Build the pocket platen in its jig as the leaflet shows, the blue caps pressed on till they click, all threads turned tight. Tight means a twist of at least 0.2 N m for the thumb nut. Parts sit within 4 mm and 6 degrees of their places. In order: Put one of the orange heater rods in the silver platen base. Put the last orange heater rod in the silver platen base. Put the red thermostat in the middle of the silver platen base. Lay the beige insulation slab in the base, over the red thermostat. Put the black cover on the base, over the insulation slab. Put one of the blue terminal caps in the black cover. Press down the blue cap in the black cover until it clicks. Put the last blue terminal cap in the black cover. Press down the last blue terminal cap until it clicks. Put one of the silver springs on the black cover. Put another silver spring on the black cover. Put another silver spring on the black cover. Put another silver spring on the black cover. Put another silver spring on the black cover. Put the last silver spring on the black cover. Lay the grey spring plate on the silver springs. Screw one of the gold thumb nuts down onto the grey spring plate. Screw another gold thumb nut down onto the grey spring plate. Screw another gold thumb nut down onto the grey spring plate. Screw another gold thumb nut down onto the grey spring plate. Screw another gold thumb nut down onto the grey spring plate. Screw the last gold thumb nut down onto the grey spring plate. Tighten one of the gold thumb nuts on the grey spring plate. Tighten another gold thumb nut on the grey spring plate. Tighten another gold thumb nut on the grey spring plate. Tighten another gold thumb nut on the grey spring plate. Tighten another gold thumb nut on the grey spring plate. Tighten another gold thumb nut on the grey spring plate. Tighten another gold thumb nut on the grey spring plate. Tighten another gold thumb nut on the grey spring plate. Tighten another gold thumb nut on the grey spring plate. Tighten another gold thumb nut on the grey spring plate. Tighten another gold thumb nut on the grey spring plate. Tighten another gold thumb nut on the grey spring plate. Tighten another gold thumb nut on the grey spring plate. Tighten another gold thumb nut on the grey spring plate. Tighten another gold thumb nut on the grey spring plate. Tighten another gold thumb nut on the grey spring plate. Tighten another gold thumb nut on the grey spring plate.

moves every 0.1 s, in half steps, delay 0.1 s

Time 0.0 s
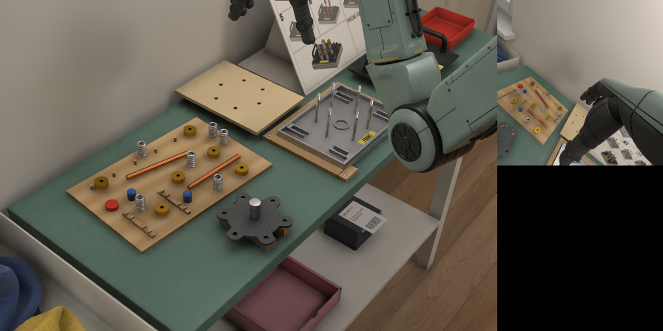C540 R513639511500600500418500557115t519487648i527625649m505626650r484626645e570650456

hold
B505500500
B516500500
B527500500
B530500500
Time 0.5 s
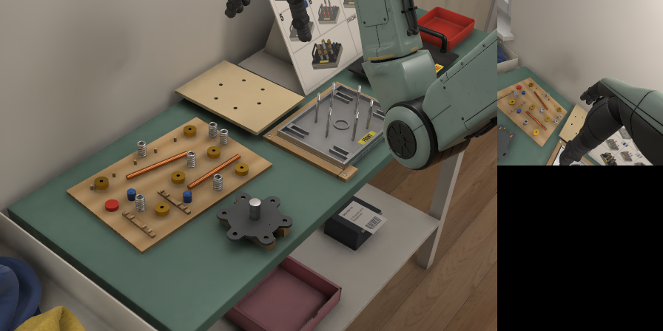C540 R510638513500600500418500557115t519487648i527625649m505626650r484626645e567650457

B524500500
hold
hold
hold
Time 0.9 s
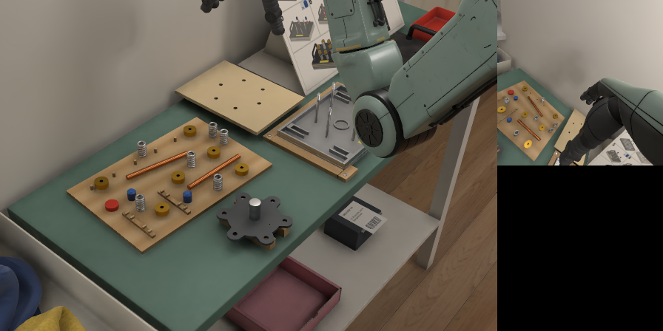C540 R502640519501600499418501557115t519487648i527625649m505626650r484626645e559650463

hold
hold
hold
hold
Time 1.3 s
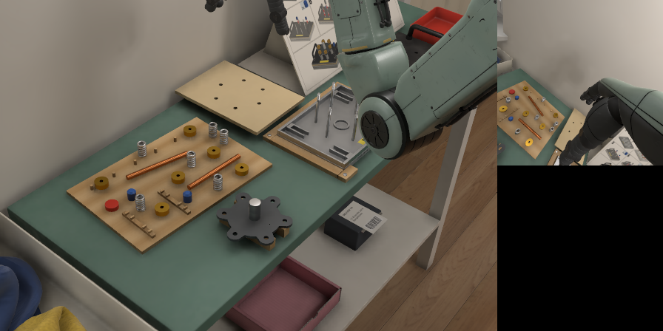C540 R503639519500600500418500557115t519487648i527625649m505626650r484626645e559650462

hold
hold
Ri498500500m500490500r500497500
Ri496500500m500464493r500471500
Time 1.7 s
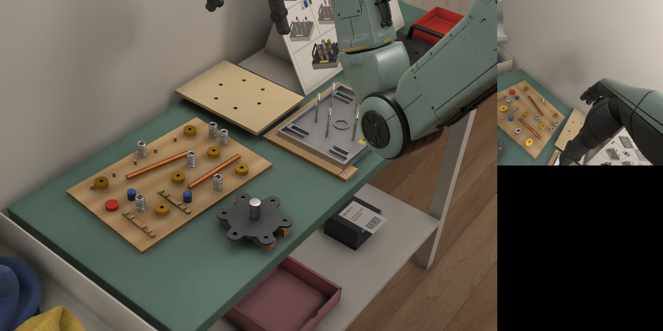C540 R503639518500600500418500557115t519487648i527625649m505625650r484626645e559650462

Ri494500499m501438469r501436480
Ri494500499m502443451r502432450
Rm504468451r503457443
Rr502486461
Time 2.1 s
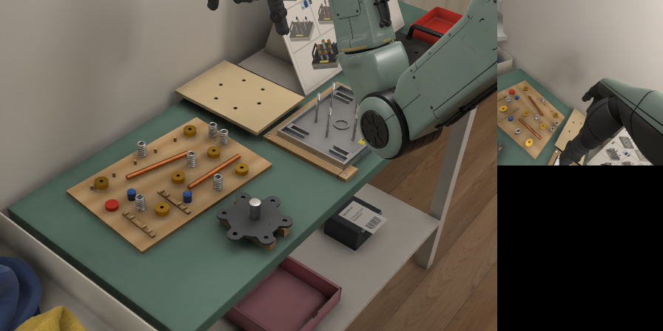C540 R503639518500600500418500557085t519487647i520625648m507557609r485553610e559650462

hold
Rm500499497r500499493
Rr500501495
R492506490500504500500t500503501i500490502m500500499
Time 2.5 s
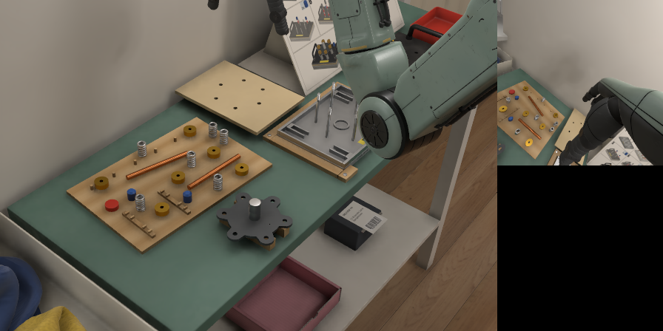C540 R503639518500600500418500557083t519487647i519625648m508553590r487547582e559650462

R477518473500514500500t500507501i500487502
R470542465500518500500t500509501i500486501
R474570467500514500500t500510500i500489500
R480590475502510501500t500510500i500489499
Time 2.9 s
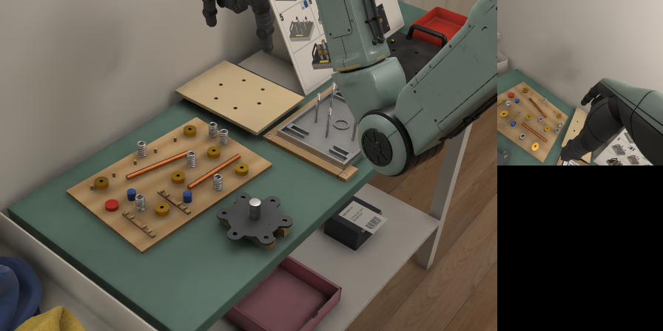C540 R498646513500600500423500564067t520495649i519610650m508553590r487548580e559653456

R486598484502508501500t500511500i500489493
R490600489500506500500t500510500i501490488
R490600489499506502500t500510496i502491484
R489600488502506501500t500510489i502492488
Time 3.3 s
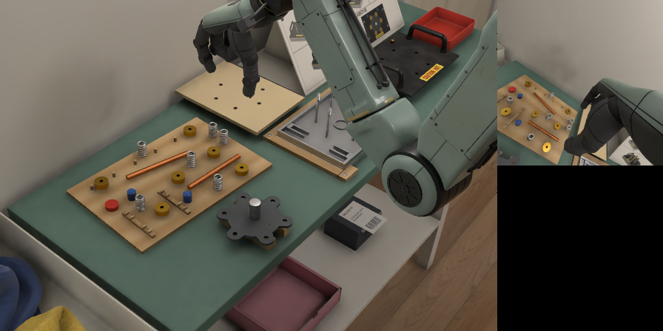C540 R495667509500600499427501568046t520509649i520594640m508553590r487548580e567659443

R490600486502506501500t501510484i502491493
R493598488502506501500t502509484i502490498
R492596490501506503500t502509490i501490499
R493580493t501510496i501490500
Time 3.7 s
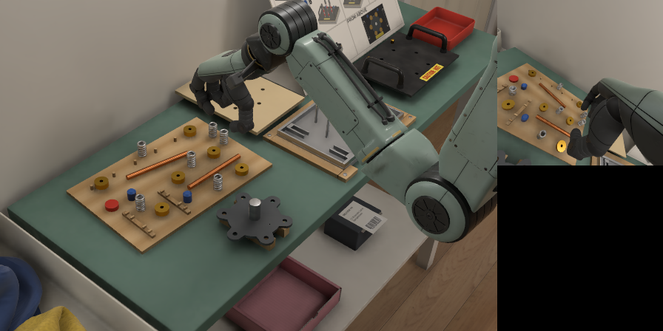C540 R493689507500600500430500572026t522522631i523582631m508553590r487548580e574662433

R497554498t500509499i500495500
R500532500i500496500
R500516500t500506500i500498500
R500506500t500507500
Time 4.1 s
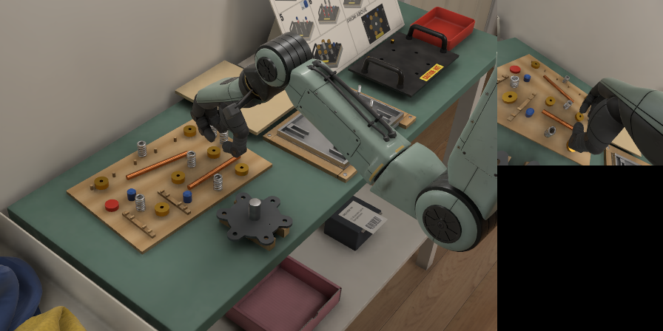C540 R492700506500600500431500572012t522533629i524575631m508553590r487548580e577662430

Rt501501498i501495498m500500499r500500499
Rt500498500i500499500m499500500r500500499
Rt500501500i500501500m499500500r499500500
Rt500503501r500500501
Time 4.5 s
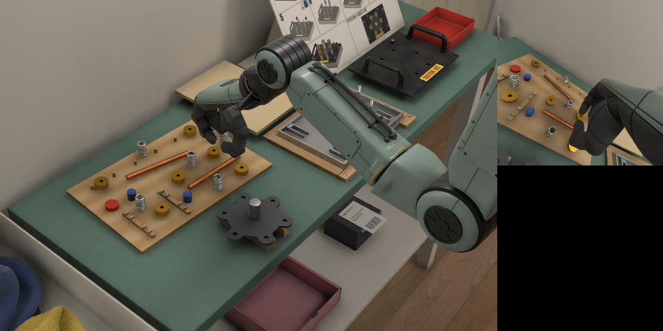C540 R492700506499600500431499572008t522535628i524572630m508553589r487548579e578663430

Rt500501500i500499500
Rt501505497i501494497m501500498r500500498
Rt500501500i500500501m501500500r500500499
Rt500501501
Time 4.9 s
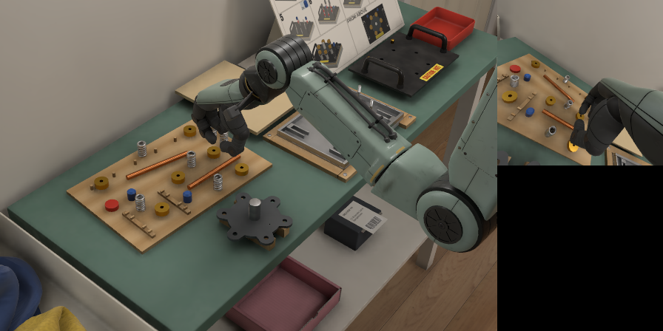C540 R492700506499600500431499572003t523539627i525570629m508553588r486548579e578663430

R502512501i499504502r500500501
R502532504501498498500
R504546505
R502552504
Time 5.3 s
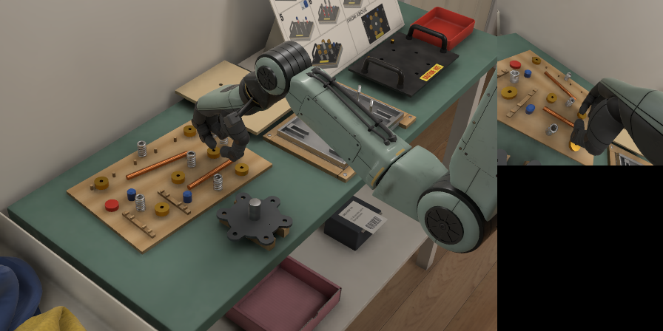C540 R493704507500600500430500572005t523539629i524574631m508553589r486548579e578663430

R502550501
R500540500
R500526500
hold
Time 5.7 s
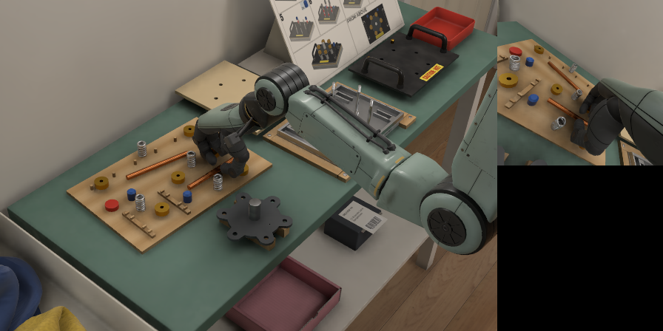C540 R493714507500600500430500572005t523539629i524574631m508553589r486548580e579663429

hold
hold
hold
Rt499503499i500498500
Rt500506499i501495500
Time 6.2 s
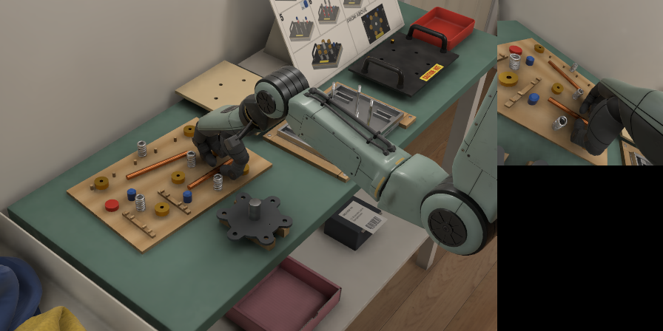C540 R493715507500600501430499572005t523539629i524574630m508553589r486548580e579663429

Rt500505500
Ri500496500
Rt500498501i500499501
Rt500500499i500499500
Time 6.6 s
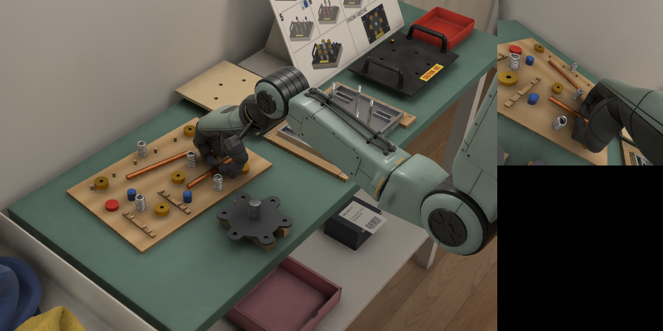C540 R493715507500600501430499572000t522544629i525569630m508553589r486548580e579663429

Rt501504497i501496498m500500496r500500497
Rt501508496i501493496r500500496
Rm500500496
R499496497i501493497m500500496r500500497
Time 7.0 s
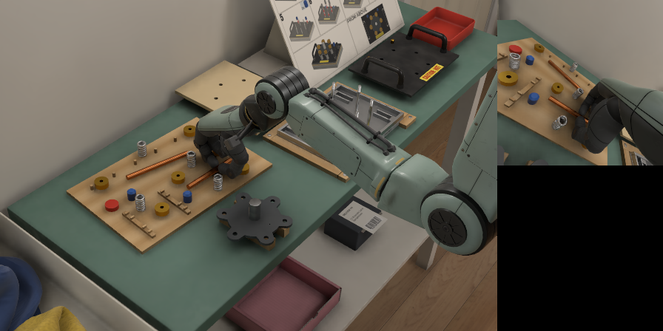C540 R493715507500600501430499572000t523545627i525568629m508553586r486548577e579663429

R498494496m500500496r500500497
R493496496m500500496r500500497
R492498495t500507497i501492496m500500496r500501497
Rm500500496r500501497
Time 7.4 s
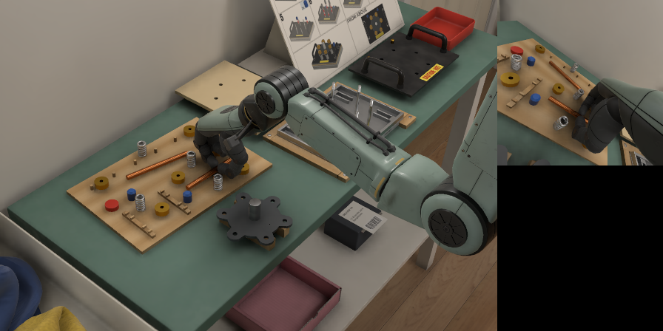C540 R492714506500600500430500572000t523545627i525567630m508553581r486548573e579663429

hold
Rt501507497m500501497r500501497
hold
Rt501505498i501495497
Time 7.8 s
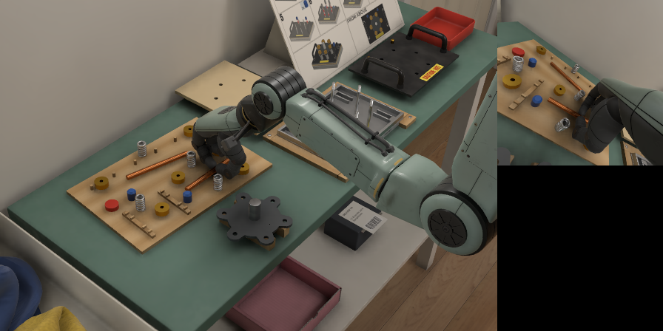C540 R492714506500600501430500572000t522545628i525567630m508553577r486550570e579663429

Rt500501500i500499500m500499501r500499501
Rt500499500i500501500m500499502r500499502
hold
Rt500499499i500501499
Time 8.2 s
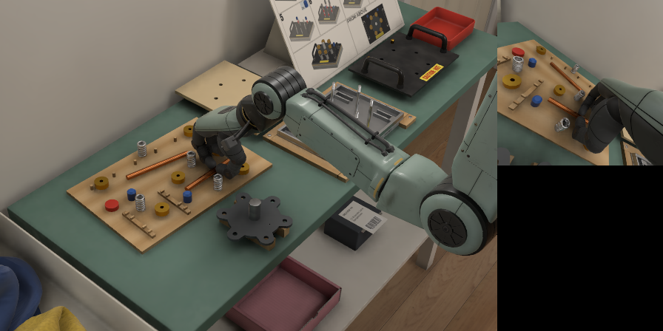C540 R492714506500600501430500572000t522544628i524568631m508553577r486549569e579663429

Rt500498500i500501500
Rt500496500i499504500
Ri499504500m500499504r500499504
Rt500497501m500500507r500499506
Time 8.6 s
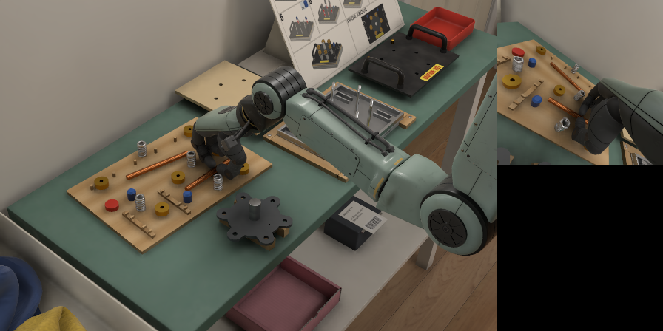C540 R492714506500600501430500572000t522542628i524570630m508553578r486549570e579663429

Ri500502500m500500507r500500507
Rm500500507r500500505
R503500502r500500503
R505500503m499500503
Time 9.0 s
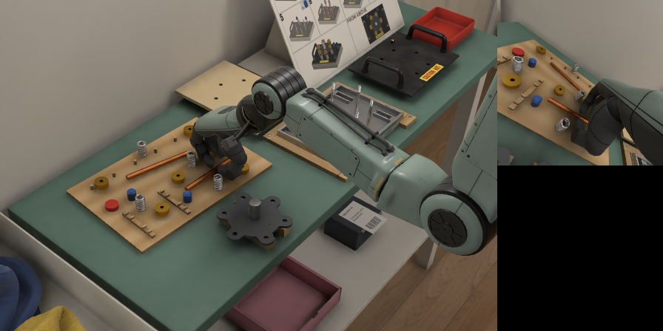C540 R492714506500600501430500572004t522539628i524573630m508552585r486548577e579663429

R504500505r500500501
R502500504
R502504501
Rm500500501
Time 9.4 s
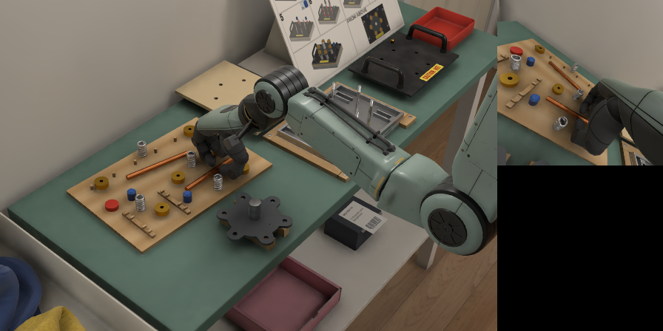C540 R492714507500600500430500572005t522539629i524574630m508552589r486548579e579663429

R500504500
hold
hold
Rt500502500i500499501
Rt500504500i500496501
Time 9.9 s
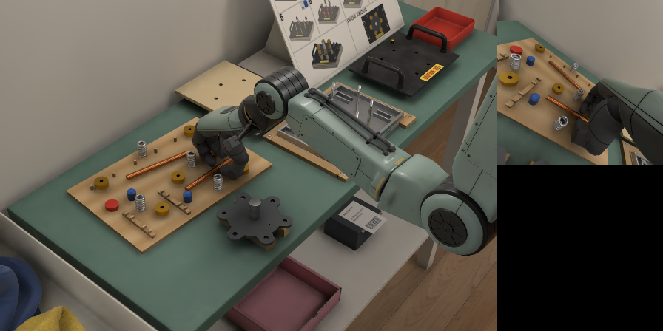C540 R492715507500600501430499572004t522539628i524574630m508552590r486548580e579663429

Rt500504500
Rt500504500i500496500
Ri500495500
Rt500503500
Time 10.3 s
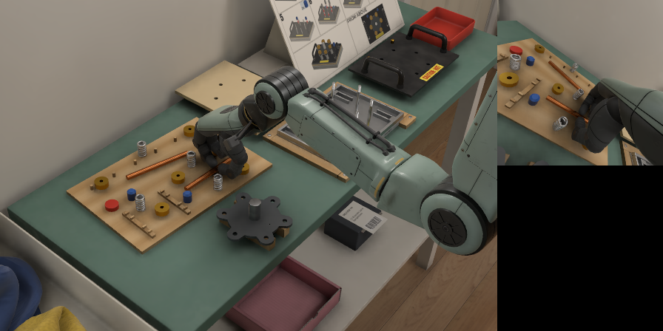C540 R492715507500600501430499572000t522544629i524570630m508552590r486548580e579663429

Rt500500499i500499500
Rt501504497i501497498m500500497r500500497
Rt501507495i501494496m500500496r500500496
Rt501506497
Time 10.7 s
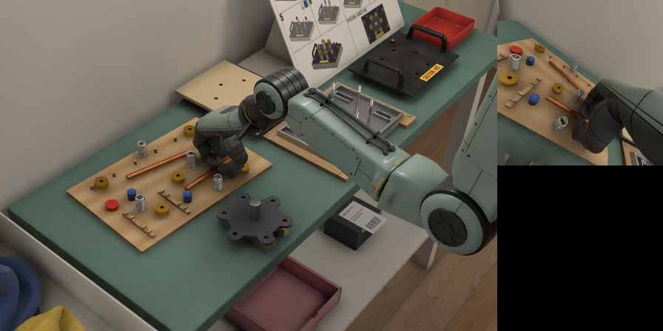C540 R492715507500600501430499572000t522545628i525568630m508552588r486548578e579663429

R501496498t501506498i501493497m500500496r500500497
R503484499t501506498m500500496r500500497
R501464503t501507498m500500496r500500497
R504442505500502500500i502492496m500500496r500501497
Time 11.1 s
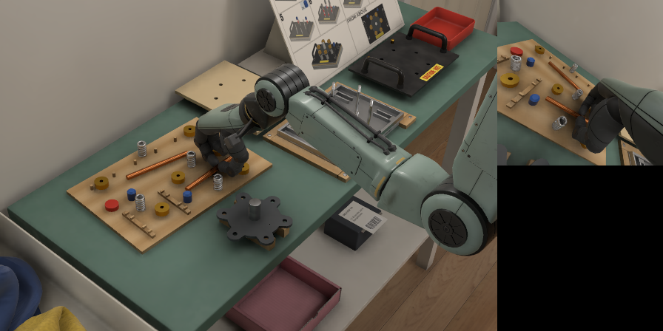C540 R493712507500600501430500572000t522545628i525568630m508552583r486548574e579663428

R517434511499510502500t501508497m500500496r500501497
R547446527500526504500
R574462545501540506500m500501497r500501497
R584470551503546507500
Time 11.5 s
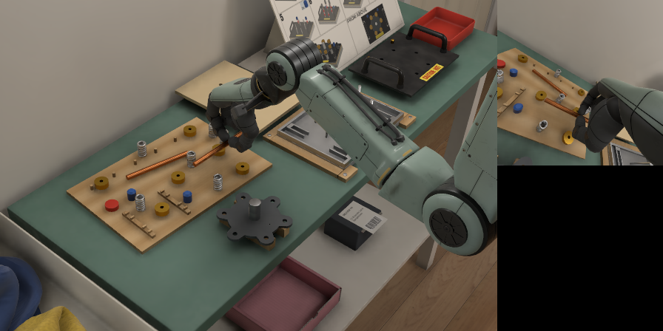C540 R500700511498600501441498580000t523546628i525568631m508552578r486549570e580663428

R588474552503548507500
R588478552504548505500m500501499r500502499
R587480553506548506500
R587480553506550506500
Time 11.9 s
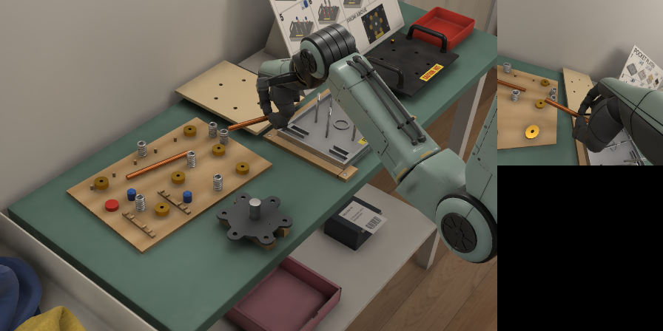C540 R516695521493600504469494595000t523546628i525568631m508553577r486551568e584663425

R587482553505550503500
R587484553505550503500
R587486553507550504500
R587488553508550503500
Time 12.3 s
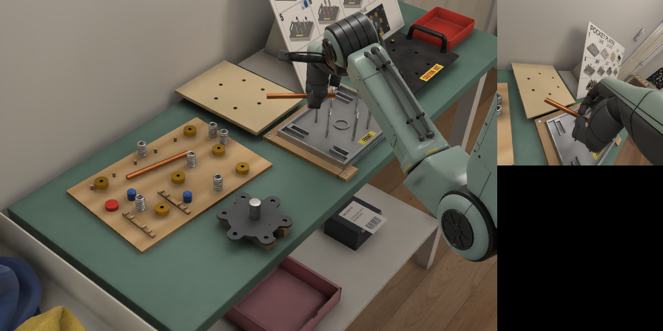C540 R535691533491599510506490599000t523546628i525568631m508554576r486552568e584663426

R589490554509550501500
R589490554509550501500
R586494555508550503500
R583496553509548501500
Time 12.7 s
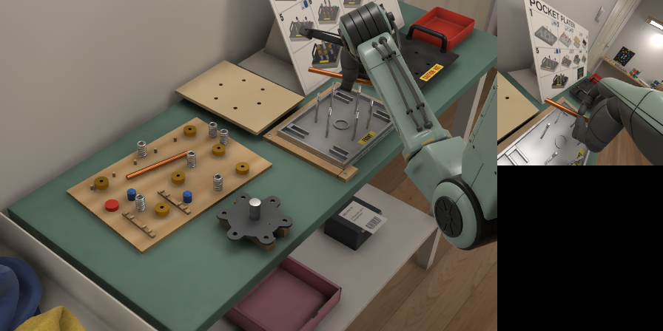C540 R557688546494598520546485587000t523546628i525568631m508554576r486552568e583663430

R571500545507540500500
R540514526503524499500
R515526510501510498500
R503520502
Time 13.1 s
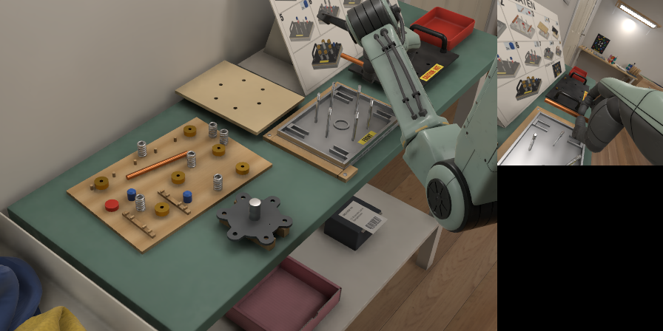C540 R570690554498597524566484573000t523546628i525568631m508554576r486552568e582662437

R498508499
R498502499
R500502500
hold
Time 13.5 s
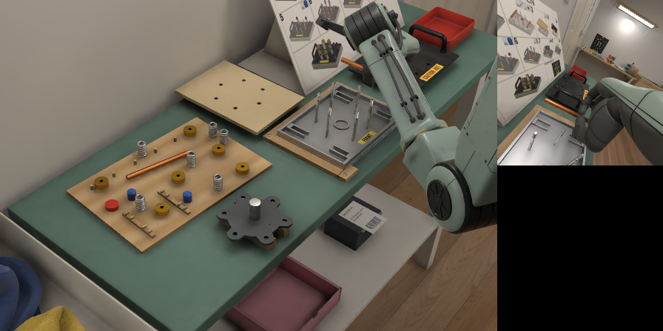C540 R570692554499597524566483573000t523546628i525568631m508554576r486552568e582662436

hold
hold
R497510501502504504500
R497522501505506508500
R497532501506506509500
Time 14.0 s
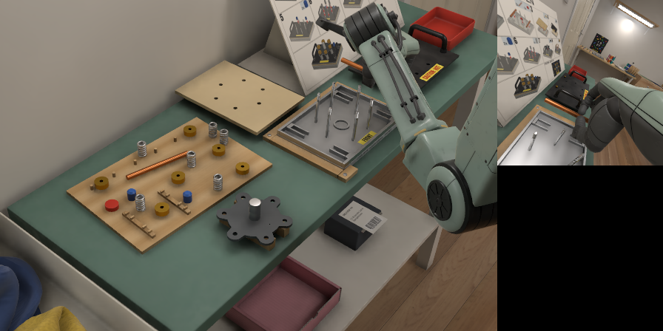C540 R570693554498597525567483572000t523546628i525568631m508554576r486552568e582662436

R497540501506506509500
R498550499506504506500
R498554499t501506497i501491495
R500550500
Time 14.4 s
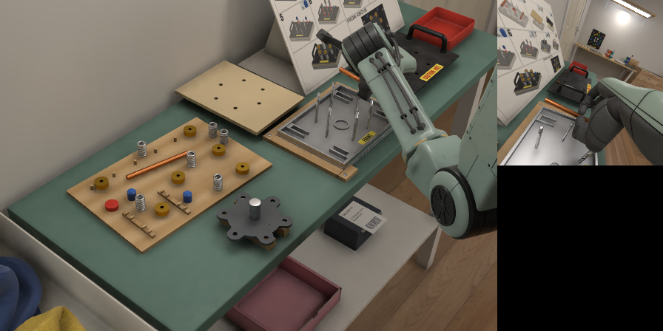C540 R569702555494595529571484568000t523546628i525568631m508554576r486552568e583662434

R500540500
R501526498
R505514496
R506508494497500498500
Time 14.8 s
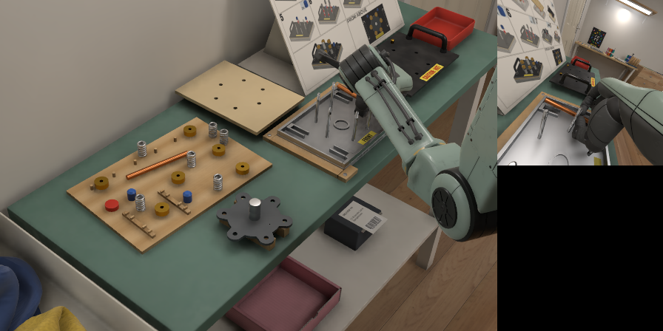C540 R569711555494595530571484568000t523546628i525567631m508554576r486552568e583663433

R506506494496500495500
R505508496494500491500
R501508498492500490500
R501504498493500493500
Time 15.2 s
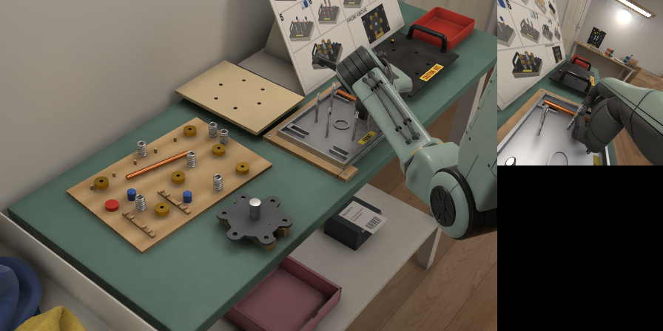C540 R569712554498596526571483568000t523545628i525567631m508554576r486552568e582662435

R503502499496500495500
R502502501498500496500
hold
R501502498498500499500
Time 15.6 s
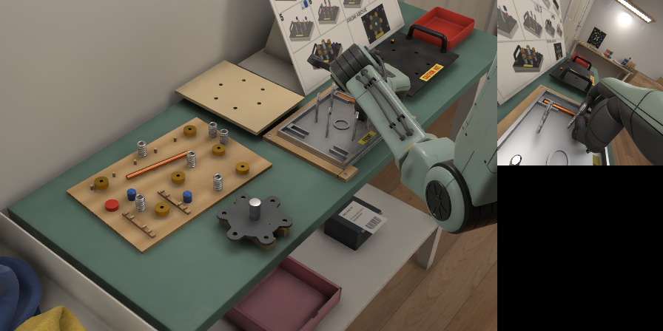C540 R570713554502597523570482569000t523545628i525567631m508554576r486552568e581662437

hold
hold
Rt501504499i501496498
Rt501500500i500499500
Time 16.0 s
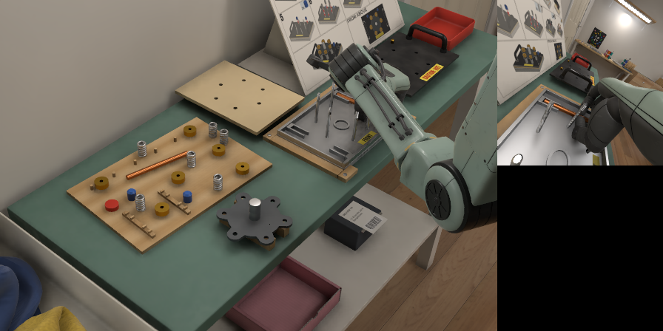C540 R570713554503597522570482569000t523545628i525567631m508554576r486552568e581662437

Rt500499500i500501500
hold
Rt500499500i500502500
Rt500498500
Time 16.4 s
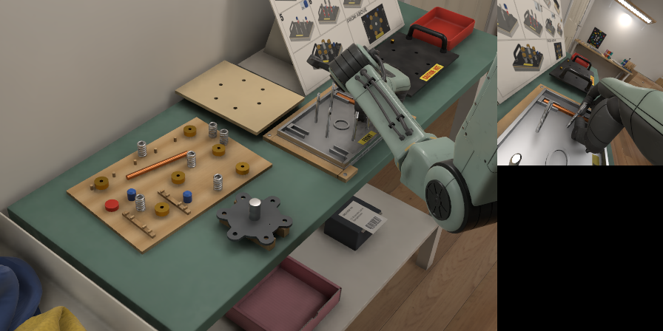C540 R570713554503597522570482569000t523544629i525568630m508554576r486552568e581662437

Rt500495500i499506500
Rt500494500i499506500
Ri499506500
Rt499496500i499504501
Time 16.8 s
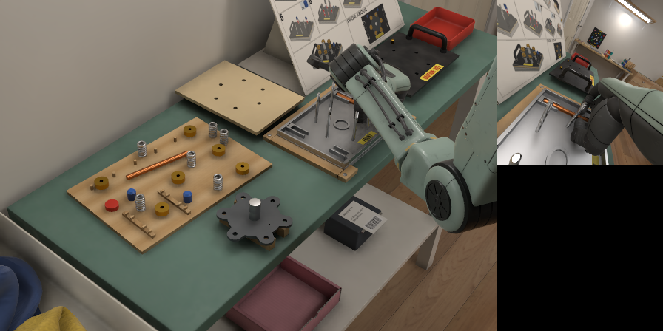C540 R570713554503597522570482569005t523539628i525572630m508554576r486552568e581662437

R499496502
R499484502t499499501m500498514r500496512
R499480502t500503500i500498500m500498513
Rt501507498i501494497m500500507r500498506
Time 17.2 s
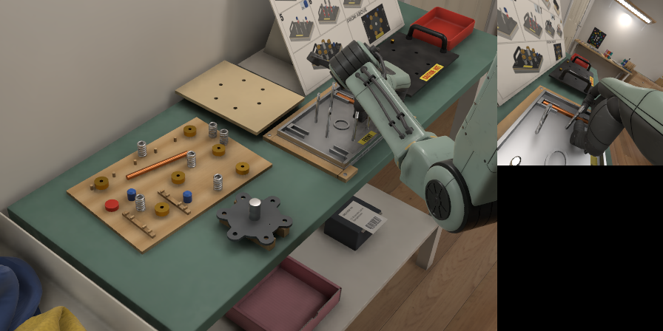C540 R570711554503597522570482569008t522537628i524575631m508552584r486549574e581662437

R500498500t500501500i500499500m500501503r500500503
Rt500499500i500499500r500500501
Rt499498501i499502501r500500502
R500496500
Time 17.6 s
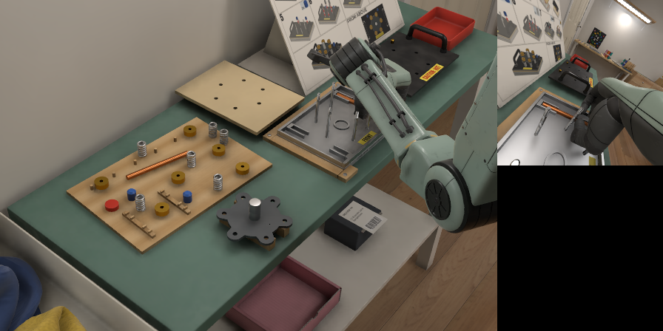C540 R570710554503597522570482569004t522539628i524573630m508552589r486548579e581662437

R500482500i500501501e500484500
R500466500e500466500
R500454500e500458500
R501450498e500458500
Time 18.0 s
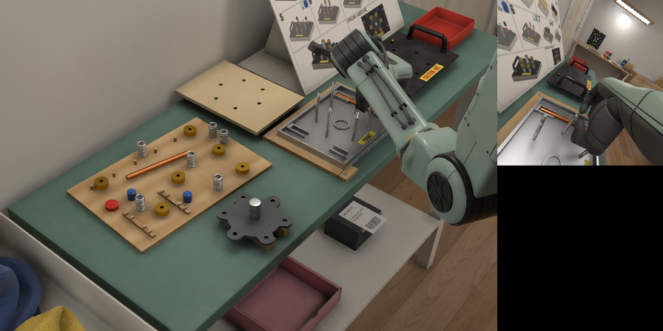C540 R570705554503597522570482569005t522539628i524574631m508553590r486548580e581658437

R500454500e500458500
R500458500e500458500
R500460500e500458500
R500464500e500458500
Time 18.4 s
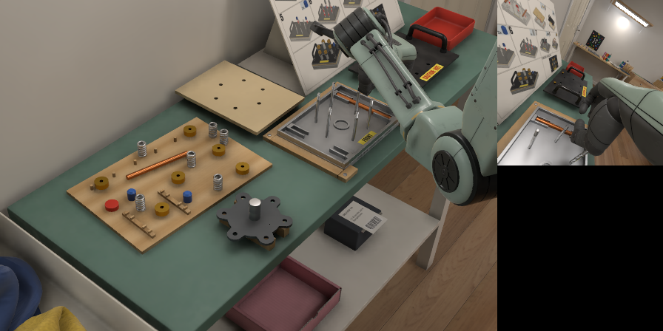C540 R570695554503597522570482569005t522539628i524574631m508553590r486548580e581649437

R500476500e500464500
hold
hold
hold
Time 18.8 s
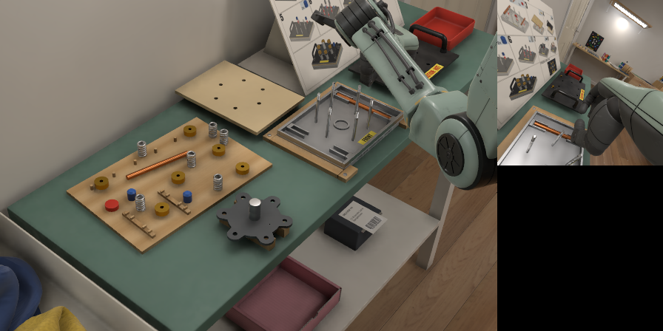C540 R570691554503597522570482569005t522539628i524574631m508553590r486548580e581642437

hold
hold
R476502489498490499500
R451504480496480500500
R430504472496472500500
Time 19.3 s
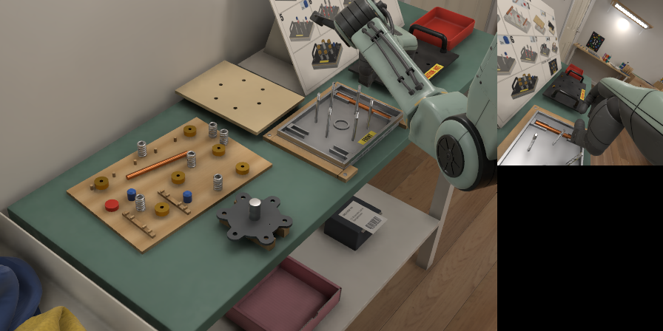C540 R568691553503598522568482571005t522539628i524574631m508553590r486548580e581642436

R417504466496466500500
R410506462494464498500
R409506464493464500500
R409508464493464500500
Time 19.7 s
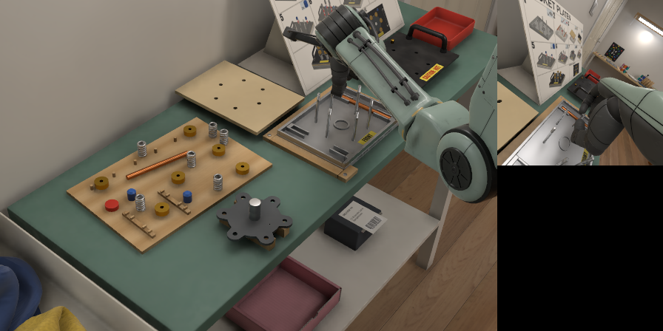C540 R550692546499598518549485586005t522539628i524574631m508553590r486548580e581643432

R409508464494464501500
R409508464496464500500
R410508462494464498500
R409508464494464498500
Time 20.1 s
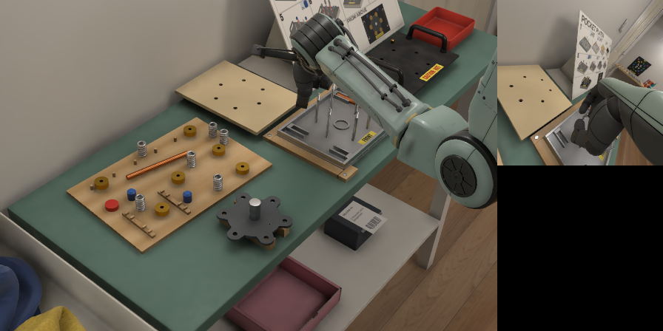C540 R530694538496599514524488596005t522539628i524574631m508553590r486548580e580643430

R408508465494464498500
R409508464494464498500
R408508462494464498500
R407510464495464497500
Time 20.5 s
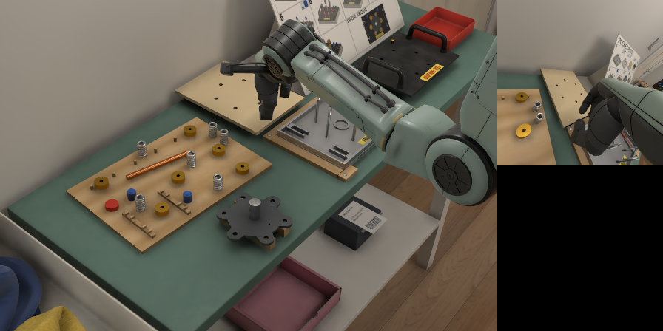C540 R510695529496600508497492600005t522539628i524574631m508553590r486548580e577643432

R408510465495464497500
R408510465495462497500
R408510465497464498500
R411508465497466498500
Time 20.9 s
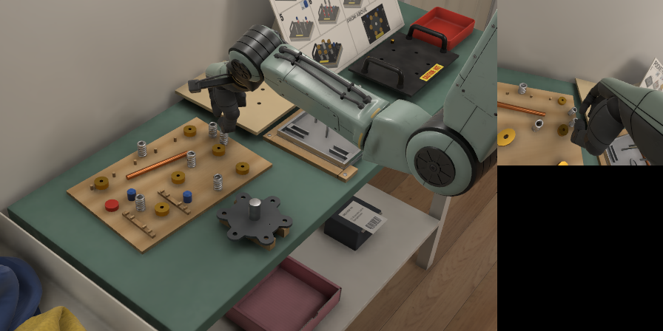C540 R490698521498600504469496595005t522539628i524574631m508553590r486548580e570641435

R419508467495468497500
R440506476496476500500
R462504485497484501500
R481502493
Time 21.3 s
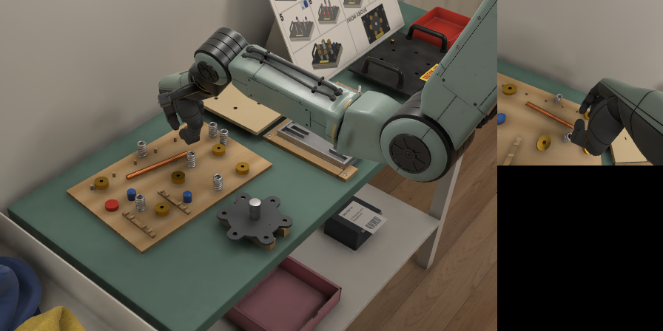C540 R473700514500600501449499586005t522539628i524574631m508553590r486548580e562639439

R492500497500496500500
hold
R497500501
hold
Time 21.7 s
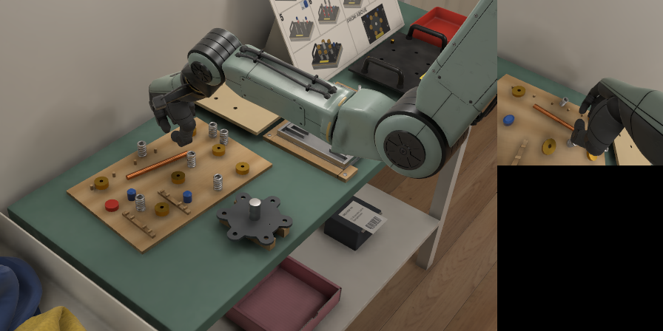C540 R471700513500600501445499583005t522539628i524574631m508553590r486548580e561638440

hold
hold
R503520499499502502500
R503542499
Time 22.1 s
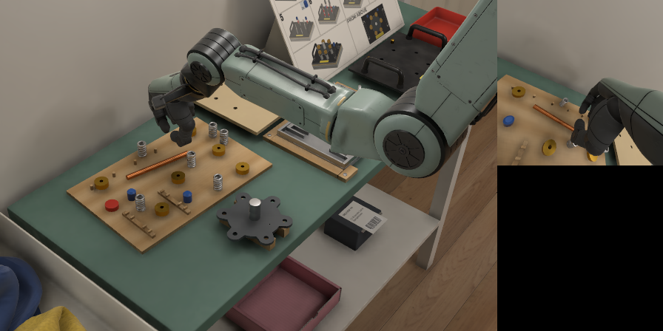C540 R470700513500600501445499584005t522539628i524574631m508553590r486548580e561638440

R502552501
R499550502500500500500
R500544500
R501532498
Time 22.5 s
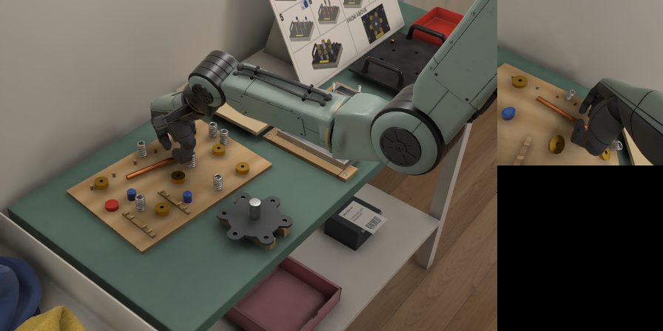C540 R471711513500600500446500584005t522539628i524574631m508553590r486548580e560638441

R501516498
hold
R500502500
hold
Rt501502500i500498500
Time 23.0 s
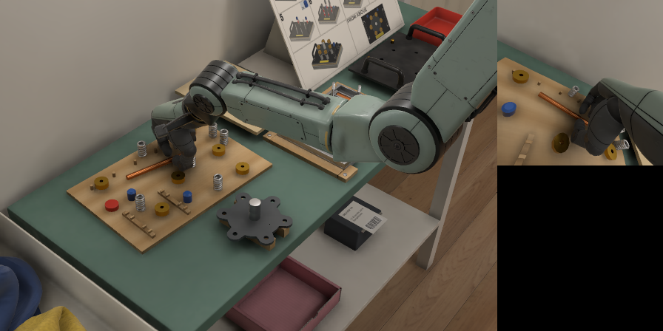C540 R471714513499600500446500584005t522539628i524573630m508553590r486548580e559638441

Rt500505500i500495500
hold
Rt500504500i500496500
Rt500503500i500496500
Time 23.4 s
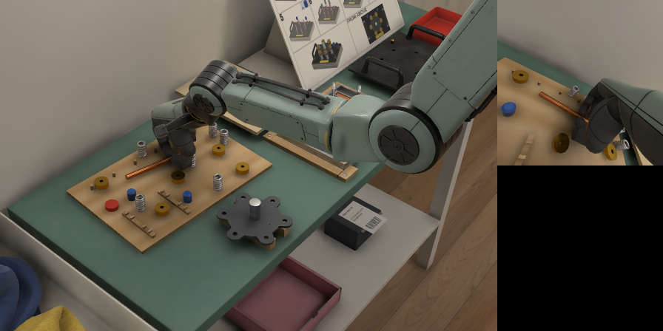C540 R471715513499600500446500584000t522543628i524569630m508553590r486548580e559638441

Rt500500499i500499499
Rt501503497i501496497m500500497r500501497
Rt501507496i501492496m500499496r500500496
R500498500t501508496
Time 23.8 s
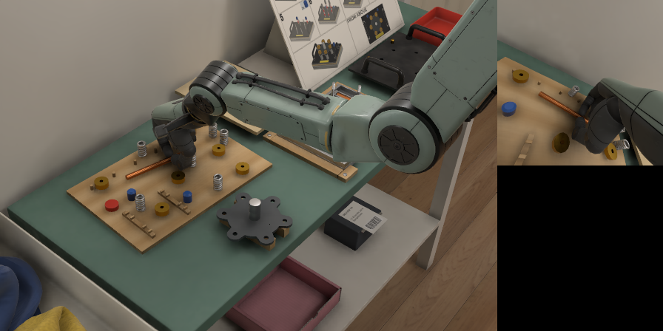C540 R471715513500600500446500584000t522544627i525568629m508553588r486549578e559638441

R500486500t501508497i502492497m500500496r500500497
R500470500t501509497i502491496m500500496r500500497
R500450500m500500496r500500497
R500438500t501509496i501490495m500500496r500501497
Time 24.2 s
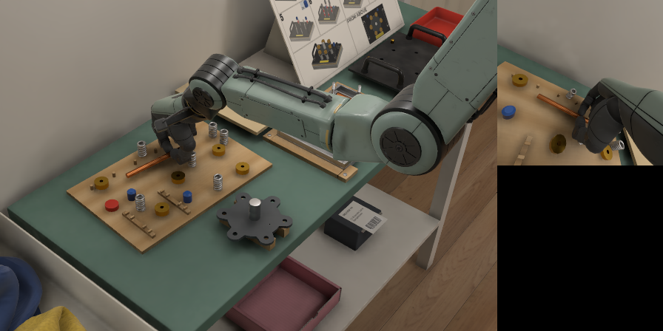C540 R471710513499600500446500584000t522545628i525567631m508552583r486549574e560638441

R500444500m500500496r500501497
R500460500
R500478500m500501497r500501497
R499490502
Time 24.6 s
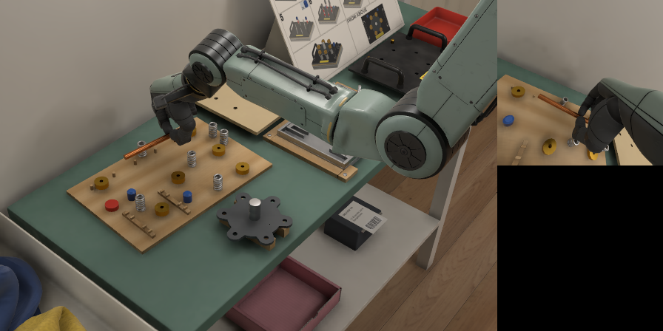C540 R471700513499600500446499584000t522545628i525567631m508552578r486550570e561638440

R499496502
Rm500501499r500502498
hold
hold
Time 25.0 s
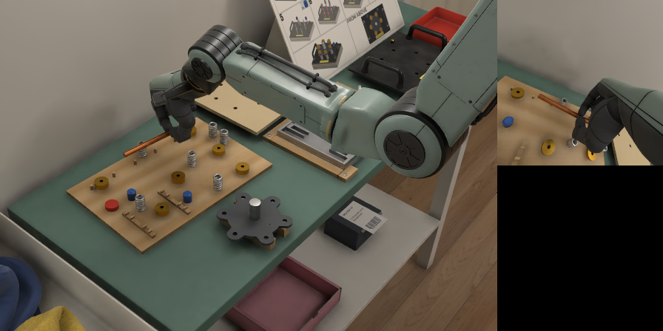C540 R471699513500600500446500584000t522545628i525567631m508554576r486552568e561638440

hold
R529500495499486502500
R558502492499470502500
R577504490497460501500
R582502491496458502500
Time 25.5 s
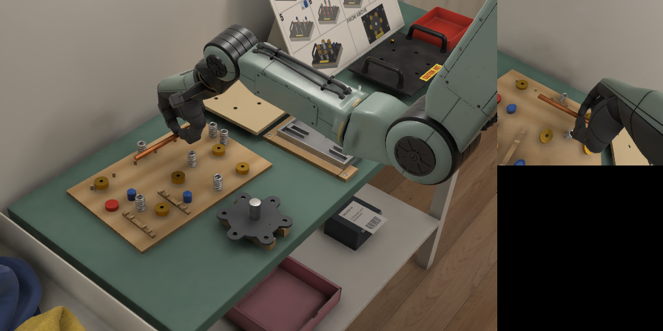C540 R475699512499600499440500580000t522545628i525567631m508554576r486552567e567640437

R582504491496458502500
R577506490496458502500
R577506490497458501500
R582504491497456501500
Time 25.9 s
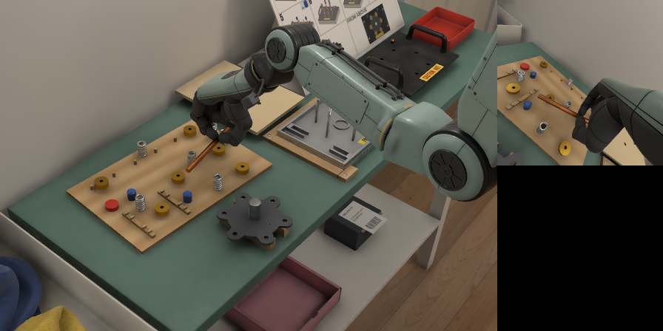C540 R494700510498600497416500554000t522545628i525567631m508554576r486552567e578643433

R587504489497454501500
R590506489496452500500
R593512488494450498500
R587520489494452498500
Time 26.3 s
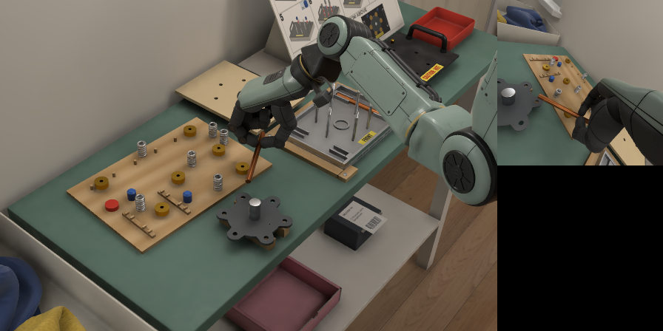C540 R513701507498600495402499522000t522545628i525567631m508554576r486552567e582643431

R559534493496468500500
R531546496497484498500
R513548499
R502542501499498497500
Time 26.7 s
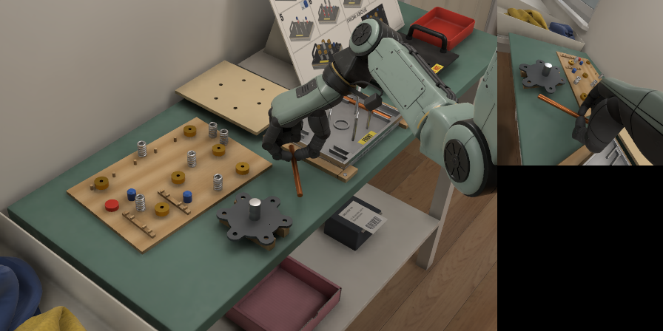C540 R526708506499600492400499497000t522545628i525567631m508554576r486552567e583643434

R500536500
R500530500
R500516500
hold
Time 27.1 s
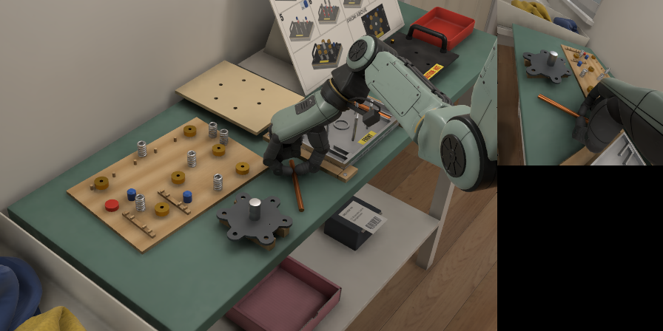C540 R527716506500600492400500496000t522545628i525567631m508554576r486552567e582642436

hold
hold
Rt501506498i501493496
Rt500501499i500498499
Rt500499500i500501500
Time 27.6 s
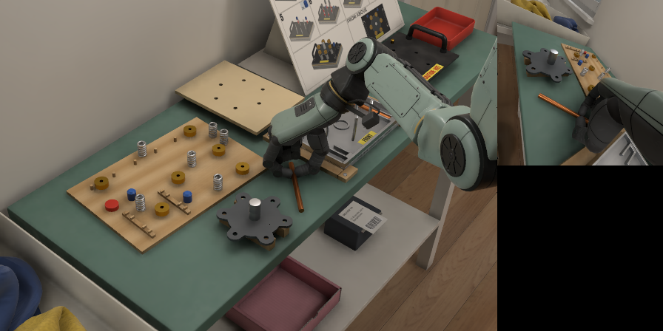C540 R527716506500600492400500496000t522545628i525567631m508554576r486552567e582642436

hold
Rt500499500i500501500
Rt500499500i500501500
Rt500496500i499504500
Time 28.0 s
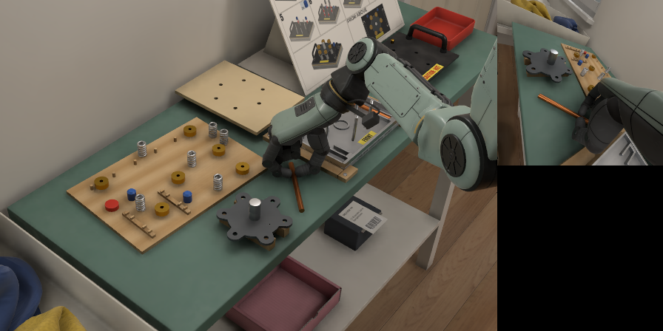C540 R527716506500600492400500496000t522544628i524568631m508554576r486552567e582642436

Rt500494500i499507499m500499505r500498505
Ri499505499m500500507r500498506
Rt500499500i500502500m500500507r500499506
R500500493m500500507r500499506
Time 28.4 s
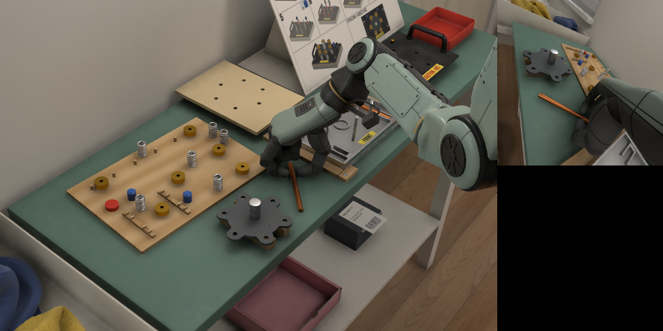C540 R527716506500600492400500496006t522538628i524574630m508553581r486550571e582642436

R503498473504500500500m500498505r500499506
R505496456507500500500m500499504r500498505
R504496446509500501500
R503500450509500501500m500501502
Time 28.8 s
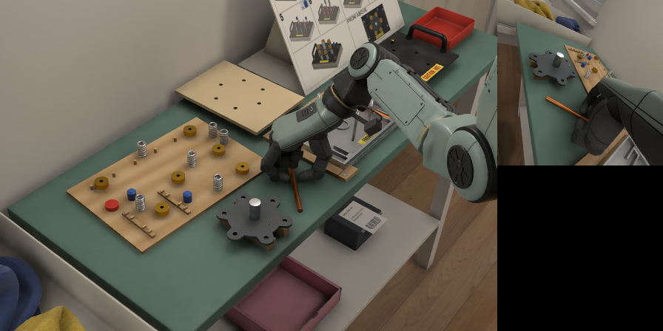C540 R527716501500600495400500496005t522539628i524574631m508552588r486549578e584643430

R504506464507500500500
R502508482m500500501
hold
R501504498
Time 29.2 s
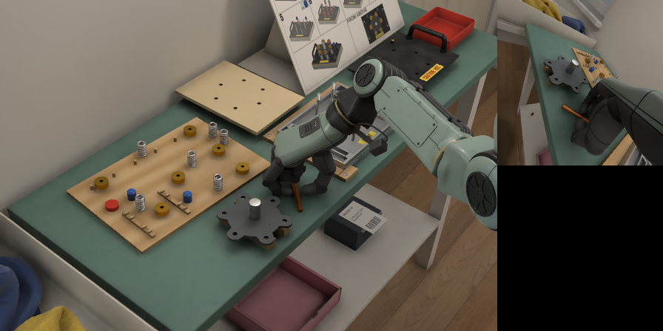C540 R528716493500600500400500496005t522539628i524574630m508553590r486548579e588644420

hold
hold
Rt500502500i500498500
Rt500504500i500496500
hold
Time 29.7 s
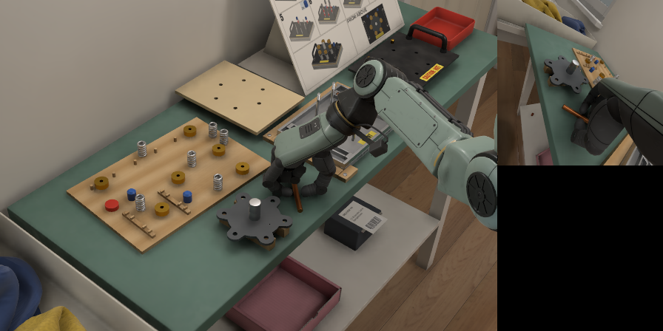C540 R528717493500600500400500496004t522540628i524573630m508552590r486548579e588644420

R500502500t500503500i500496501
Rt500503500i500496501
Ri500496501
Rt500499500i500499500
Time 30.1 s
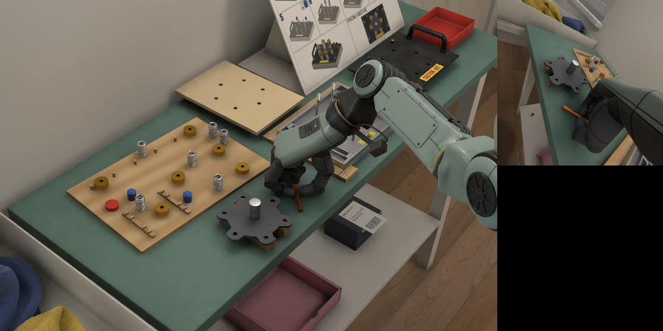C540 R528717493500600500400500496000t522544629i524568630m508552590r486548579e588644420

Rt501502498i501497498m500500498r500501499
Rt501506496i501495496m500499496r500500496
Rt501508496i501494497
R500498500t501508497i501493497m500500496r500500496
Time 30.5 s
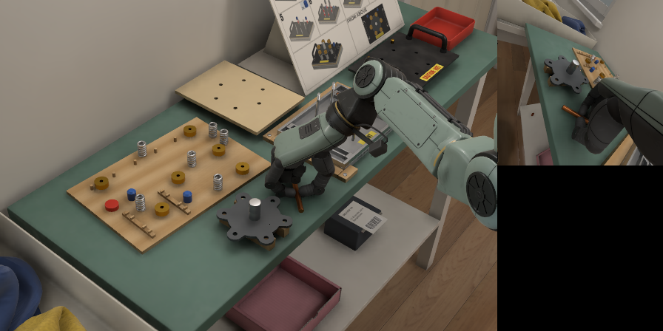C540 R528717493500600500400500496000t522544627i525567629m508552587r486548577e588644420

R500486500m500500496r500500497
R501470503500498500500m500500496r500500497
R505450510501492503500m500500496r500501497
R513442527501482506500i501492496m500500496r500501497
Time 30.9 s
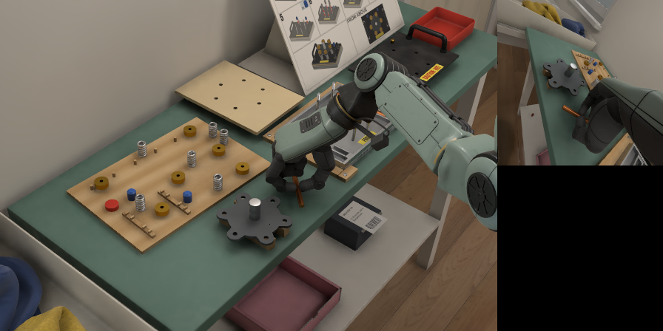C540 R528714493500600500400500495000t522545627i525567630m508552582r486548573e588644420

R526448552502464508500
R536458573502448511500m500501497r500501497
R540466582501442513500
R540472582499444513500
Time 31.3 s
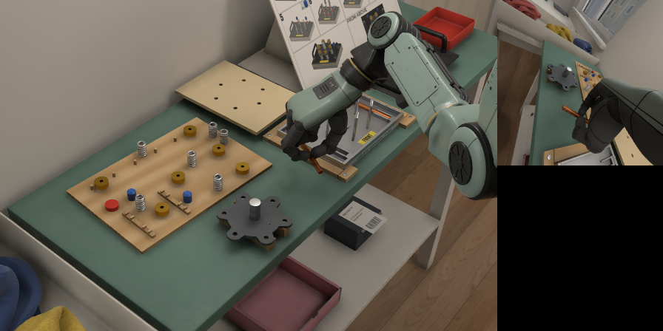C540 R534702505492600501406493465000t522545628i525567630m508553578r486550569e584643433

R539476577497448512500m500501498r500502499
R533480566498452511500
R524484551500464507500
R516490534500476504500
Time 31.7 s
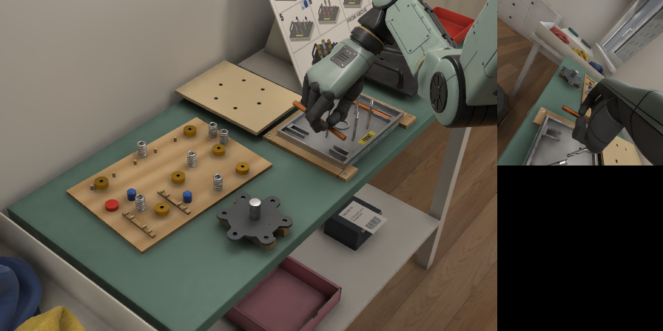C540 R541697520482598495427484434000t522545628i525567630m508554575r486552568e582636460

R508494517499486502500
R505496508
hold
R500500500
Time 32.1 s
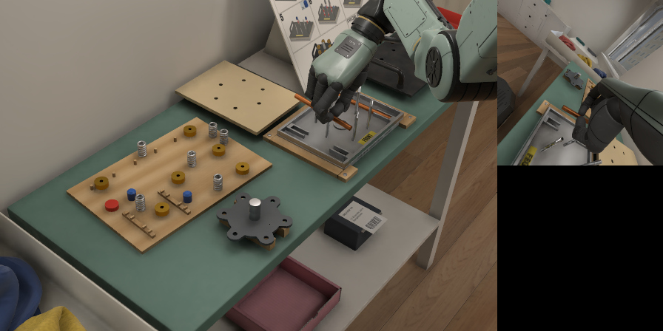C540 R543696524481598493433482428000t522545628i525567630m508554575r486552568e581631469

hold
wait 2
R499510502503496502500
R496524502505492503500
R496542502
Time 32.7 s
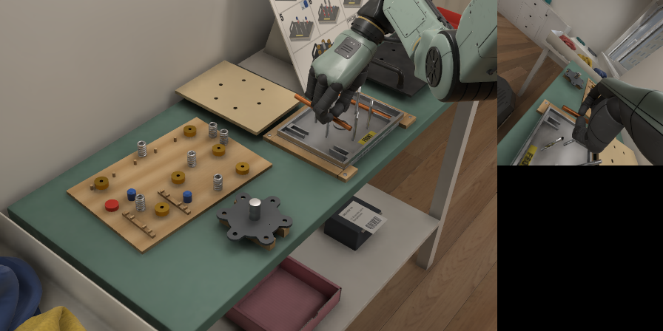C540 R543697524481598494434483427000t522545628i525567630m508554575r486552568e581631470

R499552502
R502550501
R502542501
R503528499
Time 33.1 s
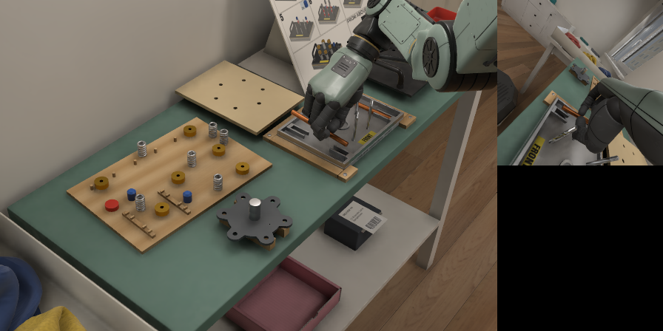C540 R542707524480598494436483425000t522545628i525567630m508554575r486552568e580629473

R505516496
R505508496498500499500
R502506497496500495500
R502508497493500493500
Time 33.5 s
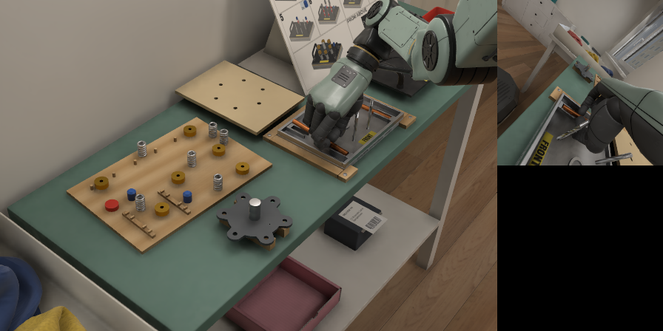C540 R543711524481598494436483425000t522545628i525567630m508554575r486552568e580627475

R501506498491500492500
R500504500493502493500
R500502500496502495500
R501502498498500496500
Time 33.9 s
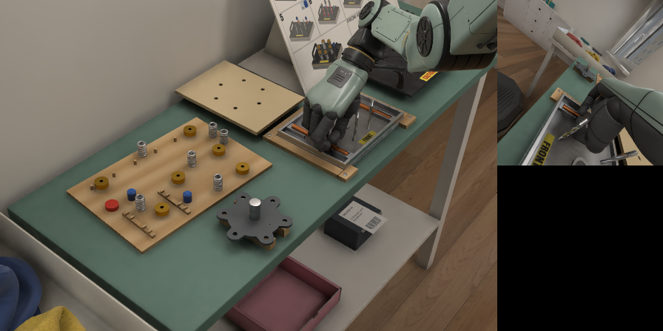C540 R543713524487599488435483426000t522545628i525567630m508554575r486552568e579624480

hold
R501502498498500499500
hold
hold
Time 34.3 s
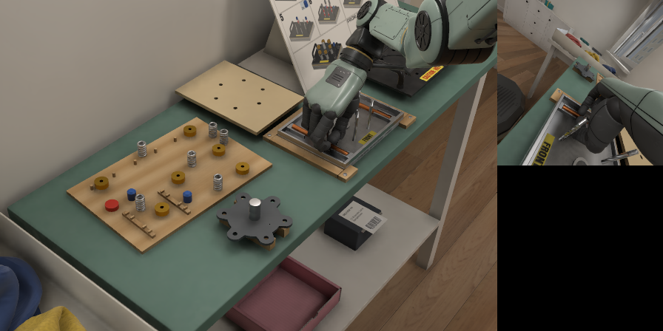C540 R543713524489599487434483427000t522545628i525567630m508554575r486552568e578623481

Rt501505498i501494496
Rt500502500i500498499
Rt500499500i500501500
hold
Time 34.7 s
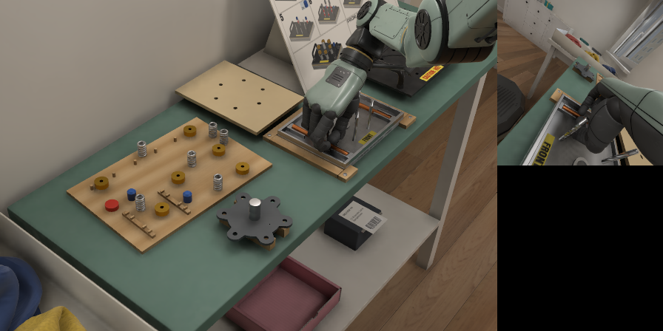C540 R543713524489598487434483427000t522545628i525567630m508554575r486552568e578623482

Rt500499499i500501500
Ri500502500
Rt500497500i499504500
Rt500495500i499506500
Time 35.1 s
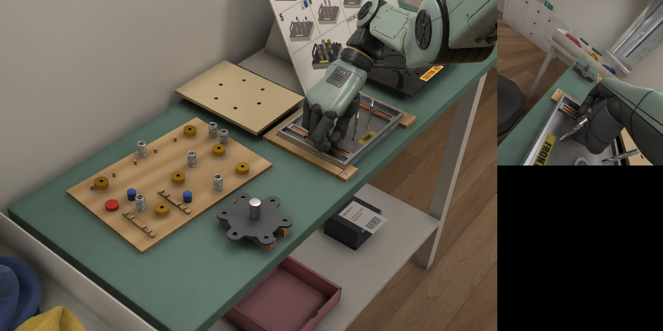C540 R544713523489598486434483427000t522543628i525568630m508554575r486552568e578623482

Rt500496500i499506501
Ri499505501
R498500499t501499500
R498486499i499503502
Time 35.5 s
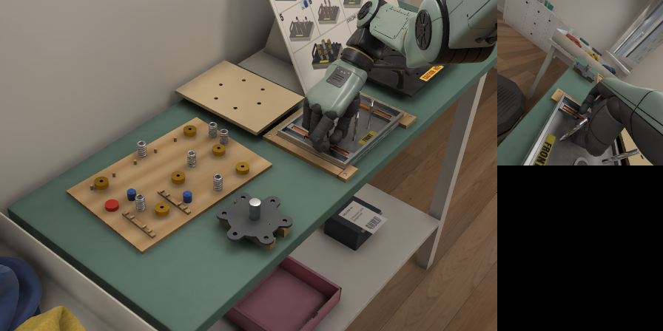C540 R544713523489598487434483427005t521539628i524572629m508554575r486552568e578623481

R498470499502500501500
R500452500505500503500t500501500m500499504r500498503
R501440498504502505500t500501501i500499500m500499507r500497507
R495434497504506505500m500501508r500497508
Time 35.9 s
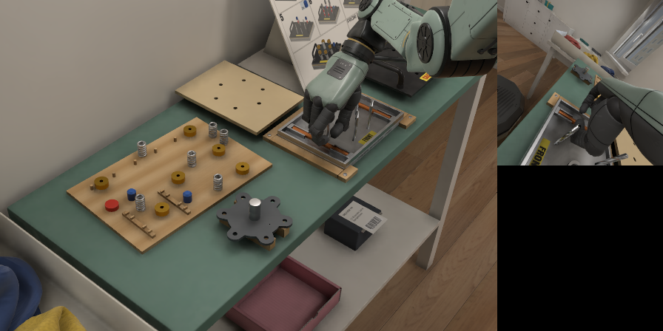C540 R543707523488599488435483426007t522539628i523575631m508553576r486551568e579627476

R487436494505512503500m500500507r500499507
R476452489504522498500m500500506r500500505
R466472486503530492500m500499505r500500503
R460484484501532491500
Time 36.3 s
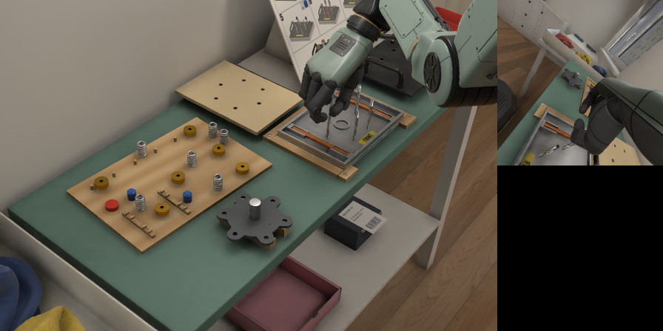C540 R541694522487599493428486432005t522539629i524574631m508553586r486549578e580633466

R460486484501532491500r500500501
R462484485503532492500
R462484485503532492500
R464486486503530492500
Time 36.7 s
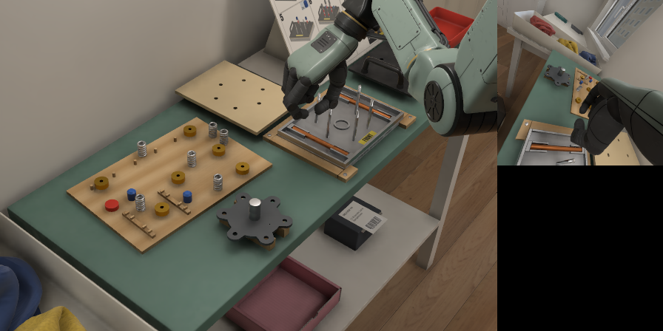C540 R533690519493600498413493452005t522539629i524574631m508552589r486549579e580637456

R468490487503526492500
R476492489502520494500
R484494495499514497500
R494496498
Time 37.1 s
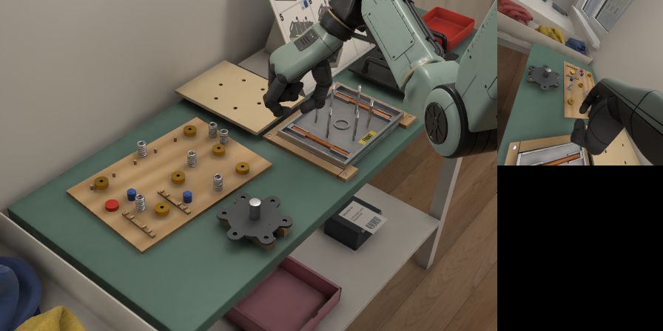C540 R526688516499600500405499470005t522539629i524574631m508552589r486549580e579639449

R498500499500502500500
hold
hold
hold
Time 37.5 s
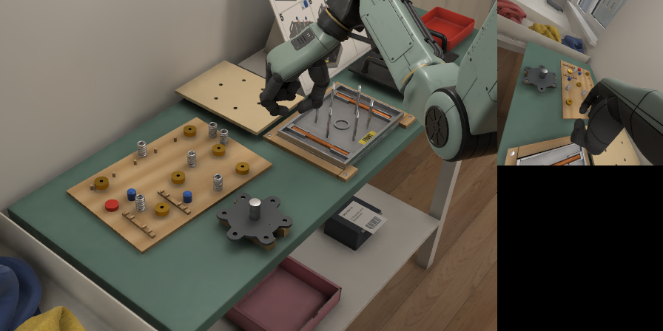C540 R525687516500600500404500473005t522539629i524574631m508552589r486549580e579640448

Rt500497503i499503504
Rt500486514i497516515
Rt501471520i496535519
Rt499457515i498541511
Rt499464505i499531501
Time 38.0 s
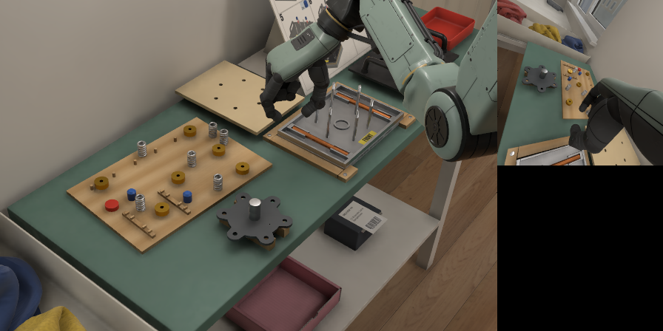C540 R525687516500600500404500473029t523525643i520594648m508552589r486549580e579640448

Rt497478498
Ri500505499
hold
R498500499t499505501
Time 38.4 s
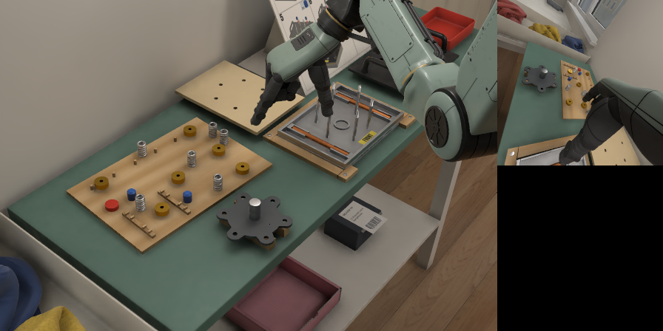C540 R525687516500600500404500473081t520488648i519625648m508552589r486549580e579640448

R480502490500510500500t499509501i500497501
R458504480500524500500t500511501i500494501
R435506468502538501500t500511500i500491501
R419506460501546503500t500510500i500490500
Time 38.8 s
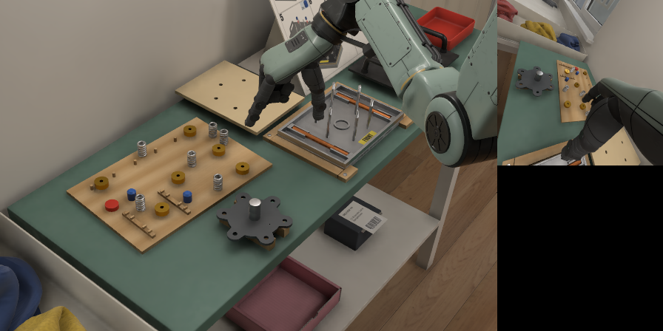C540 R520688514500600499402500482071t519497649i519620650m508552589r486549580e579640445

R412508456501550503500t500510500i500490500
R413508458501550503500t500511500i500490500
R418508462502548504500t500511500i500490500
R424508463502544504500t500510500i500490500
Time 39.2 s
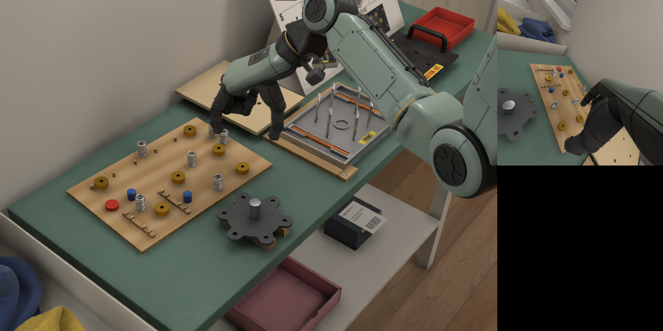C540 R502690505499600500402500518051t520510649i520607650m508552589r486549580e579643433

R427508465502542504500t500509500i500490500
R430508465502540504500t500509500i500490500
R432508466501540503500t500509500i500489500
R432508469501540503500t500508500i500489500
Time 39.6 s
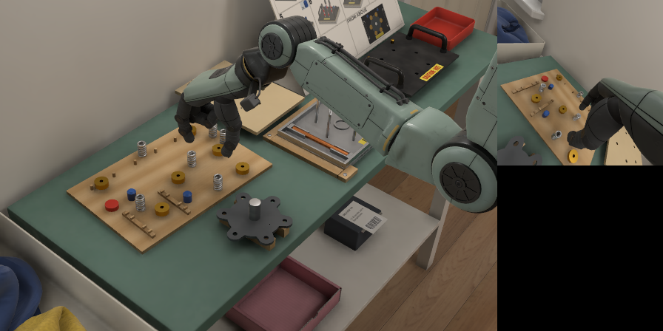C540 R486691498498600501412498548032t520522649i520594650m508552589r486549580e579643428

R432510469501538503500t500502499i500495499
R431510468502538501500t500498500i500499500
R431510468502540501500t500501500i500498500
R429510466502540501500t501506499i501494499
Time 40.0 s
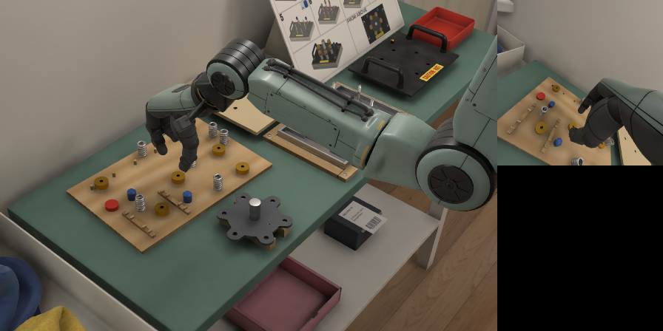C540 R471694491498600503431497572023t520527648i520585650m508552589r486549580e572642429

R427510465501540503500t502520495i503480495m500500497r500500497
R422510462501544503500t500501500i500499500m500500501r500499500
R428510464502542501500t500502500i500499500m499500500r500499500
R448506474502530501500t498491503i498510503m499500502r500500502
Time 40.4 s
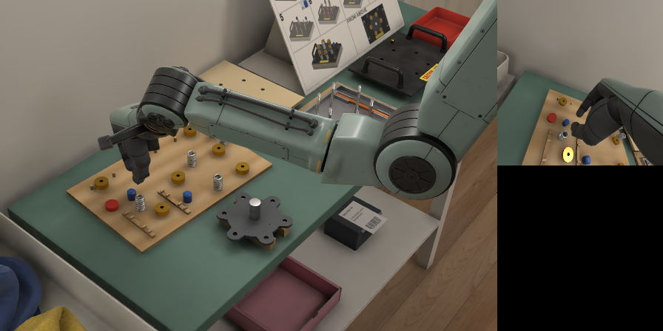C540 R455696483498600504457495590004t521539646i522572647m508552588r486549578e555638430

R469504485502518501500t499495501i499505501m500500501
R485502493500510500500
R494500498
hold
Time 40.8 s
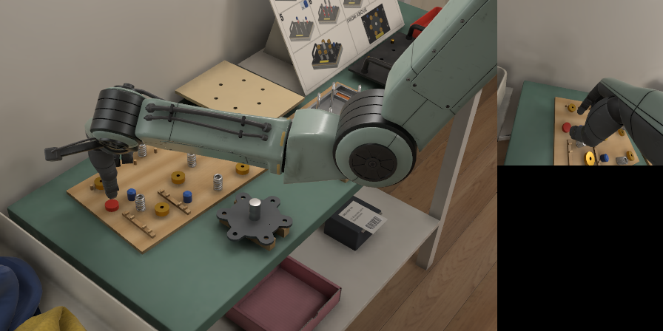C540 R446697479499600506472494596017t519531649i520581650m508552590r486548580e544634430

R500500500
hold
hold
hold
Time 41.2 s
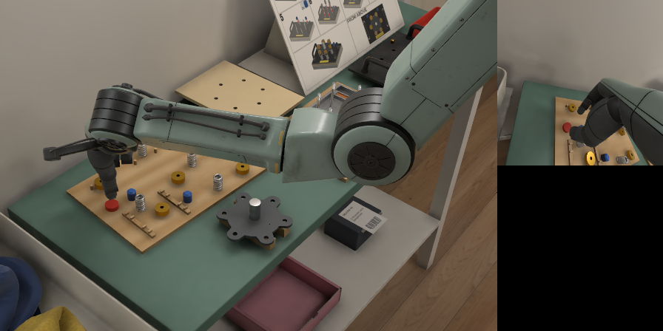C540 R446697479499600506472494596018t519530648i520582650m508552590r486549580e544633430

R502518501
R502536501499500502500
R499544502
R499542502
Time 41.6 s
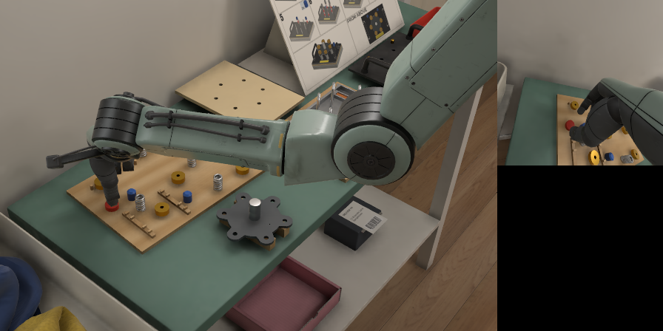C540 R447702479498600505472495596018t519530648i520582650m508552590r486549580e543633430

R500534500
R501526498
R501514498
hold
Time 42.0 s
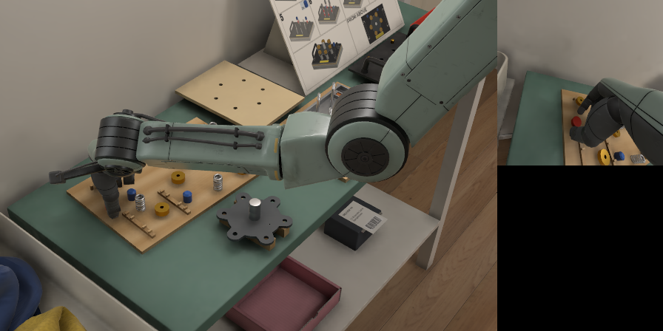C540 R446709479498600505472495596018t519530648i520582650m508552590r486549580e542632430

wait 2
Rt500502500i500498500
Rt500504500i500496500
hold
Rt501504500i501496500
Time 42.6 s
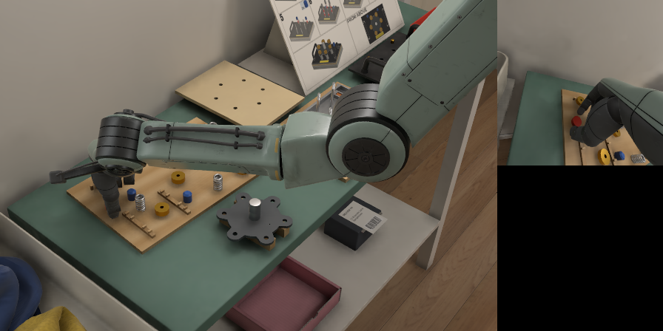C540 R446709479498600505472495596015t519531648i520579650m508552590r486549580e542632430

Rt501504500i501496500
Rt500504500i500496500
Rt500504500i500496500
Rt500505500i500496500
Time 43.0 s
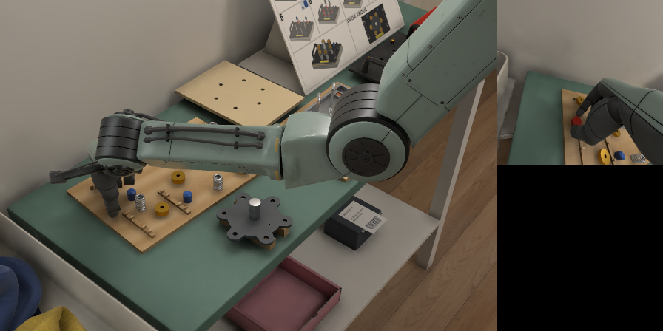C540 R446709479498600505472495596010t519534649i521575650m508552590r486549580e542632430

Rt500505500i500496500
Rt501503499i501498499m500500499r500500499
Rt501507498i501495498m500500497r500500497
Rt501508498i501494498m500499496r500500496
R502494501t501507499m500500496
R502474501m500500496r500500497
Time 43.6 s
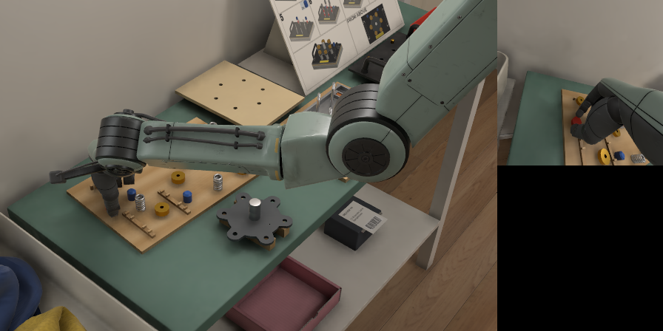C540 R446709479498600505472495596008t519536649i521572650m508552587r486549577e542632430

R500450500m500500496r500500497
R500428500t500504499i500497500m500500496r500500497
R500414500t500504499i500497500m500500496r500501497
R500412500t499499501i499504502m500500508r500500506
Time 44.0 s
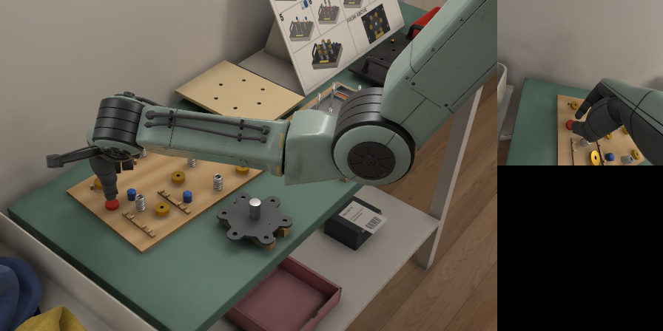C540 R446699479498600505472494596000t520542648i522566648m508552582r486549573e544634430

R507416504t499500502i499501502
R517424511501498498500t499501501i500499501
R515456510t500505500i501494500r500500502
Rt500506500i501495500
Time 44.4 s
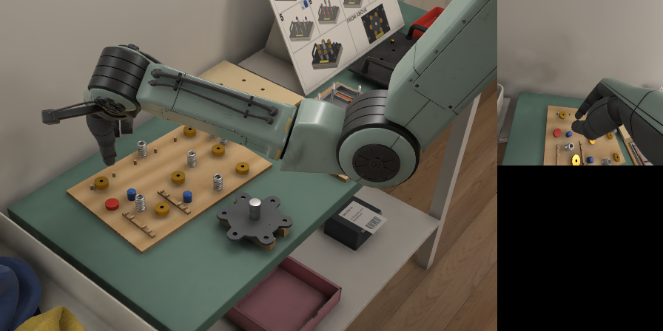C540 R448680480498600505472494596000t519543649i522567651m508552589r486549579e546634430

R500500500t500505500
Rt500501499i500497499
R498508499t500500499
R498526499t500495500i499506501
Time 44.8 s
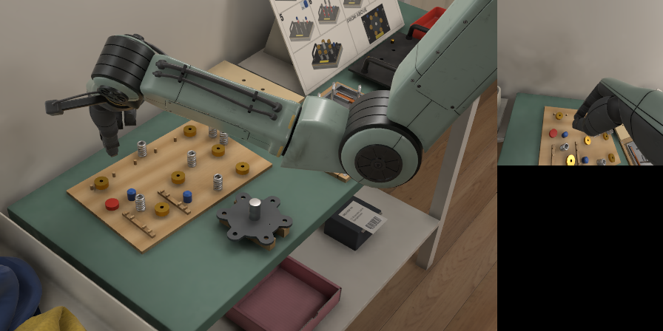C540 R449679481498600506472494596000t519547649i522563650m508552590r486548580e546635430

R497542498t500489500i498517501
R493548496t500486500i497521501
R493548496500502500500i497519500
R493548496i499508499
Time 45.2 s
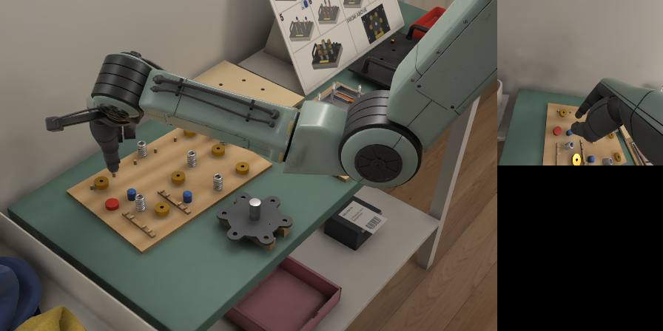C540 R448687480498600505472494596008t519536649i521574651m508552590r486548580e546634430

R493544496
R495538497
R498528499
R498516499
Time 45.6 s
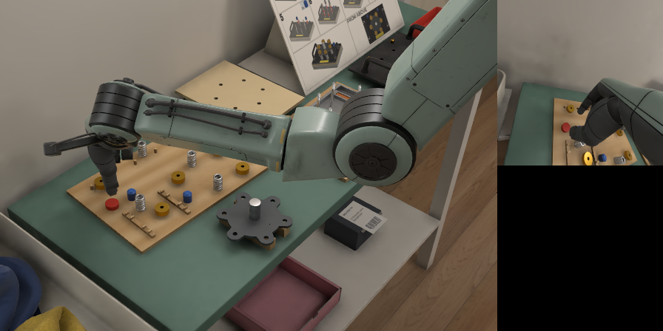C540 R447696479499600506472494596018t519530649i520582650m508552590r486548580e544634430

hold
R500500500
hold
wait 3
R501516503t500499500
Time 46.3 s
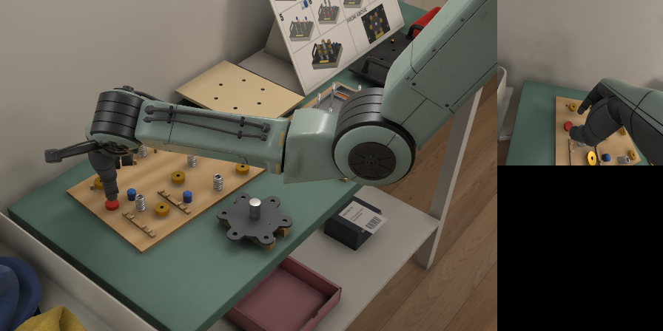C540 R446698479498600506472494596018t519530649i520582650m508552590r486548580e544634430

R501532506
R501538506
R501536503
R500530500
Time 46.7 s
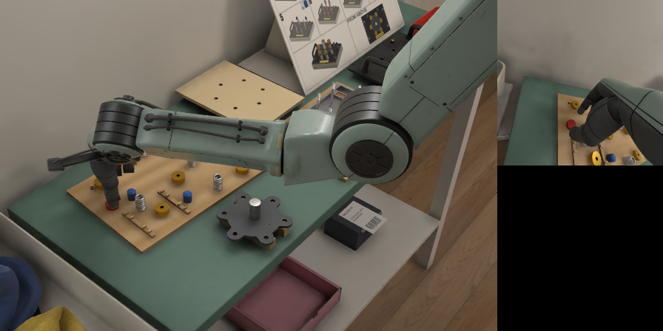C540 R447704480499600506472494596019t519530649i520582650m508552590r486548580e543633430

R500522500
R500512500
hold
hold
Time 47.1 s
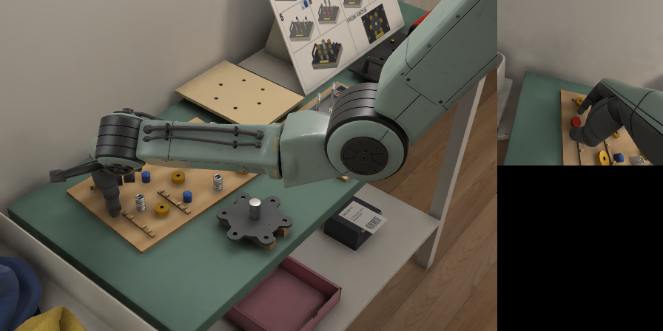C540 R446709480498600506472494596019t519529649i520582650m508552590r486548580e541632431

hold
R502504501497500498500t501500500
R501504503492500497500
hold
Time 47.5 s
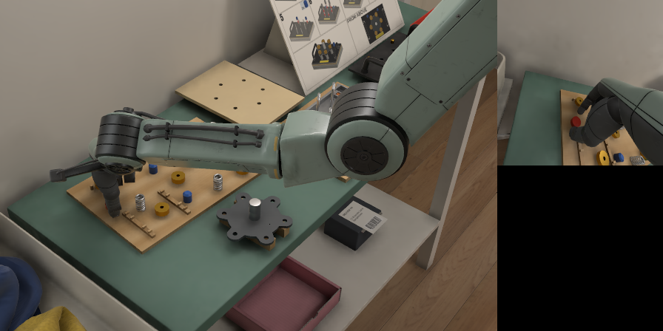C540 R446709480498600505472495596019t519530649i520582650m508552590r486548580e541632431

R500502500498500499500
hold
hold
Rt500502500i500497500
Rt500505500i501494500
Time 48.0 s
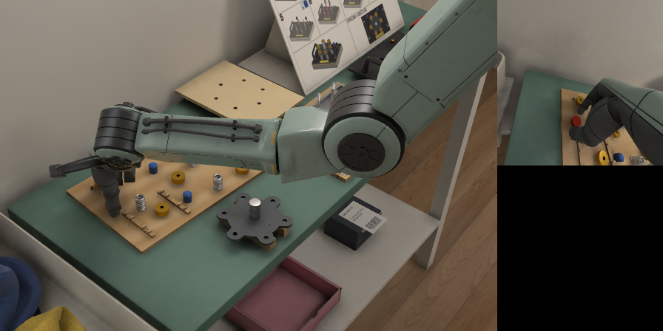C540 R447709480500600501472498596018t519530649i520582650m508552590r486548580e541632432

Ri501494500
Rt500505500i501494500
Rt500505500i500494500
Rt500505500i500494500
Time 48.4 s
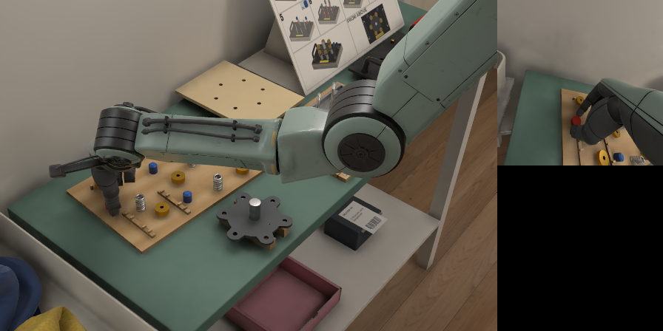C540 R447709480500600501472499596011t519534649i521575650m508552590r486548580e541632432

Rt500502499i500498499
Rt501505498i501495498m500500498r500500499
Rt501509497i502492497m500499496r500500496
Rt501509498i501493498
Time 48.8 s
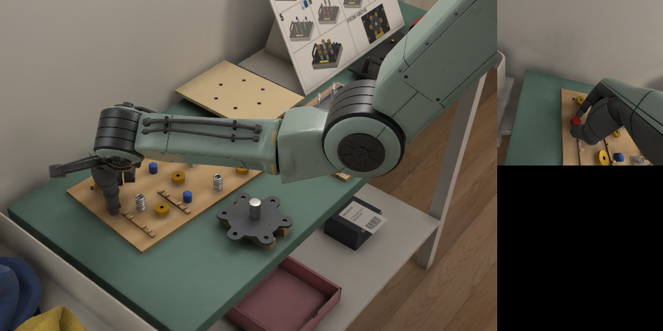C540 R447709480500600501472499596009t519534649i521572650m508552589r486548579e541632432

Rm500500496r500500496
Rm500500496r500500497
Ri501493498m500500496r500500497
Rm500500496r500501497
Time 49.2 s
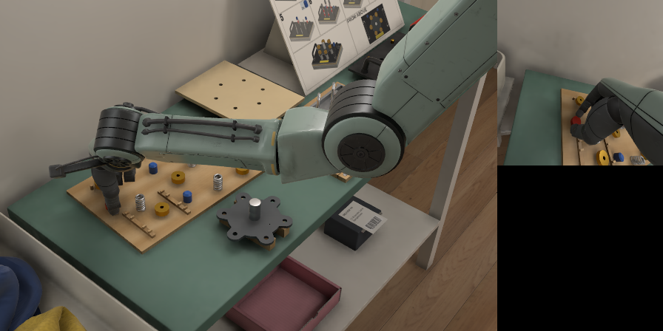C540 R447709480500600502472498596008t520535648i521572650m508552583r486549574e541632432

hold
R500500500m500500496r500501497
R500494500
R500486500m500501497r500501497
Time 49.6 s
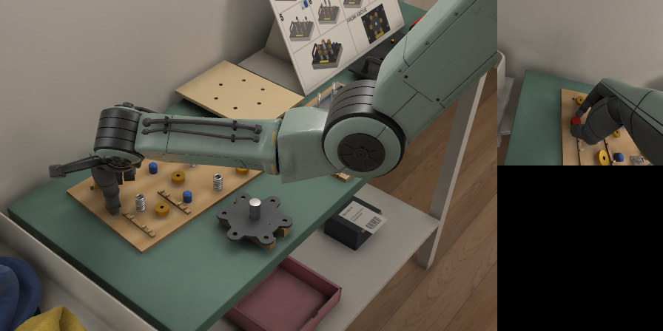C540 R447709480500600502472498596008t520535648i521572650m509552579r486550570e541632432

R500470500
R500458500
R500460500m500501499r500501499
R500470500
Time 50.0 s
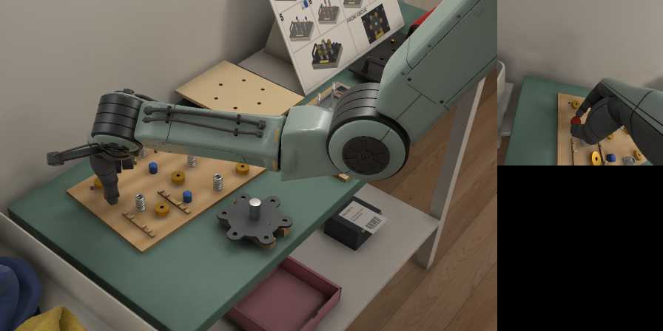C540 R447702480499600502472498596008t520535648i521572650m509553577r486551568e542633431

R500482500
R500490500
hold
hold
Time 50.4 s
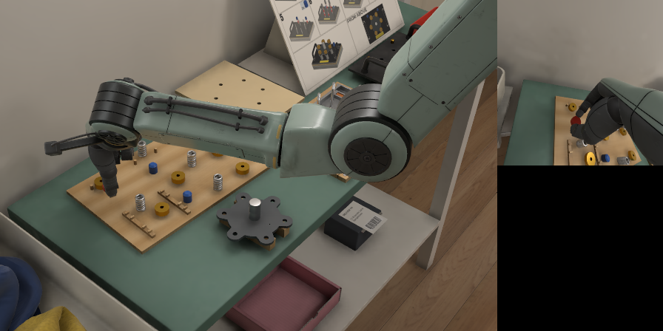C540 R447698480499600502472498596009t520535648i521572650m509554576r486551567e543633431

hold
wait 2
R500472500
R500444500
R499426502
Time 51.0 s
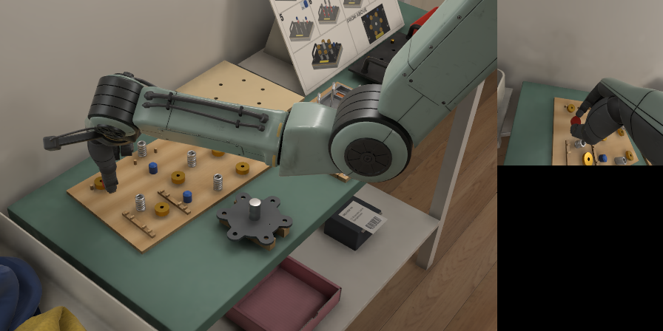C540 R446694480499600502472498596009t520535648i521572650m509554576r486551567e543633431

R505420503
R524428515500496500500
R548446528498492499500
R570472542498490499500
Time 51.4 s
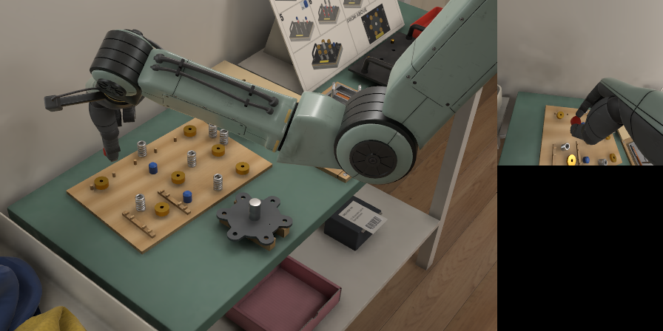C540 R450678482499600502470498596009t520535648i521572650m509554576r486551567e545634431

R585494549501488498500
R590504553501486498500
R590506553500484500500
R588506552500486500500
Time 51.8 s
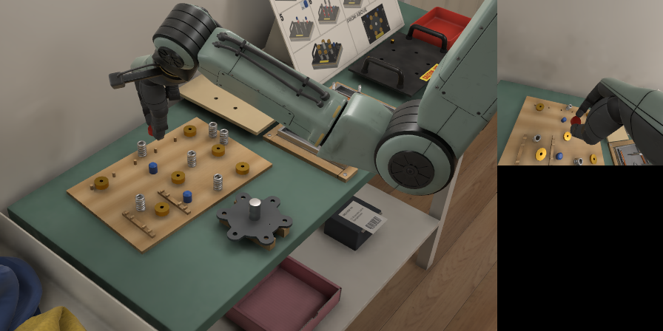C540 R468676493499600501461499592009t520535648i521572650m509554576r486551567e559639432

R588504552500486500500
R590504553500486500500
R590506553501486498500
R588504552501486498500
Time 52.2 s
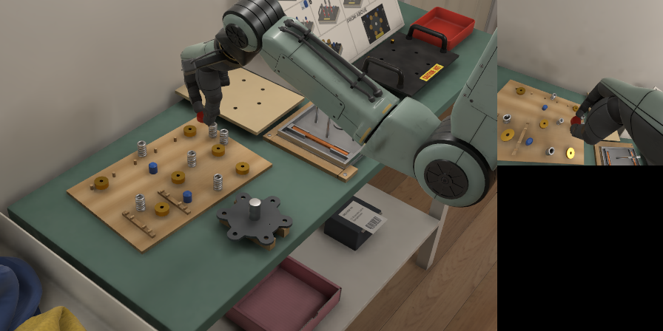C540 R488678505499600501451499587009t520535648i521572650m509554576r486551567e573642431

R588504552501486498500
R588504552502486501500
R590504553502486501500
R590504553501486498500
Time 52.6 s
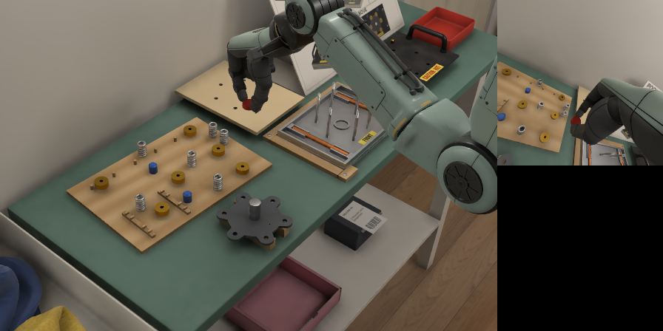C540 R507678516498600501441498581009t520535648i521572650m509554576r486551567e581643428

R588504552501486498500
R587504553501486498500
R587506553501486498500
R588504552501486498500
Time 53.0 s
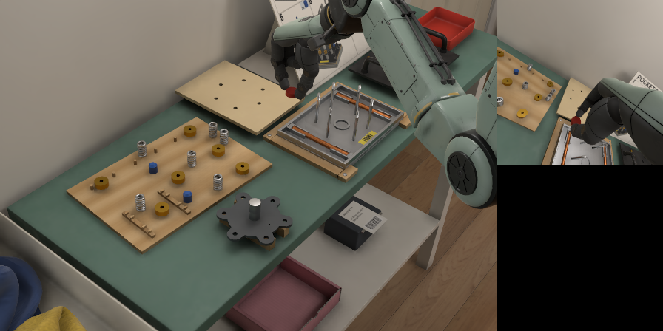C540 R527679528498600501433498574009t520535648i521572650m509554576r486551567e583643430

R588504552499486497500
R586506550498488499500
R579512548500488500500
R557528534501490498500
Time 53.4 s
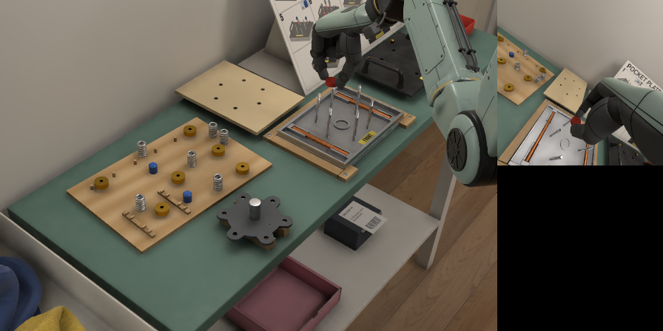C540 R546681539498600501425498567009t520535648i521572650m509554576r486551567e585642438

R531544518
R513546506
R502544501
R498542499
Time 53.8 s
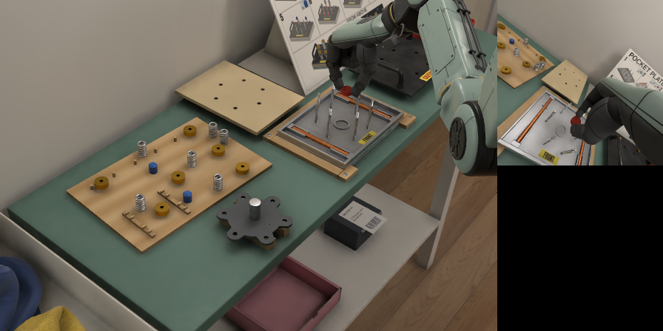C540 R553690543498600501423498564009t519535648i521572650m509554576r486551567e586642441

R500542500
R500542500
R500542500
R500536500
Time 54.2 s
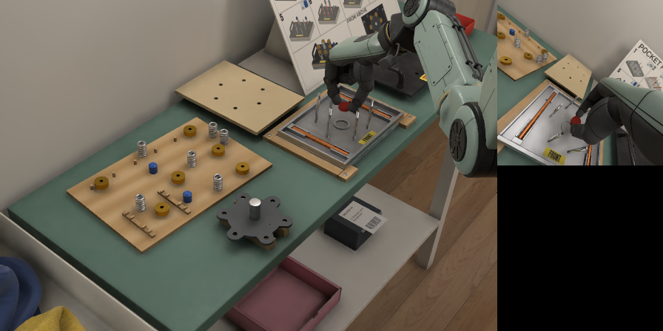C540 R553699543499600501423499564009t519535648i521572650m509554576r486551567e586642441

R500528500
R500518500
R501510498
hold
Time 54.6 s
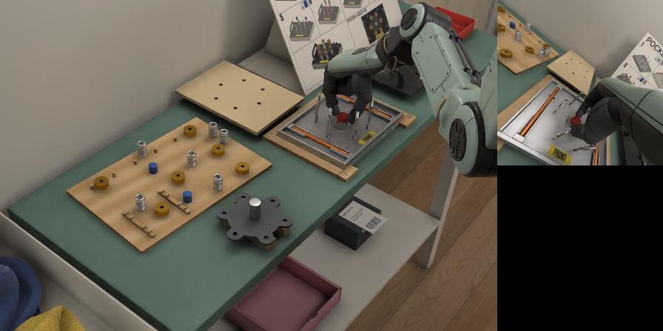C540 R553705543499600501423498564009t519535648i521572650m509554576r486551567e586642441

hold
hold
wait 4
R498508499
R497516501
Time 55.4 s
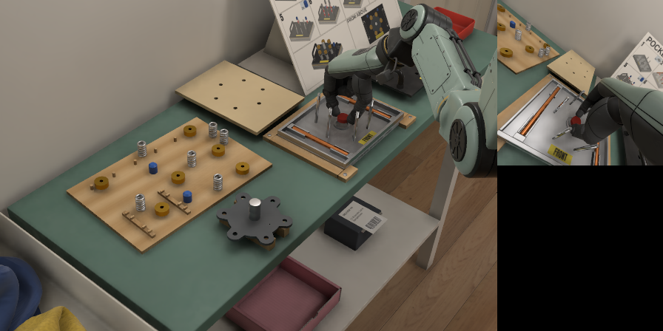C540 R553705543499600501423498564009t519535648i521572650m509554576r486551567e586642441

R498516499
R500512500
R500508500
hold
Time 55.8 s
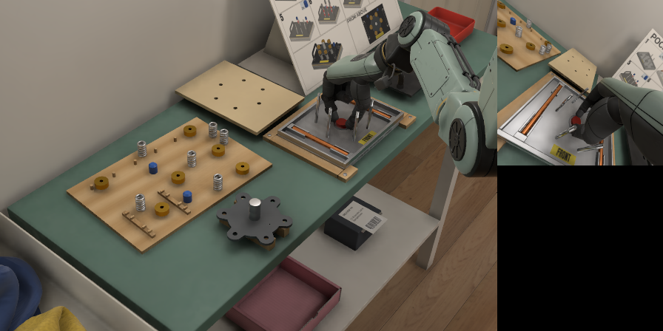C540 R552708543499600501423498564009t519535648i521572650m509554576r486551567e586642441

hold
Rt500504499i500497499
Rt501500500i500499500
Rt500499500i500501500
Rt500499500
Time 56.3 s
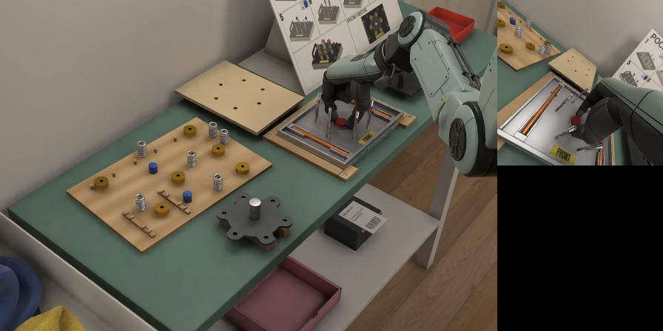C540 R552708543499600501423498564010t520535648i521573650m509554576r486551567e586642441

Rt500499500i500501500
Rt500498500i500501500
Rt500495500i499505500
Rt500494500
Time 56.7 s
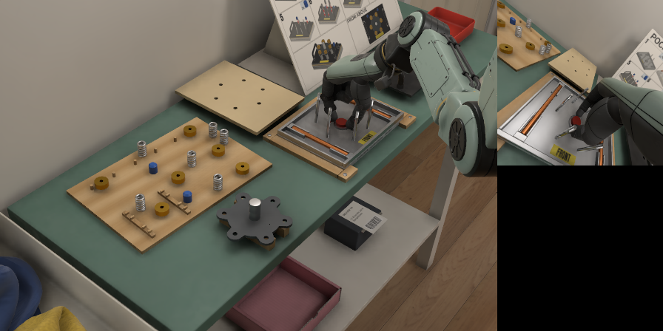C540 R552708543499600501423498564012t519534648i521574650m509554576r486551567e586642441

hold
Rt500496501i500501500
R501492498i500499500
R501472498
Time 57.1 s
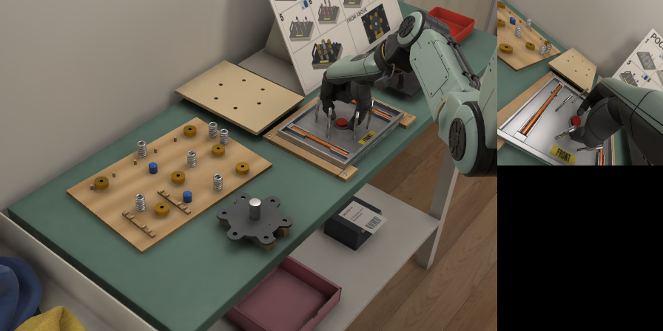C540 R552708543499600501423498564018t519529648i520579650m509554576r486551567e586642441

R500452500t500501500i500502500m500500502r500498504
R500438500t500503500m500500505r500499506
R500434500t500504500m500499505r500499506
R500436500m499499508r500499507
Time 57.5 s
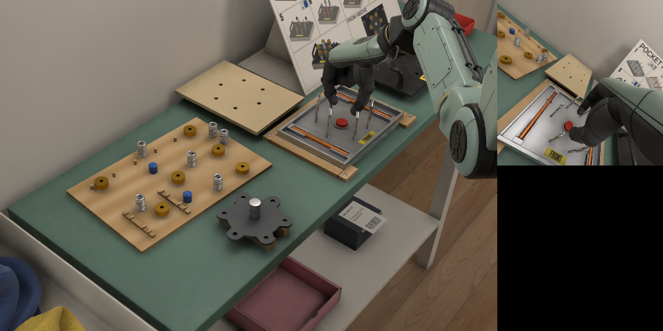C540 R552697542499600502423498564018t519529649i520580650m509554579r486550572e586642440

R500446500m499500505r500499506
R500460500m499502504
R500476500m500500503
R499490502m500500503r500499501
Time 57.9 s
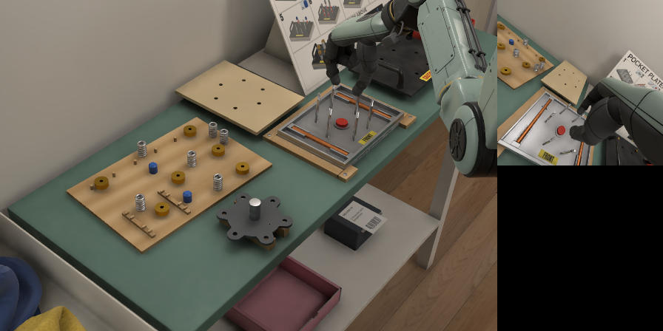C540 R552686542499600502423498564017t519532649i521581650m508554586r486549579e586642441

R499498502
Rm500500502
hold
Rt500498500i499504500m500500502
Rt500481502i500518500m499504512r500501507
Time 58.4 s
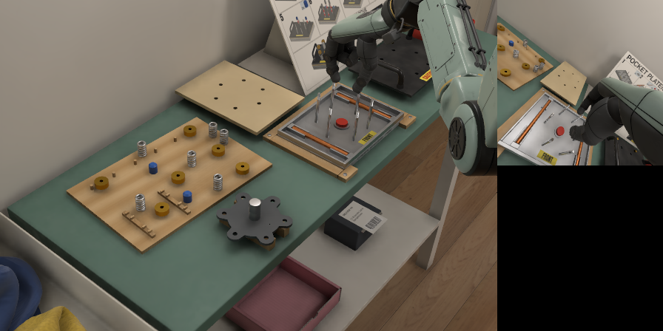C540 R552686543499600501423498564016t519531649i521581650m508553589r486548580e586642442

Rt499455497i499550490m497533539r498513533
Rt500437483i505562480m497570541r496557554
Rt498449479i505547480m498590522r495598536
Rt499470481i506522488r499584510
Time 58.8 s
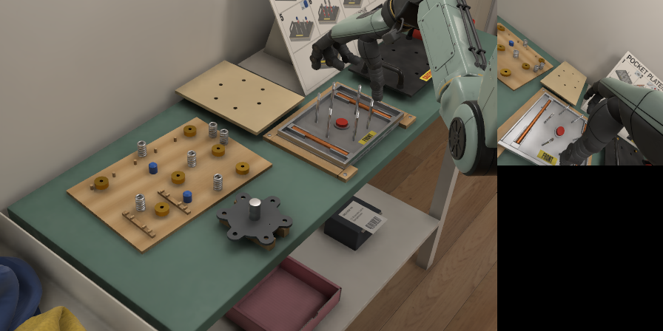C540 R552686543499600501423498564115t519476642i522638637m505603634r483581630e586642442

Rt501488488i504511492r502551487
Rm501513494r502519490
Ri501504497
R498500499t501501501i500499501m500502501r500501501
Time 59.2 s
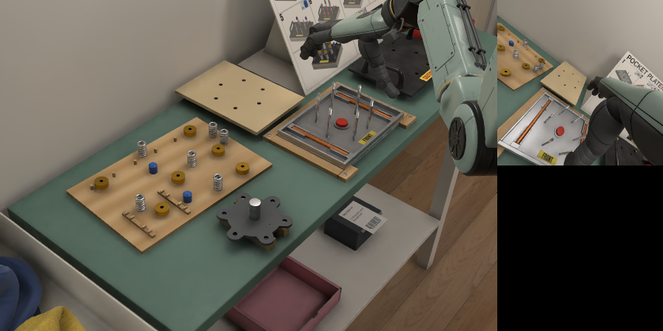C540 R552686543499600501423498564115t519457626i527655626m505653628r484654624e586642442

R485502493499514502500t501505504i500495505m500495506r500495505
R468504487498532503500t500508509i500492508m500491509r500491508
R456506479498542503500t500511509i500490509m500490509r500490509
R451508476500546504500t500511508i500489509m500489508r500489509
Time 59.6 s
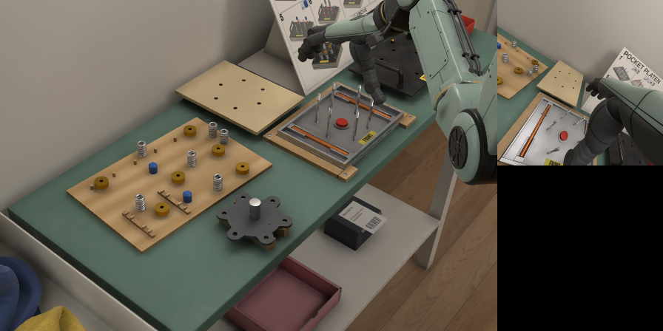C540 R548686541497600500435498576115t520464633i527649633m505648635r484648630e585642438

R451508480500546504500t500510506i500489509m500494504r500490508
R451506488498544506500i500495504m500495504r500495504
R450506492498544506500t500504502i500496503m500496503r500497502
R449508498498544506500t500497500i500498501m500499500
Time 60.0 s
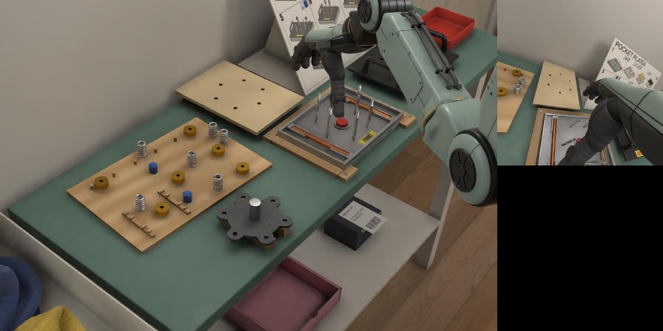C540 R537688537494600501464497593115t520475641i527638642m505639642r484638638e584643430

R442508508498546506500t500498499i500493503m500498500
R438506520500546504500t500495496i500499500m500499501
R434506534500546504500t500500499
R427508551500546507500t500504502i500502499m500502500
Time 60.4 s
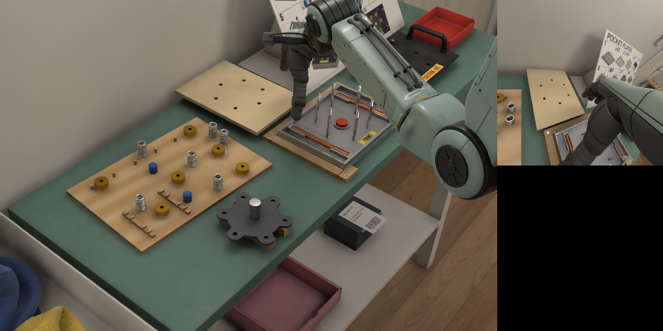C540 R524690540491600502499497600115t520472639i527634643m505637643r484637639e580643434

R425508559501546506500t500510505i500496502m500499500
R428506556501544506500t500502501i500501500m500499501
R432506554501542506500t500502501i500499500m500498501
R443510544502534504500t500497499i500503499m500500501
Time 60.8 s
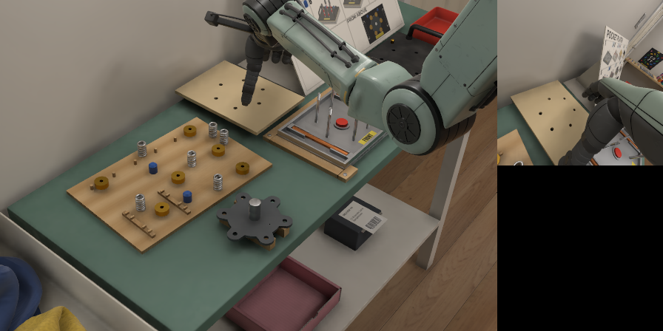C540 R508691552488599506533498594115t520479642i527634643m505636643r484637639e565637449

R453514536501528503500
R461518532501526503500
R473522523501518503500
R489530510
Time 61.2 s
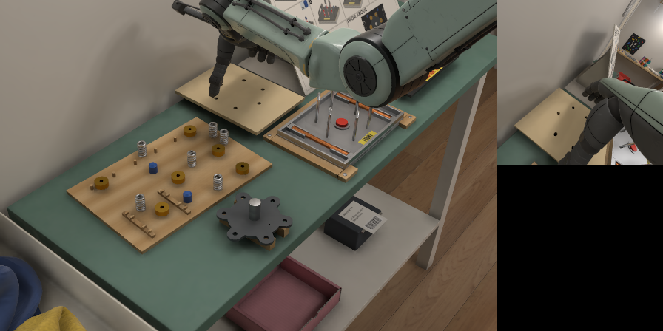C540 R498695561488599510553498585115t520477642i527636643m505636644r484637639e550627462

R500526500
R501514498
R501506498
R500502500
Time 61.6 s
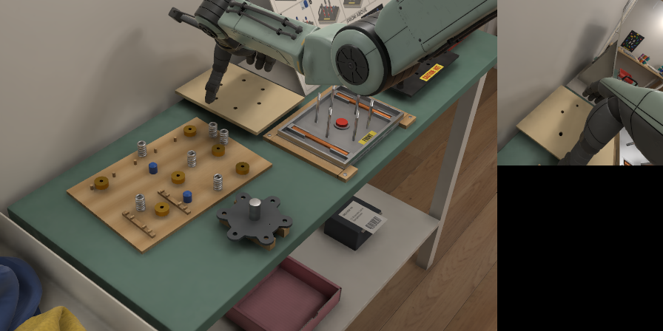C540 R497699561488599510554498584115t520477642i527636643m505636644r484637639e547624465

hold
hold
hold
Ri500496503m500503501r498504499
Ri501489504m500505500r497507497
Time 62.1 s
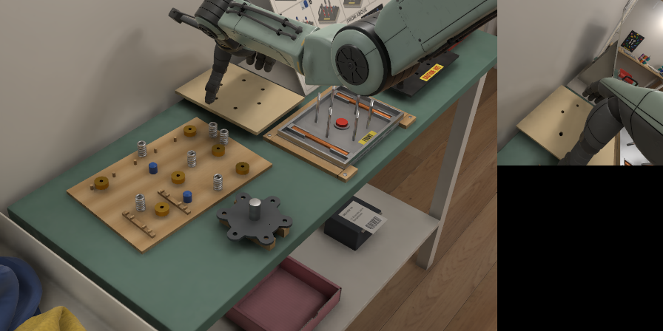C540 R497700561488599510554498584115t520477642i527636643m505637644r484637639e547624465

Ri502489504m500505500r498507497
Ri504489504m500505499r499505498
Ri505489503m500505499r499503499
Ri504489503m500504500r499503499
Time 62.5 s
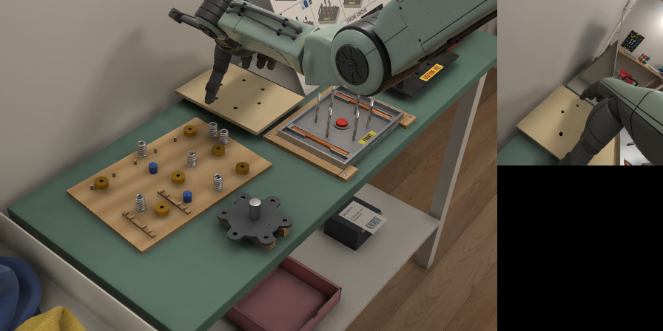C540 R497700561488599510554498584115t520476642i531623648m505643644r481645636e547624465

Ri502489502m500504500r500503499
Ri500489502m500504500
Ri499489501m500504499r500502499
Ri499489501m500504499r500502499
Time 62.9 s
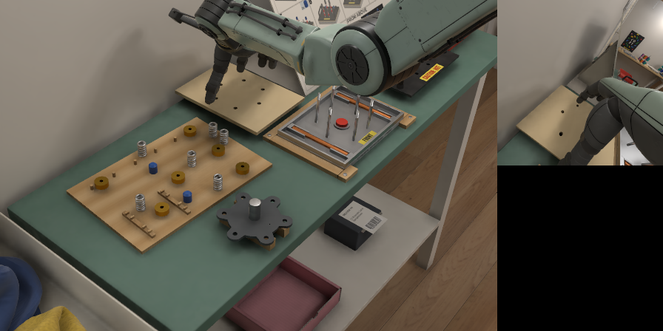C540 R497700561488599510554498584115t519476642i533608651m505649644r481649635e547624465

Ri499489500m500504499r500502500
Ri499489500m500504499r500502500
Ri499489499m500504499r500502500
R500504500i499489499m500504499r500503499
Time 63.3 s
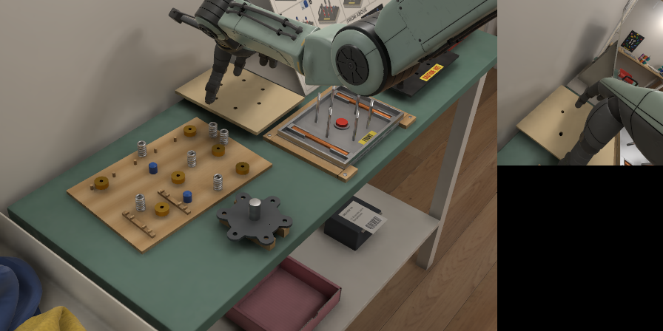C540 R497700561488599510554498584115t519476642i532593652m505654642r481651634e547624465

R500508500i499489499m500504499r500504498
R500510500i499489498r500504498
R500510500i498489498
R500508500i498489497
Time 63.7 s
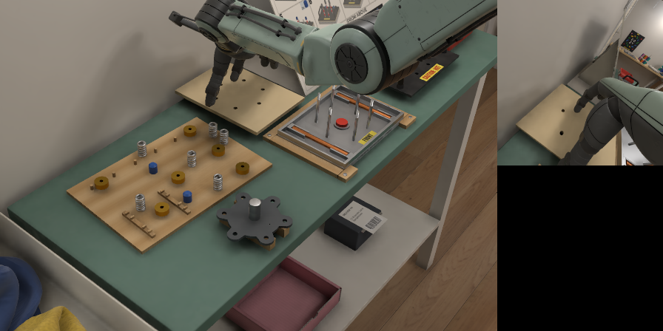C540 R497701561488599510554498584115t519477642i530579650m505659641r481656632e547624465

R502508501i499490497
R502508501i499490497
R500508500i499490496
R500508500i499490496
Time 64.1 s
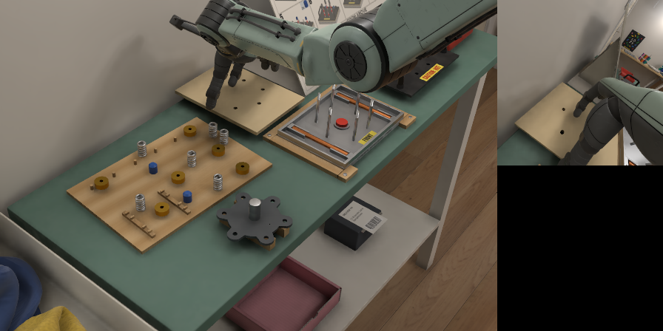C540 R497703561488599510554498584115t519477642i529566646m505659641r481657632e547623466

R500510500i499490495
R500510500i499491495
R500508500i499491495
R500508500i499491494
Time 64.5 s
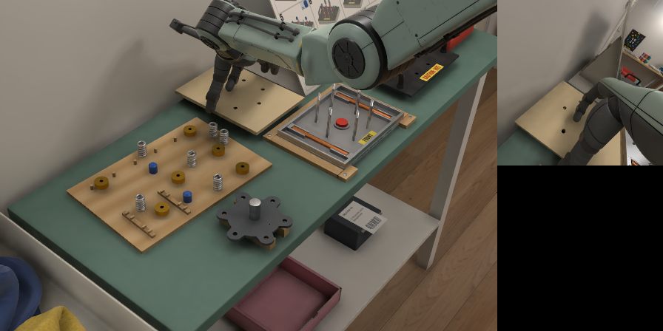C540 R497705561488599510554498584111t519476642i527553640m505659641r481657632e546623467

R500508500i499493495
Ri499496496
Ri500498497
Ri500498497
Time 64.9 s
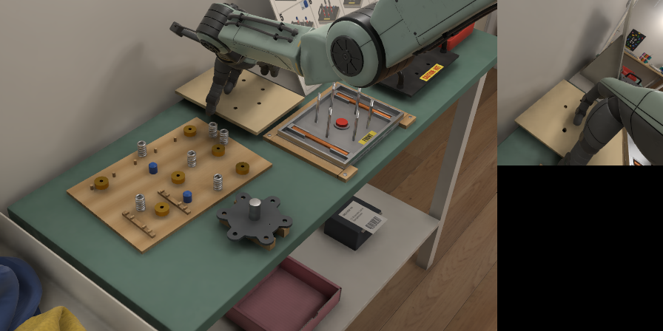C540 R497707561488599510554498584107t519476642i526545634m505659641r481657632e546622467

Ri500498497
Ri500499498
Ri500497496
hold
Ri500498497
Ri499499497
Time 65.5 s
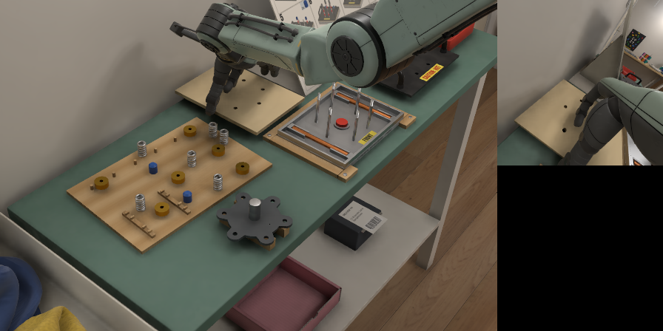C540 R497707561488599510554498584105t519476641i526540627m505659641r481657632e546622467

Ri499499497
Ri500499497
Ri500499497
Ri500499497
Ri500499497
Ri500499497
Ri500499497
Ri500499497
R500502500i500499497
R500508500i500500497
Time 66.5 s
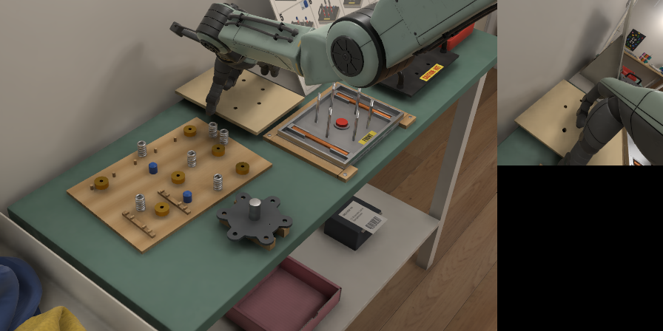C540 R497707561488599510554498584103t519476641i525537618m505659641r481657632e546622467

R500516500i500500497
R500518500i500500497
R500516500i500500497
R500510500i500500497
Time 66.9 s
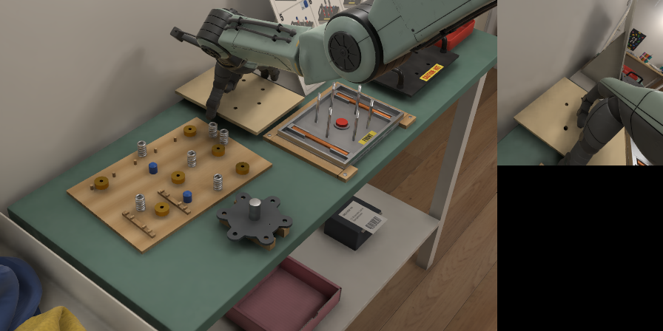C540 R497710561488599510554498584103t520476641i525537614m505659641r481657632e545621468

Ri500500497
Ri500500497
Ri500500497
Ri500500497m500493504r501493505
Ri500500497m500489506r502490506
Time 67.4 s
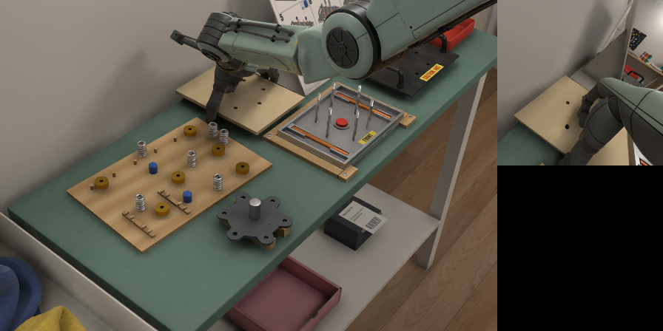C540 R497711561488599510554498584103t520476641i525537608m505659641r481657632e544620469

Ri500500497m500489506r502490506
Ri500500497m500489505r502490506
Ri500500497m500489505r503490505
R501502498500500500500i500500497m499489505r503490505
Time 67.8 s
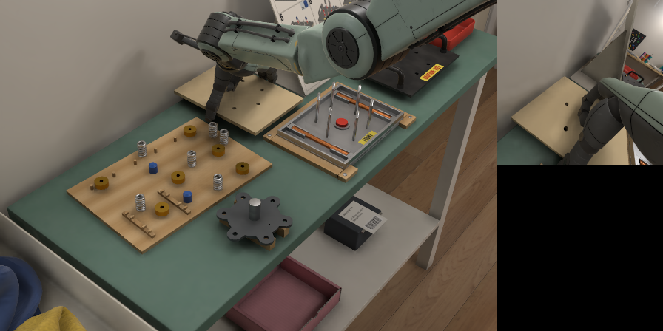C540 R498711561488599510554498584101t521474641i525537605m505651646r482649637e544620469

Ri500500497m499489504r503489505
Ri500501497m499489504
R498502499t497504501i500501497r502490505
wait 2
R500492500
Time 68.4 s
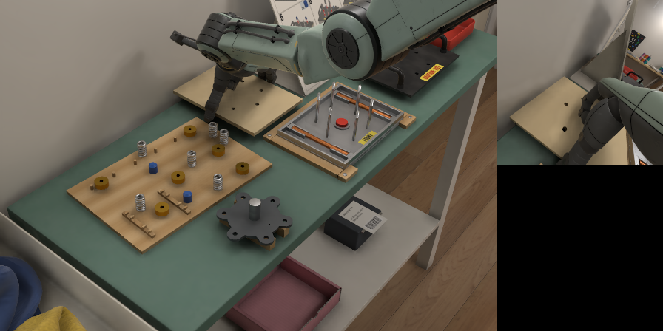C540 R498711561489599511553497584101t523473640i525538599m505648647r483646639e544620469

R500478500
R499454502
R500434500
R506428494500496500500
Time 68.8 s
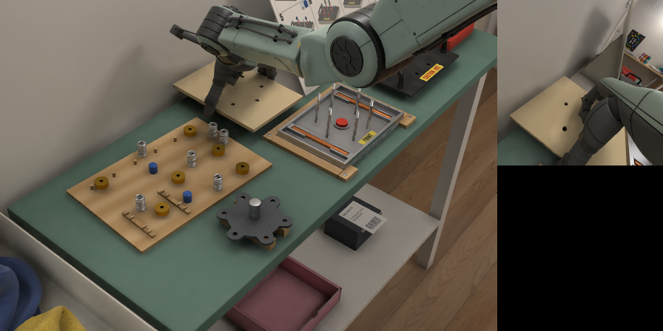C540 R497706561488599510554498584101t523473640i525538599m504648647r483645639e546623467

R510430492500490500500
R520446487500484500500
R535468475500472500500
R546488465500464500500
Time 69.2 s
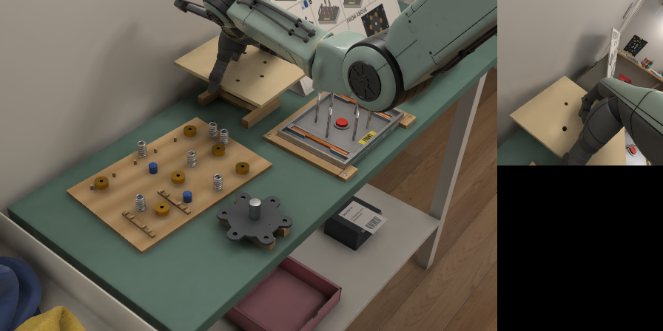C540 R500691559487599510548498588101t523473640i525538599m504648647r483645639e553629460

R552492460500460500500
R555494455500454500500
R559498452500450500500
R561498453500450500500
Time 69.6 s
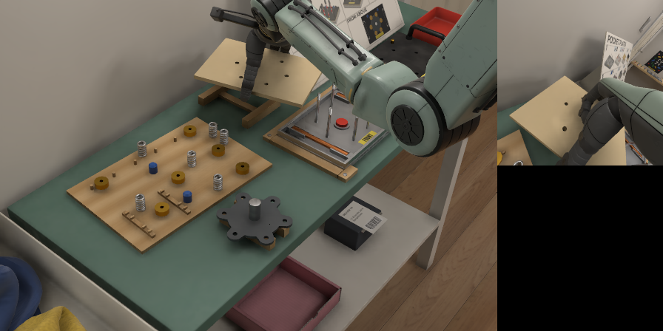C540 R511689550485599505518498598101t524473640i525538599m504648647r483645639e568638447

R560498455500452500500
R557498456500454500500
R557498456500454500500
R556498457500454500500
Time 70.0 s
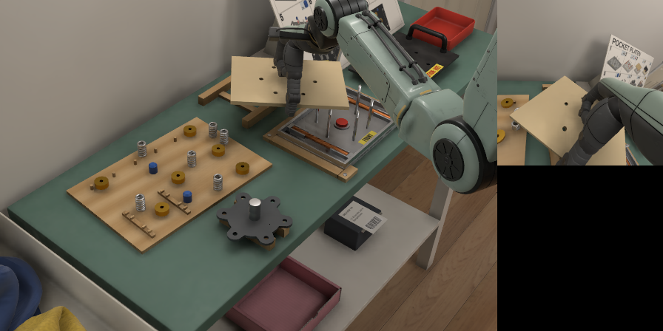C540 R524689540484599500481497598101t523473640i525538599m504648647r483645639e581643434

R555498462500454500500
R555498469498454499500
R557498477498452499500
R559496500498450499500
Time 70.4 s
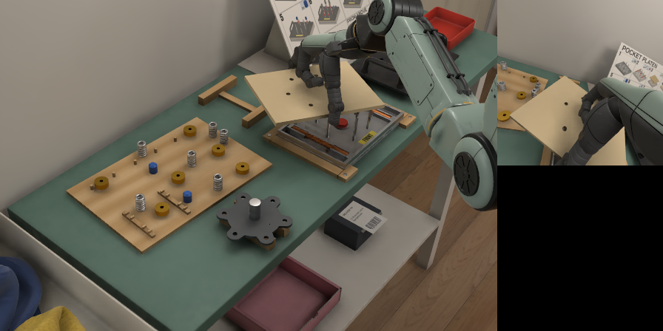C540 R536688531485599495448497586101t523473640i525538599m504648647r483645639e585644428

R563494535498448499500
R559500552498452499500
R544512550498466499500
R527522532498480499500
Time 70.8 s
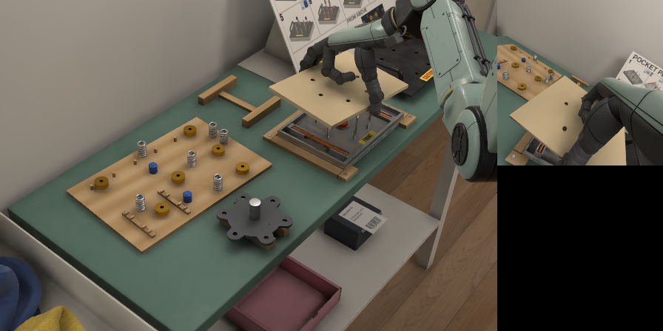C540 R548687534487599491423496564101t524473640i525538599m504648647r483645639e587642442

R511524512
R502520501
R498512499
R500506500
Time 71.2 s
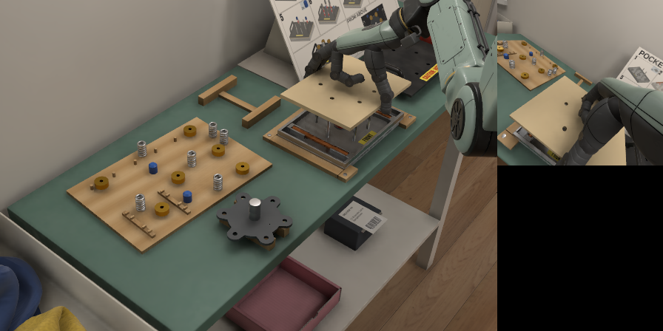C540 R553692540489599488415497553101t524473640i525538599m504648647r483645639e587640449

hold
hold
hold
hold
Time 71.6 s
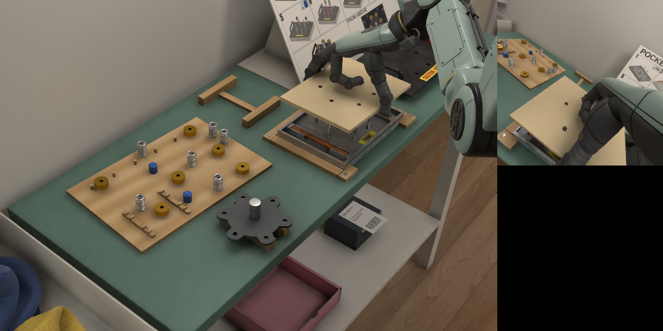C540 R553693540489599488415497553101t524473640i525538599m504648647r483645639e587640449

hold
hold
hold
R500500500501498498500
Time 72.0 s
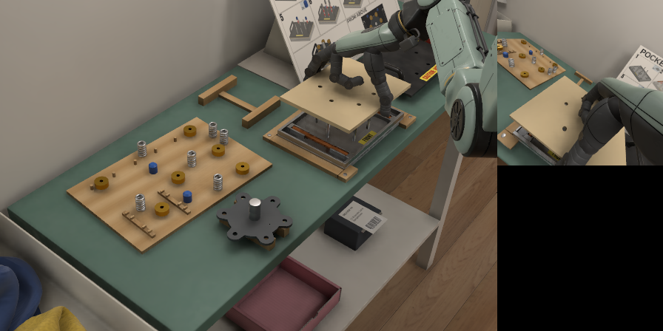C540 R553693540489599488415497553101t524473640i525538599m504648647r483645639e587640449

R498500499504498498500
R498500499504498498500
R500500500504500498500
R500502500
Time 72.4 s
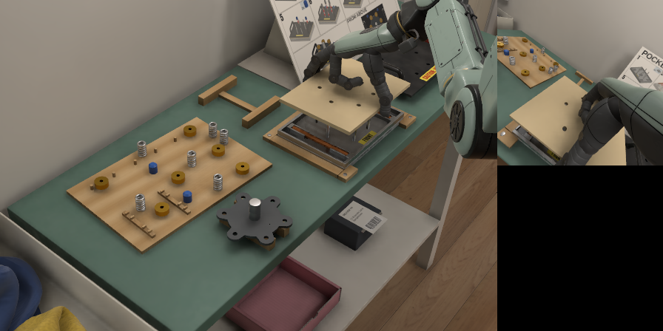C540 R553694540491599490415497552101t524473640i525538599m504648647r483645639e587640448

R498506499501500498500
R500510500
R500512500
R500514500
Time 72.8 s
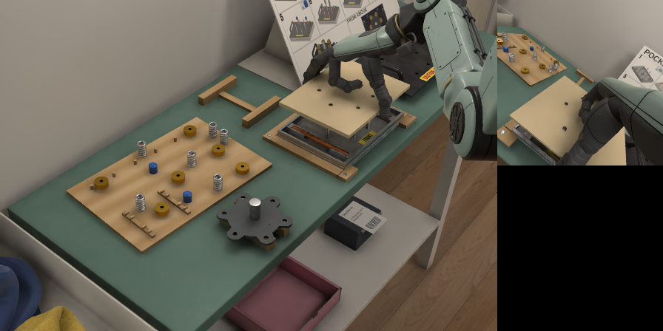C540 R553696540492599491415498552101t524473640i525538599m504648647r483645639e587640448

R500516500
R500516500
R500514500
R500508500
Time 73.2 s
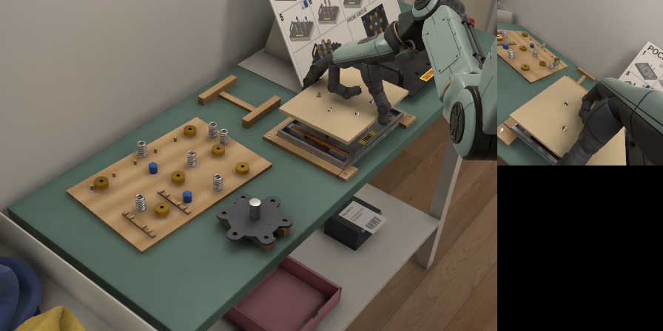C540 R552699540492599491415498552101t524473640i525538599m504648647r483645639e587640448

R500504500
hold
hold
hold
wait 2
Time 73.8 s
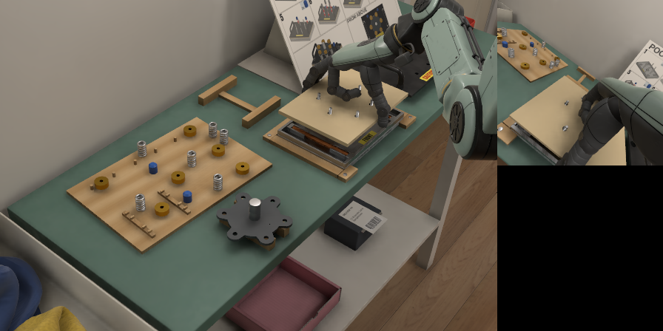C540 R552700540492599491415498552101t524473640i525538599m504648647r483645639e587640448

R500516500
R500534500
R500538500
R500534500
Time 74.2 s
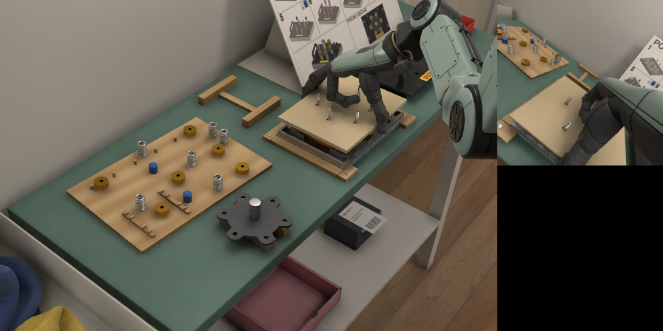C540 R552705540492599491415498552101t524473640i525538599m504648647r483645639e587640448

R501526498
R501518498
hold
R500504500
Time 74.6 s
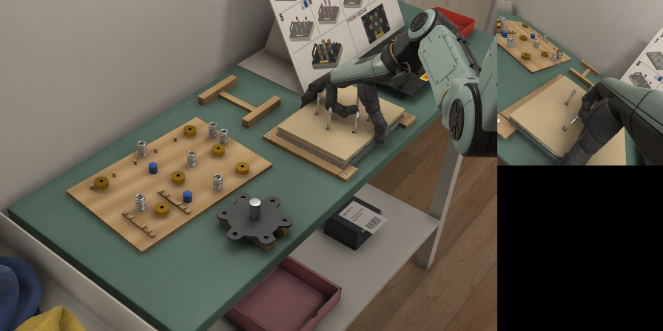C540 R552710540492599491415498552101t524473640i525538599m504648647r483645639e587640449

hold
hold
Rt500501500i500501497m500509495r499509495
Rm500511494r498510494
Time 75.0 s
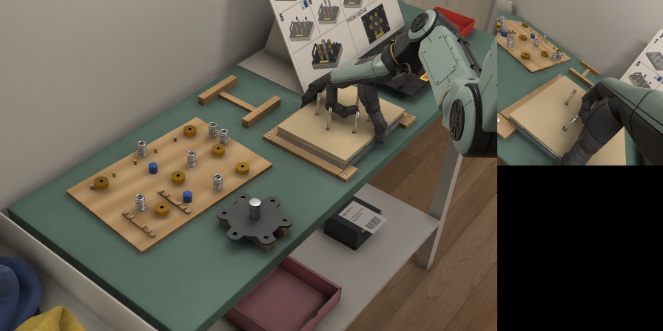C540 R553710540491599492415497552101t524473640i525538599m504648647r483646639e587640449

Ri500501497m500511494r497510494
Ri500501497m500506497r497509493
Rt499500500m500502500r499506496
Ri500501497r501502499
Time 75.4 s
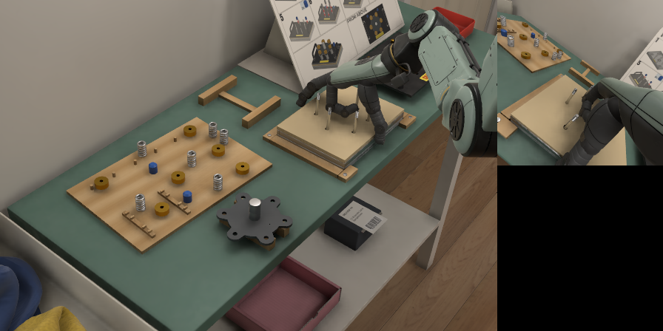C540 R553710540492599491415498552107t524474640i526539594m504660641r480658632e587640449

Ri501501497r502498501
Rr501497502
Ri500501497
Ri500501497
Ri500501497
Ri500501498
R500500500i500501499
R501494498
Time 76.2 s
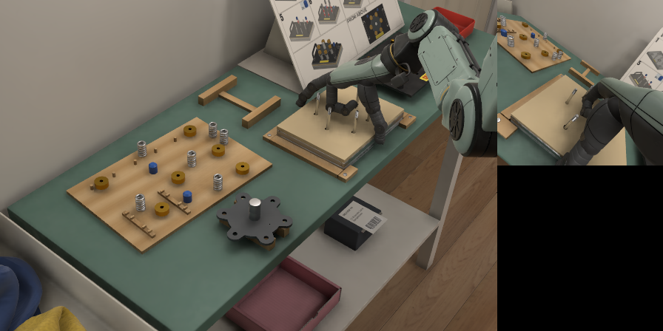C540 R553710540492599491415498552109t524473640i526542587m504660641r482658631e587640449

R502484497
R504464498
R502446497m501500500
R500432500m501501499r499500499
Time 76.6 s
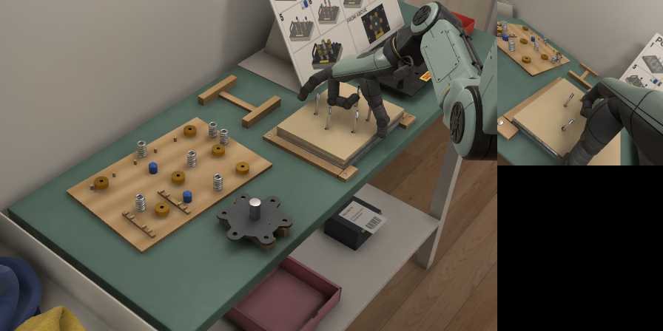C540 R553705539492599491415498552109t523473640i526542587m504660641r482658631e587640448

R500430500
R500442500m501501499
R500462500r499501500
R500480500
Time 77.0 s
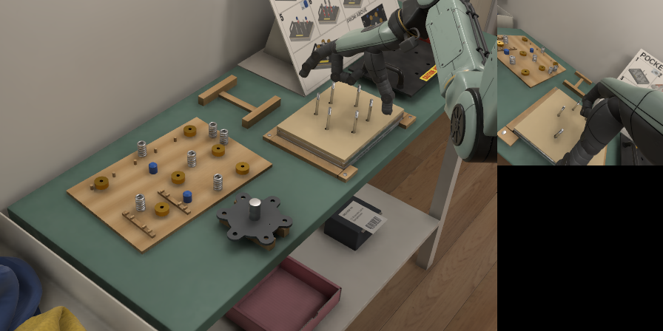C540 R553691539492599491415498552109t523473640i526542587m505661640r481658630e587640447

R500490500
hold
hold
hold
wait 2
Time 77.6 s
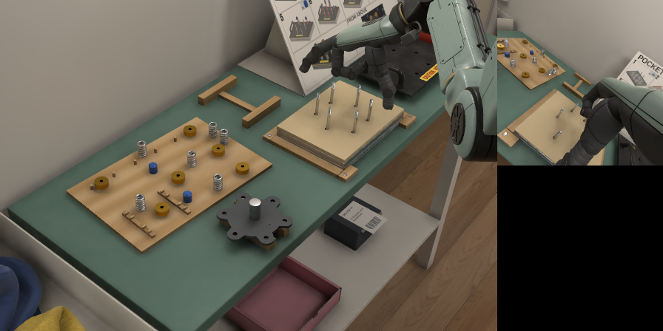C540 R553689539492599491415498552109t523473640i526542587m505661640r480659631e587640447

Ri500499505
Rt499503502i501503530m500494502r500498501
Rt499508505i501532558m500483506r501490506
Rt498511506i501572554m500477508r503481510
Rt497512506i500577527m500474507r503479510
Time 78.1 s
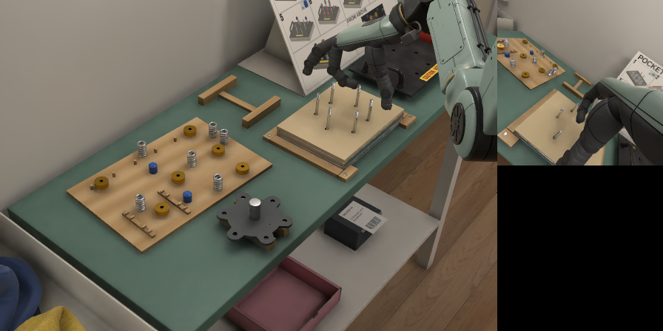C540 R553689539492599491415498552105t522476642i527547622m505653643r480655633e587640447

Ri500546503r502481508
Rt499503501m500490501r501486505
Ri500506498
hold
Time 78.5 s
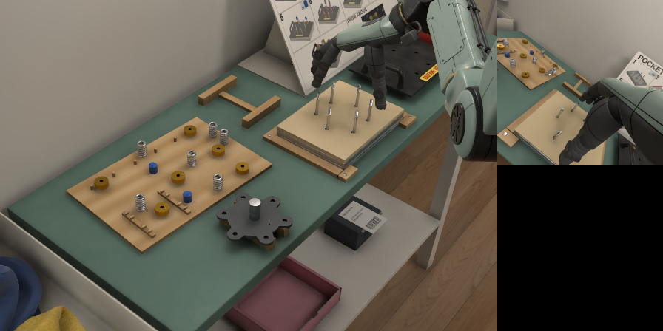C540 R553689539492599491415498552115t520488648i527621650m505627650r483628645e587640447

R501500503i500503499
R511500519500514500500
R525500539501532498500
R539500558502548497500
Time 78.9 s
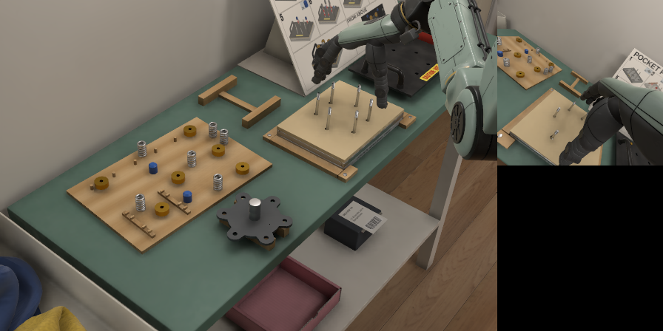C540 R555689542491599492419498559115t520487647i527625649m505626650r484626646e587640448

R547500571502556497500
R549500576503560495500
R549500579503564495500
R549500579503564495500
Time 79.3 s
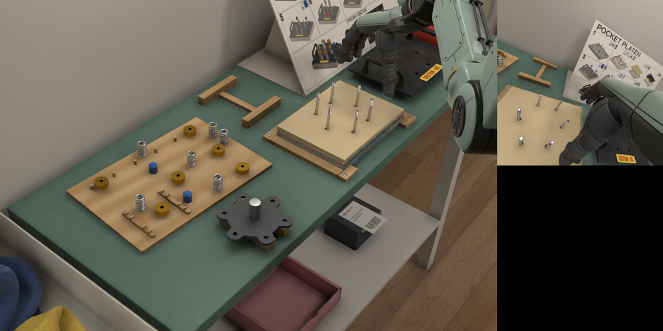C540 R565690558492600496451499587115t520487647i527625649m505626650r484626646e588639450

R549498579504564493500
R549500579503564492500
R549500579502562494500
R549500579502562494500
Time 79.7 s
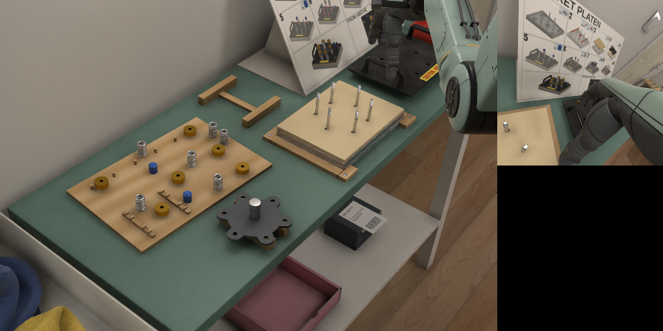C540 R576690575494600500497500600115t520487647i527625649m505626650r484626646e587637458

R548498581502562494500
R542498572502558494500
R537498564500550493500
R532504551499540494500
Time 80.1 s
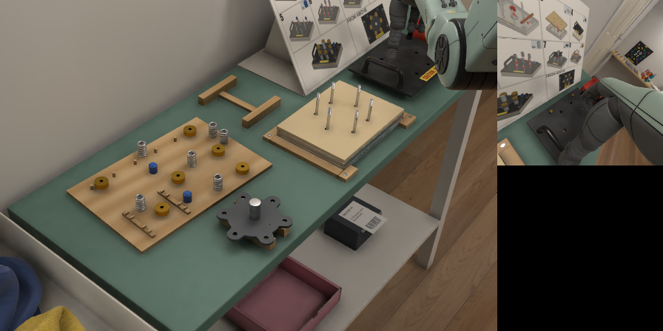C540 R587690592498600501540500591115t520487647i527625649m505626650r484626646e585629474

R521508535500528496500
R510512518502516497500
R503508507
R500506500
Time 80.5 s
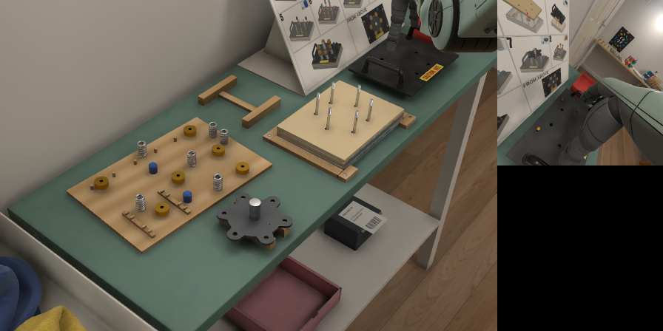C540 R591692599500600501556499583115t520487647i527625649m505626650r484626646e583620485

hold
hold
hold
hold
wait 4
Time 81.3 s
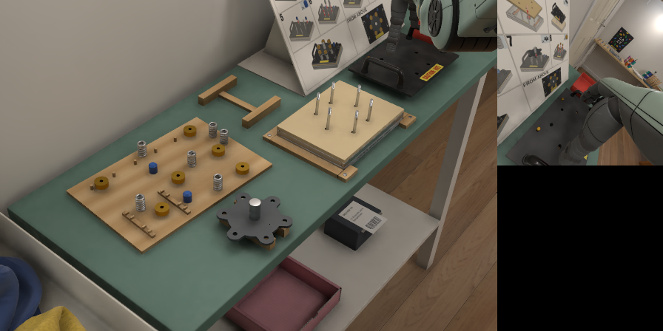C540 R591692599501600502556498583115t520487647i527625649m505626650r484626646e583620486

hold
R502514501
R503530502500502500500
R502536501
R500532500
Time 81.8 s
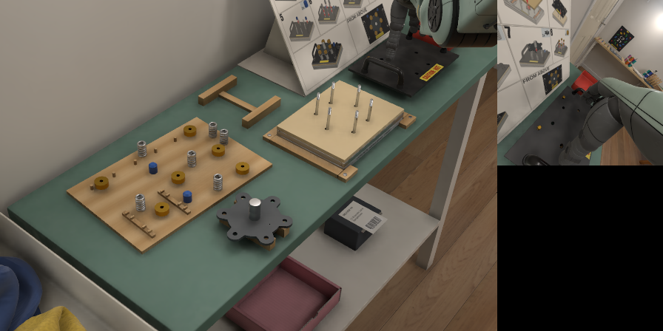C540 R591697599501600501557498582115t520487647i527625649m505626650r484626646e583619487

R499528497
R498524496
R498520496
R498518496
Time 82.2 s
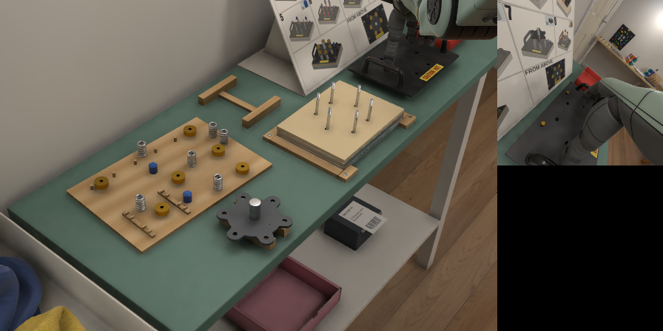C540 R591703598501600502557498582115t520487647i527625649m505626650r484626646e583617489

R497512498
R498504499
hold
hold
hold
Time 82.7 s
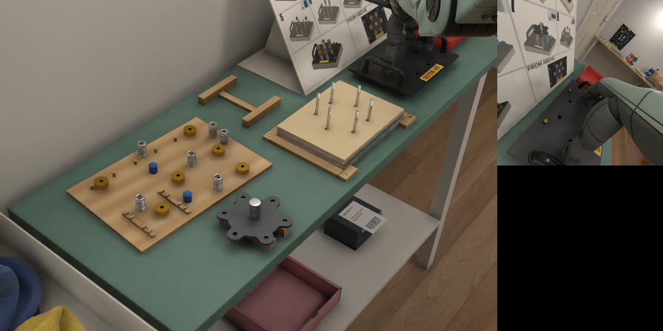C540 R590705598501600502557498582115t520487647i527625649m505626650r484626646e582617490

Rt500491497i502513495m500515497r499514495
Rt500490496m500515496
Ri502511495m500515496r499514494
Ri501508496m500514495r499508497
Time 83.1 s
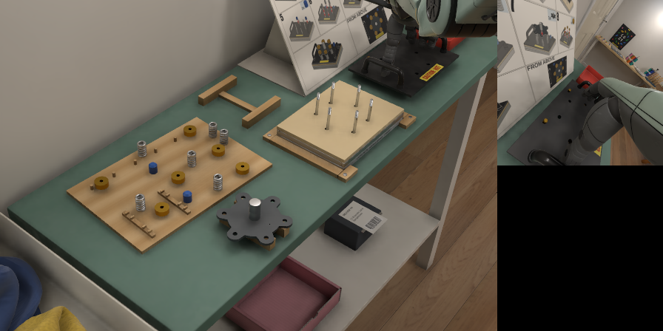C540 R590705598501600502557498582115t520478644i529637644m505640647r483639641e582617490

Rt500499500m500511496r499505498
Rt501497499m500509496
Rt504496499i500503498m500511495
Rt506496499m500513493
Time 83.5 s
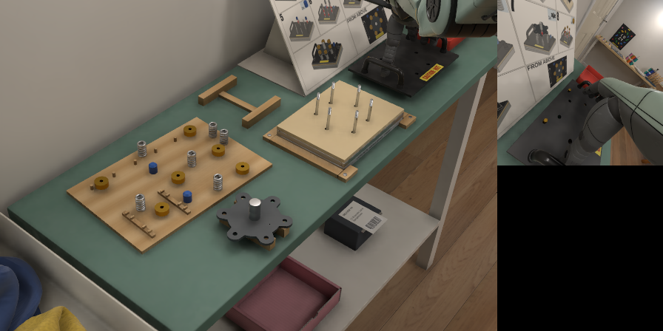C540 R590705598501600502557498582115t520479645i530643641m505649644r482645639e582617490

Rt507496498m500514492
Rt505495498i500503498m500514492
Rm499514492
Rm498514492
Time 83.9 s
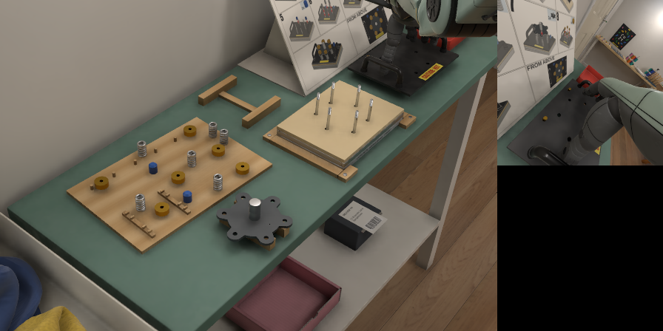C540 R590705598501600502557498582115t525483646i529641642m506654642r482645639e582617490

R500498500
R500490500
R500478500
R495456497
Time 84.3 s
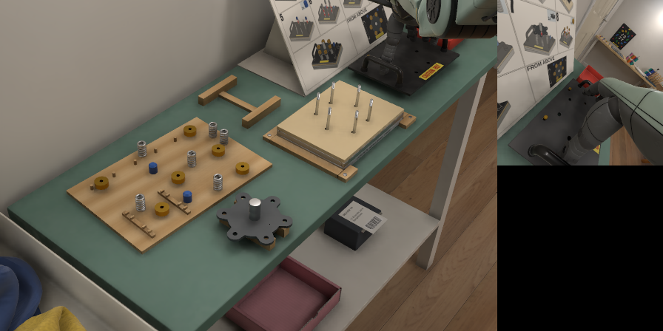C540 R590704598501600501557499582115t526484647i529641642m506657642r482645639e582617489

R486440489
R467444467
R449456451
R437464439
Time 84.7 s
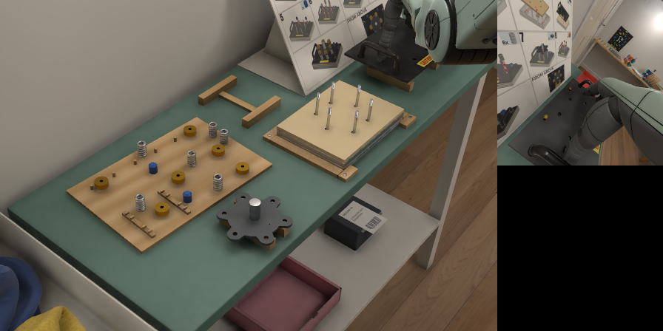C540 R586693593501600502557498582115t526485647i529641642m505657642r482645639e581623481

R433464434
R434466429
R436470426
R440476419
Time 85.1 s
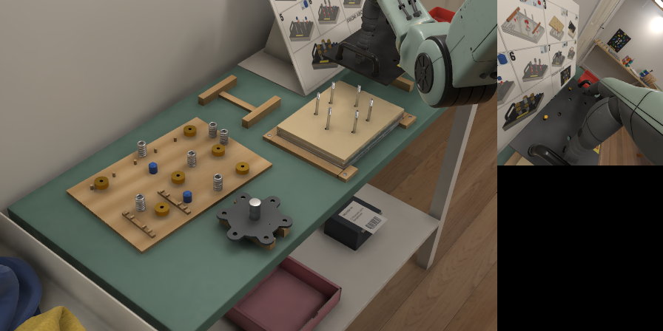C540 R571686578501600502557497582115t526485647i529641642m505657642r482645638e577632467

R443480414
R447484412
R450488411
R452490412
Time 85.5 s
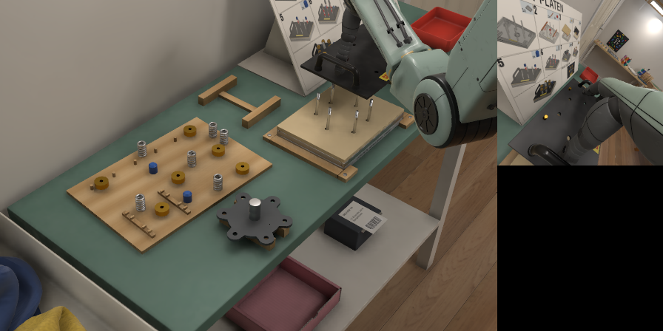C540 R559682560501600503557497582115t526485647i529641642m505657642r482645639e576638453

R453490413
R461502430
R475518453
R487526475
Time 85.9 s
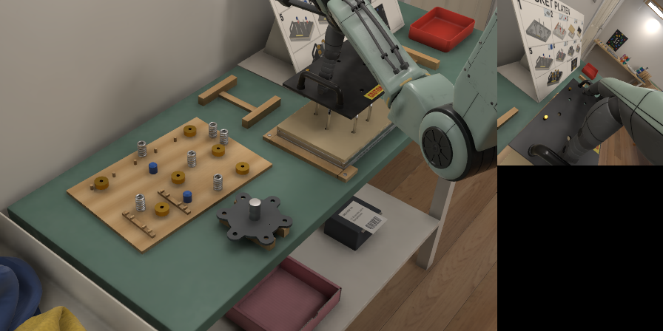C540 R550682543501600503557497582115t526485647i529641642m505657642r482645639e577641441

R495526492
R500518500
R500508500
hold
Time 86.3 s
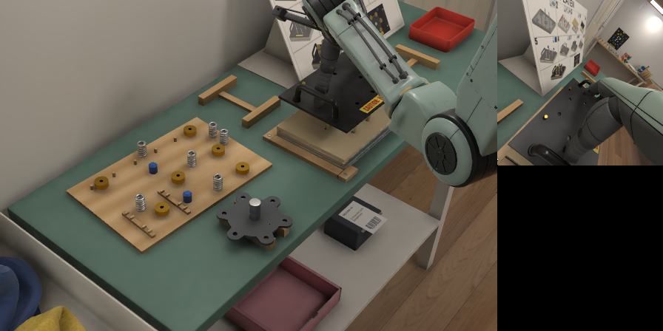C540 R549687541501600502557498582115t526485647i529641642m505657642r482645638e577642438

hold
hold
hold
hold
hold
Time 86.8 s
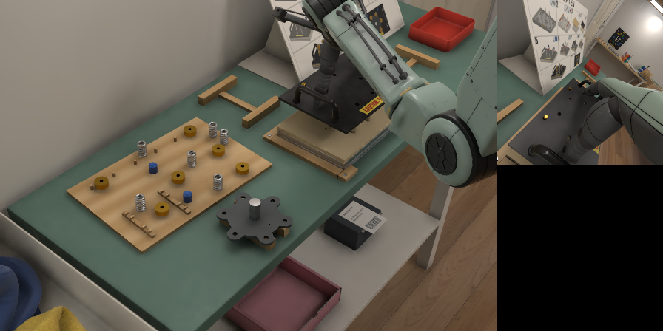C540 R549687541501600502557498582115t526485647i529641642m505657642r482645639e577642438

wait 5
R501498498500498500500
R500498496498496499500
R502500494
R502502494497498501500
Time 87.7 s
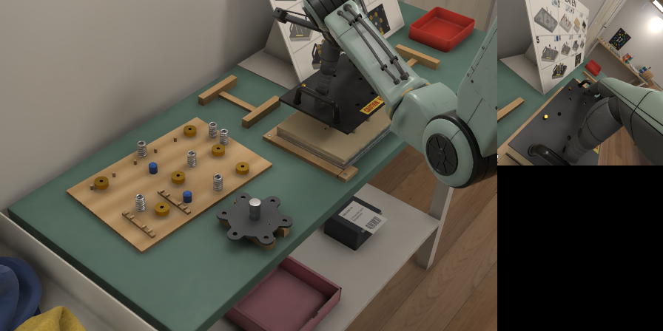C540 R549687541501600501556499583115t526485647i529641642m505657642r482645639e577642438

R502504497
R501504498
R499508497
R498512499
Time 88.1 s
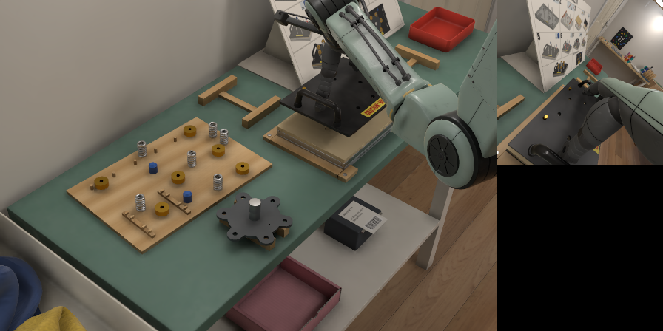C540 R550689540500600500555500583115t526485647i529641642m505657642r482645638e578642438

R500514500
R500512500
R501512498
R501512498
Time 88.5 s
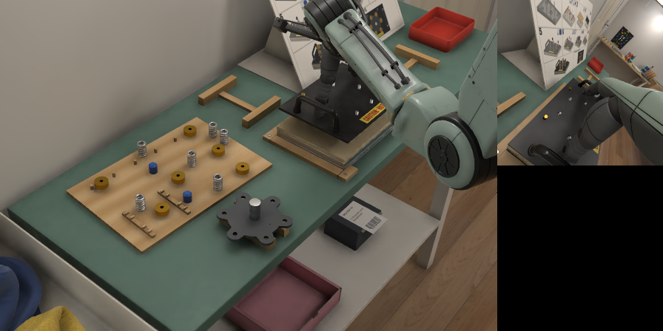C540 R550692540501600499555500584115t526485647i529641642m505657642r482645638e578642437

R500506500
R500502500
hold
hold
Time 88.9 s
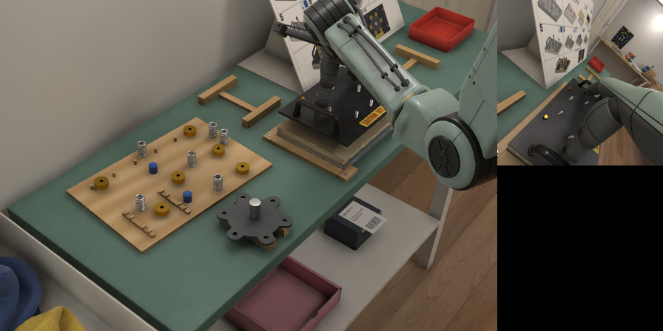C540 R550694540500600500555500583115t526485647i529641642m505657642r482645638e578642437

hold
hold
hold
R500512500
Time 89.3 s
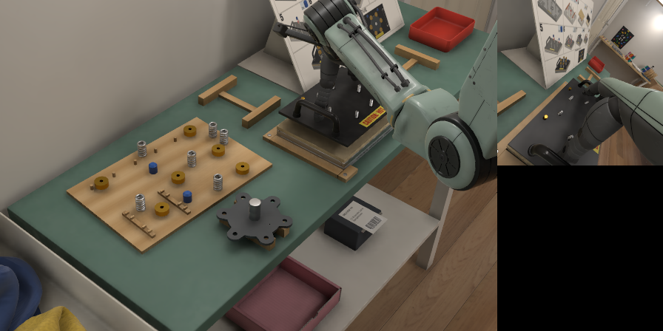C540 R550694540500600500555500583115t526485647i529641642m505657642r482645638e578642437

R500528500
R500530500
R500524500
R500518500
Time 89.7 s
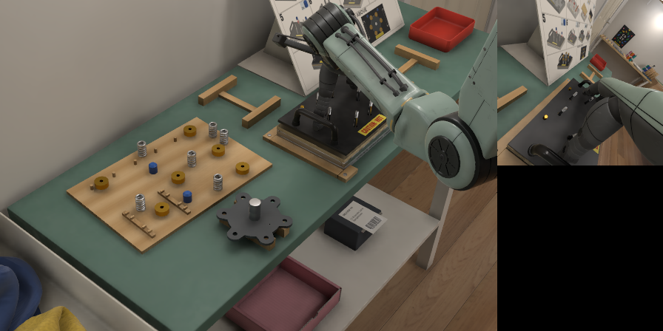C540 R550700540501600499555500583115t526485647i529641642m505657642r482645638e578642437

R501512498
R501506498
hold
hold
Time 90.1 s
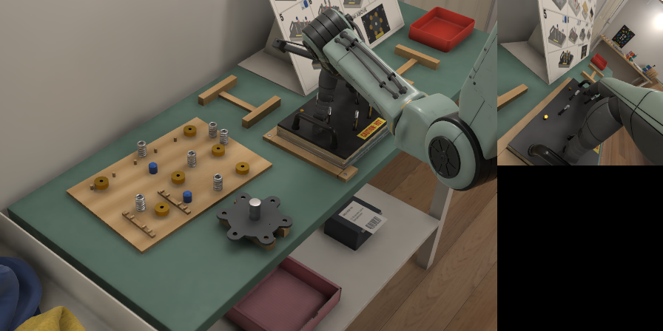C540 R550702540500600500555500583115t526485647i529641642m506657642r482645639e578642437

Rt492499499i499493504m500486507r501490504
Rt491498498
Rt492499499
R501504498t495502500
hold
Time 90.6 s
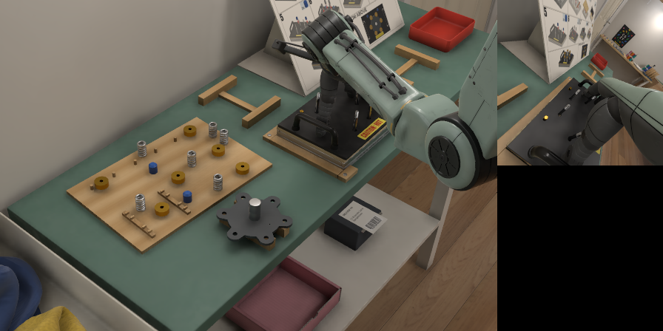C540 R550703540501600500555500583115t517483646i528632646m505644648r483636642e578642437

Rm499498500
Rm499495501
Rt499500500m500493502
Rt497500500m500492503
R498500499m500491503
Rm500490503
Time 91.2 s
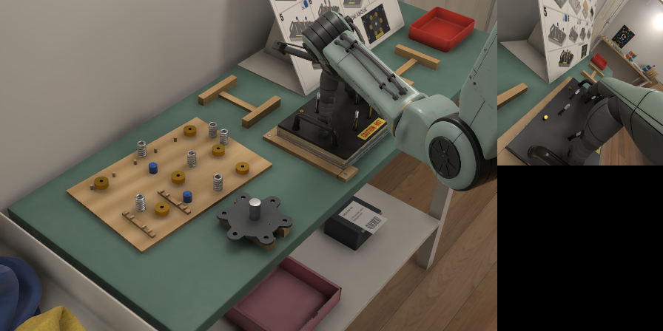C540 R550703540501600500555499583115t514486646i528632646m505640649r483636642e578642437

Rm500490502
R500502500m500490502
R502496501m500492502
R503484502
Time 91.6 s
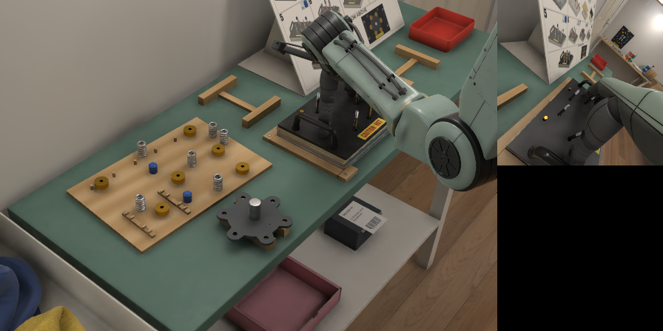C540 R550702540501600501555499583115t512486646i528632646m505633651r483636642e578642437

R501468503
R499452502
R500440500
R500436500
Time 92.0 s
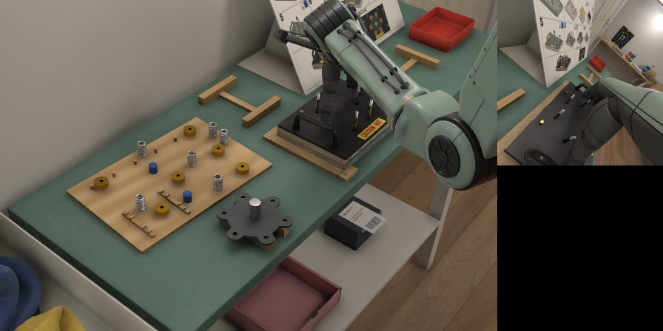C540 R550696541501600500555500583115t512486646i528632646m504628652r483636642e578642437

R498444499
R498458499
R499476502
hold
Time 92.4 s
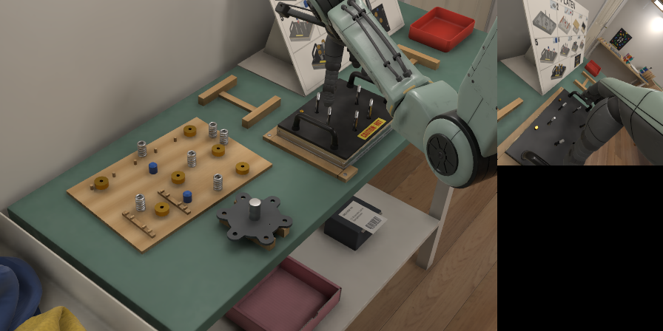C540 R550684540500600500555500583115t512486646i528632646m505627653r483635642e578642438

hold
hold
Ri499502499m500498500
Rt502500500i497499500m500479499r500489503
Rt505501501i495496501m501445482r501451499
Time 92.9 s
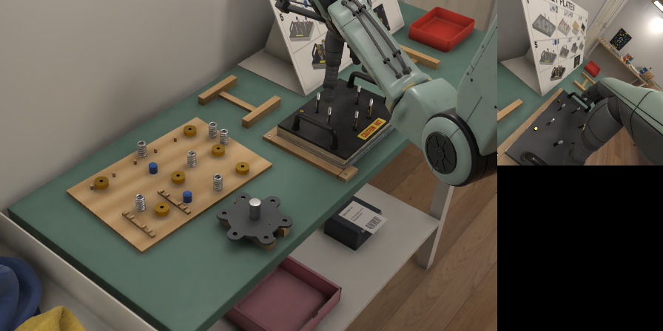C540 R550683540501600500555500583115t512486646i528632646m505626653r483635642e577642439

Rt506501501i493495501m502433452r503420469
Rt506501501i495497500m503454443r503433444
Rm502483459r504467443
Ri499503499m501497487
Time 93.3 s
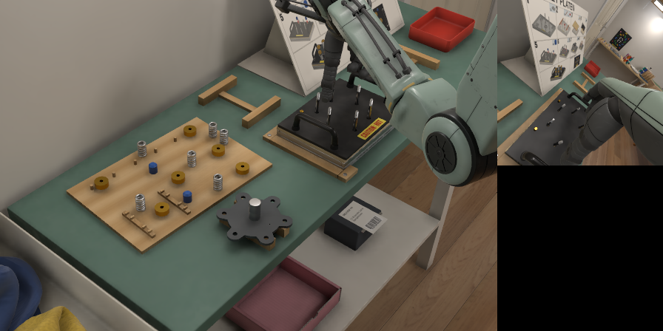C540 R550683541501600500555500583082t518487647i521622649m507555607r485555613e577642439

Rm500500495
Rm500500497r500500496
R498500499500498500500t500506501i500498500
R480500487500486500500t500509501i500493501
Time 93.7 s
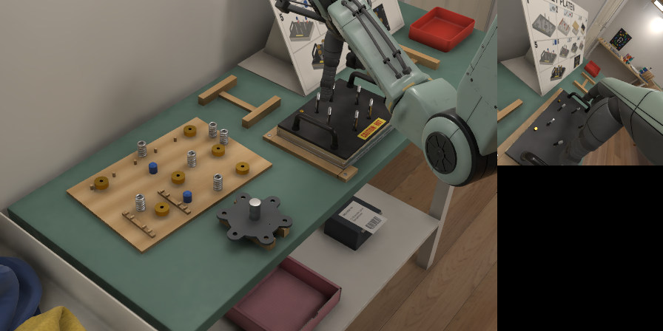C540 R550683541501600500555500583082t520487647i520625649m508553591r487548581e577642439

R455502474500472500500t500511501i500491501
R435506461500460500500t500511500i500490500
R420508451500450500500t499511500i499490500
R412506448500446500500t499511500i499490500
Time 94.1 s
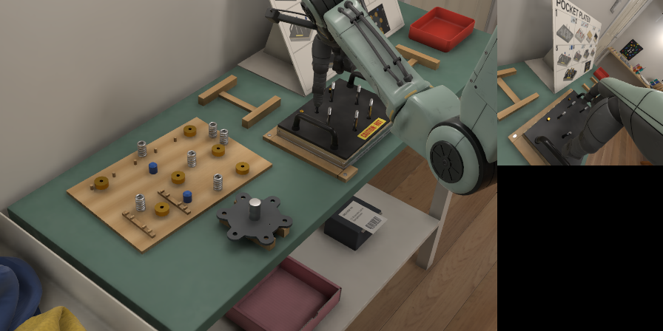C540 R541683535501600500538500592064t520500649i520614650m508552590r487548580e579642434

R410508447499444502500t500511500i500490500
R411508450499444502500t500511500i500490500
R412508448499444502500t500510500i500490500
R411508450501444503500t500510500i500489500
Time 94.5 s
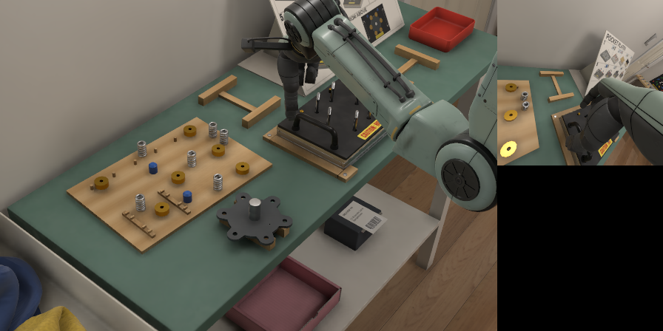C540 R522685524502600500497500600044t519514649i520600650m508552590r487548580e580643429

R411512450500444504500t500509500i500489500
R412514448498444503500t500509500i500489500
R412514448499444502500t500509500i501489500
R411514450499446502500t501500500i500498500
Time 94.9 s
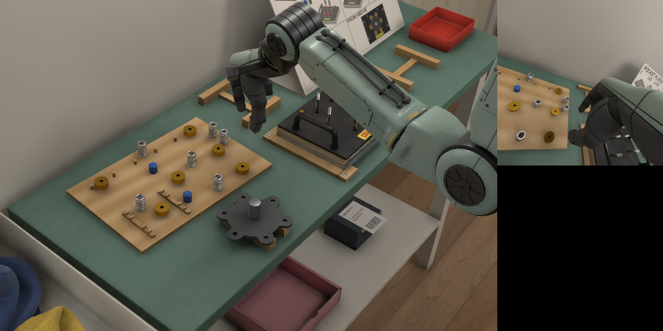C540 R503687513501600501456500590025t519525649i520587650m508552589r487548580e580643428

R411514450499446502500t501511498i501488498m500500498r500500498
R412516451499444502500t500501500i500498500m500501500r499500500
R412518451498444503500t500503500i500498500m500500501r500500501
R412520448498446503500t500505499i500496499m500500501r500500501
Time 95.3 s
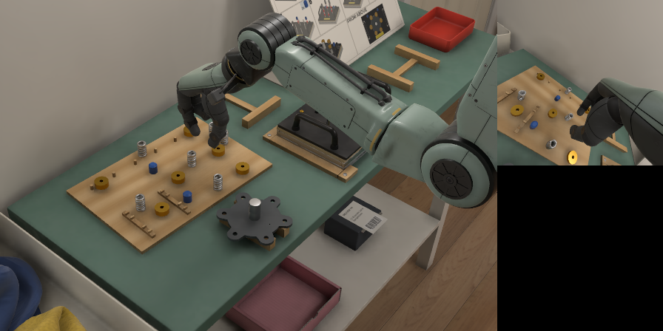C540 R483691502501600501424500565012t520534648i521577649m508552588r487548579e575642431

R412518451499446502500t502517495i503483495m500500496r500500497
R414518452499446502500t500500501i500501501m500500501r500501500
R421516457499450502500t500502500i500499500m500500499r500500499
R441512467499464502500t499491503i498510503m500500502r500500502
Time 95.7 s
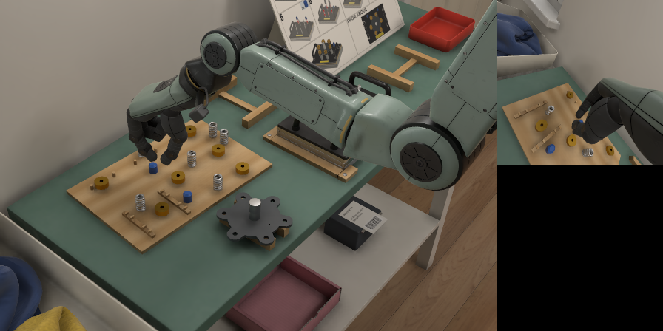C540 R464695491501600501404500528000t521543646i522569647m508552587r486549578e564640437

R459508479499476502500m500500501
R479504489499486502500
R492500495497494501500
hold
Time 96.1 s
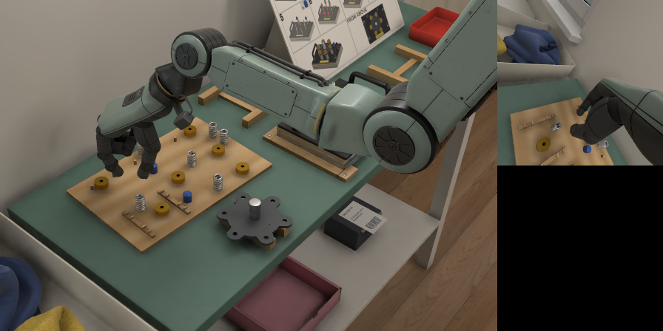C540 R455697486501600501400500509011t520535649i521578650m508552589r486549580e557637441

R500502500499500502500
R500502500
hold
hold
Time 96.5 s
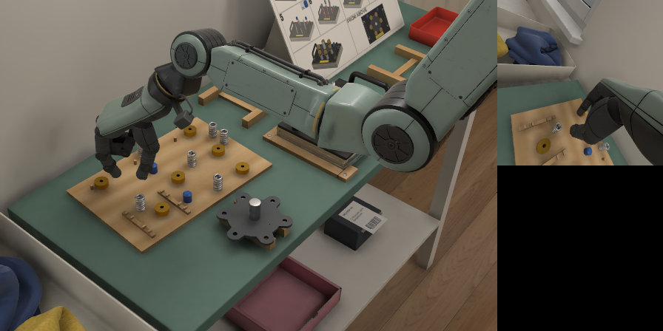C540 R454697485500600500400500507012t520534649i520578650m508552590r486549580e556637441

R511500524500502500500
R522500547500506500500
R528500563500510500500
R531500567500510500500
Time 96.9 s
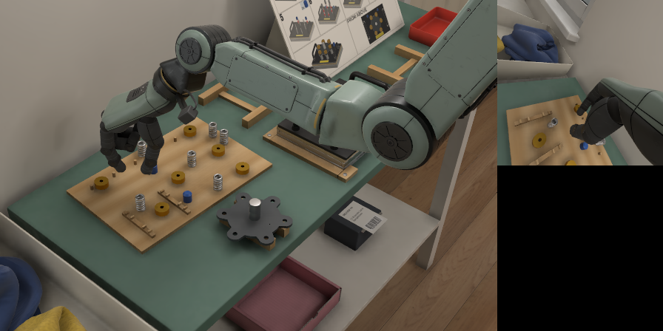C540 R456697490500600500400500509012t520534649i520578650m508552590r486549580e557637442

R525498554500508500500
R516500534
R508500517501502498500
R504500509
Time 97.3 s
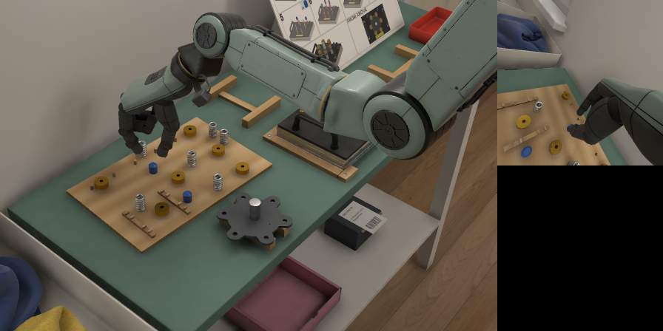C540 R462697502499600500401500515012t520534649i520578650m508552590r486549580e558636446

hold
hold
hold
hold
hold
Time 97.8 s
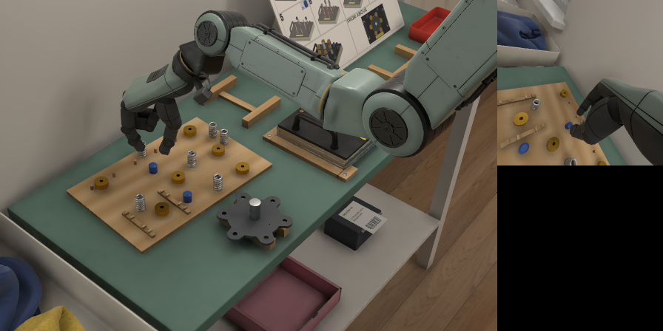C540 R462697503500600500401500515012t520534649i520578650m508552590r486549580e557636447

R500516500
R499532502
R499540502
R499540502
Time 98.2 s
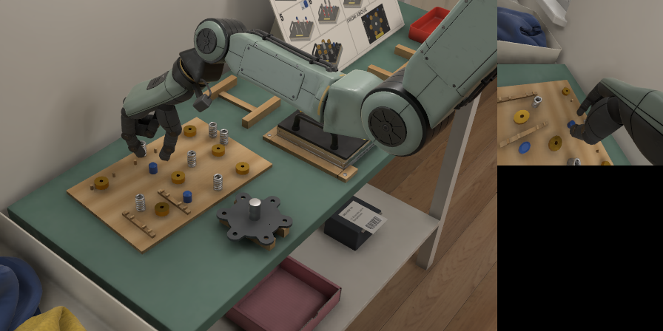C540 R462702503500600500401500515012t520534649i520578650m508552590r486549580e557635447

R500532500502502501500
R500522500
R501512498
hold
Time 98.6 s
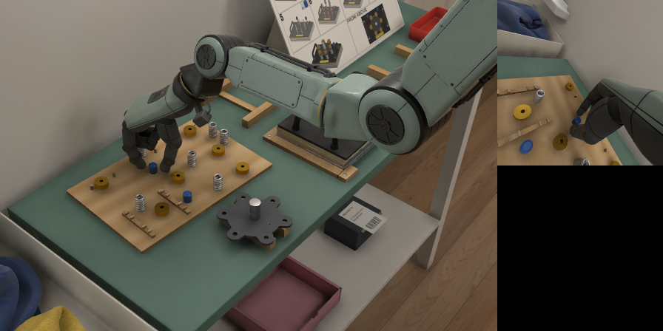C540 R462708503500600500401500516012t520534649i520578650m508552590r486549580e556635448

R500500500
hold
Rt500504500i500498500
Rt500507500i501494500
Rt500507500
Rt500506500i501494500
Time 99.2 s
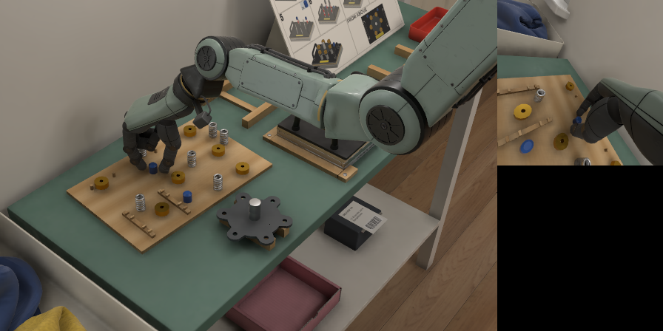C540 R462709503500600501401500516008t520537649i521576650m508552590r486549580e556635448

Rt500506500i501494500
Rt500504499i500496499
Rt501511496i502490496m500500497r500500497
Rt502517493i503484493m500499496r500500496
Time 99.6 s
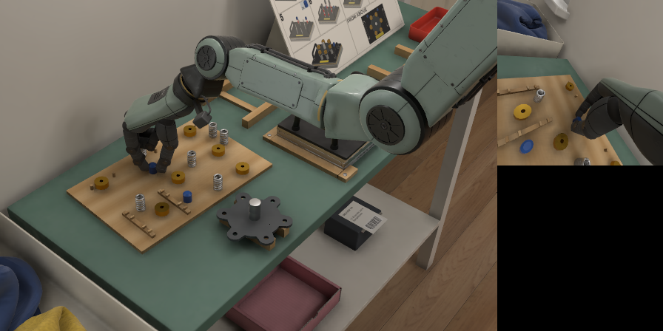C540 R462708503500600501401500516002t520541650i521572651m508552590r486549580e556635448

R500498500t502518493i503483493
R500478500i502483494m500500496r500500497
R503460502t501514496i501486496m500500496r500500497
R521452518500502500500t501509498i501491498m500500496r500500497
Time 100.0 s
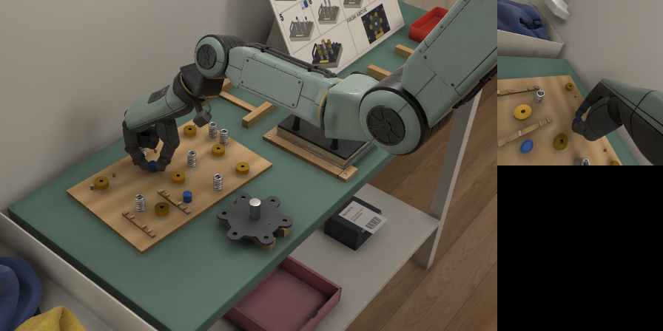C540 R462707503500600500401500516000t519543648i522571650m508552585r486549576e557635447

R543454537t501508498i501491498m500500496r500501497
R563470554498504499500t502510497i502490497m500500496r500501497
R577488566498506499500t502512496i502488496m500500496r500501497
R583496567500508500500t502514496i502486495m500501497r500501497
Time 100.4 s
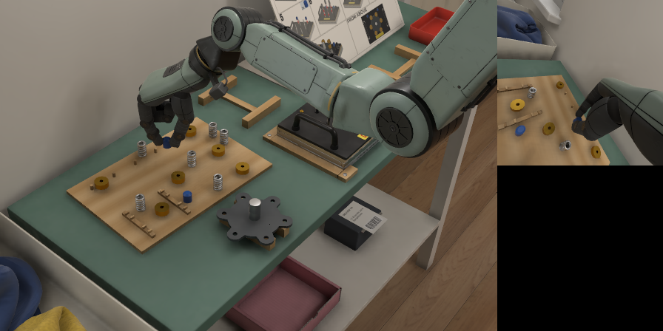C540 R470698511500600501402500518001t519542649i521571650m508552580r486549572e561636448

R587496565500508500500t502516495i502484494m500501498r500501497
R590498560498506499500t503518494i503483494m500502498r500501498
R590496555501506498500i503484494r500501499
R594496550501508498500
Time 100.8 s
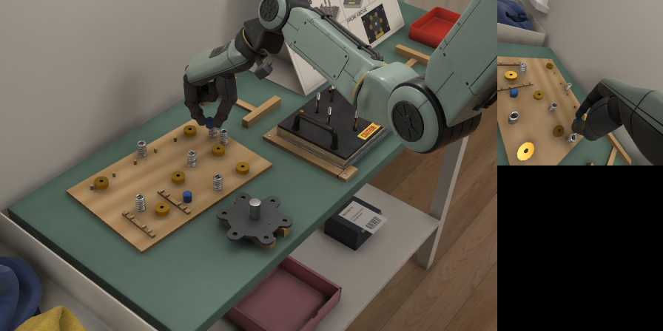C540 R490697525499600500403499523001t519542649i522570650m508553576r486551568e568637451

R597498545501508498500
R597498541500506500500
R599496537498506499500
R599496535499506497500
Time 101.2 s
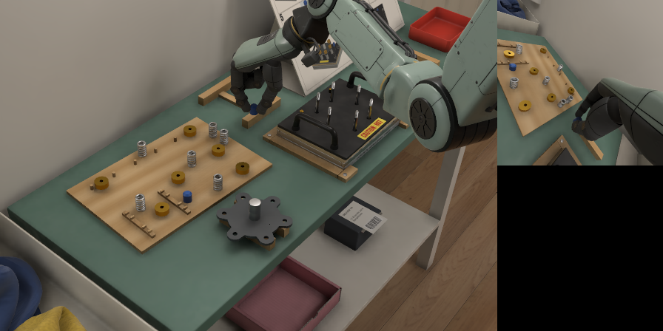C540 R511696535499600500404499529001t519542648i522571650m508554576r486551568e575638452

R591498532501506498500
R566504523
R538508515499502497500
R516508508t503515495i501486495
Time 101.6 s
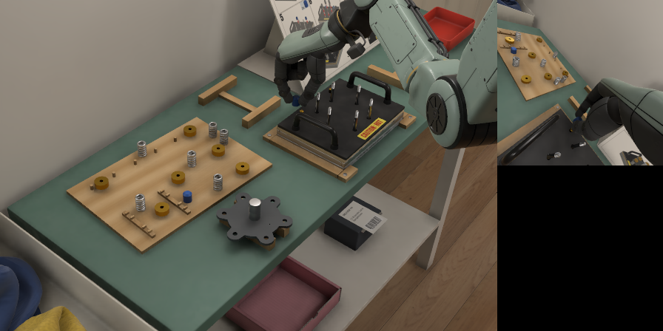C540 R530696542499600500405499532001t519542648i522571650m508554576r486551568e580638453

R503506502t503509497i500492497
R498504499t503508498i501493498
hold
Rt501508498
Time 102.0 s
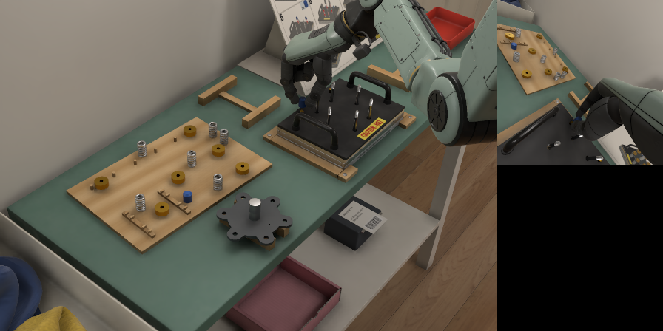C540 R532697543500600500406500533002t521542648i521571650m508554576r486551568e580638454

R500500500
hold
hold
R502504494
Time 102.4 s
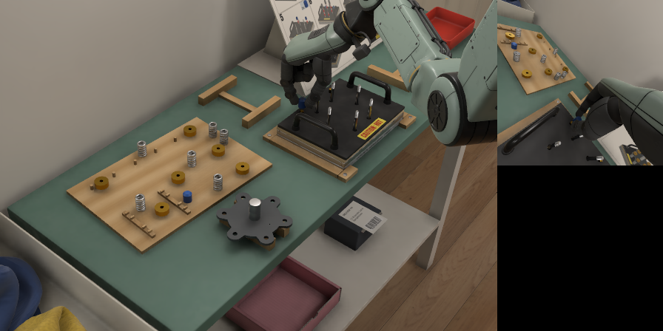C540 R532697543500600500406500533002t521542649i522572650m508554576r486551568e580638454

R502510489
R501512491
R499512497
R500514500
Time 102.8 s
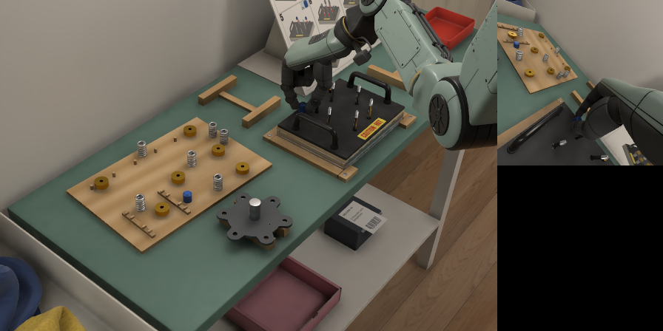C540 R532699541500600500406500533002t521542649i522572650m508554576r486551568e581639452

R500516500i501491497
R500516500t500511497i501490497
Rt501512496i502488496
Rt500509497i501490497
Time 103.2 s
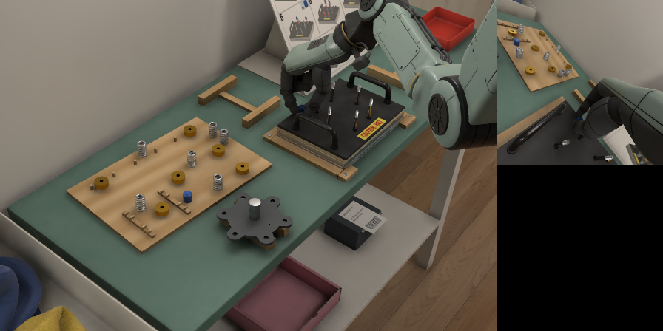C540 R532702541500600500405500533001t521543648i522571650m508554576r486551568e581638452

Rt501511497i502488496
Rt500506499i501493498
Rt500502499i500497499
Rt501500500i500501500
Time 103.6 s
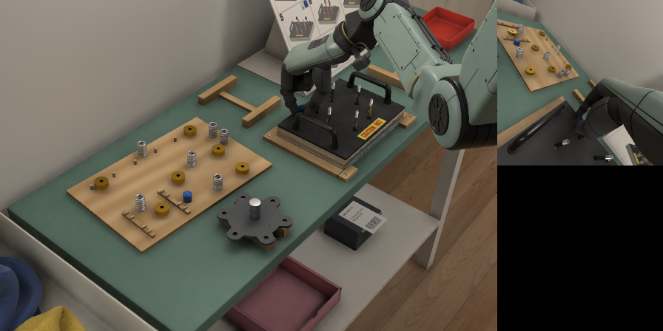C540 R532702541500600500406500533001t521543649i522571650m508554576r486551568e581638452

Rt500499500
hold
Rt500499500i500501500
Rt500497500i500503500
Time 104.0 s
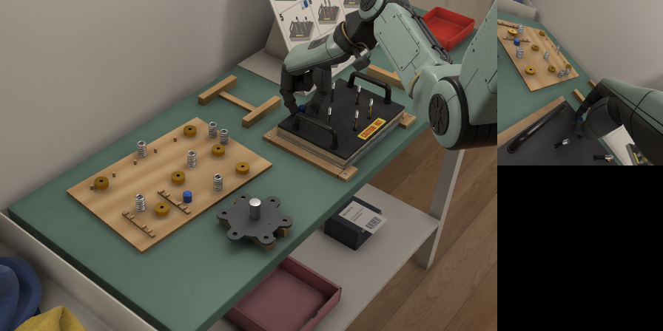C540 R532702541500600500406500533003t521542649i522573650m508554576r486551568e581638452

Rt500497500
hold
hold
R500498500
R500492500t499498500i499500500m500499506r500498505
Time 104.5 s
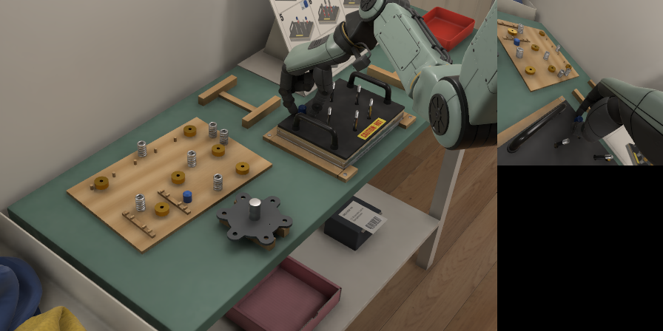C540 R532702541500600500406500533008t521539649i522576650m508554576r486551568e581638452

R500484500m500499507r500499506
R498480503m500499509r500499506
R497480505r500499506
R497486505m499501504r500499506
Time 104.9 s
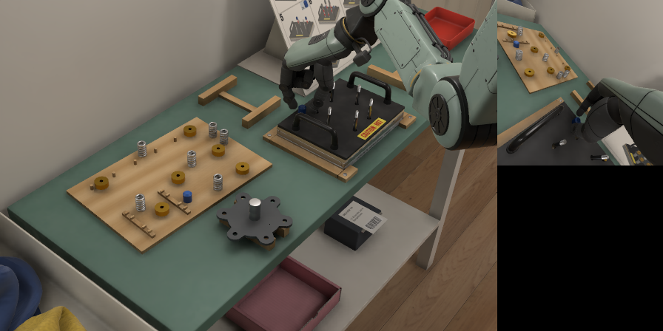C540 R532699541500600500406500533009t520537649i521576650m508553583r486550573e581638452

R498494503m500500503r500499504
R498498499
Rm500500502r500500501
Rm500500502
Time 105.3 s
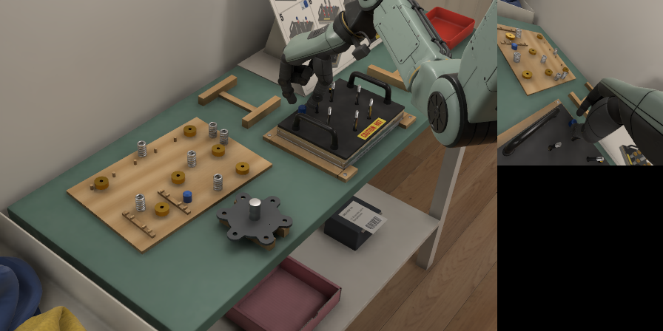C540 R532697542500600500406500533009t520537649i521576650m508553588r486549579e580638453

hold
Rt500502500i500498500
Rt500505500i501494500
hold
Rt500505500i501494500
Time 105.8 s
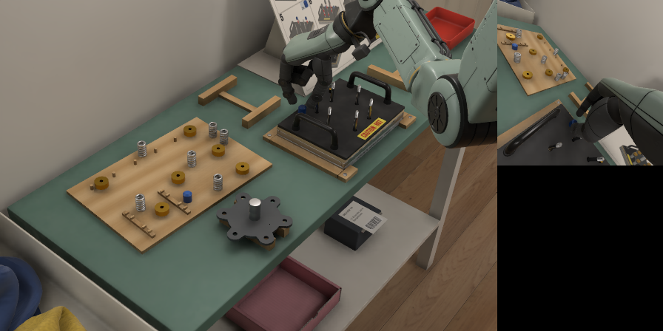C540 R532697542500600500406500533006t520539649i521574650m508553589r486549580e580638453

Rt499504500i500495500
Rt499504500i500495500
Rt500504500i501494500
Rt500505500i501495500
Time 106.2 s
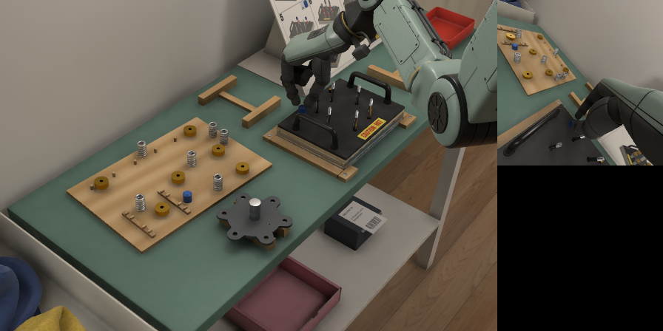C540 R532697542500600500406500533000t519544649i522568651m508553589r486549580e580638453

Rt500505500
R500504500t500504498i500494498
R500508500t501507497i501492497m500499496r500500496
R500508500t501504498i501495498
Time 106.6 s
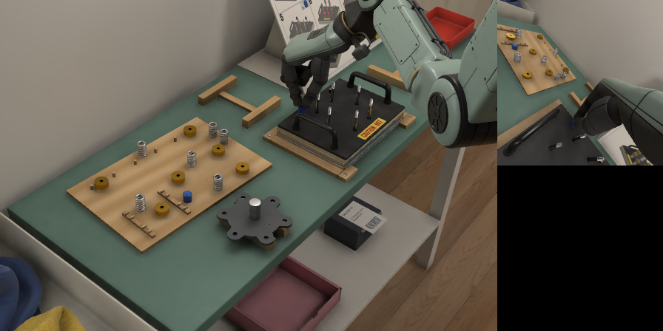C540 R532697542500600500406500533000t519548649i522563651m508553589r486549580e580638453

R500506500t502516495i503484494m500500496
Rt503527489i505472488m500500496r500500497
Rt504533485i506466483m500500496r500500497
R500506500m500500496r500500497
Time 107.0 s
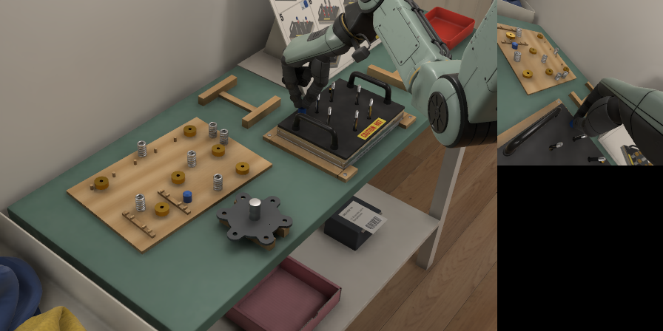C540 R532698542500600500406500533000t519549648i523562650m508552584r486549575e580638453

Rt503524490i504475489m500500496r500501497
R502508501t504525490r500501497
R503522499t504522491i504478490m500501498
R501536498t502510497i501491497m500501501r500501500
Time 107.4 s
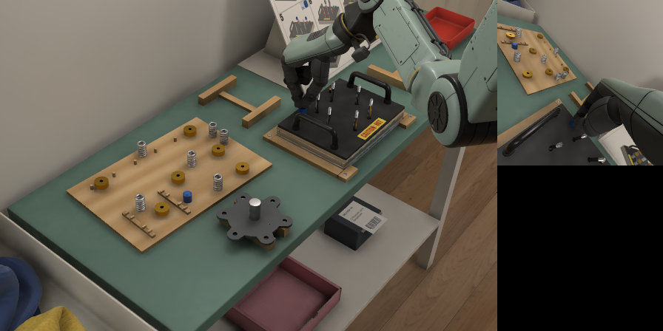C540 R532698542500600500405500533000t519549648i523561650m508552579r486550571e580638453

R501544498t503520493i503481492r500500501
R501552498t505533485i506468483m500501500r500501500
R501548498t505530487i505469485m500500498r500501498
R500538496t504533485i504465481
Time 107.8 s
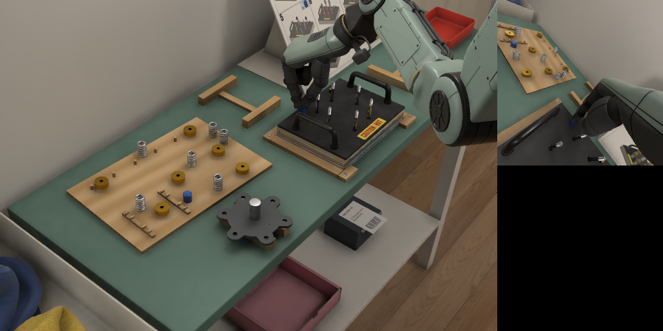C540 R532698542499600501406499533000t519550648i525561650m508553580r486550571e580638454

R501522498m500500498r500501498
R501508498t504526490i504474488r500500499
R501506498t504523490i504476489
R501506498t504521492i503478491m500500501r500499501
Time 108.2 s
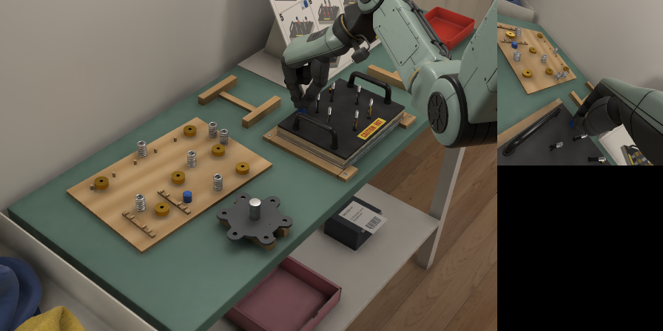C540 R532698542500600500406500533000t518550648i523561650m508554577r486552568e580638453

hold
hold
R502478501t503513495i502486494m500500502r500500501
R499452497500502500500t502507497i500493497m500499504r500499503
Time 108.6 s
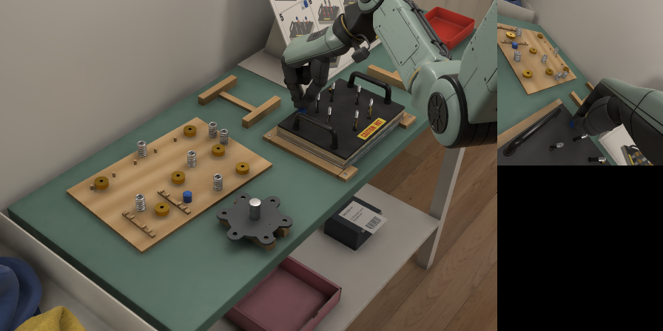C540 R532698542500600500406500533000t518550648i524561650m508554578r486551569e580638453

R483442482500504500500t502494499i499507500m500500507r500499506
R465450461500508500500t501485501i497518501m500500507r500498508
R447474442500512500500t502485501i498515500m500500507r500499507
R435500428500514500500t500489501
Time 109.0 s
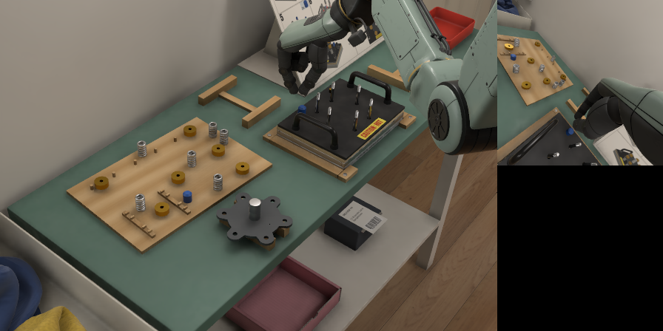C540 R528687538500600500407500536000t519544648i522569650m508553585r486549575e580639449

R430512424500516500500
R428514423499518502500
R431514423499516502500
R431514423499516502500
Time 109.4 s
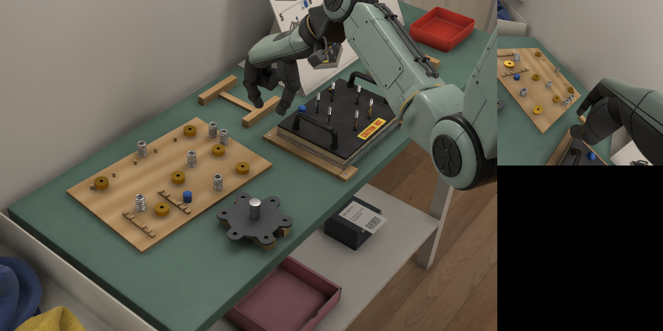C540 R513688522500600500412500547013t519534649i521578650m508553589r486549579e580642436

R431516425499516502500
R430518424499516502500
R430518424502516501500
R431520425502516501500
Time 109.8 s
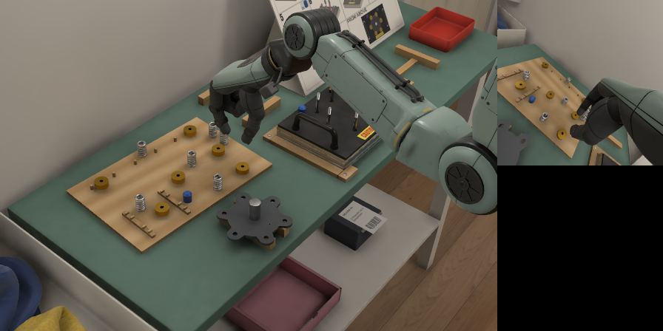C540 R498692505500600500418500558013t519533649i521578650m508553589r486549579e581643427

R435520428499516502500
R440520433499514502500
R453514451499510502500
R470508469499506502500
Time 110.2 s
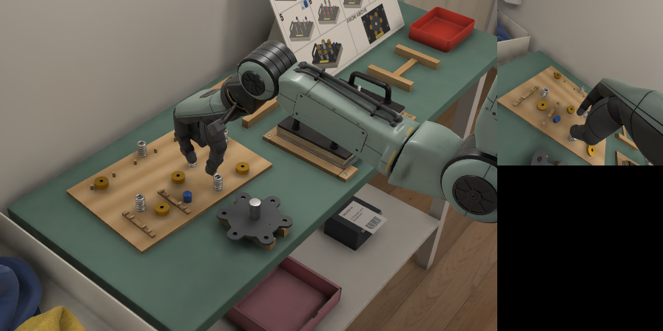C540 R483696489500600501426500567013t519533649i521578650m508553589r486549579e581644425

R486506484499504502500
R494502494
hold
R498500499
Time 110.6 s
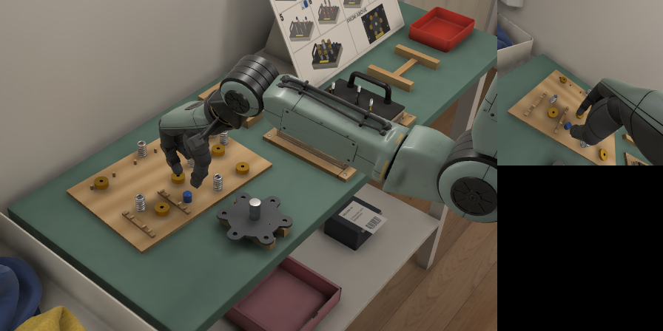C540 R479697485500600501428499570013t519533649i521578650m508553589r486549579e579643425

hold
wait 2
R503518499
R502534497
R501542498
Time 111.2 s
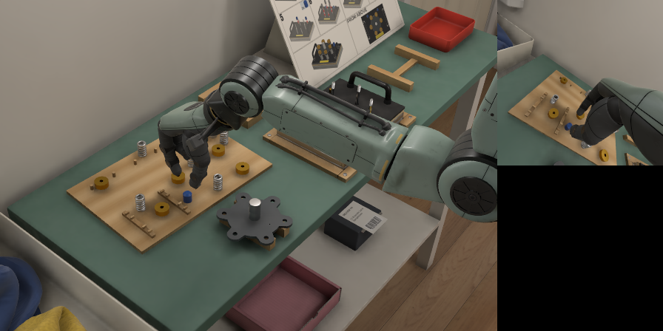C540 R479699485499600500428499570013t519533649i521578650m508553589r486549579e579643425

R500540500
R500532500500500500500
R500522500
R500512500
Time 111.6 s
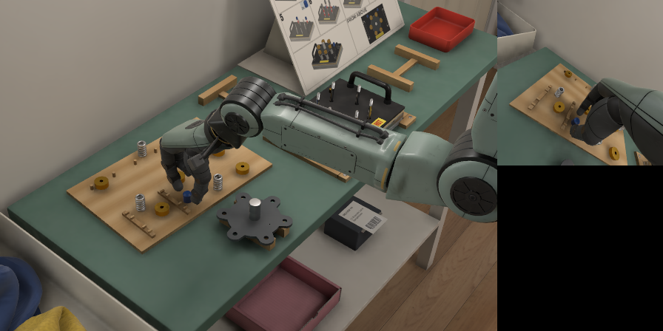C540 R479707484500600500428500570013t519533649i521578650m508553589r486549579e579643425

hold
hold
Rt500503500i500498500
Rt500506500i500495500
Rt500506500i500495500
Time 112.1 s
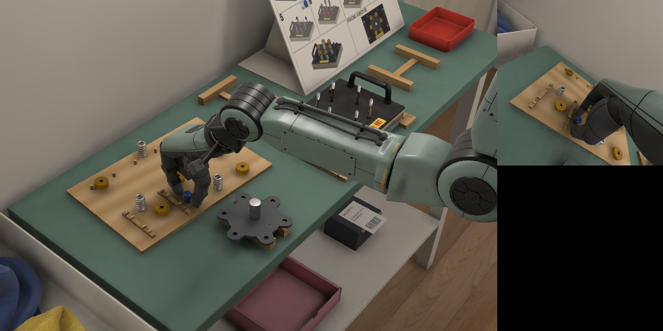C540 R479709484500600500428500570011t519535649i521577650m508553589r486549579e579643425

Rt500505500i500495500
Rt500505500i501495500
Rt500505500i501495500
Rt501503499i501496499
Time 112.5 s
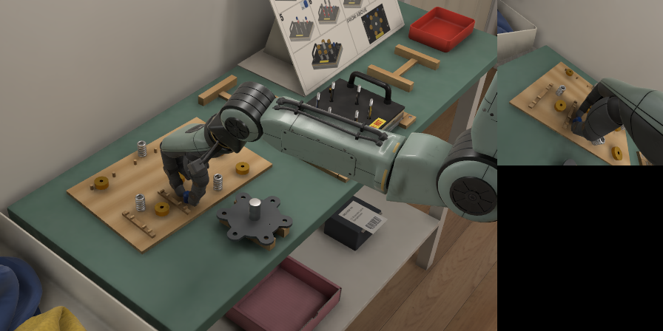C540 R479709484500600500428500570003t519540649i521572651m508553589r486549579e579643425

Rt501510496i501490496m500500497r500500497
Rt502516494i503484494m500500496
Rt502518494i503483494r500500496
R500498500m500500496r500500497
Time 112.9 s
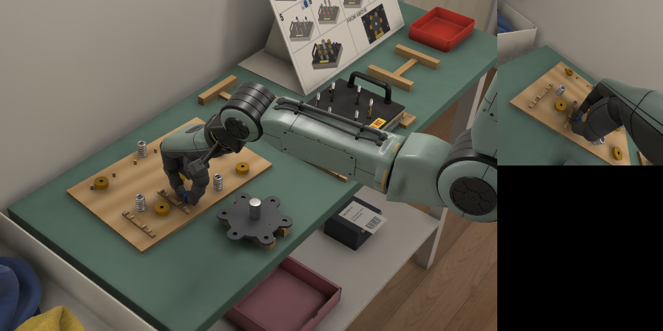C540 R479709484500600500428500570001t519542648i522571650m508553586r486549577e579643425

R500482500m500500496r500500497
R501462503m500500496r500500497
R508450521500498500500m500500496r500501497
R514450545498496499500
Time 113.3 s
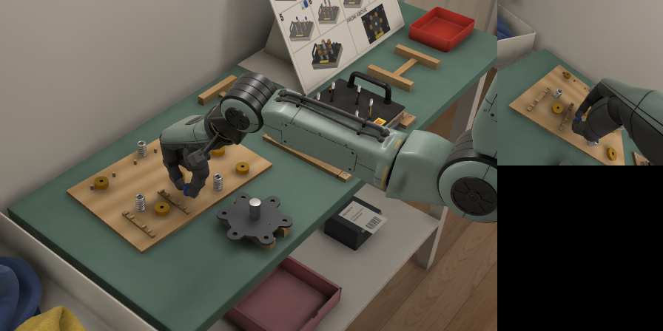C540 R479703485500600500428499569001t519542648i522570650m508553581r486549573e579643425

R523466572498492499500m500500497r500501497
R528486589500490500500t503517495m500500497r500501497
R530494598500490500500
R531494596501490498500m500501498r500501498
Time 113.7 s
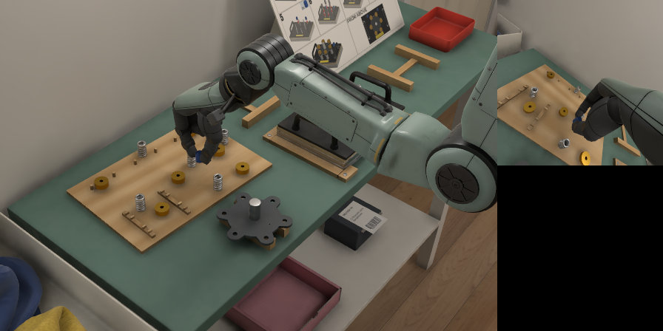C540 R485697501500600499424500565001t519542648i522571650m508553577r486550569e577643429

R531492596503490499500
R534492595502490501500
R540492594500490500500
R546492588501490498500
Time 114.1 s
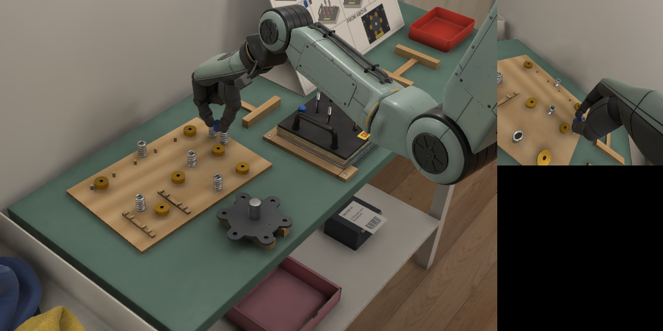C540 R492696522500600500419500558001t519542648i522571650m508554576r486551568e572641439

R553492584501490498500
R561492579502488501500
R571492571502488501500
R578492564500488500500t504516495r500501500
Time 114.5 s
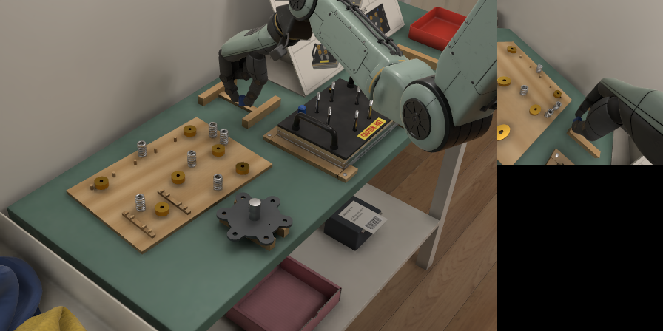C540 R504694541499600500414499551001t519542648i522571650m508554576r486551568e571638451

R583492555501488498500
R589492547501490498500
R592492542500490500500
R592494538500488500500
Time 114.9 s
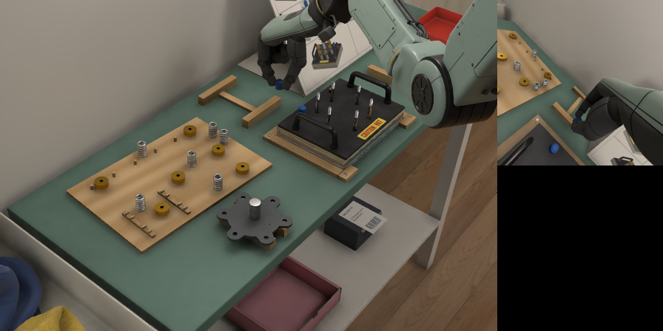C540 R523692552499600500410499543001t520542648i522571650m508554576r486552568e575635460

R593494536499488497500
R592496535499490497500
R575506531500492500500
R554518520500492500500
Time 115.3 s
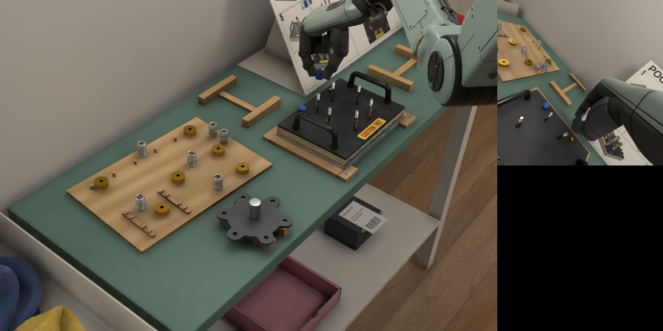C540 R543692560499600500407499535001t520542648i522571650m508554576r486552568e582632468

R527526510
R508526503
R500518500
R498508499
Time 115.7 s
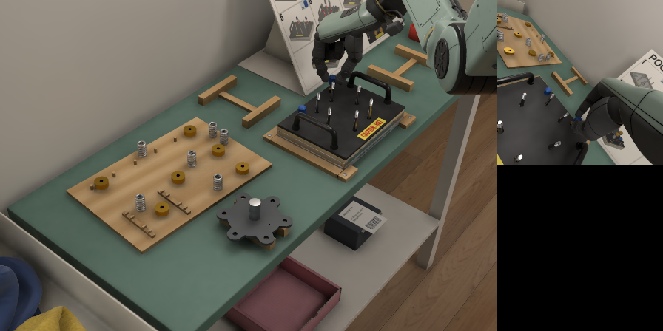C540 R548697562499600500406499533001t520542648i522571650m508554576r486552568e585630472

hold
R500502500
hold
hold
hold
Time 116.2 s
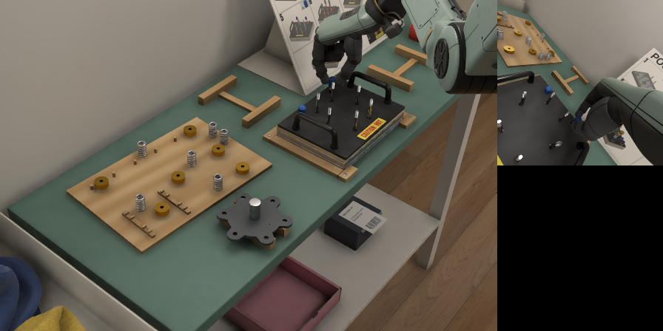C540 R548698562499600500406499533001t520542648i522571650m508554576r486552568e584630472

R499508497
R500518496
R499522497
R498518499
R500512500
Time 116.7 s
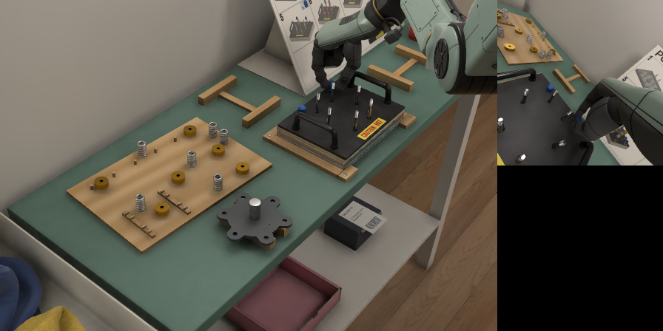C540 R548701562499600500406500533001t520542648i522571650m508554576r486552568e584630472

hold
hold
Rt503513496i501487496
Rt501504499i500496499
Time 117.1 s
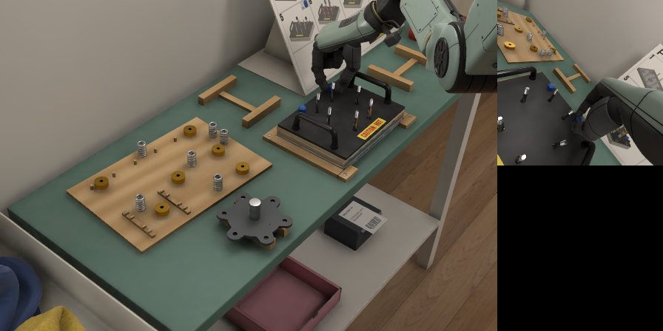C540 R548701562499600500406499533001t520542648i522570650m508554576r486552568e584629473

Rt500499500i500501500
hold
Rt500499500
Ri500501500
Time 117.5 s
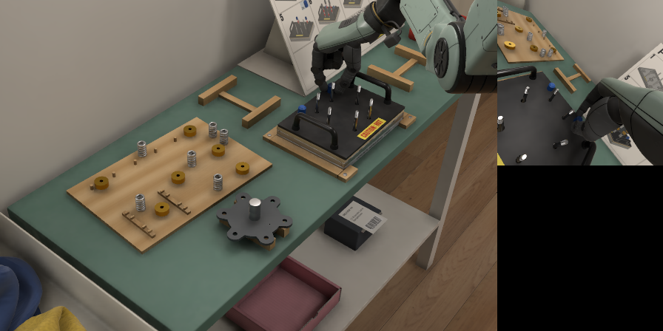C540 R548702562499600500406499533004t520540649i522572650m508554576r486552568e584629472

Rt500497500i500503500
Rt500496500i500505500
Rt500496500
Rt500496500i500504500
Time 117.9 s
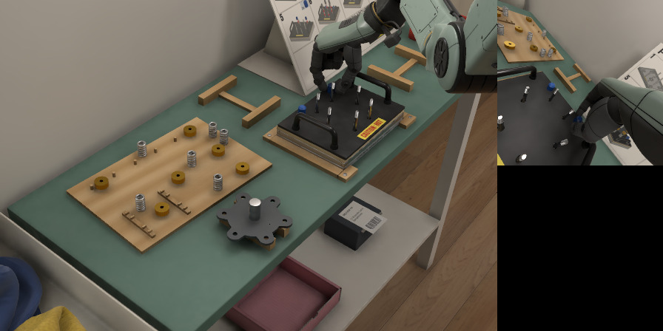C540 R548702562499600500406499533007t520538648i522575650m508554576r486552568e584629472

R498500499i500502500
R498492499i500499500
R500484500
R501478503t499500500i499499500m500499505r500498504
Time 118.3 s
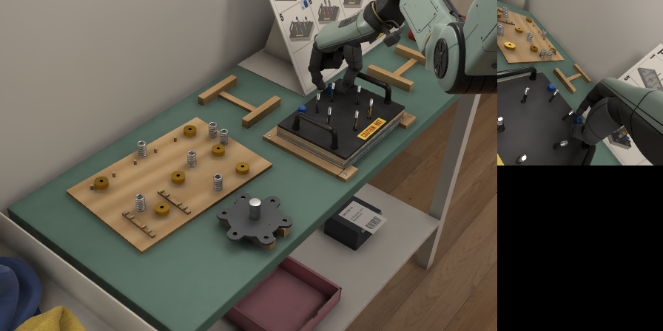C540 R548701562500600500406500533011t520535648i522577650m508554576r486552568e584630472

R498480503t499501500m500499507r500497507
R498486503m500500507r500497508
R499492502m499501505r500499507
Rm499501504r500500505
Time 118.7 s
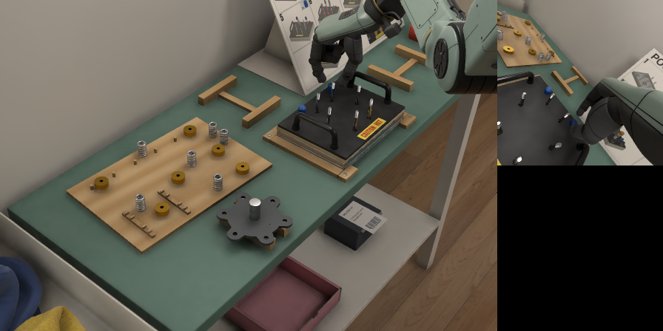C540 R548697562499600500406499533010t519536648i521576650m508553583r486549575e584630472

Rr500500503
Rm500500502
Rm500500502
Rt500501500i500499500m500499503
Rt500504500i500496500
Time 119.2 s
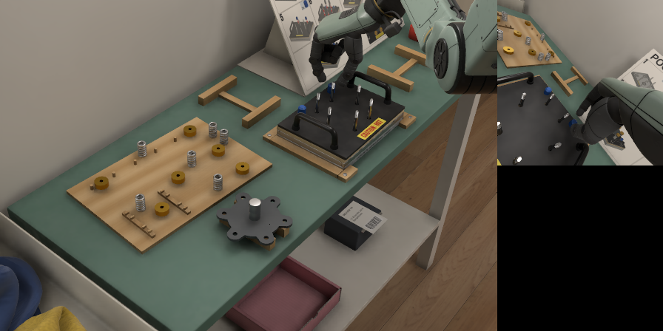C540 R548697562499600500406499533010t519536648i521576650m508554587r486549579e584630472

Rm500499502
Rt500504500i500495500
Rt500504500i500495500
Ri501495500
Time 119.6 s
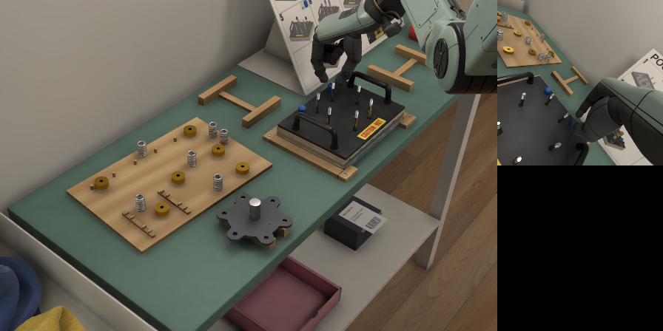C540 R548697562499600500406499533003t520540648i521571650m508553590r486549579e584630472

Rt500504500i501495500
Rt500504500i501495500
Ri500495500
Rt500504500i500496500
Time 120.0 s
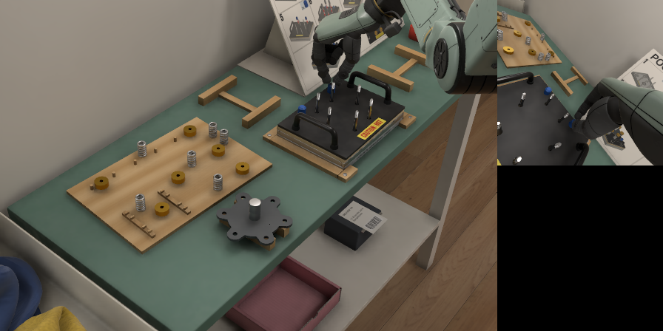C540 R548697563499600500406499533000t520545649i522565650m508552590r486549579e584630472

Rt499504500
R500504500t499504500
R500508500t500504498i501494498m500500499
R500508500t501507497i502491497m500499496r500500496
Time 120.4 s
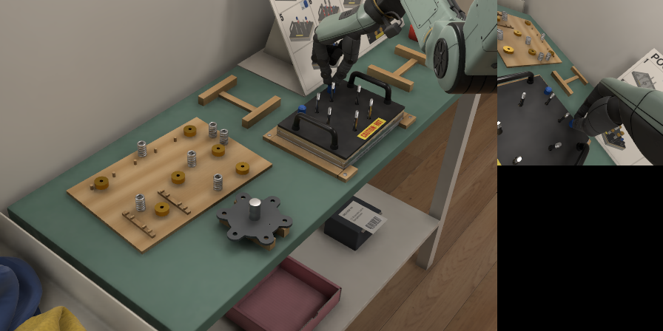C540 R548698563499600500406499533000t519548649i522564651m508553590r486549579e584630472

R500508500t501508497i502491497
Rt501509498i502490497m500500496
Rt501510497i501489496r500501498
Rt501511497i501488496m500501498
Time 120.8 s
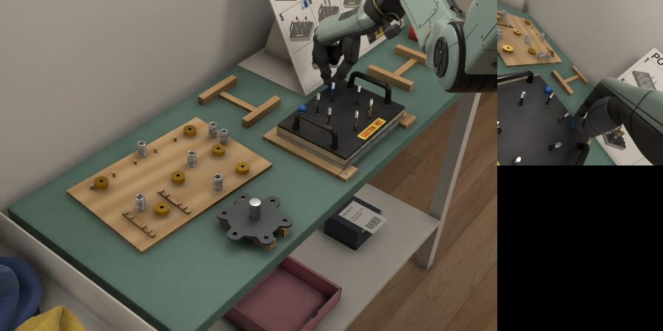C540 R548698563499600500406499533000t520548649i523562650m508552585r487549575e584629473

Rt501512496i502488495
R501510498t501513496i502487495m500500499r500500499
R501522498t502514495i503486495m500500499
R501536498t502514495i503485494r500500499
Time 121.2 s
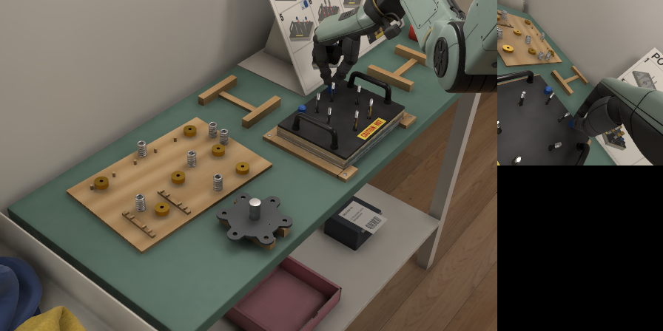C540 R548698563499600500406499533000t519548648i522562650m508553584r486549574e584629473

R499546497t502515495i503483494m500500499
R500552496t501516494i501483493m500500498r500500499
R500548496497500498500t501517494i501482493
R500540496t502518493i503481492
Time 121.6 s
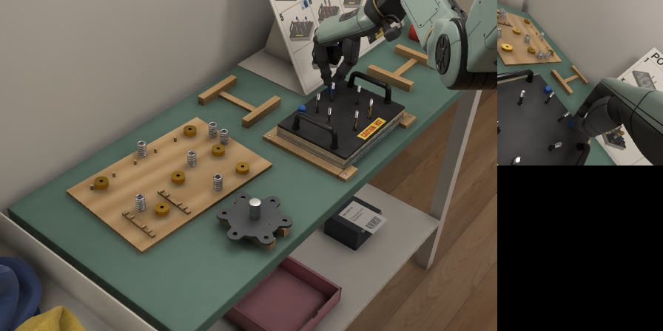C540 R548699563499600501406498533000t520548648i523562650m508553582r486549573e584628474

R501524498
R501508498t503520492i504479491m500500499r500501499
R502506497t503521492i504478491
Rt503522491i504477490m500500499r500501498
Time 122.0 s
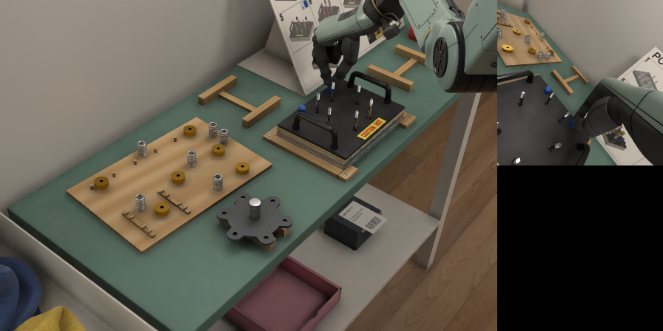C540 R548698563500600500406500533000t519549648i522561650m508553581r486550572e584629473

Rt503523491m500500499
Rt503521492i504479491
R501502498t503523491i503477490
R501480498t503514495i503486494m500500502r500499502
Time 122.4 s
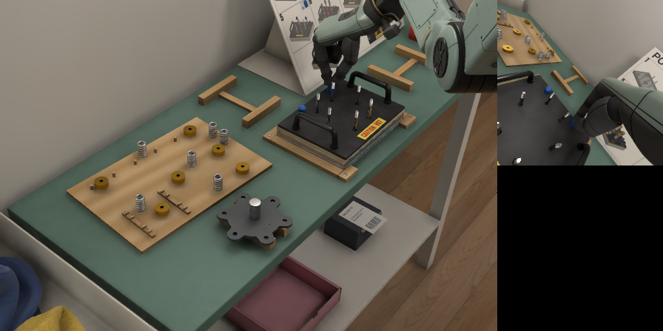C540 R548698563500600500406500533000t518549648i522561650m508553580r486551570e584629473

R498454496t502497499i500505499m500500506r500499506
R482442484500502500500t500485501i497515501m500500507r500499507
R462450466500506500500t500484501i498517500m500500507r500499506
R442474449500510500500i498513500r500499504
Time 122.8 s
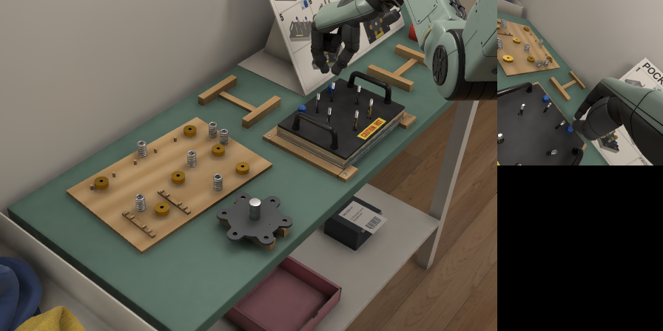C540 R545689560500600500406500534002t519541648i522570650m508553586r487549577e584631470

R428498435500510500500
R422510429500512500500m500500501
R422512429500512500500i499501500
R426512427499512502500
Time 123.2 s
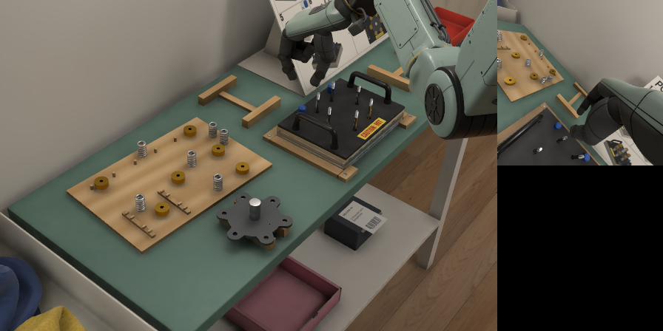C540 R530688546500600501409500542014t519533649i521579650m508553589r487548580e580637456

R430512424499512502500
R435514420500512500500
R438514418500510500500
R442516416499510502500
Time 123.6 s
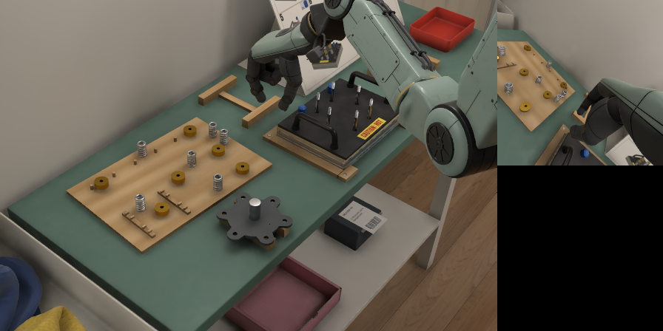C540 R515691529501600500414500551014t519533649i520579650m508553590r487548580e578641442

R443516414499510502500
R447518412499510502500
R449518413499510502500
R452518415500510500500
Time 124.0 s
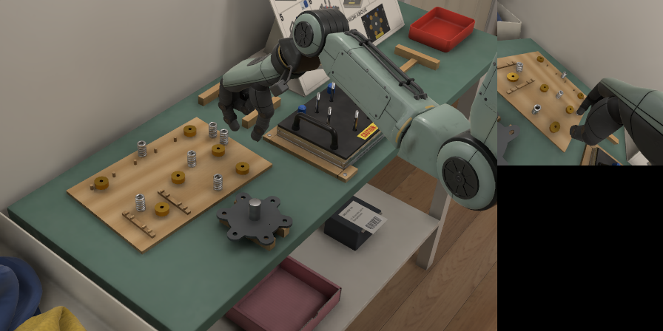C540 R503694510500600500418500557014t519532649i520579650m508553590r487548580e581643429

R455516422500510500500
R467512441499508502500
R479508463499504502500
R490504482
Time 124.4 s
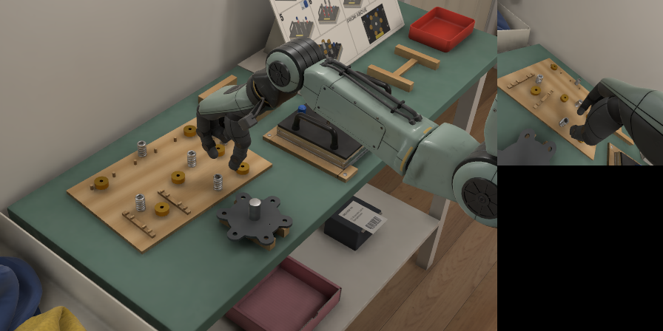C540 R494697495500600501422500563014t519532649i520579650m508553590r487548580e585644423

R495502492
hold
hold
R500500500
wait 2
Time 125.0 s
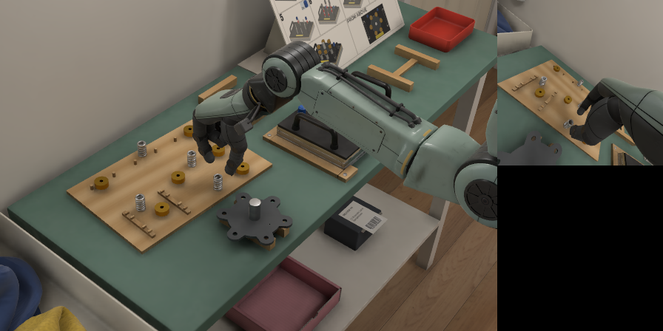C540 R493697493500600500422500563014t519532649i520579650m508553590r487548580e585644422

R497522498500502500500
R493540496
R496542495
R498532499
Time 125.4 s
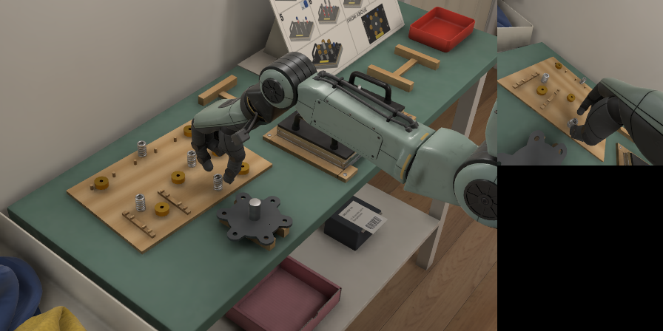C540 R492703493500600500423500564014t519532649i520579650m508553590r487548580e585644423

R500518500
R500506500
hold
hold
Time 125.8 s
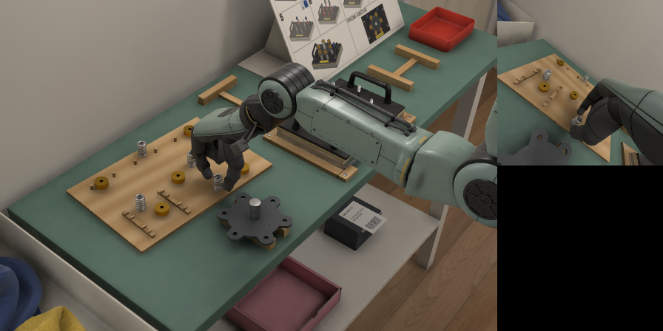C540 R492706493500600500423500564014t519532649i520579650m508553590r487548580e585644423

Rt500503500
Rt500506500i500496500
hold
Rt500505500
Rt500505500i501496500
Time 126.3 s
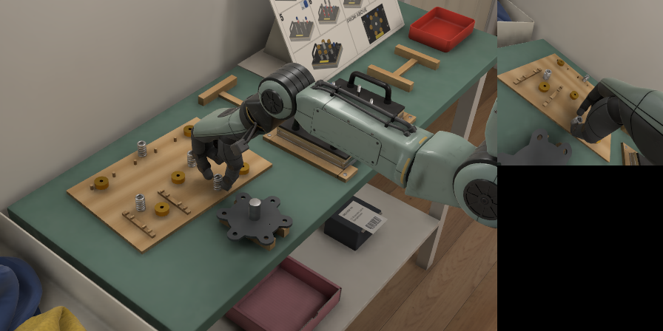C540 R492706493500600500423500564008t520537649i521577650m508553590r487548580e585644423

hold
Rt500505500i501496500
Rt500503499i500498499
Rt501509497i501492498m500500497r500500497
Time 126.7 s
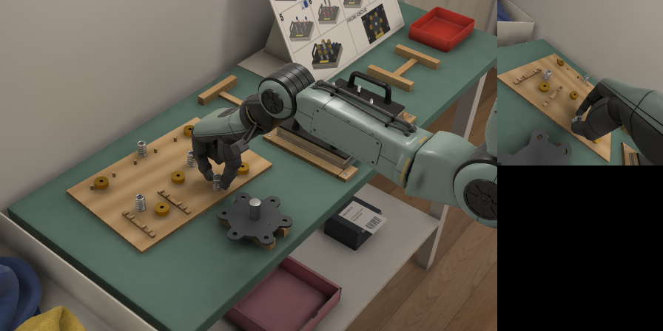C540 R492706493500600500423500564003t519541649i521574650m508553590r487548580e585644423

Rt502514495i502487496m500499496r500500496
R500496500t502514495i502486495m500500496
R500478500t502514495i502485495m500500496r500500497
R503458502m500500496r500500497
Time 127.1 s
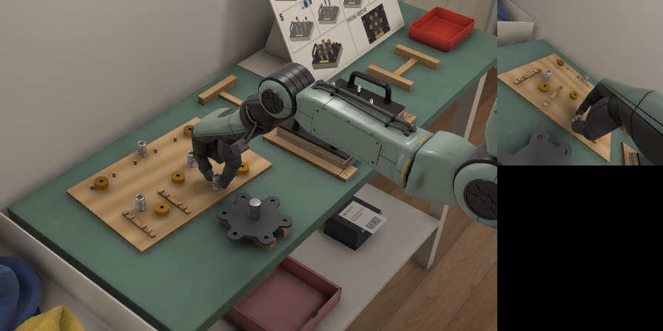C540 R492706493500600500423500564000t519543648i522573650m508552586r487548576e585644423

R517444518m500500496r500500497
R534440536m500500496r500501497
R552446557m500500496r500501497
R563458569
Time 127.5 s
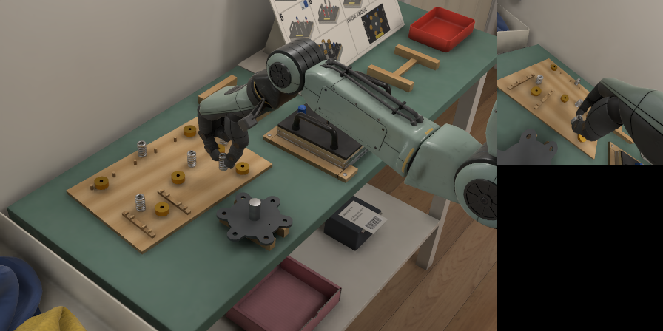C540 R496695497500600500423500564001t519543648i522573650m508553581r487549572e585644423

R567464574t502514496m500501497r500501497
R569466575
R570468576
R570474576m500501499r500502498
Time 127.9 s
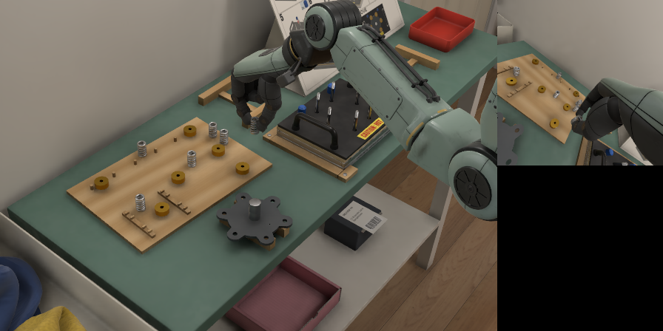C540 R510686512499600500423500563001t519543648i522573650m508553577r487550569e584644426

R569478577
R571482578
R572486577
R570490576
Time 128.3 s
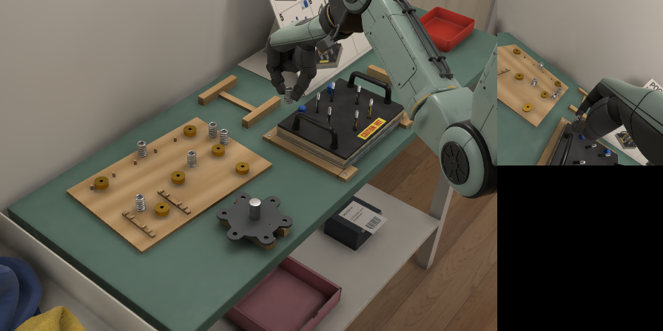C540 R524682527499600500423500563002t519543648i521573650m508554576r486552567e582643435

R559502564
R545514548
R526524526
R508526510
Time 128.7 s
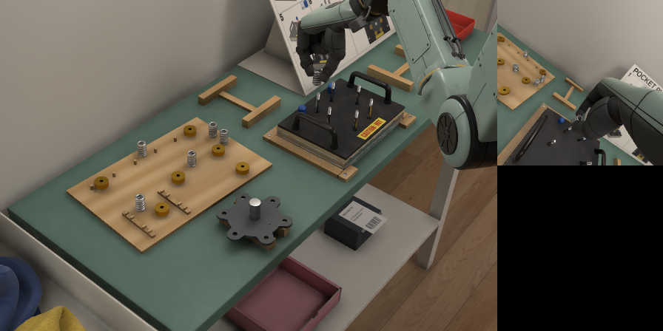C540 R539682543500600499423500563002t519543648i521573650m508554576r486552567e583641445

R498520499
R498510496
hold
Rt504514496i502486496
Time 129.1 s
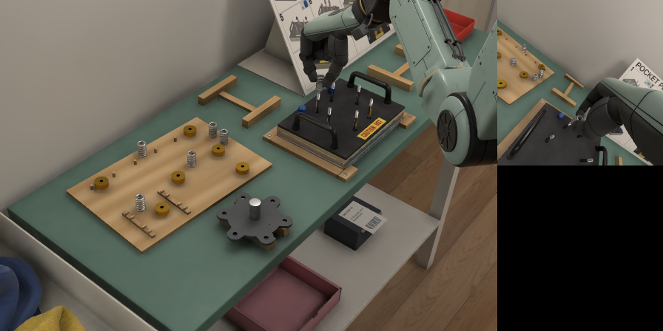C540 R540686544500600500423500563002t519543648i521573650m508554576r486552567e583641446

hold
R500500500
hold
hold
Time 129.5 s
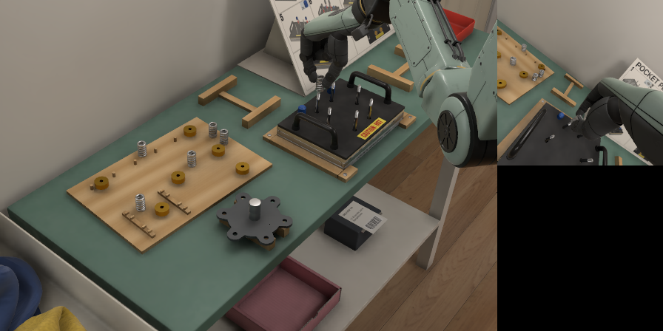C540 R540686544500600500423500564002t520543649i521573650m508554576r486552567e583641445

hold
R498502499
R497506498
R498510496
R499512497
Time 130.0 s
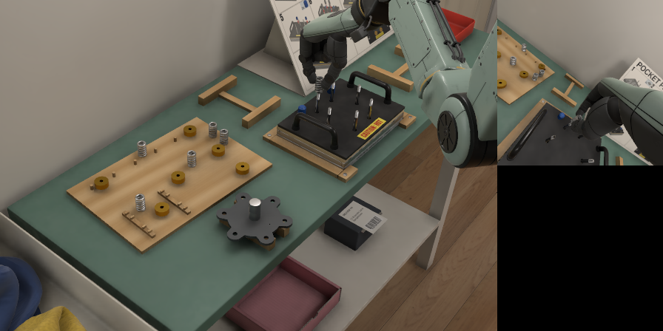C540 R540687544500600500423500564002t521543649i521573650m508554576r486552567e583641445

R500520500
R500526500
R500534500
R500540500
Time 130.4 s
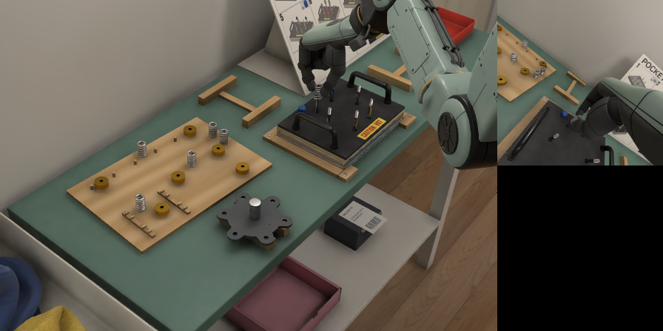C540 R540692544500600500423500564002t521543649i521573650m508554576r486552567e583641445

R500536500
R500528500
R500516500t501514495i502486495
hold
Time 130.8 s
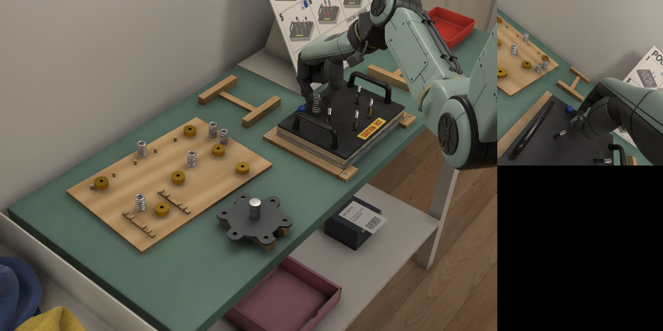C540 R540699544500600500423500564002t520543649i521573650m508554576r486552567e583641444

hold
hold
Rt502511497i501490497
Rt501504499i501496499
Rt500499500i500501500
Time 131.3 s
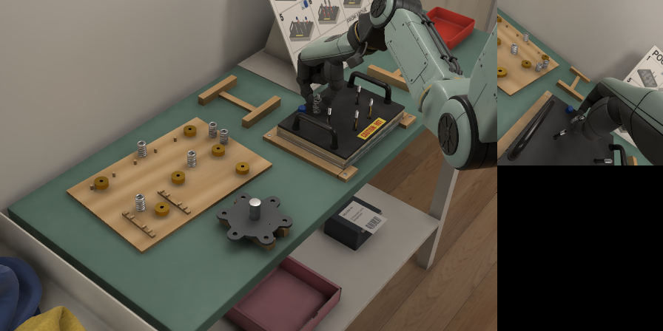C540 R540699544500600500423500564002t519542648i521572650m508554576r486552567e583641444

hold
Rt500499500i500501500
hold
Rt500497500i499503500
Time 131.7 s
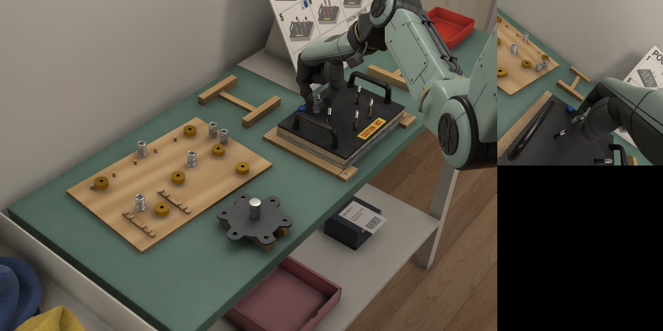C540 R540699544500600500423500564005t519540649i521574650m508554576r486552567e583641444

Rt501492500i499506500m500499503r500498504
Rt500493500m500499504r500498506
Rm500499509r500499506
R500496500i499500500m500499505r500499507
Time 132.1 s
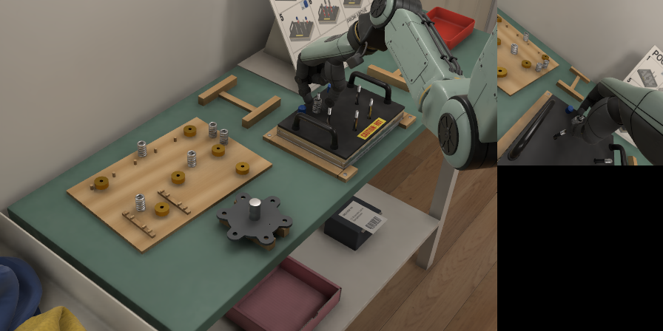C540 R540699544500600500423500564013t520534649i520579650m508553579r487550571e583641444

R500474500i500499500r500499506
R497454498500498500500m500500503r500498505
R479446492500488500500m500501504
R458454485500476500500m500500503
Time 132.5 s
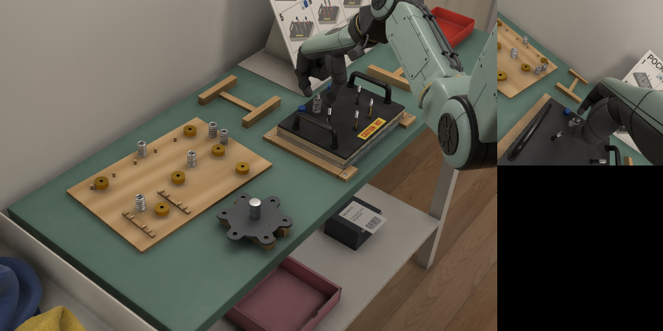C540 R540696544500600500423500563014t519533649i520580650m508552584r487549578e583641444

R436478478500462500500m500500503
R418504469500450500500
R412516467499446502500
R412520467497448501500
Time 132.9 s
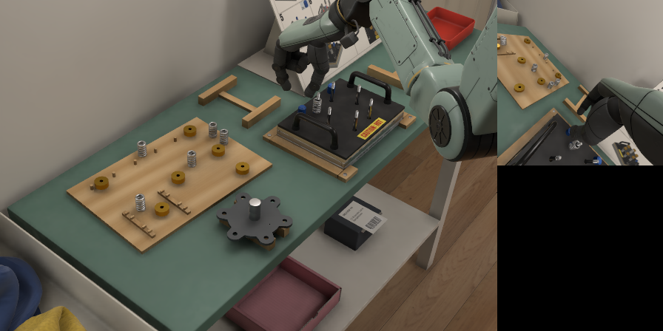C540 R526689539500600501408500540014t519533649i520580650m508552589r487548579e579639449

R412520467499448502500
R413522468499448502500
R418522469499452502500
R425520473501456503500
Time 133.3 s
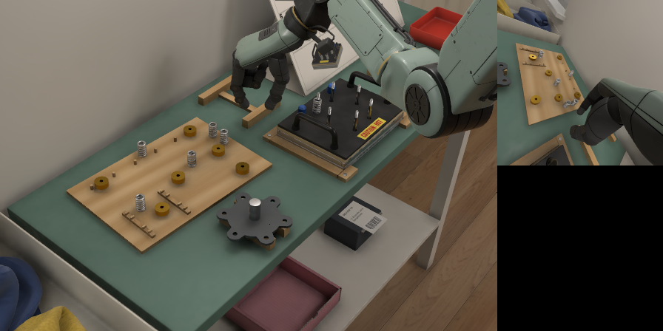C540 R507694532500600500400500501014t519533649i520580650m508553589r487548579e571635458

R444516481502466501500
R465510487500480500500
R483504494499490502500
R493500496499496502500
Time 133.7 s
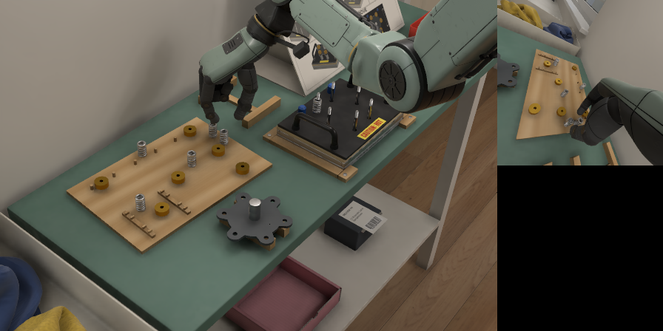C540 R495697527501600501403501476014t519533649i520580650m508553589r487548579e563631465

R498500499
hold
R500500500500500500500
hold
R500500500
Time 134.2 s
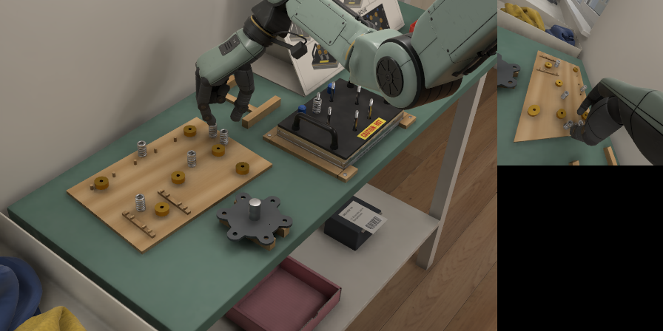C540 R493697527500600500404500473014t519533649i520580650m508553589r487548579e563630465

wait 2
R501520498
R502540497
R501544498
R500532500
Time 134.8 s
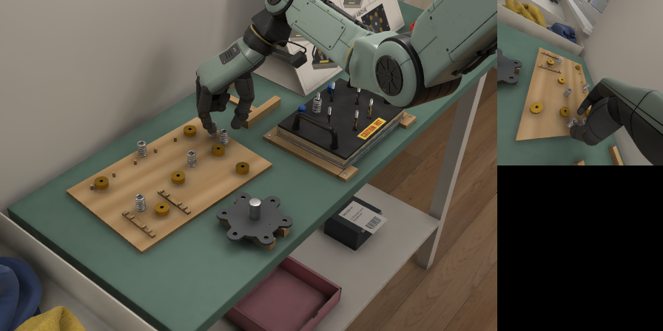C540 R494703526500600500404500473014t519533649i520580650m508553589r487548579e563630466

R500518500
hold
hold
Rt500502500i500498500
Rt500505500i500495500
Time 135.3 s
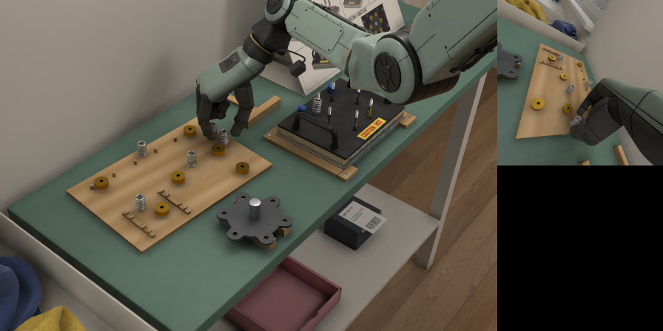C540 R494706526500600500404500473014t519533649i520580650m508553589r487548579e562629467

hold
Rt500504500i500495500
Rt500504500i501495500
Rt500504500i501495500
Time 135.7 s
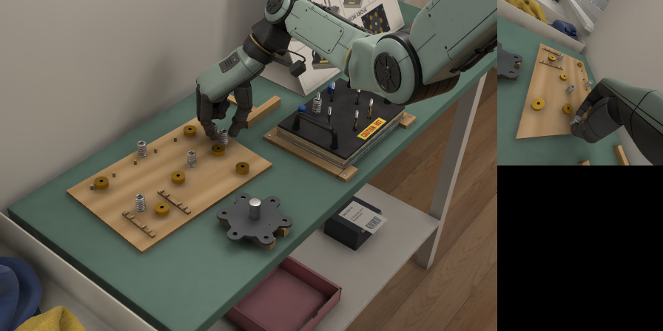C540 R494706526500600500404500473006t519538649i521574650m508553589r487548579e562629466

Rt500504500i501495500
Rt500503499i500496499
Rt501509497i501491497m500500497r500501497
Rt502514495i502486495m500500496r500500496
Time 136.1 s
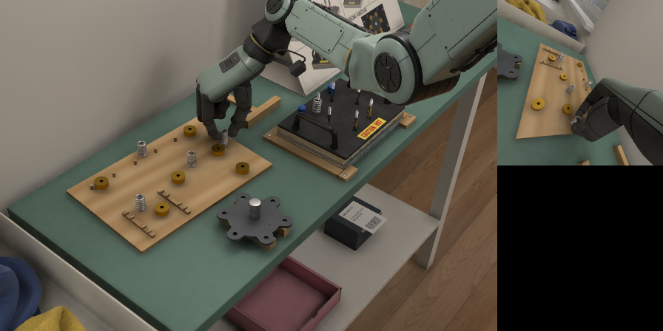C540 R494706526500600500404500473004t519539649i521571651m508553589r487548579e562629466

R500496500t502515495i502486495
R500480500t502516496i503485495m500500496r500500497
R502460501t502515496m500500496r500500497
R514446511500508500500m500500496r500500497
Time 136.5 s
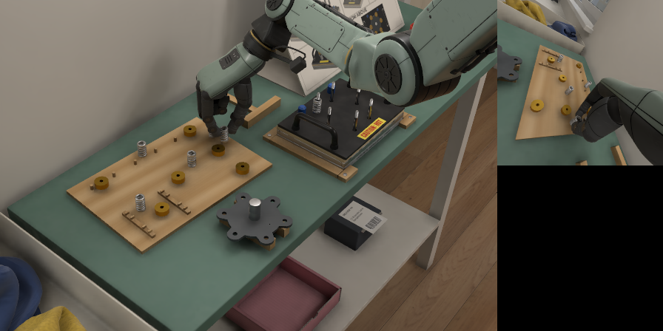C540 R494703526500600500404500473002t519541648i522570650m508553584r487548574e562630466

R529442526500518500500m500500496r500501497
R542452539500528500500m500500496r500501497
R552468545500534500500
R560476540498536499500m500501497r500501497
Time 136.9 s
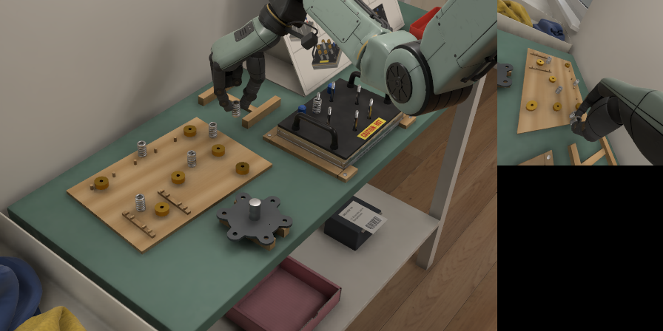C540 R499693532500600501401500486002t519541648i522570650m508553579r487549571e566632464

R564478534498536499500
R574480519500536500500
R582482505500536500500t503515496r500502499
R593486488501536498500
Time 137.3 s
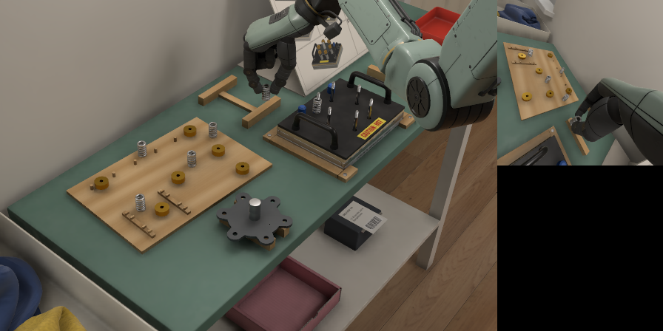C540 R516687539499600500401499517002t519541648i522570650m508554576r487550568e574635459

R598488477501534498500
R595490473500532500500
R587492475498528499500
R564500482499520497500
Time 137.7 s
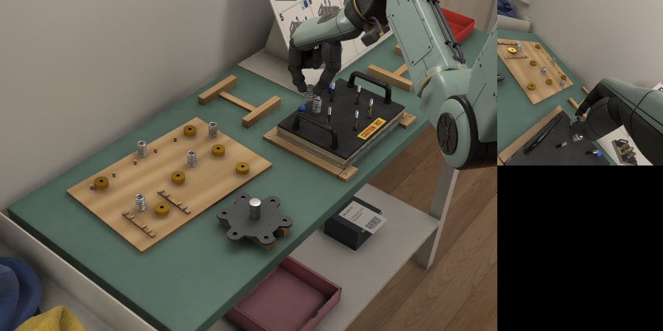C540 R537684534499600500409499542002t519541649i522570650m508554576r487552567e582641445

R538506489499512497500
R517510496
R504508500t504515495i501485495
hold
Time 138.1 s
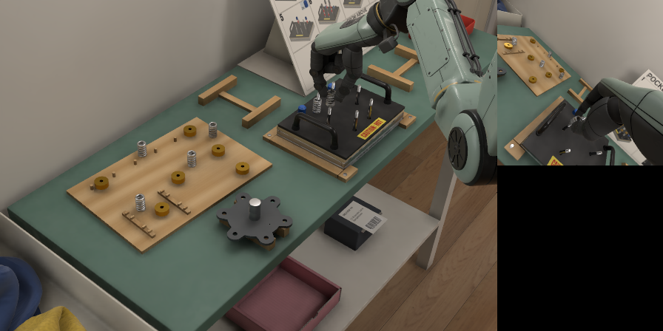C540 R544686532500600500413500549002t519541649i522570650m508554576r487552567e585642438

hold
R500500500
hold
hold
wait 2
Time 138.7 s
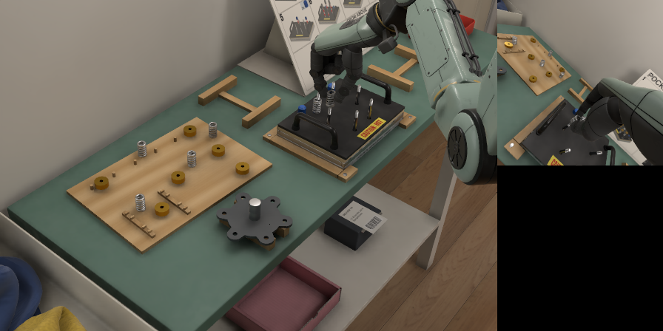C540 R544686532500600500413500548002t521541649i521571650m508554576r487552567e585642438

R500504500
R499508502
R499510502
R500512500
R500520500
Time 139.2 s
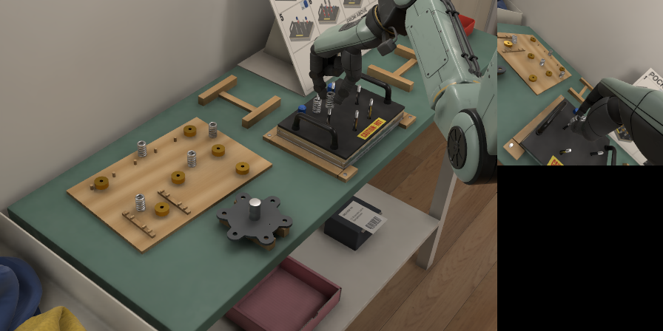C540 R544687533500600500413500548002t521541649i521571650m508554576r487552567e585642438

R500528500
R500534500
R500538500t502514495
R500536500
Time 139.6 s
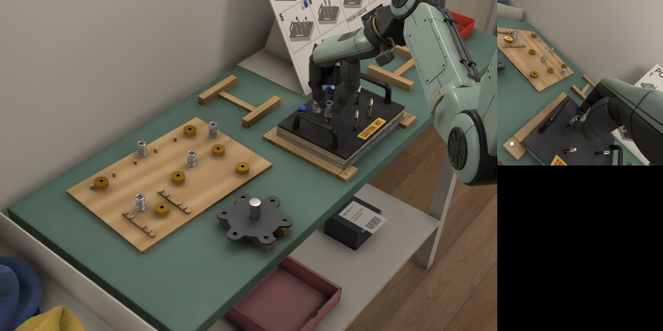C540 R544693533500600500412500548002t521541649i521571650m508554576r487552567e585642438

R500528500502502501500
R501516498
hold
hold
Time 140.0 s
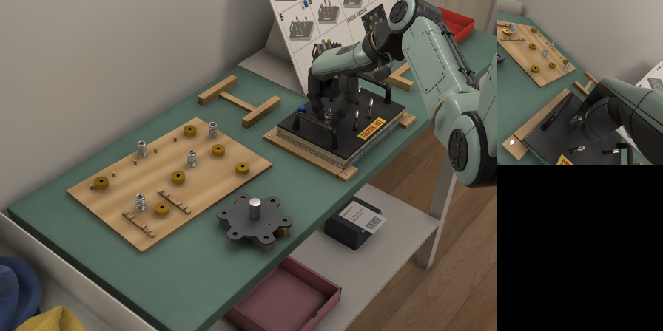C540 R544699533499600500413499549002t520541648i521570650m508554576r487552567e585642437

hold
Rt500507498i501492498
R500502500t500501500i500500501
Rt500499500i500501500
hold
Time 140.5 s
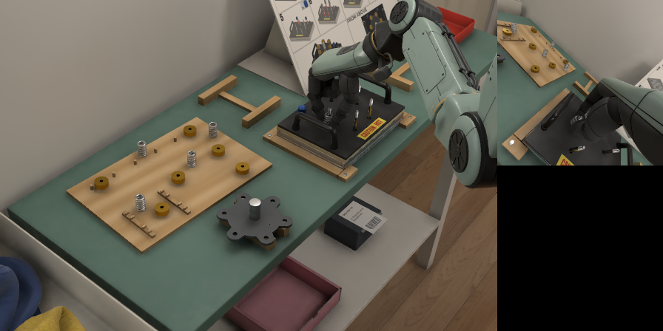C540 R544699533499600500413499549004t520540648i521571651m508554576r487552567e585642437

Rt500499500i500500499
Ri500501500
Rt500495500i499505500m500500501r500500501
Rt500492500i499509499m500501504r500498505
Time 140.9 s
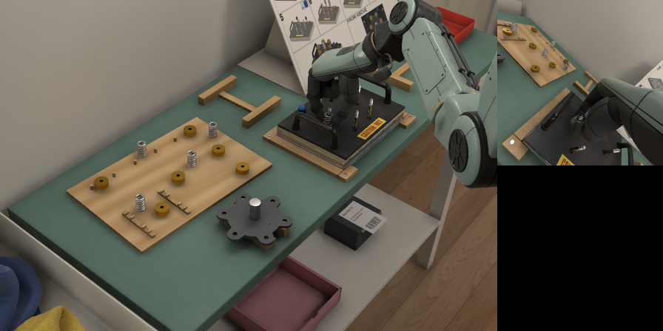C540 R544700533500600500413500549006t520538649i521573651m508554576r487552567e585642437

Rt500494500i499506499m500500506r500499506
Rt500498500m500499509r500499506
Rr500499506
Rm499500503r500498505
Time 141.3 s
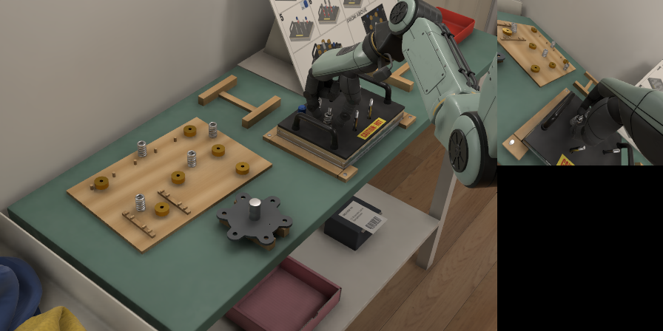C540 R544699533500600500413499549016t520532648i520580650m509553584r487550574e585642437

R500486500m499500503r500498504
R500462500
R487448501
R468446506498504499500m500500502
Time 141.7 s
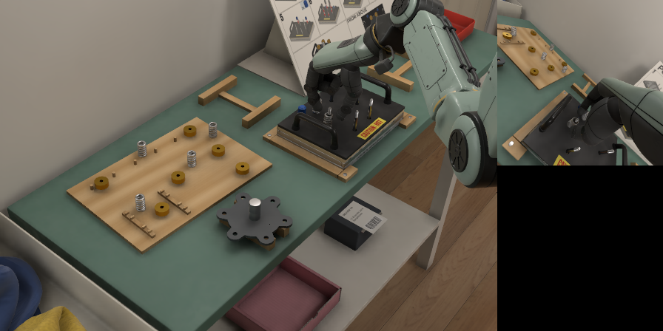C540 R544694533499600500413499549015t520532649i520580650m508553588r487548579e585642437

R444462509498506499500
R420486513500508500500
R408504515500510500500
R405508515500512500500
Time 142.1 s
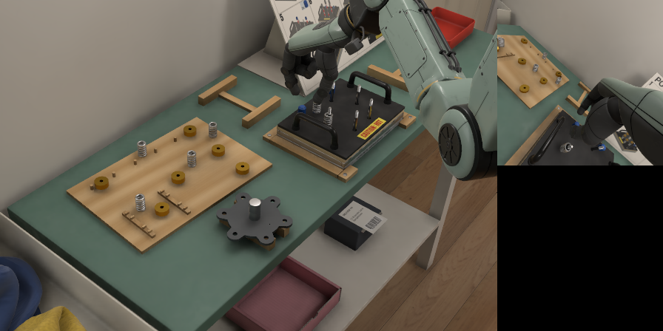C540 R530688535500600500416500554015t520532649i520580650m508553589r487548579e582642440

R404508510502512501500
R404508502501512503500
R406510492501514503500
R405510485502514501500
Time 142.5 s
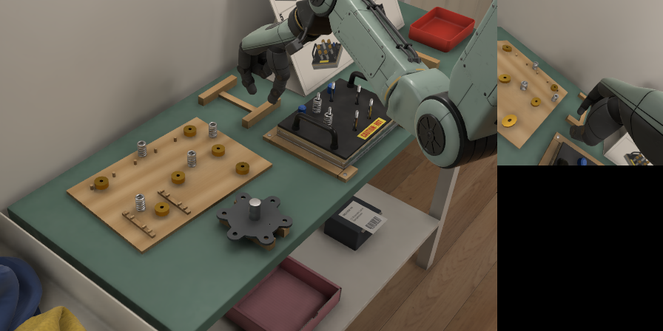C540 R509690537500600499421501561015t520532649i520580650m508553589r487548579e576640445

R410514478502514501500
R417516478502514501500
R440520483502510501500
R470526491
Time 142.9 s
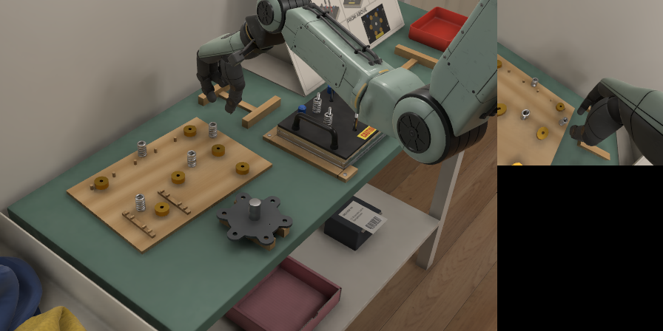C540 R490693532500600500428500569015t520532649i520580650m508553589r487548579e568639446

R492524497
R502514501
R502506501
hold
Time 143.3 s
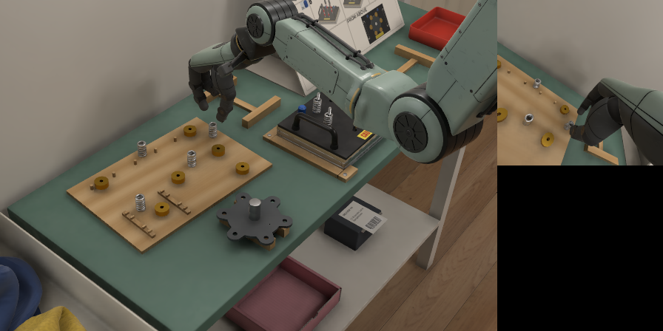C540 R488697532500600500428500570015t520532649i520580650m508553589r487548579e567638447

hold
hold
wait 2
R500520500
R499540502
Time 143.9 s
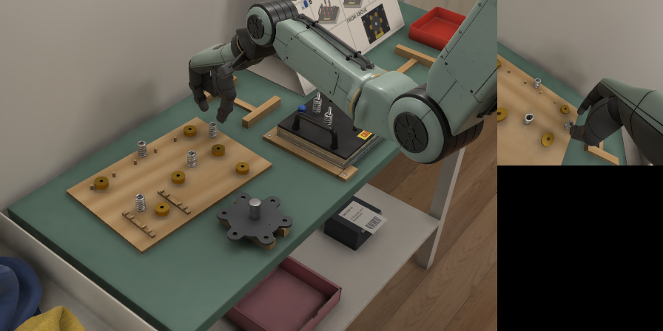C540 R488697532500600500428500570015t520532649i520580650m508553589r487548579e567638446

R499542502
R499532502
R502518501
hold
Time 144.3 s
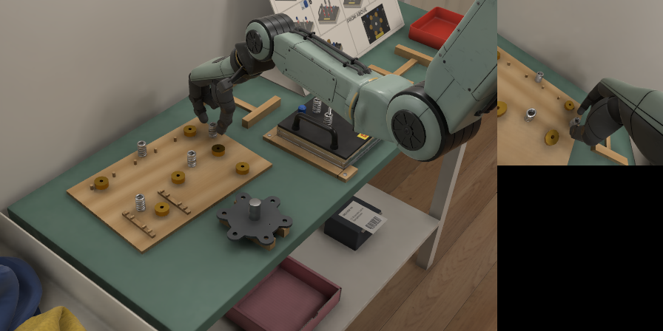C540 R488706532500600500428500570015t520532649i520580650m508553589r487548579e566638447

R501500498
hold
Rt500501500
Rt499504500i500496500
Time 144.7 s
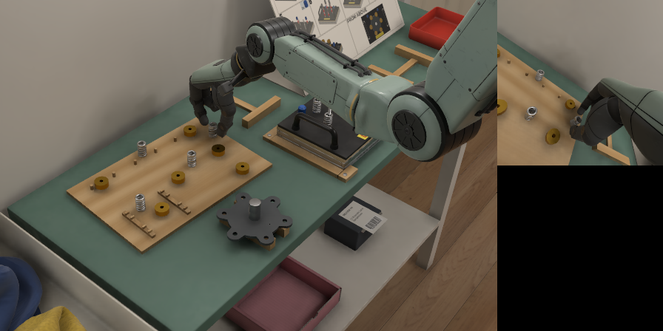C540 R488706532500600500428500570015t520532649i520580650m508553589r487548579e566638447

hold
Rt500504500
Rt500504500i500496500
Rt500504500i500496500
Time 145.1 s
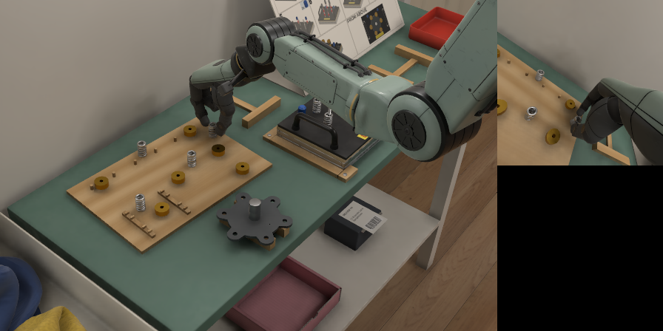C540 R488706532500600500428500570009t519537648i521577650m508553589r487548579e566638447

Rt500504500i500496500
Rt500504500i500496500
Rt500502499i500497499
Rt501508497i501492497m500500497r500501498
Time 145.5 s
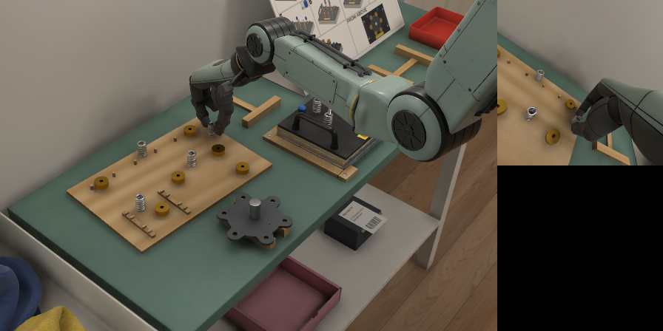C540 R488706532500600500428500570004t519540649i521574650m508553589r487548579e566638447

Rt501513495i502487495m500500496r500500496
Rt502514496i502487496
R500496500m500500496r500500497
R500480500m500500496r500500497
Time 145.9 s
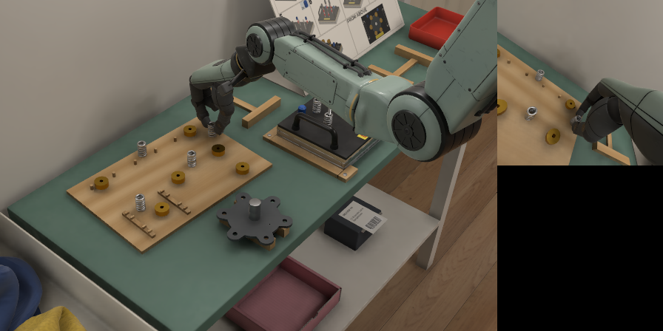C540 R488706532500600500428500570002t519541648i521572649m508553586r487548576e566638447

R504460500m500500496r500500497
R522442500499498502500m500500496r500501497
R546436499497496501500m500500496r500501497
R572444499498492499500
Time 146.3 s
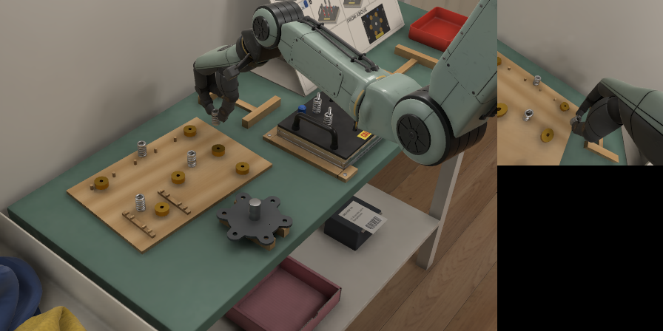C540 R491696532499600500428499569002t519541648i521572650m508553580r487549572e568639446

R592456497500490500500m500500497r500501497
R599464497500488500500
R601466498499488497500m500501498r500501498
R601470498499488497500
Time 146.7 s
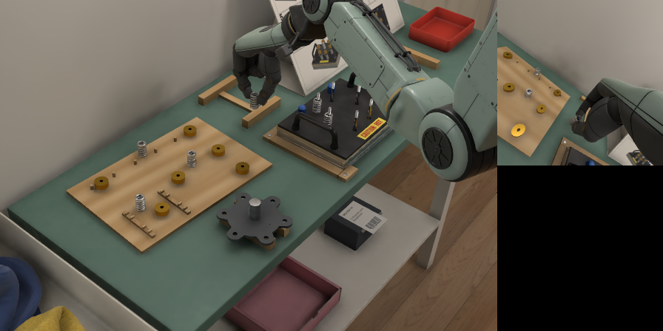C540 R511687531499600501423499563002t519541648i521572650m508553577r487550568e576641441

R604476497498488499500t503513496r500501499
R605480498498488499500
R606482497498490499500
R606486497498490499500
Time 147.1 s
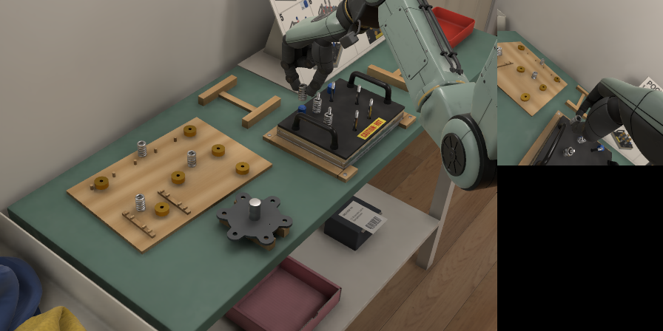C540 R534681531499600500417499556003t519541648i521572650m508554576r487551567e583642437

R604492497499488497500
R588504499499490497500
R568516498498492499500
R536526499
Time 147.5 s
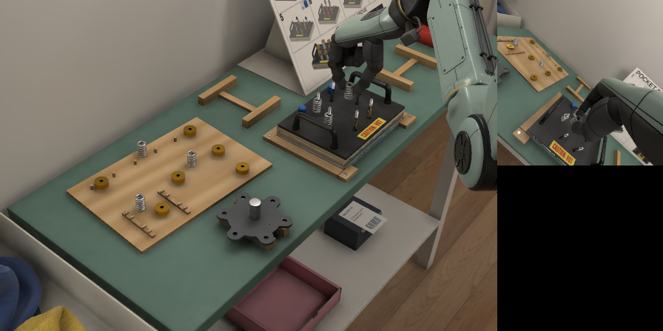C540 R554681530499600500414499550003t519541648i521572650m508554576r487551567e587643435

R512528500
R500520500
R500510500
R500504500501500498500
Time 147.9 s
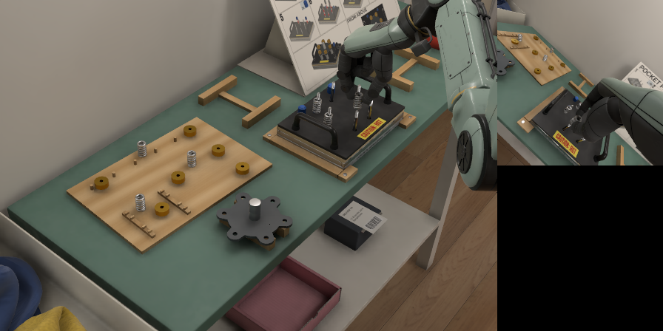C540 R557685530499600500413499549003t519541648i521572650m508554576r487551567e587643435

hold
hold
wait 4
R502504501
R503508502
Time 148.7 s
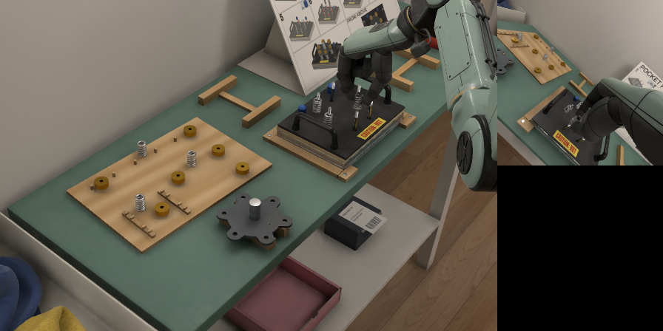C540 R557686530500600500413500549003t519541648i521572650m508554576r487551567e587643435

R502508501
R500510500
R500520500
R500528500
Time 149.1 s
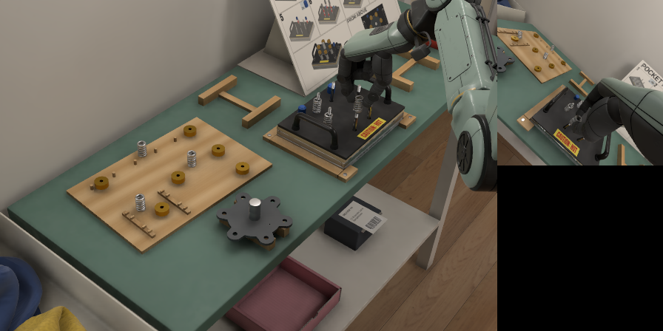C540 R557688530500600500413500549003t519541648i521572650m508554576r487551567e587643435

R500534500
R500538500
R498536499
R498528499
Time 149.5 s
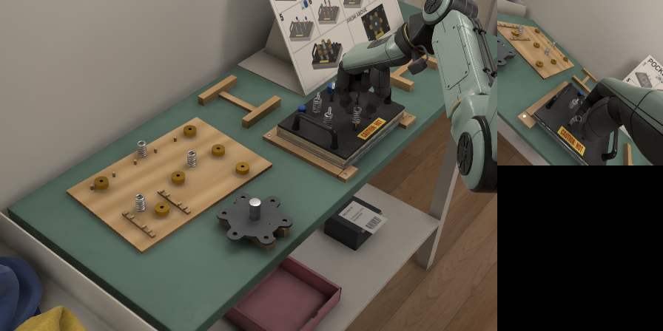C540 R557695530500600500413500549003t519541648i521572650m508554576r487551567e587643434

R500514500
hold
R500500500
hold
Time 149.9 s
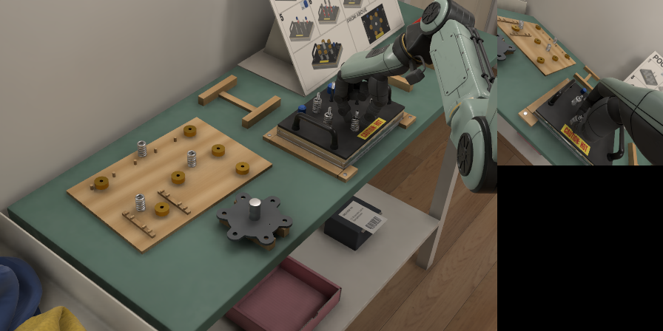C540 R557699530500600500413500549003t519541648i521572650m508554576r487551567e587643434

Rt503510497i502491497
Rt501503499i501497499
Rt500499500i500501500
hold
Rt500499500
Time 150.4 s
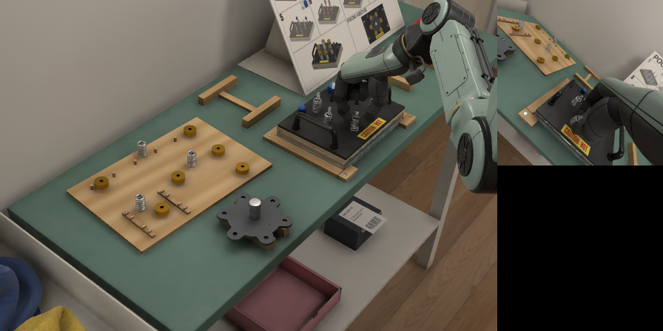C540 R557699530500600500413500549005t519540648i522573650m508554576r487551567e587643434

Ri500501500
Rt500497500i499503500
Rt500494500i499506500m500499503r500499503
Rm500499504r500497507
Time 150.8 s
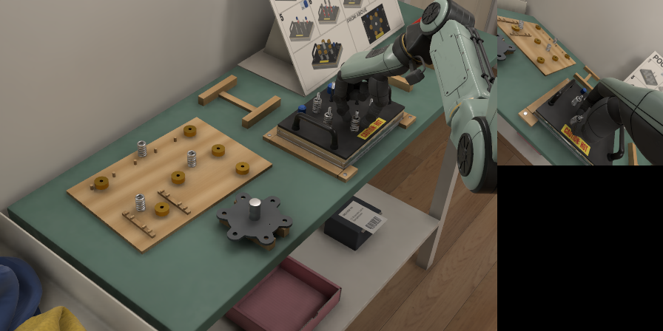C540 R557699530500600500413500549008t519538648i521575650m508554576r487551567e587643434

Rm500499509r500498509
R500496500m500500506r500499507
R500474500m500501505r500500505
R497452498m500500503
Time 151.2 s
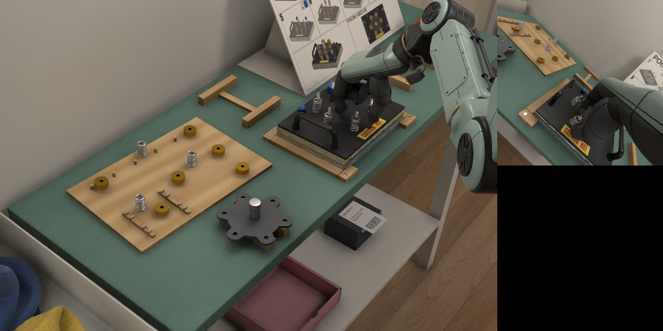C540 R557699530500600500413500549014t519533648i521580650m508553584r487549576e587643434

R478444493m500500503r500500502
R454452487
R429476481m500500502
R411498476
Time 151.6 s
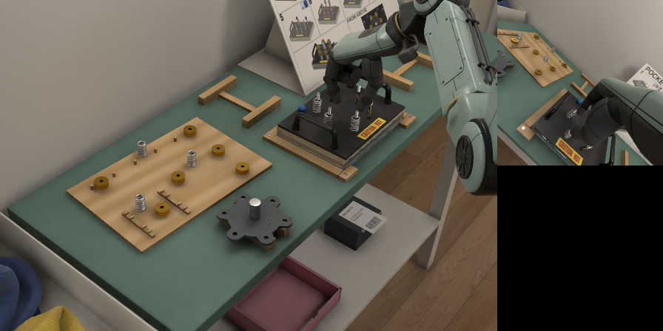C540 R550687528500600500413500549014t519533648i521580650m508553588r487549579e587643433

R405506475m500500502
R405506475
R405506475
R406508473
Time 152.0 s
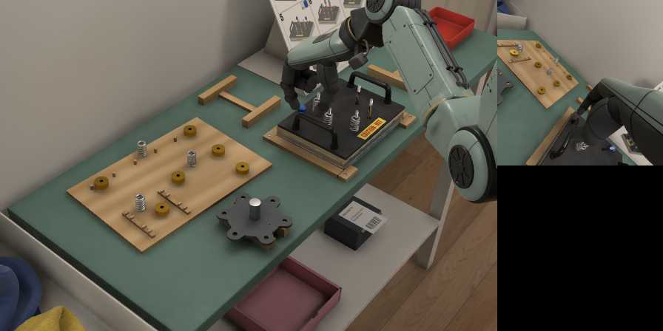C540 R530688523501600500413501549014t519533648i521580650m508553590r487549580e584643431

R405508475
R405506475
R405506475
R405506475
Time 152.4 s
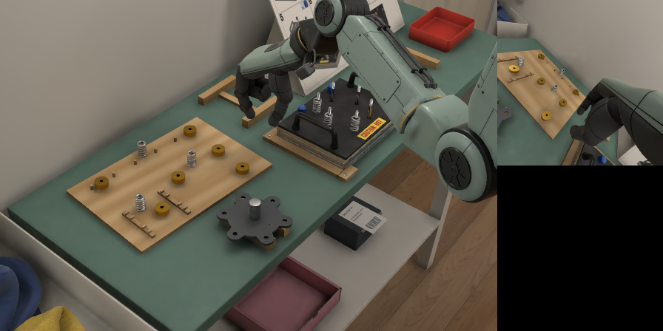C540 R509690517501600500413501549014t519533648i521580650m508553590r487549580e581643432

R405506475
R405508475
R411510476
R421512478
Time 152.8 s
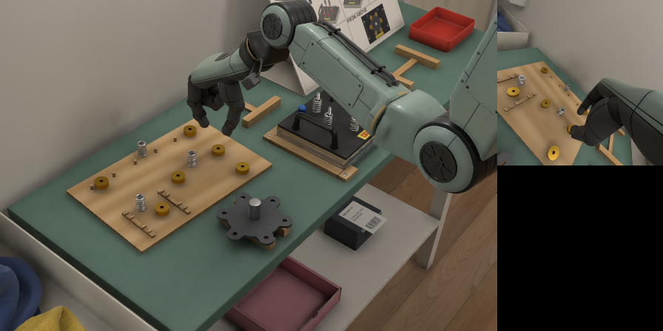C540 R488692511501600500413500549014t519533648i521580650m508553590r487549580e574642436

R451520488499500502500
R483526496
R500522500
R502510501
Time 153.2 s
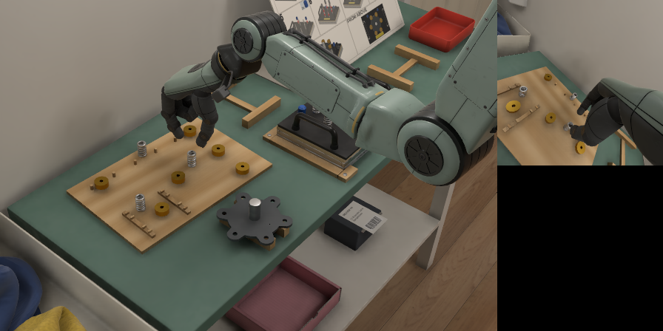C540 R479696509500600500413501549014t519533648i521580650m508553590r487549580e569641438

hold
hold
hold
hold
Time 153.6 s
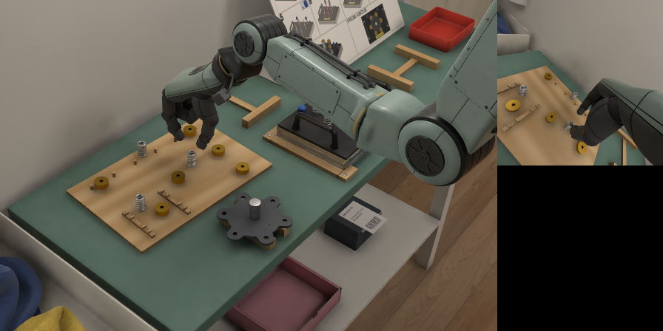C540 R479697509500600500413500549014t519533648i521580650m508553590r487549580e569641438

hold
R501522498
R501544498
R501546498500498500500
R500532500
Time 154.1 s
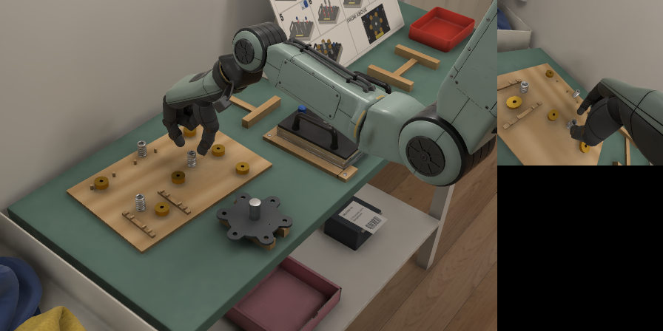C540 R479702509500600500413500549014t519533648i521580650m508553590r487549580e569641438

R500516500
hold
R501500498
hold
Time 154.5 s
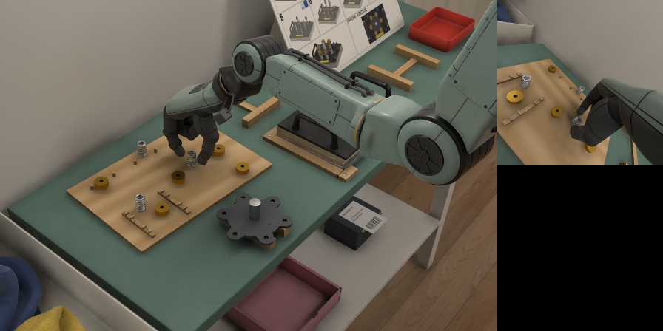C540 R479706509500600500412500548014t519533648i521580650m508553590r487549580e569640439

hold
hold
Rt500502500i500497500
Rt500503500i500496500
Rt500503500i500496500
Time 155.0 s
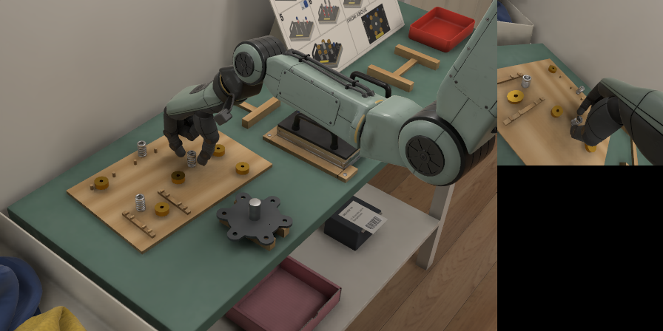C540 R479706509500600500412500548013t519534648i521578650m508553590r487549580e569641438

Rt500503500i500496500
Rt500503500i500496500
Ri500496500
Rt500503500i501495500
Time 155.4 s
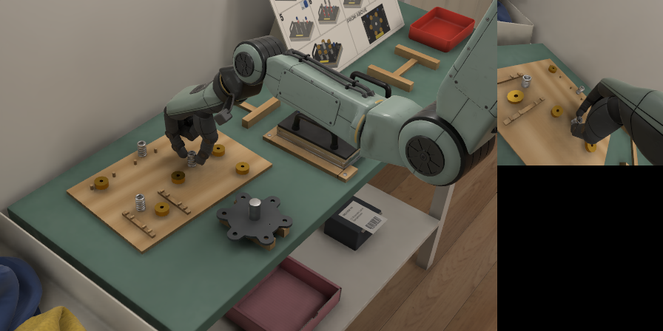C540 R479706509500600500412500548006t519538648i521573650m508553590r487549580e569641438

Ri501495500
Rt500501500i500498499
Rt501506498i501494497m500500497r500500498
Rt501512496i501490496m500499496r500500496
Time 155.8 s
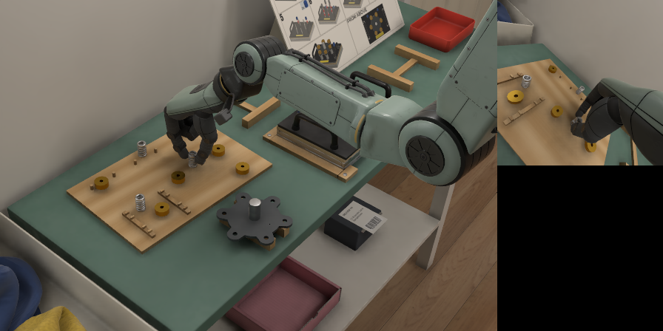C540 R479706509500600500412500548005t519538649i521571650m508553590r487549579e569641438

Rt502513496i502489496
R500490500i502489497m500500496r500500497
R500472500m500500496r500500497
R509454508i502488496m500500496r500500497
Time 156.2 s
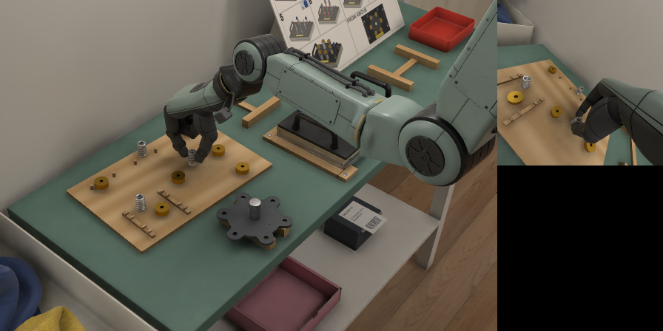C540 R479705509500600500412500548003t519540648i522570650m508552584r487549575e569641438

R525444521t502513497i502487496m500500496r500501497
R544450535m500500496r500501497
R562468551t502513496m500500496r500501497
R573480561m500500497r500501497
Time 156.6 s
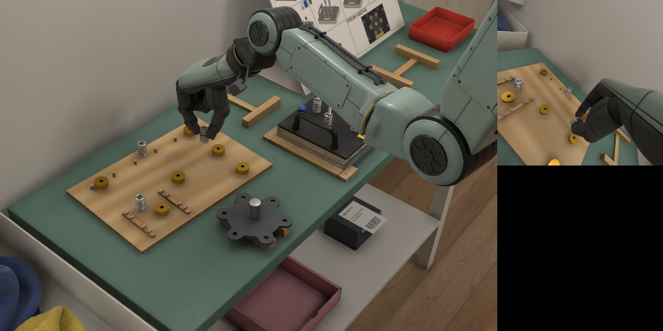C540 R486694514499600500412499548002t519540648i522570650m508553579r487550571e571641439

R576482563
R578482559m500501498r500501498
R582484554
R586484548
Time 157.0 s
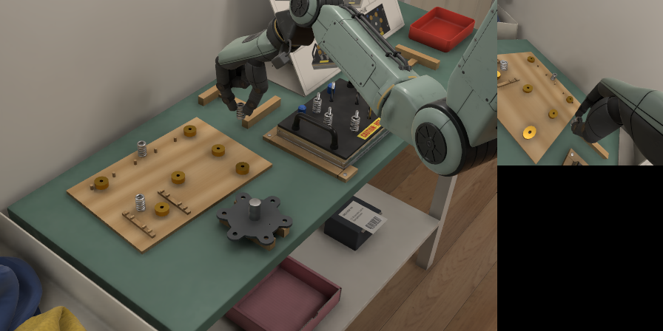C540 R504690528499600500412499548002t519540648i522570650m508553576r487551568e574641443

R590486541
R593488533
R594490527
R596490521
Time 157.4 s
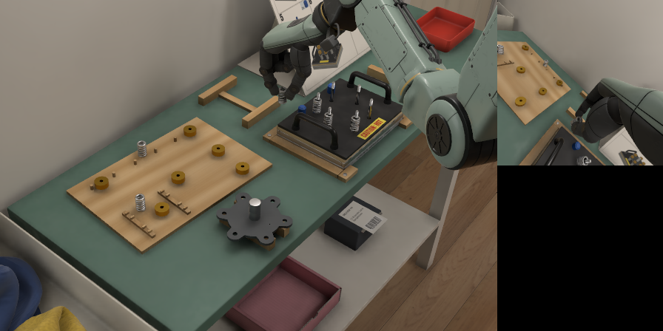C540 R521688536499600500412499548003t519540648i522570650m508554576r487551568e579640445

R598492513
R597494508
R598494506
R597494508
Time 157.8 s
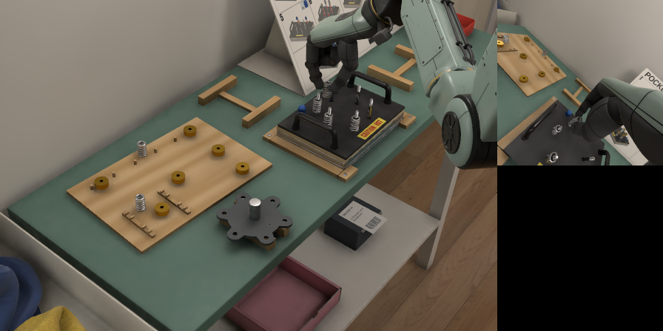C540 R545685539499600500412499548003t519540648i522570650m508554576r487551568e584641445

R593494507
R575496505
R548504502
R525508502t503513496r500501500
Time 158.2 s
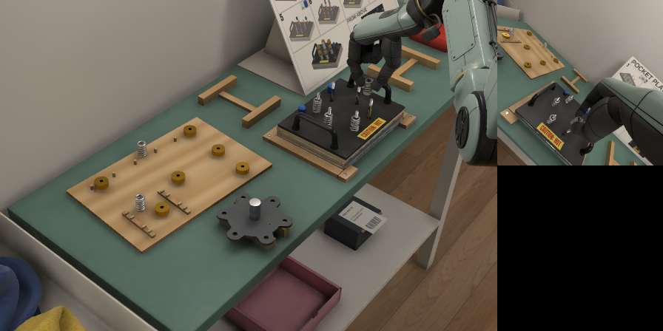C540 R564684540499600500412499548003t519540648i522570650m508554576r487551568e588641445

R509508501
R500506500
hold
hold
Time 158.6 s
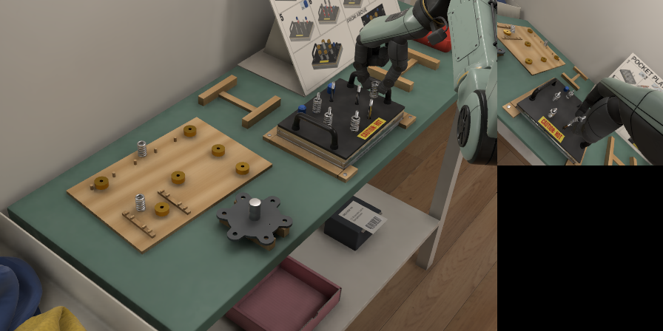C540 R566686540500600500412500548003t520540648i522570650m508554576r487552568e589641446

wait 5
R498502499
R495504497
R497508498
R498512499
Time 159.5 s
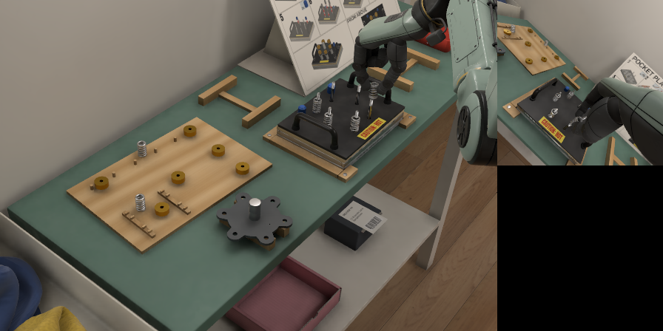C540 R565687540500600500412500548003t520540648i522570650m508554576r487552568e589641445

R500520500
R500526500
R500534500
R500538500
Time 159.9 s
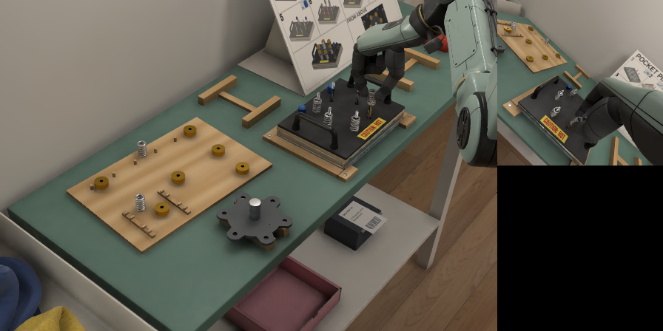C540 R565691540500600499412500548003t520540648i522570650m508554576r487552568e589641445

R500536500
R500530500
R500516500
hold
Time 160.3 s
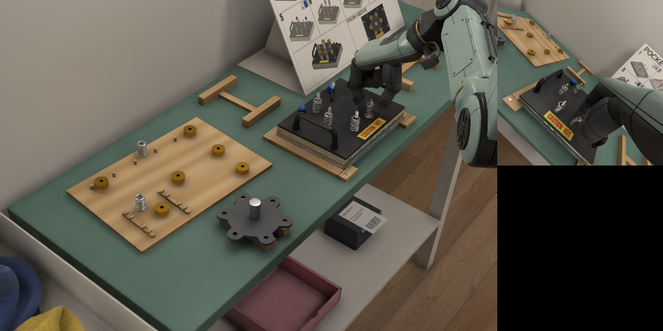C540 R565699540500600499412500548003t520540648i522570650m508554576r487552568e589641444

hold
Rt503510497i501490496
Rt501503499i500497499
Rt500499500i500501500
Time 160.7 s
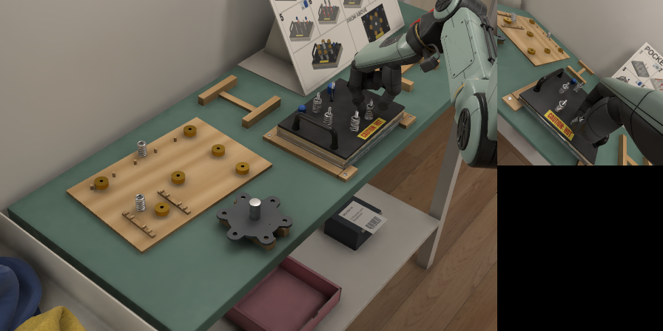C540 R565699540500600500412500548003t520540648i522570650m508554576r487552568e589641444

hold
Ri500501500
Rt500499500i500501500
Rt500497500i500503500
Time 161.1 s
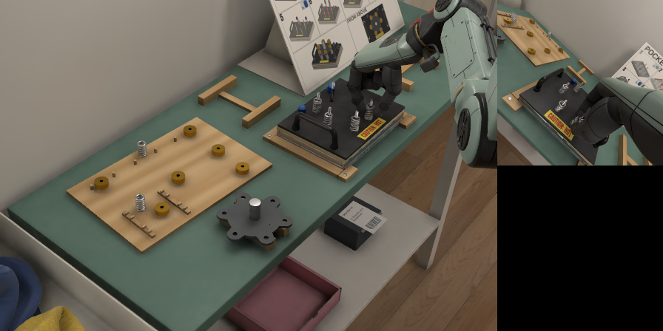C540 R565699540500600500412500548006t520538648i522572650m508554576r487552568e589641444

Rt499493500i499508500m500499503r500498503
Ri499507500m500500505r500497507
R500500500t500497500i499504500m500498509r500497508
R500496500t500500501m500499509r500499507
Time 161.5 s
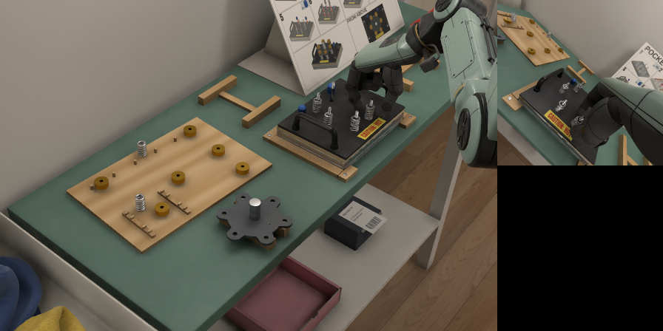C540 R565699540500600500412500548015t519532648i521580650m508553580r487549573e589641444

R500472500m500498505r500500505
R496448500m499500503
R471444501m499501502r500500502
R443456499
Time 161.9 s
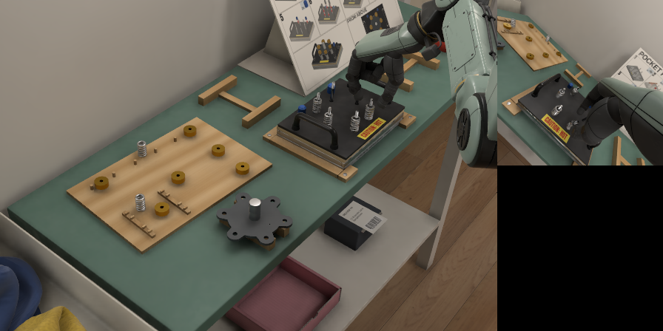C540 R564692540500600500413500548014t519532649i521580650m508551587r487549579e589641444

R417478499500500500500m500501502
R401496499
R394506499
R394506499
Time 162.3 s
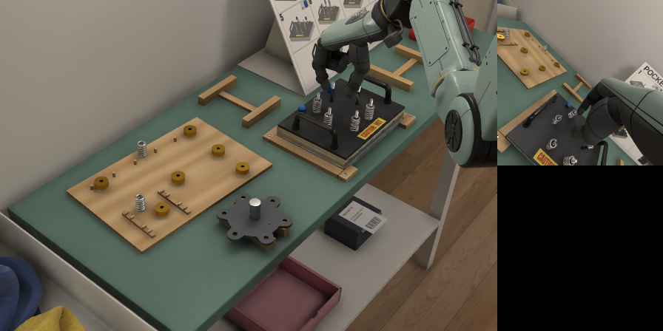C540 R545688540500600500413500548015t519532649i521580650m508552589r487549580e585641445

R397506498
R395506497
R394508494
R395508490
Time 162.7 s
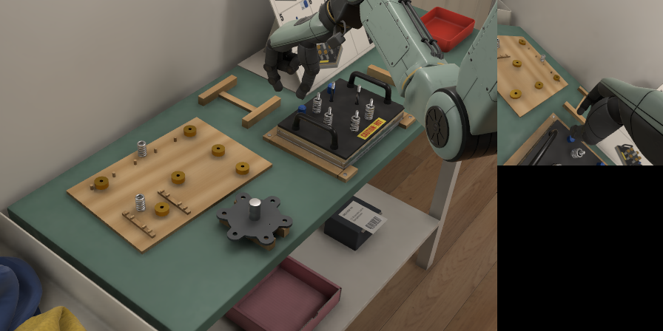C540 R522689540500600500413501548015t519532649i521580650m508552589r487549580e579640448

R397508487
R399510480
R398510473
R399512469
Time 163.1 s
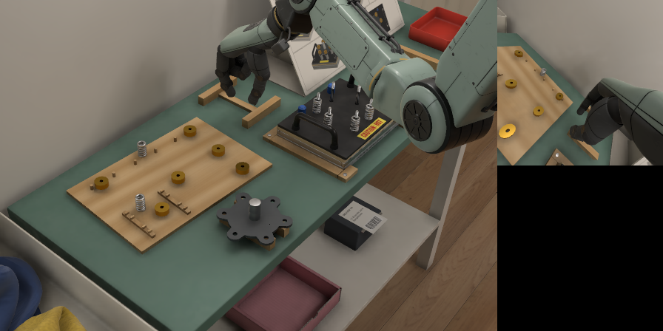C540 R502691537500600500413501548015t519532649i521580650m508552589r487549580e571638451

R402512464
R405512459
R407514452
R409514454
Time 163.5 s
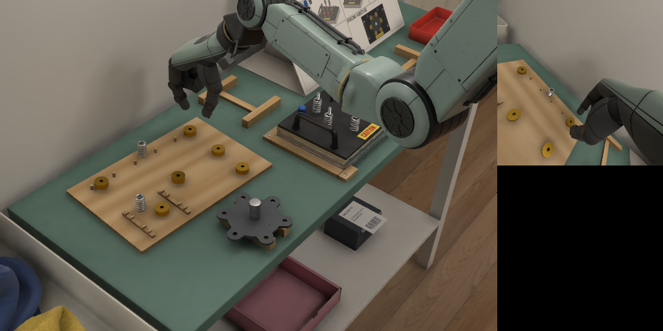C540 R480693529500600500413500548015t519532649i521580650m508552589r487549580e563636451

R413514454
R418512457
R441510467
R462504481
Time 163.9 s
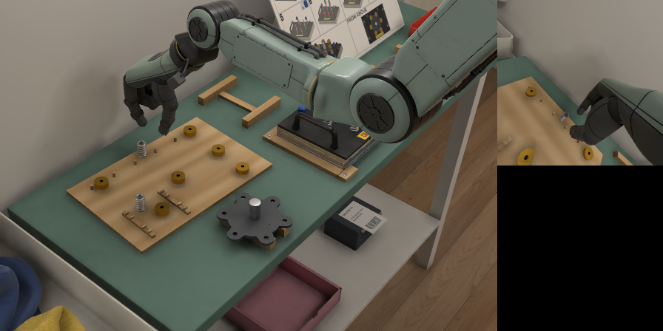C540 R459697518500600500413500548015t519532649i521580650m508552589r487549580e553633451

R480502490
R492500495
hold
hold
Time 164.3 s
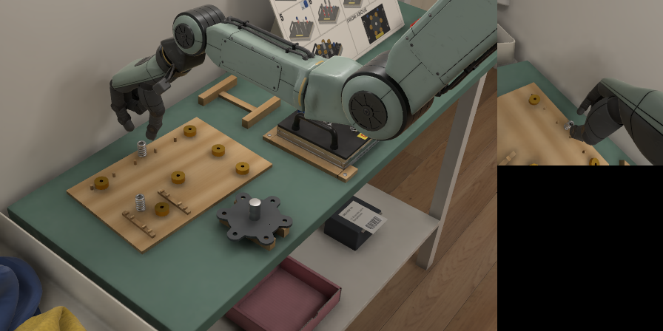C540 R455697516500600500413500548015t519532649i521580650m508552589r487549580e550632451

hold
hold
R500500500
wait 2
R500522500
R500542500
R501544498
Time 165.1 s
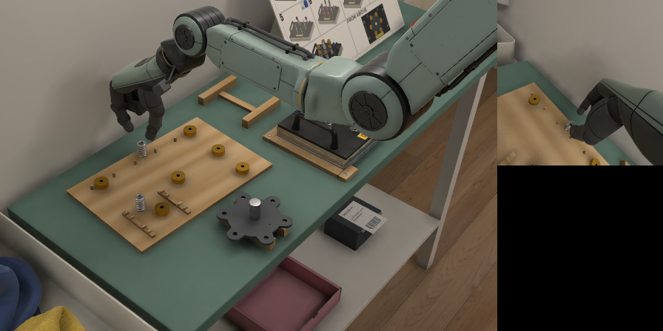C540 R455698516500600500413500548015t519532649i521580650m508552589r487549580e550632451

R500532500500502500500
R501518498
hold
hold
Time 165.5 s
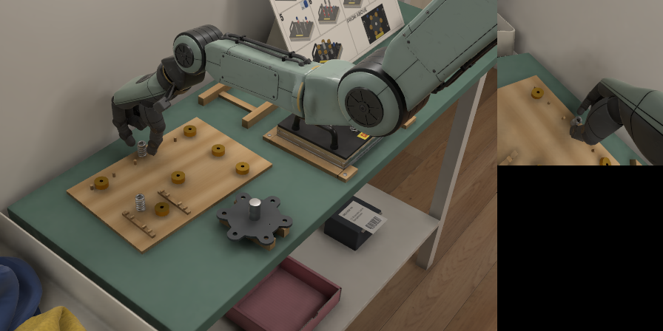C540 R455706516500600500413500549015t519532649i521580650m508552589r487549580e549631452

hold
Rt500503500i500498500
Rt500506500i500495500
Rt500506500
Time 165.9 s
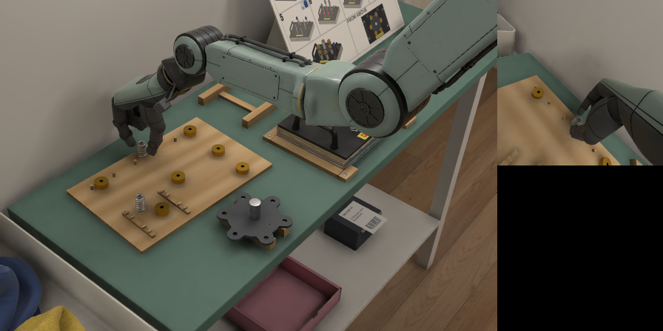C540 R455706515500600500413500549013t520534649i521579650m508552589r487549580e549631452

Rt500506500i500495500
Rt500506500i501495500
Rt500506500i501495500
Rt500503499i500497499
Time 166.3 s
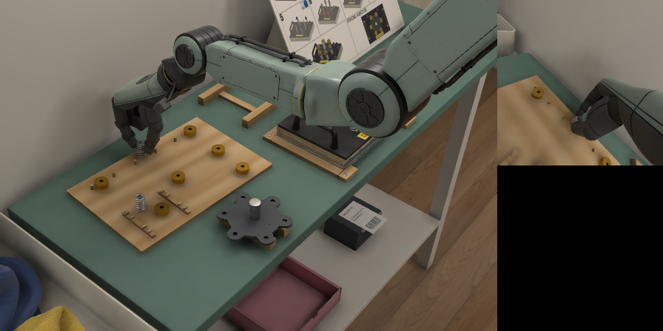C540 R455706515500600500413500549003t520541649i521573651m508552589r487549580e549631452

Rt501508497i501492497m500500498r500500498
Rt502513495i502487495m500500496r500500496
Rt502516495i502485495
R500496500m500500496r500500497
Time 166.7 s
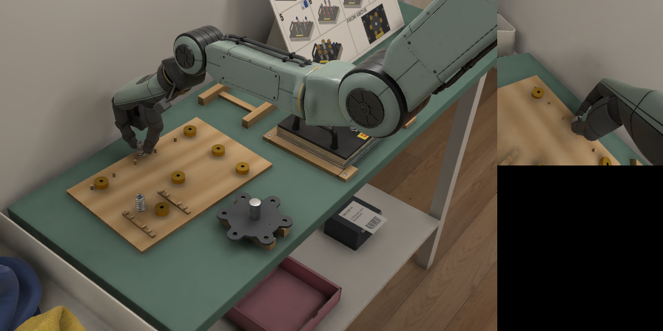C540 R455706515500600500413500549002t520542649i521572650m508552587r487549578e549631452

R500480500m500500496r500500497
R503462502m500500496r500500497
R521448508m500500496r500501497
R542442515m500500496r500501497
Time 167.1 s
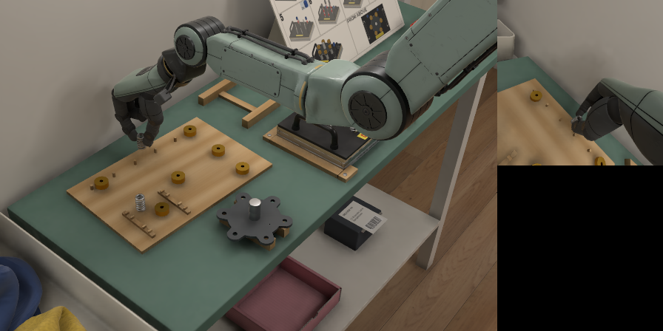C540 R456701516500600500413500549001t519542649i521572650m508553582r487549573e550632451

R566454523
R585470530m500500497r500501497
R594478531
R596478533m500501498r500501498
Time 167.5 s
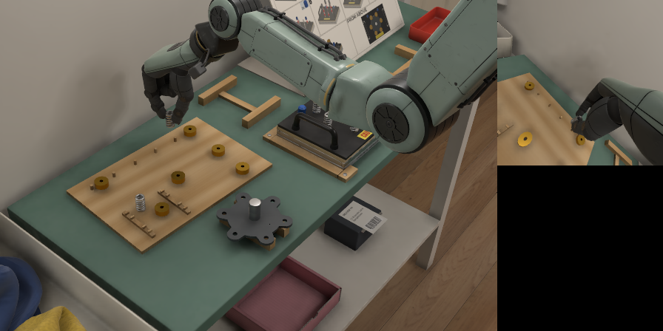C540 R472691521499600500413499549001t519542649i521572650m508553578r487550569e559636449

R594478534
R594478534
R597480534
R597482534
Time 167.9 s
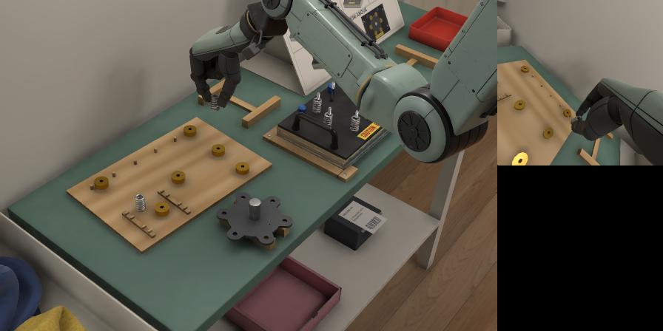C540 R492686528499600500413499549002t519542649i521572650m508554576r487551568e569638447

R597484534
R594484534
R594486534
R596490535
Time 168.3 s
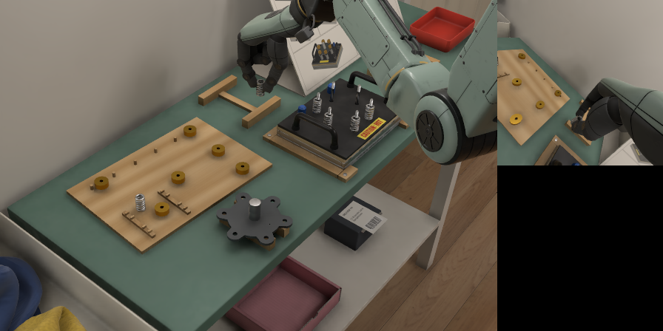C540 R513683536499600500413499549002t519542649i521572650m508554576r487551568e575640447

R597492534
R596490535
R596492535
R594492534
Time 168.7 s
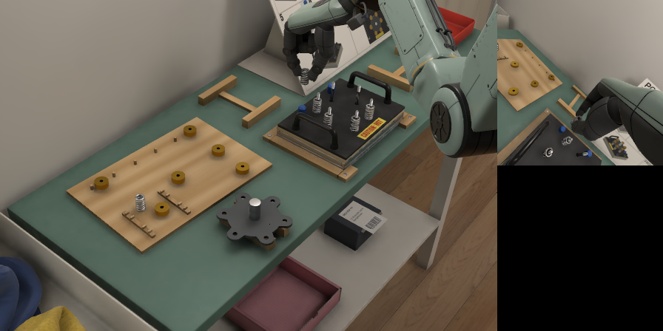C540 R532681542499600500413499549002t519542649i521572650m508554576r487551568e581639449

R596494533
R593496533
R577506528
R556518519
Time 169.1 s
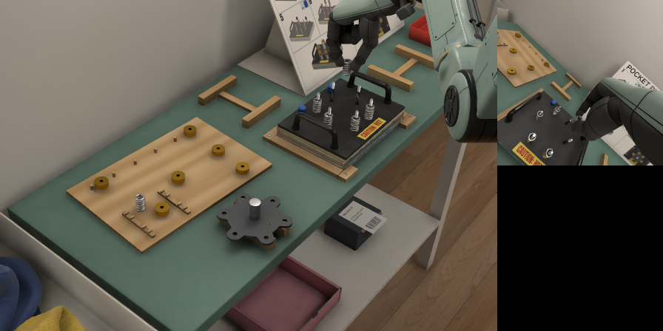C540 R555680551499600500413499549002t519542649i521572650m508554576r487551568e586638455

R530528509
R508526503
R500518500
R498508499
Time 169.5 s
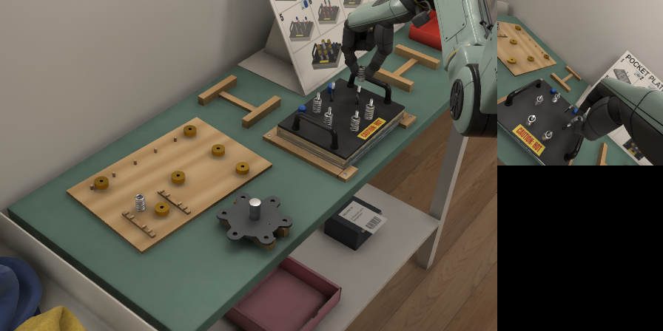C540 R561685552500600500413500549002t519542649i521572650m508554576r487551568e588637457

hold
R500500500
hold
hold
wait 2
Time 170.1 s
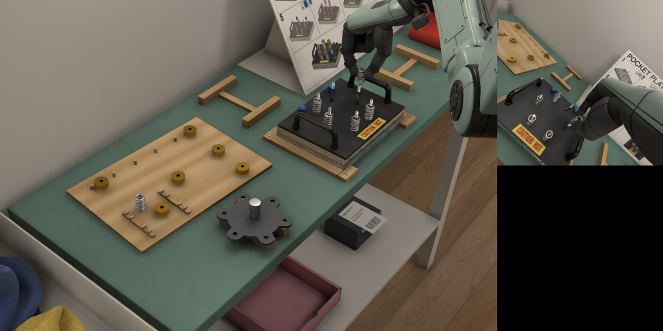C540 R561686552500600500413500549002t519542649i521572650m508554576r487551568e588637456

R500500500
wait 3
R498504499
R498508499t503515495m500500499r500501499
R498510499
R500512500
R500520500
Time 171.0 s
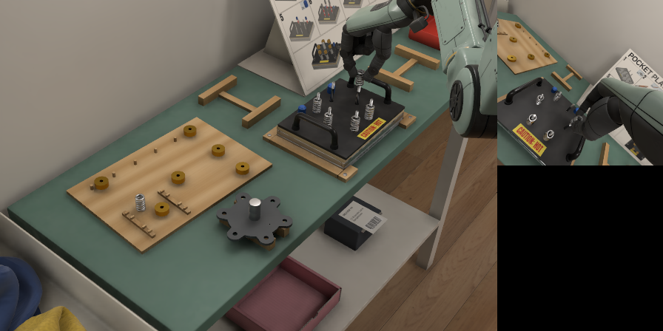C540 R561687552500600500413500549002t520542649i521572650m508554576r487552567e588637456

R500528500
R500534500
R500538500
R501534498
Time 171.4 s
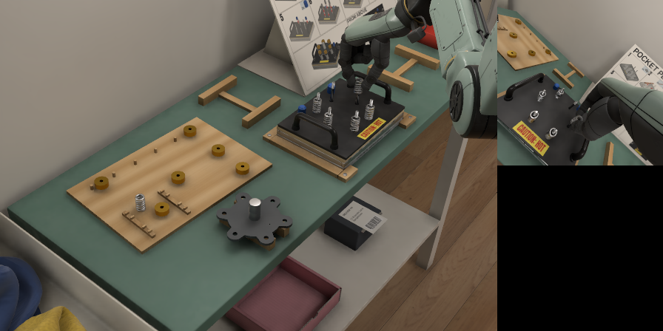C540 R561693552500600500413500549002t520542648i521572650m508554576r487552567e588637456

R501526498
R500516500
hold
hold
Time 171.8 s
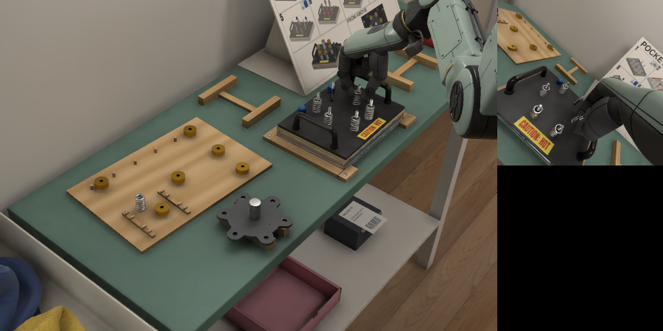C540 R561699552500600500413500549002t520542648i521572650m508554576r487552567e588637456

hold
Rt501507498i501493498
Rt500501500i500499500
Rt500499500i500501500
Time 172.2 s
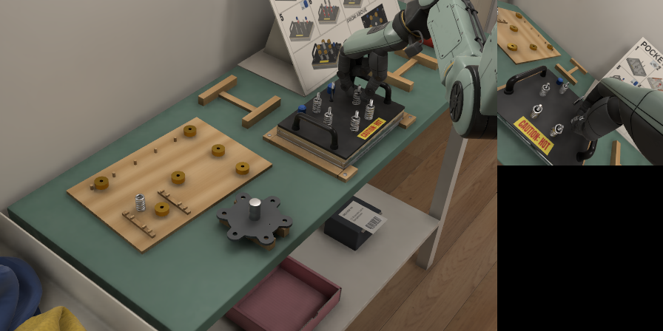C540 R561699552500600500413500549002t520542649i521572650m508554576r487552567e588637456

hold
Rt500500499i500501500
Rt501499500i500501500
Rt500495500i499505500m500500501r500500501
Rt500491500i499507500m500500502r500498505
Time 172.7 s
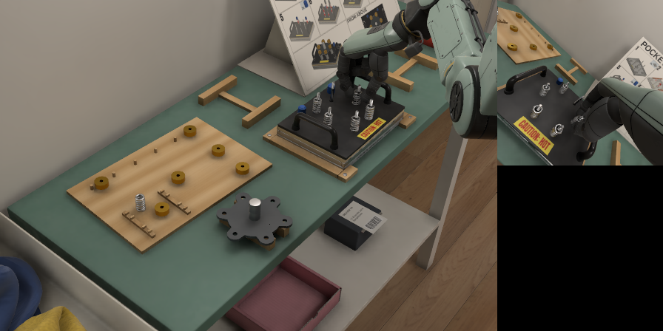C540 R561699552500600500413500549005t520540648i521574650m508554575r487552567e588637456

Rt500494500i499505500m500499509r500499506
Rt500497500i500501500m500499506r500499506
Rm500499509r500499506
Ri500499500m500500506r500498505
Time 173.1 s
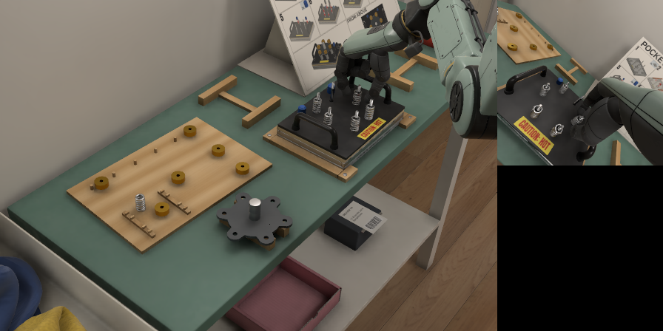C540 R561699552500600500413500549015t520533649i520581650m508553582r487551573e588637456

R500484500m500500506r500498504
R500456500
R489444488
R468448465500504500500r500500501
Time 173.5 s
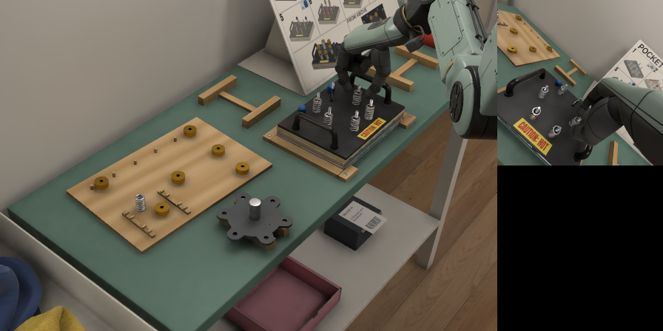C540 R561695552500600500413500549014t520533649i520580650m508552589r487548579e588637456

R447466442500506500500
R434488429500508500500
R426502422499508502500
R425506421499508502500
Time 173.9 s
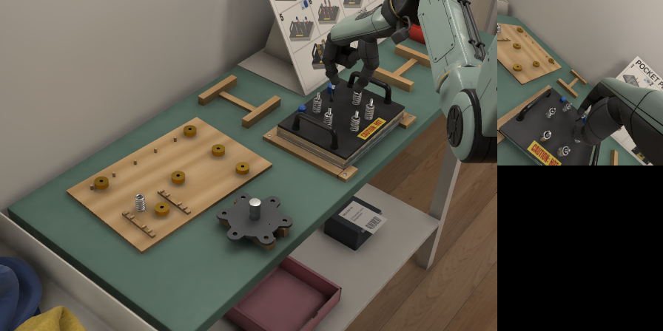C540 R551687541500600501415500553014t520533649i520580650m508552590r487548580e586641444

R426506422500508500500
R426504422500508500500
R426504422499508502500
R427504420499508502500
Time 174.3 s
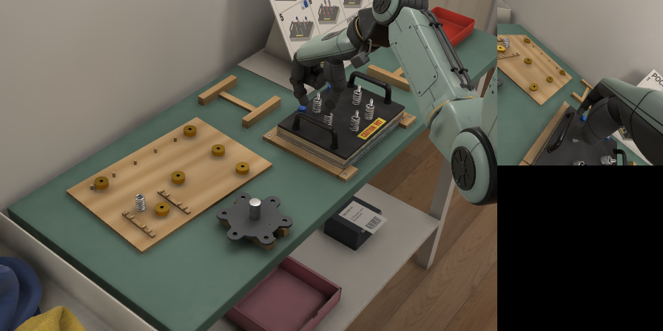C540 R534688524501600501419500558014t520533649i520580650m508552590r487548580e585643429

R427506420499508502500
R426506422499508502500
R425504424499508502500
R425504424499510502500
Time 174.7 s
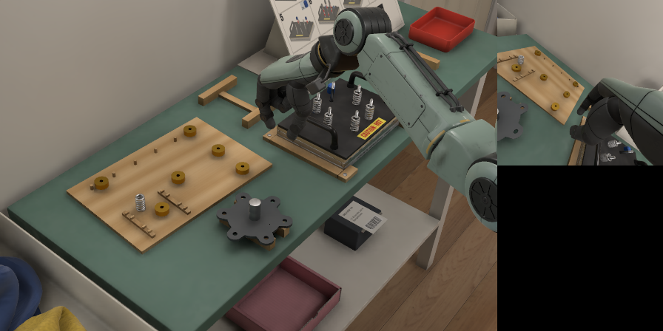C540 R518689507501600500423500564014t520533649i520580650m508552590r487548580e589644419

R422506429499510502500
R419508437499510502500
R414510445499512502500
R407512452499516502500
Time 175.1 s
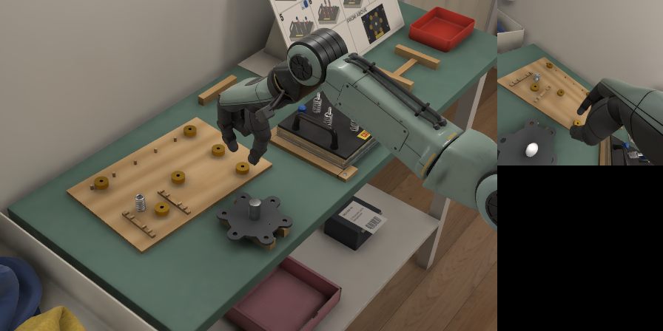C540 R501691491501600500428500569014t520533649i520580650m508552590r487548580e590644418

R402514461499518502500
R398516470499518502500
R399518476499518502500
R401516480499518502500
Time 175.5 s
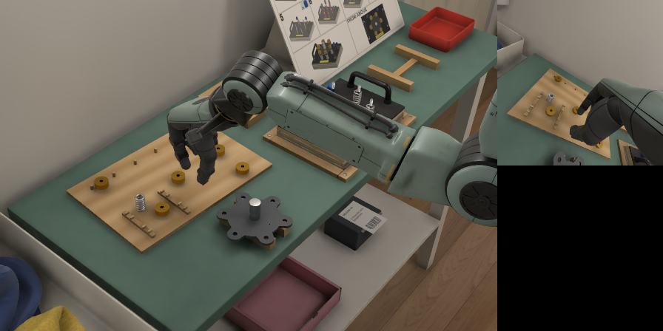C540 R479694482500600500438500578014t520533649i520580650m508552590r487548580e579643424

R415514484499516502500
R441510488500512500500
R467506493500506500500
R483500496
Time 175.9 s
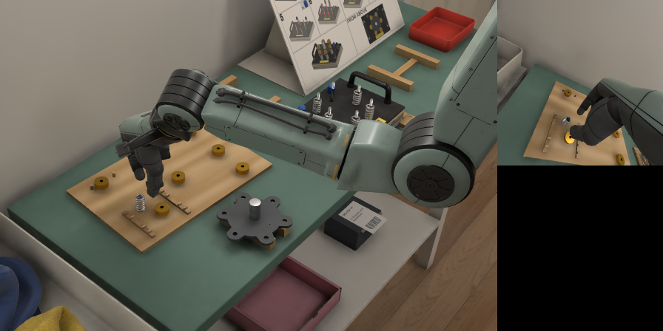C540 R461697479501600500448500585014t520533649i520580650m508552590r487548580e563640428

R494498498501502503500
hold
R500502500500500500500
hold
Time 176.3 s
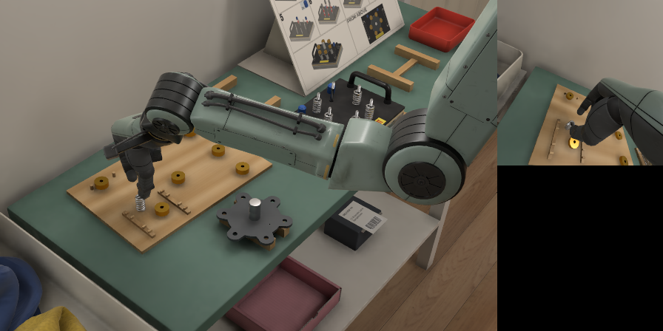C540 R459697478500600500449499586014t520533649i520580650m508552590r487548580e561640429

hold
hold
R502522501
R502542501
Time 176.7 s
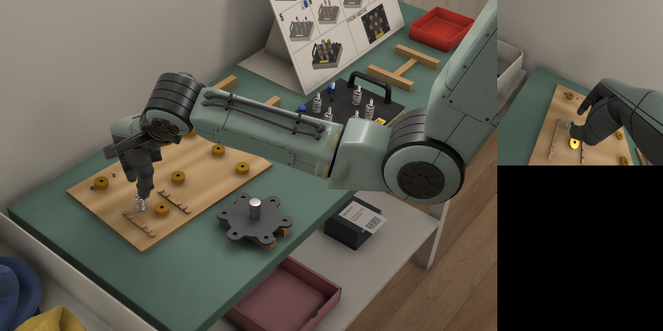C540 R459697478500600500449500586014t520533649i520580650m508552590r487548580e561640429

R502542501
R499532502
R500518500
hold
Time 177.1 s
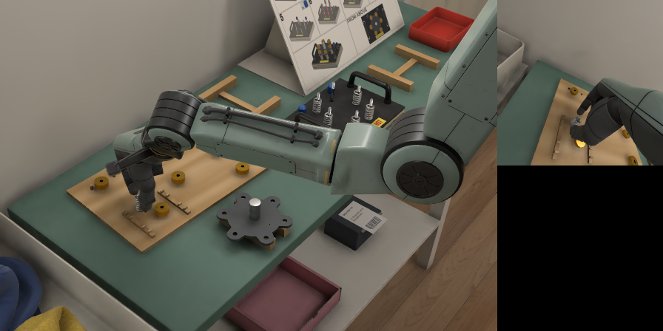C540 R459706478500600500449500586014t520533649i520580650m508552590r487548580e560640429

hold
hold
Rt500502500i500498500
Rt500505500i501494500
hold
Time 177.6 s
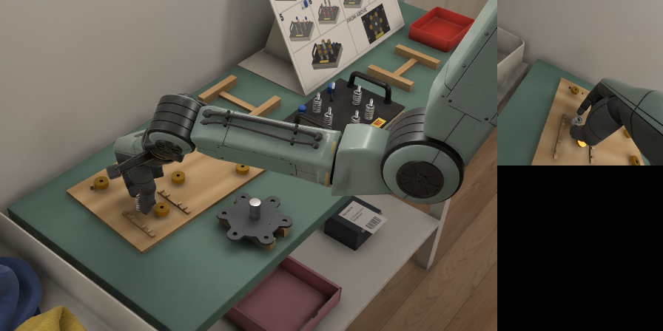C540 R459706478500600500449500586014t520533649i520580650m508552590r487548580e560640429

Rt500504500i501494500
Rt500504500i500495500
Rt499504500i500495500
Rt499500500i500499500
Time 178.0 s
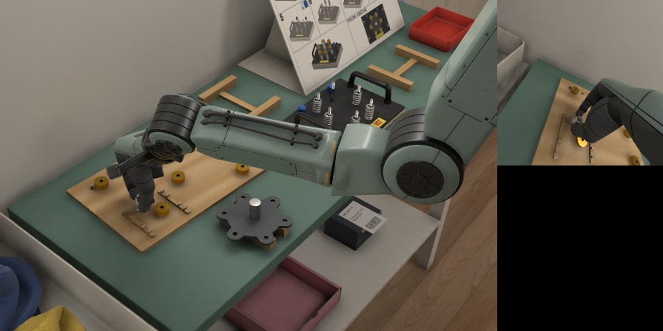C540 R459706478500600500449500586005t520538649i521572650m508552590r487548580e560640429

Rt500505498i501494498m500500499r500500499
Rt502511497i502488496m500500496r500500497
Rt502515495i502485494r500500496
R500496500i502486495m500500496r500500496
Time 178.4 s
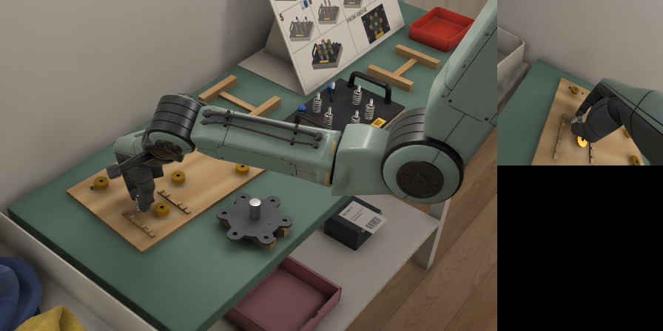C540 R459706478500600500449500586003t519539648i521570650m508552588r487548578e560640429

R500480500t501515495i502486495m500500496r500500496
R502462504m500500496r500500497
R515452517500496500500m500500496r500501497
R531448534500494500500t502514496m500500496r500501497
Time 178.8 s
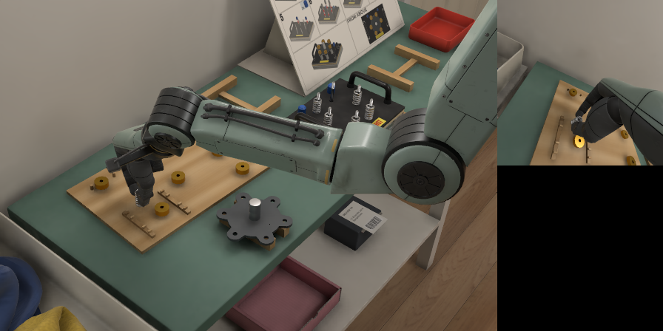C540 R459703478500600500449500586002t520540648i521570650m508553583r487548574e561640429

R548462552498492499500
R561478568498488499500m500500497r500501497
R567486574500486500500
R568486576500488500500m500501497r500501498
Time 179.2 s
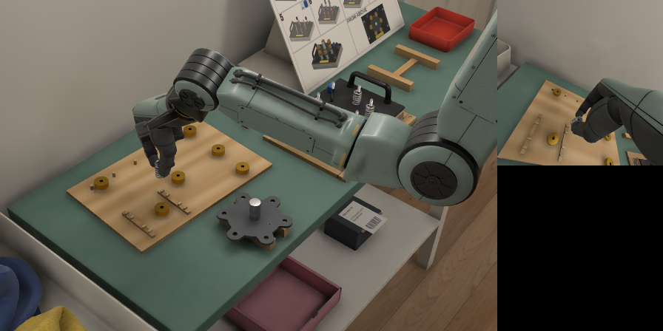C540 R469694489500600500443500582002t520540648i521570650m508553579r487549570e567641430

R567486574500488500500
R568486572503488499500r500502499
R569488570503488499500
R569488570500488500500
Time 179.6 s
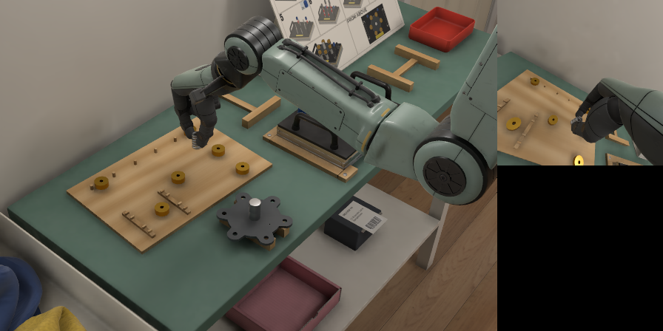C540 R484691506500600500435500576003t520540648i521570650m508554576r487551568e574642432

R573490568501488498500
R576490567501488498500
R575490565501488498500
R578490564501488498500
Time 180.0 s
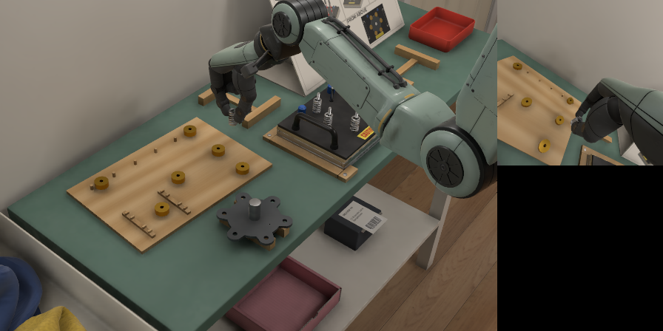C540 R500688521500600500428500570003t520540648i521570650m508554576r487552567e577642435

R580492561500488500500
R581492559500488500500
R582492557501488498500
R582494557501488498500
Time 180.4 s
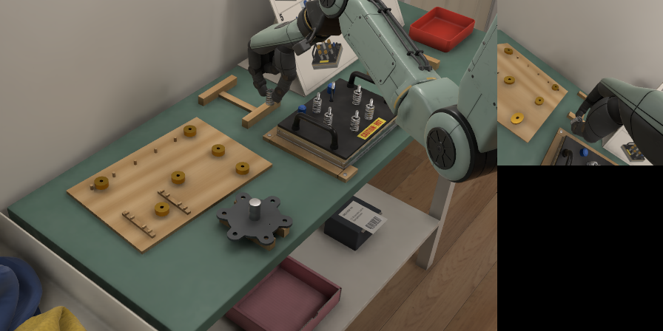C540 R515687533499600500423499563003t520540648i521570650m508554576r487552567e578641441

R582494554501488498500
R582494554499488497500
R580492553498488499500
R573494549500488500500
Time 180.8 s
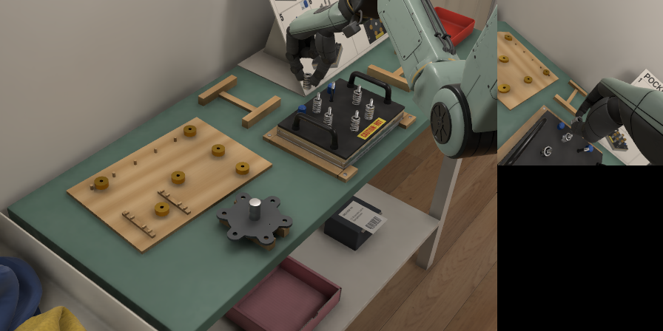C540 R536685546500600500416500555003t520540648i521570650m508554576r487552567e581639451

R554500534501492498500
R530506519501496498500
R512508508
R502506501
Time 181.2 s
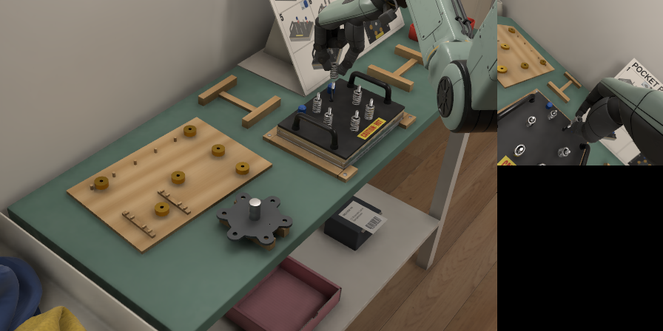C540 R548685555499600500413499549003t520540648i521570650m508554576r487552567e584636459

hold
R500502500
hold
hold
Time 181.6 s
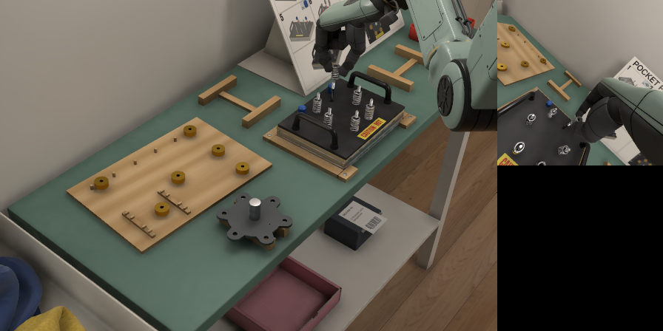C540 R548686555500600500413500549003t520540648i521570650m508554576r487552567e584636459

hold
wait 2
R497502498
R493504496
R495506497
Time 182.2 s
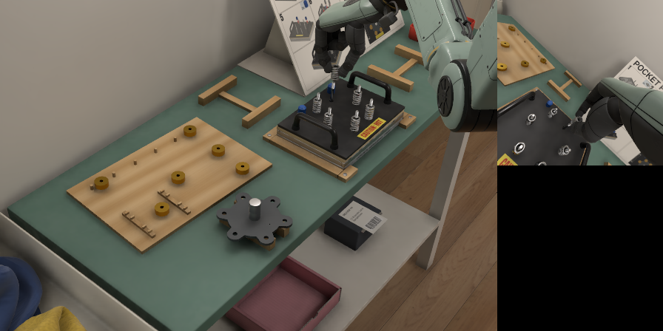C540 R548687555500600500413500549003t520540648i521570650m508554576r487552567e584636459

R498510499
R500518500
R501526498
R501534498
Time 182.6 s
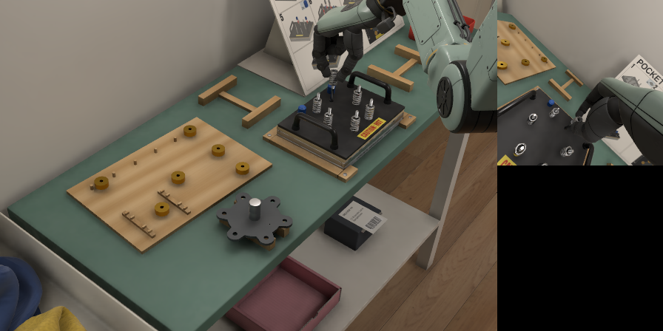C540 R547690554500600500413500549003t520540648i521570650m508554576r487552567e584636458

R500540500
R500538500
R500532500
R500518500500500500500
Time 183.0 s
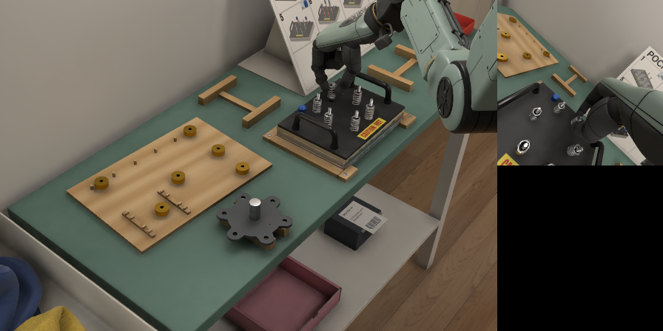C540 R547698554500600500413500549003t520540648i521570650m508554576r487552567e584636458

hold
hold
hold
Rt501507498i501493498
Rt500499500i500499500
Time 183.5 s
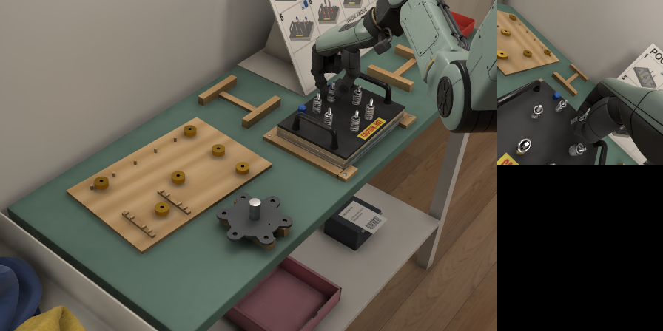C540 R547699554500600500413500549003t520540648i521570650m508554576r487552567e584636458

Ri500501500
hold
Rt500500499i500501500
Rt500499500i500501500
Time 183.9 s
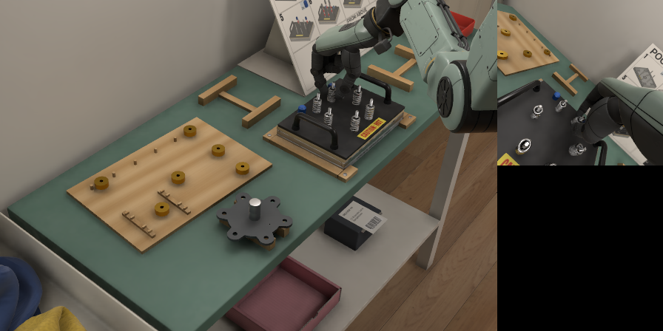C540 R547699554500600500413500549006t520538648i521572650m508554576r487552567e584636458

Rt500495500i499505500m500500501r500500501
Rt500491500i499510499m500500502r500498505
Rt500493501i499508500m500499508r500499506
Rt500497500m500499506r500499506
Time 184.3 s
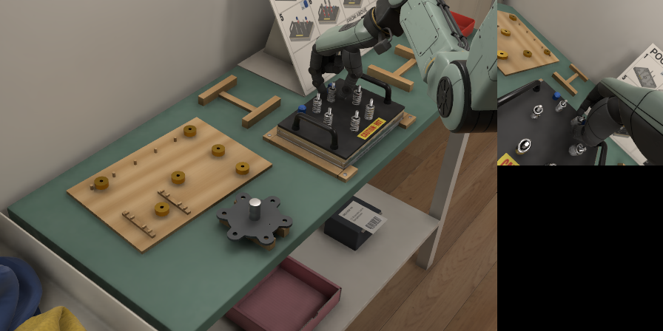C540 R547699554500600500413500549016t519532648i521579650m509553577r487551571e584636458

Rm500497506r500499506
Rt500501500m500498505r500498505
R500484500r500498504
R500456500
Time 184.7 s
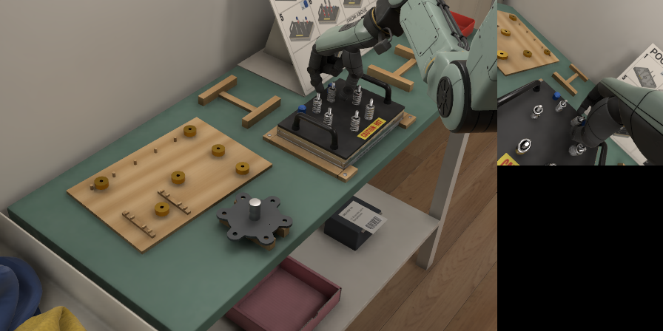C540 R547699554500600500413500549017t519530648i520582650m509550586r487549578e584636458

R494442484500498500500m499501502
R480448457500494500500
R467464429500488500500
R457484411498486499500m500501502
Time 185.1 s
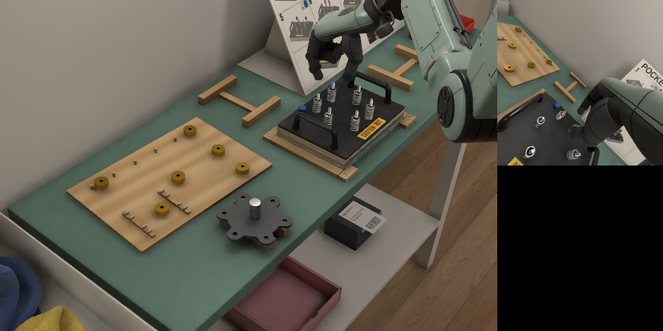C540 R545688548500600501411499546017t519531649i520582650m508551588r487548579e584638455

R453498403497486501500
R452502401497484501500m500501501
R453500399499484502500
R454500402499484502500
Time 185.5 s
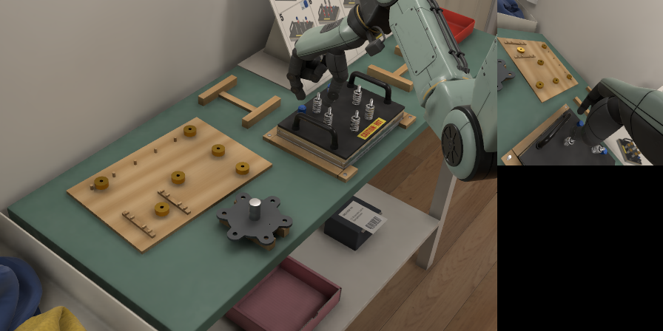C540 R535687527500600500407500536017t519531649i520582650m508552589r487548579e583642440

R454502402497484501500
R454502402497486501500
R454502402499486502500
R454500402499484502500
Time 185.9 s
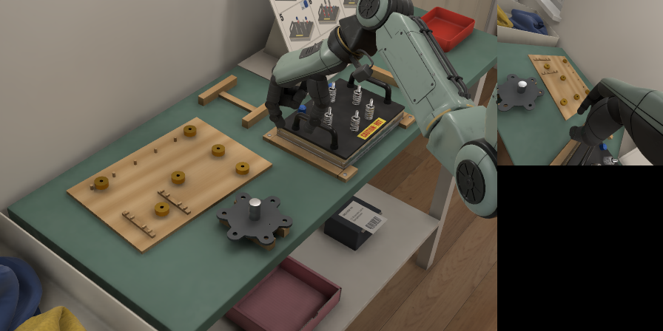C540 R526687508500600500404500527017t519531649i520582650m508552589r487548579e586644425

R454500402499484502500
R452500401499484502500
R454502404497486501500
R457502408497486501500
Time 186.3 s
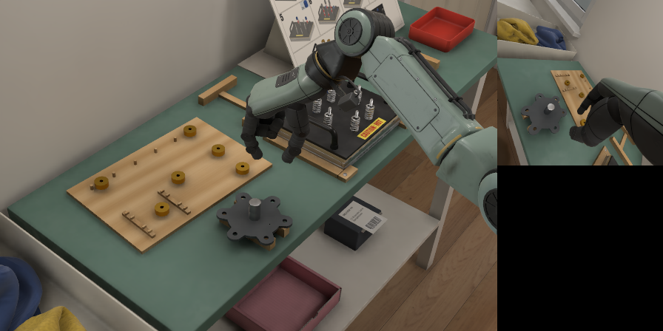C540 R514687484500600501401500514017t519531649i520582650m508552589r487548579e591644415

R465510428499488502500
R481524462
R493528488
R498518499
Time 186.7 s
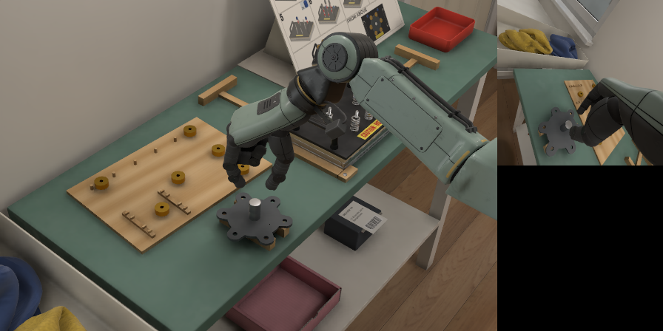C540 R508690471500600501400500508017t519531649i520582650m508552589r487548579e596643411

R500508500
R500502500
hold
hold
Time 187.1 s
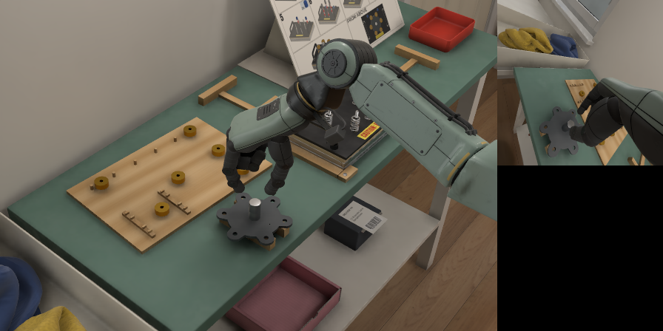C540 R508692471500600500400500508017t519531649i520582650m508552589r487548579e596643410

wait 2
R501516498
R504530498
R504536498
R500534500
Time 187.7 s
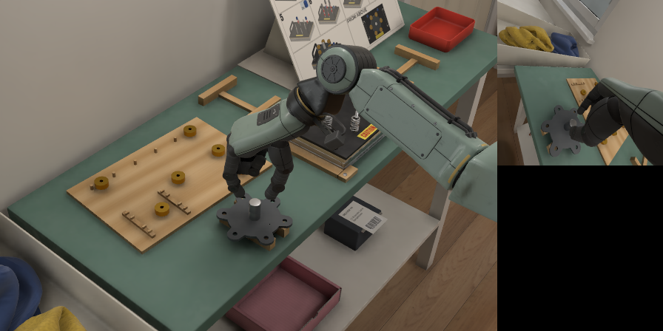C540 R508695471500600500400500508017t519531649i520582650m508552589r487548579e597643410

R500530500
R500522500
R500512500
hold
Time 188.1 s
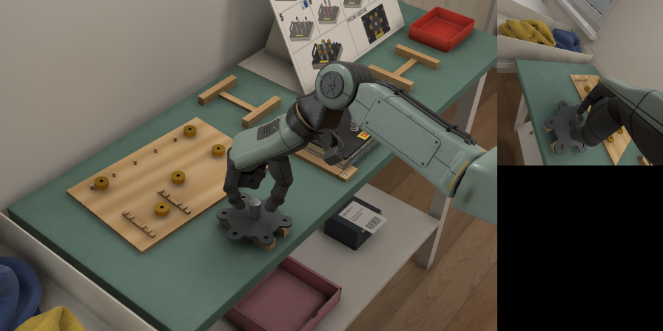C540 R509701471500600500400500508017t519531649i520582650m508552589r487548579e597643410

hold
hold
Rt500503500i500496500
Rt500505500i500495500
Ri500494500
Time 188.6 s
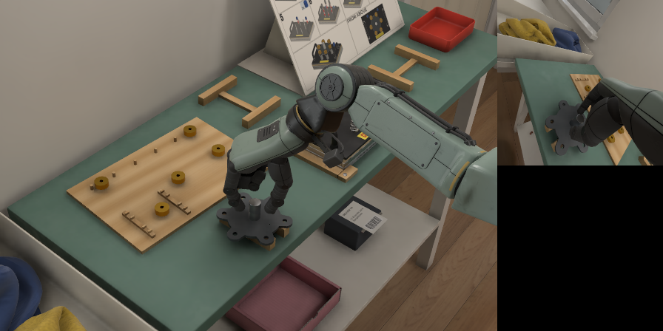C540 R508702471500600500400500508016t519531649i520581650m508552589r487548579e597643410

Rt500504500i501494500
Rt500504500i501494500
Ri501494500
Rt500504500i500499500
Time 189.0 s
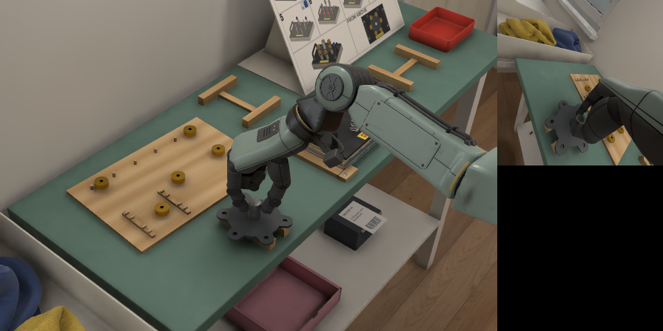C540 R508702471500600500400500508007t520537649i521574651m508552589r487548579e597643410

Rt501511497i502488496m500500499r500500499
Rt502523492i504476490m500500496r500500497
Rt504532486i506467484r500500496
R500494500i506468485m500500496r500500496
R500484500t504532487i506468485m500500496r500500497
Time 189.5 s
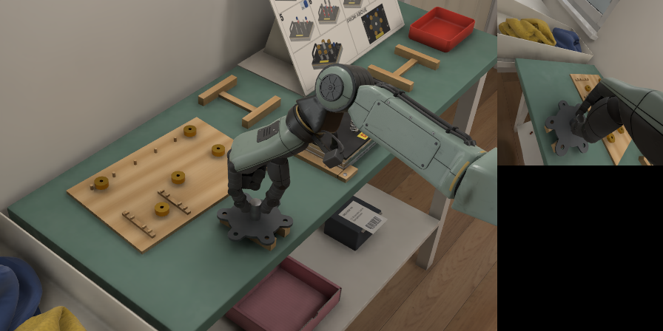C540 R509702471500600500400500508003t520539648i522571650m508552586r487548576e597643410

R501466506m500500496r500500497
R507448512m500500496r500501497
R520442532
R537456561m500500496r500501497
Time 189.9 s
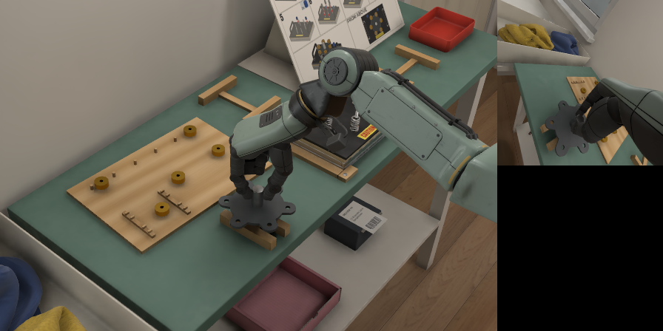C540 R510694473499600500400499508004t520539648i521571650m508553581r487549572e596643410

R548468581
R551470587m500500497r500501497
R552472586m500501498
R554472587499502497500
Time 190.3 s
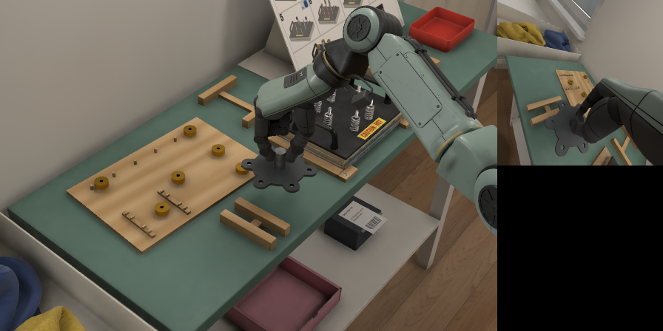C540 R520687490499600500400499508004t520539648i521571650m508553577r487550569e590644415

R554474587m500501499r500502499
R553478588
R553480588
R553482588
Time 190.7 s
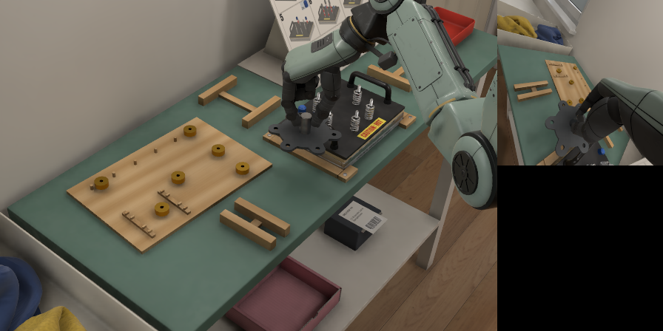C540 R532682509499600499400499509004t520539648i521571650m508554576r487552567e585643429

R554484587501502498500
R554486587
R552486586
R551488587
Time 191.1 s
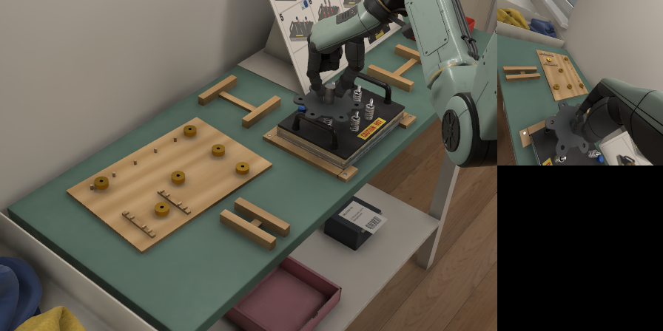C540 R543679528499600499400500509004t519539648i521571650m508554576r487552567e584641445

R544498573
R531512548
R517522525
R506524509503502499500
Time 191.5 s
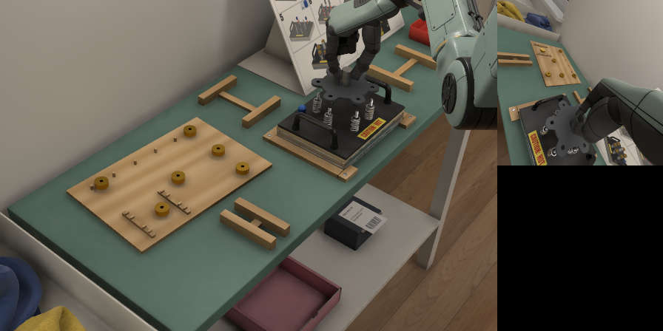C540 R552681542500600499400500509004t519539648i521571650m508554576r487552567e586636459

R500516500
R499508497
R500502500500500500500
hold
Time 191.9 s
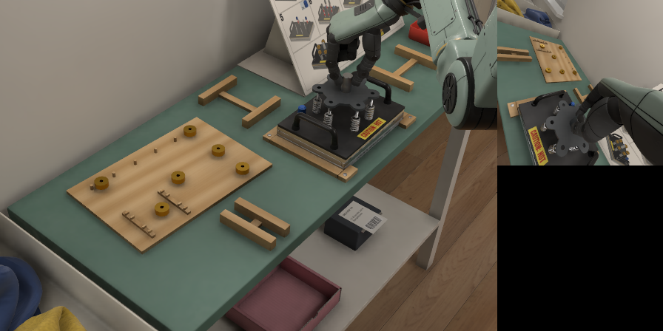C540 R552685543500600500400500510004t519539648i521571650m508554576r487552567e586636459

hold
hold
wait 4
R499498497500502500500
R499498494
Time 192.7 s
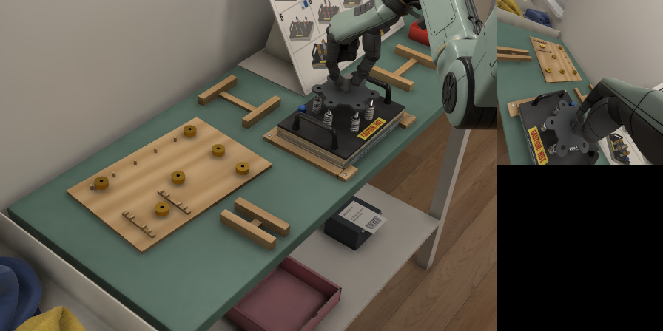C540 R552685543500600499400500510004t519539648i521571650m508554576r487552567e586636460

R499500494500502500500
R499502497
R498506499
R500508500
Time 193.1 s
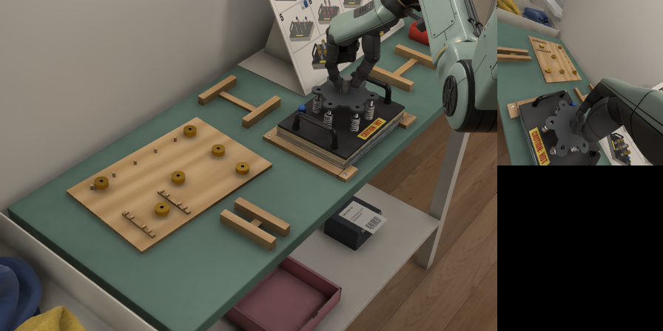C540 R552685542500600500401500511004t519539648i521571650m508554576r487552567e586636458

R501508498
R501508498
R500504500
R500502500
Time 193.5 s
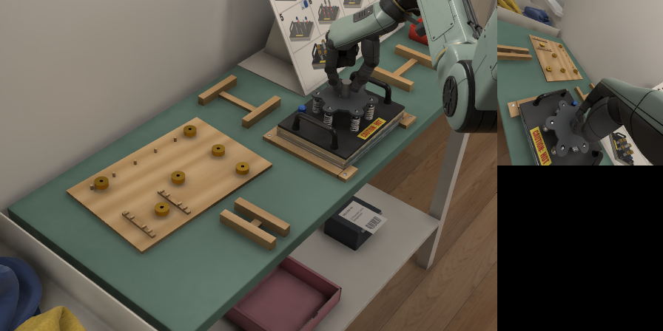C540 R552688542500600499401500511004t519539648i521571650m508554576r487552567e586637458

hold
hold
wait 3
R500502500
R500506500
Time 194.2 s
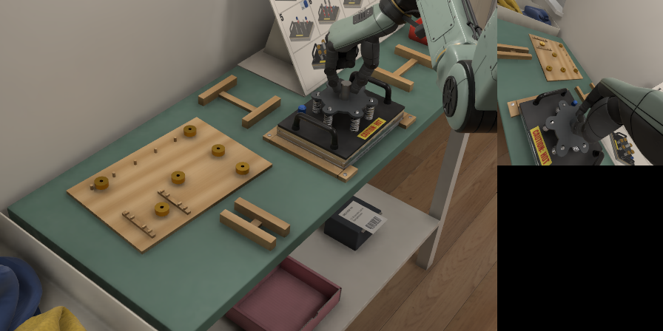C540 R552688542500600499401500511004t519539648i521571650m508554576r487552567e586637458

R501508498
R501506498
hold
hold
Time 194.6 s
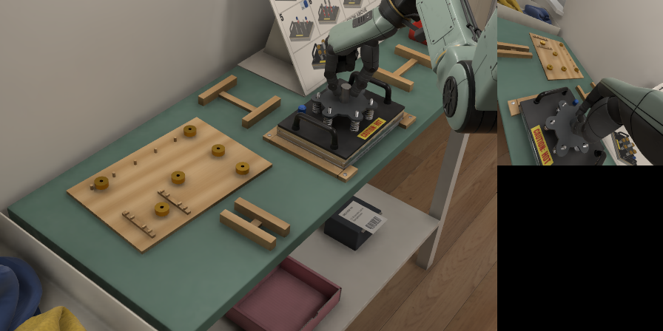C540 R552690542500600499401500511004t519539648i521571650m508554576r487552567e586637458

R498504499t503517495i503483495
Rt501500500i500499500
Rt500499500i500501500
hold
Rt500500499i500500499
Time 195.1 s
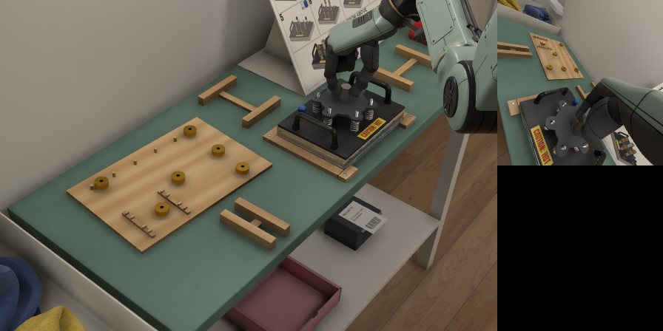C540 R552690542500600500401500511007t520537649i521572650m508554576r487552567e586637458

R500500500i500501500
Rt500496500i499505500m500500501r500500501
Rt500492501i498510500m500501504r500498505
Rt500491501i498510500m500500506r500499506
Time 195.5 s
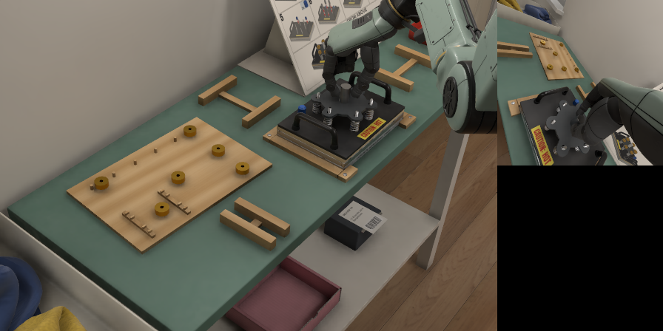C540 R552691542500600499401500511011t519534648i521576650m508554577r487552568e586637458

Rt500495500i499506500m500498509r500499506
Rt500499500m500498507r500499506
Rm500501504r500498505
R500486500m500500503r500498504
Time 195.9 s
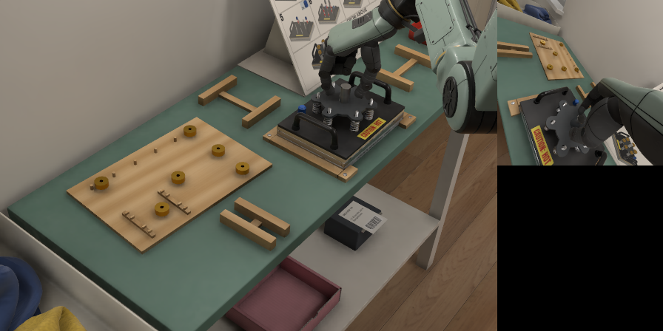C540 R552691542500600499401500511021t519528649i520584650m508552586r487550576e586637458

R500462500m500500503
R488454490500512500500
R465464473500534500500r500500501
R446482458500550500500
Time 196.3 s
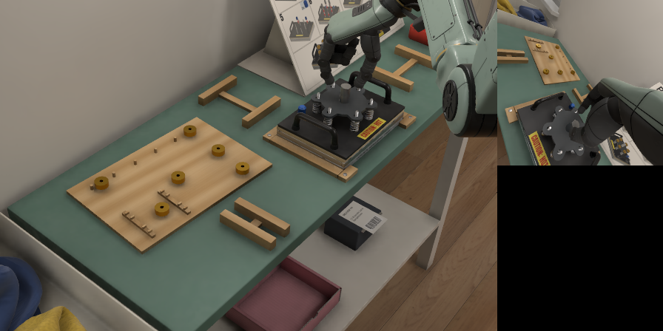C540 R550683540500600500402500519021t519528649i520584650m508552589r487548579e586637457

R437496453500556500500
R437508453500556500500
R443512456500554500500
R447512461502552501500
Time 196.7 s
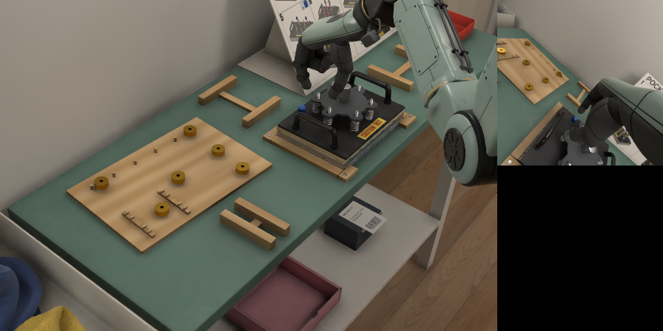C540 R537683531500600499418501557021t519528649i520584650m508552589r487548580e584642438

R450514463502548501500
R453514463501544503500
R453516463499542502500
R453518465500542500500
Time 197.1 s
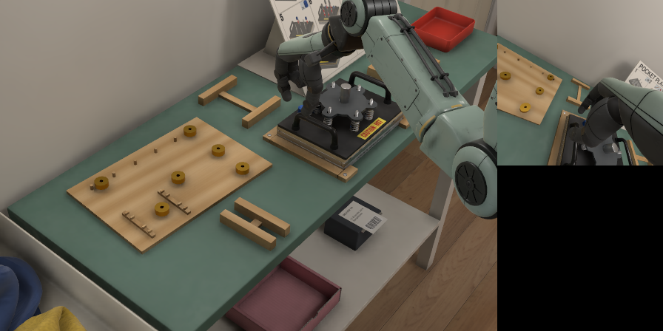C540 R526686522500600500443500582021t519528649i520584650m508552589r487548580e585644426

R454520468500542500500
R455522466500542500500
R455522466500542500500
R455522466499544502500
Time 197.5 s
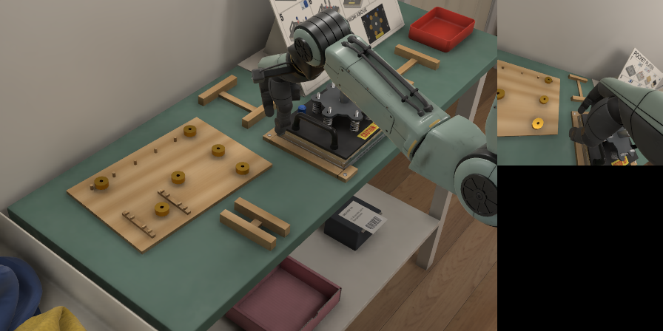C540 R516690515500600500472500596021t519528649i520584650m508552589r487548580e585644423

R452526464499546502500
R450526463500546500500
R459522471500538500500
R471514482499526502500
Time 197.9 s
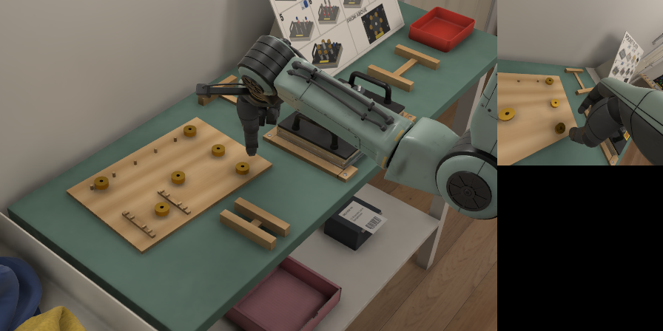C540 R506696507500600501506499600021t519528649i520584650m508552589r487548580e579643426

R486506489497514501500
R494502494498506499500
hold
hold
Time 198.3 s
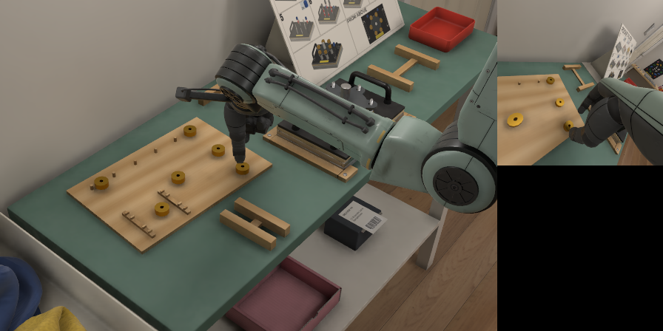C540 R503697505500600500516500599021t519528649i520584650m508552589r487548580e575643428

hold
hold
R500500500
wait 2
R503518499
R504534500
R504542500
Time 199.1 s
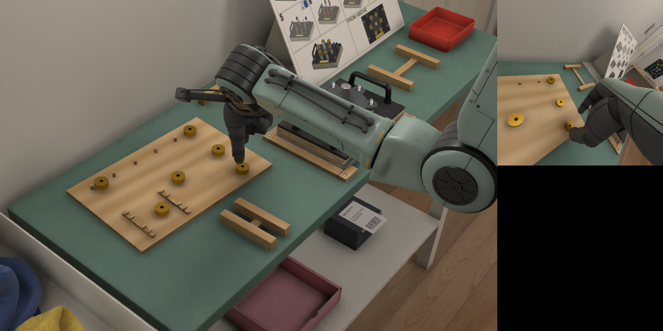C540 R503699505500600500516500599021t519528649i520584650m508552589r487548580e575643428

R500540500
R500534500
R501526498
R501514498
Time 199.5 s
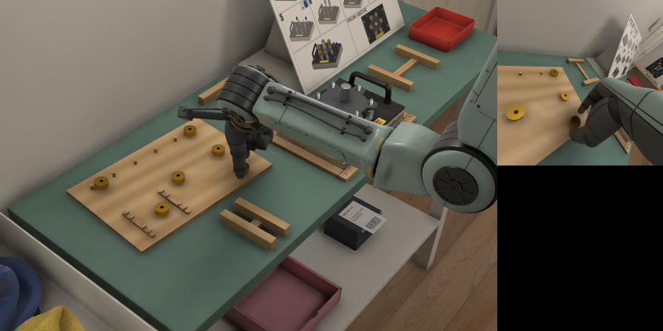C540 R503707505500600500516500599021t519528649i520584650m508552589r487548580e575643428

hold
hold
Rt500504500i500496500
Rt500505500i501495500
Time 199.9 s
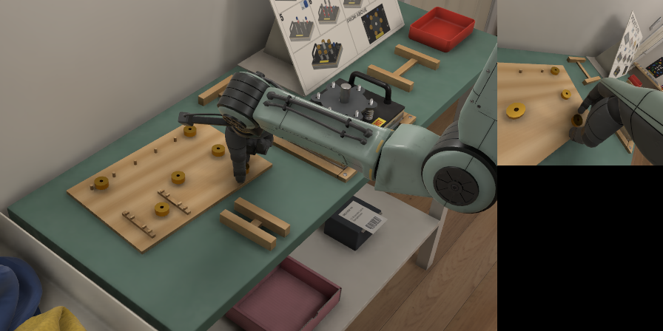C540 R503709505500600500516500599021t519529649i520584650m508552589r487548580e575643428

Rt500505500i501494500
Rt500505500i501494500
Rt500504500i500494500
Rt500504500i501494500
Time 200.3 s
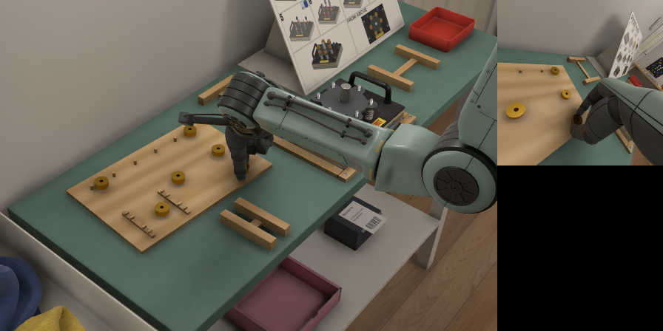C540 R503709505500600500516500599012t520535649i521579650m508552589r487548580e575643428

Rt500499500i501493500
Rt500505498i501494498r500500499
Rt501511497i502489496m500500497r500500497
Rt502518495i502486495m500500496r500500496
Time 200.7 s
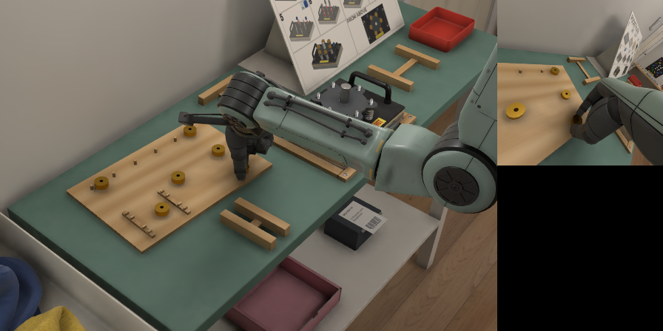C540 R503709505500600500516500599009t520535649i521575650m508553589r487548579e575643428

R500490500t501516496r500500496
R500472500m500500496r500500496
R505450508m500500496r500500497
R518436521m500500496r500500497
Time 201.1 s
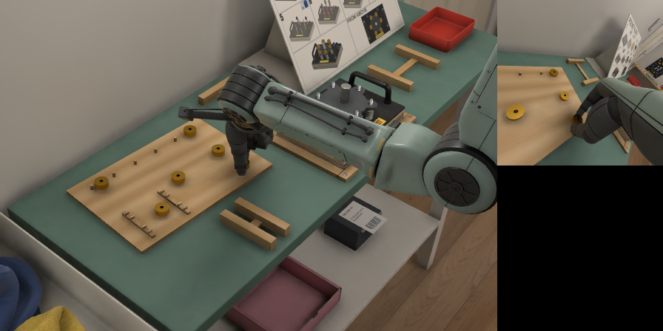C540 R503705505500600500515500599008t520537648i521575650m508553584r487548574e575643428

R535436539500502500500m500500496r500501497
R553446555
R562454566500500500500m500500497r500501497
R566458568m500500497
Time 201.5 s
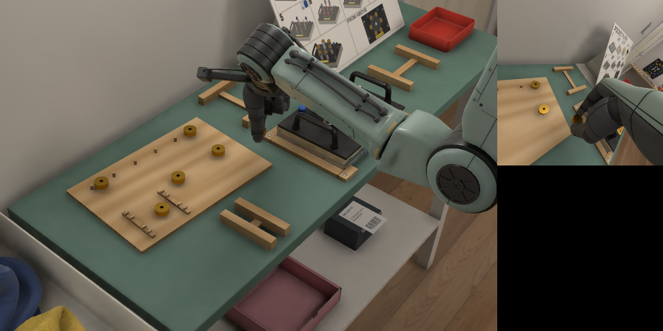C540 R512692515500600500516500599008t520537648i521575650m508553579r487549571e577643429

R566464568
R566470571m500501498r500502499
R567476574
R568480572
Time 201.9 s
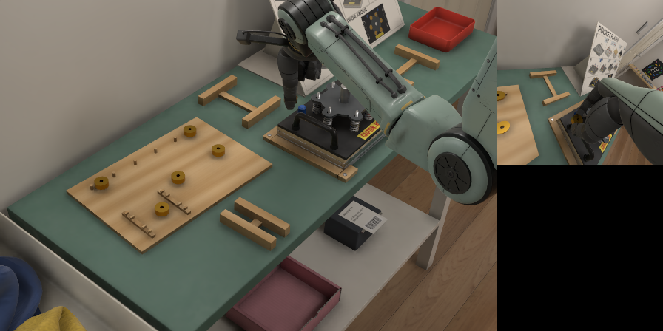C540 R527685530499600499516501599008t520537648i521575650m509554576r487551568e578643432

R563492564
R549508553
R531520534
R511526512
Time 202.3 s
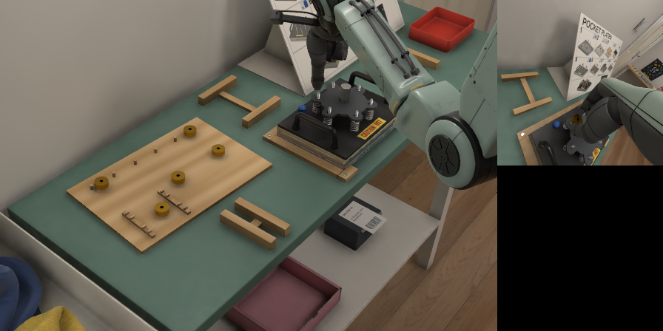C540 R539684543499600499516501599008t520537648i521575650m509554576r487551568e578642438

R502522501
R499514497
R498506499
hold
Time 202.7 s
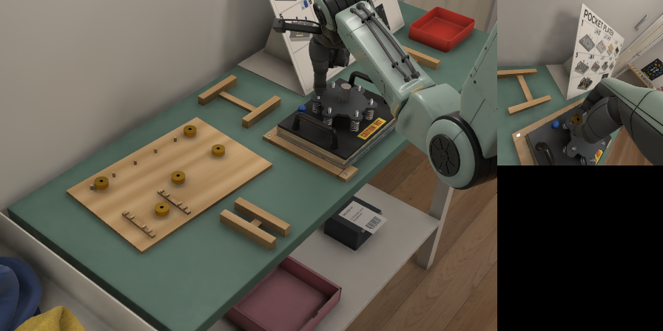C540 R540688544500600500516500599008t520537648i521575650m509554576r487551568e579642438

hold
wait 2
R501500498
hold
hold
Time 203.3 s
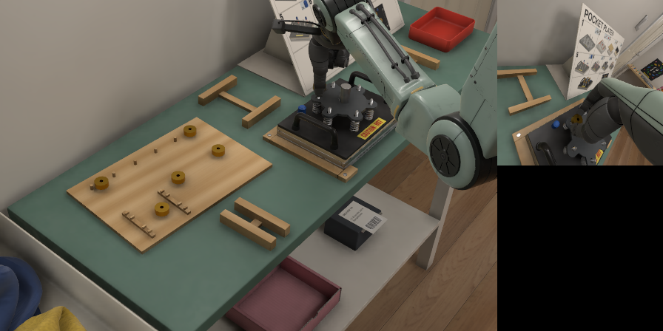C540 R540689544500600500516500599008t520537648i521575650m509554576r487551568e579642437

hold
R499504502
R497506501
R497508501
R499510502
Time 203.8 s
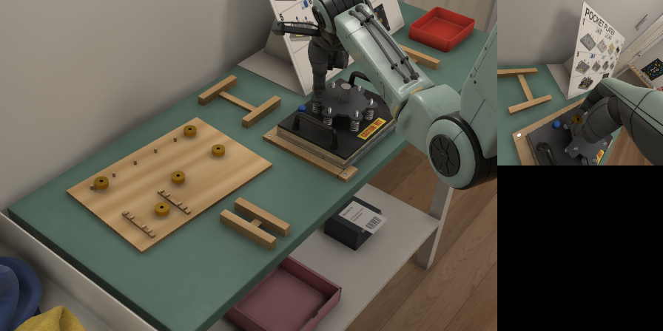C540 R540690544500600500516500599008t520537648i521575650m509554576r487551568e579642438

R500514500
R500514500
R500510500
hold
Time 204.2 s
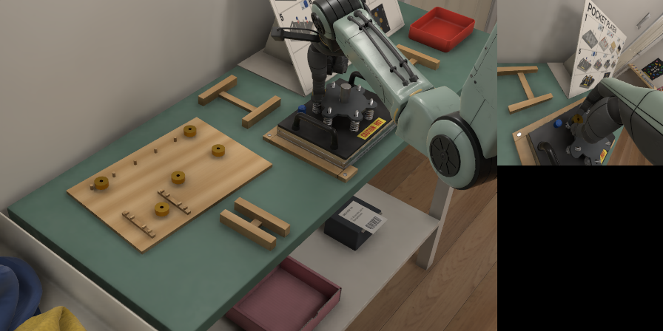C540 R540692544500600500516500599008t519537648i521575650m509554576r487551568e579642437

hold
R500500500t501507498i501493498
R497498501t500499500i500499500
R492500502i500501500
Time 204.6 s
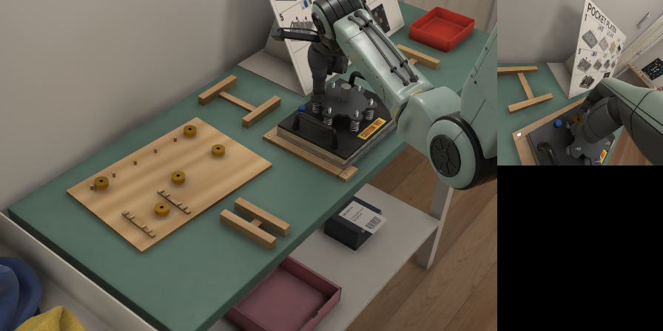C540 R540692544500600500516500599009t519537648i521576650m509554576r487551568e579642437

R484500499
R475500484t501500500i500501500
R476500468
R519500467
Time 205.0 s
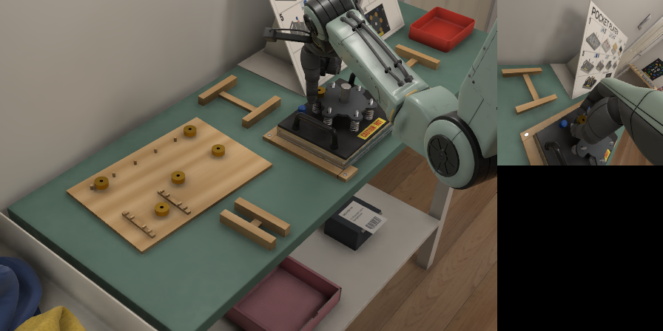C540 R536692542500600500516500599011t519536648i521579651m509554576r487551568e578642438

R562500485i500497499
R567502526i499493498
R540504556i500486497
R478498557i500493499m500500501r500499501
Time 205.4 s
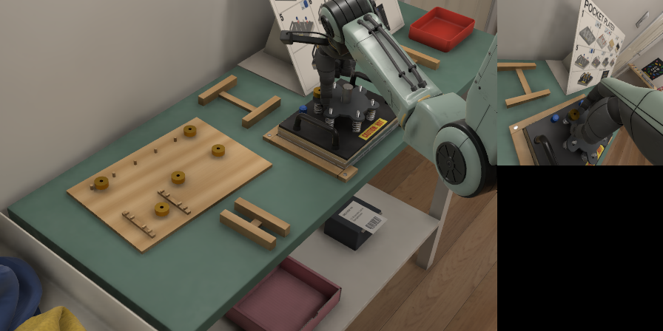C540 R544692544500600500516500599012t519535649i521578650m509554576r487551568e581643434

R433500526i499500500m500500502r500498505
R432498476i499502501m500499505
R463498439t516511500m500498504
R525502442t507508499m500499504r500500502
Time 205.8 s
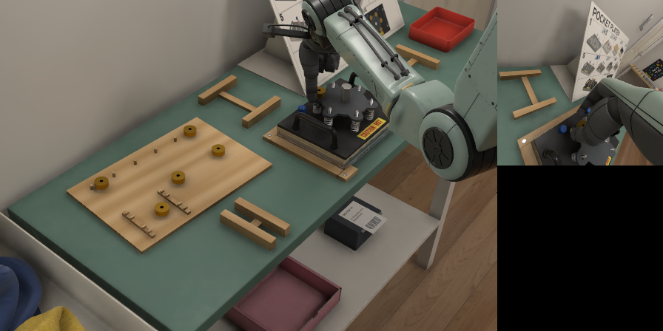C540 R535692545500600500516500599014t517532649i520577650m509553579r487549573e577641441

R567500476t501501500m499500506r500499504
R568502527i499498499
R544506557t498499500i498488497m500500503
R479496558t499499500m500500501
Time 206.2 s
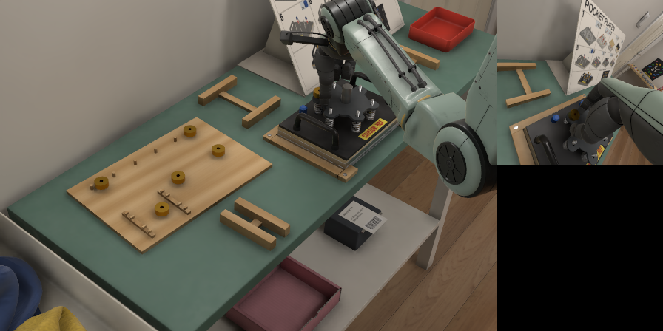C540 R544693544499600500515500599012t520535649i520580650m508552585r487548576e581643434

R433498526i500499500m500500502r500500501
R432498476
R463498439t515512500
R525502442t507508499r500500501
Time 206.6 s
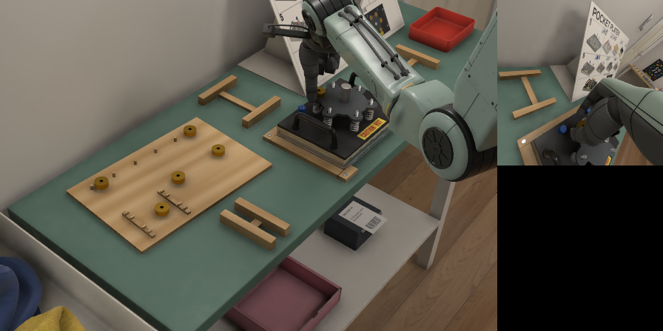C540 R535692545500600500516500599014t518532649i521578650m508552587r487548577e577641441

R566500475t501502500m500500501
R568502527r500500501
R543506559t498499500i499488498m500500501
R478496557i500494499
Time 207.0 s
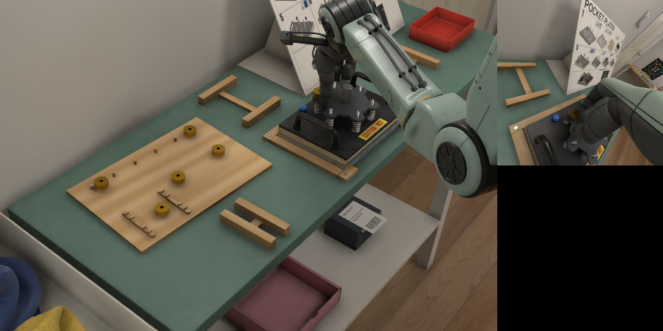C540 R544693544499600500515500599011t520535649i521580650m508552588r487548578e581643434

R432498525i500499500r500500501
R433498474
R463498439t516512500
R524502444m500500501
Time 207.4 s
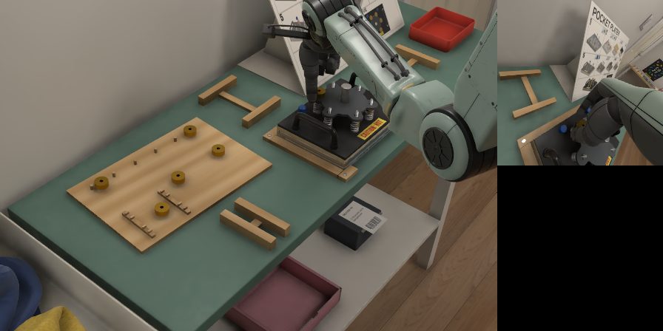C540 R535692544500600500516500599014t518532649i521577650m508552588r487548579e577641440

R566500475t501502500
R568500527t498499500
R543506559
R479498558i499494499
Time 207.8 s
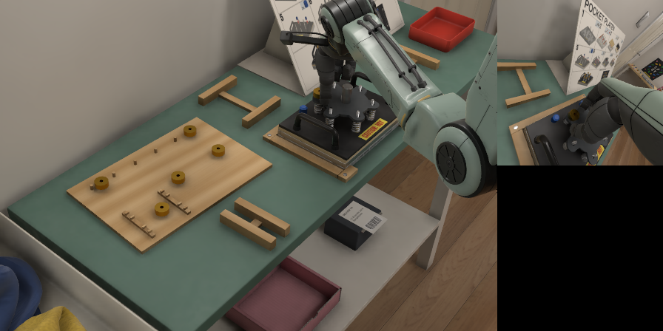C540 R544693544500600500515500599012t520535649i521580651m508552589r487548579e581643434

R433500524i499499500
R432498473t508505500
R455496440t516512500
R486500451
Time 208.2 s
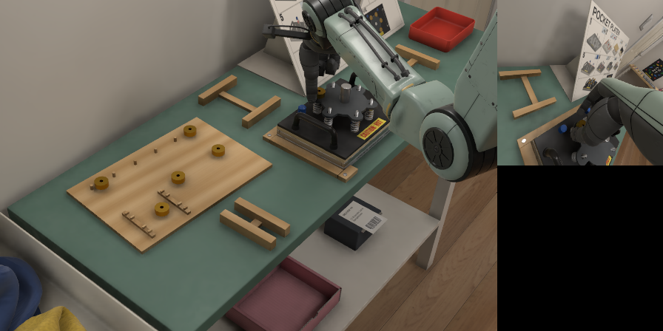C540 R535692544500600500516500599014t518532649i520578650m508552589r487548579e577641440

R500500481t500501500
hold
hold
Rt499499500
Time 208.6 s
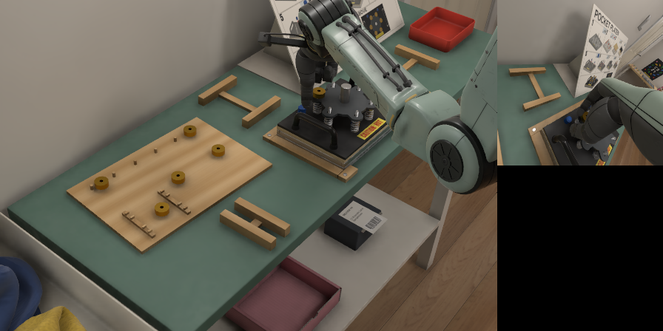C540 R534692540500600500516500599010t520535649i520578650m508552589r487548579e578642436

hold
R520498494
R557500489
R570502509
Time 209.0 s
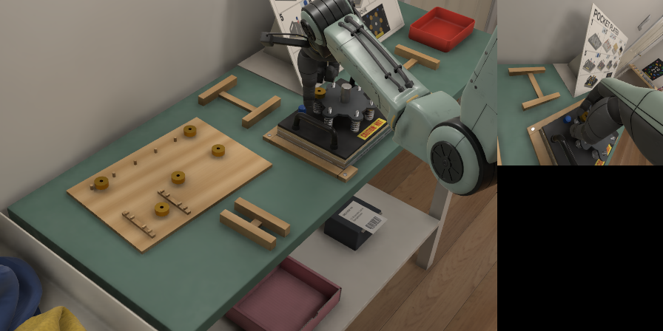C540 R536692540499600500515500599011t520535649i522578651m508552589r487548579e579642435

R566504549i498500499
R535504560i497495498
R465496544502504501500i499497499
R429498500t502505499i499499500
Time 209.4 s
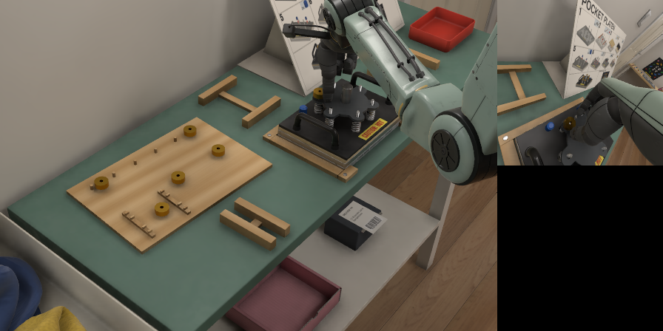C540 R544693549499600499516501599018t515528649i521578650m508552589r487548579e579642439

R437498450t510509499
R483498437t514513499
R549502453500500500500t504504500
R571498500t499500500
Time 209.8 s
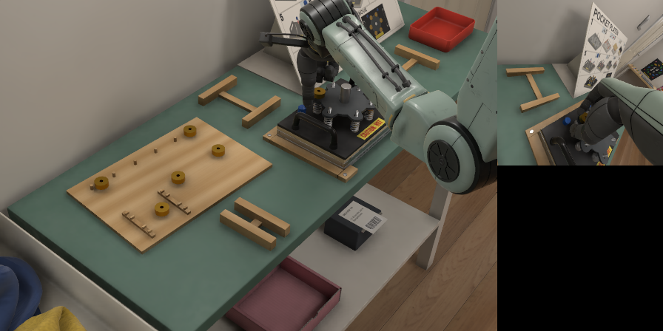C540 R536692540499600501516499599011t521536648i521581651m508552589r487548579e579642436

R565504546i499493498
R508502562i500489498
R446500544t499499500i500498499
R427500499i499500500
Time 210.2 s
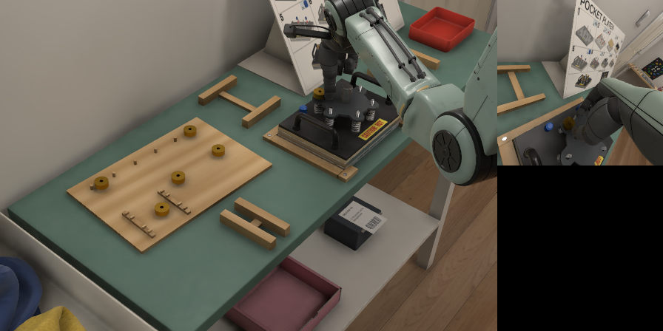C540 R544693549499600500516500599014t512531648i521577650m508552589r487548579e579642439

R442498449t514506501
R489498439t516512500i500501501
R551502454t504504499
R569500499t500501500
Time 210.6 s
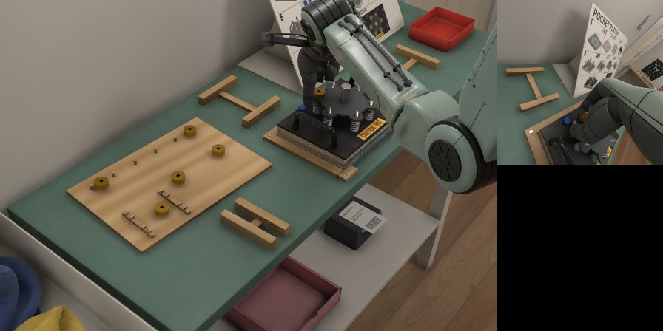C540 R536692540499600501515499599013t522535649i521582651m508552589r487548579e578642436

R559506545t497499500i499490498
R503500562i500489497
R446500544i500497499
R427500499t504503500i499500500
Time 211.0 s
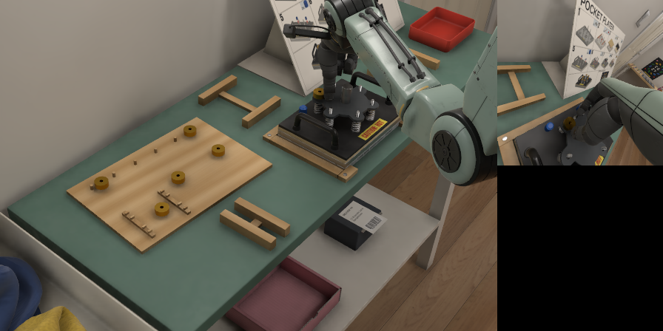C540 R543693549499600500516500599015t512530649i521576649m508552589r487548579e579642439

R444498450t514508500i500502501
R490498437t515513499
R551502454t503504499
R569500499t499500500
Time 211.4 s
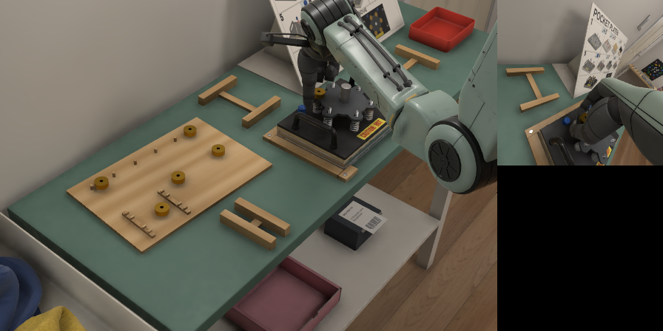C540 R536692540499600501516499599012t522536648i522582651m508552589r487548579e578642436

R559506545i499490498
R503502562i499489498
R448500545i499498499
R427500499
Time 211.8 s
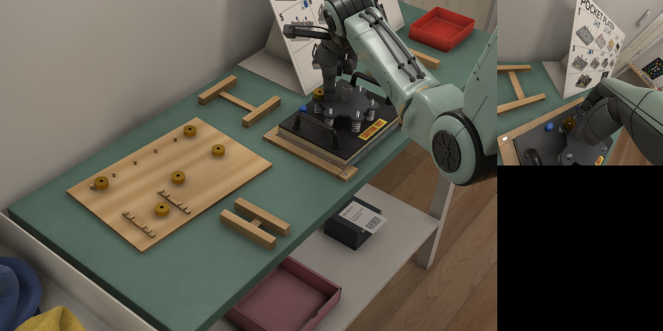C540 R543693549499600500516500599015t512530649i521576650m508552589r487548579e579642439

R442498449t514508500i500502500
R490498437t514513499
R552502452t503504500
R569500499t499500500
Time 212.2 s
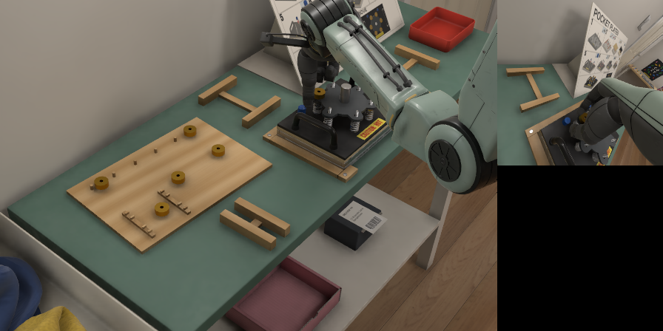C540 R536693540499600501515499599012t522536648i522581650m508552589r487548579e578642436

R561506546i499491499
R506500561t498499500i499488498
R449498543i500497500
R432500521
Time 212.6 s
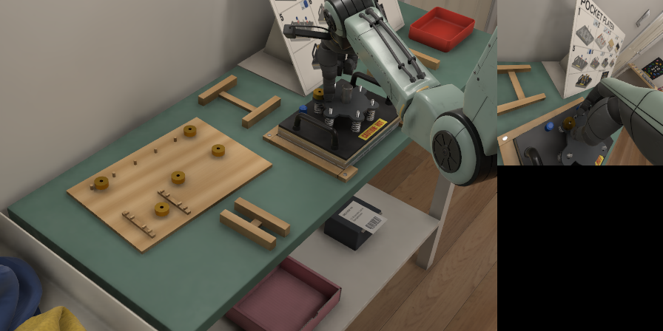C540 R543693548499600500516500599017t513528649i521576650m508552589r487548579e579642439

R453500510t513509500i500502500
Rt517517499
Rt509517498
Rt502506499
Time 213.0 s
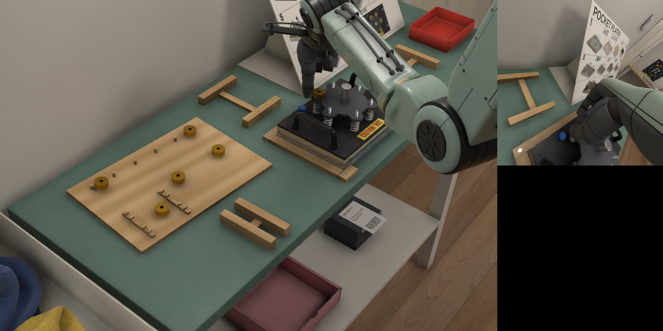C540 R535693550500600500516500599011t522535648i521578650m508552589r487548579e575640443

Rt497499500
Rt496496501
R498498496t497496501
Rt497497500
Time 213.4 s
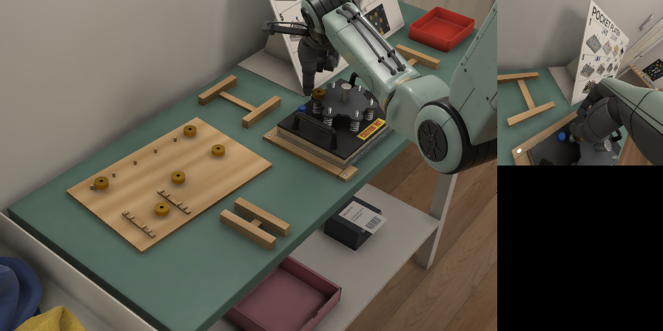C540 R536693550499600500516500599010t521536648i521578650m508552589r487548579e575640443

R503500499t498498500
Rt498498500
hold
R500500493
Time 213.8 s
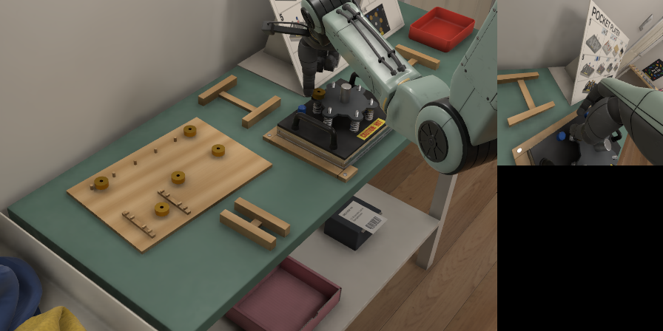C540 R536693550499600500516500599012t520534649i521578650m508552589r487548579e575641443

R494500458
R496500429
R529500440t499500500
R563500476t501501500
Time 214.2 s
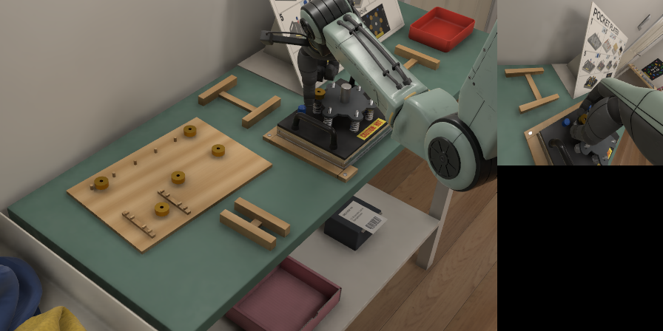C540 R535692541499600501516499599014t518533649i521581650m508552589r487548579e578642437

R567504526i499494499
R542506557i499485498
R479496558i499491499
R434498525i499499500
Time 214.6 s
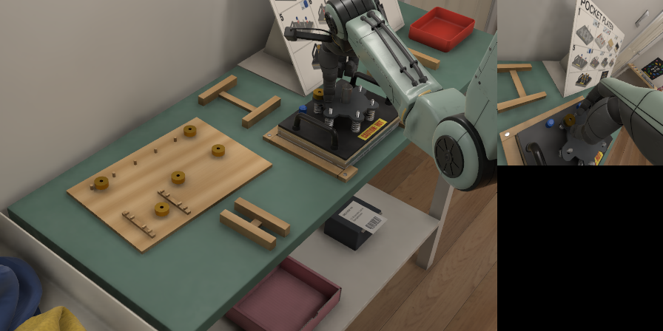C540 R545693547499600500516500599014t518531649i521577650m508552589r487548579e580642437

R433498474t506507499
R462498438t514512499i500502500
R524500444t506507499
R567498476t501501500
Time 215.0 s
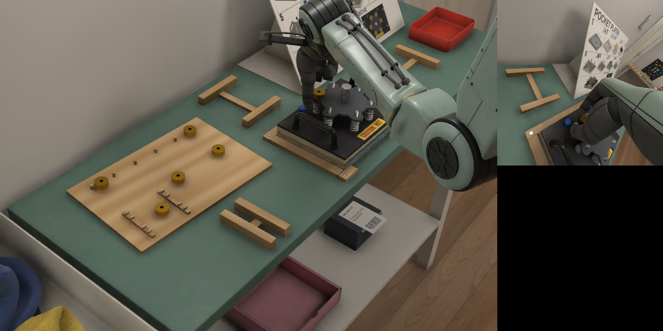C540 R535693540500600501516499599011t521535648i521579650m508552589r487548579e578642437

R569502525t498499501
R553508558i495495499
R490500556t499499500i498492499
R438496527i500498500
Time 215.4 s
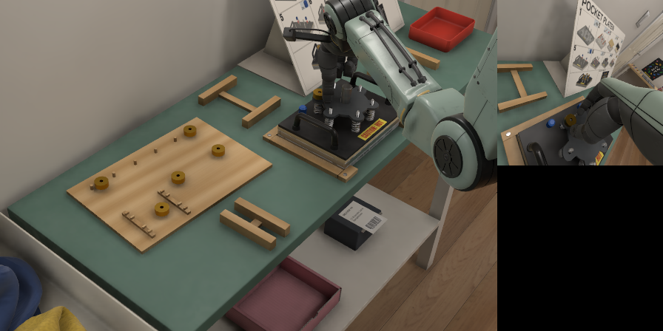C540 R545693547499600500516500599015t517531650i520578650m508552589r487548579e580642437

R432498476t506507499
R460498439t512512499i500501500
R520500442
R567498474t501501500
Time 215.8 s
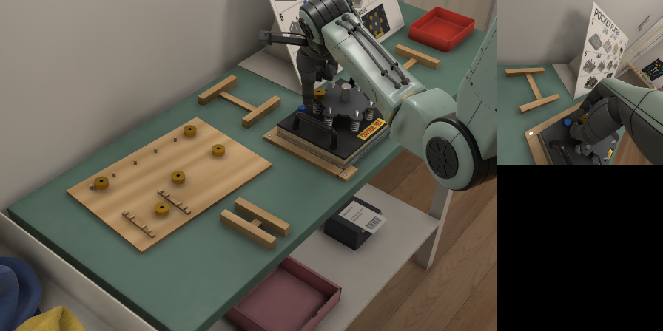C540 R535693541500600501516499599011t520535648i521577650m508552589r487548579e578642437

R571500526t499499501
R557506563
R520506561497508493500i494507501
R459498531t500503499
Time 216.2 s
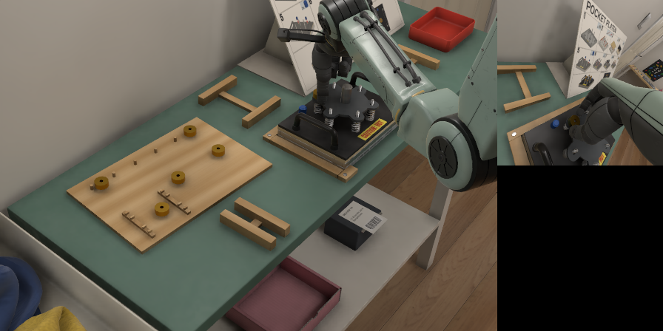C540 R543693547500600500515500599019t519527650i521578650m508552589r487548579e580642437

R443498478t502512498i499500500
R459498438t508516498
R513500442i500499500
R560500472t501501500
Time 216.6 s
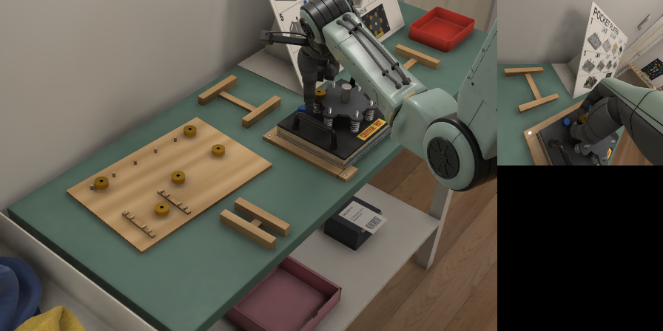C540 R535693540500600501516499599011t520536648i520580651m508552589r487548579e578642437

R560502507i499496499
R544506528t500497500i497496498
R527506525t500498500i496499499
R501502510i498494498
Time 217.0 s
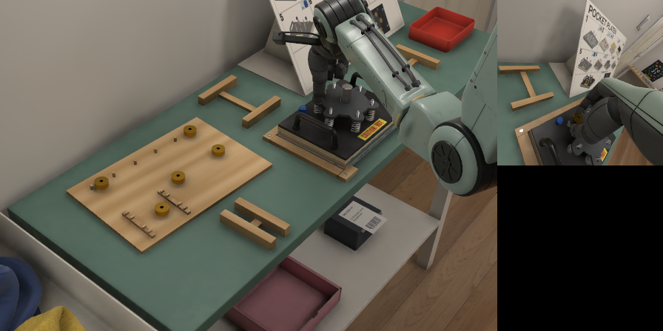C540 R540692543500600501514499599012t520536648i523582651m508552589r487548579e580643435

R486498503i499498500
R486500500i499500500
R491502499500500500500i500501500
Ri500499500
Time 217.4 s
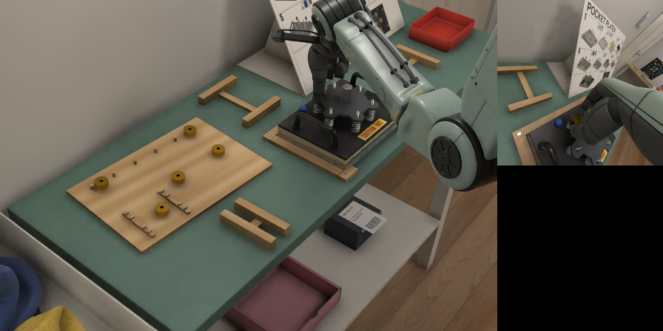C540 R540693544500600500517500599012t520535648i520579650m508552589r487548579e579642437

hold
R503498499
R502500501
hold
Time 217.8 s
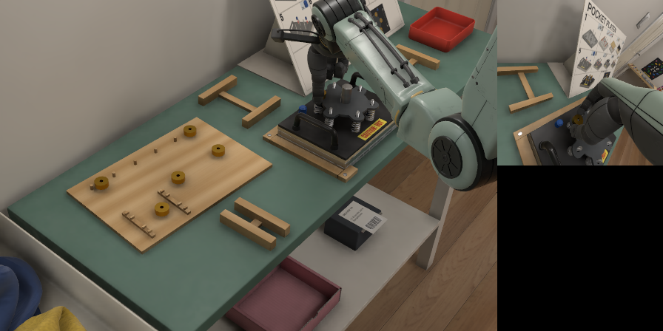C540 R540693544500600500516500599012t520535648i520579650m508552589r487548579e579642437

R500496500t500498500i500500499
R503472499t500494500i499504499
R498452496i499506499
R470460481i499505500
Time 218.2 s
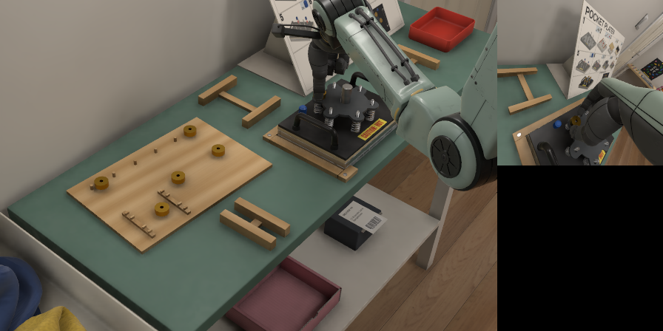C540 R540689544500600500516500599016t520531648i520580649m508552589r487548579e579642437

R437480465
R418498457
R412510456
R413518454
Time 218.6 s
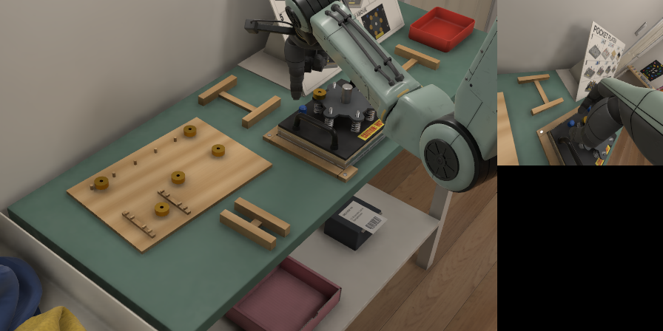C540 R529685537500600501516499599020t520529648i520584650m508552589r487548579e576642437

R415522455
R415528455
R415532455
R418532457
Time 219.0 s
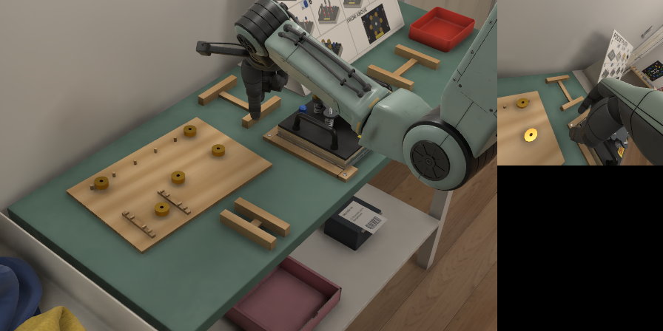C540 R507691526500600501517499599020t520529648i520584650m508552589r487548579e570641437

R428530461
R447522471
R468514484
R482506491
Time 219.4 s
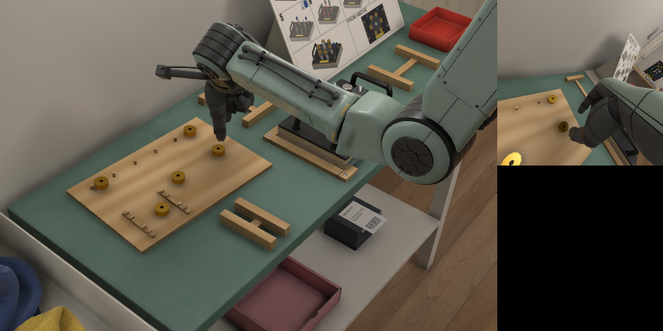C540 R493697519500600501517499599020t520529648i520584650m508552589r487548579e563639438

R493502496
R498502499
hold
hold
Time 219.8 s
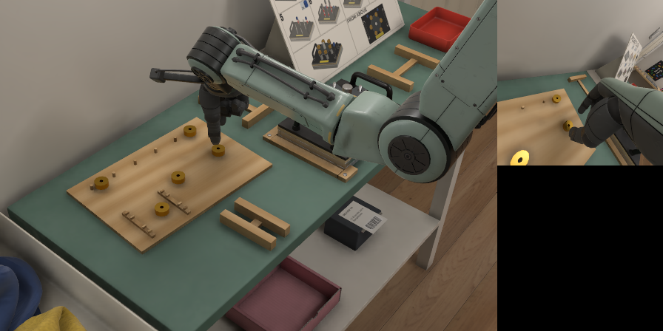C540 R492697518500600500516500599020t520529648i520584650m508552589r487548579e562639438

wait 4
R499500502
hold
hold
hold
R500518500
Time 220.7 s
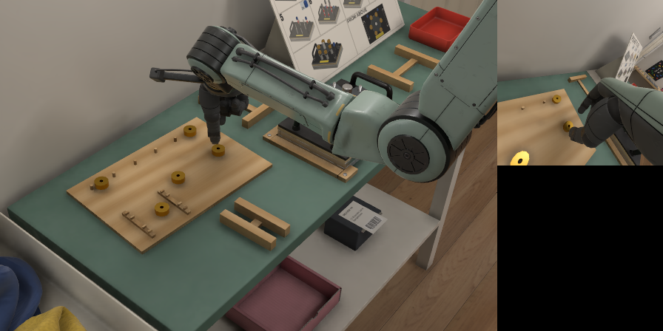C540 R491697518500600500516500599020t520529648i520584650m508552589r487548579e562639438

R500534500
R500542500
R500542500
R500534500
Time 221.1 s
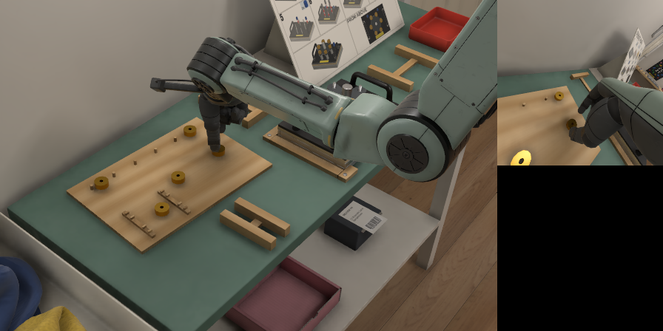C540 R491703518500600500516500599020t520529648i520584650m508552589r487548579e561639439

R500524500
R500512500
hold
Rt500501500
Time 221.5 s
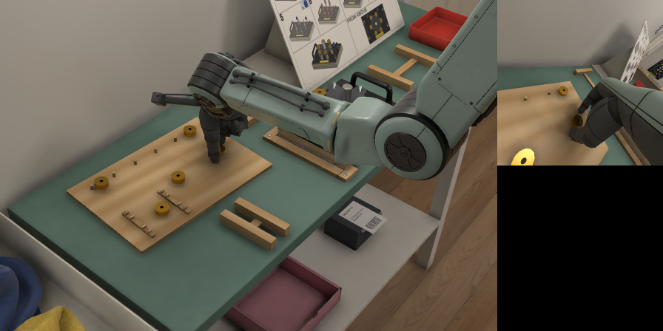C540 R491709518500600500516500599020t520529648i520584650m508552589r487548579e561639439

Rt500505500i500497500m500500499r500500499
Rt501508499i501493499m500500496r500500496
Rt500501500i500499500m500500501r500500501
Rt499502501i500498501r500500502
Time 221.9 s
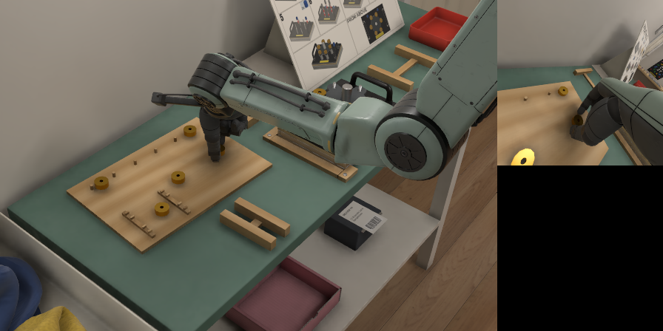C540 R491709518500600500516500599013t520534648i520580649m508552587r487548577e561639439

Rt499501501i500499501
Rt500504500i501496500
Rt500506500i501494500
hold
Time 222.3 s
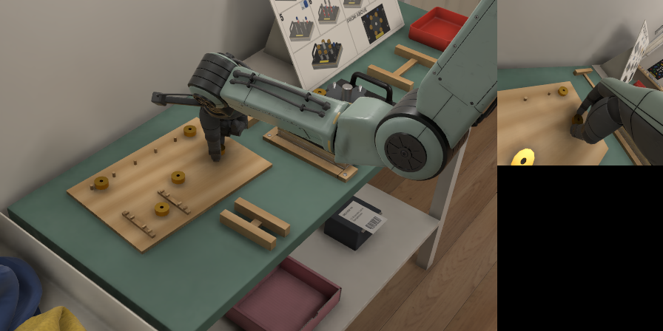C540 R491709518500600500516500599011t520535649i521579650m508552590r487548580e561639439

Rt500502499i500498499
Rt501508497i501492497m500500497r500500498
Rt502513496i502487496m500499496r500500496
R500498500t502515496i502486496
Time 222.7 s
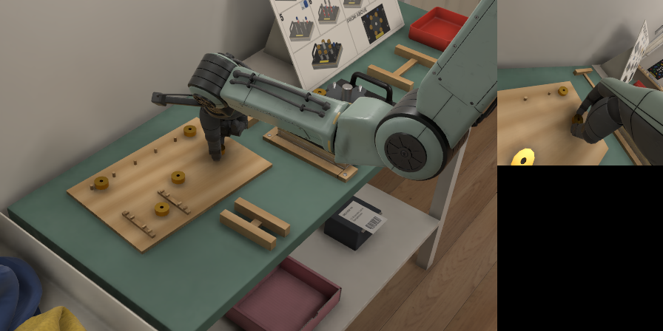C540 R491709518500600500516500599008t519537648i521577650m508552588r487549579e561639439

R500478500m500500496r500500496
R504458498t502515496m500500496r500500497
R524444492m500500496r500500497
R551438487m500500496r500501497
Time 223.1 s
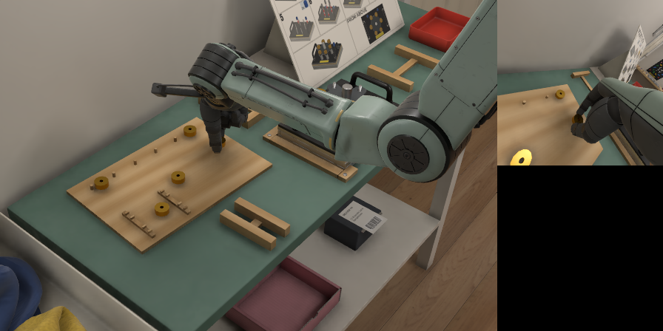C540 R492703518499600500516500599007t519538648i521576650m508552583r487549574e562639438

R576446482
R595458478m500500496r500501497
R602466477
R602468485m500501497r500501497
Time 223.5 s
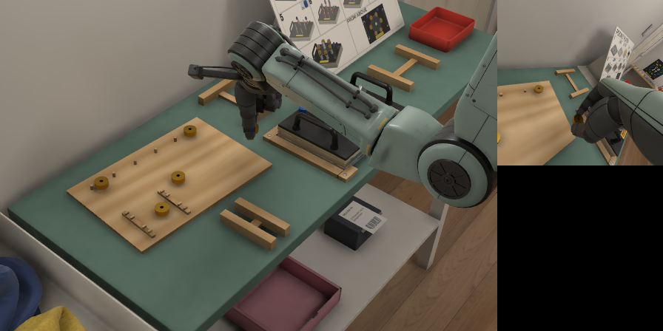C540 R510692514499600501516500599007t519538648i521576650m508552579r487550570e574642430

R604472500
R604474516
R600478533t503514496m500501499r500501499
R596484547
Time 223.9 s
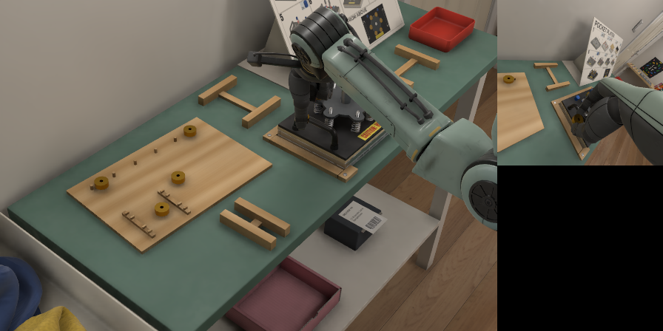C540 R532686515499600500516500599007t519538648i521576650m508553576r487551568e587644421

R588488559
R583490567
R582492572
R582494569
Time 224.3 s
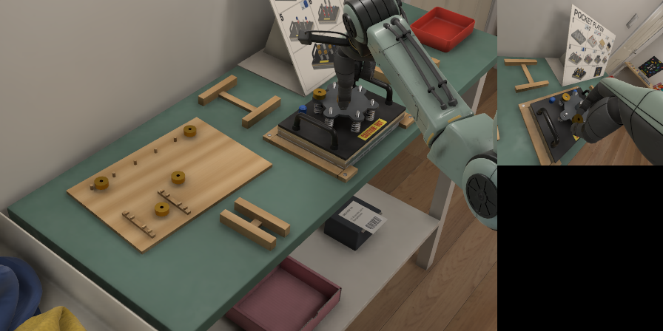C540 R552683528499600500516501599008t519538648i521576650m508554576r487551567e587644420

R570502561
R554516546
R529524526
R507528507
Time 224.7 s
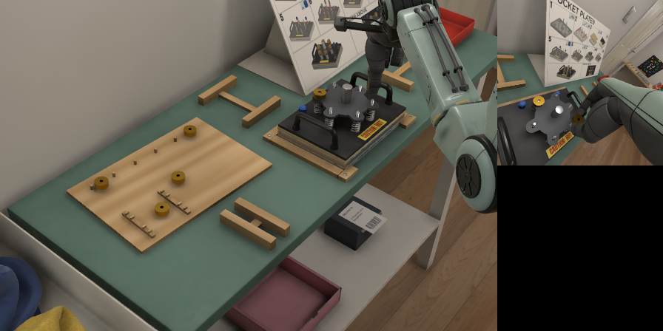C540 R565685540499600500516501599008t519538648i521576650m508554576r487551567e586644427

R500520500
R498510499
hold
hold
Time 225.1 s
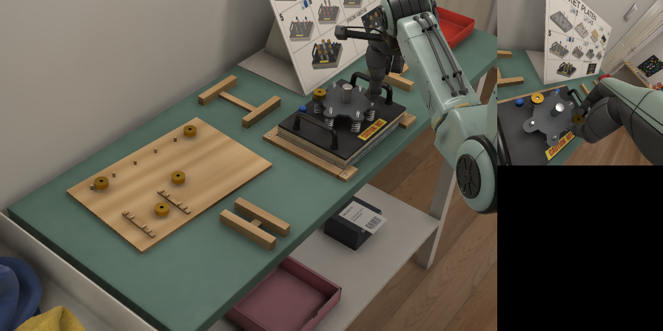C540 R566689540500600500516500599008t519538648i521576650m508554576r487551567e586644427

R500500500
hold
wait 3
R498504499
R499506497
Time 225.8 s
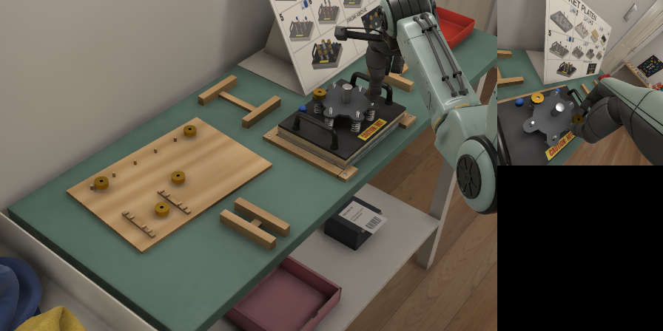C540 R566689540500600500516500599008t519538648i521576650m508554576r487551567e586644427

R499510497
R499512497
R500514500
R500514500
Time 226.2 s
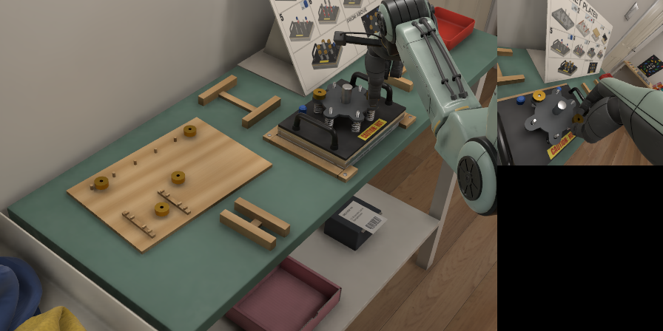C540 R566691540500600500516500599008t519538648i521576650m508554576r487551567e586644426

R500508500
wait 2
R500500500t503511497i501490497
R499498502t501504499i500497499
R493498503t500499500i500501500
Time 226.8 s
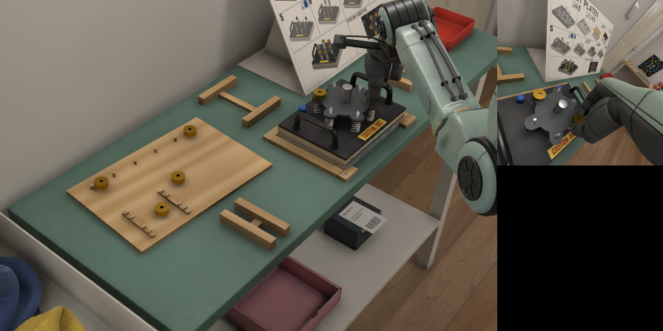C540 R566692540500600500516500599008t519538648i521576650m508554576r487551567e586644426

R486498500
R475498484
R477500469
R518500469
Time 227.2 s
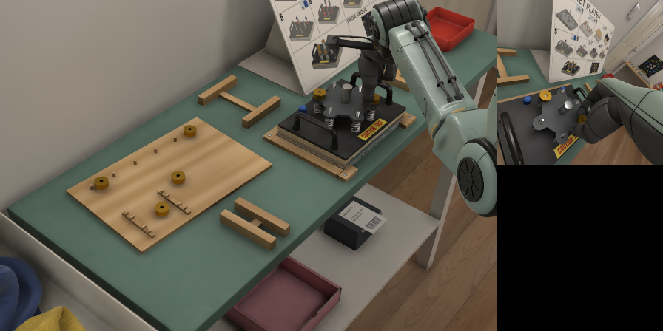C540 R562692538500600500516500599011t519537648i521580650m508554576r487551567e586644426

R562502485i500496499
R568504524i499492498
R537504557i500484497
R478498557t500499500i500493499m500499502r500499502
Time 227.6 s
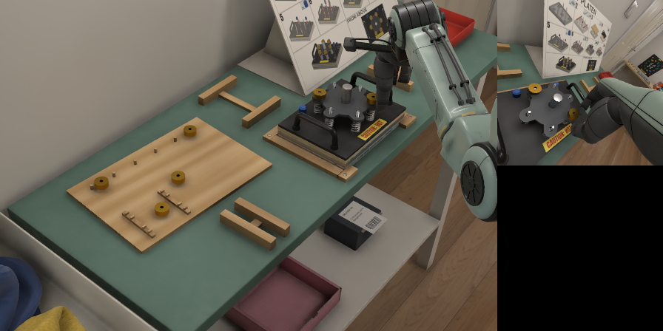C540 R570692540499600500516500599010t519537648i521578649m508554576r487551567e587644423

R434500525t500498500i499500500m500499506r500498506
R435500472i500502501m500499506
R461498435t516506501m500500502
R519498444t513508500m500500502
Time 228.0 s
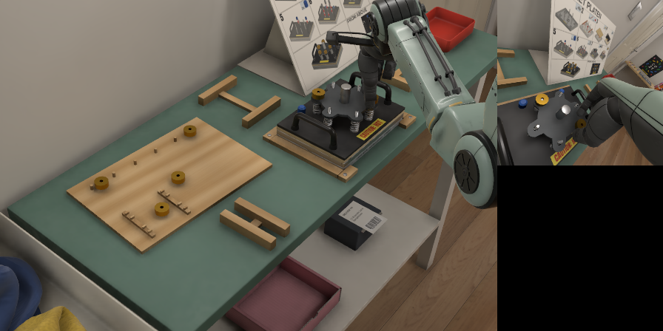C540 R561692540500600500516500599014t516532649i521577650m508552581r487549573e585643429

R566500475t503502500m500500503r500499503
R569504525t500499500m500500504
R548506559497504498500i498487498
R483498556t498499500i499493499m500500502
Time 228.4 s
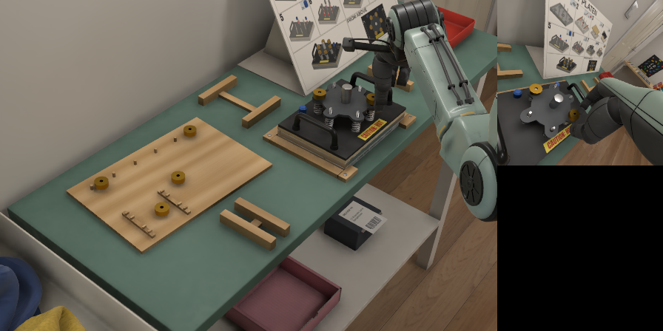C540 R570692540499600500516500599012t521535649i521579650m508552584r487549576e587644423

R433498524i499499500m500500502r500500502
R433500471t506504500i499501500
R460498437t515507501r500500501
R519500444t511509499i500501500
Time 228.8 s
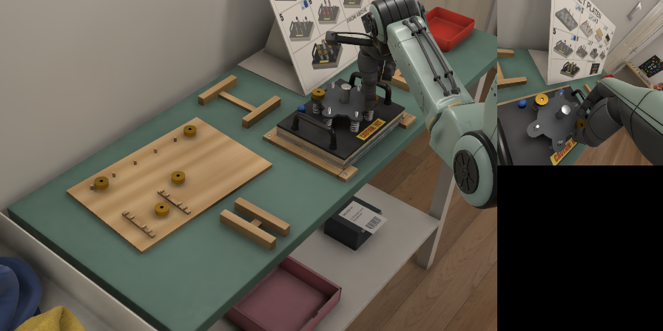C540 R562692540500600500516500599014t516532649i521577650m508552586r487548578e585643429

R566500475t502502500m499500502r500500501
R570504524
R540506556t498499500i499487498m500500501
R478498557t499499500
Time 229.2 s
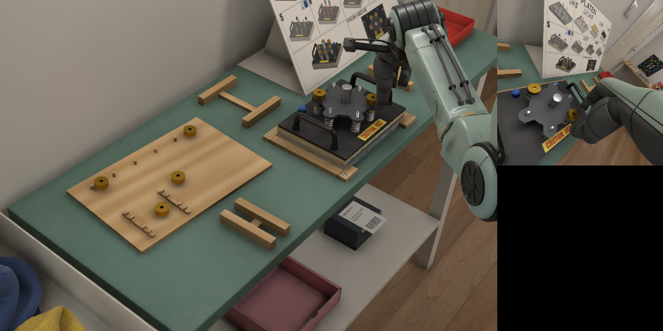C540 R571692540500600500516500599011t520535649i521579650m508552588r487548578e587644423

R432500525i500499500m500500501r500500501
R435500472
R461498435t516507501i500501500
R519498444t512509499
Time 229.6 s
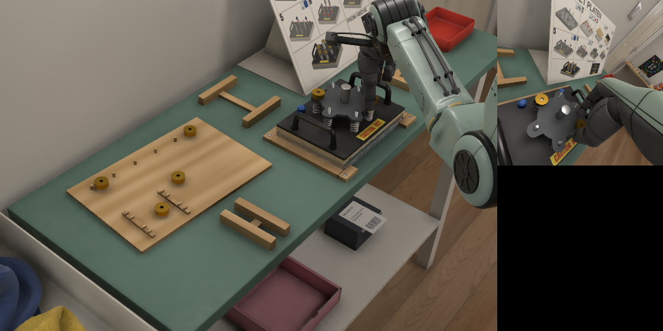C540 R562692540500600500516500599014t516531649i521577650m508552589r487548579e585643429

R566500475t503502500
R570504524t499500500i499495499
R537504557i500486498
R475498558i500495499
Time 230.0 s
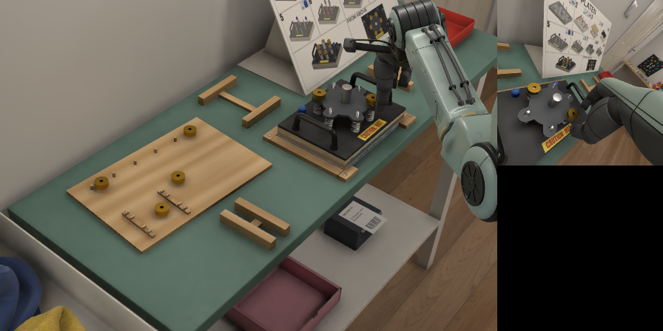C540 R571693540500600500516500599012t520535649i521579650m508552589r487548579e587644423

R432500525i500499500
R435500472t507503500i499501500
R455498436t516507501
R483500449t513509499
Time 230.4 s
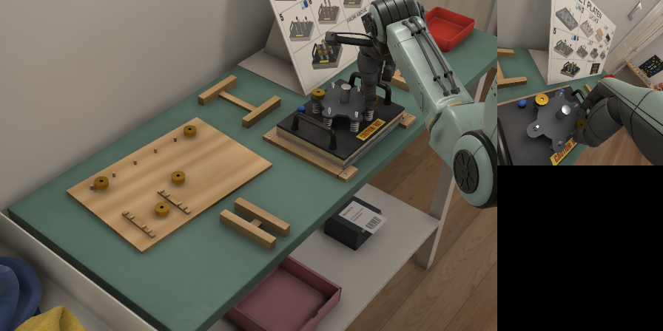C540 R561692540500600500516500599014t515531649i521577650m508552589r487548579e585643429

Rt503502500
hold
Rt502496501
R508502495t502496501
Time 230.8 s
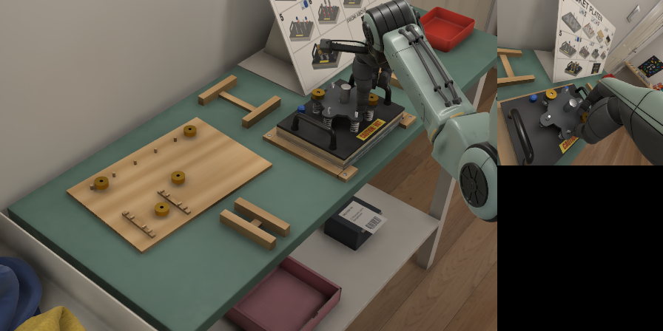C540 R560692536500600501516499599008t519538648i521577650m508552589r487548579e586644424

R541502488t502496501
R572502491t502495501i499501500
R574504526t500497501i498501500
R548506555t499500500i499490498
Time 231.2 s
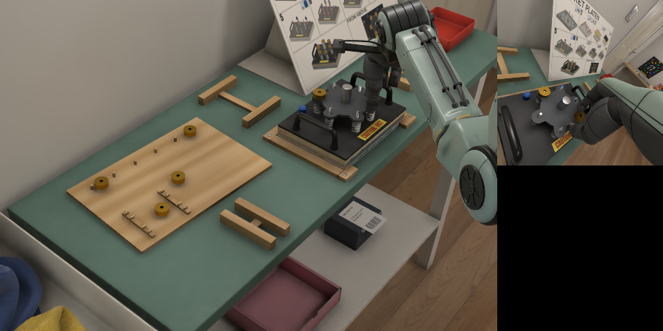C540 R567692537500600501515499599017t521533649i521587651m508552589r487548579e587644422

R483498556i500494499
R432500525i500498500
R432500473t505504500
R459498434t515508500
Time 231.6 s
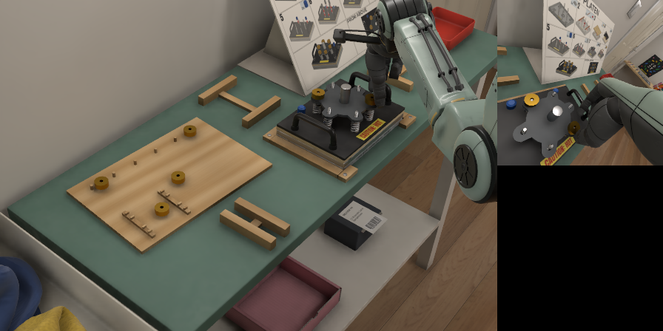C540 R564693544500600499516501599021t506525649i521577650m508552589r487548579e585643431

R520500442t510510499
R566500475t502502500
R570504524
R542504558t498498500i499487497
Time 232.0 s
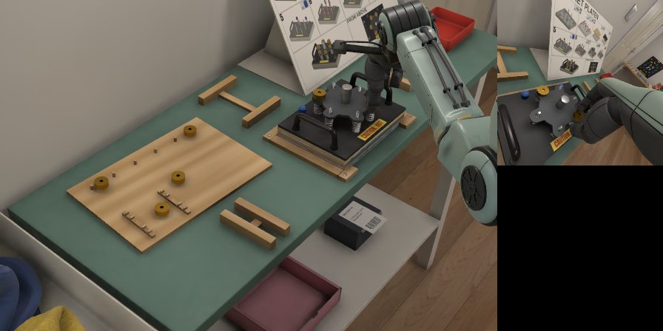C540 R568693536500600501516499599014t521536649i521586652m508552589r487548579e587644422

R478498557i500495499
R432500525i499499500
R435500472i499501500
R461498435t516507501i500501500
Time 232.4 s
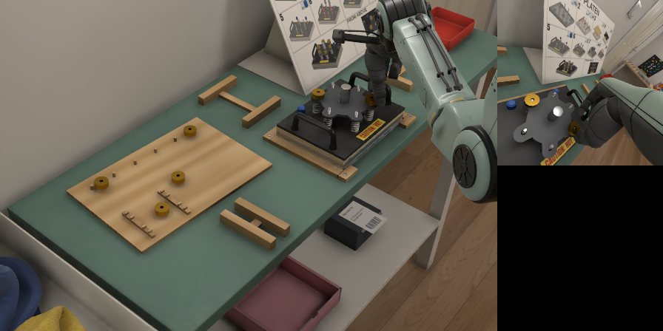C540 R564693544500600499516501599020t504526648i521577650m508552589r487548579e585643431

R519500441t512510500
R566500475t503503500
R570504524t500499500i499494499
R536504559t498498500i499486498
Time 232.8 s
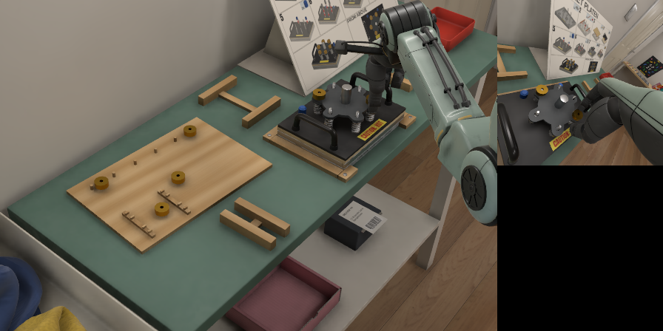C540 R568693536500600501516499599014t521536649i521585651m508552589r487548579e587644422

R475498558i500495499
R432500525i500499500
R435500472t507504500i500501500
R462498433t516508501
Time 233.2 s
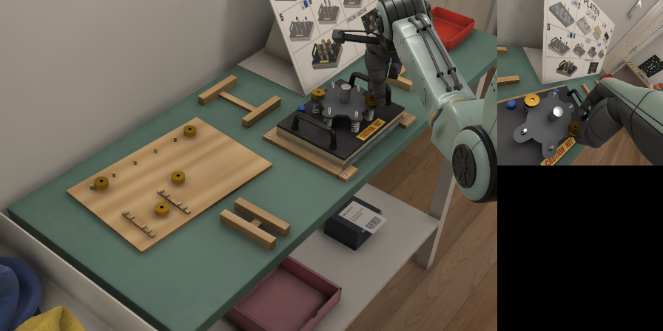C540 R564693544500600499516501599020t504525648i521577650m508552589r487548579e585643431

R519500441t512510499
R566502475t503502500
R570504524t500499500
R537504557i499487498
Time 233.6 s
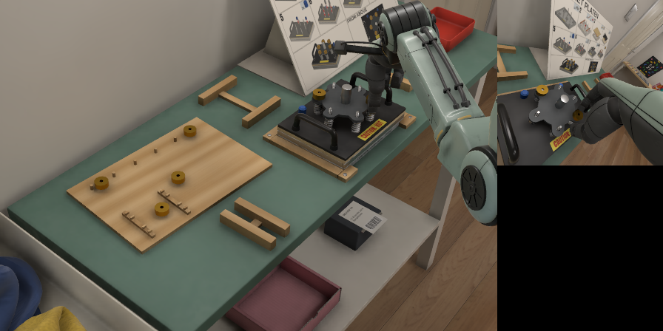C540 R568693536500600501516499599014t521536649i521585651m508552589r487548579e587644422

R476498556
R433500524t499500500i500499500
R435500472i500501500
R463498436t516508501
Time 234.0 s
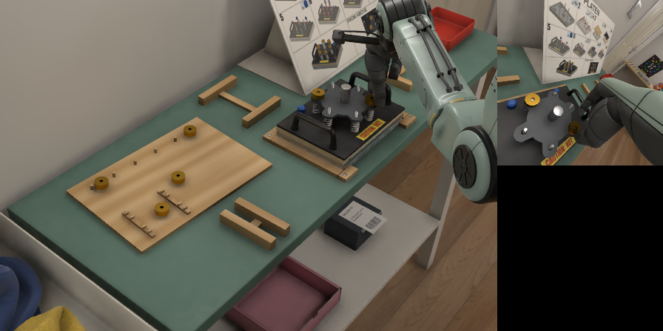C540 R564693544500600499516501599020t505526648i521577650m508552589r487548579e585643431

R520500442t512509499
R564500474t503502500
R569504523t500499500i499494499
R537504557t497499500i499486498
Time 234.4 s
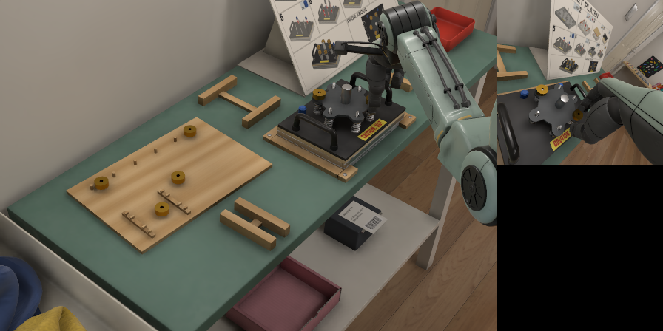C540 R568693536500600501516499599014t522536648i521586651m508552589r487548579e587644421

R477498559t498499500
R435500532i500499500
R442498513t507503500i500501500
R466498505t516508501
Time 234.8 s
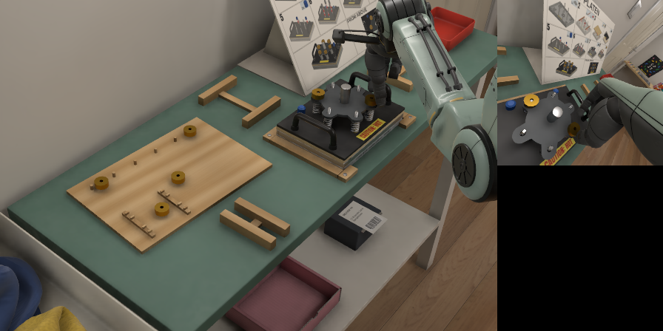C540 R565693545501600499516501599020t501525647i521576650m508552589r487548579e585643431

Rt520516500
Rt516520498
Rt509516497
R496500483t504511498i500504501
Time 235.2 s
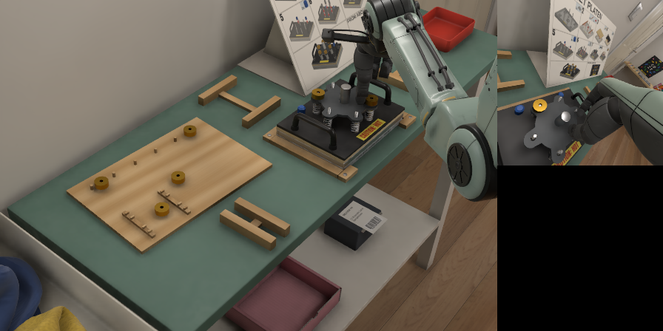C540 R562693545500600500517500599008t525536648i521574649m508552589r487548579e584643432

R490500441t496499500i499506501
R508502429t493494502i499503501
R552500452t493493501i499500500
R569502499
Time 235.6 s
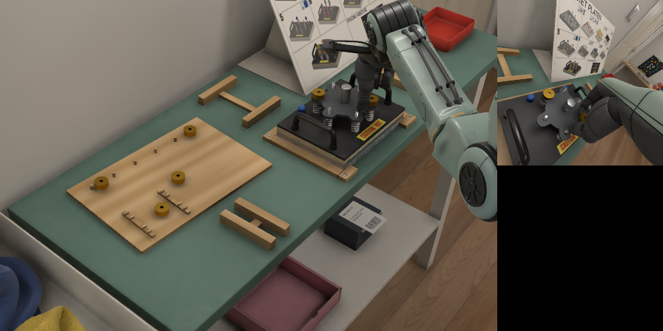C540 R562692536499600501516499599012t522538648i521586652m508552589r487548579e586644424

R555504547i499486498
R504500564i501489498
R449500546i500497499
R430500498t502501500i500501500
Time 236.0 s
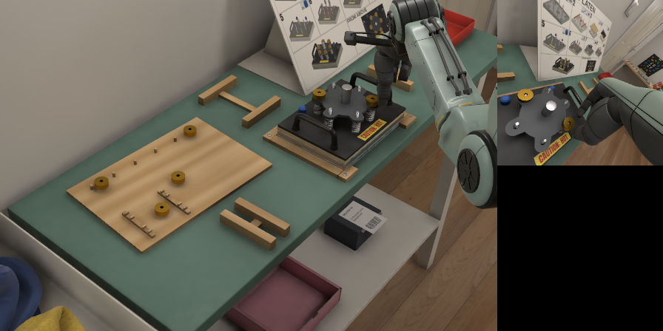C540 R569693544500600500517500599014t513531648i521576650m508552589r487548579e586643429

R445498448t513505501
R487496435t518509501
R546502454t507505500
R569504499t500501500
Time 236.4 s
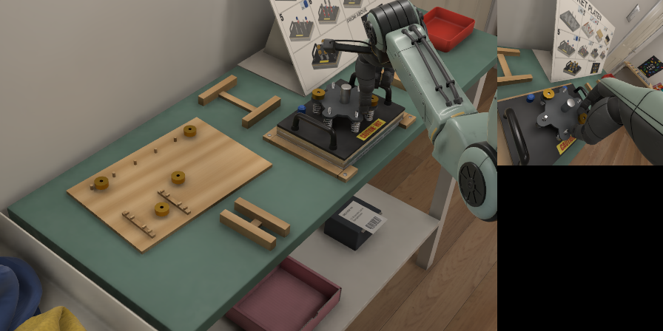C540 R562692536500600501516499599014t520535649i522584651m508552589r487548579e586644424

R562506544t499499500i499489498
R511500561i499489498
R450498544t499499500i499498500
R427500499
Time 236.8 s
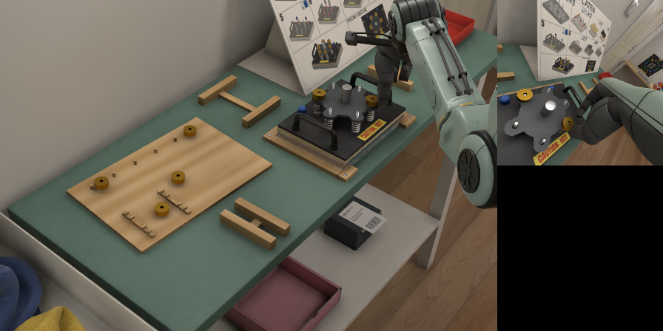C540 R570693544500600500516500599014t514531649i521576650m508552589r487548579e586643429

R443500447t512505500
R485496434t521508501i500501500
R544500452t508505500
R570502498t501501500i500496499
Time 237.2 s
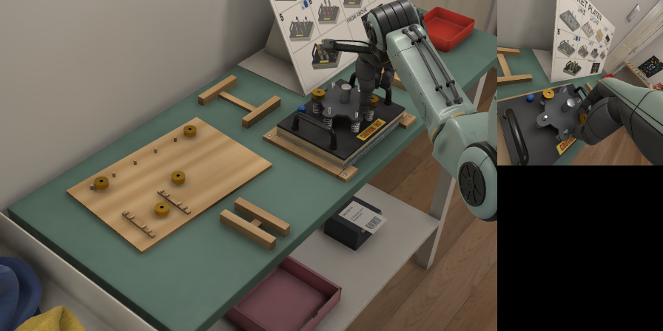C540 R562692536500600501516499599014t521535648i522584651m508552589r487548579e586644424

R562504544t498499500i498490498
R509500560i500490498
R450500544i500498499
R427500499i499500500
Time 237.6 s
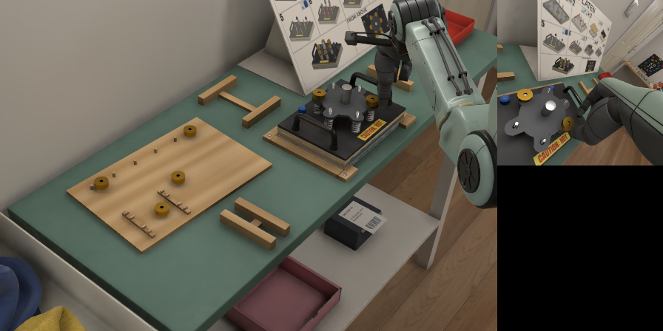C540 R570693544500600500516500599015t514530649i521577650m508552589r487548579e586643429

R443500447t512506501
R487496435t517510501
R546500454t506505499
R564502489t501501500
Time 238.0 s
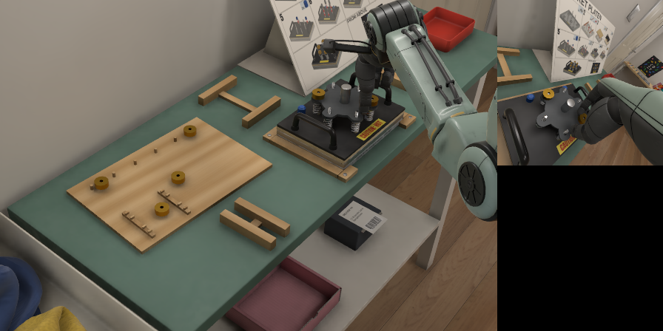C540 R562692536500600501516499599013t520535649i521583651m508552589r487548579e586644424

R548504514t499499500i499492498
R509502523i500488498
R481498519i500496499
R474502507i499500500
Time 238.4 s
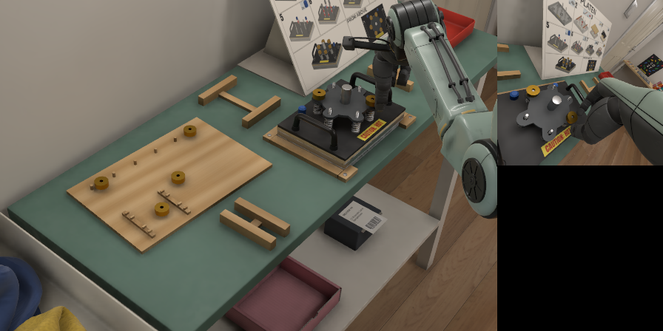C540 R569693539499600500516500599010t520535649i521576650m508552589r487548579e587644425

R485500502
Ri500502501
Rt501501500
hold
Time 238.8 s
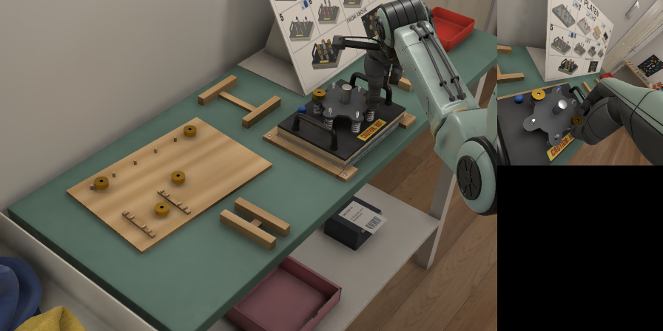C540 R566693540500600500517500599012t519534649i521578650m508552589r487548579e586644426

hold
Rt501502500
hold
hold
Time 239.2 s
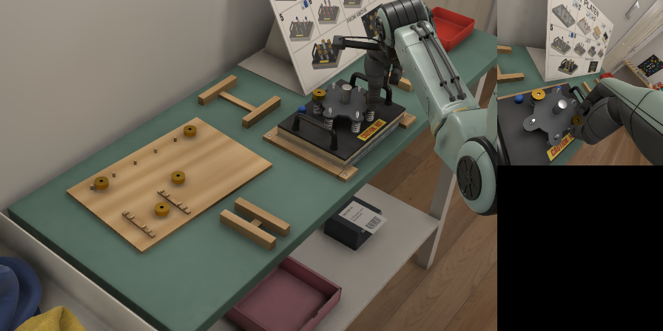C540 R566693540500600500517500599012t519534649i521578651m508552589r487548579e586644426

R500474500t500499499i499502499
R497448501t500495499i499505499
R493432500500498500500t500494500i499505500
R485430498500494500500
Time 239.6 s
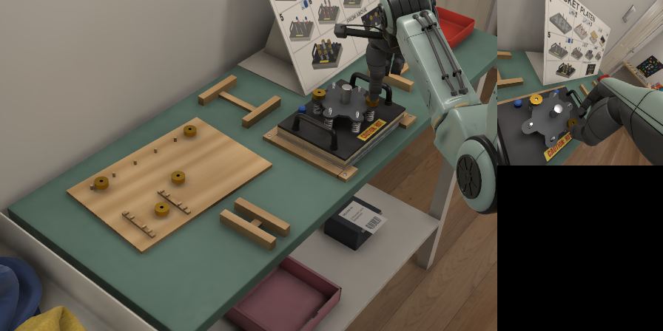C540 R565685540500600500517500599016t520531648i520581650m508552589r487548579e586644427

R453456496500484500500t500498500
R418488495498472499500
R402506494498468499500
R398508492499466502500
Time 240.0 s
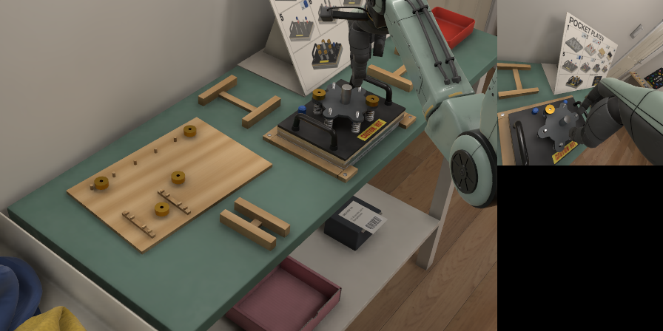C540 R553678539501600500502500600020t520528648i520583650m508552589r487548579e584643430

R399510490499466502500
R403512492499466502500
R403516492501466503500
R402518494501466503500
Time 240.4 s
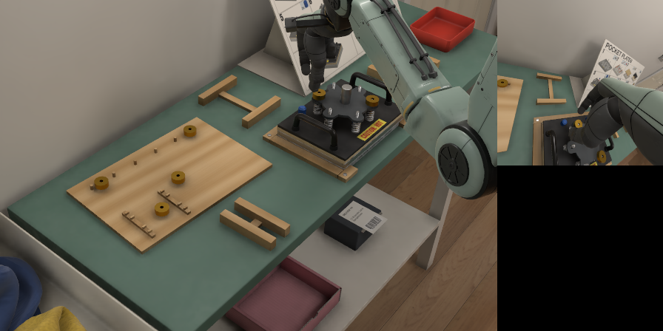C540 R531680537501600500476500597020t520528648i520583650m508552589r487548579e581643434

R402522494499466502500
R402526494501466503500
R404530494501468503500
R406532492501468503500
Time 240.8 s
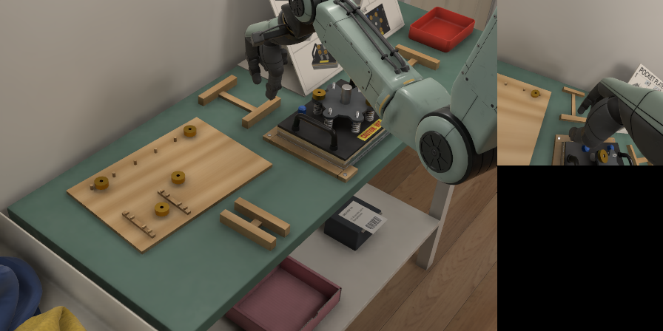C540 R510686536501600500452500588020t520528648i520583650m508552589r487548579e575641439

R407532493502468501500
R409534494500468500500
R411534495499470502500
R418532495501472503500
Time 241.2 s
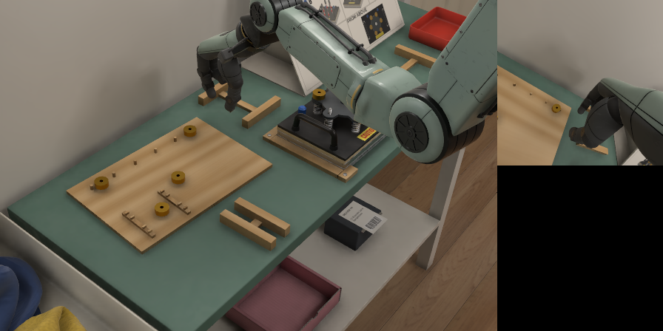C540 R489693534501600500433501574020t520528648i520583650m508552589r487548579e567638447

R441524496501480503500
R462514497501488503500
R481508500501494503500
R493504500
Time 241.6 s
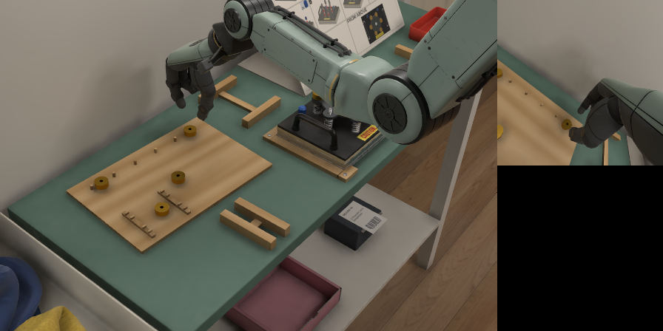C540 R477697533501600500423500564020t520528648i520583650m508552589r487548579e560635452

R497500501499498502500
R498500499
R500500500500500500500
hold
R500500500
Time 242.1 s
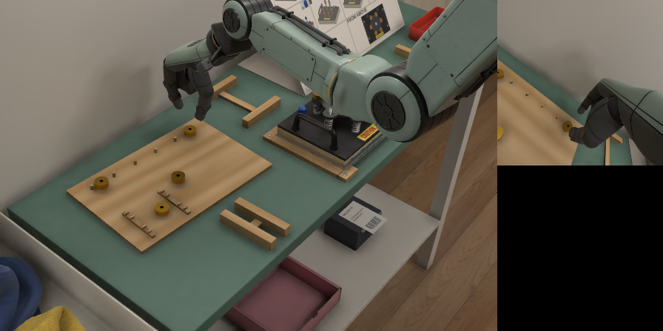C540 R477697533500600500423500563020t520528648i520583650m508552589r487548579e559634453

hold
hold
R499516497
R500534496
R500542496
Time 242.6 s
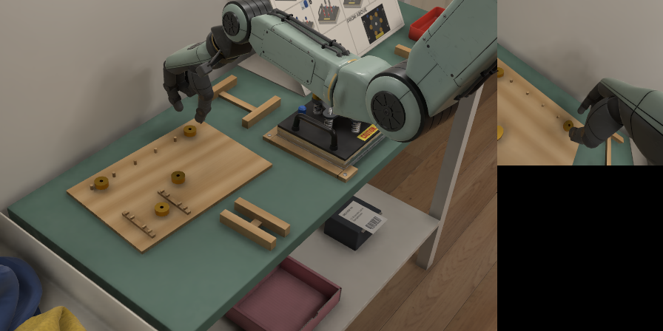C540 R477700533500600500423500563020t520528648i520583650m508552589r487548579e559634453

R501542498
R500534500
R500524500
R500512500
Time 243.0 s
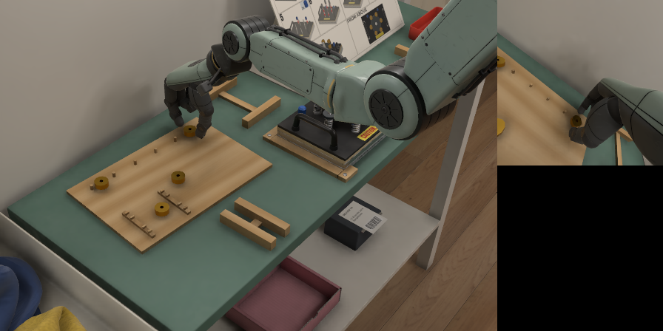C540 R477708533500600500423500563020t520528648i520583650m508552589r487548579e559634454

hold
hold
Rt500501500i500498500
Rt500505500i501494500
hold
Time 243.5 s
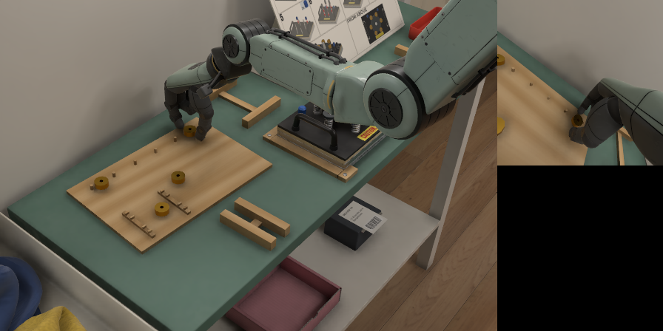C540 R477709533500600500423500563019t520529648i520582650m508552589r487548579e558634454

Ri501494500
Rt499503500i500494500
Rt499503500i500494500
Rt500499500i500498499
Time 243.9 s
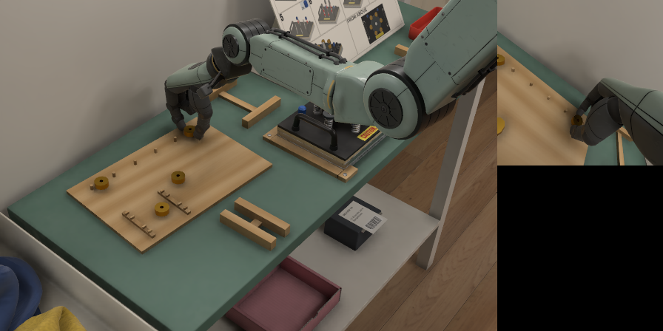C540 R477709533500600500423500563012t519533649i521576651m508552589r487548579e558634454

Rt501505499i501494498m500500499r500500499
Rt502512497i502489496m500500496r500500496
Rt502516496i502486496
R500496500m500500496r500500496
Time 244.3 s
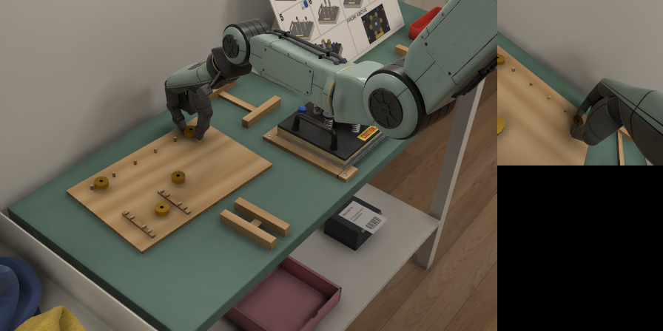C540 R477709533500600500423500563010t519534648i521573650m508552587r487549577e558634454

R500480500t502515496i502486496m500500496r500500497
R504460500m500500496r500500497
R522444500m500500496r500501497
R543436499m500500496r500501497
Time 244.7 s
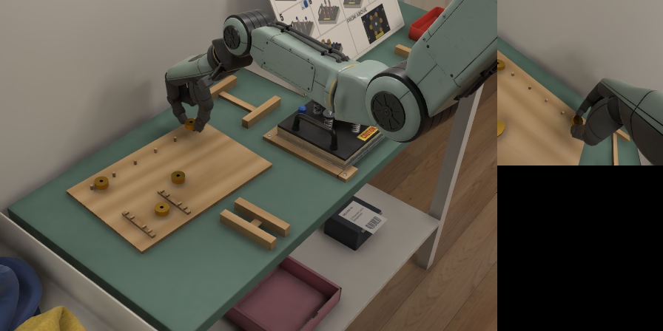C540 R478703533500600500423500563009t519535648i521573650m508552582r487549573e559634453

R571444500
R590456500m500500497r500501497
R600464500
R602466501m500501498r500501498
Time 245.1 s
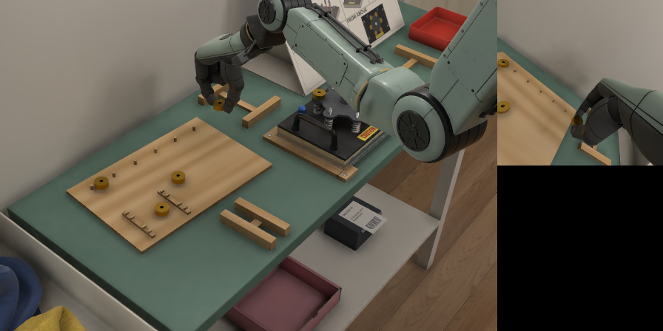C540 R494692532500600500423499563009t519535648i521573650m508553578r487550569e568638447

R602470501
R600474500
R603478499
R604482500
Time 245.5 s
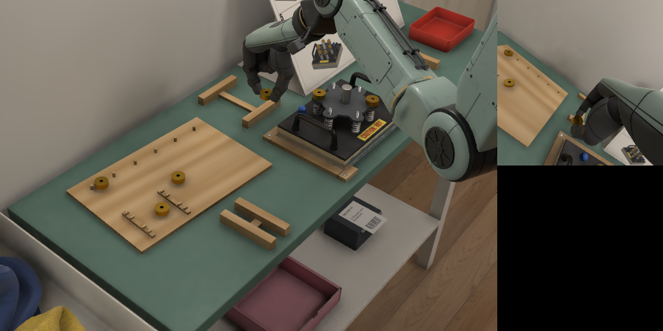C540 R516685532499600500423499563010t519535648i521573650m508553576r487551568e578641440

R606486501
R603492502
R587504501
R565516499
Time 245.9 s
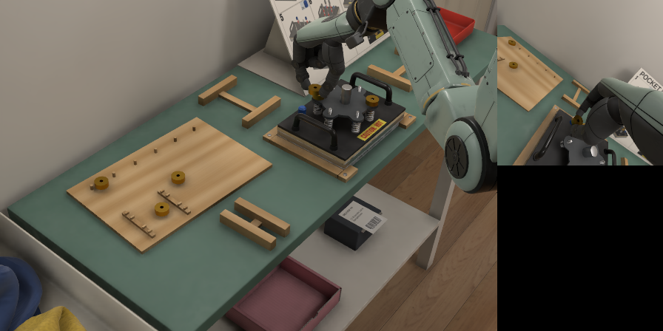C540 R538683532499600500423499563010t519535648i521573650m508553576r487551568e584643435

R535524501t504514497m500501499r500501499
R511528502
R502520501501502498500
R500510500
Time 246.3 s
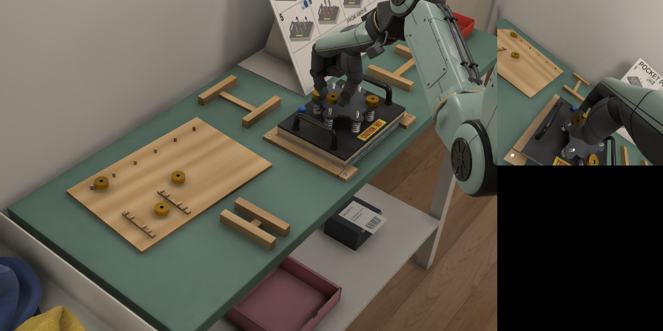C540 R545688532500600500423500563010t520535648i521573650m508554575r487552567e585643433

hold
hold
R500500500
hold
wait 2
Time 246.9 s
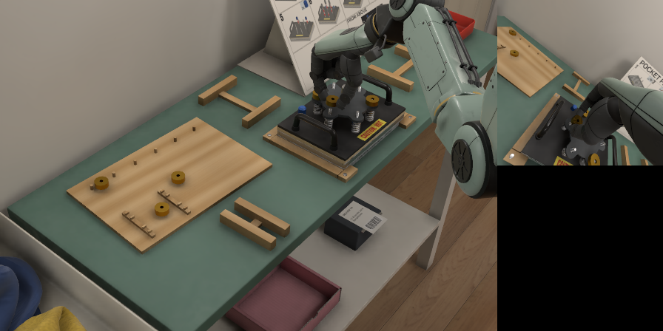C540 R545689532500600500423500564010t520535648i521573650m508554575r487552567e585643433

hold
R498502499
R495502497
R495504497
R498506499
R500510500
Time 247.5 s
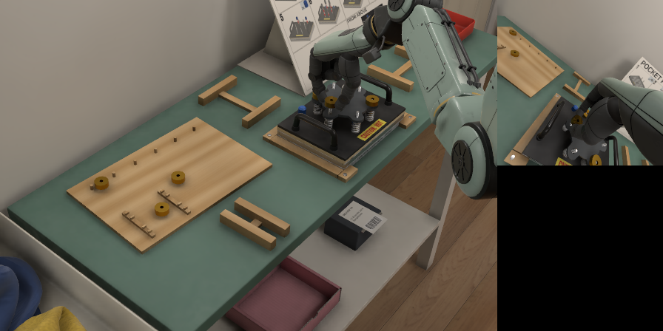C540 R544689532500600500423500564010t520535648i521573650m508554575r487552567e585643432

R500512500
R500512500
R500512500
hold
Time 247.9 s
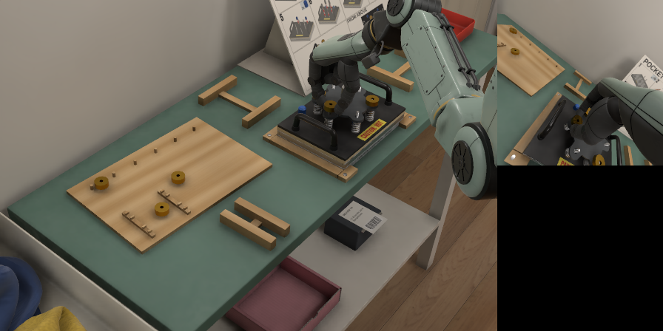C540 R544691532500600500423500564010t520535648i521573650m508554575r487552567e585643432

hold
R501502498t501511497i501490497
R502498497t500504499i500497499
R498498492t500499500i501500500
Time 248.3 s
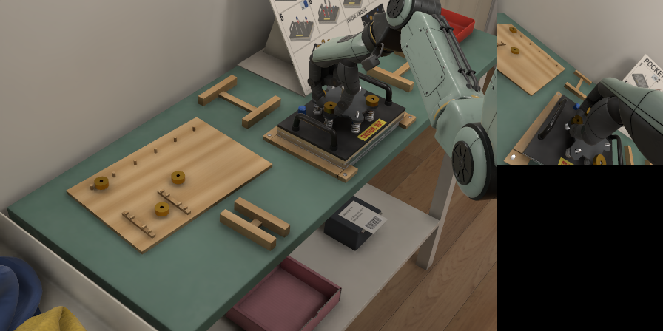C540 R544692532500600500423500564010t520534648i521573650m508554575r487552567e585643432

R495500485i500499500
R503500469t500498500i500499499
R516500463i500500499
R536500499t501500500i500498499
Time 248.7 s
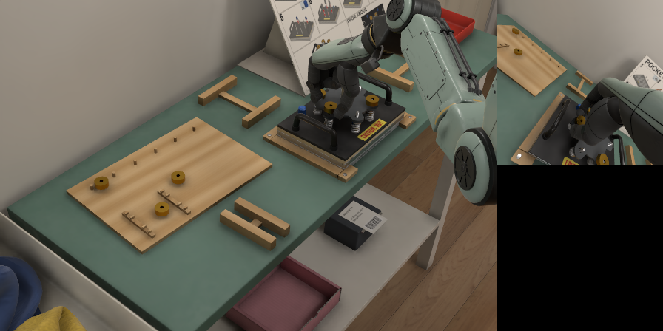C540 R544692528500600500423500564013t520534648i521577651m508554575r487552567e586644428

R546500543i501493499
R511500571t500501500i499492499
R473502571i499483497
R446500513i500490498m500500501r500500501
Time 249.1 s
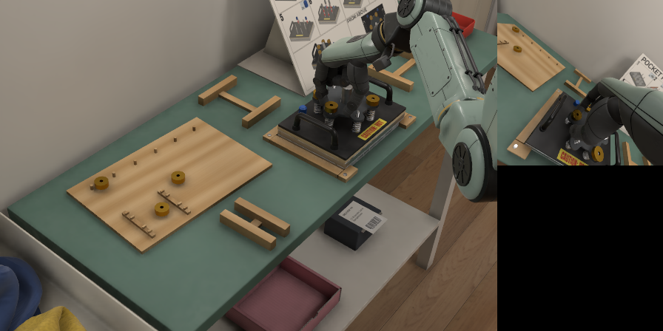C540 R547692533500600500423500563015t521533648i521580651m508554575r487552567e586643434

R445496456i499504500m500500502r500498505
R484496428t506506500i498508501
R534498436t512512500i499506501m500500502r500499503
R561500494499500502500t504506500m500500502r500499502
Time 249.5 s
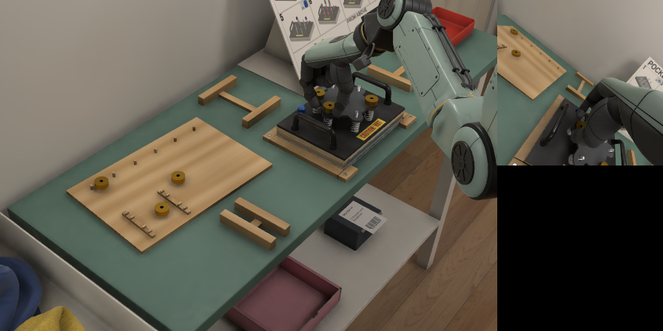C540 R541692529500600500423500564016t517530649i521575649m508554577r487550571e585643430

R555502547t500501500m500497506r500499505
R513502577
R475502584i497502500m500499506
R461500546i496501500
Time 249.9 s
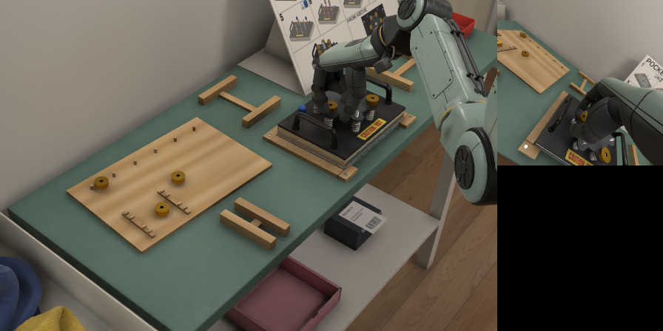C540 R545692529498600498421500561010t521535649i525577650m508552582r487549576e586643432

R456502472500504500500t500504499i498499500
R490498434t503510498i498501500
R529498431t509513499m500500501
R554500487t504506499r500500501
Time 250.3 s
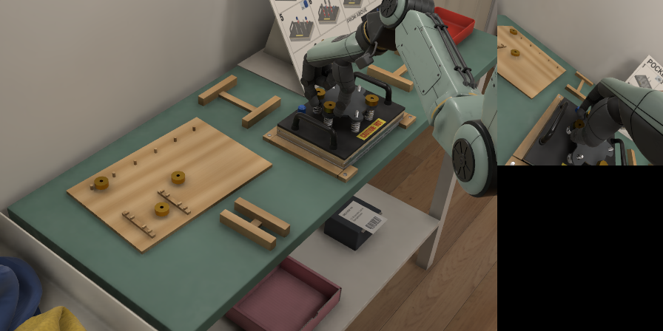C540 R542692530500600499423500564015t517531649i520578650m508552586r487549576e585643430

R553502548t501500500m500500502r500500502
R512502579t499498500i499500500m500500502
R475502586i497502500
R461500549i496503500
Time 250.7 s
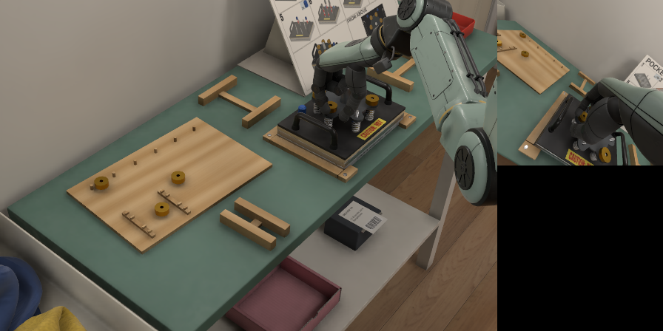C540 R545692529498600498421500561009t520535648i525576650m508552587r487549578e586643432

R455502471i499500500
R490498434t504510499
R530500434t509513499
R554500489m500500501
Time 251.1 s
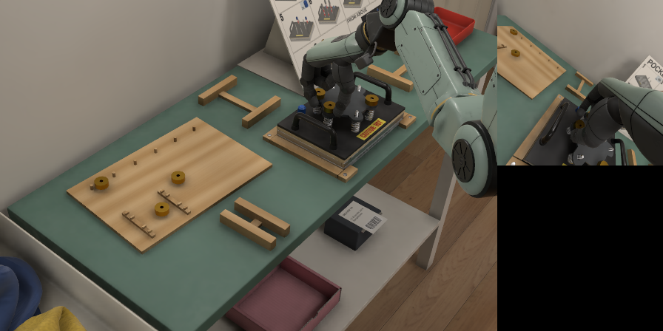C540 R542692530500600499423500564016t517531649i521578650m508552588r487549578e585643430

R553502548t500501500r500500501
R510502577t499498501
R471502574i497490498
R445500512i500493498
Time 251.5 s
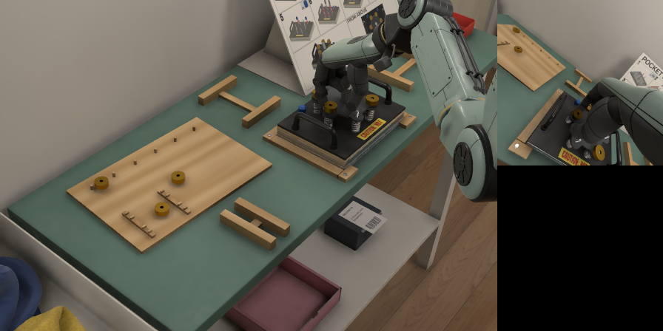C540 R547693534499600500422499563013t520536649i521583651m508552589r487549579e586643434

R447496457i499504501
R486498432t506505499i499506501
R529500436t511512499
R534502465t503505499i500501500
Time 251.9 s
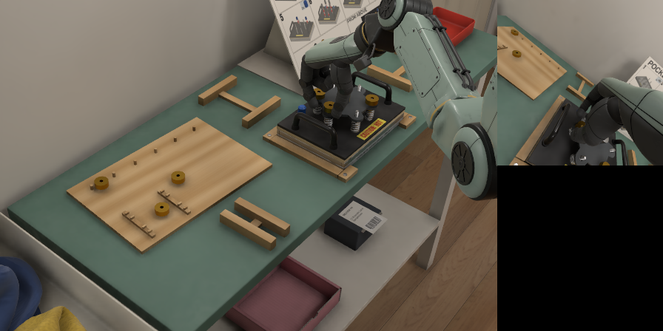C540 R541692529500600500423500564014t517531649i521577650m508552589r487549579e585643430

R515502491t500501500
R503500502t499499500
hold
hold
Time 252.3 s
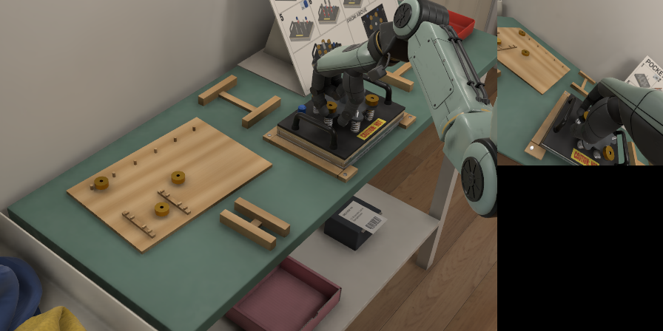C540 R545693524499600500423500564010t520535649i521578650m508552589r487549579e587644425

R524500529
R542500560
R511498576
R475500584
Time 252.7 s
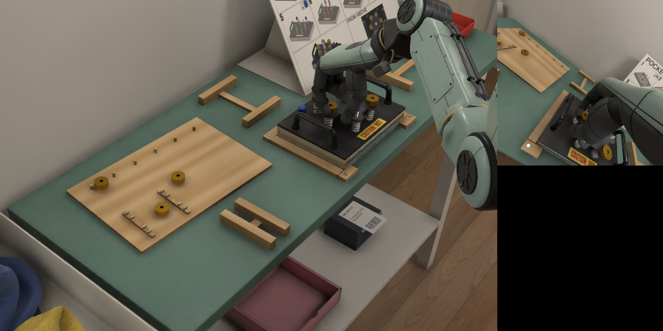C540 R547693527498600498421500562010t520535649i525575650m508552589r487549579e586643429

R461498553i494508502
R457504477
R490498434t503510499
R529498428t508513499i500500499
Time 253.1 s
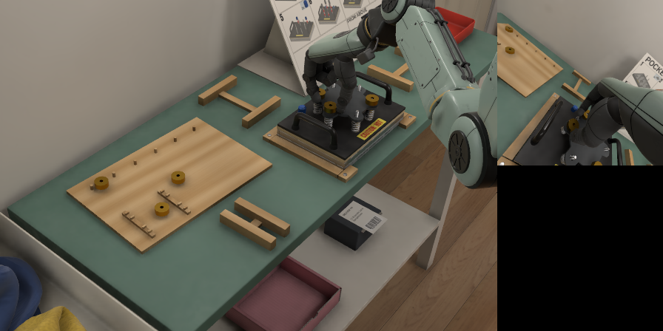C540 R542693535500600499423501564021t513525649i520578650m508552589r487549579e585643435

R551500483
R552502545500500500500t501501500i500499500
R512504579t500498500
R476504585t499498500
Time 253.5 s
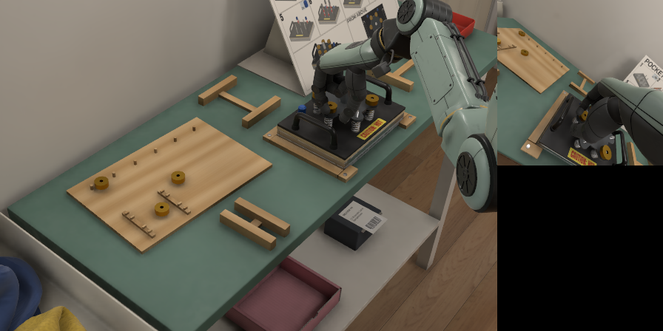C540 R547692527498600499421499562008t520537649i525577650m508552589r487549579e586643429

R459502538i495497499
R452500464i499500500
R486498432t504507499i498506501
R530500434t511512499i500501500
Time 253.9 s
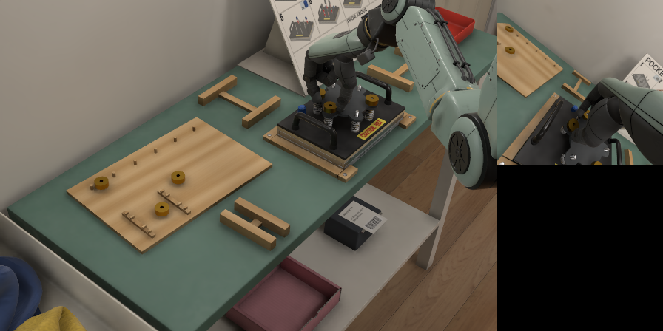C540 R542693534500600500423500563020t510525649i521577650m508552589r487549579e585643434

R556502490t505506499
R553502548t501500500
R511502576
R475502584t498498500i496502500
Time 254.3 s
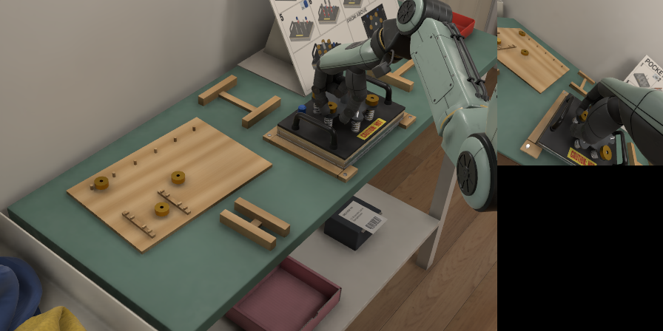C540 R547692527498600499421499562009t521536648i525576650m508552589r487549579e586643429

R461500546
R455502471500504500500i499499500
R490500434t504509499i498503500
R529500431t509513500i499500500
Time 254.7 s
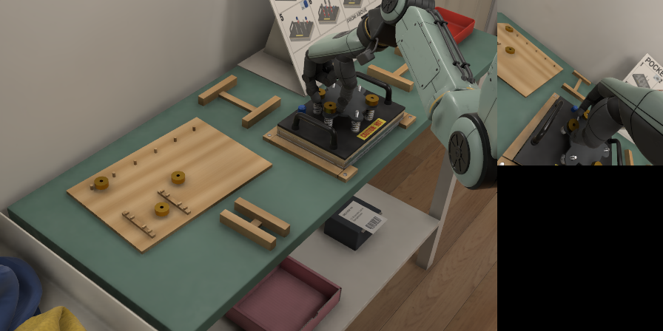C540 R542693534500600500423500564021t511525649i521577650m508552589r487549579e585643434

R554500487t504507500
R553502548t501501500
R512504579t500498500
R475504584t499498500
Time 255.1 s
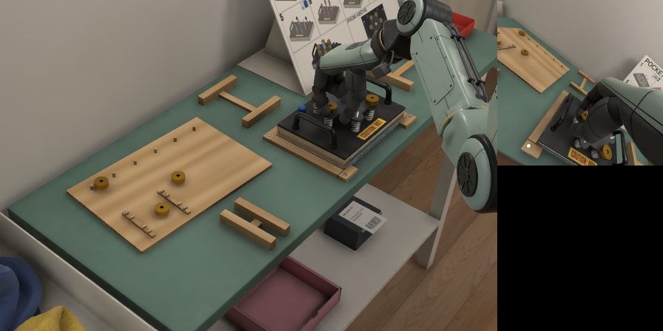C540 R547692527498600499422499562008t520537649i525576650m508552589r487549579e586643429

R461500549i494504500
R455502474i499500500
R489500436t504509499
R530500434t509513499
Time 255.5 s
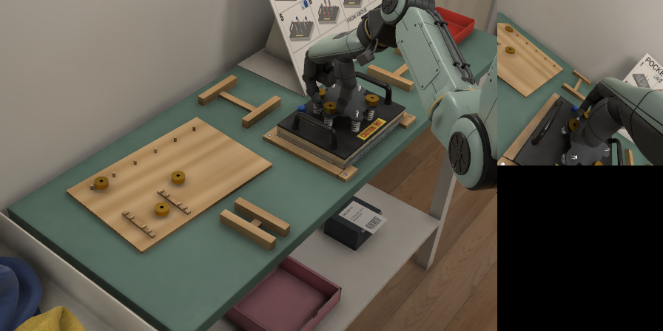C540 R542693534500600500423500564021t512525649i520578650m508552589r487549579e585643434

R552500488t504506499
R551502547t500501500
R513502577t499498500
R473502575i498490498
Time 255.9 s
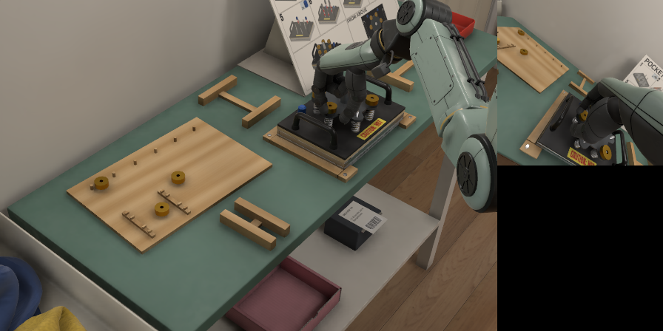C540 R547693528498600500422499563014t521537648i523586652m508552589r487549579e586643429

R444500514i500493498
R440496460
R454498457t505505500i499506501
Rt511513500
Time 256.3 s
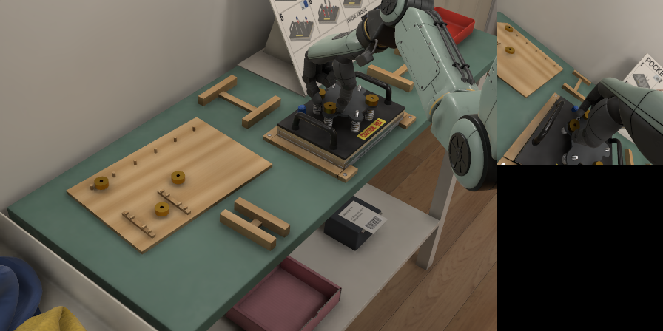C540 R541693534500600500423500564021t510524649i521575649m508552589r487549579e585643434

R492502502t505510499
Rt501502499
R507500497t499499500
R532498473
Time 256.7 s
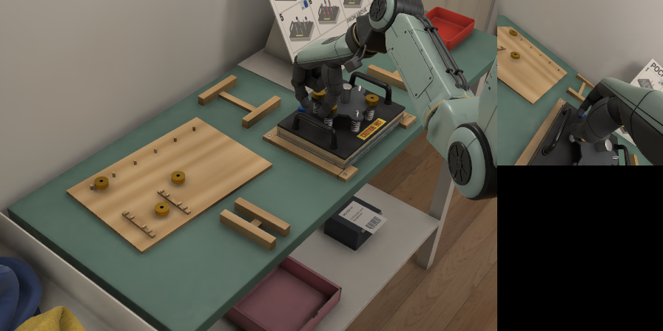C540 R537693531500600500423500564009t521537649i521577650m508552589r487549579e584643432

R559500457t498498500
R567500495
R554500546
R509500575
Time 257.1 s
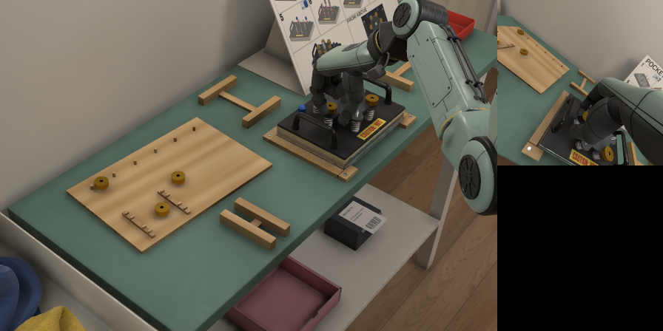C540 R546693526499600500423499563012t519534649i522578650m508552589r487549579e586644426

R474500585i495501500
R461498553i494506501
R457502475t501504500i498500500
R490498434t504510499i499504501
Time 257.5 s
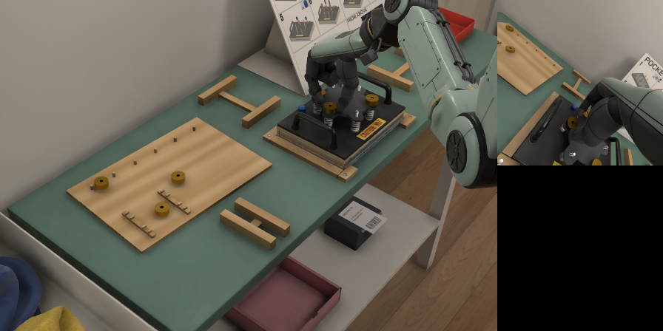C540 R543693536500600499422500563018t516526649i521575649m508552589r487549579e585642436

R529498431t509513499i500501500
R552500485t504506499
R550502548t501500500i500499500
R512502579t499498500i499500500
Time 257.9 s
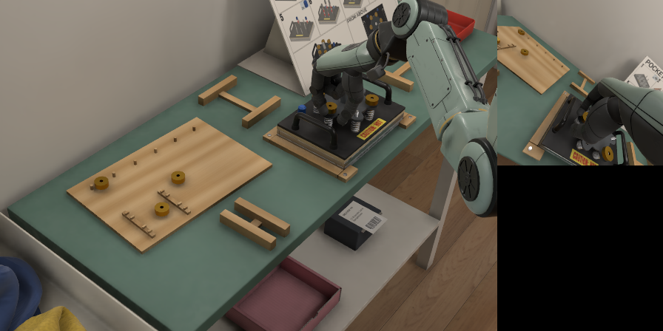C540 R546693525500600501423499564009t521537648i521578650m508552589r487549579e587644426

R476504585
R461502549i494503500
R455502471
R489498436t504509499
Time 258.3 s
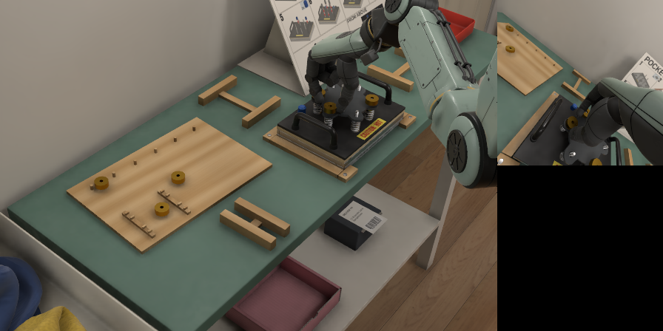C540 R543693536500600499423500563018t516527649i521575649m508552589r487549579e585643436

R529498436t509513499i500501500
R554500489t503506499
R553502548t500501500
R510502577t499498500i499500500
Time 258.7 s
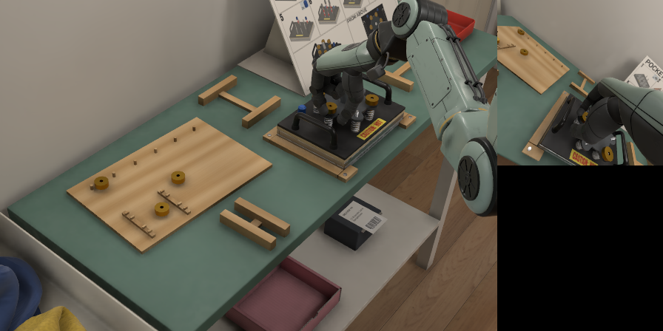C540 R546693526499600500423499564010t520537648i522578650m508552589r487549579e586644427

R475502584
R460502541
R454502468t500503500i498499500
R488500433t504508500i498503501
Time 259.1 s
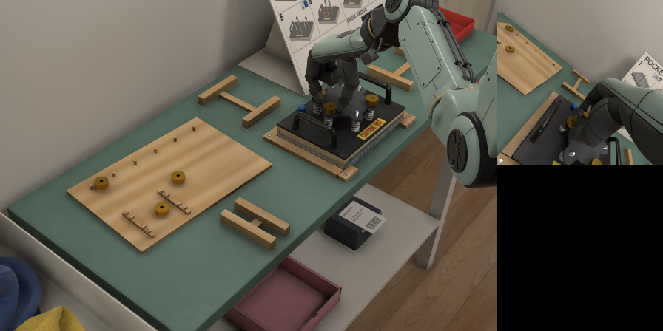C540 R543693536500600499423500563017t516528649i522575649m508552589r487549579e585643436

R529500436t509512499
R553500491t504505500i500499500
R554502546t501500500
R522502559t499499500i499500499
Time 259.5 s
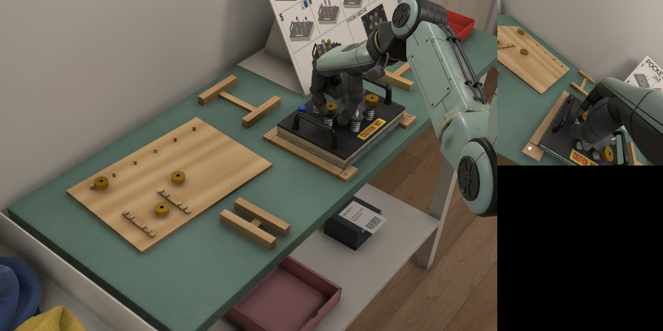C540 R546693526499600500423499564010t520536649i521578651m508552589r487549579e587644426

R497502553t499499500
R493500541i494503500
R495502508i497496499
R492500490
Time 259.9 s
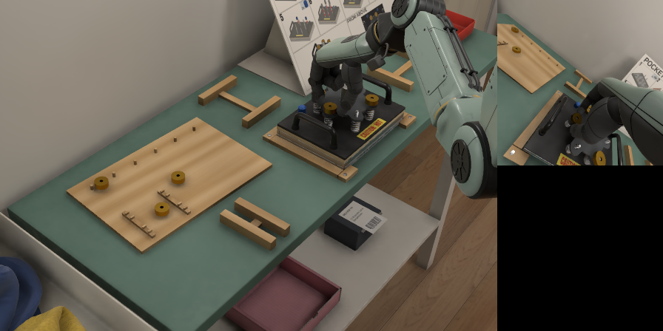C540 R546693533500600500422500563012t520535649i520580650m508552589r487549579e586643433

R489496488i500499500
R491498492i500498500
Ri500497500
hold
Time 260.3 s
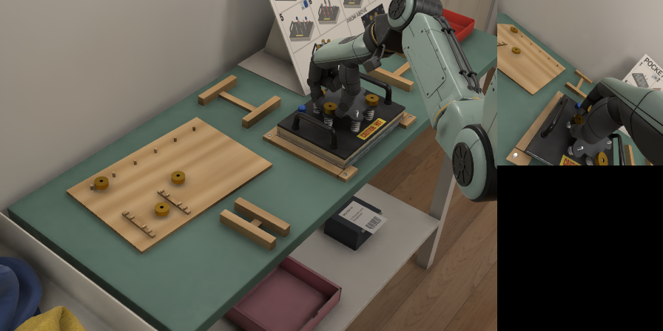C540 R544693531500600500423500564012t520535649i520579650m508552589r487549579e586643432

Ri500498500
R502500501
Ri500498499
R500496500t500499500
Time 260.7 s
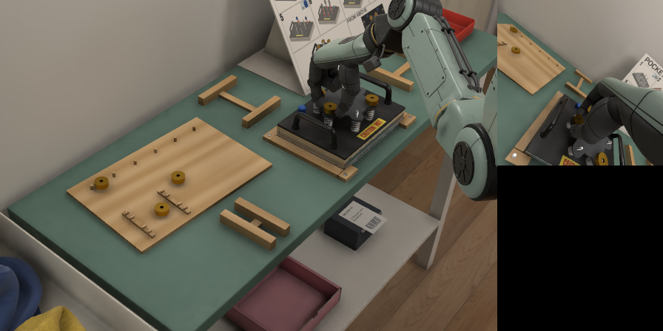C540 R544693532500600500423500564012t520535649i520578651m508552589r487549579e585643432

R501474503t500496500i500502499
R494452501t500494500i499506499
R466456486i499506500
R435476468
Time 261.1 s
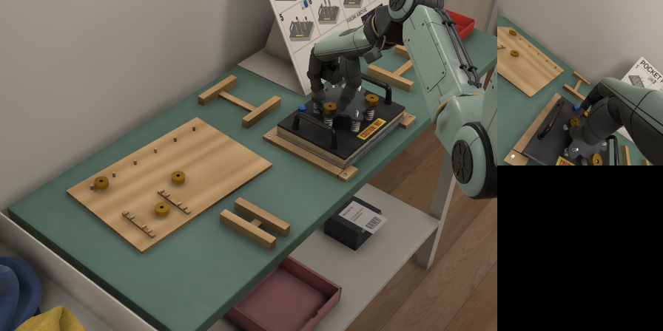C540 R544687532500600500423500564016t519531649i520580649m508552589r487549579e585643432

R417494459
R409504456
R409510456
R410512455499498502500
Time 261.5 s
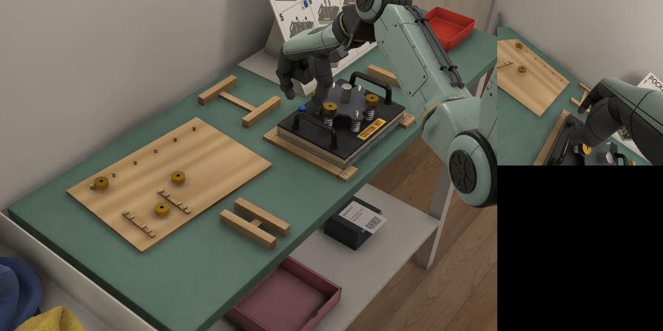C540 R527685524500600500423500564020t519529649i520584650m508552589r487549579e584643429

R410516455
R410516455
R410518455
R412522456
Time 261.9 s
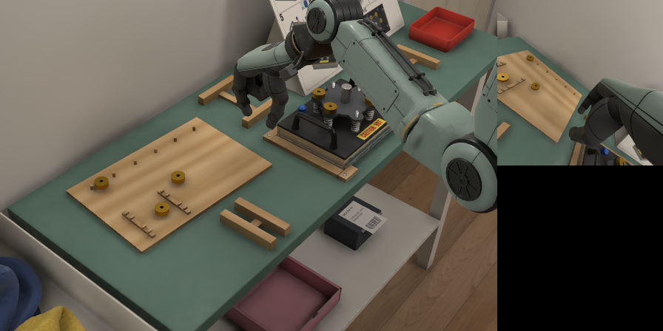C540 R508688514501600500423500563020t520529649i520584650m508552589r487549579e582643429

R412524456
R414524457
R417524459
R422522462
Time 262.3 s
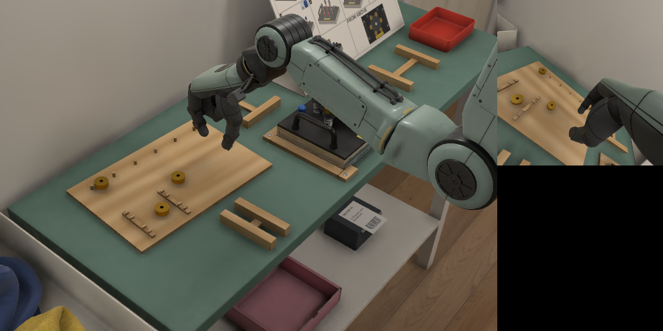C540 R488693504501600500423500563020t520529649i520584650m508552589r487549579e577643430

R442516472
R464510482
R482504491
R493500496
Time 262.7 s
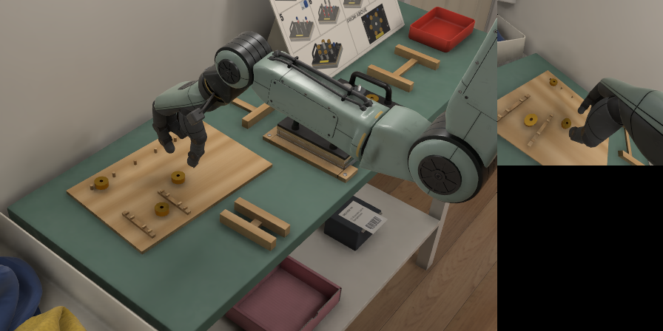C540 R475697498500600500423500563020t520529649i520584650m508552589r487549579e571642432

R498500499
hold
hold
hold
hold
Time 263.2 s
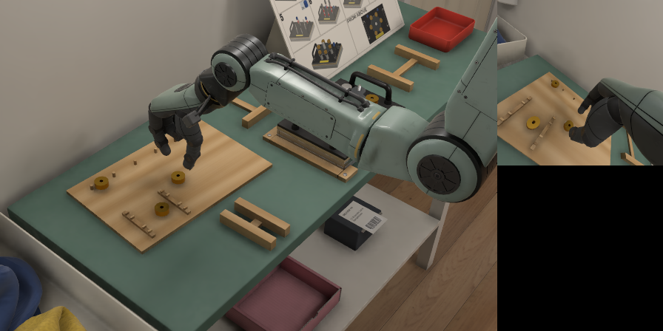C540 R474697497500600500423500563020t520529649i520584650m508552589r487549579e571642432

R499516502
R501534503
R501542503
R500542500
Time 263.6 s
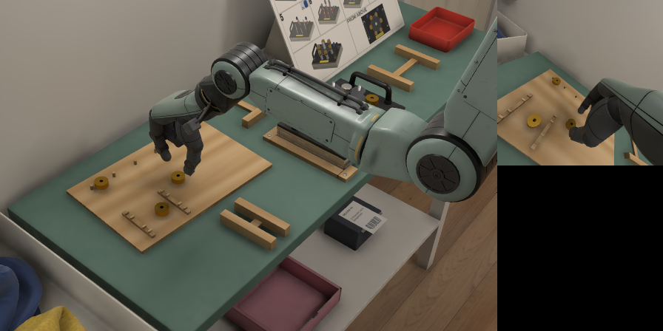C540 R474702497500600500423500563020t520529649i520584650m508552589r487549579e571642432

R500534500
R500524500
R500512500
hold
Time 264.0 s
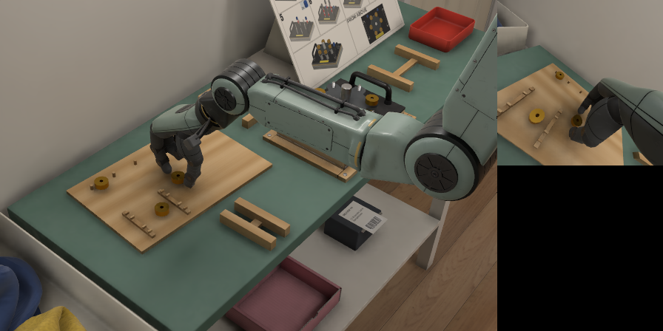C540 R474709498500600500423500563020t520529649i520584650m508552589r487549579e570642433

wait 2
Rt500505500i500498500
Rt500506500i501496500
Rt500506500
Rt500505500i500496500
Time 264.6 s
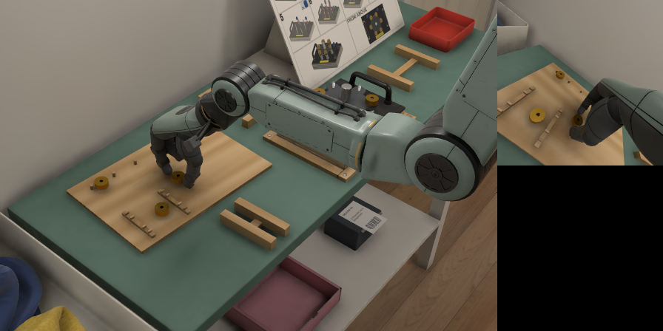C540 R474709497500600500423500563016t520532649i520582650m508552589r487549579e570642433

Rt500504500i500496500
Rt500504500i500496500
Rt500502499i500498500
Rt500508497i501493498m500500498r500500498
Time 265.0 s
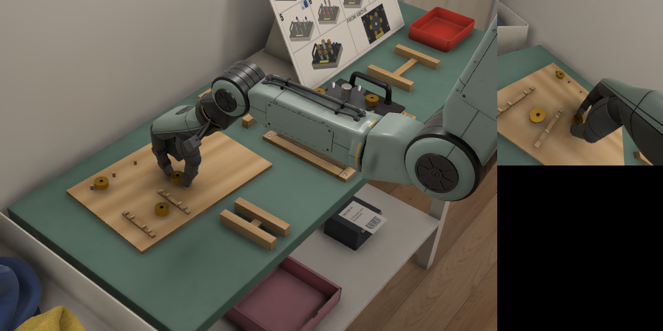C540 R474709497500600500423500563010t520536649i520579650m508552589r487549579e570642433

Rt501514496i502487496m500500496r500500496
Rt501515496i502486496
R500490500m500500496r500500497
R500470500m500500496r500500497
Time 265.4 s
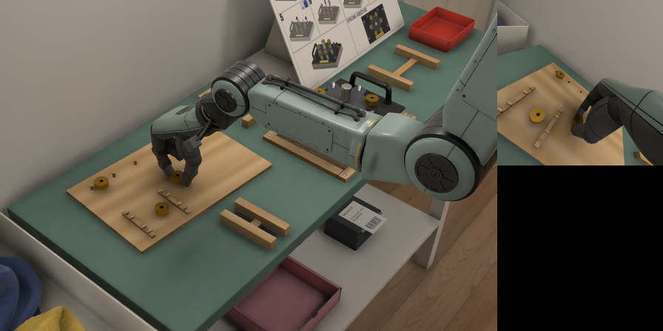C540 R474709497500600500423500563008t519538648i521577650m508552586r487549576e570642433

R505454510m500500496r500500497
R516444527t503514496m500500496r500501497
R528448549m500500496r500501497
R541462569
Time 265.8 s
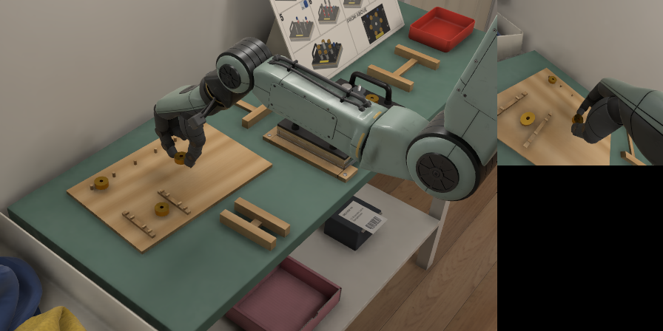C540 R476699501499600500423499563008t519538648i521577650m509553580r487550572e571642433

R549472583m500501497r500501497
R552476586
R553478584
R555478580m500501499r500501499
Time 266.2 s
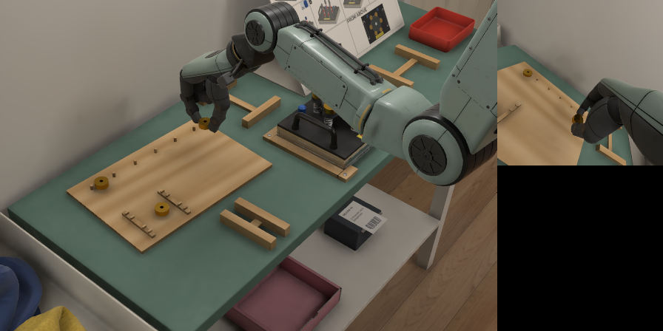C540 R487692519499600500423500563008t519538648i521577650m509553577r487551568e571641439

R560478576
R565478573
R572480565
R579482558
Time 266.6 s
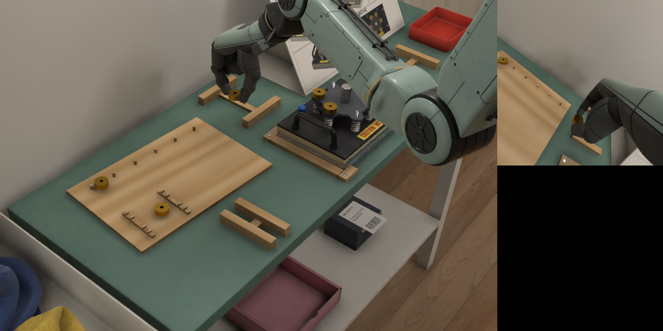C540 R501688536499600500422500563009t519538648i521577650m509554576r487552568e571639446

R588484549
R593486540
R594488531
R598492522
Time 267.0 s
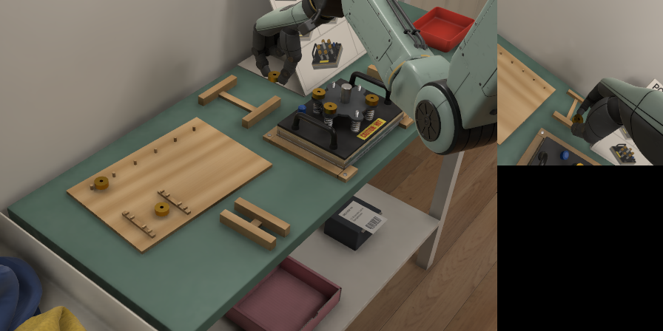C540 R520684546499600500423499563009t519538648i521577650m509554576r487552568e576639451

R599494516
R598494513
R598494513
R600494514
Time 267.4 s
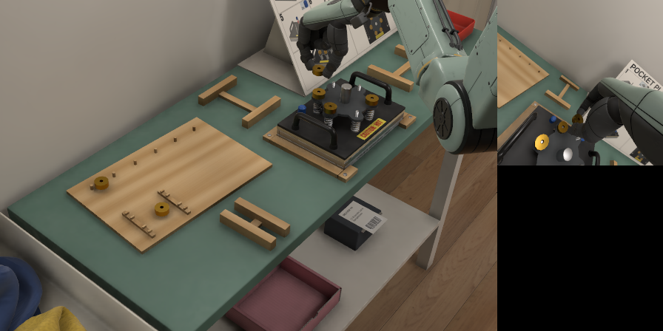C540 R542683550499600500423499563009t519538648i521577650m509554576r487552568e582639450

R590500512
R570512509t504514496
R543524504
R516528501
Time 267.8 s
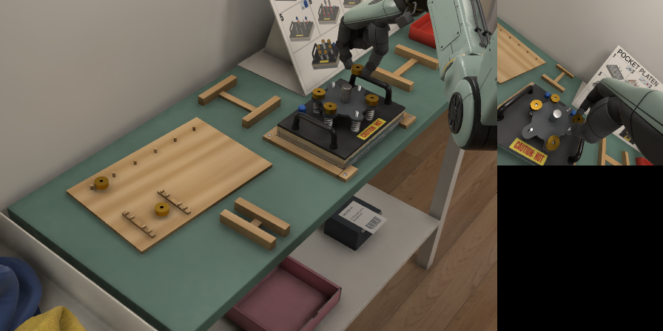C540 R560684552499600500423499563009t520538648i521577650m509554576r487552568e587639452

R502524501
R497514501
R498504499
hold
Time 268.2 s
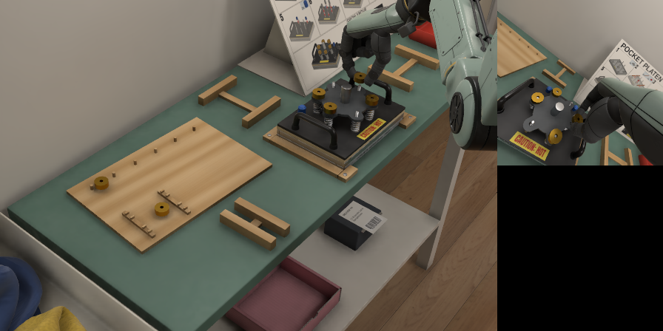C540 R561689552500600500423500563009t521538648i521577650m509554576r487552568e588639452

R500500500
hold
R500500500
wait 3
R501504498
R501508498
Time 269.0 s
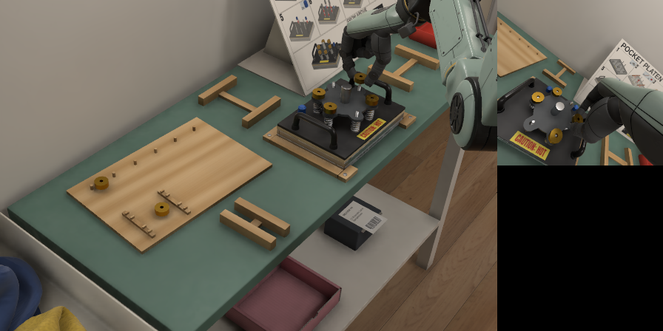C540 R561689552500600500423500563009t521538648i521577650m509554576r487552568e588639451

R500510500t501514496i502486496
R500510500
R500512500
R500514500
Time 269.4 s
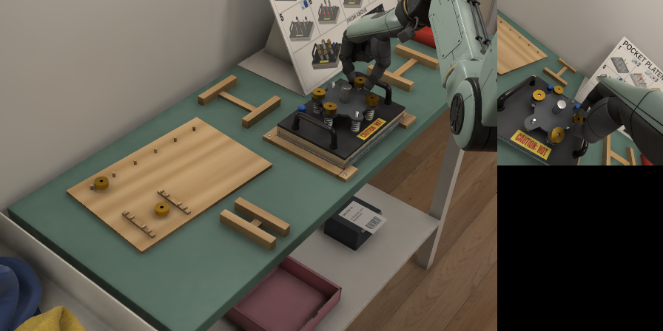C540 R561691552500600500423500563009t520538648i521577650m509554576r487552568e588639451

hold
R501502498
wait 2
R500500500t501507498i501493498
R497498501t500501500i500500501
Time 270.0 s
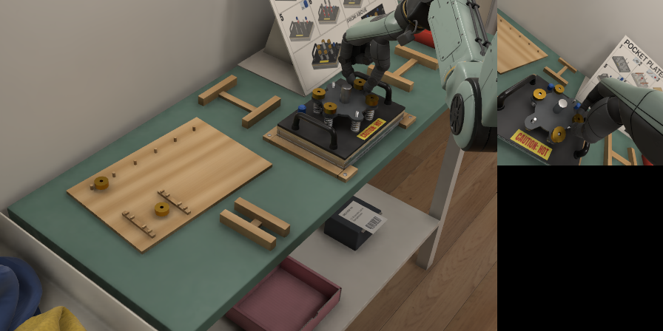C540 R561692552500600500423500563009t520538648i521577650m509554576r487552568e588639451

R493498496t500499500i500501500
R491498487t500501500i500500499
R501500472i500499499
R515500465t500499500m500499502r500499502
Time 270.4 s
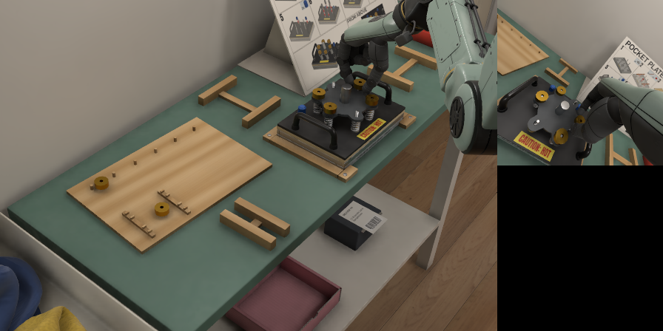C540 R560692550500600500423500563010t520537648i521578649m509554576r487552568e587640450

R536500499t500498500m500499504r500498504
R545502541t502493501i501495500m500499504
R513502565i500491499
R463502557t500499500i501486498
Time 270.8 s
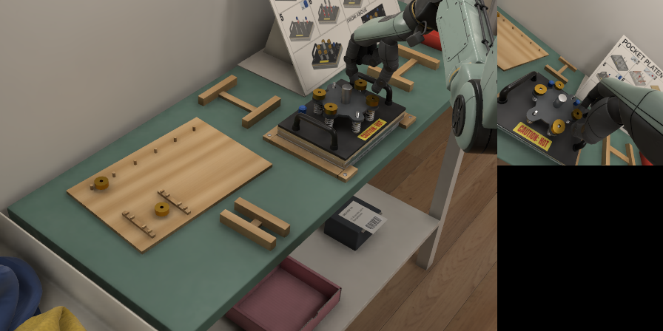C540 R565692553500600500422500563014t520536648i520584651m509553580r487550571e589639450

R438498508501502498500i500496499m500500503r500500502
R445498456i500500501m499501504r500499505
R489498429t506503500i500502500m500500503r500499504
R535500430t515506501i500501500m500500502
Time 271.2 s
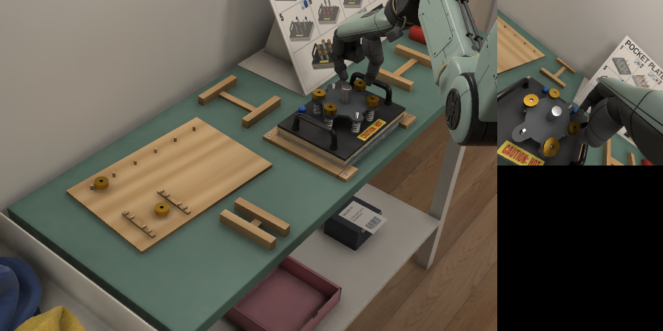C540 R557692553501600501423500564019t503527648i521577650m508553583r487549575e586639453

R556500486t515510500m500499502
R551502542t506499501m500500502r500500501
R517504570t504494501m500500502
R470502562t498497500i499489498
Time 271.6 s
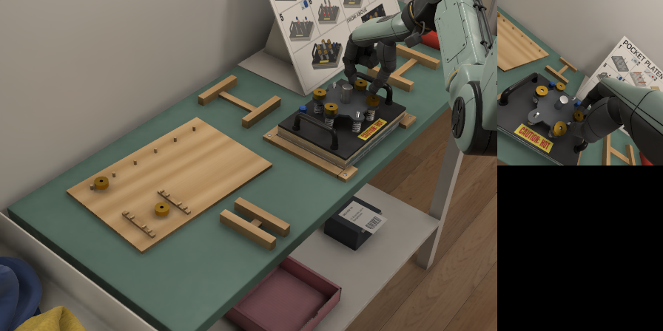C540 R565692553500600501422500563012t522537649i521584651m508553585r487549577e588639450

R442498508m500500502r500500501
R445496453t498501500i500499500
R487498428i500501500r500500501
R533500433t515507500
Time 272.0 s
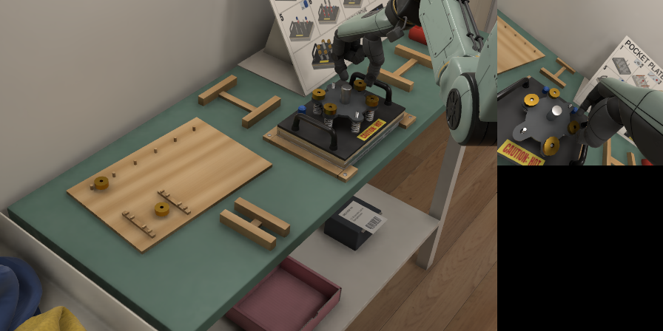C540 R557692553501600500423500563020t506526648i521577650m508553587r487549578e586638453

R557500489t511509499
R553502543t505499501m499500501r500500501
R516504567t503494502
R468502558t499497501i500489499m500500501
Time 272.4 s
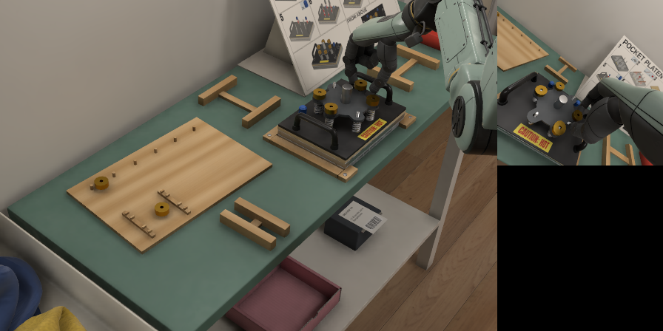C540 R565692553500600501423500563012t522537648i521583651m508553588r487549578e588639450

R441498507t498498500i500496500
R445498453i500499500
R487500428t506504500
R535500434t515509500
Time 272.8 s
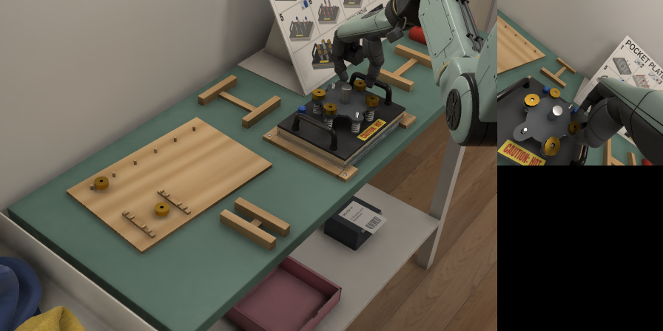C540 R557692553501600500423500563021t507524649i521577650m508553589r487549579e586639453

R559498490t509509499
R553502543t504498500r500500501
R517504570t503494501i499495499
R469502559t498497501i499489498
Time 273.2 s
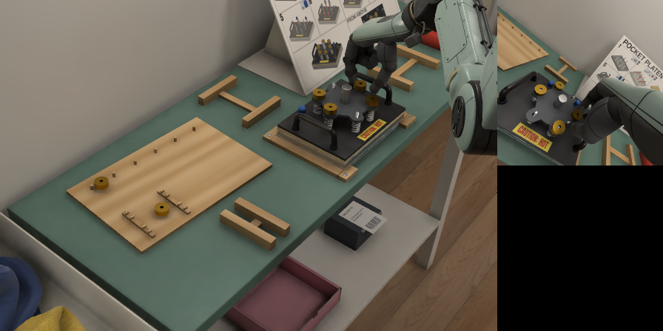C540 R564692551500600501422499563013t522538648i521587651m508553589r487549579e588639450

R441498507i500497500m500500501
R445496453i500499500
R487498428i500501500
R530502427t515506501
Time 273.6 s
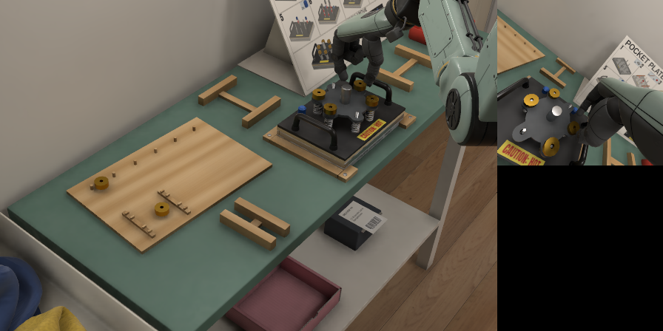C540 R557692553501600501423500564020t504526648i521577650m508553589r487549580e586638453

R532500457t513509499
Rt506498500
R506502494t508491502
Rt508490503
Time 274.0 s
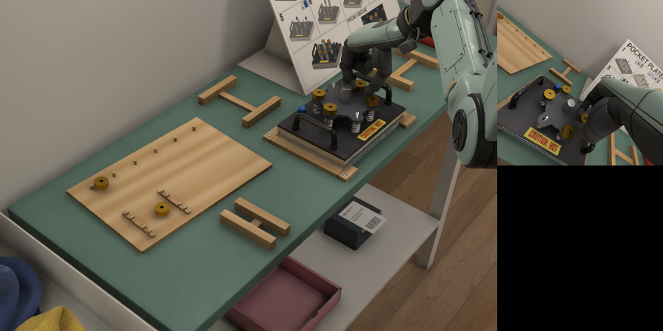C540 R561692546500600501423499563004t516543646i521579650m508553590r487549580e588641444

R507502497t508488503i499498500
R528502523t509487503
R544502550t509485504
R516502567t507485503i499495499
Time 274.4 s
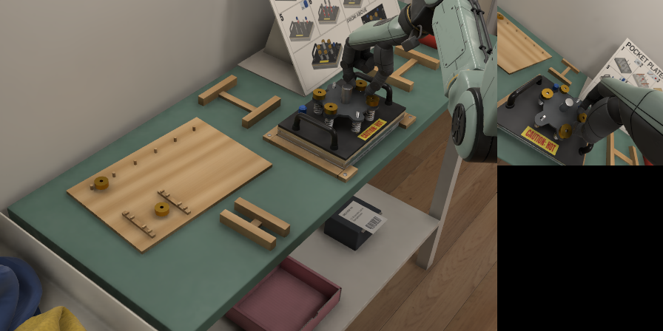C540 R563692549499600500422499563013t522537648i521586652m508553590r487549580e588640447

R468502558t498498501i500488498
R441500507t495505499i500496499
R443498452t494506499i500501500
R486498429t502512498
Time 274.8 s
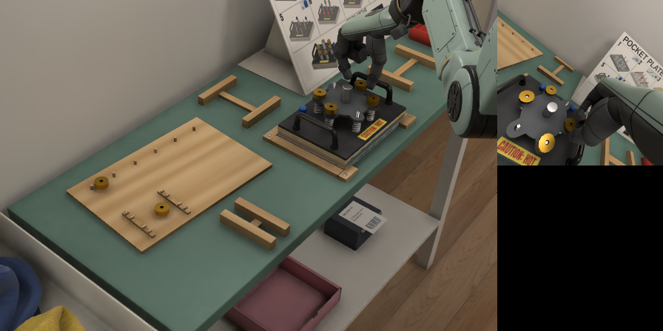C540 R558693556501600500423501564021t513524650i521576650m508553590r487549580e587637456

R536498440t508516498
R563500495t503508498
R556504543t503496501
R516502567t502494502i499496499
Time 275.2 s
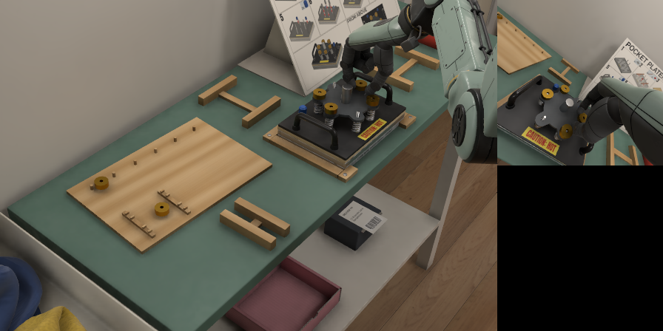C540 R563692549499600501422499563011t520540647i522586651m508553590r487549580e588640447

R468504558t500496501i500489498
R440498509i500496499
R444498455t499499500i500499500
R489498429i500501500
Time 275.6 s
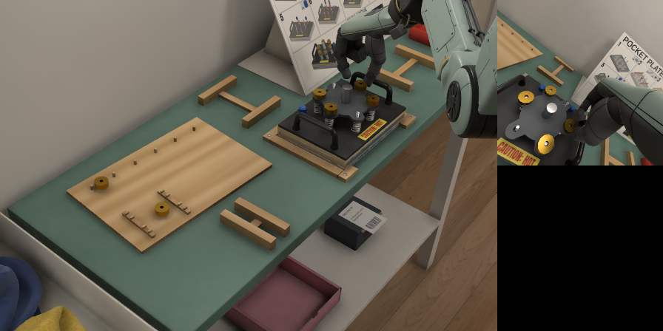C540 R559693558500600500423500564015t514531649i521577650m508553590r487549580e587637456

R534500432t515508500
R556500486t512509499
R552502541t506499500
R517504570t504495502
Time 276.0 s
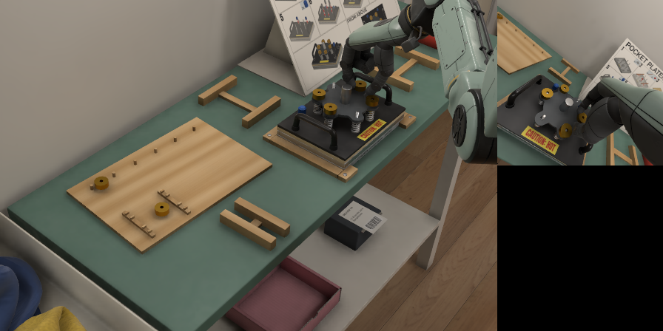C540 R563692549499600501422499563012t521539647i521587651m508553590r487549580e588640447

R468502560t498497501i499488499
R441498507i500496500
R446498451t498500500i500499500
R488498426i500501500
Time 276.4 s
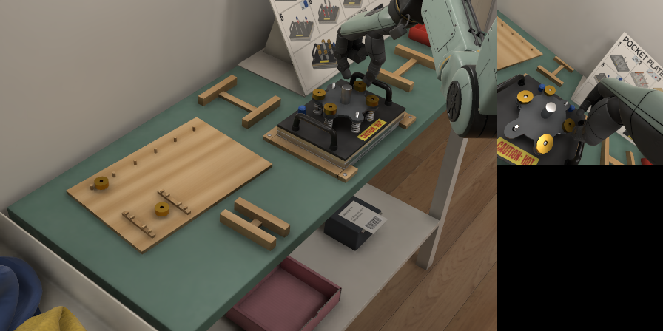C540 R558693557501600500423500564014t510531648i521577650m508553590r487549580e587637456

R534500432t515506501
R557500489t511509499
R551504542t505498501
R515504569t503495501
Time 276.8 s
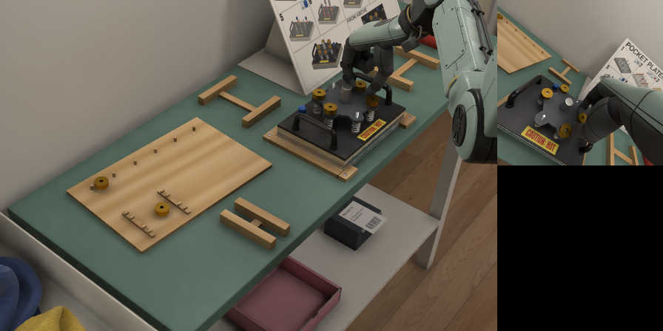C540 R563692549499600501422499563012t521539648i521587652m508553590r487549580e588640447

R467502559t499497501i500489498
R442498505t498498500i500497499
R447498452t498499500
R489498429i500501500
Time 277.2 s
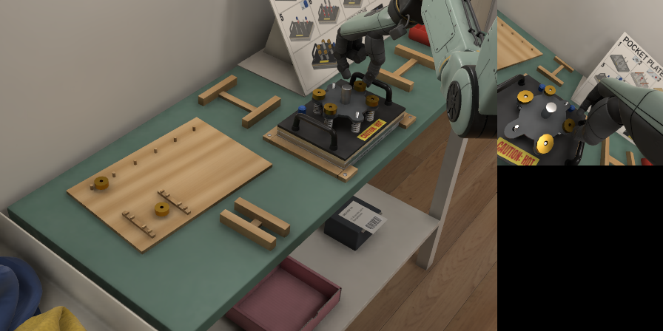C540 R558693557501600500423500564014t510532648i521577650m508553590r487549580e587637456

R534500432t515506500
R556500486t512509499
R552504541t506499500
R515504569t503495502i499494499
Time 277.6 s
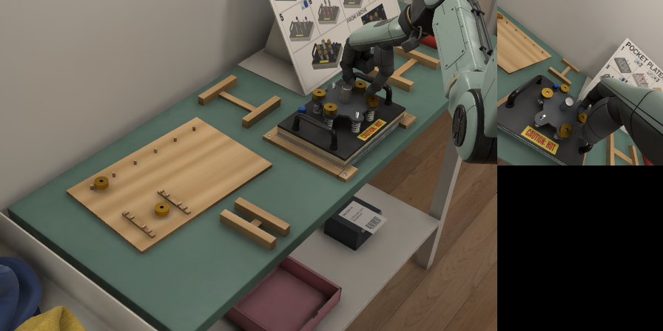C540 R563692549499600501422499563012t521538647i521587651m508553590r487549580e588640447

R467502559t498497501i499488498
R441498507i500496500
R441496458t498500500i500499500
R458498454i500501500
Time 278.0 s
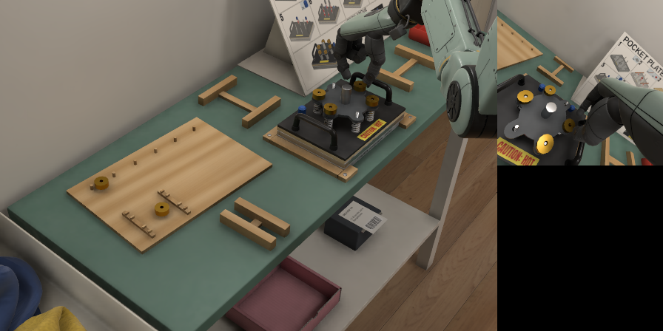C540 R558693557501600500423500564015t510531648i521577650m508553590r487549580e587637456

R476500471t515506501
R484500485t520515500
R485500498t518520498
Rt510518497
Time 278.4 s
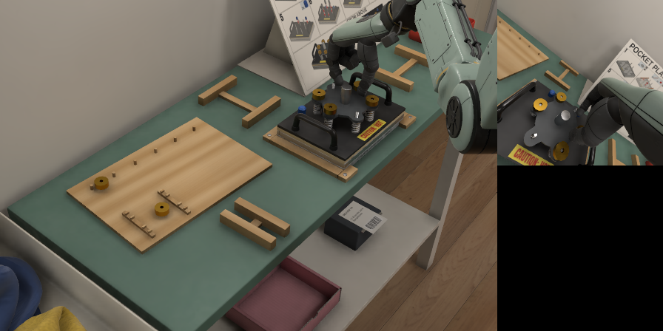C540 R554693551500600500423500564017t520528650i521575649m508553590r487549580e586639450

R510500492t505512497i500504501
R541500465t497501500i499507502
R564500467t493494501
R565500513t493493502i499500500
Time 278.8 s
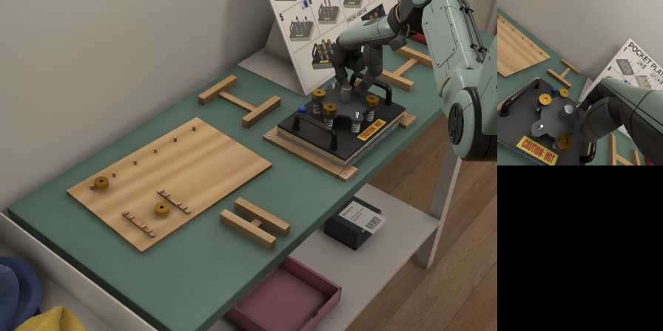C540 R559693547500600500423500564005t525542647i521578650m508553590r487549580e587640447

R538502555t494489502
R497502572t495489502i499490498
R454500542t499497501i501490498
R436498485i500498499
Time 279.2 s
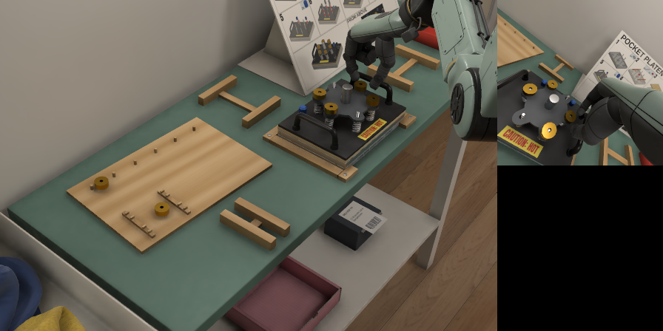C540 R563693558500600500423500564012t519534648i520578650m508553590r487549580e588638455

R458496440t501501500i500501500
R508498424t510505500
R543500454t516511500
R561502515t505505499
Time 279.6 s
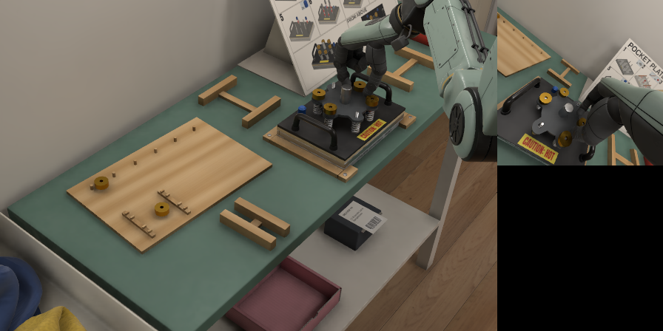C540 R560692547500600501423500564009t517537648i521577650m508553590r487549580e587640447

R539504554497500501500t504496501
R497502572t500495501i499490499
R452500541t498498501i500491499
R437498483i500498500
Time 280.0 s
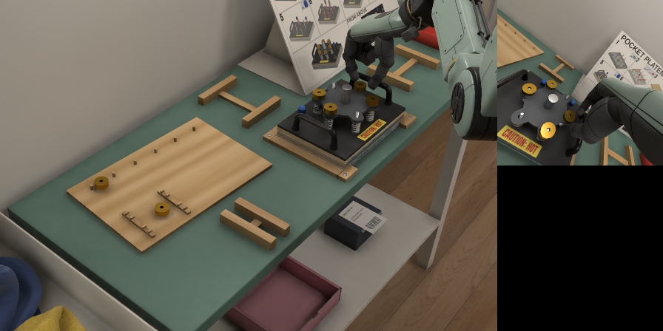C540 R562693558499600500423500563011t521536649i520578650m508553590r487549580e588638455

R459498441
R510500425t510504500i500501500
R546500451t517509500i500501500
R559500511
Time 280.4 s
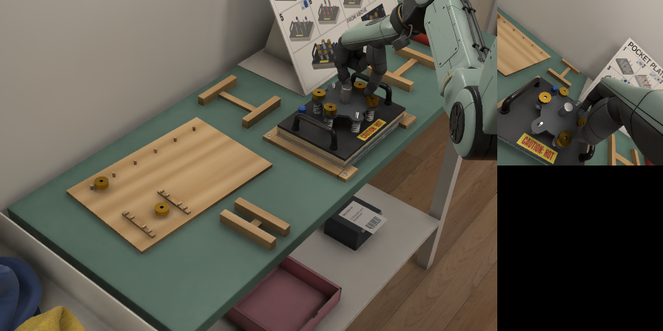C540 R560693548500600501423500563010t516536648i521577650m508553590r487549580e587640448

R538502555t505496500
R497502574t503495501i499492499
R456502543t499498500i499490498
R439498484i500498499
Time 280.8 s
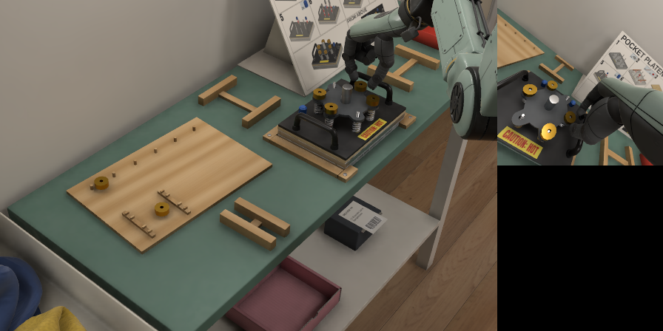C540 R562693558499600500423500563012t522535648i521578650m508553590r487549580e588638455

R456496439t500502500
R506498423t509505500i500502500
R543500447t516508501
R559502511t507505500
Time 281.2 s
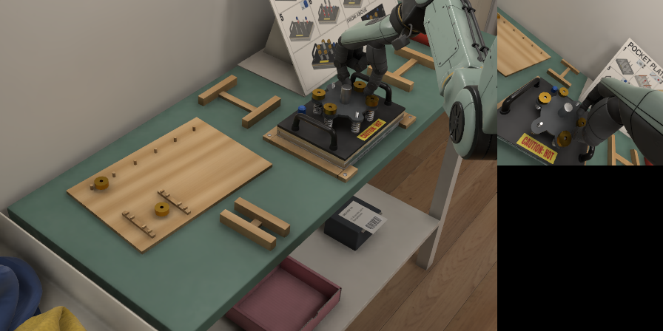C540 R560693548500600501423500563010t516536648i521577650m508553590r487549580e587640448

R544504547t505496501
R511502545i499490499
R481500519t499498500i500488498
R474498493i500496499
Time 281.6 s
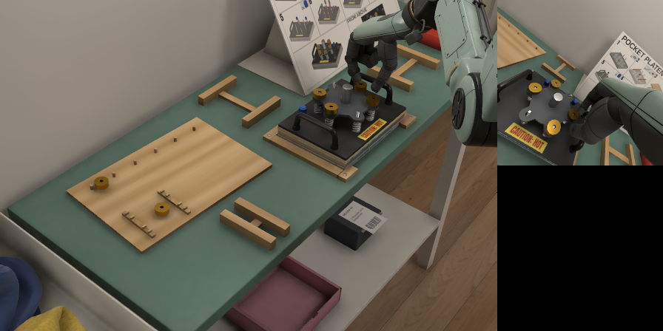C540 R564693554499600499423500563011t521535648i521578650m508553590r487549580e589639453

R480496483i500501500
R489498488
Rt500502500i500499500
Rt500501500i500501500
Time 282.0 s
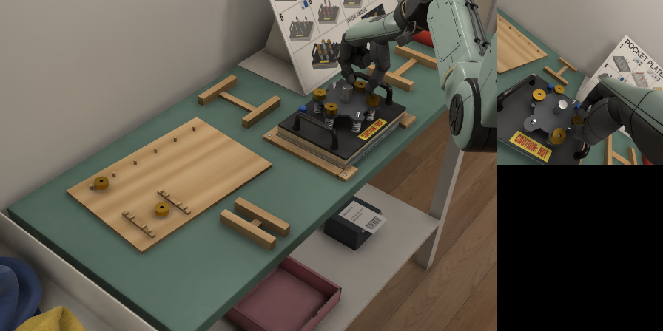C540 R561693552500600500423500564012t520534649i521577650m508553590r487549580e588639451

hold
Rt499501500
hold
hold
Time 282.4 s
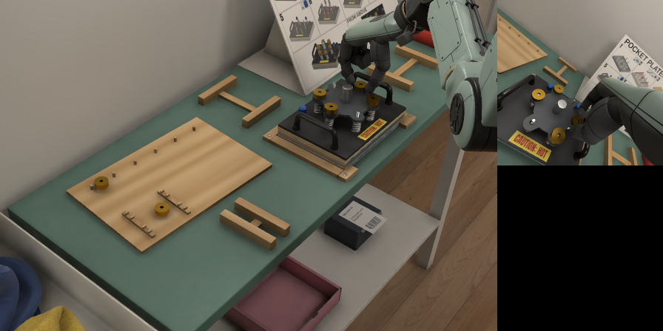C540 R561693552500600500423500564013t519534649i521578650m508553590r487549580e588639451

hold
hold
R500474500t500499500i499502501
R499444497t500495499i499505500
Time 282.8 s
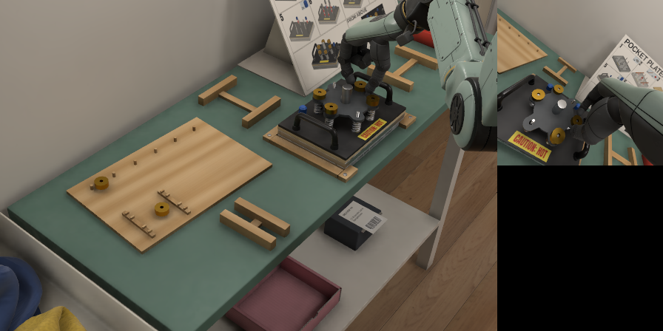C540 R561692552500600500423500564013t519534649i521578650m508553590r487549580e588639451

R497428493t500495500i499505500
R485432486500498500500
R456460465500494500500
R430490443498492499500
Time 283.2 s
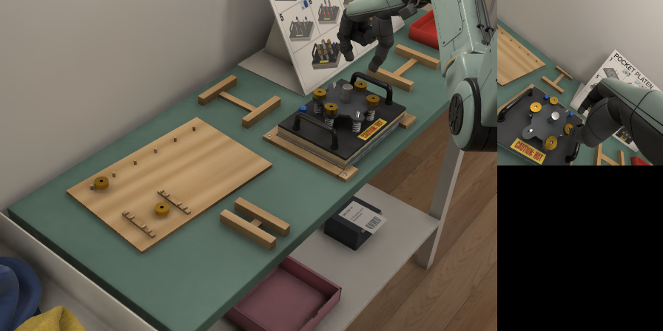C540 R558678550500600501422499563020t519529649i520583650m508553590r487549580e587639451

R419506434498492499500
R418508431499492502500
R420508432499490502500
R419508434499490502500
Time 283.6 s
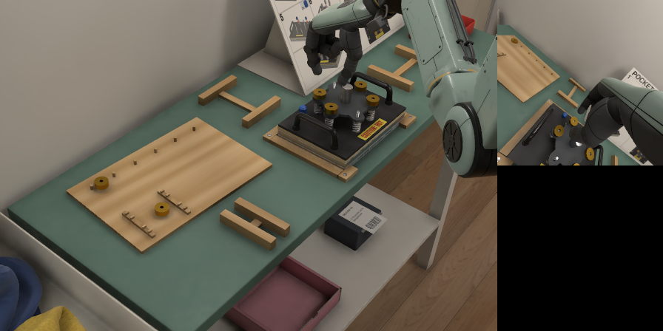C540 R541679535500600500418500558020t519529649i520583650m508553590r487549580e584642441

R419510434499490502500
R419512434499490502500
R419514434499492502500
R419514434500492500500
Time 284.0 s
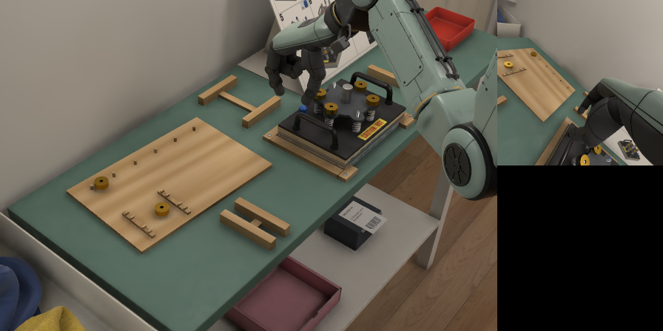C540 R523681521500600500414500552020t519529649i520583650m508553590r487549580e583643433

R420516435500492500500
R420518435501490503500
R420522435499490502500
R422524436499492502500
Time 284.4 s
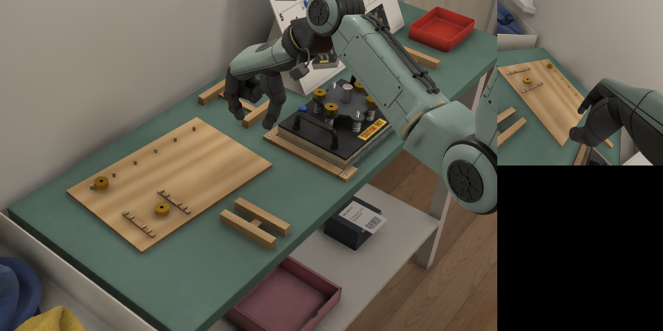C540 R505685506501600501411500546020t519529649i520583650m508553590r487549580e582643428

R419526437499492502500
R422528436499490502500
R422528436501490503500
R424528437501492503500
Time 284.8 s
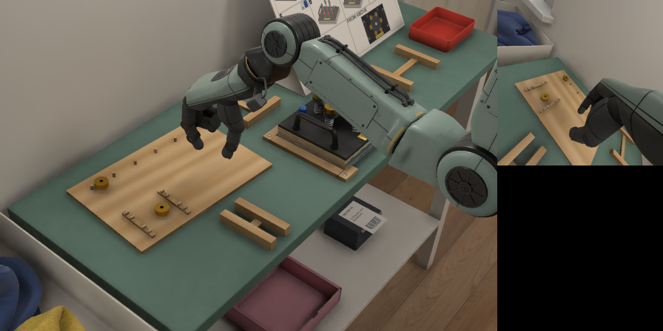C540 R488690492501600500408501540020t519529649i520583650m508553590r487549580e580643427

R424526440499492502500
R428524445499492502500
R446518458499494502500
R467512474499496502500
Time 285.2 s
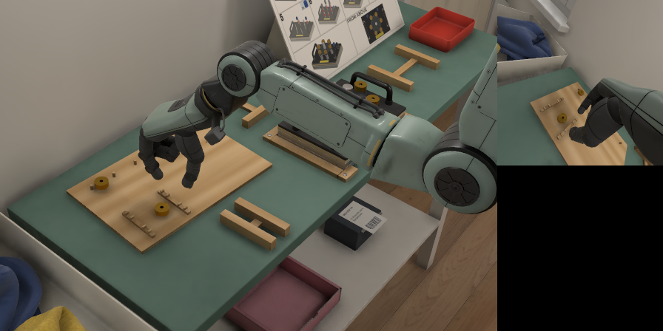C540 R472696479501600501406501534020t519529649i520583650m508553590r487549580e575643428

R484506488
R494502494
hold
hold
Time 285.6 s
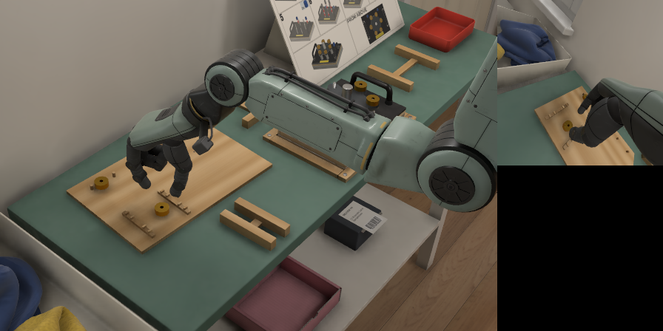C540 R468697477500600500406500533020t519529649i520583650m508553590r487549580e573642428

hold
hold
R500500500
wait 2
R500518500
R501536498
R503542499
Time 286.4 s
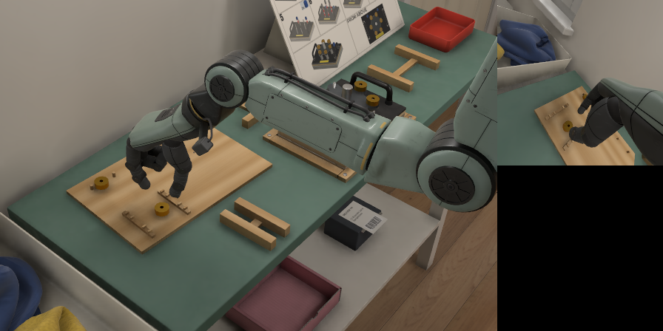C540 R468699477500600500406500533020t519529649i520583650m508553590r487549580e573642429

R502540501
R500534500
R500526500
hold
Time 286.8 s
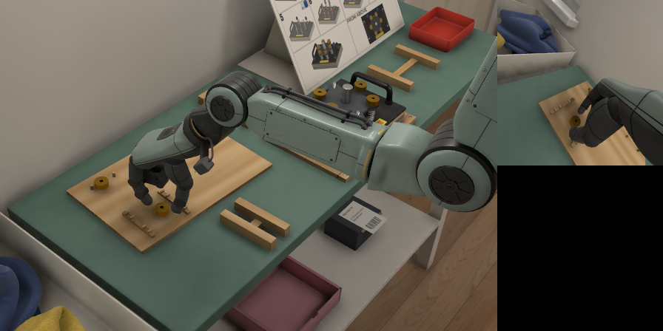C540 R469707477500600500406500533020t519529649i520583650m508553590r487549580e573642429

R500502500
hold
hold
Rt500505500i500497500
Rt501507500i501495500
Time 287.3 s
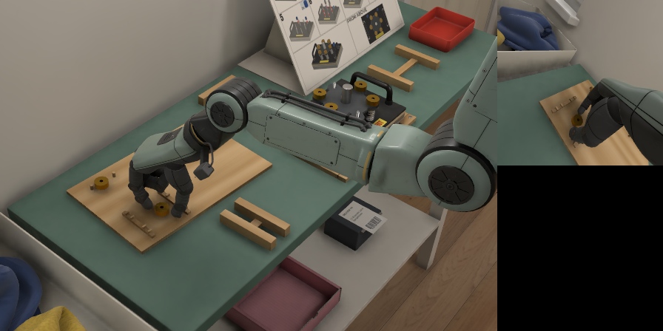C540 R469709476500600500406500533020t519529649i520583650m508553590r487549580e573642429

hold
Rt500505500i500495500
Rt500504500i500495500
Rt500505500i500495500
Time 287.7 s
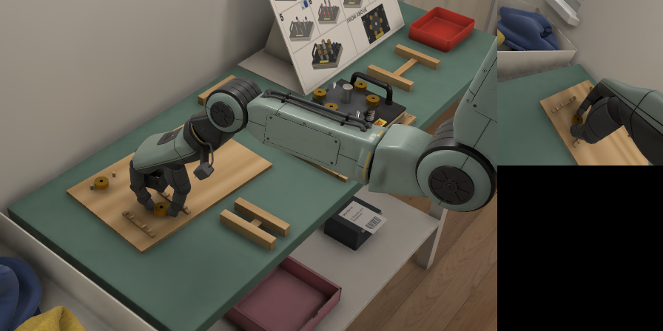C540 R469709476500600500406500533010t520536649i521578650m508553590r487549580e573642429

Rt500503499i500497499
Rt501509497i502492497m500500497r500500497
Rt501514495i502486495m500499496r500500496
Rt501515496i502486496
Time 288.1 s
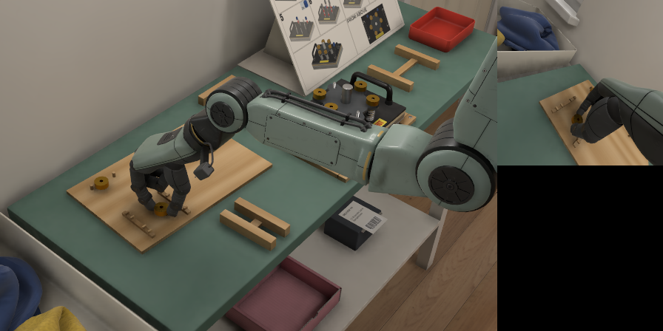C540 R469709476500600500406500533008t520537649i521576650m508553588r487549578e573642429

R500490500i502486496m500500496r500500497
R500470500t502514496m500500496r500500497
R510452506500496500500m500500496r500500497
R531442518500492500500m500500496r500501497
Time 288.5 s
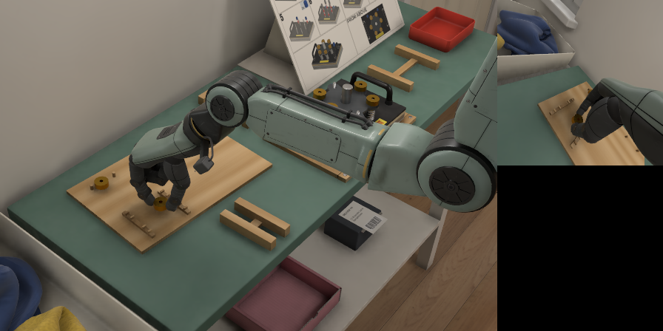C540 R469705477500600500406500533007t519538648i521576650m508552583r487549574e573643428

R553446532500488500500m500500496r500501497
R572460544500484500500
R583472553500482500500m500500497r500501497
R588476556498480499500
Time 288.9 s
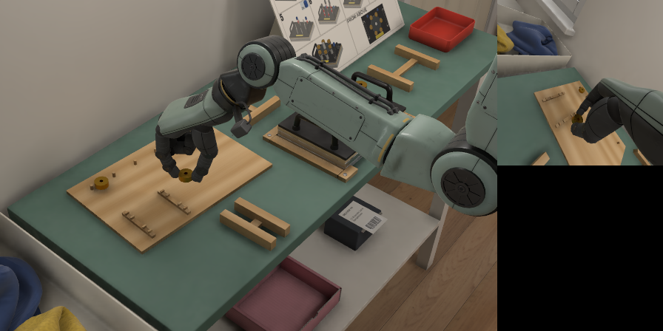C540 R482694484499600500403499523007t519538648i521576650m508552579r487550570e578643427

R586476555499480497500m500501498r500501498
R587476553501480498500
R589478554501480498500
R589480554499480497500
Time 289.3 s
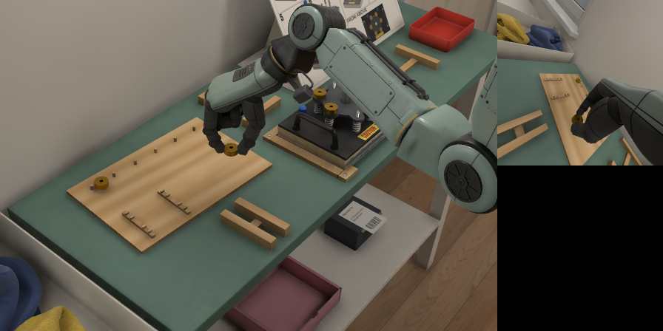C540 R498690495499600500401499510007t519538648i521576650m508553576r487551568e581643428

R588482556499480497500
R589484557499480497500
R589488554499480497500
R588488556499480497500
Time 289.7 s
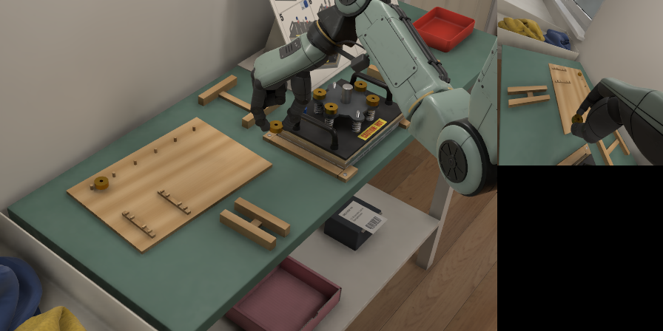C540 R520685508499600500400499493007t519538648i521576650m508553576r487551568e581643435

R589490557499480497500
R589492557499480497500
R590492555499480497500
R590492555499478497500
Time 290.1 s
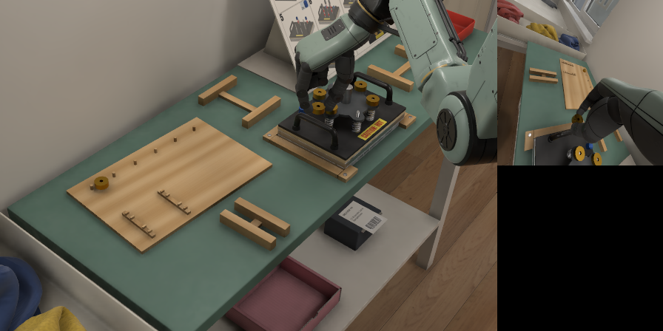C540 R539683520499600500402499478007t519538648i521576650m508553576r487551568e583640446

R581500552499480497500
R566512542499486497500
R542522527501492498500
R519528512501496498500
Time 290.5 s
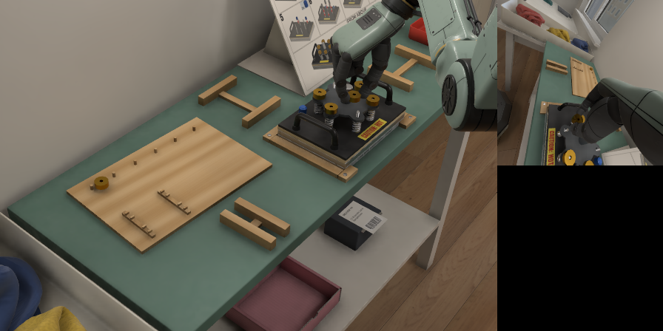C540 R556684530499600500406499466007t519538648i521576650m508553576r487551568e586636459

R503524502
R498514499
hold
hold
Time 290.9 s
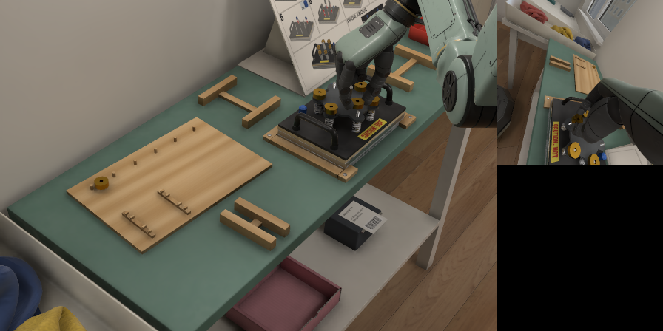C540 R557689530500600500406500465007t519538648i521576650m508553576r487551568e586636460

R500500500
hold
hold
Rt503514496m500501499r500501499
hold
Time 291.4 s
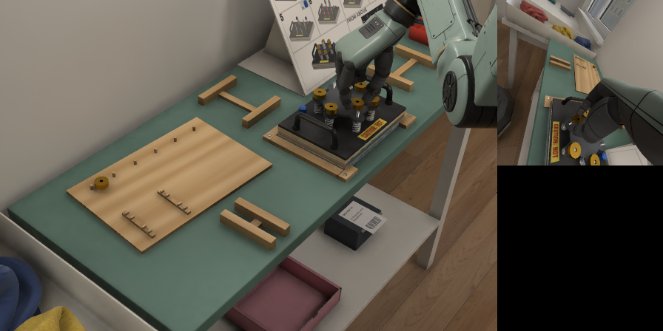C540 R557689530500600500406500465007t519538648i521576650m508553576r487551568e586636460

hold
R504500498
R507500497
R507504497
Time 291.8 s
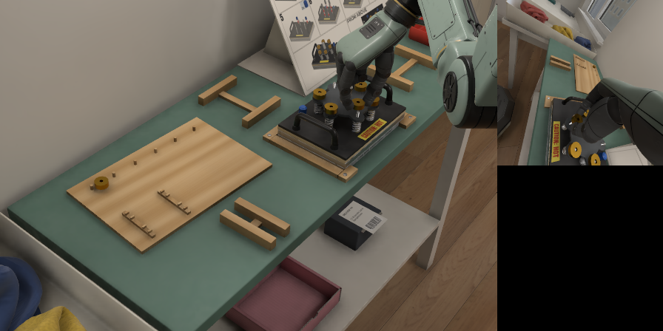C540 R557689530500600500406500465008t520538648i521576650m508554575r487552567e586636460

R503506499
R500510500
R500510500
R500512500
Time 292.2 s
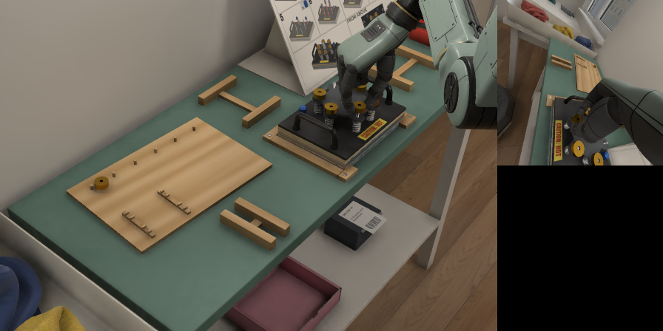C540 R558691530500600500406500465008t520538648i521576650m508554575r487552567e587636460

R500512500
R500508500
hold
R501502498
hold
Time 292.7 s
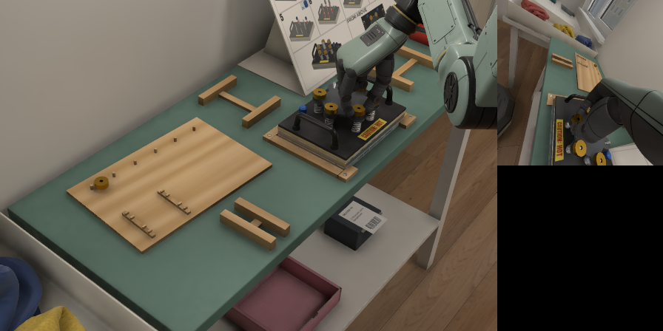C540 R558692530500600500406500465008t520538648i521576650m508554575r487552567e587636460

Rt501510497i501489497
R498500499t500504499i500496499
R499498497t500499500i500501500
R501498491
R507500485i500501500
R526500486
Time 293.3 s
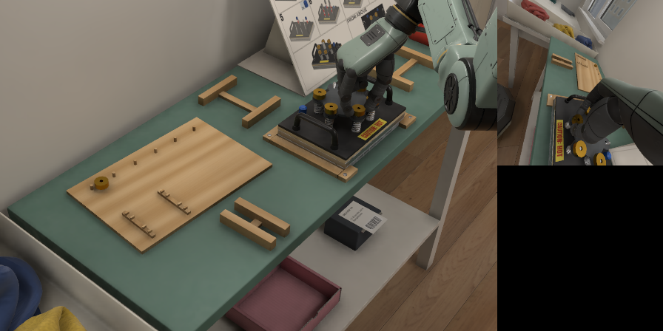C540 R558692529500600500406500465011t520536649i521577650m508554575r487552567e587636459

R539500494
R518500531
R483500563
R447498547i499492498
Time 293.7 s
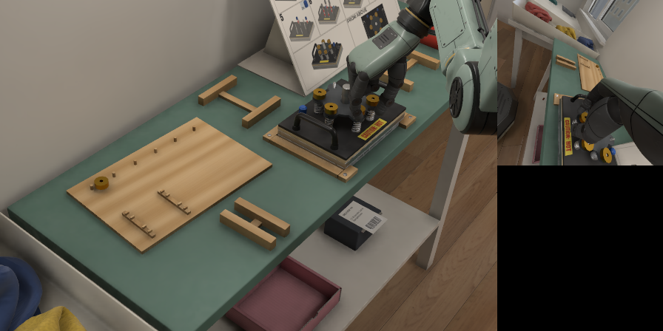C540 R563692528499600499406499465014t520537648i521584651m508554575r487552567e588636459

R431500504i500485497
R461500454t496499500m500500501r500499501
R509498427t499498500i499504502m500500502r500498504
R550500451i499507503
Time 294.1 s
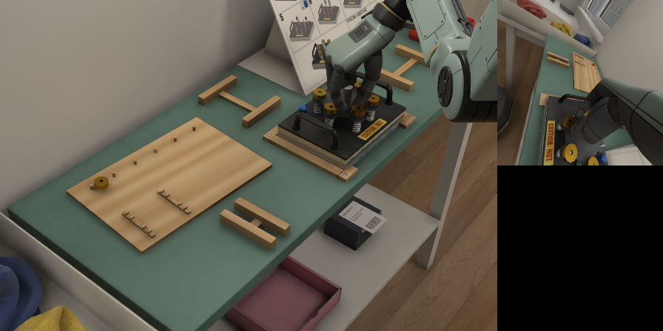C540 R553692531500600501406501465010t514533649i522570647m509554575r487552567e585636460

R569502496t515510500i500503501m500500502
R536500551t506506499m500498504r500500502
R489502573t501501500m500499504r500499505
R445500548t498500500m500499506
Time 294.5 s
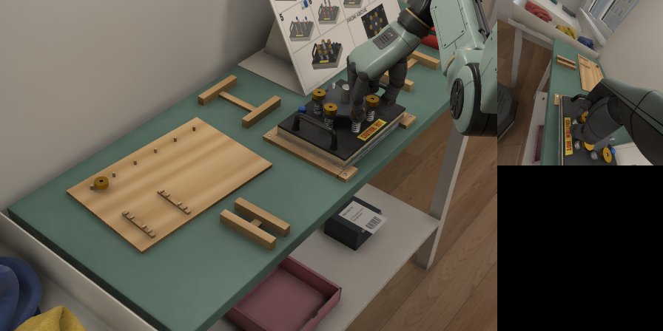C540 R563692528499600500406499465012t521535649i522579650m509554579r487550571e588636459

R426496515i497490498
R460502455i499493499m500500504
R509500430i498503501r500500501
R552500452499500502500i498506501m499500502
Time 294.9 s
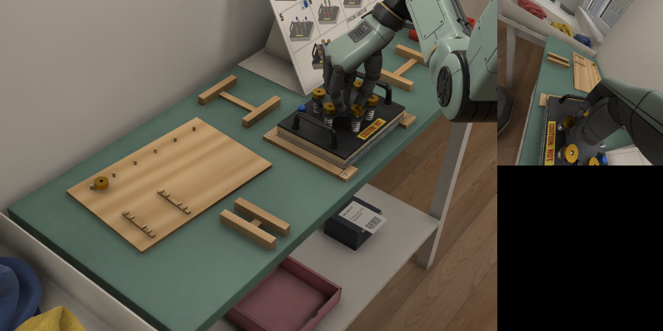C540 R553692533501600500406501465011t518532649i522571648m509553584r487549576e585636460

R567500500t511511499i500502500
R536502551t504505499m500500501r500500501
R489504573t501501500m500500502r500500502
R444500550t499499500
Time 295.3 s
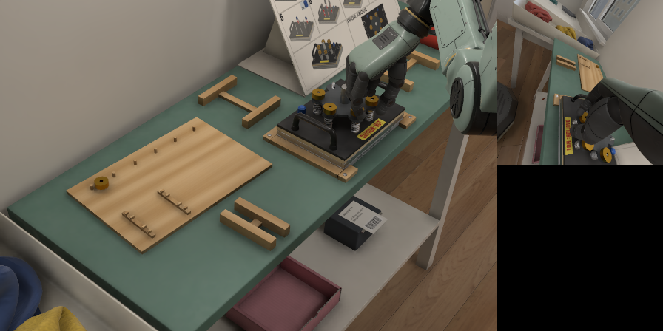C540 R563692528499600499407499464010t521535648i522577650m508553587r487549577e588636459

R419498522i495500500
R456504465i498493499
R509502434i498502501
R552500452t505506500i498507502
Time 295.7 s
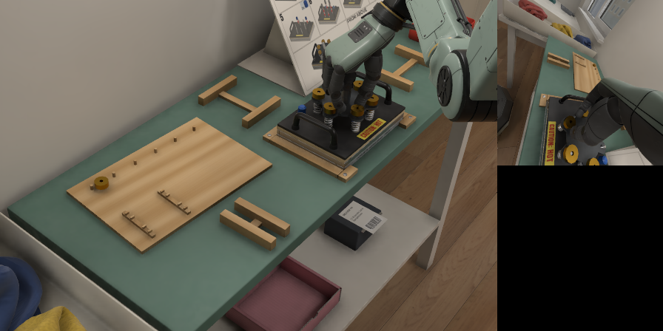C540 R553692531500600500407500464013t515530649i521572649m508553588r487549578e585636460

R570502495t511511500i500502500
R535502549m500500501r500499501
R487504572t500501500
R444500550
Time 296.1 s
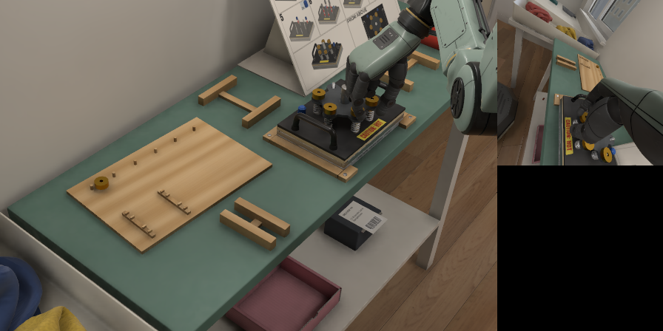C540 R563692528499600499407499464010t521536649i522578650m508553589r487549579e588636460

R427496510t498498500i497488498
R461500454
R509498427i499504501
R552500452i499507501
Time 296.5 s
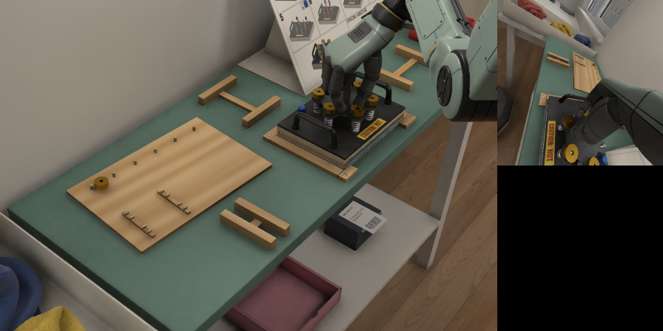C540 R553692531500600500406500465012t514531649i521572649m508553589r487548579e585636460

R571502493t511511499i500503500
R550502515t504506499i500501500
R517502511t501501500
hold
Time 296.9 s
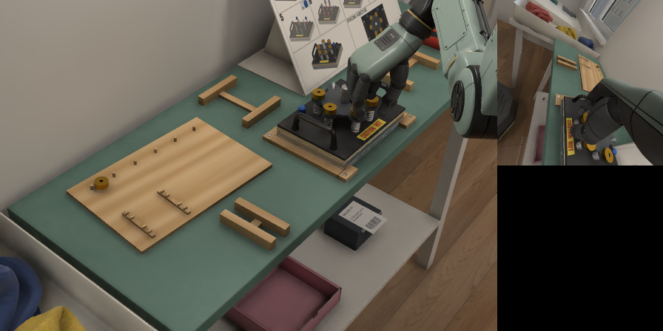C540 R564692527499600500406499465011t520535649i521578650m508553589r487548579e589637457

Rt499499500
hold
hold
R487502539
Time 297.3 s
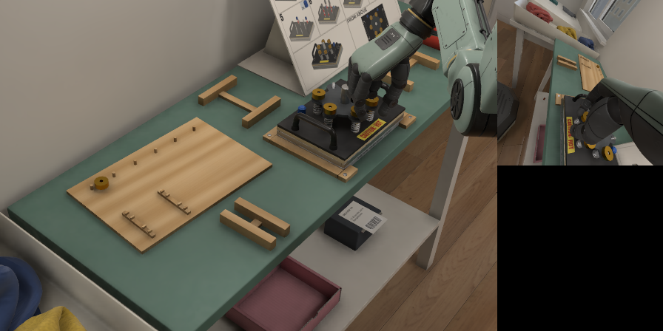C540 R564692527500600500406500465012t520535649i521577650m508553589r487548579e589637457

R470502566
R441498548
R417498523i496506501
R440500493i495511503
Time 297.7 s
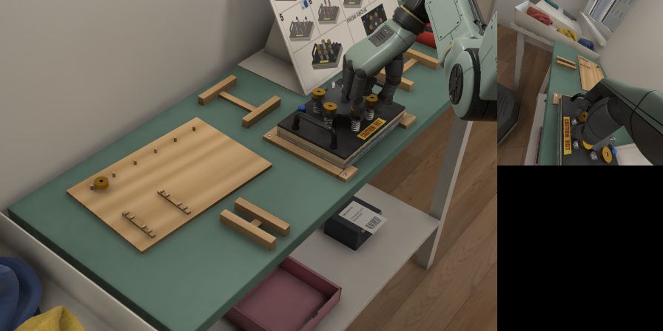C540 R560692529500600497407499463008t520534649i526569648m508553589r487548579e587634463

R500508448i497502501
R550504456t504510499i499500500
R572500491t509513499
R540498545
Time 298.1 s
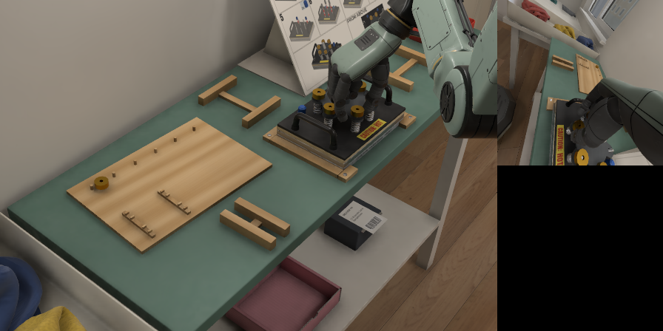C540 R557693526500600500407500464018t517530649i520579651m508553589r487548579e586638455

R487502572t500501500
R442502550t499498500
R426500512i499489498
R464500453i499494499
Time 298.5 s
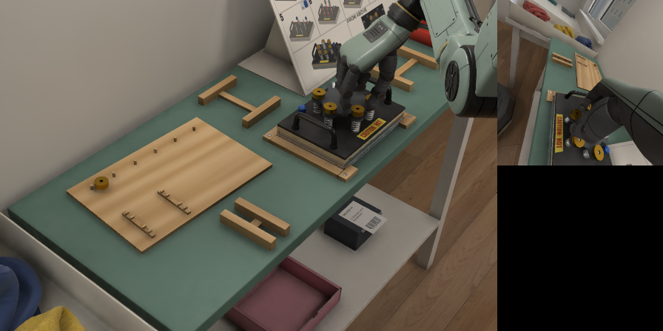C540 R557693534500600499407499464013t523536649i521582651m508553589r487548579e586634465

R510498425i498505501
R550500451i498506501
R567502500t510511499
R535502553i500501500
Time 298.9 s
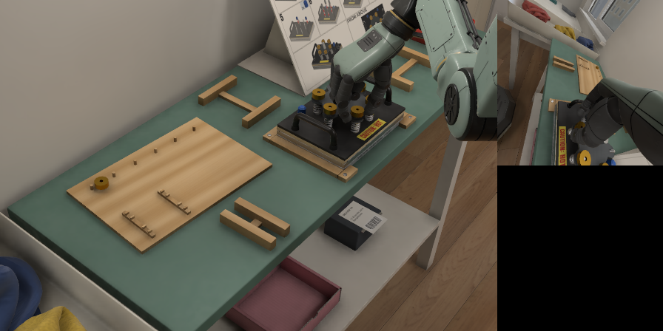C540 R558692525500600501406500465015t517530649i521577650m508553589r487548579e587638455

R489504573t500501500
R445500548
R426496515
R459502457i499493499
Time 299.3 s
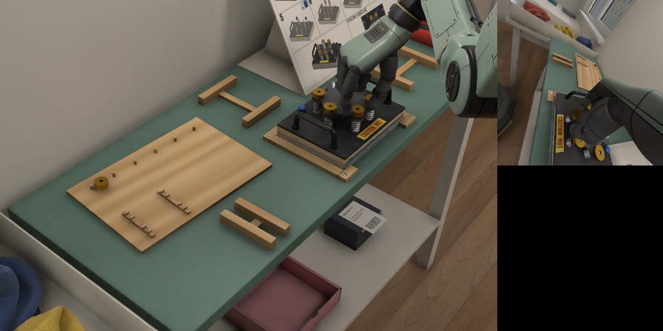C540 R558692533499600499407499464014t523535648i521583651m508553589r487548579e587634465

R509500430i498503501
R550500451i498506502
R568502498t510511499i499503500
R536502551i500501500
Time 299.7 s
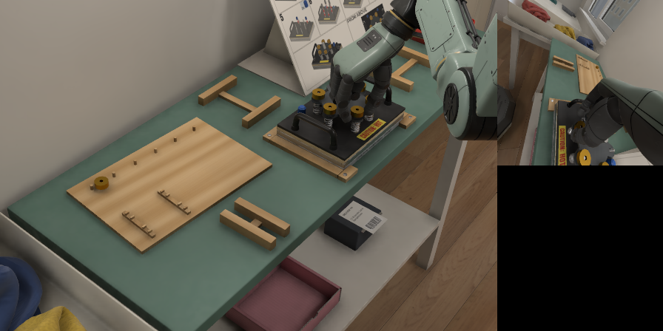C540 R558693525500600500406500465015t517531649i521577650m508553589r487548579e587638455

R487502572t501501500
R444500550t499499500
R422498521
R458504459i499493498
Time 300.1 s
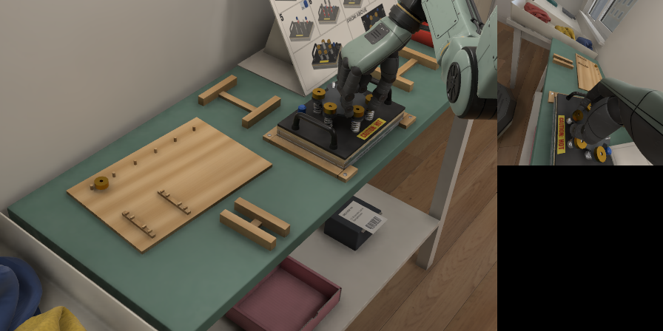C540 R558692533499600500407499464014t522535648i521583651m508553589r487548579e587634464

R509500430i498504501
R553500451t505505500i498507502
R570500495t511511500
R535500549i500501500
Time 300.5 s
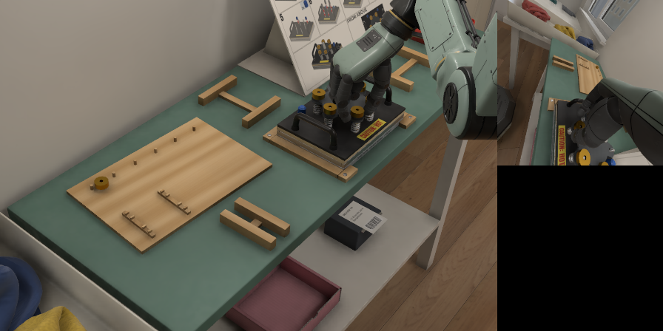C540 R558693525500600500406500465016t517530649i521577650m508553589r487548579e587638455

R487504572t500501500
R444502550t499499500i499498499
R428498509i499488498
R461500454t495499500i500494499
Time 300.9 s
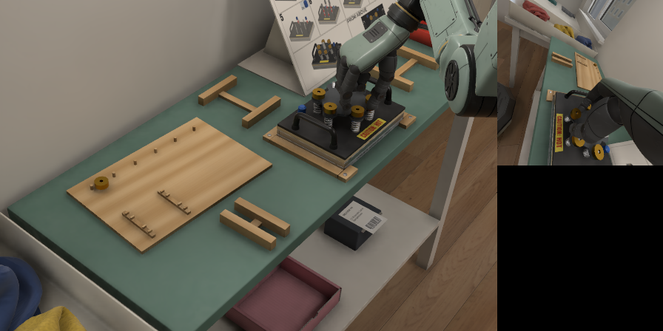C540 R557693534500600499407499464013t524536649i521582651m508553589r487548579e586634465

R502498426
R512500437i498506501
Rt511512499
Rt507514498i500502500
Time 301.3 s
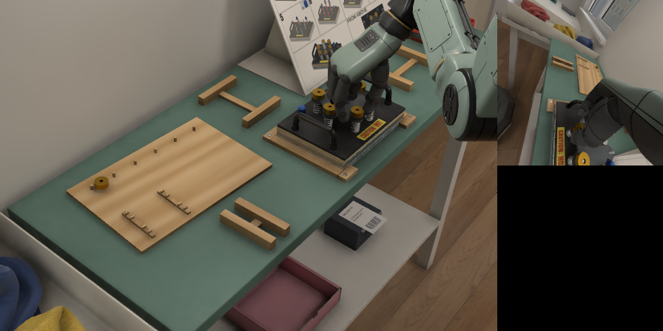C540 R555693524500600501406500465021t516525650i521576650m508553589r487548579e586638454

hold
Rt500501500
Rt498499500
R523498505t497498500
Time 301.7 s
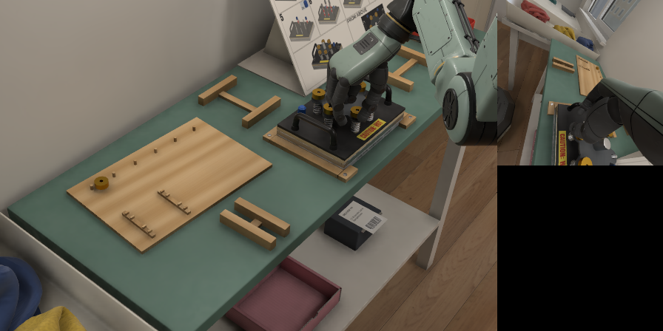C540 R554693524500600500406500465009t523537648i521578650m508553589r487548579e586638453

R556500519t497498500
R555502544
R514502568
R465498558i499498500
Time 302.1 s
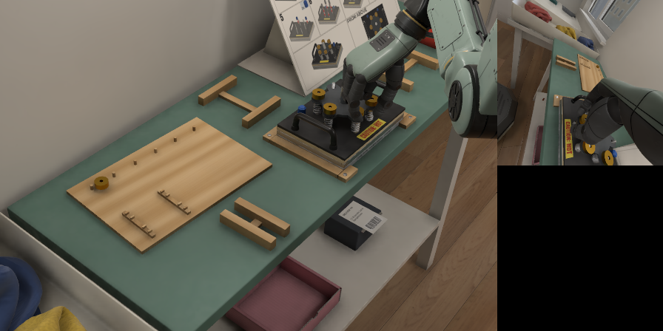C540 R562693526500600500406500465011t520535648i521578650m508553589r487548579e588637458

R428496530i497490498
R441502477i499487498
R486500436i500497499
R531500437i499505502
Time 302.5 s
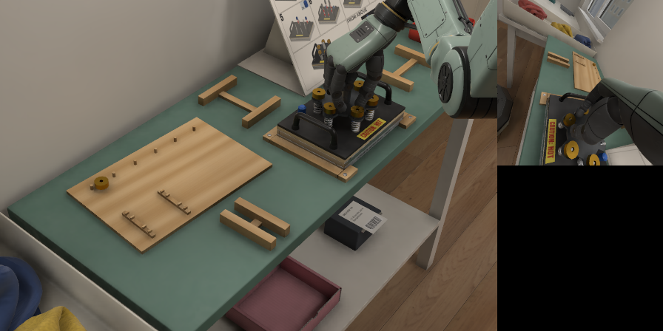C540 R553693533500600500406500465011t518532649i521572648m508553589r487548579e585635462

R565502473t508508500i499504501
R555502525t508510499
R513502570t502502500i500501500
R465502563
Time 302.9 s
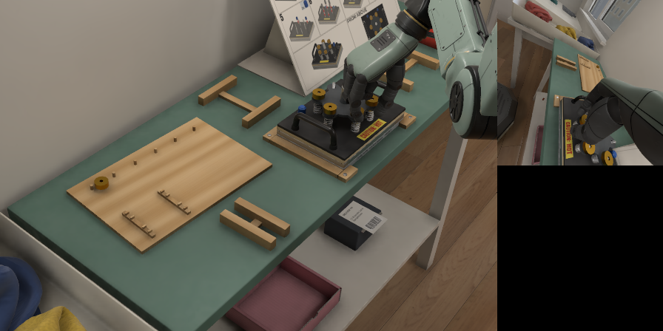C540 R563693527499600500406499465011t520535649i521578650m508553589r487548579e588637458

R428498535
R441502481t499499500i499488498
R484500435i500497499
R529500436i498506501
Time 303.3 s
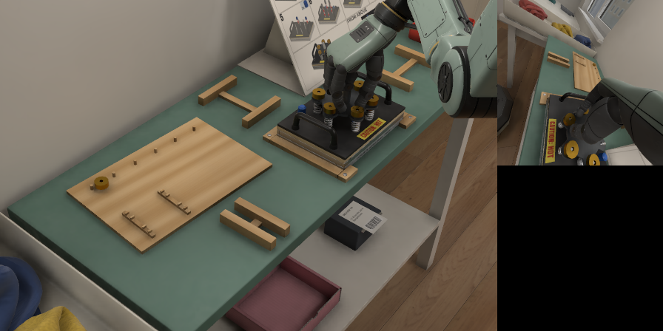C540 R553693533500600500406500465011t519532649i522572649m508553589r487548579e585635462

R565502473t508509499i499504501
R555502525t508510499
R514502568t502503500i500501500
R466502561t499500500
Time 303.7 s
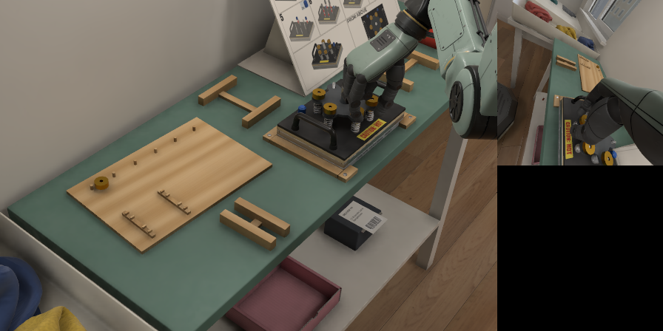C540 R562693526500600501406500465012t519534649i520577650m508553589r487548579e588637458

R427500536i498498499
R433498500t499499500i496493499
R482504439i499497500
R531500437i497505502
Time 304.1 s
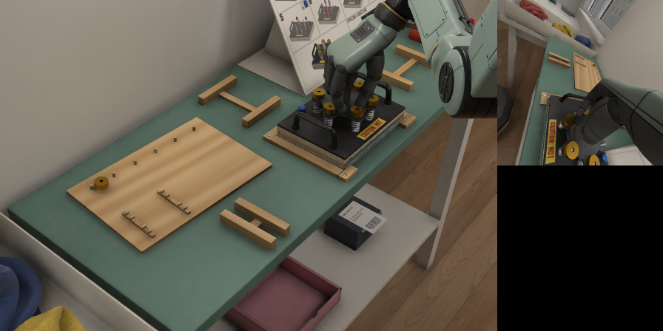C540 R554693533500600500407500464010t519535649i522575649m508553589r487548579e585635462

R569502470t510506500i498503500
R560504517t516508500i500501500
R513502565t504503500
R476502563t499500500
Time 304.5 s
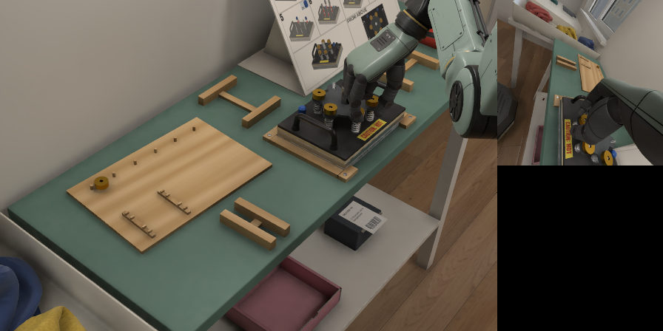C540 R563693527499600500407499464012t520535649i521579650m508553589r487548579e588637458

R461498535t498499500i497495499
R470498502i497486497
R492502476t496500500i500491498
R504498474i500498500
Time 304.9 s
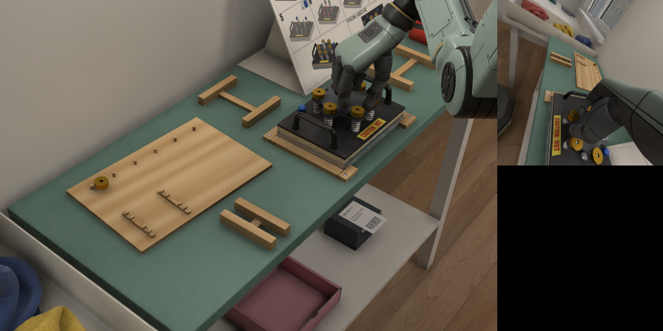C540 R557693533500600499407500464012t521535649i520578650m508553589r487548579e586635463

R504498486i500501500
Ri500499500
hold
R499500502
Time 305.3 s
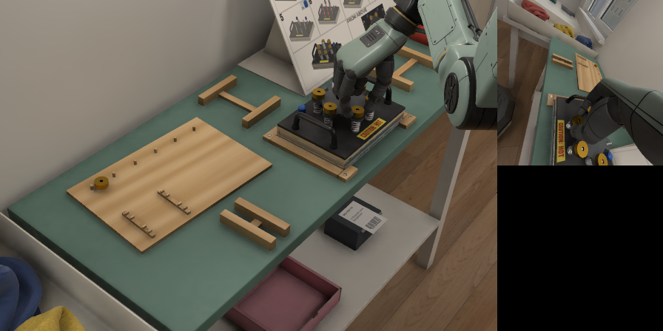C540 R558693530500600500406500465012t519535649i521578650m508553589r487548579e587636460

hold
hold
hold
hold
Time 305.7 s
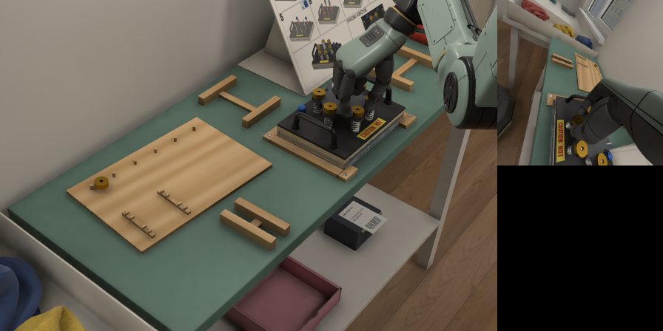C540 R557693530500600500406500465012t519535649i520578650m508553589r487548579e587636460

R499476502t501497500i500502500
R491452499500502500500t501493500i499506499
R463454488500508500500t500494500i499506499
R432472476500514500500t500497500i499504500
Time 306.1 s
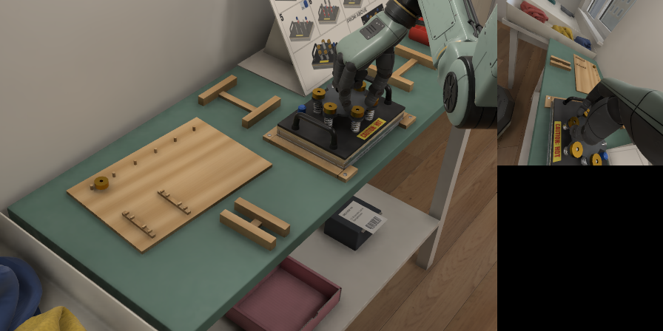C540 R557688530500600500406500466016t520532649i520580650m508553589r487548579e586636460

R414490471500518500500
R405502470499520502500
R403506469499520502500
R404506467499520502500
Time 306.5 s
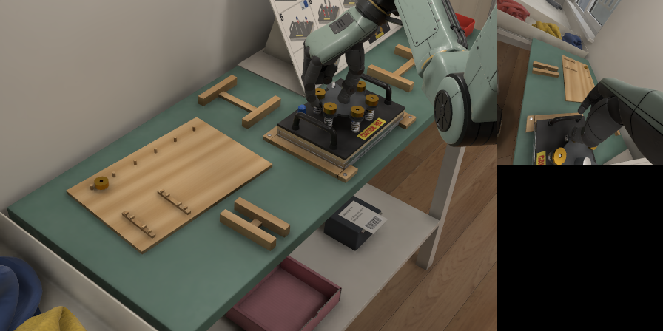C540 R539684524500600500403500478021t520529649i520584650m508553589r487548579e582639452

R404508467499520502500
R403508469501520503500
R403508469502522501500
R404510467502522501500
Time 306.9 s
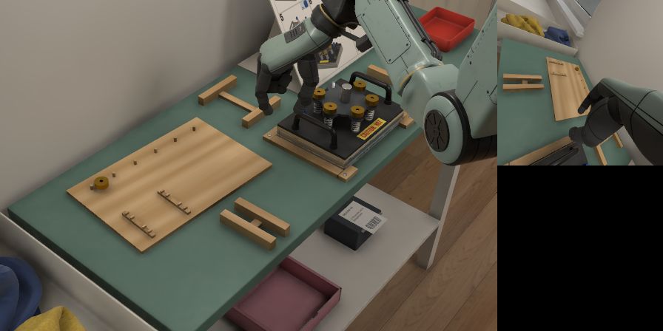C540 R518686518500600499400500493021t520529649i520584650m508553589r487548579e578640446

R403510469501520503500
R405512470501520503500
R405512470501520503500
R404514467501520503500
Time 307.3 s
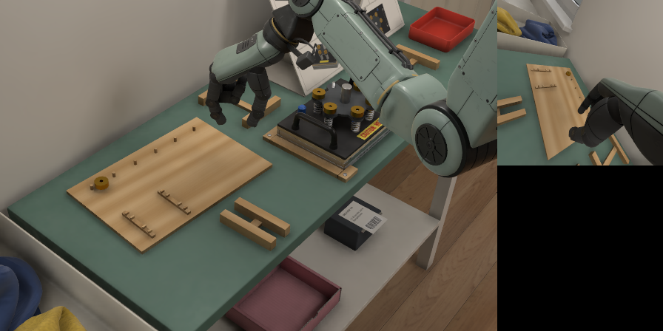C540 R497688511501600500400501508021t520529649i520584650m508553589r487548579e574641442

R404514467501520503500
R405516470502520501500
R404516472502520501500
R405518470501522503500
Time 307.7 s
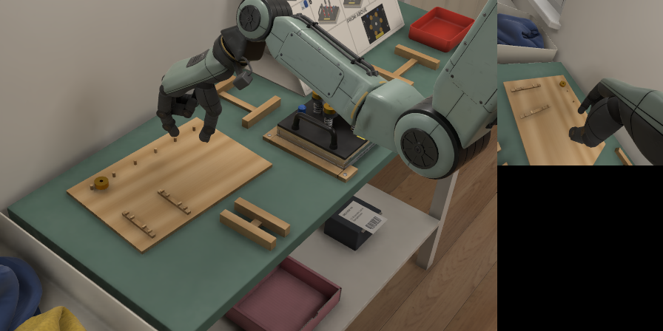C540 R479690505500600500402500522021t520529649i520584650m508553589r487548579e567640441

R405516470501522503500
R406518469502520501500
R410516471500518500500
R417514473500518500500
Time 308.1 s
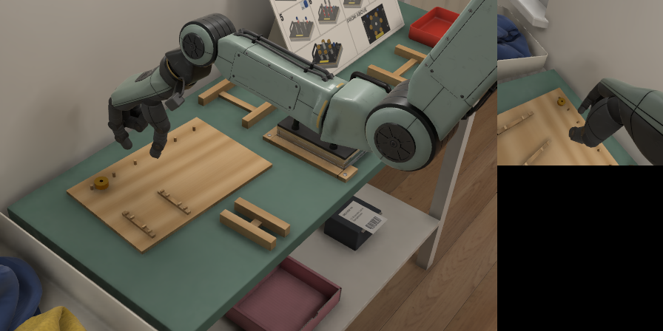C540 R456694497500600500408500539021t520529649i520584650m508553589r487548579e556637442

R436510481502514501500
R460508489502508501500
R480504494501504503500
R492502497
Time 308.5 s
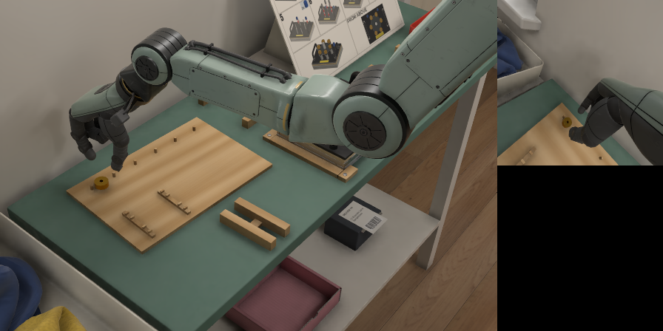C540 R441697493501600500412501548021t520529649i520584650m508553589r487548579e546632443

hold
hold
hold
hold
hold
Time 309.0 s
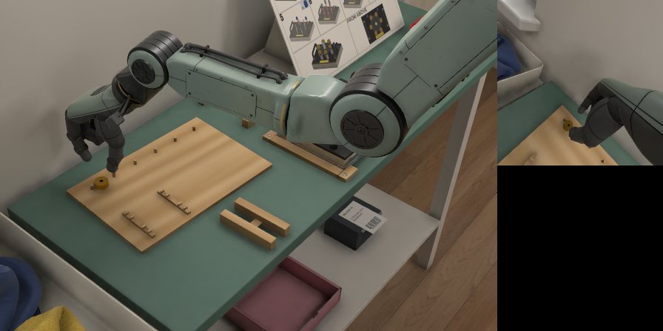C540 R440697492500600500412500548021t520529649i520584650m508553589r487548579e545632442

R499516502
R497534501
R498544499501502498500
R498542499
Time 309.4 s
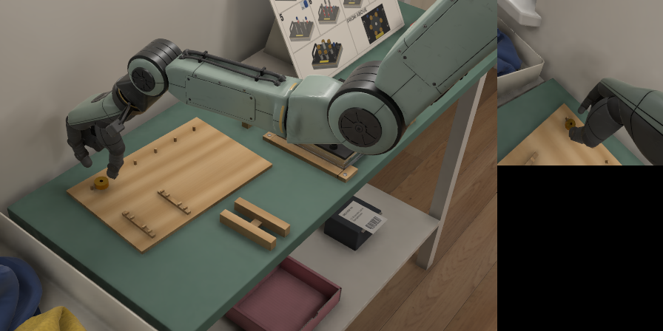C540 R440702493500600500413500549021t520529649i520584650m508553589r487548579e544632443

R500536500500500500500
R503524499
R503512499
R500504500
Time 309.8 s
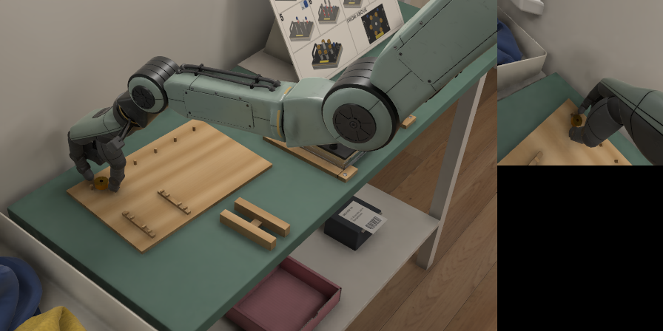C540 R440709492500600500413500549021t520529649i520584650m508553589r487548579e543631444

hold
hold
Rt500503500i500498500
Rt500507500i501495500
Ri501494500
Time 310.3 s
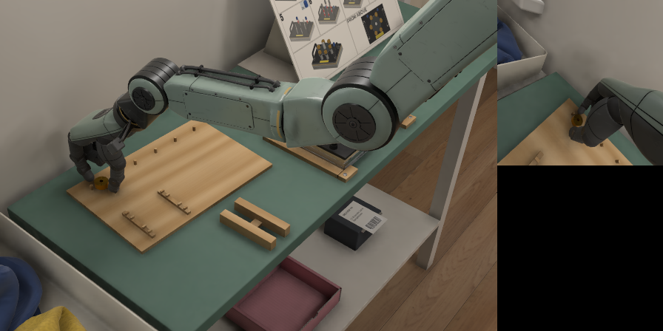C540 R440709493500600500413500549019t520530649i520583650m508553589r487548579e543630444

Rt500505500i501494500
Rt500505500i500495500
Rt500500499i500499500
Rt500506498i500494498m500500499r500500499
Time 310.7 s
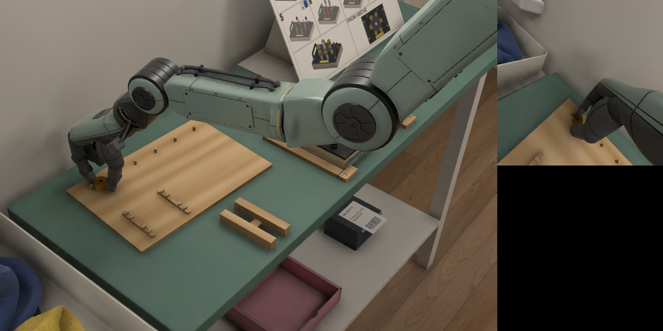C540 R440709493500600500413500549011t520536649i521578651m508553589r487548579e543630444

Rt501511496i502488496m500500496r500500497
R500496500t501515496i502485496r500500496
R500480500m500500496
R503462502m500500496r500500497
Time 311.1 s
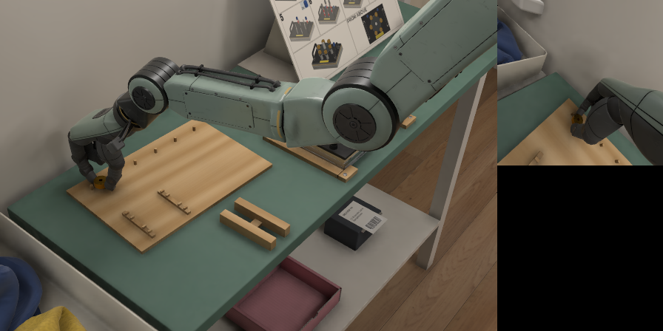C540 R440708493500600500413500549009t520537648i521576650m508553586r487548576e543631444

R520448510500496500500m500500496r500500497
R543444522500490500500m500500496r500500497
R565456536500484500500m500500496r500501497
R581472547498482499500r500501497
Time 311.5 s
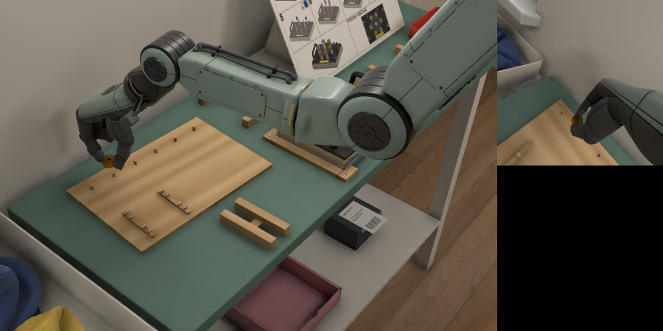C540 R446697496499600500410499544009t520537648i521576650m508553581r487548572e548633443

R588478552498480499500m500500497r500501497
R588480552500480500500
R589480550500480500500m500501497r500501498
R591480551499480497500
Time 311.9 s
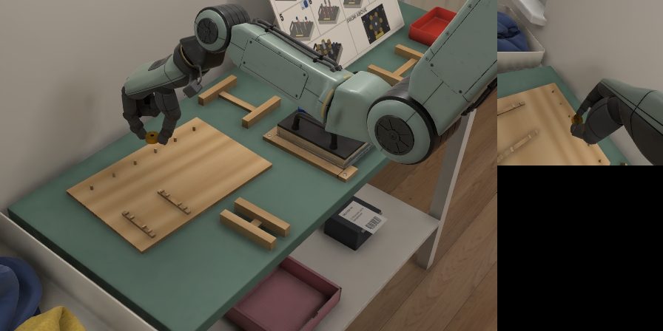C540 R462693505499600500405499532009t520537648i521576650m508553577r487549569e559637444

R590482553499478497500
R590484553498478499500r500502499
R590484553498480499500
R590484553499480497500
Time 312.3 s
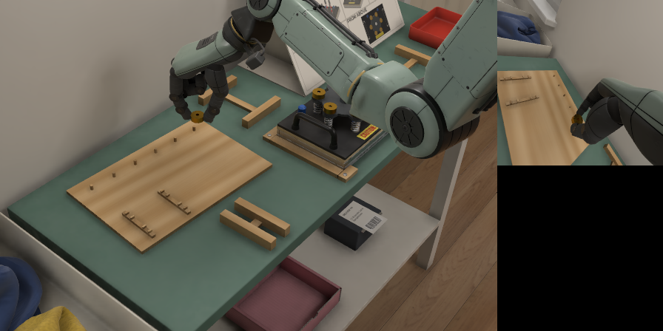C540 R485688518499600500401499515009t520537648i521576650m508554575r487551567e566638448

R590486553499480497500
R590488553500480500500
R590490553498480499500
R591490554499480497500
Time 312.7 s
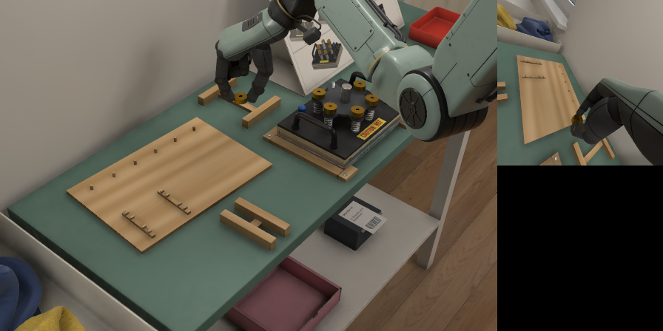C540 R504685529499600500400499500009t520537648i521576650m508554575r487552567e570636455

R591490554499478497500
R590492553501478498500
R590494553500480500500
R591494551498480499500
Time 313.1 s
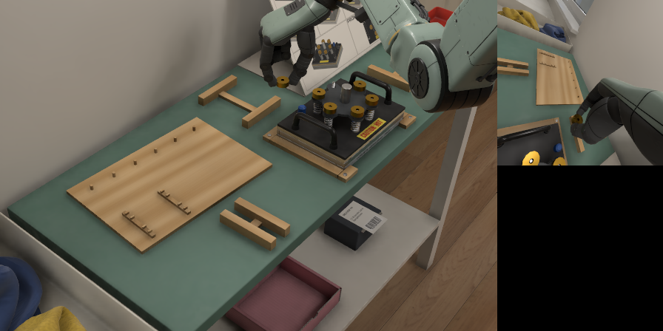C540 R524683540499600501401499484009t520537648i521576650m508554575r487552567e575632466

R590492553499480497500
R586496550499480497500
R571508541499484497500
R552518531501488498500
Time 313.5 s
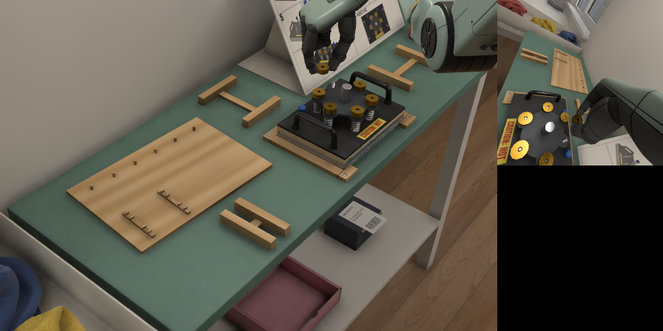C540 R543683551499600500405499469009t520537648i521576650m508554575r487552567e580625479

R530524517
R508526505501498498500
R500518500
R498508499
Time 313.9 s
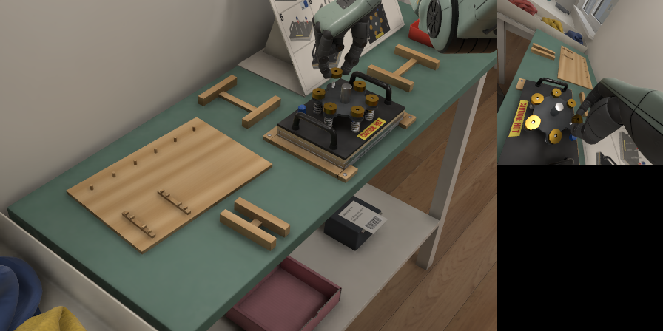C540 R548688554500600500406500465009t520537648i521576650m508554575r487552567e582621485

R498504499
hold
hold
hold
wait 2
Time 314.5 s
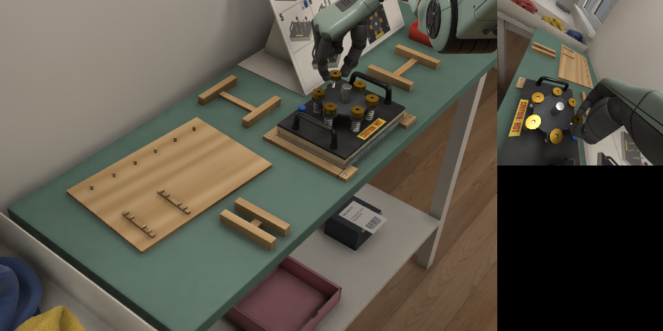C540 R548689554500600500406500465009t520537648i521576650m508554575r487552567e582621485

hold
R500502500
R500508500
R498510499
R498512499
R500512500t500513496i503486495
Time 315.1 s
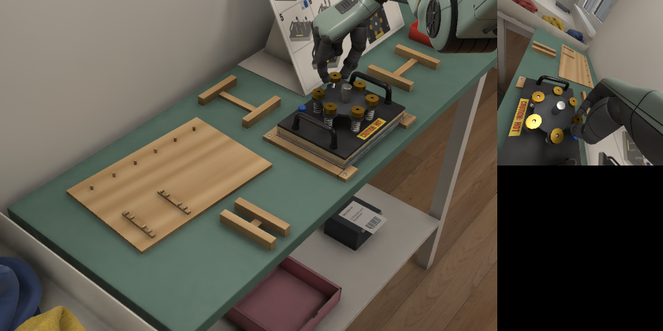C540 R548690554500600500406500465009t520537648i521576650m508554575r487552567e582621485

R500512500
R500508500
hold
hold
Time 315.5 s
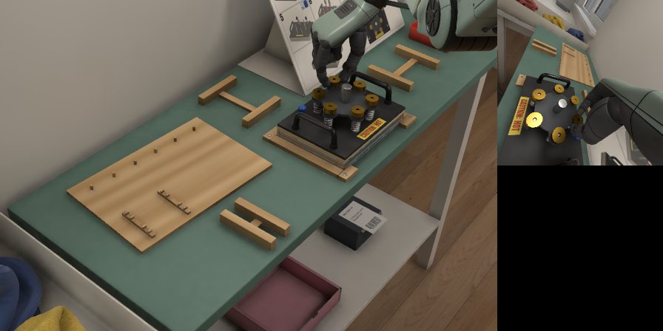C540 R548692554500600500406500465009t519537648i522575649m508554575r487552567e582620486

R500500500t500507498i500493498
R501498498t500500501i500499500
R503498492t500501500i501500500
R509498487t500501500i501499500
R526500486
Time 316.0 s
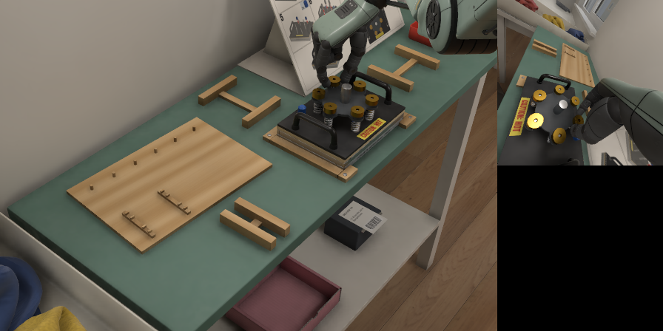C540 R548692553500600500406500465011t519535649i522576650m508554575r487552567e582621485

R539500494
R524500518
R499500542t503494501
R484500559t503490502i499496499
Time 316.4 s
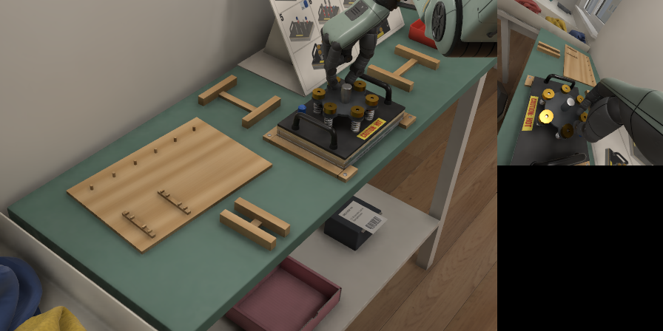C540 R553692553500600499407499464004t518544646i523578650m508554575r487552567e584621484

R458498547t502492502i499493498
R436500511t500498500i499483496
R453502465t499501500i500490498
R492496438t499501500i499500501m500499506r500498505
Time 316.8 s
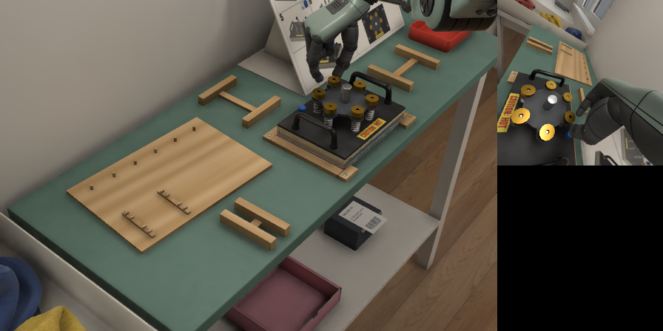C540 R543693558500600499406500465010t520535648i522573648m508554575r487552567e580615491

R524496437i499504501m500498508r500497507
R555500469t511506500
R567502507t516514499
R537502535i500499500m500500502r500500501
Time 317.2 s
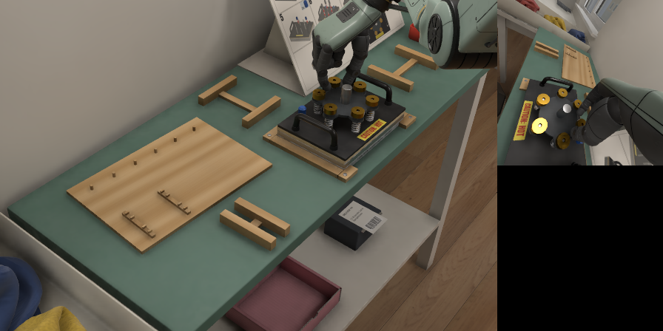C540 R551692550500600501406500465010t517535648i521577650m508552583r487549574e583624480

R504500553t505496501r500500502
R486500560t503492502
R459498538t499494501i500488498r500500501
R438500496t497497501i501486498
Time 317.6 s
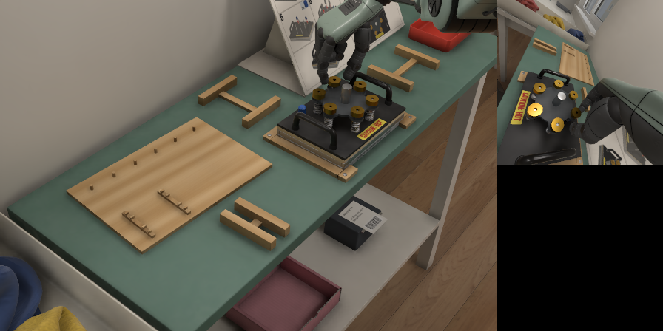C540 R550692559500600500407500465012t523537648i520583651m508552584r487549576e583615491

R458500459i500495499m500500501r500500501
R494496439i499501500m500500503r500500502
R526498441
R558502475t512508500i500503501
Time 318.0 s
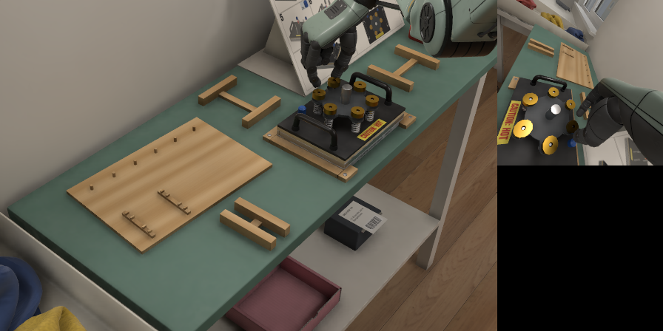C540 R544692552500600502406501465020t507525649i521576650m508552586r487549577e580621484

R566504511t514514499
R535502534t505507499m499500501r500500501
R503500552498500499500t504496501i500498499
R484500559t502492502i499495499m500500501
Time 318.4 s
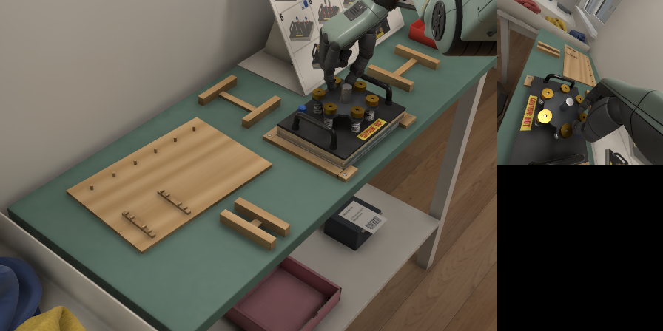C540 R552692553499600499407499464007t521542647i522584652m508552588r487549578e584621484

R457498534t499495501i500488498
R438500493t498497500i501486497
R460500455t498499500i500496499
R497496438i499501500r500499501
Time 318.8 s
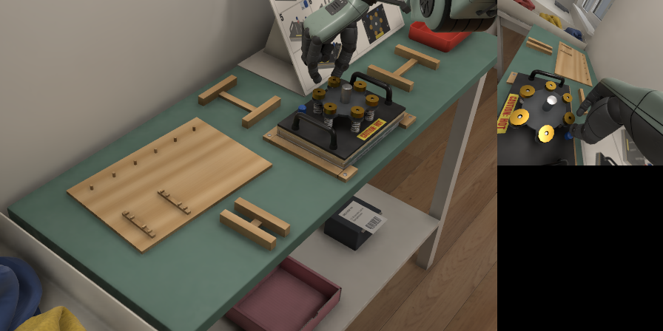C540 R543693557500600499406500465010t520534649i521575649m508552588r486549578e580615491

R527498443i500503501m500500501
R560500477t513508500
R567502510t515514499i500502500
R534502536t505506499
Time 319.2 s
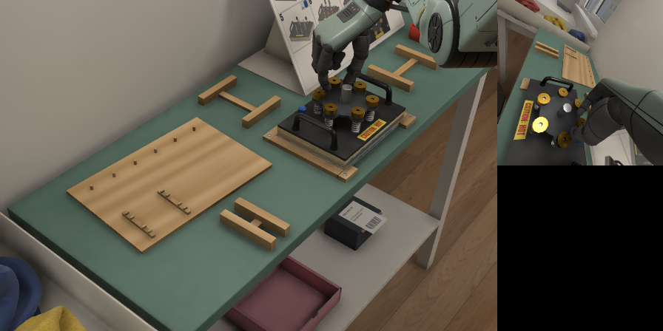C540 R551692551500600500406500465010t517536648i521578650m508552589r487548579e583624481

R502500553
R483500560t502491502i499496499
R457498534t499495501i499488498
R439500492t497497501i500487499
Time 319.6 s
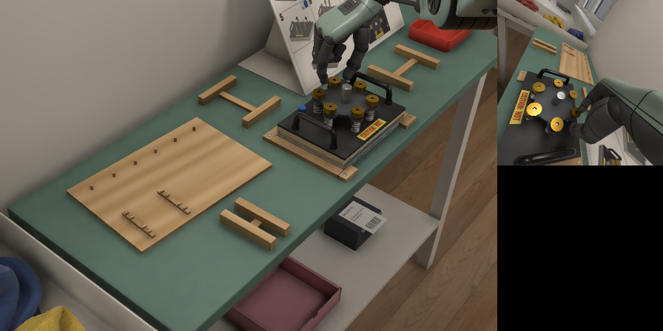C540 R549692559500600499407500465012t522536648i520582650m508552589r487548579e583615492

R461498456i500497500
R497496438i500501500
R527500443t504503499
R560500477t514509499i500502500
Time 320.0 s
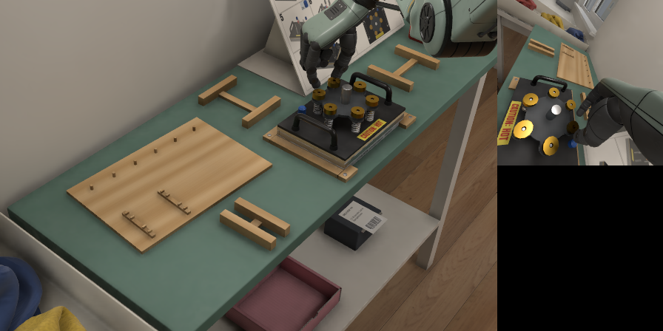C540 R544692552500600501406501465021t506524649i521576650m508552589r487548579e580621484

R571502505t515515499
R543502511t505506499
R518500505t506494502
Rt506489503
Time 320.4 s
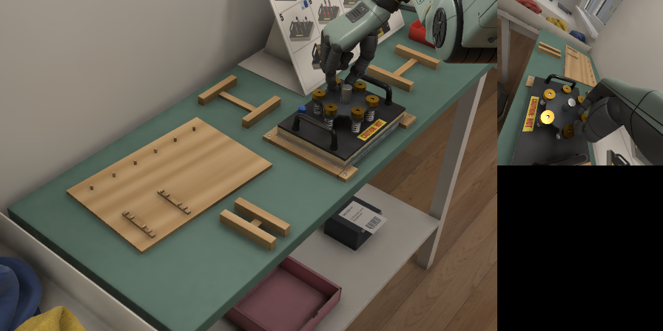C540 R553693551499600500407499464002t517545646i521580650m508552589r487548579e585623482

Rt507487504i500497500
R511498509t507485504
R502498530t508483504i499497500
R494500551t508480504i499496499
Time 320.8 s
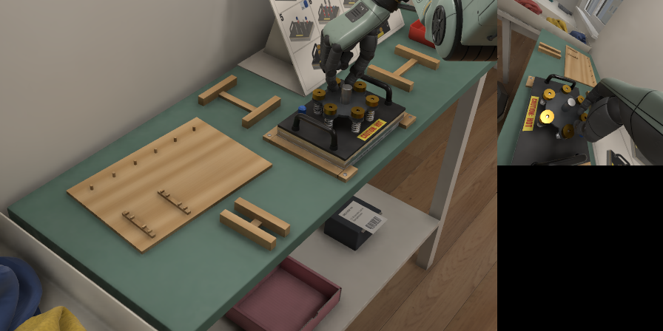C540 R553693552499600499407499464002t519545646i521580651m508552589r487548579e585622483

R486500560t506480504i499494499
R458500535t501487502i500487498
R436500492t495504499i501486497
R457498456t494509499i500496499
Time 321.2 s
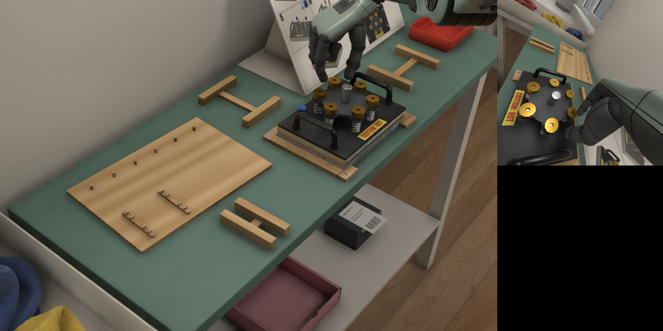C540 R546693559500600499406499465020t525525650i521576650m508552589r487548579e582614493

R498494440t496509498i500502500
R527498443t501509499i499504501
R556502479t510514499
R565504513t509517498
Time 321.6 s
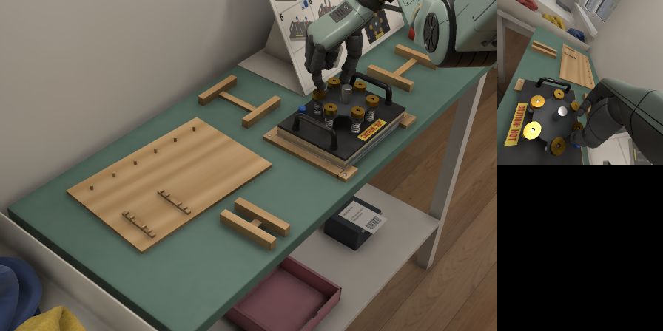C540 R547692550500600501406500465019t516527650i520578650m508552589r487548579e581624481

R535504534t504507499
R503500552t502495501
R486498560t501491502
R457498534t499495501i500489498
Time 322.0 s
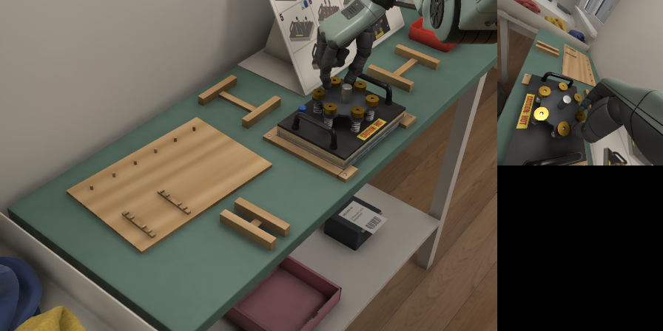C540 R551693556499600499407499464012t521538648i520588652m508552589r487548579e584618488

R438500493i501488497
R461498456i500497499
R498494440t499499500i500501500
R527500443t504503500
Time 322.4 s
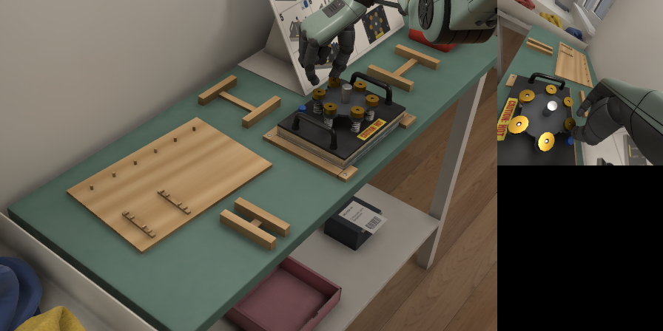C540 R543693554500600500406500465014t512530649i521576649m508552589r487548579e580618487

R560502477t514508500
R567502510t516514499
R533500538t505506499
R502500553
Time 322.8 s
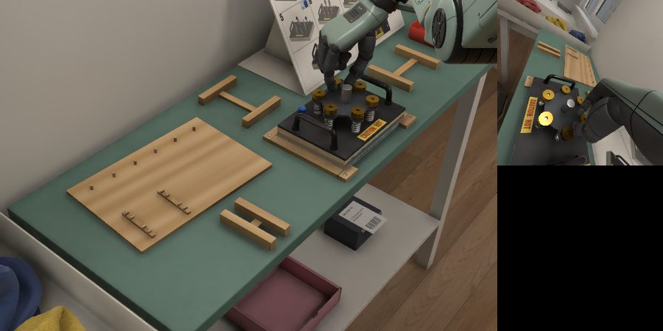C540 R553693552499600500407499465003t519544646i521580650m508552589r487548579e584623482

R483500560t502490502i499497500
R456498536t499494501i499490499
R439498492t498497500i500489498
R461498456i500497499
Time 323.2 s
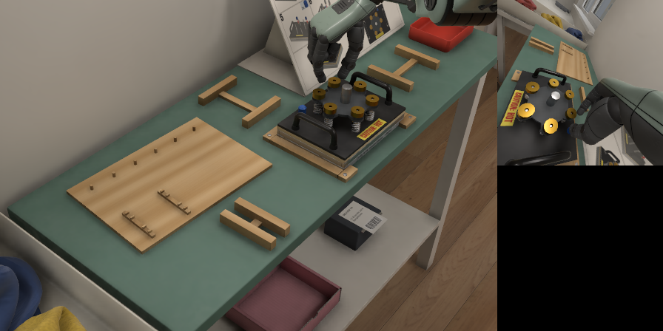C540 R547693559500600499406499465012t522535648i520579651m508552589r487548579e581614493

R498496440t498500500i500501500
R527500443t504504500
R560502477t513510500
R566502511t514516499
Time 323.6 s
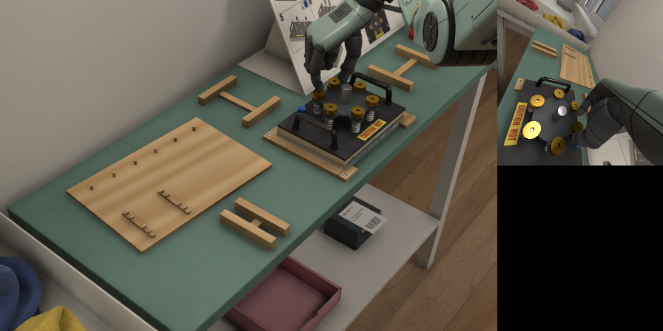C540 R547692551500600501406500465020t514526649i520578650m508552589r487548579e581624481

R535502534t505507499
R503502552t504495502
R486500560t502491502i499495499
R459498538t499494501i499489498
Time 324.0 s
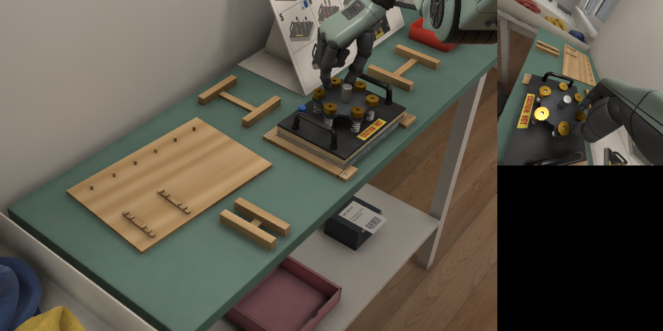C540 R551693556499600499407499464012t522539648i520588652m508552589r487548579e584618488

R438500496t498497500i501487498
R458498459i500496499
R494496439t498500500i500501500
R523498441
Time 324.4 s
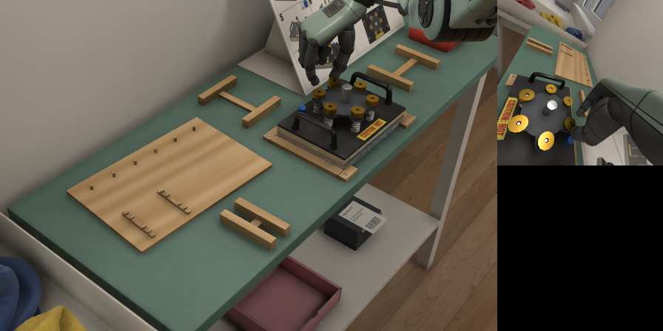C540 R543693556500600500406500465013t517532649i521575650m508552589r487548579e580618488

R558500473t513508500
R571502507t517514500
R538502534t506507499
R504500550
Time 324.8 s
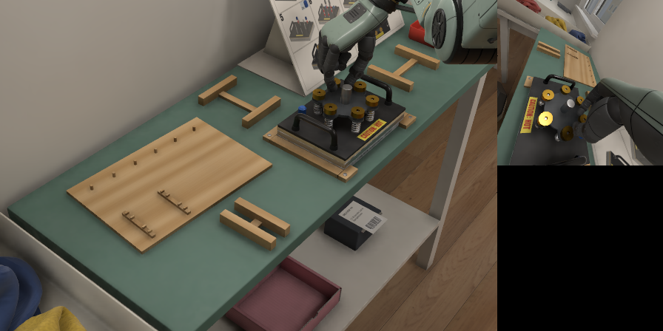C540 R553693552499600500406499465002t519545646i521580650m508552589r487548579e584623482

R487500561t502490503
R463500543t500493502i499491499
R440500502t498497500i500488498
R454498461i500496499
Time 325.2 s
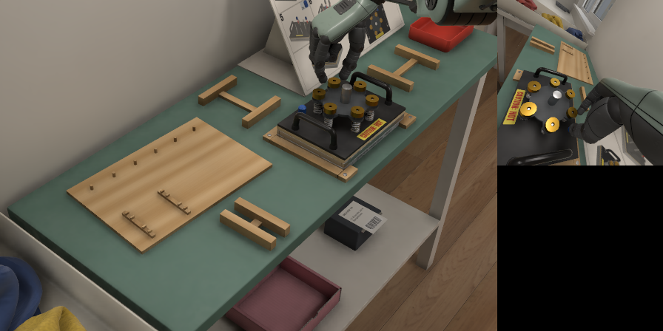C540 R547693559500600499406499465011t522535649i520578650m508552589r487548579e582614493

R491494440t498500500i500501500
R515498436
R515500455t511507500
Rt517516499
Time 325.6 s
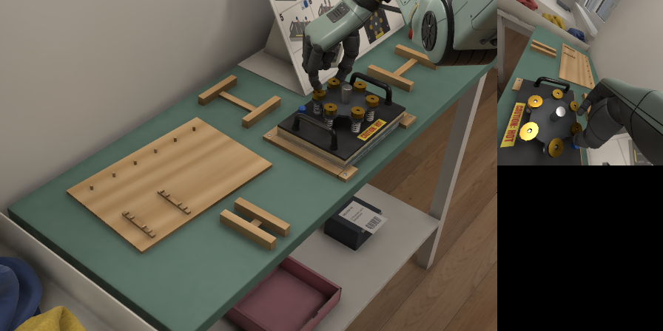C540 R545692550500600502406501465026t510521650i520579650m508552589r487548579e581623481

Rt511519498i500498500
Rt507519497
Rt502519496
R517504487t497517496i500498499
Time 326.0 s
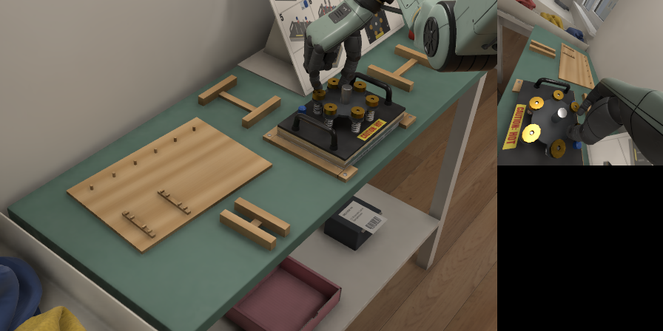C540 R545692550500600501406500467016t528531650i520578651m508552589r487548579e581625479

R554504501t495514496
R563504517t493508498
R531500537t494499500i501495499
R496498554t495491503i500498500
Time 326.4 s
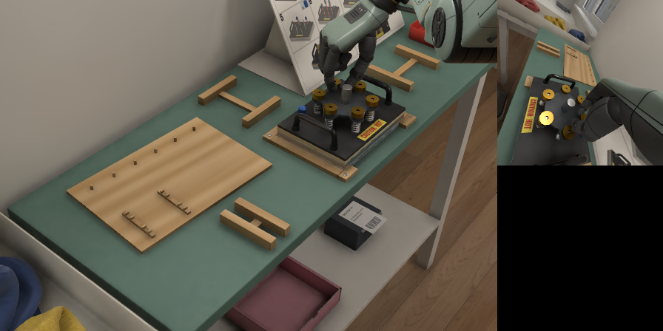C540 R553693552499600499406499465000t524548645i520581650m508552589r487548579e584623482

R478498560t496487503i500495499
R453498536i499488498
R440500490i501487498
R465498454i500497500
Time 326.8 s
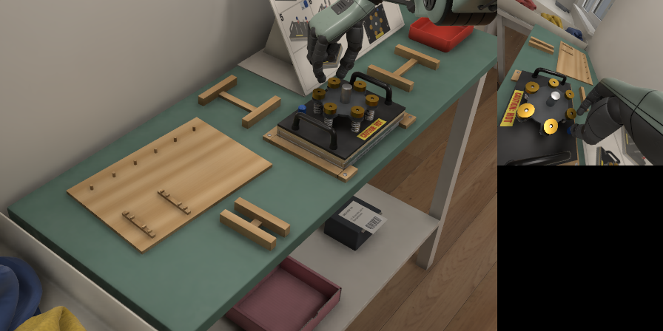C540 R545693559500600499406500465010t519535648i521577650m508552589r487548579e581614493

R500494436i500502500
R530498446t506503500
R562502480t515508500
R565506513t516513500i500502501
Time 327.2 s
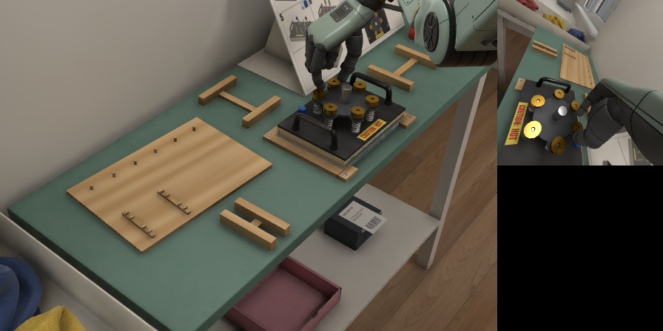C540 R547692551500600501406500465019t514528649i520579650m508552589r487548579e581624481

R531504537t505505500
R500502552t504494502
R484502559t501490503i499495499
R458500532t498495501i499488498
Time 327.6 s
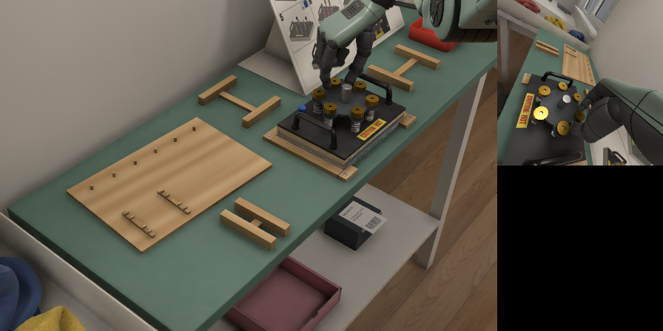C540 R551693556499600499407499464014t522538648i521588652m508552589r487548579e584618488

R439498492i500487497
R460498455t498500499i500497499
R497496438i500501500
R527500443
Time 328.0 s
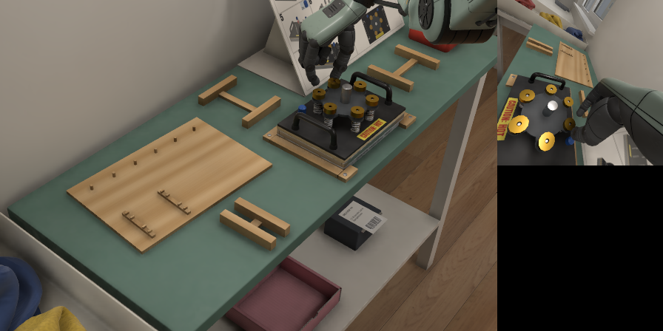C540 R543693554500600500406500465016t512528649i521575649m508552589r487548579e580618487

R559502478t512511500
R567506510t517514500i500501501
R535504534t505506500i500499500
R503502552
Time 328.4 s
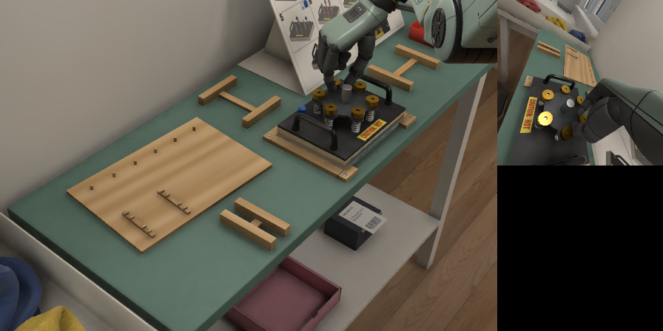C540 R552693552499600500407499465004t519544647i521582651m508552589r487548579e584623482

R487502561t501491502i499495499
R462498537t499495501i499489498
R438498496t498497500i501487497
R456498458i500496499
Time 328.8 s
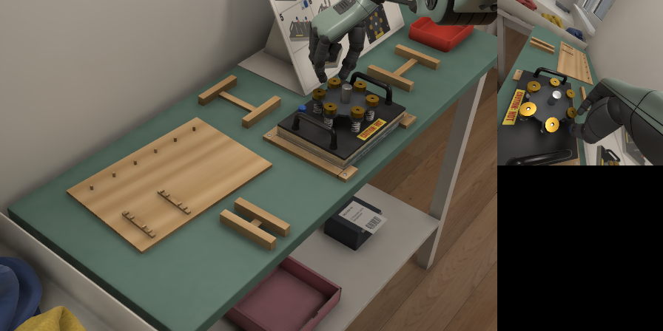C540 R546693559500600499406499465011t521535649i520578650m508552589r487548579e582613493

R494496439i500501501
R523498441i500502501
R558500473t514506500
R576506503t521507501
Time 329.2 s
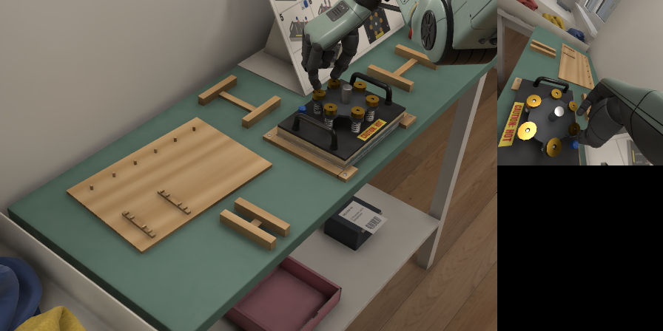C540 R545692551500600501407500464016t504530647i521577650m508552589r487548579e581623481

R543510532t513506500
R504504553t506496502
R489502562t504490503i499497499
R480500542t500492502i499491498
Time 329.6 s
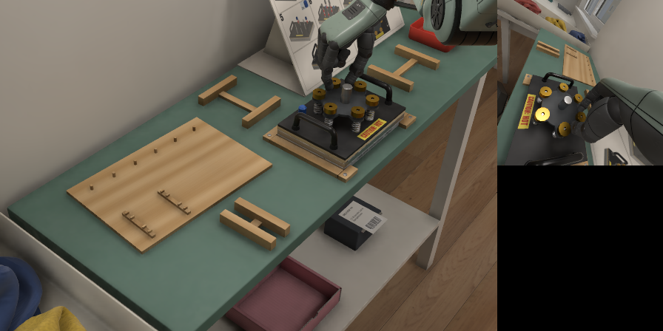C540 R552693554499600499407499464009t522541647i522586652m508552589r487548579e584618488

R475498503t497497500i499487497
R484498473i500492499
R496496469i500499500
R501498479i500501500
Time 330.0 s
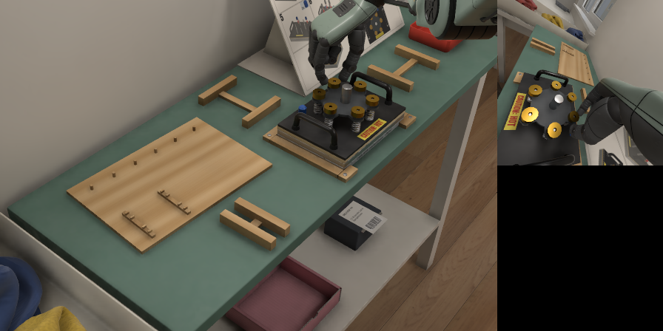C540 R548693556500600500406500465011t520534649i521576650m508552589r487548579e582617489

Rt499501500
R502502504
Ri499502501
Rt500504499i500497500m500500499
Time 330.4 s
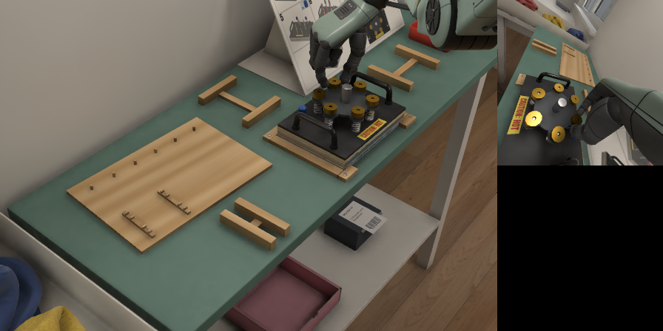C540 R548693555500600500406500465011t519534649i521578650m508552589r487548579e582620486

Rt501508498i501493498m500500496r500500497
Rt501500500i500500499m500500501r500500501
Rt500499500i500502500r500500501
Rt500498501i499504501
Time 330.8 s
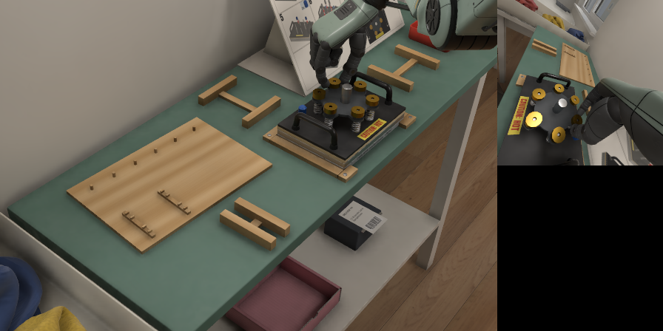C540 R548693554500600500406500465011t520535648i521577649m508552588r487548579e582620486

R501498498500512500500t499497500i499504501
R502498497500524500500t500498500i500502500
R502500497500532500500
R500500500500538500500
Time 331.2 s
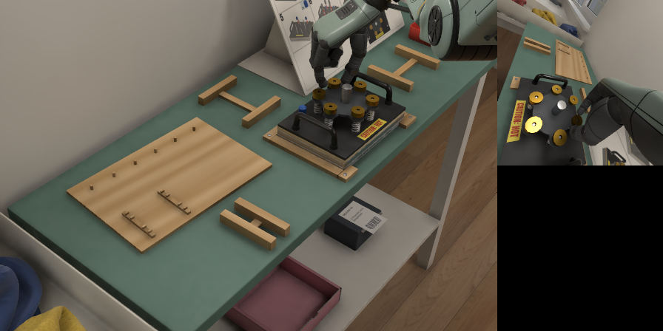C540 R548693554500600500403500476015t519532649i520580650m508552590r487548580e583622483

R500502500500550500500
R500500500500560500500
R501500498502544501500
hold
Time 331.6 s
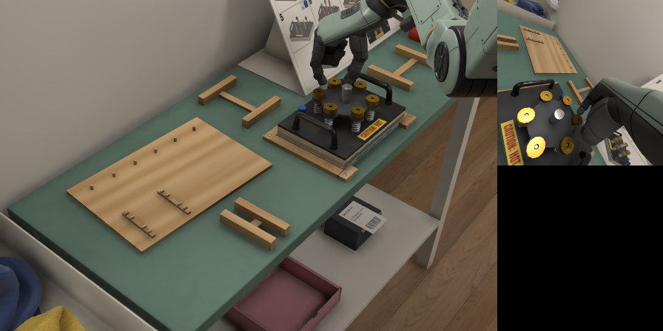C540 R548693554500600499401500515015t520532649i521580650m508552590r487548580e584630471

R500500500500502500500
hold
Rt500502500
R499502497t500505500i500497500
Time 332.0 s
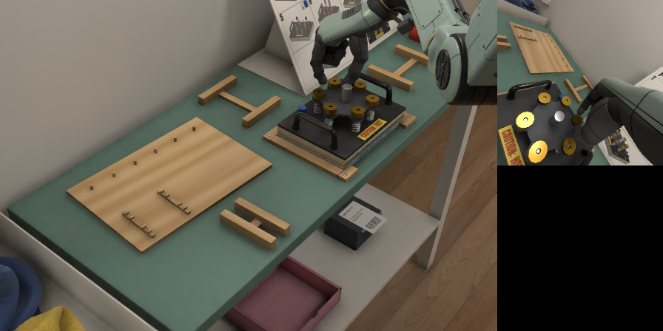C540 R548693554500600500402500518015t520532649i521580650m508552590r487548580e585632468

R499504494t500506500i500496500
Rt500505500i500496500
Rt500499500i500496500
Rt500504499i500496499m500500499
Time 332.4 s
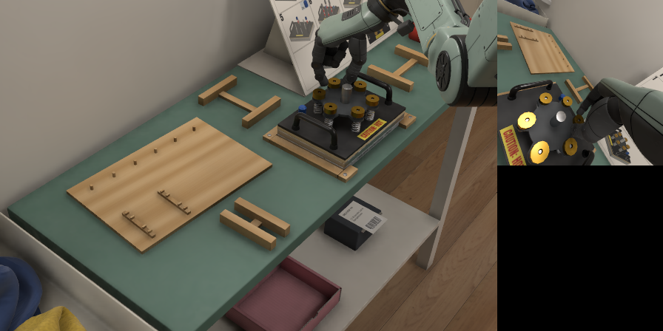C540 R548693554500600500402500518010t520536649i521577650m508552590r487548580e585632468

Rt501517495i502484495m500500497r500501497
R502500501500512500500t503530489i505474490m500499496r500500496
R501500503500526500500t504534486i506470487m500500496
R501500503500534500500t503533487i505469487m500500496r500500497
R503498507503536499500m500500496r500500497
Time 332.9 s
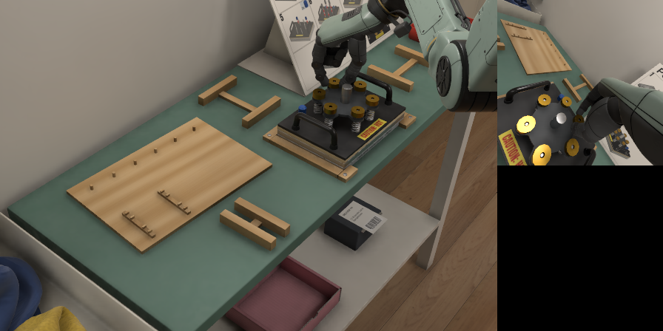C540 R548693553500600499404500527005t521539648i521575649m508552586r487548576e585633465

R504498509503536499500t502531488m500500496r500500497
R504500509501536498500m500500496r500501497
R504498509501534498500t504531487m500500496r500501497
R505498510503534499500
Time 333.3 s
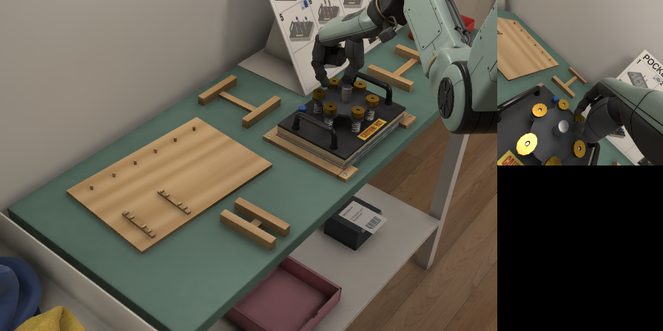C540 R548693553500600499414500551003t519540648i527572649m508552581r487549572e584637457

R507498512502536501500t507531487m500501497r500501497
R509498513503536499500
R507498514503524499500
R507498514503510499500t511531487m500501499r500502499
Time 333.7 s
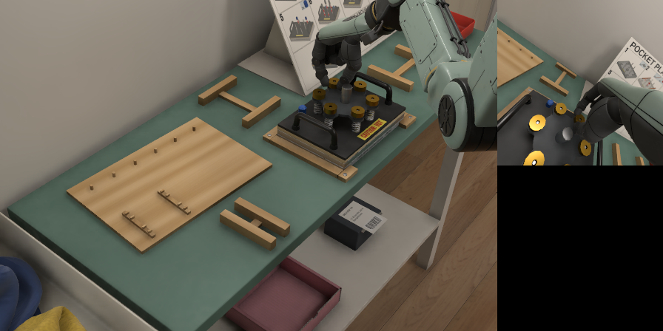C540 R548693553499600499430500571003t516541648i528572649m508553577r486550569e584639451

hold
R509498513
R509498513501502498500t507526490i499474488
R506498509501498498500t501510497i498491497
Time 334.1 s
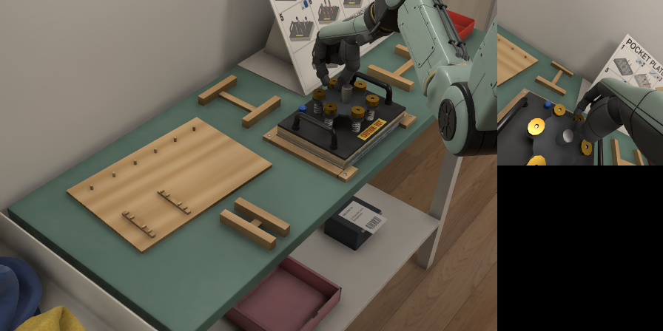C540 R548693553499600499433500574002t521542648i528571649m508554576r486552568e584639450

R506498509501492498500t498499500i502501500
R509498508501482498500t497498500i506502501
R506498506501472498500t496498500i503502500
R502500504500458500500t497500500i501501500
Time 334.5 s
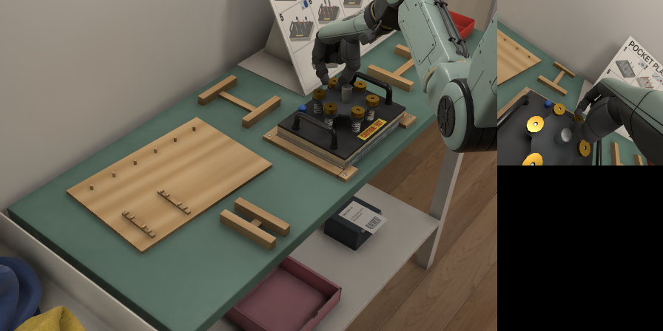C540 R548693554500600500427500569006t522538648i527573650m508554576r486552568e584639452

R499498502500444500500t497499500i500501500
R498498499500436500500t498497499i500503500
R500500500500436500500
R502500501499458502500
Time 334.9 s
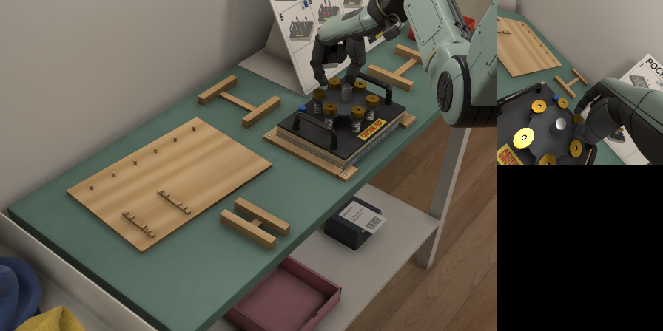C540 R548693554500600500407500536011t519535648i528577650m508554576r486552568e585635462

R500498500499484502500t500498500i497501500m500499505r500498504
R501498498t501498501i496501501m500500507r500497508
Ri495501500m500500507r500497508
Ri495501500m499499509r500499508
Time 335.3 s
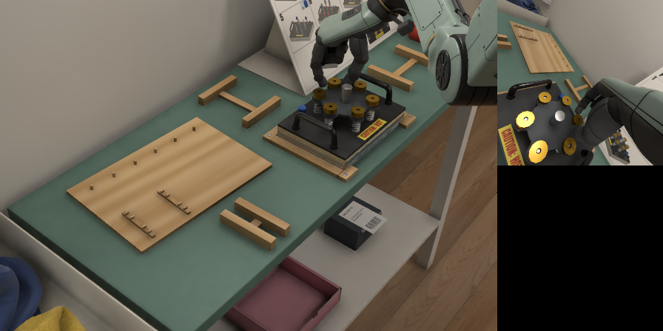C540 R548693554500600500402500518014t519533648i525579650m508553580r487550572e585632468

R498500499t501504500i497497499
R497500498t500505500i498496500r500500503
Rt500505500i500496500
Rt500504500i500496500
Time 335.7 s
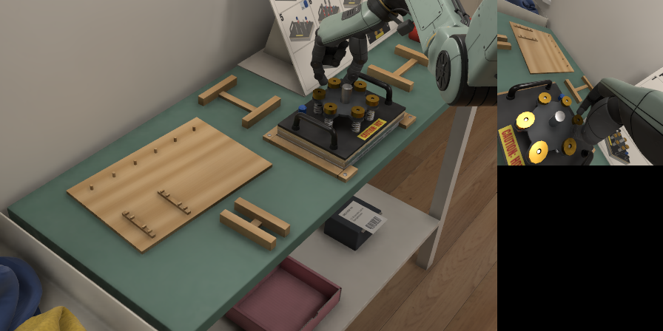C540 R548693554500600500402500518011t520535648i521577650m508552589r487549580e585632468

Rt500503499
Rt502515495i502485495m500500498r500500497
R500500500500514500500t503527490i505473489m501500496r500500496
R500500500500530500500t504532487i506468486
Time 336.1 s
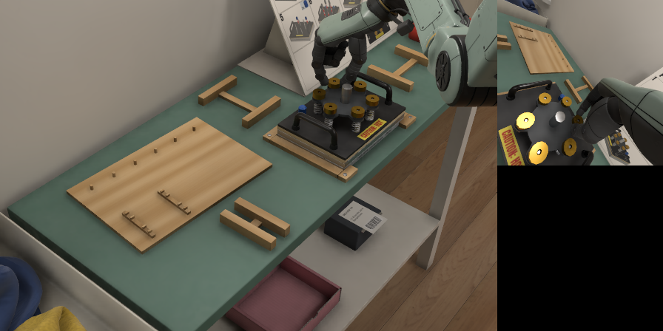C540 R548693554500600500402500519007t520537648i521575650m508552588r487549578e585632468

R502498501500536500500i505470487m500500496r500500497
R501498503500538500500t505532488m500500496r500500497
R502500504500538500500i504469487m500500496r500500497
R502500504501538498500i502470487m500500496r500501497
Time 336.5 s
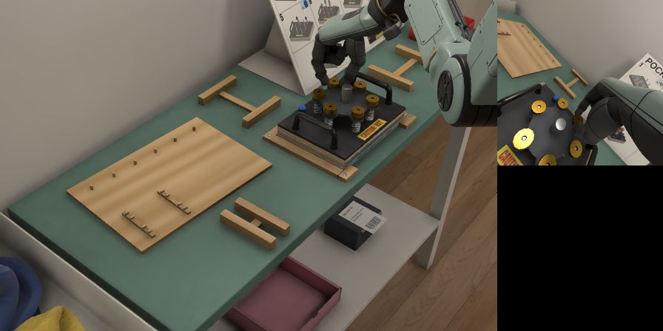C540 R548693554499600499411500545006t517538648i525574650m508552583r487549574e585636461

R504498505501540498500t508531488m500500496r500501497
R506498506501538498500t510532488m500500496r500501497
R507498507501526498500
Rt514532487m500501498r500501497
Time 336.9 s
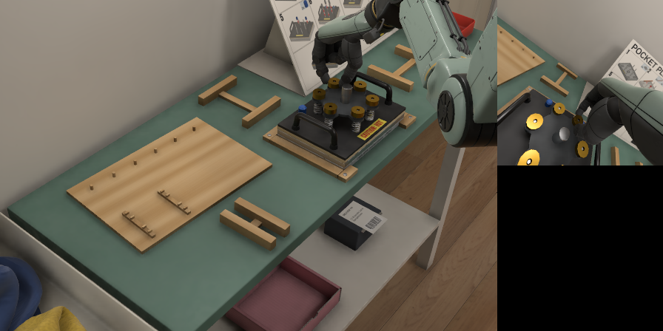C540 R548693554500600499426500568005t513538647i523573650m508552578r487550570e584638453

hold
hold
R503500502501496498500t509520494i501482493
R500500500501490498500t501503499i500497499r500500501
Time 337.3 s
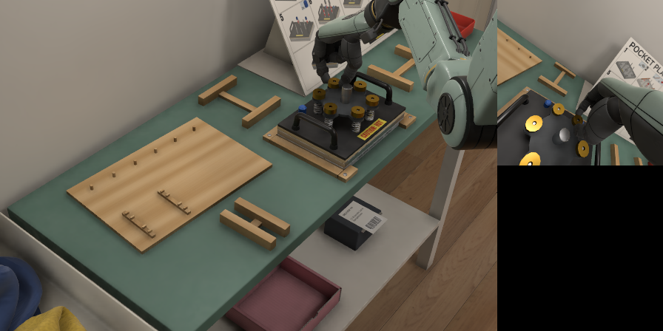C540 R548693554500600499427500569006t513538648i523573650m508553576r487551568e584639452

R502498501500480500500t500499500i500501500
R502498501500470500500
R502500501500452500500t500499500
R501500498500440500500i500500499
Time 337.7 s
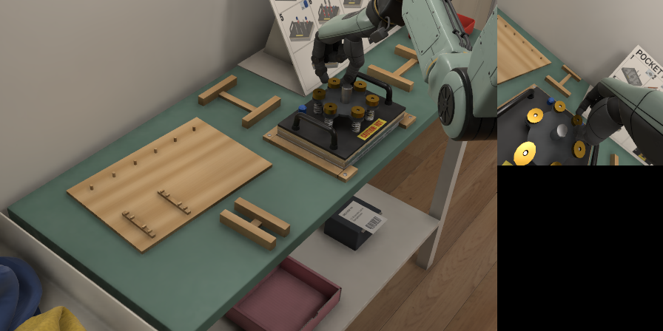C540 R548693554500600500416500554009t513536648i523576650m508553576r486551569e584638455

R500498500500458500500t500496500i500503500
R502498501500484500500i500503500
hold
Rt503499500i499501500m500499506r500498505
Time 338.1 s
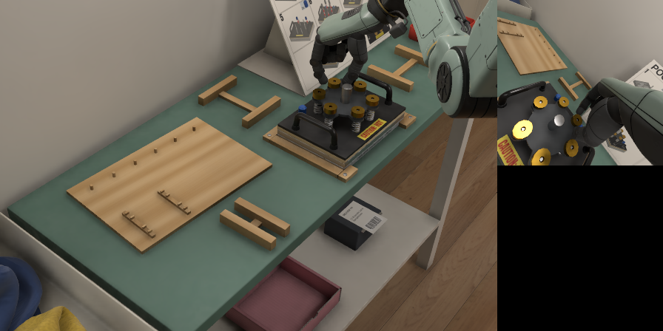C540 R548693554500600500405500531014t513533648i523579650m508553576r486551569e585634464

Rt505499501i498501500m500498509r500498507
Rt505500501m500499509r500498507
Rm500501507r500500506
R498502499t502500500i499500500m500500503r500500504
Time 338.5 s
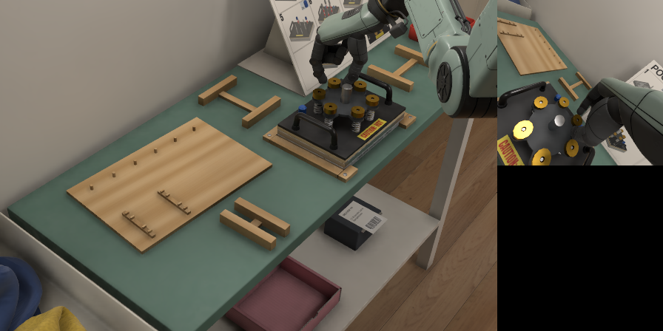C540 R548693554500600500405500531015t518532649i521580650m508551586r487548576e585634464

Rt501500500i499500500m500501502
Rm500500502
hold
hold
Rt500503500i500498500
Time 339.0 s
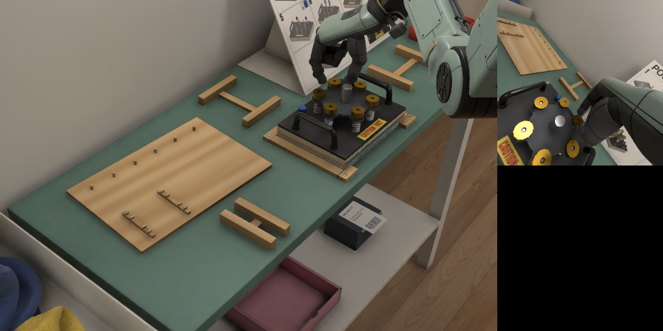C540 R548693554500600500405500531015t519532649i520580650m508552590r487548579e585634464

R499500497t500505500i500496500
hold
R499500497t500504500i500496500
Rt501499500i501496500
R500500500498502499500t501501500i500499500
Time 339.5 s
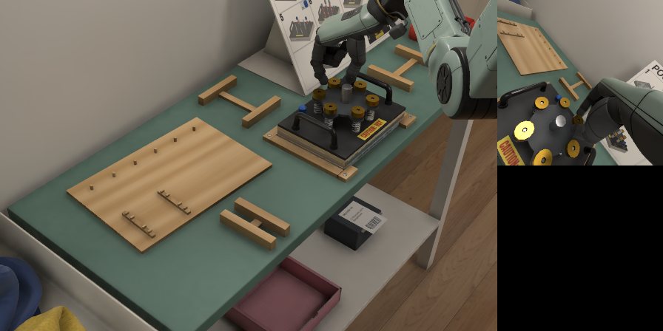C540 R548693554500600500405500531010t519536649i521577650m508552590r487548579e585634463

R500500500500514500500t502513497i502489497m500500498r500500499
R500500500500528500500t503526491i504477491m500500496r500500496
R502500501500534500500t504534487i506469487
R501500503500534500500i505470487m500500496r500500496
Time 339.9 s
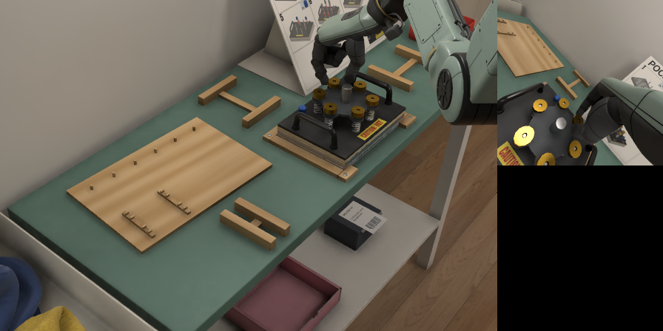C540 R548693554500600500409500541007t518537648i521574650m508552588r487548578e584636460

R502498504500534500500t507533487i506470487m500500496r500500497
R504498505502534501500m500500496r500500497
R505500508503534499500t510533487m500500496r500501497
R507498507501534498500
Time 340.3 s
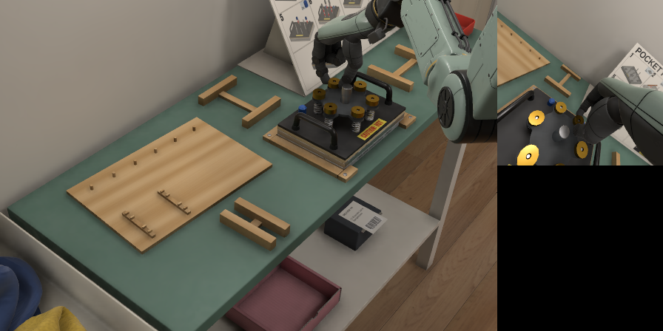C540 R548693554499600499422500563006t513538648i521574649m508552583r487548573e584638454

R507498507501536498500t511533487m500500496r500501497
R509500508501534498500
R510498506503522499500t513533487m500501497r500501497
hold
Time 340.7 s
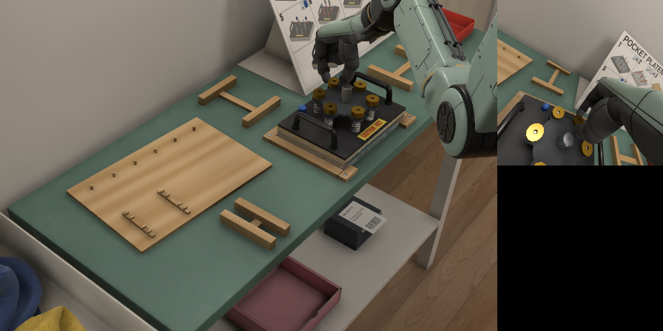C540 R548693554500600499440500580006t513538648i521574649m509552578r487550570e583640448

Rt515534487m500501498r500502499
hold
Rt512526492i504478492
R508500505500496500500t504509498i501492498m500500501r500499500
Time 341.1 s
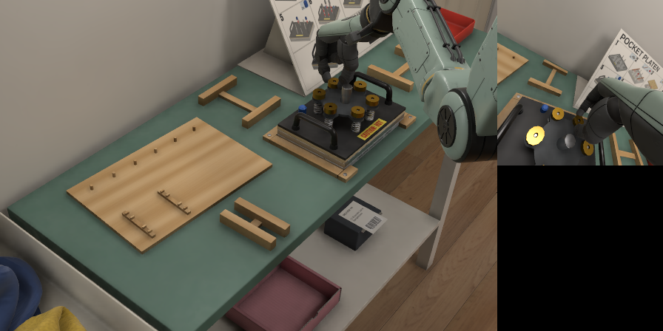C540 R548693554499600500442500581007t512538648i521574649m509554576r487552568e583640447

R507500504500488500500t500499500i499500500
R505500503501482498500i499500500
R503498502501482498500t499499500i499500500
R501498498498482499500i500500499
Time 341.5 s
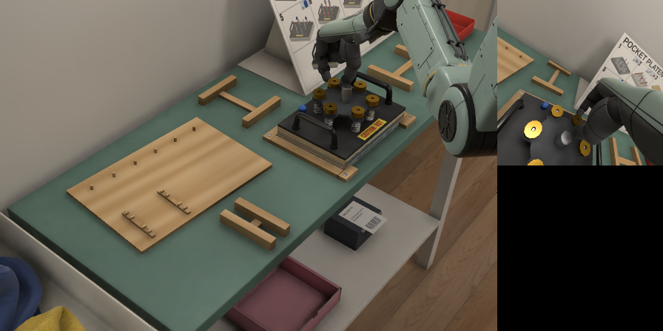C540 R548693555500600501434499575010t513536648i521577650m509554577r487551568e584640449

R504494498498484499500t500497500i500501499
R515480495500484500500t502494500i499504499m500499503r500499503
R532468494500484500500t505495500i499505500m500500507r500499506
R555480492500480500500t505497500i499504500m499500507r500497508
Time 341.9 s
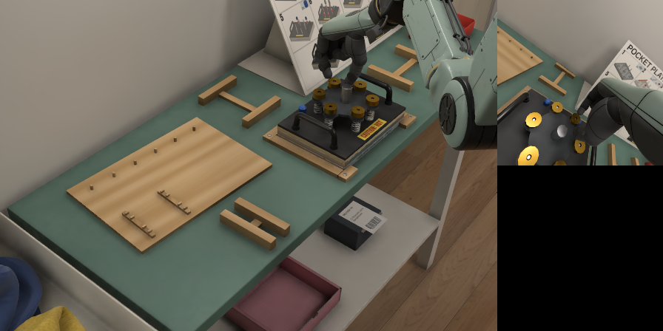C540 R551690554500600500425500566016t513532648i520580649m509553578r487550570e584639452

R565502491500478500500t504500500i500501500m499500507r500499507
R544518495500484500500t503500500i500498500m500499506r500500505
R514524500m500499504r500500503
R500518500m500500503r500500502
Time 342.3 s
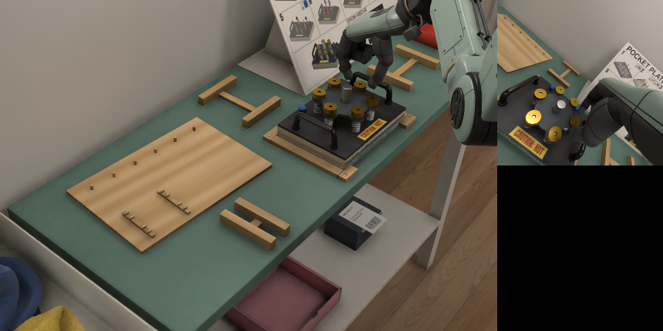C540 R561691552500600501417499556017t519531648i520582650m508552587r487549578e588638453

R500510500498500499500
hold
hold
hold
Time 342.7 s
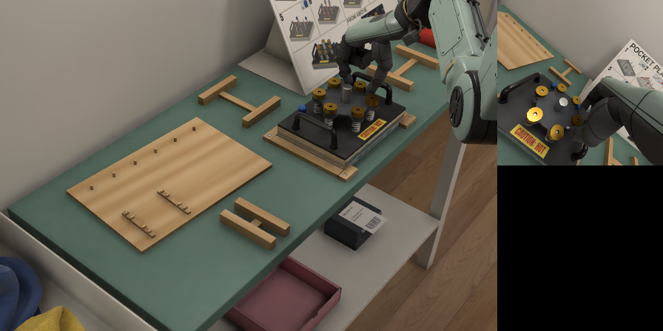C540 R561693552500600500417500556017t519531648i520582650m508552589r487548579e588638454

hold
R498500499
hold
hold
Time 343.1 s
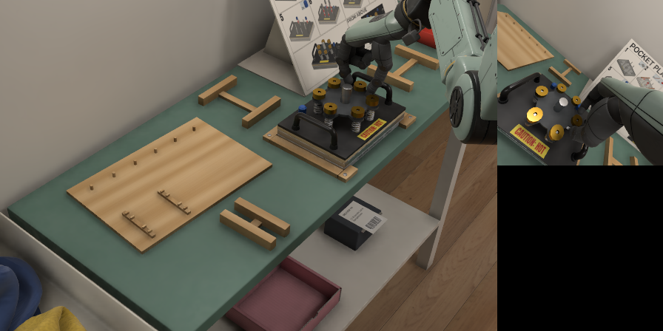C540 R561693552500600500417500556017t519531648i520582650m508552589r487548579e588638454

hold
R499500497t500502500i500498500
R498500496t500503500i500497500
R498500496i500497500
Rt500503500i500496500
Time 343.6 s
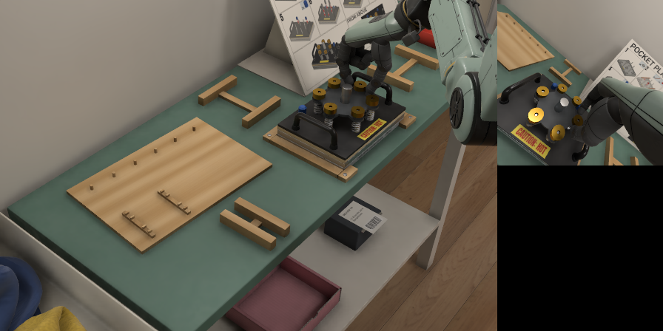C540 R561693552500600500417500556014t519533648i520580650m508552589r487548579e588638453

hold
R500500500500502500500t500503500i500496500
R500500500500514500500i500496500
R501500503500528500500t500499500i500499500
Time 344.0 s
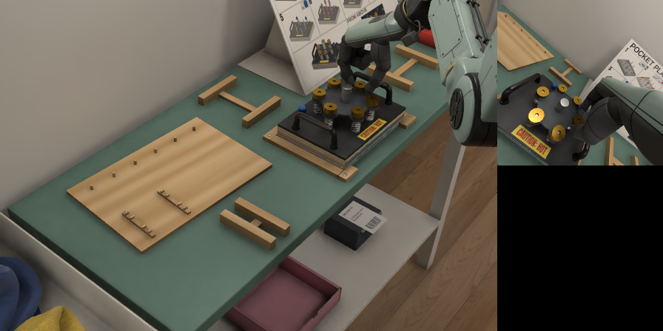C540 R561693552500600500418500558010t520535648i521577650m508552589r487548579e588638453

R502500501500534500500t501511497i502489496m500500498r500500499
R502500501500534500500t502524492i504477491m500500496r500500496
R502500501500534500500t504532488i506470487
R503498502502534501500m500500496r500500496
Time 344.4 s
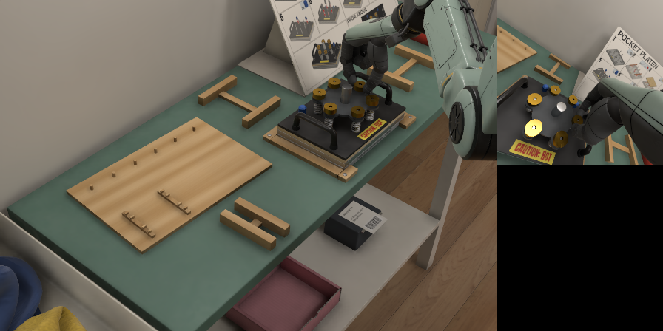C540 R561693552500600499433500574008t519537648i521574649m508552587r487549578e587640448

R505498503503532499500t506531488m500500496r500500497
R506498502501534498500m500500496r500500497
R508498503501534498500t508531488m500500496r500501497
R508498503500532500500
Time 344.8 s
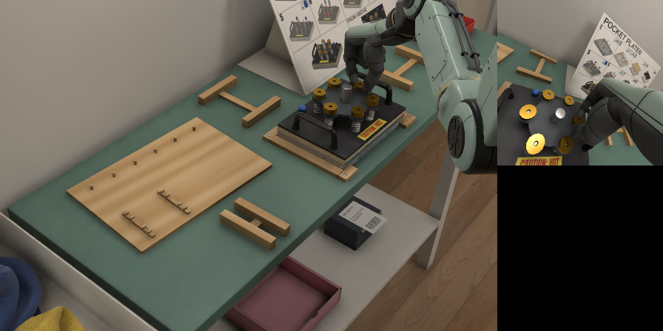C540 R561693552500600500456500590007t516537648i521573649m508553582r487549573e586641442

R508498503500520500500m500500496r500501497
R508498503501508498500
Rt509531488i505472488m500501497r500501497
hold
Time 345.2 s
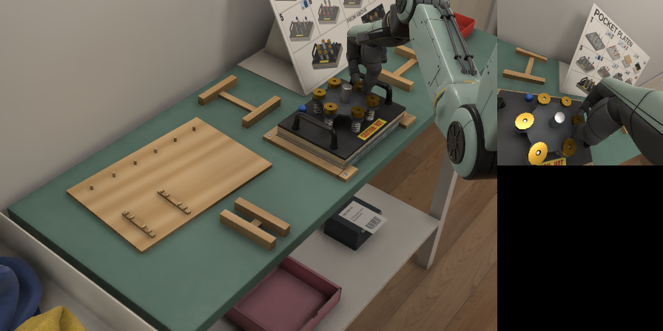C540 R561693552500600500467500594007t516537648i521573649m508553577r487550569e585642440

R504500500500500500500t506524492i501478492
R497500498500494500500t499508498i494491497m500500501r500500501
R495500497500488500500t497499500i495500500m500499501
R500500500498480499500t499499500i499500500r500499501
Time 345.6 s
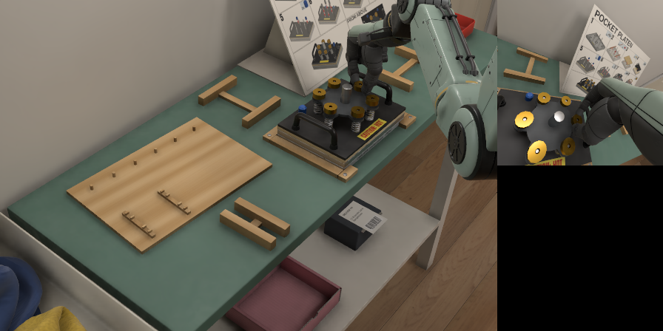C540 R561693552500600501465499594008t517537648i523574650m508553577r487551568e585642440

R500500500498470499500t500499500i499500500
R500500500500454500500i499500499
R500500500500442500500t500498500i499502499
R500498500500436500500
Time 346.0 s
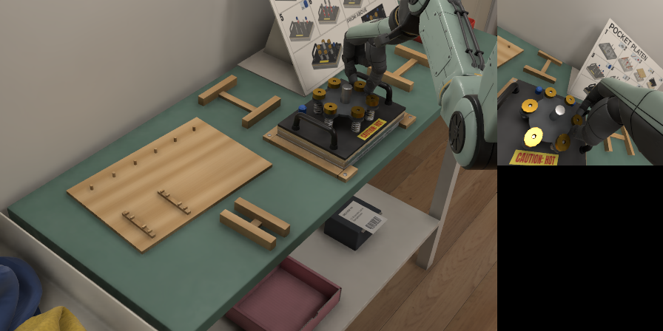C540 R561693552500600500440500580011t517535648i521576650m508553577r487550569e586641444

R500498500499432502500
R500498500499434502500
R500498500499458502500
R500500500m500500501r500500501
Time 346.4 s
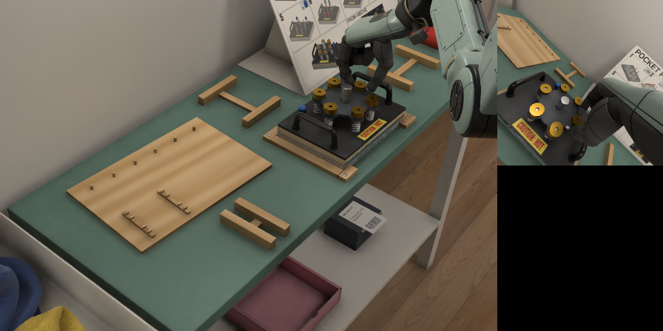C540 R561693552500600501410500543013t516533648i521578649m508553577r487550569e588637456

R498500499498498499500t502499500i500501500m500499506r500499505
Ri499502501m500500507r500499507
Rt502499501r500499507
Rt501501501i499502501m500501507r500500506
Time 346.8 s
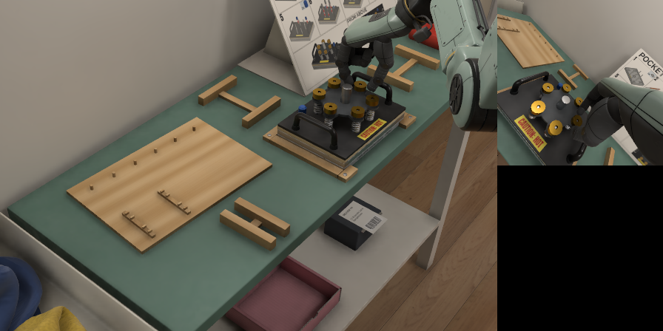C540 R561693552500600500409500541014t518532648i521579649m508552582r487549574e588636459

R499502497t501504500i500497500
R499504494t501506500i501495500
Rt501505500i501494500
Rt501500500i501495500
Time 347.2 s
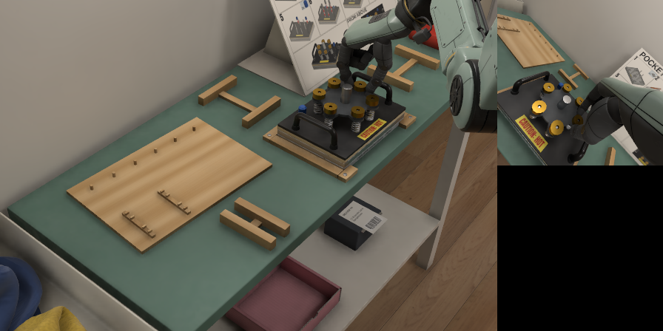C540 R561693552500600500409500541011t519535649i521577650m508553589r487549580e588637458

Ri500494500
R500500500500502500500t501507498i501494498
R500500500500516500500t502521494i503483493m500500497r500500497
R502500501500530500500t500501500i500499500m499500500r500499500
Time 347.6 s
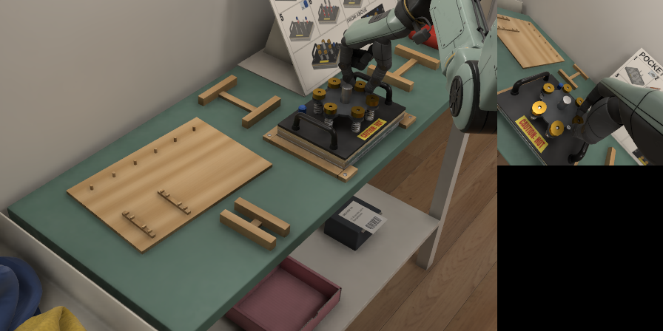C540 R561693552500600500410500543006t520537648i522571650m508553589r487549580e588637458

R501500503500536500500t501512497i502487497m500499499r500500499
R502500504502536501500t502522492i504476491m500500496r500500497
R504500505503536499500t502522492i504475490m500500496
R505500503501536498500t502524491i503474488m500500496r500500496
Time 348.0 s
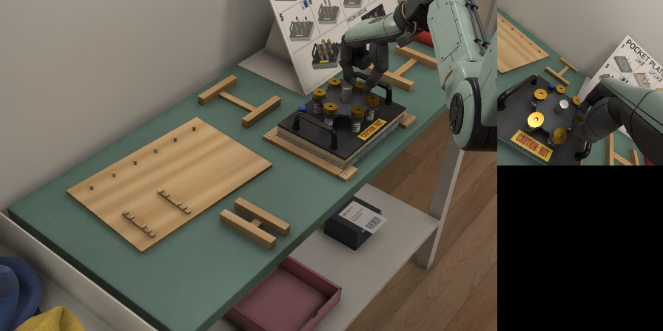C540 R560693552499600500422500562002t520540648i523569650m508552587r487548577e588639451

R507498507501538498500t502528489i504471486m500500496r500500497
R509498508500538500500t503529488i503471485r500500497
R509498508501536498500i501472486m500500496r500501497
R513498509501534498500t506530488m500500496r500501497
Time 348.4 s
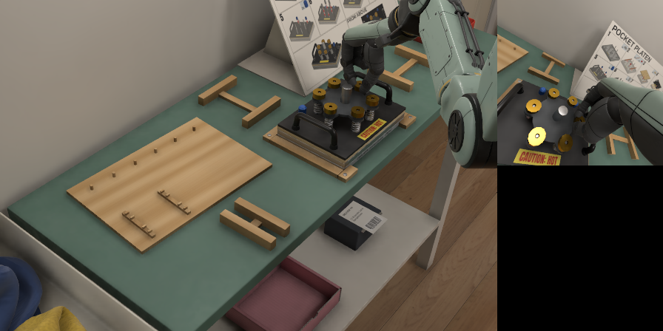C540 R560693551499600499445501583000t517541647i524567649m508553581r487549572e586641445

R515498510503522499500
Rt508530488m500501497r500501497
R519498512
hold
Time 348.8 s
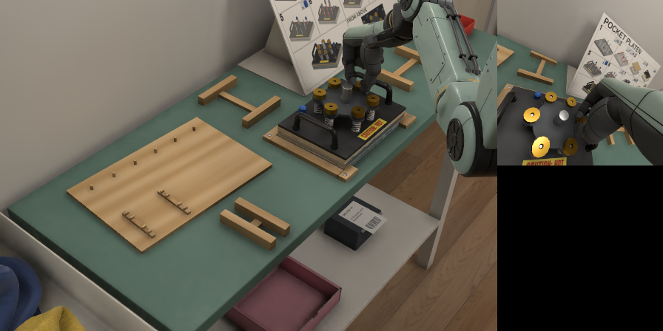C540 R559693551499600499455500589001t513540647i523566649m508553577r487550569e586642441

Rt507523492i503478490r500501499
R517498511502498497500t503508498i501492497r500500501
R513498509501490498500t499500500i499500500
R507500507501480498500t498500500i497500500m500500501
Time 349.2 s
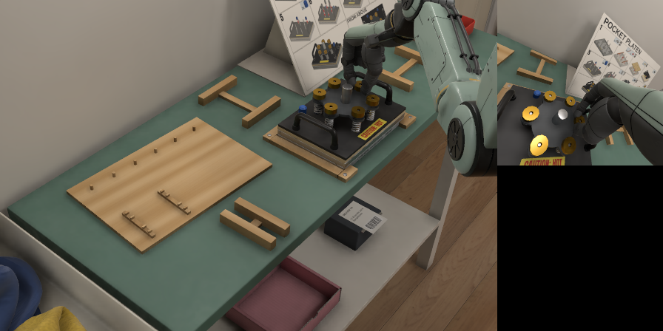C540 R560693551499600500454500589004t515538648i526568650m508554576r487551568e586642442

R509500508501470498500t499501499i499499499
R510500506501458498500t499502499
R508498505501454498500t499500499i499500499
R508498505500470500500t501497499i498505499m500499503r500499503
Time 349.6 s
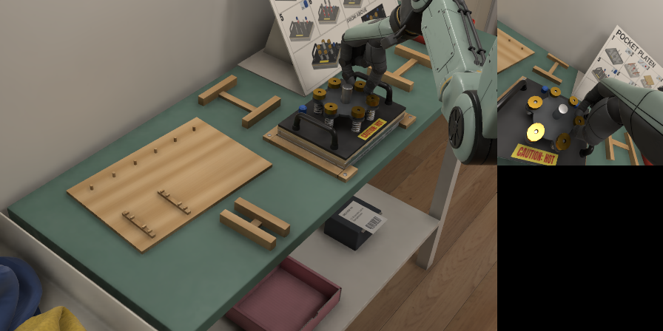C540 R560693552500600500432500574009t514535648i524572650m508554577r487550569e587641446

R506498506500488500500t503496500i497507499m500499507r500499506
R502498501t505496500i496507499m500500507r500499507
Rt504499501i496505500m500500507r500499506
Ri498501501m500500506r500499505
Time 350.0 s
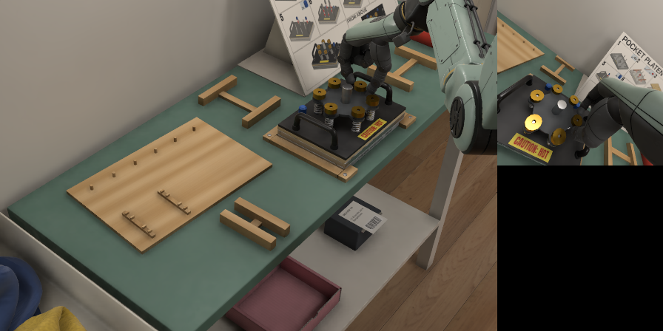C540 R561693552500600500426500567016t517531648i521579649m508553583r487549575e587640450

Ri500499501m500499504
Ri500501500m500500503
R500502500t500504500i500498500
R499502497t501504500i501495500
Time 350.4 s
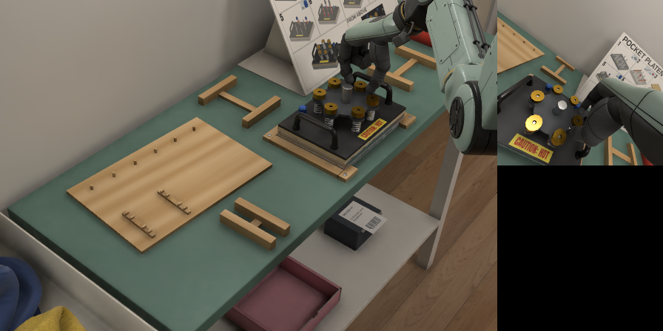C540 R561693552500600500426500567016t519532648i520582650m508552589r487548579e587640450

Rt501504500
Rt500504500i500494500
Rt500499500i500495500
R500500500500502500500t500503499i500496499
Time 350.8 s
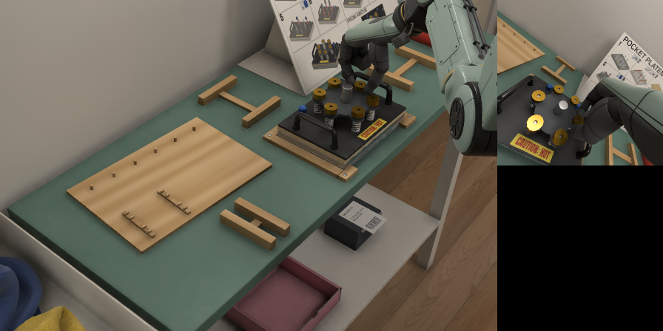C540 R561693552500600500426500567011t519535649i521577650m508552590r487548579e587640449

R502500501500512500500t502516495i503484494m500500497r500501498
R502500501500526500500t503529490i505473489m500499496r500500496
R502500501500532500500t504533488i506469487
R502498501500532500500t504532488m500500496r500500497
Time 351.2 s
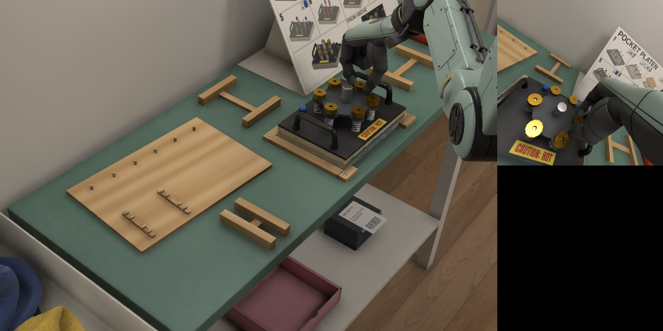C540 R561693552500600500433500574008t519536648i522574650m508552587r487549577e587640447

R503498502500532500500t504530489i505472488m500500496r500500497
R505500503500534500500t505523492i504479492m500500496r500500497
R506500502501534498500t505521493i503481493m500500496r500501497
R504500500501532498500t506524492i504478492m500500496r500501497
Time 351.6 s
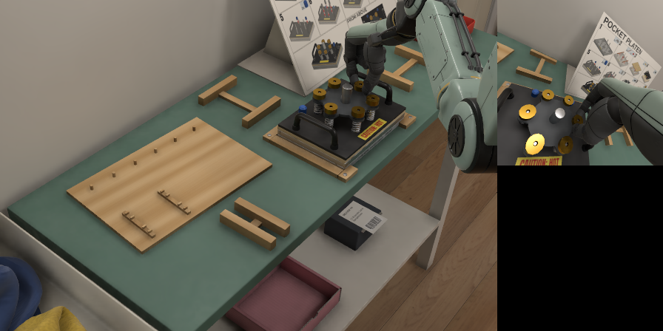C540 R561693552499600499456500590007t517537648i522573649m508552582r487548573e586641443

R504500500500532500500t507527490i504475490m500500496r500501497
R506500502500532500500t507530488i504472488m500500497r500501497
R504500500501522498500t509532488i504470487m500501498
Ri503470487m500501498r500501498
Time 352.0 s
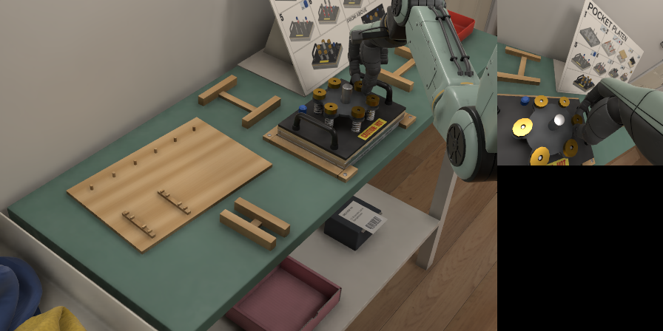C540 R561693552499600500478500597006t515538648i523573649m508552577r487550569e585642439

R507500500t511532488i505471488m500502499r500502499
hold
Rt508526491i501475490
R498500499498496499500t502510497i499490497m500499500r500499500
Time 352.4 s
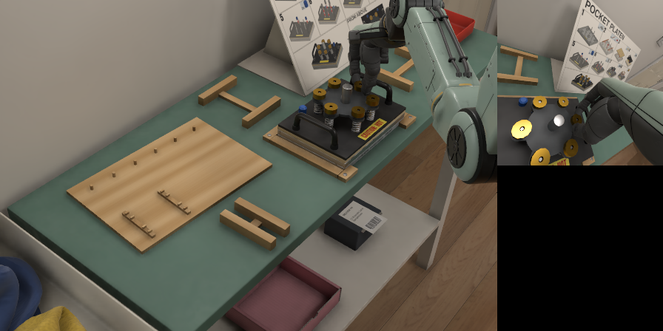C540 R562693552500600500479500598007t517538648i525573650m508554576r487552568e585642439

R497500498498488499500t499500500i499500500
R498500499500480500500t500499500
R500500500500470500500t500499500i501500500
R498500499500458500500i500500499
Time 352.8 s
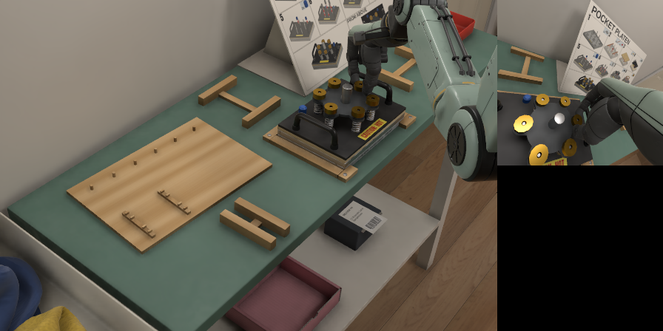C540 R561693552500600500468500595010t516535648i524575650m508553576r487551568e585642439

R498500499499448502500t500498500i500502500
R499498502499442502500t500496499i500503499
R502498501500442500500
R502498501500462500500t500498500i500501500m500500501r500500501
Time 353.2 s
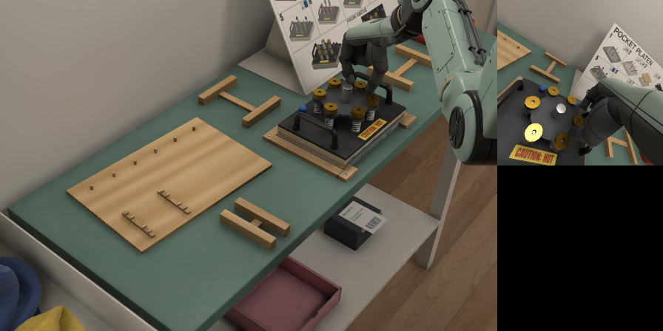C540 R561693552500600500434500575014t516533648i524578649m508553576r487551568e587641446

Rt502499501i499500501m500499506r500498505
Rt503500501i498501501m500498508r500497507
Ri497501500m500499508r500498508
Rt502501501i497499500m499501508r500500508
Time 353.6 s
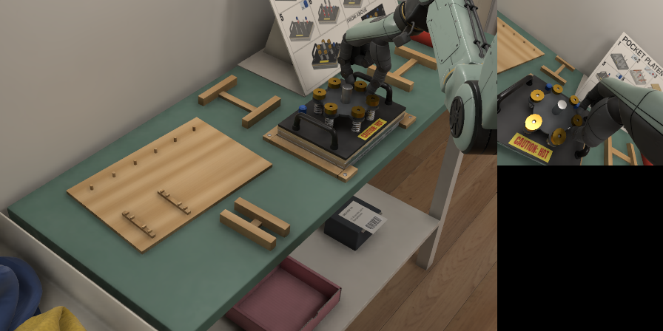C540 R561693552500600500426500567015t518531648i522579650m508551583r487548574e587639450

R498500499t501504500i499495500r500500505
R499502497t501505500
R499502497t501505500i501494500m500500501
Rt501504499i501494498
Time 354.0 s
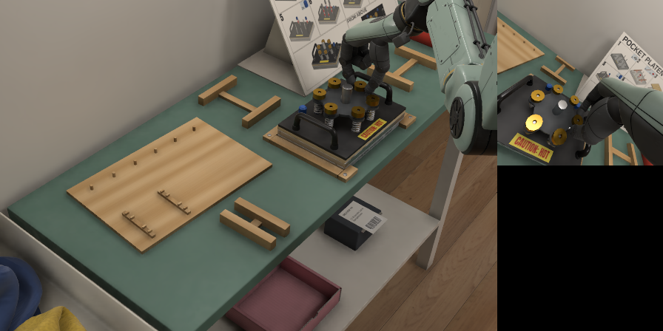C540 R561693552500600500426500567011t519534649i521577651m508553589r487548580e587640450

Rt502516495i503482494m500500497r500501497
Rt503528490i505471488m500500496r500500496
R500500500500512500500t504532488i506467486
R502498501500526500500t502525491i504473489m500500496r500500497
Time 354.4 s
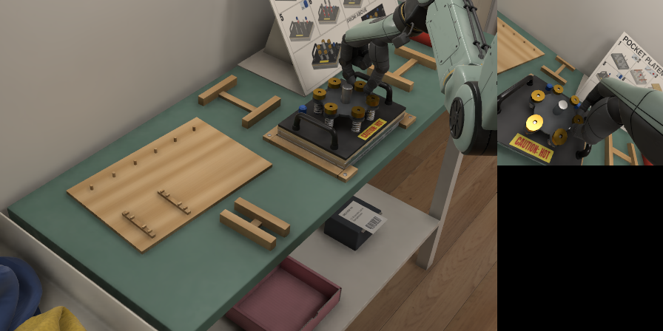C540 R561693552500600500426500567008t520536648i521575650m508553587r487549577e587640449

R503498499500532500500t501518494i503481493m500500496r500500497
R503498502500534500500t502516495i503483494m500500496r500500497
R503498502500534500500t503519494i503479493m500500496r500501497
R504498500501532498500t504522493i504478492m500500496r500501497
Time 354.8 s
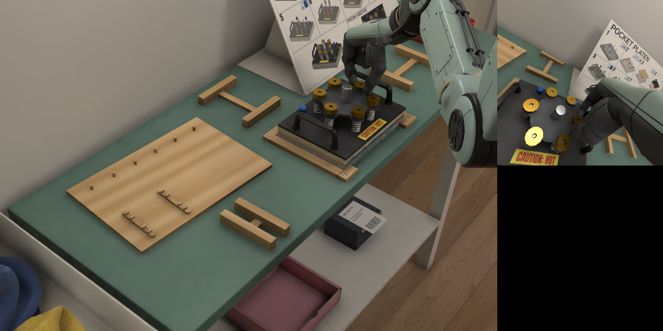C540 R561693552500600499445500584008t518536648i521574650m508553582r487548573e586641445

R504498500501532498500t505523492i504477491r500501497
R504498500500532500500t506526491i505474490m500500497r500501497
R507498500500534500500t507529489i505471488m500501497
R506498499501532498500t507531489i504470487r500501498
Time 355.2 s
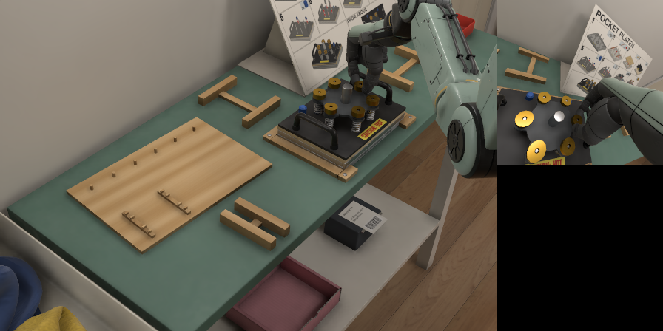C540 R561693552499600500464500593007t517537648i523573650m508553578r487550569e585642441

R506498499501520498500r500502499
Rt509531488
hold
hold
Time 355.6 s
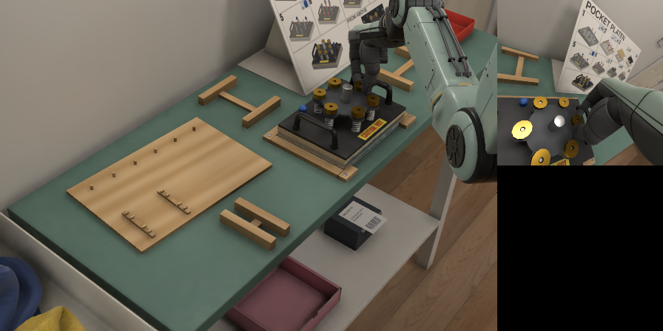C540 R561693553500600500479500598007t515537648i522573650m508554576r487552568e585642439

R501498498498496499500t506517495i502483494
R499498497498490499500t500502500i500498500
R499500497500480500500t500499500i500501500
R501500498500470500500
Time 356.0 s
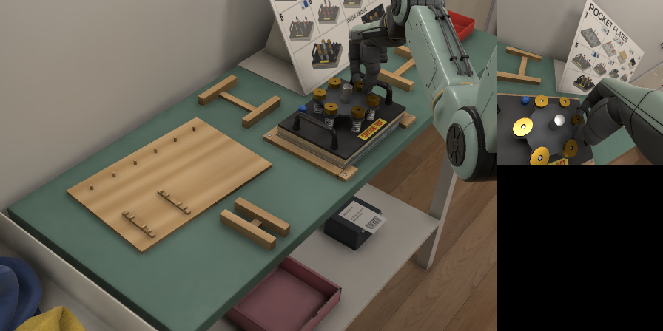C540 R561693552500600500473500596009t515536648i521575650m508554576r487552568e585642439

R501500498500456500500t500499500
R500498500500446500500t500499500i500500499
R499498502500440500500t500496500i500502500
R500500500498436499500i500502500
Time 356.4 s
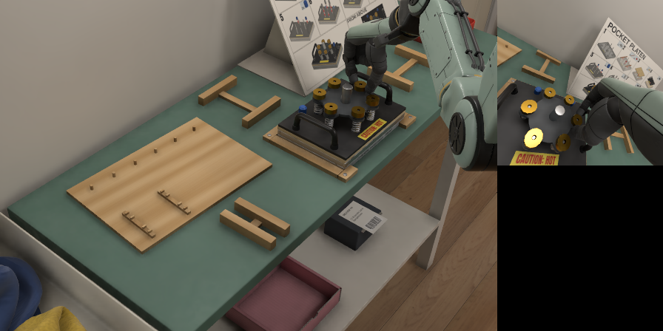C540 R561693552500600500442500581012t515535648i521577650m508554576r487552568e586641443

R500498500497434501500
R500498500499434502500
R499498502499452502500m500500501
Rt502500500i499501500m500499506r500498505
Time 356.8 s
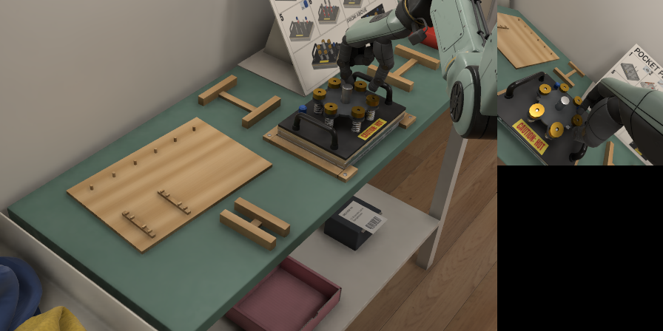C540 R561693552500600500410500544015t515532648i521578650m508554576r487552568e588637456

Rt503500501m500498509r500499506
R499500497500500500500t504500501i499501500m500497506r500499506
Rm500498505r500499506
Rt502501500m500501506r500498506
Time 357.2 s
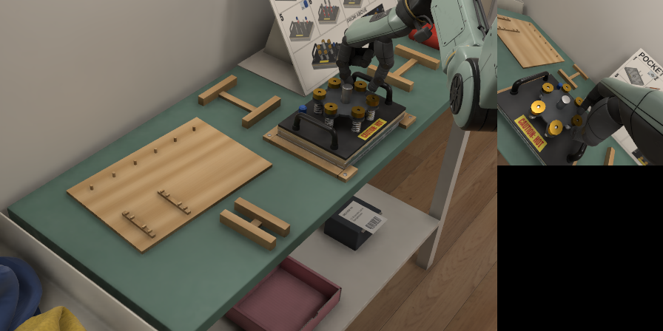C540 R561693552500600500409500541015t518532649i520580650m508551584r487551574e589636459

R500502500t501504500i500496500
R499502494t500506500i500495500
Rt500505500i500495500
Rt500499500i500495500
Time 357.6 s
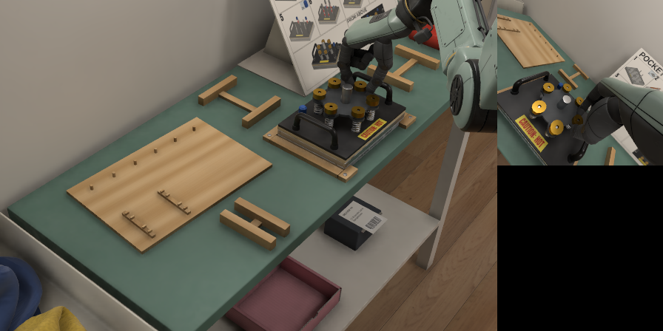C540 R561693552500600500409500541010t519535649i521577650m508552589r487549579e589636458

Rt501508498i501491498m500500499
Rt503522493i504480493m500500496r500500497
R500502500500512500500t505534487i506470486
R500500500500526500500t505534487i506469486m500500496r500500496
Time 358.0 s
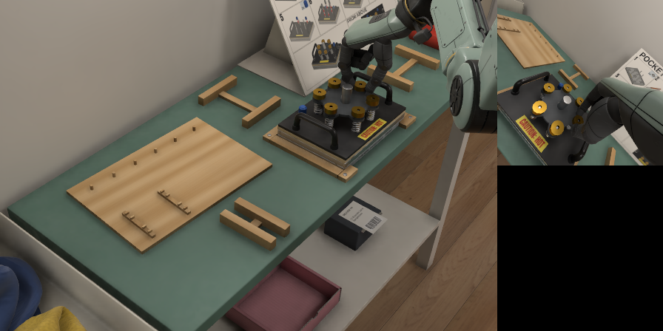C540 R561693552500600500409500542006t519538648i522572650m508553587r487549578e589637458

R502498501500534500500m500500496r500500497
R503498502500536500500t506532487m500500496r500500497
R503498502501536498500t507532487i505472488m500500496r500500497
R504498505501536498500t508532487m500500496r500501497
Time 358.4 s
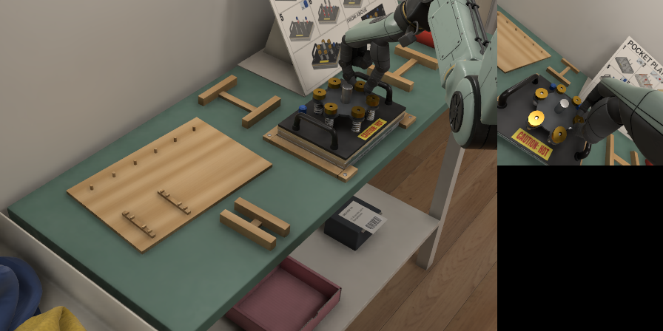C540 R561693552500600499422500563004t516539648i521571649m508553582r487549574e588639452

R507498504502536501500
R505500503502536501500t510532487i503471487m500500497r500501497
R505500503501536498500
R508500505501536498500t512532487m500501498r500501497
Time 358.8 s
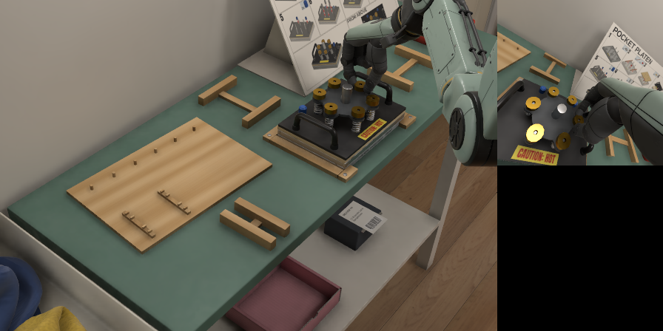C540 R561693551499600499442500581005t514539648i523572650m508553578r487550570e587641445

R513498509501526498500
R515498510501512498500t503531488m500501499r500501498
hold
R518498509
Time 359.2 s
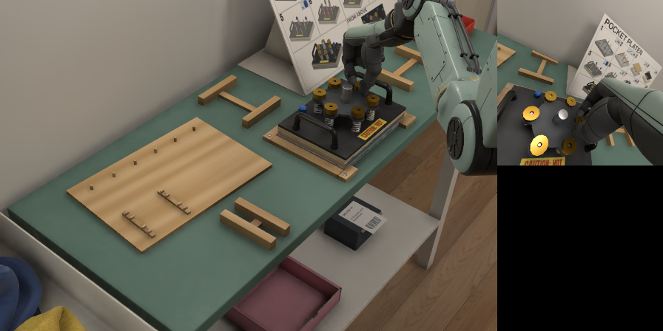C540 R560693551499600499453500588005t519539648i522571649m508554576r487551567e586642442

Rt504528490i505473489
R516498508502500497500t502513496i502488496
R515498507502494497500t501500500i501500500
R513500506501484498500i500501500
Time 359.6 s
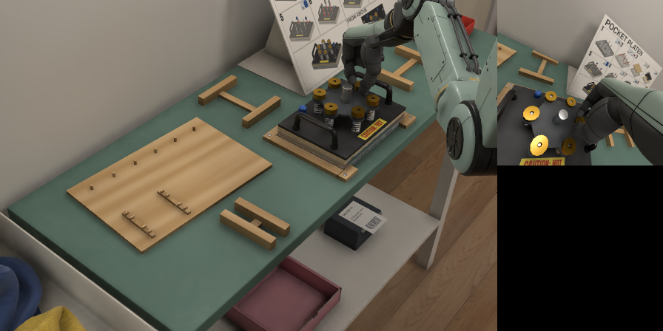C540 R560693551499600500453500588006t519538648i521572649m508554576r487551567e586642442

R511500505500474500500t499500500
R505500503500458500500t498500499i499498499
R502498501500444500500t498499499i500498499
R498498499498436499500t499495499i500501499m500500502r500499502
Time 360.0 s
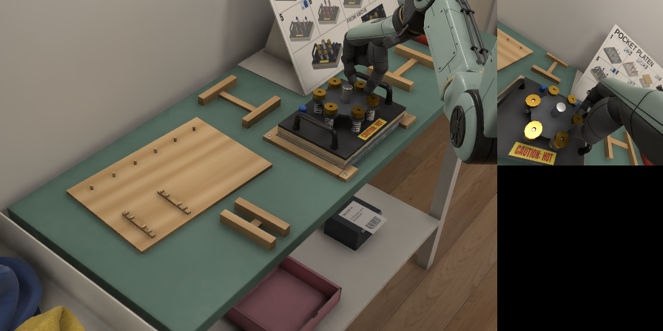C540 R561693552500600500432500573011t519535648i521577650m508554576r487551567e587641446

R498498499500432500500i500503499r500498506
R500498500500452500500t500497501i499504500m500499508r500498509
R502498501500480500500t501500501i500502501m500499505r500498508
Ri500500501m500499508r500499506
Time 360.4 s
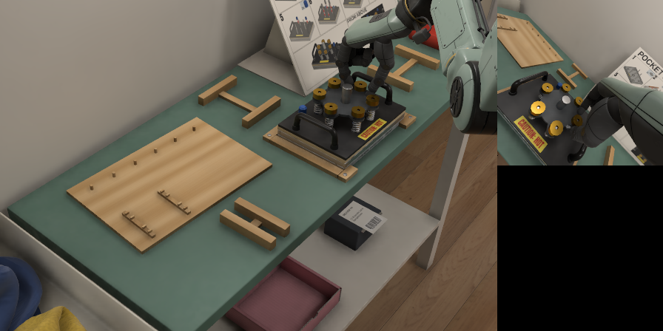C540 R561693552500600500409500541017t519531648i520581650m508553581r487549574e588637458

R501500498i500499500m500500506
Rt500501500m500500506r500500502
Rt500505500i500496500
R498502499t500505500i500495500r500500501
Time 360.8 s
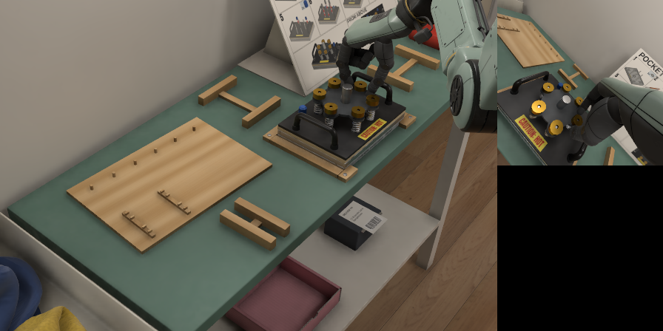C540 R561693552500600500409500541015t519532649i521580650m508552589r487548579e589636458

Rt500505500i500495500
Rt500499500i500495500
Rt500503499i500497499
Rt502516495i503485495m500500498r500501498
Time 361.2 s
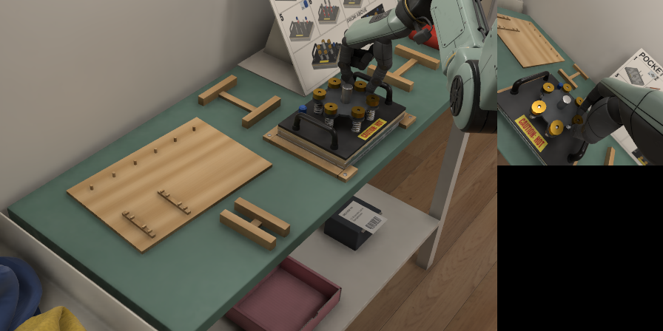C540 R561693552500600500409500541010t519535649i521576651m508552589r487548580e589637458

R500500500500510500500t504529490i505474490m500499496r500500496
R502500501500526500500t504534487i506469487
R502498501500534500500m500500496r500500496
R502498501500536500500m500500496r500500497
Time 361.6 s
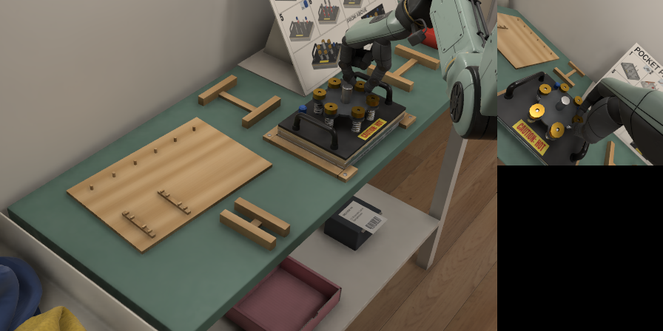C540 R561693552500600500415500552003t518540648i521571649m508552586r487548576e588638456

R504498505500536500500t507531488m500500496r500500497
R506498506500536500500t509531488m500500496r500501497
R506498506503536499500
R507500507503538499500t512532487m500500496r500501497
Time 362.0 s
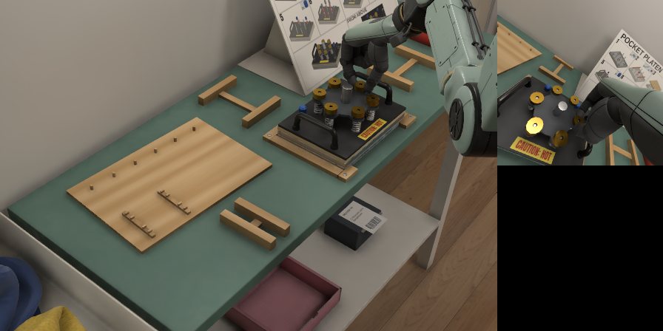C540 R561693552499600499431500572004t513539648i521571649m508552581r487549572e587640449

R508500505501538498500
R510500506501536498500t515533488m500501497r500501497
R513498506501528498500t517533488
hold
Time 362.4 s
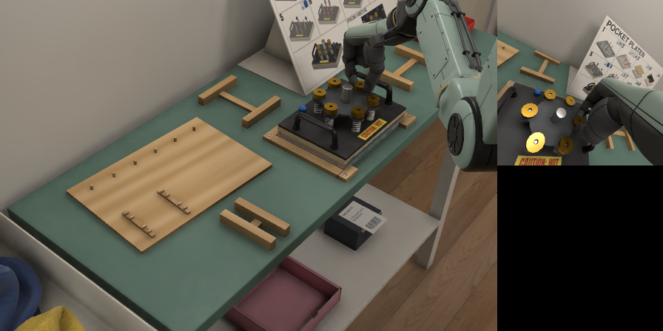C540 R560693552499600499451500587005t510538647i521572649m509553577r487550568e586641443

R513500506t519534487i505472488m500501499r500501499
hold
Rt516531490i503475490
R506500502501498498500t506514496i498487495
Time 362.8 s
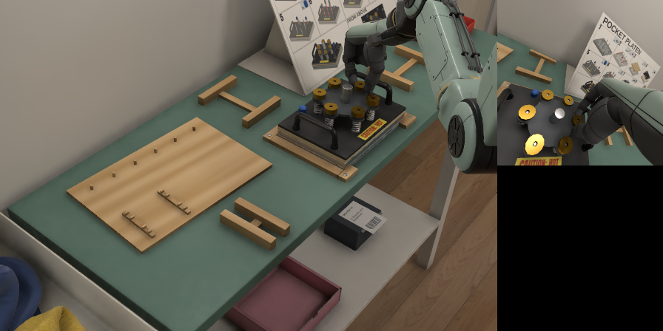C540 R561693552499600500454500589006t513538648i525572650m509554576r487551567e586641443

R504500500501490498500t497500500i499499500m500499501r500499500
R497500498500484500500t494498500i501499500
R495500497498480499500i501499499
R496500495498480499500t499498500i500499499
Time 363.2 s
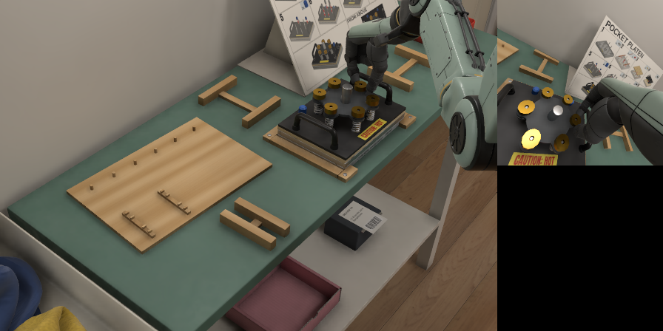C540 R562693553500600500446500584008t511537648i522575650m509553577r487551567e586641443

R499498497500484500500t500497499i500500499
R503484492500484500500t502494499i500503499m500500502r500500502
R508468484500484500500t505494500i499506499m500499507r500499506
R511470471500478500500t506497501i498506500m500499508r500497508
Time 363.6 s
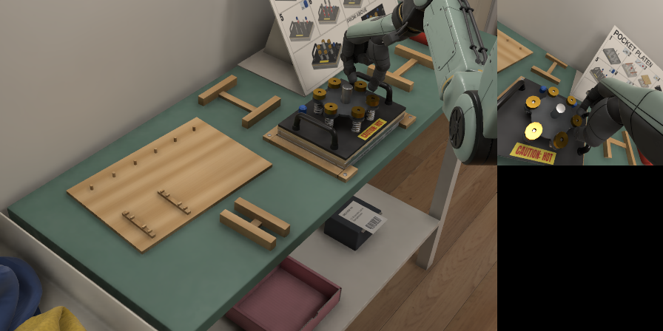C540 R561691551500600500435500576014t512532647i522578649m509553578r487550568e587641446

R514488459499472502500t506499501i499503501m499500507r500498508
R515502458499470502500t504501501i499500501m499500503r500500506
R514508459500470500500m500500503
R510516473498480499500m500500503r500500502
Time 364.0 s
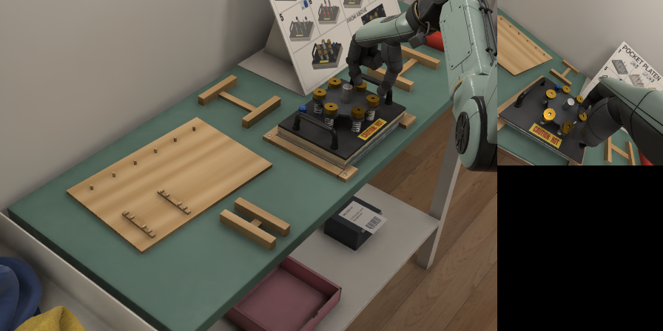C540 R564688543500600501421499561018t518531649i520583650m508552586r487548578e588641443

R503524488t501500500i500499500
R501522498498498499500m500501502
R500512500
R500504500
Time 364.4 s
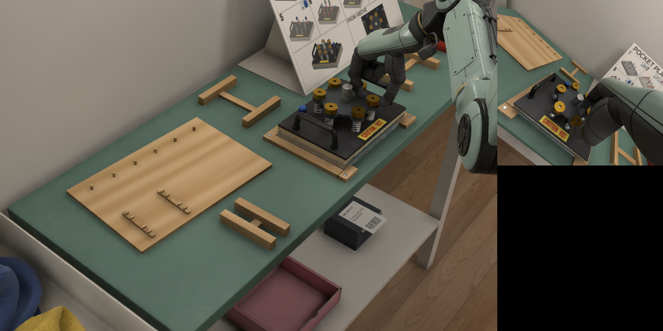C540 R565693540500600500417500556017t519531649i520582650m508552589r487548579e589642442

hold
hold
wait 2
R501500498t500503500i500497500
R500500496t500505500i500494500
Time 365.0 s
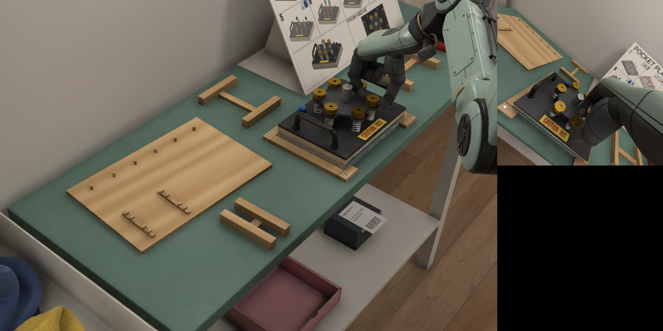C540 R565693540500600500417500556017t519531649i520582650m508553589r487548579e589642442

Rt500505500i501494500
Rt500505500i501494500
Rt500504500i500499500
R500500500500502500500t501506498i501492498
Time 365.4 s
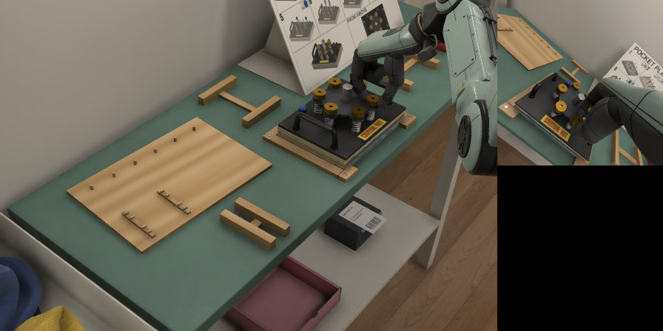C540 R565693540500600500417500556009t519536649i521576651m508553589r487548579e589642441

R502500501500514500500t502519494i503480493m500500497r500501497
R501500503500528500500t503530488i506469487m500500496r500500496
R501498503500536500500t503531487i506468486
R502498501502536501500t504531487m500500496r500500497
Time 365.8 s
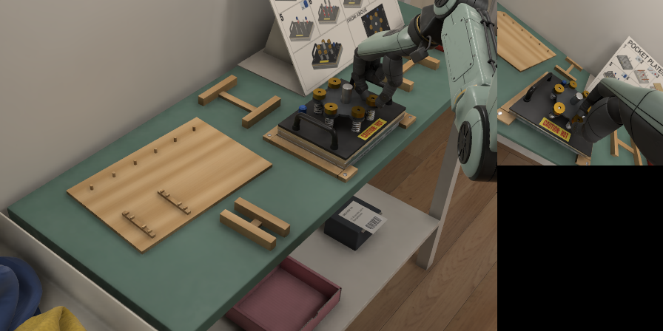C540 R566693540500600499426501567003t519540648i521571649m508553586r487549576e588642439

R503498502502536501500m500500496r500500497
R505498503500536500500t505532487m500500496r500500497
R505500503501536498500m500500496r500501497
R505500503501536498500t508532487m500500496r500501497
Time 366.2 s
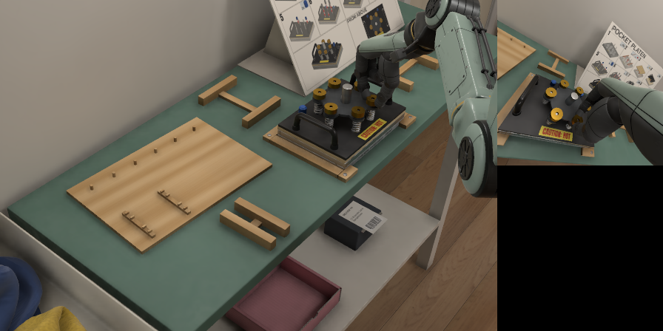C540 R566693540499600499447500585004t516539648i522572650m508553581r487548573e587643432

R508498503500536500500
R510500504500534500500m500501497r500501497
R510500504501520498500
R508500503501508498500t511533487m500501498r500501498
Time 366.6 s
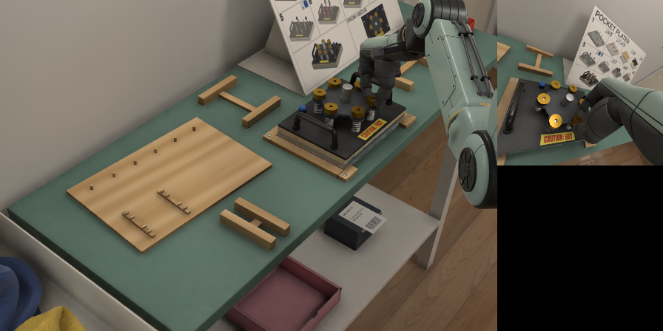C540 R566693540499600500469500595006t515538648i523572650m508554577r487550569e587644428

hold
hold
R504500500499494497500t509526491i503476490r500501500
R501500498499488497500t503509498i501491498
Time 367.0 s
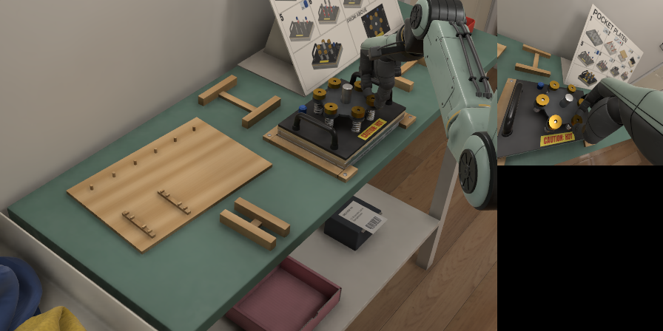C540 R566693540499600500470500595007t516537648i523573650m508554576r487551568e587644427

R502500501500480500500t499500500i499500500r500499500
R502500501500470500500t499500500i499500500r500499500
R502500501498456499500t499500499i499500499
R500500500498444499500t499500499i500500499
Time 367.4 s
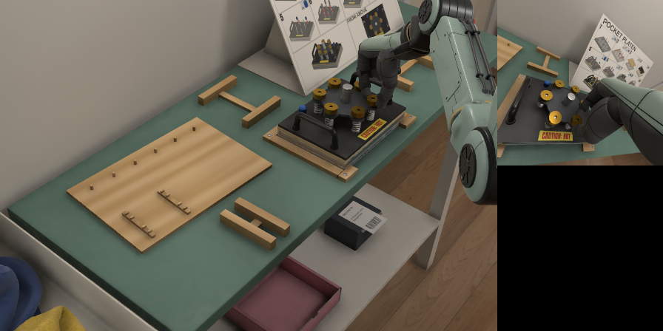C540 R566693540500600500453500588010t516535649i522575651m508554576r487550568e587643429

R500500500500436500500t500498499i501502499
R500500500499430502500t501495500i500505500m500499504r500499504
R500500500499428502500t503495500i498506500m500498508r500499506
R500498500499448502500t503498501i498504500m500498509r500498507
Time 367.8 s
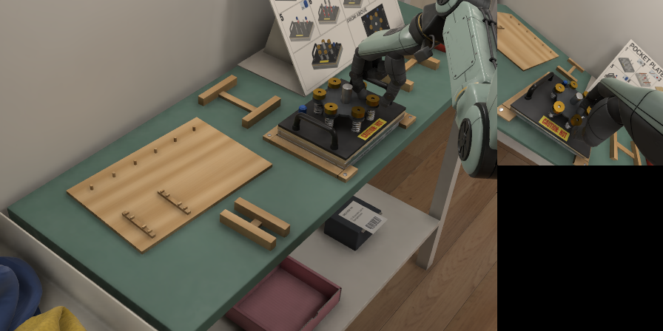C540 R566693540500600500417500555015t516532648i522579650m508553578r487550570e588642440

R500498500499478502500t503501501i499500500m500500507r500499507
Rm500501506r500500505
Rt501501500r500500504
Rt500502500i499500500m499500503
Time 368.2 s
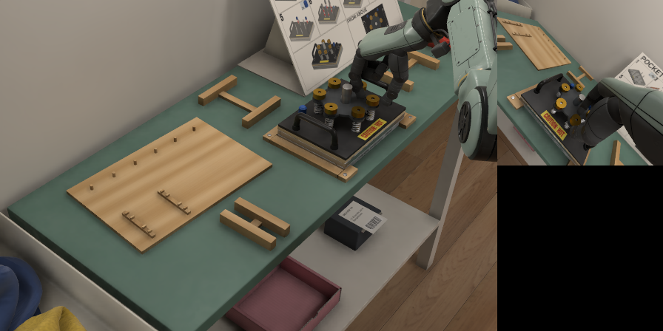C540 R566692541499600500409499541016t519531649i521581650m508552587r487548578e590640447

R497506493t500505500i499497500
R495508490t500506500i500495500
R495508490499498497500t500505500
Rt500500499i500495500
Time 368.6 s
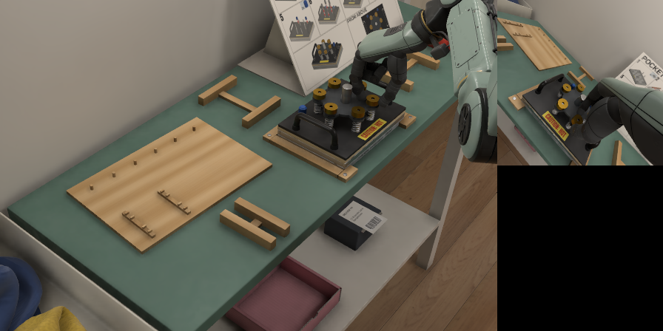C540 R566693540499600500409499541010t519536649i521577650m508552589r487548580e589640446

Ri500495500
Rt500499500i500495500
R500502500500512500500t500499500i501494500
R502502501500528500500t501509498i501491497m500500499r500500499
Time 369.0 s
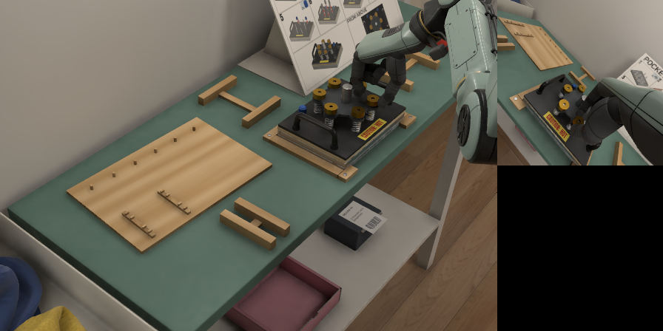C540 R565693539500600500409500542009t519535649i521573651m508552590r487548580e589641446

R503502502498538499500t502522493i503480492m500500496r500500497
R505502503498540499500t504533488i506469485r500500496
R506502506501540498500t504532488i506468485m500500496r500500496
R507502507503540499500m500500496r500500497
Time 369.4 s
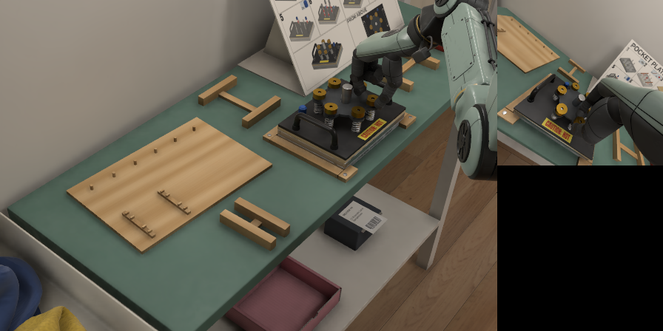C540 R564693539499600499423500564005t519538648i521571650m508553586r487548576e588642439

R510502506501540498500i505470486r500500497
R512500508501540498500m501500496r500500497
R513502509501540498500t506530488m501500496r500501497
R513502509501540498500t507530488r500501497
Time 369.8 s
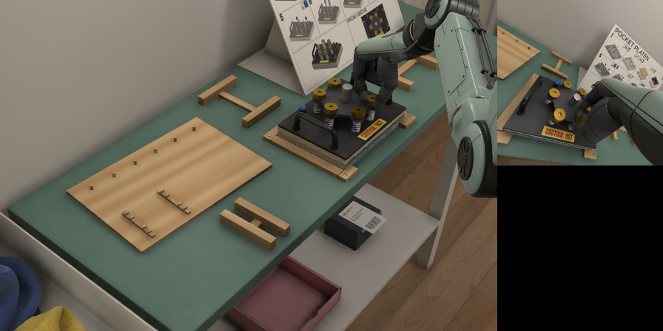C540 R564693539499600499445500583004t517538648i524570650m508553581r487548572e587643432

R516500508502530497500m500500497r500501497
hold
Rt506530488m500501497r500501498
hold
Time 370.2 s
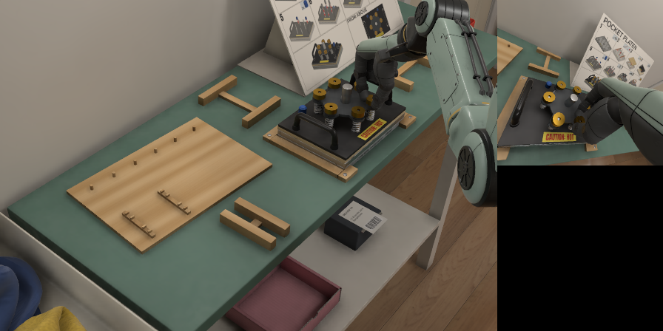C540 R564693539499600500458500591004t518538648i524571650m508553578r487550569e587643429

Rt504527490i502472487r500501499
R513500506501498498500t502513496i500487495m500500501
R510500504501492498500t500499500i499500500m500499501r500499501
R508502505501484498500i499500500
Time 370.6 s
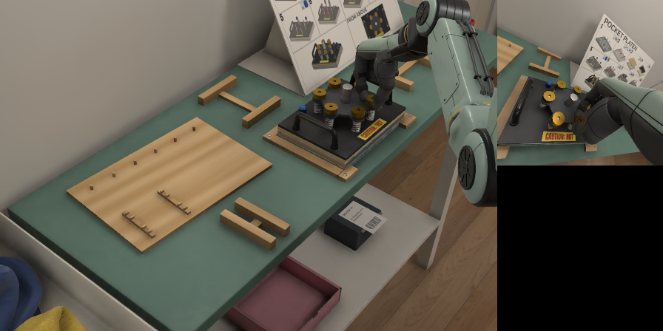C540 R565693539499600500456500590005t518538648i525572650m509554576r487551568e587643429

R508502505500476500500t500499500i499500500
R508502503498462499500t499500500i499500500
R507500504499446497500t499499499i499501499
R505500503500456500500t499495500i499505499m500500502r500500502
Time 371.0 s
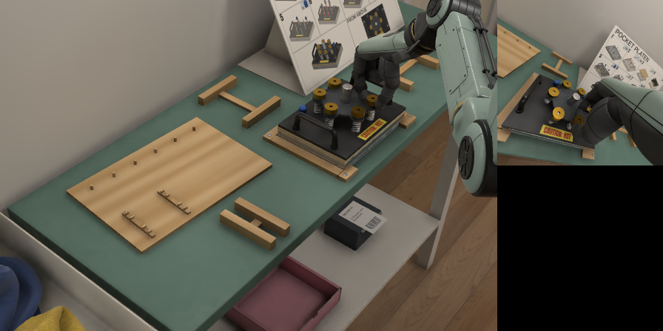C540 R565693539500600500440500580009t518536648i524574651m509553577r487549569e588643433

Rt500495500i498505499m500499507r500499506
R500500500500496500500t501496501i497506500m500500507r500499507
Rt502500501m499500507r500499507
Ri497503500m499501507r500500506
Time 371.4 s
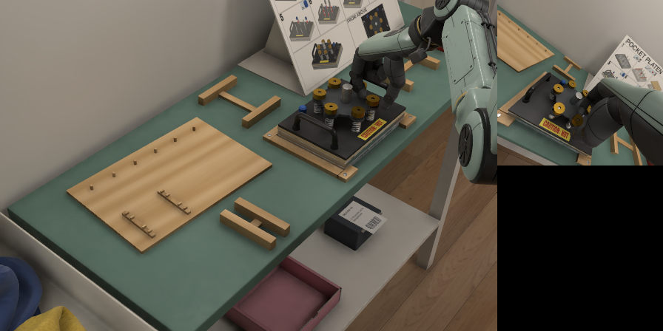C540 R566693540500600500426500567017t518530648i521581650m509552584r487548575e588642438

Rt501505500i499497500
R500498500t500506500
Rt500506500m500500501
Rt500499500i500495500
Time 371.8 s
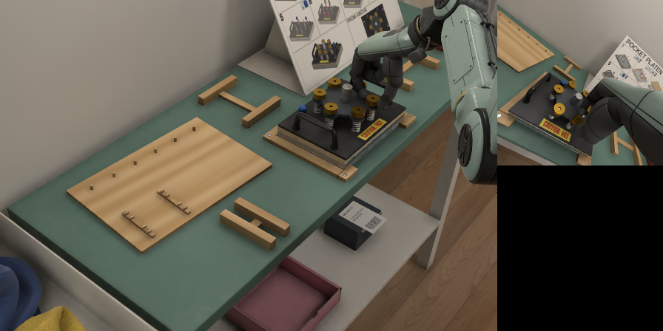C540 R565693540500600500426500567013t519534649i520580650m508553589r487548580e588642437

hold
Ri500495500
R502500501500512500500t501509498i501493498m500500499r500500499
R502500501500528500500t501517496i502487496m500499496r500500496
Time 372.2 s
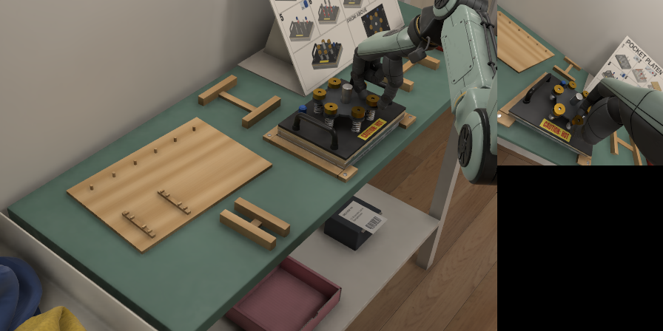C540 R565693540500600500426500568012t519534649i521576650m508552590r487548580e588642437

R502500501500536500500t501518495i502486495
R503500502500538500500t502517496m500500496r500500496
R505500503501540498500t503518495i502483495m500500496r500500497
R506500502501540498500t504522493i503480493m500500496r500500497
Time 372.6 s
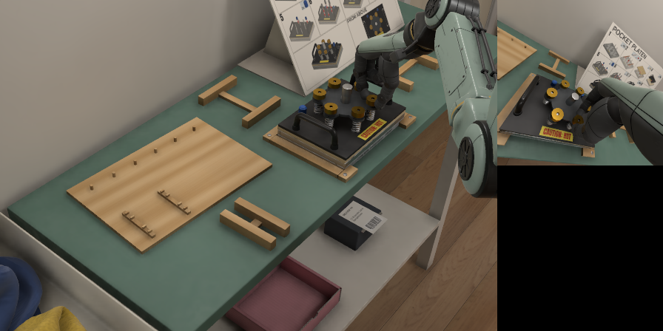C540 R565693540499600499444500583008t518537648i521575650m508552586r487549576e587643432

R506498502500538500500t505525492i504477492m500500496r500500497
R504500500500538500500t504521493i503481493m500500496r500501497
R503500499501538498500t504517495i502484495m500500496r500501497
R506500499501538498500t505521493i503481493m500500496r500501497
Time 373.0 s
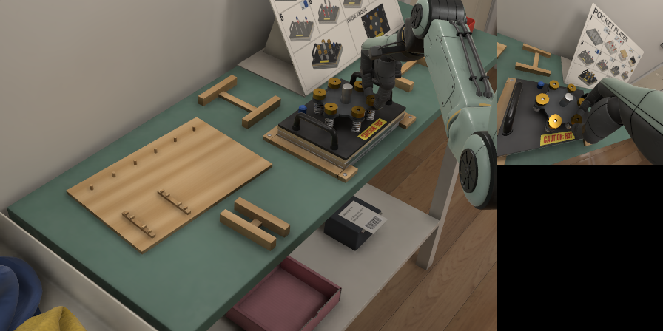C540 R566693540499600500474500597007t517538648i521575650m508552580r487549571e587644427

R506500499500526500500t507524492i504477491m500501497r500501497
R504500498500512500500t507527490i504474489
Rt509531489i504471488m500502499r499501498
Rt510532487i505470487r499502499
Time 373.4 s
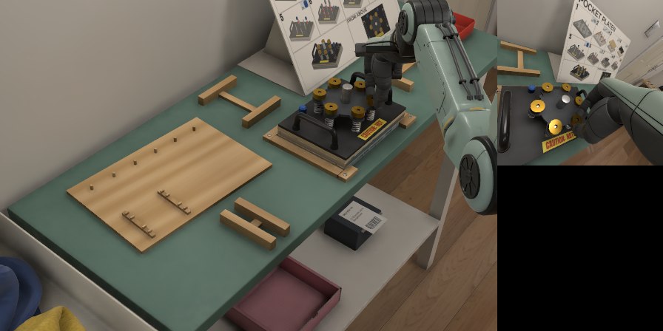C540 R566693540499600500490500599007t515538648i521574649m508553576r487550568e587644425

Rt509529489i504473489
R501500498498496499500t504513496i501487496m500499500r501500500
R498498499498490499500t499500500i500499500r501499501
R498500499500482500500t500499500i499500500
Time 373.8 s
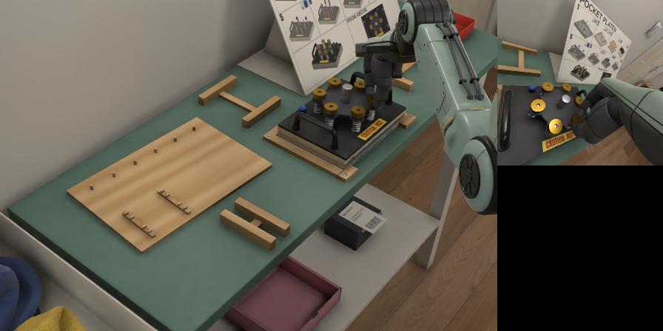C540 R566693540500600500488500599007t516538648i522575650m508554576r486552567e587644426

R498500499500472500500t500499500i499500500
R498500499500460500500i500500499
R500500500500450500500t500498500i500501500
R500498500500446500500t500497500i500502500
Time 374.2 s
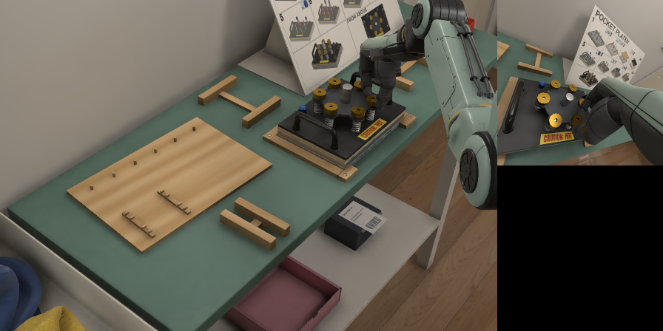C540 R566693540500600500463500593010t515536648i521577650m508553576r487551568e587644427

R500498500500442500500i500502500
R500500500500436500500
R499498502499434502500m500500501r500499500
R501498503499456502500t501499500m500500502r500499502
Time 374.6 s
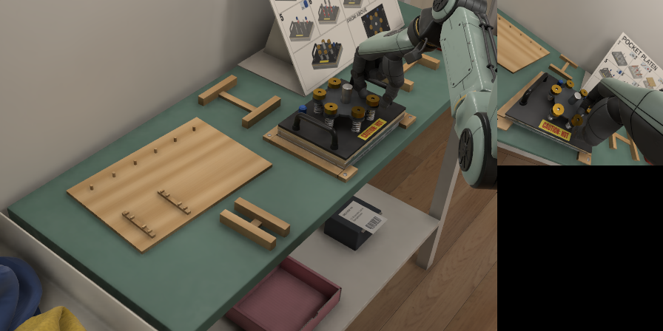C540 R566693540500600501426500567014t515533648i521579650m508553576r487551568e588643436

R502500501500482500500t502499500m500499507r500498506
Rt503499500i499500500m500500507r500498507
R498498499t503500500i499501500m500500504r500499507
Rm500500503r500500505
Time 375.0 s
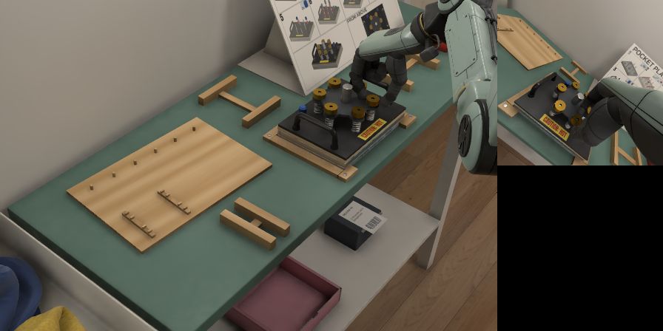C540 R566693540500600501417499556015t518532648i521579650m508553583r487548575e589642441

Rm500500503r500500504
R500502500t501502500i500498500m500500506
R498502496t501504500i500496500
R494502494498500499500
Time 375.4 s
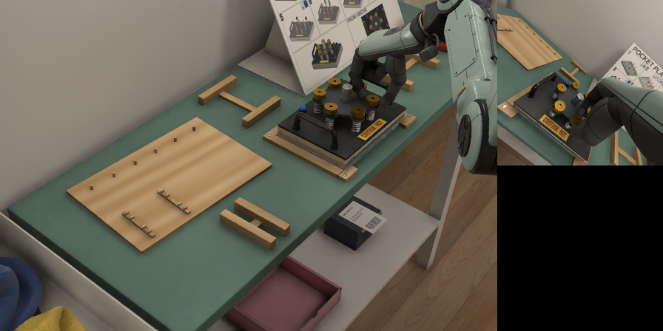C540 R566693540500600500417500556014t519533648i520579650m508552588r487548579e589642441

Rt500503500i500496500
Rt500498500i500496500
Ri500496500
R500500500500506500500t500503499i500498499
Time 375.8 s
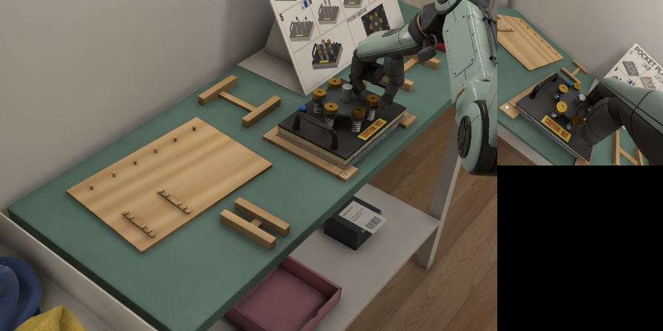C540 R565693539500600500417500556011t519533649i521575650m508553589r487548579e589642441

R502500501500522500500t501515497i502487496m500500498r500500498
R502500501500534500500t502519495i503484494m500500496r500500496
R502500501502538501500t502516496i502486495
R503500502502538501500t503516496i502485495m500500496r500500496
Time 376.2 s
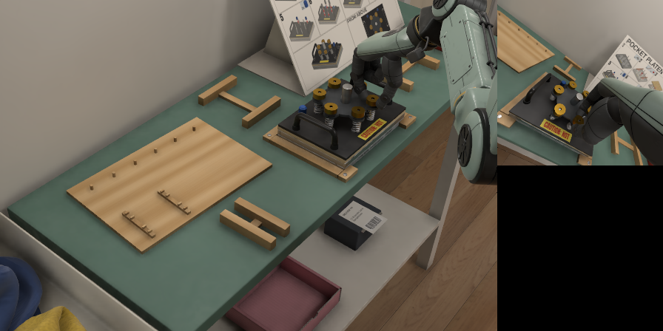C540 R565693539500600499428500570008t518536648i522573649m508553586r487548577e588642438

R505500503500538500500t503519495i503482494m500500496r500500497
R507500504501540498500t503522493i503478492m500500496r500500497
R508500505501540498500t504525491i503476490m500500496r500501497
R510498504501540498500t506528490i504473489m500500496r500501497
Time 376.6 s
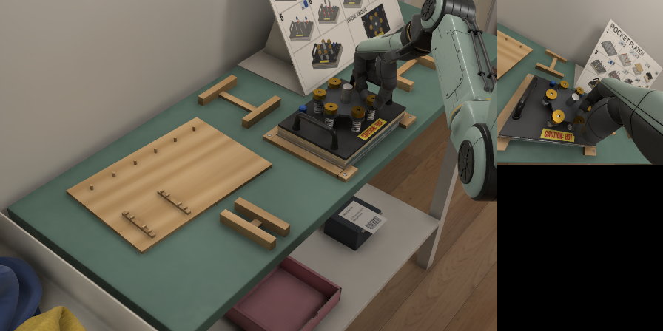C540 R565693539499600499451500587005t518538648i522571649m508553581r487548573e587643431

R512498503501540498500t506530489i505473488r500501497
R516498505501534498500t507530488m500500497r500501497
Rm500501497
R516500505501506498500t507530488r499501498
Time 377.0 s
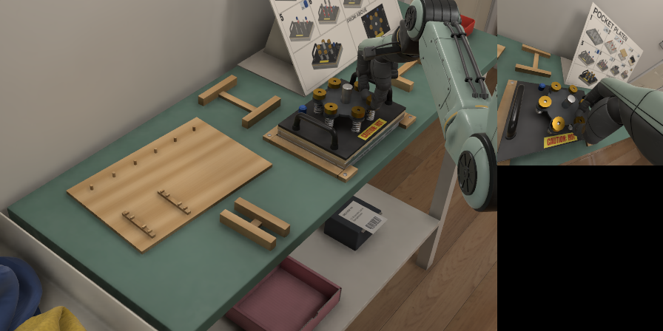C540 R564693539499600500474500597004t516538648i524570649m508553577r487550569e587644427

R516500505
hold
R514498504501498498500t504519494i500483493
R512498503501486498500t501503499i500497499
R510498504501478498500t501500500i501500500
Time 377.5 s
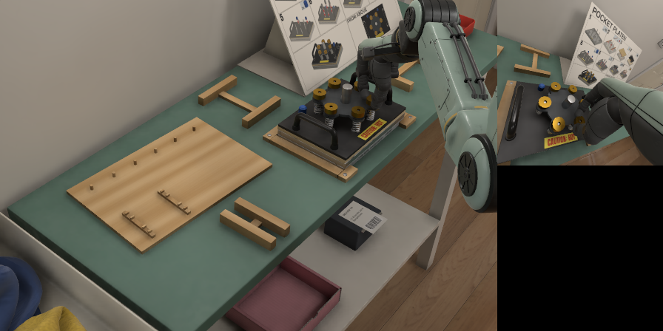C540 R564693539499600500474500596005t515538648i524570649m508554576r486551567e587644426

R510498504498478499500t500499500i501500500
R508488503498482499500
R506466502500488500500i499500499
R501452498500486500500t500497500i499501499
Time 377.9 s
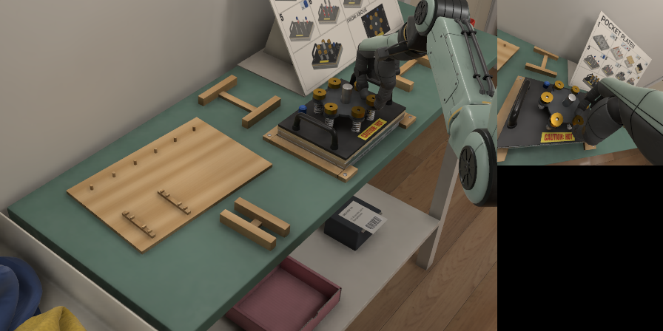C540 R565692540500600500459500591010t516535648i526575650m508554576r486551567e587643429

R494456491500470500500t502495500i498506500m500499506r501498505
R489470488500456500500t503496501i497506501m500498509r501499506
R487490487500446500500i497505501m500498509r500500508
R487504487498440499500i497503500m500500507r500499507
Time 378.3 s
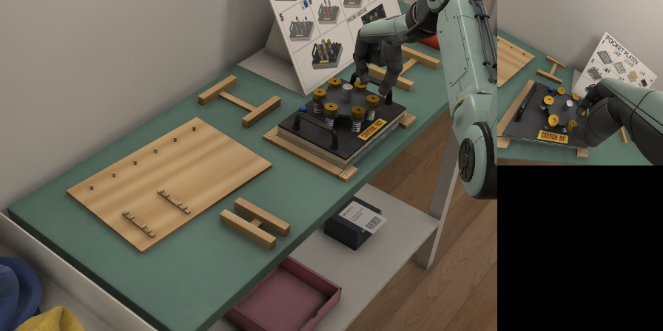C540 R564683538500600500441499581015t517532648i523578649m508552581r487549571e587643432

R485512483498438499500t501500500i498502500m500501505r500499506
R481516478499440502500t501500500m500500503
R473524468499446502500m499500502
R473530468499458502500
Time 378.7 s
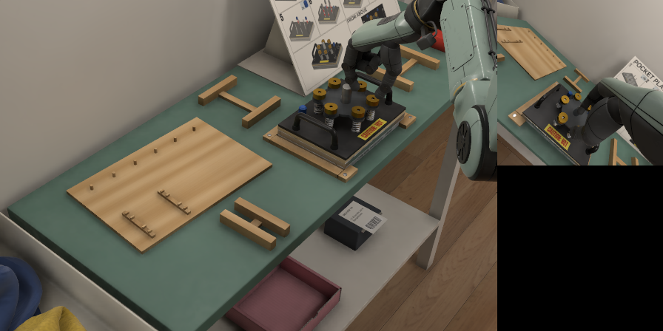C540 R561685535500600500412500547016t519531649i520581650m508552589r487548579e588642440

R484532480500476500500
R494528494
R498518499
hold
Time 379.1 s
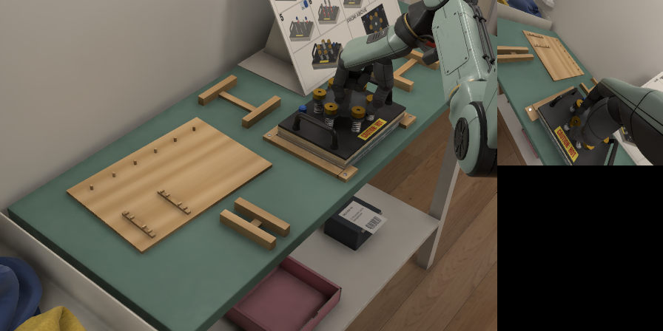C540 R557691530500600501404500528017t519531649i520581650m508552589r487549579e588642441

R500502500
hold
hold
hold
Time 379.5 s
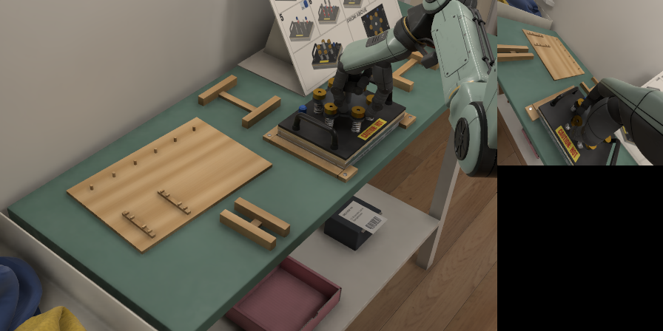C540 R557693530500600500404500528017t519531649i520581650m508552589r487549579e587642441

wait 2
R502500497t501502500
Rt500505500i500496500
R500502496t500505500
Rt500505500i500495500
R500500500t500499500i500495500
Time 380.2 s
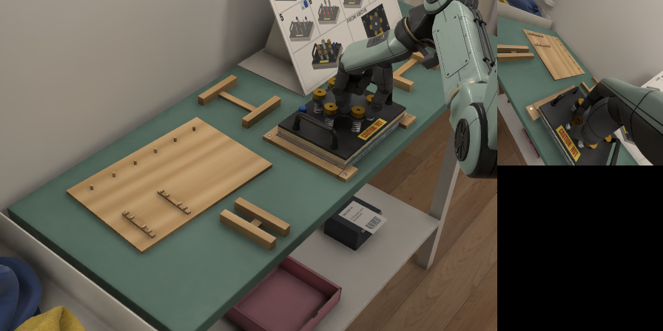C540 R557693530500600500404500528012t519534649i520579650m508552589r487549579e588642440

R500500500500502500500i501495500
R499500502500514500500t500502500i500499500
R501500503500530500500t502514497i502489497m500500498r500500499
R502500501500536500500t503522494i503482494m501500496r500500496
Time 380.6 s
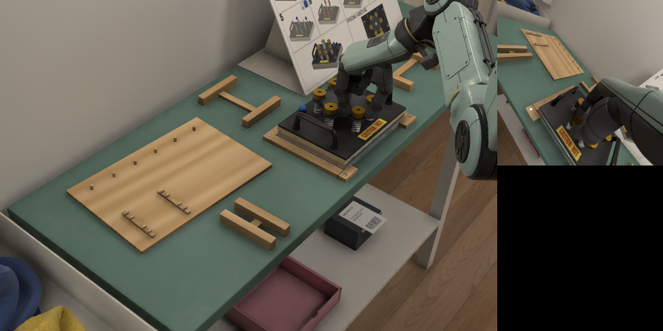C540 R557693530500600500405500532011t519533649i521575650m507552589r487549579e588642439

R502500501500536500500t502520494i503482494
R502498504500536500500t502520494m500500496r500500496
R502498504500536500500t501514496i501488496m500500496r500500497
R504498505500538500500t503518494i502484494m500500496r500500497
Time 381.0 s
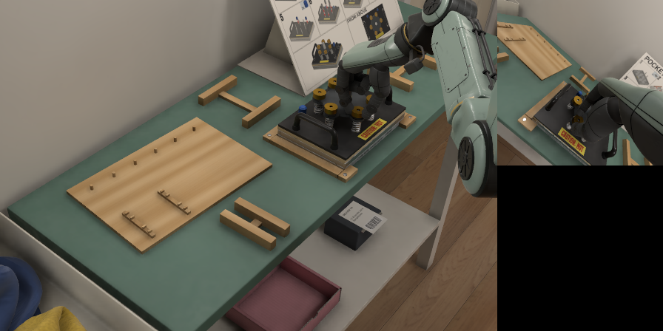C540 R557693530500600499418500557004t518539648i522572650m508552585r487549575e587643432

R507498507503538499500t505522493i502481493m500500496r500501497
R507498507503538499500t506525491i503477491m500500496r500501497
R505500503500534500500t505529489i504474489m500500496r500501497
R504500500501520498500t505532487i505471487r500501497
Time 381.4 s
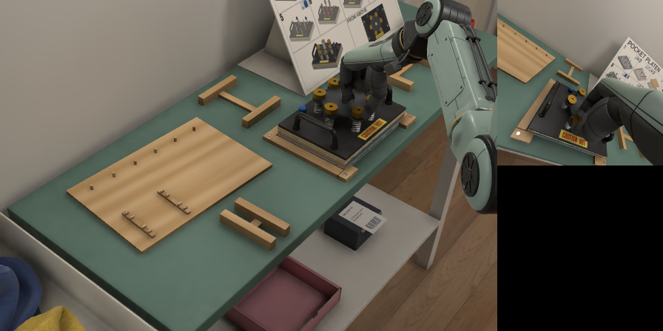C540 R558693530499600500437500578006t518538649i521573650m508552580r487549571e587644425

Rt507534486i506469486m500501498
Rr500501498
R502500501500500500500m500502499r500501499
Rt505526491i504476491m500501499
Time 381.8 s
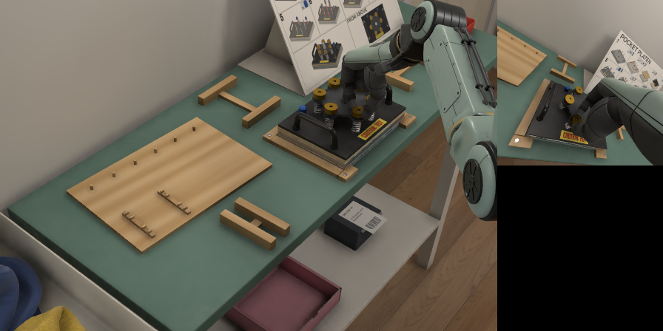C540 R558693530500600500444500583006t517538649i521574650m508553577r487551568e587644423

R500500500500494500500t502509498i502492498m500499500
R498500499500488500500t501500500i501500500m500499501r500499501
R498500499498480499500i500501500
R498500499498468499500t501500500
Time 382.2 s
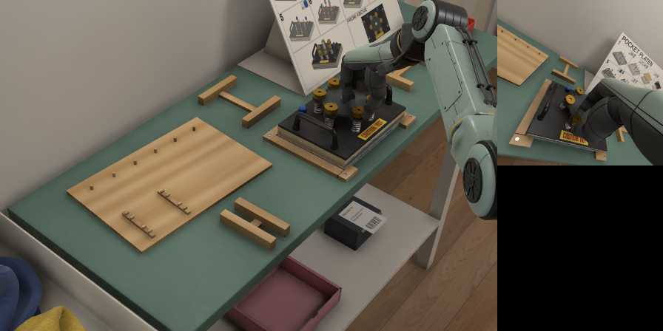C540 R558693530500600500440499580009t517536649i522575650m508553576r487551568e587644423

R498500499500452500500i500500499
R498500499500440500500t500498499i500502499
R500500500500432500500t500495499i499504499m500499504r500499503
R499498502499436502500t500495499i498505500m500500507r500499506
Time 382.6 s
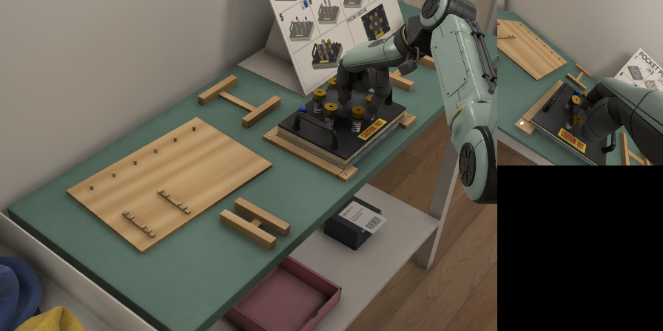C540 R557693530500600500417500556012t518535649i522577650m508553577r487550568e587643431

R499498502499460502500t501497500i498503501m500500507r500499507
Rt501500501i499500501r500499507
Rm500500503r500499505
R501498498m500500503
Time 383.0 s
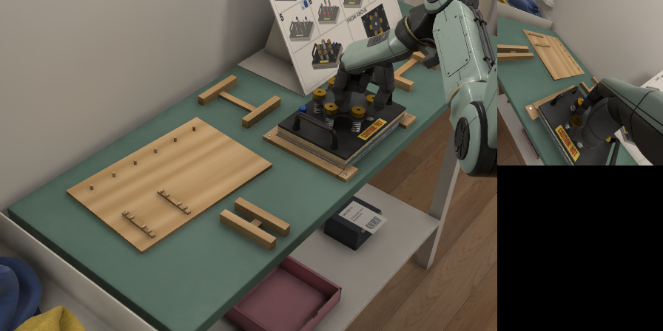C540 R557693530499600500404499528018t519530648i520582650m508553584r487549576e588642441

hold
Rt500501500m499500503r500500501
hold
R500500500m500500502
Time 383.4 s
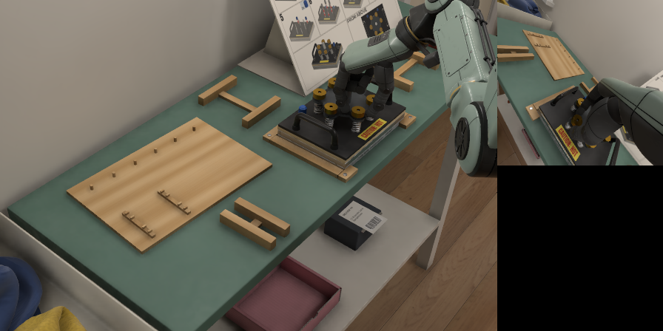C540 R557693530499600500404499528016t519531649i520581650m508552587r487548579e588642441

hold
hold
R501500498t501505500i501495500
R500502496t501506500i501494500
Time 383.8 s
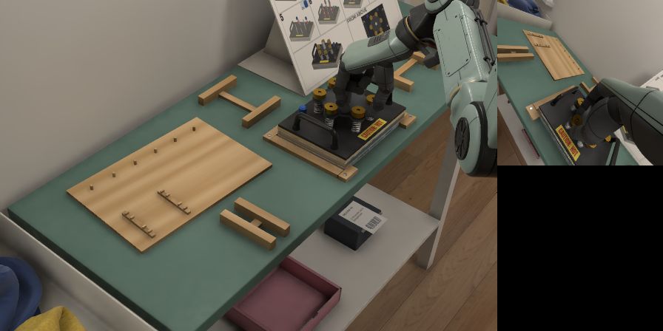C540 R557693530499600500404499528015t519532649i520581650m508552589r487548580e588642441

Rt501506500i501493500
Rt500502499i500498499
Rt501513496i502486496m500500499r500501498
R500500500498502499500t503526491i504475490m500500496r500500496
R500500500500516500500t504534487i506467486
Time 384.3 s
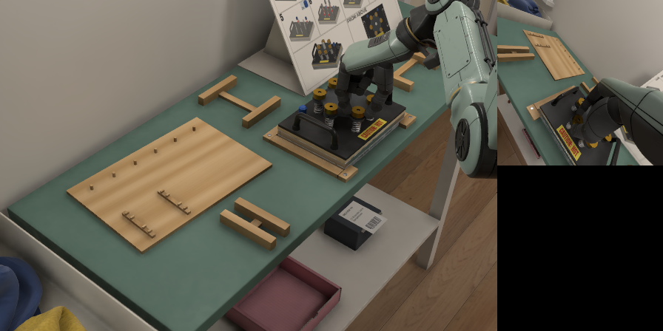C540 R558693529499600500404499528009t519536649i521576650m508552589r487548579e588642440

R501498503500530500500m500500496r500500496
R501498503501536498500m500500496r500500497
R501498506501536498500t507533487m500500496r500500497
R505498508502538501500m500500496r500501497
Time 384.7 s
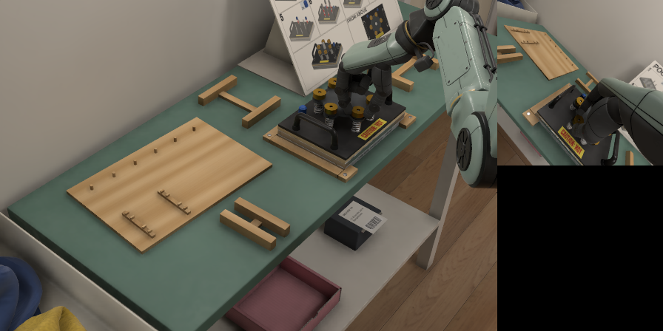C540 R557693529500600499411500545007t516537648i521574650m508553584r487549574e587643435

R506498509502538501500t510534487m500500496r500501497
R508498510503538499500
R510498511501538498500t505531487m500500497r500501497
R511498512501538498500
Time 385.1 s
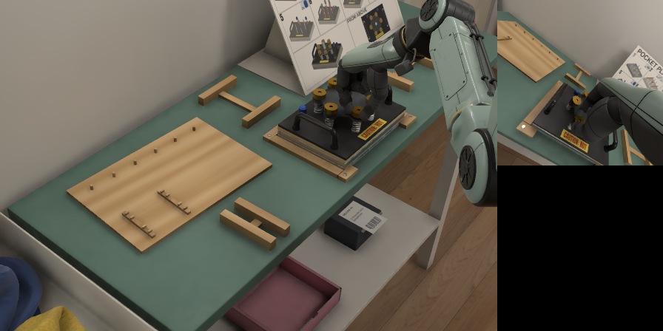C540 R557693529499600499426500567004t519539648i522572649m508553579r487549571e587644428

R514498511504538498500t506532487m500501498r500501498
R516498512504526498500t506531487r500502499
hold
hold
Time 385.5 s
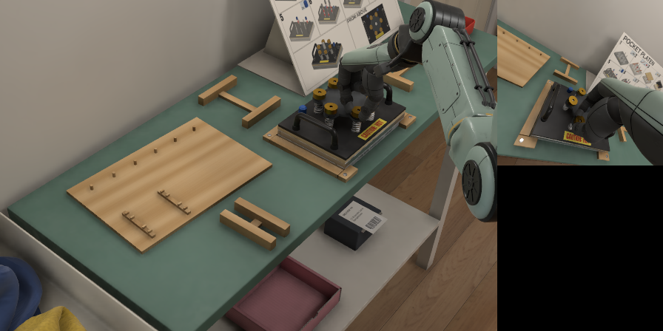C540 R556693529499600499443500582005t517539648i523572649m508554576r487551568e587644422

R516498512501494498500t505525492i503477491
R514498511501488498500t502509498i501492498
R511498509501484498500t499500500i499500500
R509498508501482498500t499500500i499500500
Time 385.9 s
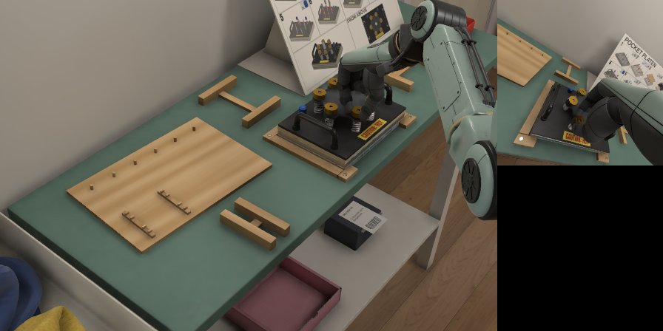C540 R557693529499600499439500579006t518538648i524573650m508554576r487552568e587644424

R507498507501484498500t499500499i499500499
R504492505500486500500t499500499i500498499
R488474504500484500500t499499499i500500499
R466456505500484500500t500494500i499504500m500499504r500498503
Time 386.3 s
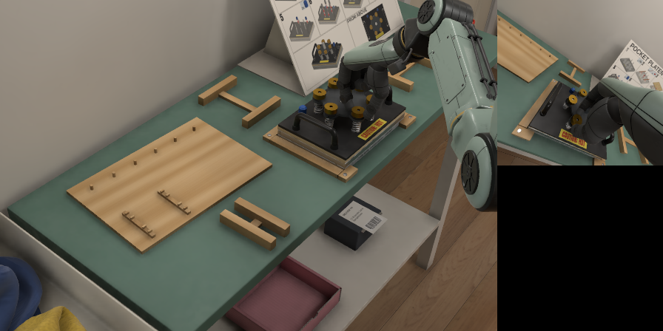C540 R558692530500600500430500571011t517535648i523576650m508554576r487552568e587644427

R444460507500478500500t502494500i498506500m500499508r500497507
R433476509500474500500t502497500i498504500m500498509r500497508
R451508509500482500500t502500500m500500507r500499507
R480532506m500500503r500500505
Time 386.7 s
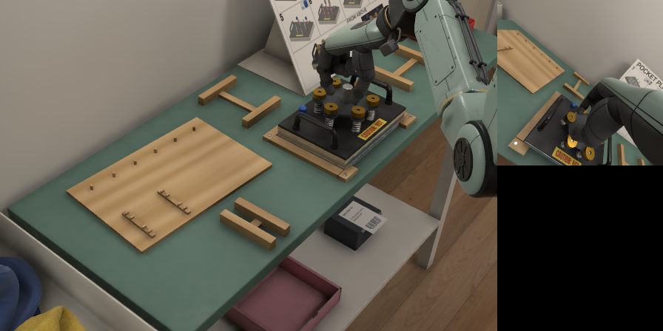C540 R547685532500600500419500559017t518530648i521581650m508552584r487549574e586643434

R497538501m499500503r500500503
R501530498m499500503
R501518498r500500501
R500508500m500501501
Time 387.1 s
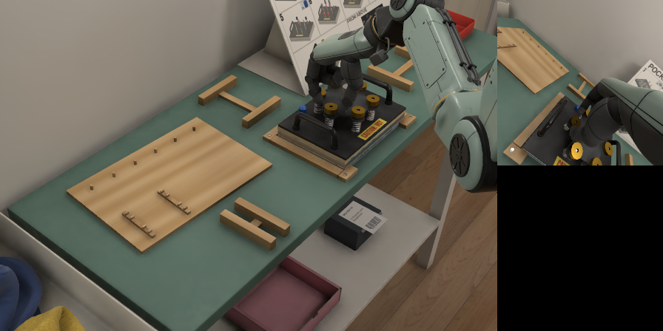C540 R544692532500600500417500556016t519531648i521581650m508552588r487549579e585643435

Ri499500500
hold
hold
hold
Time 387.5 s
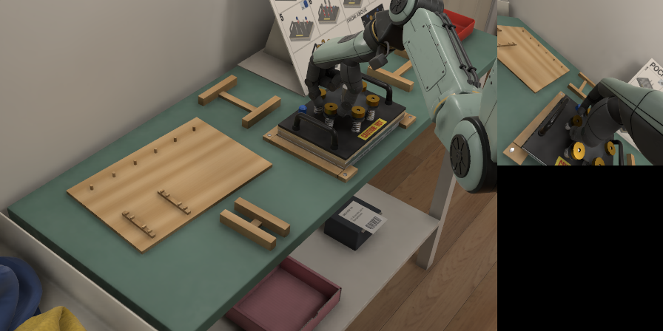C540 R544693532500600500417500556017t519531648i520581650m508552589r487549580e585643435

R500500500
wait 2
R499502497t500502500i500498500
R500502496t500503500i500496500
Rt500503500
Rt500503500i500496500
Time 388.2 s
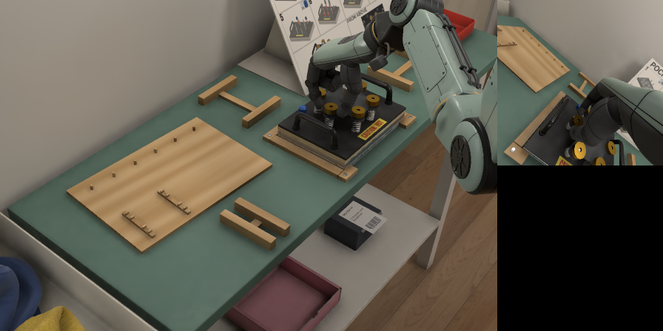C540 R544693532500600500417500556015t519532648i520580650m508552589r487549580e585643434

Ri500496500
R500500500500502500500t500503500i500496500
R500500500500514500500t500498500i501495500
R502500501500528500500t501505499i501494498
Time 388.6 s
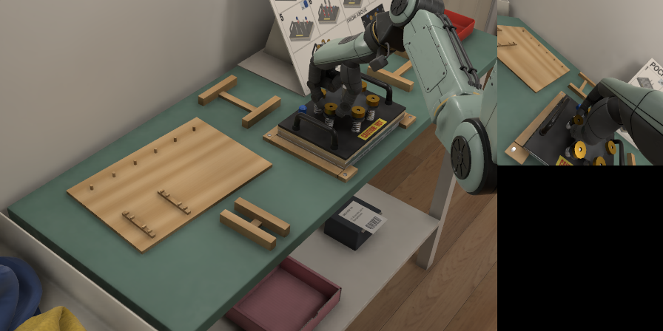C540 R544693532500600500418500557011t519534648i521576650m508552589r487549580e585643434

R502500501500534500500t502518495i503483494m500500497r500500497
R503500502500536500500t504531489i505472488m500500496
R503500502500536500500r500500496
R504500500500536500500t503528490i503474489m500500496r500500497
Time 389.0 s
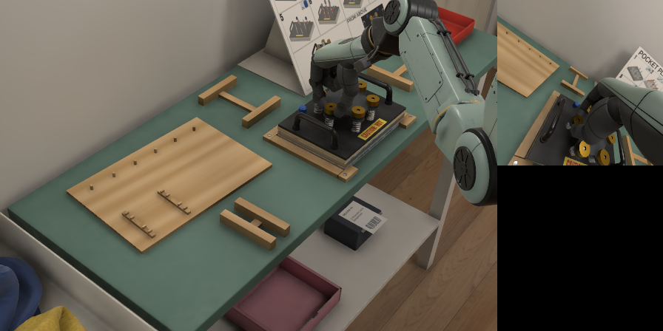C540 R545693532500600500433500575008t520536648i523574650m508553587r487549577e586643429

R502500501501536498500i501473489m500500496r500500497
R503500502501536498500t504529489i502471487m500500496r500500497
R506500502500534500500t504531488i505470487m500500496r500501497
R506500502500532500500m500500496r500501497
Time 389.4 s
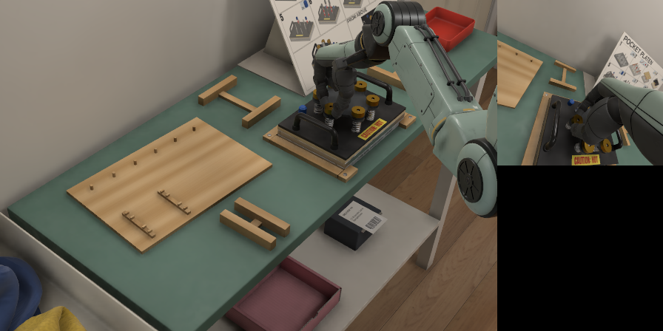C540 R545693532500600500456500590007t520537648i524573650m508553582r487549573e586644425

R504500500501520498500i501469486m500500497r500501497
Rm500501497r500501497
hold
R504500500500500500500i505470487m500501498r500501498
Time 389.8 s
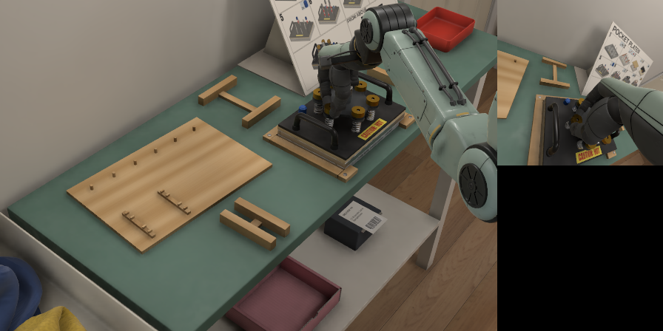C540 R545693532500600500471500596007t522537648i522573650m508553578r487550569e586644423

hold
Rt500524492i504477491
R501500498498494499500t500508498i502492498r500500501
R498500499498486499500t499500500i501500500m500500501
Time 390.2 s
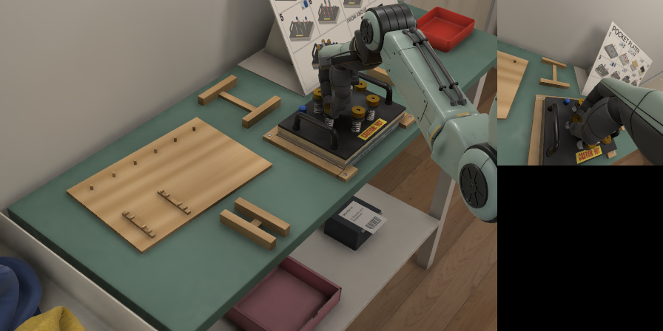C540 R545693532500600500471499596008t523537648i521573649m508554576r487551568e586644423

R498500499500478500500t500499500i501500500
R498500499500470500500i501500500
R498500499500458500500t499499500i500500499
R500498500500448500500t500497500i500502500
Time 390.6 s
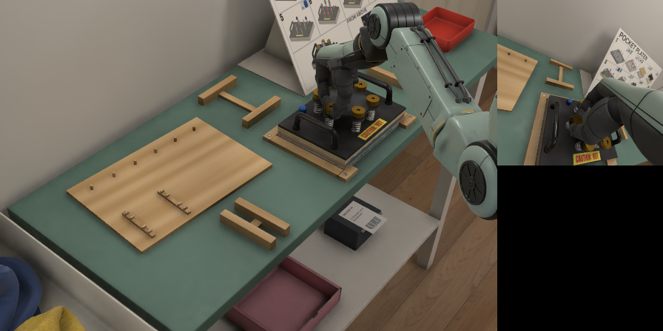C540 R545693532500600500457500590011t523535648i522576650m508554577r487551569e586644425

R500498500500442500500i500501499
R500500500499440502500t500498500
R500498500499452502500
R500498500500476500500t499500500i499501500m500499503r500499503
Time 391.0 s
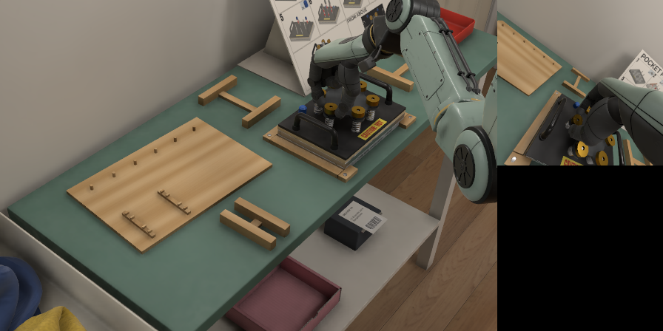C540 R545693532500600500427500569014t522533648i522578649m508554577r487551569e585643432

R500500500t498500500i499502501m500498507r500498506
Ri499502501m500498509r500498508
Rm500500507r500499506
R500500500t499502500i500498500m500501506r500499505
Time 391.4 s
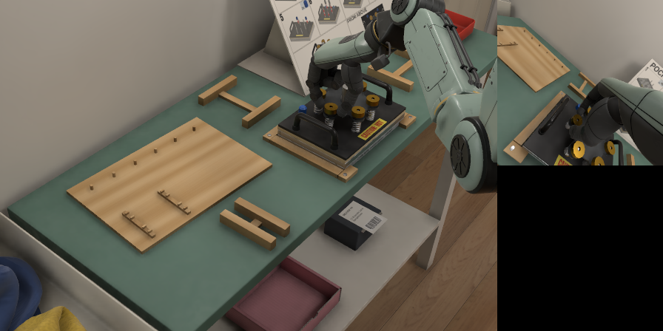C540 R545693532500600500417500556015t521532648i521580650m508552583r487549574e585643435

R499502497t499503501i500495500
R498502496t499503500
Rt499504500i500495500m500500501
Rt500501500i499500500
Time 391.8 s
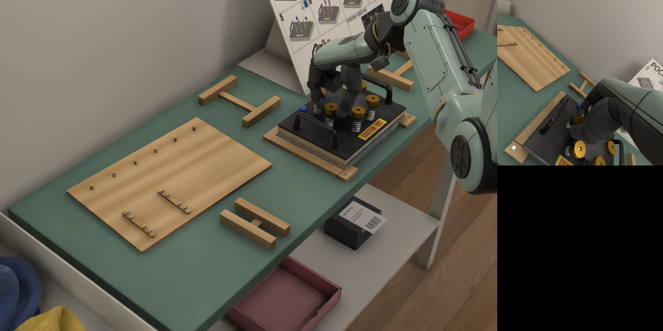C540 R545693532500600500417500556011t520534649i521577650m508553589r487548579e585643434

Rt501511497i502488496m500500499r500500499
R500500500500508500500t503524492i504476491m500500496r500500497
R502498501500524500500t504533487i506468486r500500496
R502498501500534500500m500500496r500500496
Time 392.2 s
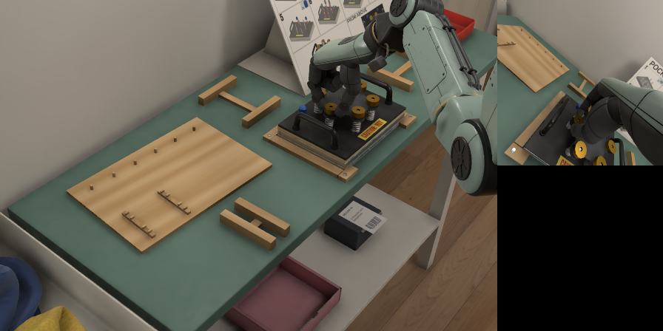C540 R544693532500600500420500560008t520537648i521574650m508553587r487548577e585643434

R502498501500536500500m500500496r500500497
R503498502500534500500m500500496r500500497
R503498502500534500500m500500496r500501497
R505498503500536500500
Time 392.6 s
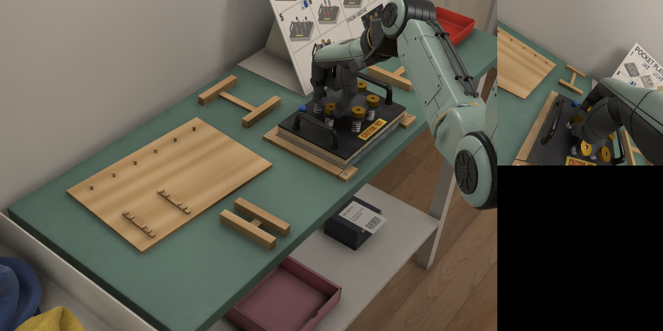C540 R545693532500600499438500579007t520538648i521574650m508553582r487548573e586644428

R506498502501536498500m500500496r500501497
R506498502501536498500
R506498502500536500500i505468486m500500497r500501497
R506498502500528500500m500501498
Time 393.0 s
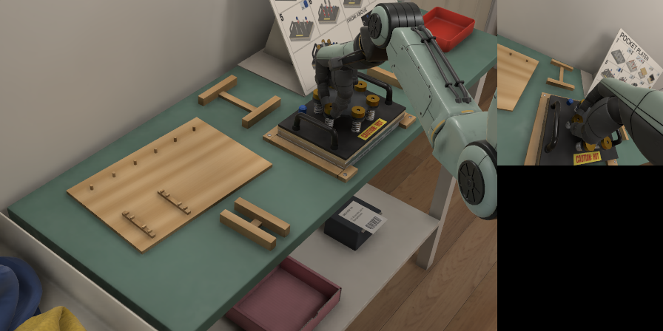C540 R545693532500600500462500593007t521538648i522574650m508553578r487549570e586644424

R506498502501514498500
Rr500502499
hold
hold
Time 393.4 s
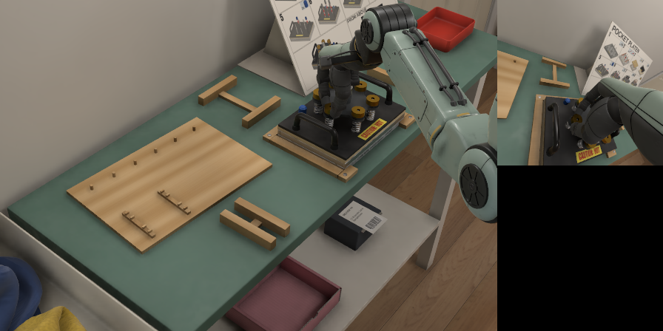C540 R545693532500600500471500596007t521538648i525574650m508554576r487551568e586644423

R502498501500494500500t501516495i500483494r500499500
R498498499500486500500t501500500i500499500
R498498499498478499500t500499500i500501500
R500500500498468499500
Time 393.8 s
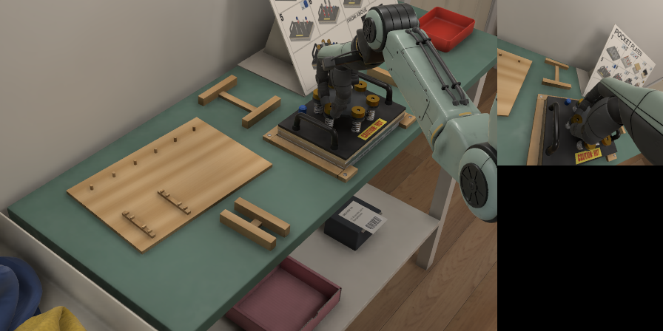C540 R545693532500600500465500594010t521536648i524575650m508554576r487551567e586644423

R500500500500458500500t499500500i500500499
R500498500500450500500t499499500
R500498500500444500500t500497500i501502500
R500500500499438502500t500497499i501502500
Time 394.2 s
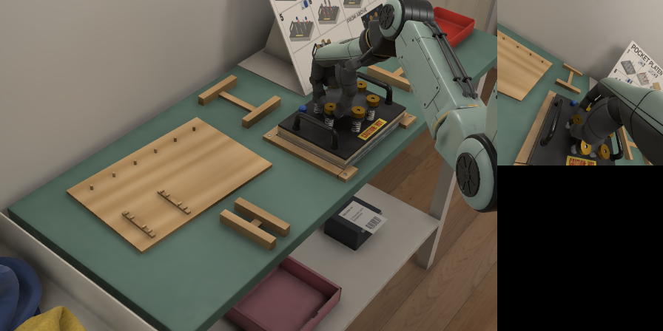C540 R545693532500600500436500577012t521535648i524577650m508554576r487551567e586644427

R500500500499452502500
R500498500500478500500t499499500i498501500m500499505r500499505
Ri496501500m500500507r500499506
Rt499500501m500500507r500499508
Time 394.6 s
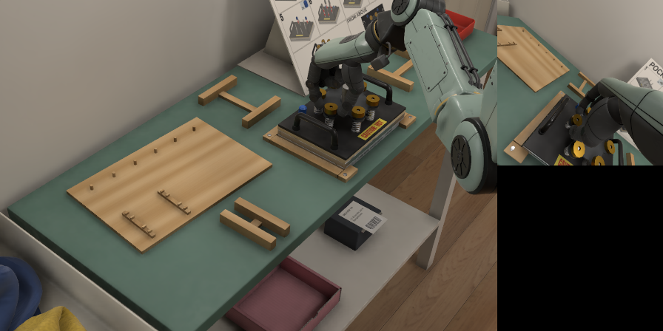C540 R545693532500600500417500556015t520532648i524579650m508553579r487550570e585643434

R500500500i497501500m500500507r500499507
R500502500t500502500i499498500m500499507r500499506
R499502497t499505500i499496500
R498502496i500495500
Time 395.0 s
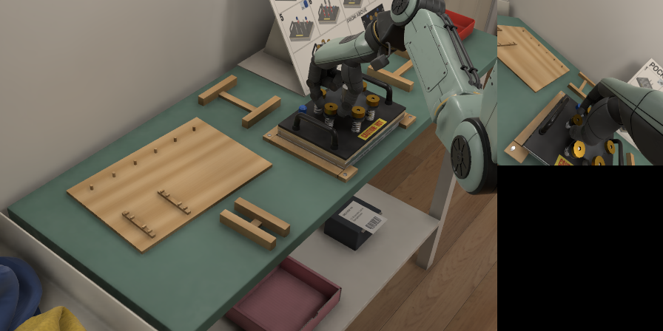C540 R545693532500600500417500556014t520533649i521579650m508553588r487549579e585643434

Rt499504500i500495500
Rt501505499i501494499
Rt503517495i503483494m500500497r500500497
R500500500500506500500t504529489i505472488m500499496r500500496
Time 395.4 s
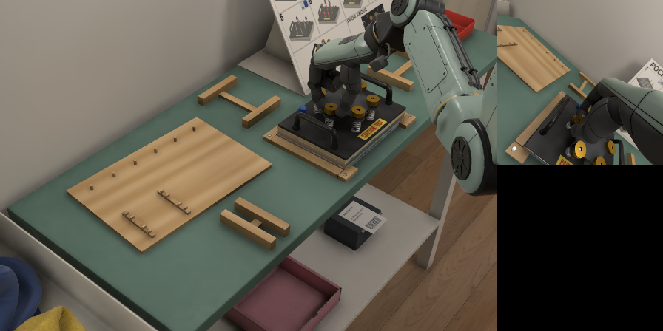C540 R545693532500600500417500556009t519536649i521576650m508552589r487549580e585643434

R502500501500522500500t504532487i506469486
R502500501500532500500t504533487i506469487m500500496r500500497
R503498502500536500500m500500496r500500497
R503498502500536500500m500500496r500500497
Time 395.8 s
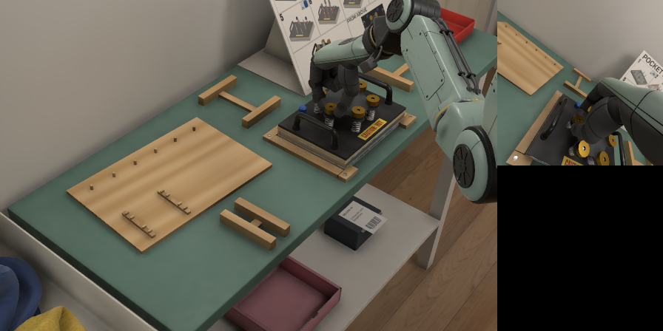C540 R544693532500600500428500570007t520538648i521574650m508552584r487549575e586643431

R505500503500536500500m500500496r500500497
R505500503500536500500m500500496r500501497
R506500502501536498500
R508500503501536498500m500501497r500501497
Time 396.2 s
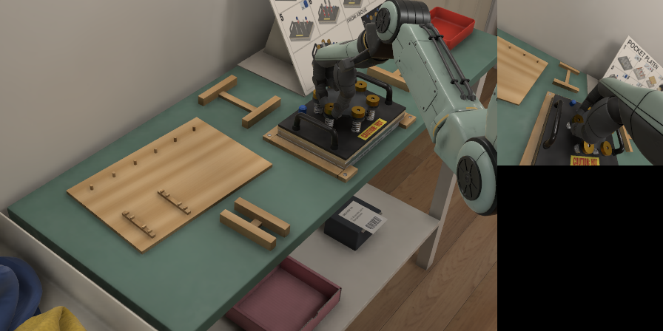C540 R545693532499600499450500586007t520538648i521575650m509552579r487549571e586644426

R510500504500536500500
R511500502501528498500
R509500501501514498500m500501499r499502499
hold
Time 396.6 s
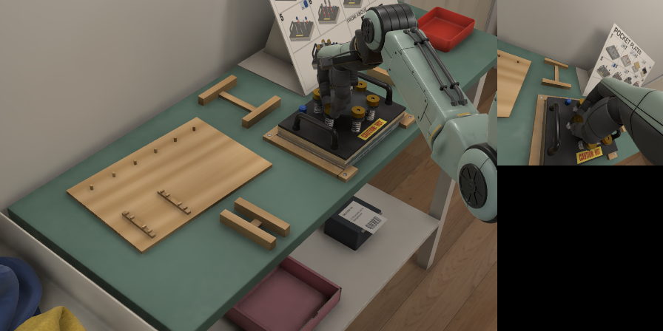C540 R545693532499600500470500595007t520537648i521575650m509553577r487550568e586644423

hold
R506500502498496499500t502525491i504476491
R503500499498488499500t500509498i501492498
R504500500501480498500t500499500i500501500r500499500
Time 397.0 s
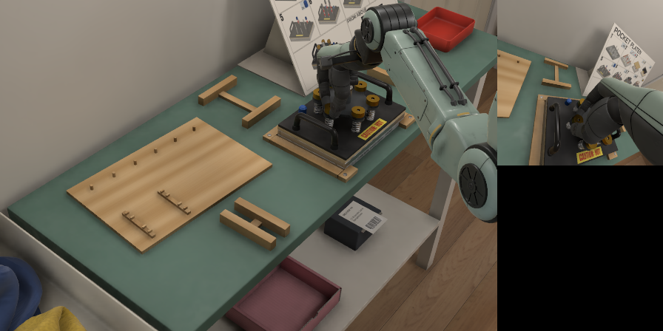C540 R545693532499600500468500595008t520537648i521575650m509554576r486552568e586644423

R504500500501470498500
R502500501500458500500t500499500
R502498501500450500500i500500499
R502498501500446500500t500497500i500502500
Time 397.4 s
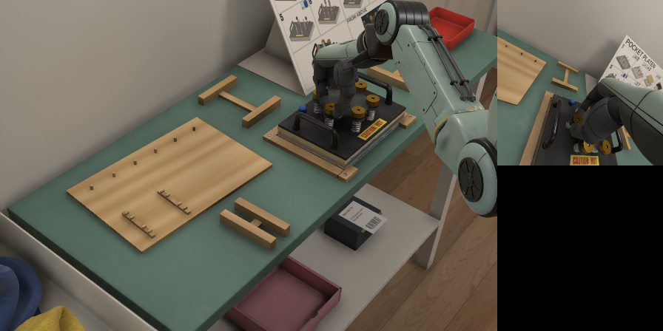C540 R545693532500600500445500583011t520536648i521577650m509554576r486551568e586644425

R498500496499448502500
R488500485499468502500i500502500
R478500474498490499500t500498500m500499502r500500502
R482498479m500499506r501499505
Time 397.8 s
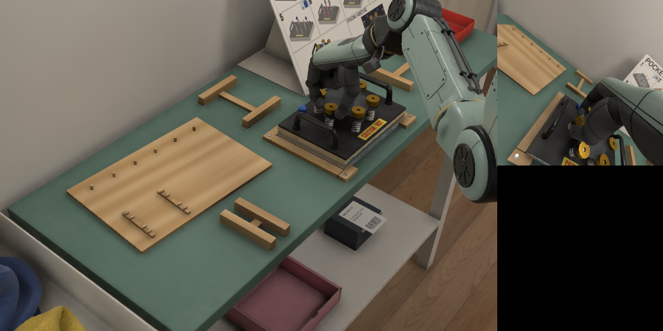C540 R543693530500600500423500563015t520533648i521580650m509554576r486551568e586643431

Rt499499500m500500507r501498507
Rm499500507r500498508
Rm499499506r500499506
Rt500501500m500499506r500500505
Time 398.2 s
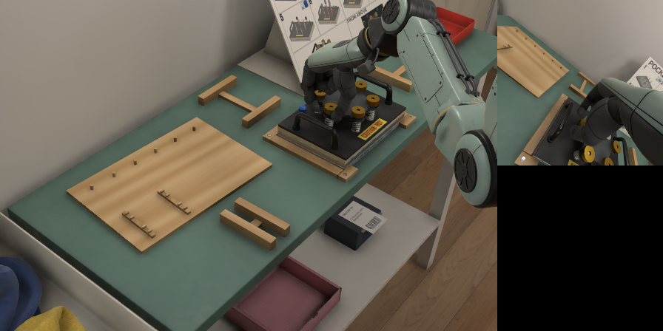C540 R542693528500600500423500563016t520532648i521580650m508553584r486549577e586643429

Rt500500501i499501500m500500504r500500502
Rt500507499i500494499m500500501r500500499
Rt500501500i499500500m500500501r500499500
Rt500501500i500500501r500500501
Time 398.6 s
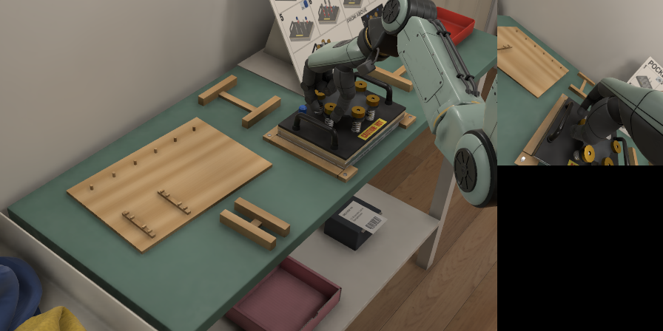C540 R542693528500600500423500563011t520535648i521578649m508552589r487549579e586643429

Rt501509498i501493498m500500499r500500499
Rt500500501i500499500m500501500r500500501
Rt500501500i500498500r500500501
Rt499495501i499503501r500500501
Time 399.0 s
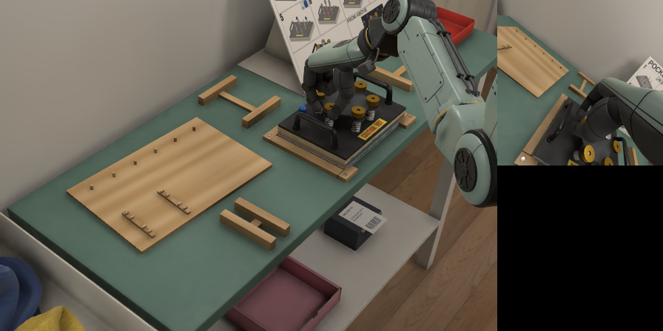C540 R542693528500600500423500563007t520538648i521576649m508552589r487548579e586643429

hold
R504500498
R516500486
R531500482
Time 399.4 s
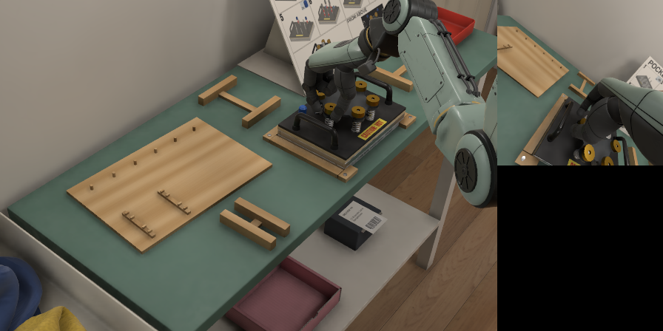C540 R542693528500600500423500563011t519535649i520578650m508553589r487548580e586643429

R545500512
R544500550
R511502576i498497500
R478502586i496498500
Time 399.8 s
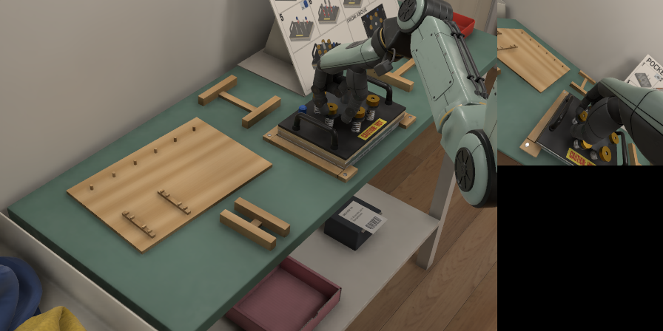C540 R546693527499600498421500561011t519535649i525577650m508553589r487548580e586643430

R464500545
R456502469i499500500
R485498434t504508499i497506501
R527500432t510511499i499502500
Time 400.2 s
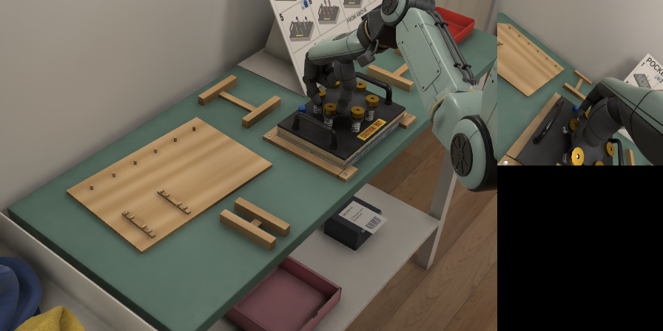C540 R542693532500600499422501563019t513527649i521577650m508553589r487548580e585643435

R555500488t505506499i500501500
R554502549t501501500
R514502578t499498500i499497499
R477500580i497492498
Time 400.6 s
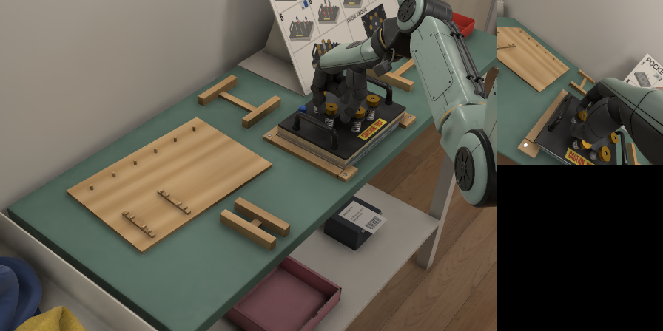C540 R547693530499600500421500562015t521536648i523588652m508553589r487548580e586643430

R448500514t499499500i499493498
R448498459i498505501
R485500431i497508502
R532500435t514507500i499503501
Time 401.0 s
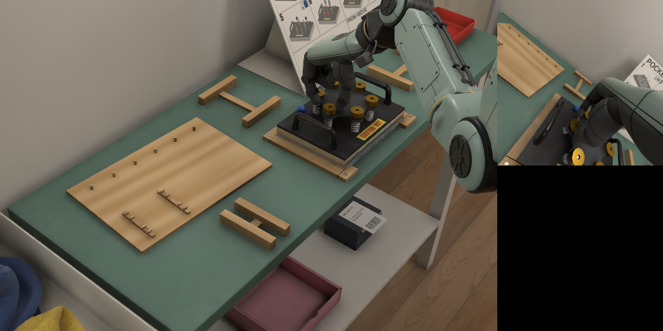C540 R541693532501600500423500563018t508528648i521576649m508553589r487548580e585643435

R556500490
R552502545t501501500
R515502574i499494499
R476500575i499486498
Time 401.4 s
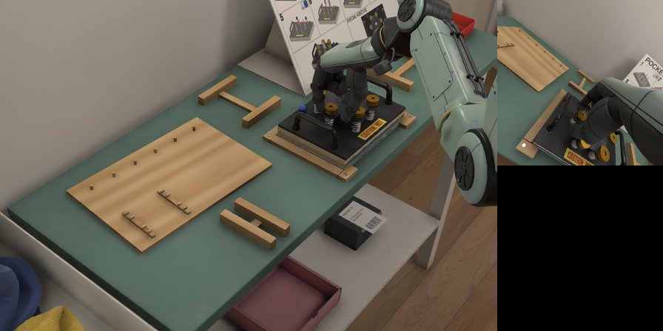C540 R548693531500600500422500562017t521535648i521589652m508553589r487548580e586643430

R445500515i500493499
R446498458t499500500i499504501
R485500431i498508502
R532502435t514507500
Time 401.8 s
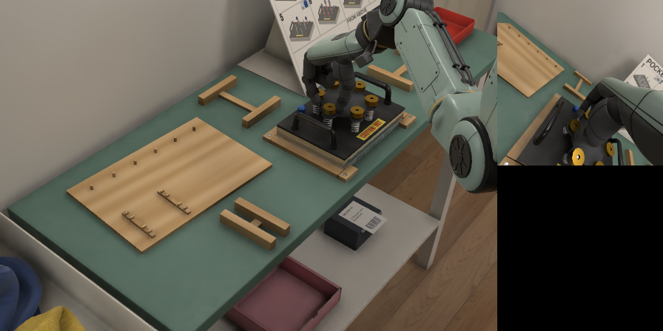C540 R541693532501600500423501563017t508528648i521575650m508553589r487548580e585643435

R557500489i500502500
R554500546t501501500
R514502575i499493498
R476500575i498486497
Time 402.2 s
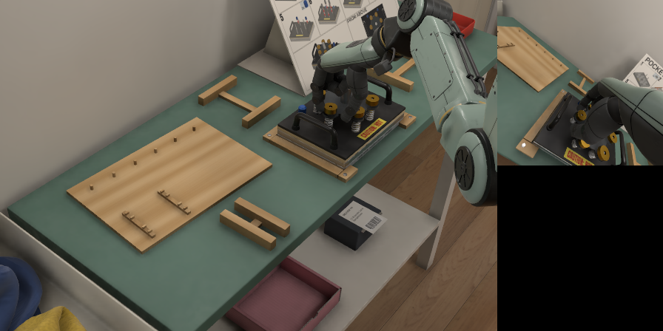C540 R548693531500600500422500562017t521535649i522589652m508553589r487548580e586643430

R446500513i500493499
R447498457i498504501
R485500431i498507502
R532500435t513506500
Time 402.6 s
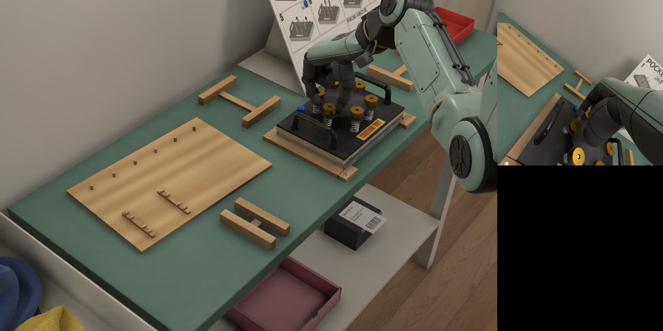C540 R541693532500600500423501563017t510528649i521576650m508553589r487548580e585643434

R558500492t507505499
R556502543t501501500
R525502557i499494499
R497500546i498486497
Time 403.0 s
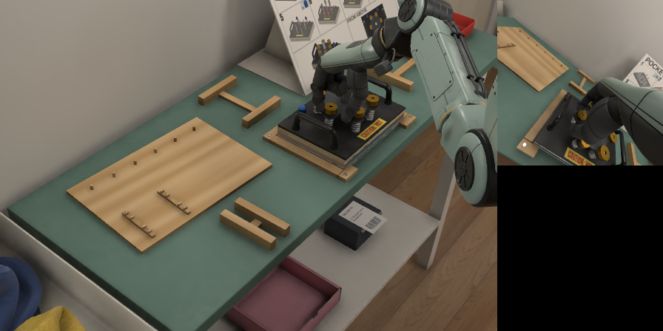C540 R548693531500600500422499562018t521535648i521591652m508553589r487548580e586643430

R480500509t496500500i500487498
R480498487i500496499
R484498485i499500500
hold
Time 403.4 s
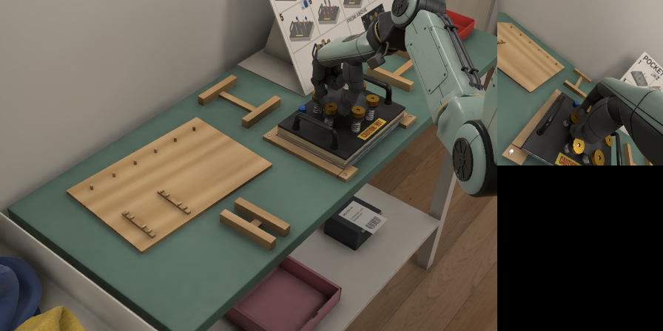C540 R546693533500600500423500564012t519535649i520578650m508553589r487548580e586643433

hold
R502500501i500499500
hold
hold
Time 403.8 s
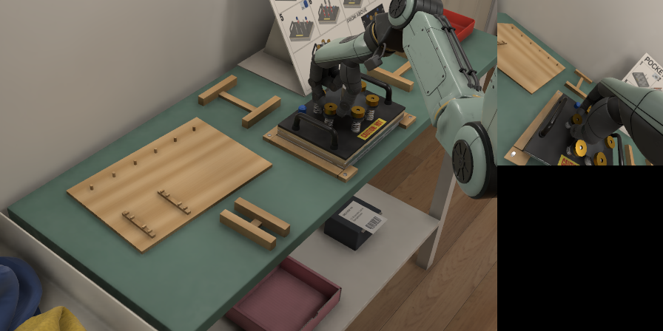C540 R545693532500600500423500563012t519535649i520578650m508553589r487548580e585643432

hold
hold
R500500500
Ri500498499
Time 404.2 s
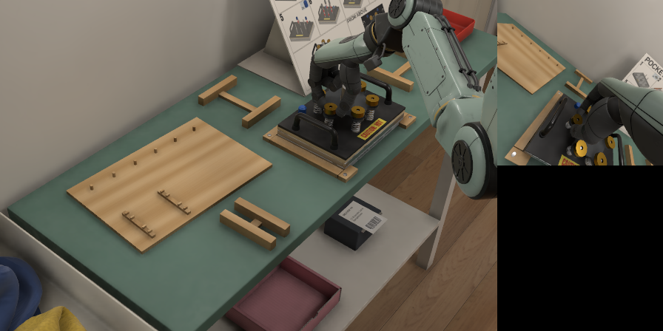C540 R545693532500600500423500563012t519535649i520578650m508553589r487548580e585643432

hold
hold
Ri500499500
R500500500500498500500t500498500i499501500
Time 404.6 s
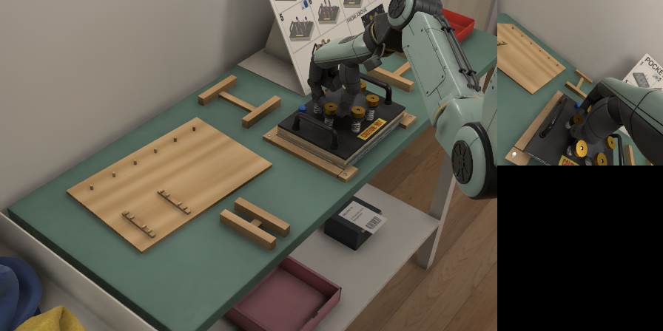C540 R545693532500600500423500563011t519535649i521577650m508553589r487548580e585643432

R500500500500490500500t500497500i499502500
R498500499500482500500i499502500
R498500499500486500500i500502500
hold
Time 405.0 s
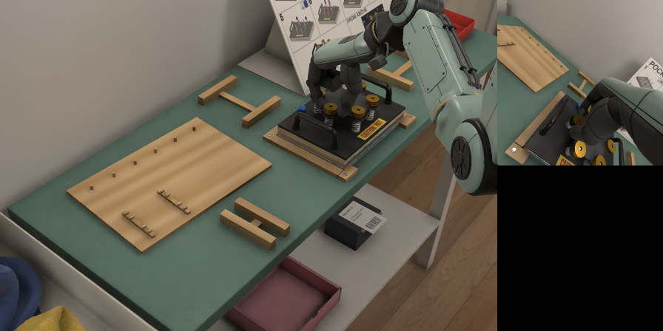C540 R545693532500600500418500557015t519532649i520579650m508553589r487548580e585643434

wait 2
R498500499t501502500i500499500
R497500498t500506500i500496500
hold
Rt500505500i500496500
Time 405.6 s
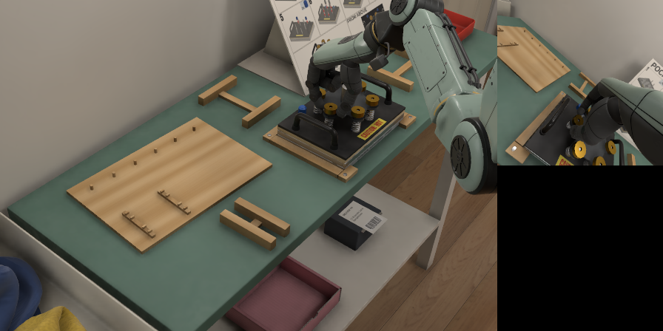C540 R544693532500600500417500556014t519533649i521580650m508553589r487548580e585643434

Rt500499500i500496500
R500500500500502500500t500502500i500499500
R501500503500516500500t502514496i502488496m500499498r500500498
R502500501500530500500t503527491i504477491m500500496r500500496
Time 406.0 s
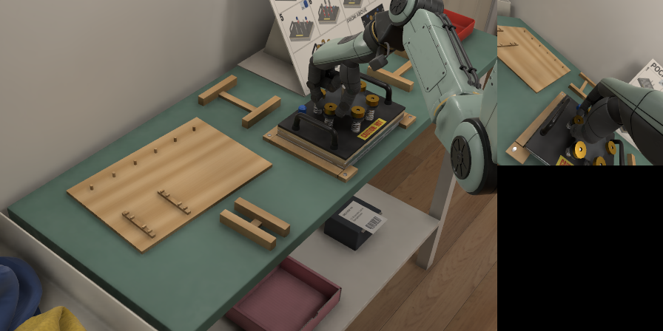C540 R544693531500600500417500556011t519535649i521576650m508553589r487548580e585643434

R502500501502534501500t504535486i505470487
R503500502502536501500i505470487m500500496r500500496
R501498503500536500500i501470487m500500496r500500497
R501498503500534500500t506533487m500500496r500500497
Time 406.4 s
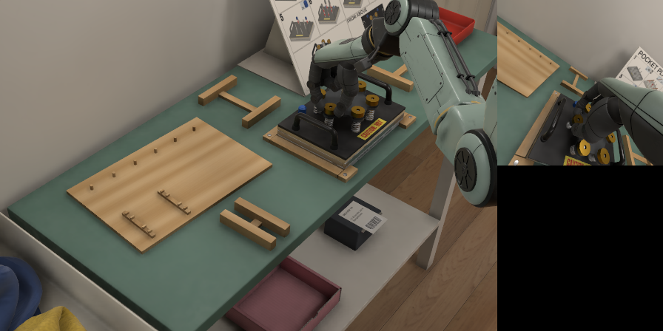C540 R545693532500600500434500575005t518539648i532572649m508553585r487548576e586643428

R504498505501534498500t509533487m500500496r500501497
R511498509501536498500
R515498510501538498500t506531487i503473488m500500496r500501497
R518498509501536498500
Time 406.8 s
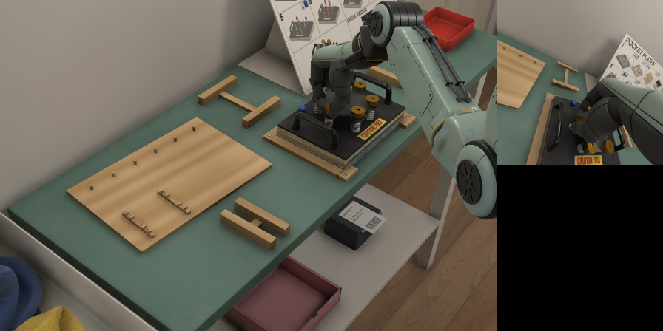C540 R543693531499600499455500589003t520540648i524571649m508553580r487549572e586644425

R520498510501522498500t504531487i504472488m500501497r500501497
hold
R525498506502504497500t496523490i505475489r500501498
hold
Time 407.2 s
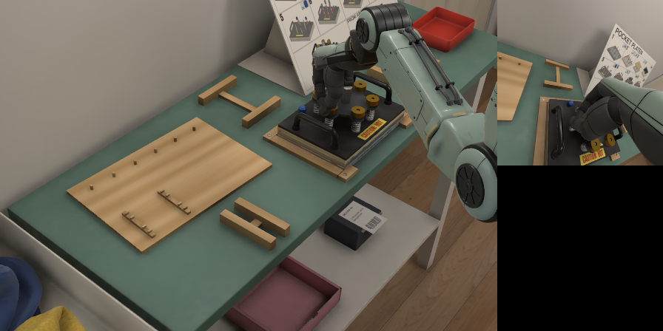C540 R543693531499600499470500595000t529547646i524568648m508554576r486550568e586644424

hold
R525500502t494514493r500501500
R522504495499498497500t494506497i503482491
R512510489497492498500t492495502i501493497m500501504r500499505
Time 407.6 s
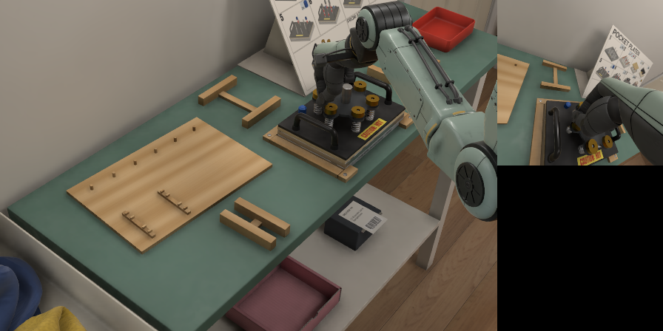C540 R543692533499600501471498596000t530560641i522565647m508554576r486551567e586644424

R502514489497484498500t490479506i499509501m500497507r500497508
R497516493497474498500t489473507i498514502m500499511r500499507
R497514493497468498500i498515503r500499507
R502514494497466498500t492476506m499501505r500499505
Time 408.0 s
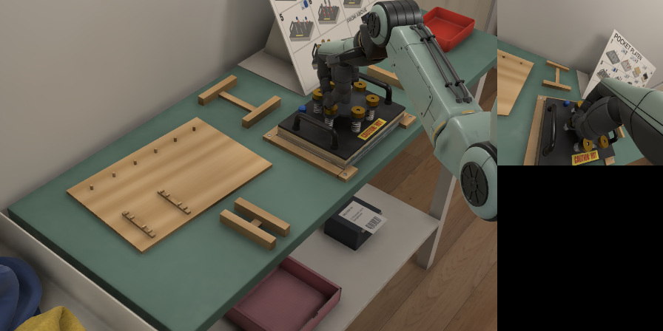C540 R545691533499600502461498592000t526552643i521572648m508552583r487549575e586644424

R504514493497462498500t493474506i499502501m499500503
R507514493497452498500t493472506i500499500
R507516493498442499500t493471505m500500501
R506518494498436499500t494474504
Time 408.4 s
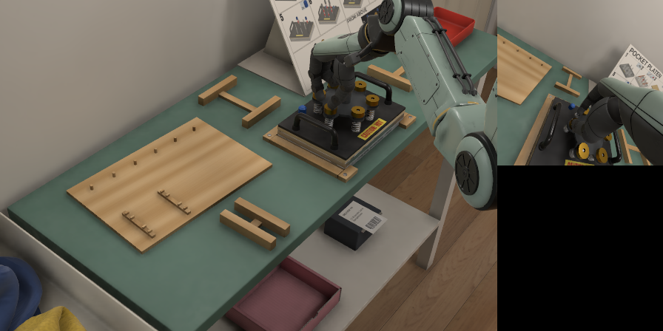C540 R544690533499600501436499576007t521541646i520581650m508552589r487548579e586643429

R501504503500434500500t501502500
R501498503500452500500t503512499
R502498501t500514498
Rt500509498
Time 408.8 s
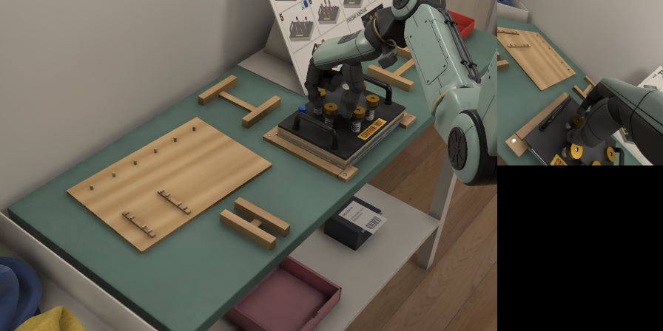C540 R544693532500600500410500543023t520525650i520581650m508552589r487548579e585642438

Rt500503500
Rt500499500i500498500
Rt500502500i501495500
R499504497t500505500i501494500
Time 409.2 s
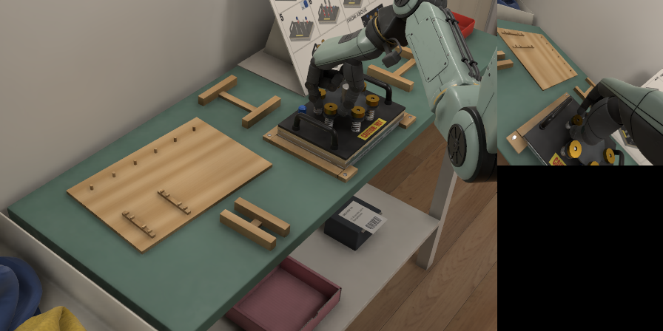C540 R545693532500600500409500541015t520532649i520580650m508552589r487548579e585642439

Ri500494500
Rt500504500i500499500
Rt500503499i500494498
R501500498t501516495i503482494m500500497r500501498
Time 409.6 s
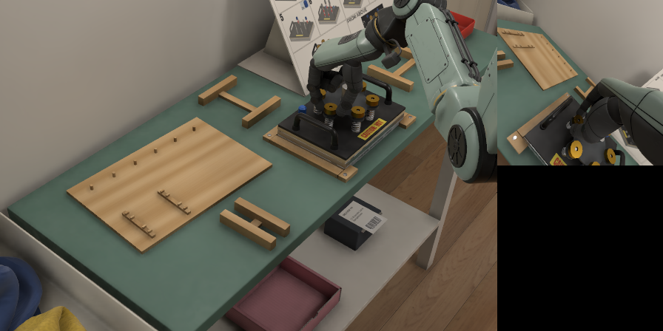C540 R544693532500600500409500541010t520536649i521577651m508553590r487548579e585642439

R501500498500510500500t503528490i505470488m500500496r500500496
R502500501500524500500t503532487i506466485
R502498501500530500500m500500496r500500497
R503498502500532500500m500500496r500500497
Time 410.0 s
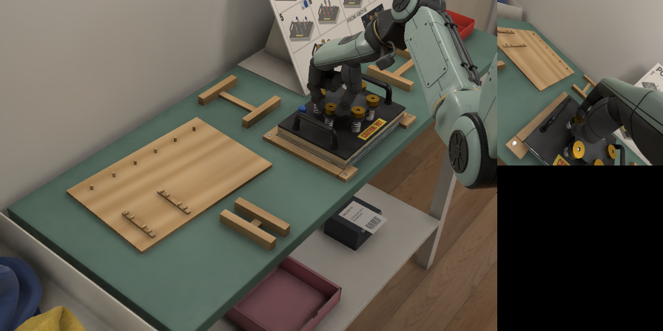C540 R544693532500600499414500551006t519538648i522574650m508553586r487548576e585643436

R503498502500532500500t505531488m500500496r500500497
R503498502501532498500m500500496r500501497
R504498505501532498500t507531488i503467485m500500496r500501497
R505498503501532498500
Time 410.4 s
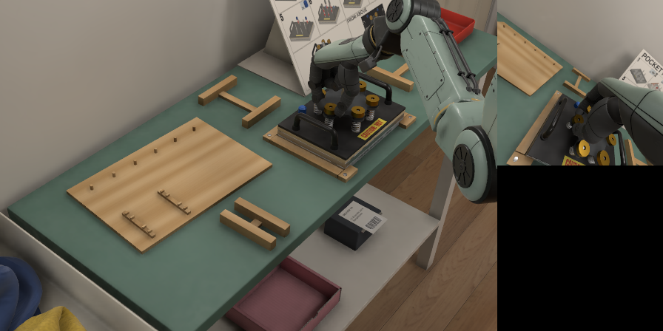C540 R545693532500600499429500571006t516539648i524574650m508553580r487549572e586643431

R507498504503532499500t510531488m500500497r500501497
R508498505503532499500
R507498504500522500500t512531488i503468486m500501498r500501498
hold
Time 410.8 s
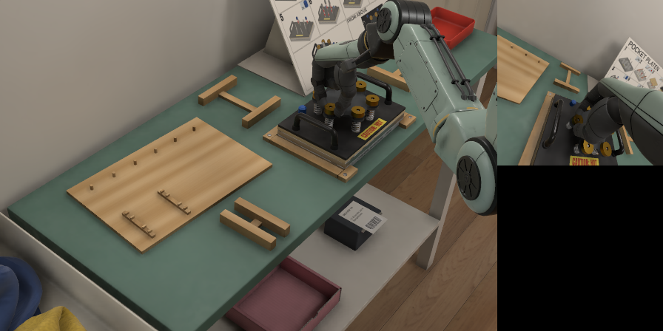C540 R545693532499600500447500585006t514539648i524574650m508553577r487550569e586644426

Rt514531488r500501499
R508498503501502498500
Rt515532487
Rt513527490i502471488
R506498502501498498500t506512497i500488496
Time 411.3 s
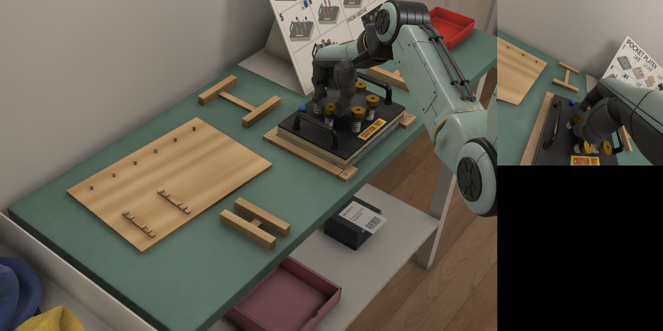C540 R545693532499600500448500585006t514539648i524574650m508554576r486551568e586644425

R498500499498490499500t498499500i494501500
R495500497498480499500i489503500
R500498500500474500500t498499500i497500500
R502498501500470500500t500499500i499500500
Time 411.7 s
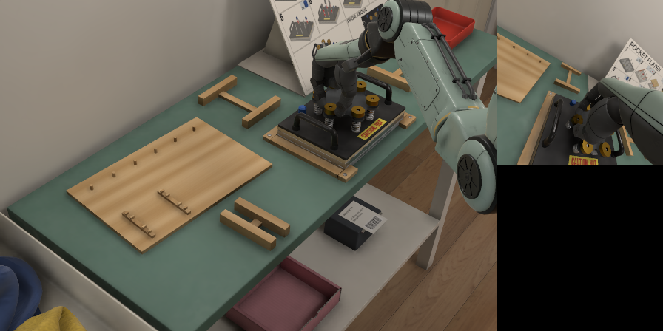C540 R545693532500600500442500581009t514537648i524576651m508554576r486551567e586644427

R502498501500468500500t500498499i499501499
R502498501500478500500t501494500i498504499m500499503r500499503
Rt504495500i498505499m500499507r500499506
R498498499500498500500t504497501i497504500m500498509r500497508
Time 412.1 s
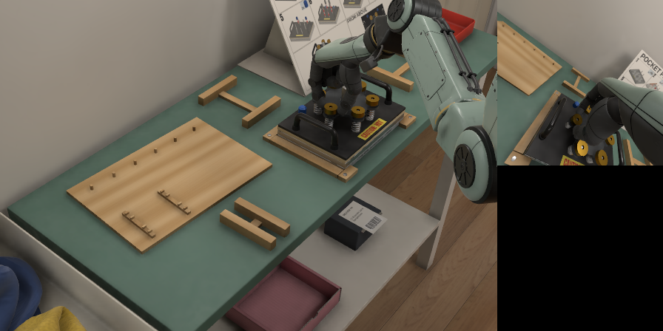C540 R545693532500600500426500568012t514534647i523578650m508554577r487551568e586643431

Rt504500501i498500500m500499508r500498508
Ri499501500m500500507r500499506
R498502499t502504500i500497500r500500504
R496502495t501505500i500496500
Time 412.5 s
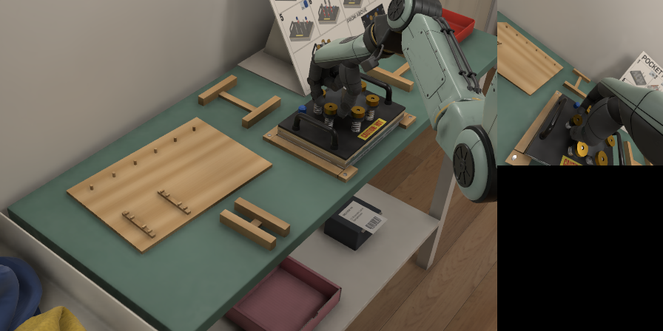C540 R545693532500600500426500567016t518532649i520582650m508552587r487548578e586643431

R494502494t501505500
Rt500504500i500495500
Rt500499500i500495500
R500500500500502500500i500495500
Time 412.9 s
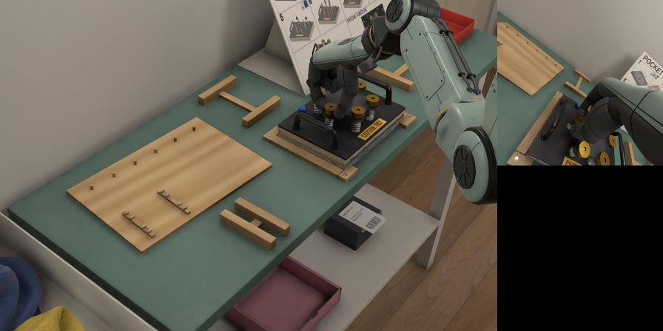C540 R544693531500600500426500567010t519536649i521578650m508552590r487548580e586643430

R502500501500512500500t501505499i501496499
R502500501500526500500t502519495i503485495m500500497r500500497
R502500501500534500500t503530490i505473489m500499496r500500496
R503500502500534500500t504534487i505469486m500500496
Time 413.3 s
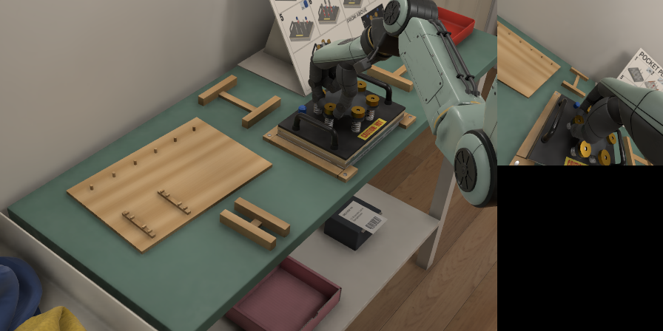C540 R544693531500600500433500574008t519536649i522575650m508552589r487548579e586644428

R505500503500534500500t503530489i504471488m500500496r500500496
R507500504500534500500t503531487i504469486m500500496
R507498504501534498500m500500496r500500497
R511498505501536498500i504470487m500500496r500501497
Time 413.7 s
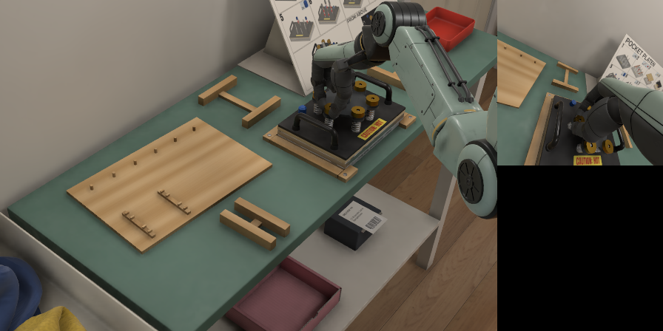C540 R544693531499600499454500589004t520540648i522573650m508552583r487548574e586644425

R516498505501538498500m500500496r500501497
R517498506501536498500
R516500505501524498500m500501497r500501497
hold
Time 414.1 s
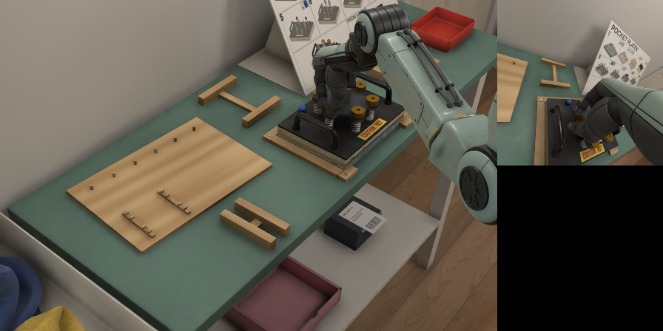C540 R543693531499600500478500598003t518540648i525572650m508552578r487549571e586644423

R516498505499504497500
Rt505531487m500501499r500502499
hold
R514498504t505527490i501475489r500501499
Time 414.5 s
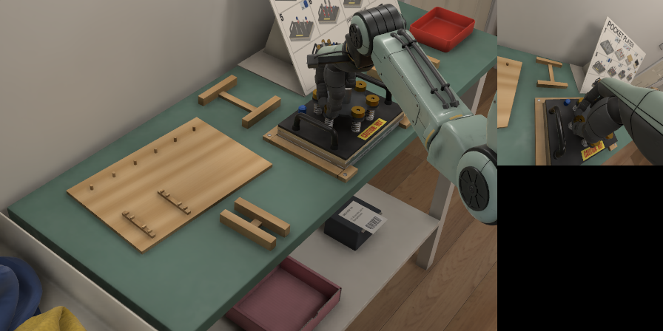C540 R543693531499600500482500598004t517540648i526572650m508553576r487551568e586644423

R514498504501490498500t502512497i500489497r500499500
R510498504500478500500t499500500i499501500m500499500
R505498503500476500500t498499500r500499501
R507496504501480498500i499501499
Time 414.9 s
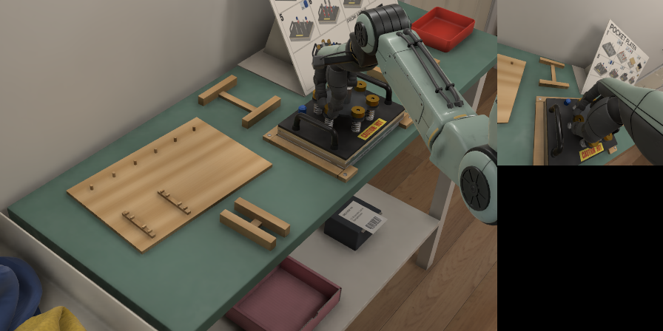C540 R544693531499600500474500597005t519539648i528572650m508554576r487551568e586644423

R502482508501478498500t499500499i499500499
R498468515498472499500t499499499i499501499
R490472527498460499500t499494499i497505500m500500503r500499502
R484488540500446500500t500494501i496506501m500500507r500499506
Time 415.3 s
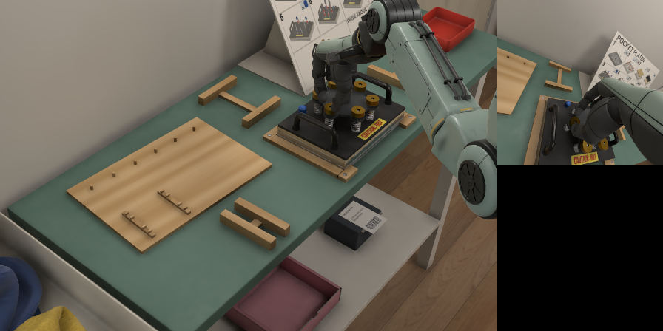C540 R544689533500600500458500591008t518537648i527574649m508553576r487551568e586644426

R483500546499442502500t501496501m500498509r500498507
R483504546499442502500i497502500m500499508r500499507
R488512533500454500500i497501500m500500506r500499505
R496522517502476501500t501500500m500501504
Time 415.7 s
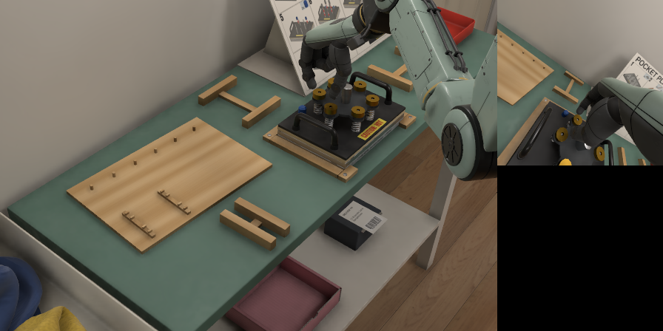C540 R540689542500600499424500565016t518531649i522580650m508551585r487548576e583641443

R500522504r500500502
R500512500500498500500
R500506500
hold
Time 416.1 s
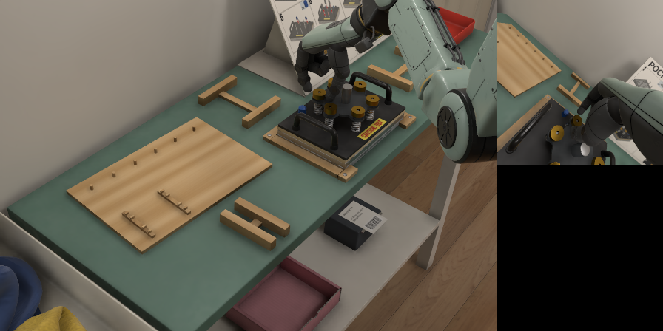C540 R540693544500600500417500556016t519531649i520581650m508552589r487548579e583640447

hold
hold
R498498499
hold
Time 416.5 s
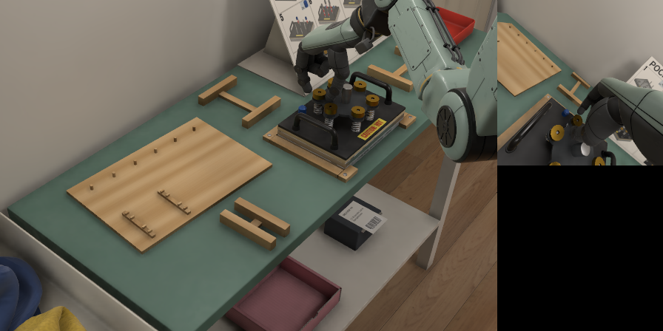C540 R540693544500600500417500556016t519531649i520581650m508552589r487548579e583640447

hold
Ri500499500
R499502497t500504500i500496500
Rt500505500i500495500
R499502497t500505500i500494500
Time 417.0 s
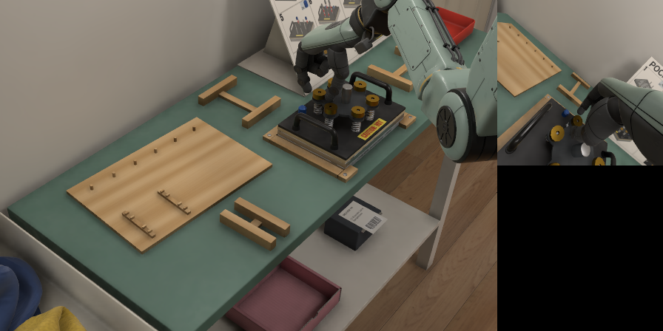C540 R540693544500600500417500556015t519532649i520580650m508552589r487548579e583640447

Rt501501500i501494500
Rt501499500i501494500
R500500500500502500500t500498500i501494500
R500500500500516500500i501494500
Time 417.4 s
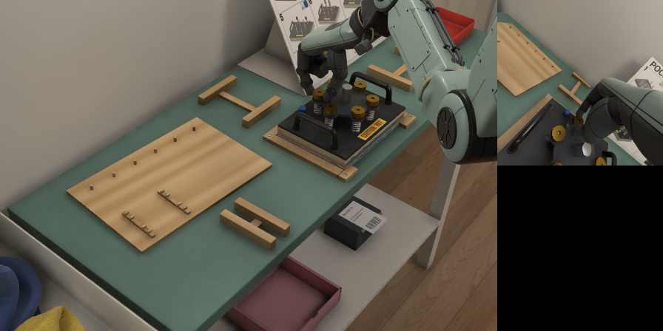C540 R539693544500600500417500556009t520535649i521573650m508552589r487548579e583640447

R502500501500528500500t500506499i501494498
R502500501500534500500t501518495i502484493m500500497r500500497
R504500500500534500500t503529490i505473487m500500496r500500496
R506500502501534498500t504531488i506469485
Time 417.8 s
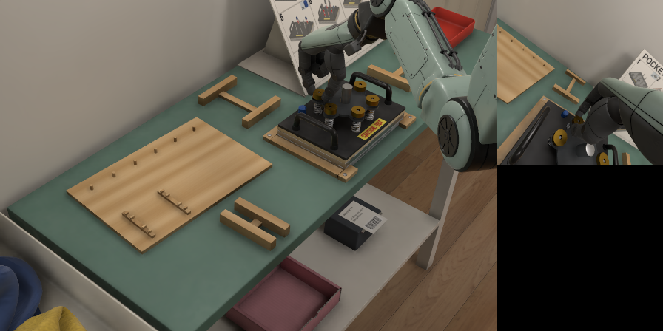C540 R539693544500600499426500567006t519536648i522570650m508552589r487548579e583641443

R508500503501536498500m500500496r500500497
R510498504503536499500m500500496r500500497
R511498505501536498500m500500496r500500497
R513500506501536498500m500500496r500501497
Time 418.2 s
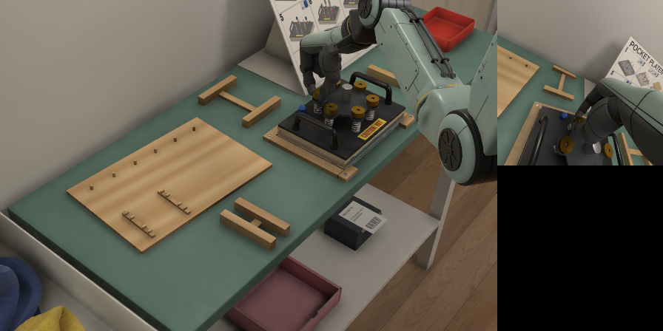C540 R539693544499600500449500586002t519539648i522568649m508553583r487548574e582642438

R516500505501534498500m500500496r500501497
R516498505501522498500
Rt507530488m500501497r500501497
hold
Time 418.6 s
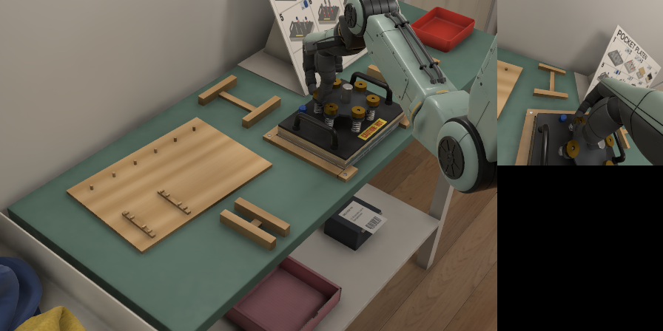C540 R539693544499600500468500595003t516538648i523568649m508553578r487549570e582643436

hold
R514500504501496498500t506527490i503474488r500501499
R511500505501488498500t503512497i501489496
R510500504498480499500t500501500i499500500r500500501
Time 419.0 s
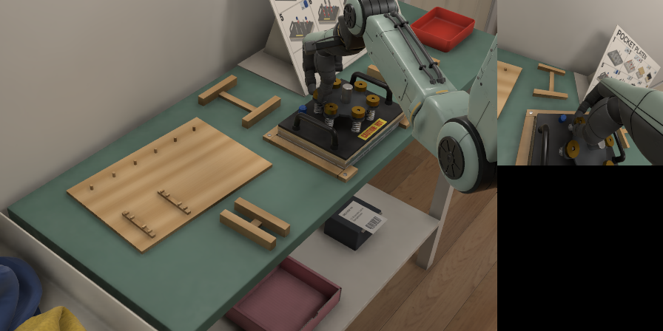C540 R539693544499600500467500594004t515537648i524568650m508554576r487551568e582643436

R510500504498472499500t499500500i499500500r500499501
R510500504501468498500t499500499i499499499
R508498503501466498500t499500499i499499499
R505498503500458500500t499499499i499499499
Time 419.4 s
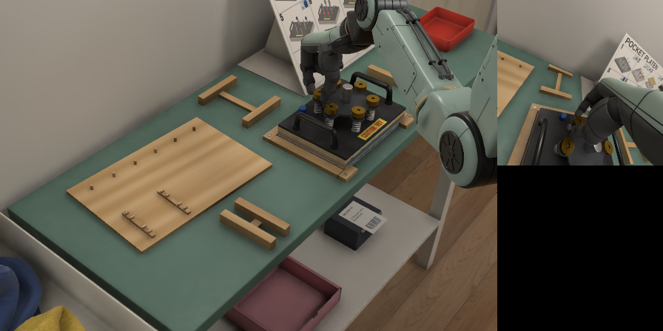C540 R539693544500600500452500588009t516535648i524572651m508554576r487550569e583642438

R505498503500450500500t500496500i499504499m500499503r500499502
R503498502500440500500t502496500i498507499m500499507r500499506
R502498501500434500500i497507499m500498509r500499507
R499498502500446500500t503500501i498504500m500500507r500499507
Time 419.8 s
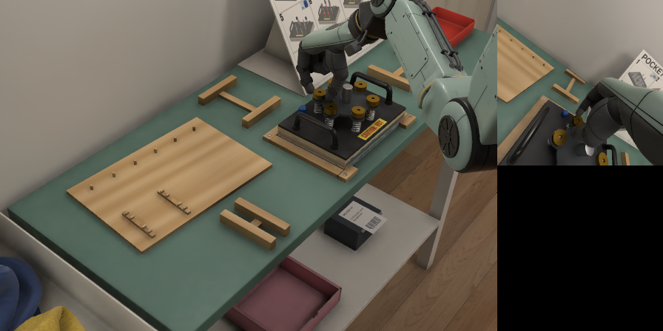C540 R540693544500600500426500567013t516532648i522575650m508553578r487549570e583641445

R499498502499472502500t502502501i499501501m500500503r500500505
Rm500501504r500500503
R503500499m500500503
R503500499500500500500r500500501
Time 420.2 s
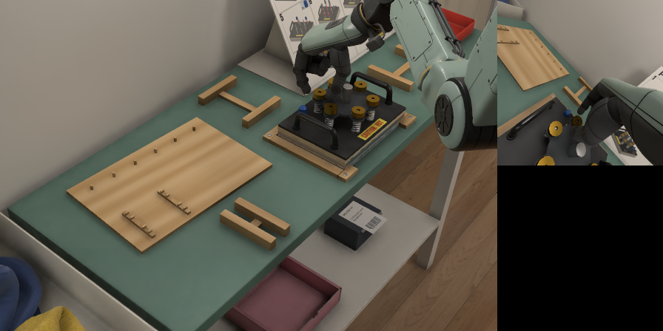C540 R539693544500600500409500541016t519531649i520581650m508552587r487549579e583639452

R500500500
Rt500504500i500496500
R501502498t500506500i501494500
R502502497i501494500
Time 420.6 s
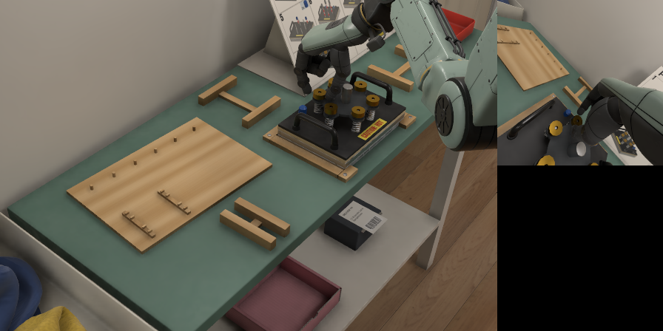C540 R540693544500600500409500541013t520533649i520579650m508552589r487549580e583639452

Rt500499500i501494500
Ri501494500
Rt500501499i500498499
R502502501500508500500t501514497i502488496m500500499r500500499
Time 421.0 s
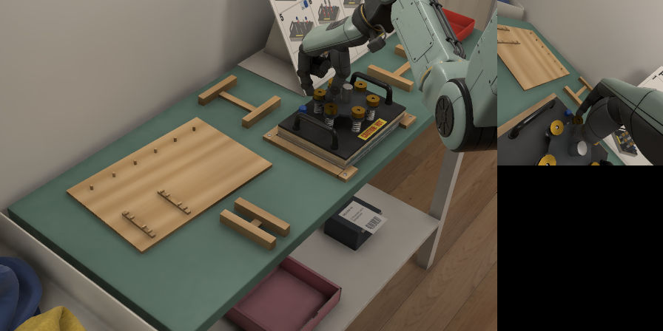C540 R540693544500600500409500541010t519534649i521574651m508552589r487549580e583639451

R502502501500522500500t502527492i504476491m500500496r500500496
R502500501500534500500t504533487i506469486
R503500502500538500500m500500496r500500496
R503500502501540498500t506531487i506469485m500500496r500500497
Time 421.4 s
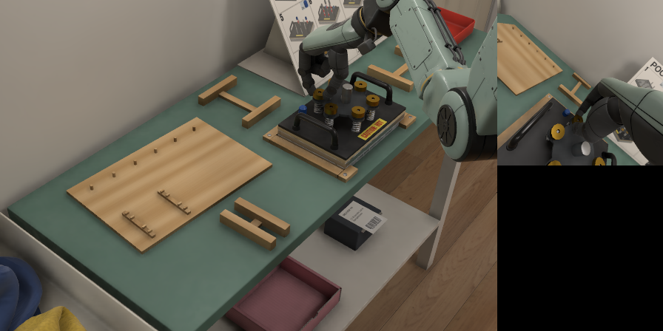C540 R540693544499600500418500557002t517541648i521570650m508552585r487549576e583640448

R505498503501540498500t507530488i506469486m500500496r500500497
R507500504500540500500m500500496r500501497
R508500505500540500500
R511498505501532498500t512532487i505470486m500500496r500501497
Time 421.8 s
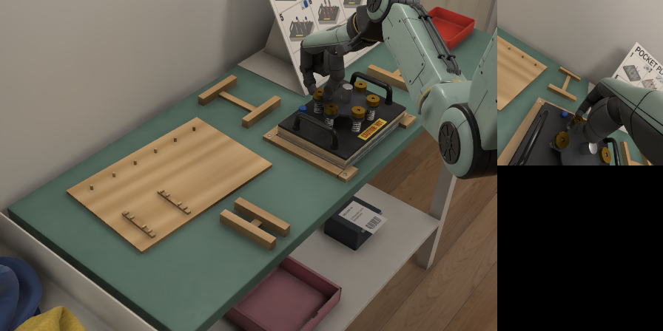C540 R540693544499600499438500578002t513540648i523570650m508552580r487549572e583642441

hold
R510500506501506498500t514532487m500501497r500501497
hold
hold
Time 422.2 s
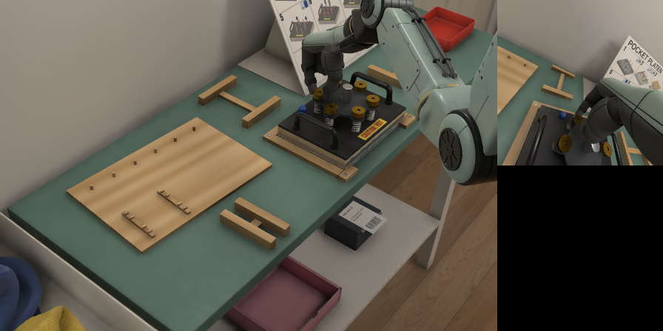C540 R540693544499600500446500584003t513540648i523571650m508553577r487550569e583642439

R506500502501488498500t508519494i502482493
R504498500501476498500t500502500i500498500r500500501
R504498500501476498500t499500500i500499500m500499501
R503494502500482500500i500499499
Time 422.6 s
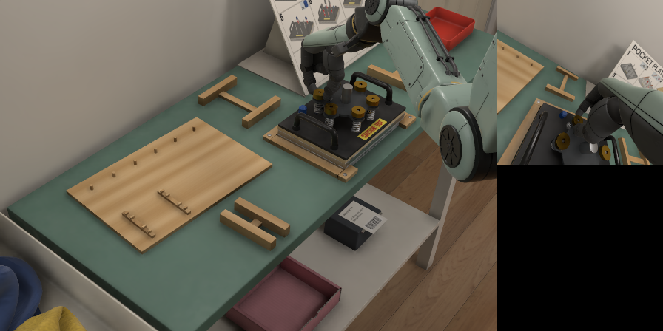C540 R540693544500600500439500579006t514538648i522573650m508553576r487551568e583642440

R503474502500488500500t499501499i500498499
R505452503500488500500t500500499i500498499
R510452511498476499500t501496499i500502499
R515470521498460499500t503493501i498508500m500500502r500498505
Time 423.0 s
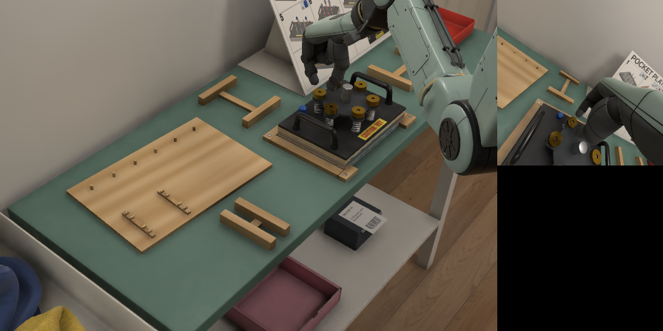C540 R541686545500600500429499570006t513537648i522573650m508552577r487551569e583641442

R518494531500448500500t505494501m500500507r500499506
R523514534500442500500t505497501m500501509r500499507
R525522535500442500500m500500503r500499506
R521524530500448500500m500500503
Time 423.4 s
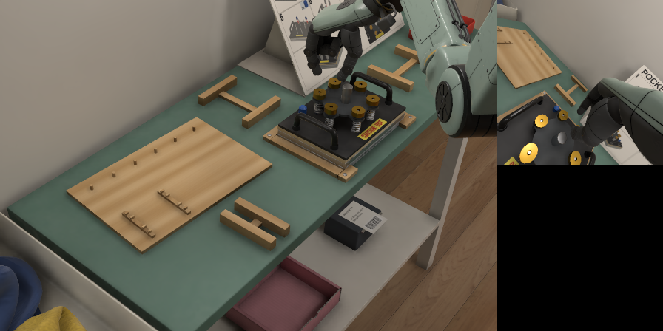C540 R545686551500600500407500537017t518531648i521581650m508553585r487549576e584637457

R514526516500468500500t501500500m499500503
R506528506500488500500m499500503r500500501
R502520501m500500503
R500508500500500500500
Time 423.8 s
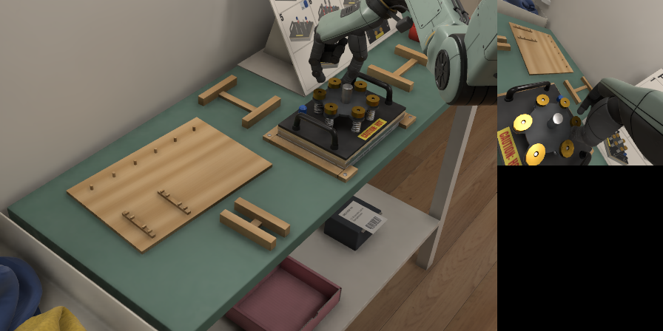C540 R548692554500600500402500517017t519531648i521581650m508552587r487548579e584632468

R500504500m500500502
R500502500
hold
hold
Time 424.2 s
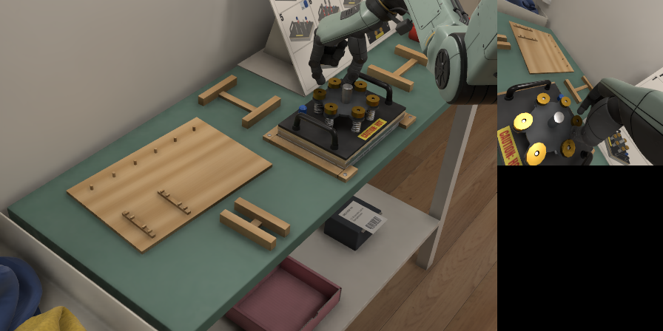C540 R548693554500600500402500518016t519531648i520581650m508552589r487548580e584632469

hold
R501500498t500503500i500497500
R502500497t500504500i500495500
R502500497t500504500i500495500
Rt500504500i500495500
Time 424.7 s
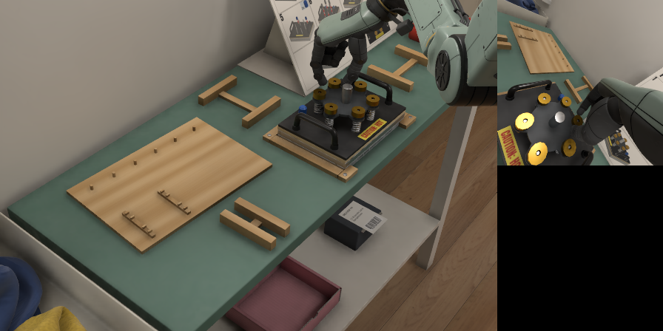C540 R548693554500600500402500518013t519533649i521579650m508552589r487548580e585632468

Rt500499500i500495500
R500500500500502500500t501506499i501493498
R500500500500514500500t502519494i503481493m500500497r500501497
R502500501500526500500t503531489i505471488m500500496r500500496
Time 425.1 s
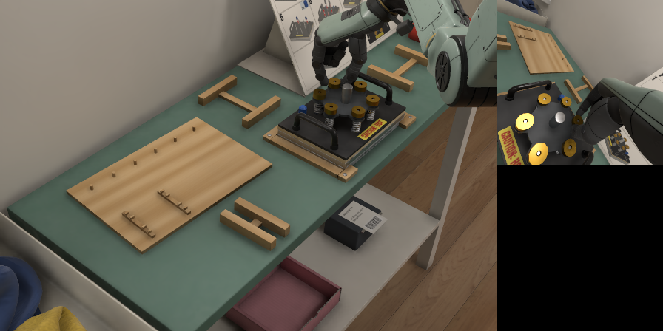C540 R548693554500600500402500520009t519535649i521575650m508552589r487548579e585632468

R502500501500532500500t504532488i506470487
R501498503500532500500t504532488i506469487m500500496r500500497
R502498504500532500500m500500496r500500497
R504498505500534500500t507532488m500500496r500500497
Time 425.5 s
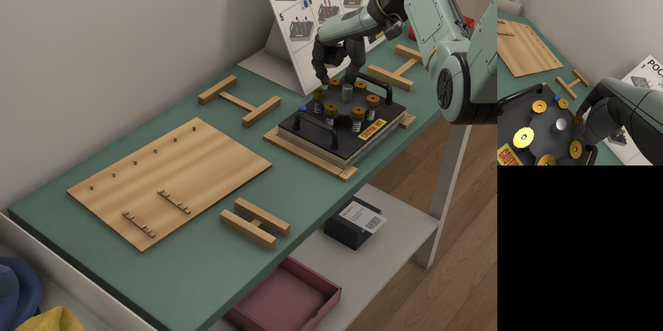C540 R548693554500600499409500542007t517537648i521573650m508552584r487549575e585635461

R504500505501534498500m500500496r500501497
R506500506501532498500t509533487m500500496r500501497
R507498504501532498500
R507500504503532499500m500500497r500501497
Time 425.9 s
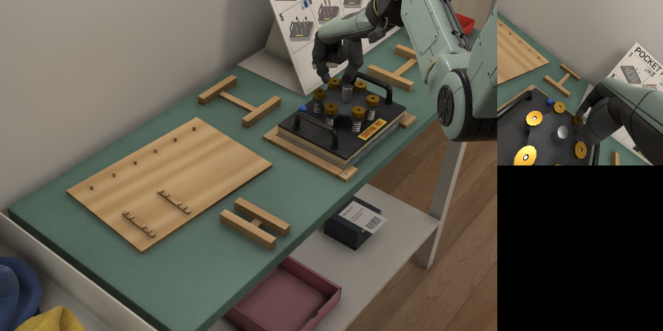C540 R548693554500600499422500563007t515537648i521573649m508553579r487549571e584638455

R507500504503522499500
Rt513533487m500501498r500501498
hold
hold
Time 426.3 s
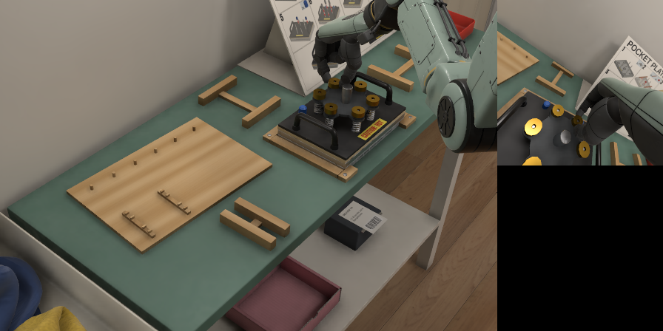C540 R548693554500600500430500572007t513537648i521573650m508553576r487551568e584639451

R505498503500494500500t507517496i502485495
R504498500500486500500t499500500i500499500m500499500
R504500500499482497500i500501500
R503498499499482497500t500499500
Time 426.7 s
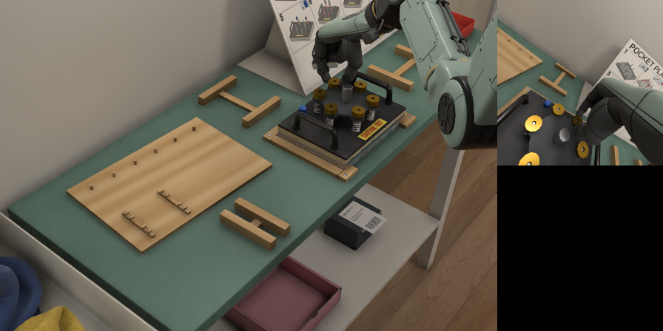C540 R548693554499600500425499566009t513536648i521574650m508553576r487551568e584639452

R502498501500482500500i500500499
R504494500500484500500t500499499
R517480496t500495500i499503500m500500501r500500501
R533470493500496500500t503495500i499505500m500500507r500498506
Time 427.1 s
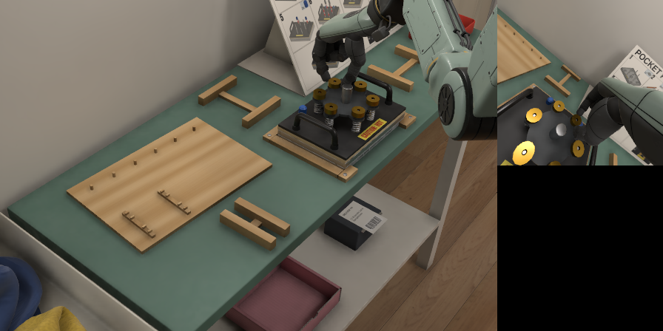C540 R549692554500600500418500557011t513535648i521578650m508553576r487551568e584638455

R552482488t505497501i499505500r500499506
R562502488t505499501i500502500r500499507
R543518492m500500503r500499506
R515524498t502500500m500500503r500499505
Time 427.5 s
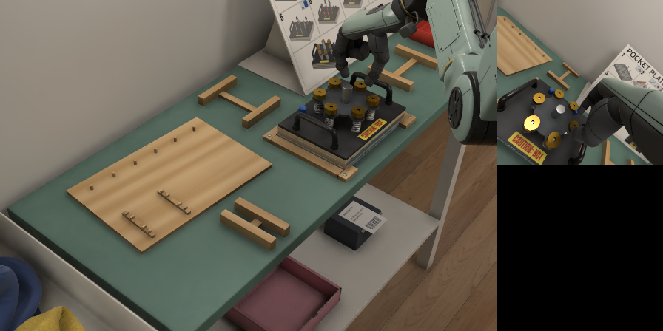C540 R560690552500600501417499556018t518531649i520582650m508552583r487549576e587638454

R500520500
R497510501m500500503
hold
Rm500500503
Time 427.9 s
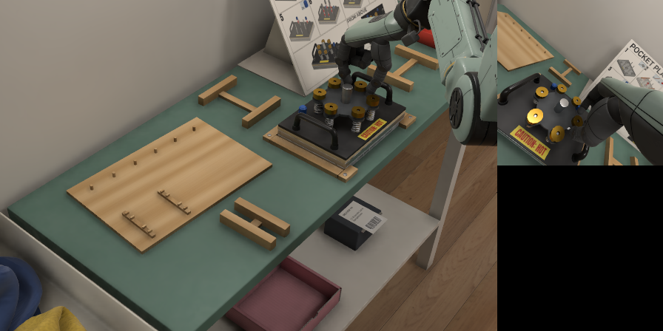C540 R561693552500600500417500556017t519531648i520582650m508552586r487548579e588638453

Rm499500503
R500500500
hold
hold
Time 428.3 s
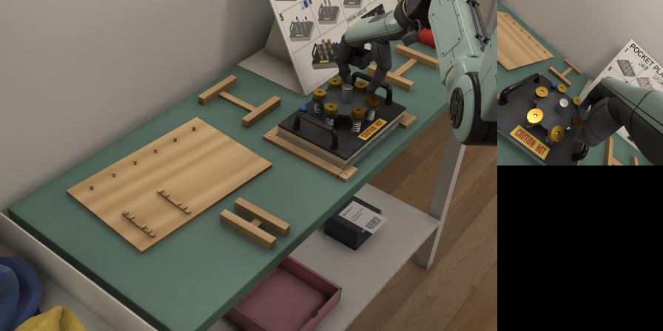C540 R561693552500600500417500556017t519531648i521582650m508552589r487548579e588638453

R501500498t501503500i500497500
Rt500504500i500496500
R501502498t500504500i500496500
Rt500504500i500496500
Rt500504500i500496500
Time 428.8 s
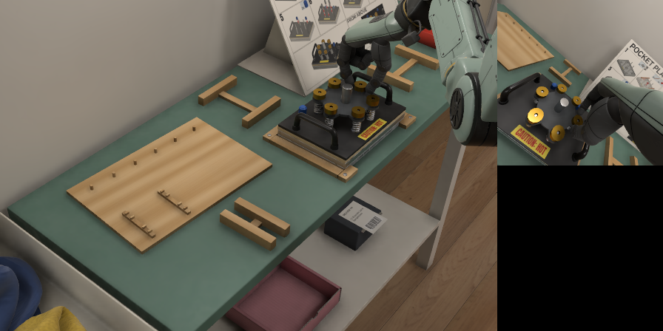C540 R561693552500600500417500556012t519534648i521578650m507552590r487548579e588638453

R500498500500502500500t500498500i500495500
R500498500500514500500t501500500i500499500
R501500503500526500500t501513497i502488497m500500498r500500499
R502502501500532500500t503526492i504477491m501500496r500500497
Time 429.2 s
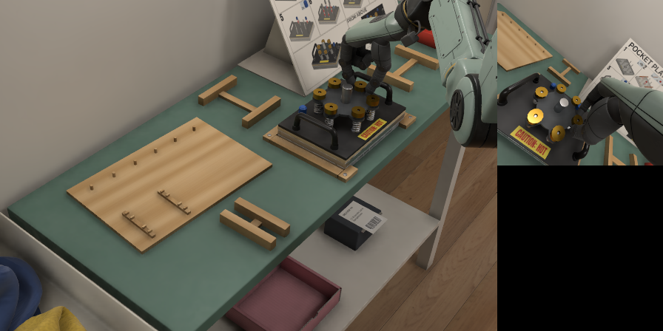C540 R561693552500600500418500558011t519534649i521576651m507552590r487548579e588639452

R502500501500532500500t504534487i506468486r500500496
R503500502500532500500i505469486m500500496
R505500503500534500500t507534487i506469486m500500496r500500497
R505498503500534500500t509533487m500500496r500500497
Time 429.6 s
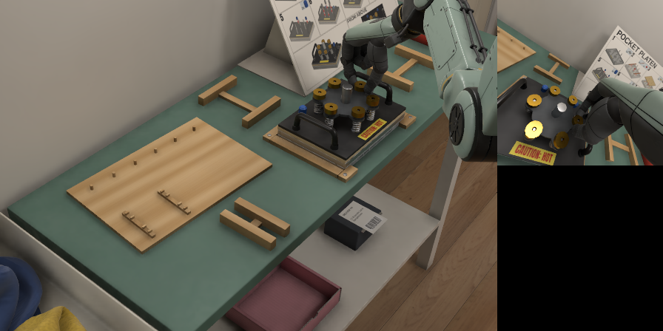C540 R561693552500600499436500577007t515537648i522573650m508552585r487548576e587640446

R505498503501534498500m500500496r500500497
R510498504501534498500t513534487m500500496r500501497
R511500505501532498500
R510500504501522498500t514534487i505470487m500500497r500501497
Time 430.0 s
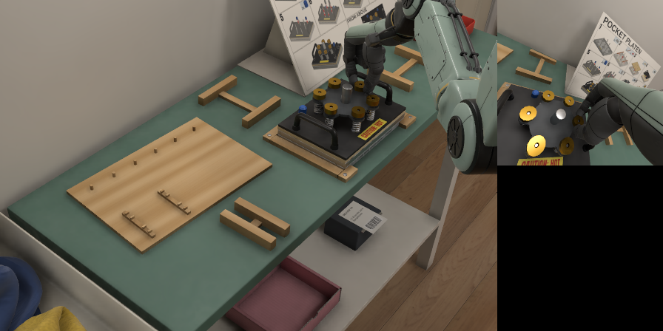C540 R561693552499600500457500590007t513536648i521573650m508552580r487549572e586642442

hold
Rt511530488i505471487m500501498r500501498
hold
R492500495500498500500t509522493i502477491r500501499
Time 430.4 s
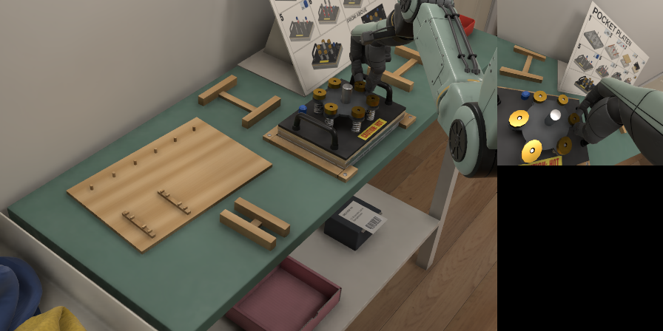C540 R563693553500600500466500594002t515541647i523572649m508553577r487550569e586642441

R490500494499492502500t503508498i500492497r500499500
R488500492497486501500t501500500i501500500m500499501r500499501
R490500494498478499500t501500500i501500500
R492500495500470500500t502499500i501500500
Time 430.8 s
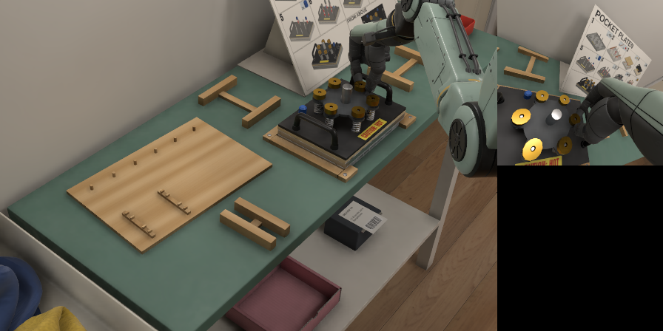C540 R562693553500600500462500592005t513540647i522574650m508553577r487550569e586642441

R495500497499456502500
R497500498499442502500t503499499i500501499
R498498499500434500500t504498499i500502499
R500498500500430500500
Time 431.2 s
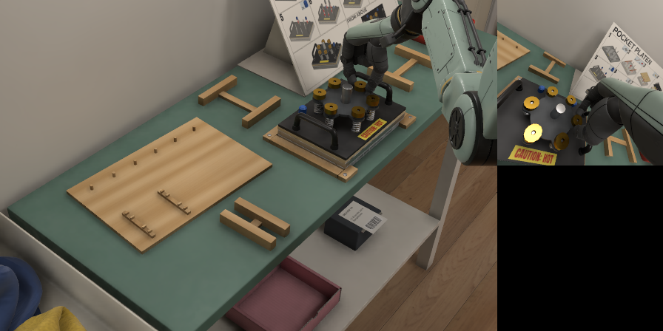C540 R561693552500600500434500575009t513536647i523576650m508552577r487550569e587640447

R499498502499436502500
R499498502497462501500i500499500
Ri500499500
Rt500501500
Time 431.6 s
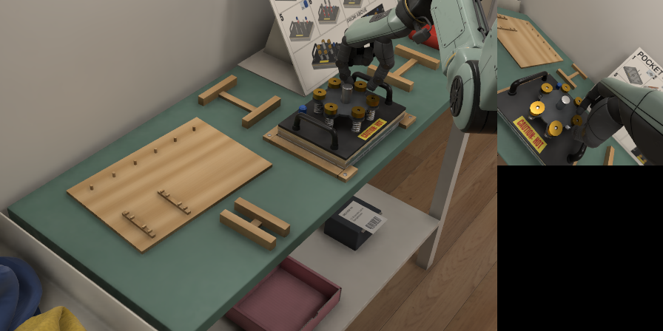C540 R561693553500600500409500541012t516534647i523578649m508552577r487550569e589636459

R500500500500500500500
R500500500
Rt503498502i497502501m500500512r500499510
Rt504505500i499495499m500500510r500499509
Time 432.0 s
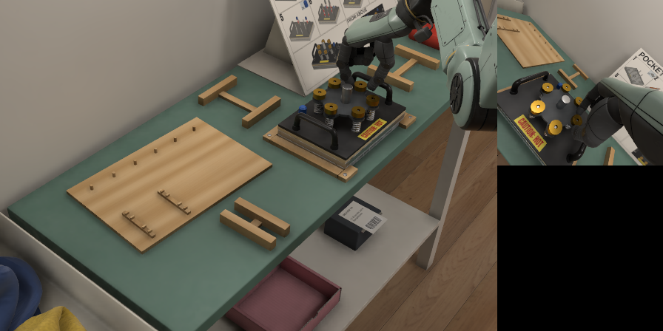C540 R561693552500600500409500541011t516534647i523577649m508552577r487550569e589636459

R499502494t504517496i501483495m500501505r500500504
R498502492t504530490i505471489m500500497r500500497
Rt504530489i505471488m500500496
Ri504471488m500500496r500500497
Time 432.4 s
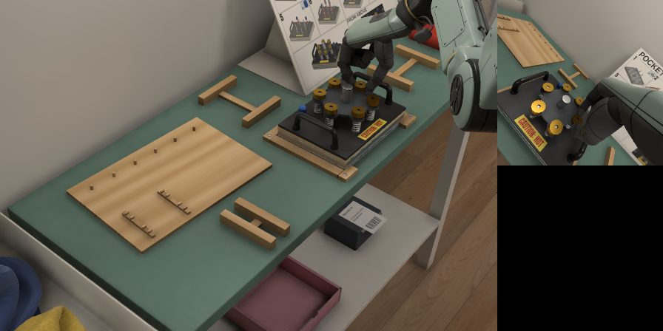C540 R561693552500600500409500541007t519537647i522574649m508552585r487549576e589636458

R497502493t504529489i502470487m500500496r500501497
R497502493500504500500m500500496r500501497
R498498503502516501500t507529489i498476489m500500496r500501497
R502498508500528500500
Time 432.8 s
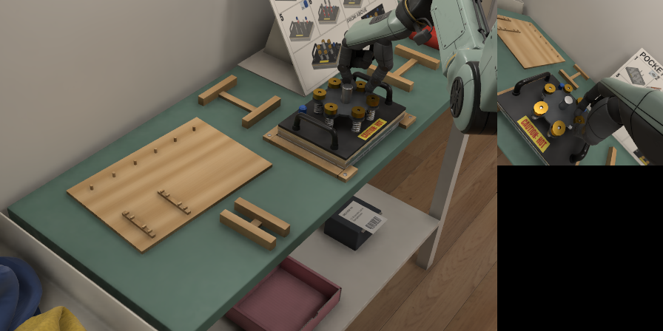C540 R561693551500600500409500542004t517538647i525570648m508552580r487549572e588637457

R502500511500532500500t509530488m500501498r500501497
R498498511503534499500t505527490i494493498m500501498
R495498511503534499500m500501498r500501498
R496498514503534499500t506526490i497493497m500501499r500501499
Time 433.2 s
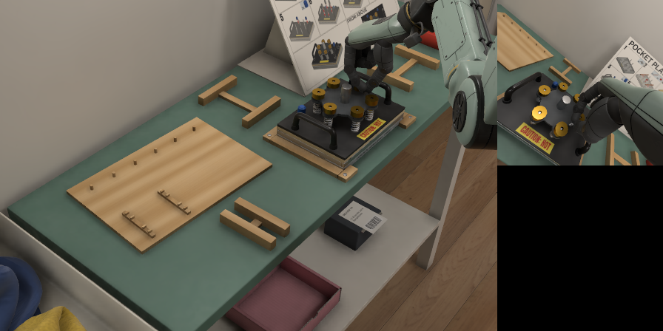C540 R562693550500600499421500561000t517546646i529552642m508553577r487550568e588639451

R501498524503534499500t508527489i500488494
R505498525503534499500i501488494
R507498523503534499500t508528489
R510496525504532498500t509529489i501489494
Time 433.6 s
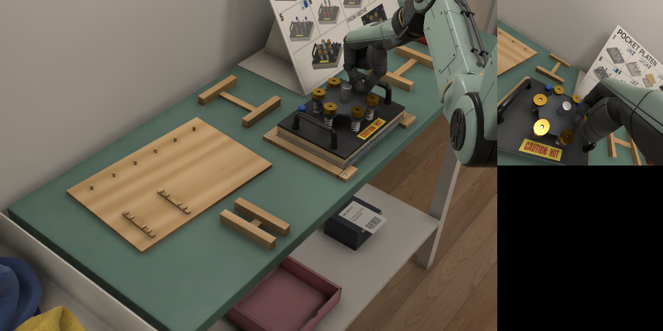C540 R560694549499600498438501578000t514546646i526550643m508554576r487551567e587641444

R514496526t510530488i502489494
R515496524504506500500
hold
Rt510530488i502489494
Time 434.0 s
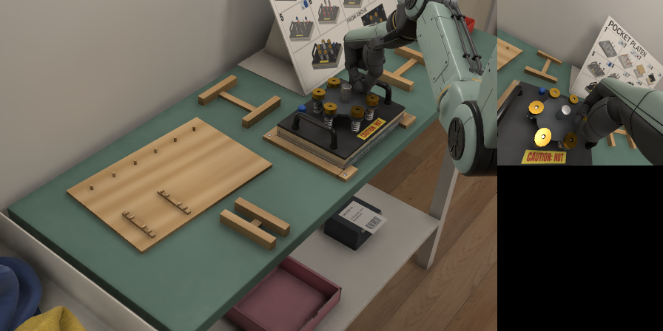C540 R560694549499600499450501586000t513546646i525549642m508554576r487551567e586642442

R514496523t510528489i502490494
R512496522504494498500t508516495i499502500m500499504r500499504
R510496521504486498500t507497501i496520506m500497509r500499507
R507496519502478501500t506485503i496526508m500499508r500498511
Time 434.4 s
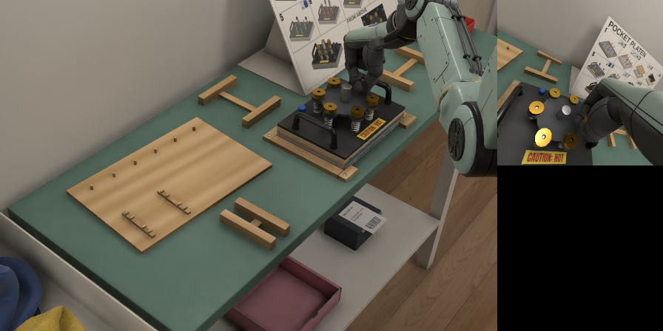C540 R560694550500600499448501586000t513547646i525548642m508554576r487551568e586642442

R504496517500470500500i495529509m500500507r500498508
R498500511500464500500t506490502i494537510m499501506r500499505
R495504508500468500500t502497500i494541509
R495506508500482500500i493544509m500500503r500500501
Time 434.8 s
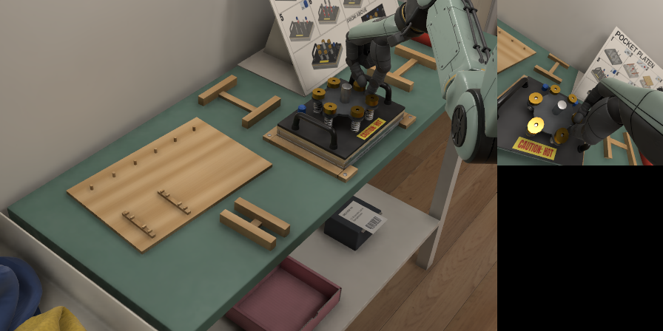C540 R562692551500600500431500573002t519533649i525555642m508552587r487549579e587640447

Ri493545507
Ri494537504
R498508503i499500500
Ri502481500
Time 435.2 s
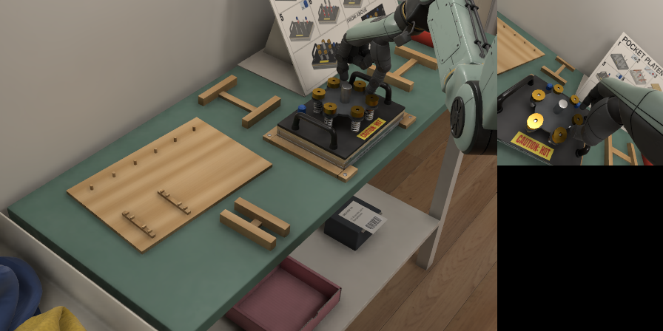C540 R561693552500600499426500567026t519532649i517602651m508552590r487549580e587640450

R504496498i503479499
hold
R499502502t500503500i501496499
R493506500i500496500
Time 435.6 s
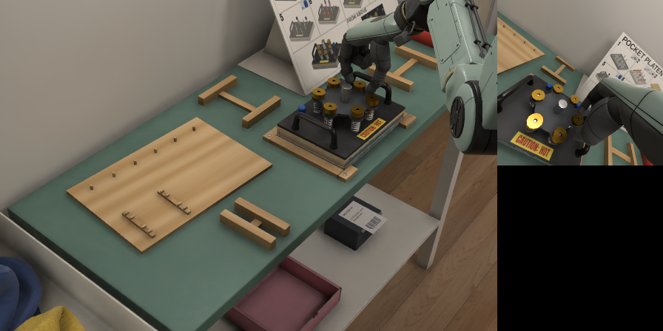C540 R561693552500600500426500567016t520532649i520582650m508552590r487549580e587639450

R491504499t500504500i500496500
Rt500504500i500496500
Rt500500499i500495500
Rt500499499i500495500
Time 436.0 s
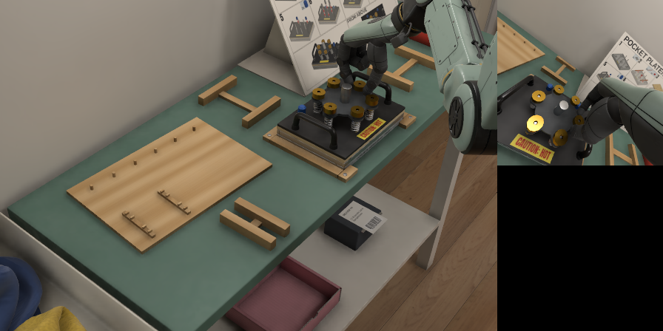C540 R560693552500600500426500567012t519534649i520578650m508552590r487549580e587639450

R499500502500508500500i500495500
R501500503500524500500t501505499i501496499
R502500501500534500500t502515497i502489496m500500497r500500497
R504500500500536500500t502521495i503483494m500499496r500500496
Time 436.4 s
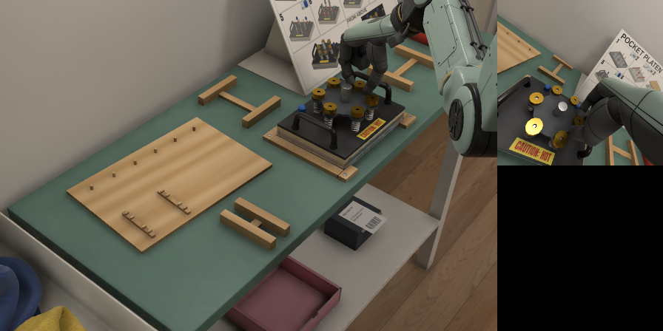C540 R560693552500600499432500573011t519533648i521574650m508552590r487549580e587640448

R503500502501536498500
R507502504501536498500t501513496i502487496m500500496r500500497
R508500505500536500500t502516495i502484494m500500496r500500497
R510500504500538500500t501518494i502482493m500500496r500500497
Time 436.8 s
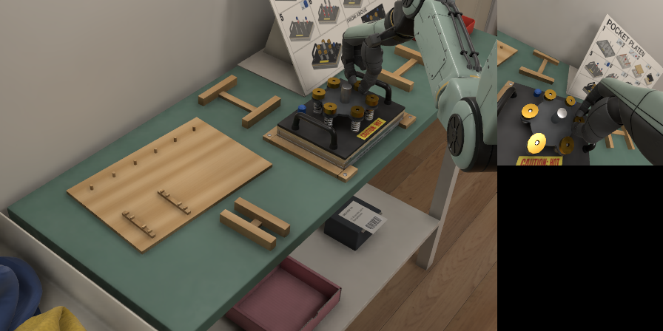C540 R560693552500600499454500589001t520540648i523569649m508552585r487549576e586641443

R511500502501530498500t502522492i503479491m500500496r500500497
Rt502525490i504476489m500500496r500501497
R512500503501504498500t503528489i505474488m500500496r500501497
Rm500501497r500501497
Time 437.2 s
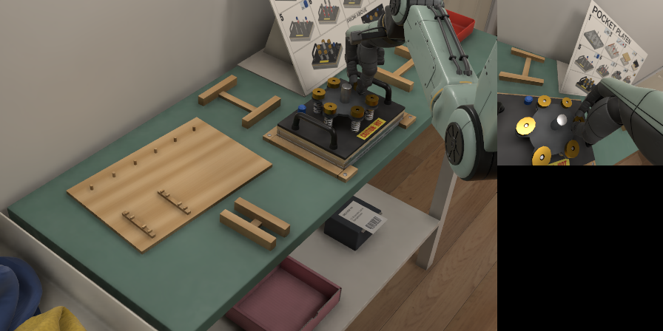C540 R560693552499600500472500596001t520540647i523569649m508552580r487549572e585642440

Ri505474488m500501498
R512500503501498498500t501515495i502487495m500501500
R509500501501492498500t499499500i500501500m500499502r500500502
R507500500500484500500i500502500
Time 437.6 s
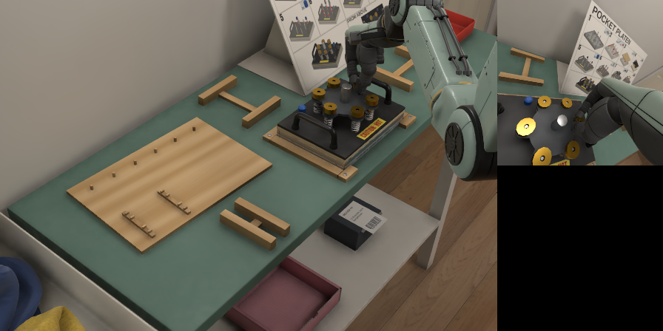C540 R560693552499600500472500596001t521540648i522567648m508553577r487550569e585642440

R507500500498474499500t498499500i500501500m500499501
R506500502498464499500t499500500i499500500
R503498502500456500500t499499500i499500500
R502498501500452500500t499496500i500503500
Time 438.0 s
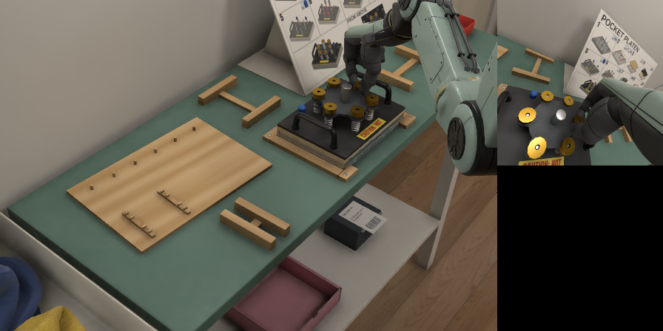C540 R560693552500600500455500589006t521537648i522572649m508552579r487550571e586641442

R502500501500450500500t498495500i499506500m500499504r500499504
R502500501500458500500t498496500i499507500m500498505r500499506
Rt499498500m500501507r500499506
Rt500500501r500499505
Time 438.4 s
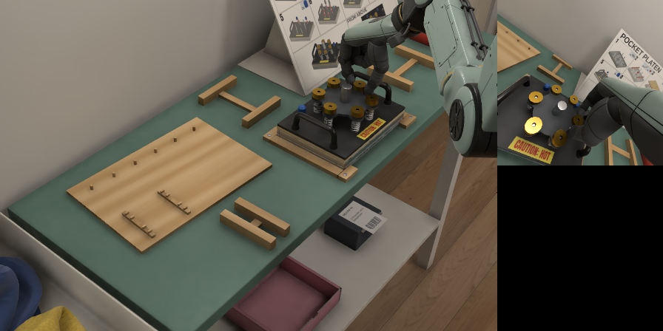C540 R561693553500600500427500569013t519532648i521578649m508550582r487549574e587640450

Rt500501500m500502504r500500503
hold
Rt500504500i500499501m499500503r500500501
R498500499t500505500i500497501
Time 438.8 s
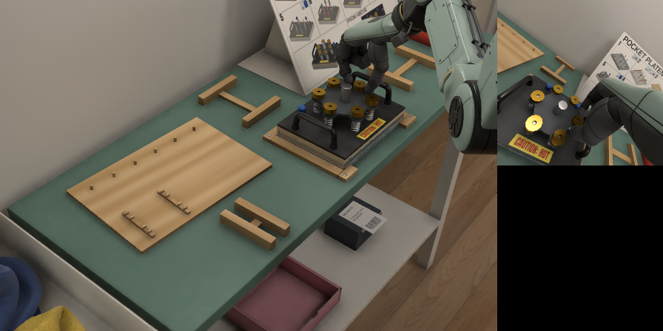C540 R560693552500600500426500567016t519532649i520581649m508552587r487548579e587639450

Ri500496500
R499498497t500499500i500494500
Ri501494500
Ri501494500
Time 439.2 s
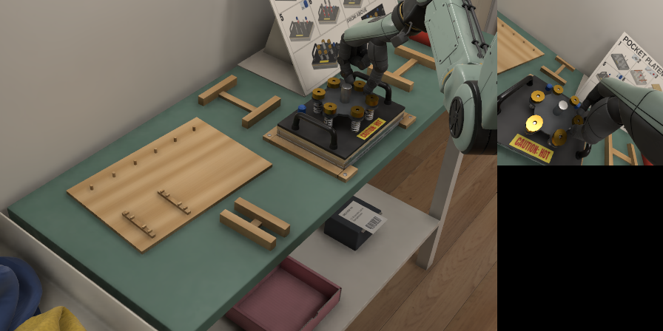C540 R560693552500600500426500567012t519534649i520578650m508552589r487548580e587639450

R500500500500506500500t500502499i500498499
R502500501500520500500t502514497i502487496m500500498r500500498
R502500501500530500500t503527492i504475490m501500496r500500496
R503500502500532500500t504534487i506468485
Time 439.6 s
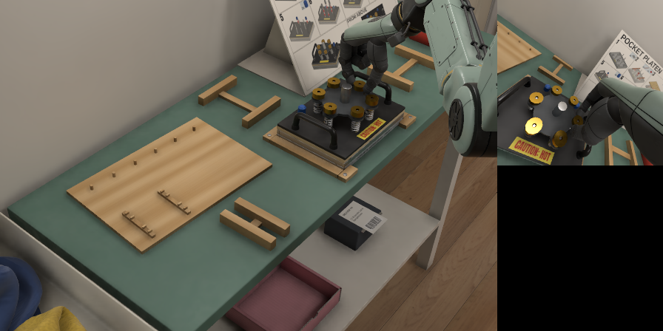C540 R560693552500600500431500572009t519535648i521574650m507552589r487548579e587640448

R503500502500532500500m500500496r500500496
R505500503500532500500i506468486m500500496r500500497
R507498504501532498500t509533487i505469486m500500496r500500497
R510498504501532498500m500500496r500501497
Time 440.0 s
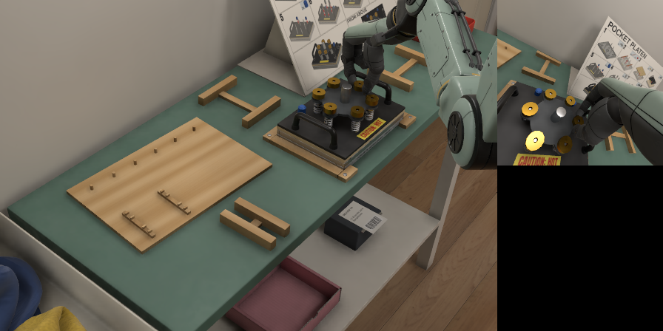C540 R560693552499600499450500586007t514536648i522572650m508552584r487548574e586641444

R510498504503526499500
Rt512533488m500500496r500501497
R510498504501504498500
Rt513533488m500501497r500501497
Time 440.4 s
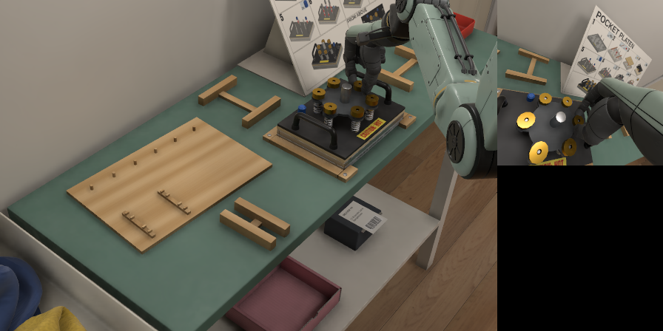C540 R560693552499600500465500594006t514537648i525572650m508552579r487549571e585642440

hold
R507500504500498500500t506517495i500484494r500501500
R503500502500494500500t499500500i500499500m500499501r500499502
R503498502501486498500i500501500
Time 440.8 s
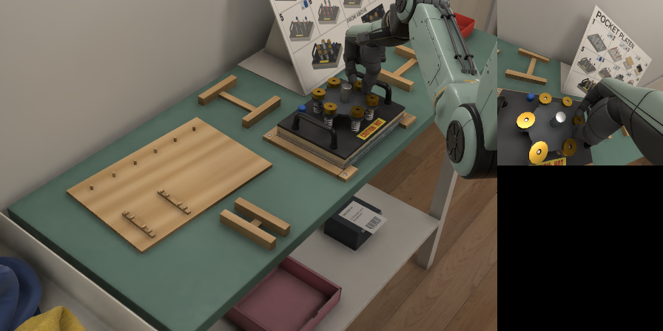C540 R560693552499600500464500593007t514536648i525572650m508553576r487550568e585642441

R503500502501476498500t501500500
R502500501498462499500t501500500i500500499
R500498500498448499500t501499500i500500499
R500498500500438500500t500495500i499504500m500500501
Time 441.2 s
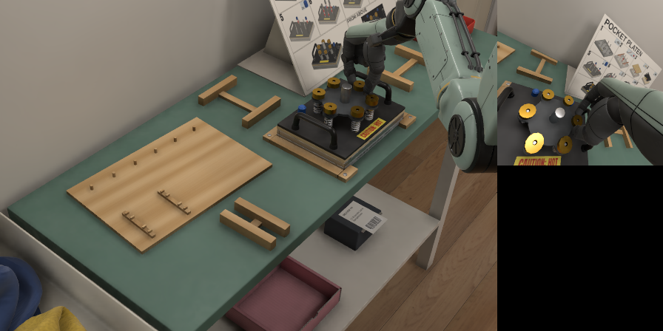C540 R561693553500600500448500585010t514535648i525575650m508552577r487549570e586641444

R500498500500432500500t502496500i498505500m500500506r500499504
R499498502499428502500t504498500i497505500m500500507r500499507
R502498501499448502500i497502500m500500507r500499507
R502498501499478502500t503501500m500500506r500500505
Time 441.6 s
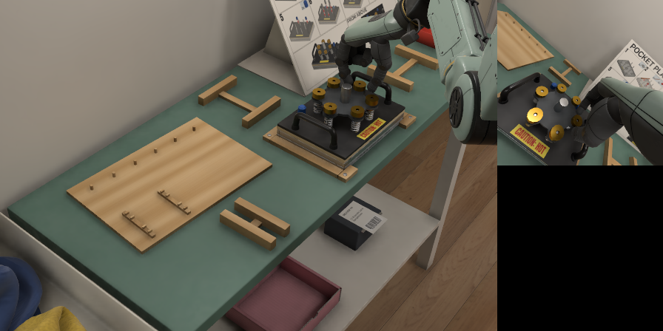C540 R561693553501600500417500556016t515531648i523579650m508552581r487548573e588637456

Rm500500503
Rm500500503
R498500499500500500500i499500500m500501502r500500501
R499502497t501503500i500497500
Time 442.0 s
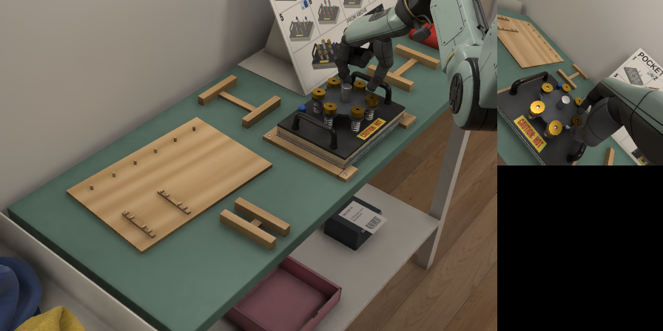C540 R561693553500600500409500541015t519532648i521581650m508552588r487548579e589636459

R500504496t500504500i500496500
R500502496i500495500
R500500496t500503500i500496500
R499500497t501500500i500499500
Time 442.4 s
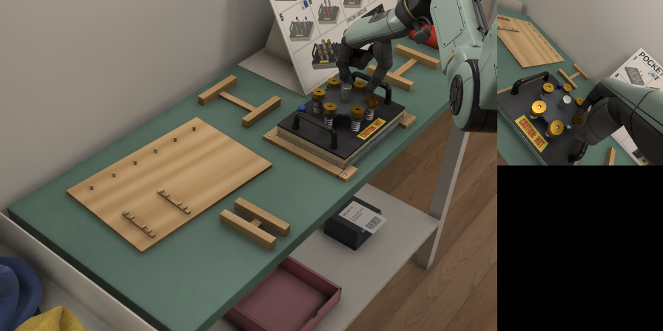C540 R561693552500600500409500541011t519535648i521577650m508553590r487548580e588636458

Rt501512497i502486496m500500498r500501498
R500502500500510500500t502520494i504479493m500499496r500500496
R502500501500524500500t501517495i503482494
R503498502500534500500t501516495i502483494m500500496r500500496
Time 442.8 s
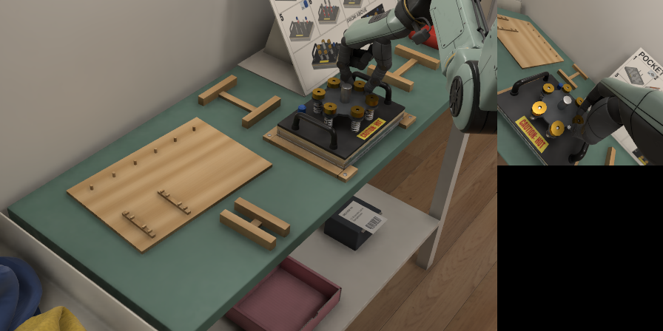C540 R560693552500600500409500542008t520537648i521575650m508553588r487549578e588637457

R504498505501536498500t502517495i502484494m500500496r500500497
R505498508501536498500t504520493i503480492m500500496r500500497
R508498510503536499500t506524491i504477491m500500496r500501497
R510498511503538499500t508528489i504475489m500500496r500501497
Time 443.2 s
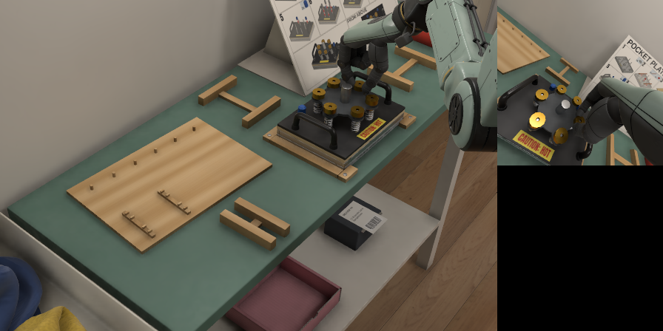C540 R560693551500600499424501565003t516540647i522571649m508552582r487548573e587639450

R511498512501538498500t509530488i503474488m500500496r500501497
R511498512501528498500t511529488r500501497
R510498511503512499500i499474488m500501498
Rt507528489r500501498
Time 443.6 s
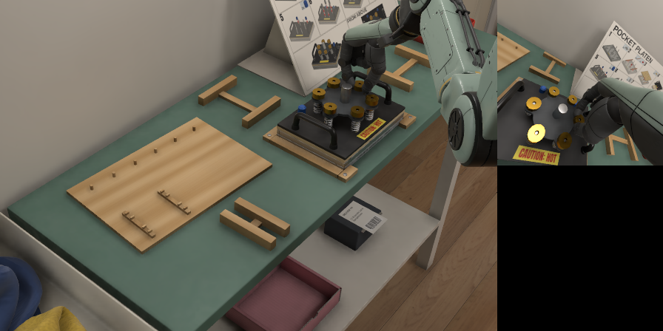C540 R561693552500600499442501581001t516541647i530569649m508552578r487550569e586641445

hold
Rm500501499r499501499
R510498514501498498500t509523492i499477490m500500501r500500501
R509498513501490498500t508509498i496493497m500499506r500499506
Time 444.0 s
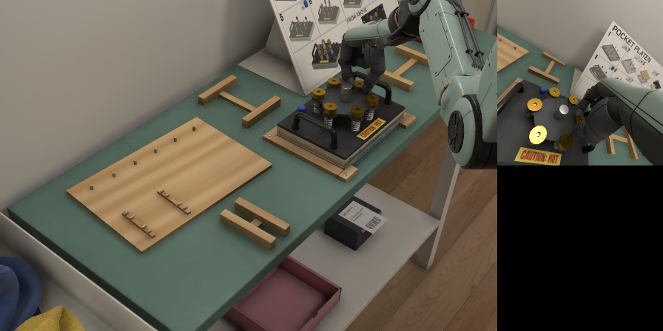C540 R560693551499600499442500581003t512540647i527570649m508553576r486551567e586641444

R508498510501484498500t507495501i493507500m500500507
R508498510501482498500t506492501i493511501m500499509r500497509
R508496510503484499500t506492501i495509501m499500507r500498508
R502496501500484500500t502494501i497507501m500499505
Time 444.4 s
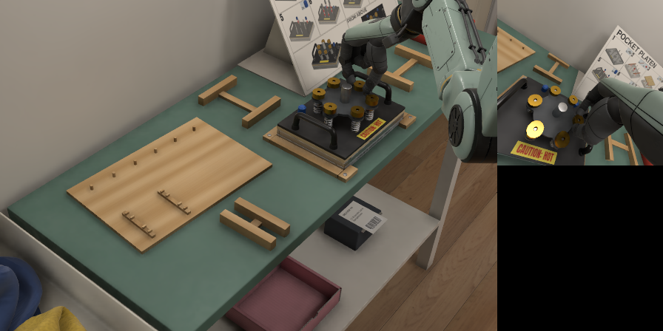C540 R561693552500600500433500575010t519536648i521577649m508553584r487549574e587640447

R502480489500486500500t500498500i499502500m500500503
R506460475500486500500t499501500i500499500
R512458455500482500500
R521470437500476500500
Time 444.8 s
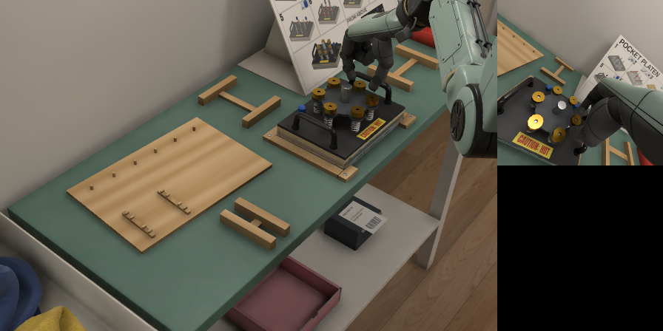C540 R562689550500600500425500567018t520530648i520583650m508552589r487548580e588640448

R519498448497480501500
R510528473497490501500
R503538492
R501534498
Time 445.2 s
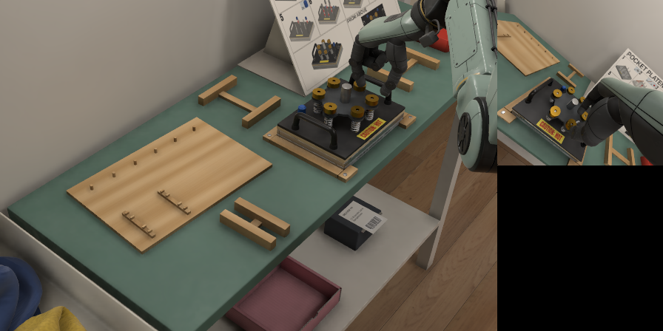C540 R565687540500600500417500556017t519531649i520582650m508552590r487548580e589641442

R500522500
R500512500
hold
R500500500
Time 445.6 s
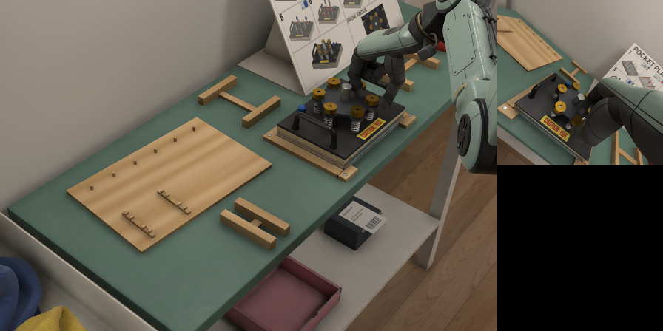C540 R565693540500600500417500556017t519531649i520582650m508552590r487548580e589642442

hold
hold
hold
Rt500502500i500496500
Rt500504500i501494500
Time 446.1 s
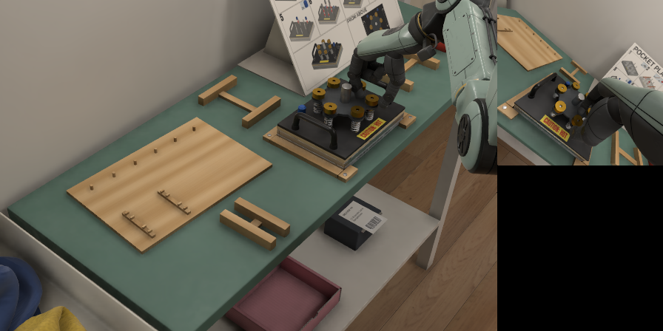C540 R565693540500600500417500556017t519531649i520582650m508552590r487548580e589642442

Rt500504500i501493500
R501502498t500504500i501493500
Rt500499500i500496500
Rt501509498i502489497m500500499r500501499
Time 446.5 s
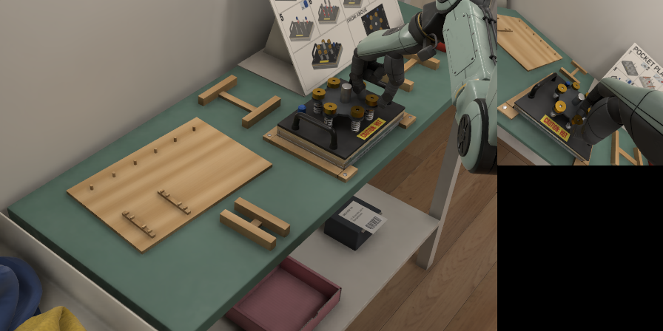C540 R565693540500600500417500556010t519535649i521575651m508552590r487548580e589642442

R500500500t502522493i504478491m500500496r500500497
Rt503533488i506468485r500500496
R500500500i506468485m500500496
Rt504532488i505469486m500500496r500500496
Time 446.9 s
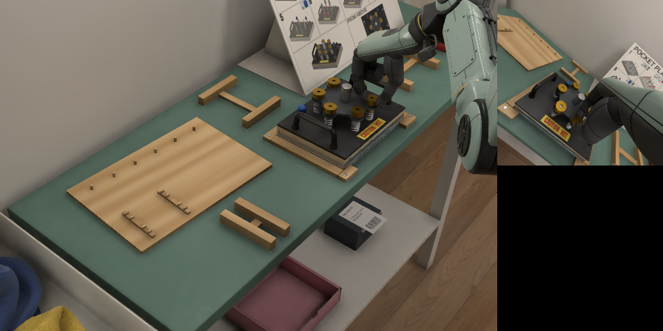C540 R565693540500600500417500556005t519538648i522571650m508552586r487548577e589642442

Rt505529489i505472488m500500496
Rt505530488i505471487m500500496r500500497
R502500501500506500500t504523492i503477491m500500496r500501497
R502500501500520500500t504516496i502484495m500500496r500501497
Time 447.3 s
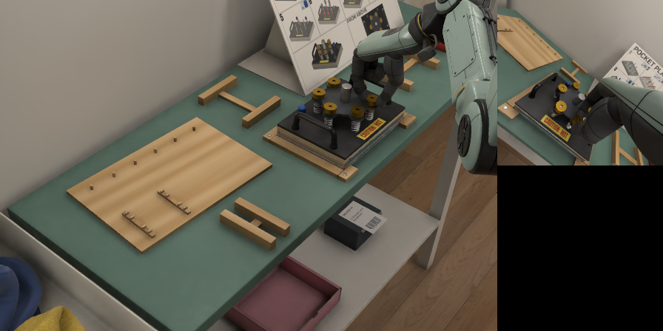C540 R565693540500600500417500556006t518537648i522572650m508553582r487548573e589642442

R503500502500532500500t504516496i502484495m500500497r500501497
R504500505500538500500t504520494i503481493m500501497r500501497
R506500506501538498500t505524492i503477491
R508500505501538498500t507527491i504473489m500501498r500501498
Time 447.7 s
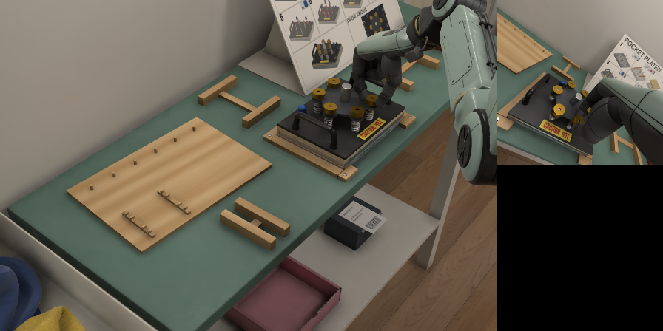C540 R565693540499600499430500572008t517536649i522573651m508553577r487550569e588643437

R510500506501540498500t508530489i505470487r500502499
R511500505501540498500t505530488i505469485
R513500506503536499500
R515498507503522499500t504529488
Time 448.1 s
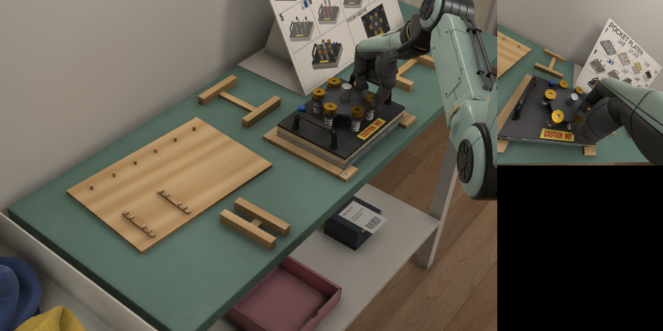C540 R565693540499600499453501588003t521540648i523570650m508554575r487552567e587643431

R516498505501508498500t503530488
hold
hold
R513500506501496498500t503521493i503480492
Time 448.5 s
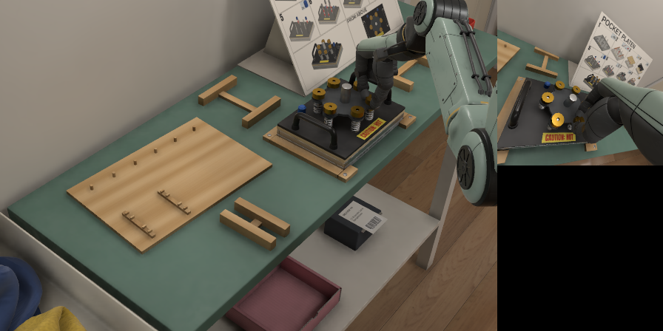C540 R564693540499600499460500592004t519539648i523570649m508554575r487552567e587643429

R511500505501490498500t501505499i501495499
R510500504501482498500t500500499i499500500
R507500504501470498500t499500499i498500499
R507500504500456500500t498500500
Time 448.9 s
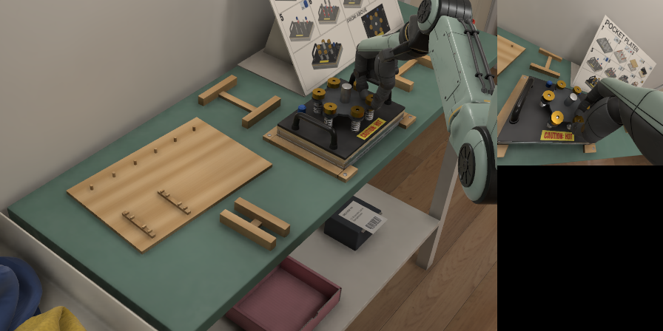C540 R565693540499600500455500589006t520538648i524572651m508554575r487552567e587643430

R503498502500446500500t499499500i500499499
R502498501500460500500t499497500i500501500
Rt500495500i499505500m500499505r500498504
R500498500i498506499m500499507r500497507
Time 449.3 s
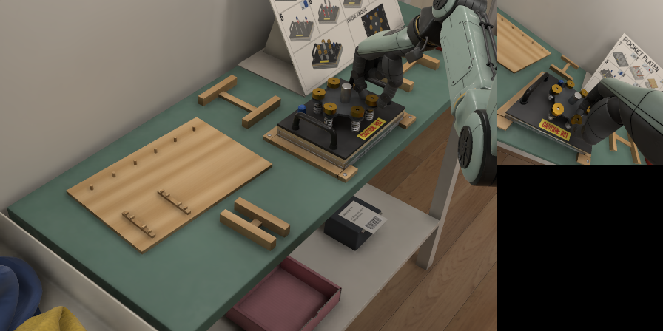C540 R566693540500600500427500568011t519535648i523575650m508554575r487552567e588642437

Rt500498500i497506499m500501508r500497508
Rt500502500i498500500m499500510r500499509
R498500499t500505501
R498502496t500505500r500500503
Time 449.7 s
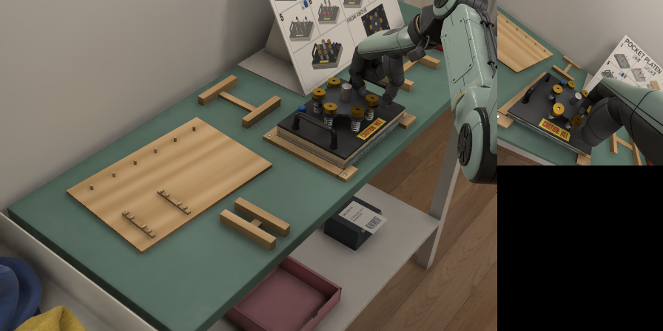C540 R565693540500600500426500568017t519532648i520581649m508553585r487548577e588642438

Rt500505500i500496500m500500501
Rt501500500i501496500
R498500499i501495500
Rt501505499i501496499
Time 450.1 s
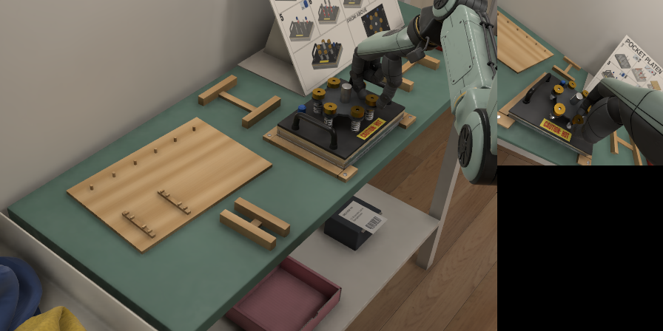C540 R565693540500600500426500568011t519535649i521578650m508553589r487548580e588642437

R502500501500510500500t502517495i502486495m500500497r500500497
R505500503500524500500t502518495i502485495m500500496r500500496
R507498507500530500500i502487496
R510498506501532498500t501519495i502483495m500500496r500500497
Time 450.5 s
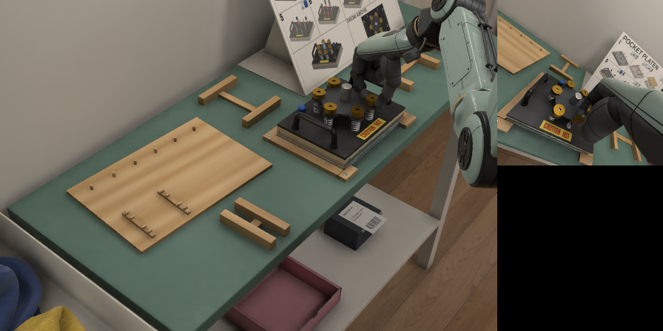C540 R565693540500600499430500572008t520537648i521575649m508553588r487548578e588643435

R513498509501532498500t502522493i502480493m500500496r500500497
R515498510503530499500t503525491i503476491m500500496r500500497
R517498511503520499500t504528490i503473490m500500496r500501497
Rt502531488i505471488m500500496r500501497
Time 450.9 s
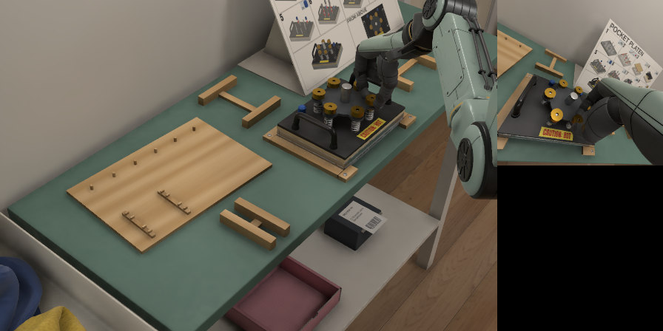C540 R566693540500600500450500587007t521538649i521575650m508553582r487549573e587643431

R507498504t500532487i506470487r500501497
Rm500501497r500501497
R502500501t497526490i501474489
R498498499500490500500t499510497i503489497m500500501r500500501
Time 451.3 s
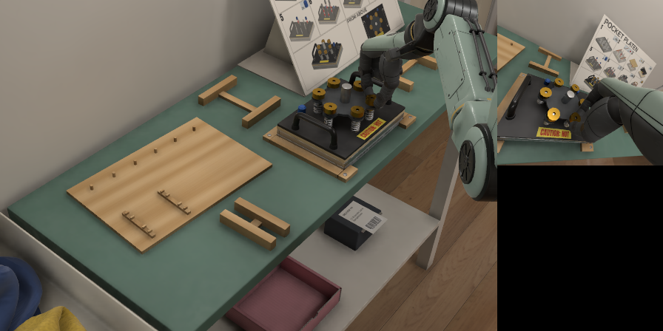C540 R567693541499600500453500588006t524538648i521575649m508553578r487550569e587643431

R492498497500478500500t501500500i504500500
R492498497500476500500t501499500i504500500
R495496497500480500500t501499500i503500500
R497480498500486500500i501500500
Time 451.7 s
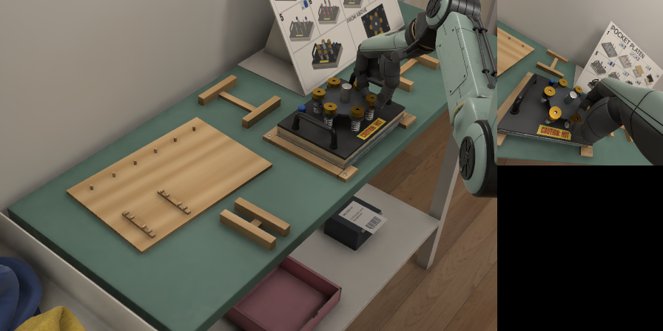C540 R566693541500600500445500583010t524536649i523577650m508553578r487550570e587643433

R499462497498488499500t500498500i501502500
R497454493498480499500t499496500i500503500m500500501r500499501
R490458489500470500500t497496500i498503500m500499506r500499505
R483480482499458502500t496497500i496502500m500500507r500499507
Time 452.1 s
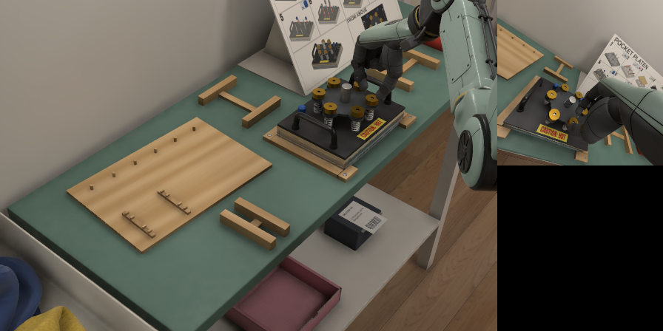C540 R565686540500600500433500574013t524534649i525579650m508553579r487550571e588643436

R477504476497446501500i496501500m500500507r500499506
R476516475500440500500t498499500m500500505r500500504
R477518473500440500500m500500503
R480520475499444502500t499500500i499500500m500500502
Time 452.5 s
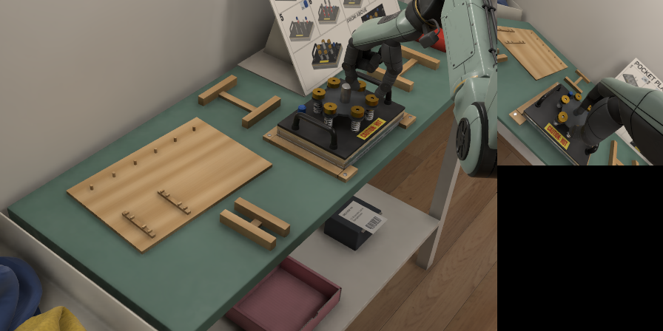C540 R561684536500600500413500549016t521531649i521581650m508553587r487548578e588642441

R481522478497450501500r500500501
R488526485498466499500m500500501
R494528494500486500500
R498520499499496502500
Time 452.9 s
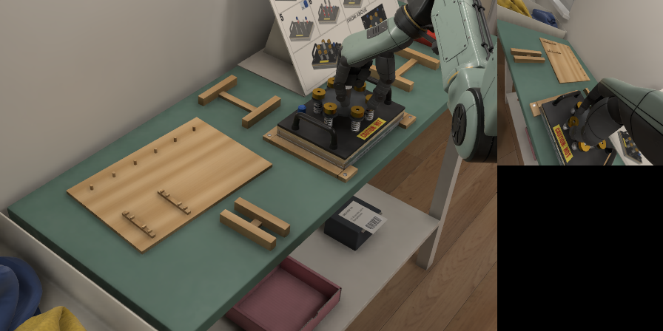C540 R557690530500600500400500509017t520531649i520581650m508552589r487549579e588640447

R500510500
R500504500
hold
hold
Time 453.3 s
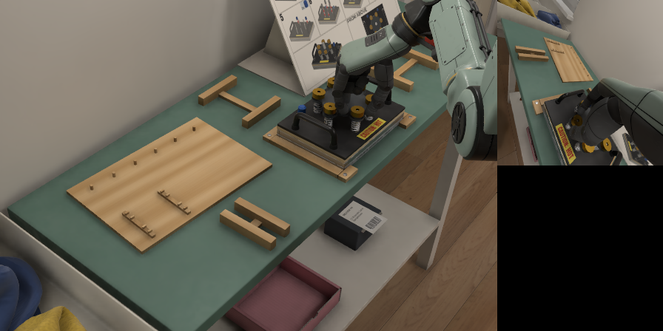C540 R557693530500600500400500507016t520531649i520581650m508552589r487549580e588640447

hold
hold
R501500498t500504500i500497500
Rt500505500i501495500
Rt500505500i501495500
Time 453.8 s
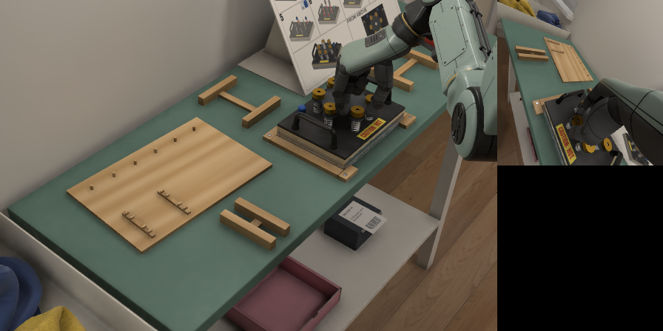C540 R557693530500600500400500508014t520533649i520580650m508552589r487549580e588640447

Rt500505500i501495500
Rt500499500i500495500
R498500499500502500500t500502499i500498499
R500500500500516500500t501514496i502487496m500500498r500500498
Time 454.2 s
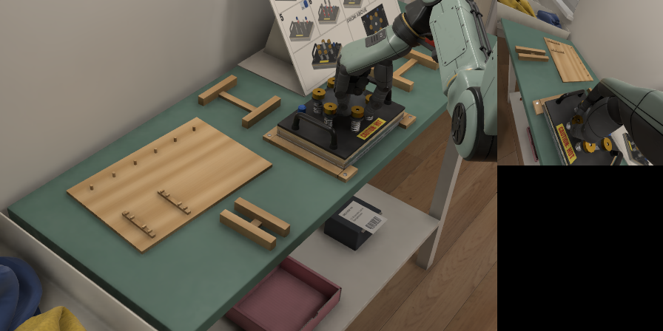C540 R557693530500600500400500508010t520535649i521575651m508552589r487549580e588640447

R501500503500530500500t503528491i504477491m500500496r500500496
R502498504500536500500t504535486i505469486
R502498504501536498500m500500496r500500496
R501498506501536498500i504469486m500500496r500500497
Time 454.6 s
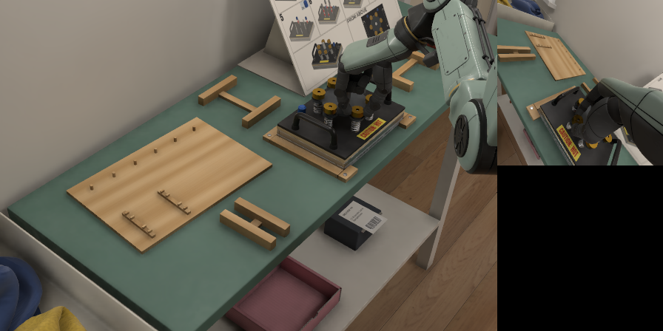C540 R557693530500600499403500526007t518537648i523574650m508552586r487549576e588642442

R501498506502536501500t507533487m500500496r500500497
R505498508502538501500m500500496r500501497
R506498509501536498500
R508498510501522498500t511534487i506470487m500500496r500501497
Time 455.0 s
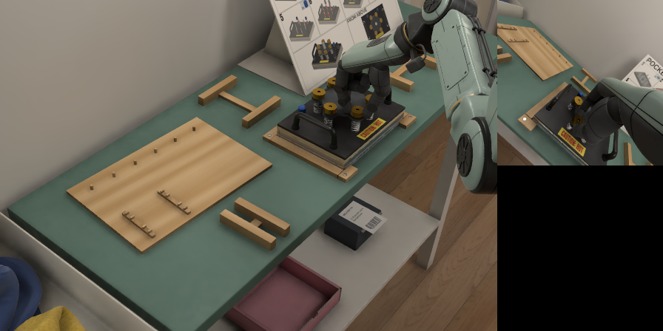C540 R557693530499600499416500554007t515537648i521573649m508553580r487549572e587643434

R506498509503508499500
Rm500501497r500501497
hold
R506498509501504498500
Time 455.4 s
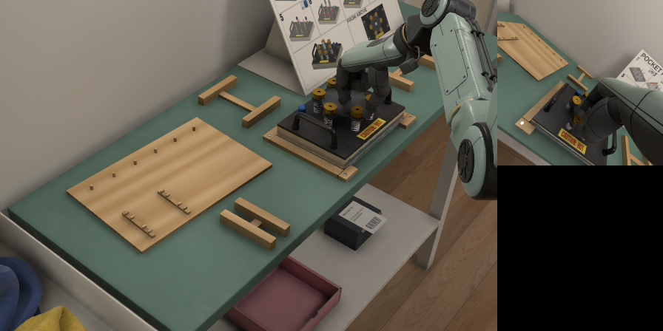C540 R557693530499600500419500558007t516537648i521573649m508553577r487550568e587643431

R507498507501518498500
R509498508500530500500
R509498508502522501500
R507498507503510499500t511534486r500501500
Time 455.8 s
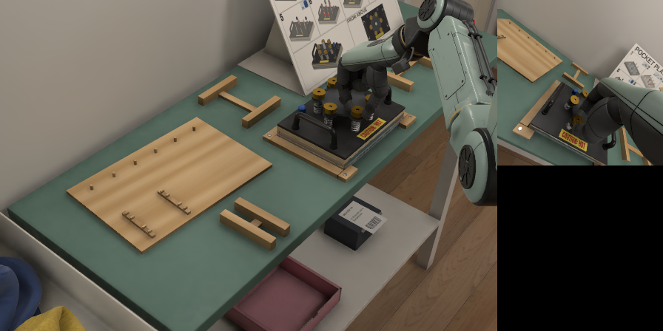C540 R557693530499600499427500568008t516537648i521573649m508554576r487551568e587643429

hold
R509498508501502498500
R509498508501504498500
R510498506501512498500t512535487i505471488
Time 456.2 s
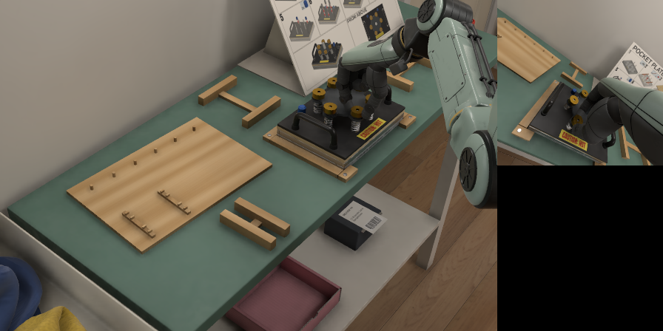C540 R557693530499600500428500569008t516537648i521573649m508554576r487552568e587644428

R510498506501520498500
R508500505501524498500
R504500500500524500500t510534486i499468485
hold
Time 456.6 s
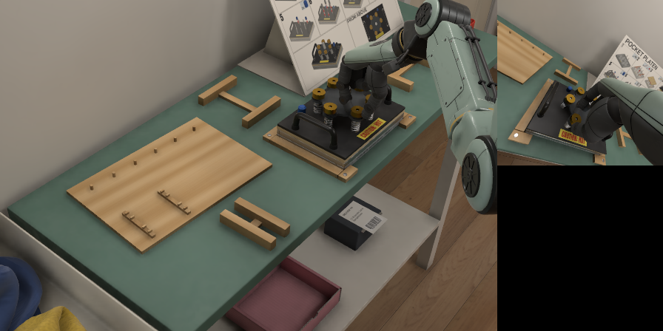C540 R558693531499600500438500579006t518538648i530573650m508554576r487552568e587644425

R503500502501506498500t513533486
Rt516534486i503469486
R501500498t513534486i505472488
Rt507525491i503479492
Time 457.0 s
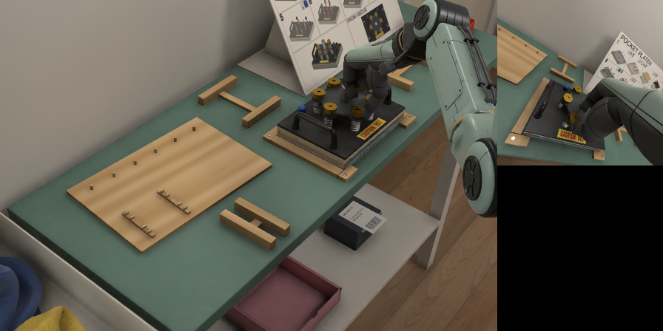C540 R559693532500600501442499581005t522539648i521572649m508554576r487552568e587644424

R492500495498500499500t501508498i501493498
R493500496t499499500i500501500
Rt500499500
Rt501499500
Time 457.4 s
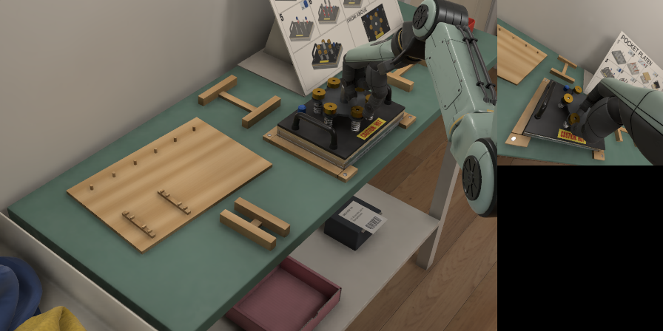C540 R559693531500600500442500581008t519537649i521574650m508554576r487552568e587644424

Ri500500499
Rt501498500i500502500
R499500497t501493499i499507500m500500502r500499503
Rt501493500i499509501m500497505r500497507
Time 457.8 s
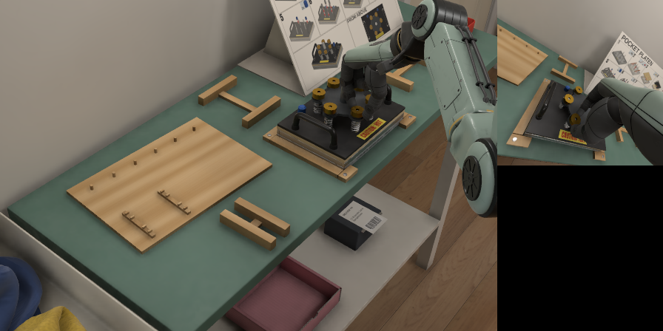C540 R558693531500600500442500581012t519534649i521576649m508554576r487552568e587644424

Rt500496500i499506501m500498509r500497508
Ri499503501m500499509r500499507
R499504502t500501500m500501507r500500505
R496498500m499502505
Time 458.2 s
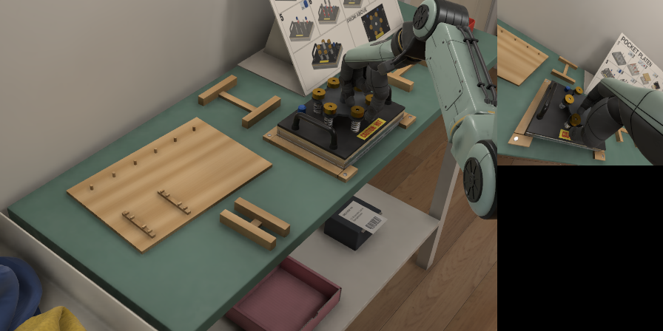C540 R558692531500600501442499581018t520529648i520581650m509551585r487549577e587644424

R494488498
R494476498r500500501
R498458499m500500501
R501450498
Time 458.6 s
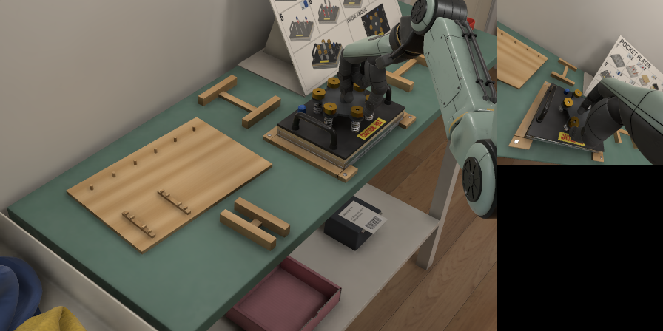C540 R557689530500600500442500581019t520530648i520582650m508552589r487549579e587644424

R500466500
hold
hold
hold
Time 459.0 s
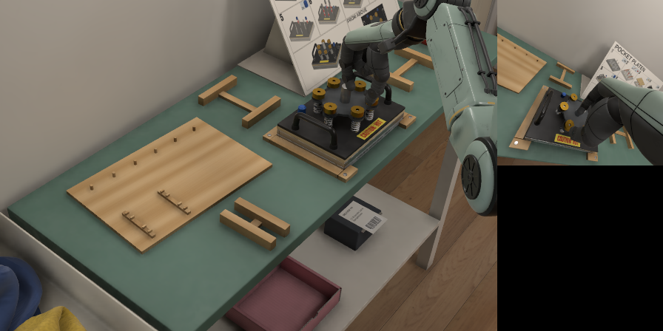C540 R557683530500600500442500581019t520530648i520582650m508552589r487549580e587644425

R507484514500504500500t500499500i500501499
R514468530500506500500t500495500i500505499
R520460543500508500500t500492500i500508500
R522462547500510500500t500490500i500511500
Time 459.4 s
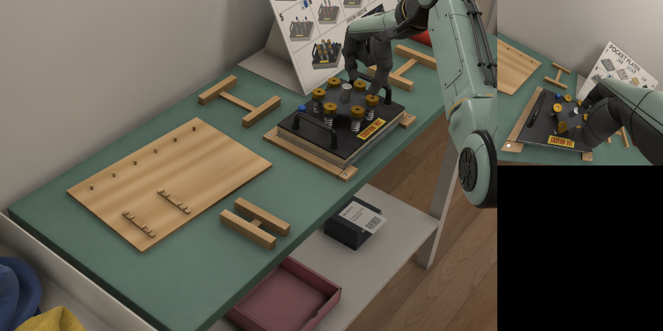C540 R559678534500600500444500583023t520527648i520585650m508552589r487549580e587644428

R520472539500508500500t500489500i500511500
R513482525500504500500t500489500i500511500
R506490513500502500500t500489500i500510500
R503496507500502500500t500491500i500508500
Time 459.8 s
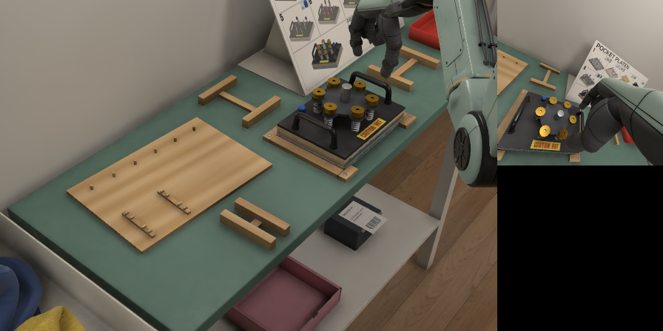C540 R563673542500600500448500586043t520514648i520599650m508552589r487549580e587643437

hold
hold
hold
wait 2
R495504492500488500500t500506500i500496500
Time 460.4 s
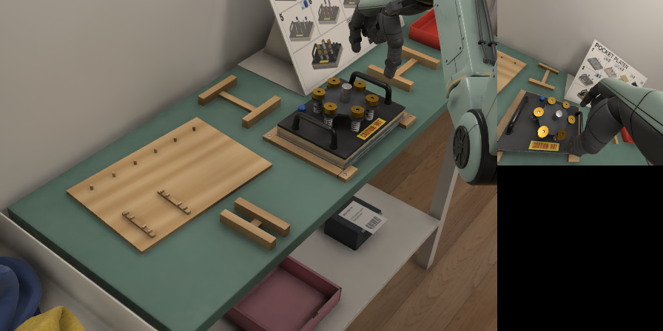C540 R563673543500600500449500586053t520506649i520605650m508552589r487549580e587642438

R492510483500474500500t500509500i500492500
R488518474500462500500t500512500i500489500
R484526469500452500500t500511500i499489500
R482540465500448500500t500510500i500489500
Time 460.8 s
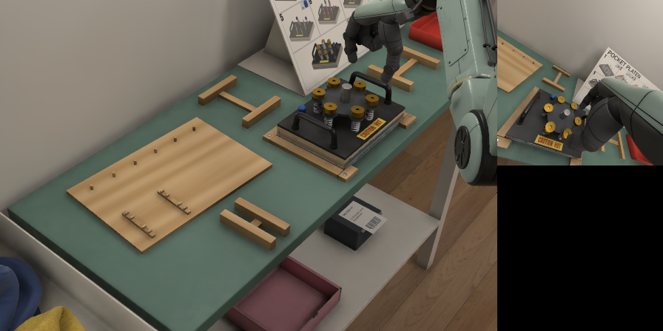C540 R561676538500600500431500573038t520517649i520596650m508552589r487549580e587642437

R484552466500448500500t500509500i500490500
R486558470500456500500t500509500i501490500
R488554478500466500500t500503500i500496500
R494542487499480502500t500502500i500496500
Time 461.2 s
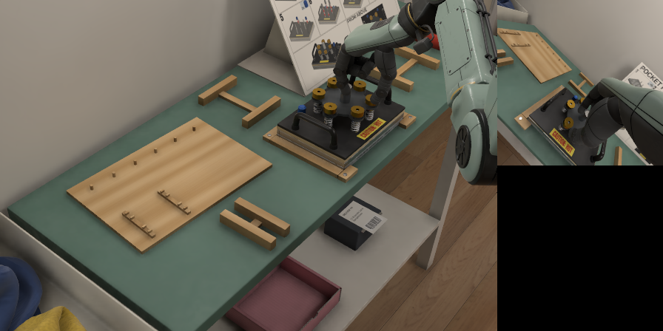C540 R558687531500600500410500544021t519528649i520583650m508552589r487549580e587642437

R498530496t500499500i499499500
R500516500t501506499i501492499m500500499r500500499
R500506500500500500500t500501500i500499500m500500501r500499500
Rt500502500i500498500m500500501
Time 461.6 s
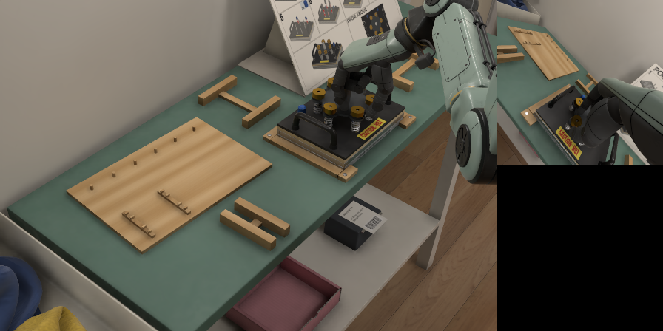C540 R557693530499600500408500538016t520531648i521579650m508552589r487549579e587642438

R500502500i499503500r500500501
hold
Ri500501500
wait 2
R499500497t500503500i500498500
R499500494t500505500i500496500
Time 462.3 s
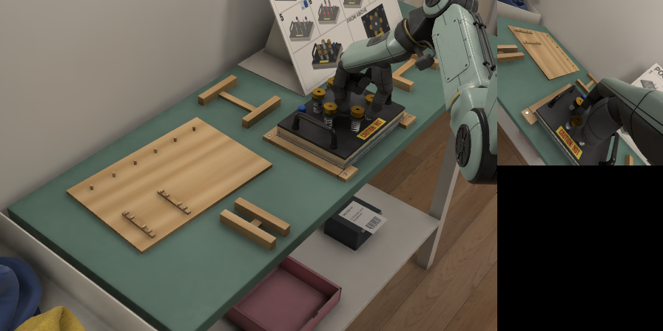C540 R557693530500600500408500538017t520531648i520581650m508552590r487548580e587642438

hold
Rt499504500i500496500
Rt500499500i501496500
R500500500500502500500i501496500
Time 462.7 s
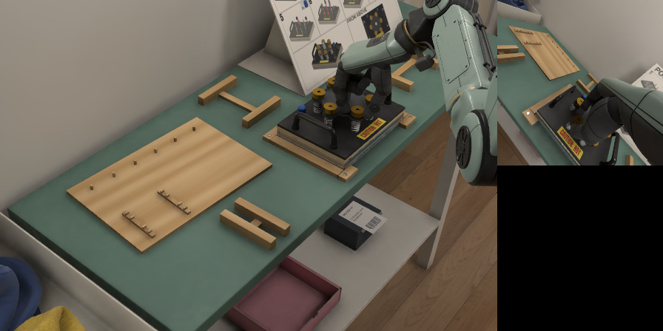C540 R557693530500600500408500538011t520535649i521578650m508552590r487548580e587642437

R499500502500514500500t500505499i500496499m500500499r500500499
R501500503500528500500t501519495i502484495m500500497r500500497
R503500502500534500500t503531490i504473489m500499496r500500496
R503498502501536498500t504533487i505470487m500500496r500500496
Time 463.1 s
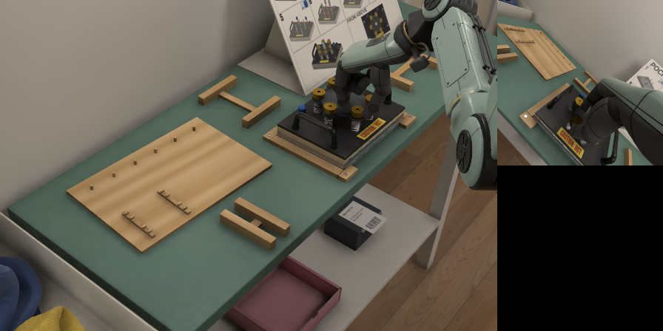C540 R557693530500600500412500548008t519536648i521574650m508552589r487548579e587643434

R504500505501536498500t506533487i506469486m500500496r500500496
R504498505500532500500m500500496r500500497
R502498504500520500500m500500496r500500497
Rt510532488m500500496r500501497
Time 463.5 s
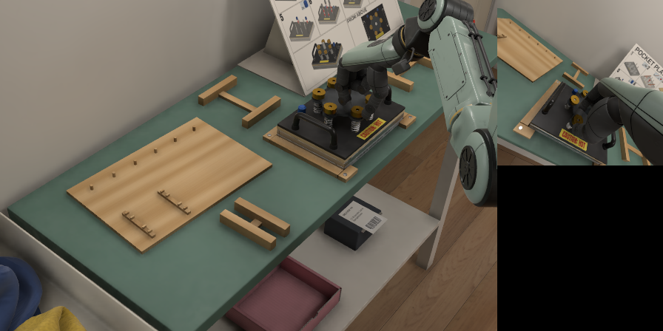C540 R557693530499600499427500569006t515538648i523573650m508552583r487548574e587644428

hold
Rt511533487i504470487m500500496r500501497
R506498506503504499500
R506498506503516499500t511533487m500501498r500501498
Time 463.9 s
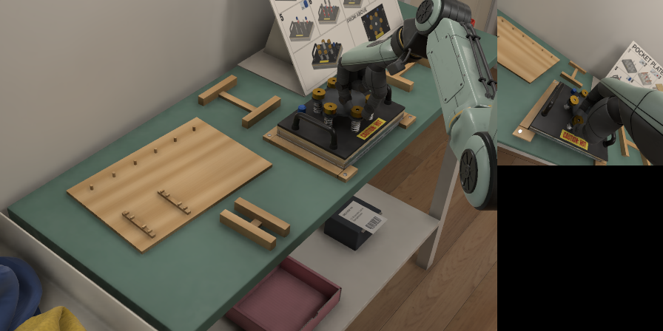C540 R557693530500600499429500571006t515537648i523573650m508552579r487550570e587644427

R505498503500528500500
R504498505500522500500t511533487m500502499r500502498
hold
Rt514533487i500470486
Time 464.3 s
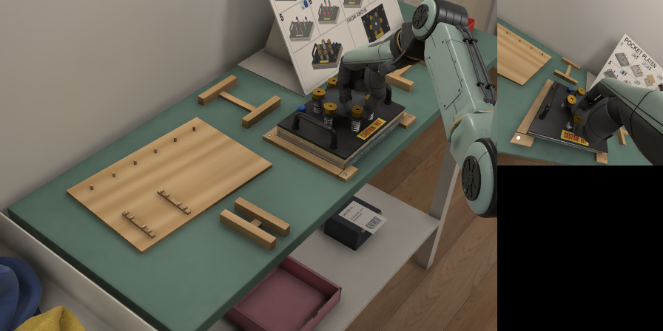C540 R557693530499600500440500580006t515538648i527573650m508553577r487551568e587644424

hold
Rt512525491i500474489
Rt504509498i501491498
Rt500501500i502500500
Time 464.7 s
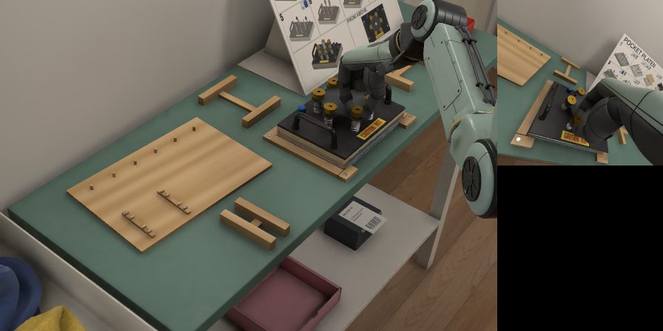C540 R557693530499600500440500580008t515537648i524573650m508554576r487552567e587644424

Rt500501500i501501500
R505500503t500500499
Ri500500499
Rt500497500i500501500
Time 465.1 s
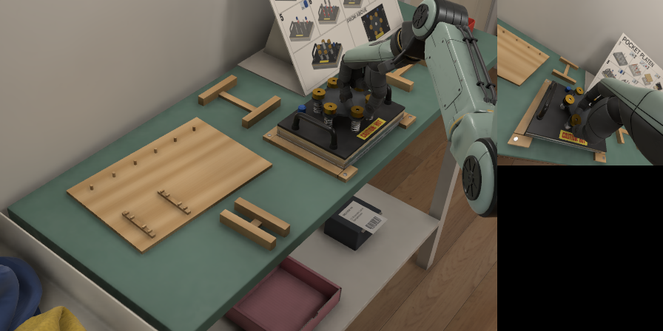C540 R558693531499600500440500580010t515536648i527576650m508554576r487552567e587644424

Rt502495501i499504500m500499504r500498504
Rt503496501i496506500m500498508r500497507
Ri494505500m500498509r500497508
R498500499500498500500t502499500i496501500m500500507r500499507
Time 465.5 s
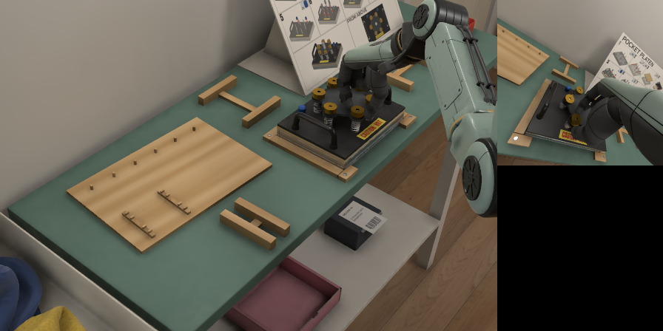C540 R558693531500600500441500580015t517532648i525580650m508553580r487550571e587644424

R497500498500488500500t502500500i498499500m500500505r500500505
R495500497500476500500i499499500m500501504r500500504
R497498498498456499500
R497498501498438499500
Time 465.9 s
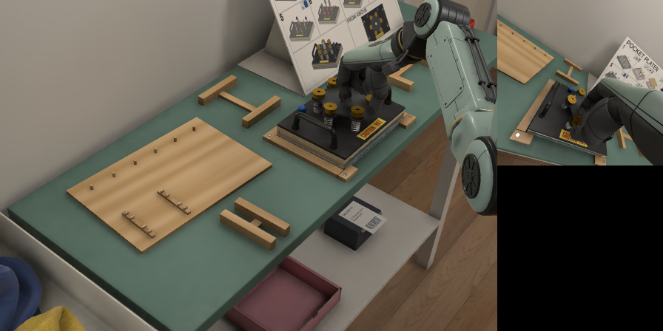C540 R557693530500600500433500574016t519532649i521581650m508552588r487549579e587644425

R499500502500428500500
R500500500500422500500
R500500500500426500500
R499498502499454502500
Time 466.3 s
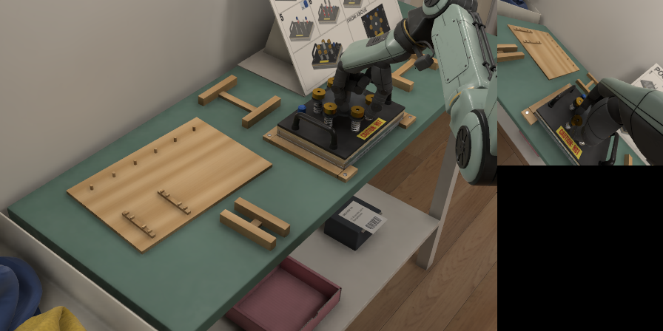C540 R557693530500600501408500538016t519532649i521581650m508553589r487548580e587642439

R500498500497484501500
hold
hold
R499502497t500502500i500498500
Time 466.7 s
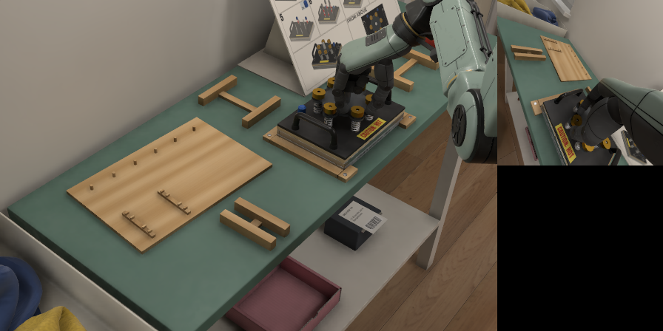C540 R557693530500600500401500511016t519532649i521581650m508553589r487548580e588640446

R499504497t500505500i500495500
Ri500495500
Rt500504500i500495500
R499500497t500500499i500499500
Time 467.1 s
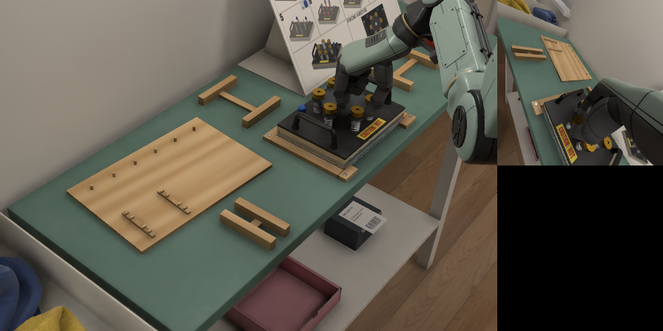C540 R557693530500600500401500511011t519535649i521577650m508553589r487548580e588641446

R501500498500502500500t501510497i502489497m500500499r500500499
R500500500500514500500t502521493i503479492m500500496r500500496
R501500503500528500500t503530490i505470488
R501498503500534500500m500500496r500500496
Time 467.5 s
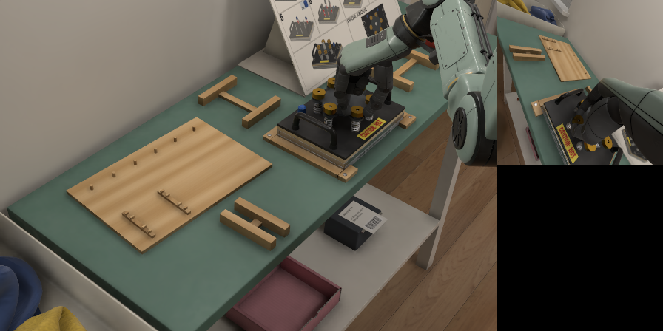C540 R557693530500600500401500516008t520537648i521575650m508553588r487548578e588641444

R502498504502536501500t504530489i505470488m500500496r500500497
R503498507502536501500t506531488i506470487m500500496r500500497
R503500507501534498500m500500496r500501497
R502498508501534498500m500500496r500501497
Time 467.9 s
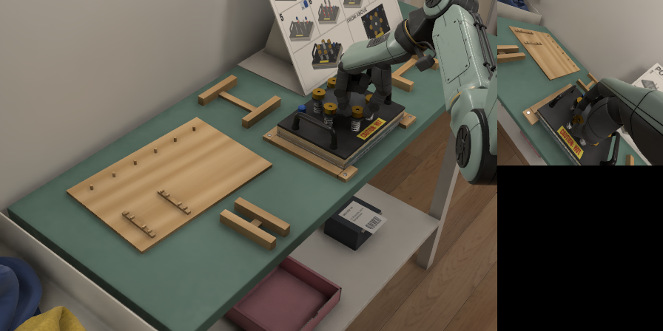C540 R557693530499600499409500541005t517538648i527572650m508553582r487549574e587643437

R509498515503536499500t507531488r500501497
R511498516503536499500t509532488m500500497r500501497
R511500509501534498500
R508498505503522499500t506532487m500501498r500501498
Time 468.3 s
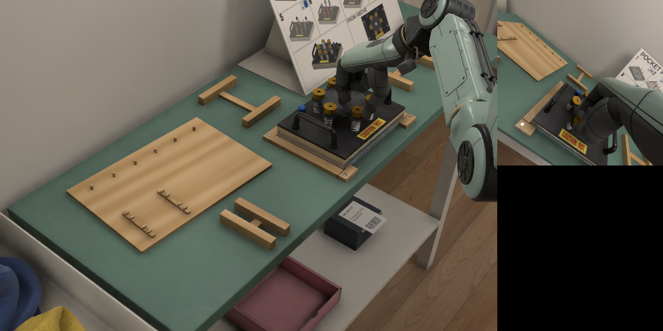C540 R557693530500600499422500562007t517537648i521573649m508553578r487550570e587643430

hold
hold
hold
Rt504516496i503484495
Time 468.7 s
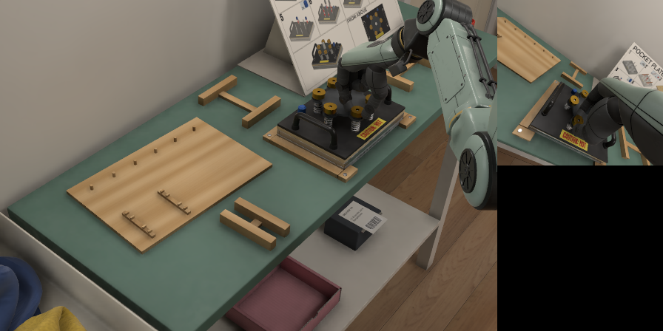C540 R557693530499600500428500569008t515537648i521573649m508554576r487551568e587644427

Rt499500500i500499500
Ri500501500
Rt499500500
Rt500499500i500499499
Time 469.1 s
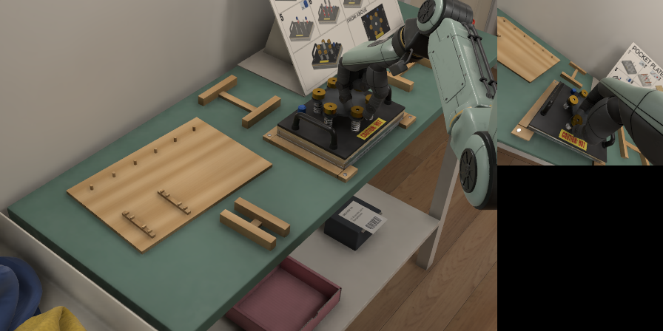C540 R557693531500600501428499570010t515536648i521576650m508554576r487551568e587644427

Ri500500499
Rt501495500i499504500m500500501r500500501
Rt503495500i499505500m500501504r500498506
R498500499i499505500m500498508r500497508
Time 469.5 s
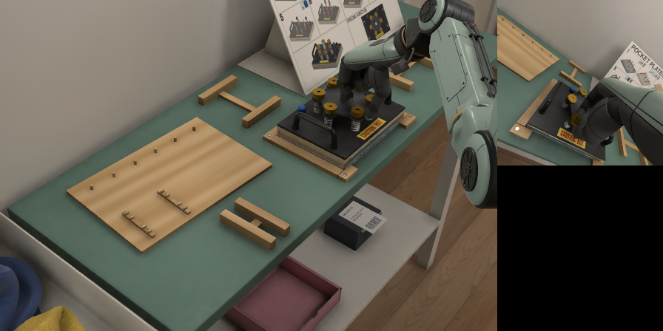C540 R558693531500600500428500570013t515534648i521578649m508554576r487551568e587644428

R500500500t503499500i500502500m500496507r500498508
R498500499500496500500m500499507r500500506
R495496497500490500500m499501506
R495486497498484499500r500500502
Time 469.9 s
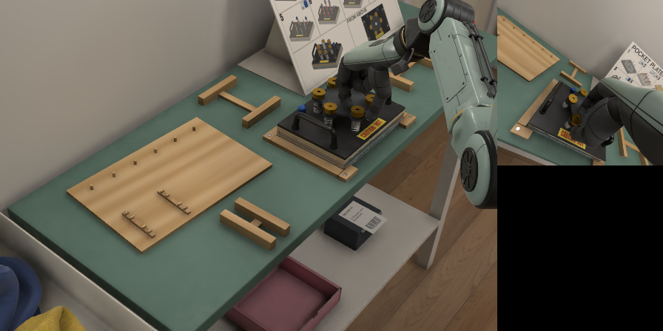C540 R558693531500600500428500569017t518531648i520582650m508551585r487548577e587644428

R498472499498482499500
R500470500500486500500m500500501
hold
hold
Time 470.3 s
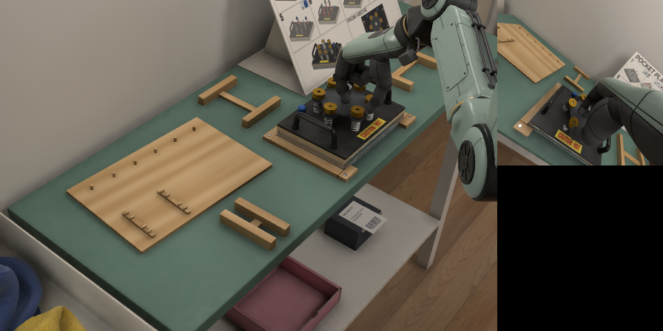C540 R557688530500600500420500560017t519531648i520582650m508553589r487548579e587643431

R500500500
hold
R502488501500498500500
R502468504
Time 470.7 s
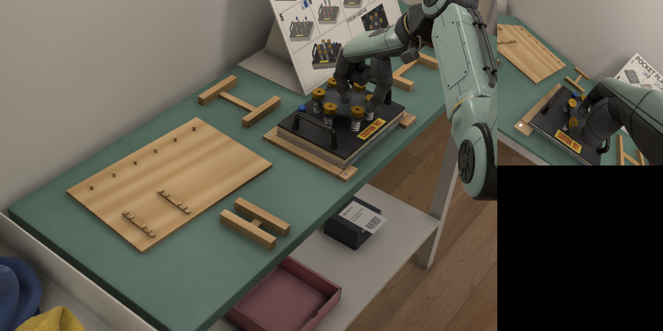C540 R557688530500600500420500560017t519531648i520582650m508552589r487548579e587643431

R511464516500490500500
R526482533500480500500
R536502544499474502500
R534516543497476501500
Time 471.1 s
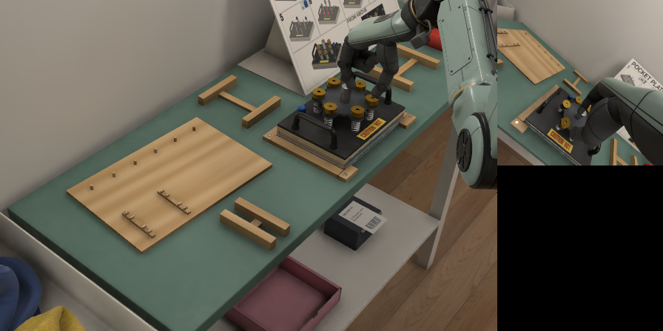C540 R560682534500600501415500553017t519531648i520582650m508552589r487548579e588642438

R524526529498484499500
R510534511501492498500
R500534500
R498530499
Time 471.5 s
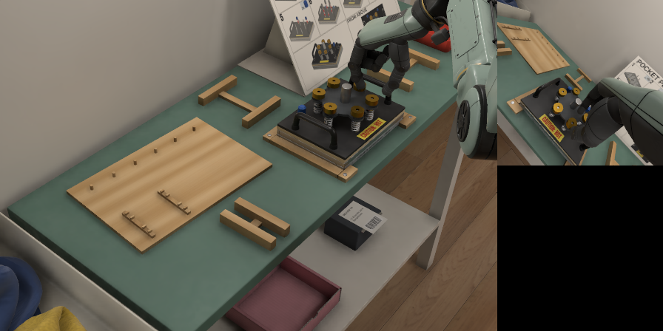C540 R565688541500600500409500541017t519531648i520582650m508552589r487548579e589640447

R500520500
R499520497
R498516496498500499500
Rt501500501
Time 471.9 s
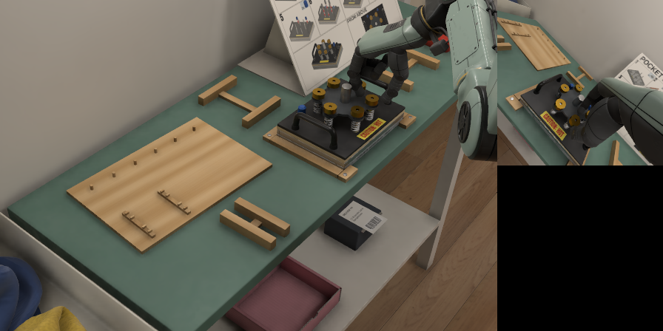C540 R566692541500600500409499542017t519531648i521582650m508552589r487548579e589640447

hold
hold
hold
hold
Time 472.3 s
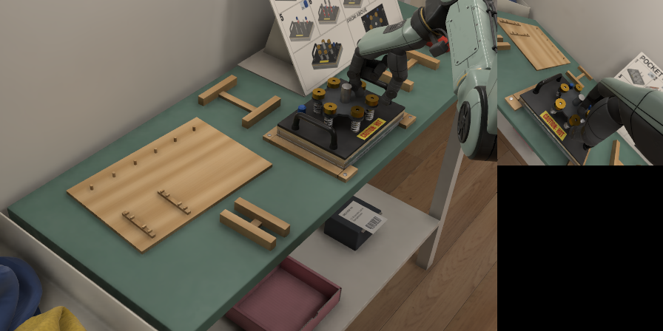C540 R566692541499600500409499542017t519531649i521582650m508552589r487548579e589640447

R496504495499512497500t500501499i499502500
R497504493499524497500t500505499i499498500m500500499
R498502496499520497500t500501500i499500501m500500501
R499500497500512500500t500501500i500499500m500500501
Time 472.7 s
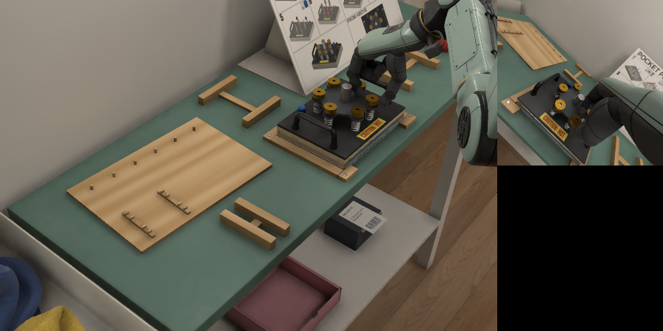C540 R565693541500600500413500550016t520532648i520582650m508552589r487548579e589641444

R500500500500506500500t500498500i500499500m500500501
hold
hold
hold
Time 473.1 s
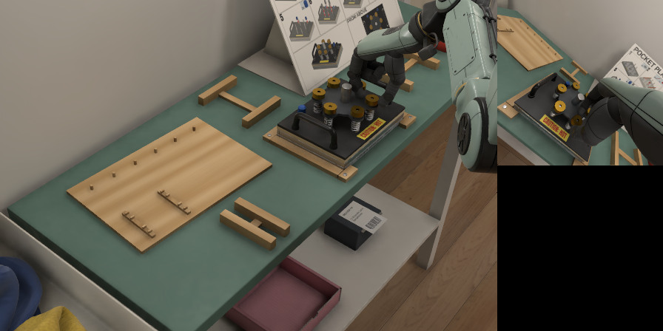C540 R565693540500600500417500555015t519532648i520581650m508552590r487548579e589641442

R501500498t500501500i500498500
R501502498t500504500i501495500
hold
Rt500504500i501495500
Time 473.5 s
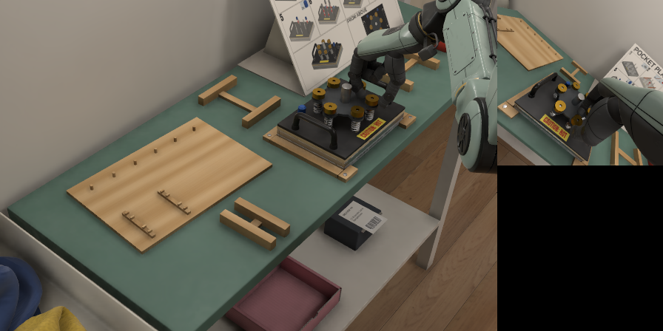C540 R565693540500600500416500555015t519532648i520580650m508552590r487548579e589641442

Rt500503500i500495500
R500500500500502500500t500505499i500494499m500500499
R502500501500516500500t502518495i503481494m500500497r500501497
R503500502500530500500t503530489i505471487m500499496r500500496
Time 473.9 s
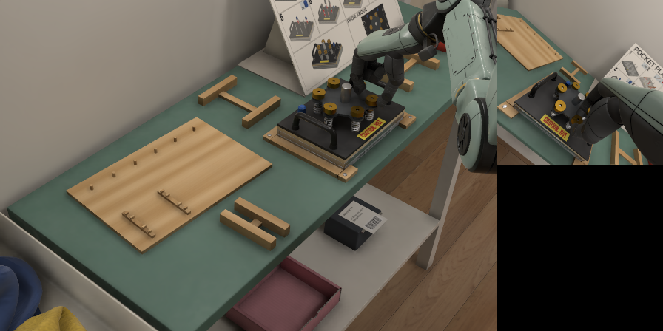C540 R565693540500600500417500556007t520537648i521573650m508552590r487548579e589641442

R503500502500536500500t504531488i506469486m500500496
R503500499500536500500m500500496r500500497
R503498499501536498500t505530488m500500496r500500497
R507498504501536498500t510531487m500500496r500500497
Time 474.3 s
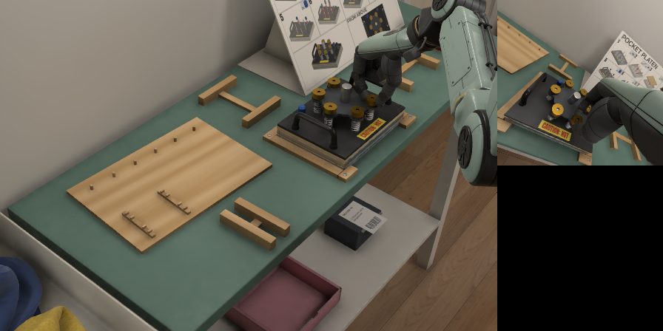C540 R565693540499600499433500574002t515540648i523571650m508552585r487548575e588643436

R511498505501538498500m500500496r500501497
R513498506503536499500t515532488m500500496r500501497
R515498507503524499500
Rt516532487m500501497r500501497
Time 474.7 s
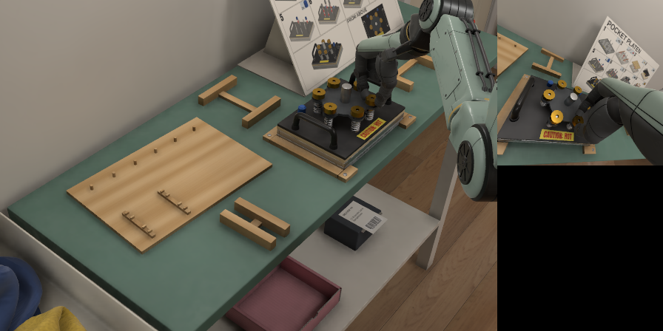C540 R565693540499600500454500589003t512539647i523571650m508552579r487549571e587643430

hold
Rt517533487m500501498r500501498
Rt514525492i503477491r500501499
R512500503t504509498i500492498m500500501r500500501
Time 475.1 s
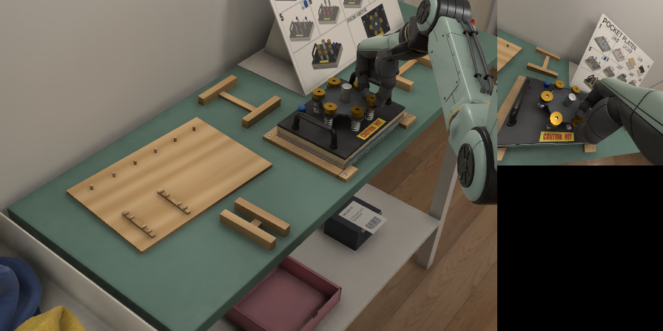C540 R565693540499600500457500590005t512538648i523571650m508553576r487550568e587643430

Rt499500500i499500500
Ri499500499
Rt498499500i500498499
R501500498t499498500i500499499
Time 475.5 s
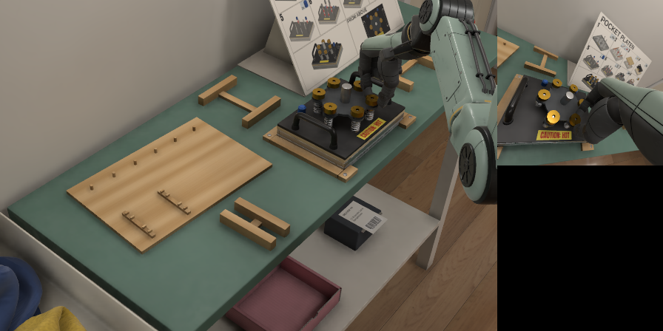C540 R567693541500600501459499591007t513538648i522575651m508553577r487551569e587643430

Rt500496500i500501500
R498500499t502493500i499505499m500499503r500499503
R498500499t505494500i498507499m500499507r500499506
Rt506497501m500500507r500498507
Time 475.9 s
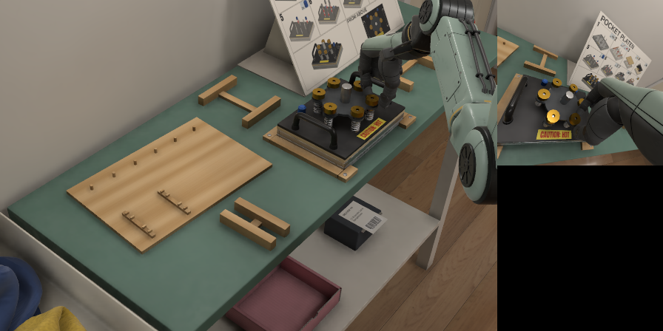C540 R567693541500600500459500591012t512534648i522577650m508553578r487550570e587643430

R500498500500498500500i499502501m500500507r500499506
R497496498500492500500m500500503r500499504
R493492496500486500500t502500500m500500503r500500503
R495480497498482499500m500500503
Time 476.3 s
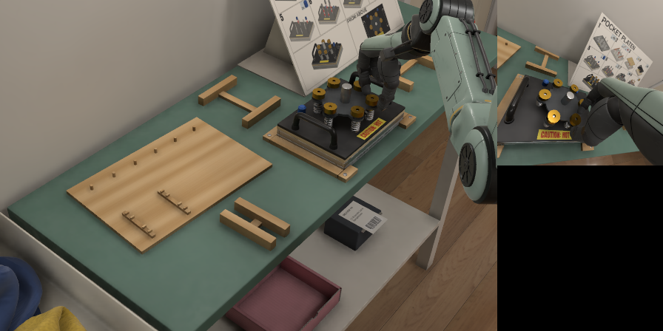C540 R566693541500600500457500590018t518531649i521583650m508552586r487548577e587643430

R498470499498482499500t501500500
R499478502500488500500
R499492502
hold
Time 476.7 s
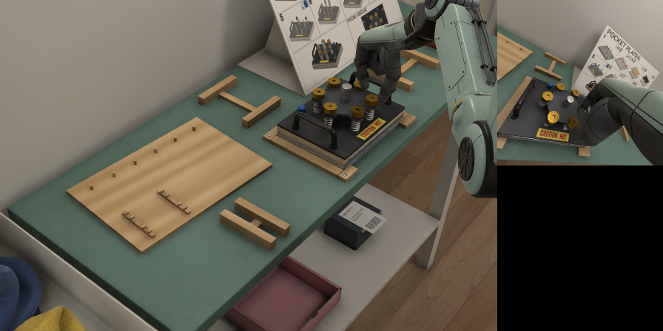C540 R566688540500600500447500584017t519531649i521582650m508552589r487548579e587643432

hold
R499480497500494500500
R496464495500484500500
R492472490500466500500
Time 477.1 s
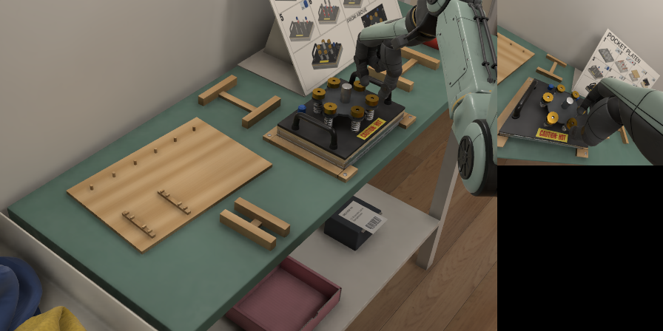C540 R565685540500600500443500582017t519531649i521582650m508552589r487548579e587643433

R488494485500450500500
R485506483497442501500
R485510483497440501500
R484510485500440500500
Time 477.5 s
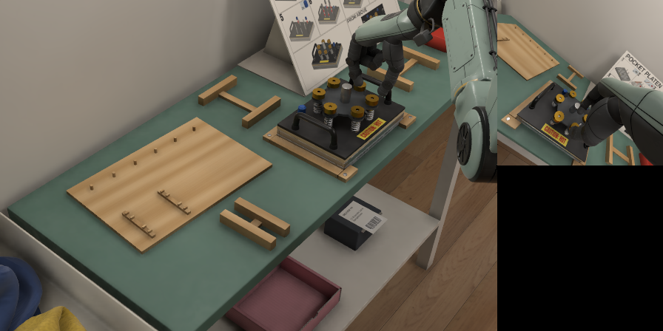C540 R563684537500600500417500555017t519531649i521582650m508552589r487548579e588642438

R485512483500440500500
R485512483497440501500
R485510483497440501500
R485514483500444500500
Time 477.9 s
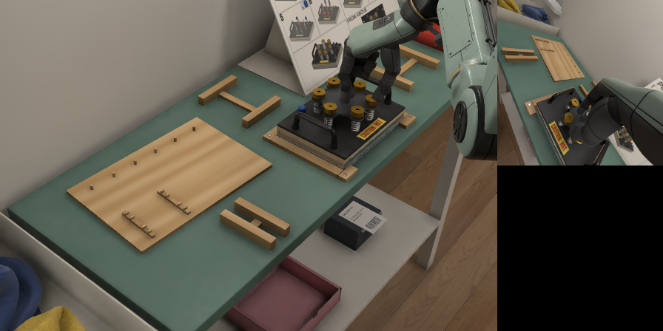C540 R559686533500600500401500512017t519531649i521582650m508552589r487548579e588640448

R487520487500450500500
R492524490497468501500
R496524495497488501500
R499518497500496500500
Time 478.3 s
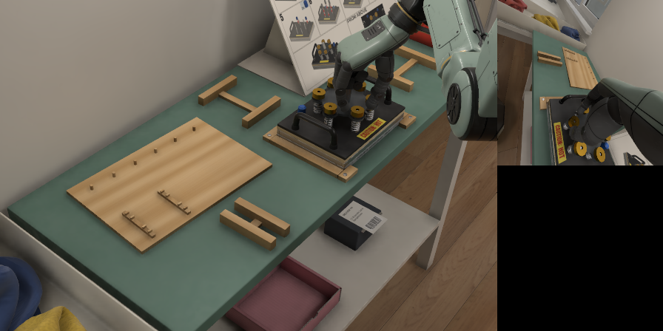C540 R557691530500600500402500482017t519531649i521582650m508552589r487548579e587638455

R500510500
hold
hold
hold
hold
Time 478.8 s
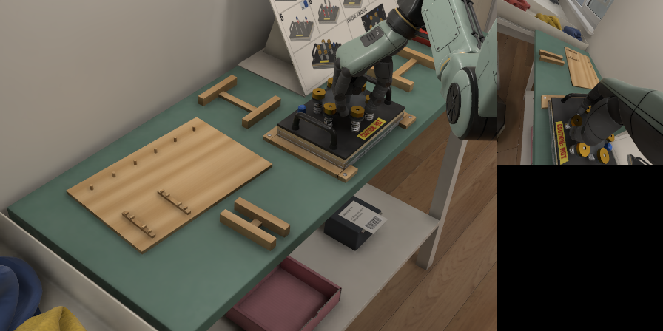C540 R557693530500600500402500481017t519531649i521582650m508552589r487548579e587638455

hold
Rt500504500i500495500
R501502498t500505500i500494500
Rt500505500i500494500
Rt500502500i501494500
Rt500499500i501493500
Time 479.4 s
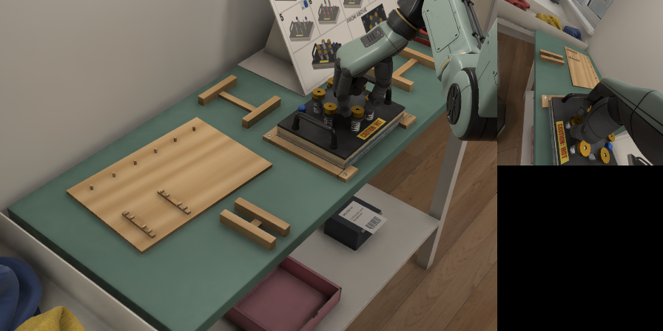C540 R557693530500600500402500481011t519535649i521576651m508552589r487548579e587638455

R500500500500504500500t501512497i502487496m500500499r500500499
R499500502500516500500t503526492i504476491m500500496r500500497
R501500503500530500500t504536486i506468485r500500496
R502498504500536500500m500500496
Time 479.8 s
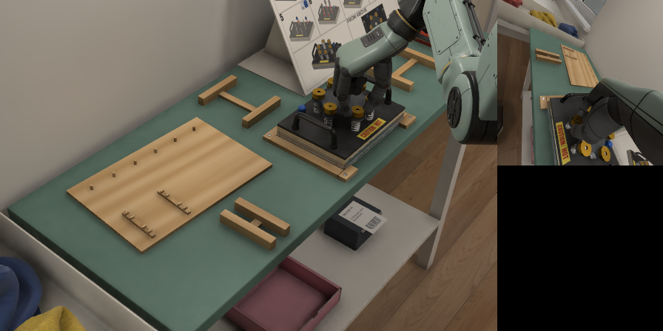C540 R557693530500600500401500489008t518535649i522573650m508552587r487548577e587638454

R501498506500536500500t507535486i506468485m500500496r500500497
R502498508502536501500m500500496r500500497
R504498509503538499500t511535487m500500496r500500497
R504498512503540499500t513535487i506468486m500500496r500501497
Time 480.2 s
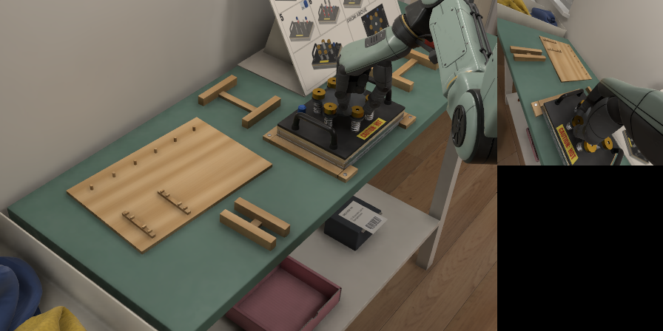C540 R557693530500600499401500516007t513536648i521573650m508552582r487548573e588640446

R504500505500536500500m500500496r500501497
R503500495500522500500
R501500491t513528489i506469486m500501497r500501497
Rt505515494i505474488
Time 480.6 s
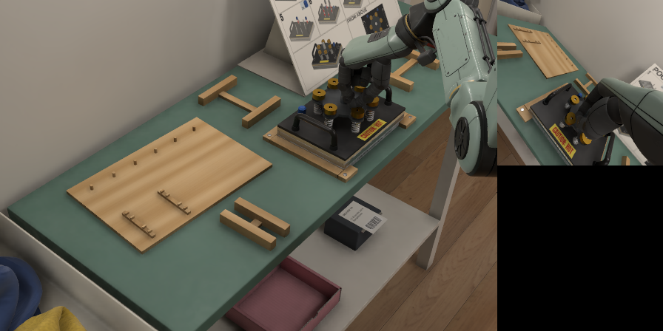C540 R558692533499600501407499537000t519559641i522564648m508553578r487549570e588642441

Ri505473487r500501498
Rt501483508i499506502m499499513r500498511
R499506490t502479507i499508501r500498512
R500506496t501476506i498512501
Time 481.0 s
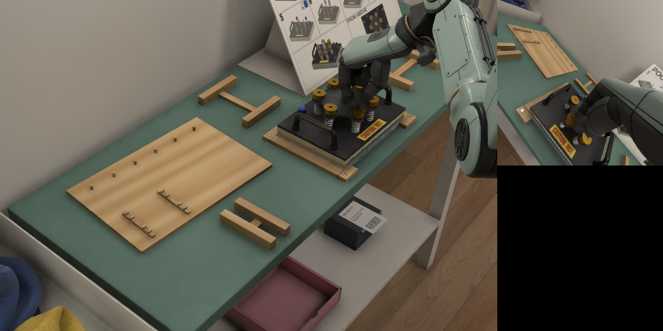C540 R557692533499600501407499537000t517558643i522568650m508552583r487548574e588642440

R501506503t503472505i498511500
Rt505474503
Rt503485501
Rt500499500i500502500
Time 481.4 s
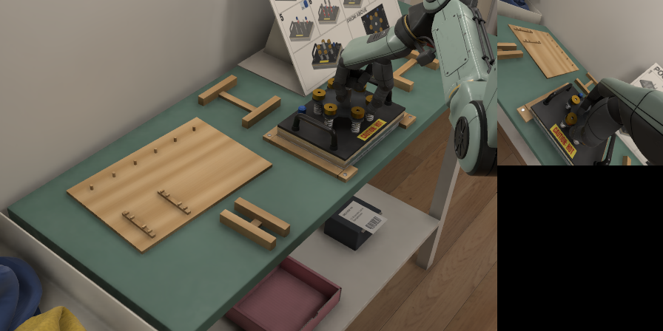C540 R558693533500600500407500536020t520527649i520580650m508553589r487548580e588642441

Rt499505500
Rt499506500
R501500498
R500500493
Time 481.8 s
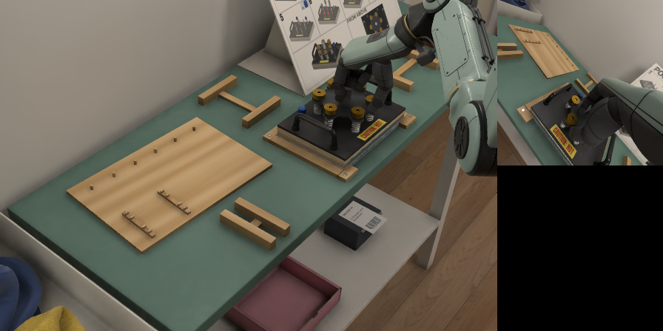C540 R557693533500600500407500536018t520530649i520581650m507553589r487548580e588642441

R498500489
R497500486500496500500
R499500487500494500500
hold
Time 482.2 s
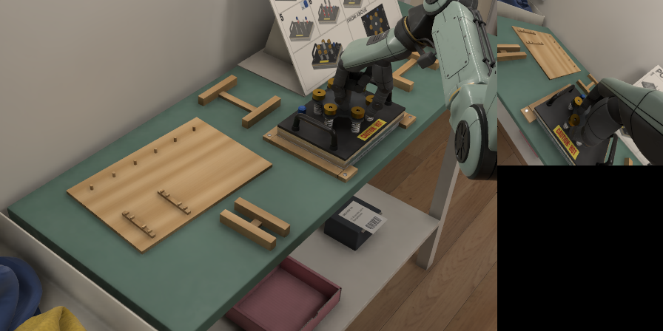C540 R557693531500600500406500534017t520531649i520581650m507553589r487548580e587642440

hold
R499502497498506499500t500501500i500499500
R497502493500514500500t500504500i500496500
Rt500505500i500496500
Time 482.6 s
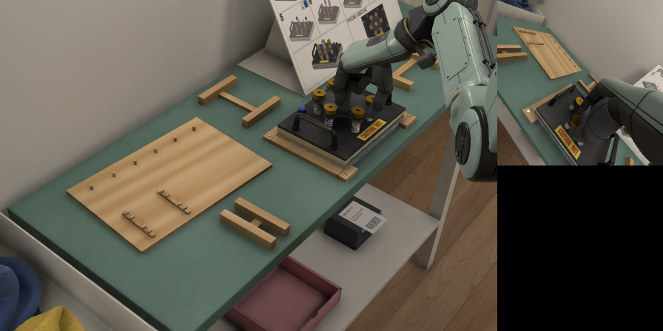C540 R557693530500600500407500537016t520531649i521580650m507553589r487548580e587642439

R499500497500504500500t500505500i500495500
Rt500499500i501495500
R502500501500502500500t500499500i501495500
R502500501500514500500t500502500i500499500
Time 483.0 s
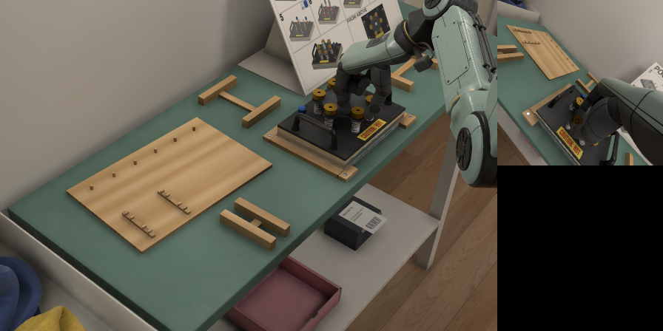C540 R557693530500600500408500540011t519534649i521575650m507552589r487548580e587643436

R502500501500528500500t501515496i501488496m500500499r500500498
R502500501500534500500t503528491i504476490m501500496r500500496
R503500502500534500500t504534487i506469486
R502500504500534500500m500500496r500500496
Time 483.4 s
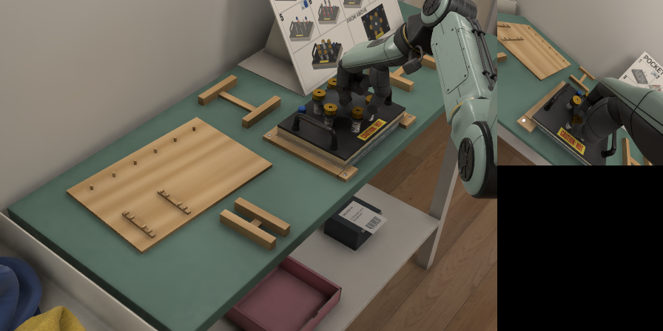C540 R557693530500600500417500555006t518537648i521572650m508553588r487548578e587643432

R504498505501534498500m500500496r500500497
R507498504503534499500t508534487m500500496r500500497
R508500505503532499500t510534487m500500496r500501497
R508498505501522498500
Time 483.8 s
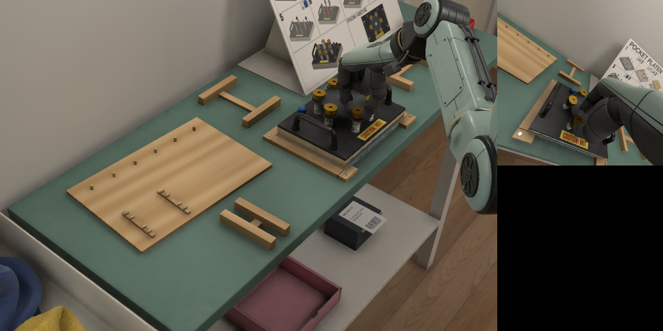C540 R557693530499600500435500576006t513537648i522572650m508553582r487549573e587644425

Rt514534487m500500496r500501497
R510500506
Rt515534487m500501497r500501497
Rt512526492i503477491
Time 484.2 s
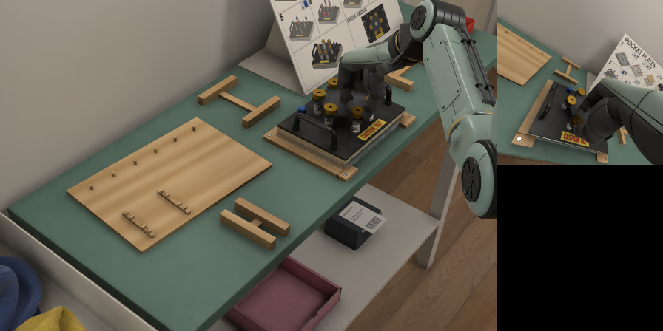C540 R557693530500600500440500580007t512537648i523572650m508553577r487550570e587644424

Rt504509498i501492498m500500501r500500501
Rt496499500i501500500
R499500497500500500500t495498500i500501500
Rt497497500
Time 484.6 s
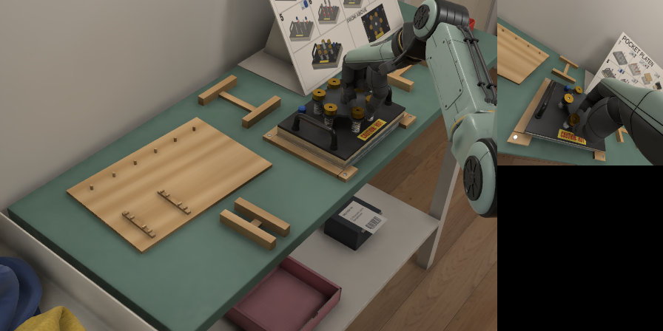C540 R558693531500600500441500580007t514538648i523574650m508553578r487550570e587644424

R499500497t499497500i500500499
Rt500496500i500502500
Rt502494500i499506500m500499504r500499503
Rt504496500i498507500m500500507r500499506
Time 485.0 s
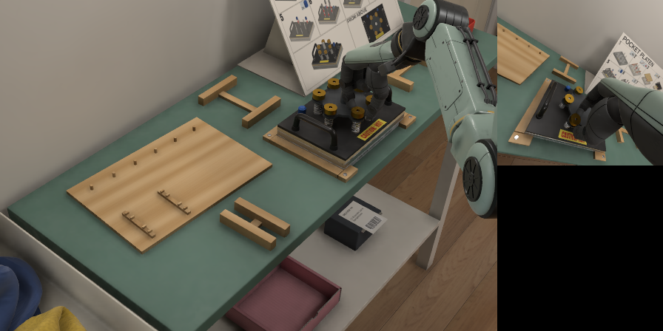C540 R558693531500600500440500580012t512534648i522576650m508553578r487550570e587644424

Rt505498500i498504500m500500507r500499507
R499500502500498500500t504500500m500500507r500499506
R496500500500492500500t503500500
R492496497498486499500m499501504r500500502
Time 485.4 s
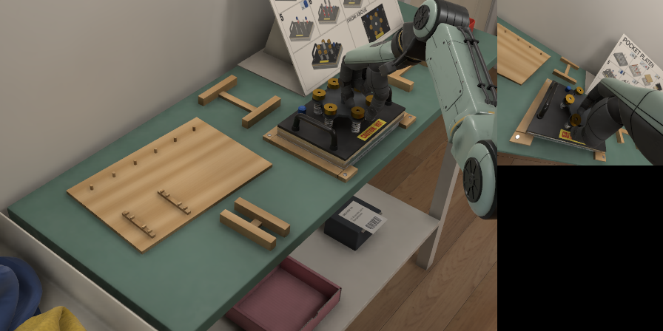C540 R558693530500600501439499579017t518531648i521581650m508552587r487548578e587644423

R495480497498482499500
R498468499500484500500
R500476500500490500500
hold
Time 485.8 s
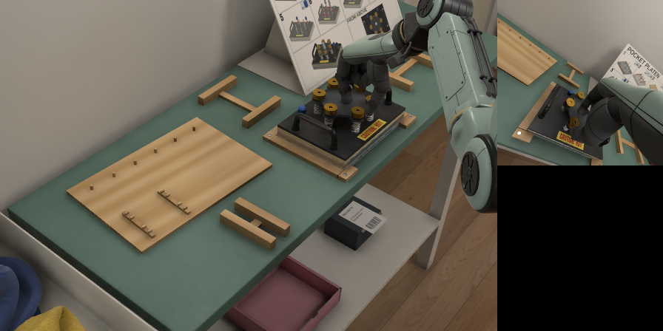C540 R557688530500600501430500572017t519531648i520582650m508553589r487548579e587644426

hold
hold
R489500502500484500500
R476500504500468500500
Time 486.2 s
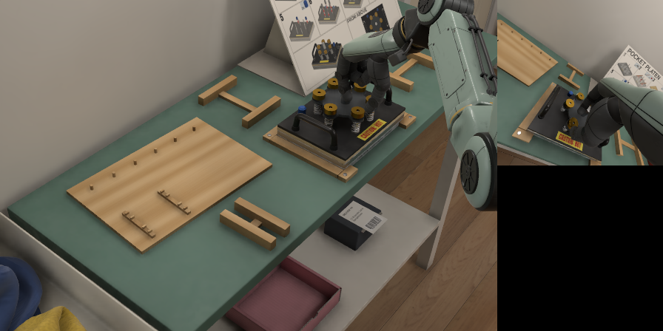C540 R557688530500600500429500570017t519531648i520582650m508553589r487548579e587644427

R464498508500454500500
R457500508499446502500
R457502508499444502500
R462506507500448500500
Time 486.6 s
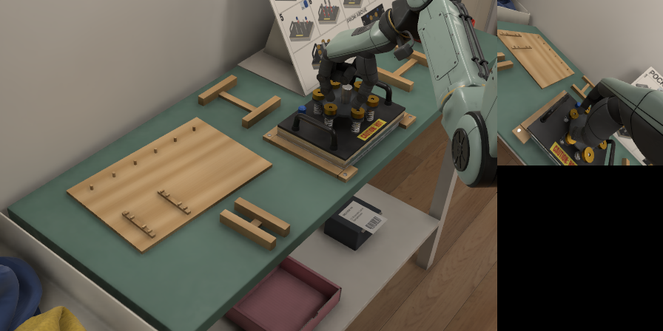C540 R549688531500600500408500540017t519531648i520582650m508553589r487548579e586642437

R473516504500466500500
R490524501499486502500
R498520499
R500510500500500500500
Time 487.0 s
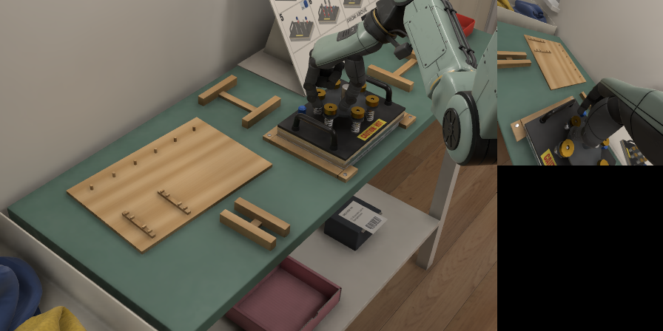C540 R544692532500600500402500520017t519531648i520582650m508553589r487548580e585641446

hold
hold
hold
hold
hold
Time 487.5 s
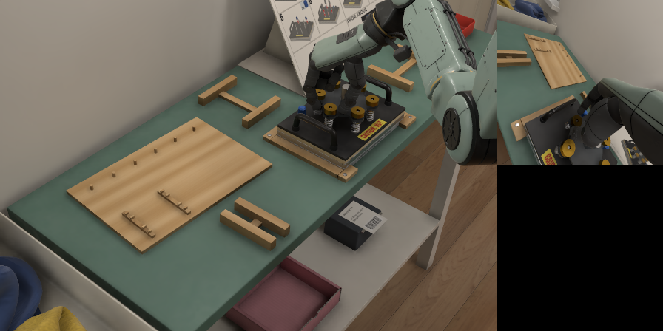C540 R544693532500600500402500520017t519531648i520582650m508553589r487548580e585641446

R501502498t501502500i500497500
Rt500504500i500495500
R501502498
Rt500503500i500495500
Rt500498500i500495500
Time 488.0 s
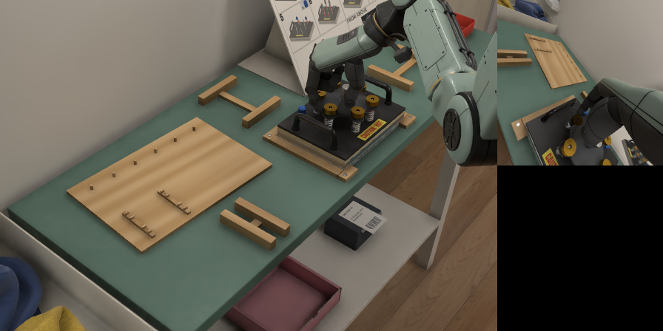C540 R544693532500600500402500520012t519534648i521577650m508553589r487548580e585641446

R500500500500502500500t500499500i500499500
R500500500500516500500t501512497i502488496m500500498r500500498
R502500501500528500500t503525493i504476491m500500496r500500496
R503500502500534500500t504532488i506469486
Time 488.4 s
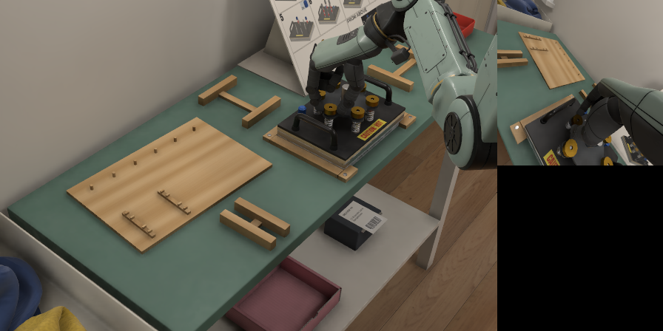C540 R544693532500600500404500528010t519535648i521575650m508553588r487548578e585641444

R503500502500536500500m500500496r500500496
R502498504502536501500t504531489i506469487m500500496r500500497
R503498502502536501500r500500497
R505498503501534498500m500500496r500501497
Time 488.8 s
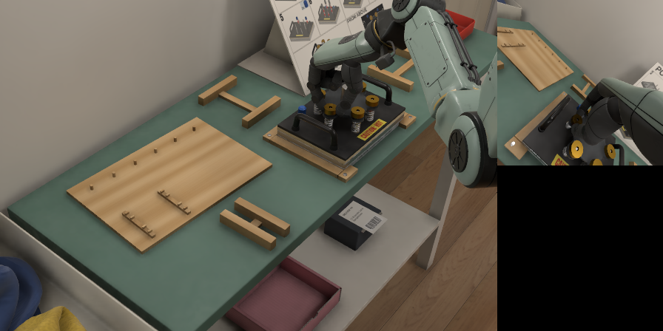C540 R544693532499600500415500552007t517537648i521573649m508553583r487549573e585642437

R505500503501532498500r500501497
R505500503500520500500t508530489m500500496r500501497
R505498503500508500500
Rm500500497r500501498
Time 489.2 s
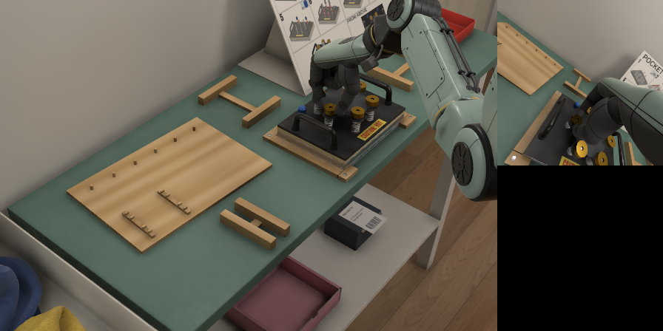C540 R545693532499600499426500567007t515537648i521573649m508553579r487550570e585643432

Rm500501497
R505500503501502498500
R506500502501514498500t510530488r499501499
R506500502500524500500
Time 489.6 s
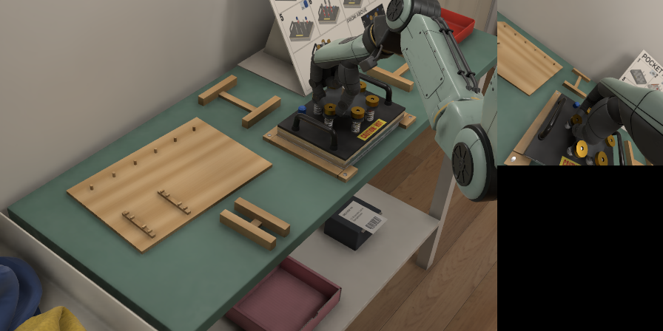C540 R545693532500600500427500569007t516537648i521573649m508554576r487551568e585643431

R506500502500530500500
R504500498500528500500
R497498493500516500500
hold
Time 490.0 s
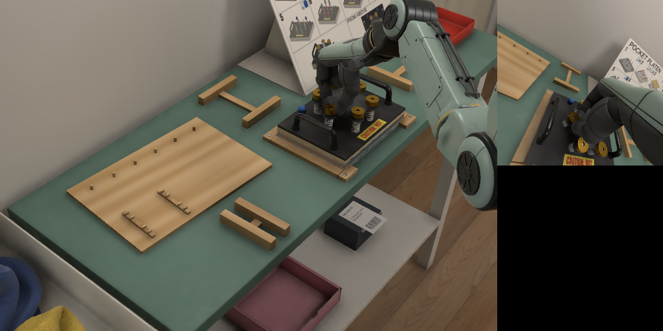C540 R546693533499600500443500582002t520541647i522570649m508554575r486551568e586644427

hold
R494498494t505520493i504479491
Rt502507498i501493498
Rt500501500i500499500
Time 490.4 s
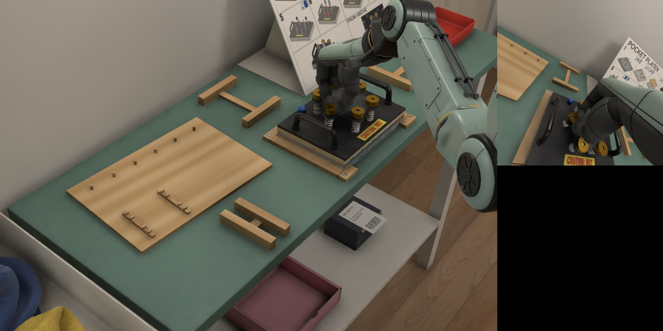C540 R546693533500600500443500582004t519540647i521571649m508554575r486551568e586644427

Rt501500500i500499500
Ri500499499
Rt502501499i500499499
Rt502499499i500501499
R497500498500500500500t502497499i500502499
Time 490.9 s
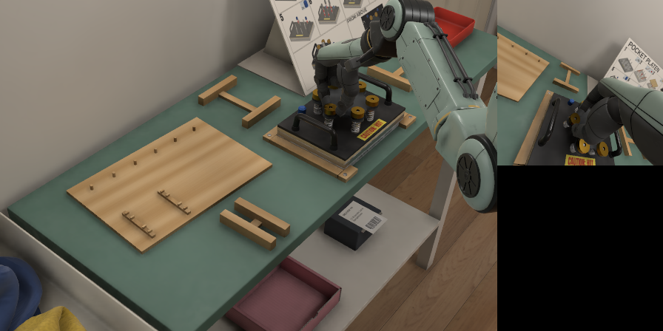C540 R546693533500600500443500582008t517538647i521575650m508554575r486551568e586644427

Rt502498499
hold
R500500500500498500500
R497500498500490500500t501498502i500502501m500498514r501497512
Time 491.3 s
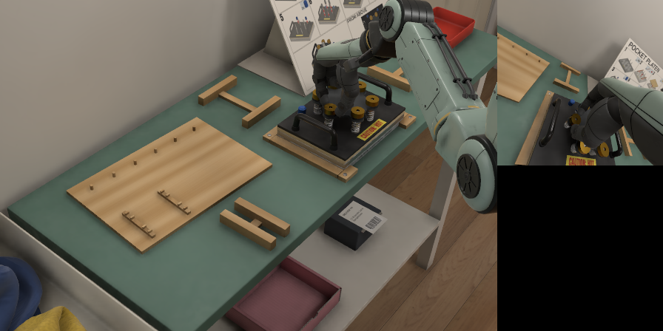C540 R545693532500600500443500582012t519535646i521576649m508554575r486551568e586644427

R493500496498482499500t501502501i500498500m500498511r501497509
R495498497498476499500m500500504r500500503
R497498498500474500500m500500496r500500497
Ri500498500r500500497
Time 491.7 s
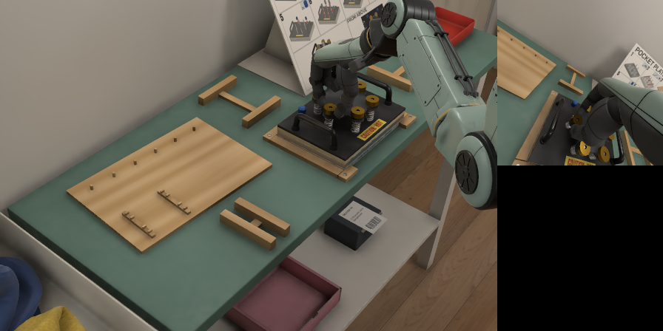C540 R545693532500600500434500575011t520534648i521577649m508552585r487549576e586643429

R500500500500496500500t500501500i500499500m500500497r500501498
Rm500501499r500501499
hold
Rt500503500i500498500m500500502r500500501
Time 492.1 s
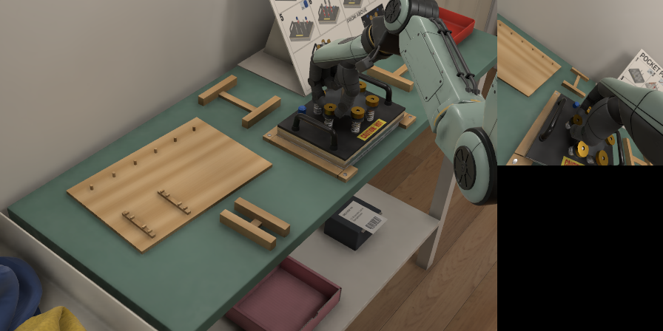C540 R544693532500600500429500570012t520534648i521576649m508553581r486550572e586643430

Rt500510498i501492498m500500501
R500502500t501518495i502484495m500500499r500500499
Rt502521493i503480493m500500497r500501497
Rt502522493i503479493m500500496
Rt503524492i504478492r500501497
R500500500500502500500t504527491i505475491m500501497
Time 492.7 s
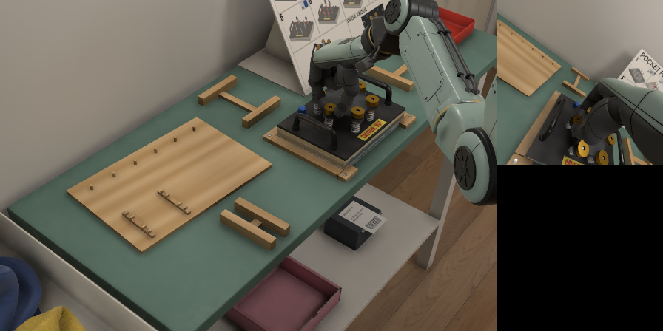C540 R544693532500600500429500570008t519537647i521574649m508553579r486551570e586643430

R500500500500514500500t504530489i505472489r500501498
R502500501500528500500i504472488
R502500501500534500500t505532488i503471487
R503500502500534500500
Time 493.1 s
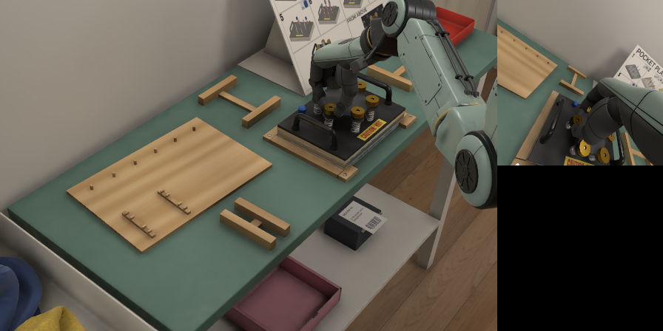C540 R544693532500600500434500575008t518537648i523574649m508554576r486552568e586644428

R503502502500534500500
R503502502500534500500t508531488i498471487
R503500502500534500500t510531488
R506500502501532498500
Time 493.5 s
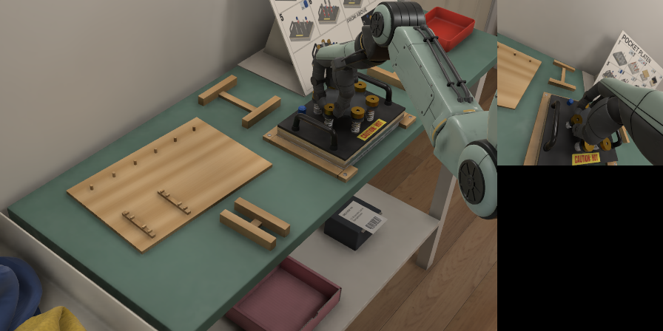C540 R545693532499600499459500591006t515538647i528573649m508554576r486552568e586644424

R511500505501520498500t513531488i501472488
R514500504501508498500
Rt503530489
hold
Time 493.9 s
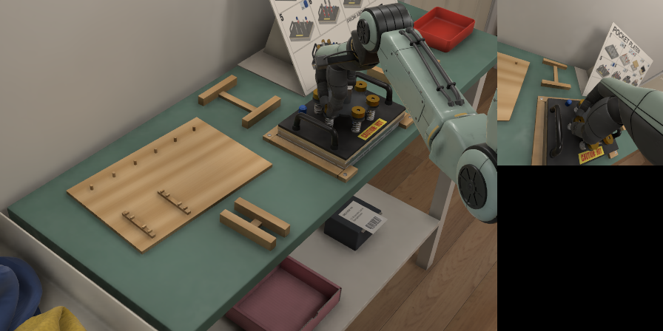C540 R544693532499600500472500596006t522538648i521573649m508554576r486552568e586644423

hold
hold
R518500505499506497500
R521502504499508497500
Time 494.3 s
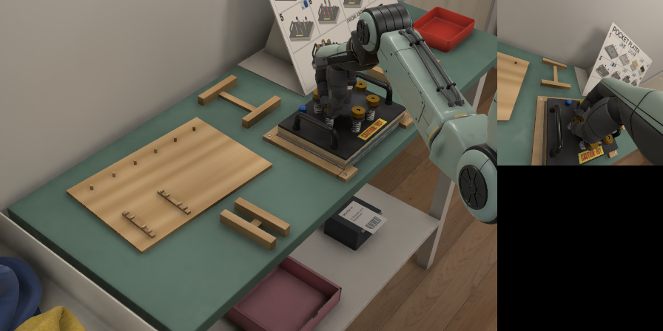C540 R544693532499600500472500596005t521539648i523573649m508554576r486552568e586644423

R519502503
R519500503501504498500
hold
hold
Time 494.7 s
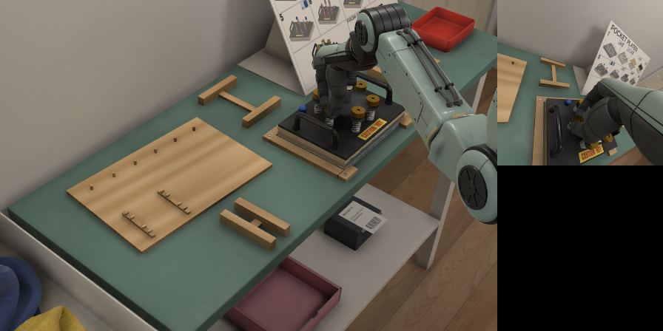C540 R544693532499600500476500597006t521539648i523573649m508554576r486552568e586644423

Rt501523492i502478492
Rt500508498i500492498
Rt500499500i500501500
hold
R511502502i500499499
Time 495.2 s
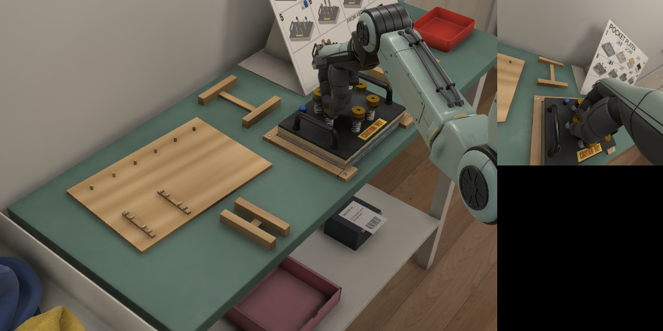C540 R546693532500600501476499597009t523537648i523576650m508554576r486552568e587644423

Rt499500499i500499499
R497500498t499498500i500501500
R497500498t500497500i500502500
R497500498500498500500i500502500
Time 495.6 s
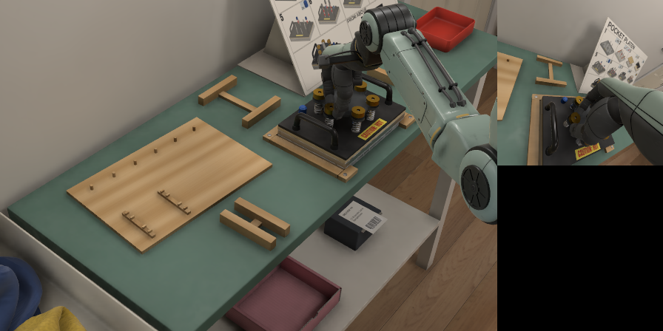C540 R546693532500600501477500597011t521535648i523577650m508554576r486552568e587644423

R494500498500488500500t500499500
R491498499500476500500
R494498501500462500500
R499500502498450499500t500499500m500500501r500499501
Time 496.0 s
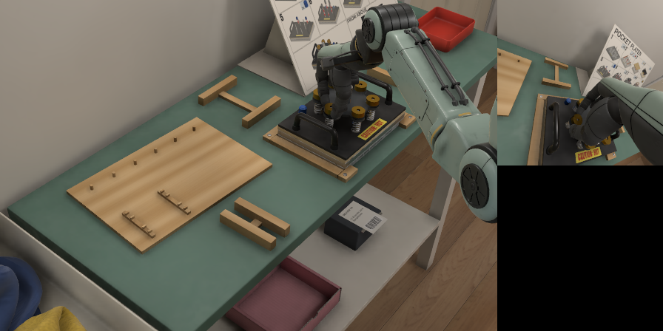C540 R545693532500600501464500593014t521534648i523579649m508554576r486552568e586644423

R499500502499444502500t499498500i499500500m500499506r500498505
R499498502499442502500i498501500m500498509r500499506
R500498500500452500500t498499500m500499509r500499507
R500498500500476500500m500500507r500499506
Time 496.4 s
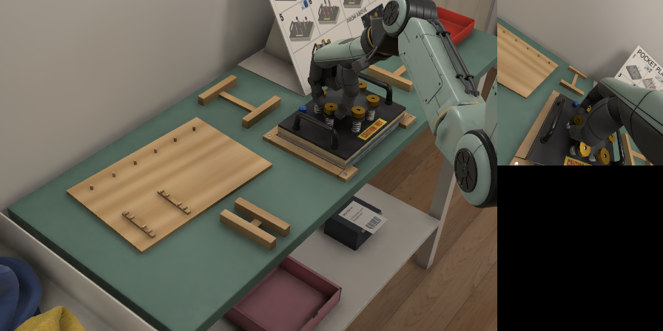C540 R545693532500600500429500571015t521532648i521579649m508552583r486550573e586643429

Rm500500503r500498505
Ri499501501m500501502r500499503
R502498501500500500500m500501502
R501500503r500500501
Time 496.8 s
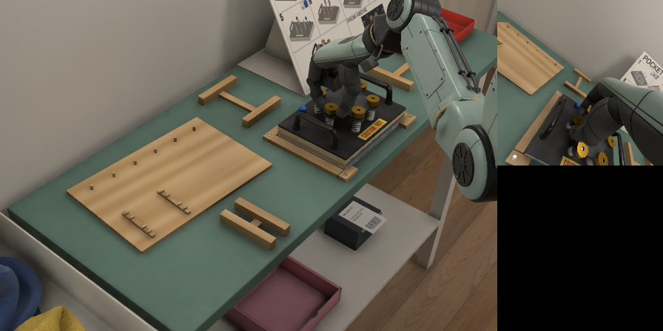C540 R545693532500600500425500566015t519532648i521581650m508552588r487548579e586643431

hold
R500500500500508500500t500502501i500495500
R500502500500522500500t500504501i501493500
R500502500500528500500t500504500i501493499
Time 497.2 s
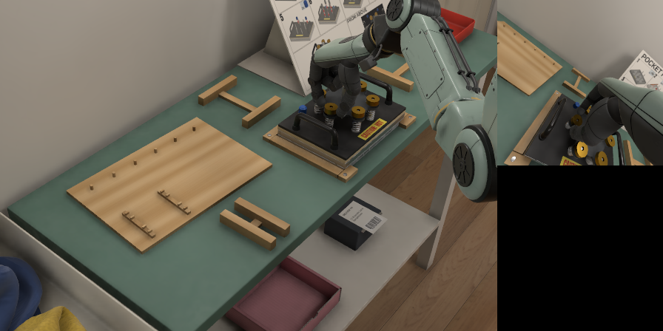C540 R545693532500600500428500570014t520533649i520579651m508553590r486548580e586643431

R499502497500522500500t500505500i501493500
R501502498500512500500t501506499i501494499
R500500500t502518495i503482494m500499497r500500497
R500500500500506500500t504529489i505470487m500499496r500500496
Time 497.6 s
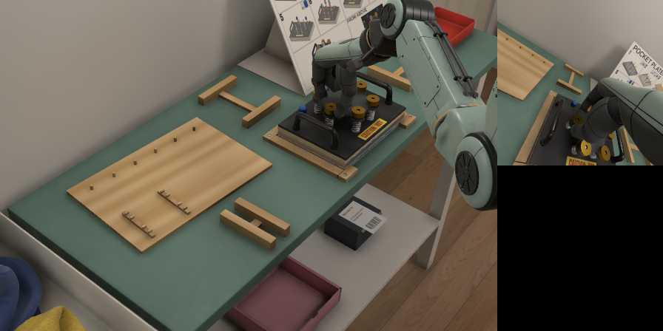C540 R545693532500600500438500579009t519535649i521575651m508553590r486548580e586644428

R502500501500520500500t505534487i506467485
R502500501500530500500t506534487i505466485m500500496r500500497
R504500500500534500500m500500496r500500497
R506500502501536498500i505467485m500500496r500500497
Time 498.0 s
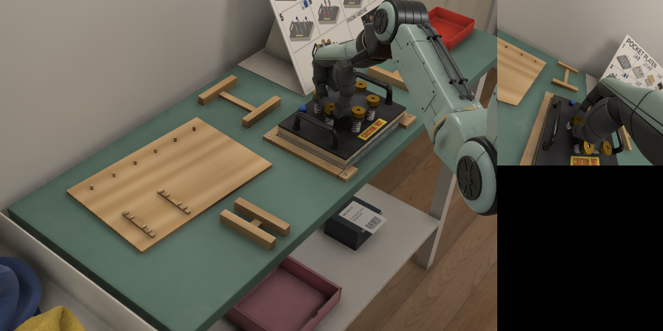C540 R544693532500600500452500587007t515537648i522573650m508552584r487549575e586644426

R508500503501536498500t511534487m500500496r500501497
R509500501500536500500m500500496r500501497
R509500501500536500500
R510500499501528498500t514533487m500501497r500501497
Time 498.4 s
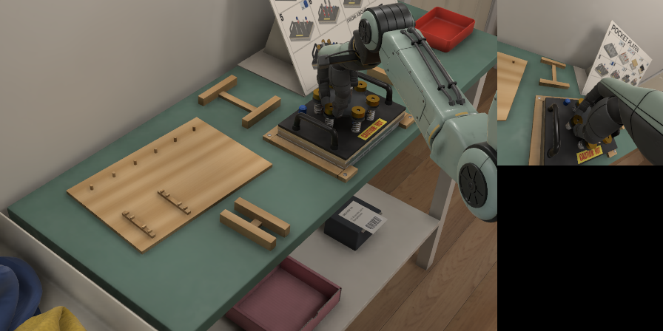C540 R545693532499600500473500596004t513538648i524571650m508552580r486549571e586644424

R500498496500514500500i504471486
Rm500501498r500501498
Rt513527489r500502499
Rt507526489i506472487m500501499
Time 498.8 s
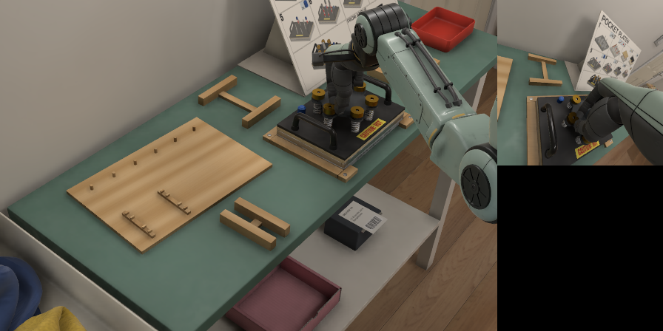C540 R547693533500600500486500599000t516546646i522566648m508553577r486550568e586644423

R486504491t504511495r500501499
R486504491i506472487
Rt506512496i506471486
R491504492t503481508i499506501m499498514r500496513
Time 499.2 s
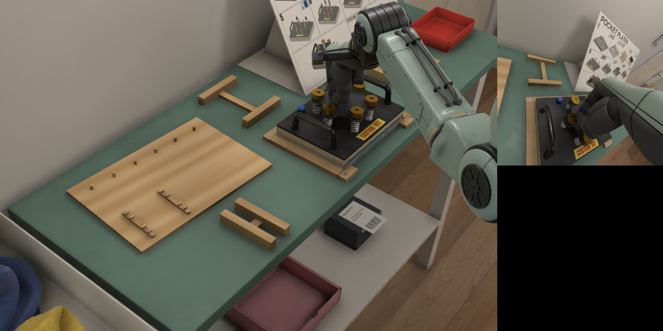C540 R547693533500600501487499599000t516560641i522566649m508554576r486552567e586644423

R494504494t503477508i499509501
R502504497t504474507i499511500r500498510
Rt505471506i499510500
Rt506475504
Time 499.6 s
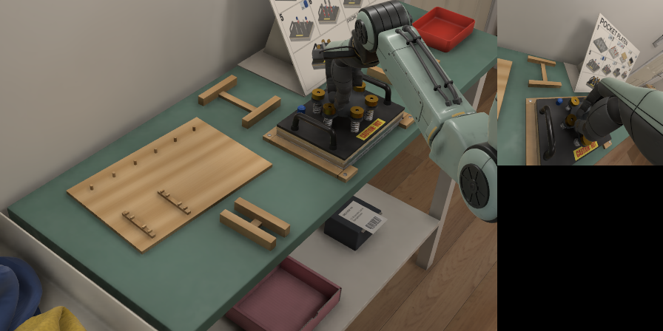C540 R547692533500600501486499599003t516543647i521576650m508552590r487548580e586644424

R500504500t503488501
Rt500500499
R497500498t499505499
R490500496t499505500
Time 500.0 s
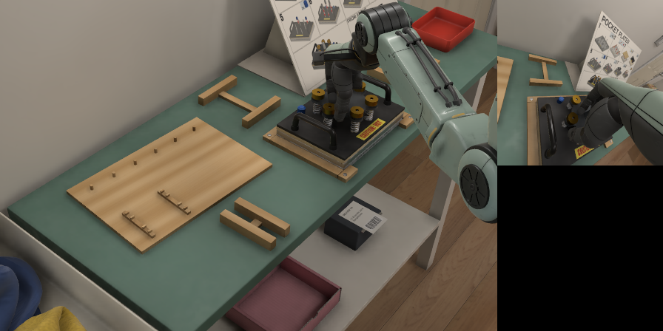C540 R547693533500600500486500599020t520527649i521581650m508552590r487548580e586644423

R486498496500488500500
R483498496500474500500
R488500497500460500500
R497500498500452500500
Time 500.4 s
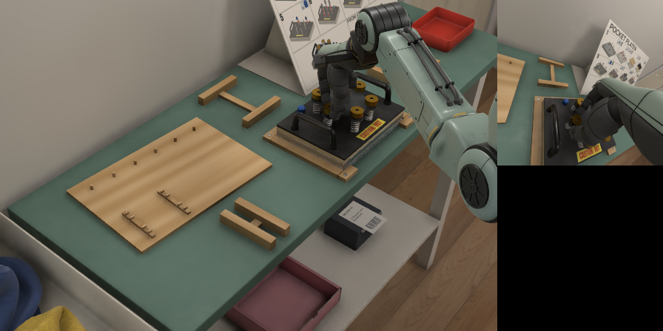C540 R544693532500600500473500596017t520531649i521581650m508552590r487548580e586644424

R500500500500448500500
R499498502500446500500
R499498502500442500500
R500500500500440500500
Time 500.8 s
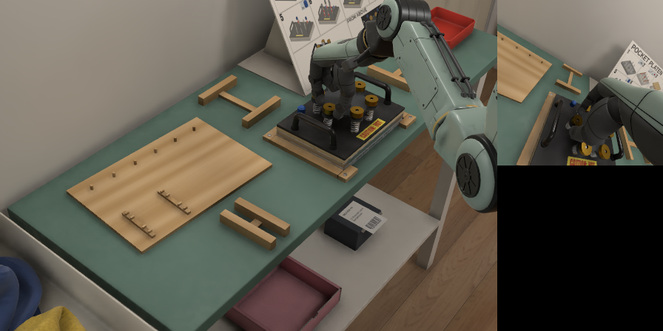C540 R544693532500600500437500577017t520531649i521581650m508552590r487548580e586644427

R502500501499442502500
R502500501499452502500
R500500500500466500500
R498500499498482499500
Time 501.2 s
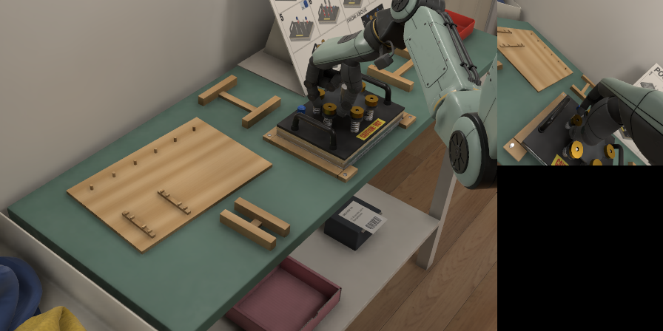C540 R544693532499600500412499547017t520531649i521581650m508552590r487548580e585643436

R500500500
R500500500500500500500
hold
Rt500502500i500498500
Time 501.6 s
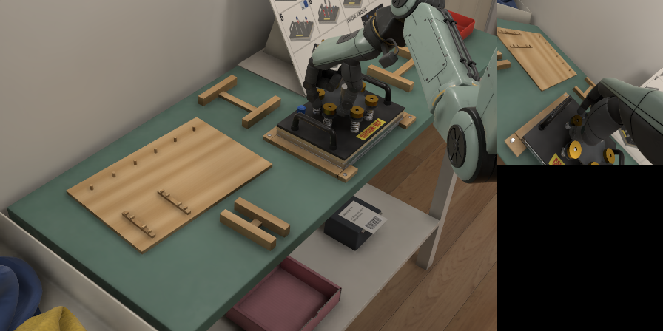C540 R544693532500600500410500543017t520531649i521581650m508552590r487548580e585642439

Rt500505500i500495500
R501502498500498500500
Rt499505500i500495500
Rt499500500i500495500
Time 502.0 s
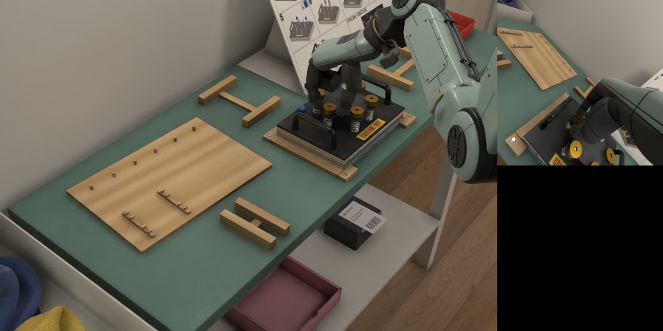C540 R544693532500600500409500542011t520535649i521577650m508552590r487548580e585642439

Rt500508498i501493498m500500499r500500499
R500500500500504500500t502521493i503481493m500500497r500500497
R500500500500516500500t503532488i505470488m501500496r500500496
R501498503500530500500t504533487i506469487m500500496r500500496
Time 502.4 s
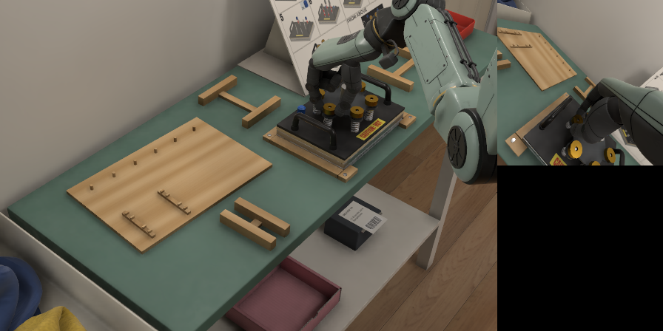C540 R544693532500600500410500543008t520536649i521575650m508552589r487548579e585642438

R501498503500536500500t503533487i506468486m500500496r500500496
R502498501500536500500t504533487m500500496r500500497
R503498502500534500500t504526491i504476491m500500496r500501497
R505498503501534498500t505518494i502483494m500500496r500501497
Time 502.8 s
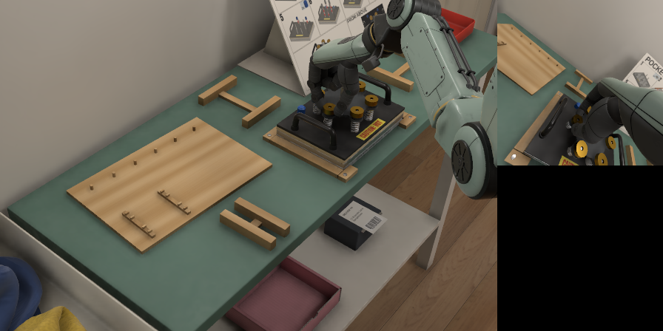C540 R544693532500600499425500566006t517538648i522574650m508553583r487548573e585643432

R505498503501536498500t506516495i502485495m500500496r500501497
R505498503500532500500t506520494i503481494m500500497r500501497
R504498500500518500500t506524492i503478492m500500497r500501497
Rt507527490i503475490m500501497r500501498
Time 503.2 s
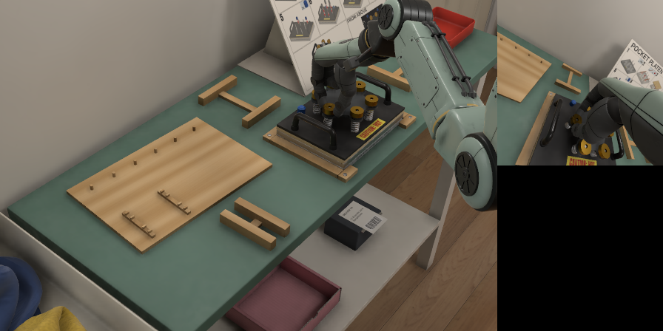C540 R544693532500600499441500581007t517537648i522574650m508553578r487550570e586644428

R503500502501502498500t509530489i504472488r500502499
Rt510533487i505469486m500501499
R504498500i504470487
Rt507524492i502478491
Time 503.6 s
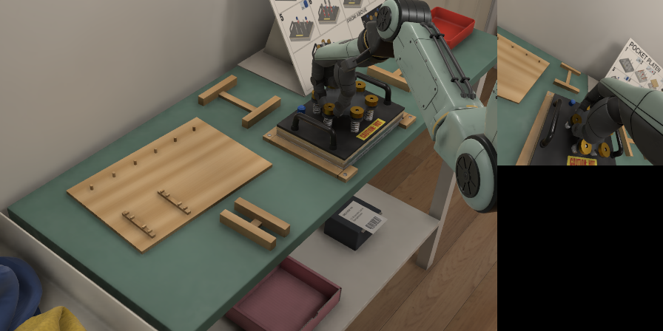C540 R545693533500600500444500583007t517538648i524573650m508554575r487552568e586644427

Rt502507498i501493498
Rt500499500i499500500r500499500
Ri499500500
Rt500499500i499500500
Rt500499500i500500499
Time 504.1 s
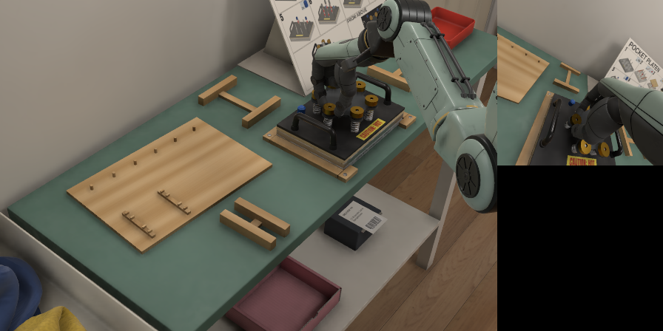C540 R545693533500600500444500583010t517536648i524576650m508554575r487552568e586644427

Rt500497500i500502499
Rt500496500i500503500
Rt500497500i500503500
Ri499501500m500499502r500500502
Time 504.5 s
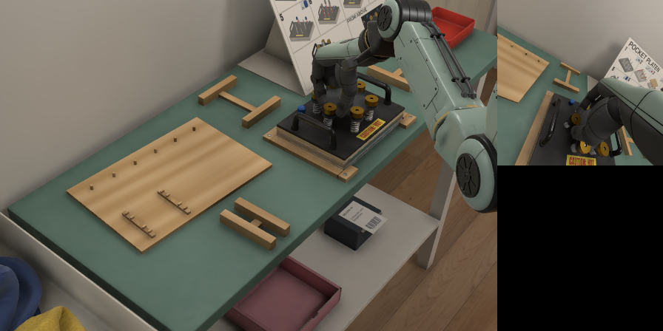C540 R545693533500600500444500583015t517532648i523579650m508554575r487551568e586644427

R498500499500498500500t501499500i498500500m500499507r500498506
R495500497500488500500t502500500i498501500r500497508
R493500496500474500500i498501500m500500507r500498508
R497498498500458500500t502500500m500500503
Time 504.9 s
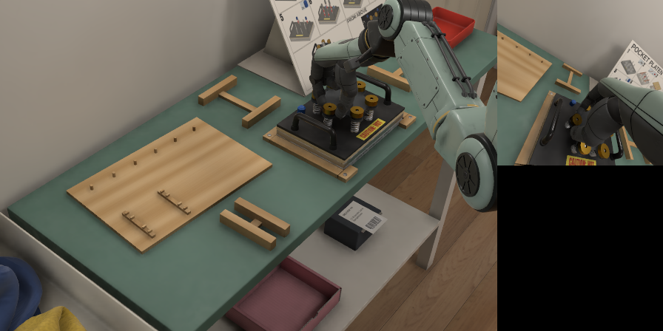C540 R544693532500600500439500579016t518532648i521580650m508553582r487548575e586644427

R497498501500446500500m500500503r500500503
R499500502499440502500m500500503r500500502
R499500502499446502500
R500498500500468500500m500500503
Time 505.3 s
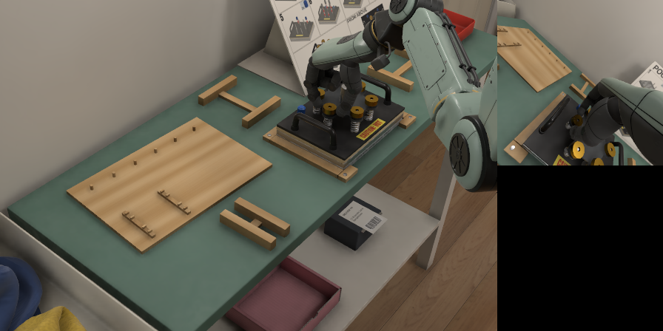C540 R544693532500600500413500548016t519532648i520581650m508552586r487548579e585643435

Rm500500503
hold
R500500500
Rt500501500i500499500
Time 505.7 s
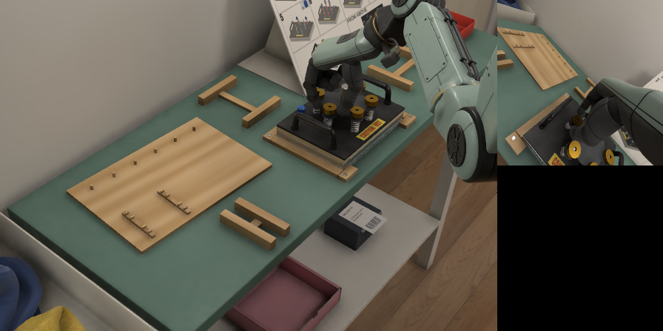C540 R544693532500600500408500540016t519532648i520581650m508552589r487548579e585642439

R500502500500494500500t500504500i500496500
R499502497500490500500
R499502497500492500500t500504500i500496500
Rt500498500i500496500
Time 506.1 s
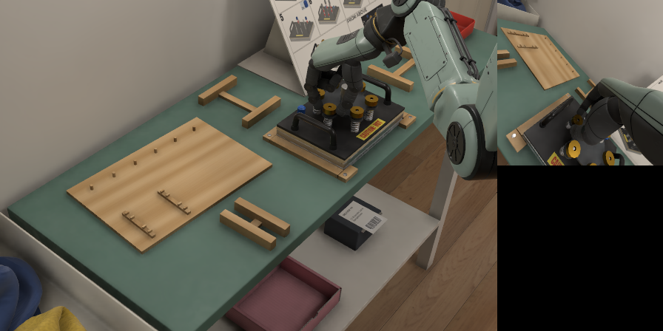C540 R544693532500600501407500536012t519534648i521577650m508552589r487548579e585642440

Rt501500500i500499500
R500500500500504500500t501513496i502488496m500500498r500500498
R502500501500518500500t502526492i504476491m500499496r500500496
R502500501500530500500t503533488i505469487
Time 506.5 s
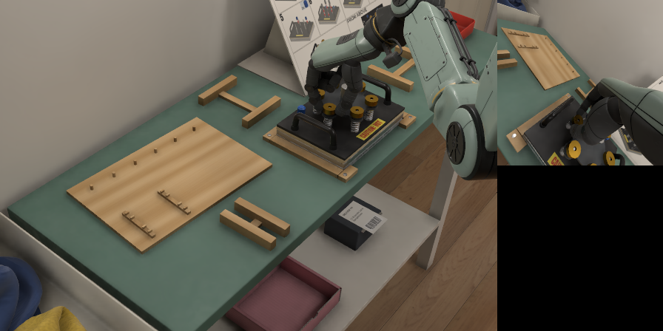C540 R544693532500600500408500538009t520536648i521575649m508552588r487548578e585642440

R503498502500534500500m500500496r500500496
R502498504500534500500i502470487m500500496r500500497
R500498507500536500500t506530488m500500496r500500497
R504498509503536499500t508529489m500500496r500501497
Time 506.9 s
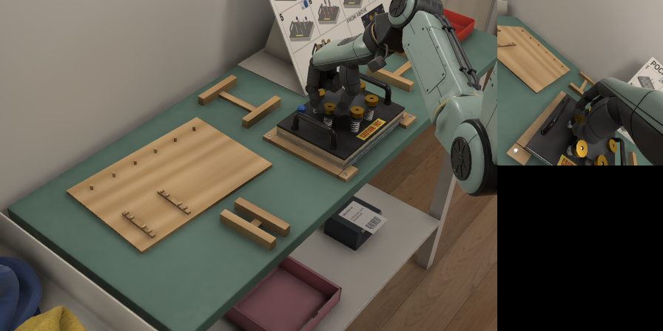C540 R544694531500600499420501560003t516539647i526570649m508552583r487548573e585643434

R511496516503536499500t507530488m500500496r500501497
R519496519503534499500t501524490m500500496r500501497
R521496516503522499500t497513494i504480490m500501497r500501497
R523494512t495507497
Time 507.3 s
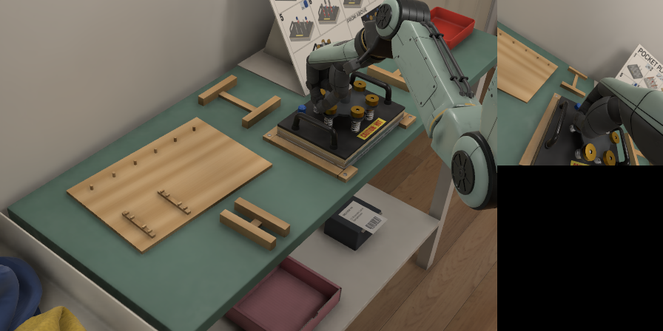C540 R542694531499600499437500578000t528559641i523564646m508552578r487550570e586644428

Rm500502499r500502498
Rm500501499
R521496511i503482491
R511496505t493497501i501491496m500500502r500499503
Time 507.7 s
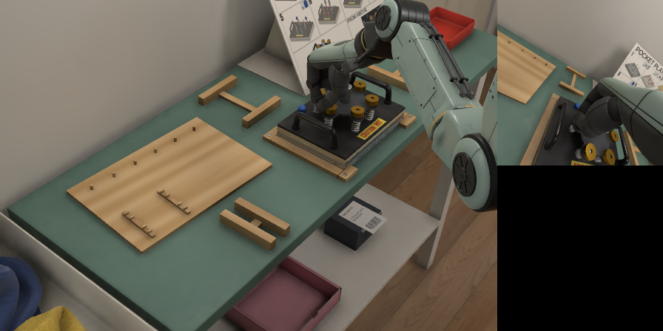C540 R542694531499600499438500578000t529559641i523564646m508554576r487552567e586644428

R502496501t491483506i498506502m500499505r500497508
R500496500501500498500t491475507i497515503m500499511r500499509
Rt491475507i497515503m500499506r500499507
R504504498t490474506r500499505
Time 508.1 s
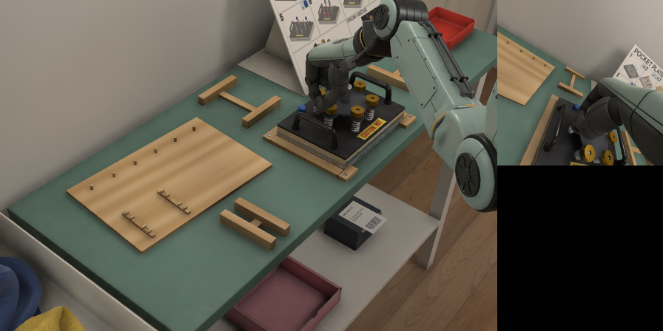C540 R542692531499600500439499579000t527548645i521575649m508552584r487550576e586644427

Rt491481503m499500503
Rt496492501i500501500m499500503
Rt500501500
R503498502t502505500m500500502
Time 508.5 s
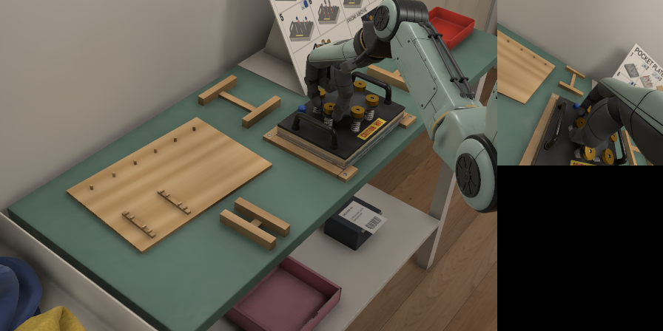C540 R542693531500600500438500579021t518526649i520581650m508552587r487548579e586644427

R510498504500496500500m500500502
R513500506500486500500
R513500506500474500500
R508500505500456500500
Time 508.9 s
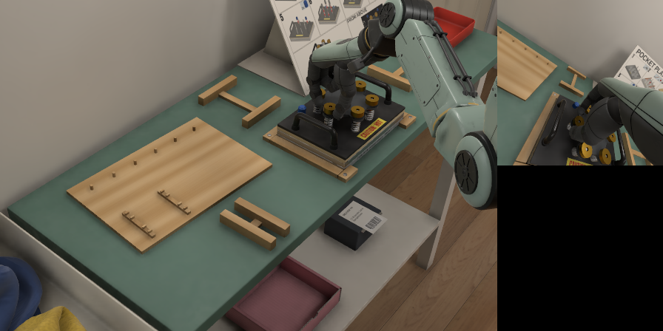C540 R543693532500600500435500576016t519531649i520581650m508552589r487548579e586644428

R502500501498442499500
R499500502500442500500
R499500502500462500500
R500500500
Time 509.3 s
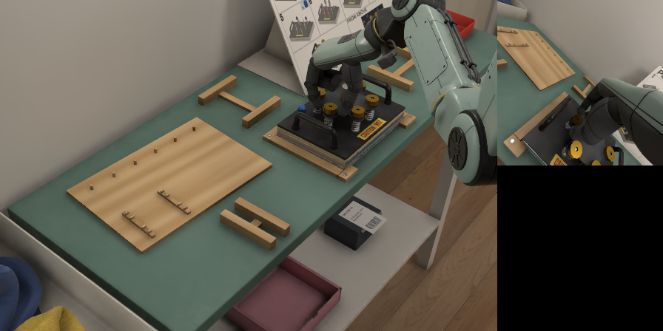C540 R544693532500600501410500543016t519531649i520581650m508552589r487548579e585642438

hold
hold
hold
R500500500500498500500
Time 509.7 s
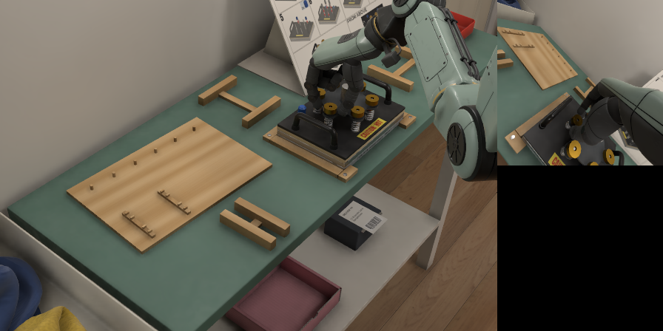C540 R544693532500600500408500540016t519531649i520581650m508552589r487548579e585642440

hold
R500500500
Rt500503500i500497500
R499500497500494500500t500506500i500494500
R499500497500488500500i501494500
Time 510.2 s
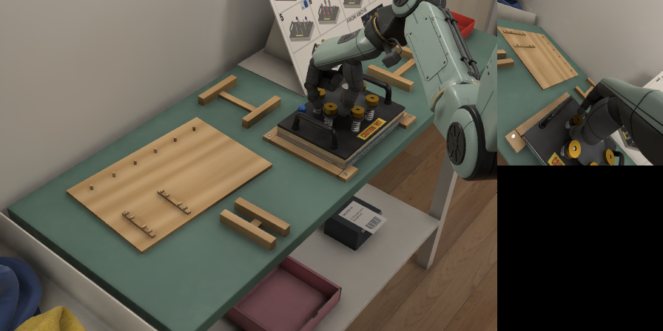C540 R544693532500600500408500539016t519532649i520581650m508552589r487548579e585642440

Rt500506500i501493500
Rt500508498i501492498
Rt502520493i503480493m500500497r500501497
R500500500500502500500t503532487i505469486m500500496r500500496
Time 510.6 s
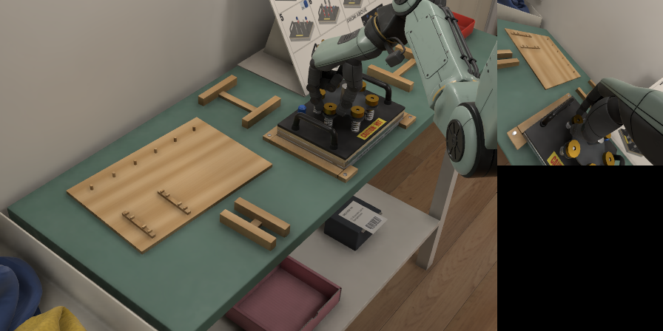C540 R544693532500600500406500534010t520536650i521576651m508552589r487548579e585642441

R501500503500514500500t503534486i506467485
R501498503500528500500t503534486i500470486m500500496r500500497
R501496510502534501500t503530488i495477489m500500496r500500497
R504494524504536500500m500500496r500500497
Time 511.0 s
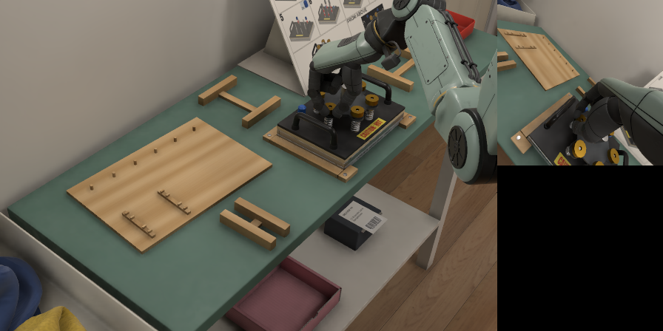C540 R544694529500600498410501544000t519544647i526562646m508552585r487549575e585642437

R510494528503538499500t503524490i503483492m500500496r500501497
R512494529503538499500t503526489i502483492m500500496r500501497
R517492530504536498500i503484492m500500496r500501497
R520492527506534499500t502526489i503485493m500501497r500501497
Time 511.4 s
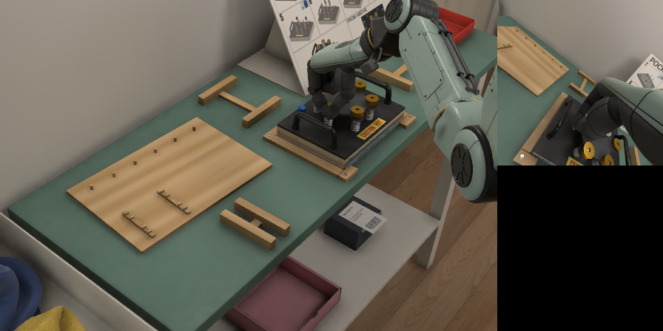C540 R543694529500600498422501563000t521548646i524556644m508552580r487549572e585643431

R517494525504522500500i502484492
R518494528m500501499r500501498
Rt503528488i503484492r500501499
hold
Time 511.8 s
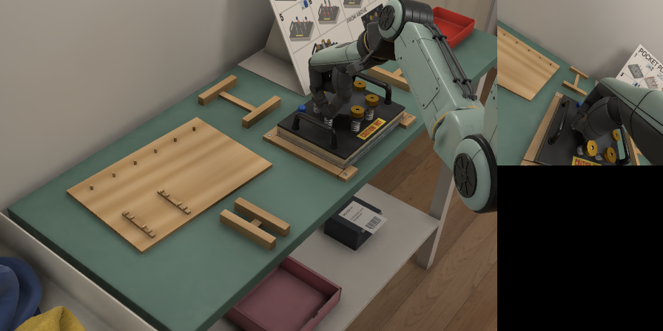C540 R543694529499600498435501576000t520547647i525554644m508554576r487551568e586644428

R518494524t503528488
R509494513t502517493i500496497m500499503r500499503
R501492503504502498500t501498499i498514503m500500507r500499506
R500494500t500486501i496526505m500499511r500496509
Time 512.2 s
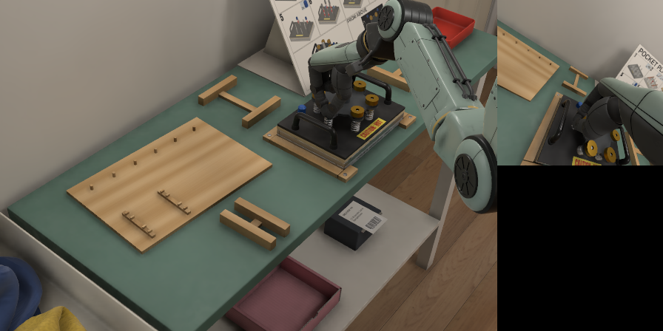C540 R542694529500600499435501576000t519547647i524554645m508553577r487551568e586644427

Rt500483502i496526506r500497508
R498496506t500489502i495527506m500500506r500499506
Ri496526505
Rt500499500i496525504
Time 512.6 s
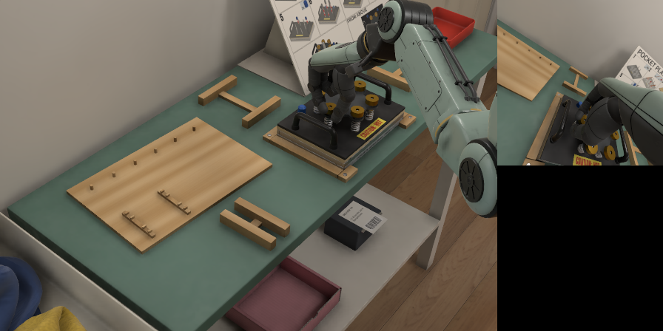C540 R542693528500600500436500577009t519532649i522568647m508553588r487547578e586644425

Ri499502500
R505500503i501494500
R509498508500496500500i501491499
R510498514500486500500
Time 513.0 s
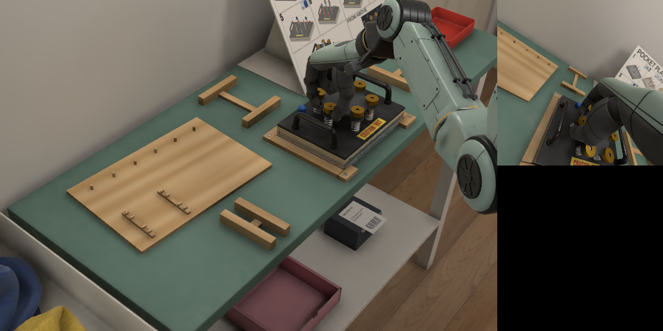C540 R543693530500600500436500577019t519532649i519586651m508553589r487548579e586644426

R509500515500476500500
R505500510500462500500
R503502502500452500500
R500500500500446500500
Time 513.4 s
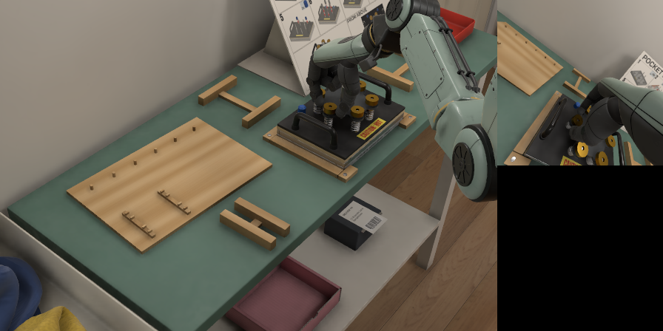C540 R544693532500600500426500567017t519531649i520581650m508553589r487548579e585643432

R498498499500452500500
R500498500500472500500
hold
hold
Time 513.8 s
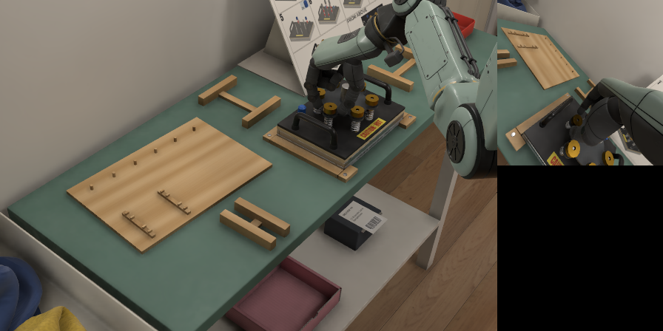C540 R544693532500600501406500535017t519531649i520581650m508553589r487548579e585642441

hold
hold
R500502500500498500500t500501500i500498500
R500502500500494500500t500504500i500495500
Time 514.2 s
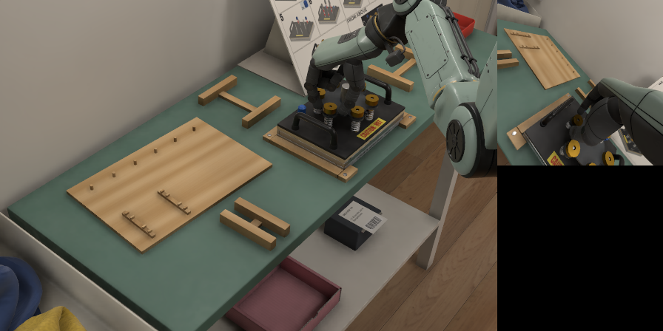C540 R544693532500600500406500535017t519531649i520581650m508553589r487548579e585642441

R500502500
Rt500504500i501495500
Rt500504500i500499500
R500500500498502499500t500506498i501493498
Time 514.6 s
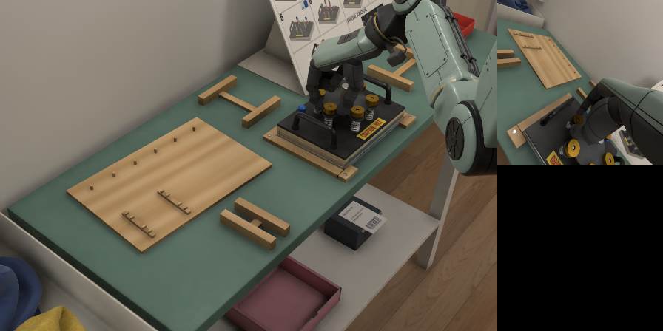C540 R544693532500600500405500532011t519535649i521577651m508553589r487548579e585642442

R500500500498514499500t502518494i503480493m500500497r500501497
R501500503500524500500t503529489i505469488m500500496r500500496
R502498501502530501500t504531488i506468486
R503498502502532501500t503531488m500500496r500500497
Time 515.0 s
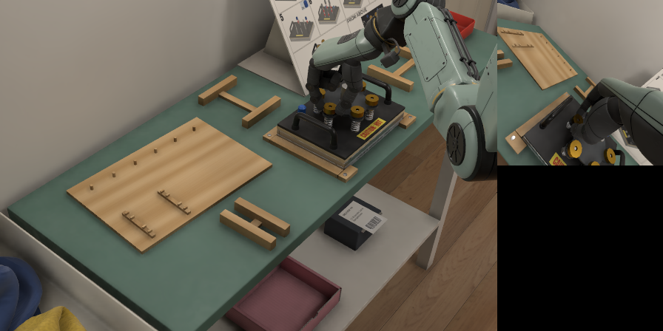C540 R544693532500600500410500544008t520537648i521575650m508553586r487549576e585642440

R503498502500530500500t504531488i506469487m500500496r500500497
R503498502500530500500m500500496r500500497
R505498503500530500500m500500496r500501497
R506498502501528498500m500500496r500501497
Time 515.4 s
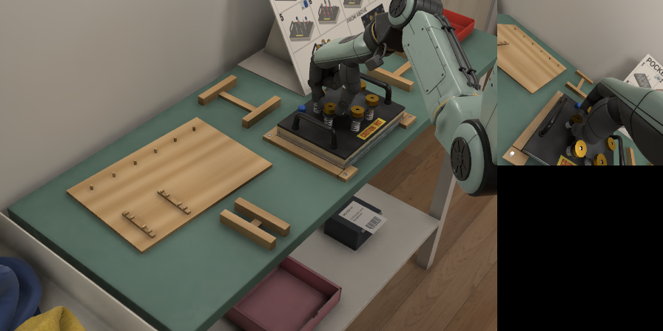C540 R545693533500600500423500564007t518538648i521574649m508553581r487548573e585643434

R504498500501518498500
Rt507531488m500500497r500501497
hold
hold
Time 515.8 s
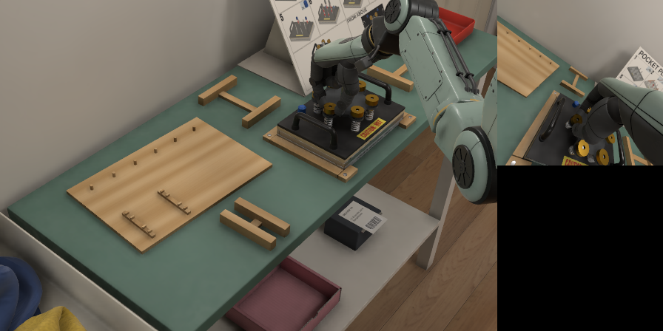C540 R545693533500600500430500572007t517538648i521574649m508553577r487550569e586643430

Rt504516495i503484495
Rt499500500i500499500m500500501r500499501
Ri500501500
Rt500499500r500500501
Ri500500499
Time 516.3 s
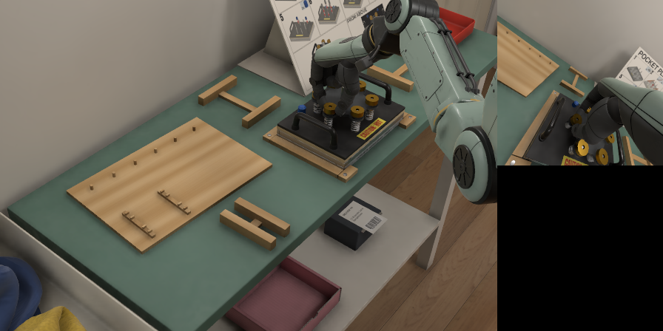C540 R545693533500600500430500572009t517536648i521576650m508553577r487549569e586643430

Rt500499500
Rt500497500i499501500
Ri499501500
R498500499500494500500i499501500
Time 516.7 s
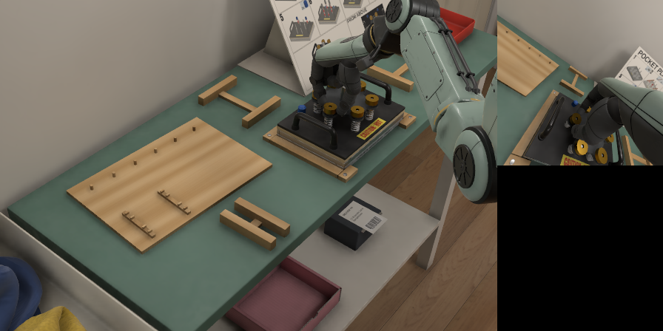C540 R545693533500600500430500572012t517535648i520578650m508553577r487550569e586643430

R496500495500484500500
R494498494500468500500
R497498498500452500500t501498500m500501504r500499505
R499500502500444500500t502498500r500499506
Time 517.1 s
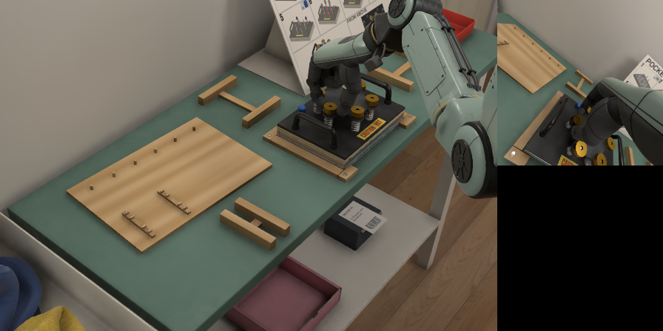C540 R544693532500600500422500562014t516533648i520579650m508553577r487550569e585643433

R499500502500442500500i500501500m500500505r500499507
R500500500497456501500m500501504r500499505
R500500500497480501500t501500501m500497506r500500504
Rm500498505
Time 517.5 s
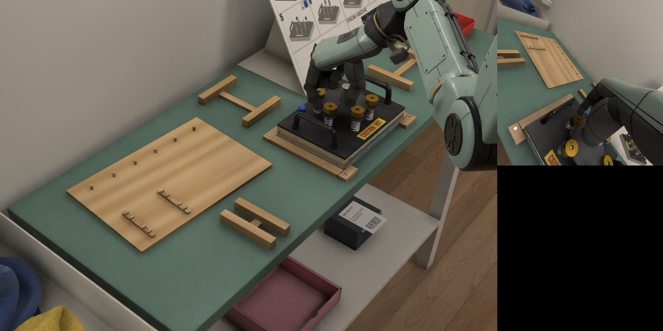C540 R544693532500600500403500526017t518531648i520580650m508554584r487548578e585641443

R501498498500500500500m500499504
hold
R500500500m499501502
Rt501504500i500498501
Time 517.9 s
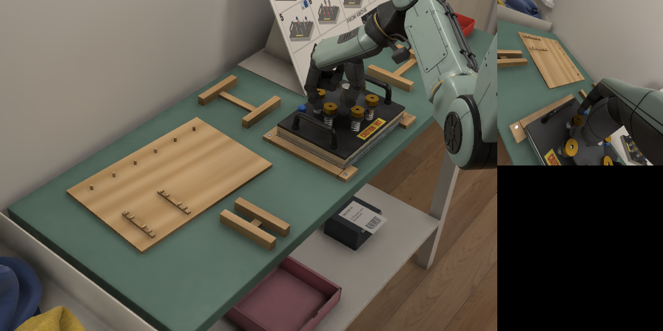C540 R544693532500600500403500525016t519532649i520580650m508552588r487549579e585641444

R498502499t500506500i500497501
R498502499500502500500t500506500i500495500
Rt500501500i501493500
Ri501493500
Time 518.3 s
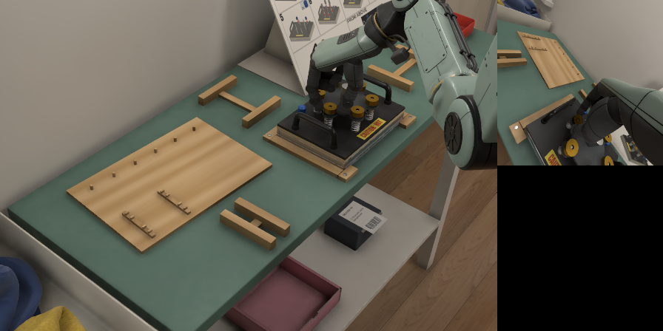C540 R544693532500600500403500526010t519536649i520577650m507553590r487549579e585641444

Rt502512497i502489497m500500498r500500499
R502500501500508500500t503524492i504479492m501500496r500500496
R503500502500524500500t504534487i505470487
R503498502500534500500i505470487m500500496r500500496
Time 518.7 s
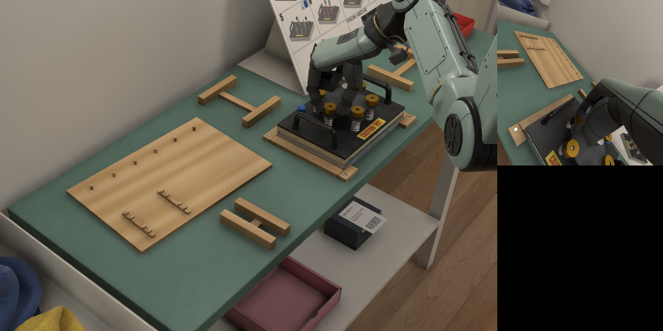C540 R544693532500600500405500531008t520537649i523574651m508553587r487549577e585641443

R501498503500538500500t504534487i503469486m500500496r500500497
R503498507503540499500t504533487i504467485m500500496r500500497
R507498512503540499500i506469486m500500496r500501497
R509498513503530499500
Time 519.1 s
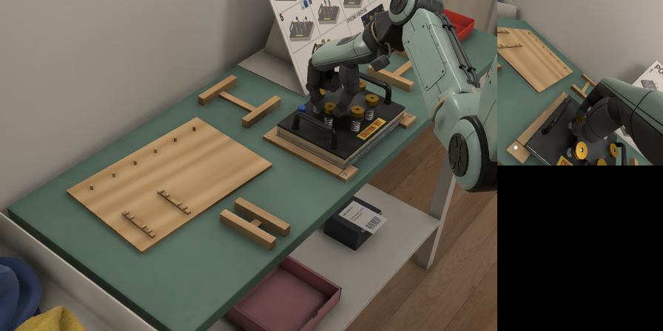C540 R544693531500600499417500556005t518539648i521573650m508553582r487549573e585643436

R510498514503516499500t507534486m500500496r500501497
hold
Rt506533487i504469486m500501497r500501497
hold
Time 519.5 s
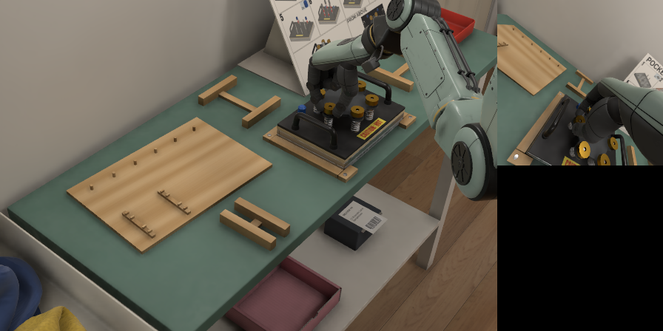C540 R544693531500600499423500564005t517539648i523573650m508553578r487550569e585643432

R512498515
R514498516501504498500
R513498518501506498500
hold
hold
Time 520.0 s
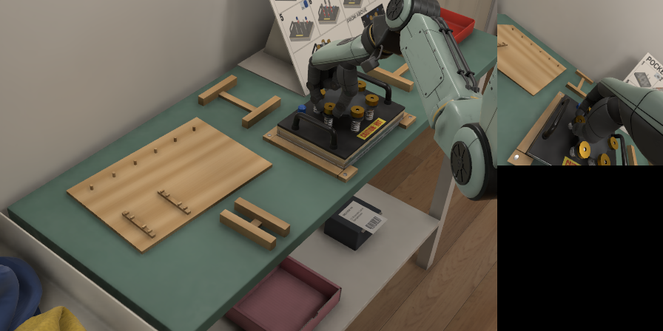C540 R544693531500600499423501564006t516539648i523573650m508554576r487551568e585643432

R514498516t505526491i503476490r500501500
Rt502509498i501491498r500501500
Rt500499500i499500500r500499500
Ri499500500r500499500
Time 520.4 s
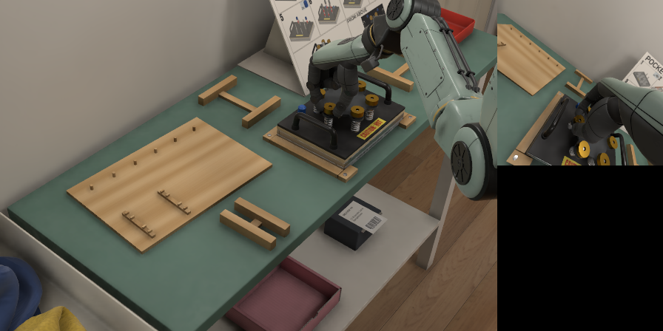C540 R544693532500600499424500565007t518538649i525574651m508554576r487552568e585643432

Rt498500499i499499499
Rt499500500i500499499
R499500497t499497500i499501499
Rt501494500i499505499m500499504r500499503
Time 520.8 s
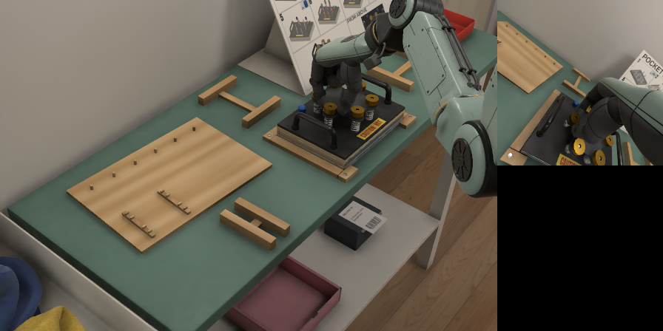C540 R546693534500600500425500566010t517536648i523577650m508554576r487551568e585643433

Rt502495500i498505499m500499508r500499506
Ri498504500m500498509r500499508
R500500500500498500500t502499500i499501500m500500507r500499507
R496498495500492500500m500500503r500499505
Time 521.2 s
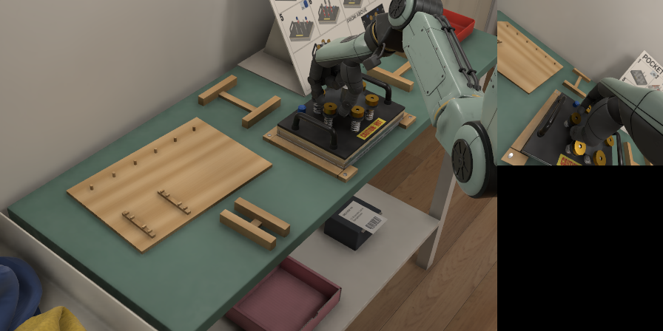C540 R545693533500600500424500565017t518531648i521582650m508552585r487549575e585643433

R493492493500486500500m500500503r500499503
R496478495500482500500i499499500m500500503r500500502
R498468499500482500500
R500476500
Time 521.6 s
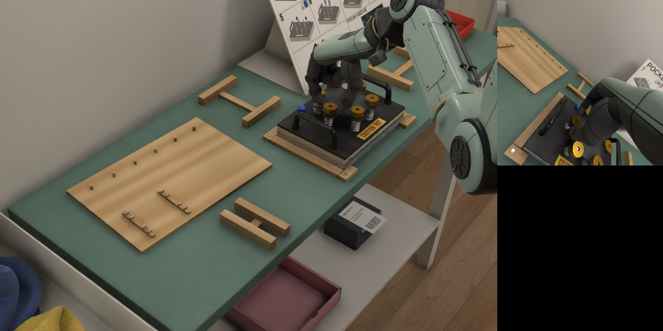C540 R544690532500600500418500557017t519531648i520582650m508552589r487548579e585643434

hold
hold
hold
R513484509500508500500t500495500i499505500
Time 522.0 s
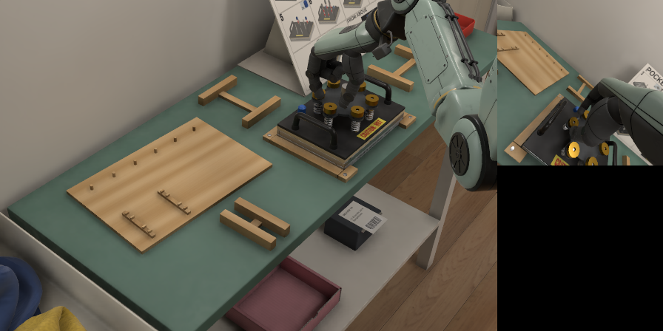C540 R544688532500600500416500555017t519531648i520582650m508552589r487549579e585643436

R527466517500520500500t500491500i499508500
R540452523500530500500t500489500i499511500
R551446528500536500500t500489500i500511500
R556452531500538500500t500489500i500511500
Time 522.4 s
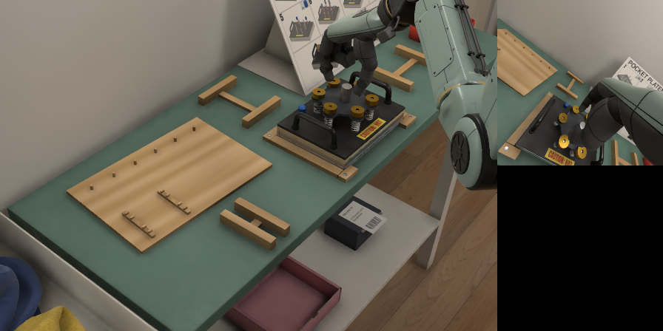C540 R551680536500600500427500568031t519521648i519591650m508552590r487549579e586643436

R553464532500538500500t500489500i500510500
R542478524500530500500t500490500i500509500
R527488517501520498500
R515494510501512498500
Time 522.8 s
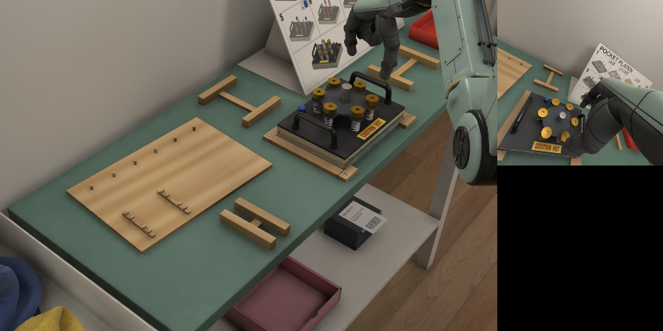C540 R562673542499600500446500584051t519508648i519604650m508552590r487549579e587642437

hold
R502500501
hold
hold
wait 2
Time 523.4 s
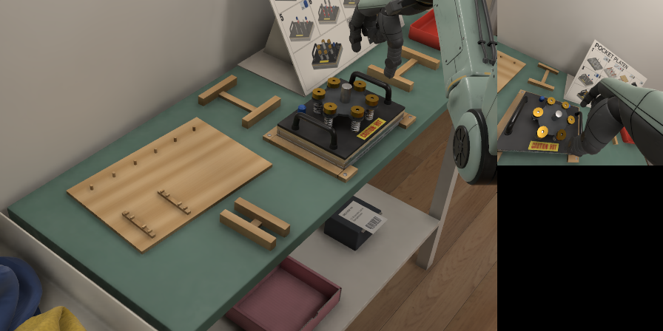C540 R563673543500600500449500586053t519507648i519606650m508552590r487549579e587642438

R502508497500488500500t500506500i500496500
R506520494500474500500t500510500i500492500
R509540494500466500500t500512500i500490500
R510560492500462500500t500512500i500489500
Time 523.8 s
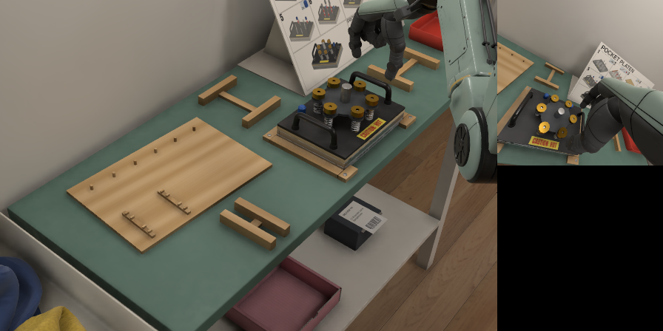C540 R564676542500600500438500579043t519514648i519600650m508552590r487549579e587642438

R510566492500466500500t500510500i500489500
R506564494500474500500t500509500i500489500
R504548498500486500500t501509500i501490500
R501530498t501505499i501493499m500500499r500500499
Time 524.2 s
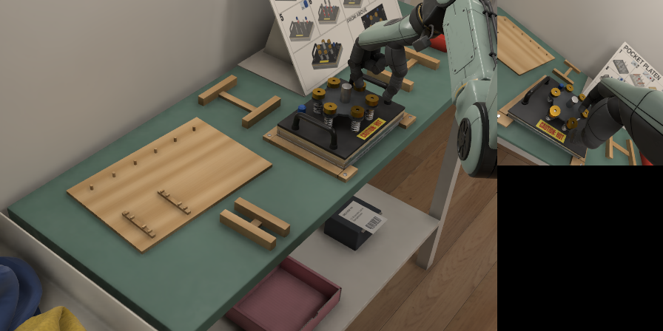C540 R565690541500600500422500563024t519526648i519586650m508552590r487549579e588642440

R501516498t500497500i500499500m499500500r500500501
R500508500t500499500i500499500r500500501
R500502500
Rt501514497i502487497m500500498r500500498
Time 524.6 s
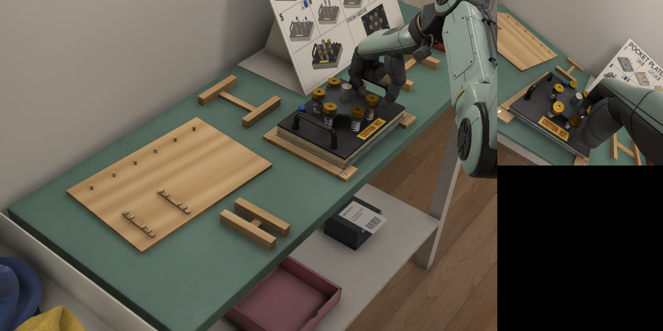C540 R566693541500600500422500562021t519528648i520582650m507552589r487549580e588642440

Rt500500501i499500500m501500500r500500499
Rt500498501i499502501m500500501
Rt500504500i500497500m500500498r500500498
Rt500501500i500501500m500500501r500500501
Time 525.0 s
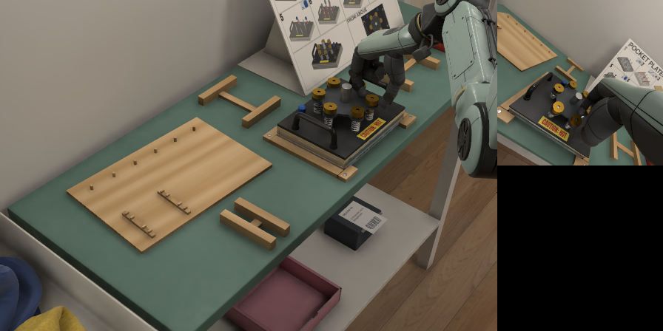C540 R566693541500600500422500562017t520530649i520580650m508552589r487549579e588642440

hold
Rt499497501
Rt500501500i500500501
R499502497t500505500i500497500
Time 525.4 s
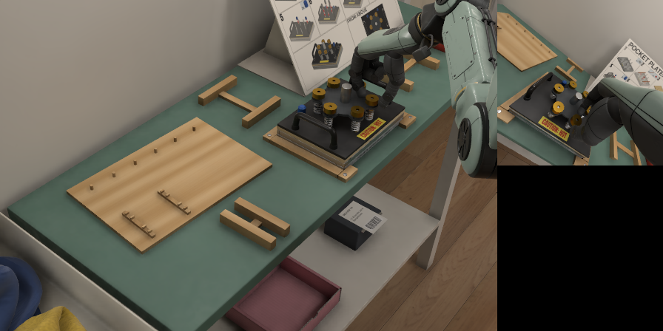C540 R566693541500600500422500562015t519532649i520580650m508552590r487549580e588642440

R499502494500498500500t500506500i500496500
Ri500495500
Rt500499500i500496500
Rt501505499i501495499m500500499
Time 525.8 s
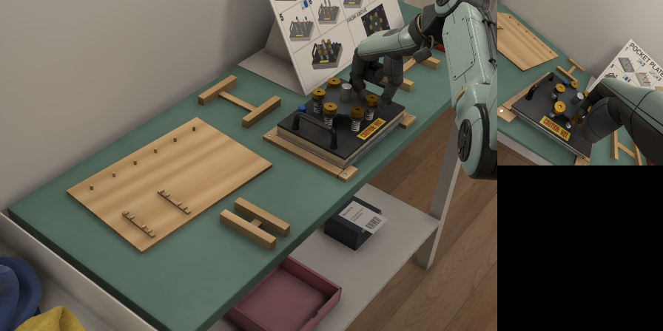C540 R565693540500600500421500562009t519536649i521577650m508552590r487549580e588642440

R500500500500502500500t502519494i503483494m500500497r500500497
R502500501500516500500t503531489i505472489m500499496r500500496
R502500501500530500500t504534487i506469487m500500496
R502498501500536500500m500500496r500500497
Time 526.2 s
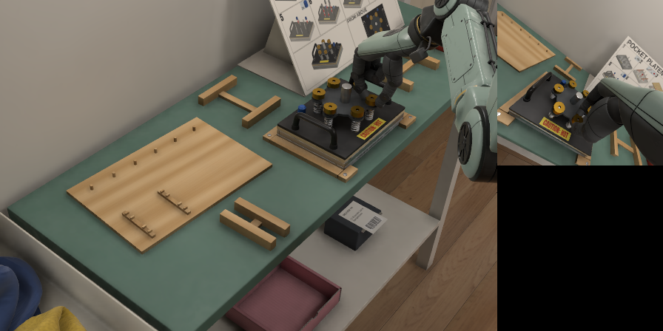C540 R566693540500600500427500568002t519541648i521572649m508552587r487549577e588642438

R503498502500536500500m500500496r500500497
R507498504500536500500t508531487m500500496r500500497
R507498504501534498500t510531487m500500496r500501497
R507498504501522498500i505472488m500500496r500501497
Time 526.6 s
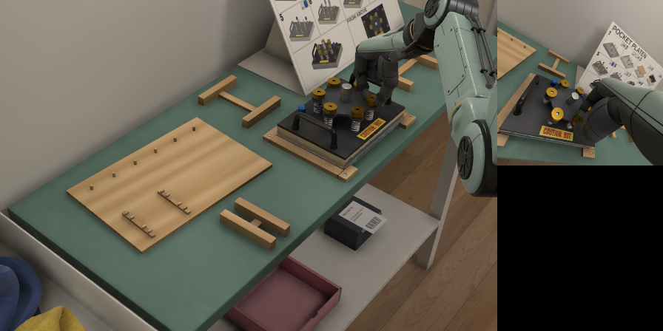C540 R565693540499600499447500585003t513540648i521572649m508552582r487549573e587643433

R508498505501510498500
Rt514532487m500501497r500501497
hold
R505498503501502498500t513532487i500471487m500501498r500501498
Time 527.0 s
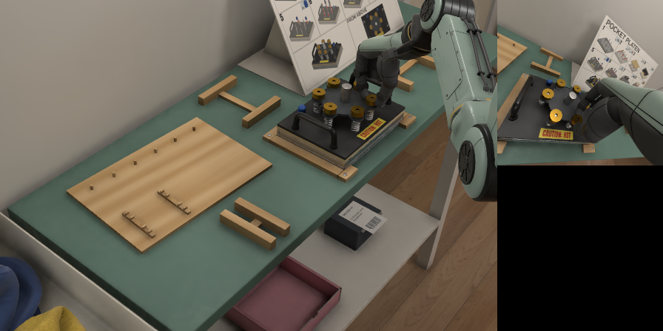C540 R566693540500600499453500588003t515540648i527572650m508553577r487550569e587643431

R508500503501510498500
R510500504500518500500
R511500505500514500500t515533487m500501499r500501499
Rt517534487
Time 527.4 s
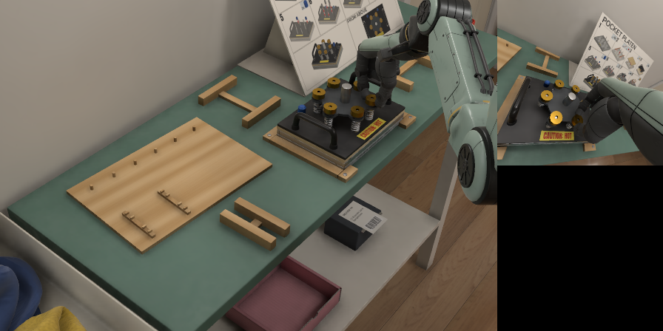C540 R565693540499600500459500591005t512539648i524573650m508553576r487551568e587643429

Rt518534486
hold
Rt515526491i502476490
Rt505509498i500492498
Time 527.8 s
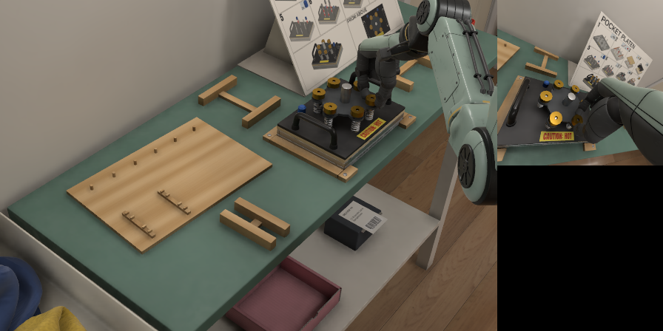C540 R565693540499600500459500591006t513539648i524574650m508554575r487552567e587643429

Rt499500500i499500500
Rt498499500i499500500
Ri500499499
Rt499498500i499501500m500500501r500500501
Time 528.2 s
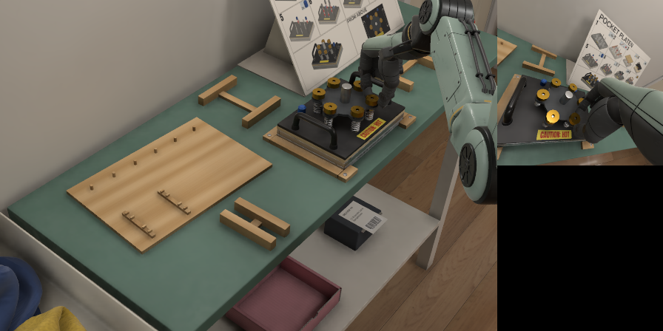C540 R567693541500600500460500592007t514538648i524575650m508554575r487552567e587643429

Rt502494500i498505500m500499504r500498504
Rt504493500i497507500m500498508r500499506
Rt505495501i497505500m500498509r500499506
Rt504498500i498502500m500500508r500499506
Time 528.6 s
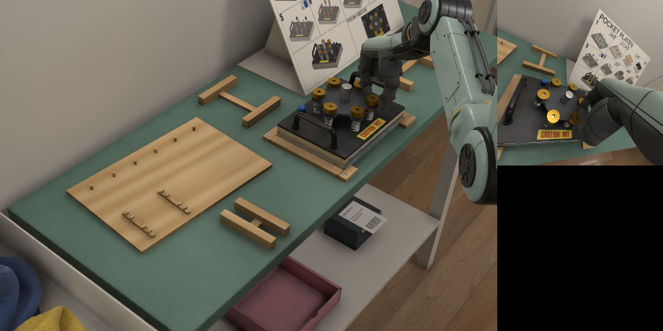C540 R567693541500600500461500592015t516532648i522580650m508552581r487550572e587643429

Rm500500506r500499505
R495496497500492500500t501500500r500499504
R490492496500486500500r500499503
R492478497500482500500i499500500
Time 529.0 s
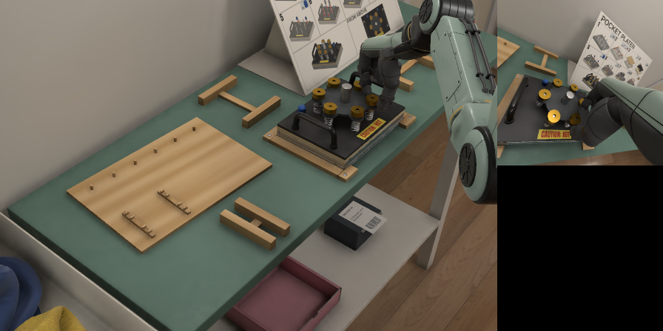C540 R566693540500600500457500590017t519531648i521582650m508552589r487549578e587643430

R497468498500482500500
R500476500500490500500
Rt501500500
hold
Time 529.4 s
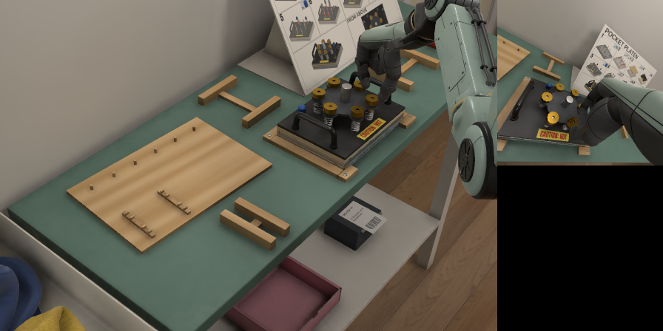C540 R566688540500600500449500586017t519531649i520582650m508552589r487548580e587643432

Rm500500501
R499500502500498500500
R495500511500490500500
R490500522500482500500
R487500535500476500500
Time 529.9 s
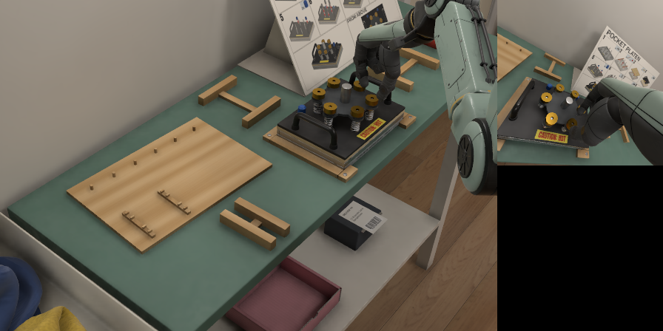C540 R565688542500600500444500583017t520531649i520582650m508552590r487548580e587643433

R486500541500470500500
R485504542500468500500
R486508536500472500500
R490516522500484500500
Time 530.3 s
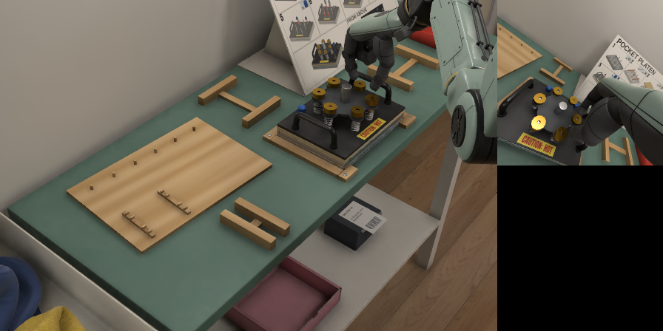C540 R562689550500600500427500569017t520531649i520582650m508552590r487548580e587641446

R496522507500494500500
R500518500
R500510500
hold
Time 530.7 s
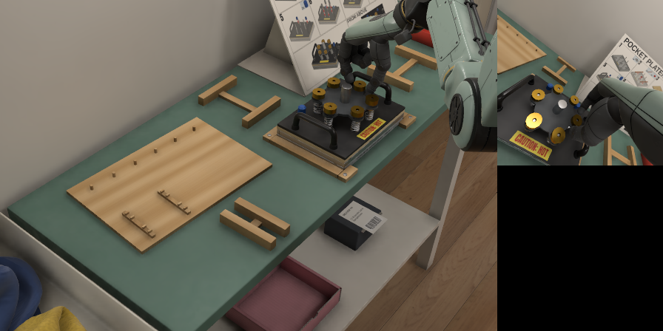C540 R561693552500600500424501565017t520531649i520582650m508552590r487548580e587639451

hold
hold
hold
hold
R500500500500508500500t500504500i501496500
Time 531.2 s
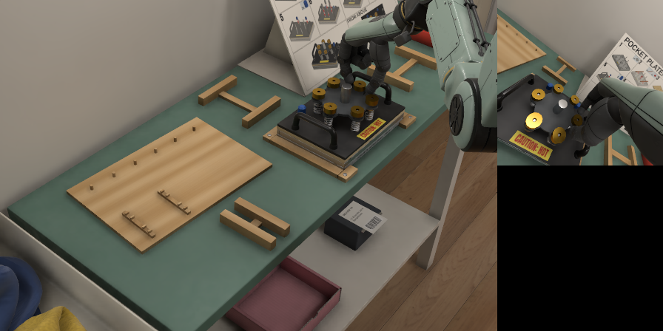C540 R561693552500600500424500565017t520531649i520582650m508552590r487548580e587639451

R500500500500514500500t500505500i501494500
R498500499502510501500t500505500
Rt500504500i501494500
R501500498500500500500t500499500i500495500
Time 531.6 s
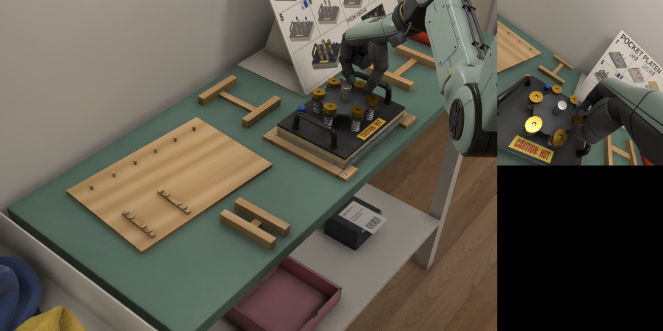C540 R561693552500600500429500570010t519535649i521577650m508552590r487548580e587640449

R500500500500502500500t501506498i501494498
R502502501500516500500t502518494i503482493m500500497r500500497
R503500499500530500500t503531489i505472488m500499496r500500496
R503498499500536500500t504533487i505469486
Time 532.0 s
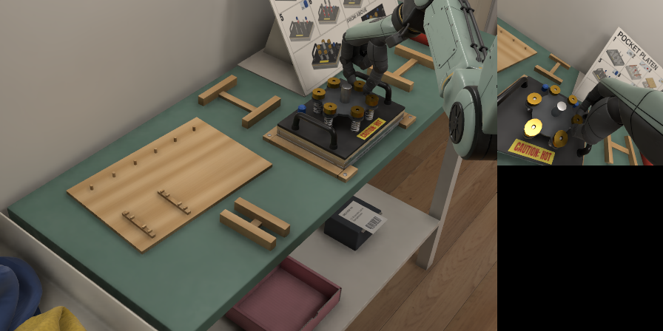C540 R561693552500600500435500576007t519537648i522574650m508552588r487548578e587640448

R503498502500536500500m500500496r500500497
R505498503500536500500t507531488m500500496r500500497
R506498502501534498500t509531488m500500496r500500497
R506498502501522498500m500500496r500501497
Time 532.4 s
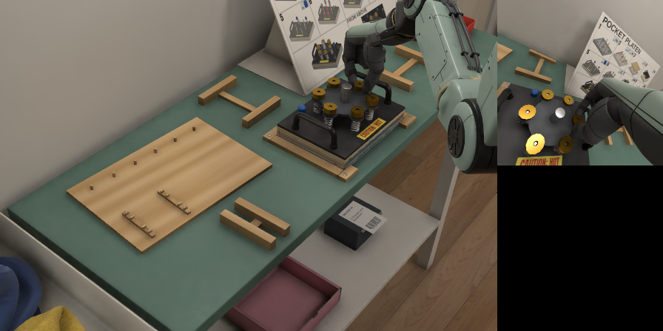C540 R561693552499600500454500589006t515538648i525574650m508552583r487548574e586641442

Rt511531488m500500496r500501497
hold
Rt514531488m500501497r500501497
R508498503500502500500
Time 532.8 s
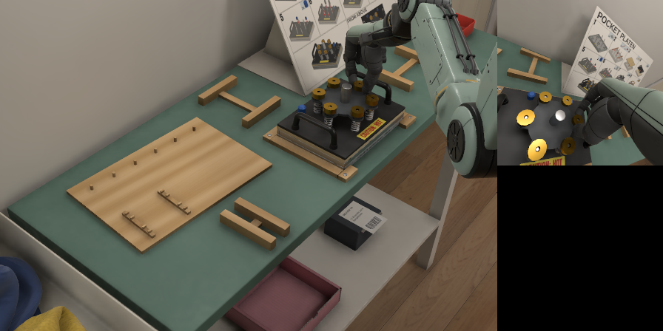C540 R561693552500600500463500593005t514538647i525574650m508551578r487549570e585642441

R510498504500510500500
R510500504501518498500t515532488m500502499r500502499
R511498502
hold
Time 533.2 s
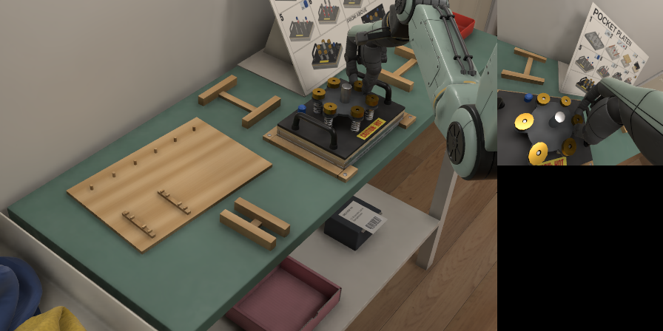C540 R561693552499600500469500595007t514538648i526574650m508554576r487551568e585642440

R511500505498504499500t516532487i501469486
hold
hold
R511500502501502498500t513525492i500474490
Rt505509498i500492497
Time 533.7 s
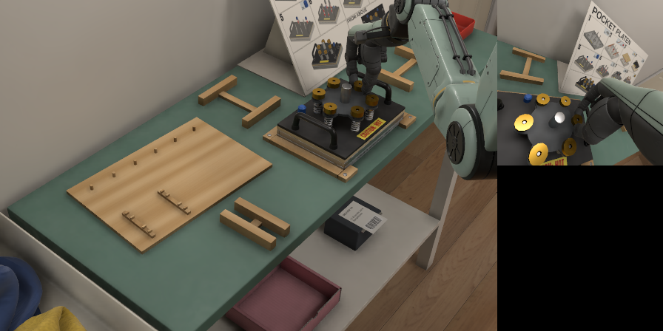C540 R561693552499600500470500595007t515538648i526574650m508554576r487552568e585642440

Rt499500500i501500500
Rt496499500i502501500
Rt497498500i501500500
R497500498t499497500i500501500
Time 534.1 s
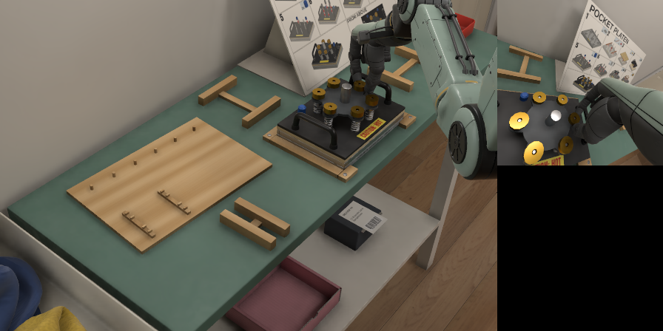C540 R563693553500600500471500596008t515538648i525576650m508554576r487552568e585642440

Rt500496500i501502500
Rt502494500i499505500m500499504r500498503
Rt503496501i498506500m500500507r500499506
Rt503498501i496504500m500500507r500499506
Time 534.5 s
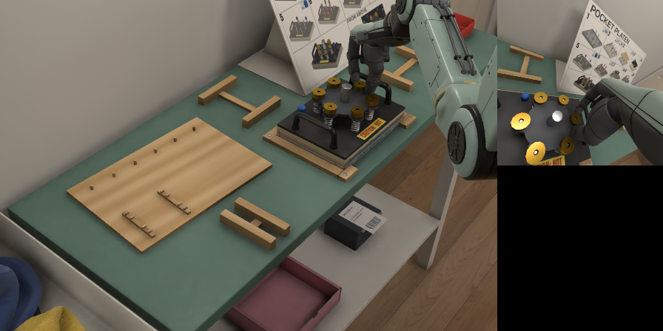C540 R562693553500600500471500596014t515533648i526579650m508554577r487551568e585642440

R500498500500498500500t502499501i496500500m499500507r500499507
R497496498500492500500t502500500m499499506r500498505
R492492497500486500500m500499505r500498504
R494480498500482500500m500500502r500499502
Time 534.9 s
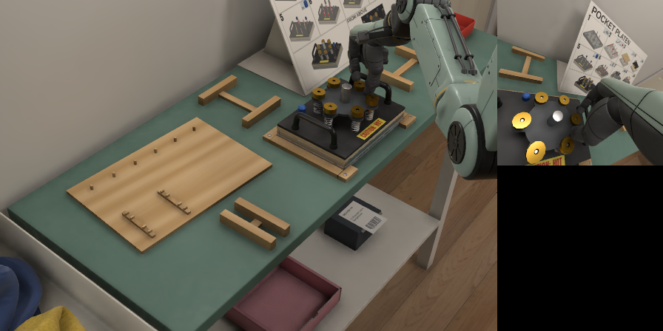C540 R562693553500600500468500595017t518531649i521582650m508553586r487549577e585642440

R497468501500482500500i499500500m500500501r500500502
R499476502m500500501
R500492500
hold
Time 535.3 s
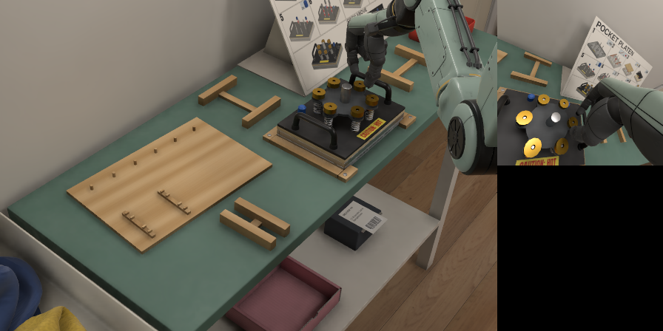C540 R561688553500600500458500591017t519531649i520582650m508553589r487549580e586641442

hold
R493500500500486500500
R486500503500472500500
R481500504500460500500
R476500504500450500500
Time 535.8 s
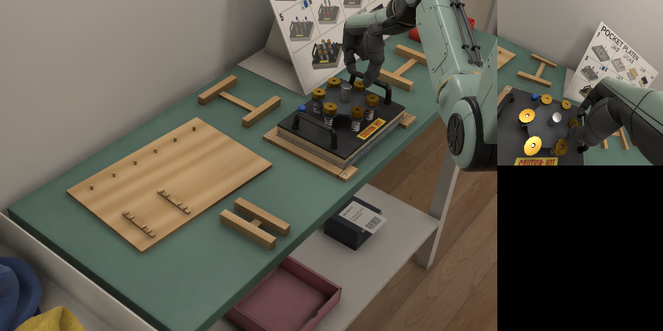C540 R560688553500600500449500586017t519531649i520582650m508553589r487549580e586641444

R473500504500444500500
R472498506499444502500
R473498504499444502500
R473500504500444500500
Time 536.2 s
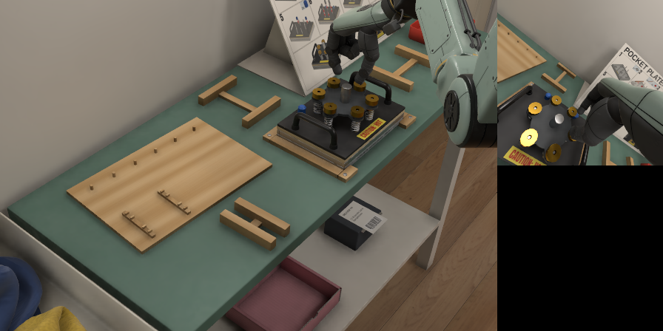C540 R554688554500600500419500559017t519531649i520582650m508553589r487549580e586638454

R475506505500448500500
R478510505499456502500
R487518501499472502500
R496522500500488500500
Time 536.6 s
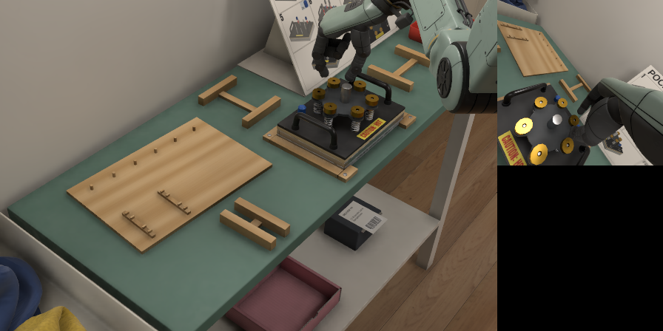C540 R549689555500600500403500523017t519531649i520582650m508553589r487549580e585633467

R498516499
R500508500
hold
hold
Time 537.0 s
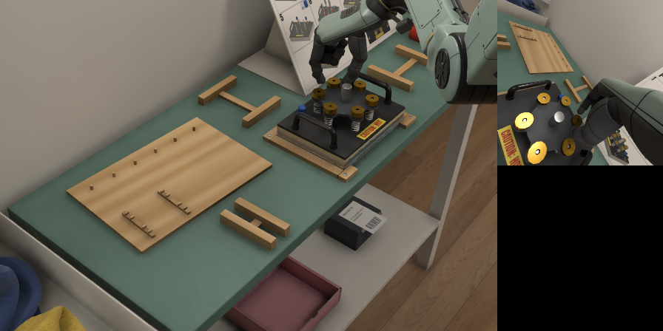C540 R548693555500600500402500518017t519531649i520582650m508553589r487549580e584632469

hold
hold
hold
R499500497500508500500t500504500i500495500
R499500497500512500500t501505500i501494500
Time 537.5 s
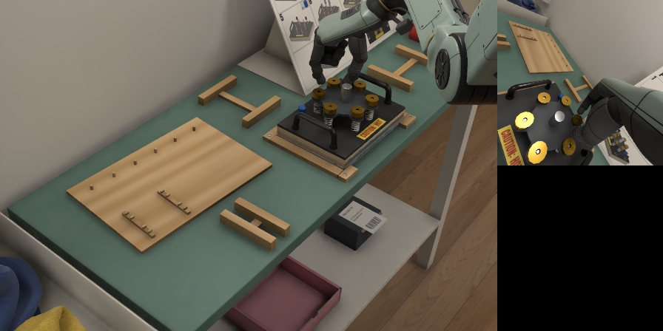C540 R548693555500600500402500519017t519531649i520582650m508553589r487549580e584632469

R499500497500508500500i501494500
Rt500504500i501494500
Rt500505499i500493498
R500500500500504500500t502517495i503482494m500500497r500500497
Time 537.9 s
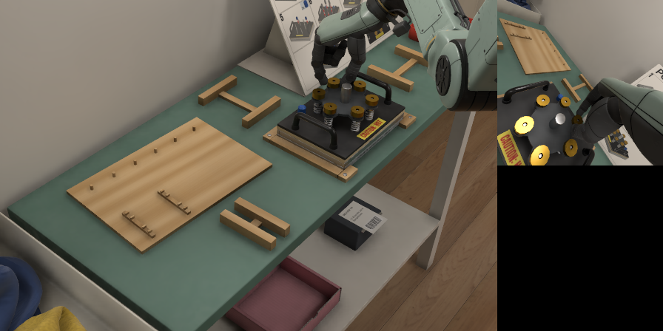C540 R548693554500600500403500524010t519536649i521576651m508553589r487549580e585633466

R502502501500516500500t503529489i505471488m500500496r500500496
R503500502500528500500t504532487i506468486
R503498502500536500500t503533487i506467486m500500496r500500497
R502500504500538500500m500500496r500500497
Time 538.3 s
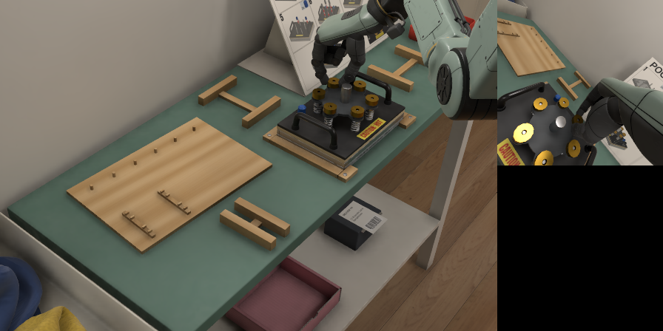C540 R548693554500600500407500538006t518538648i521574650m508553586r487549576e585634463

R504500505501536498500t506532488m500500496r500500497
R506498506501534498500m500500496r500500497
R506498506500522500500t509532487m500500496r500501497
hold
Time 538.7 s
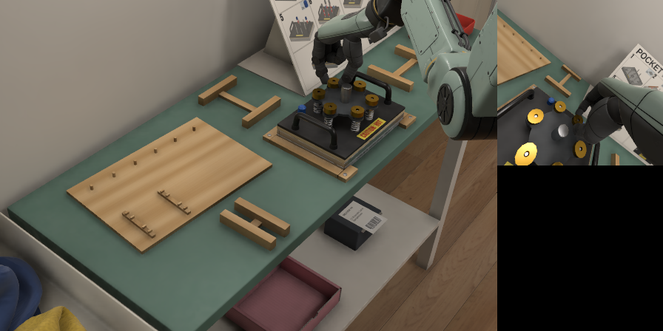C540 R548693554500600499419500558006t515538648i523573650m508553581r487549573e584637456

R506500506503502499500t511532487m500500497r500501497
hold
Rt512532487m500501498r500501498
R506498506501502498500
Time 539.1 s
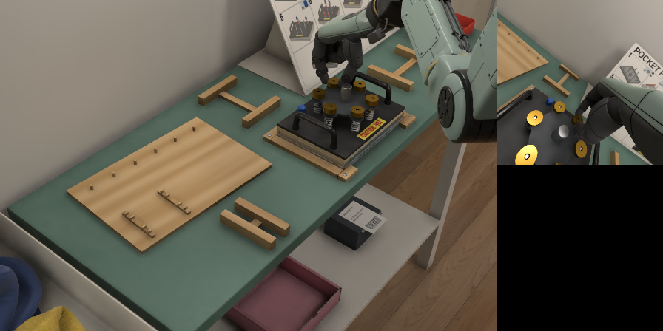C540 R548693554499600500421499561006t515538648i523573650m508553577r487550569e584638455

R507500507499512497500r500502499
R509500508500522500500
R508498505500518500500
Rt512533487
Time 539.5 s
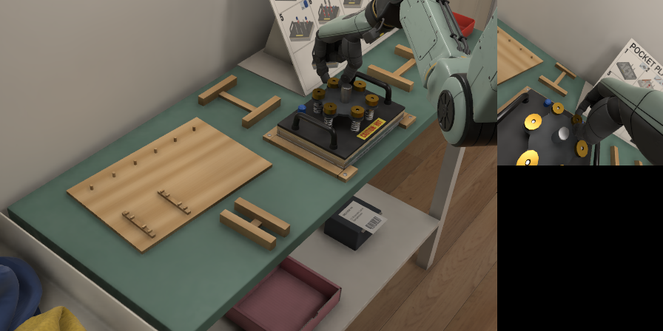C540 R548693555499600500427500568007t516538648i524574650m508554576r487552568e584638453

R507500507
hold
Rt511525491i502475490
Rt503509498i500491497
Rt499500500i499500500
Rt500499500i499500500
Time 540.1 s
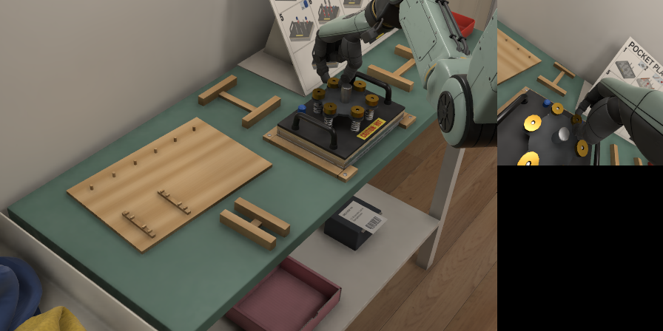C540 R548693555499600499428500569007t516538648i524574650m508554576r487552568e584638453

Ri500499500
Rt500499500i501500500
Rt500497500i501502500
Rt501494500i499505499m500499504r500498503
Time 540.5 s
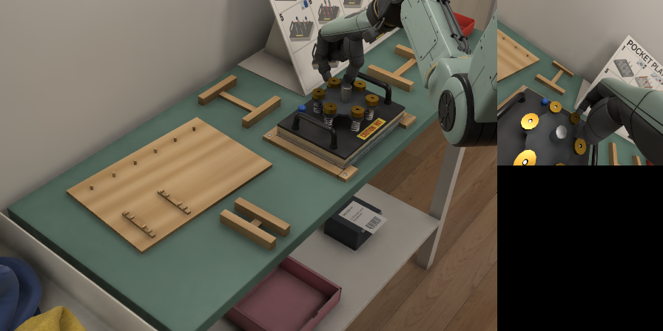C540 R549693556500600500428500570009t516537648i523576651m508554576r487552568e584638453

Rt502495500i498505499m500500507r500497507
Rt502497500i497503499m500500507r500497508
R498500499500498500500t502499501i498500500m500500507r500499507
R496498495500488500500m500499506r500499505
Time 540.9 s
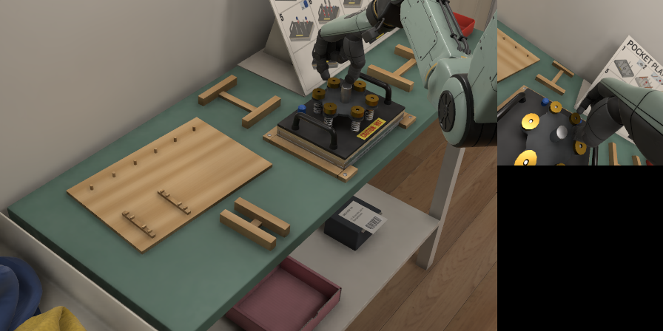C540 R549693556500600500428500570017t518531648i522582650m508553582r487549574e584638453

R493498493500476500500r500500503
R494498494500462500500r500500502
R498500499500450500500m500500502
R499500502500444500500
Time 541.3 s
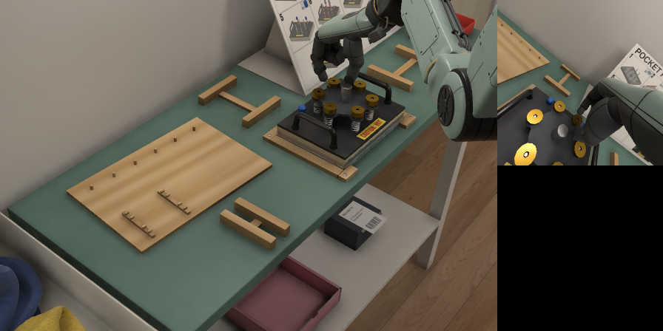C540 R548693554500600500417500556017t519531649i521581650m508552588r487549579e584637456

R500500500500448500500
R500498500499468502500
hold
hold
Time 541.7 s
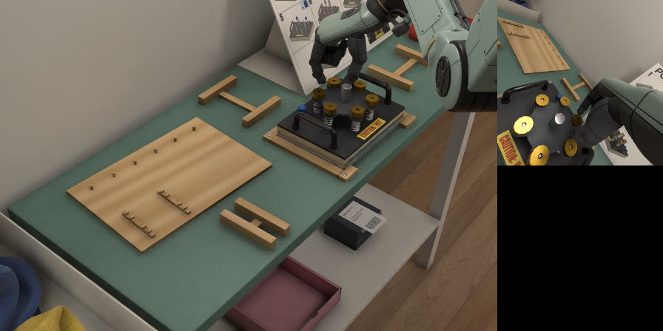C540 R548693555500600500403500524017t519531649i521581650m508552590r487549580e585633466

hold
R499502497t501503500i500498500
R499504497t501506500i500495500
Rt500506500i500495500
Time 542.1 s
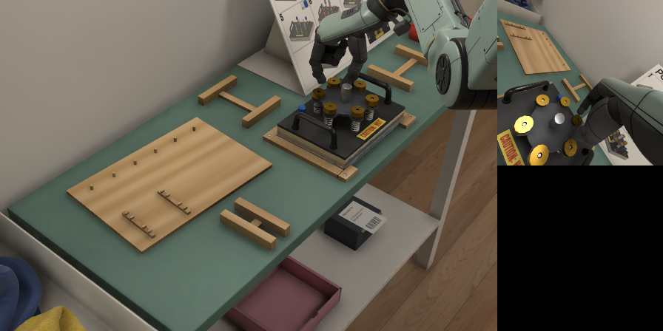C540 R548693554500600500403500524016t519532649i521580650m508552590r487549580e585633467

Rt500505500i500495500
Rt500505500i501495500
R500502500500502500500t500505500i501495500
R499502502500516500500t501506498i501494498
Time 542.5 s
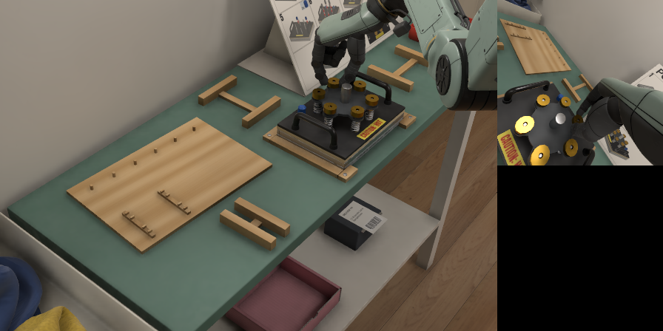C540 R548693554500600500403500524006t519538649i521575650m508552590r487549580e585633466

R501502503500530500500t502519494i503482494m500500497r500500497
R502502501500536500500t503532487i505470487m500499496r500500496
R502500501500538500500t504535485i506468485
R503500502501538498500t505534486m500500496r500500497
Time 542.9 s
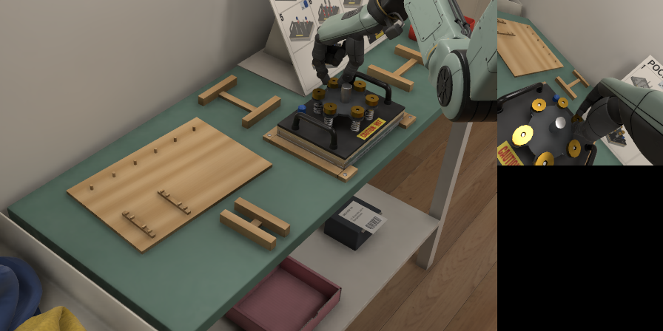C540 R548693555499600500409500541002t519541648i523571650m508552587r487549577e585635461

R502500504501536498500m500500496r500500497
R502500504501522498500m500500496r500500497
R503500502500508500500i506469486m500500496r500501497
Rm500500496r500501497
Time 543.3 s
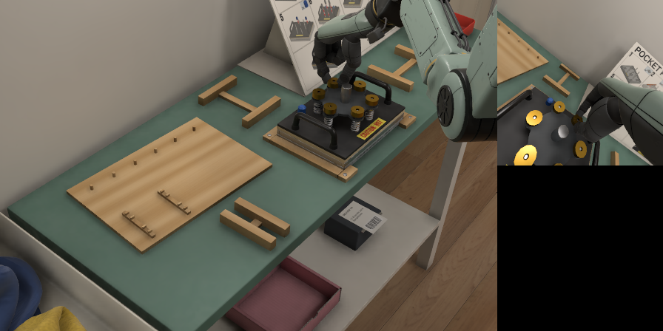C540 R548693555500600500421500562000t514542648i522570649m508552582r487549573e584638455

hold
Rt510533486m500501497r500501497
R505500503501508498500
R507498504501514498500m500501498
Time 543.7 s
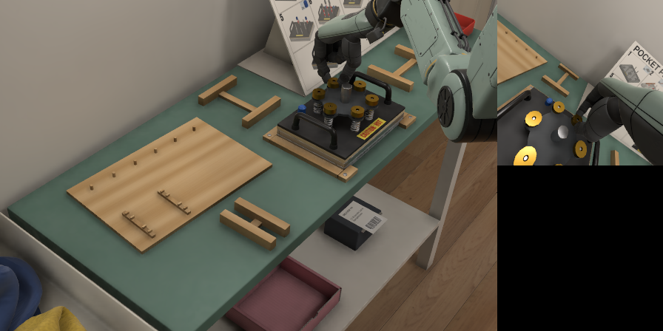C540 R548693555500600499422500562000t513542648i521570650m508552578r487550570e584638455

R504498500500510500500i506468485m500501498r499501499
Rt505531487
hold
Rt508529488
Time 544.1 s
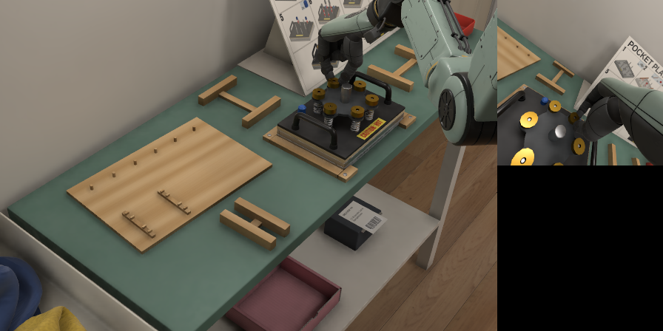C540 R550693556500600501427500568000t515546647i522570650m508554576r486551568e584638453

Rt508513494
hold
hold
Rt508512494i505472486
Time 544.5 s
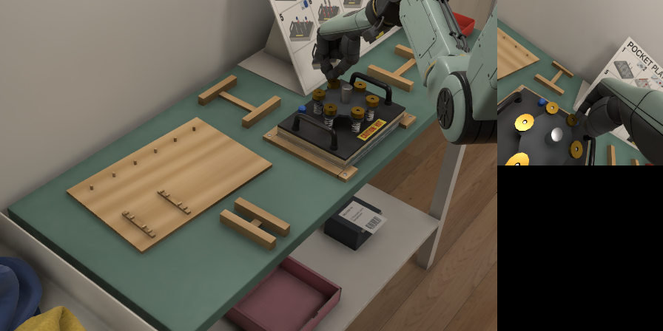C540 R549693557500600501427499568000t514562641i523566649m508554575r486551568e584638454

Rt505485507i498505501m500498514r501497512
Rt506488508
Ri499504501
Rt506492505
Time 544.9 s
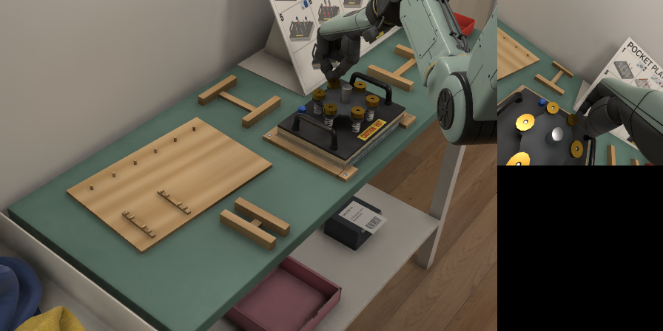C540 R549693557500600501427499568000t514559644i522569650m508552586r487548577e584638454

R500506496t506489504i500502500
R502506501t506481504i500505500
R503506499t505475504i499508500
Rt504474503i499507500
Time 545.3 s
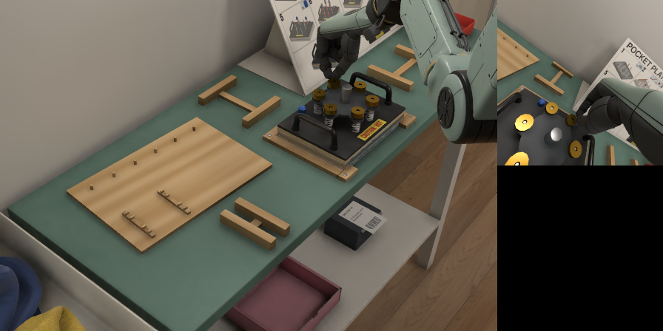C540 R549692557500600501427499568000t515557645i521574650m508552589r487548580e584638455

Rt505474503
Rt505483501
Rt502495500
R499500502t499503500
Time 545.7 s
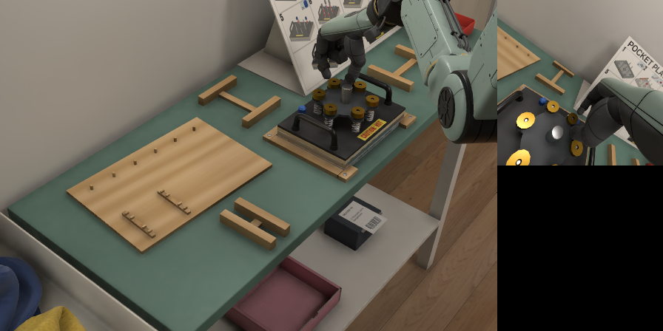C540 R549693557500600500426500568019t520528649i520580650m508552589r487548580e584638454

R498500499
R495500492t499504500
R494500487500492500500
R493498488500480500500
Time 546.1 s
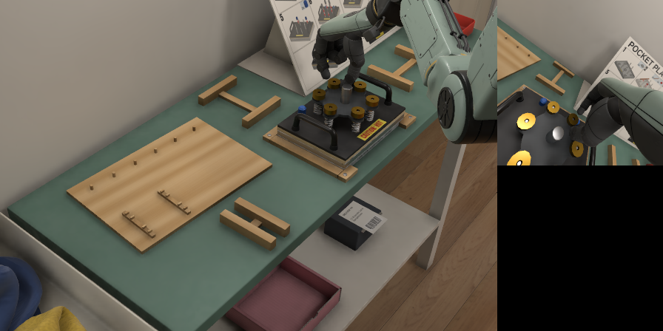C540 R549693556500600500426500568017t520530649i520580650m508552589r487548580e584638454

R496498495500462500500
R498502499500446500500
R500502500499446502500
R500500500497454501500
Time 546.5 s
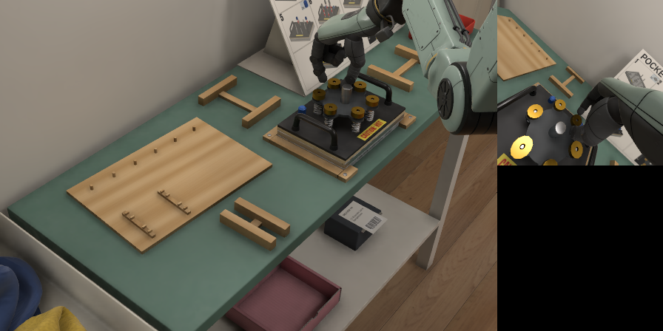C540 R548693554500600501411500545016t520531649i520580650m508552589r487548580e584636459

R500498500498468499500
R500500500500484500500
hold
hold
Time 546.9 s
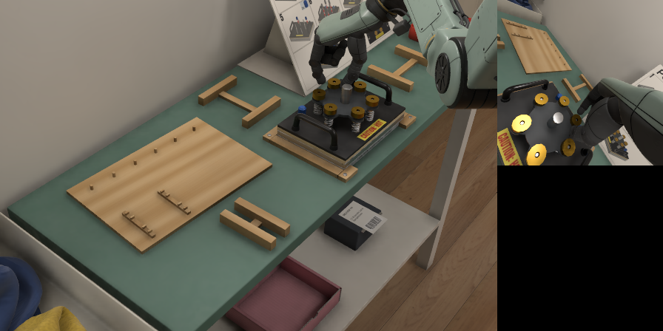C540 R548693555500600500402500522016t520531649i520581650m508552589r487548580e584632467

hold
R500498496500496500500t500501500i500498500
R503498492500494500500t500504500i501495500
R502500494
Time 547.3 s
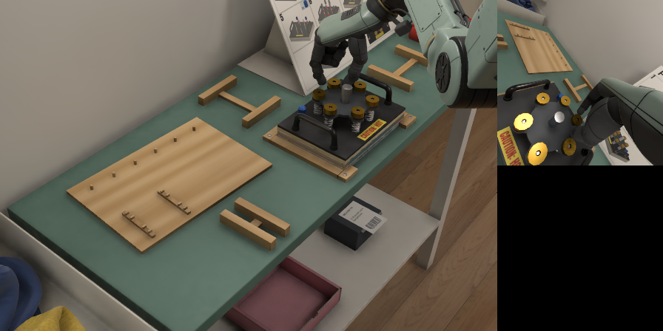C540 R548693554500600500402500520015t520532649i520580650m508552589r487548580e584632467

Rt499504500i500495500
Rt500504500i500499500
R500500500500502500500t500504500
R502500501500516500500t500501500i500496499
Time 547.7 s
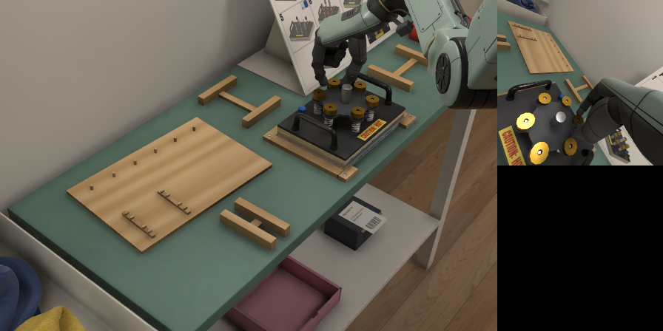C540 R548693553500600500402500519009t520536649i521578651m508552589r487548580e585632467

R501500503500530500500t501512496i502484495m500500498r500500498
R501500503500534500500t502524491i504472490m500500496r500500496
R503500502500536500500t503532487i506466486
R505498503500538500500t504532487m500500496r500500496
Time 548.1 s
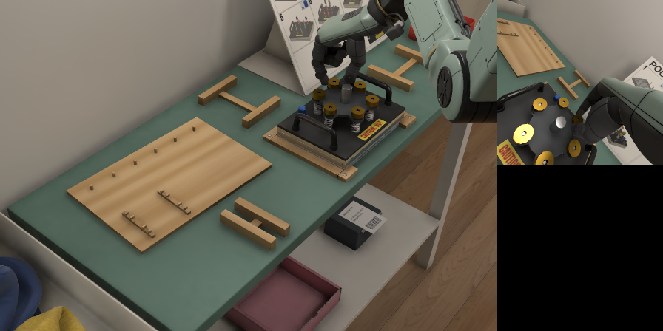C540 R548693554500600500407500536007t519538648i521575650m508552587r487548578e585635462

R506498506501534498500t506531487m500500496r500500497
R506498506501522498500t507531488m500500496r500500497
Rt508531488m500500496r500501497
hold
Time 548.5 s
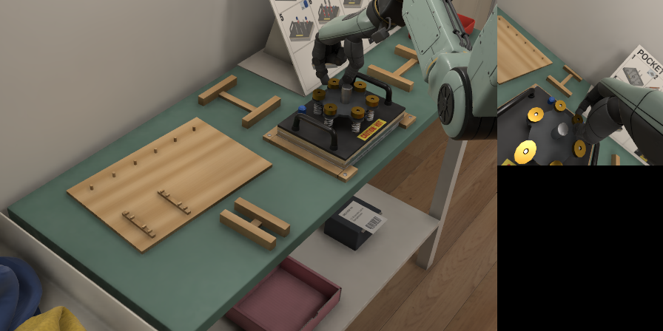C540 R548693554500600499418500557005t516539648i524574650m508552581r487548573e584637456

Rt509531488m500500496r500501497
hold
R507498507501512498500t510531488m500501497r500501497
R507498507501522498500
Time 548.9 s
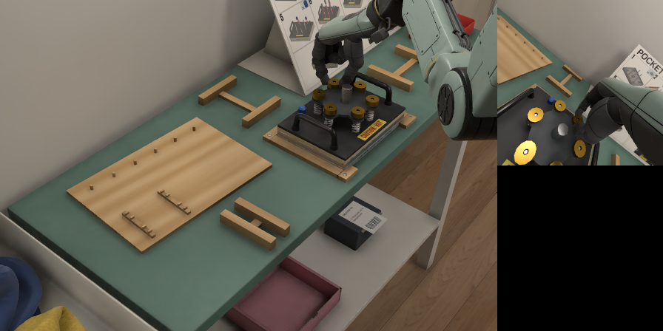C540 R548693554500600499419500558006t516539648i524574650m508552577r487550570e584638456

R508498505503516499500
Rt511532487m500501499r500501499
R507498507500502500500
hold
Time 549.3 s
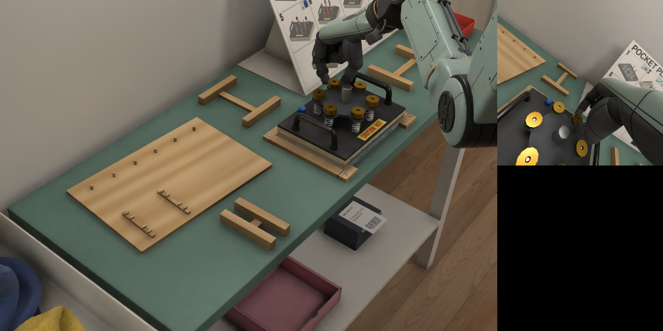C540 R548693554499600500424500565006t516539648i524574650m508554576r487551567e584638453

Rt513532487
R508498505501504498500
R508498505501514498500
R508498505501522498500
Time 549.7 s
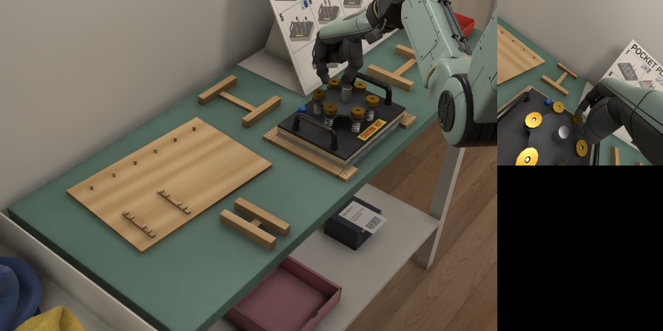C540 R548693554499600500425500566007t517539648i524574650m508554575r487551567e584638453

R508498505501518498500
Rt514532487
hold
hold
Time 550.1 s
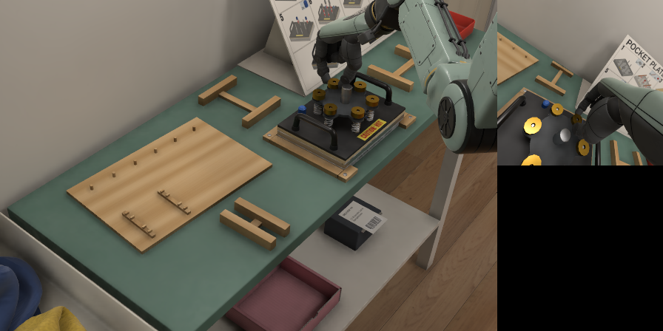C540 R548693554499600500431500573007t517539648i524575650m508554575r487551567e584639451

Rt507517495i500483494
Rt499500500i500499500
Ri500501500
Rt499499500
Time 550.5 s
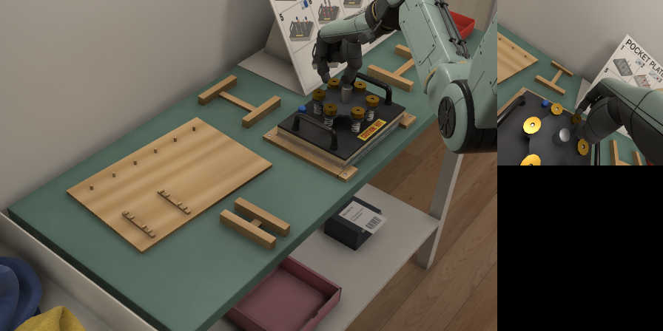C540 R549693555500600500432500573009t517538648i524577651m508554575r487551567e584639451

R504500500t500499500i500499500
R501500498t500498500i500500499
Rt501495500i500504499m500500501r500500501
Rt501494500i498505499m500499506r500498506
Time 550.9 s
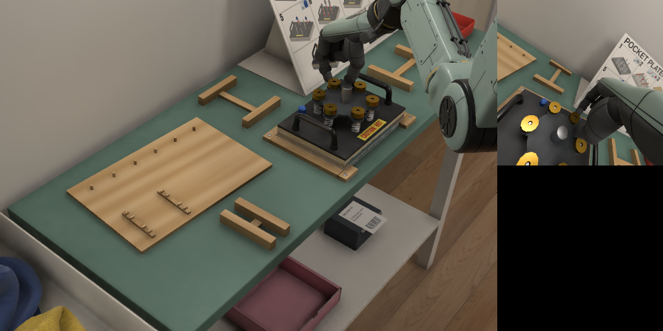C540 R550693555500600500432500573011t516536648i524578650m508554575r487551567e584639451

Rt502496501i498505500m500499507
Ri497501500m500500507r500499506
R497498498500496500500t502499500i498499500m500500507r500499506
R493496493500488500500m500500506r500499506
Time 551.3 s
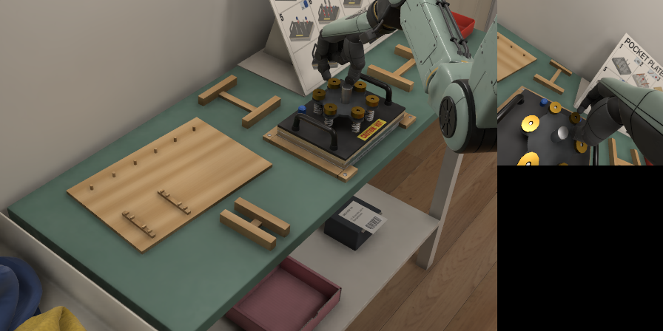C540 R550693555500600500432500573018t518531649i521583650m508553583r487549574e584639451

R493486493500482500500i499499500m500499504
R495472497500482500500m499500502
R500470500500486500500m499500502
hold
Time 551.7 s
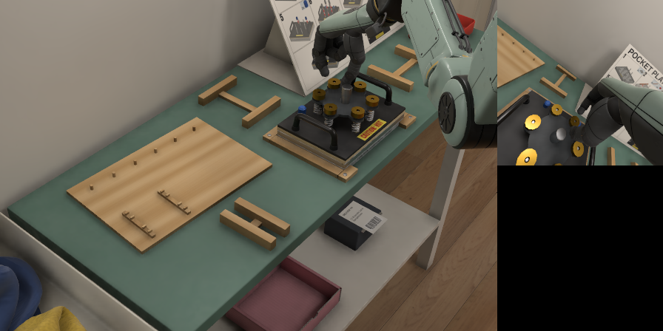C540 R548689554500600500423500564017t519531648i520582650m508553588r487548579e584639452

Rm500500501
hold
hold
R494476494
R486458484500498500500
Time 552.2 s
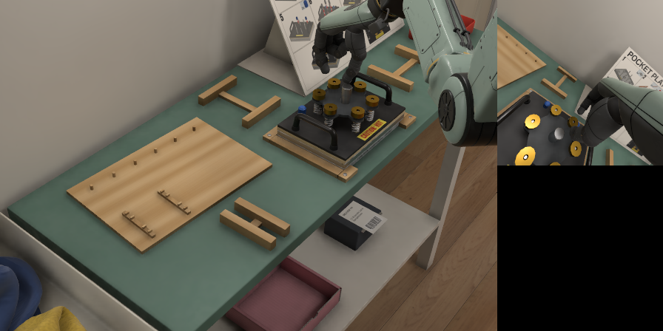C540 R548688554500600500422500563017t519531648i520582650m508553590r487548579e584638453

R467474462500494500500
R452504445498492499500
R463530457
R483542482499498502500
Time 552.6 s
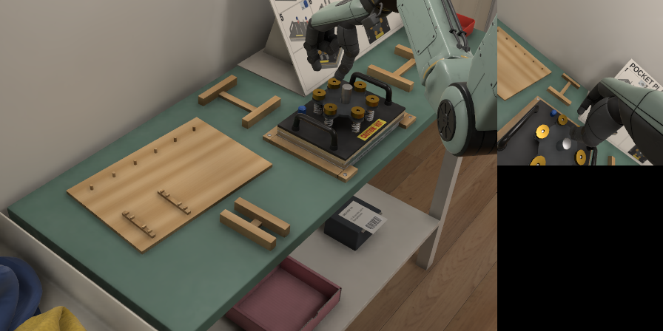C540 R542683546500600500420500560017t519531648i520582650m508553590r487548579e583640448

R495542497
R500534500
R500520500
R500508500
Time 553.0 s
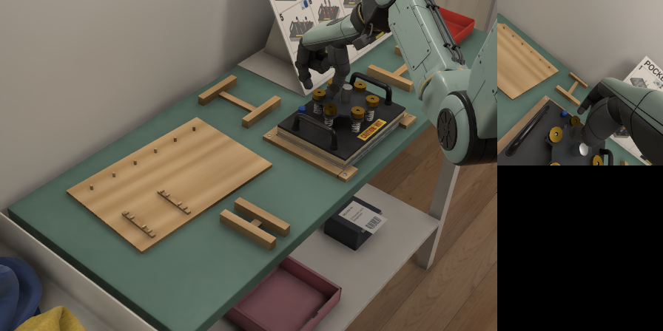C540 R540692544500600499420500560017t519531648i520582650m508553590r487548579e583640446

hold
R500502500
hold
hold
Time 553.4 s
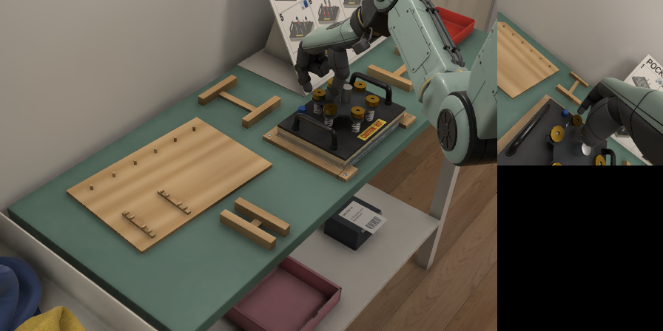C540 R540693544500600500420500560017t519531648i520582650m508553590r487548579e583640446

hold
R500500496501498498500t500501500i500498500
R499500494t500504500i500495500
R499500497
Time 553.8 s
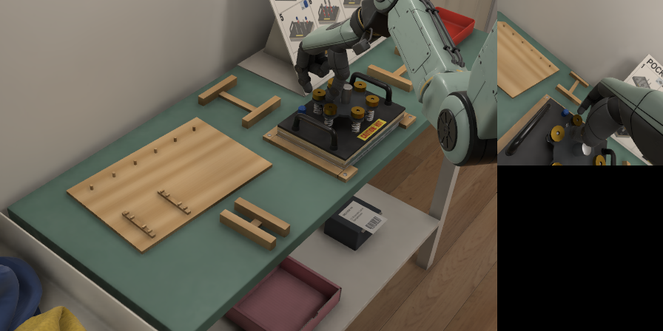C540 R540693544500600500419500559017t519531648i520581650m508553590r487548579e583641446

Rt500504500i501495500
Rt500503500i501495500
R501500498499502502500t500503500i500499500
R501500498499516502500t500499500i500498499
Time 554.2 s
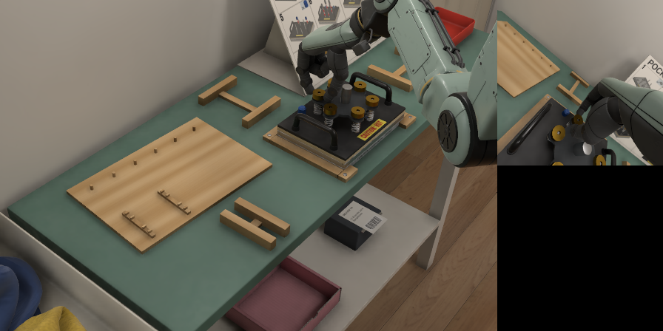C540 R540693544500600500419500559011t520535648i521577650m508553590r487548579e583641445

R502500501500530500500t501511497i502486496m500500498r500500499
R503500502501536498500t502523492i504474490m500499496r500500496
R503500502501538498500t504532488i506467486
R506498502500540500500m500500496r500500496
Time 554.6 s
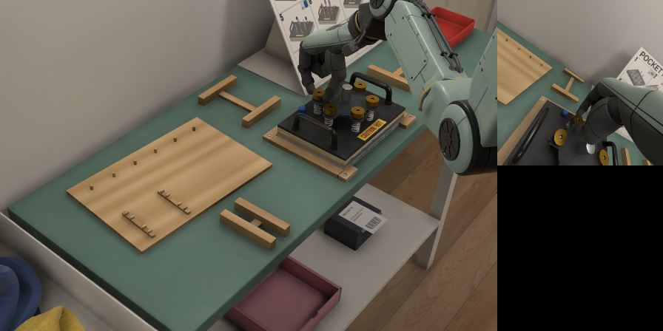C540 R540693544500600499429500570008t519536648i521575650m508553589r487548579e583641442

R510498504500538500500t507531488m500500496r500500497
R510498504501524498500t509531488m500500496r500500497
Rm500500496r500501497
R511498505
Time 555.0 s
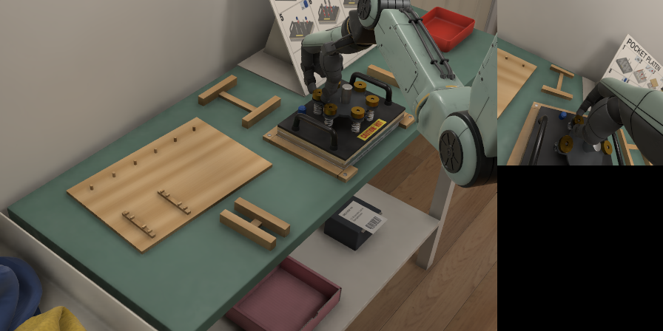C540 R539693543499600499450501586007t515537648i521574650m508552583r487548574e583642438

Rt511531488i506469487m500500496r500501497
R511498505501504498500
R514498504501514498500m500501497r500501497
R514498504500522500500
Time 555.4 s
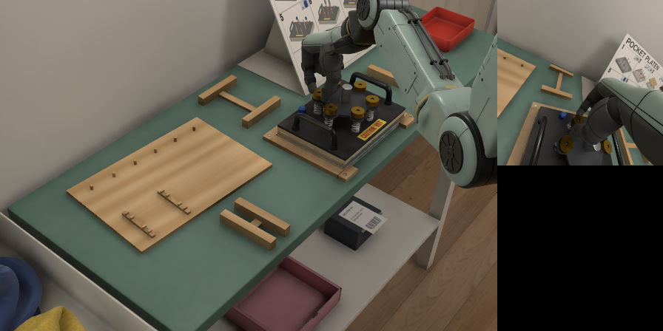C540 R540693544500600499451500587007t516537648i521574650m508552578r487550570e583642437

R514498504501518498500
R514498504501508498500m500501499r499501499
hold
hold
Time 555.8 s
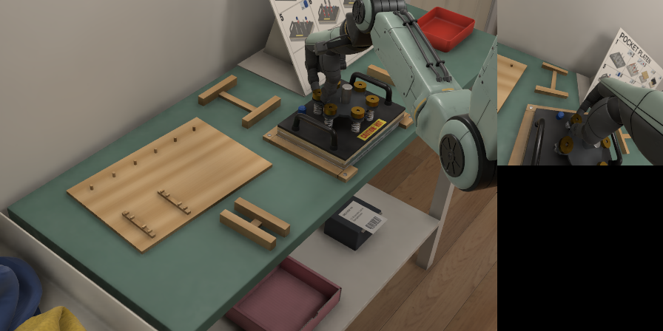C540 R541693544500600500460500592007t521538648i521574650m508554576r486551568e583642436

Rt505520492i504477491
Rt502506499i501493498
Rt501498501i500501500
Ri500501500
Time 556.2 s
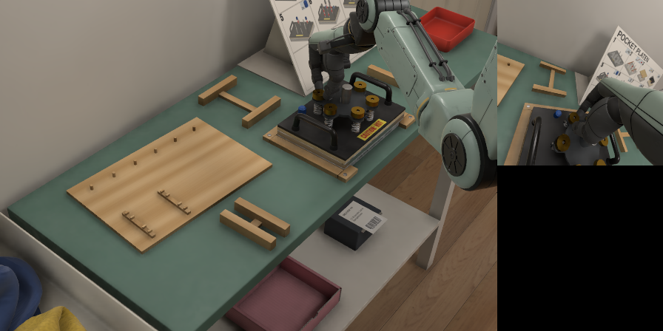C540 R542693545500600500461500592003t519541647i521573650m508554576r486551567e583642436

R495500497t502498500i500501500
R493500496500498500500
R493500496500488500500t502497499i500502499
R493500496500476500500t502496499i500503499
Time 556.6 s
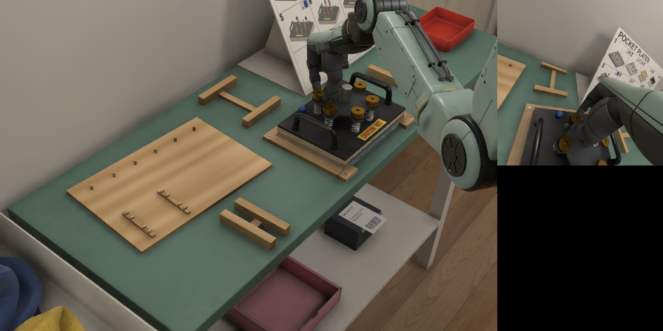C540 R541693544500600500460500592010t519537648i521577650m508554576r486551567e583642436

R494500498500460500500
R497498501500448500500
R502498501500450500500t500500501m500499502r500499501
R502500501499458502500t499499501m500499506r501498506
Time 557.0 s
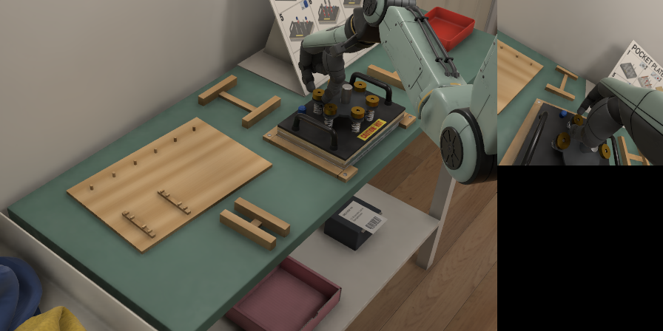C540 R540693543500600500436500577015t521533647i521580649m508554576r486551567e583642440

R499500502499472502500i500501501m500498509
R500500500500486500500t499499501m500497506r500499507
Rm500498505r500499507
Rm500500503
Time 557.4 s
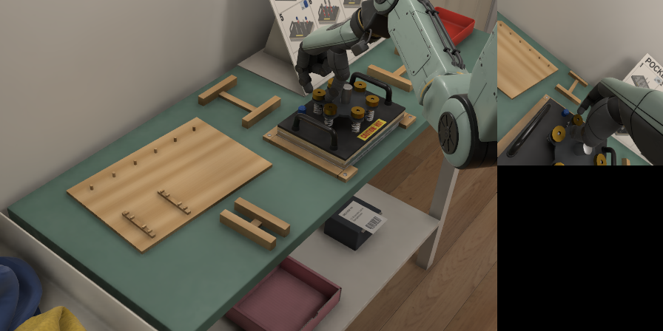C540 R540693544500600500421500561015t520532648i521581650m508551584r487549574e583641445

hold
Rm500501502r500500501
Rt500499500i499500500m500501502r500500501
R500484500500492500500m500501502
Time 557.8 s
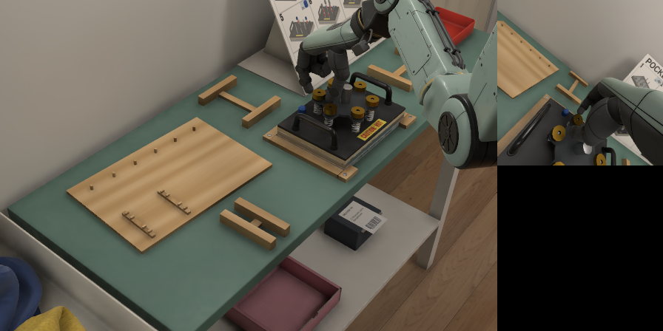C540 R540693544500600500421500561015t520532649i521581650m508551587r487548579e583641445

R500464500500482500500m500501502
R510454492500478500500
R523454482500478500500
R542476468498472499500
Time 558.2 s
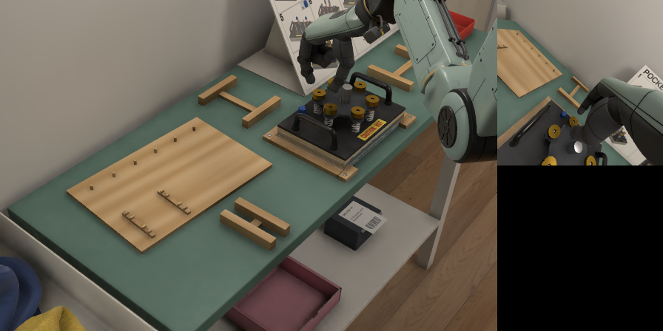C540 R542685542500600501413500550017t519531649i520581650m508552589r487548580e583640447

R556506453498466499500
R561524449497464501500
R559530452497466501500
R539534468498478499500
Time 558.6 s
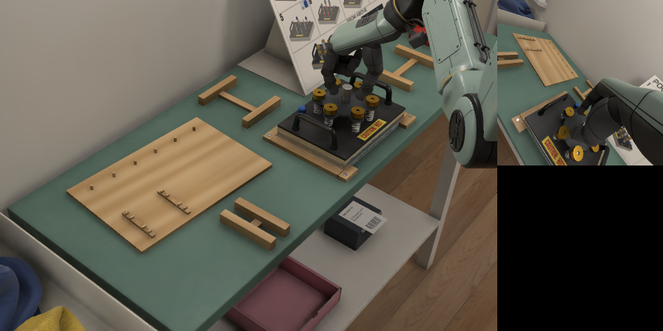C540 R553686533500600500404500527017t519531649i520581650m508552590r487548580e586641445

R517534485498490499500
R505526496
R500514500
R500504500
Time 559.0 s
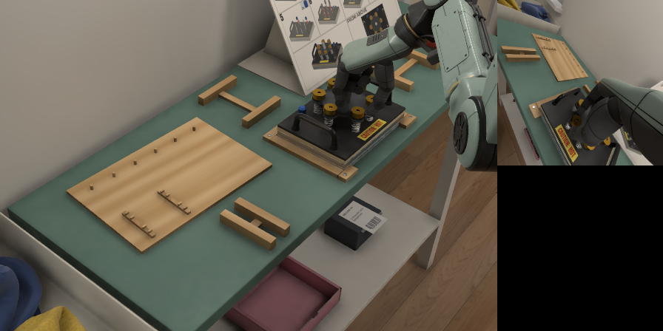C540 R557693530500600500402500520017t519531649i520581650m508552590r487548580e588641443

hold
hold
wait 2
R499502497500494500500t500503500i500496500
R499502497500490500500t500505500i501494500
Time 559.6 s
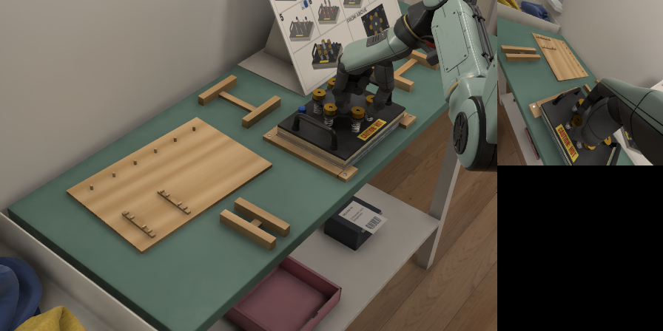C540 R557693530500600500402500520017t519531649i520581650m508552590r487548580e588641443

Ri501494500
R500500500t500504500i501494500
Rt500504499i501494498
R500500500500502500500t502517495i503482494m500500497r500500497
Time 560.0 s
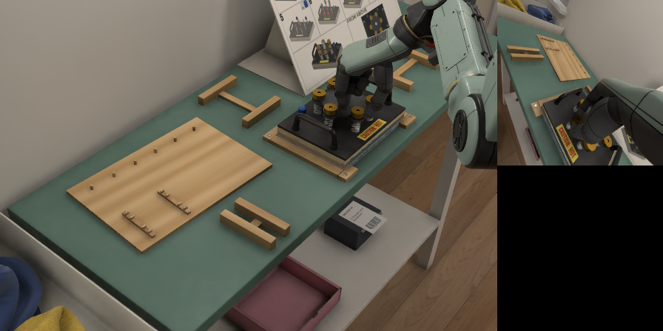C540 R557693529500600500401500516010t520535649i521576651m508552590r487548580e588641444

R502500501500516500500t503528490i505471488m500499496r500500496
R502500501500530500500t503532487i505468486
R502500501500538500500t503532488i506468486m500500496r500500497
R502498504500538500500m500500496r500500497
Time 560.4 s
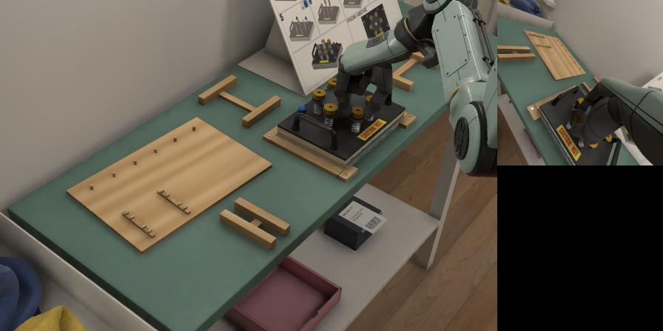C540 R557693530500600499405500531006t519538648i524574650m508552586r487548576e588642441

R502498504503538499500t505531488i503468486m500500496r500500497
R504498505503536499500m500500496r500501497
R504498505501522498500t508530488m500500496r500501497
hold
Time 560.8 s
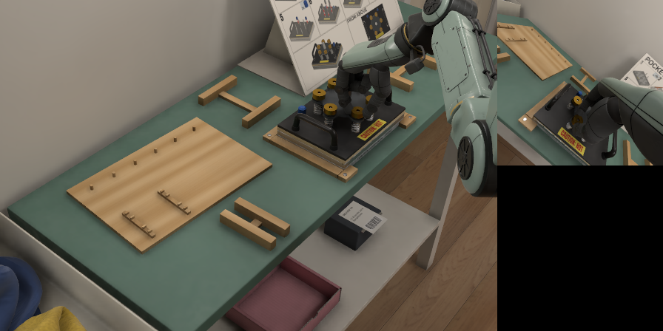C540 R557693529500600499416500555005t516539648i523573650m508552580r487549572e587643433

Rm500501497r500501497
hold
R504500505502502501500t510531487m500501498r500501498
R506500506502512501500
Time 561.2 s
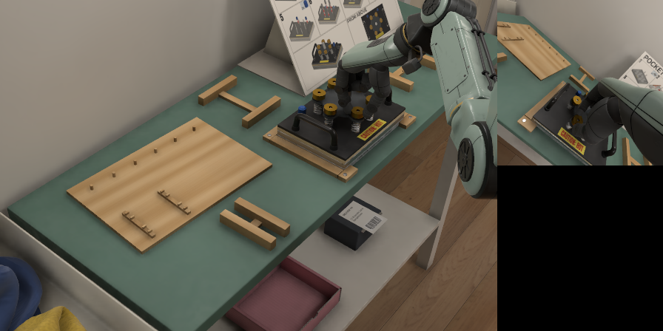C540 R557693530500600500417500556006t516538648i523573650m508553577r486550569e587643432

R507500507500522500500t511532487m500501499r500501499
R507500507501516498500
hold
Rt512532487
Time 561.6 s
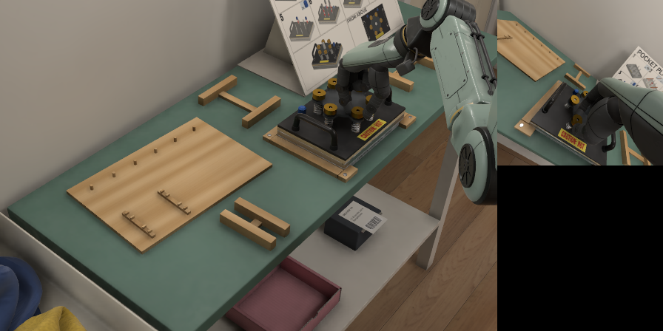C540 R557693530499600500423500563007t516538648i524573650m508554576r486551568e587643429

hold
R507500504500504500500
R507500504500512500500t513532487
R507500504499516497500
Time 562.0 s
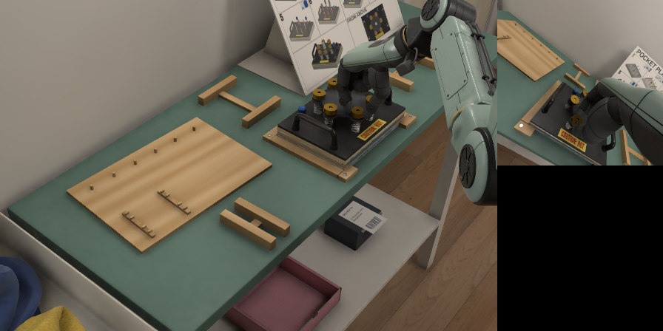C540 R557693530499600500424499565007t516538648i524573650m508554576r486551567e587643429

R507500504499512497500
hold
hold
R506498502501502498500
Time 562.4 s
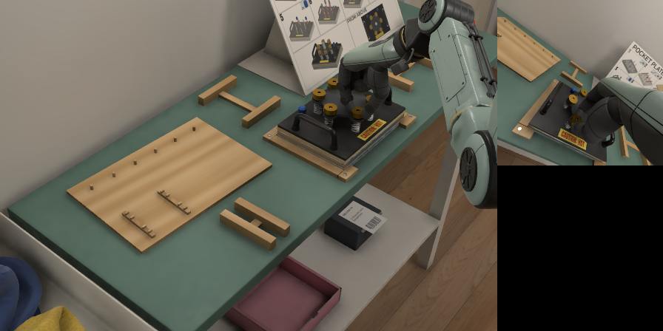C540 R558693530499600499428500569005t519539648i524572650m508554576r486551567e587644428

hold
R505500503t509524492i502477491
Rt503508498i500492498
Rt500501500i499500500
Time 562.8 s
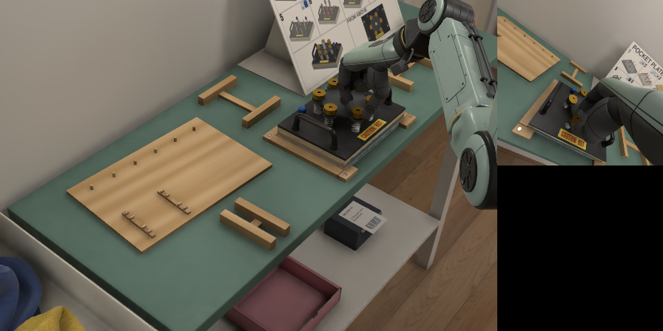C540 R558693530500600500428500569007t519538648i524573650m508554576r486551567e587644427

Rt500500499i499500500
Rt500500499
Rt500498500i501500500
Rt500495501i499504500m500499505r500498504
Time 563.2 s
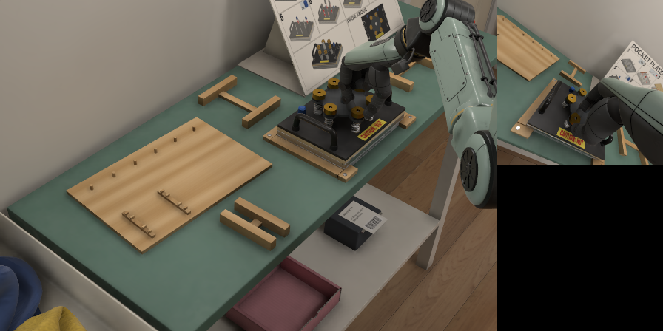C540 R559693531500600500429500570008t519537647i523574650m508554576r486551567e587644428

Rt501494501i498506500m500499507r500497507
Rm500500507r500497508
Ri498503500m500500507r500499507
Rm499500506r500500505
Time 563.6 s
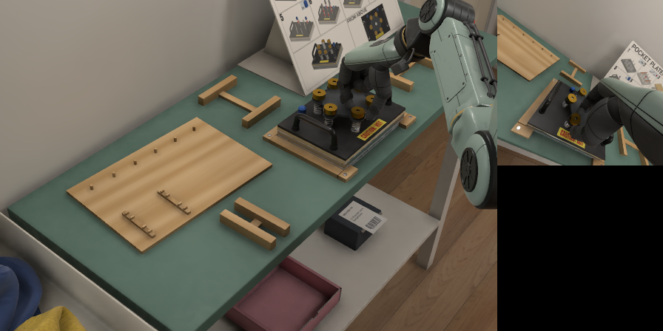C540 R558693531500600500429500570016t519532648i522580650m508553583r487548575e587644428

Rm499499505
R498500499
R496498495500492500500r500500501
R493492493500484500500m500500501
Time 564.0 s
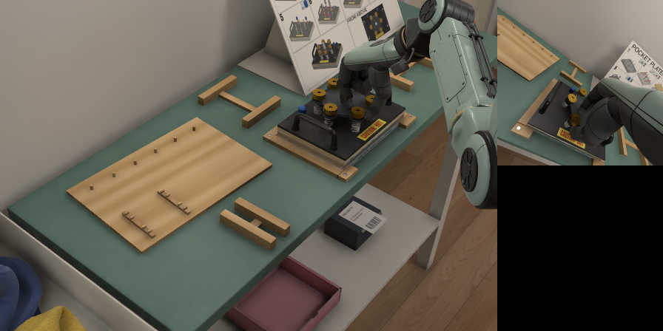C540 R558693531500600500429500570016t520531648i520581650m508552589r487548579e587644427

R496478495500482500500
R498468499500484500500
R500478500500490500500
hold
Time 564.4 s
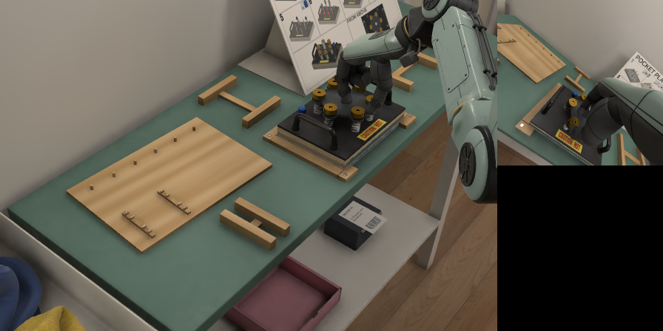C540 R557688530500600500420500560016t520531648i520581650m508552590r487548580e587643430

hold
hold
R505474515500512500500t500497500i499503499
R512448529500524500500t500493500i499507499
R519438545500538500500t500490501i499510500
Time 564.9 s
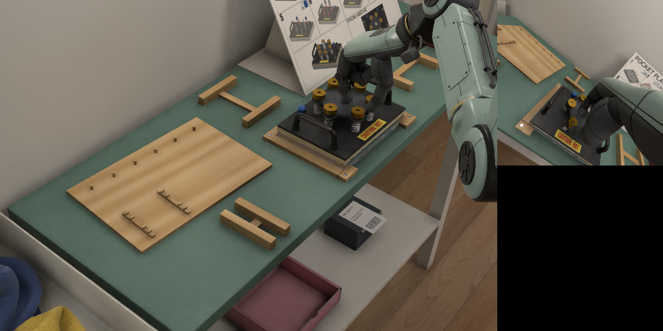C540 R558686531500600500422500562017t520530648i520581650m508552590r487548580e587643431

R522440552500544500500t500489500i499511500
R520456543500538500500t500489500i500511500
R514476530500526500500t500489500i500511500
R506490516500514500500t500489500i500511500
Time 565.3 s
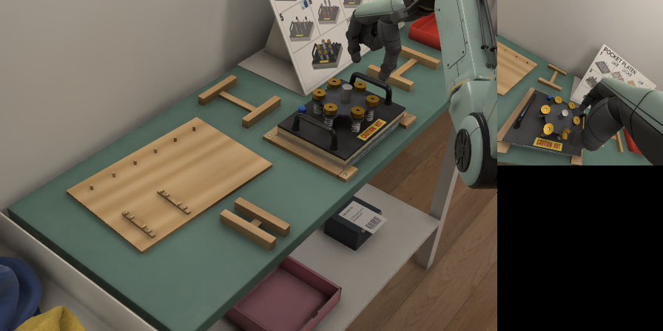C540 R562674540500600500443500582036t519518649i519595650m508552590r487548580e587643437

R503496507500508500500t500492500
R501498503
hold
hold
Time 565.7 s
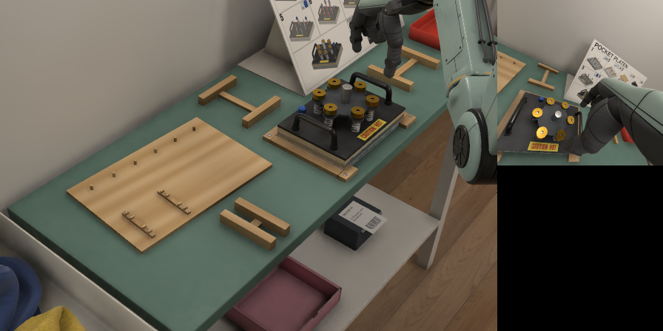C540 R563672543500600500450500586053t519507649i519605650m508552590r487548580e587642438

hold
hold
hold
hold
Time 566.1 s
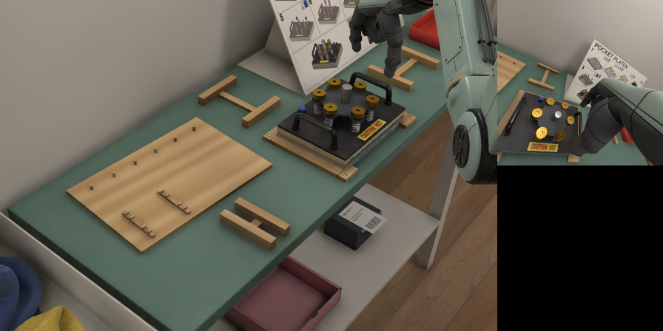C540 R563672543500600500449500586053t519507649i519605650m508552590r487548580e587642438

hold
hold
hold
hold
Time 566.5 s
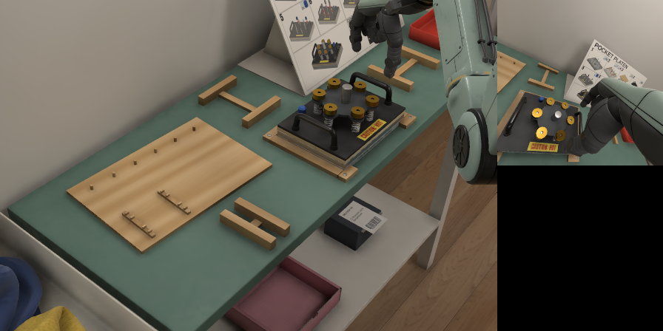C540 R563672543500600500449500586053t519507649i519605650m508552590r487548580e587642438

done
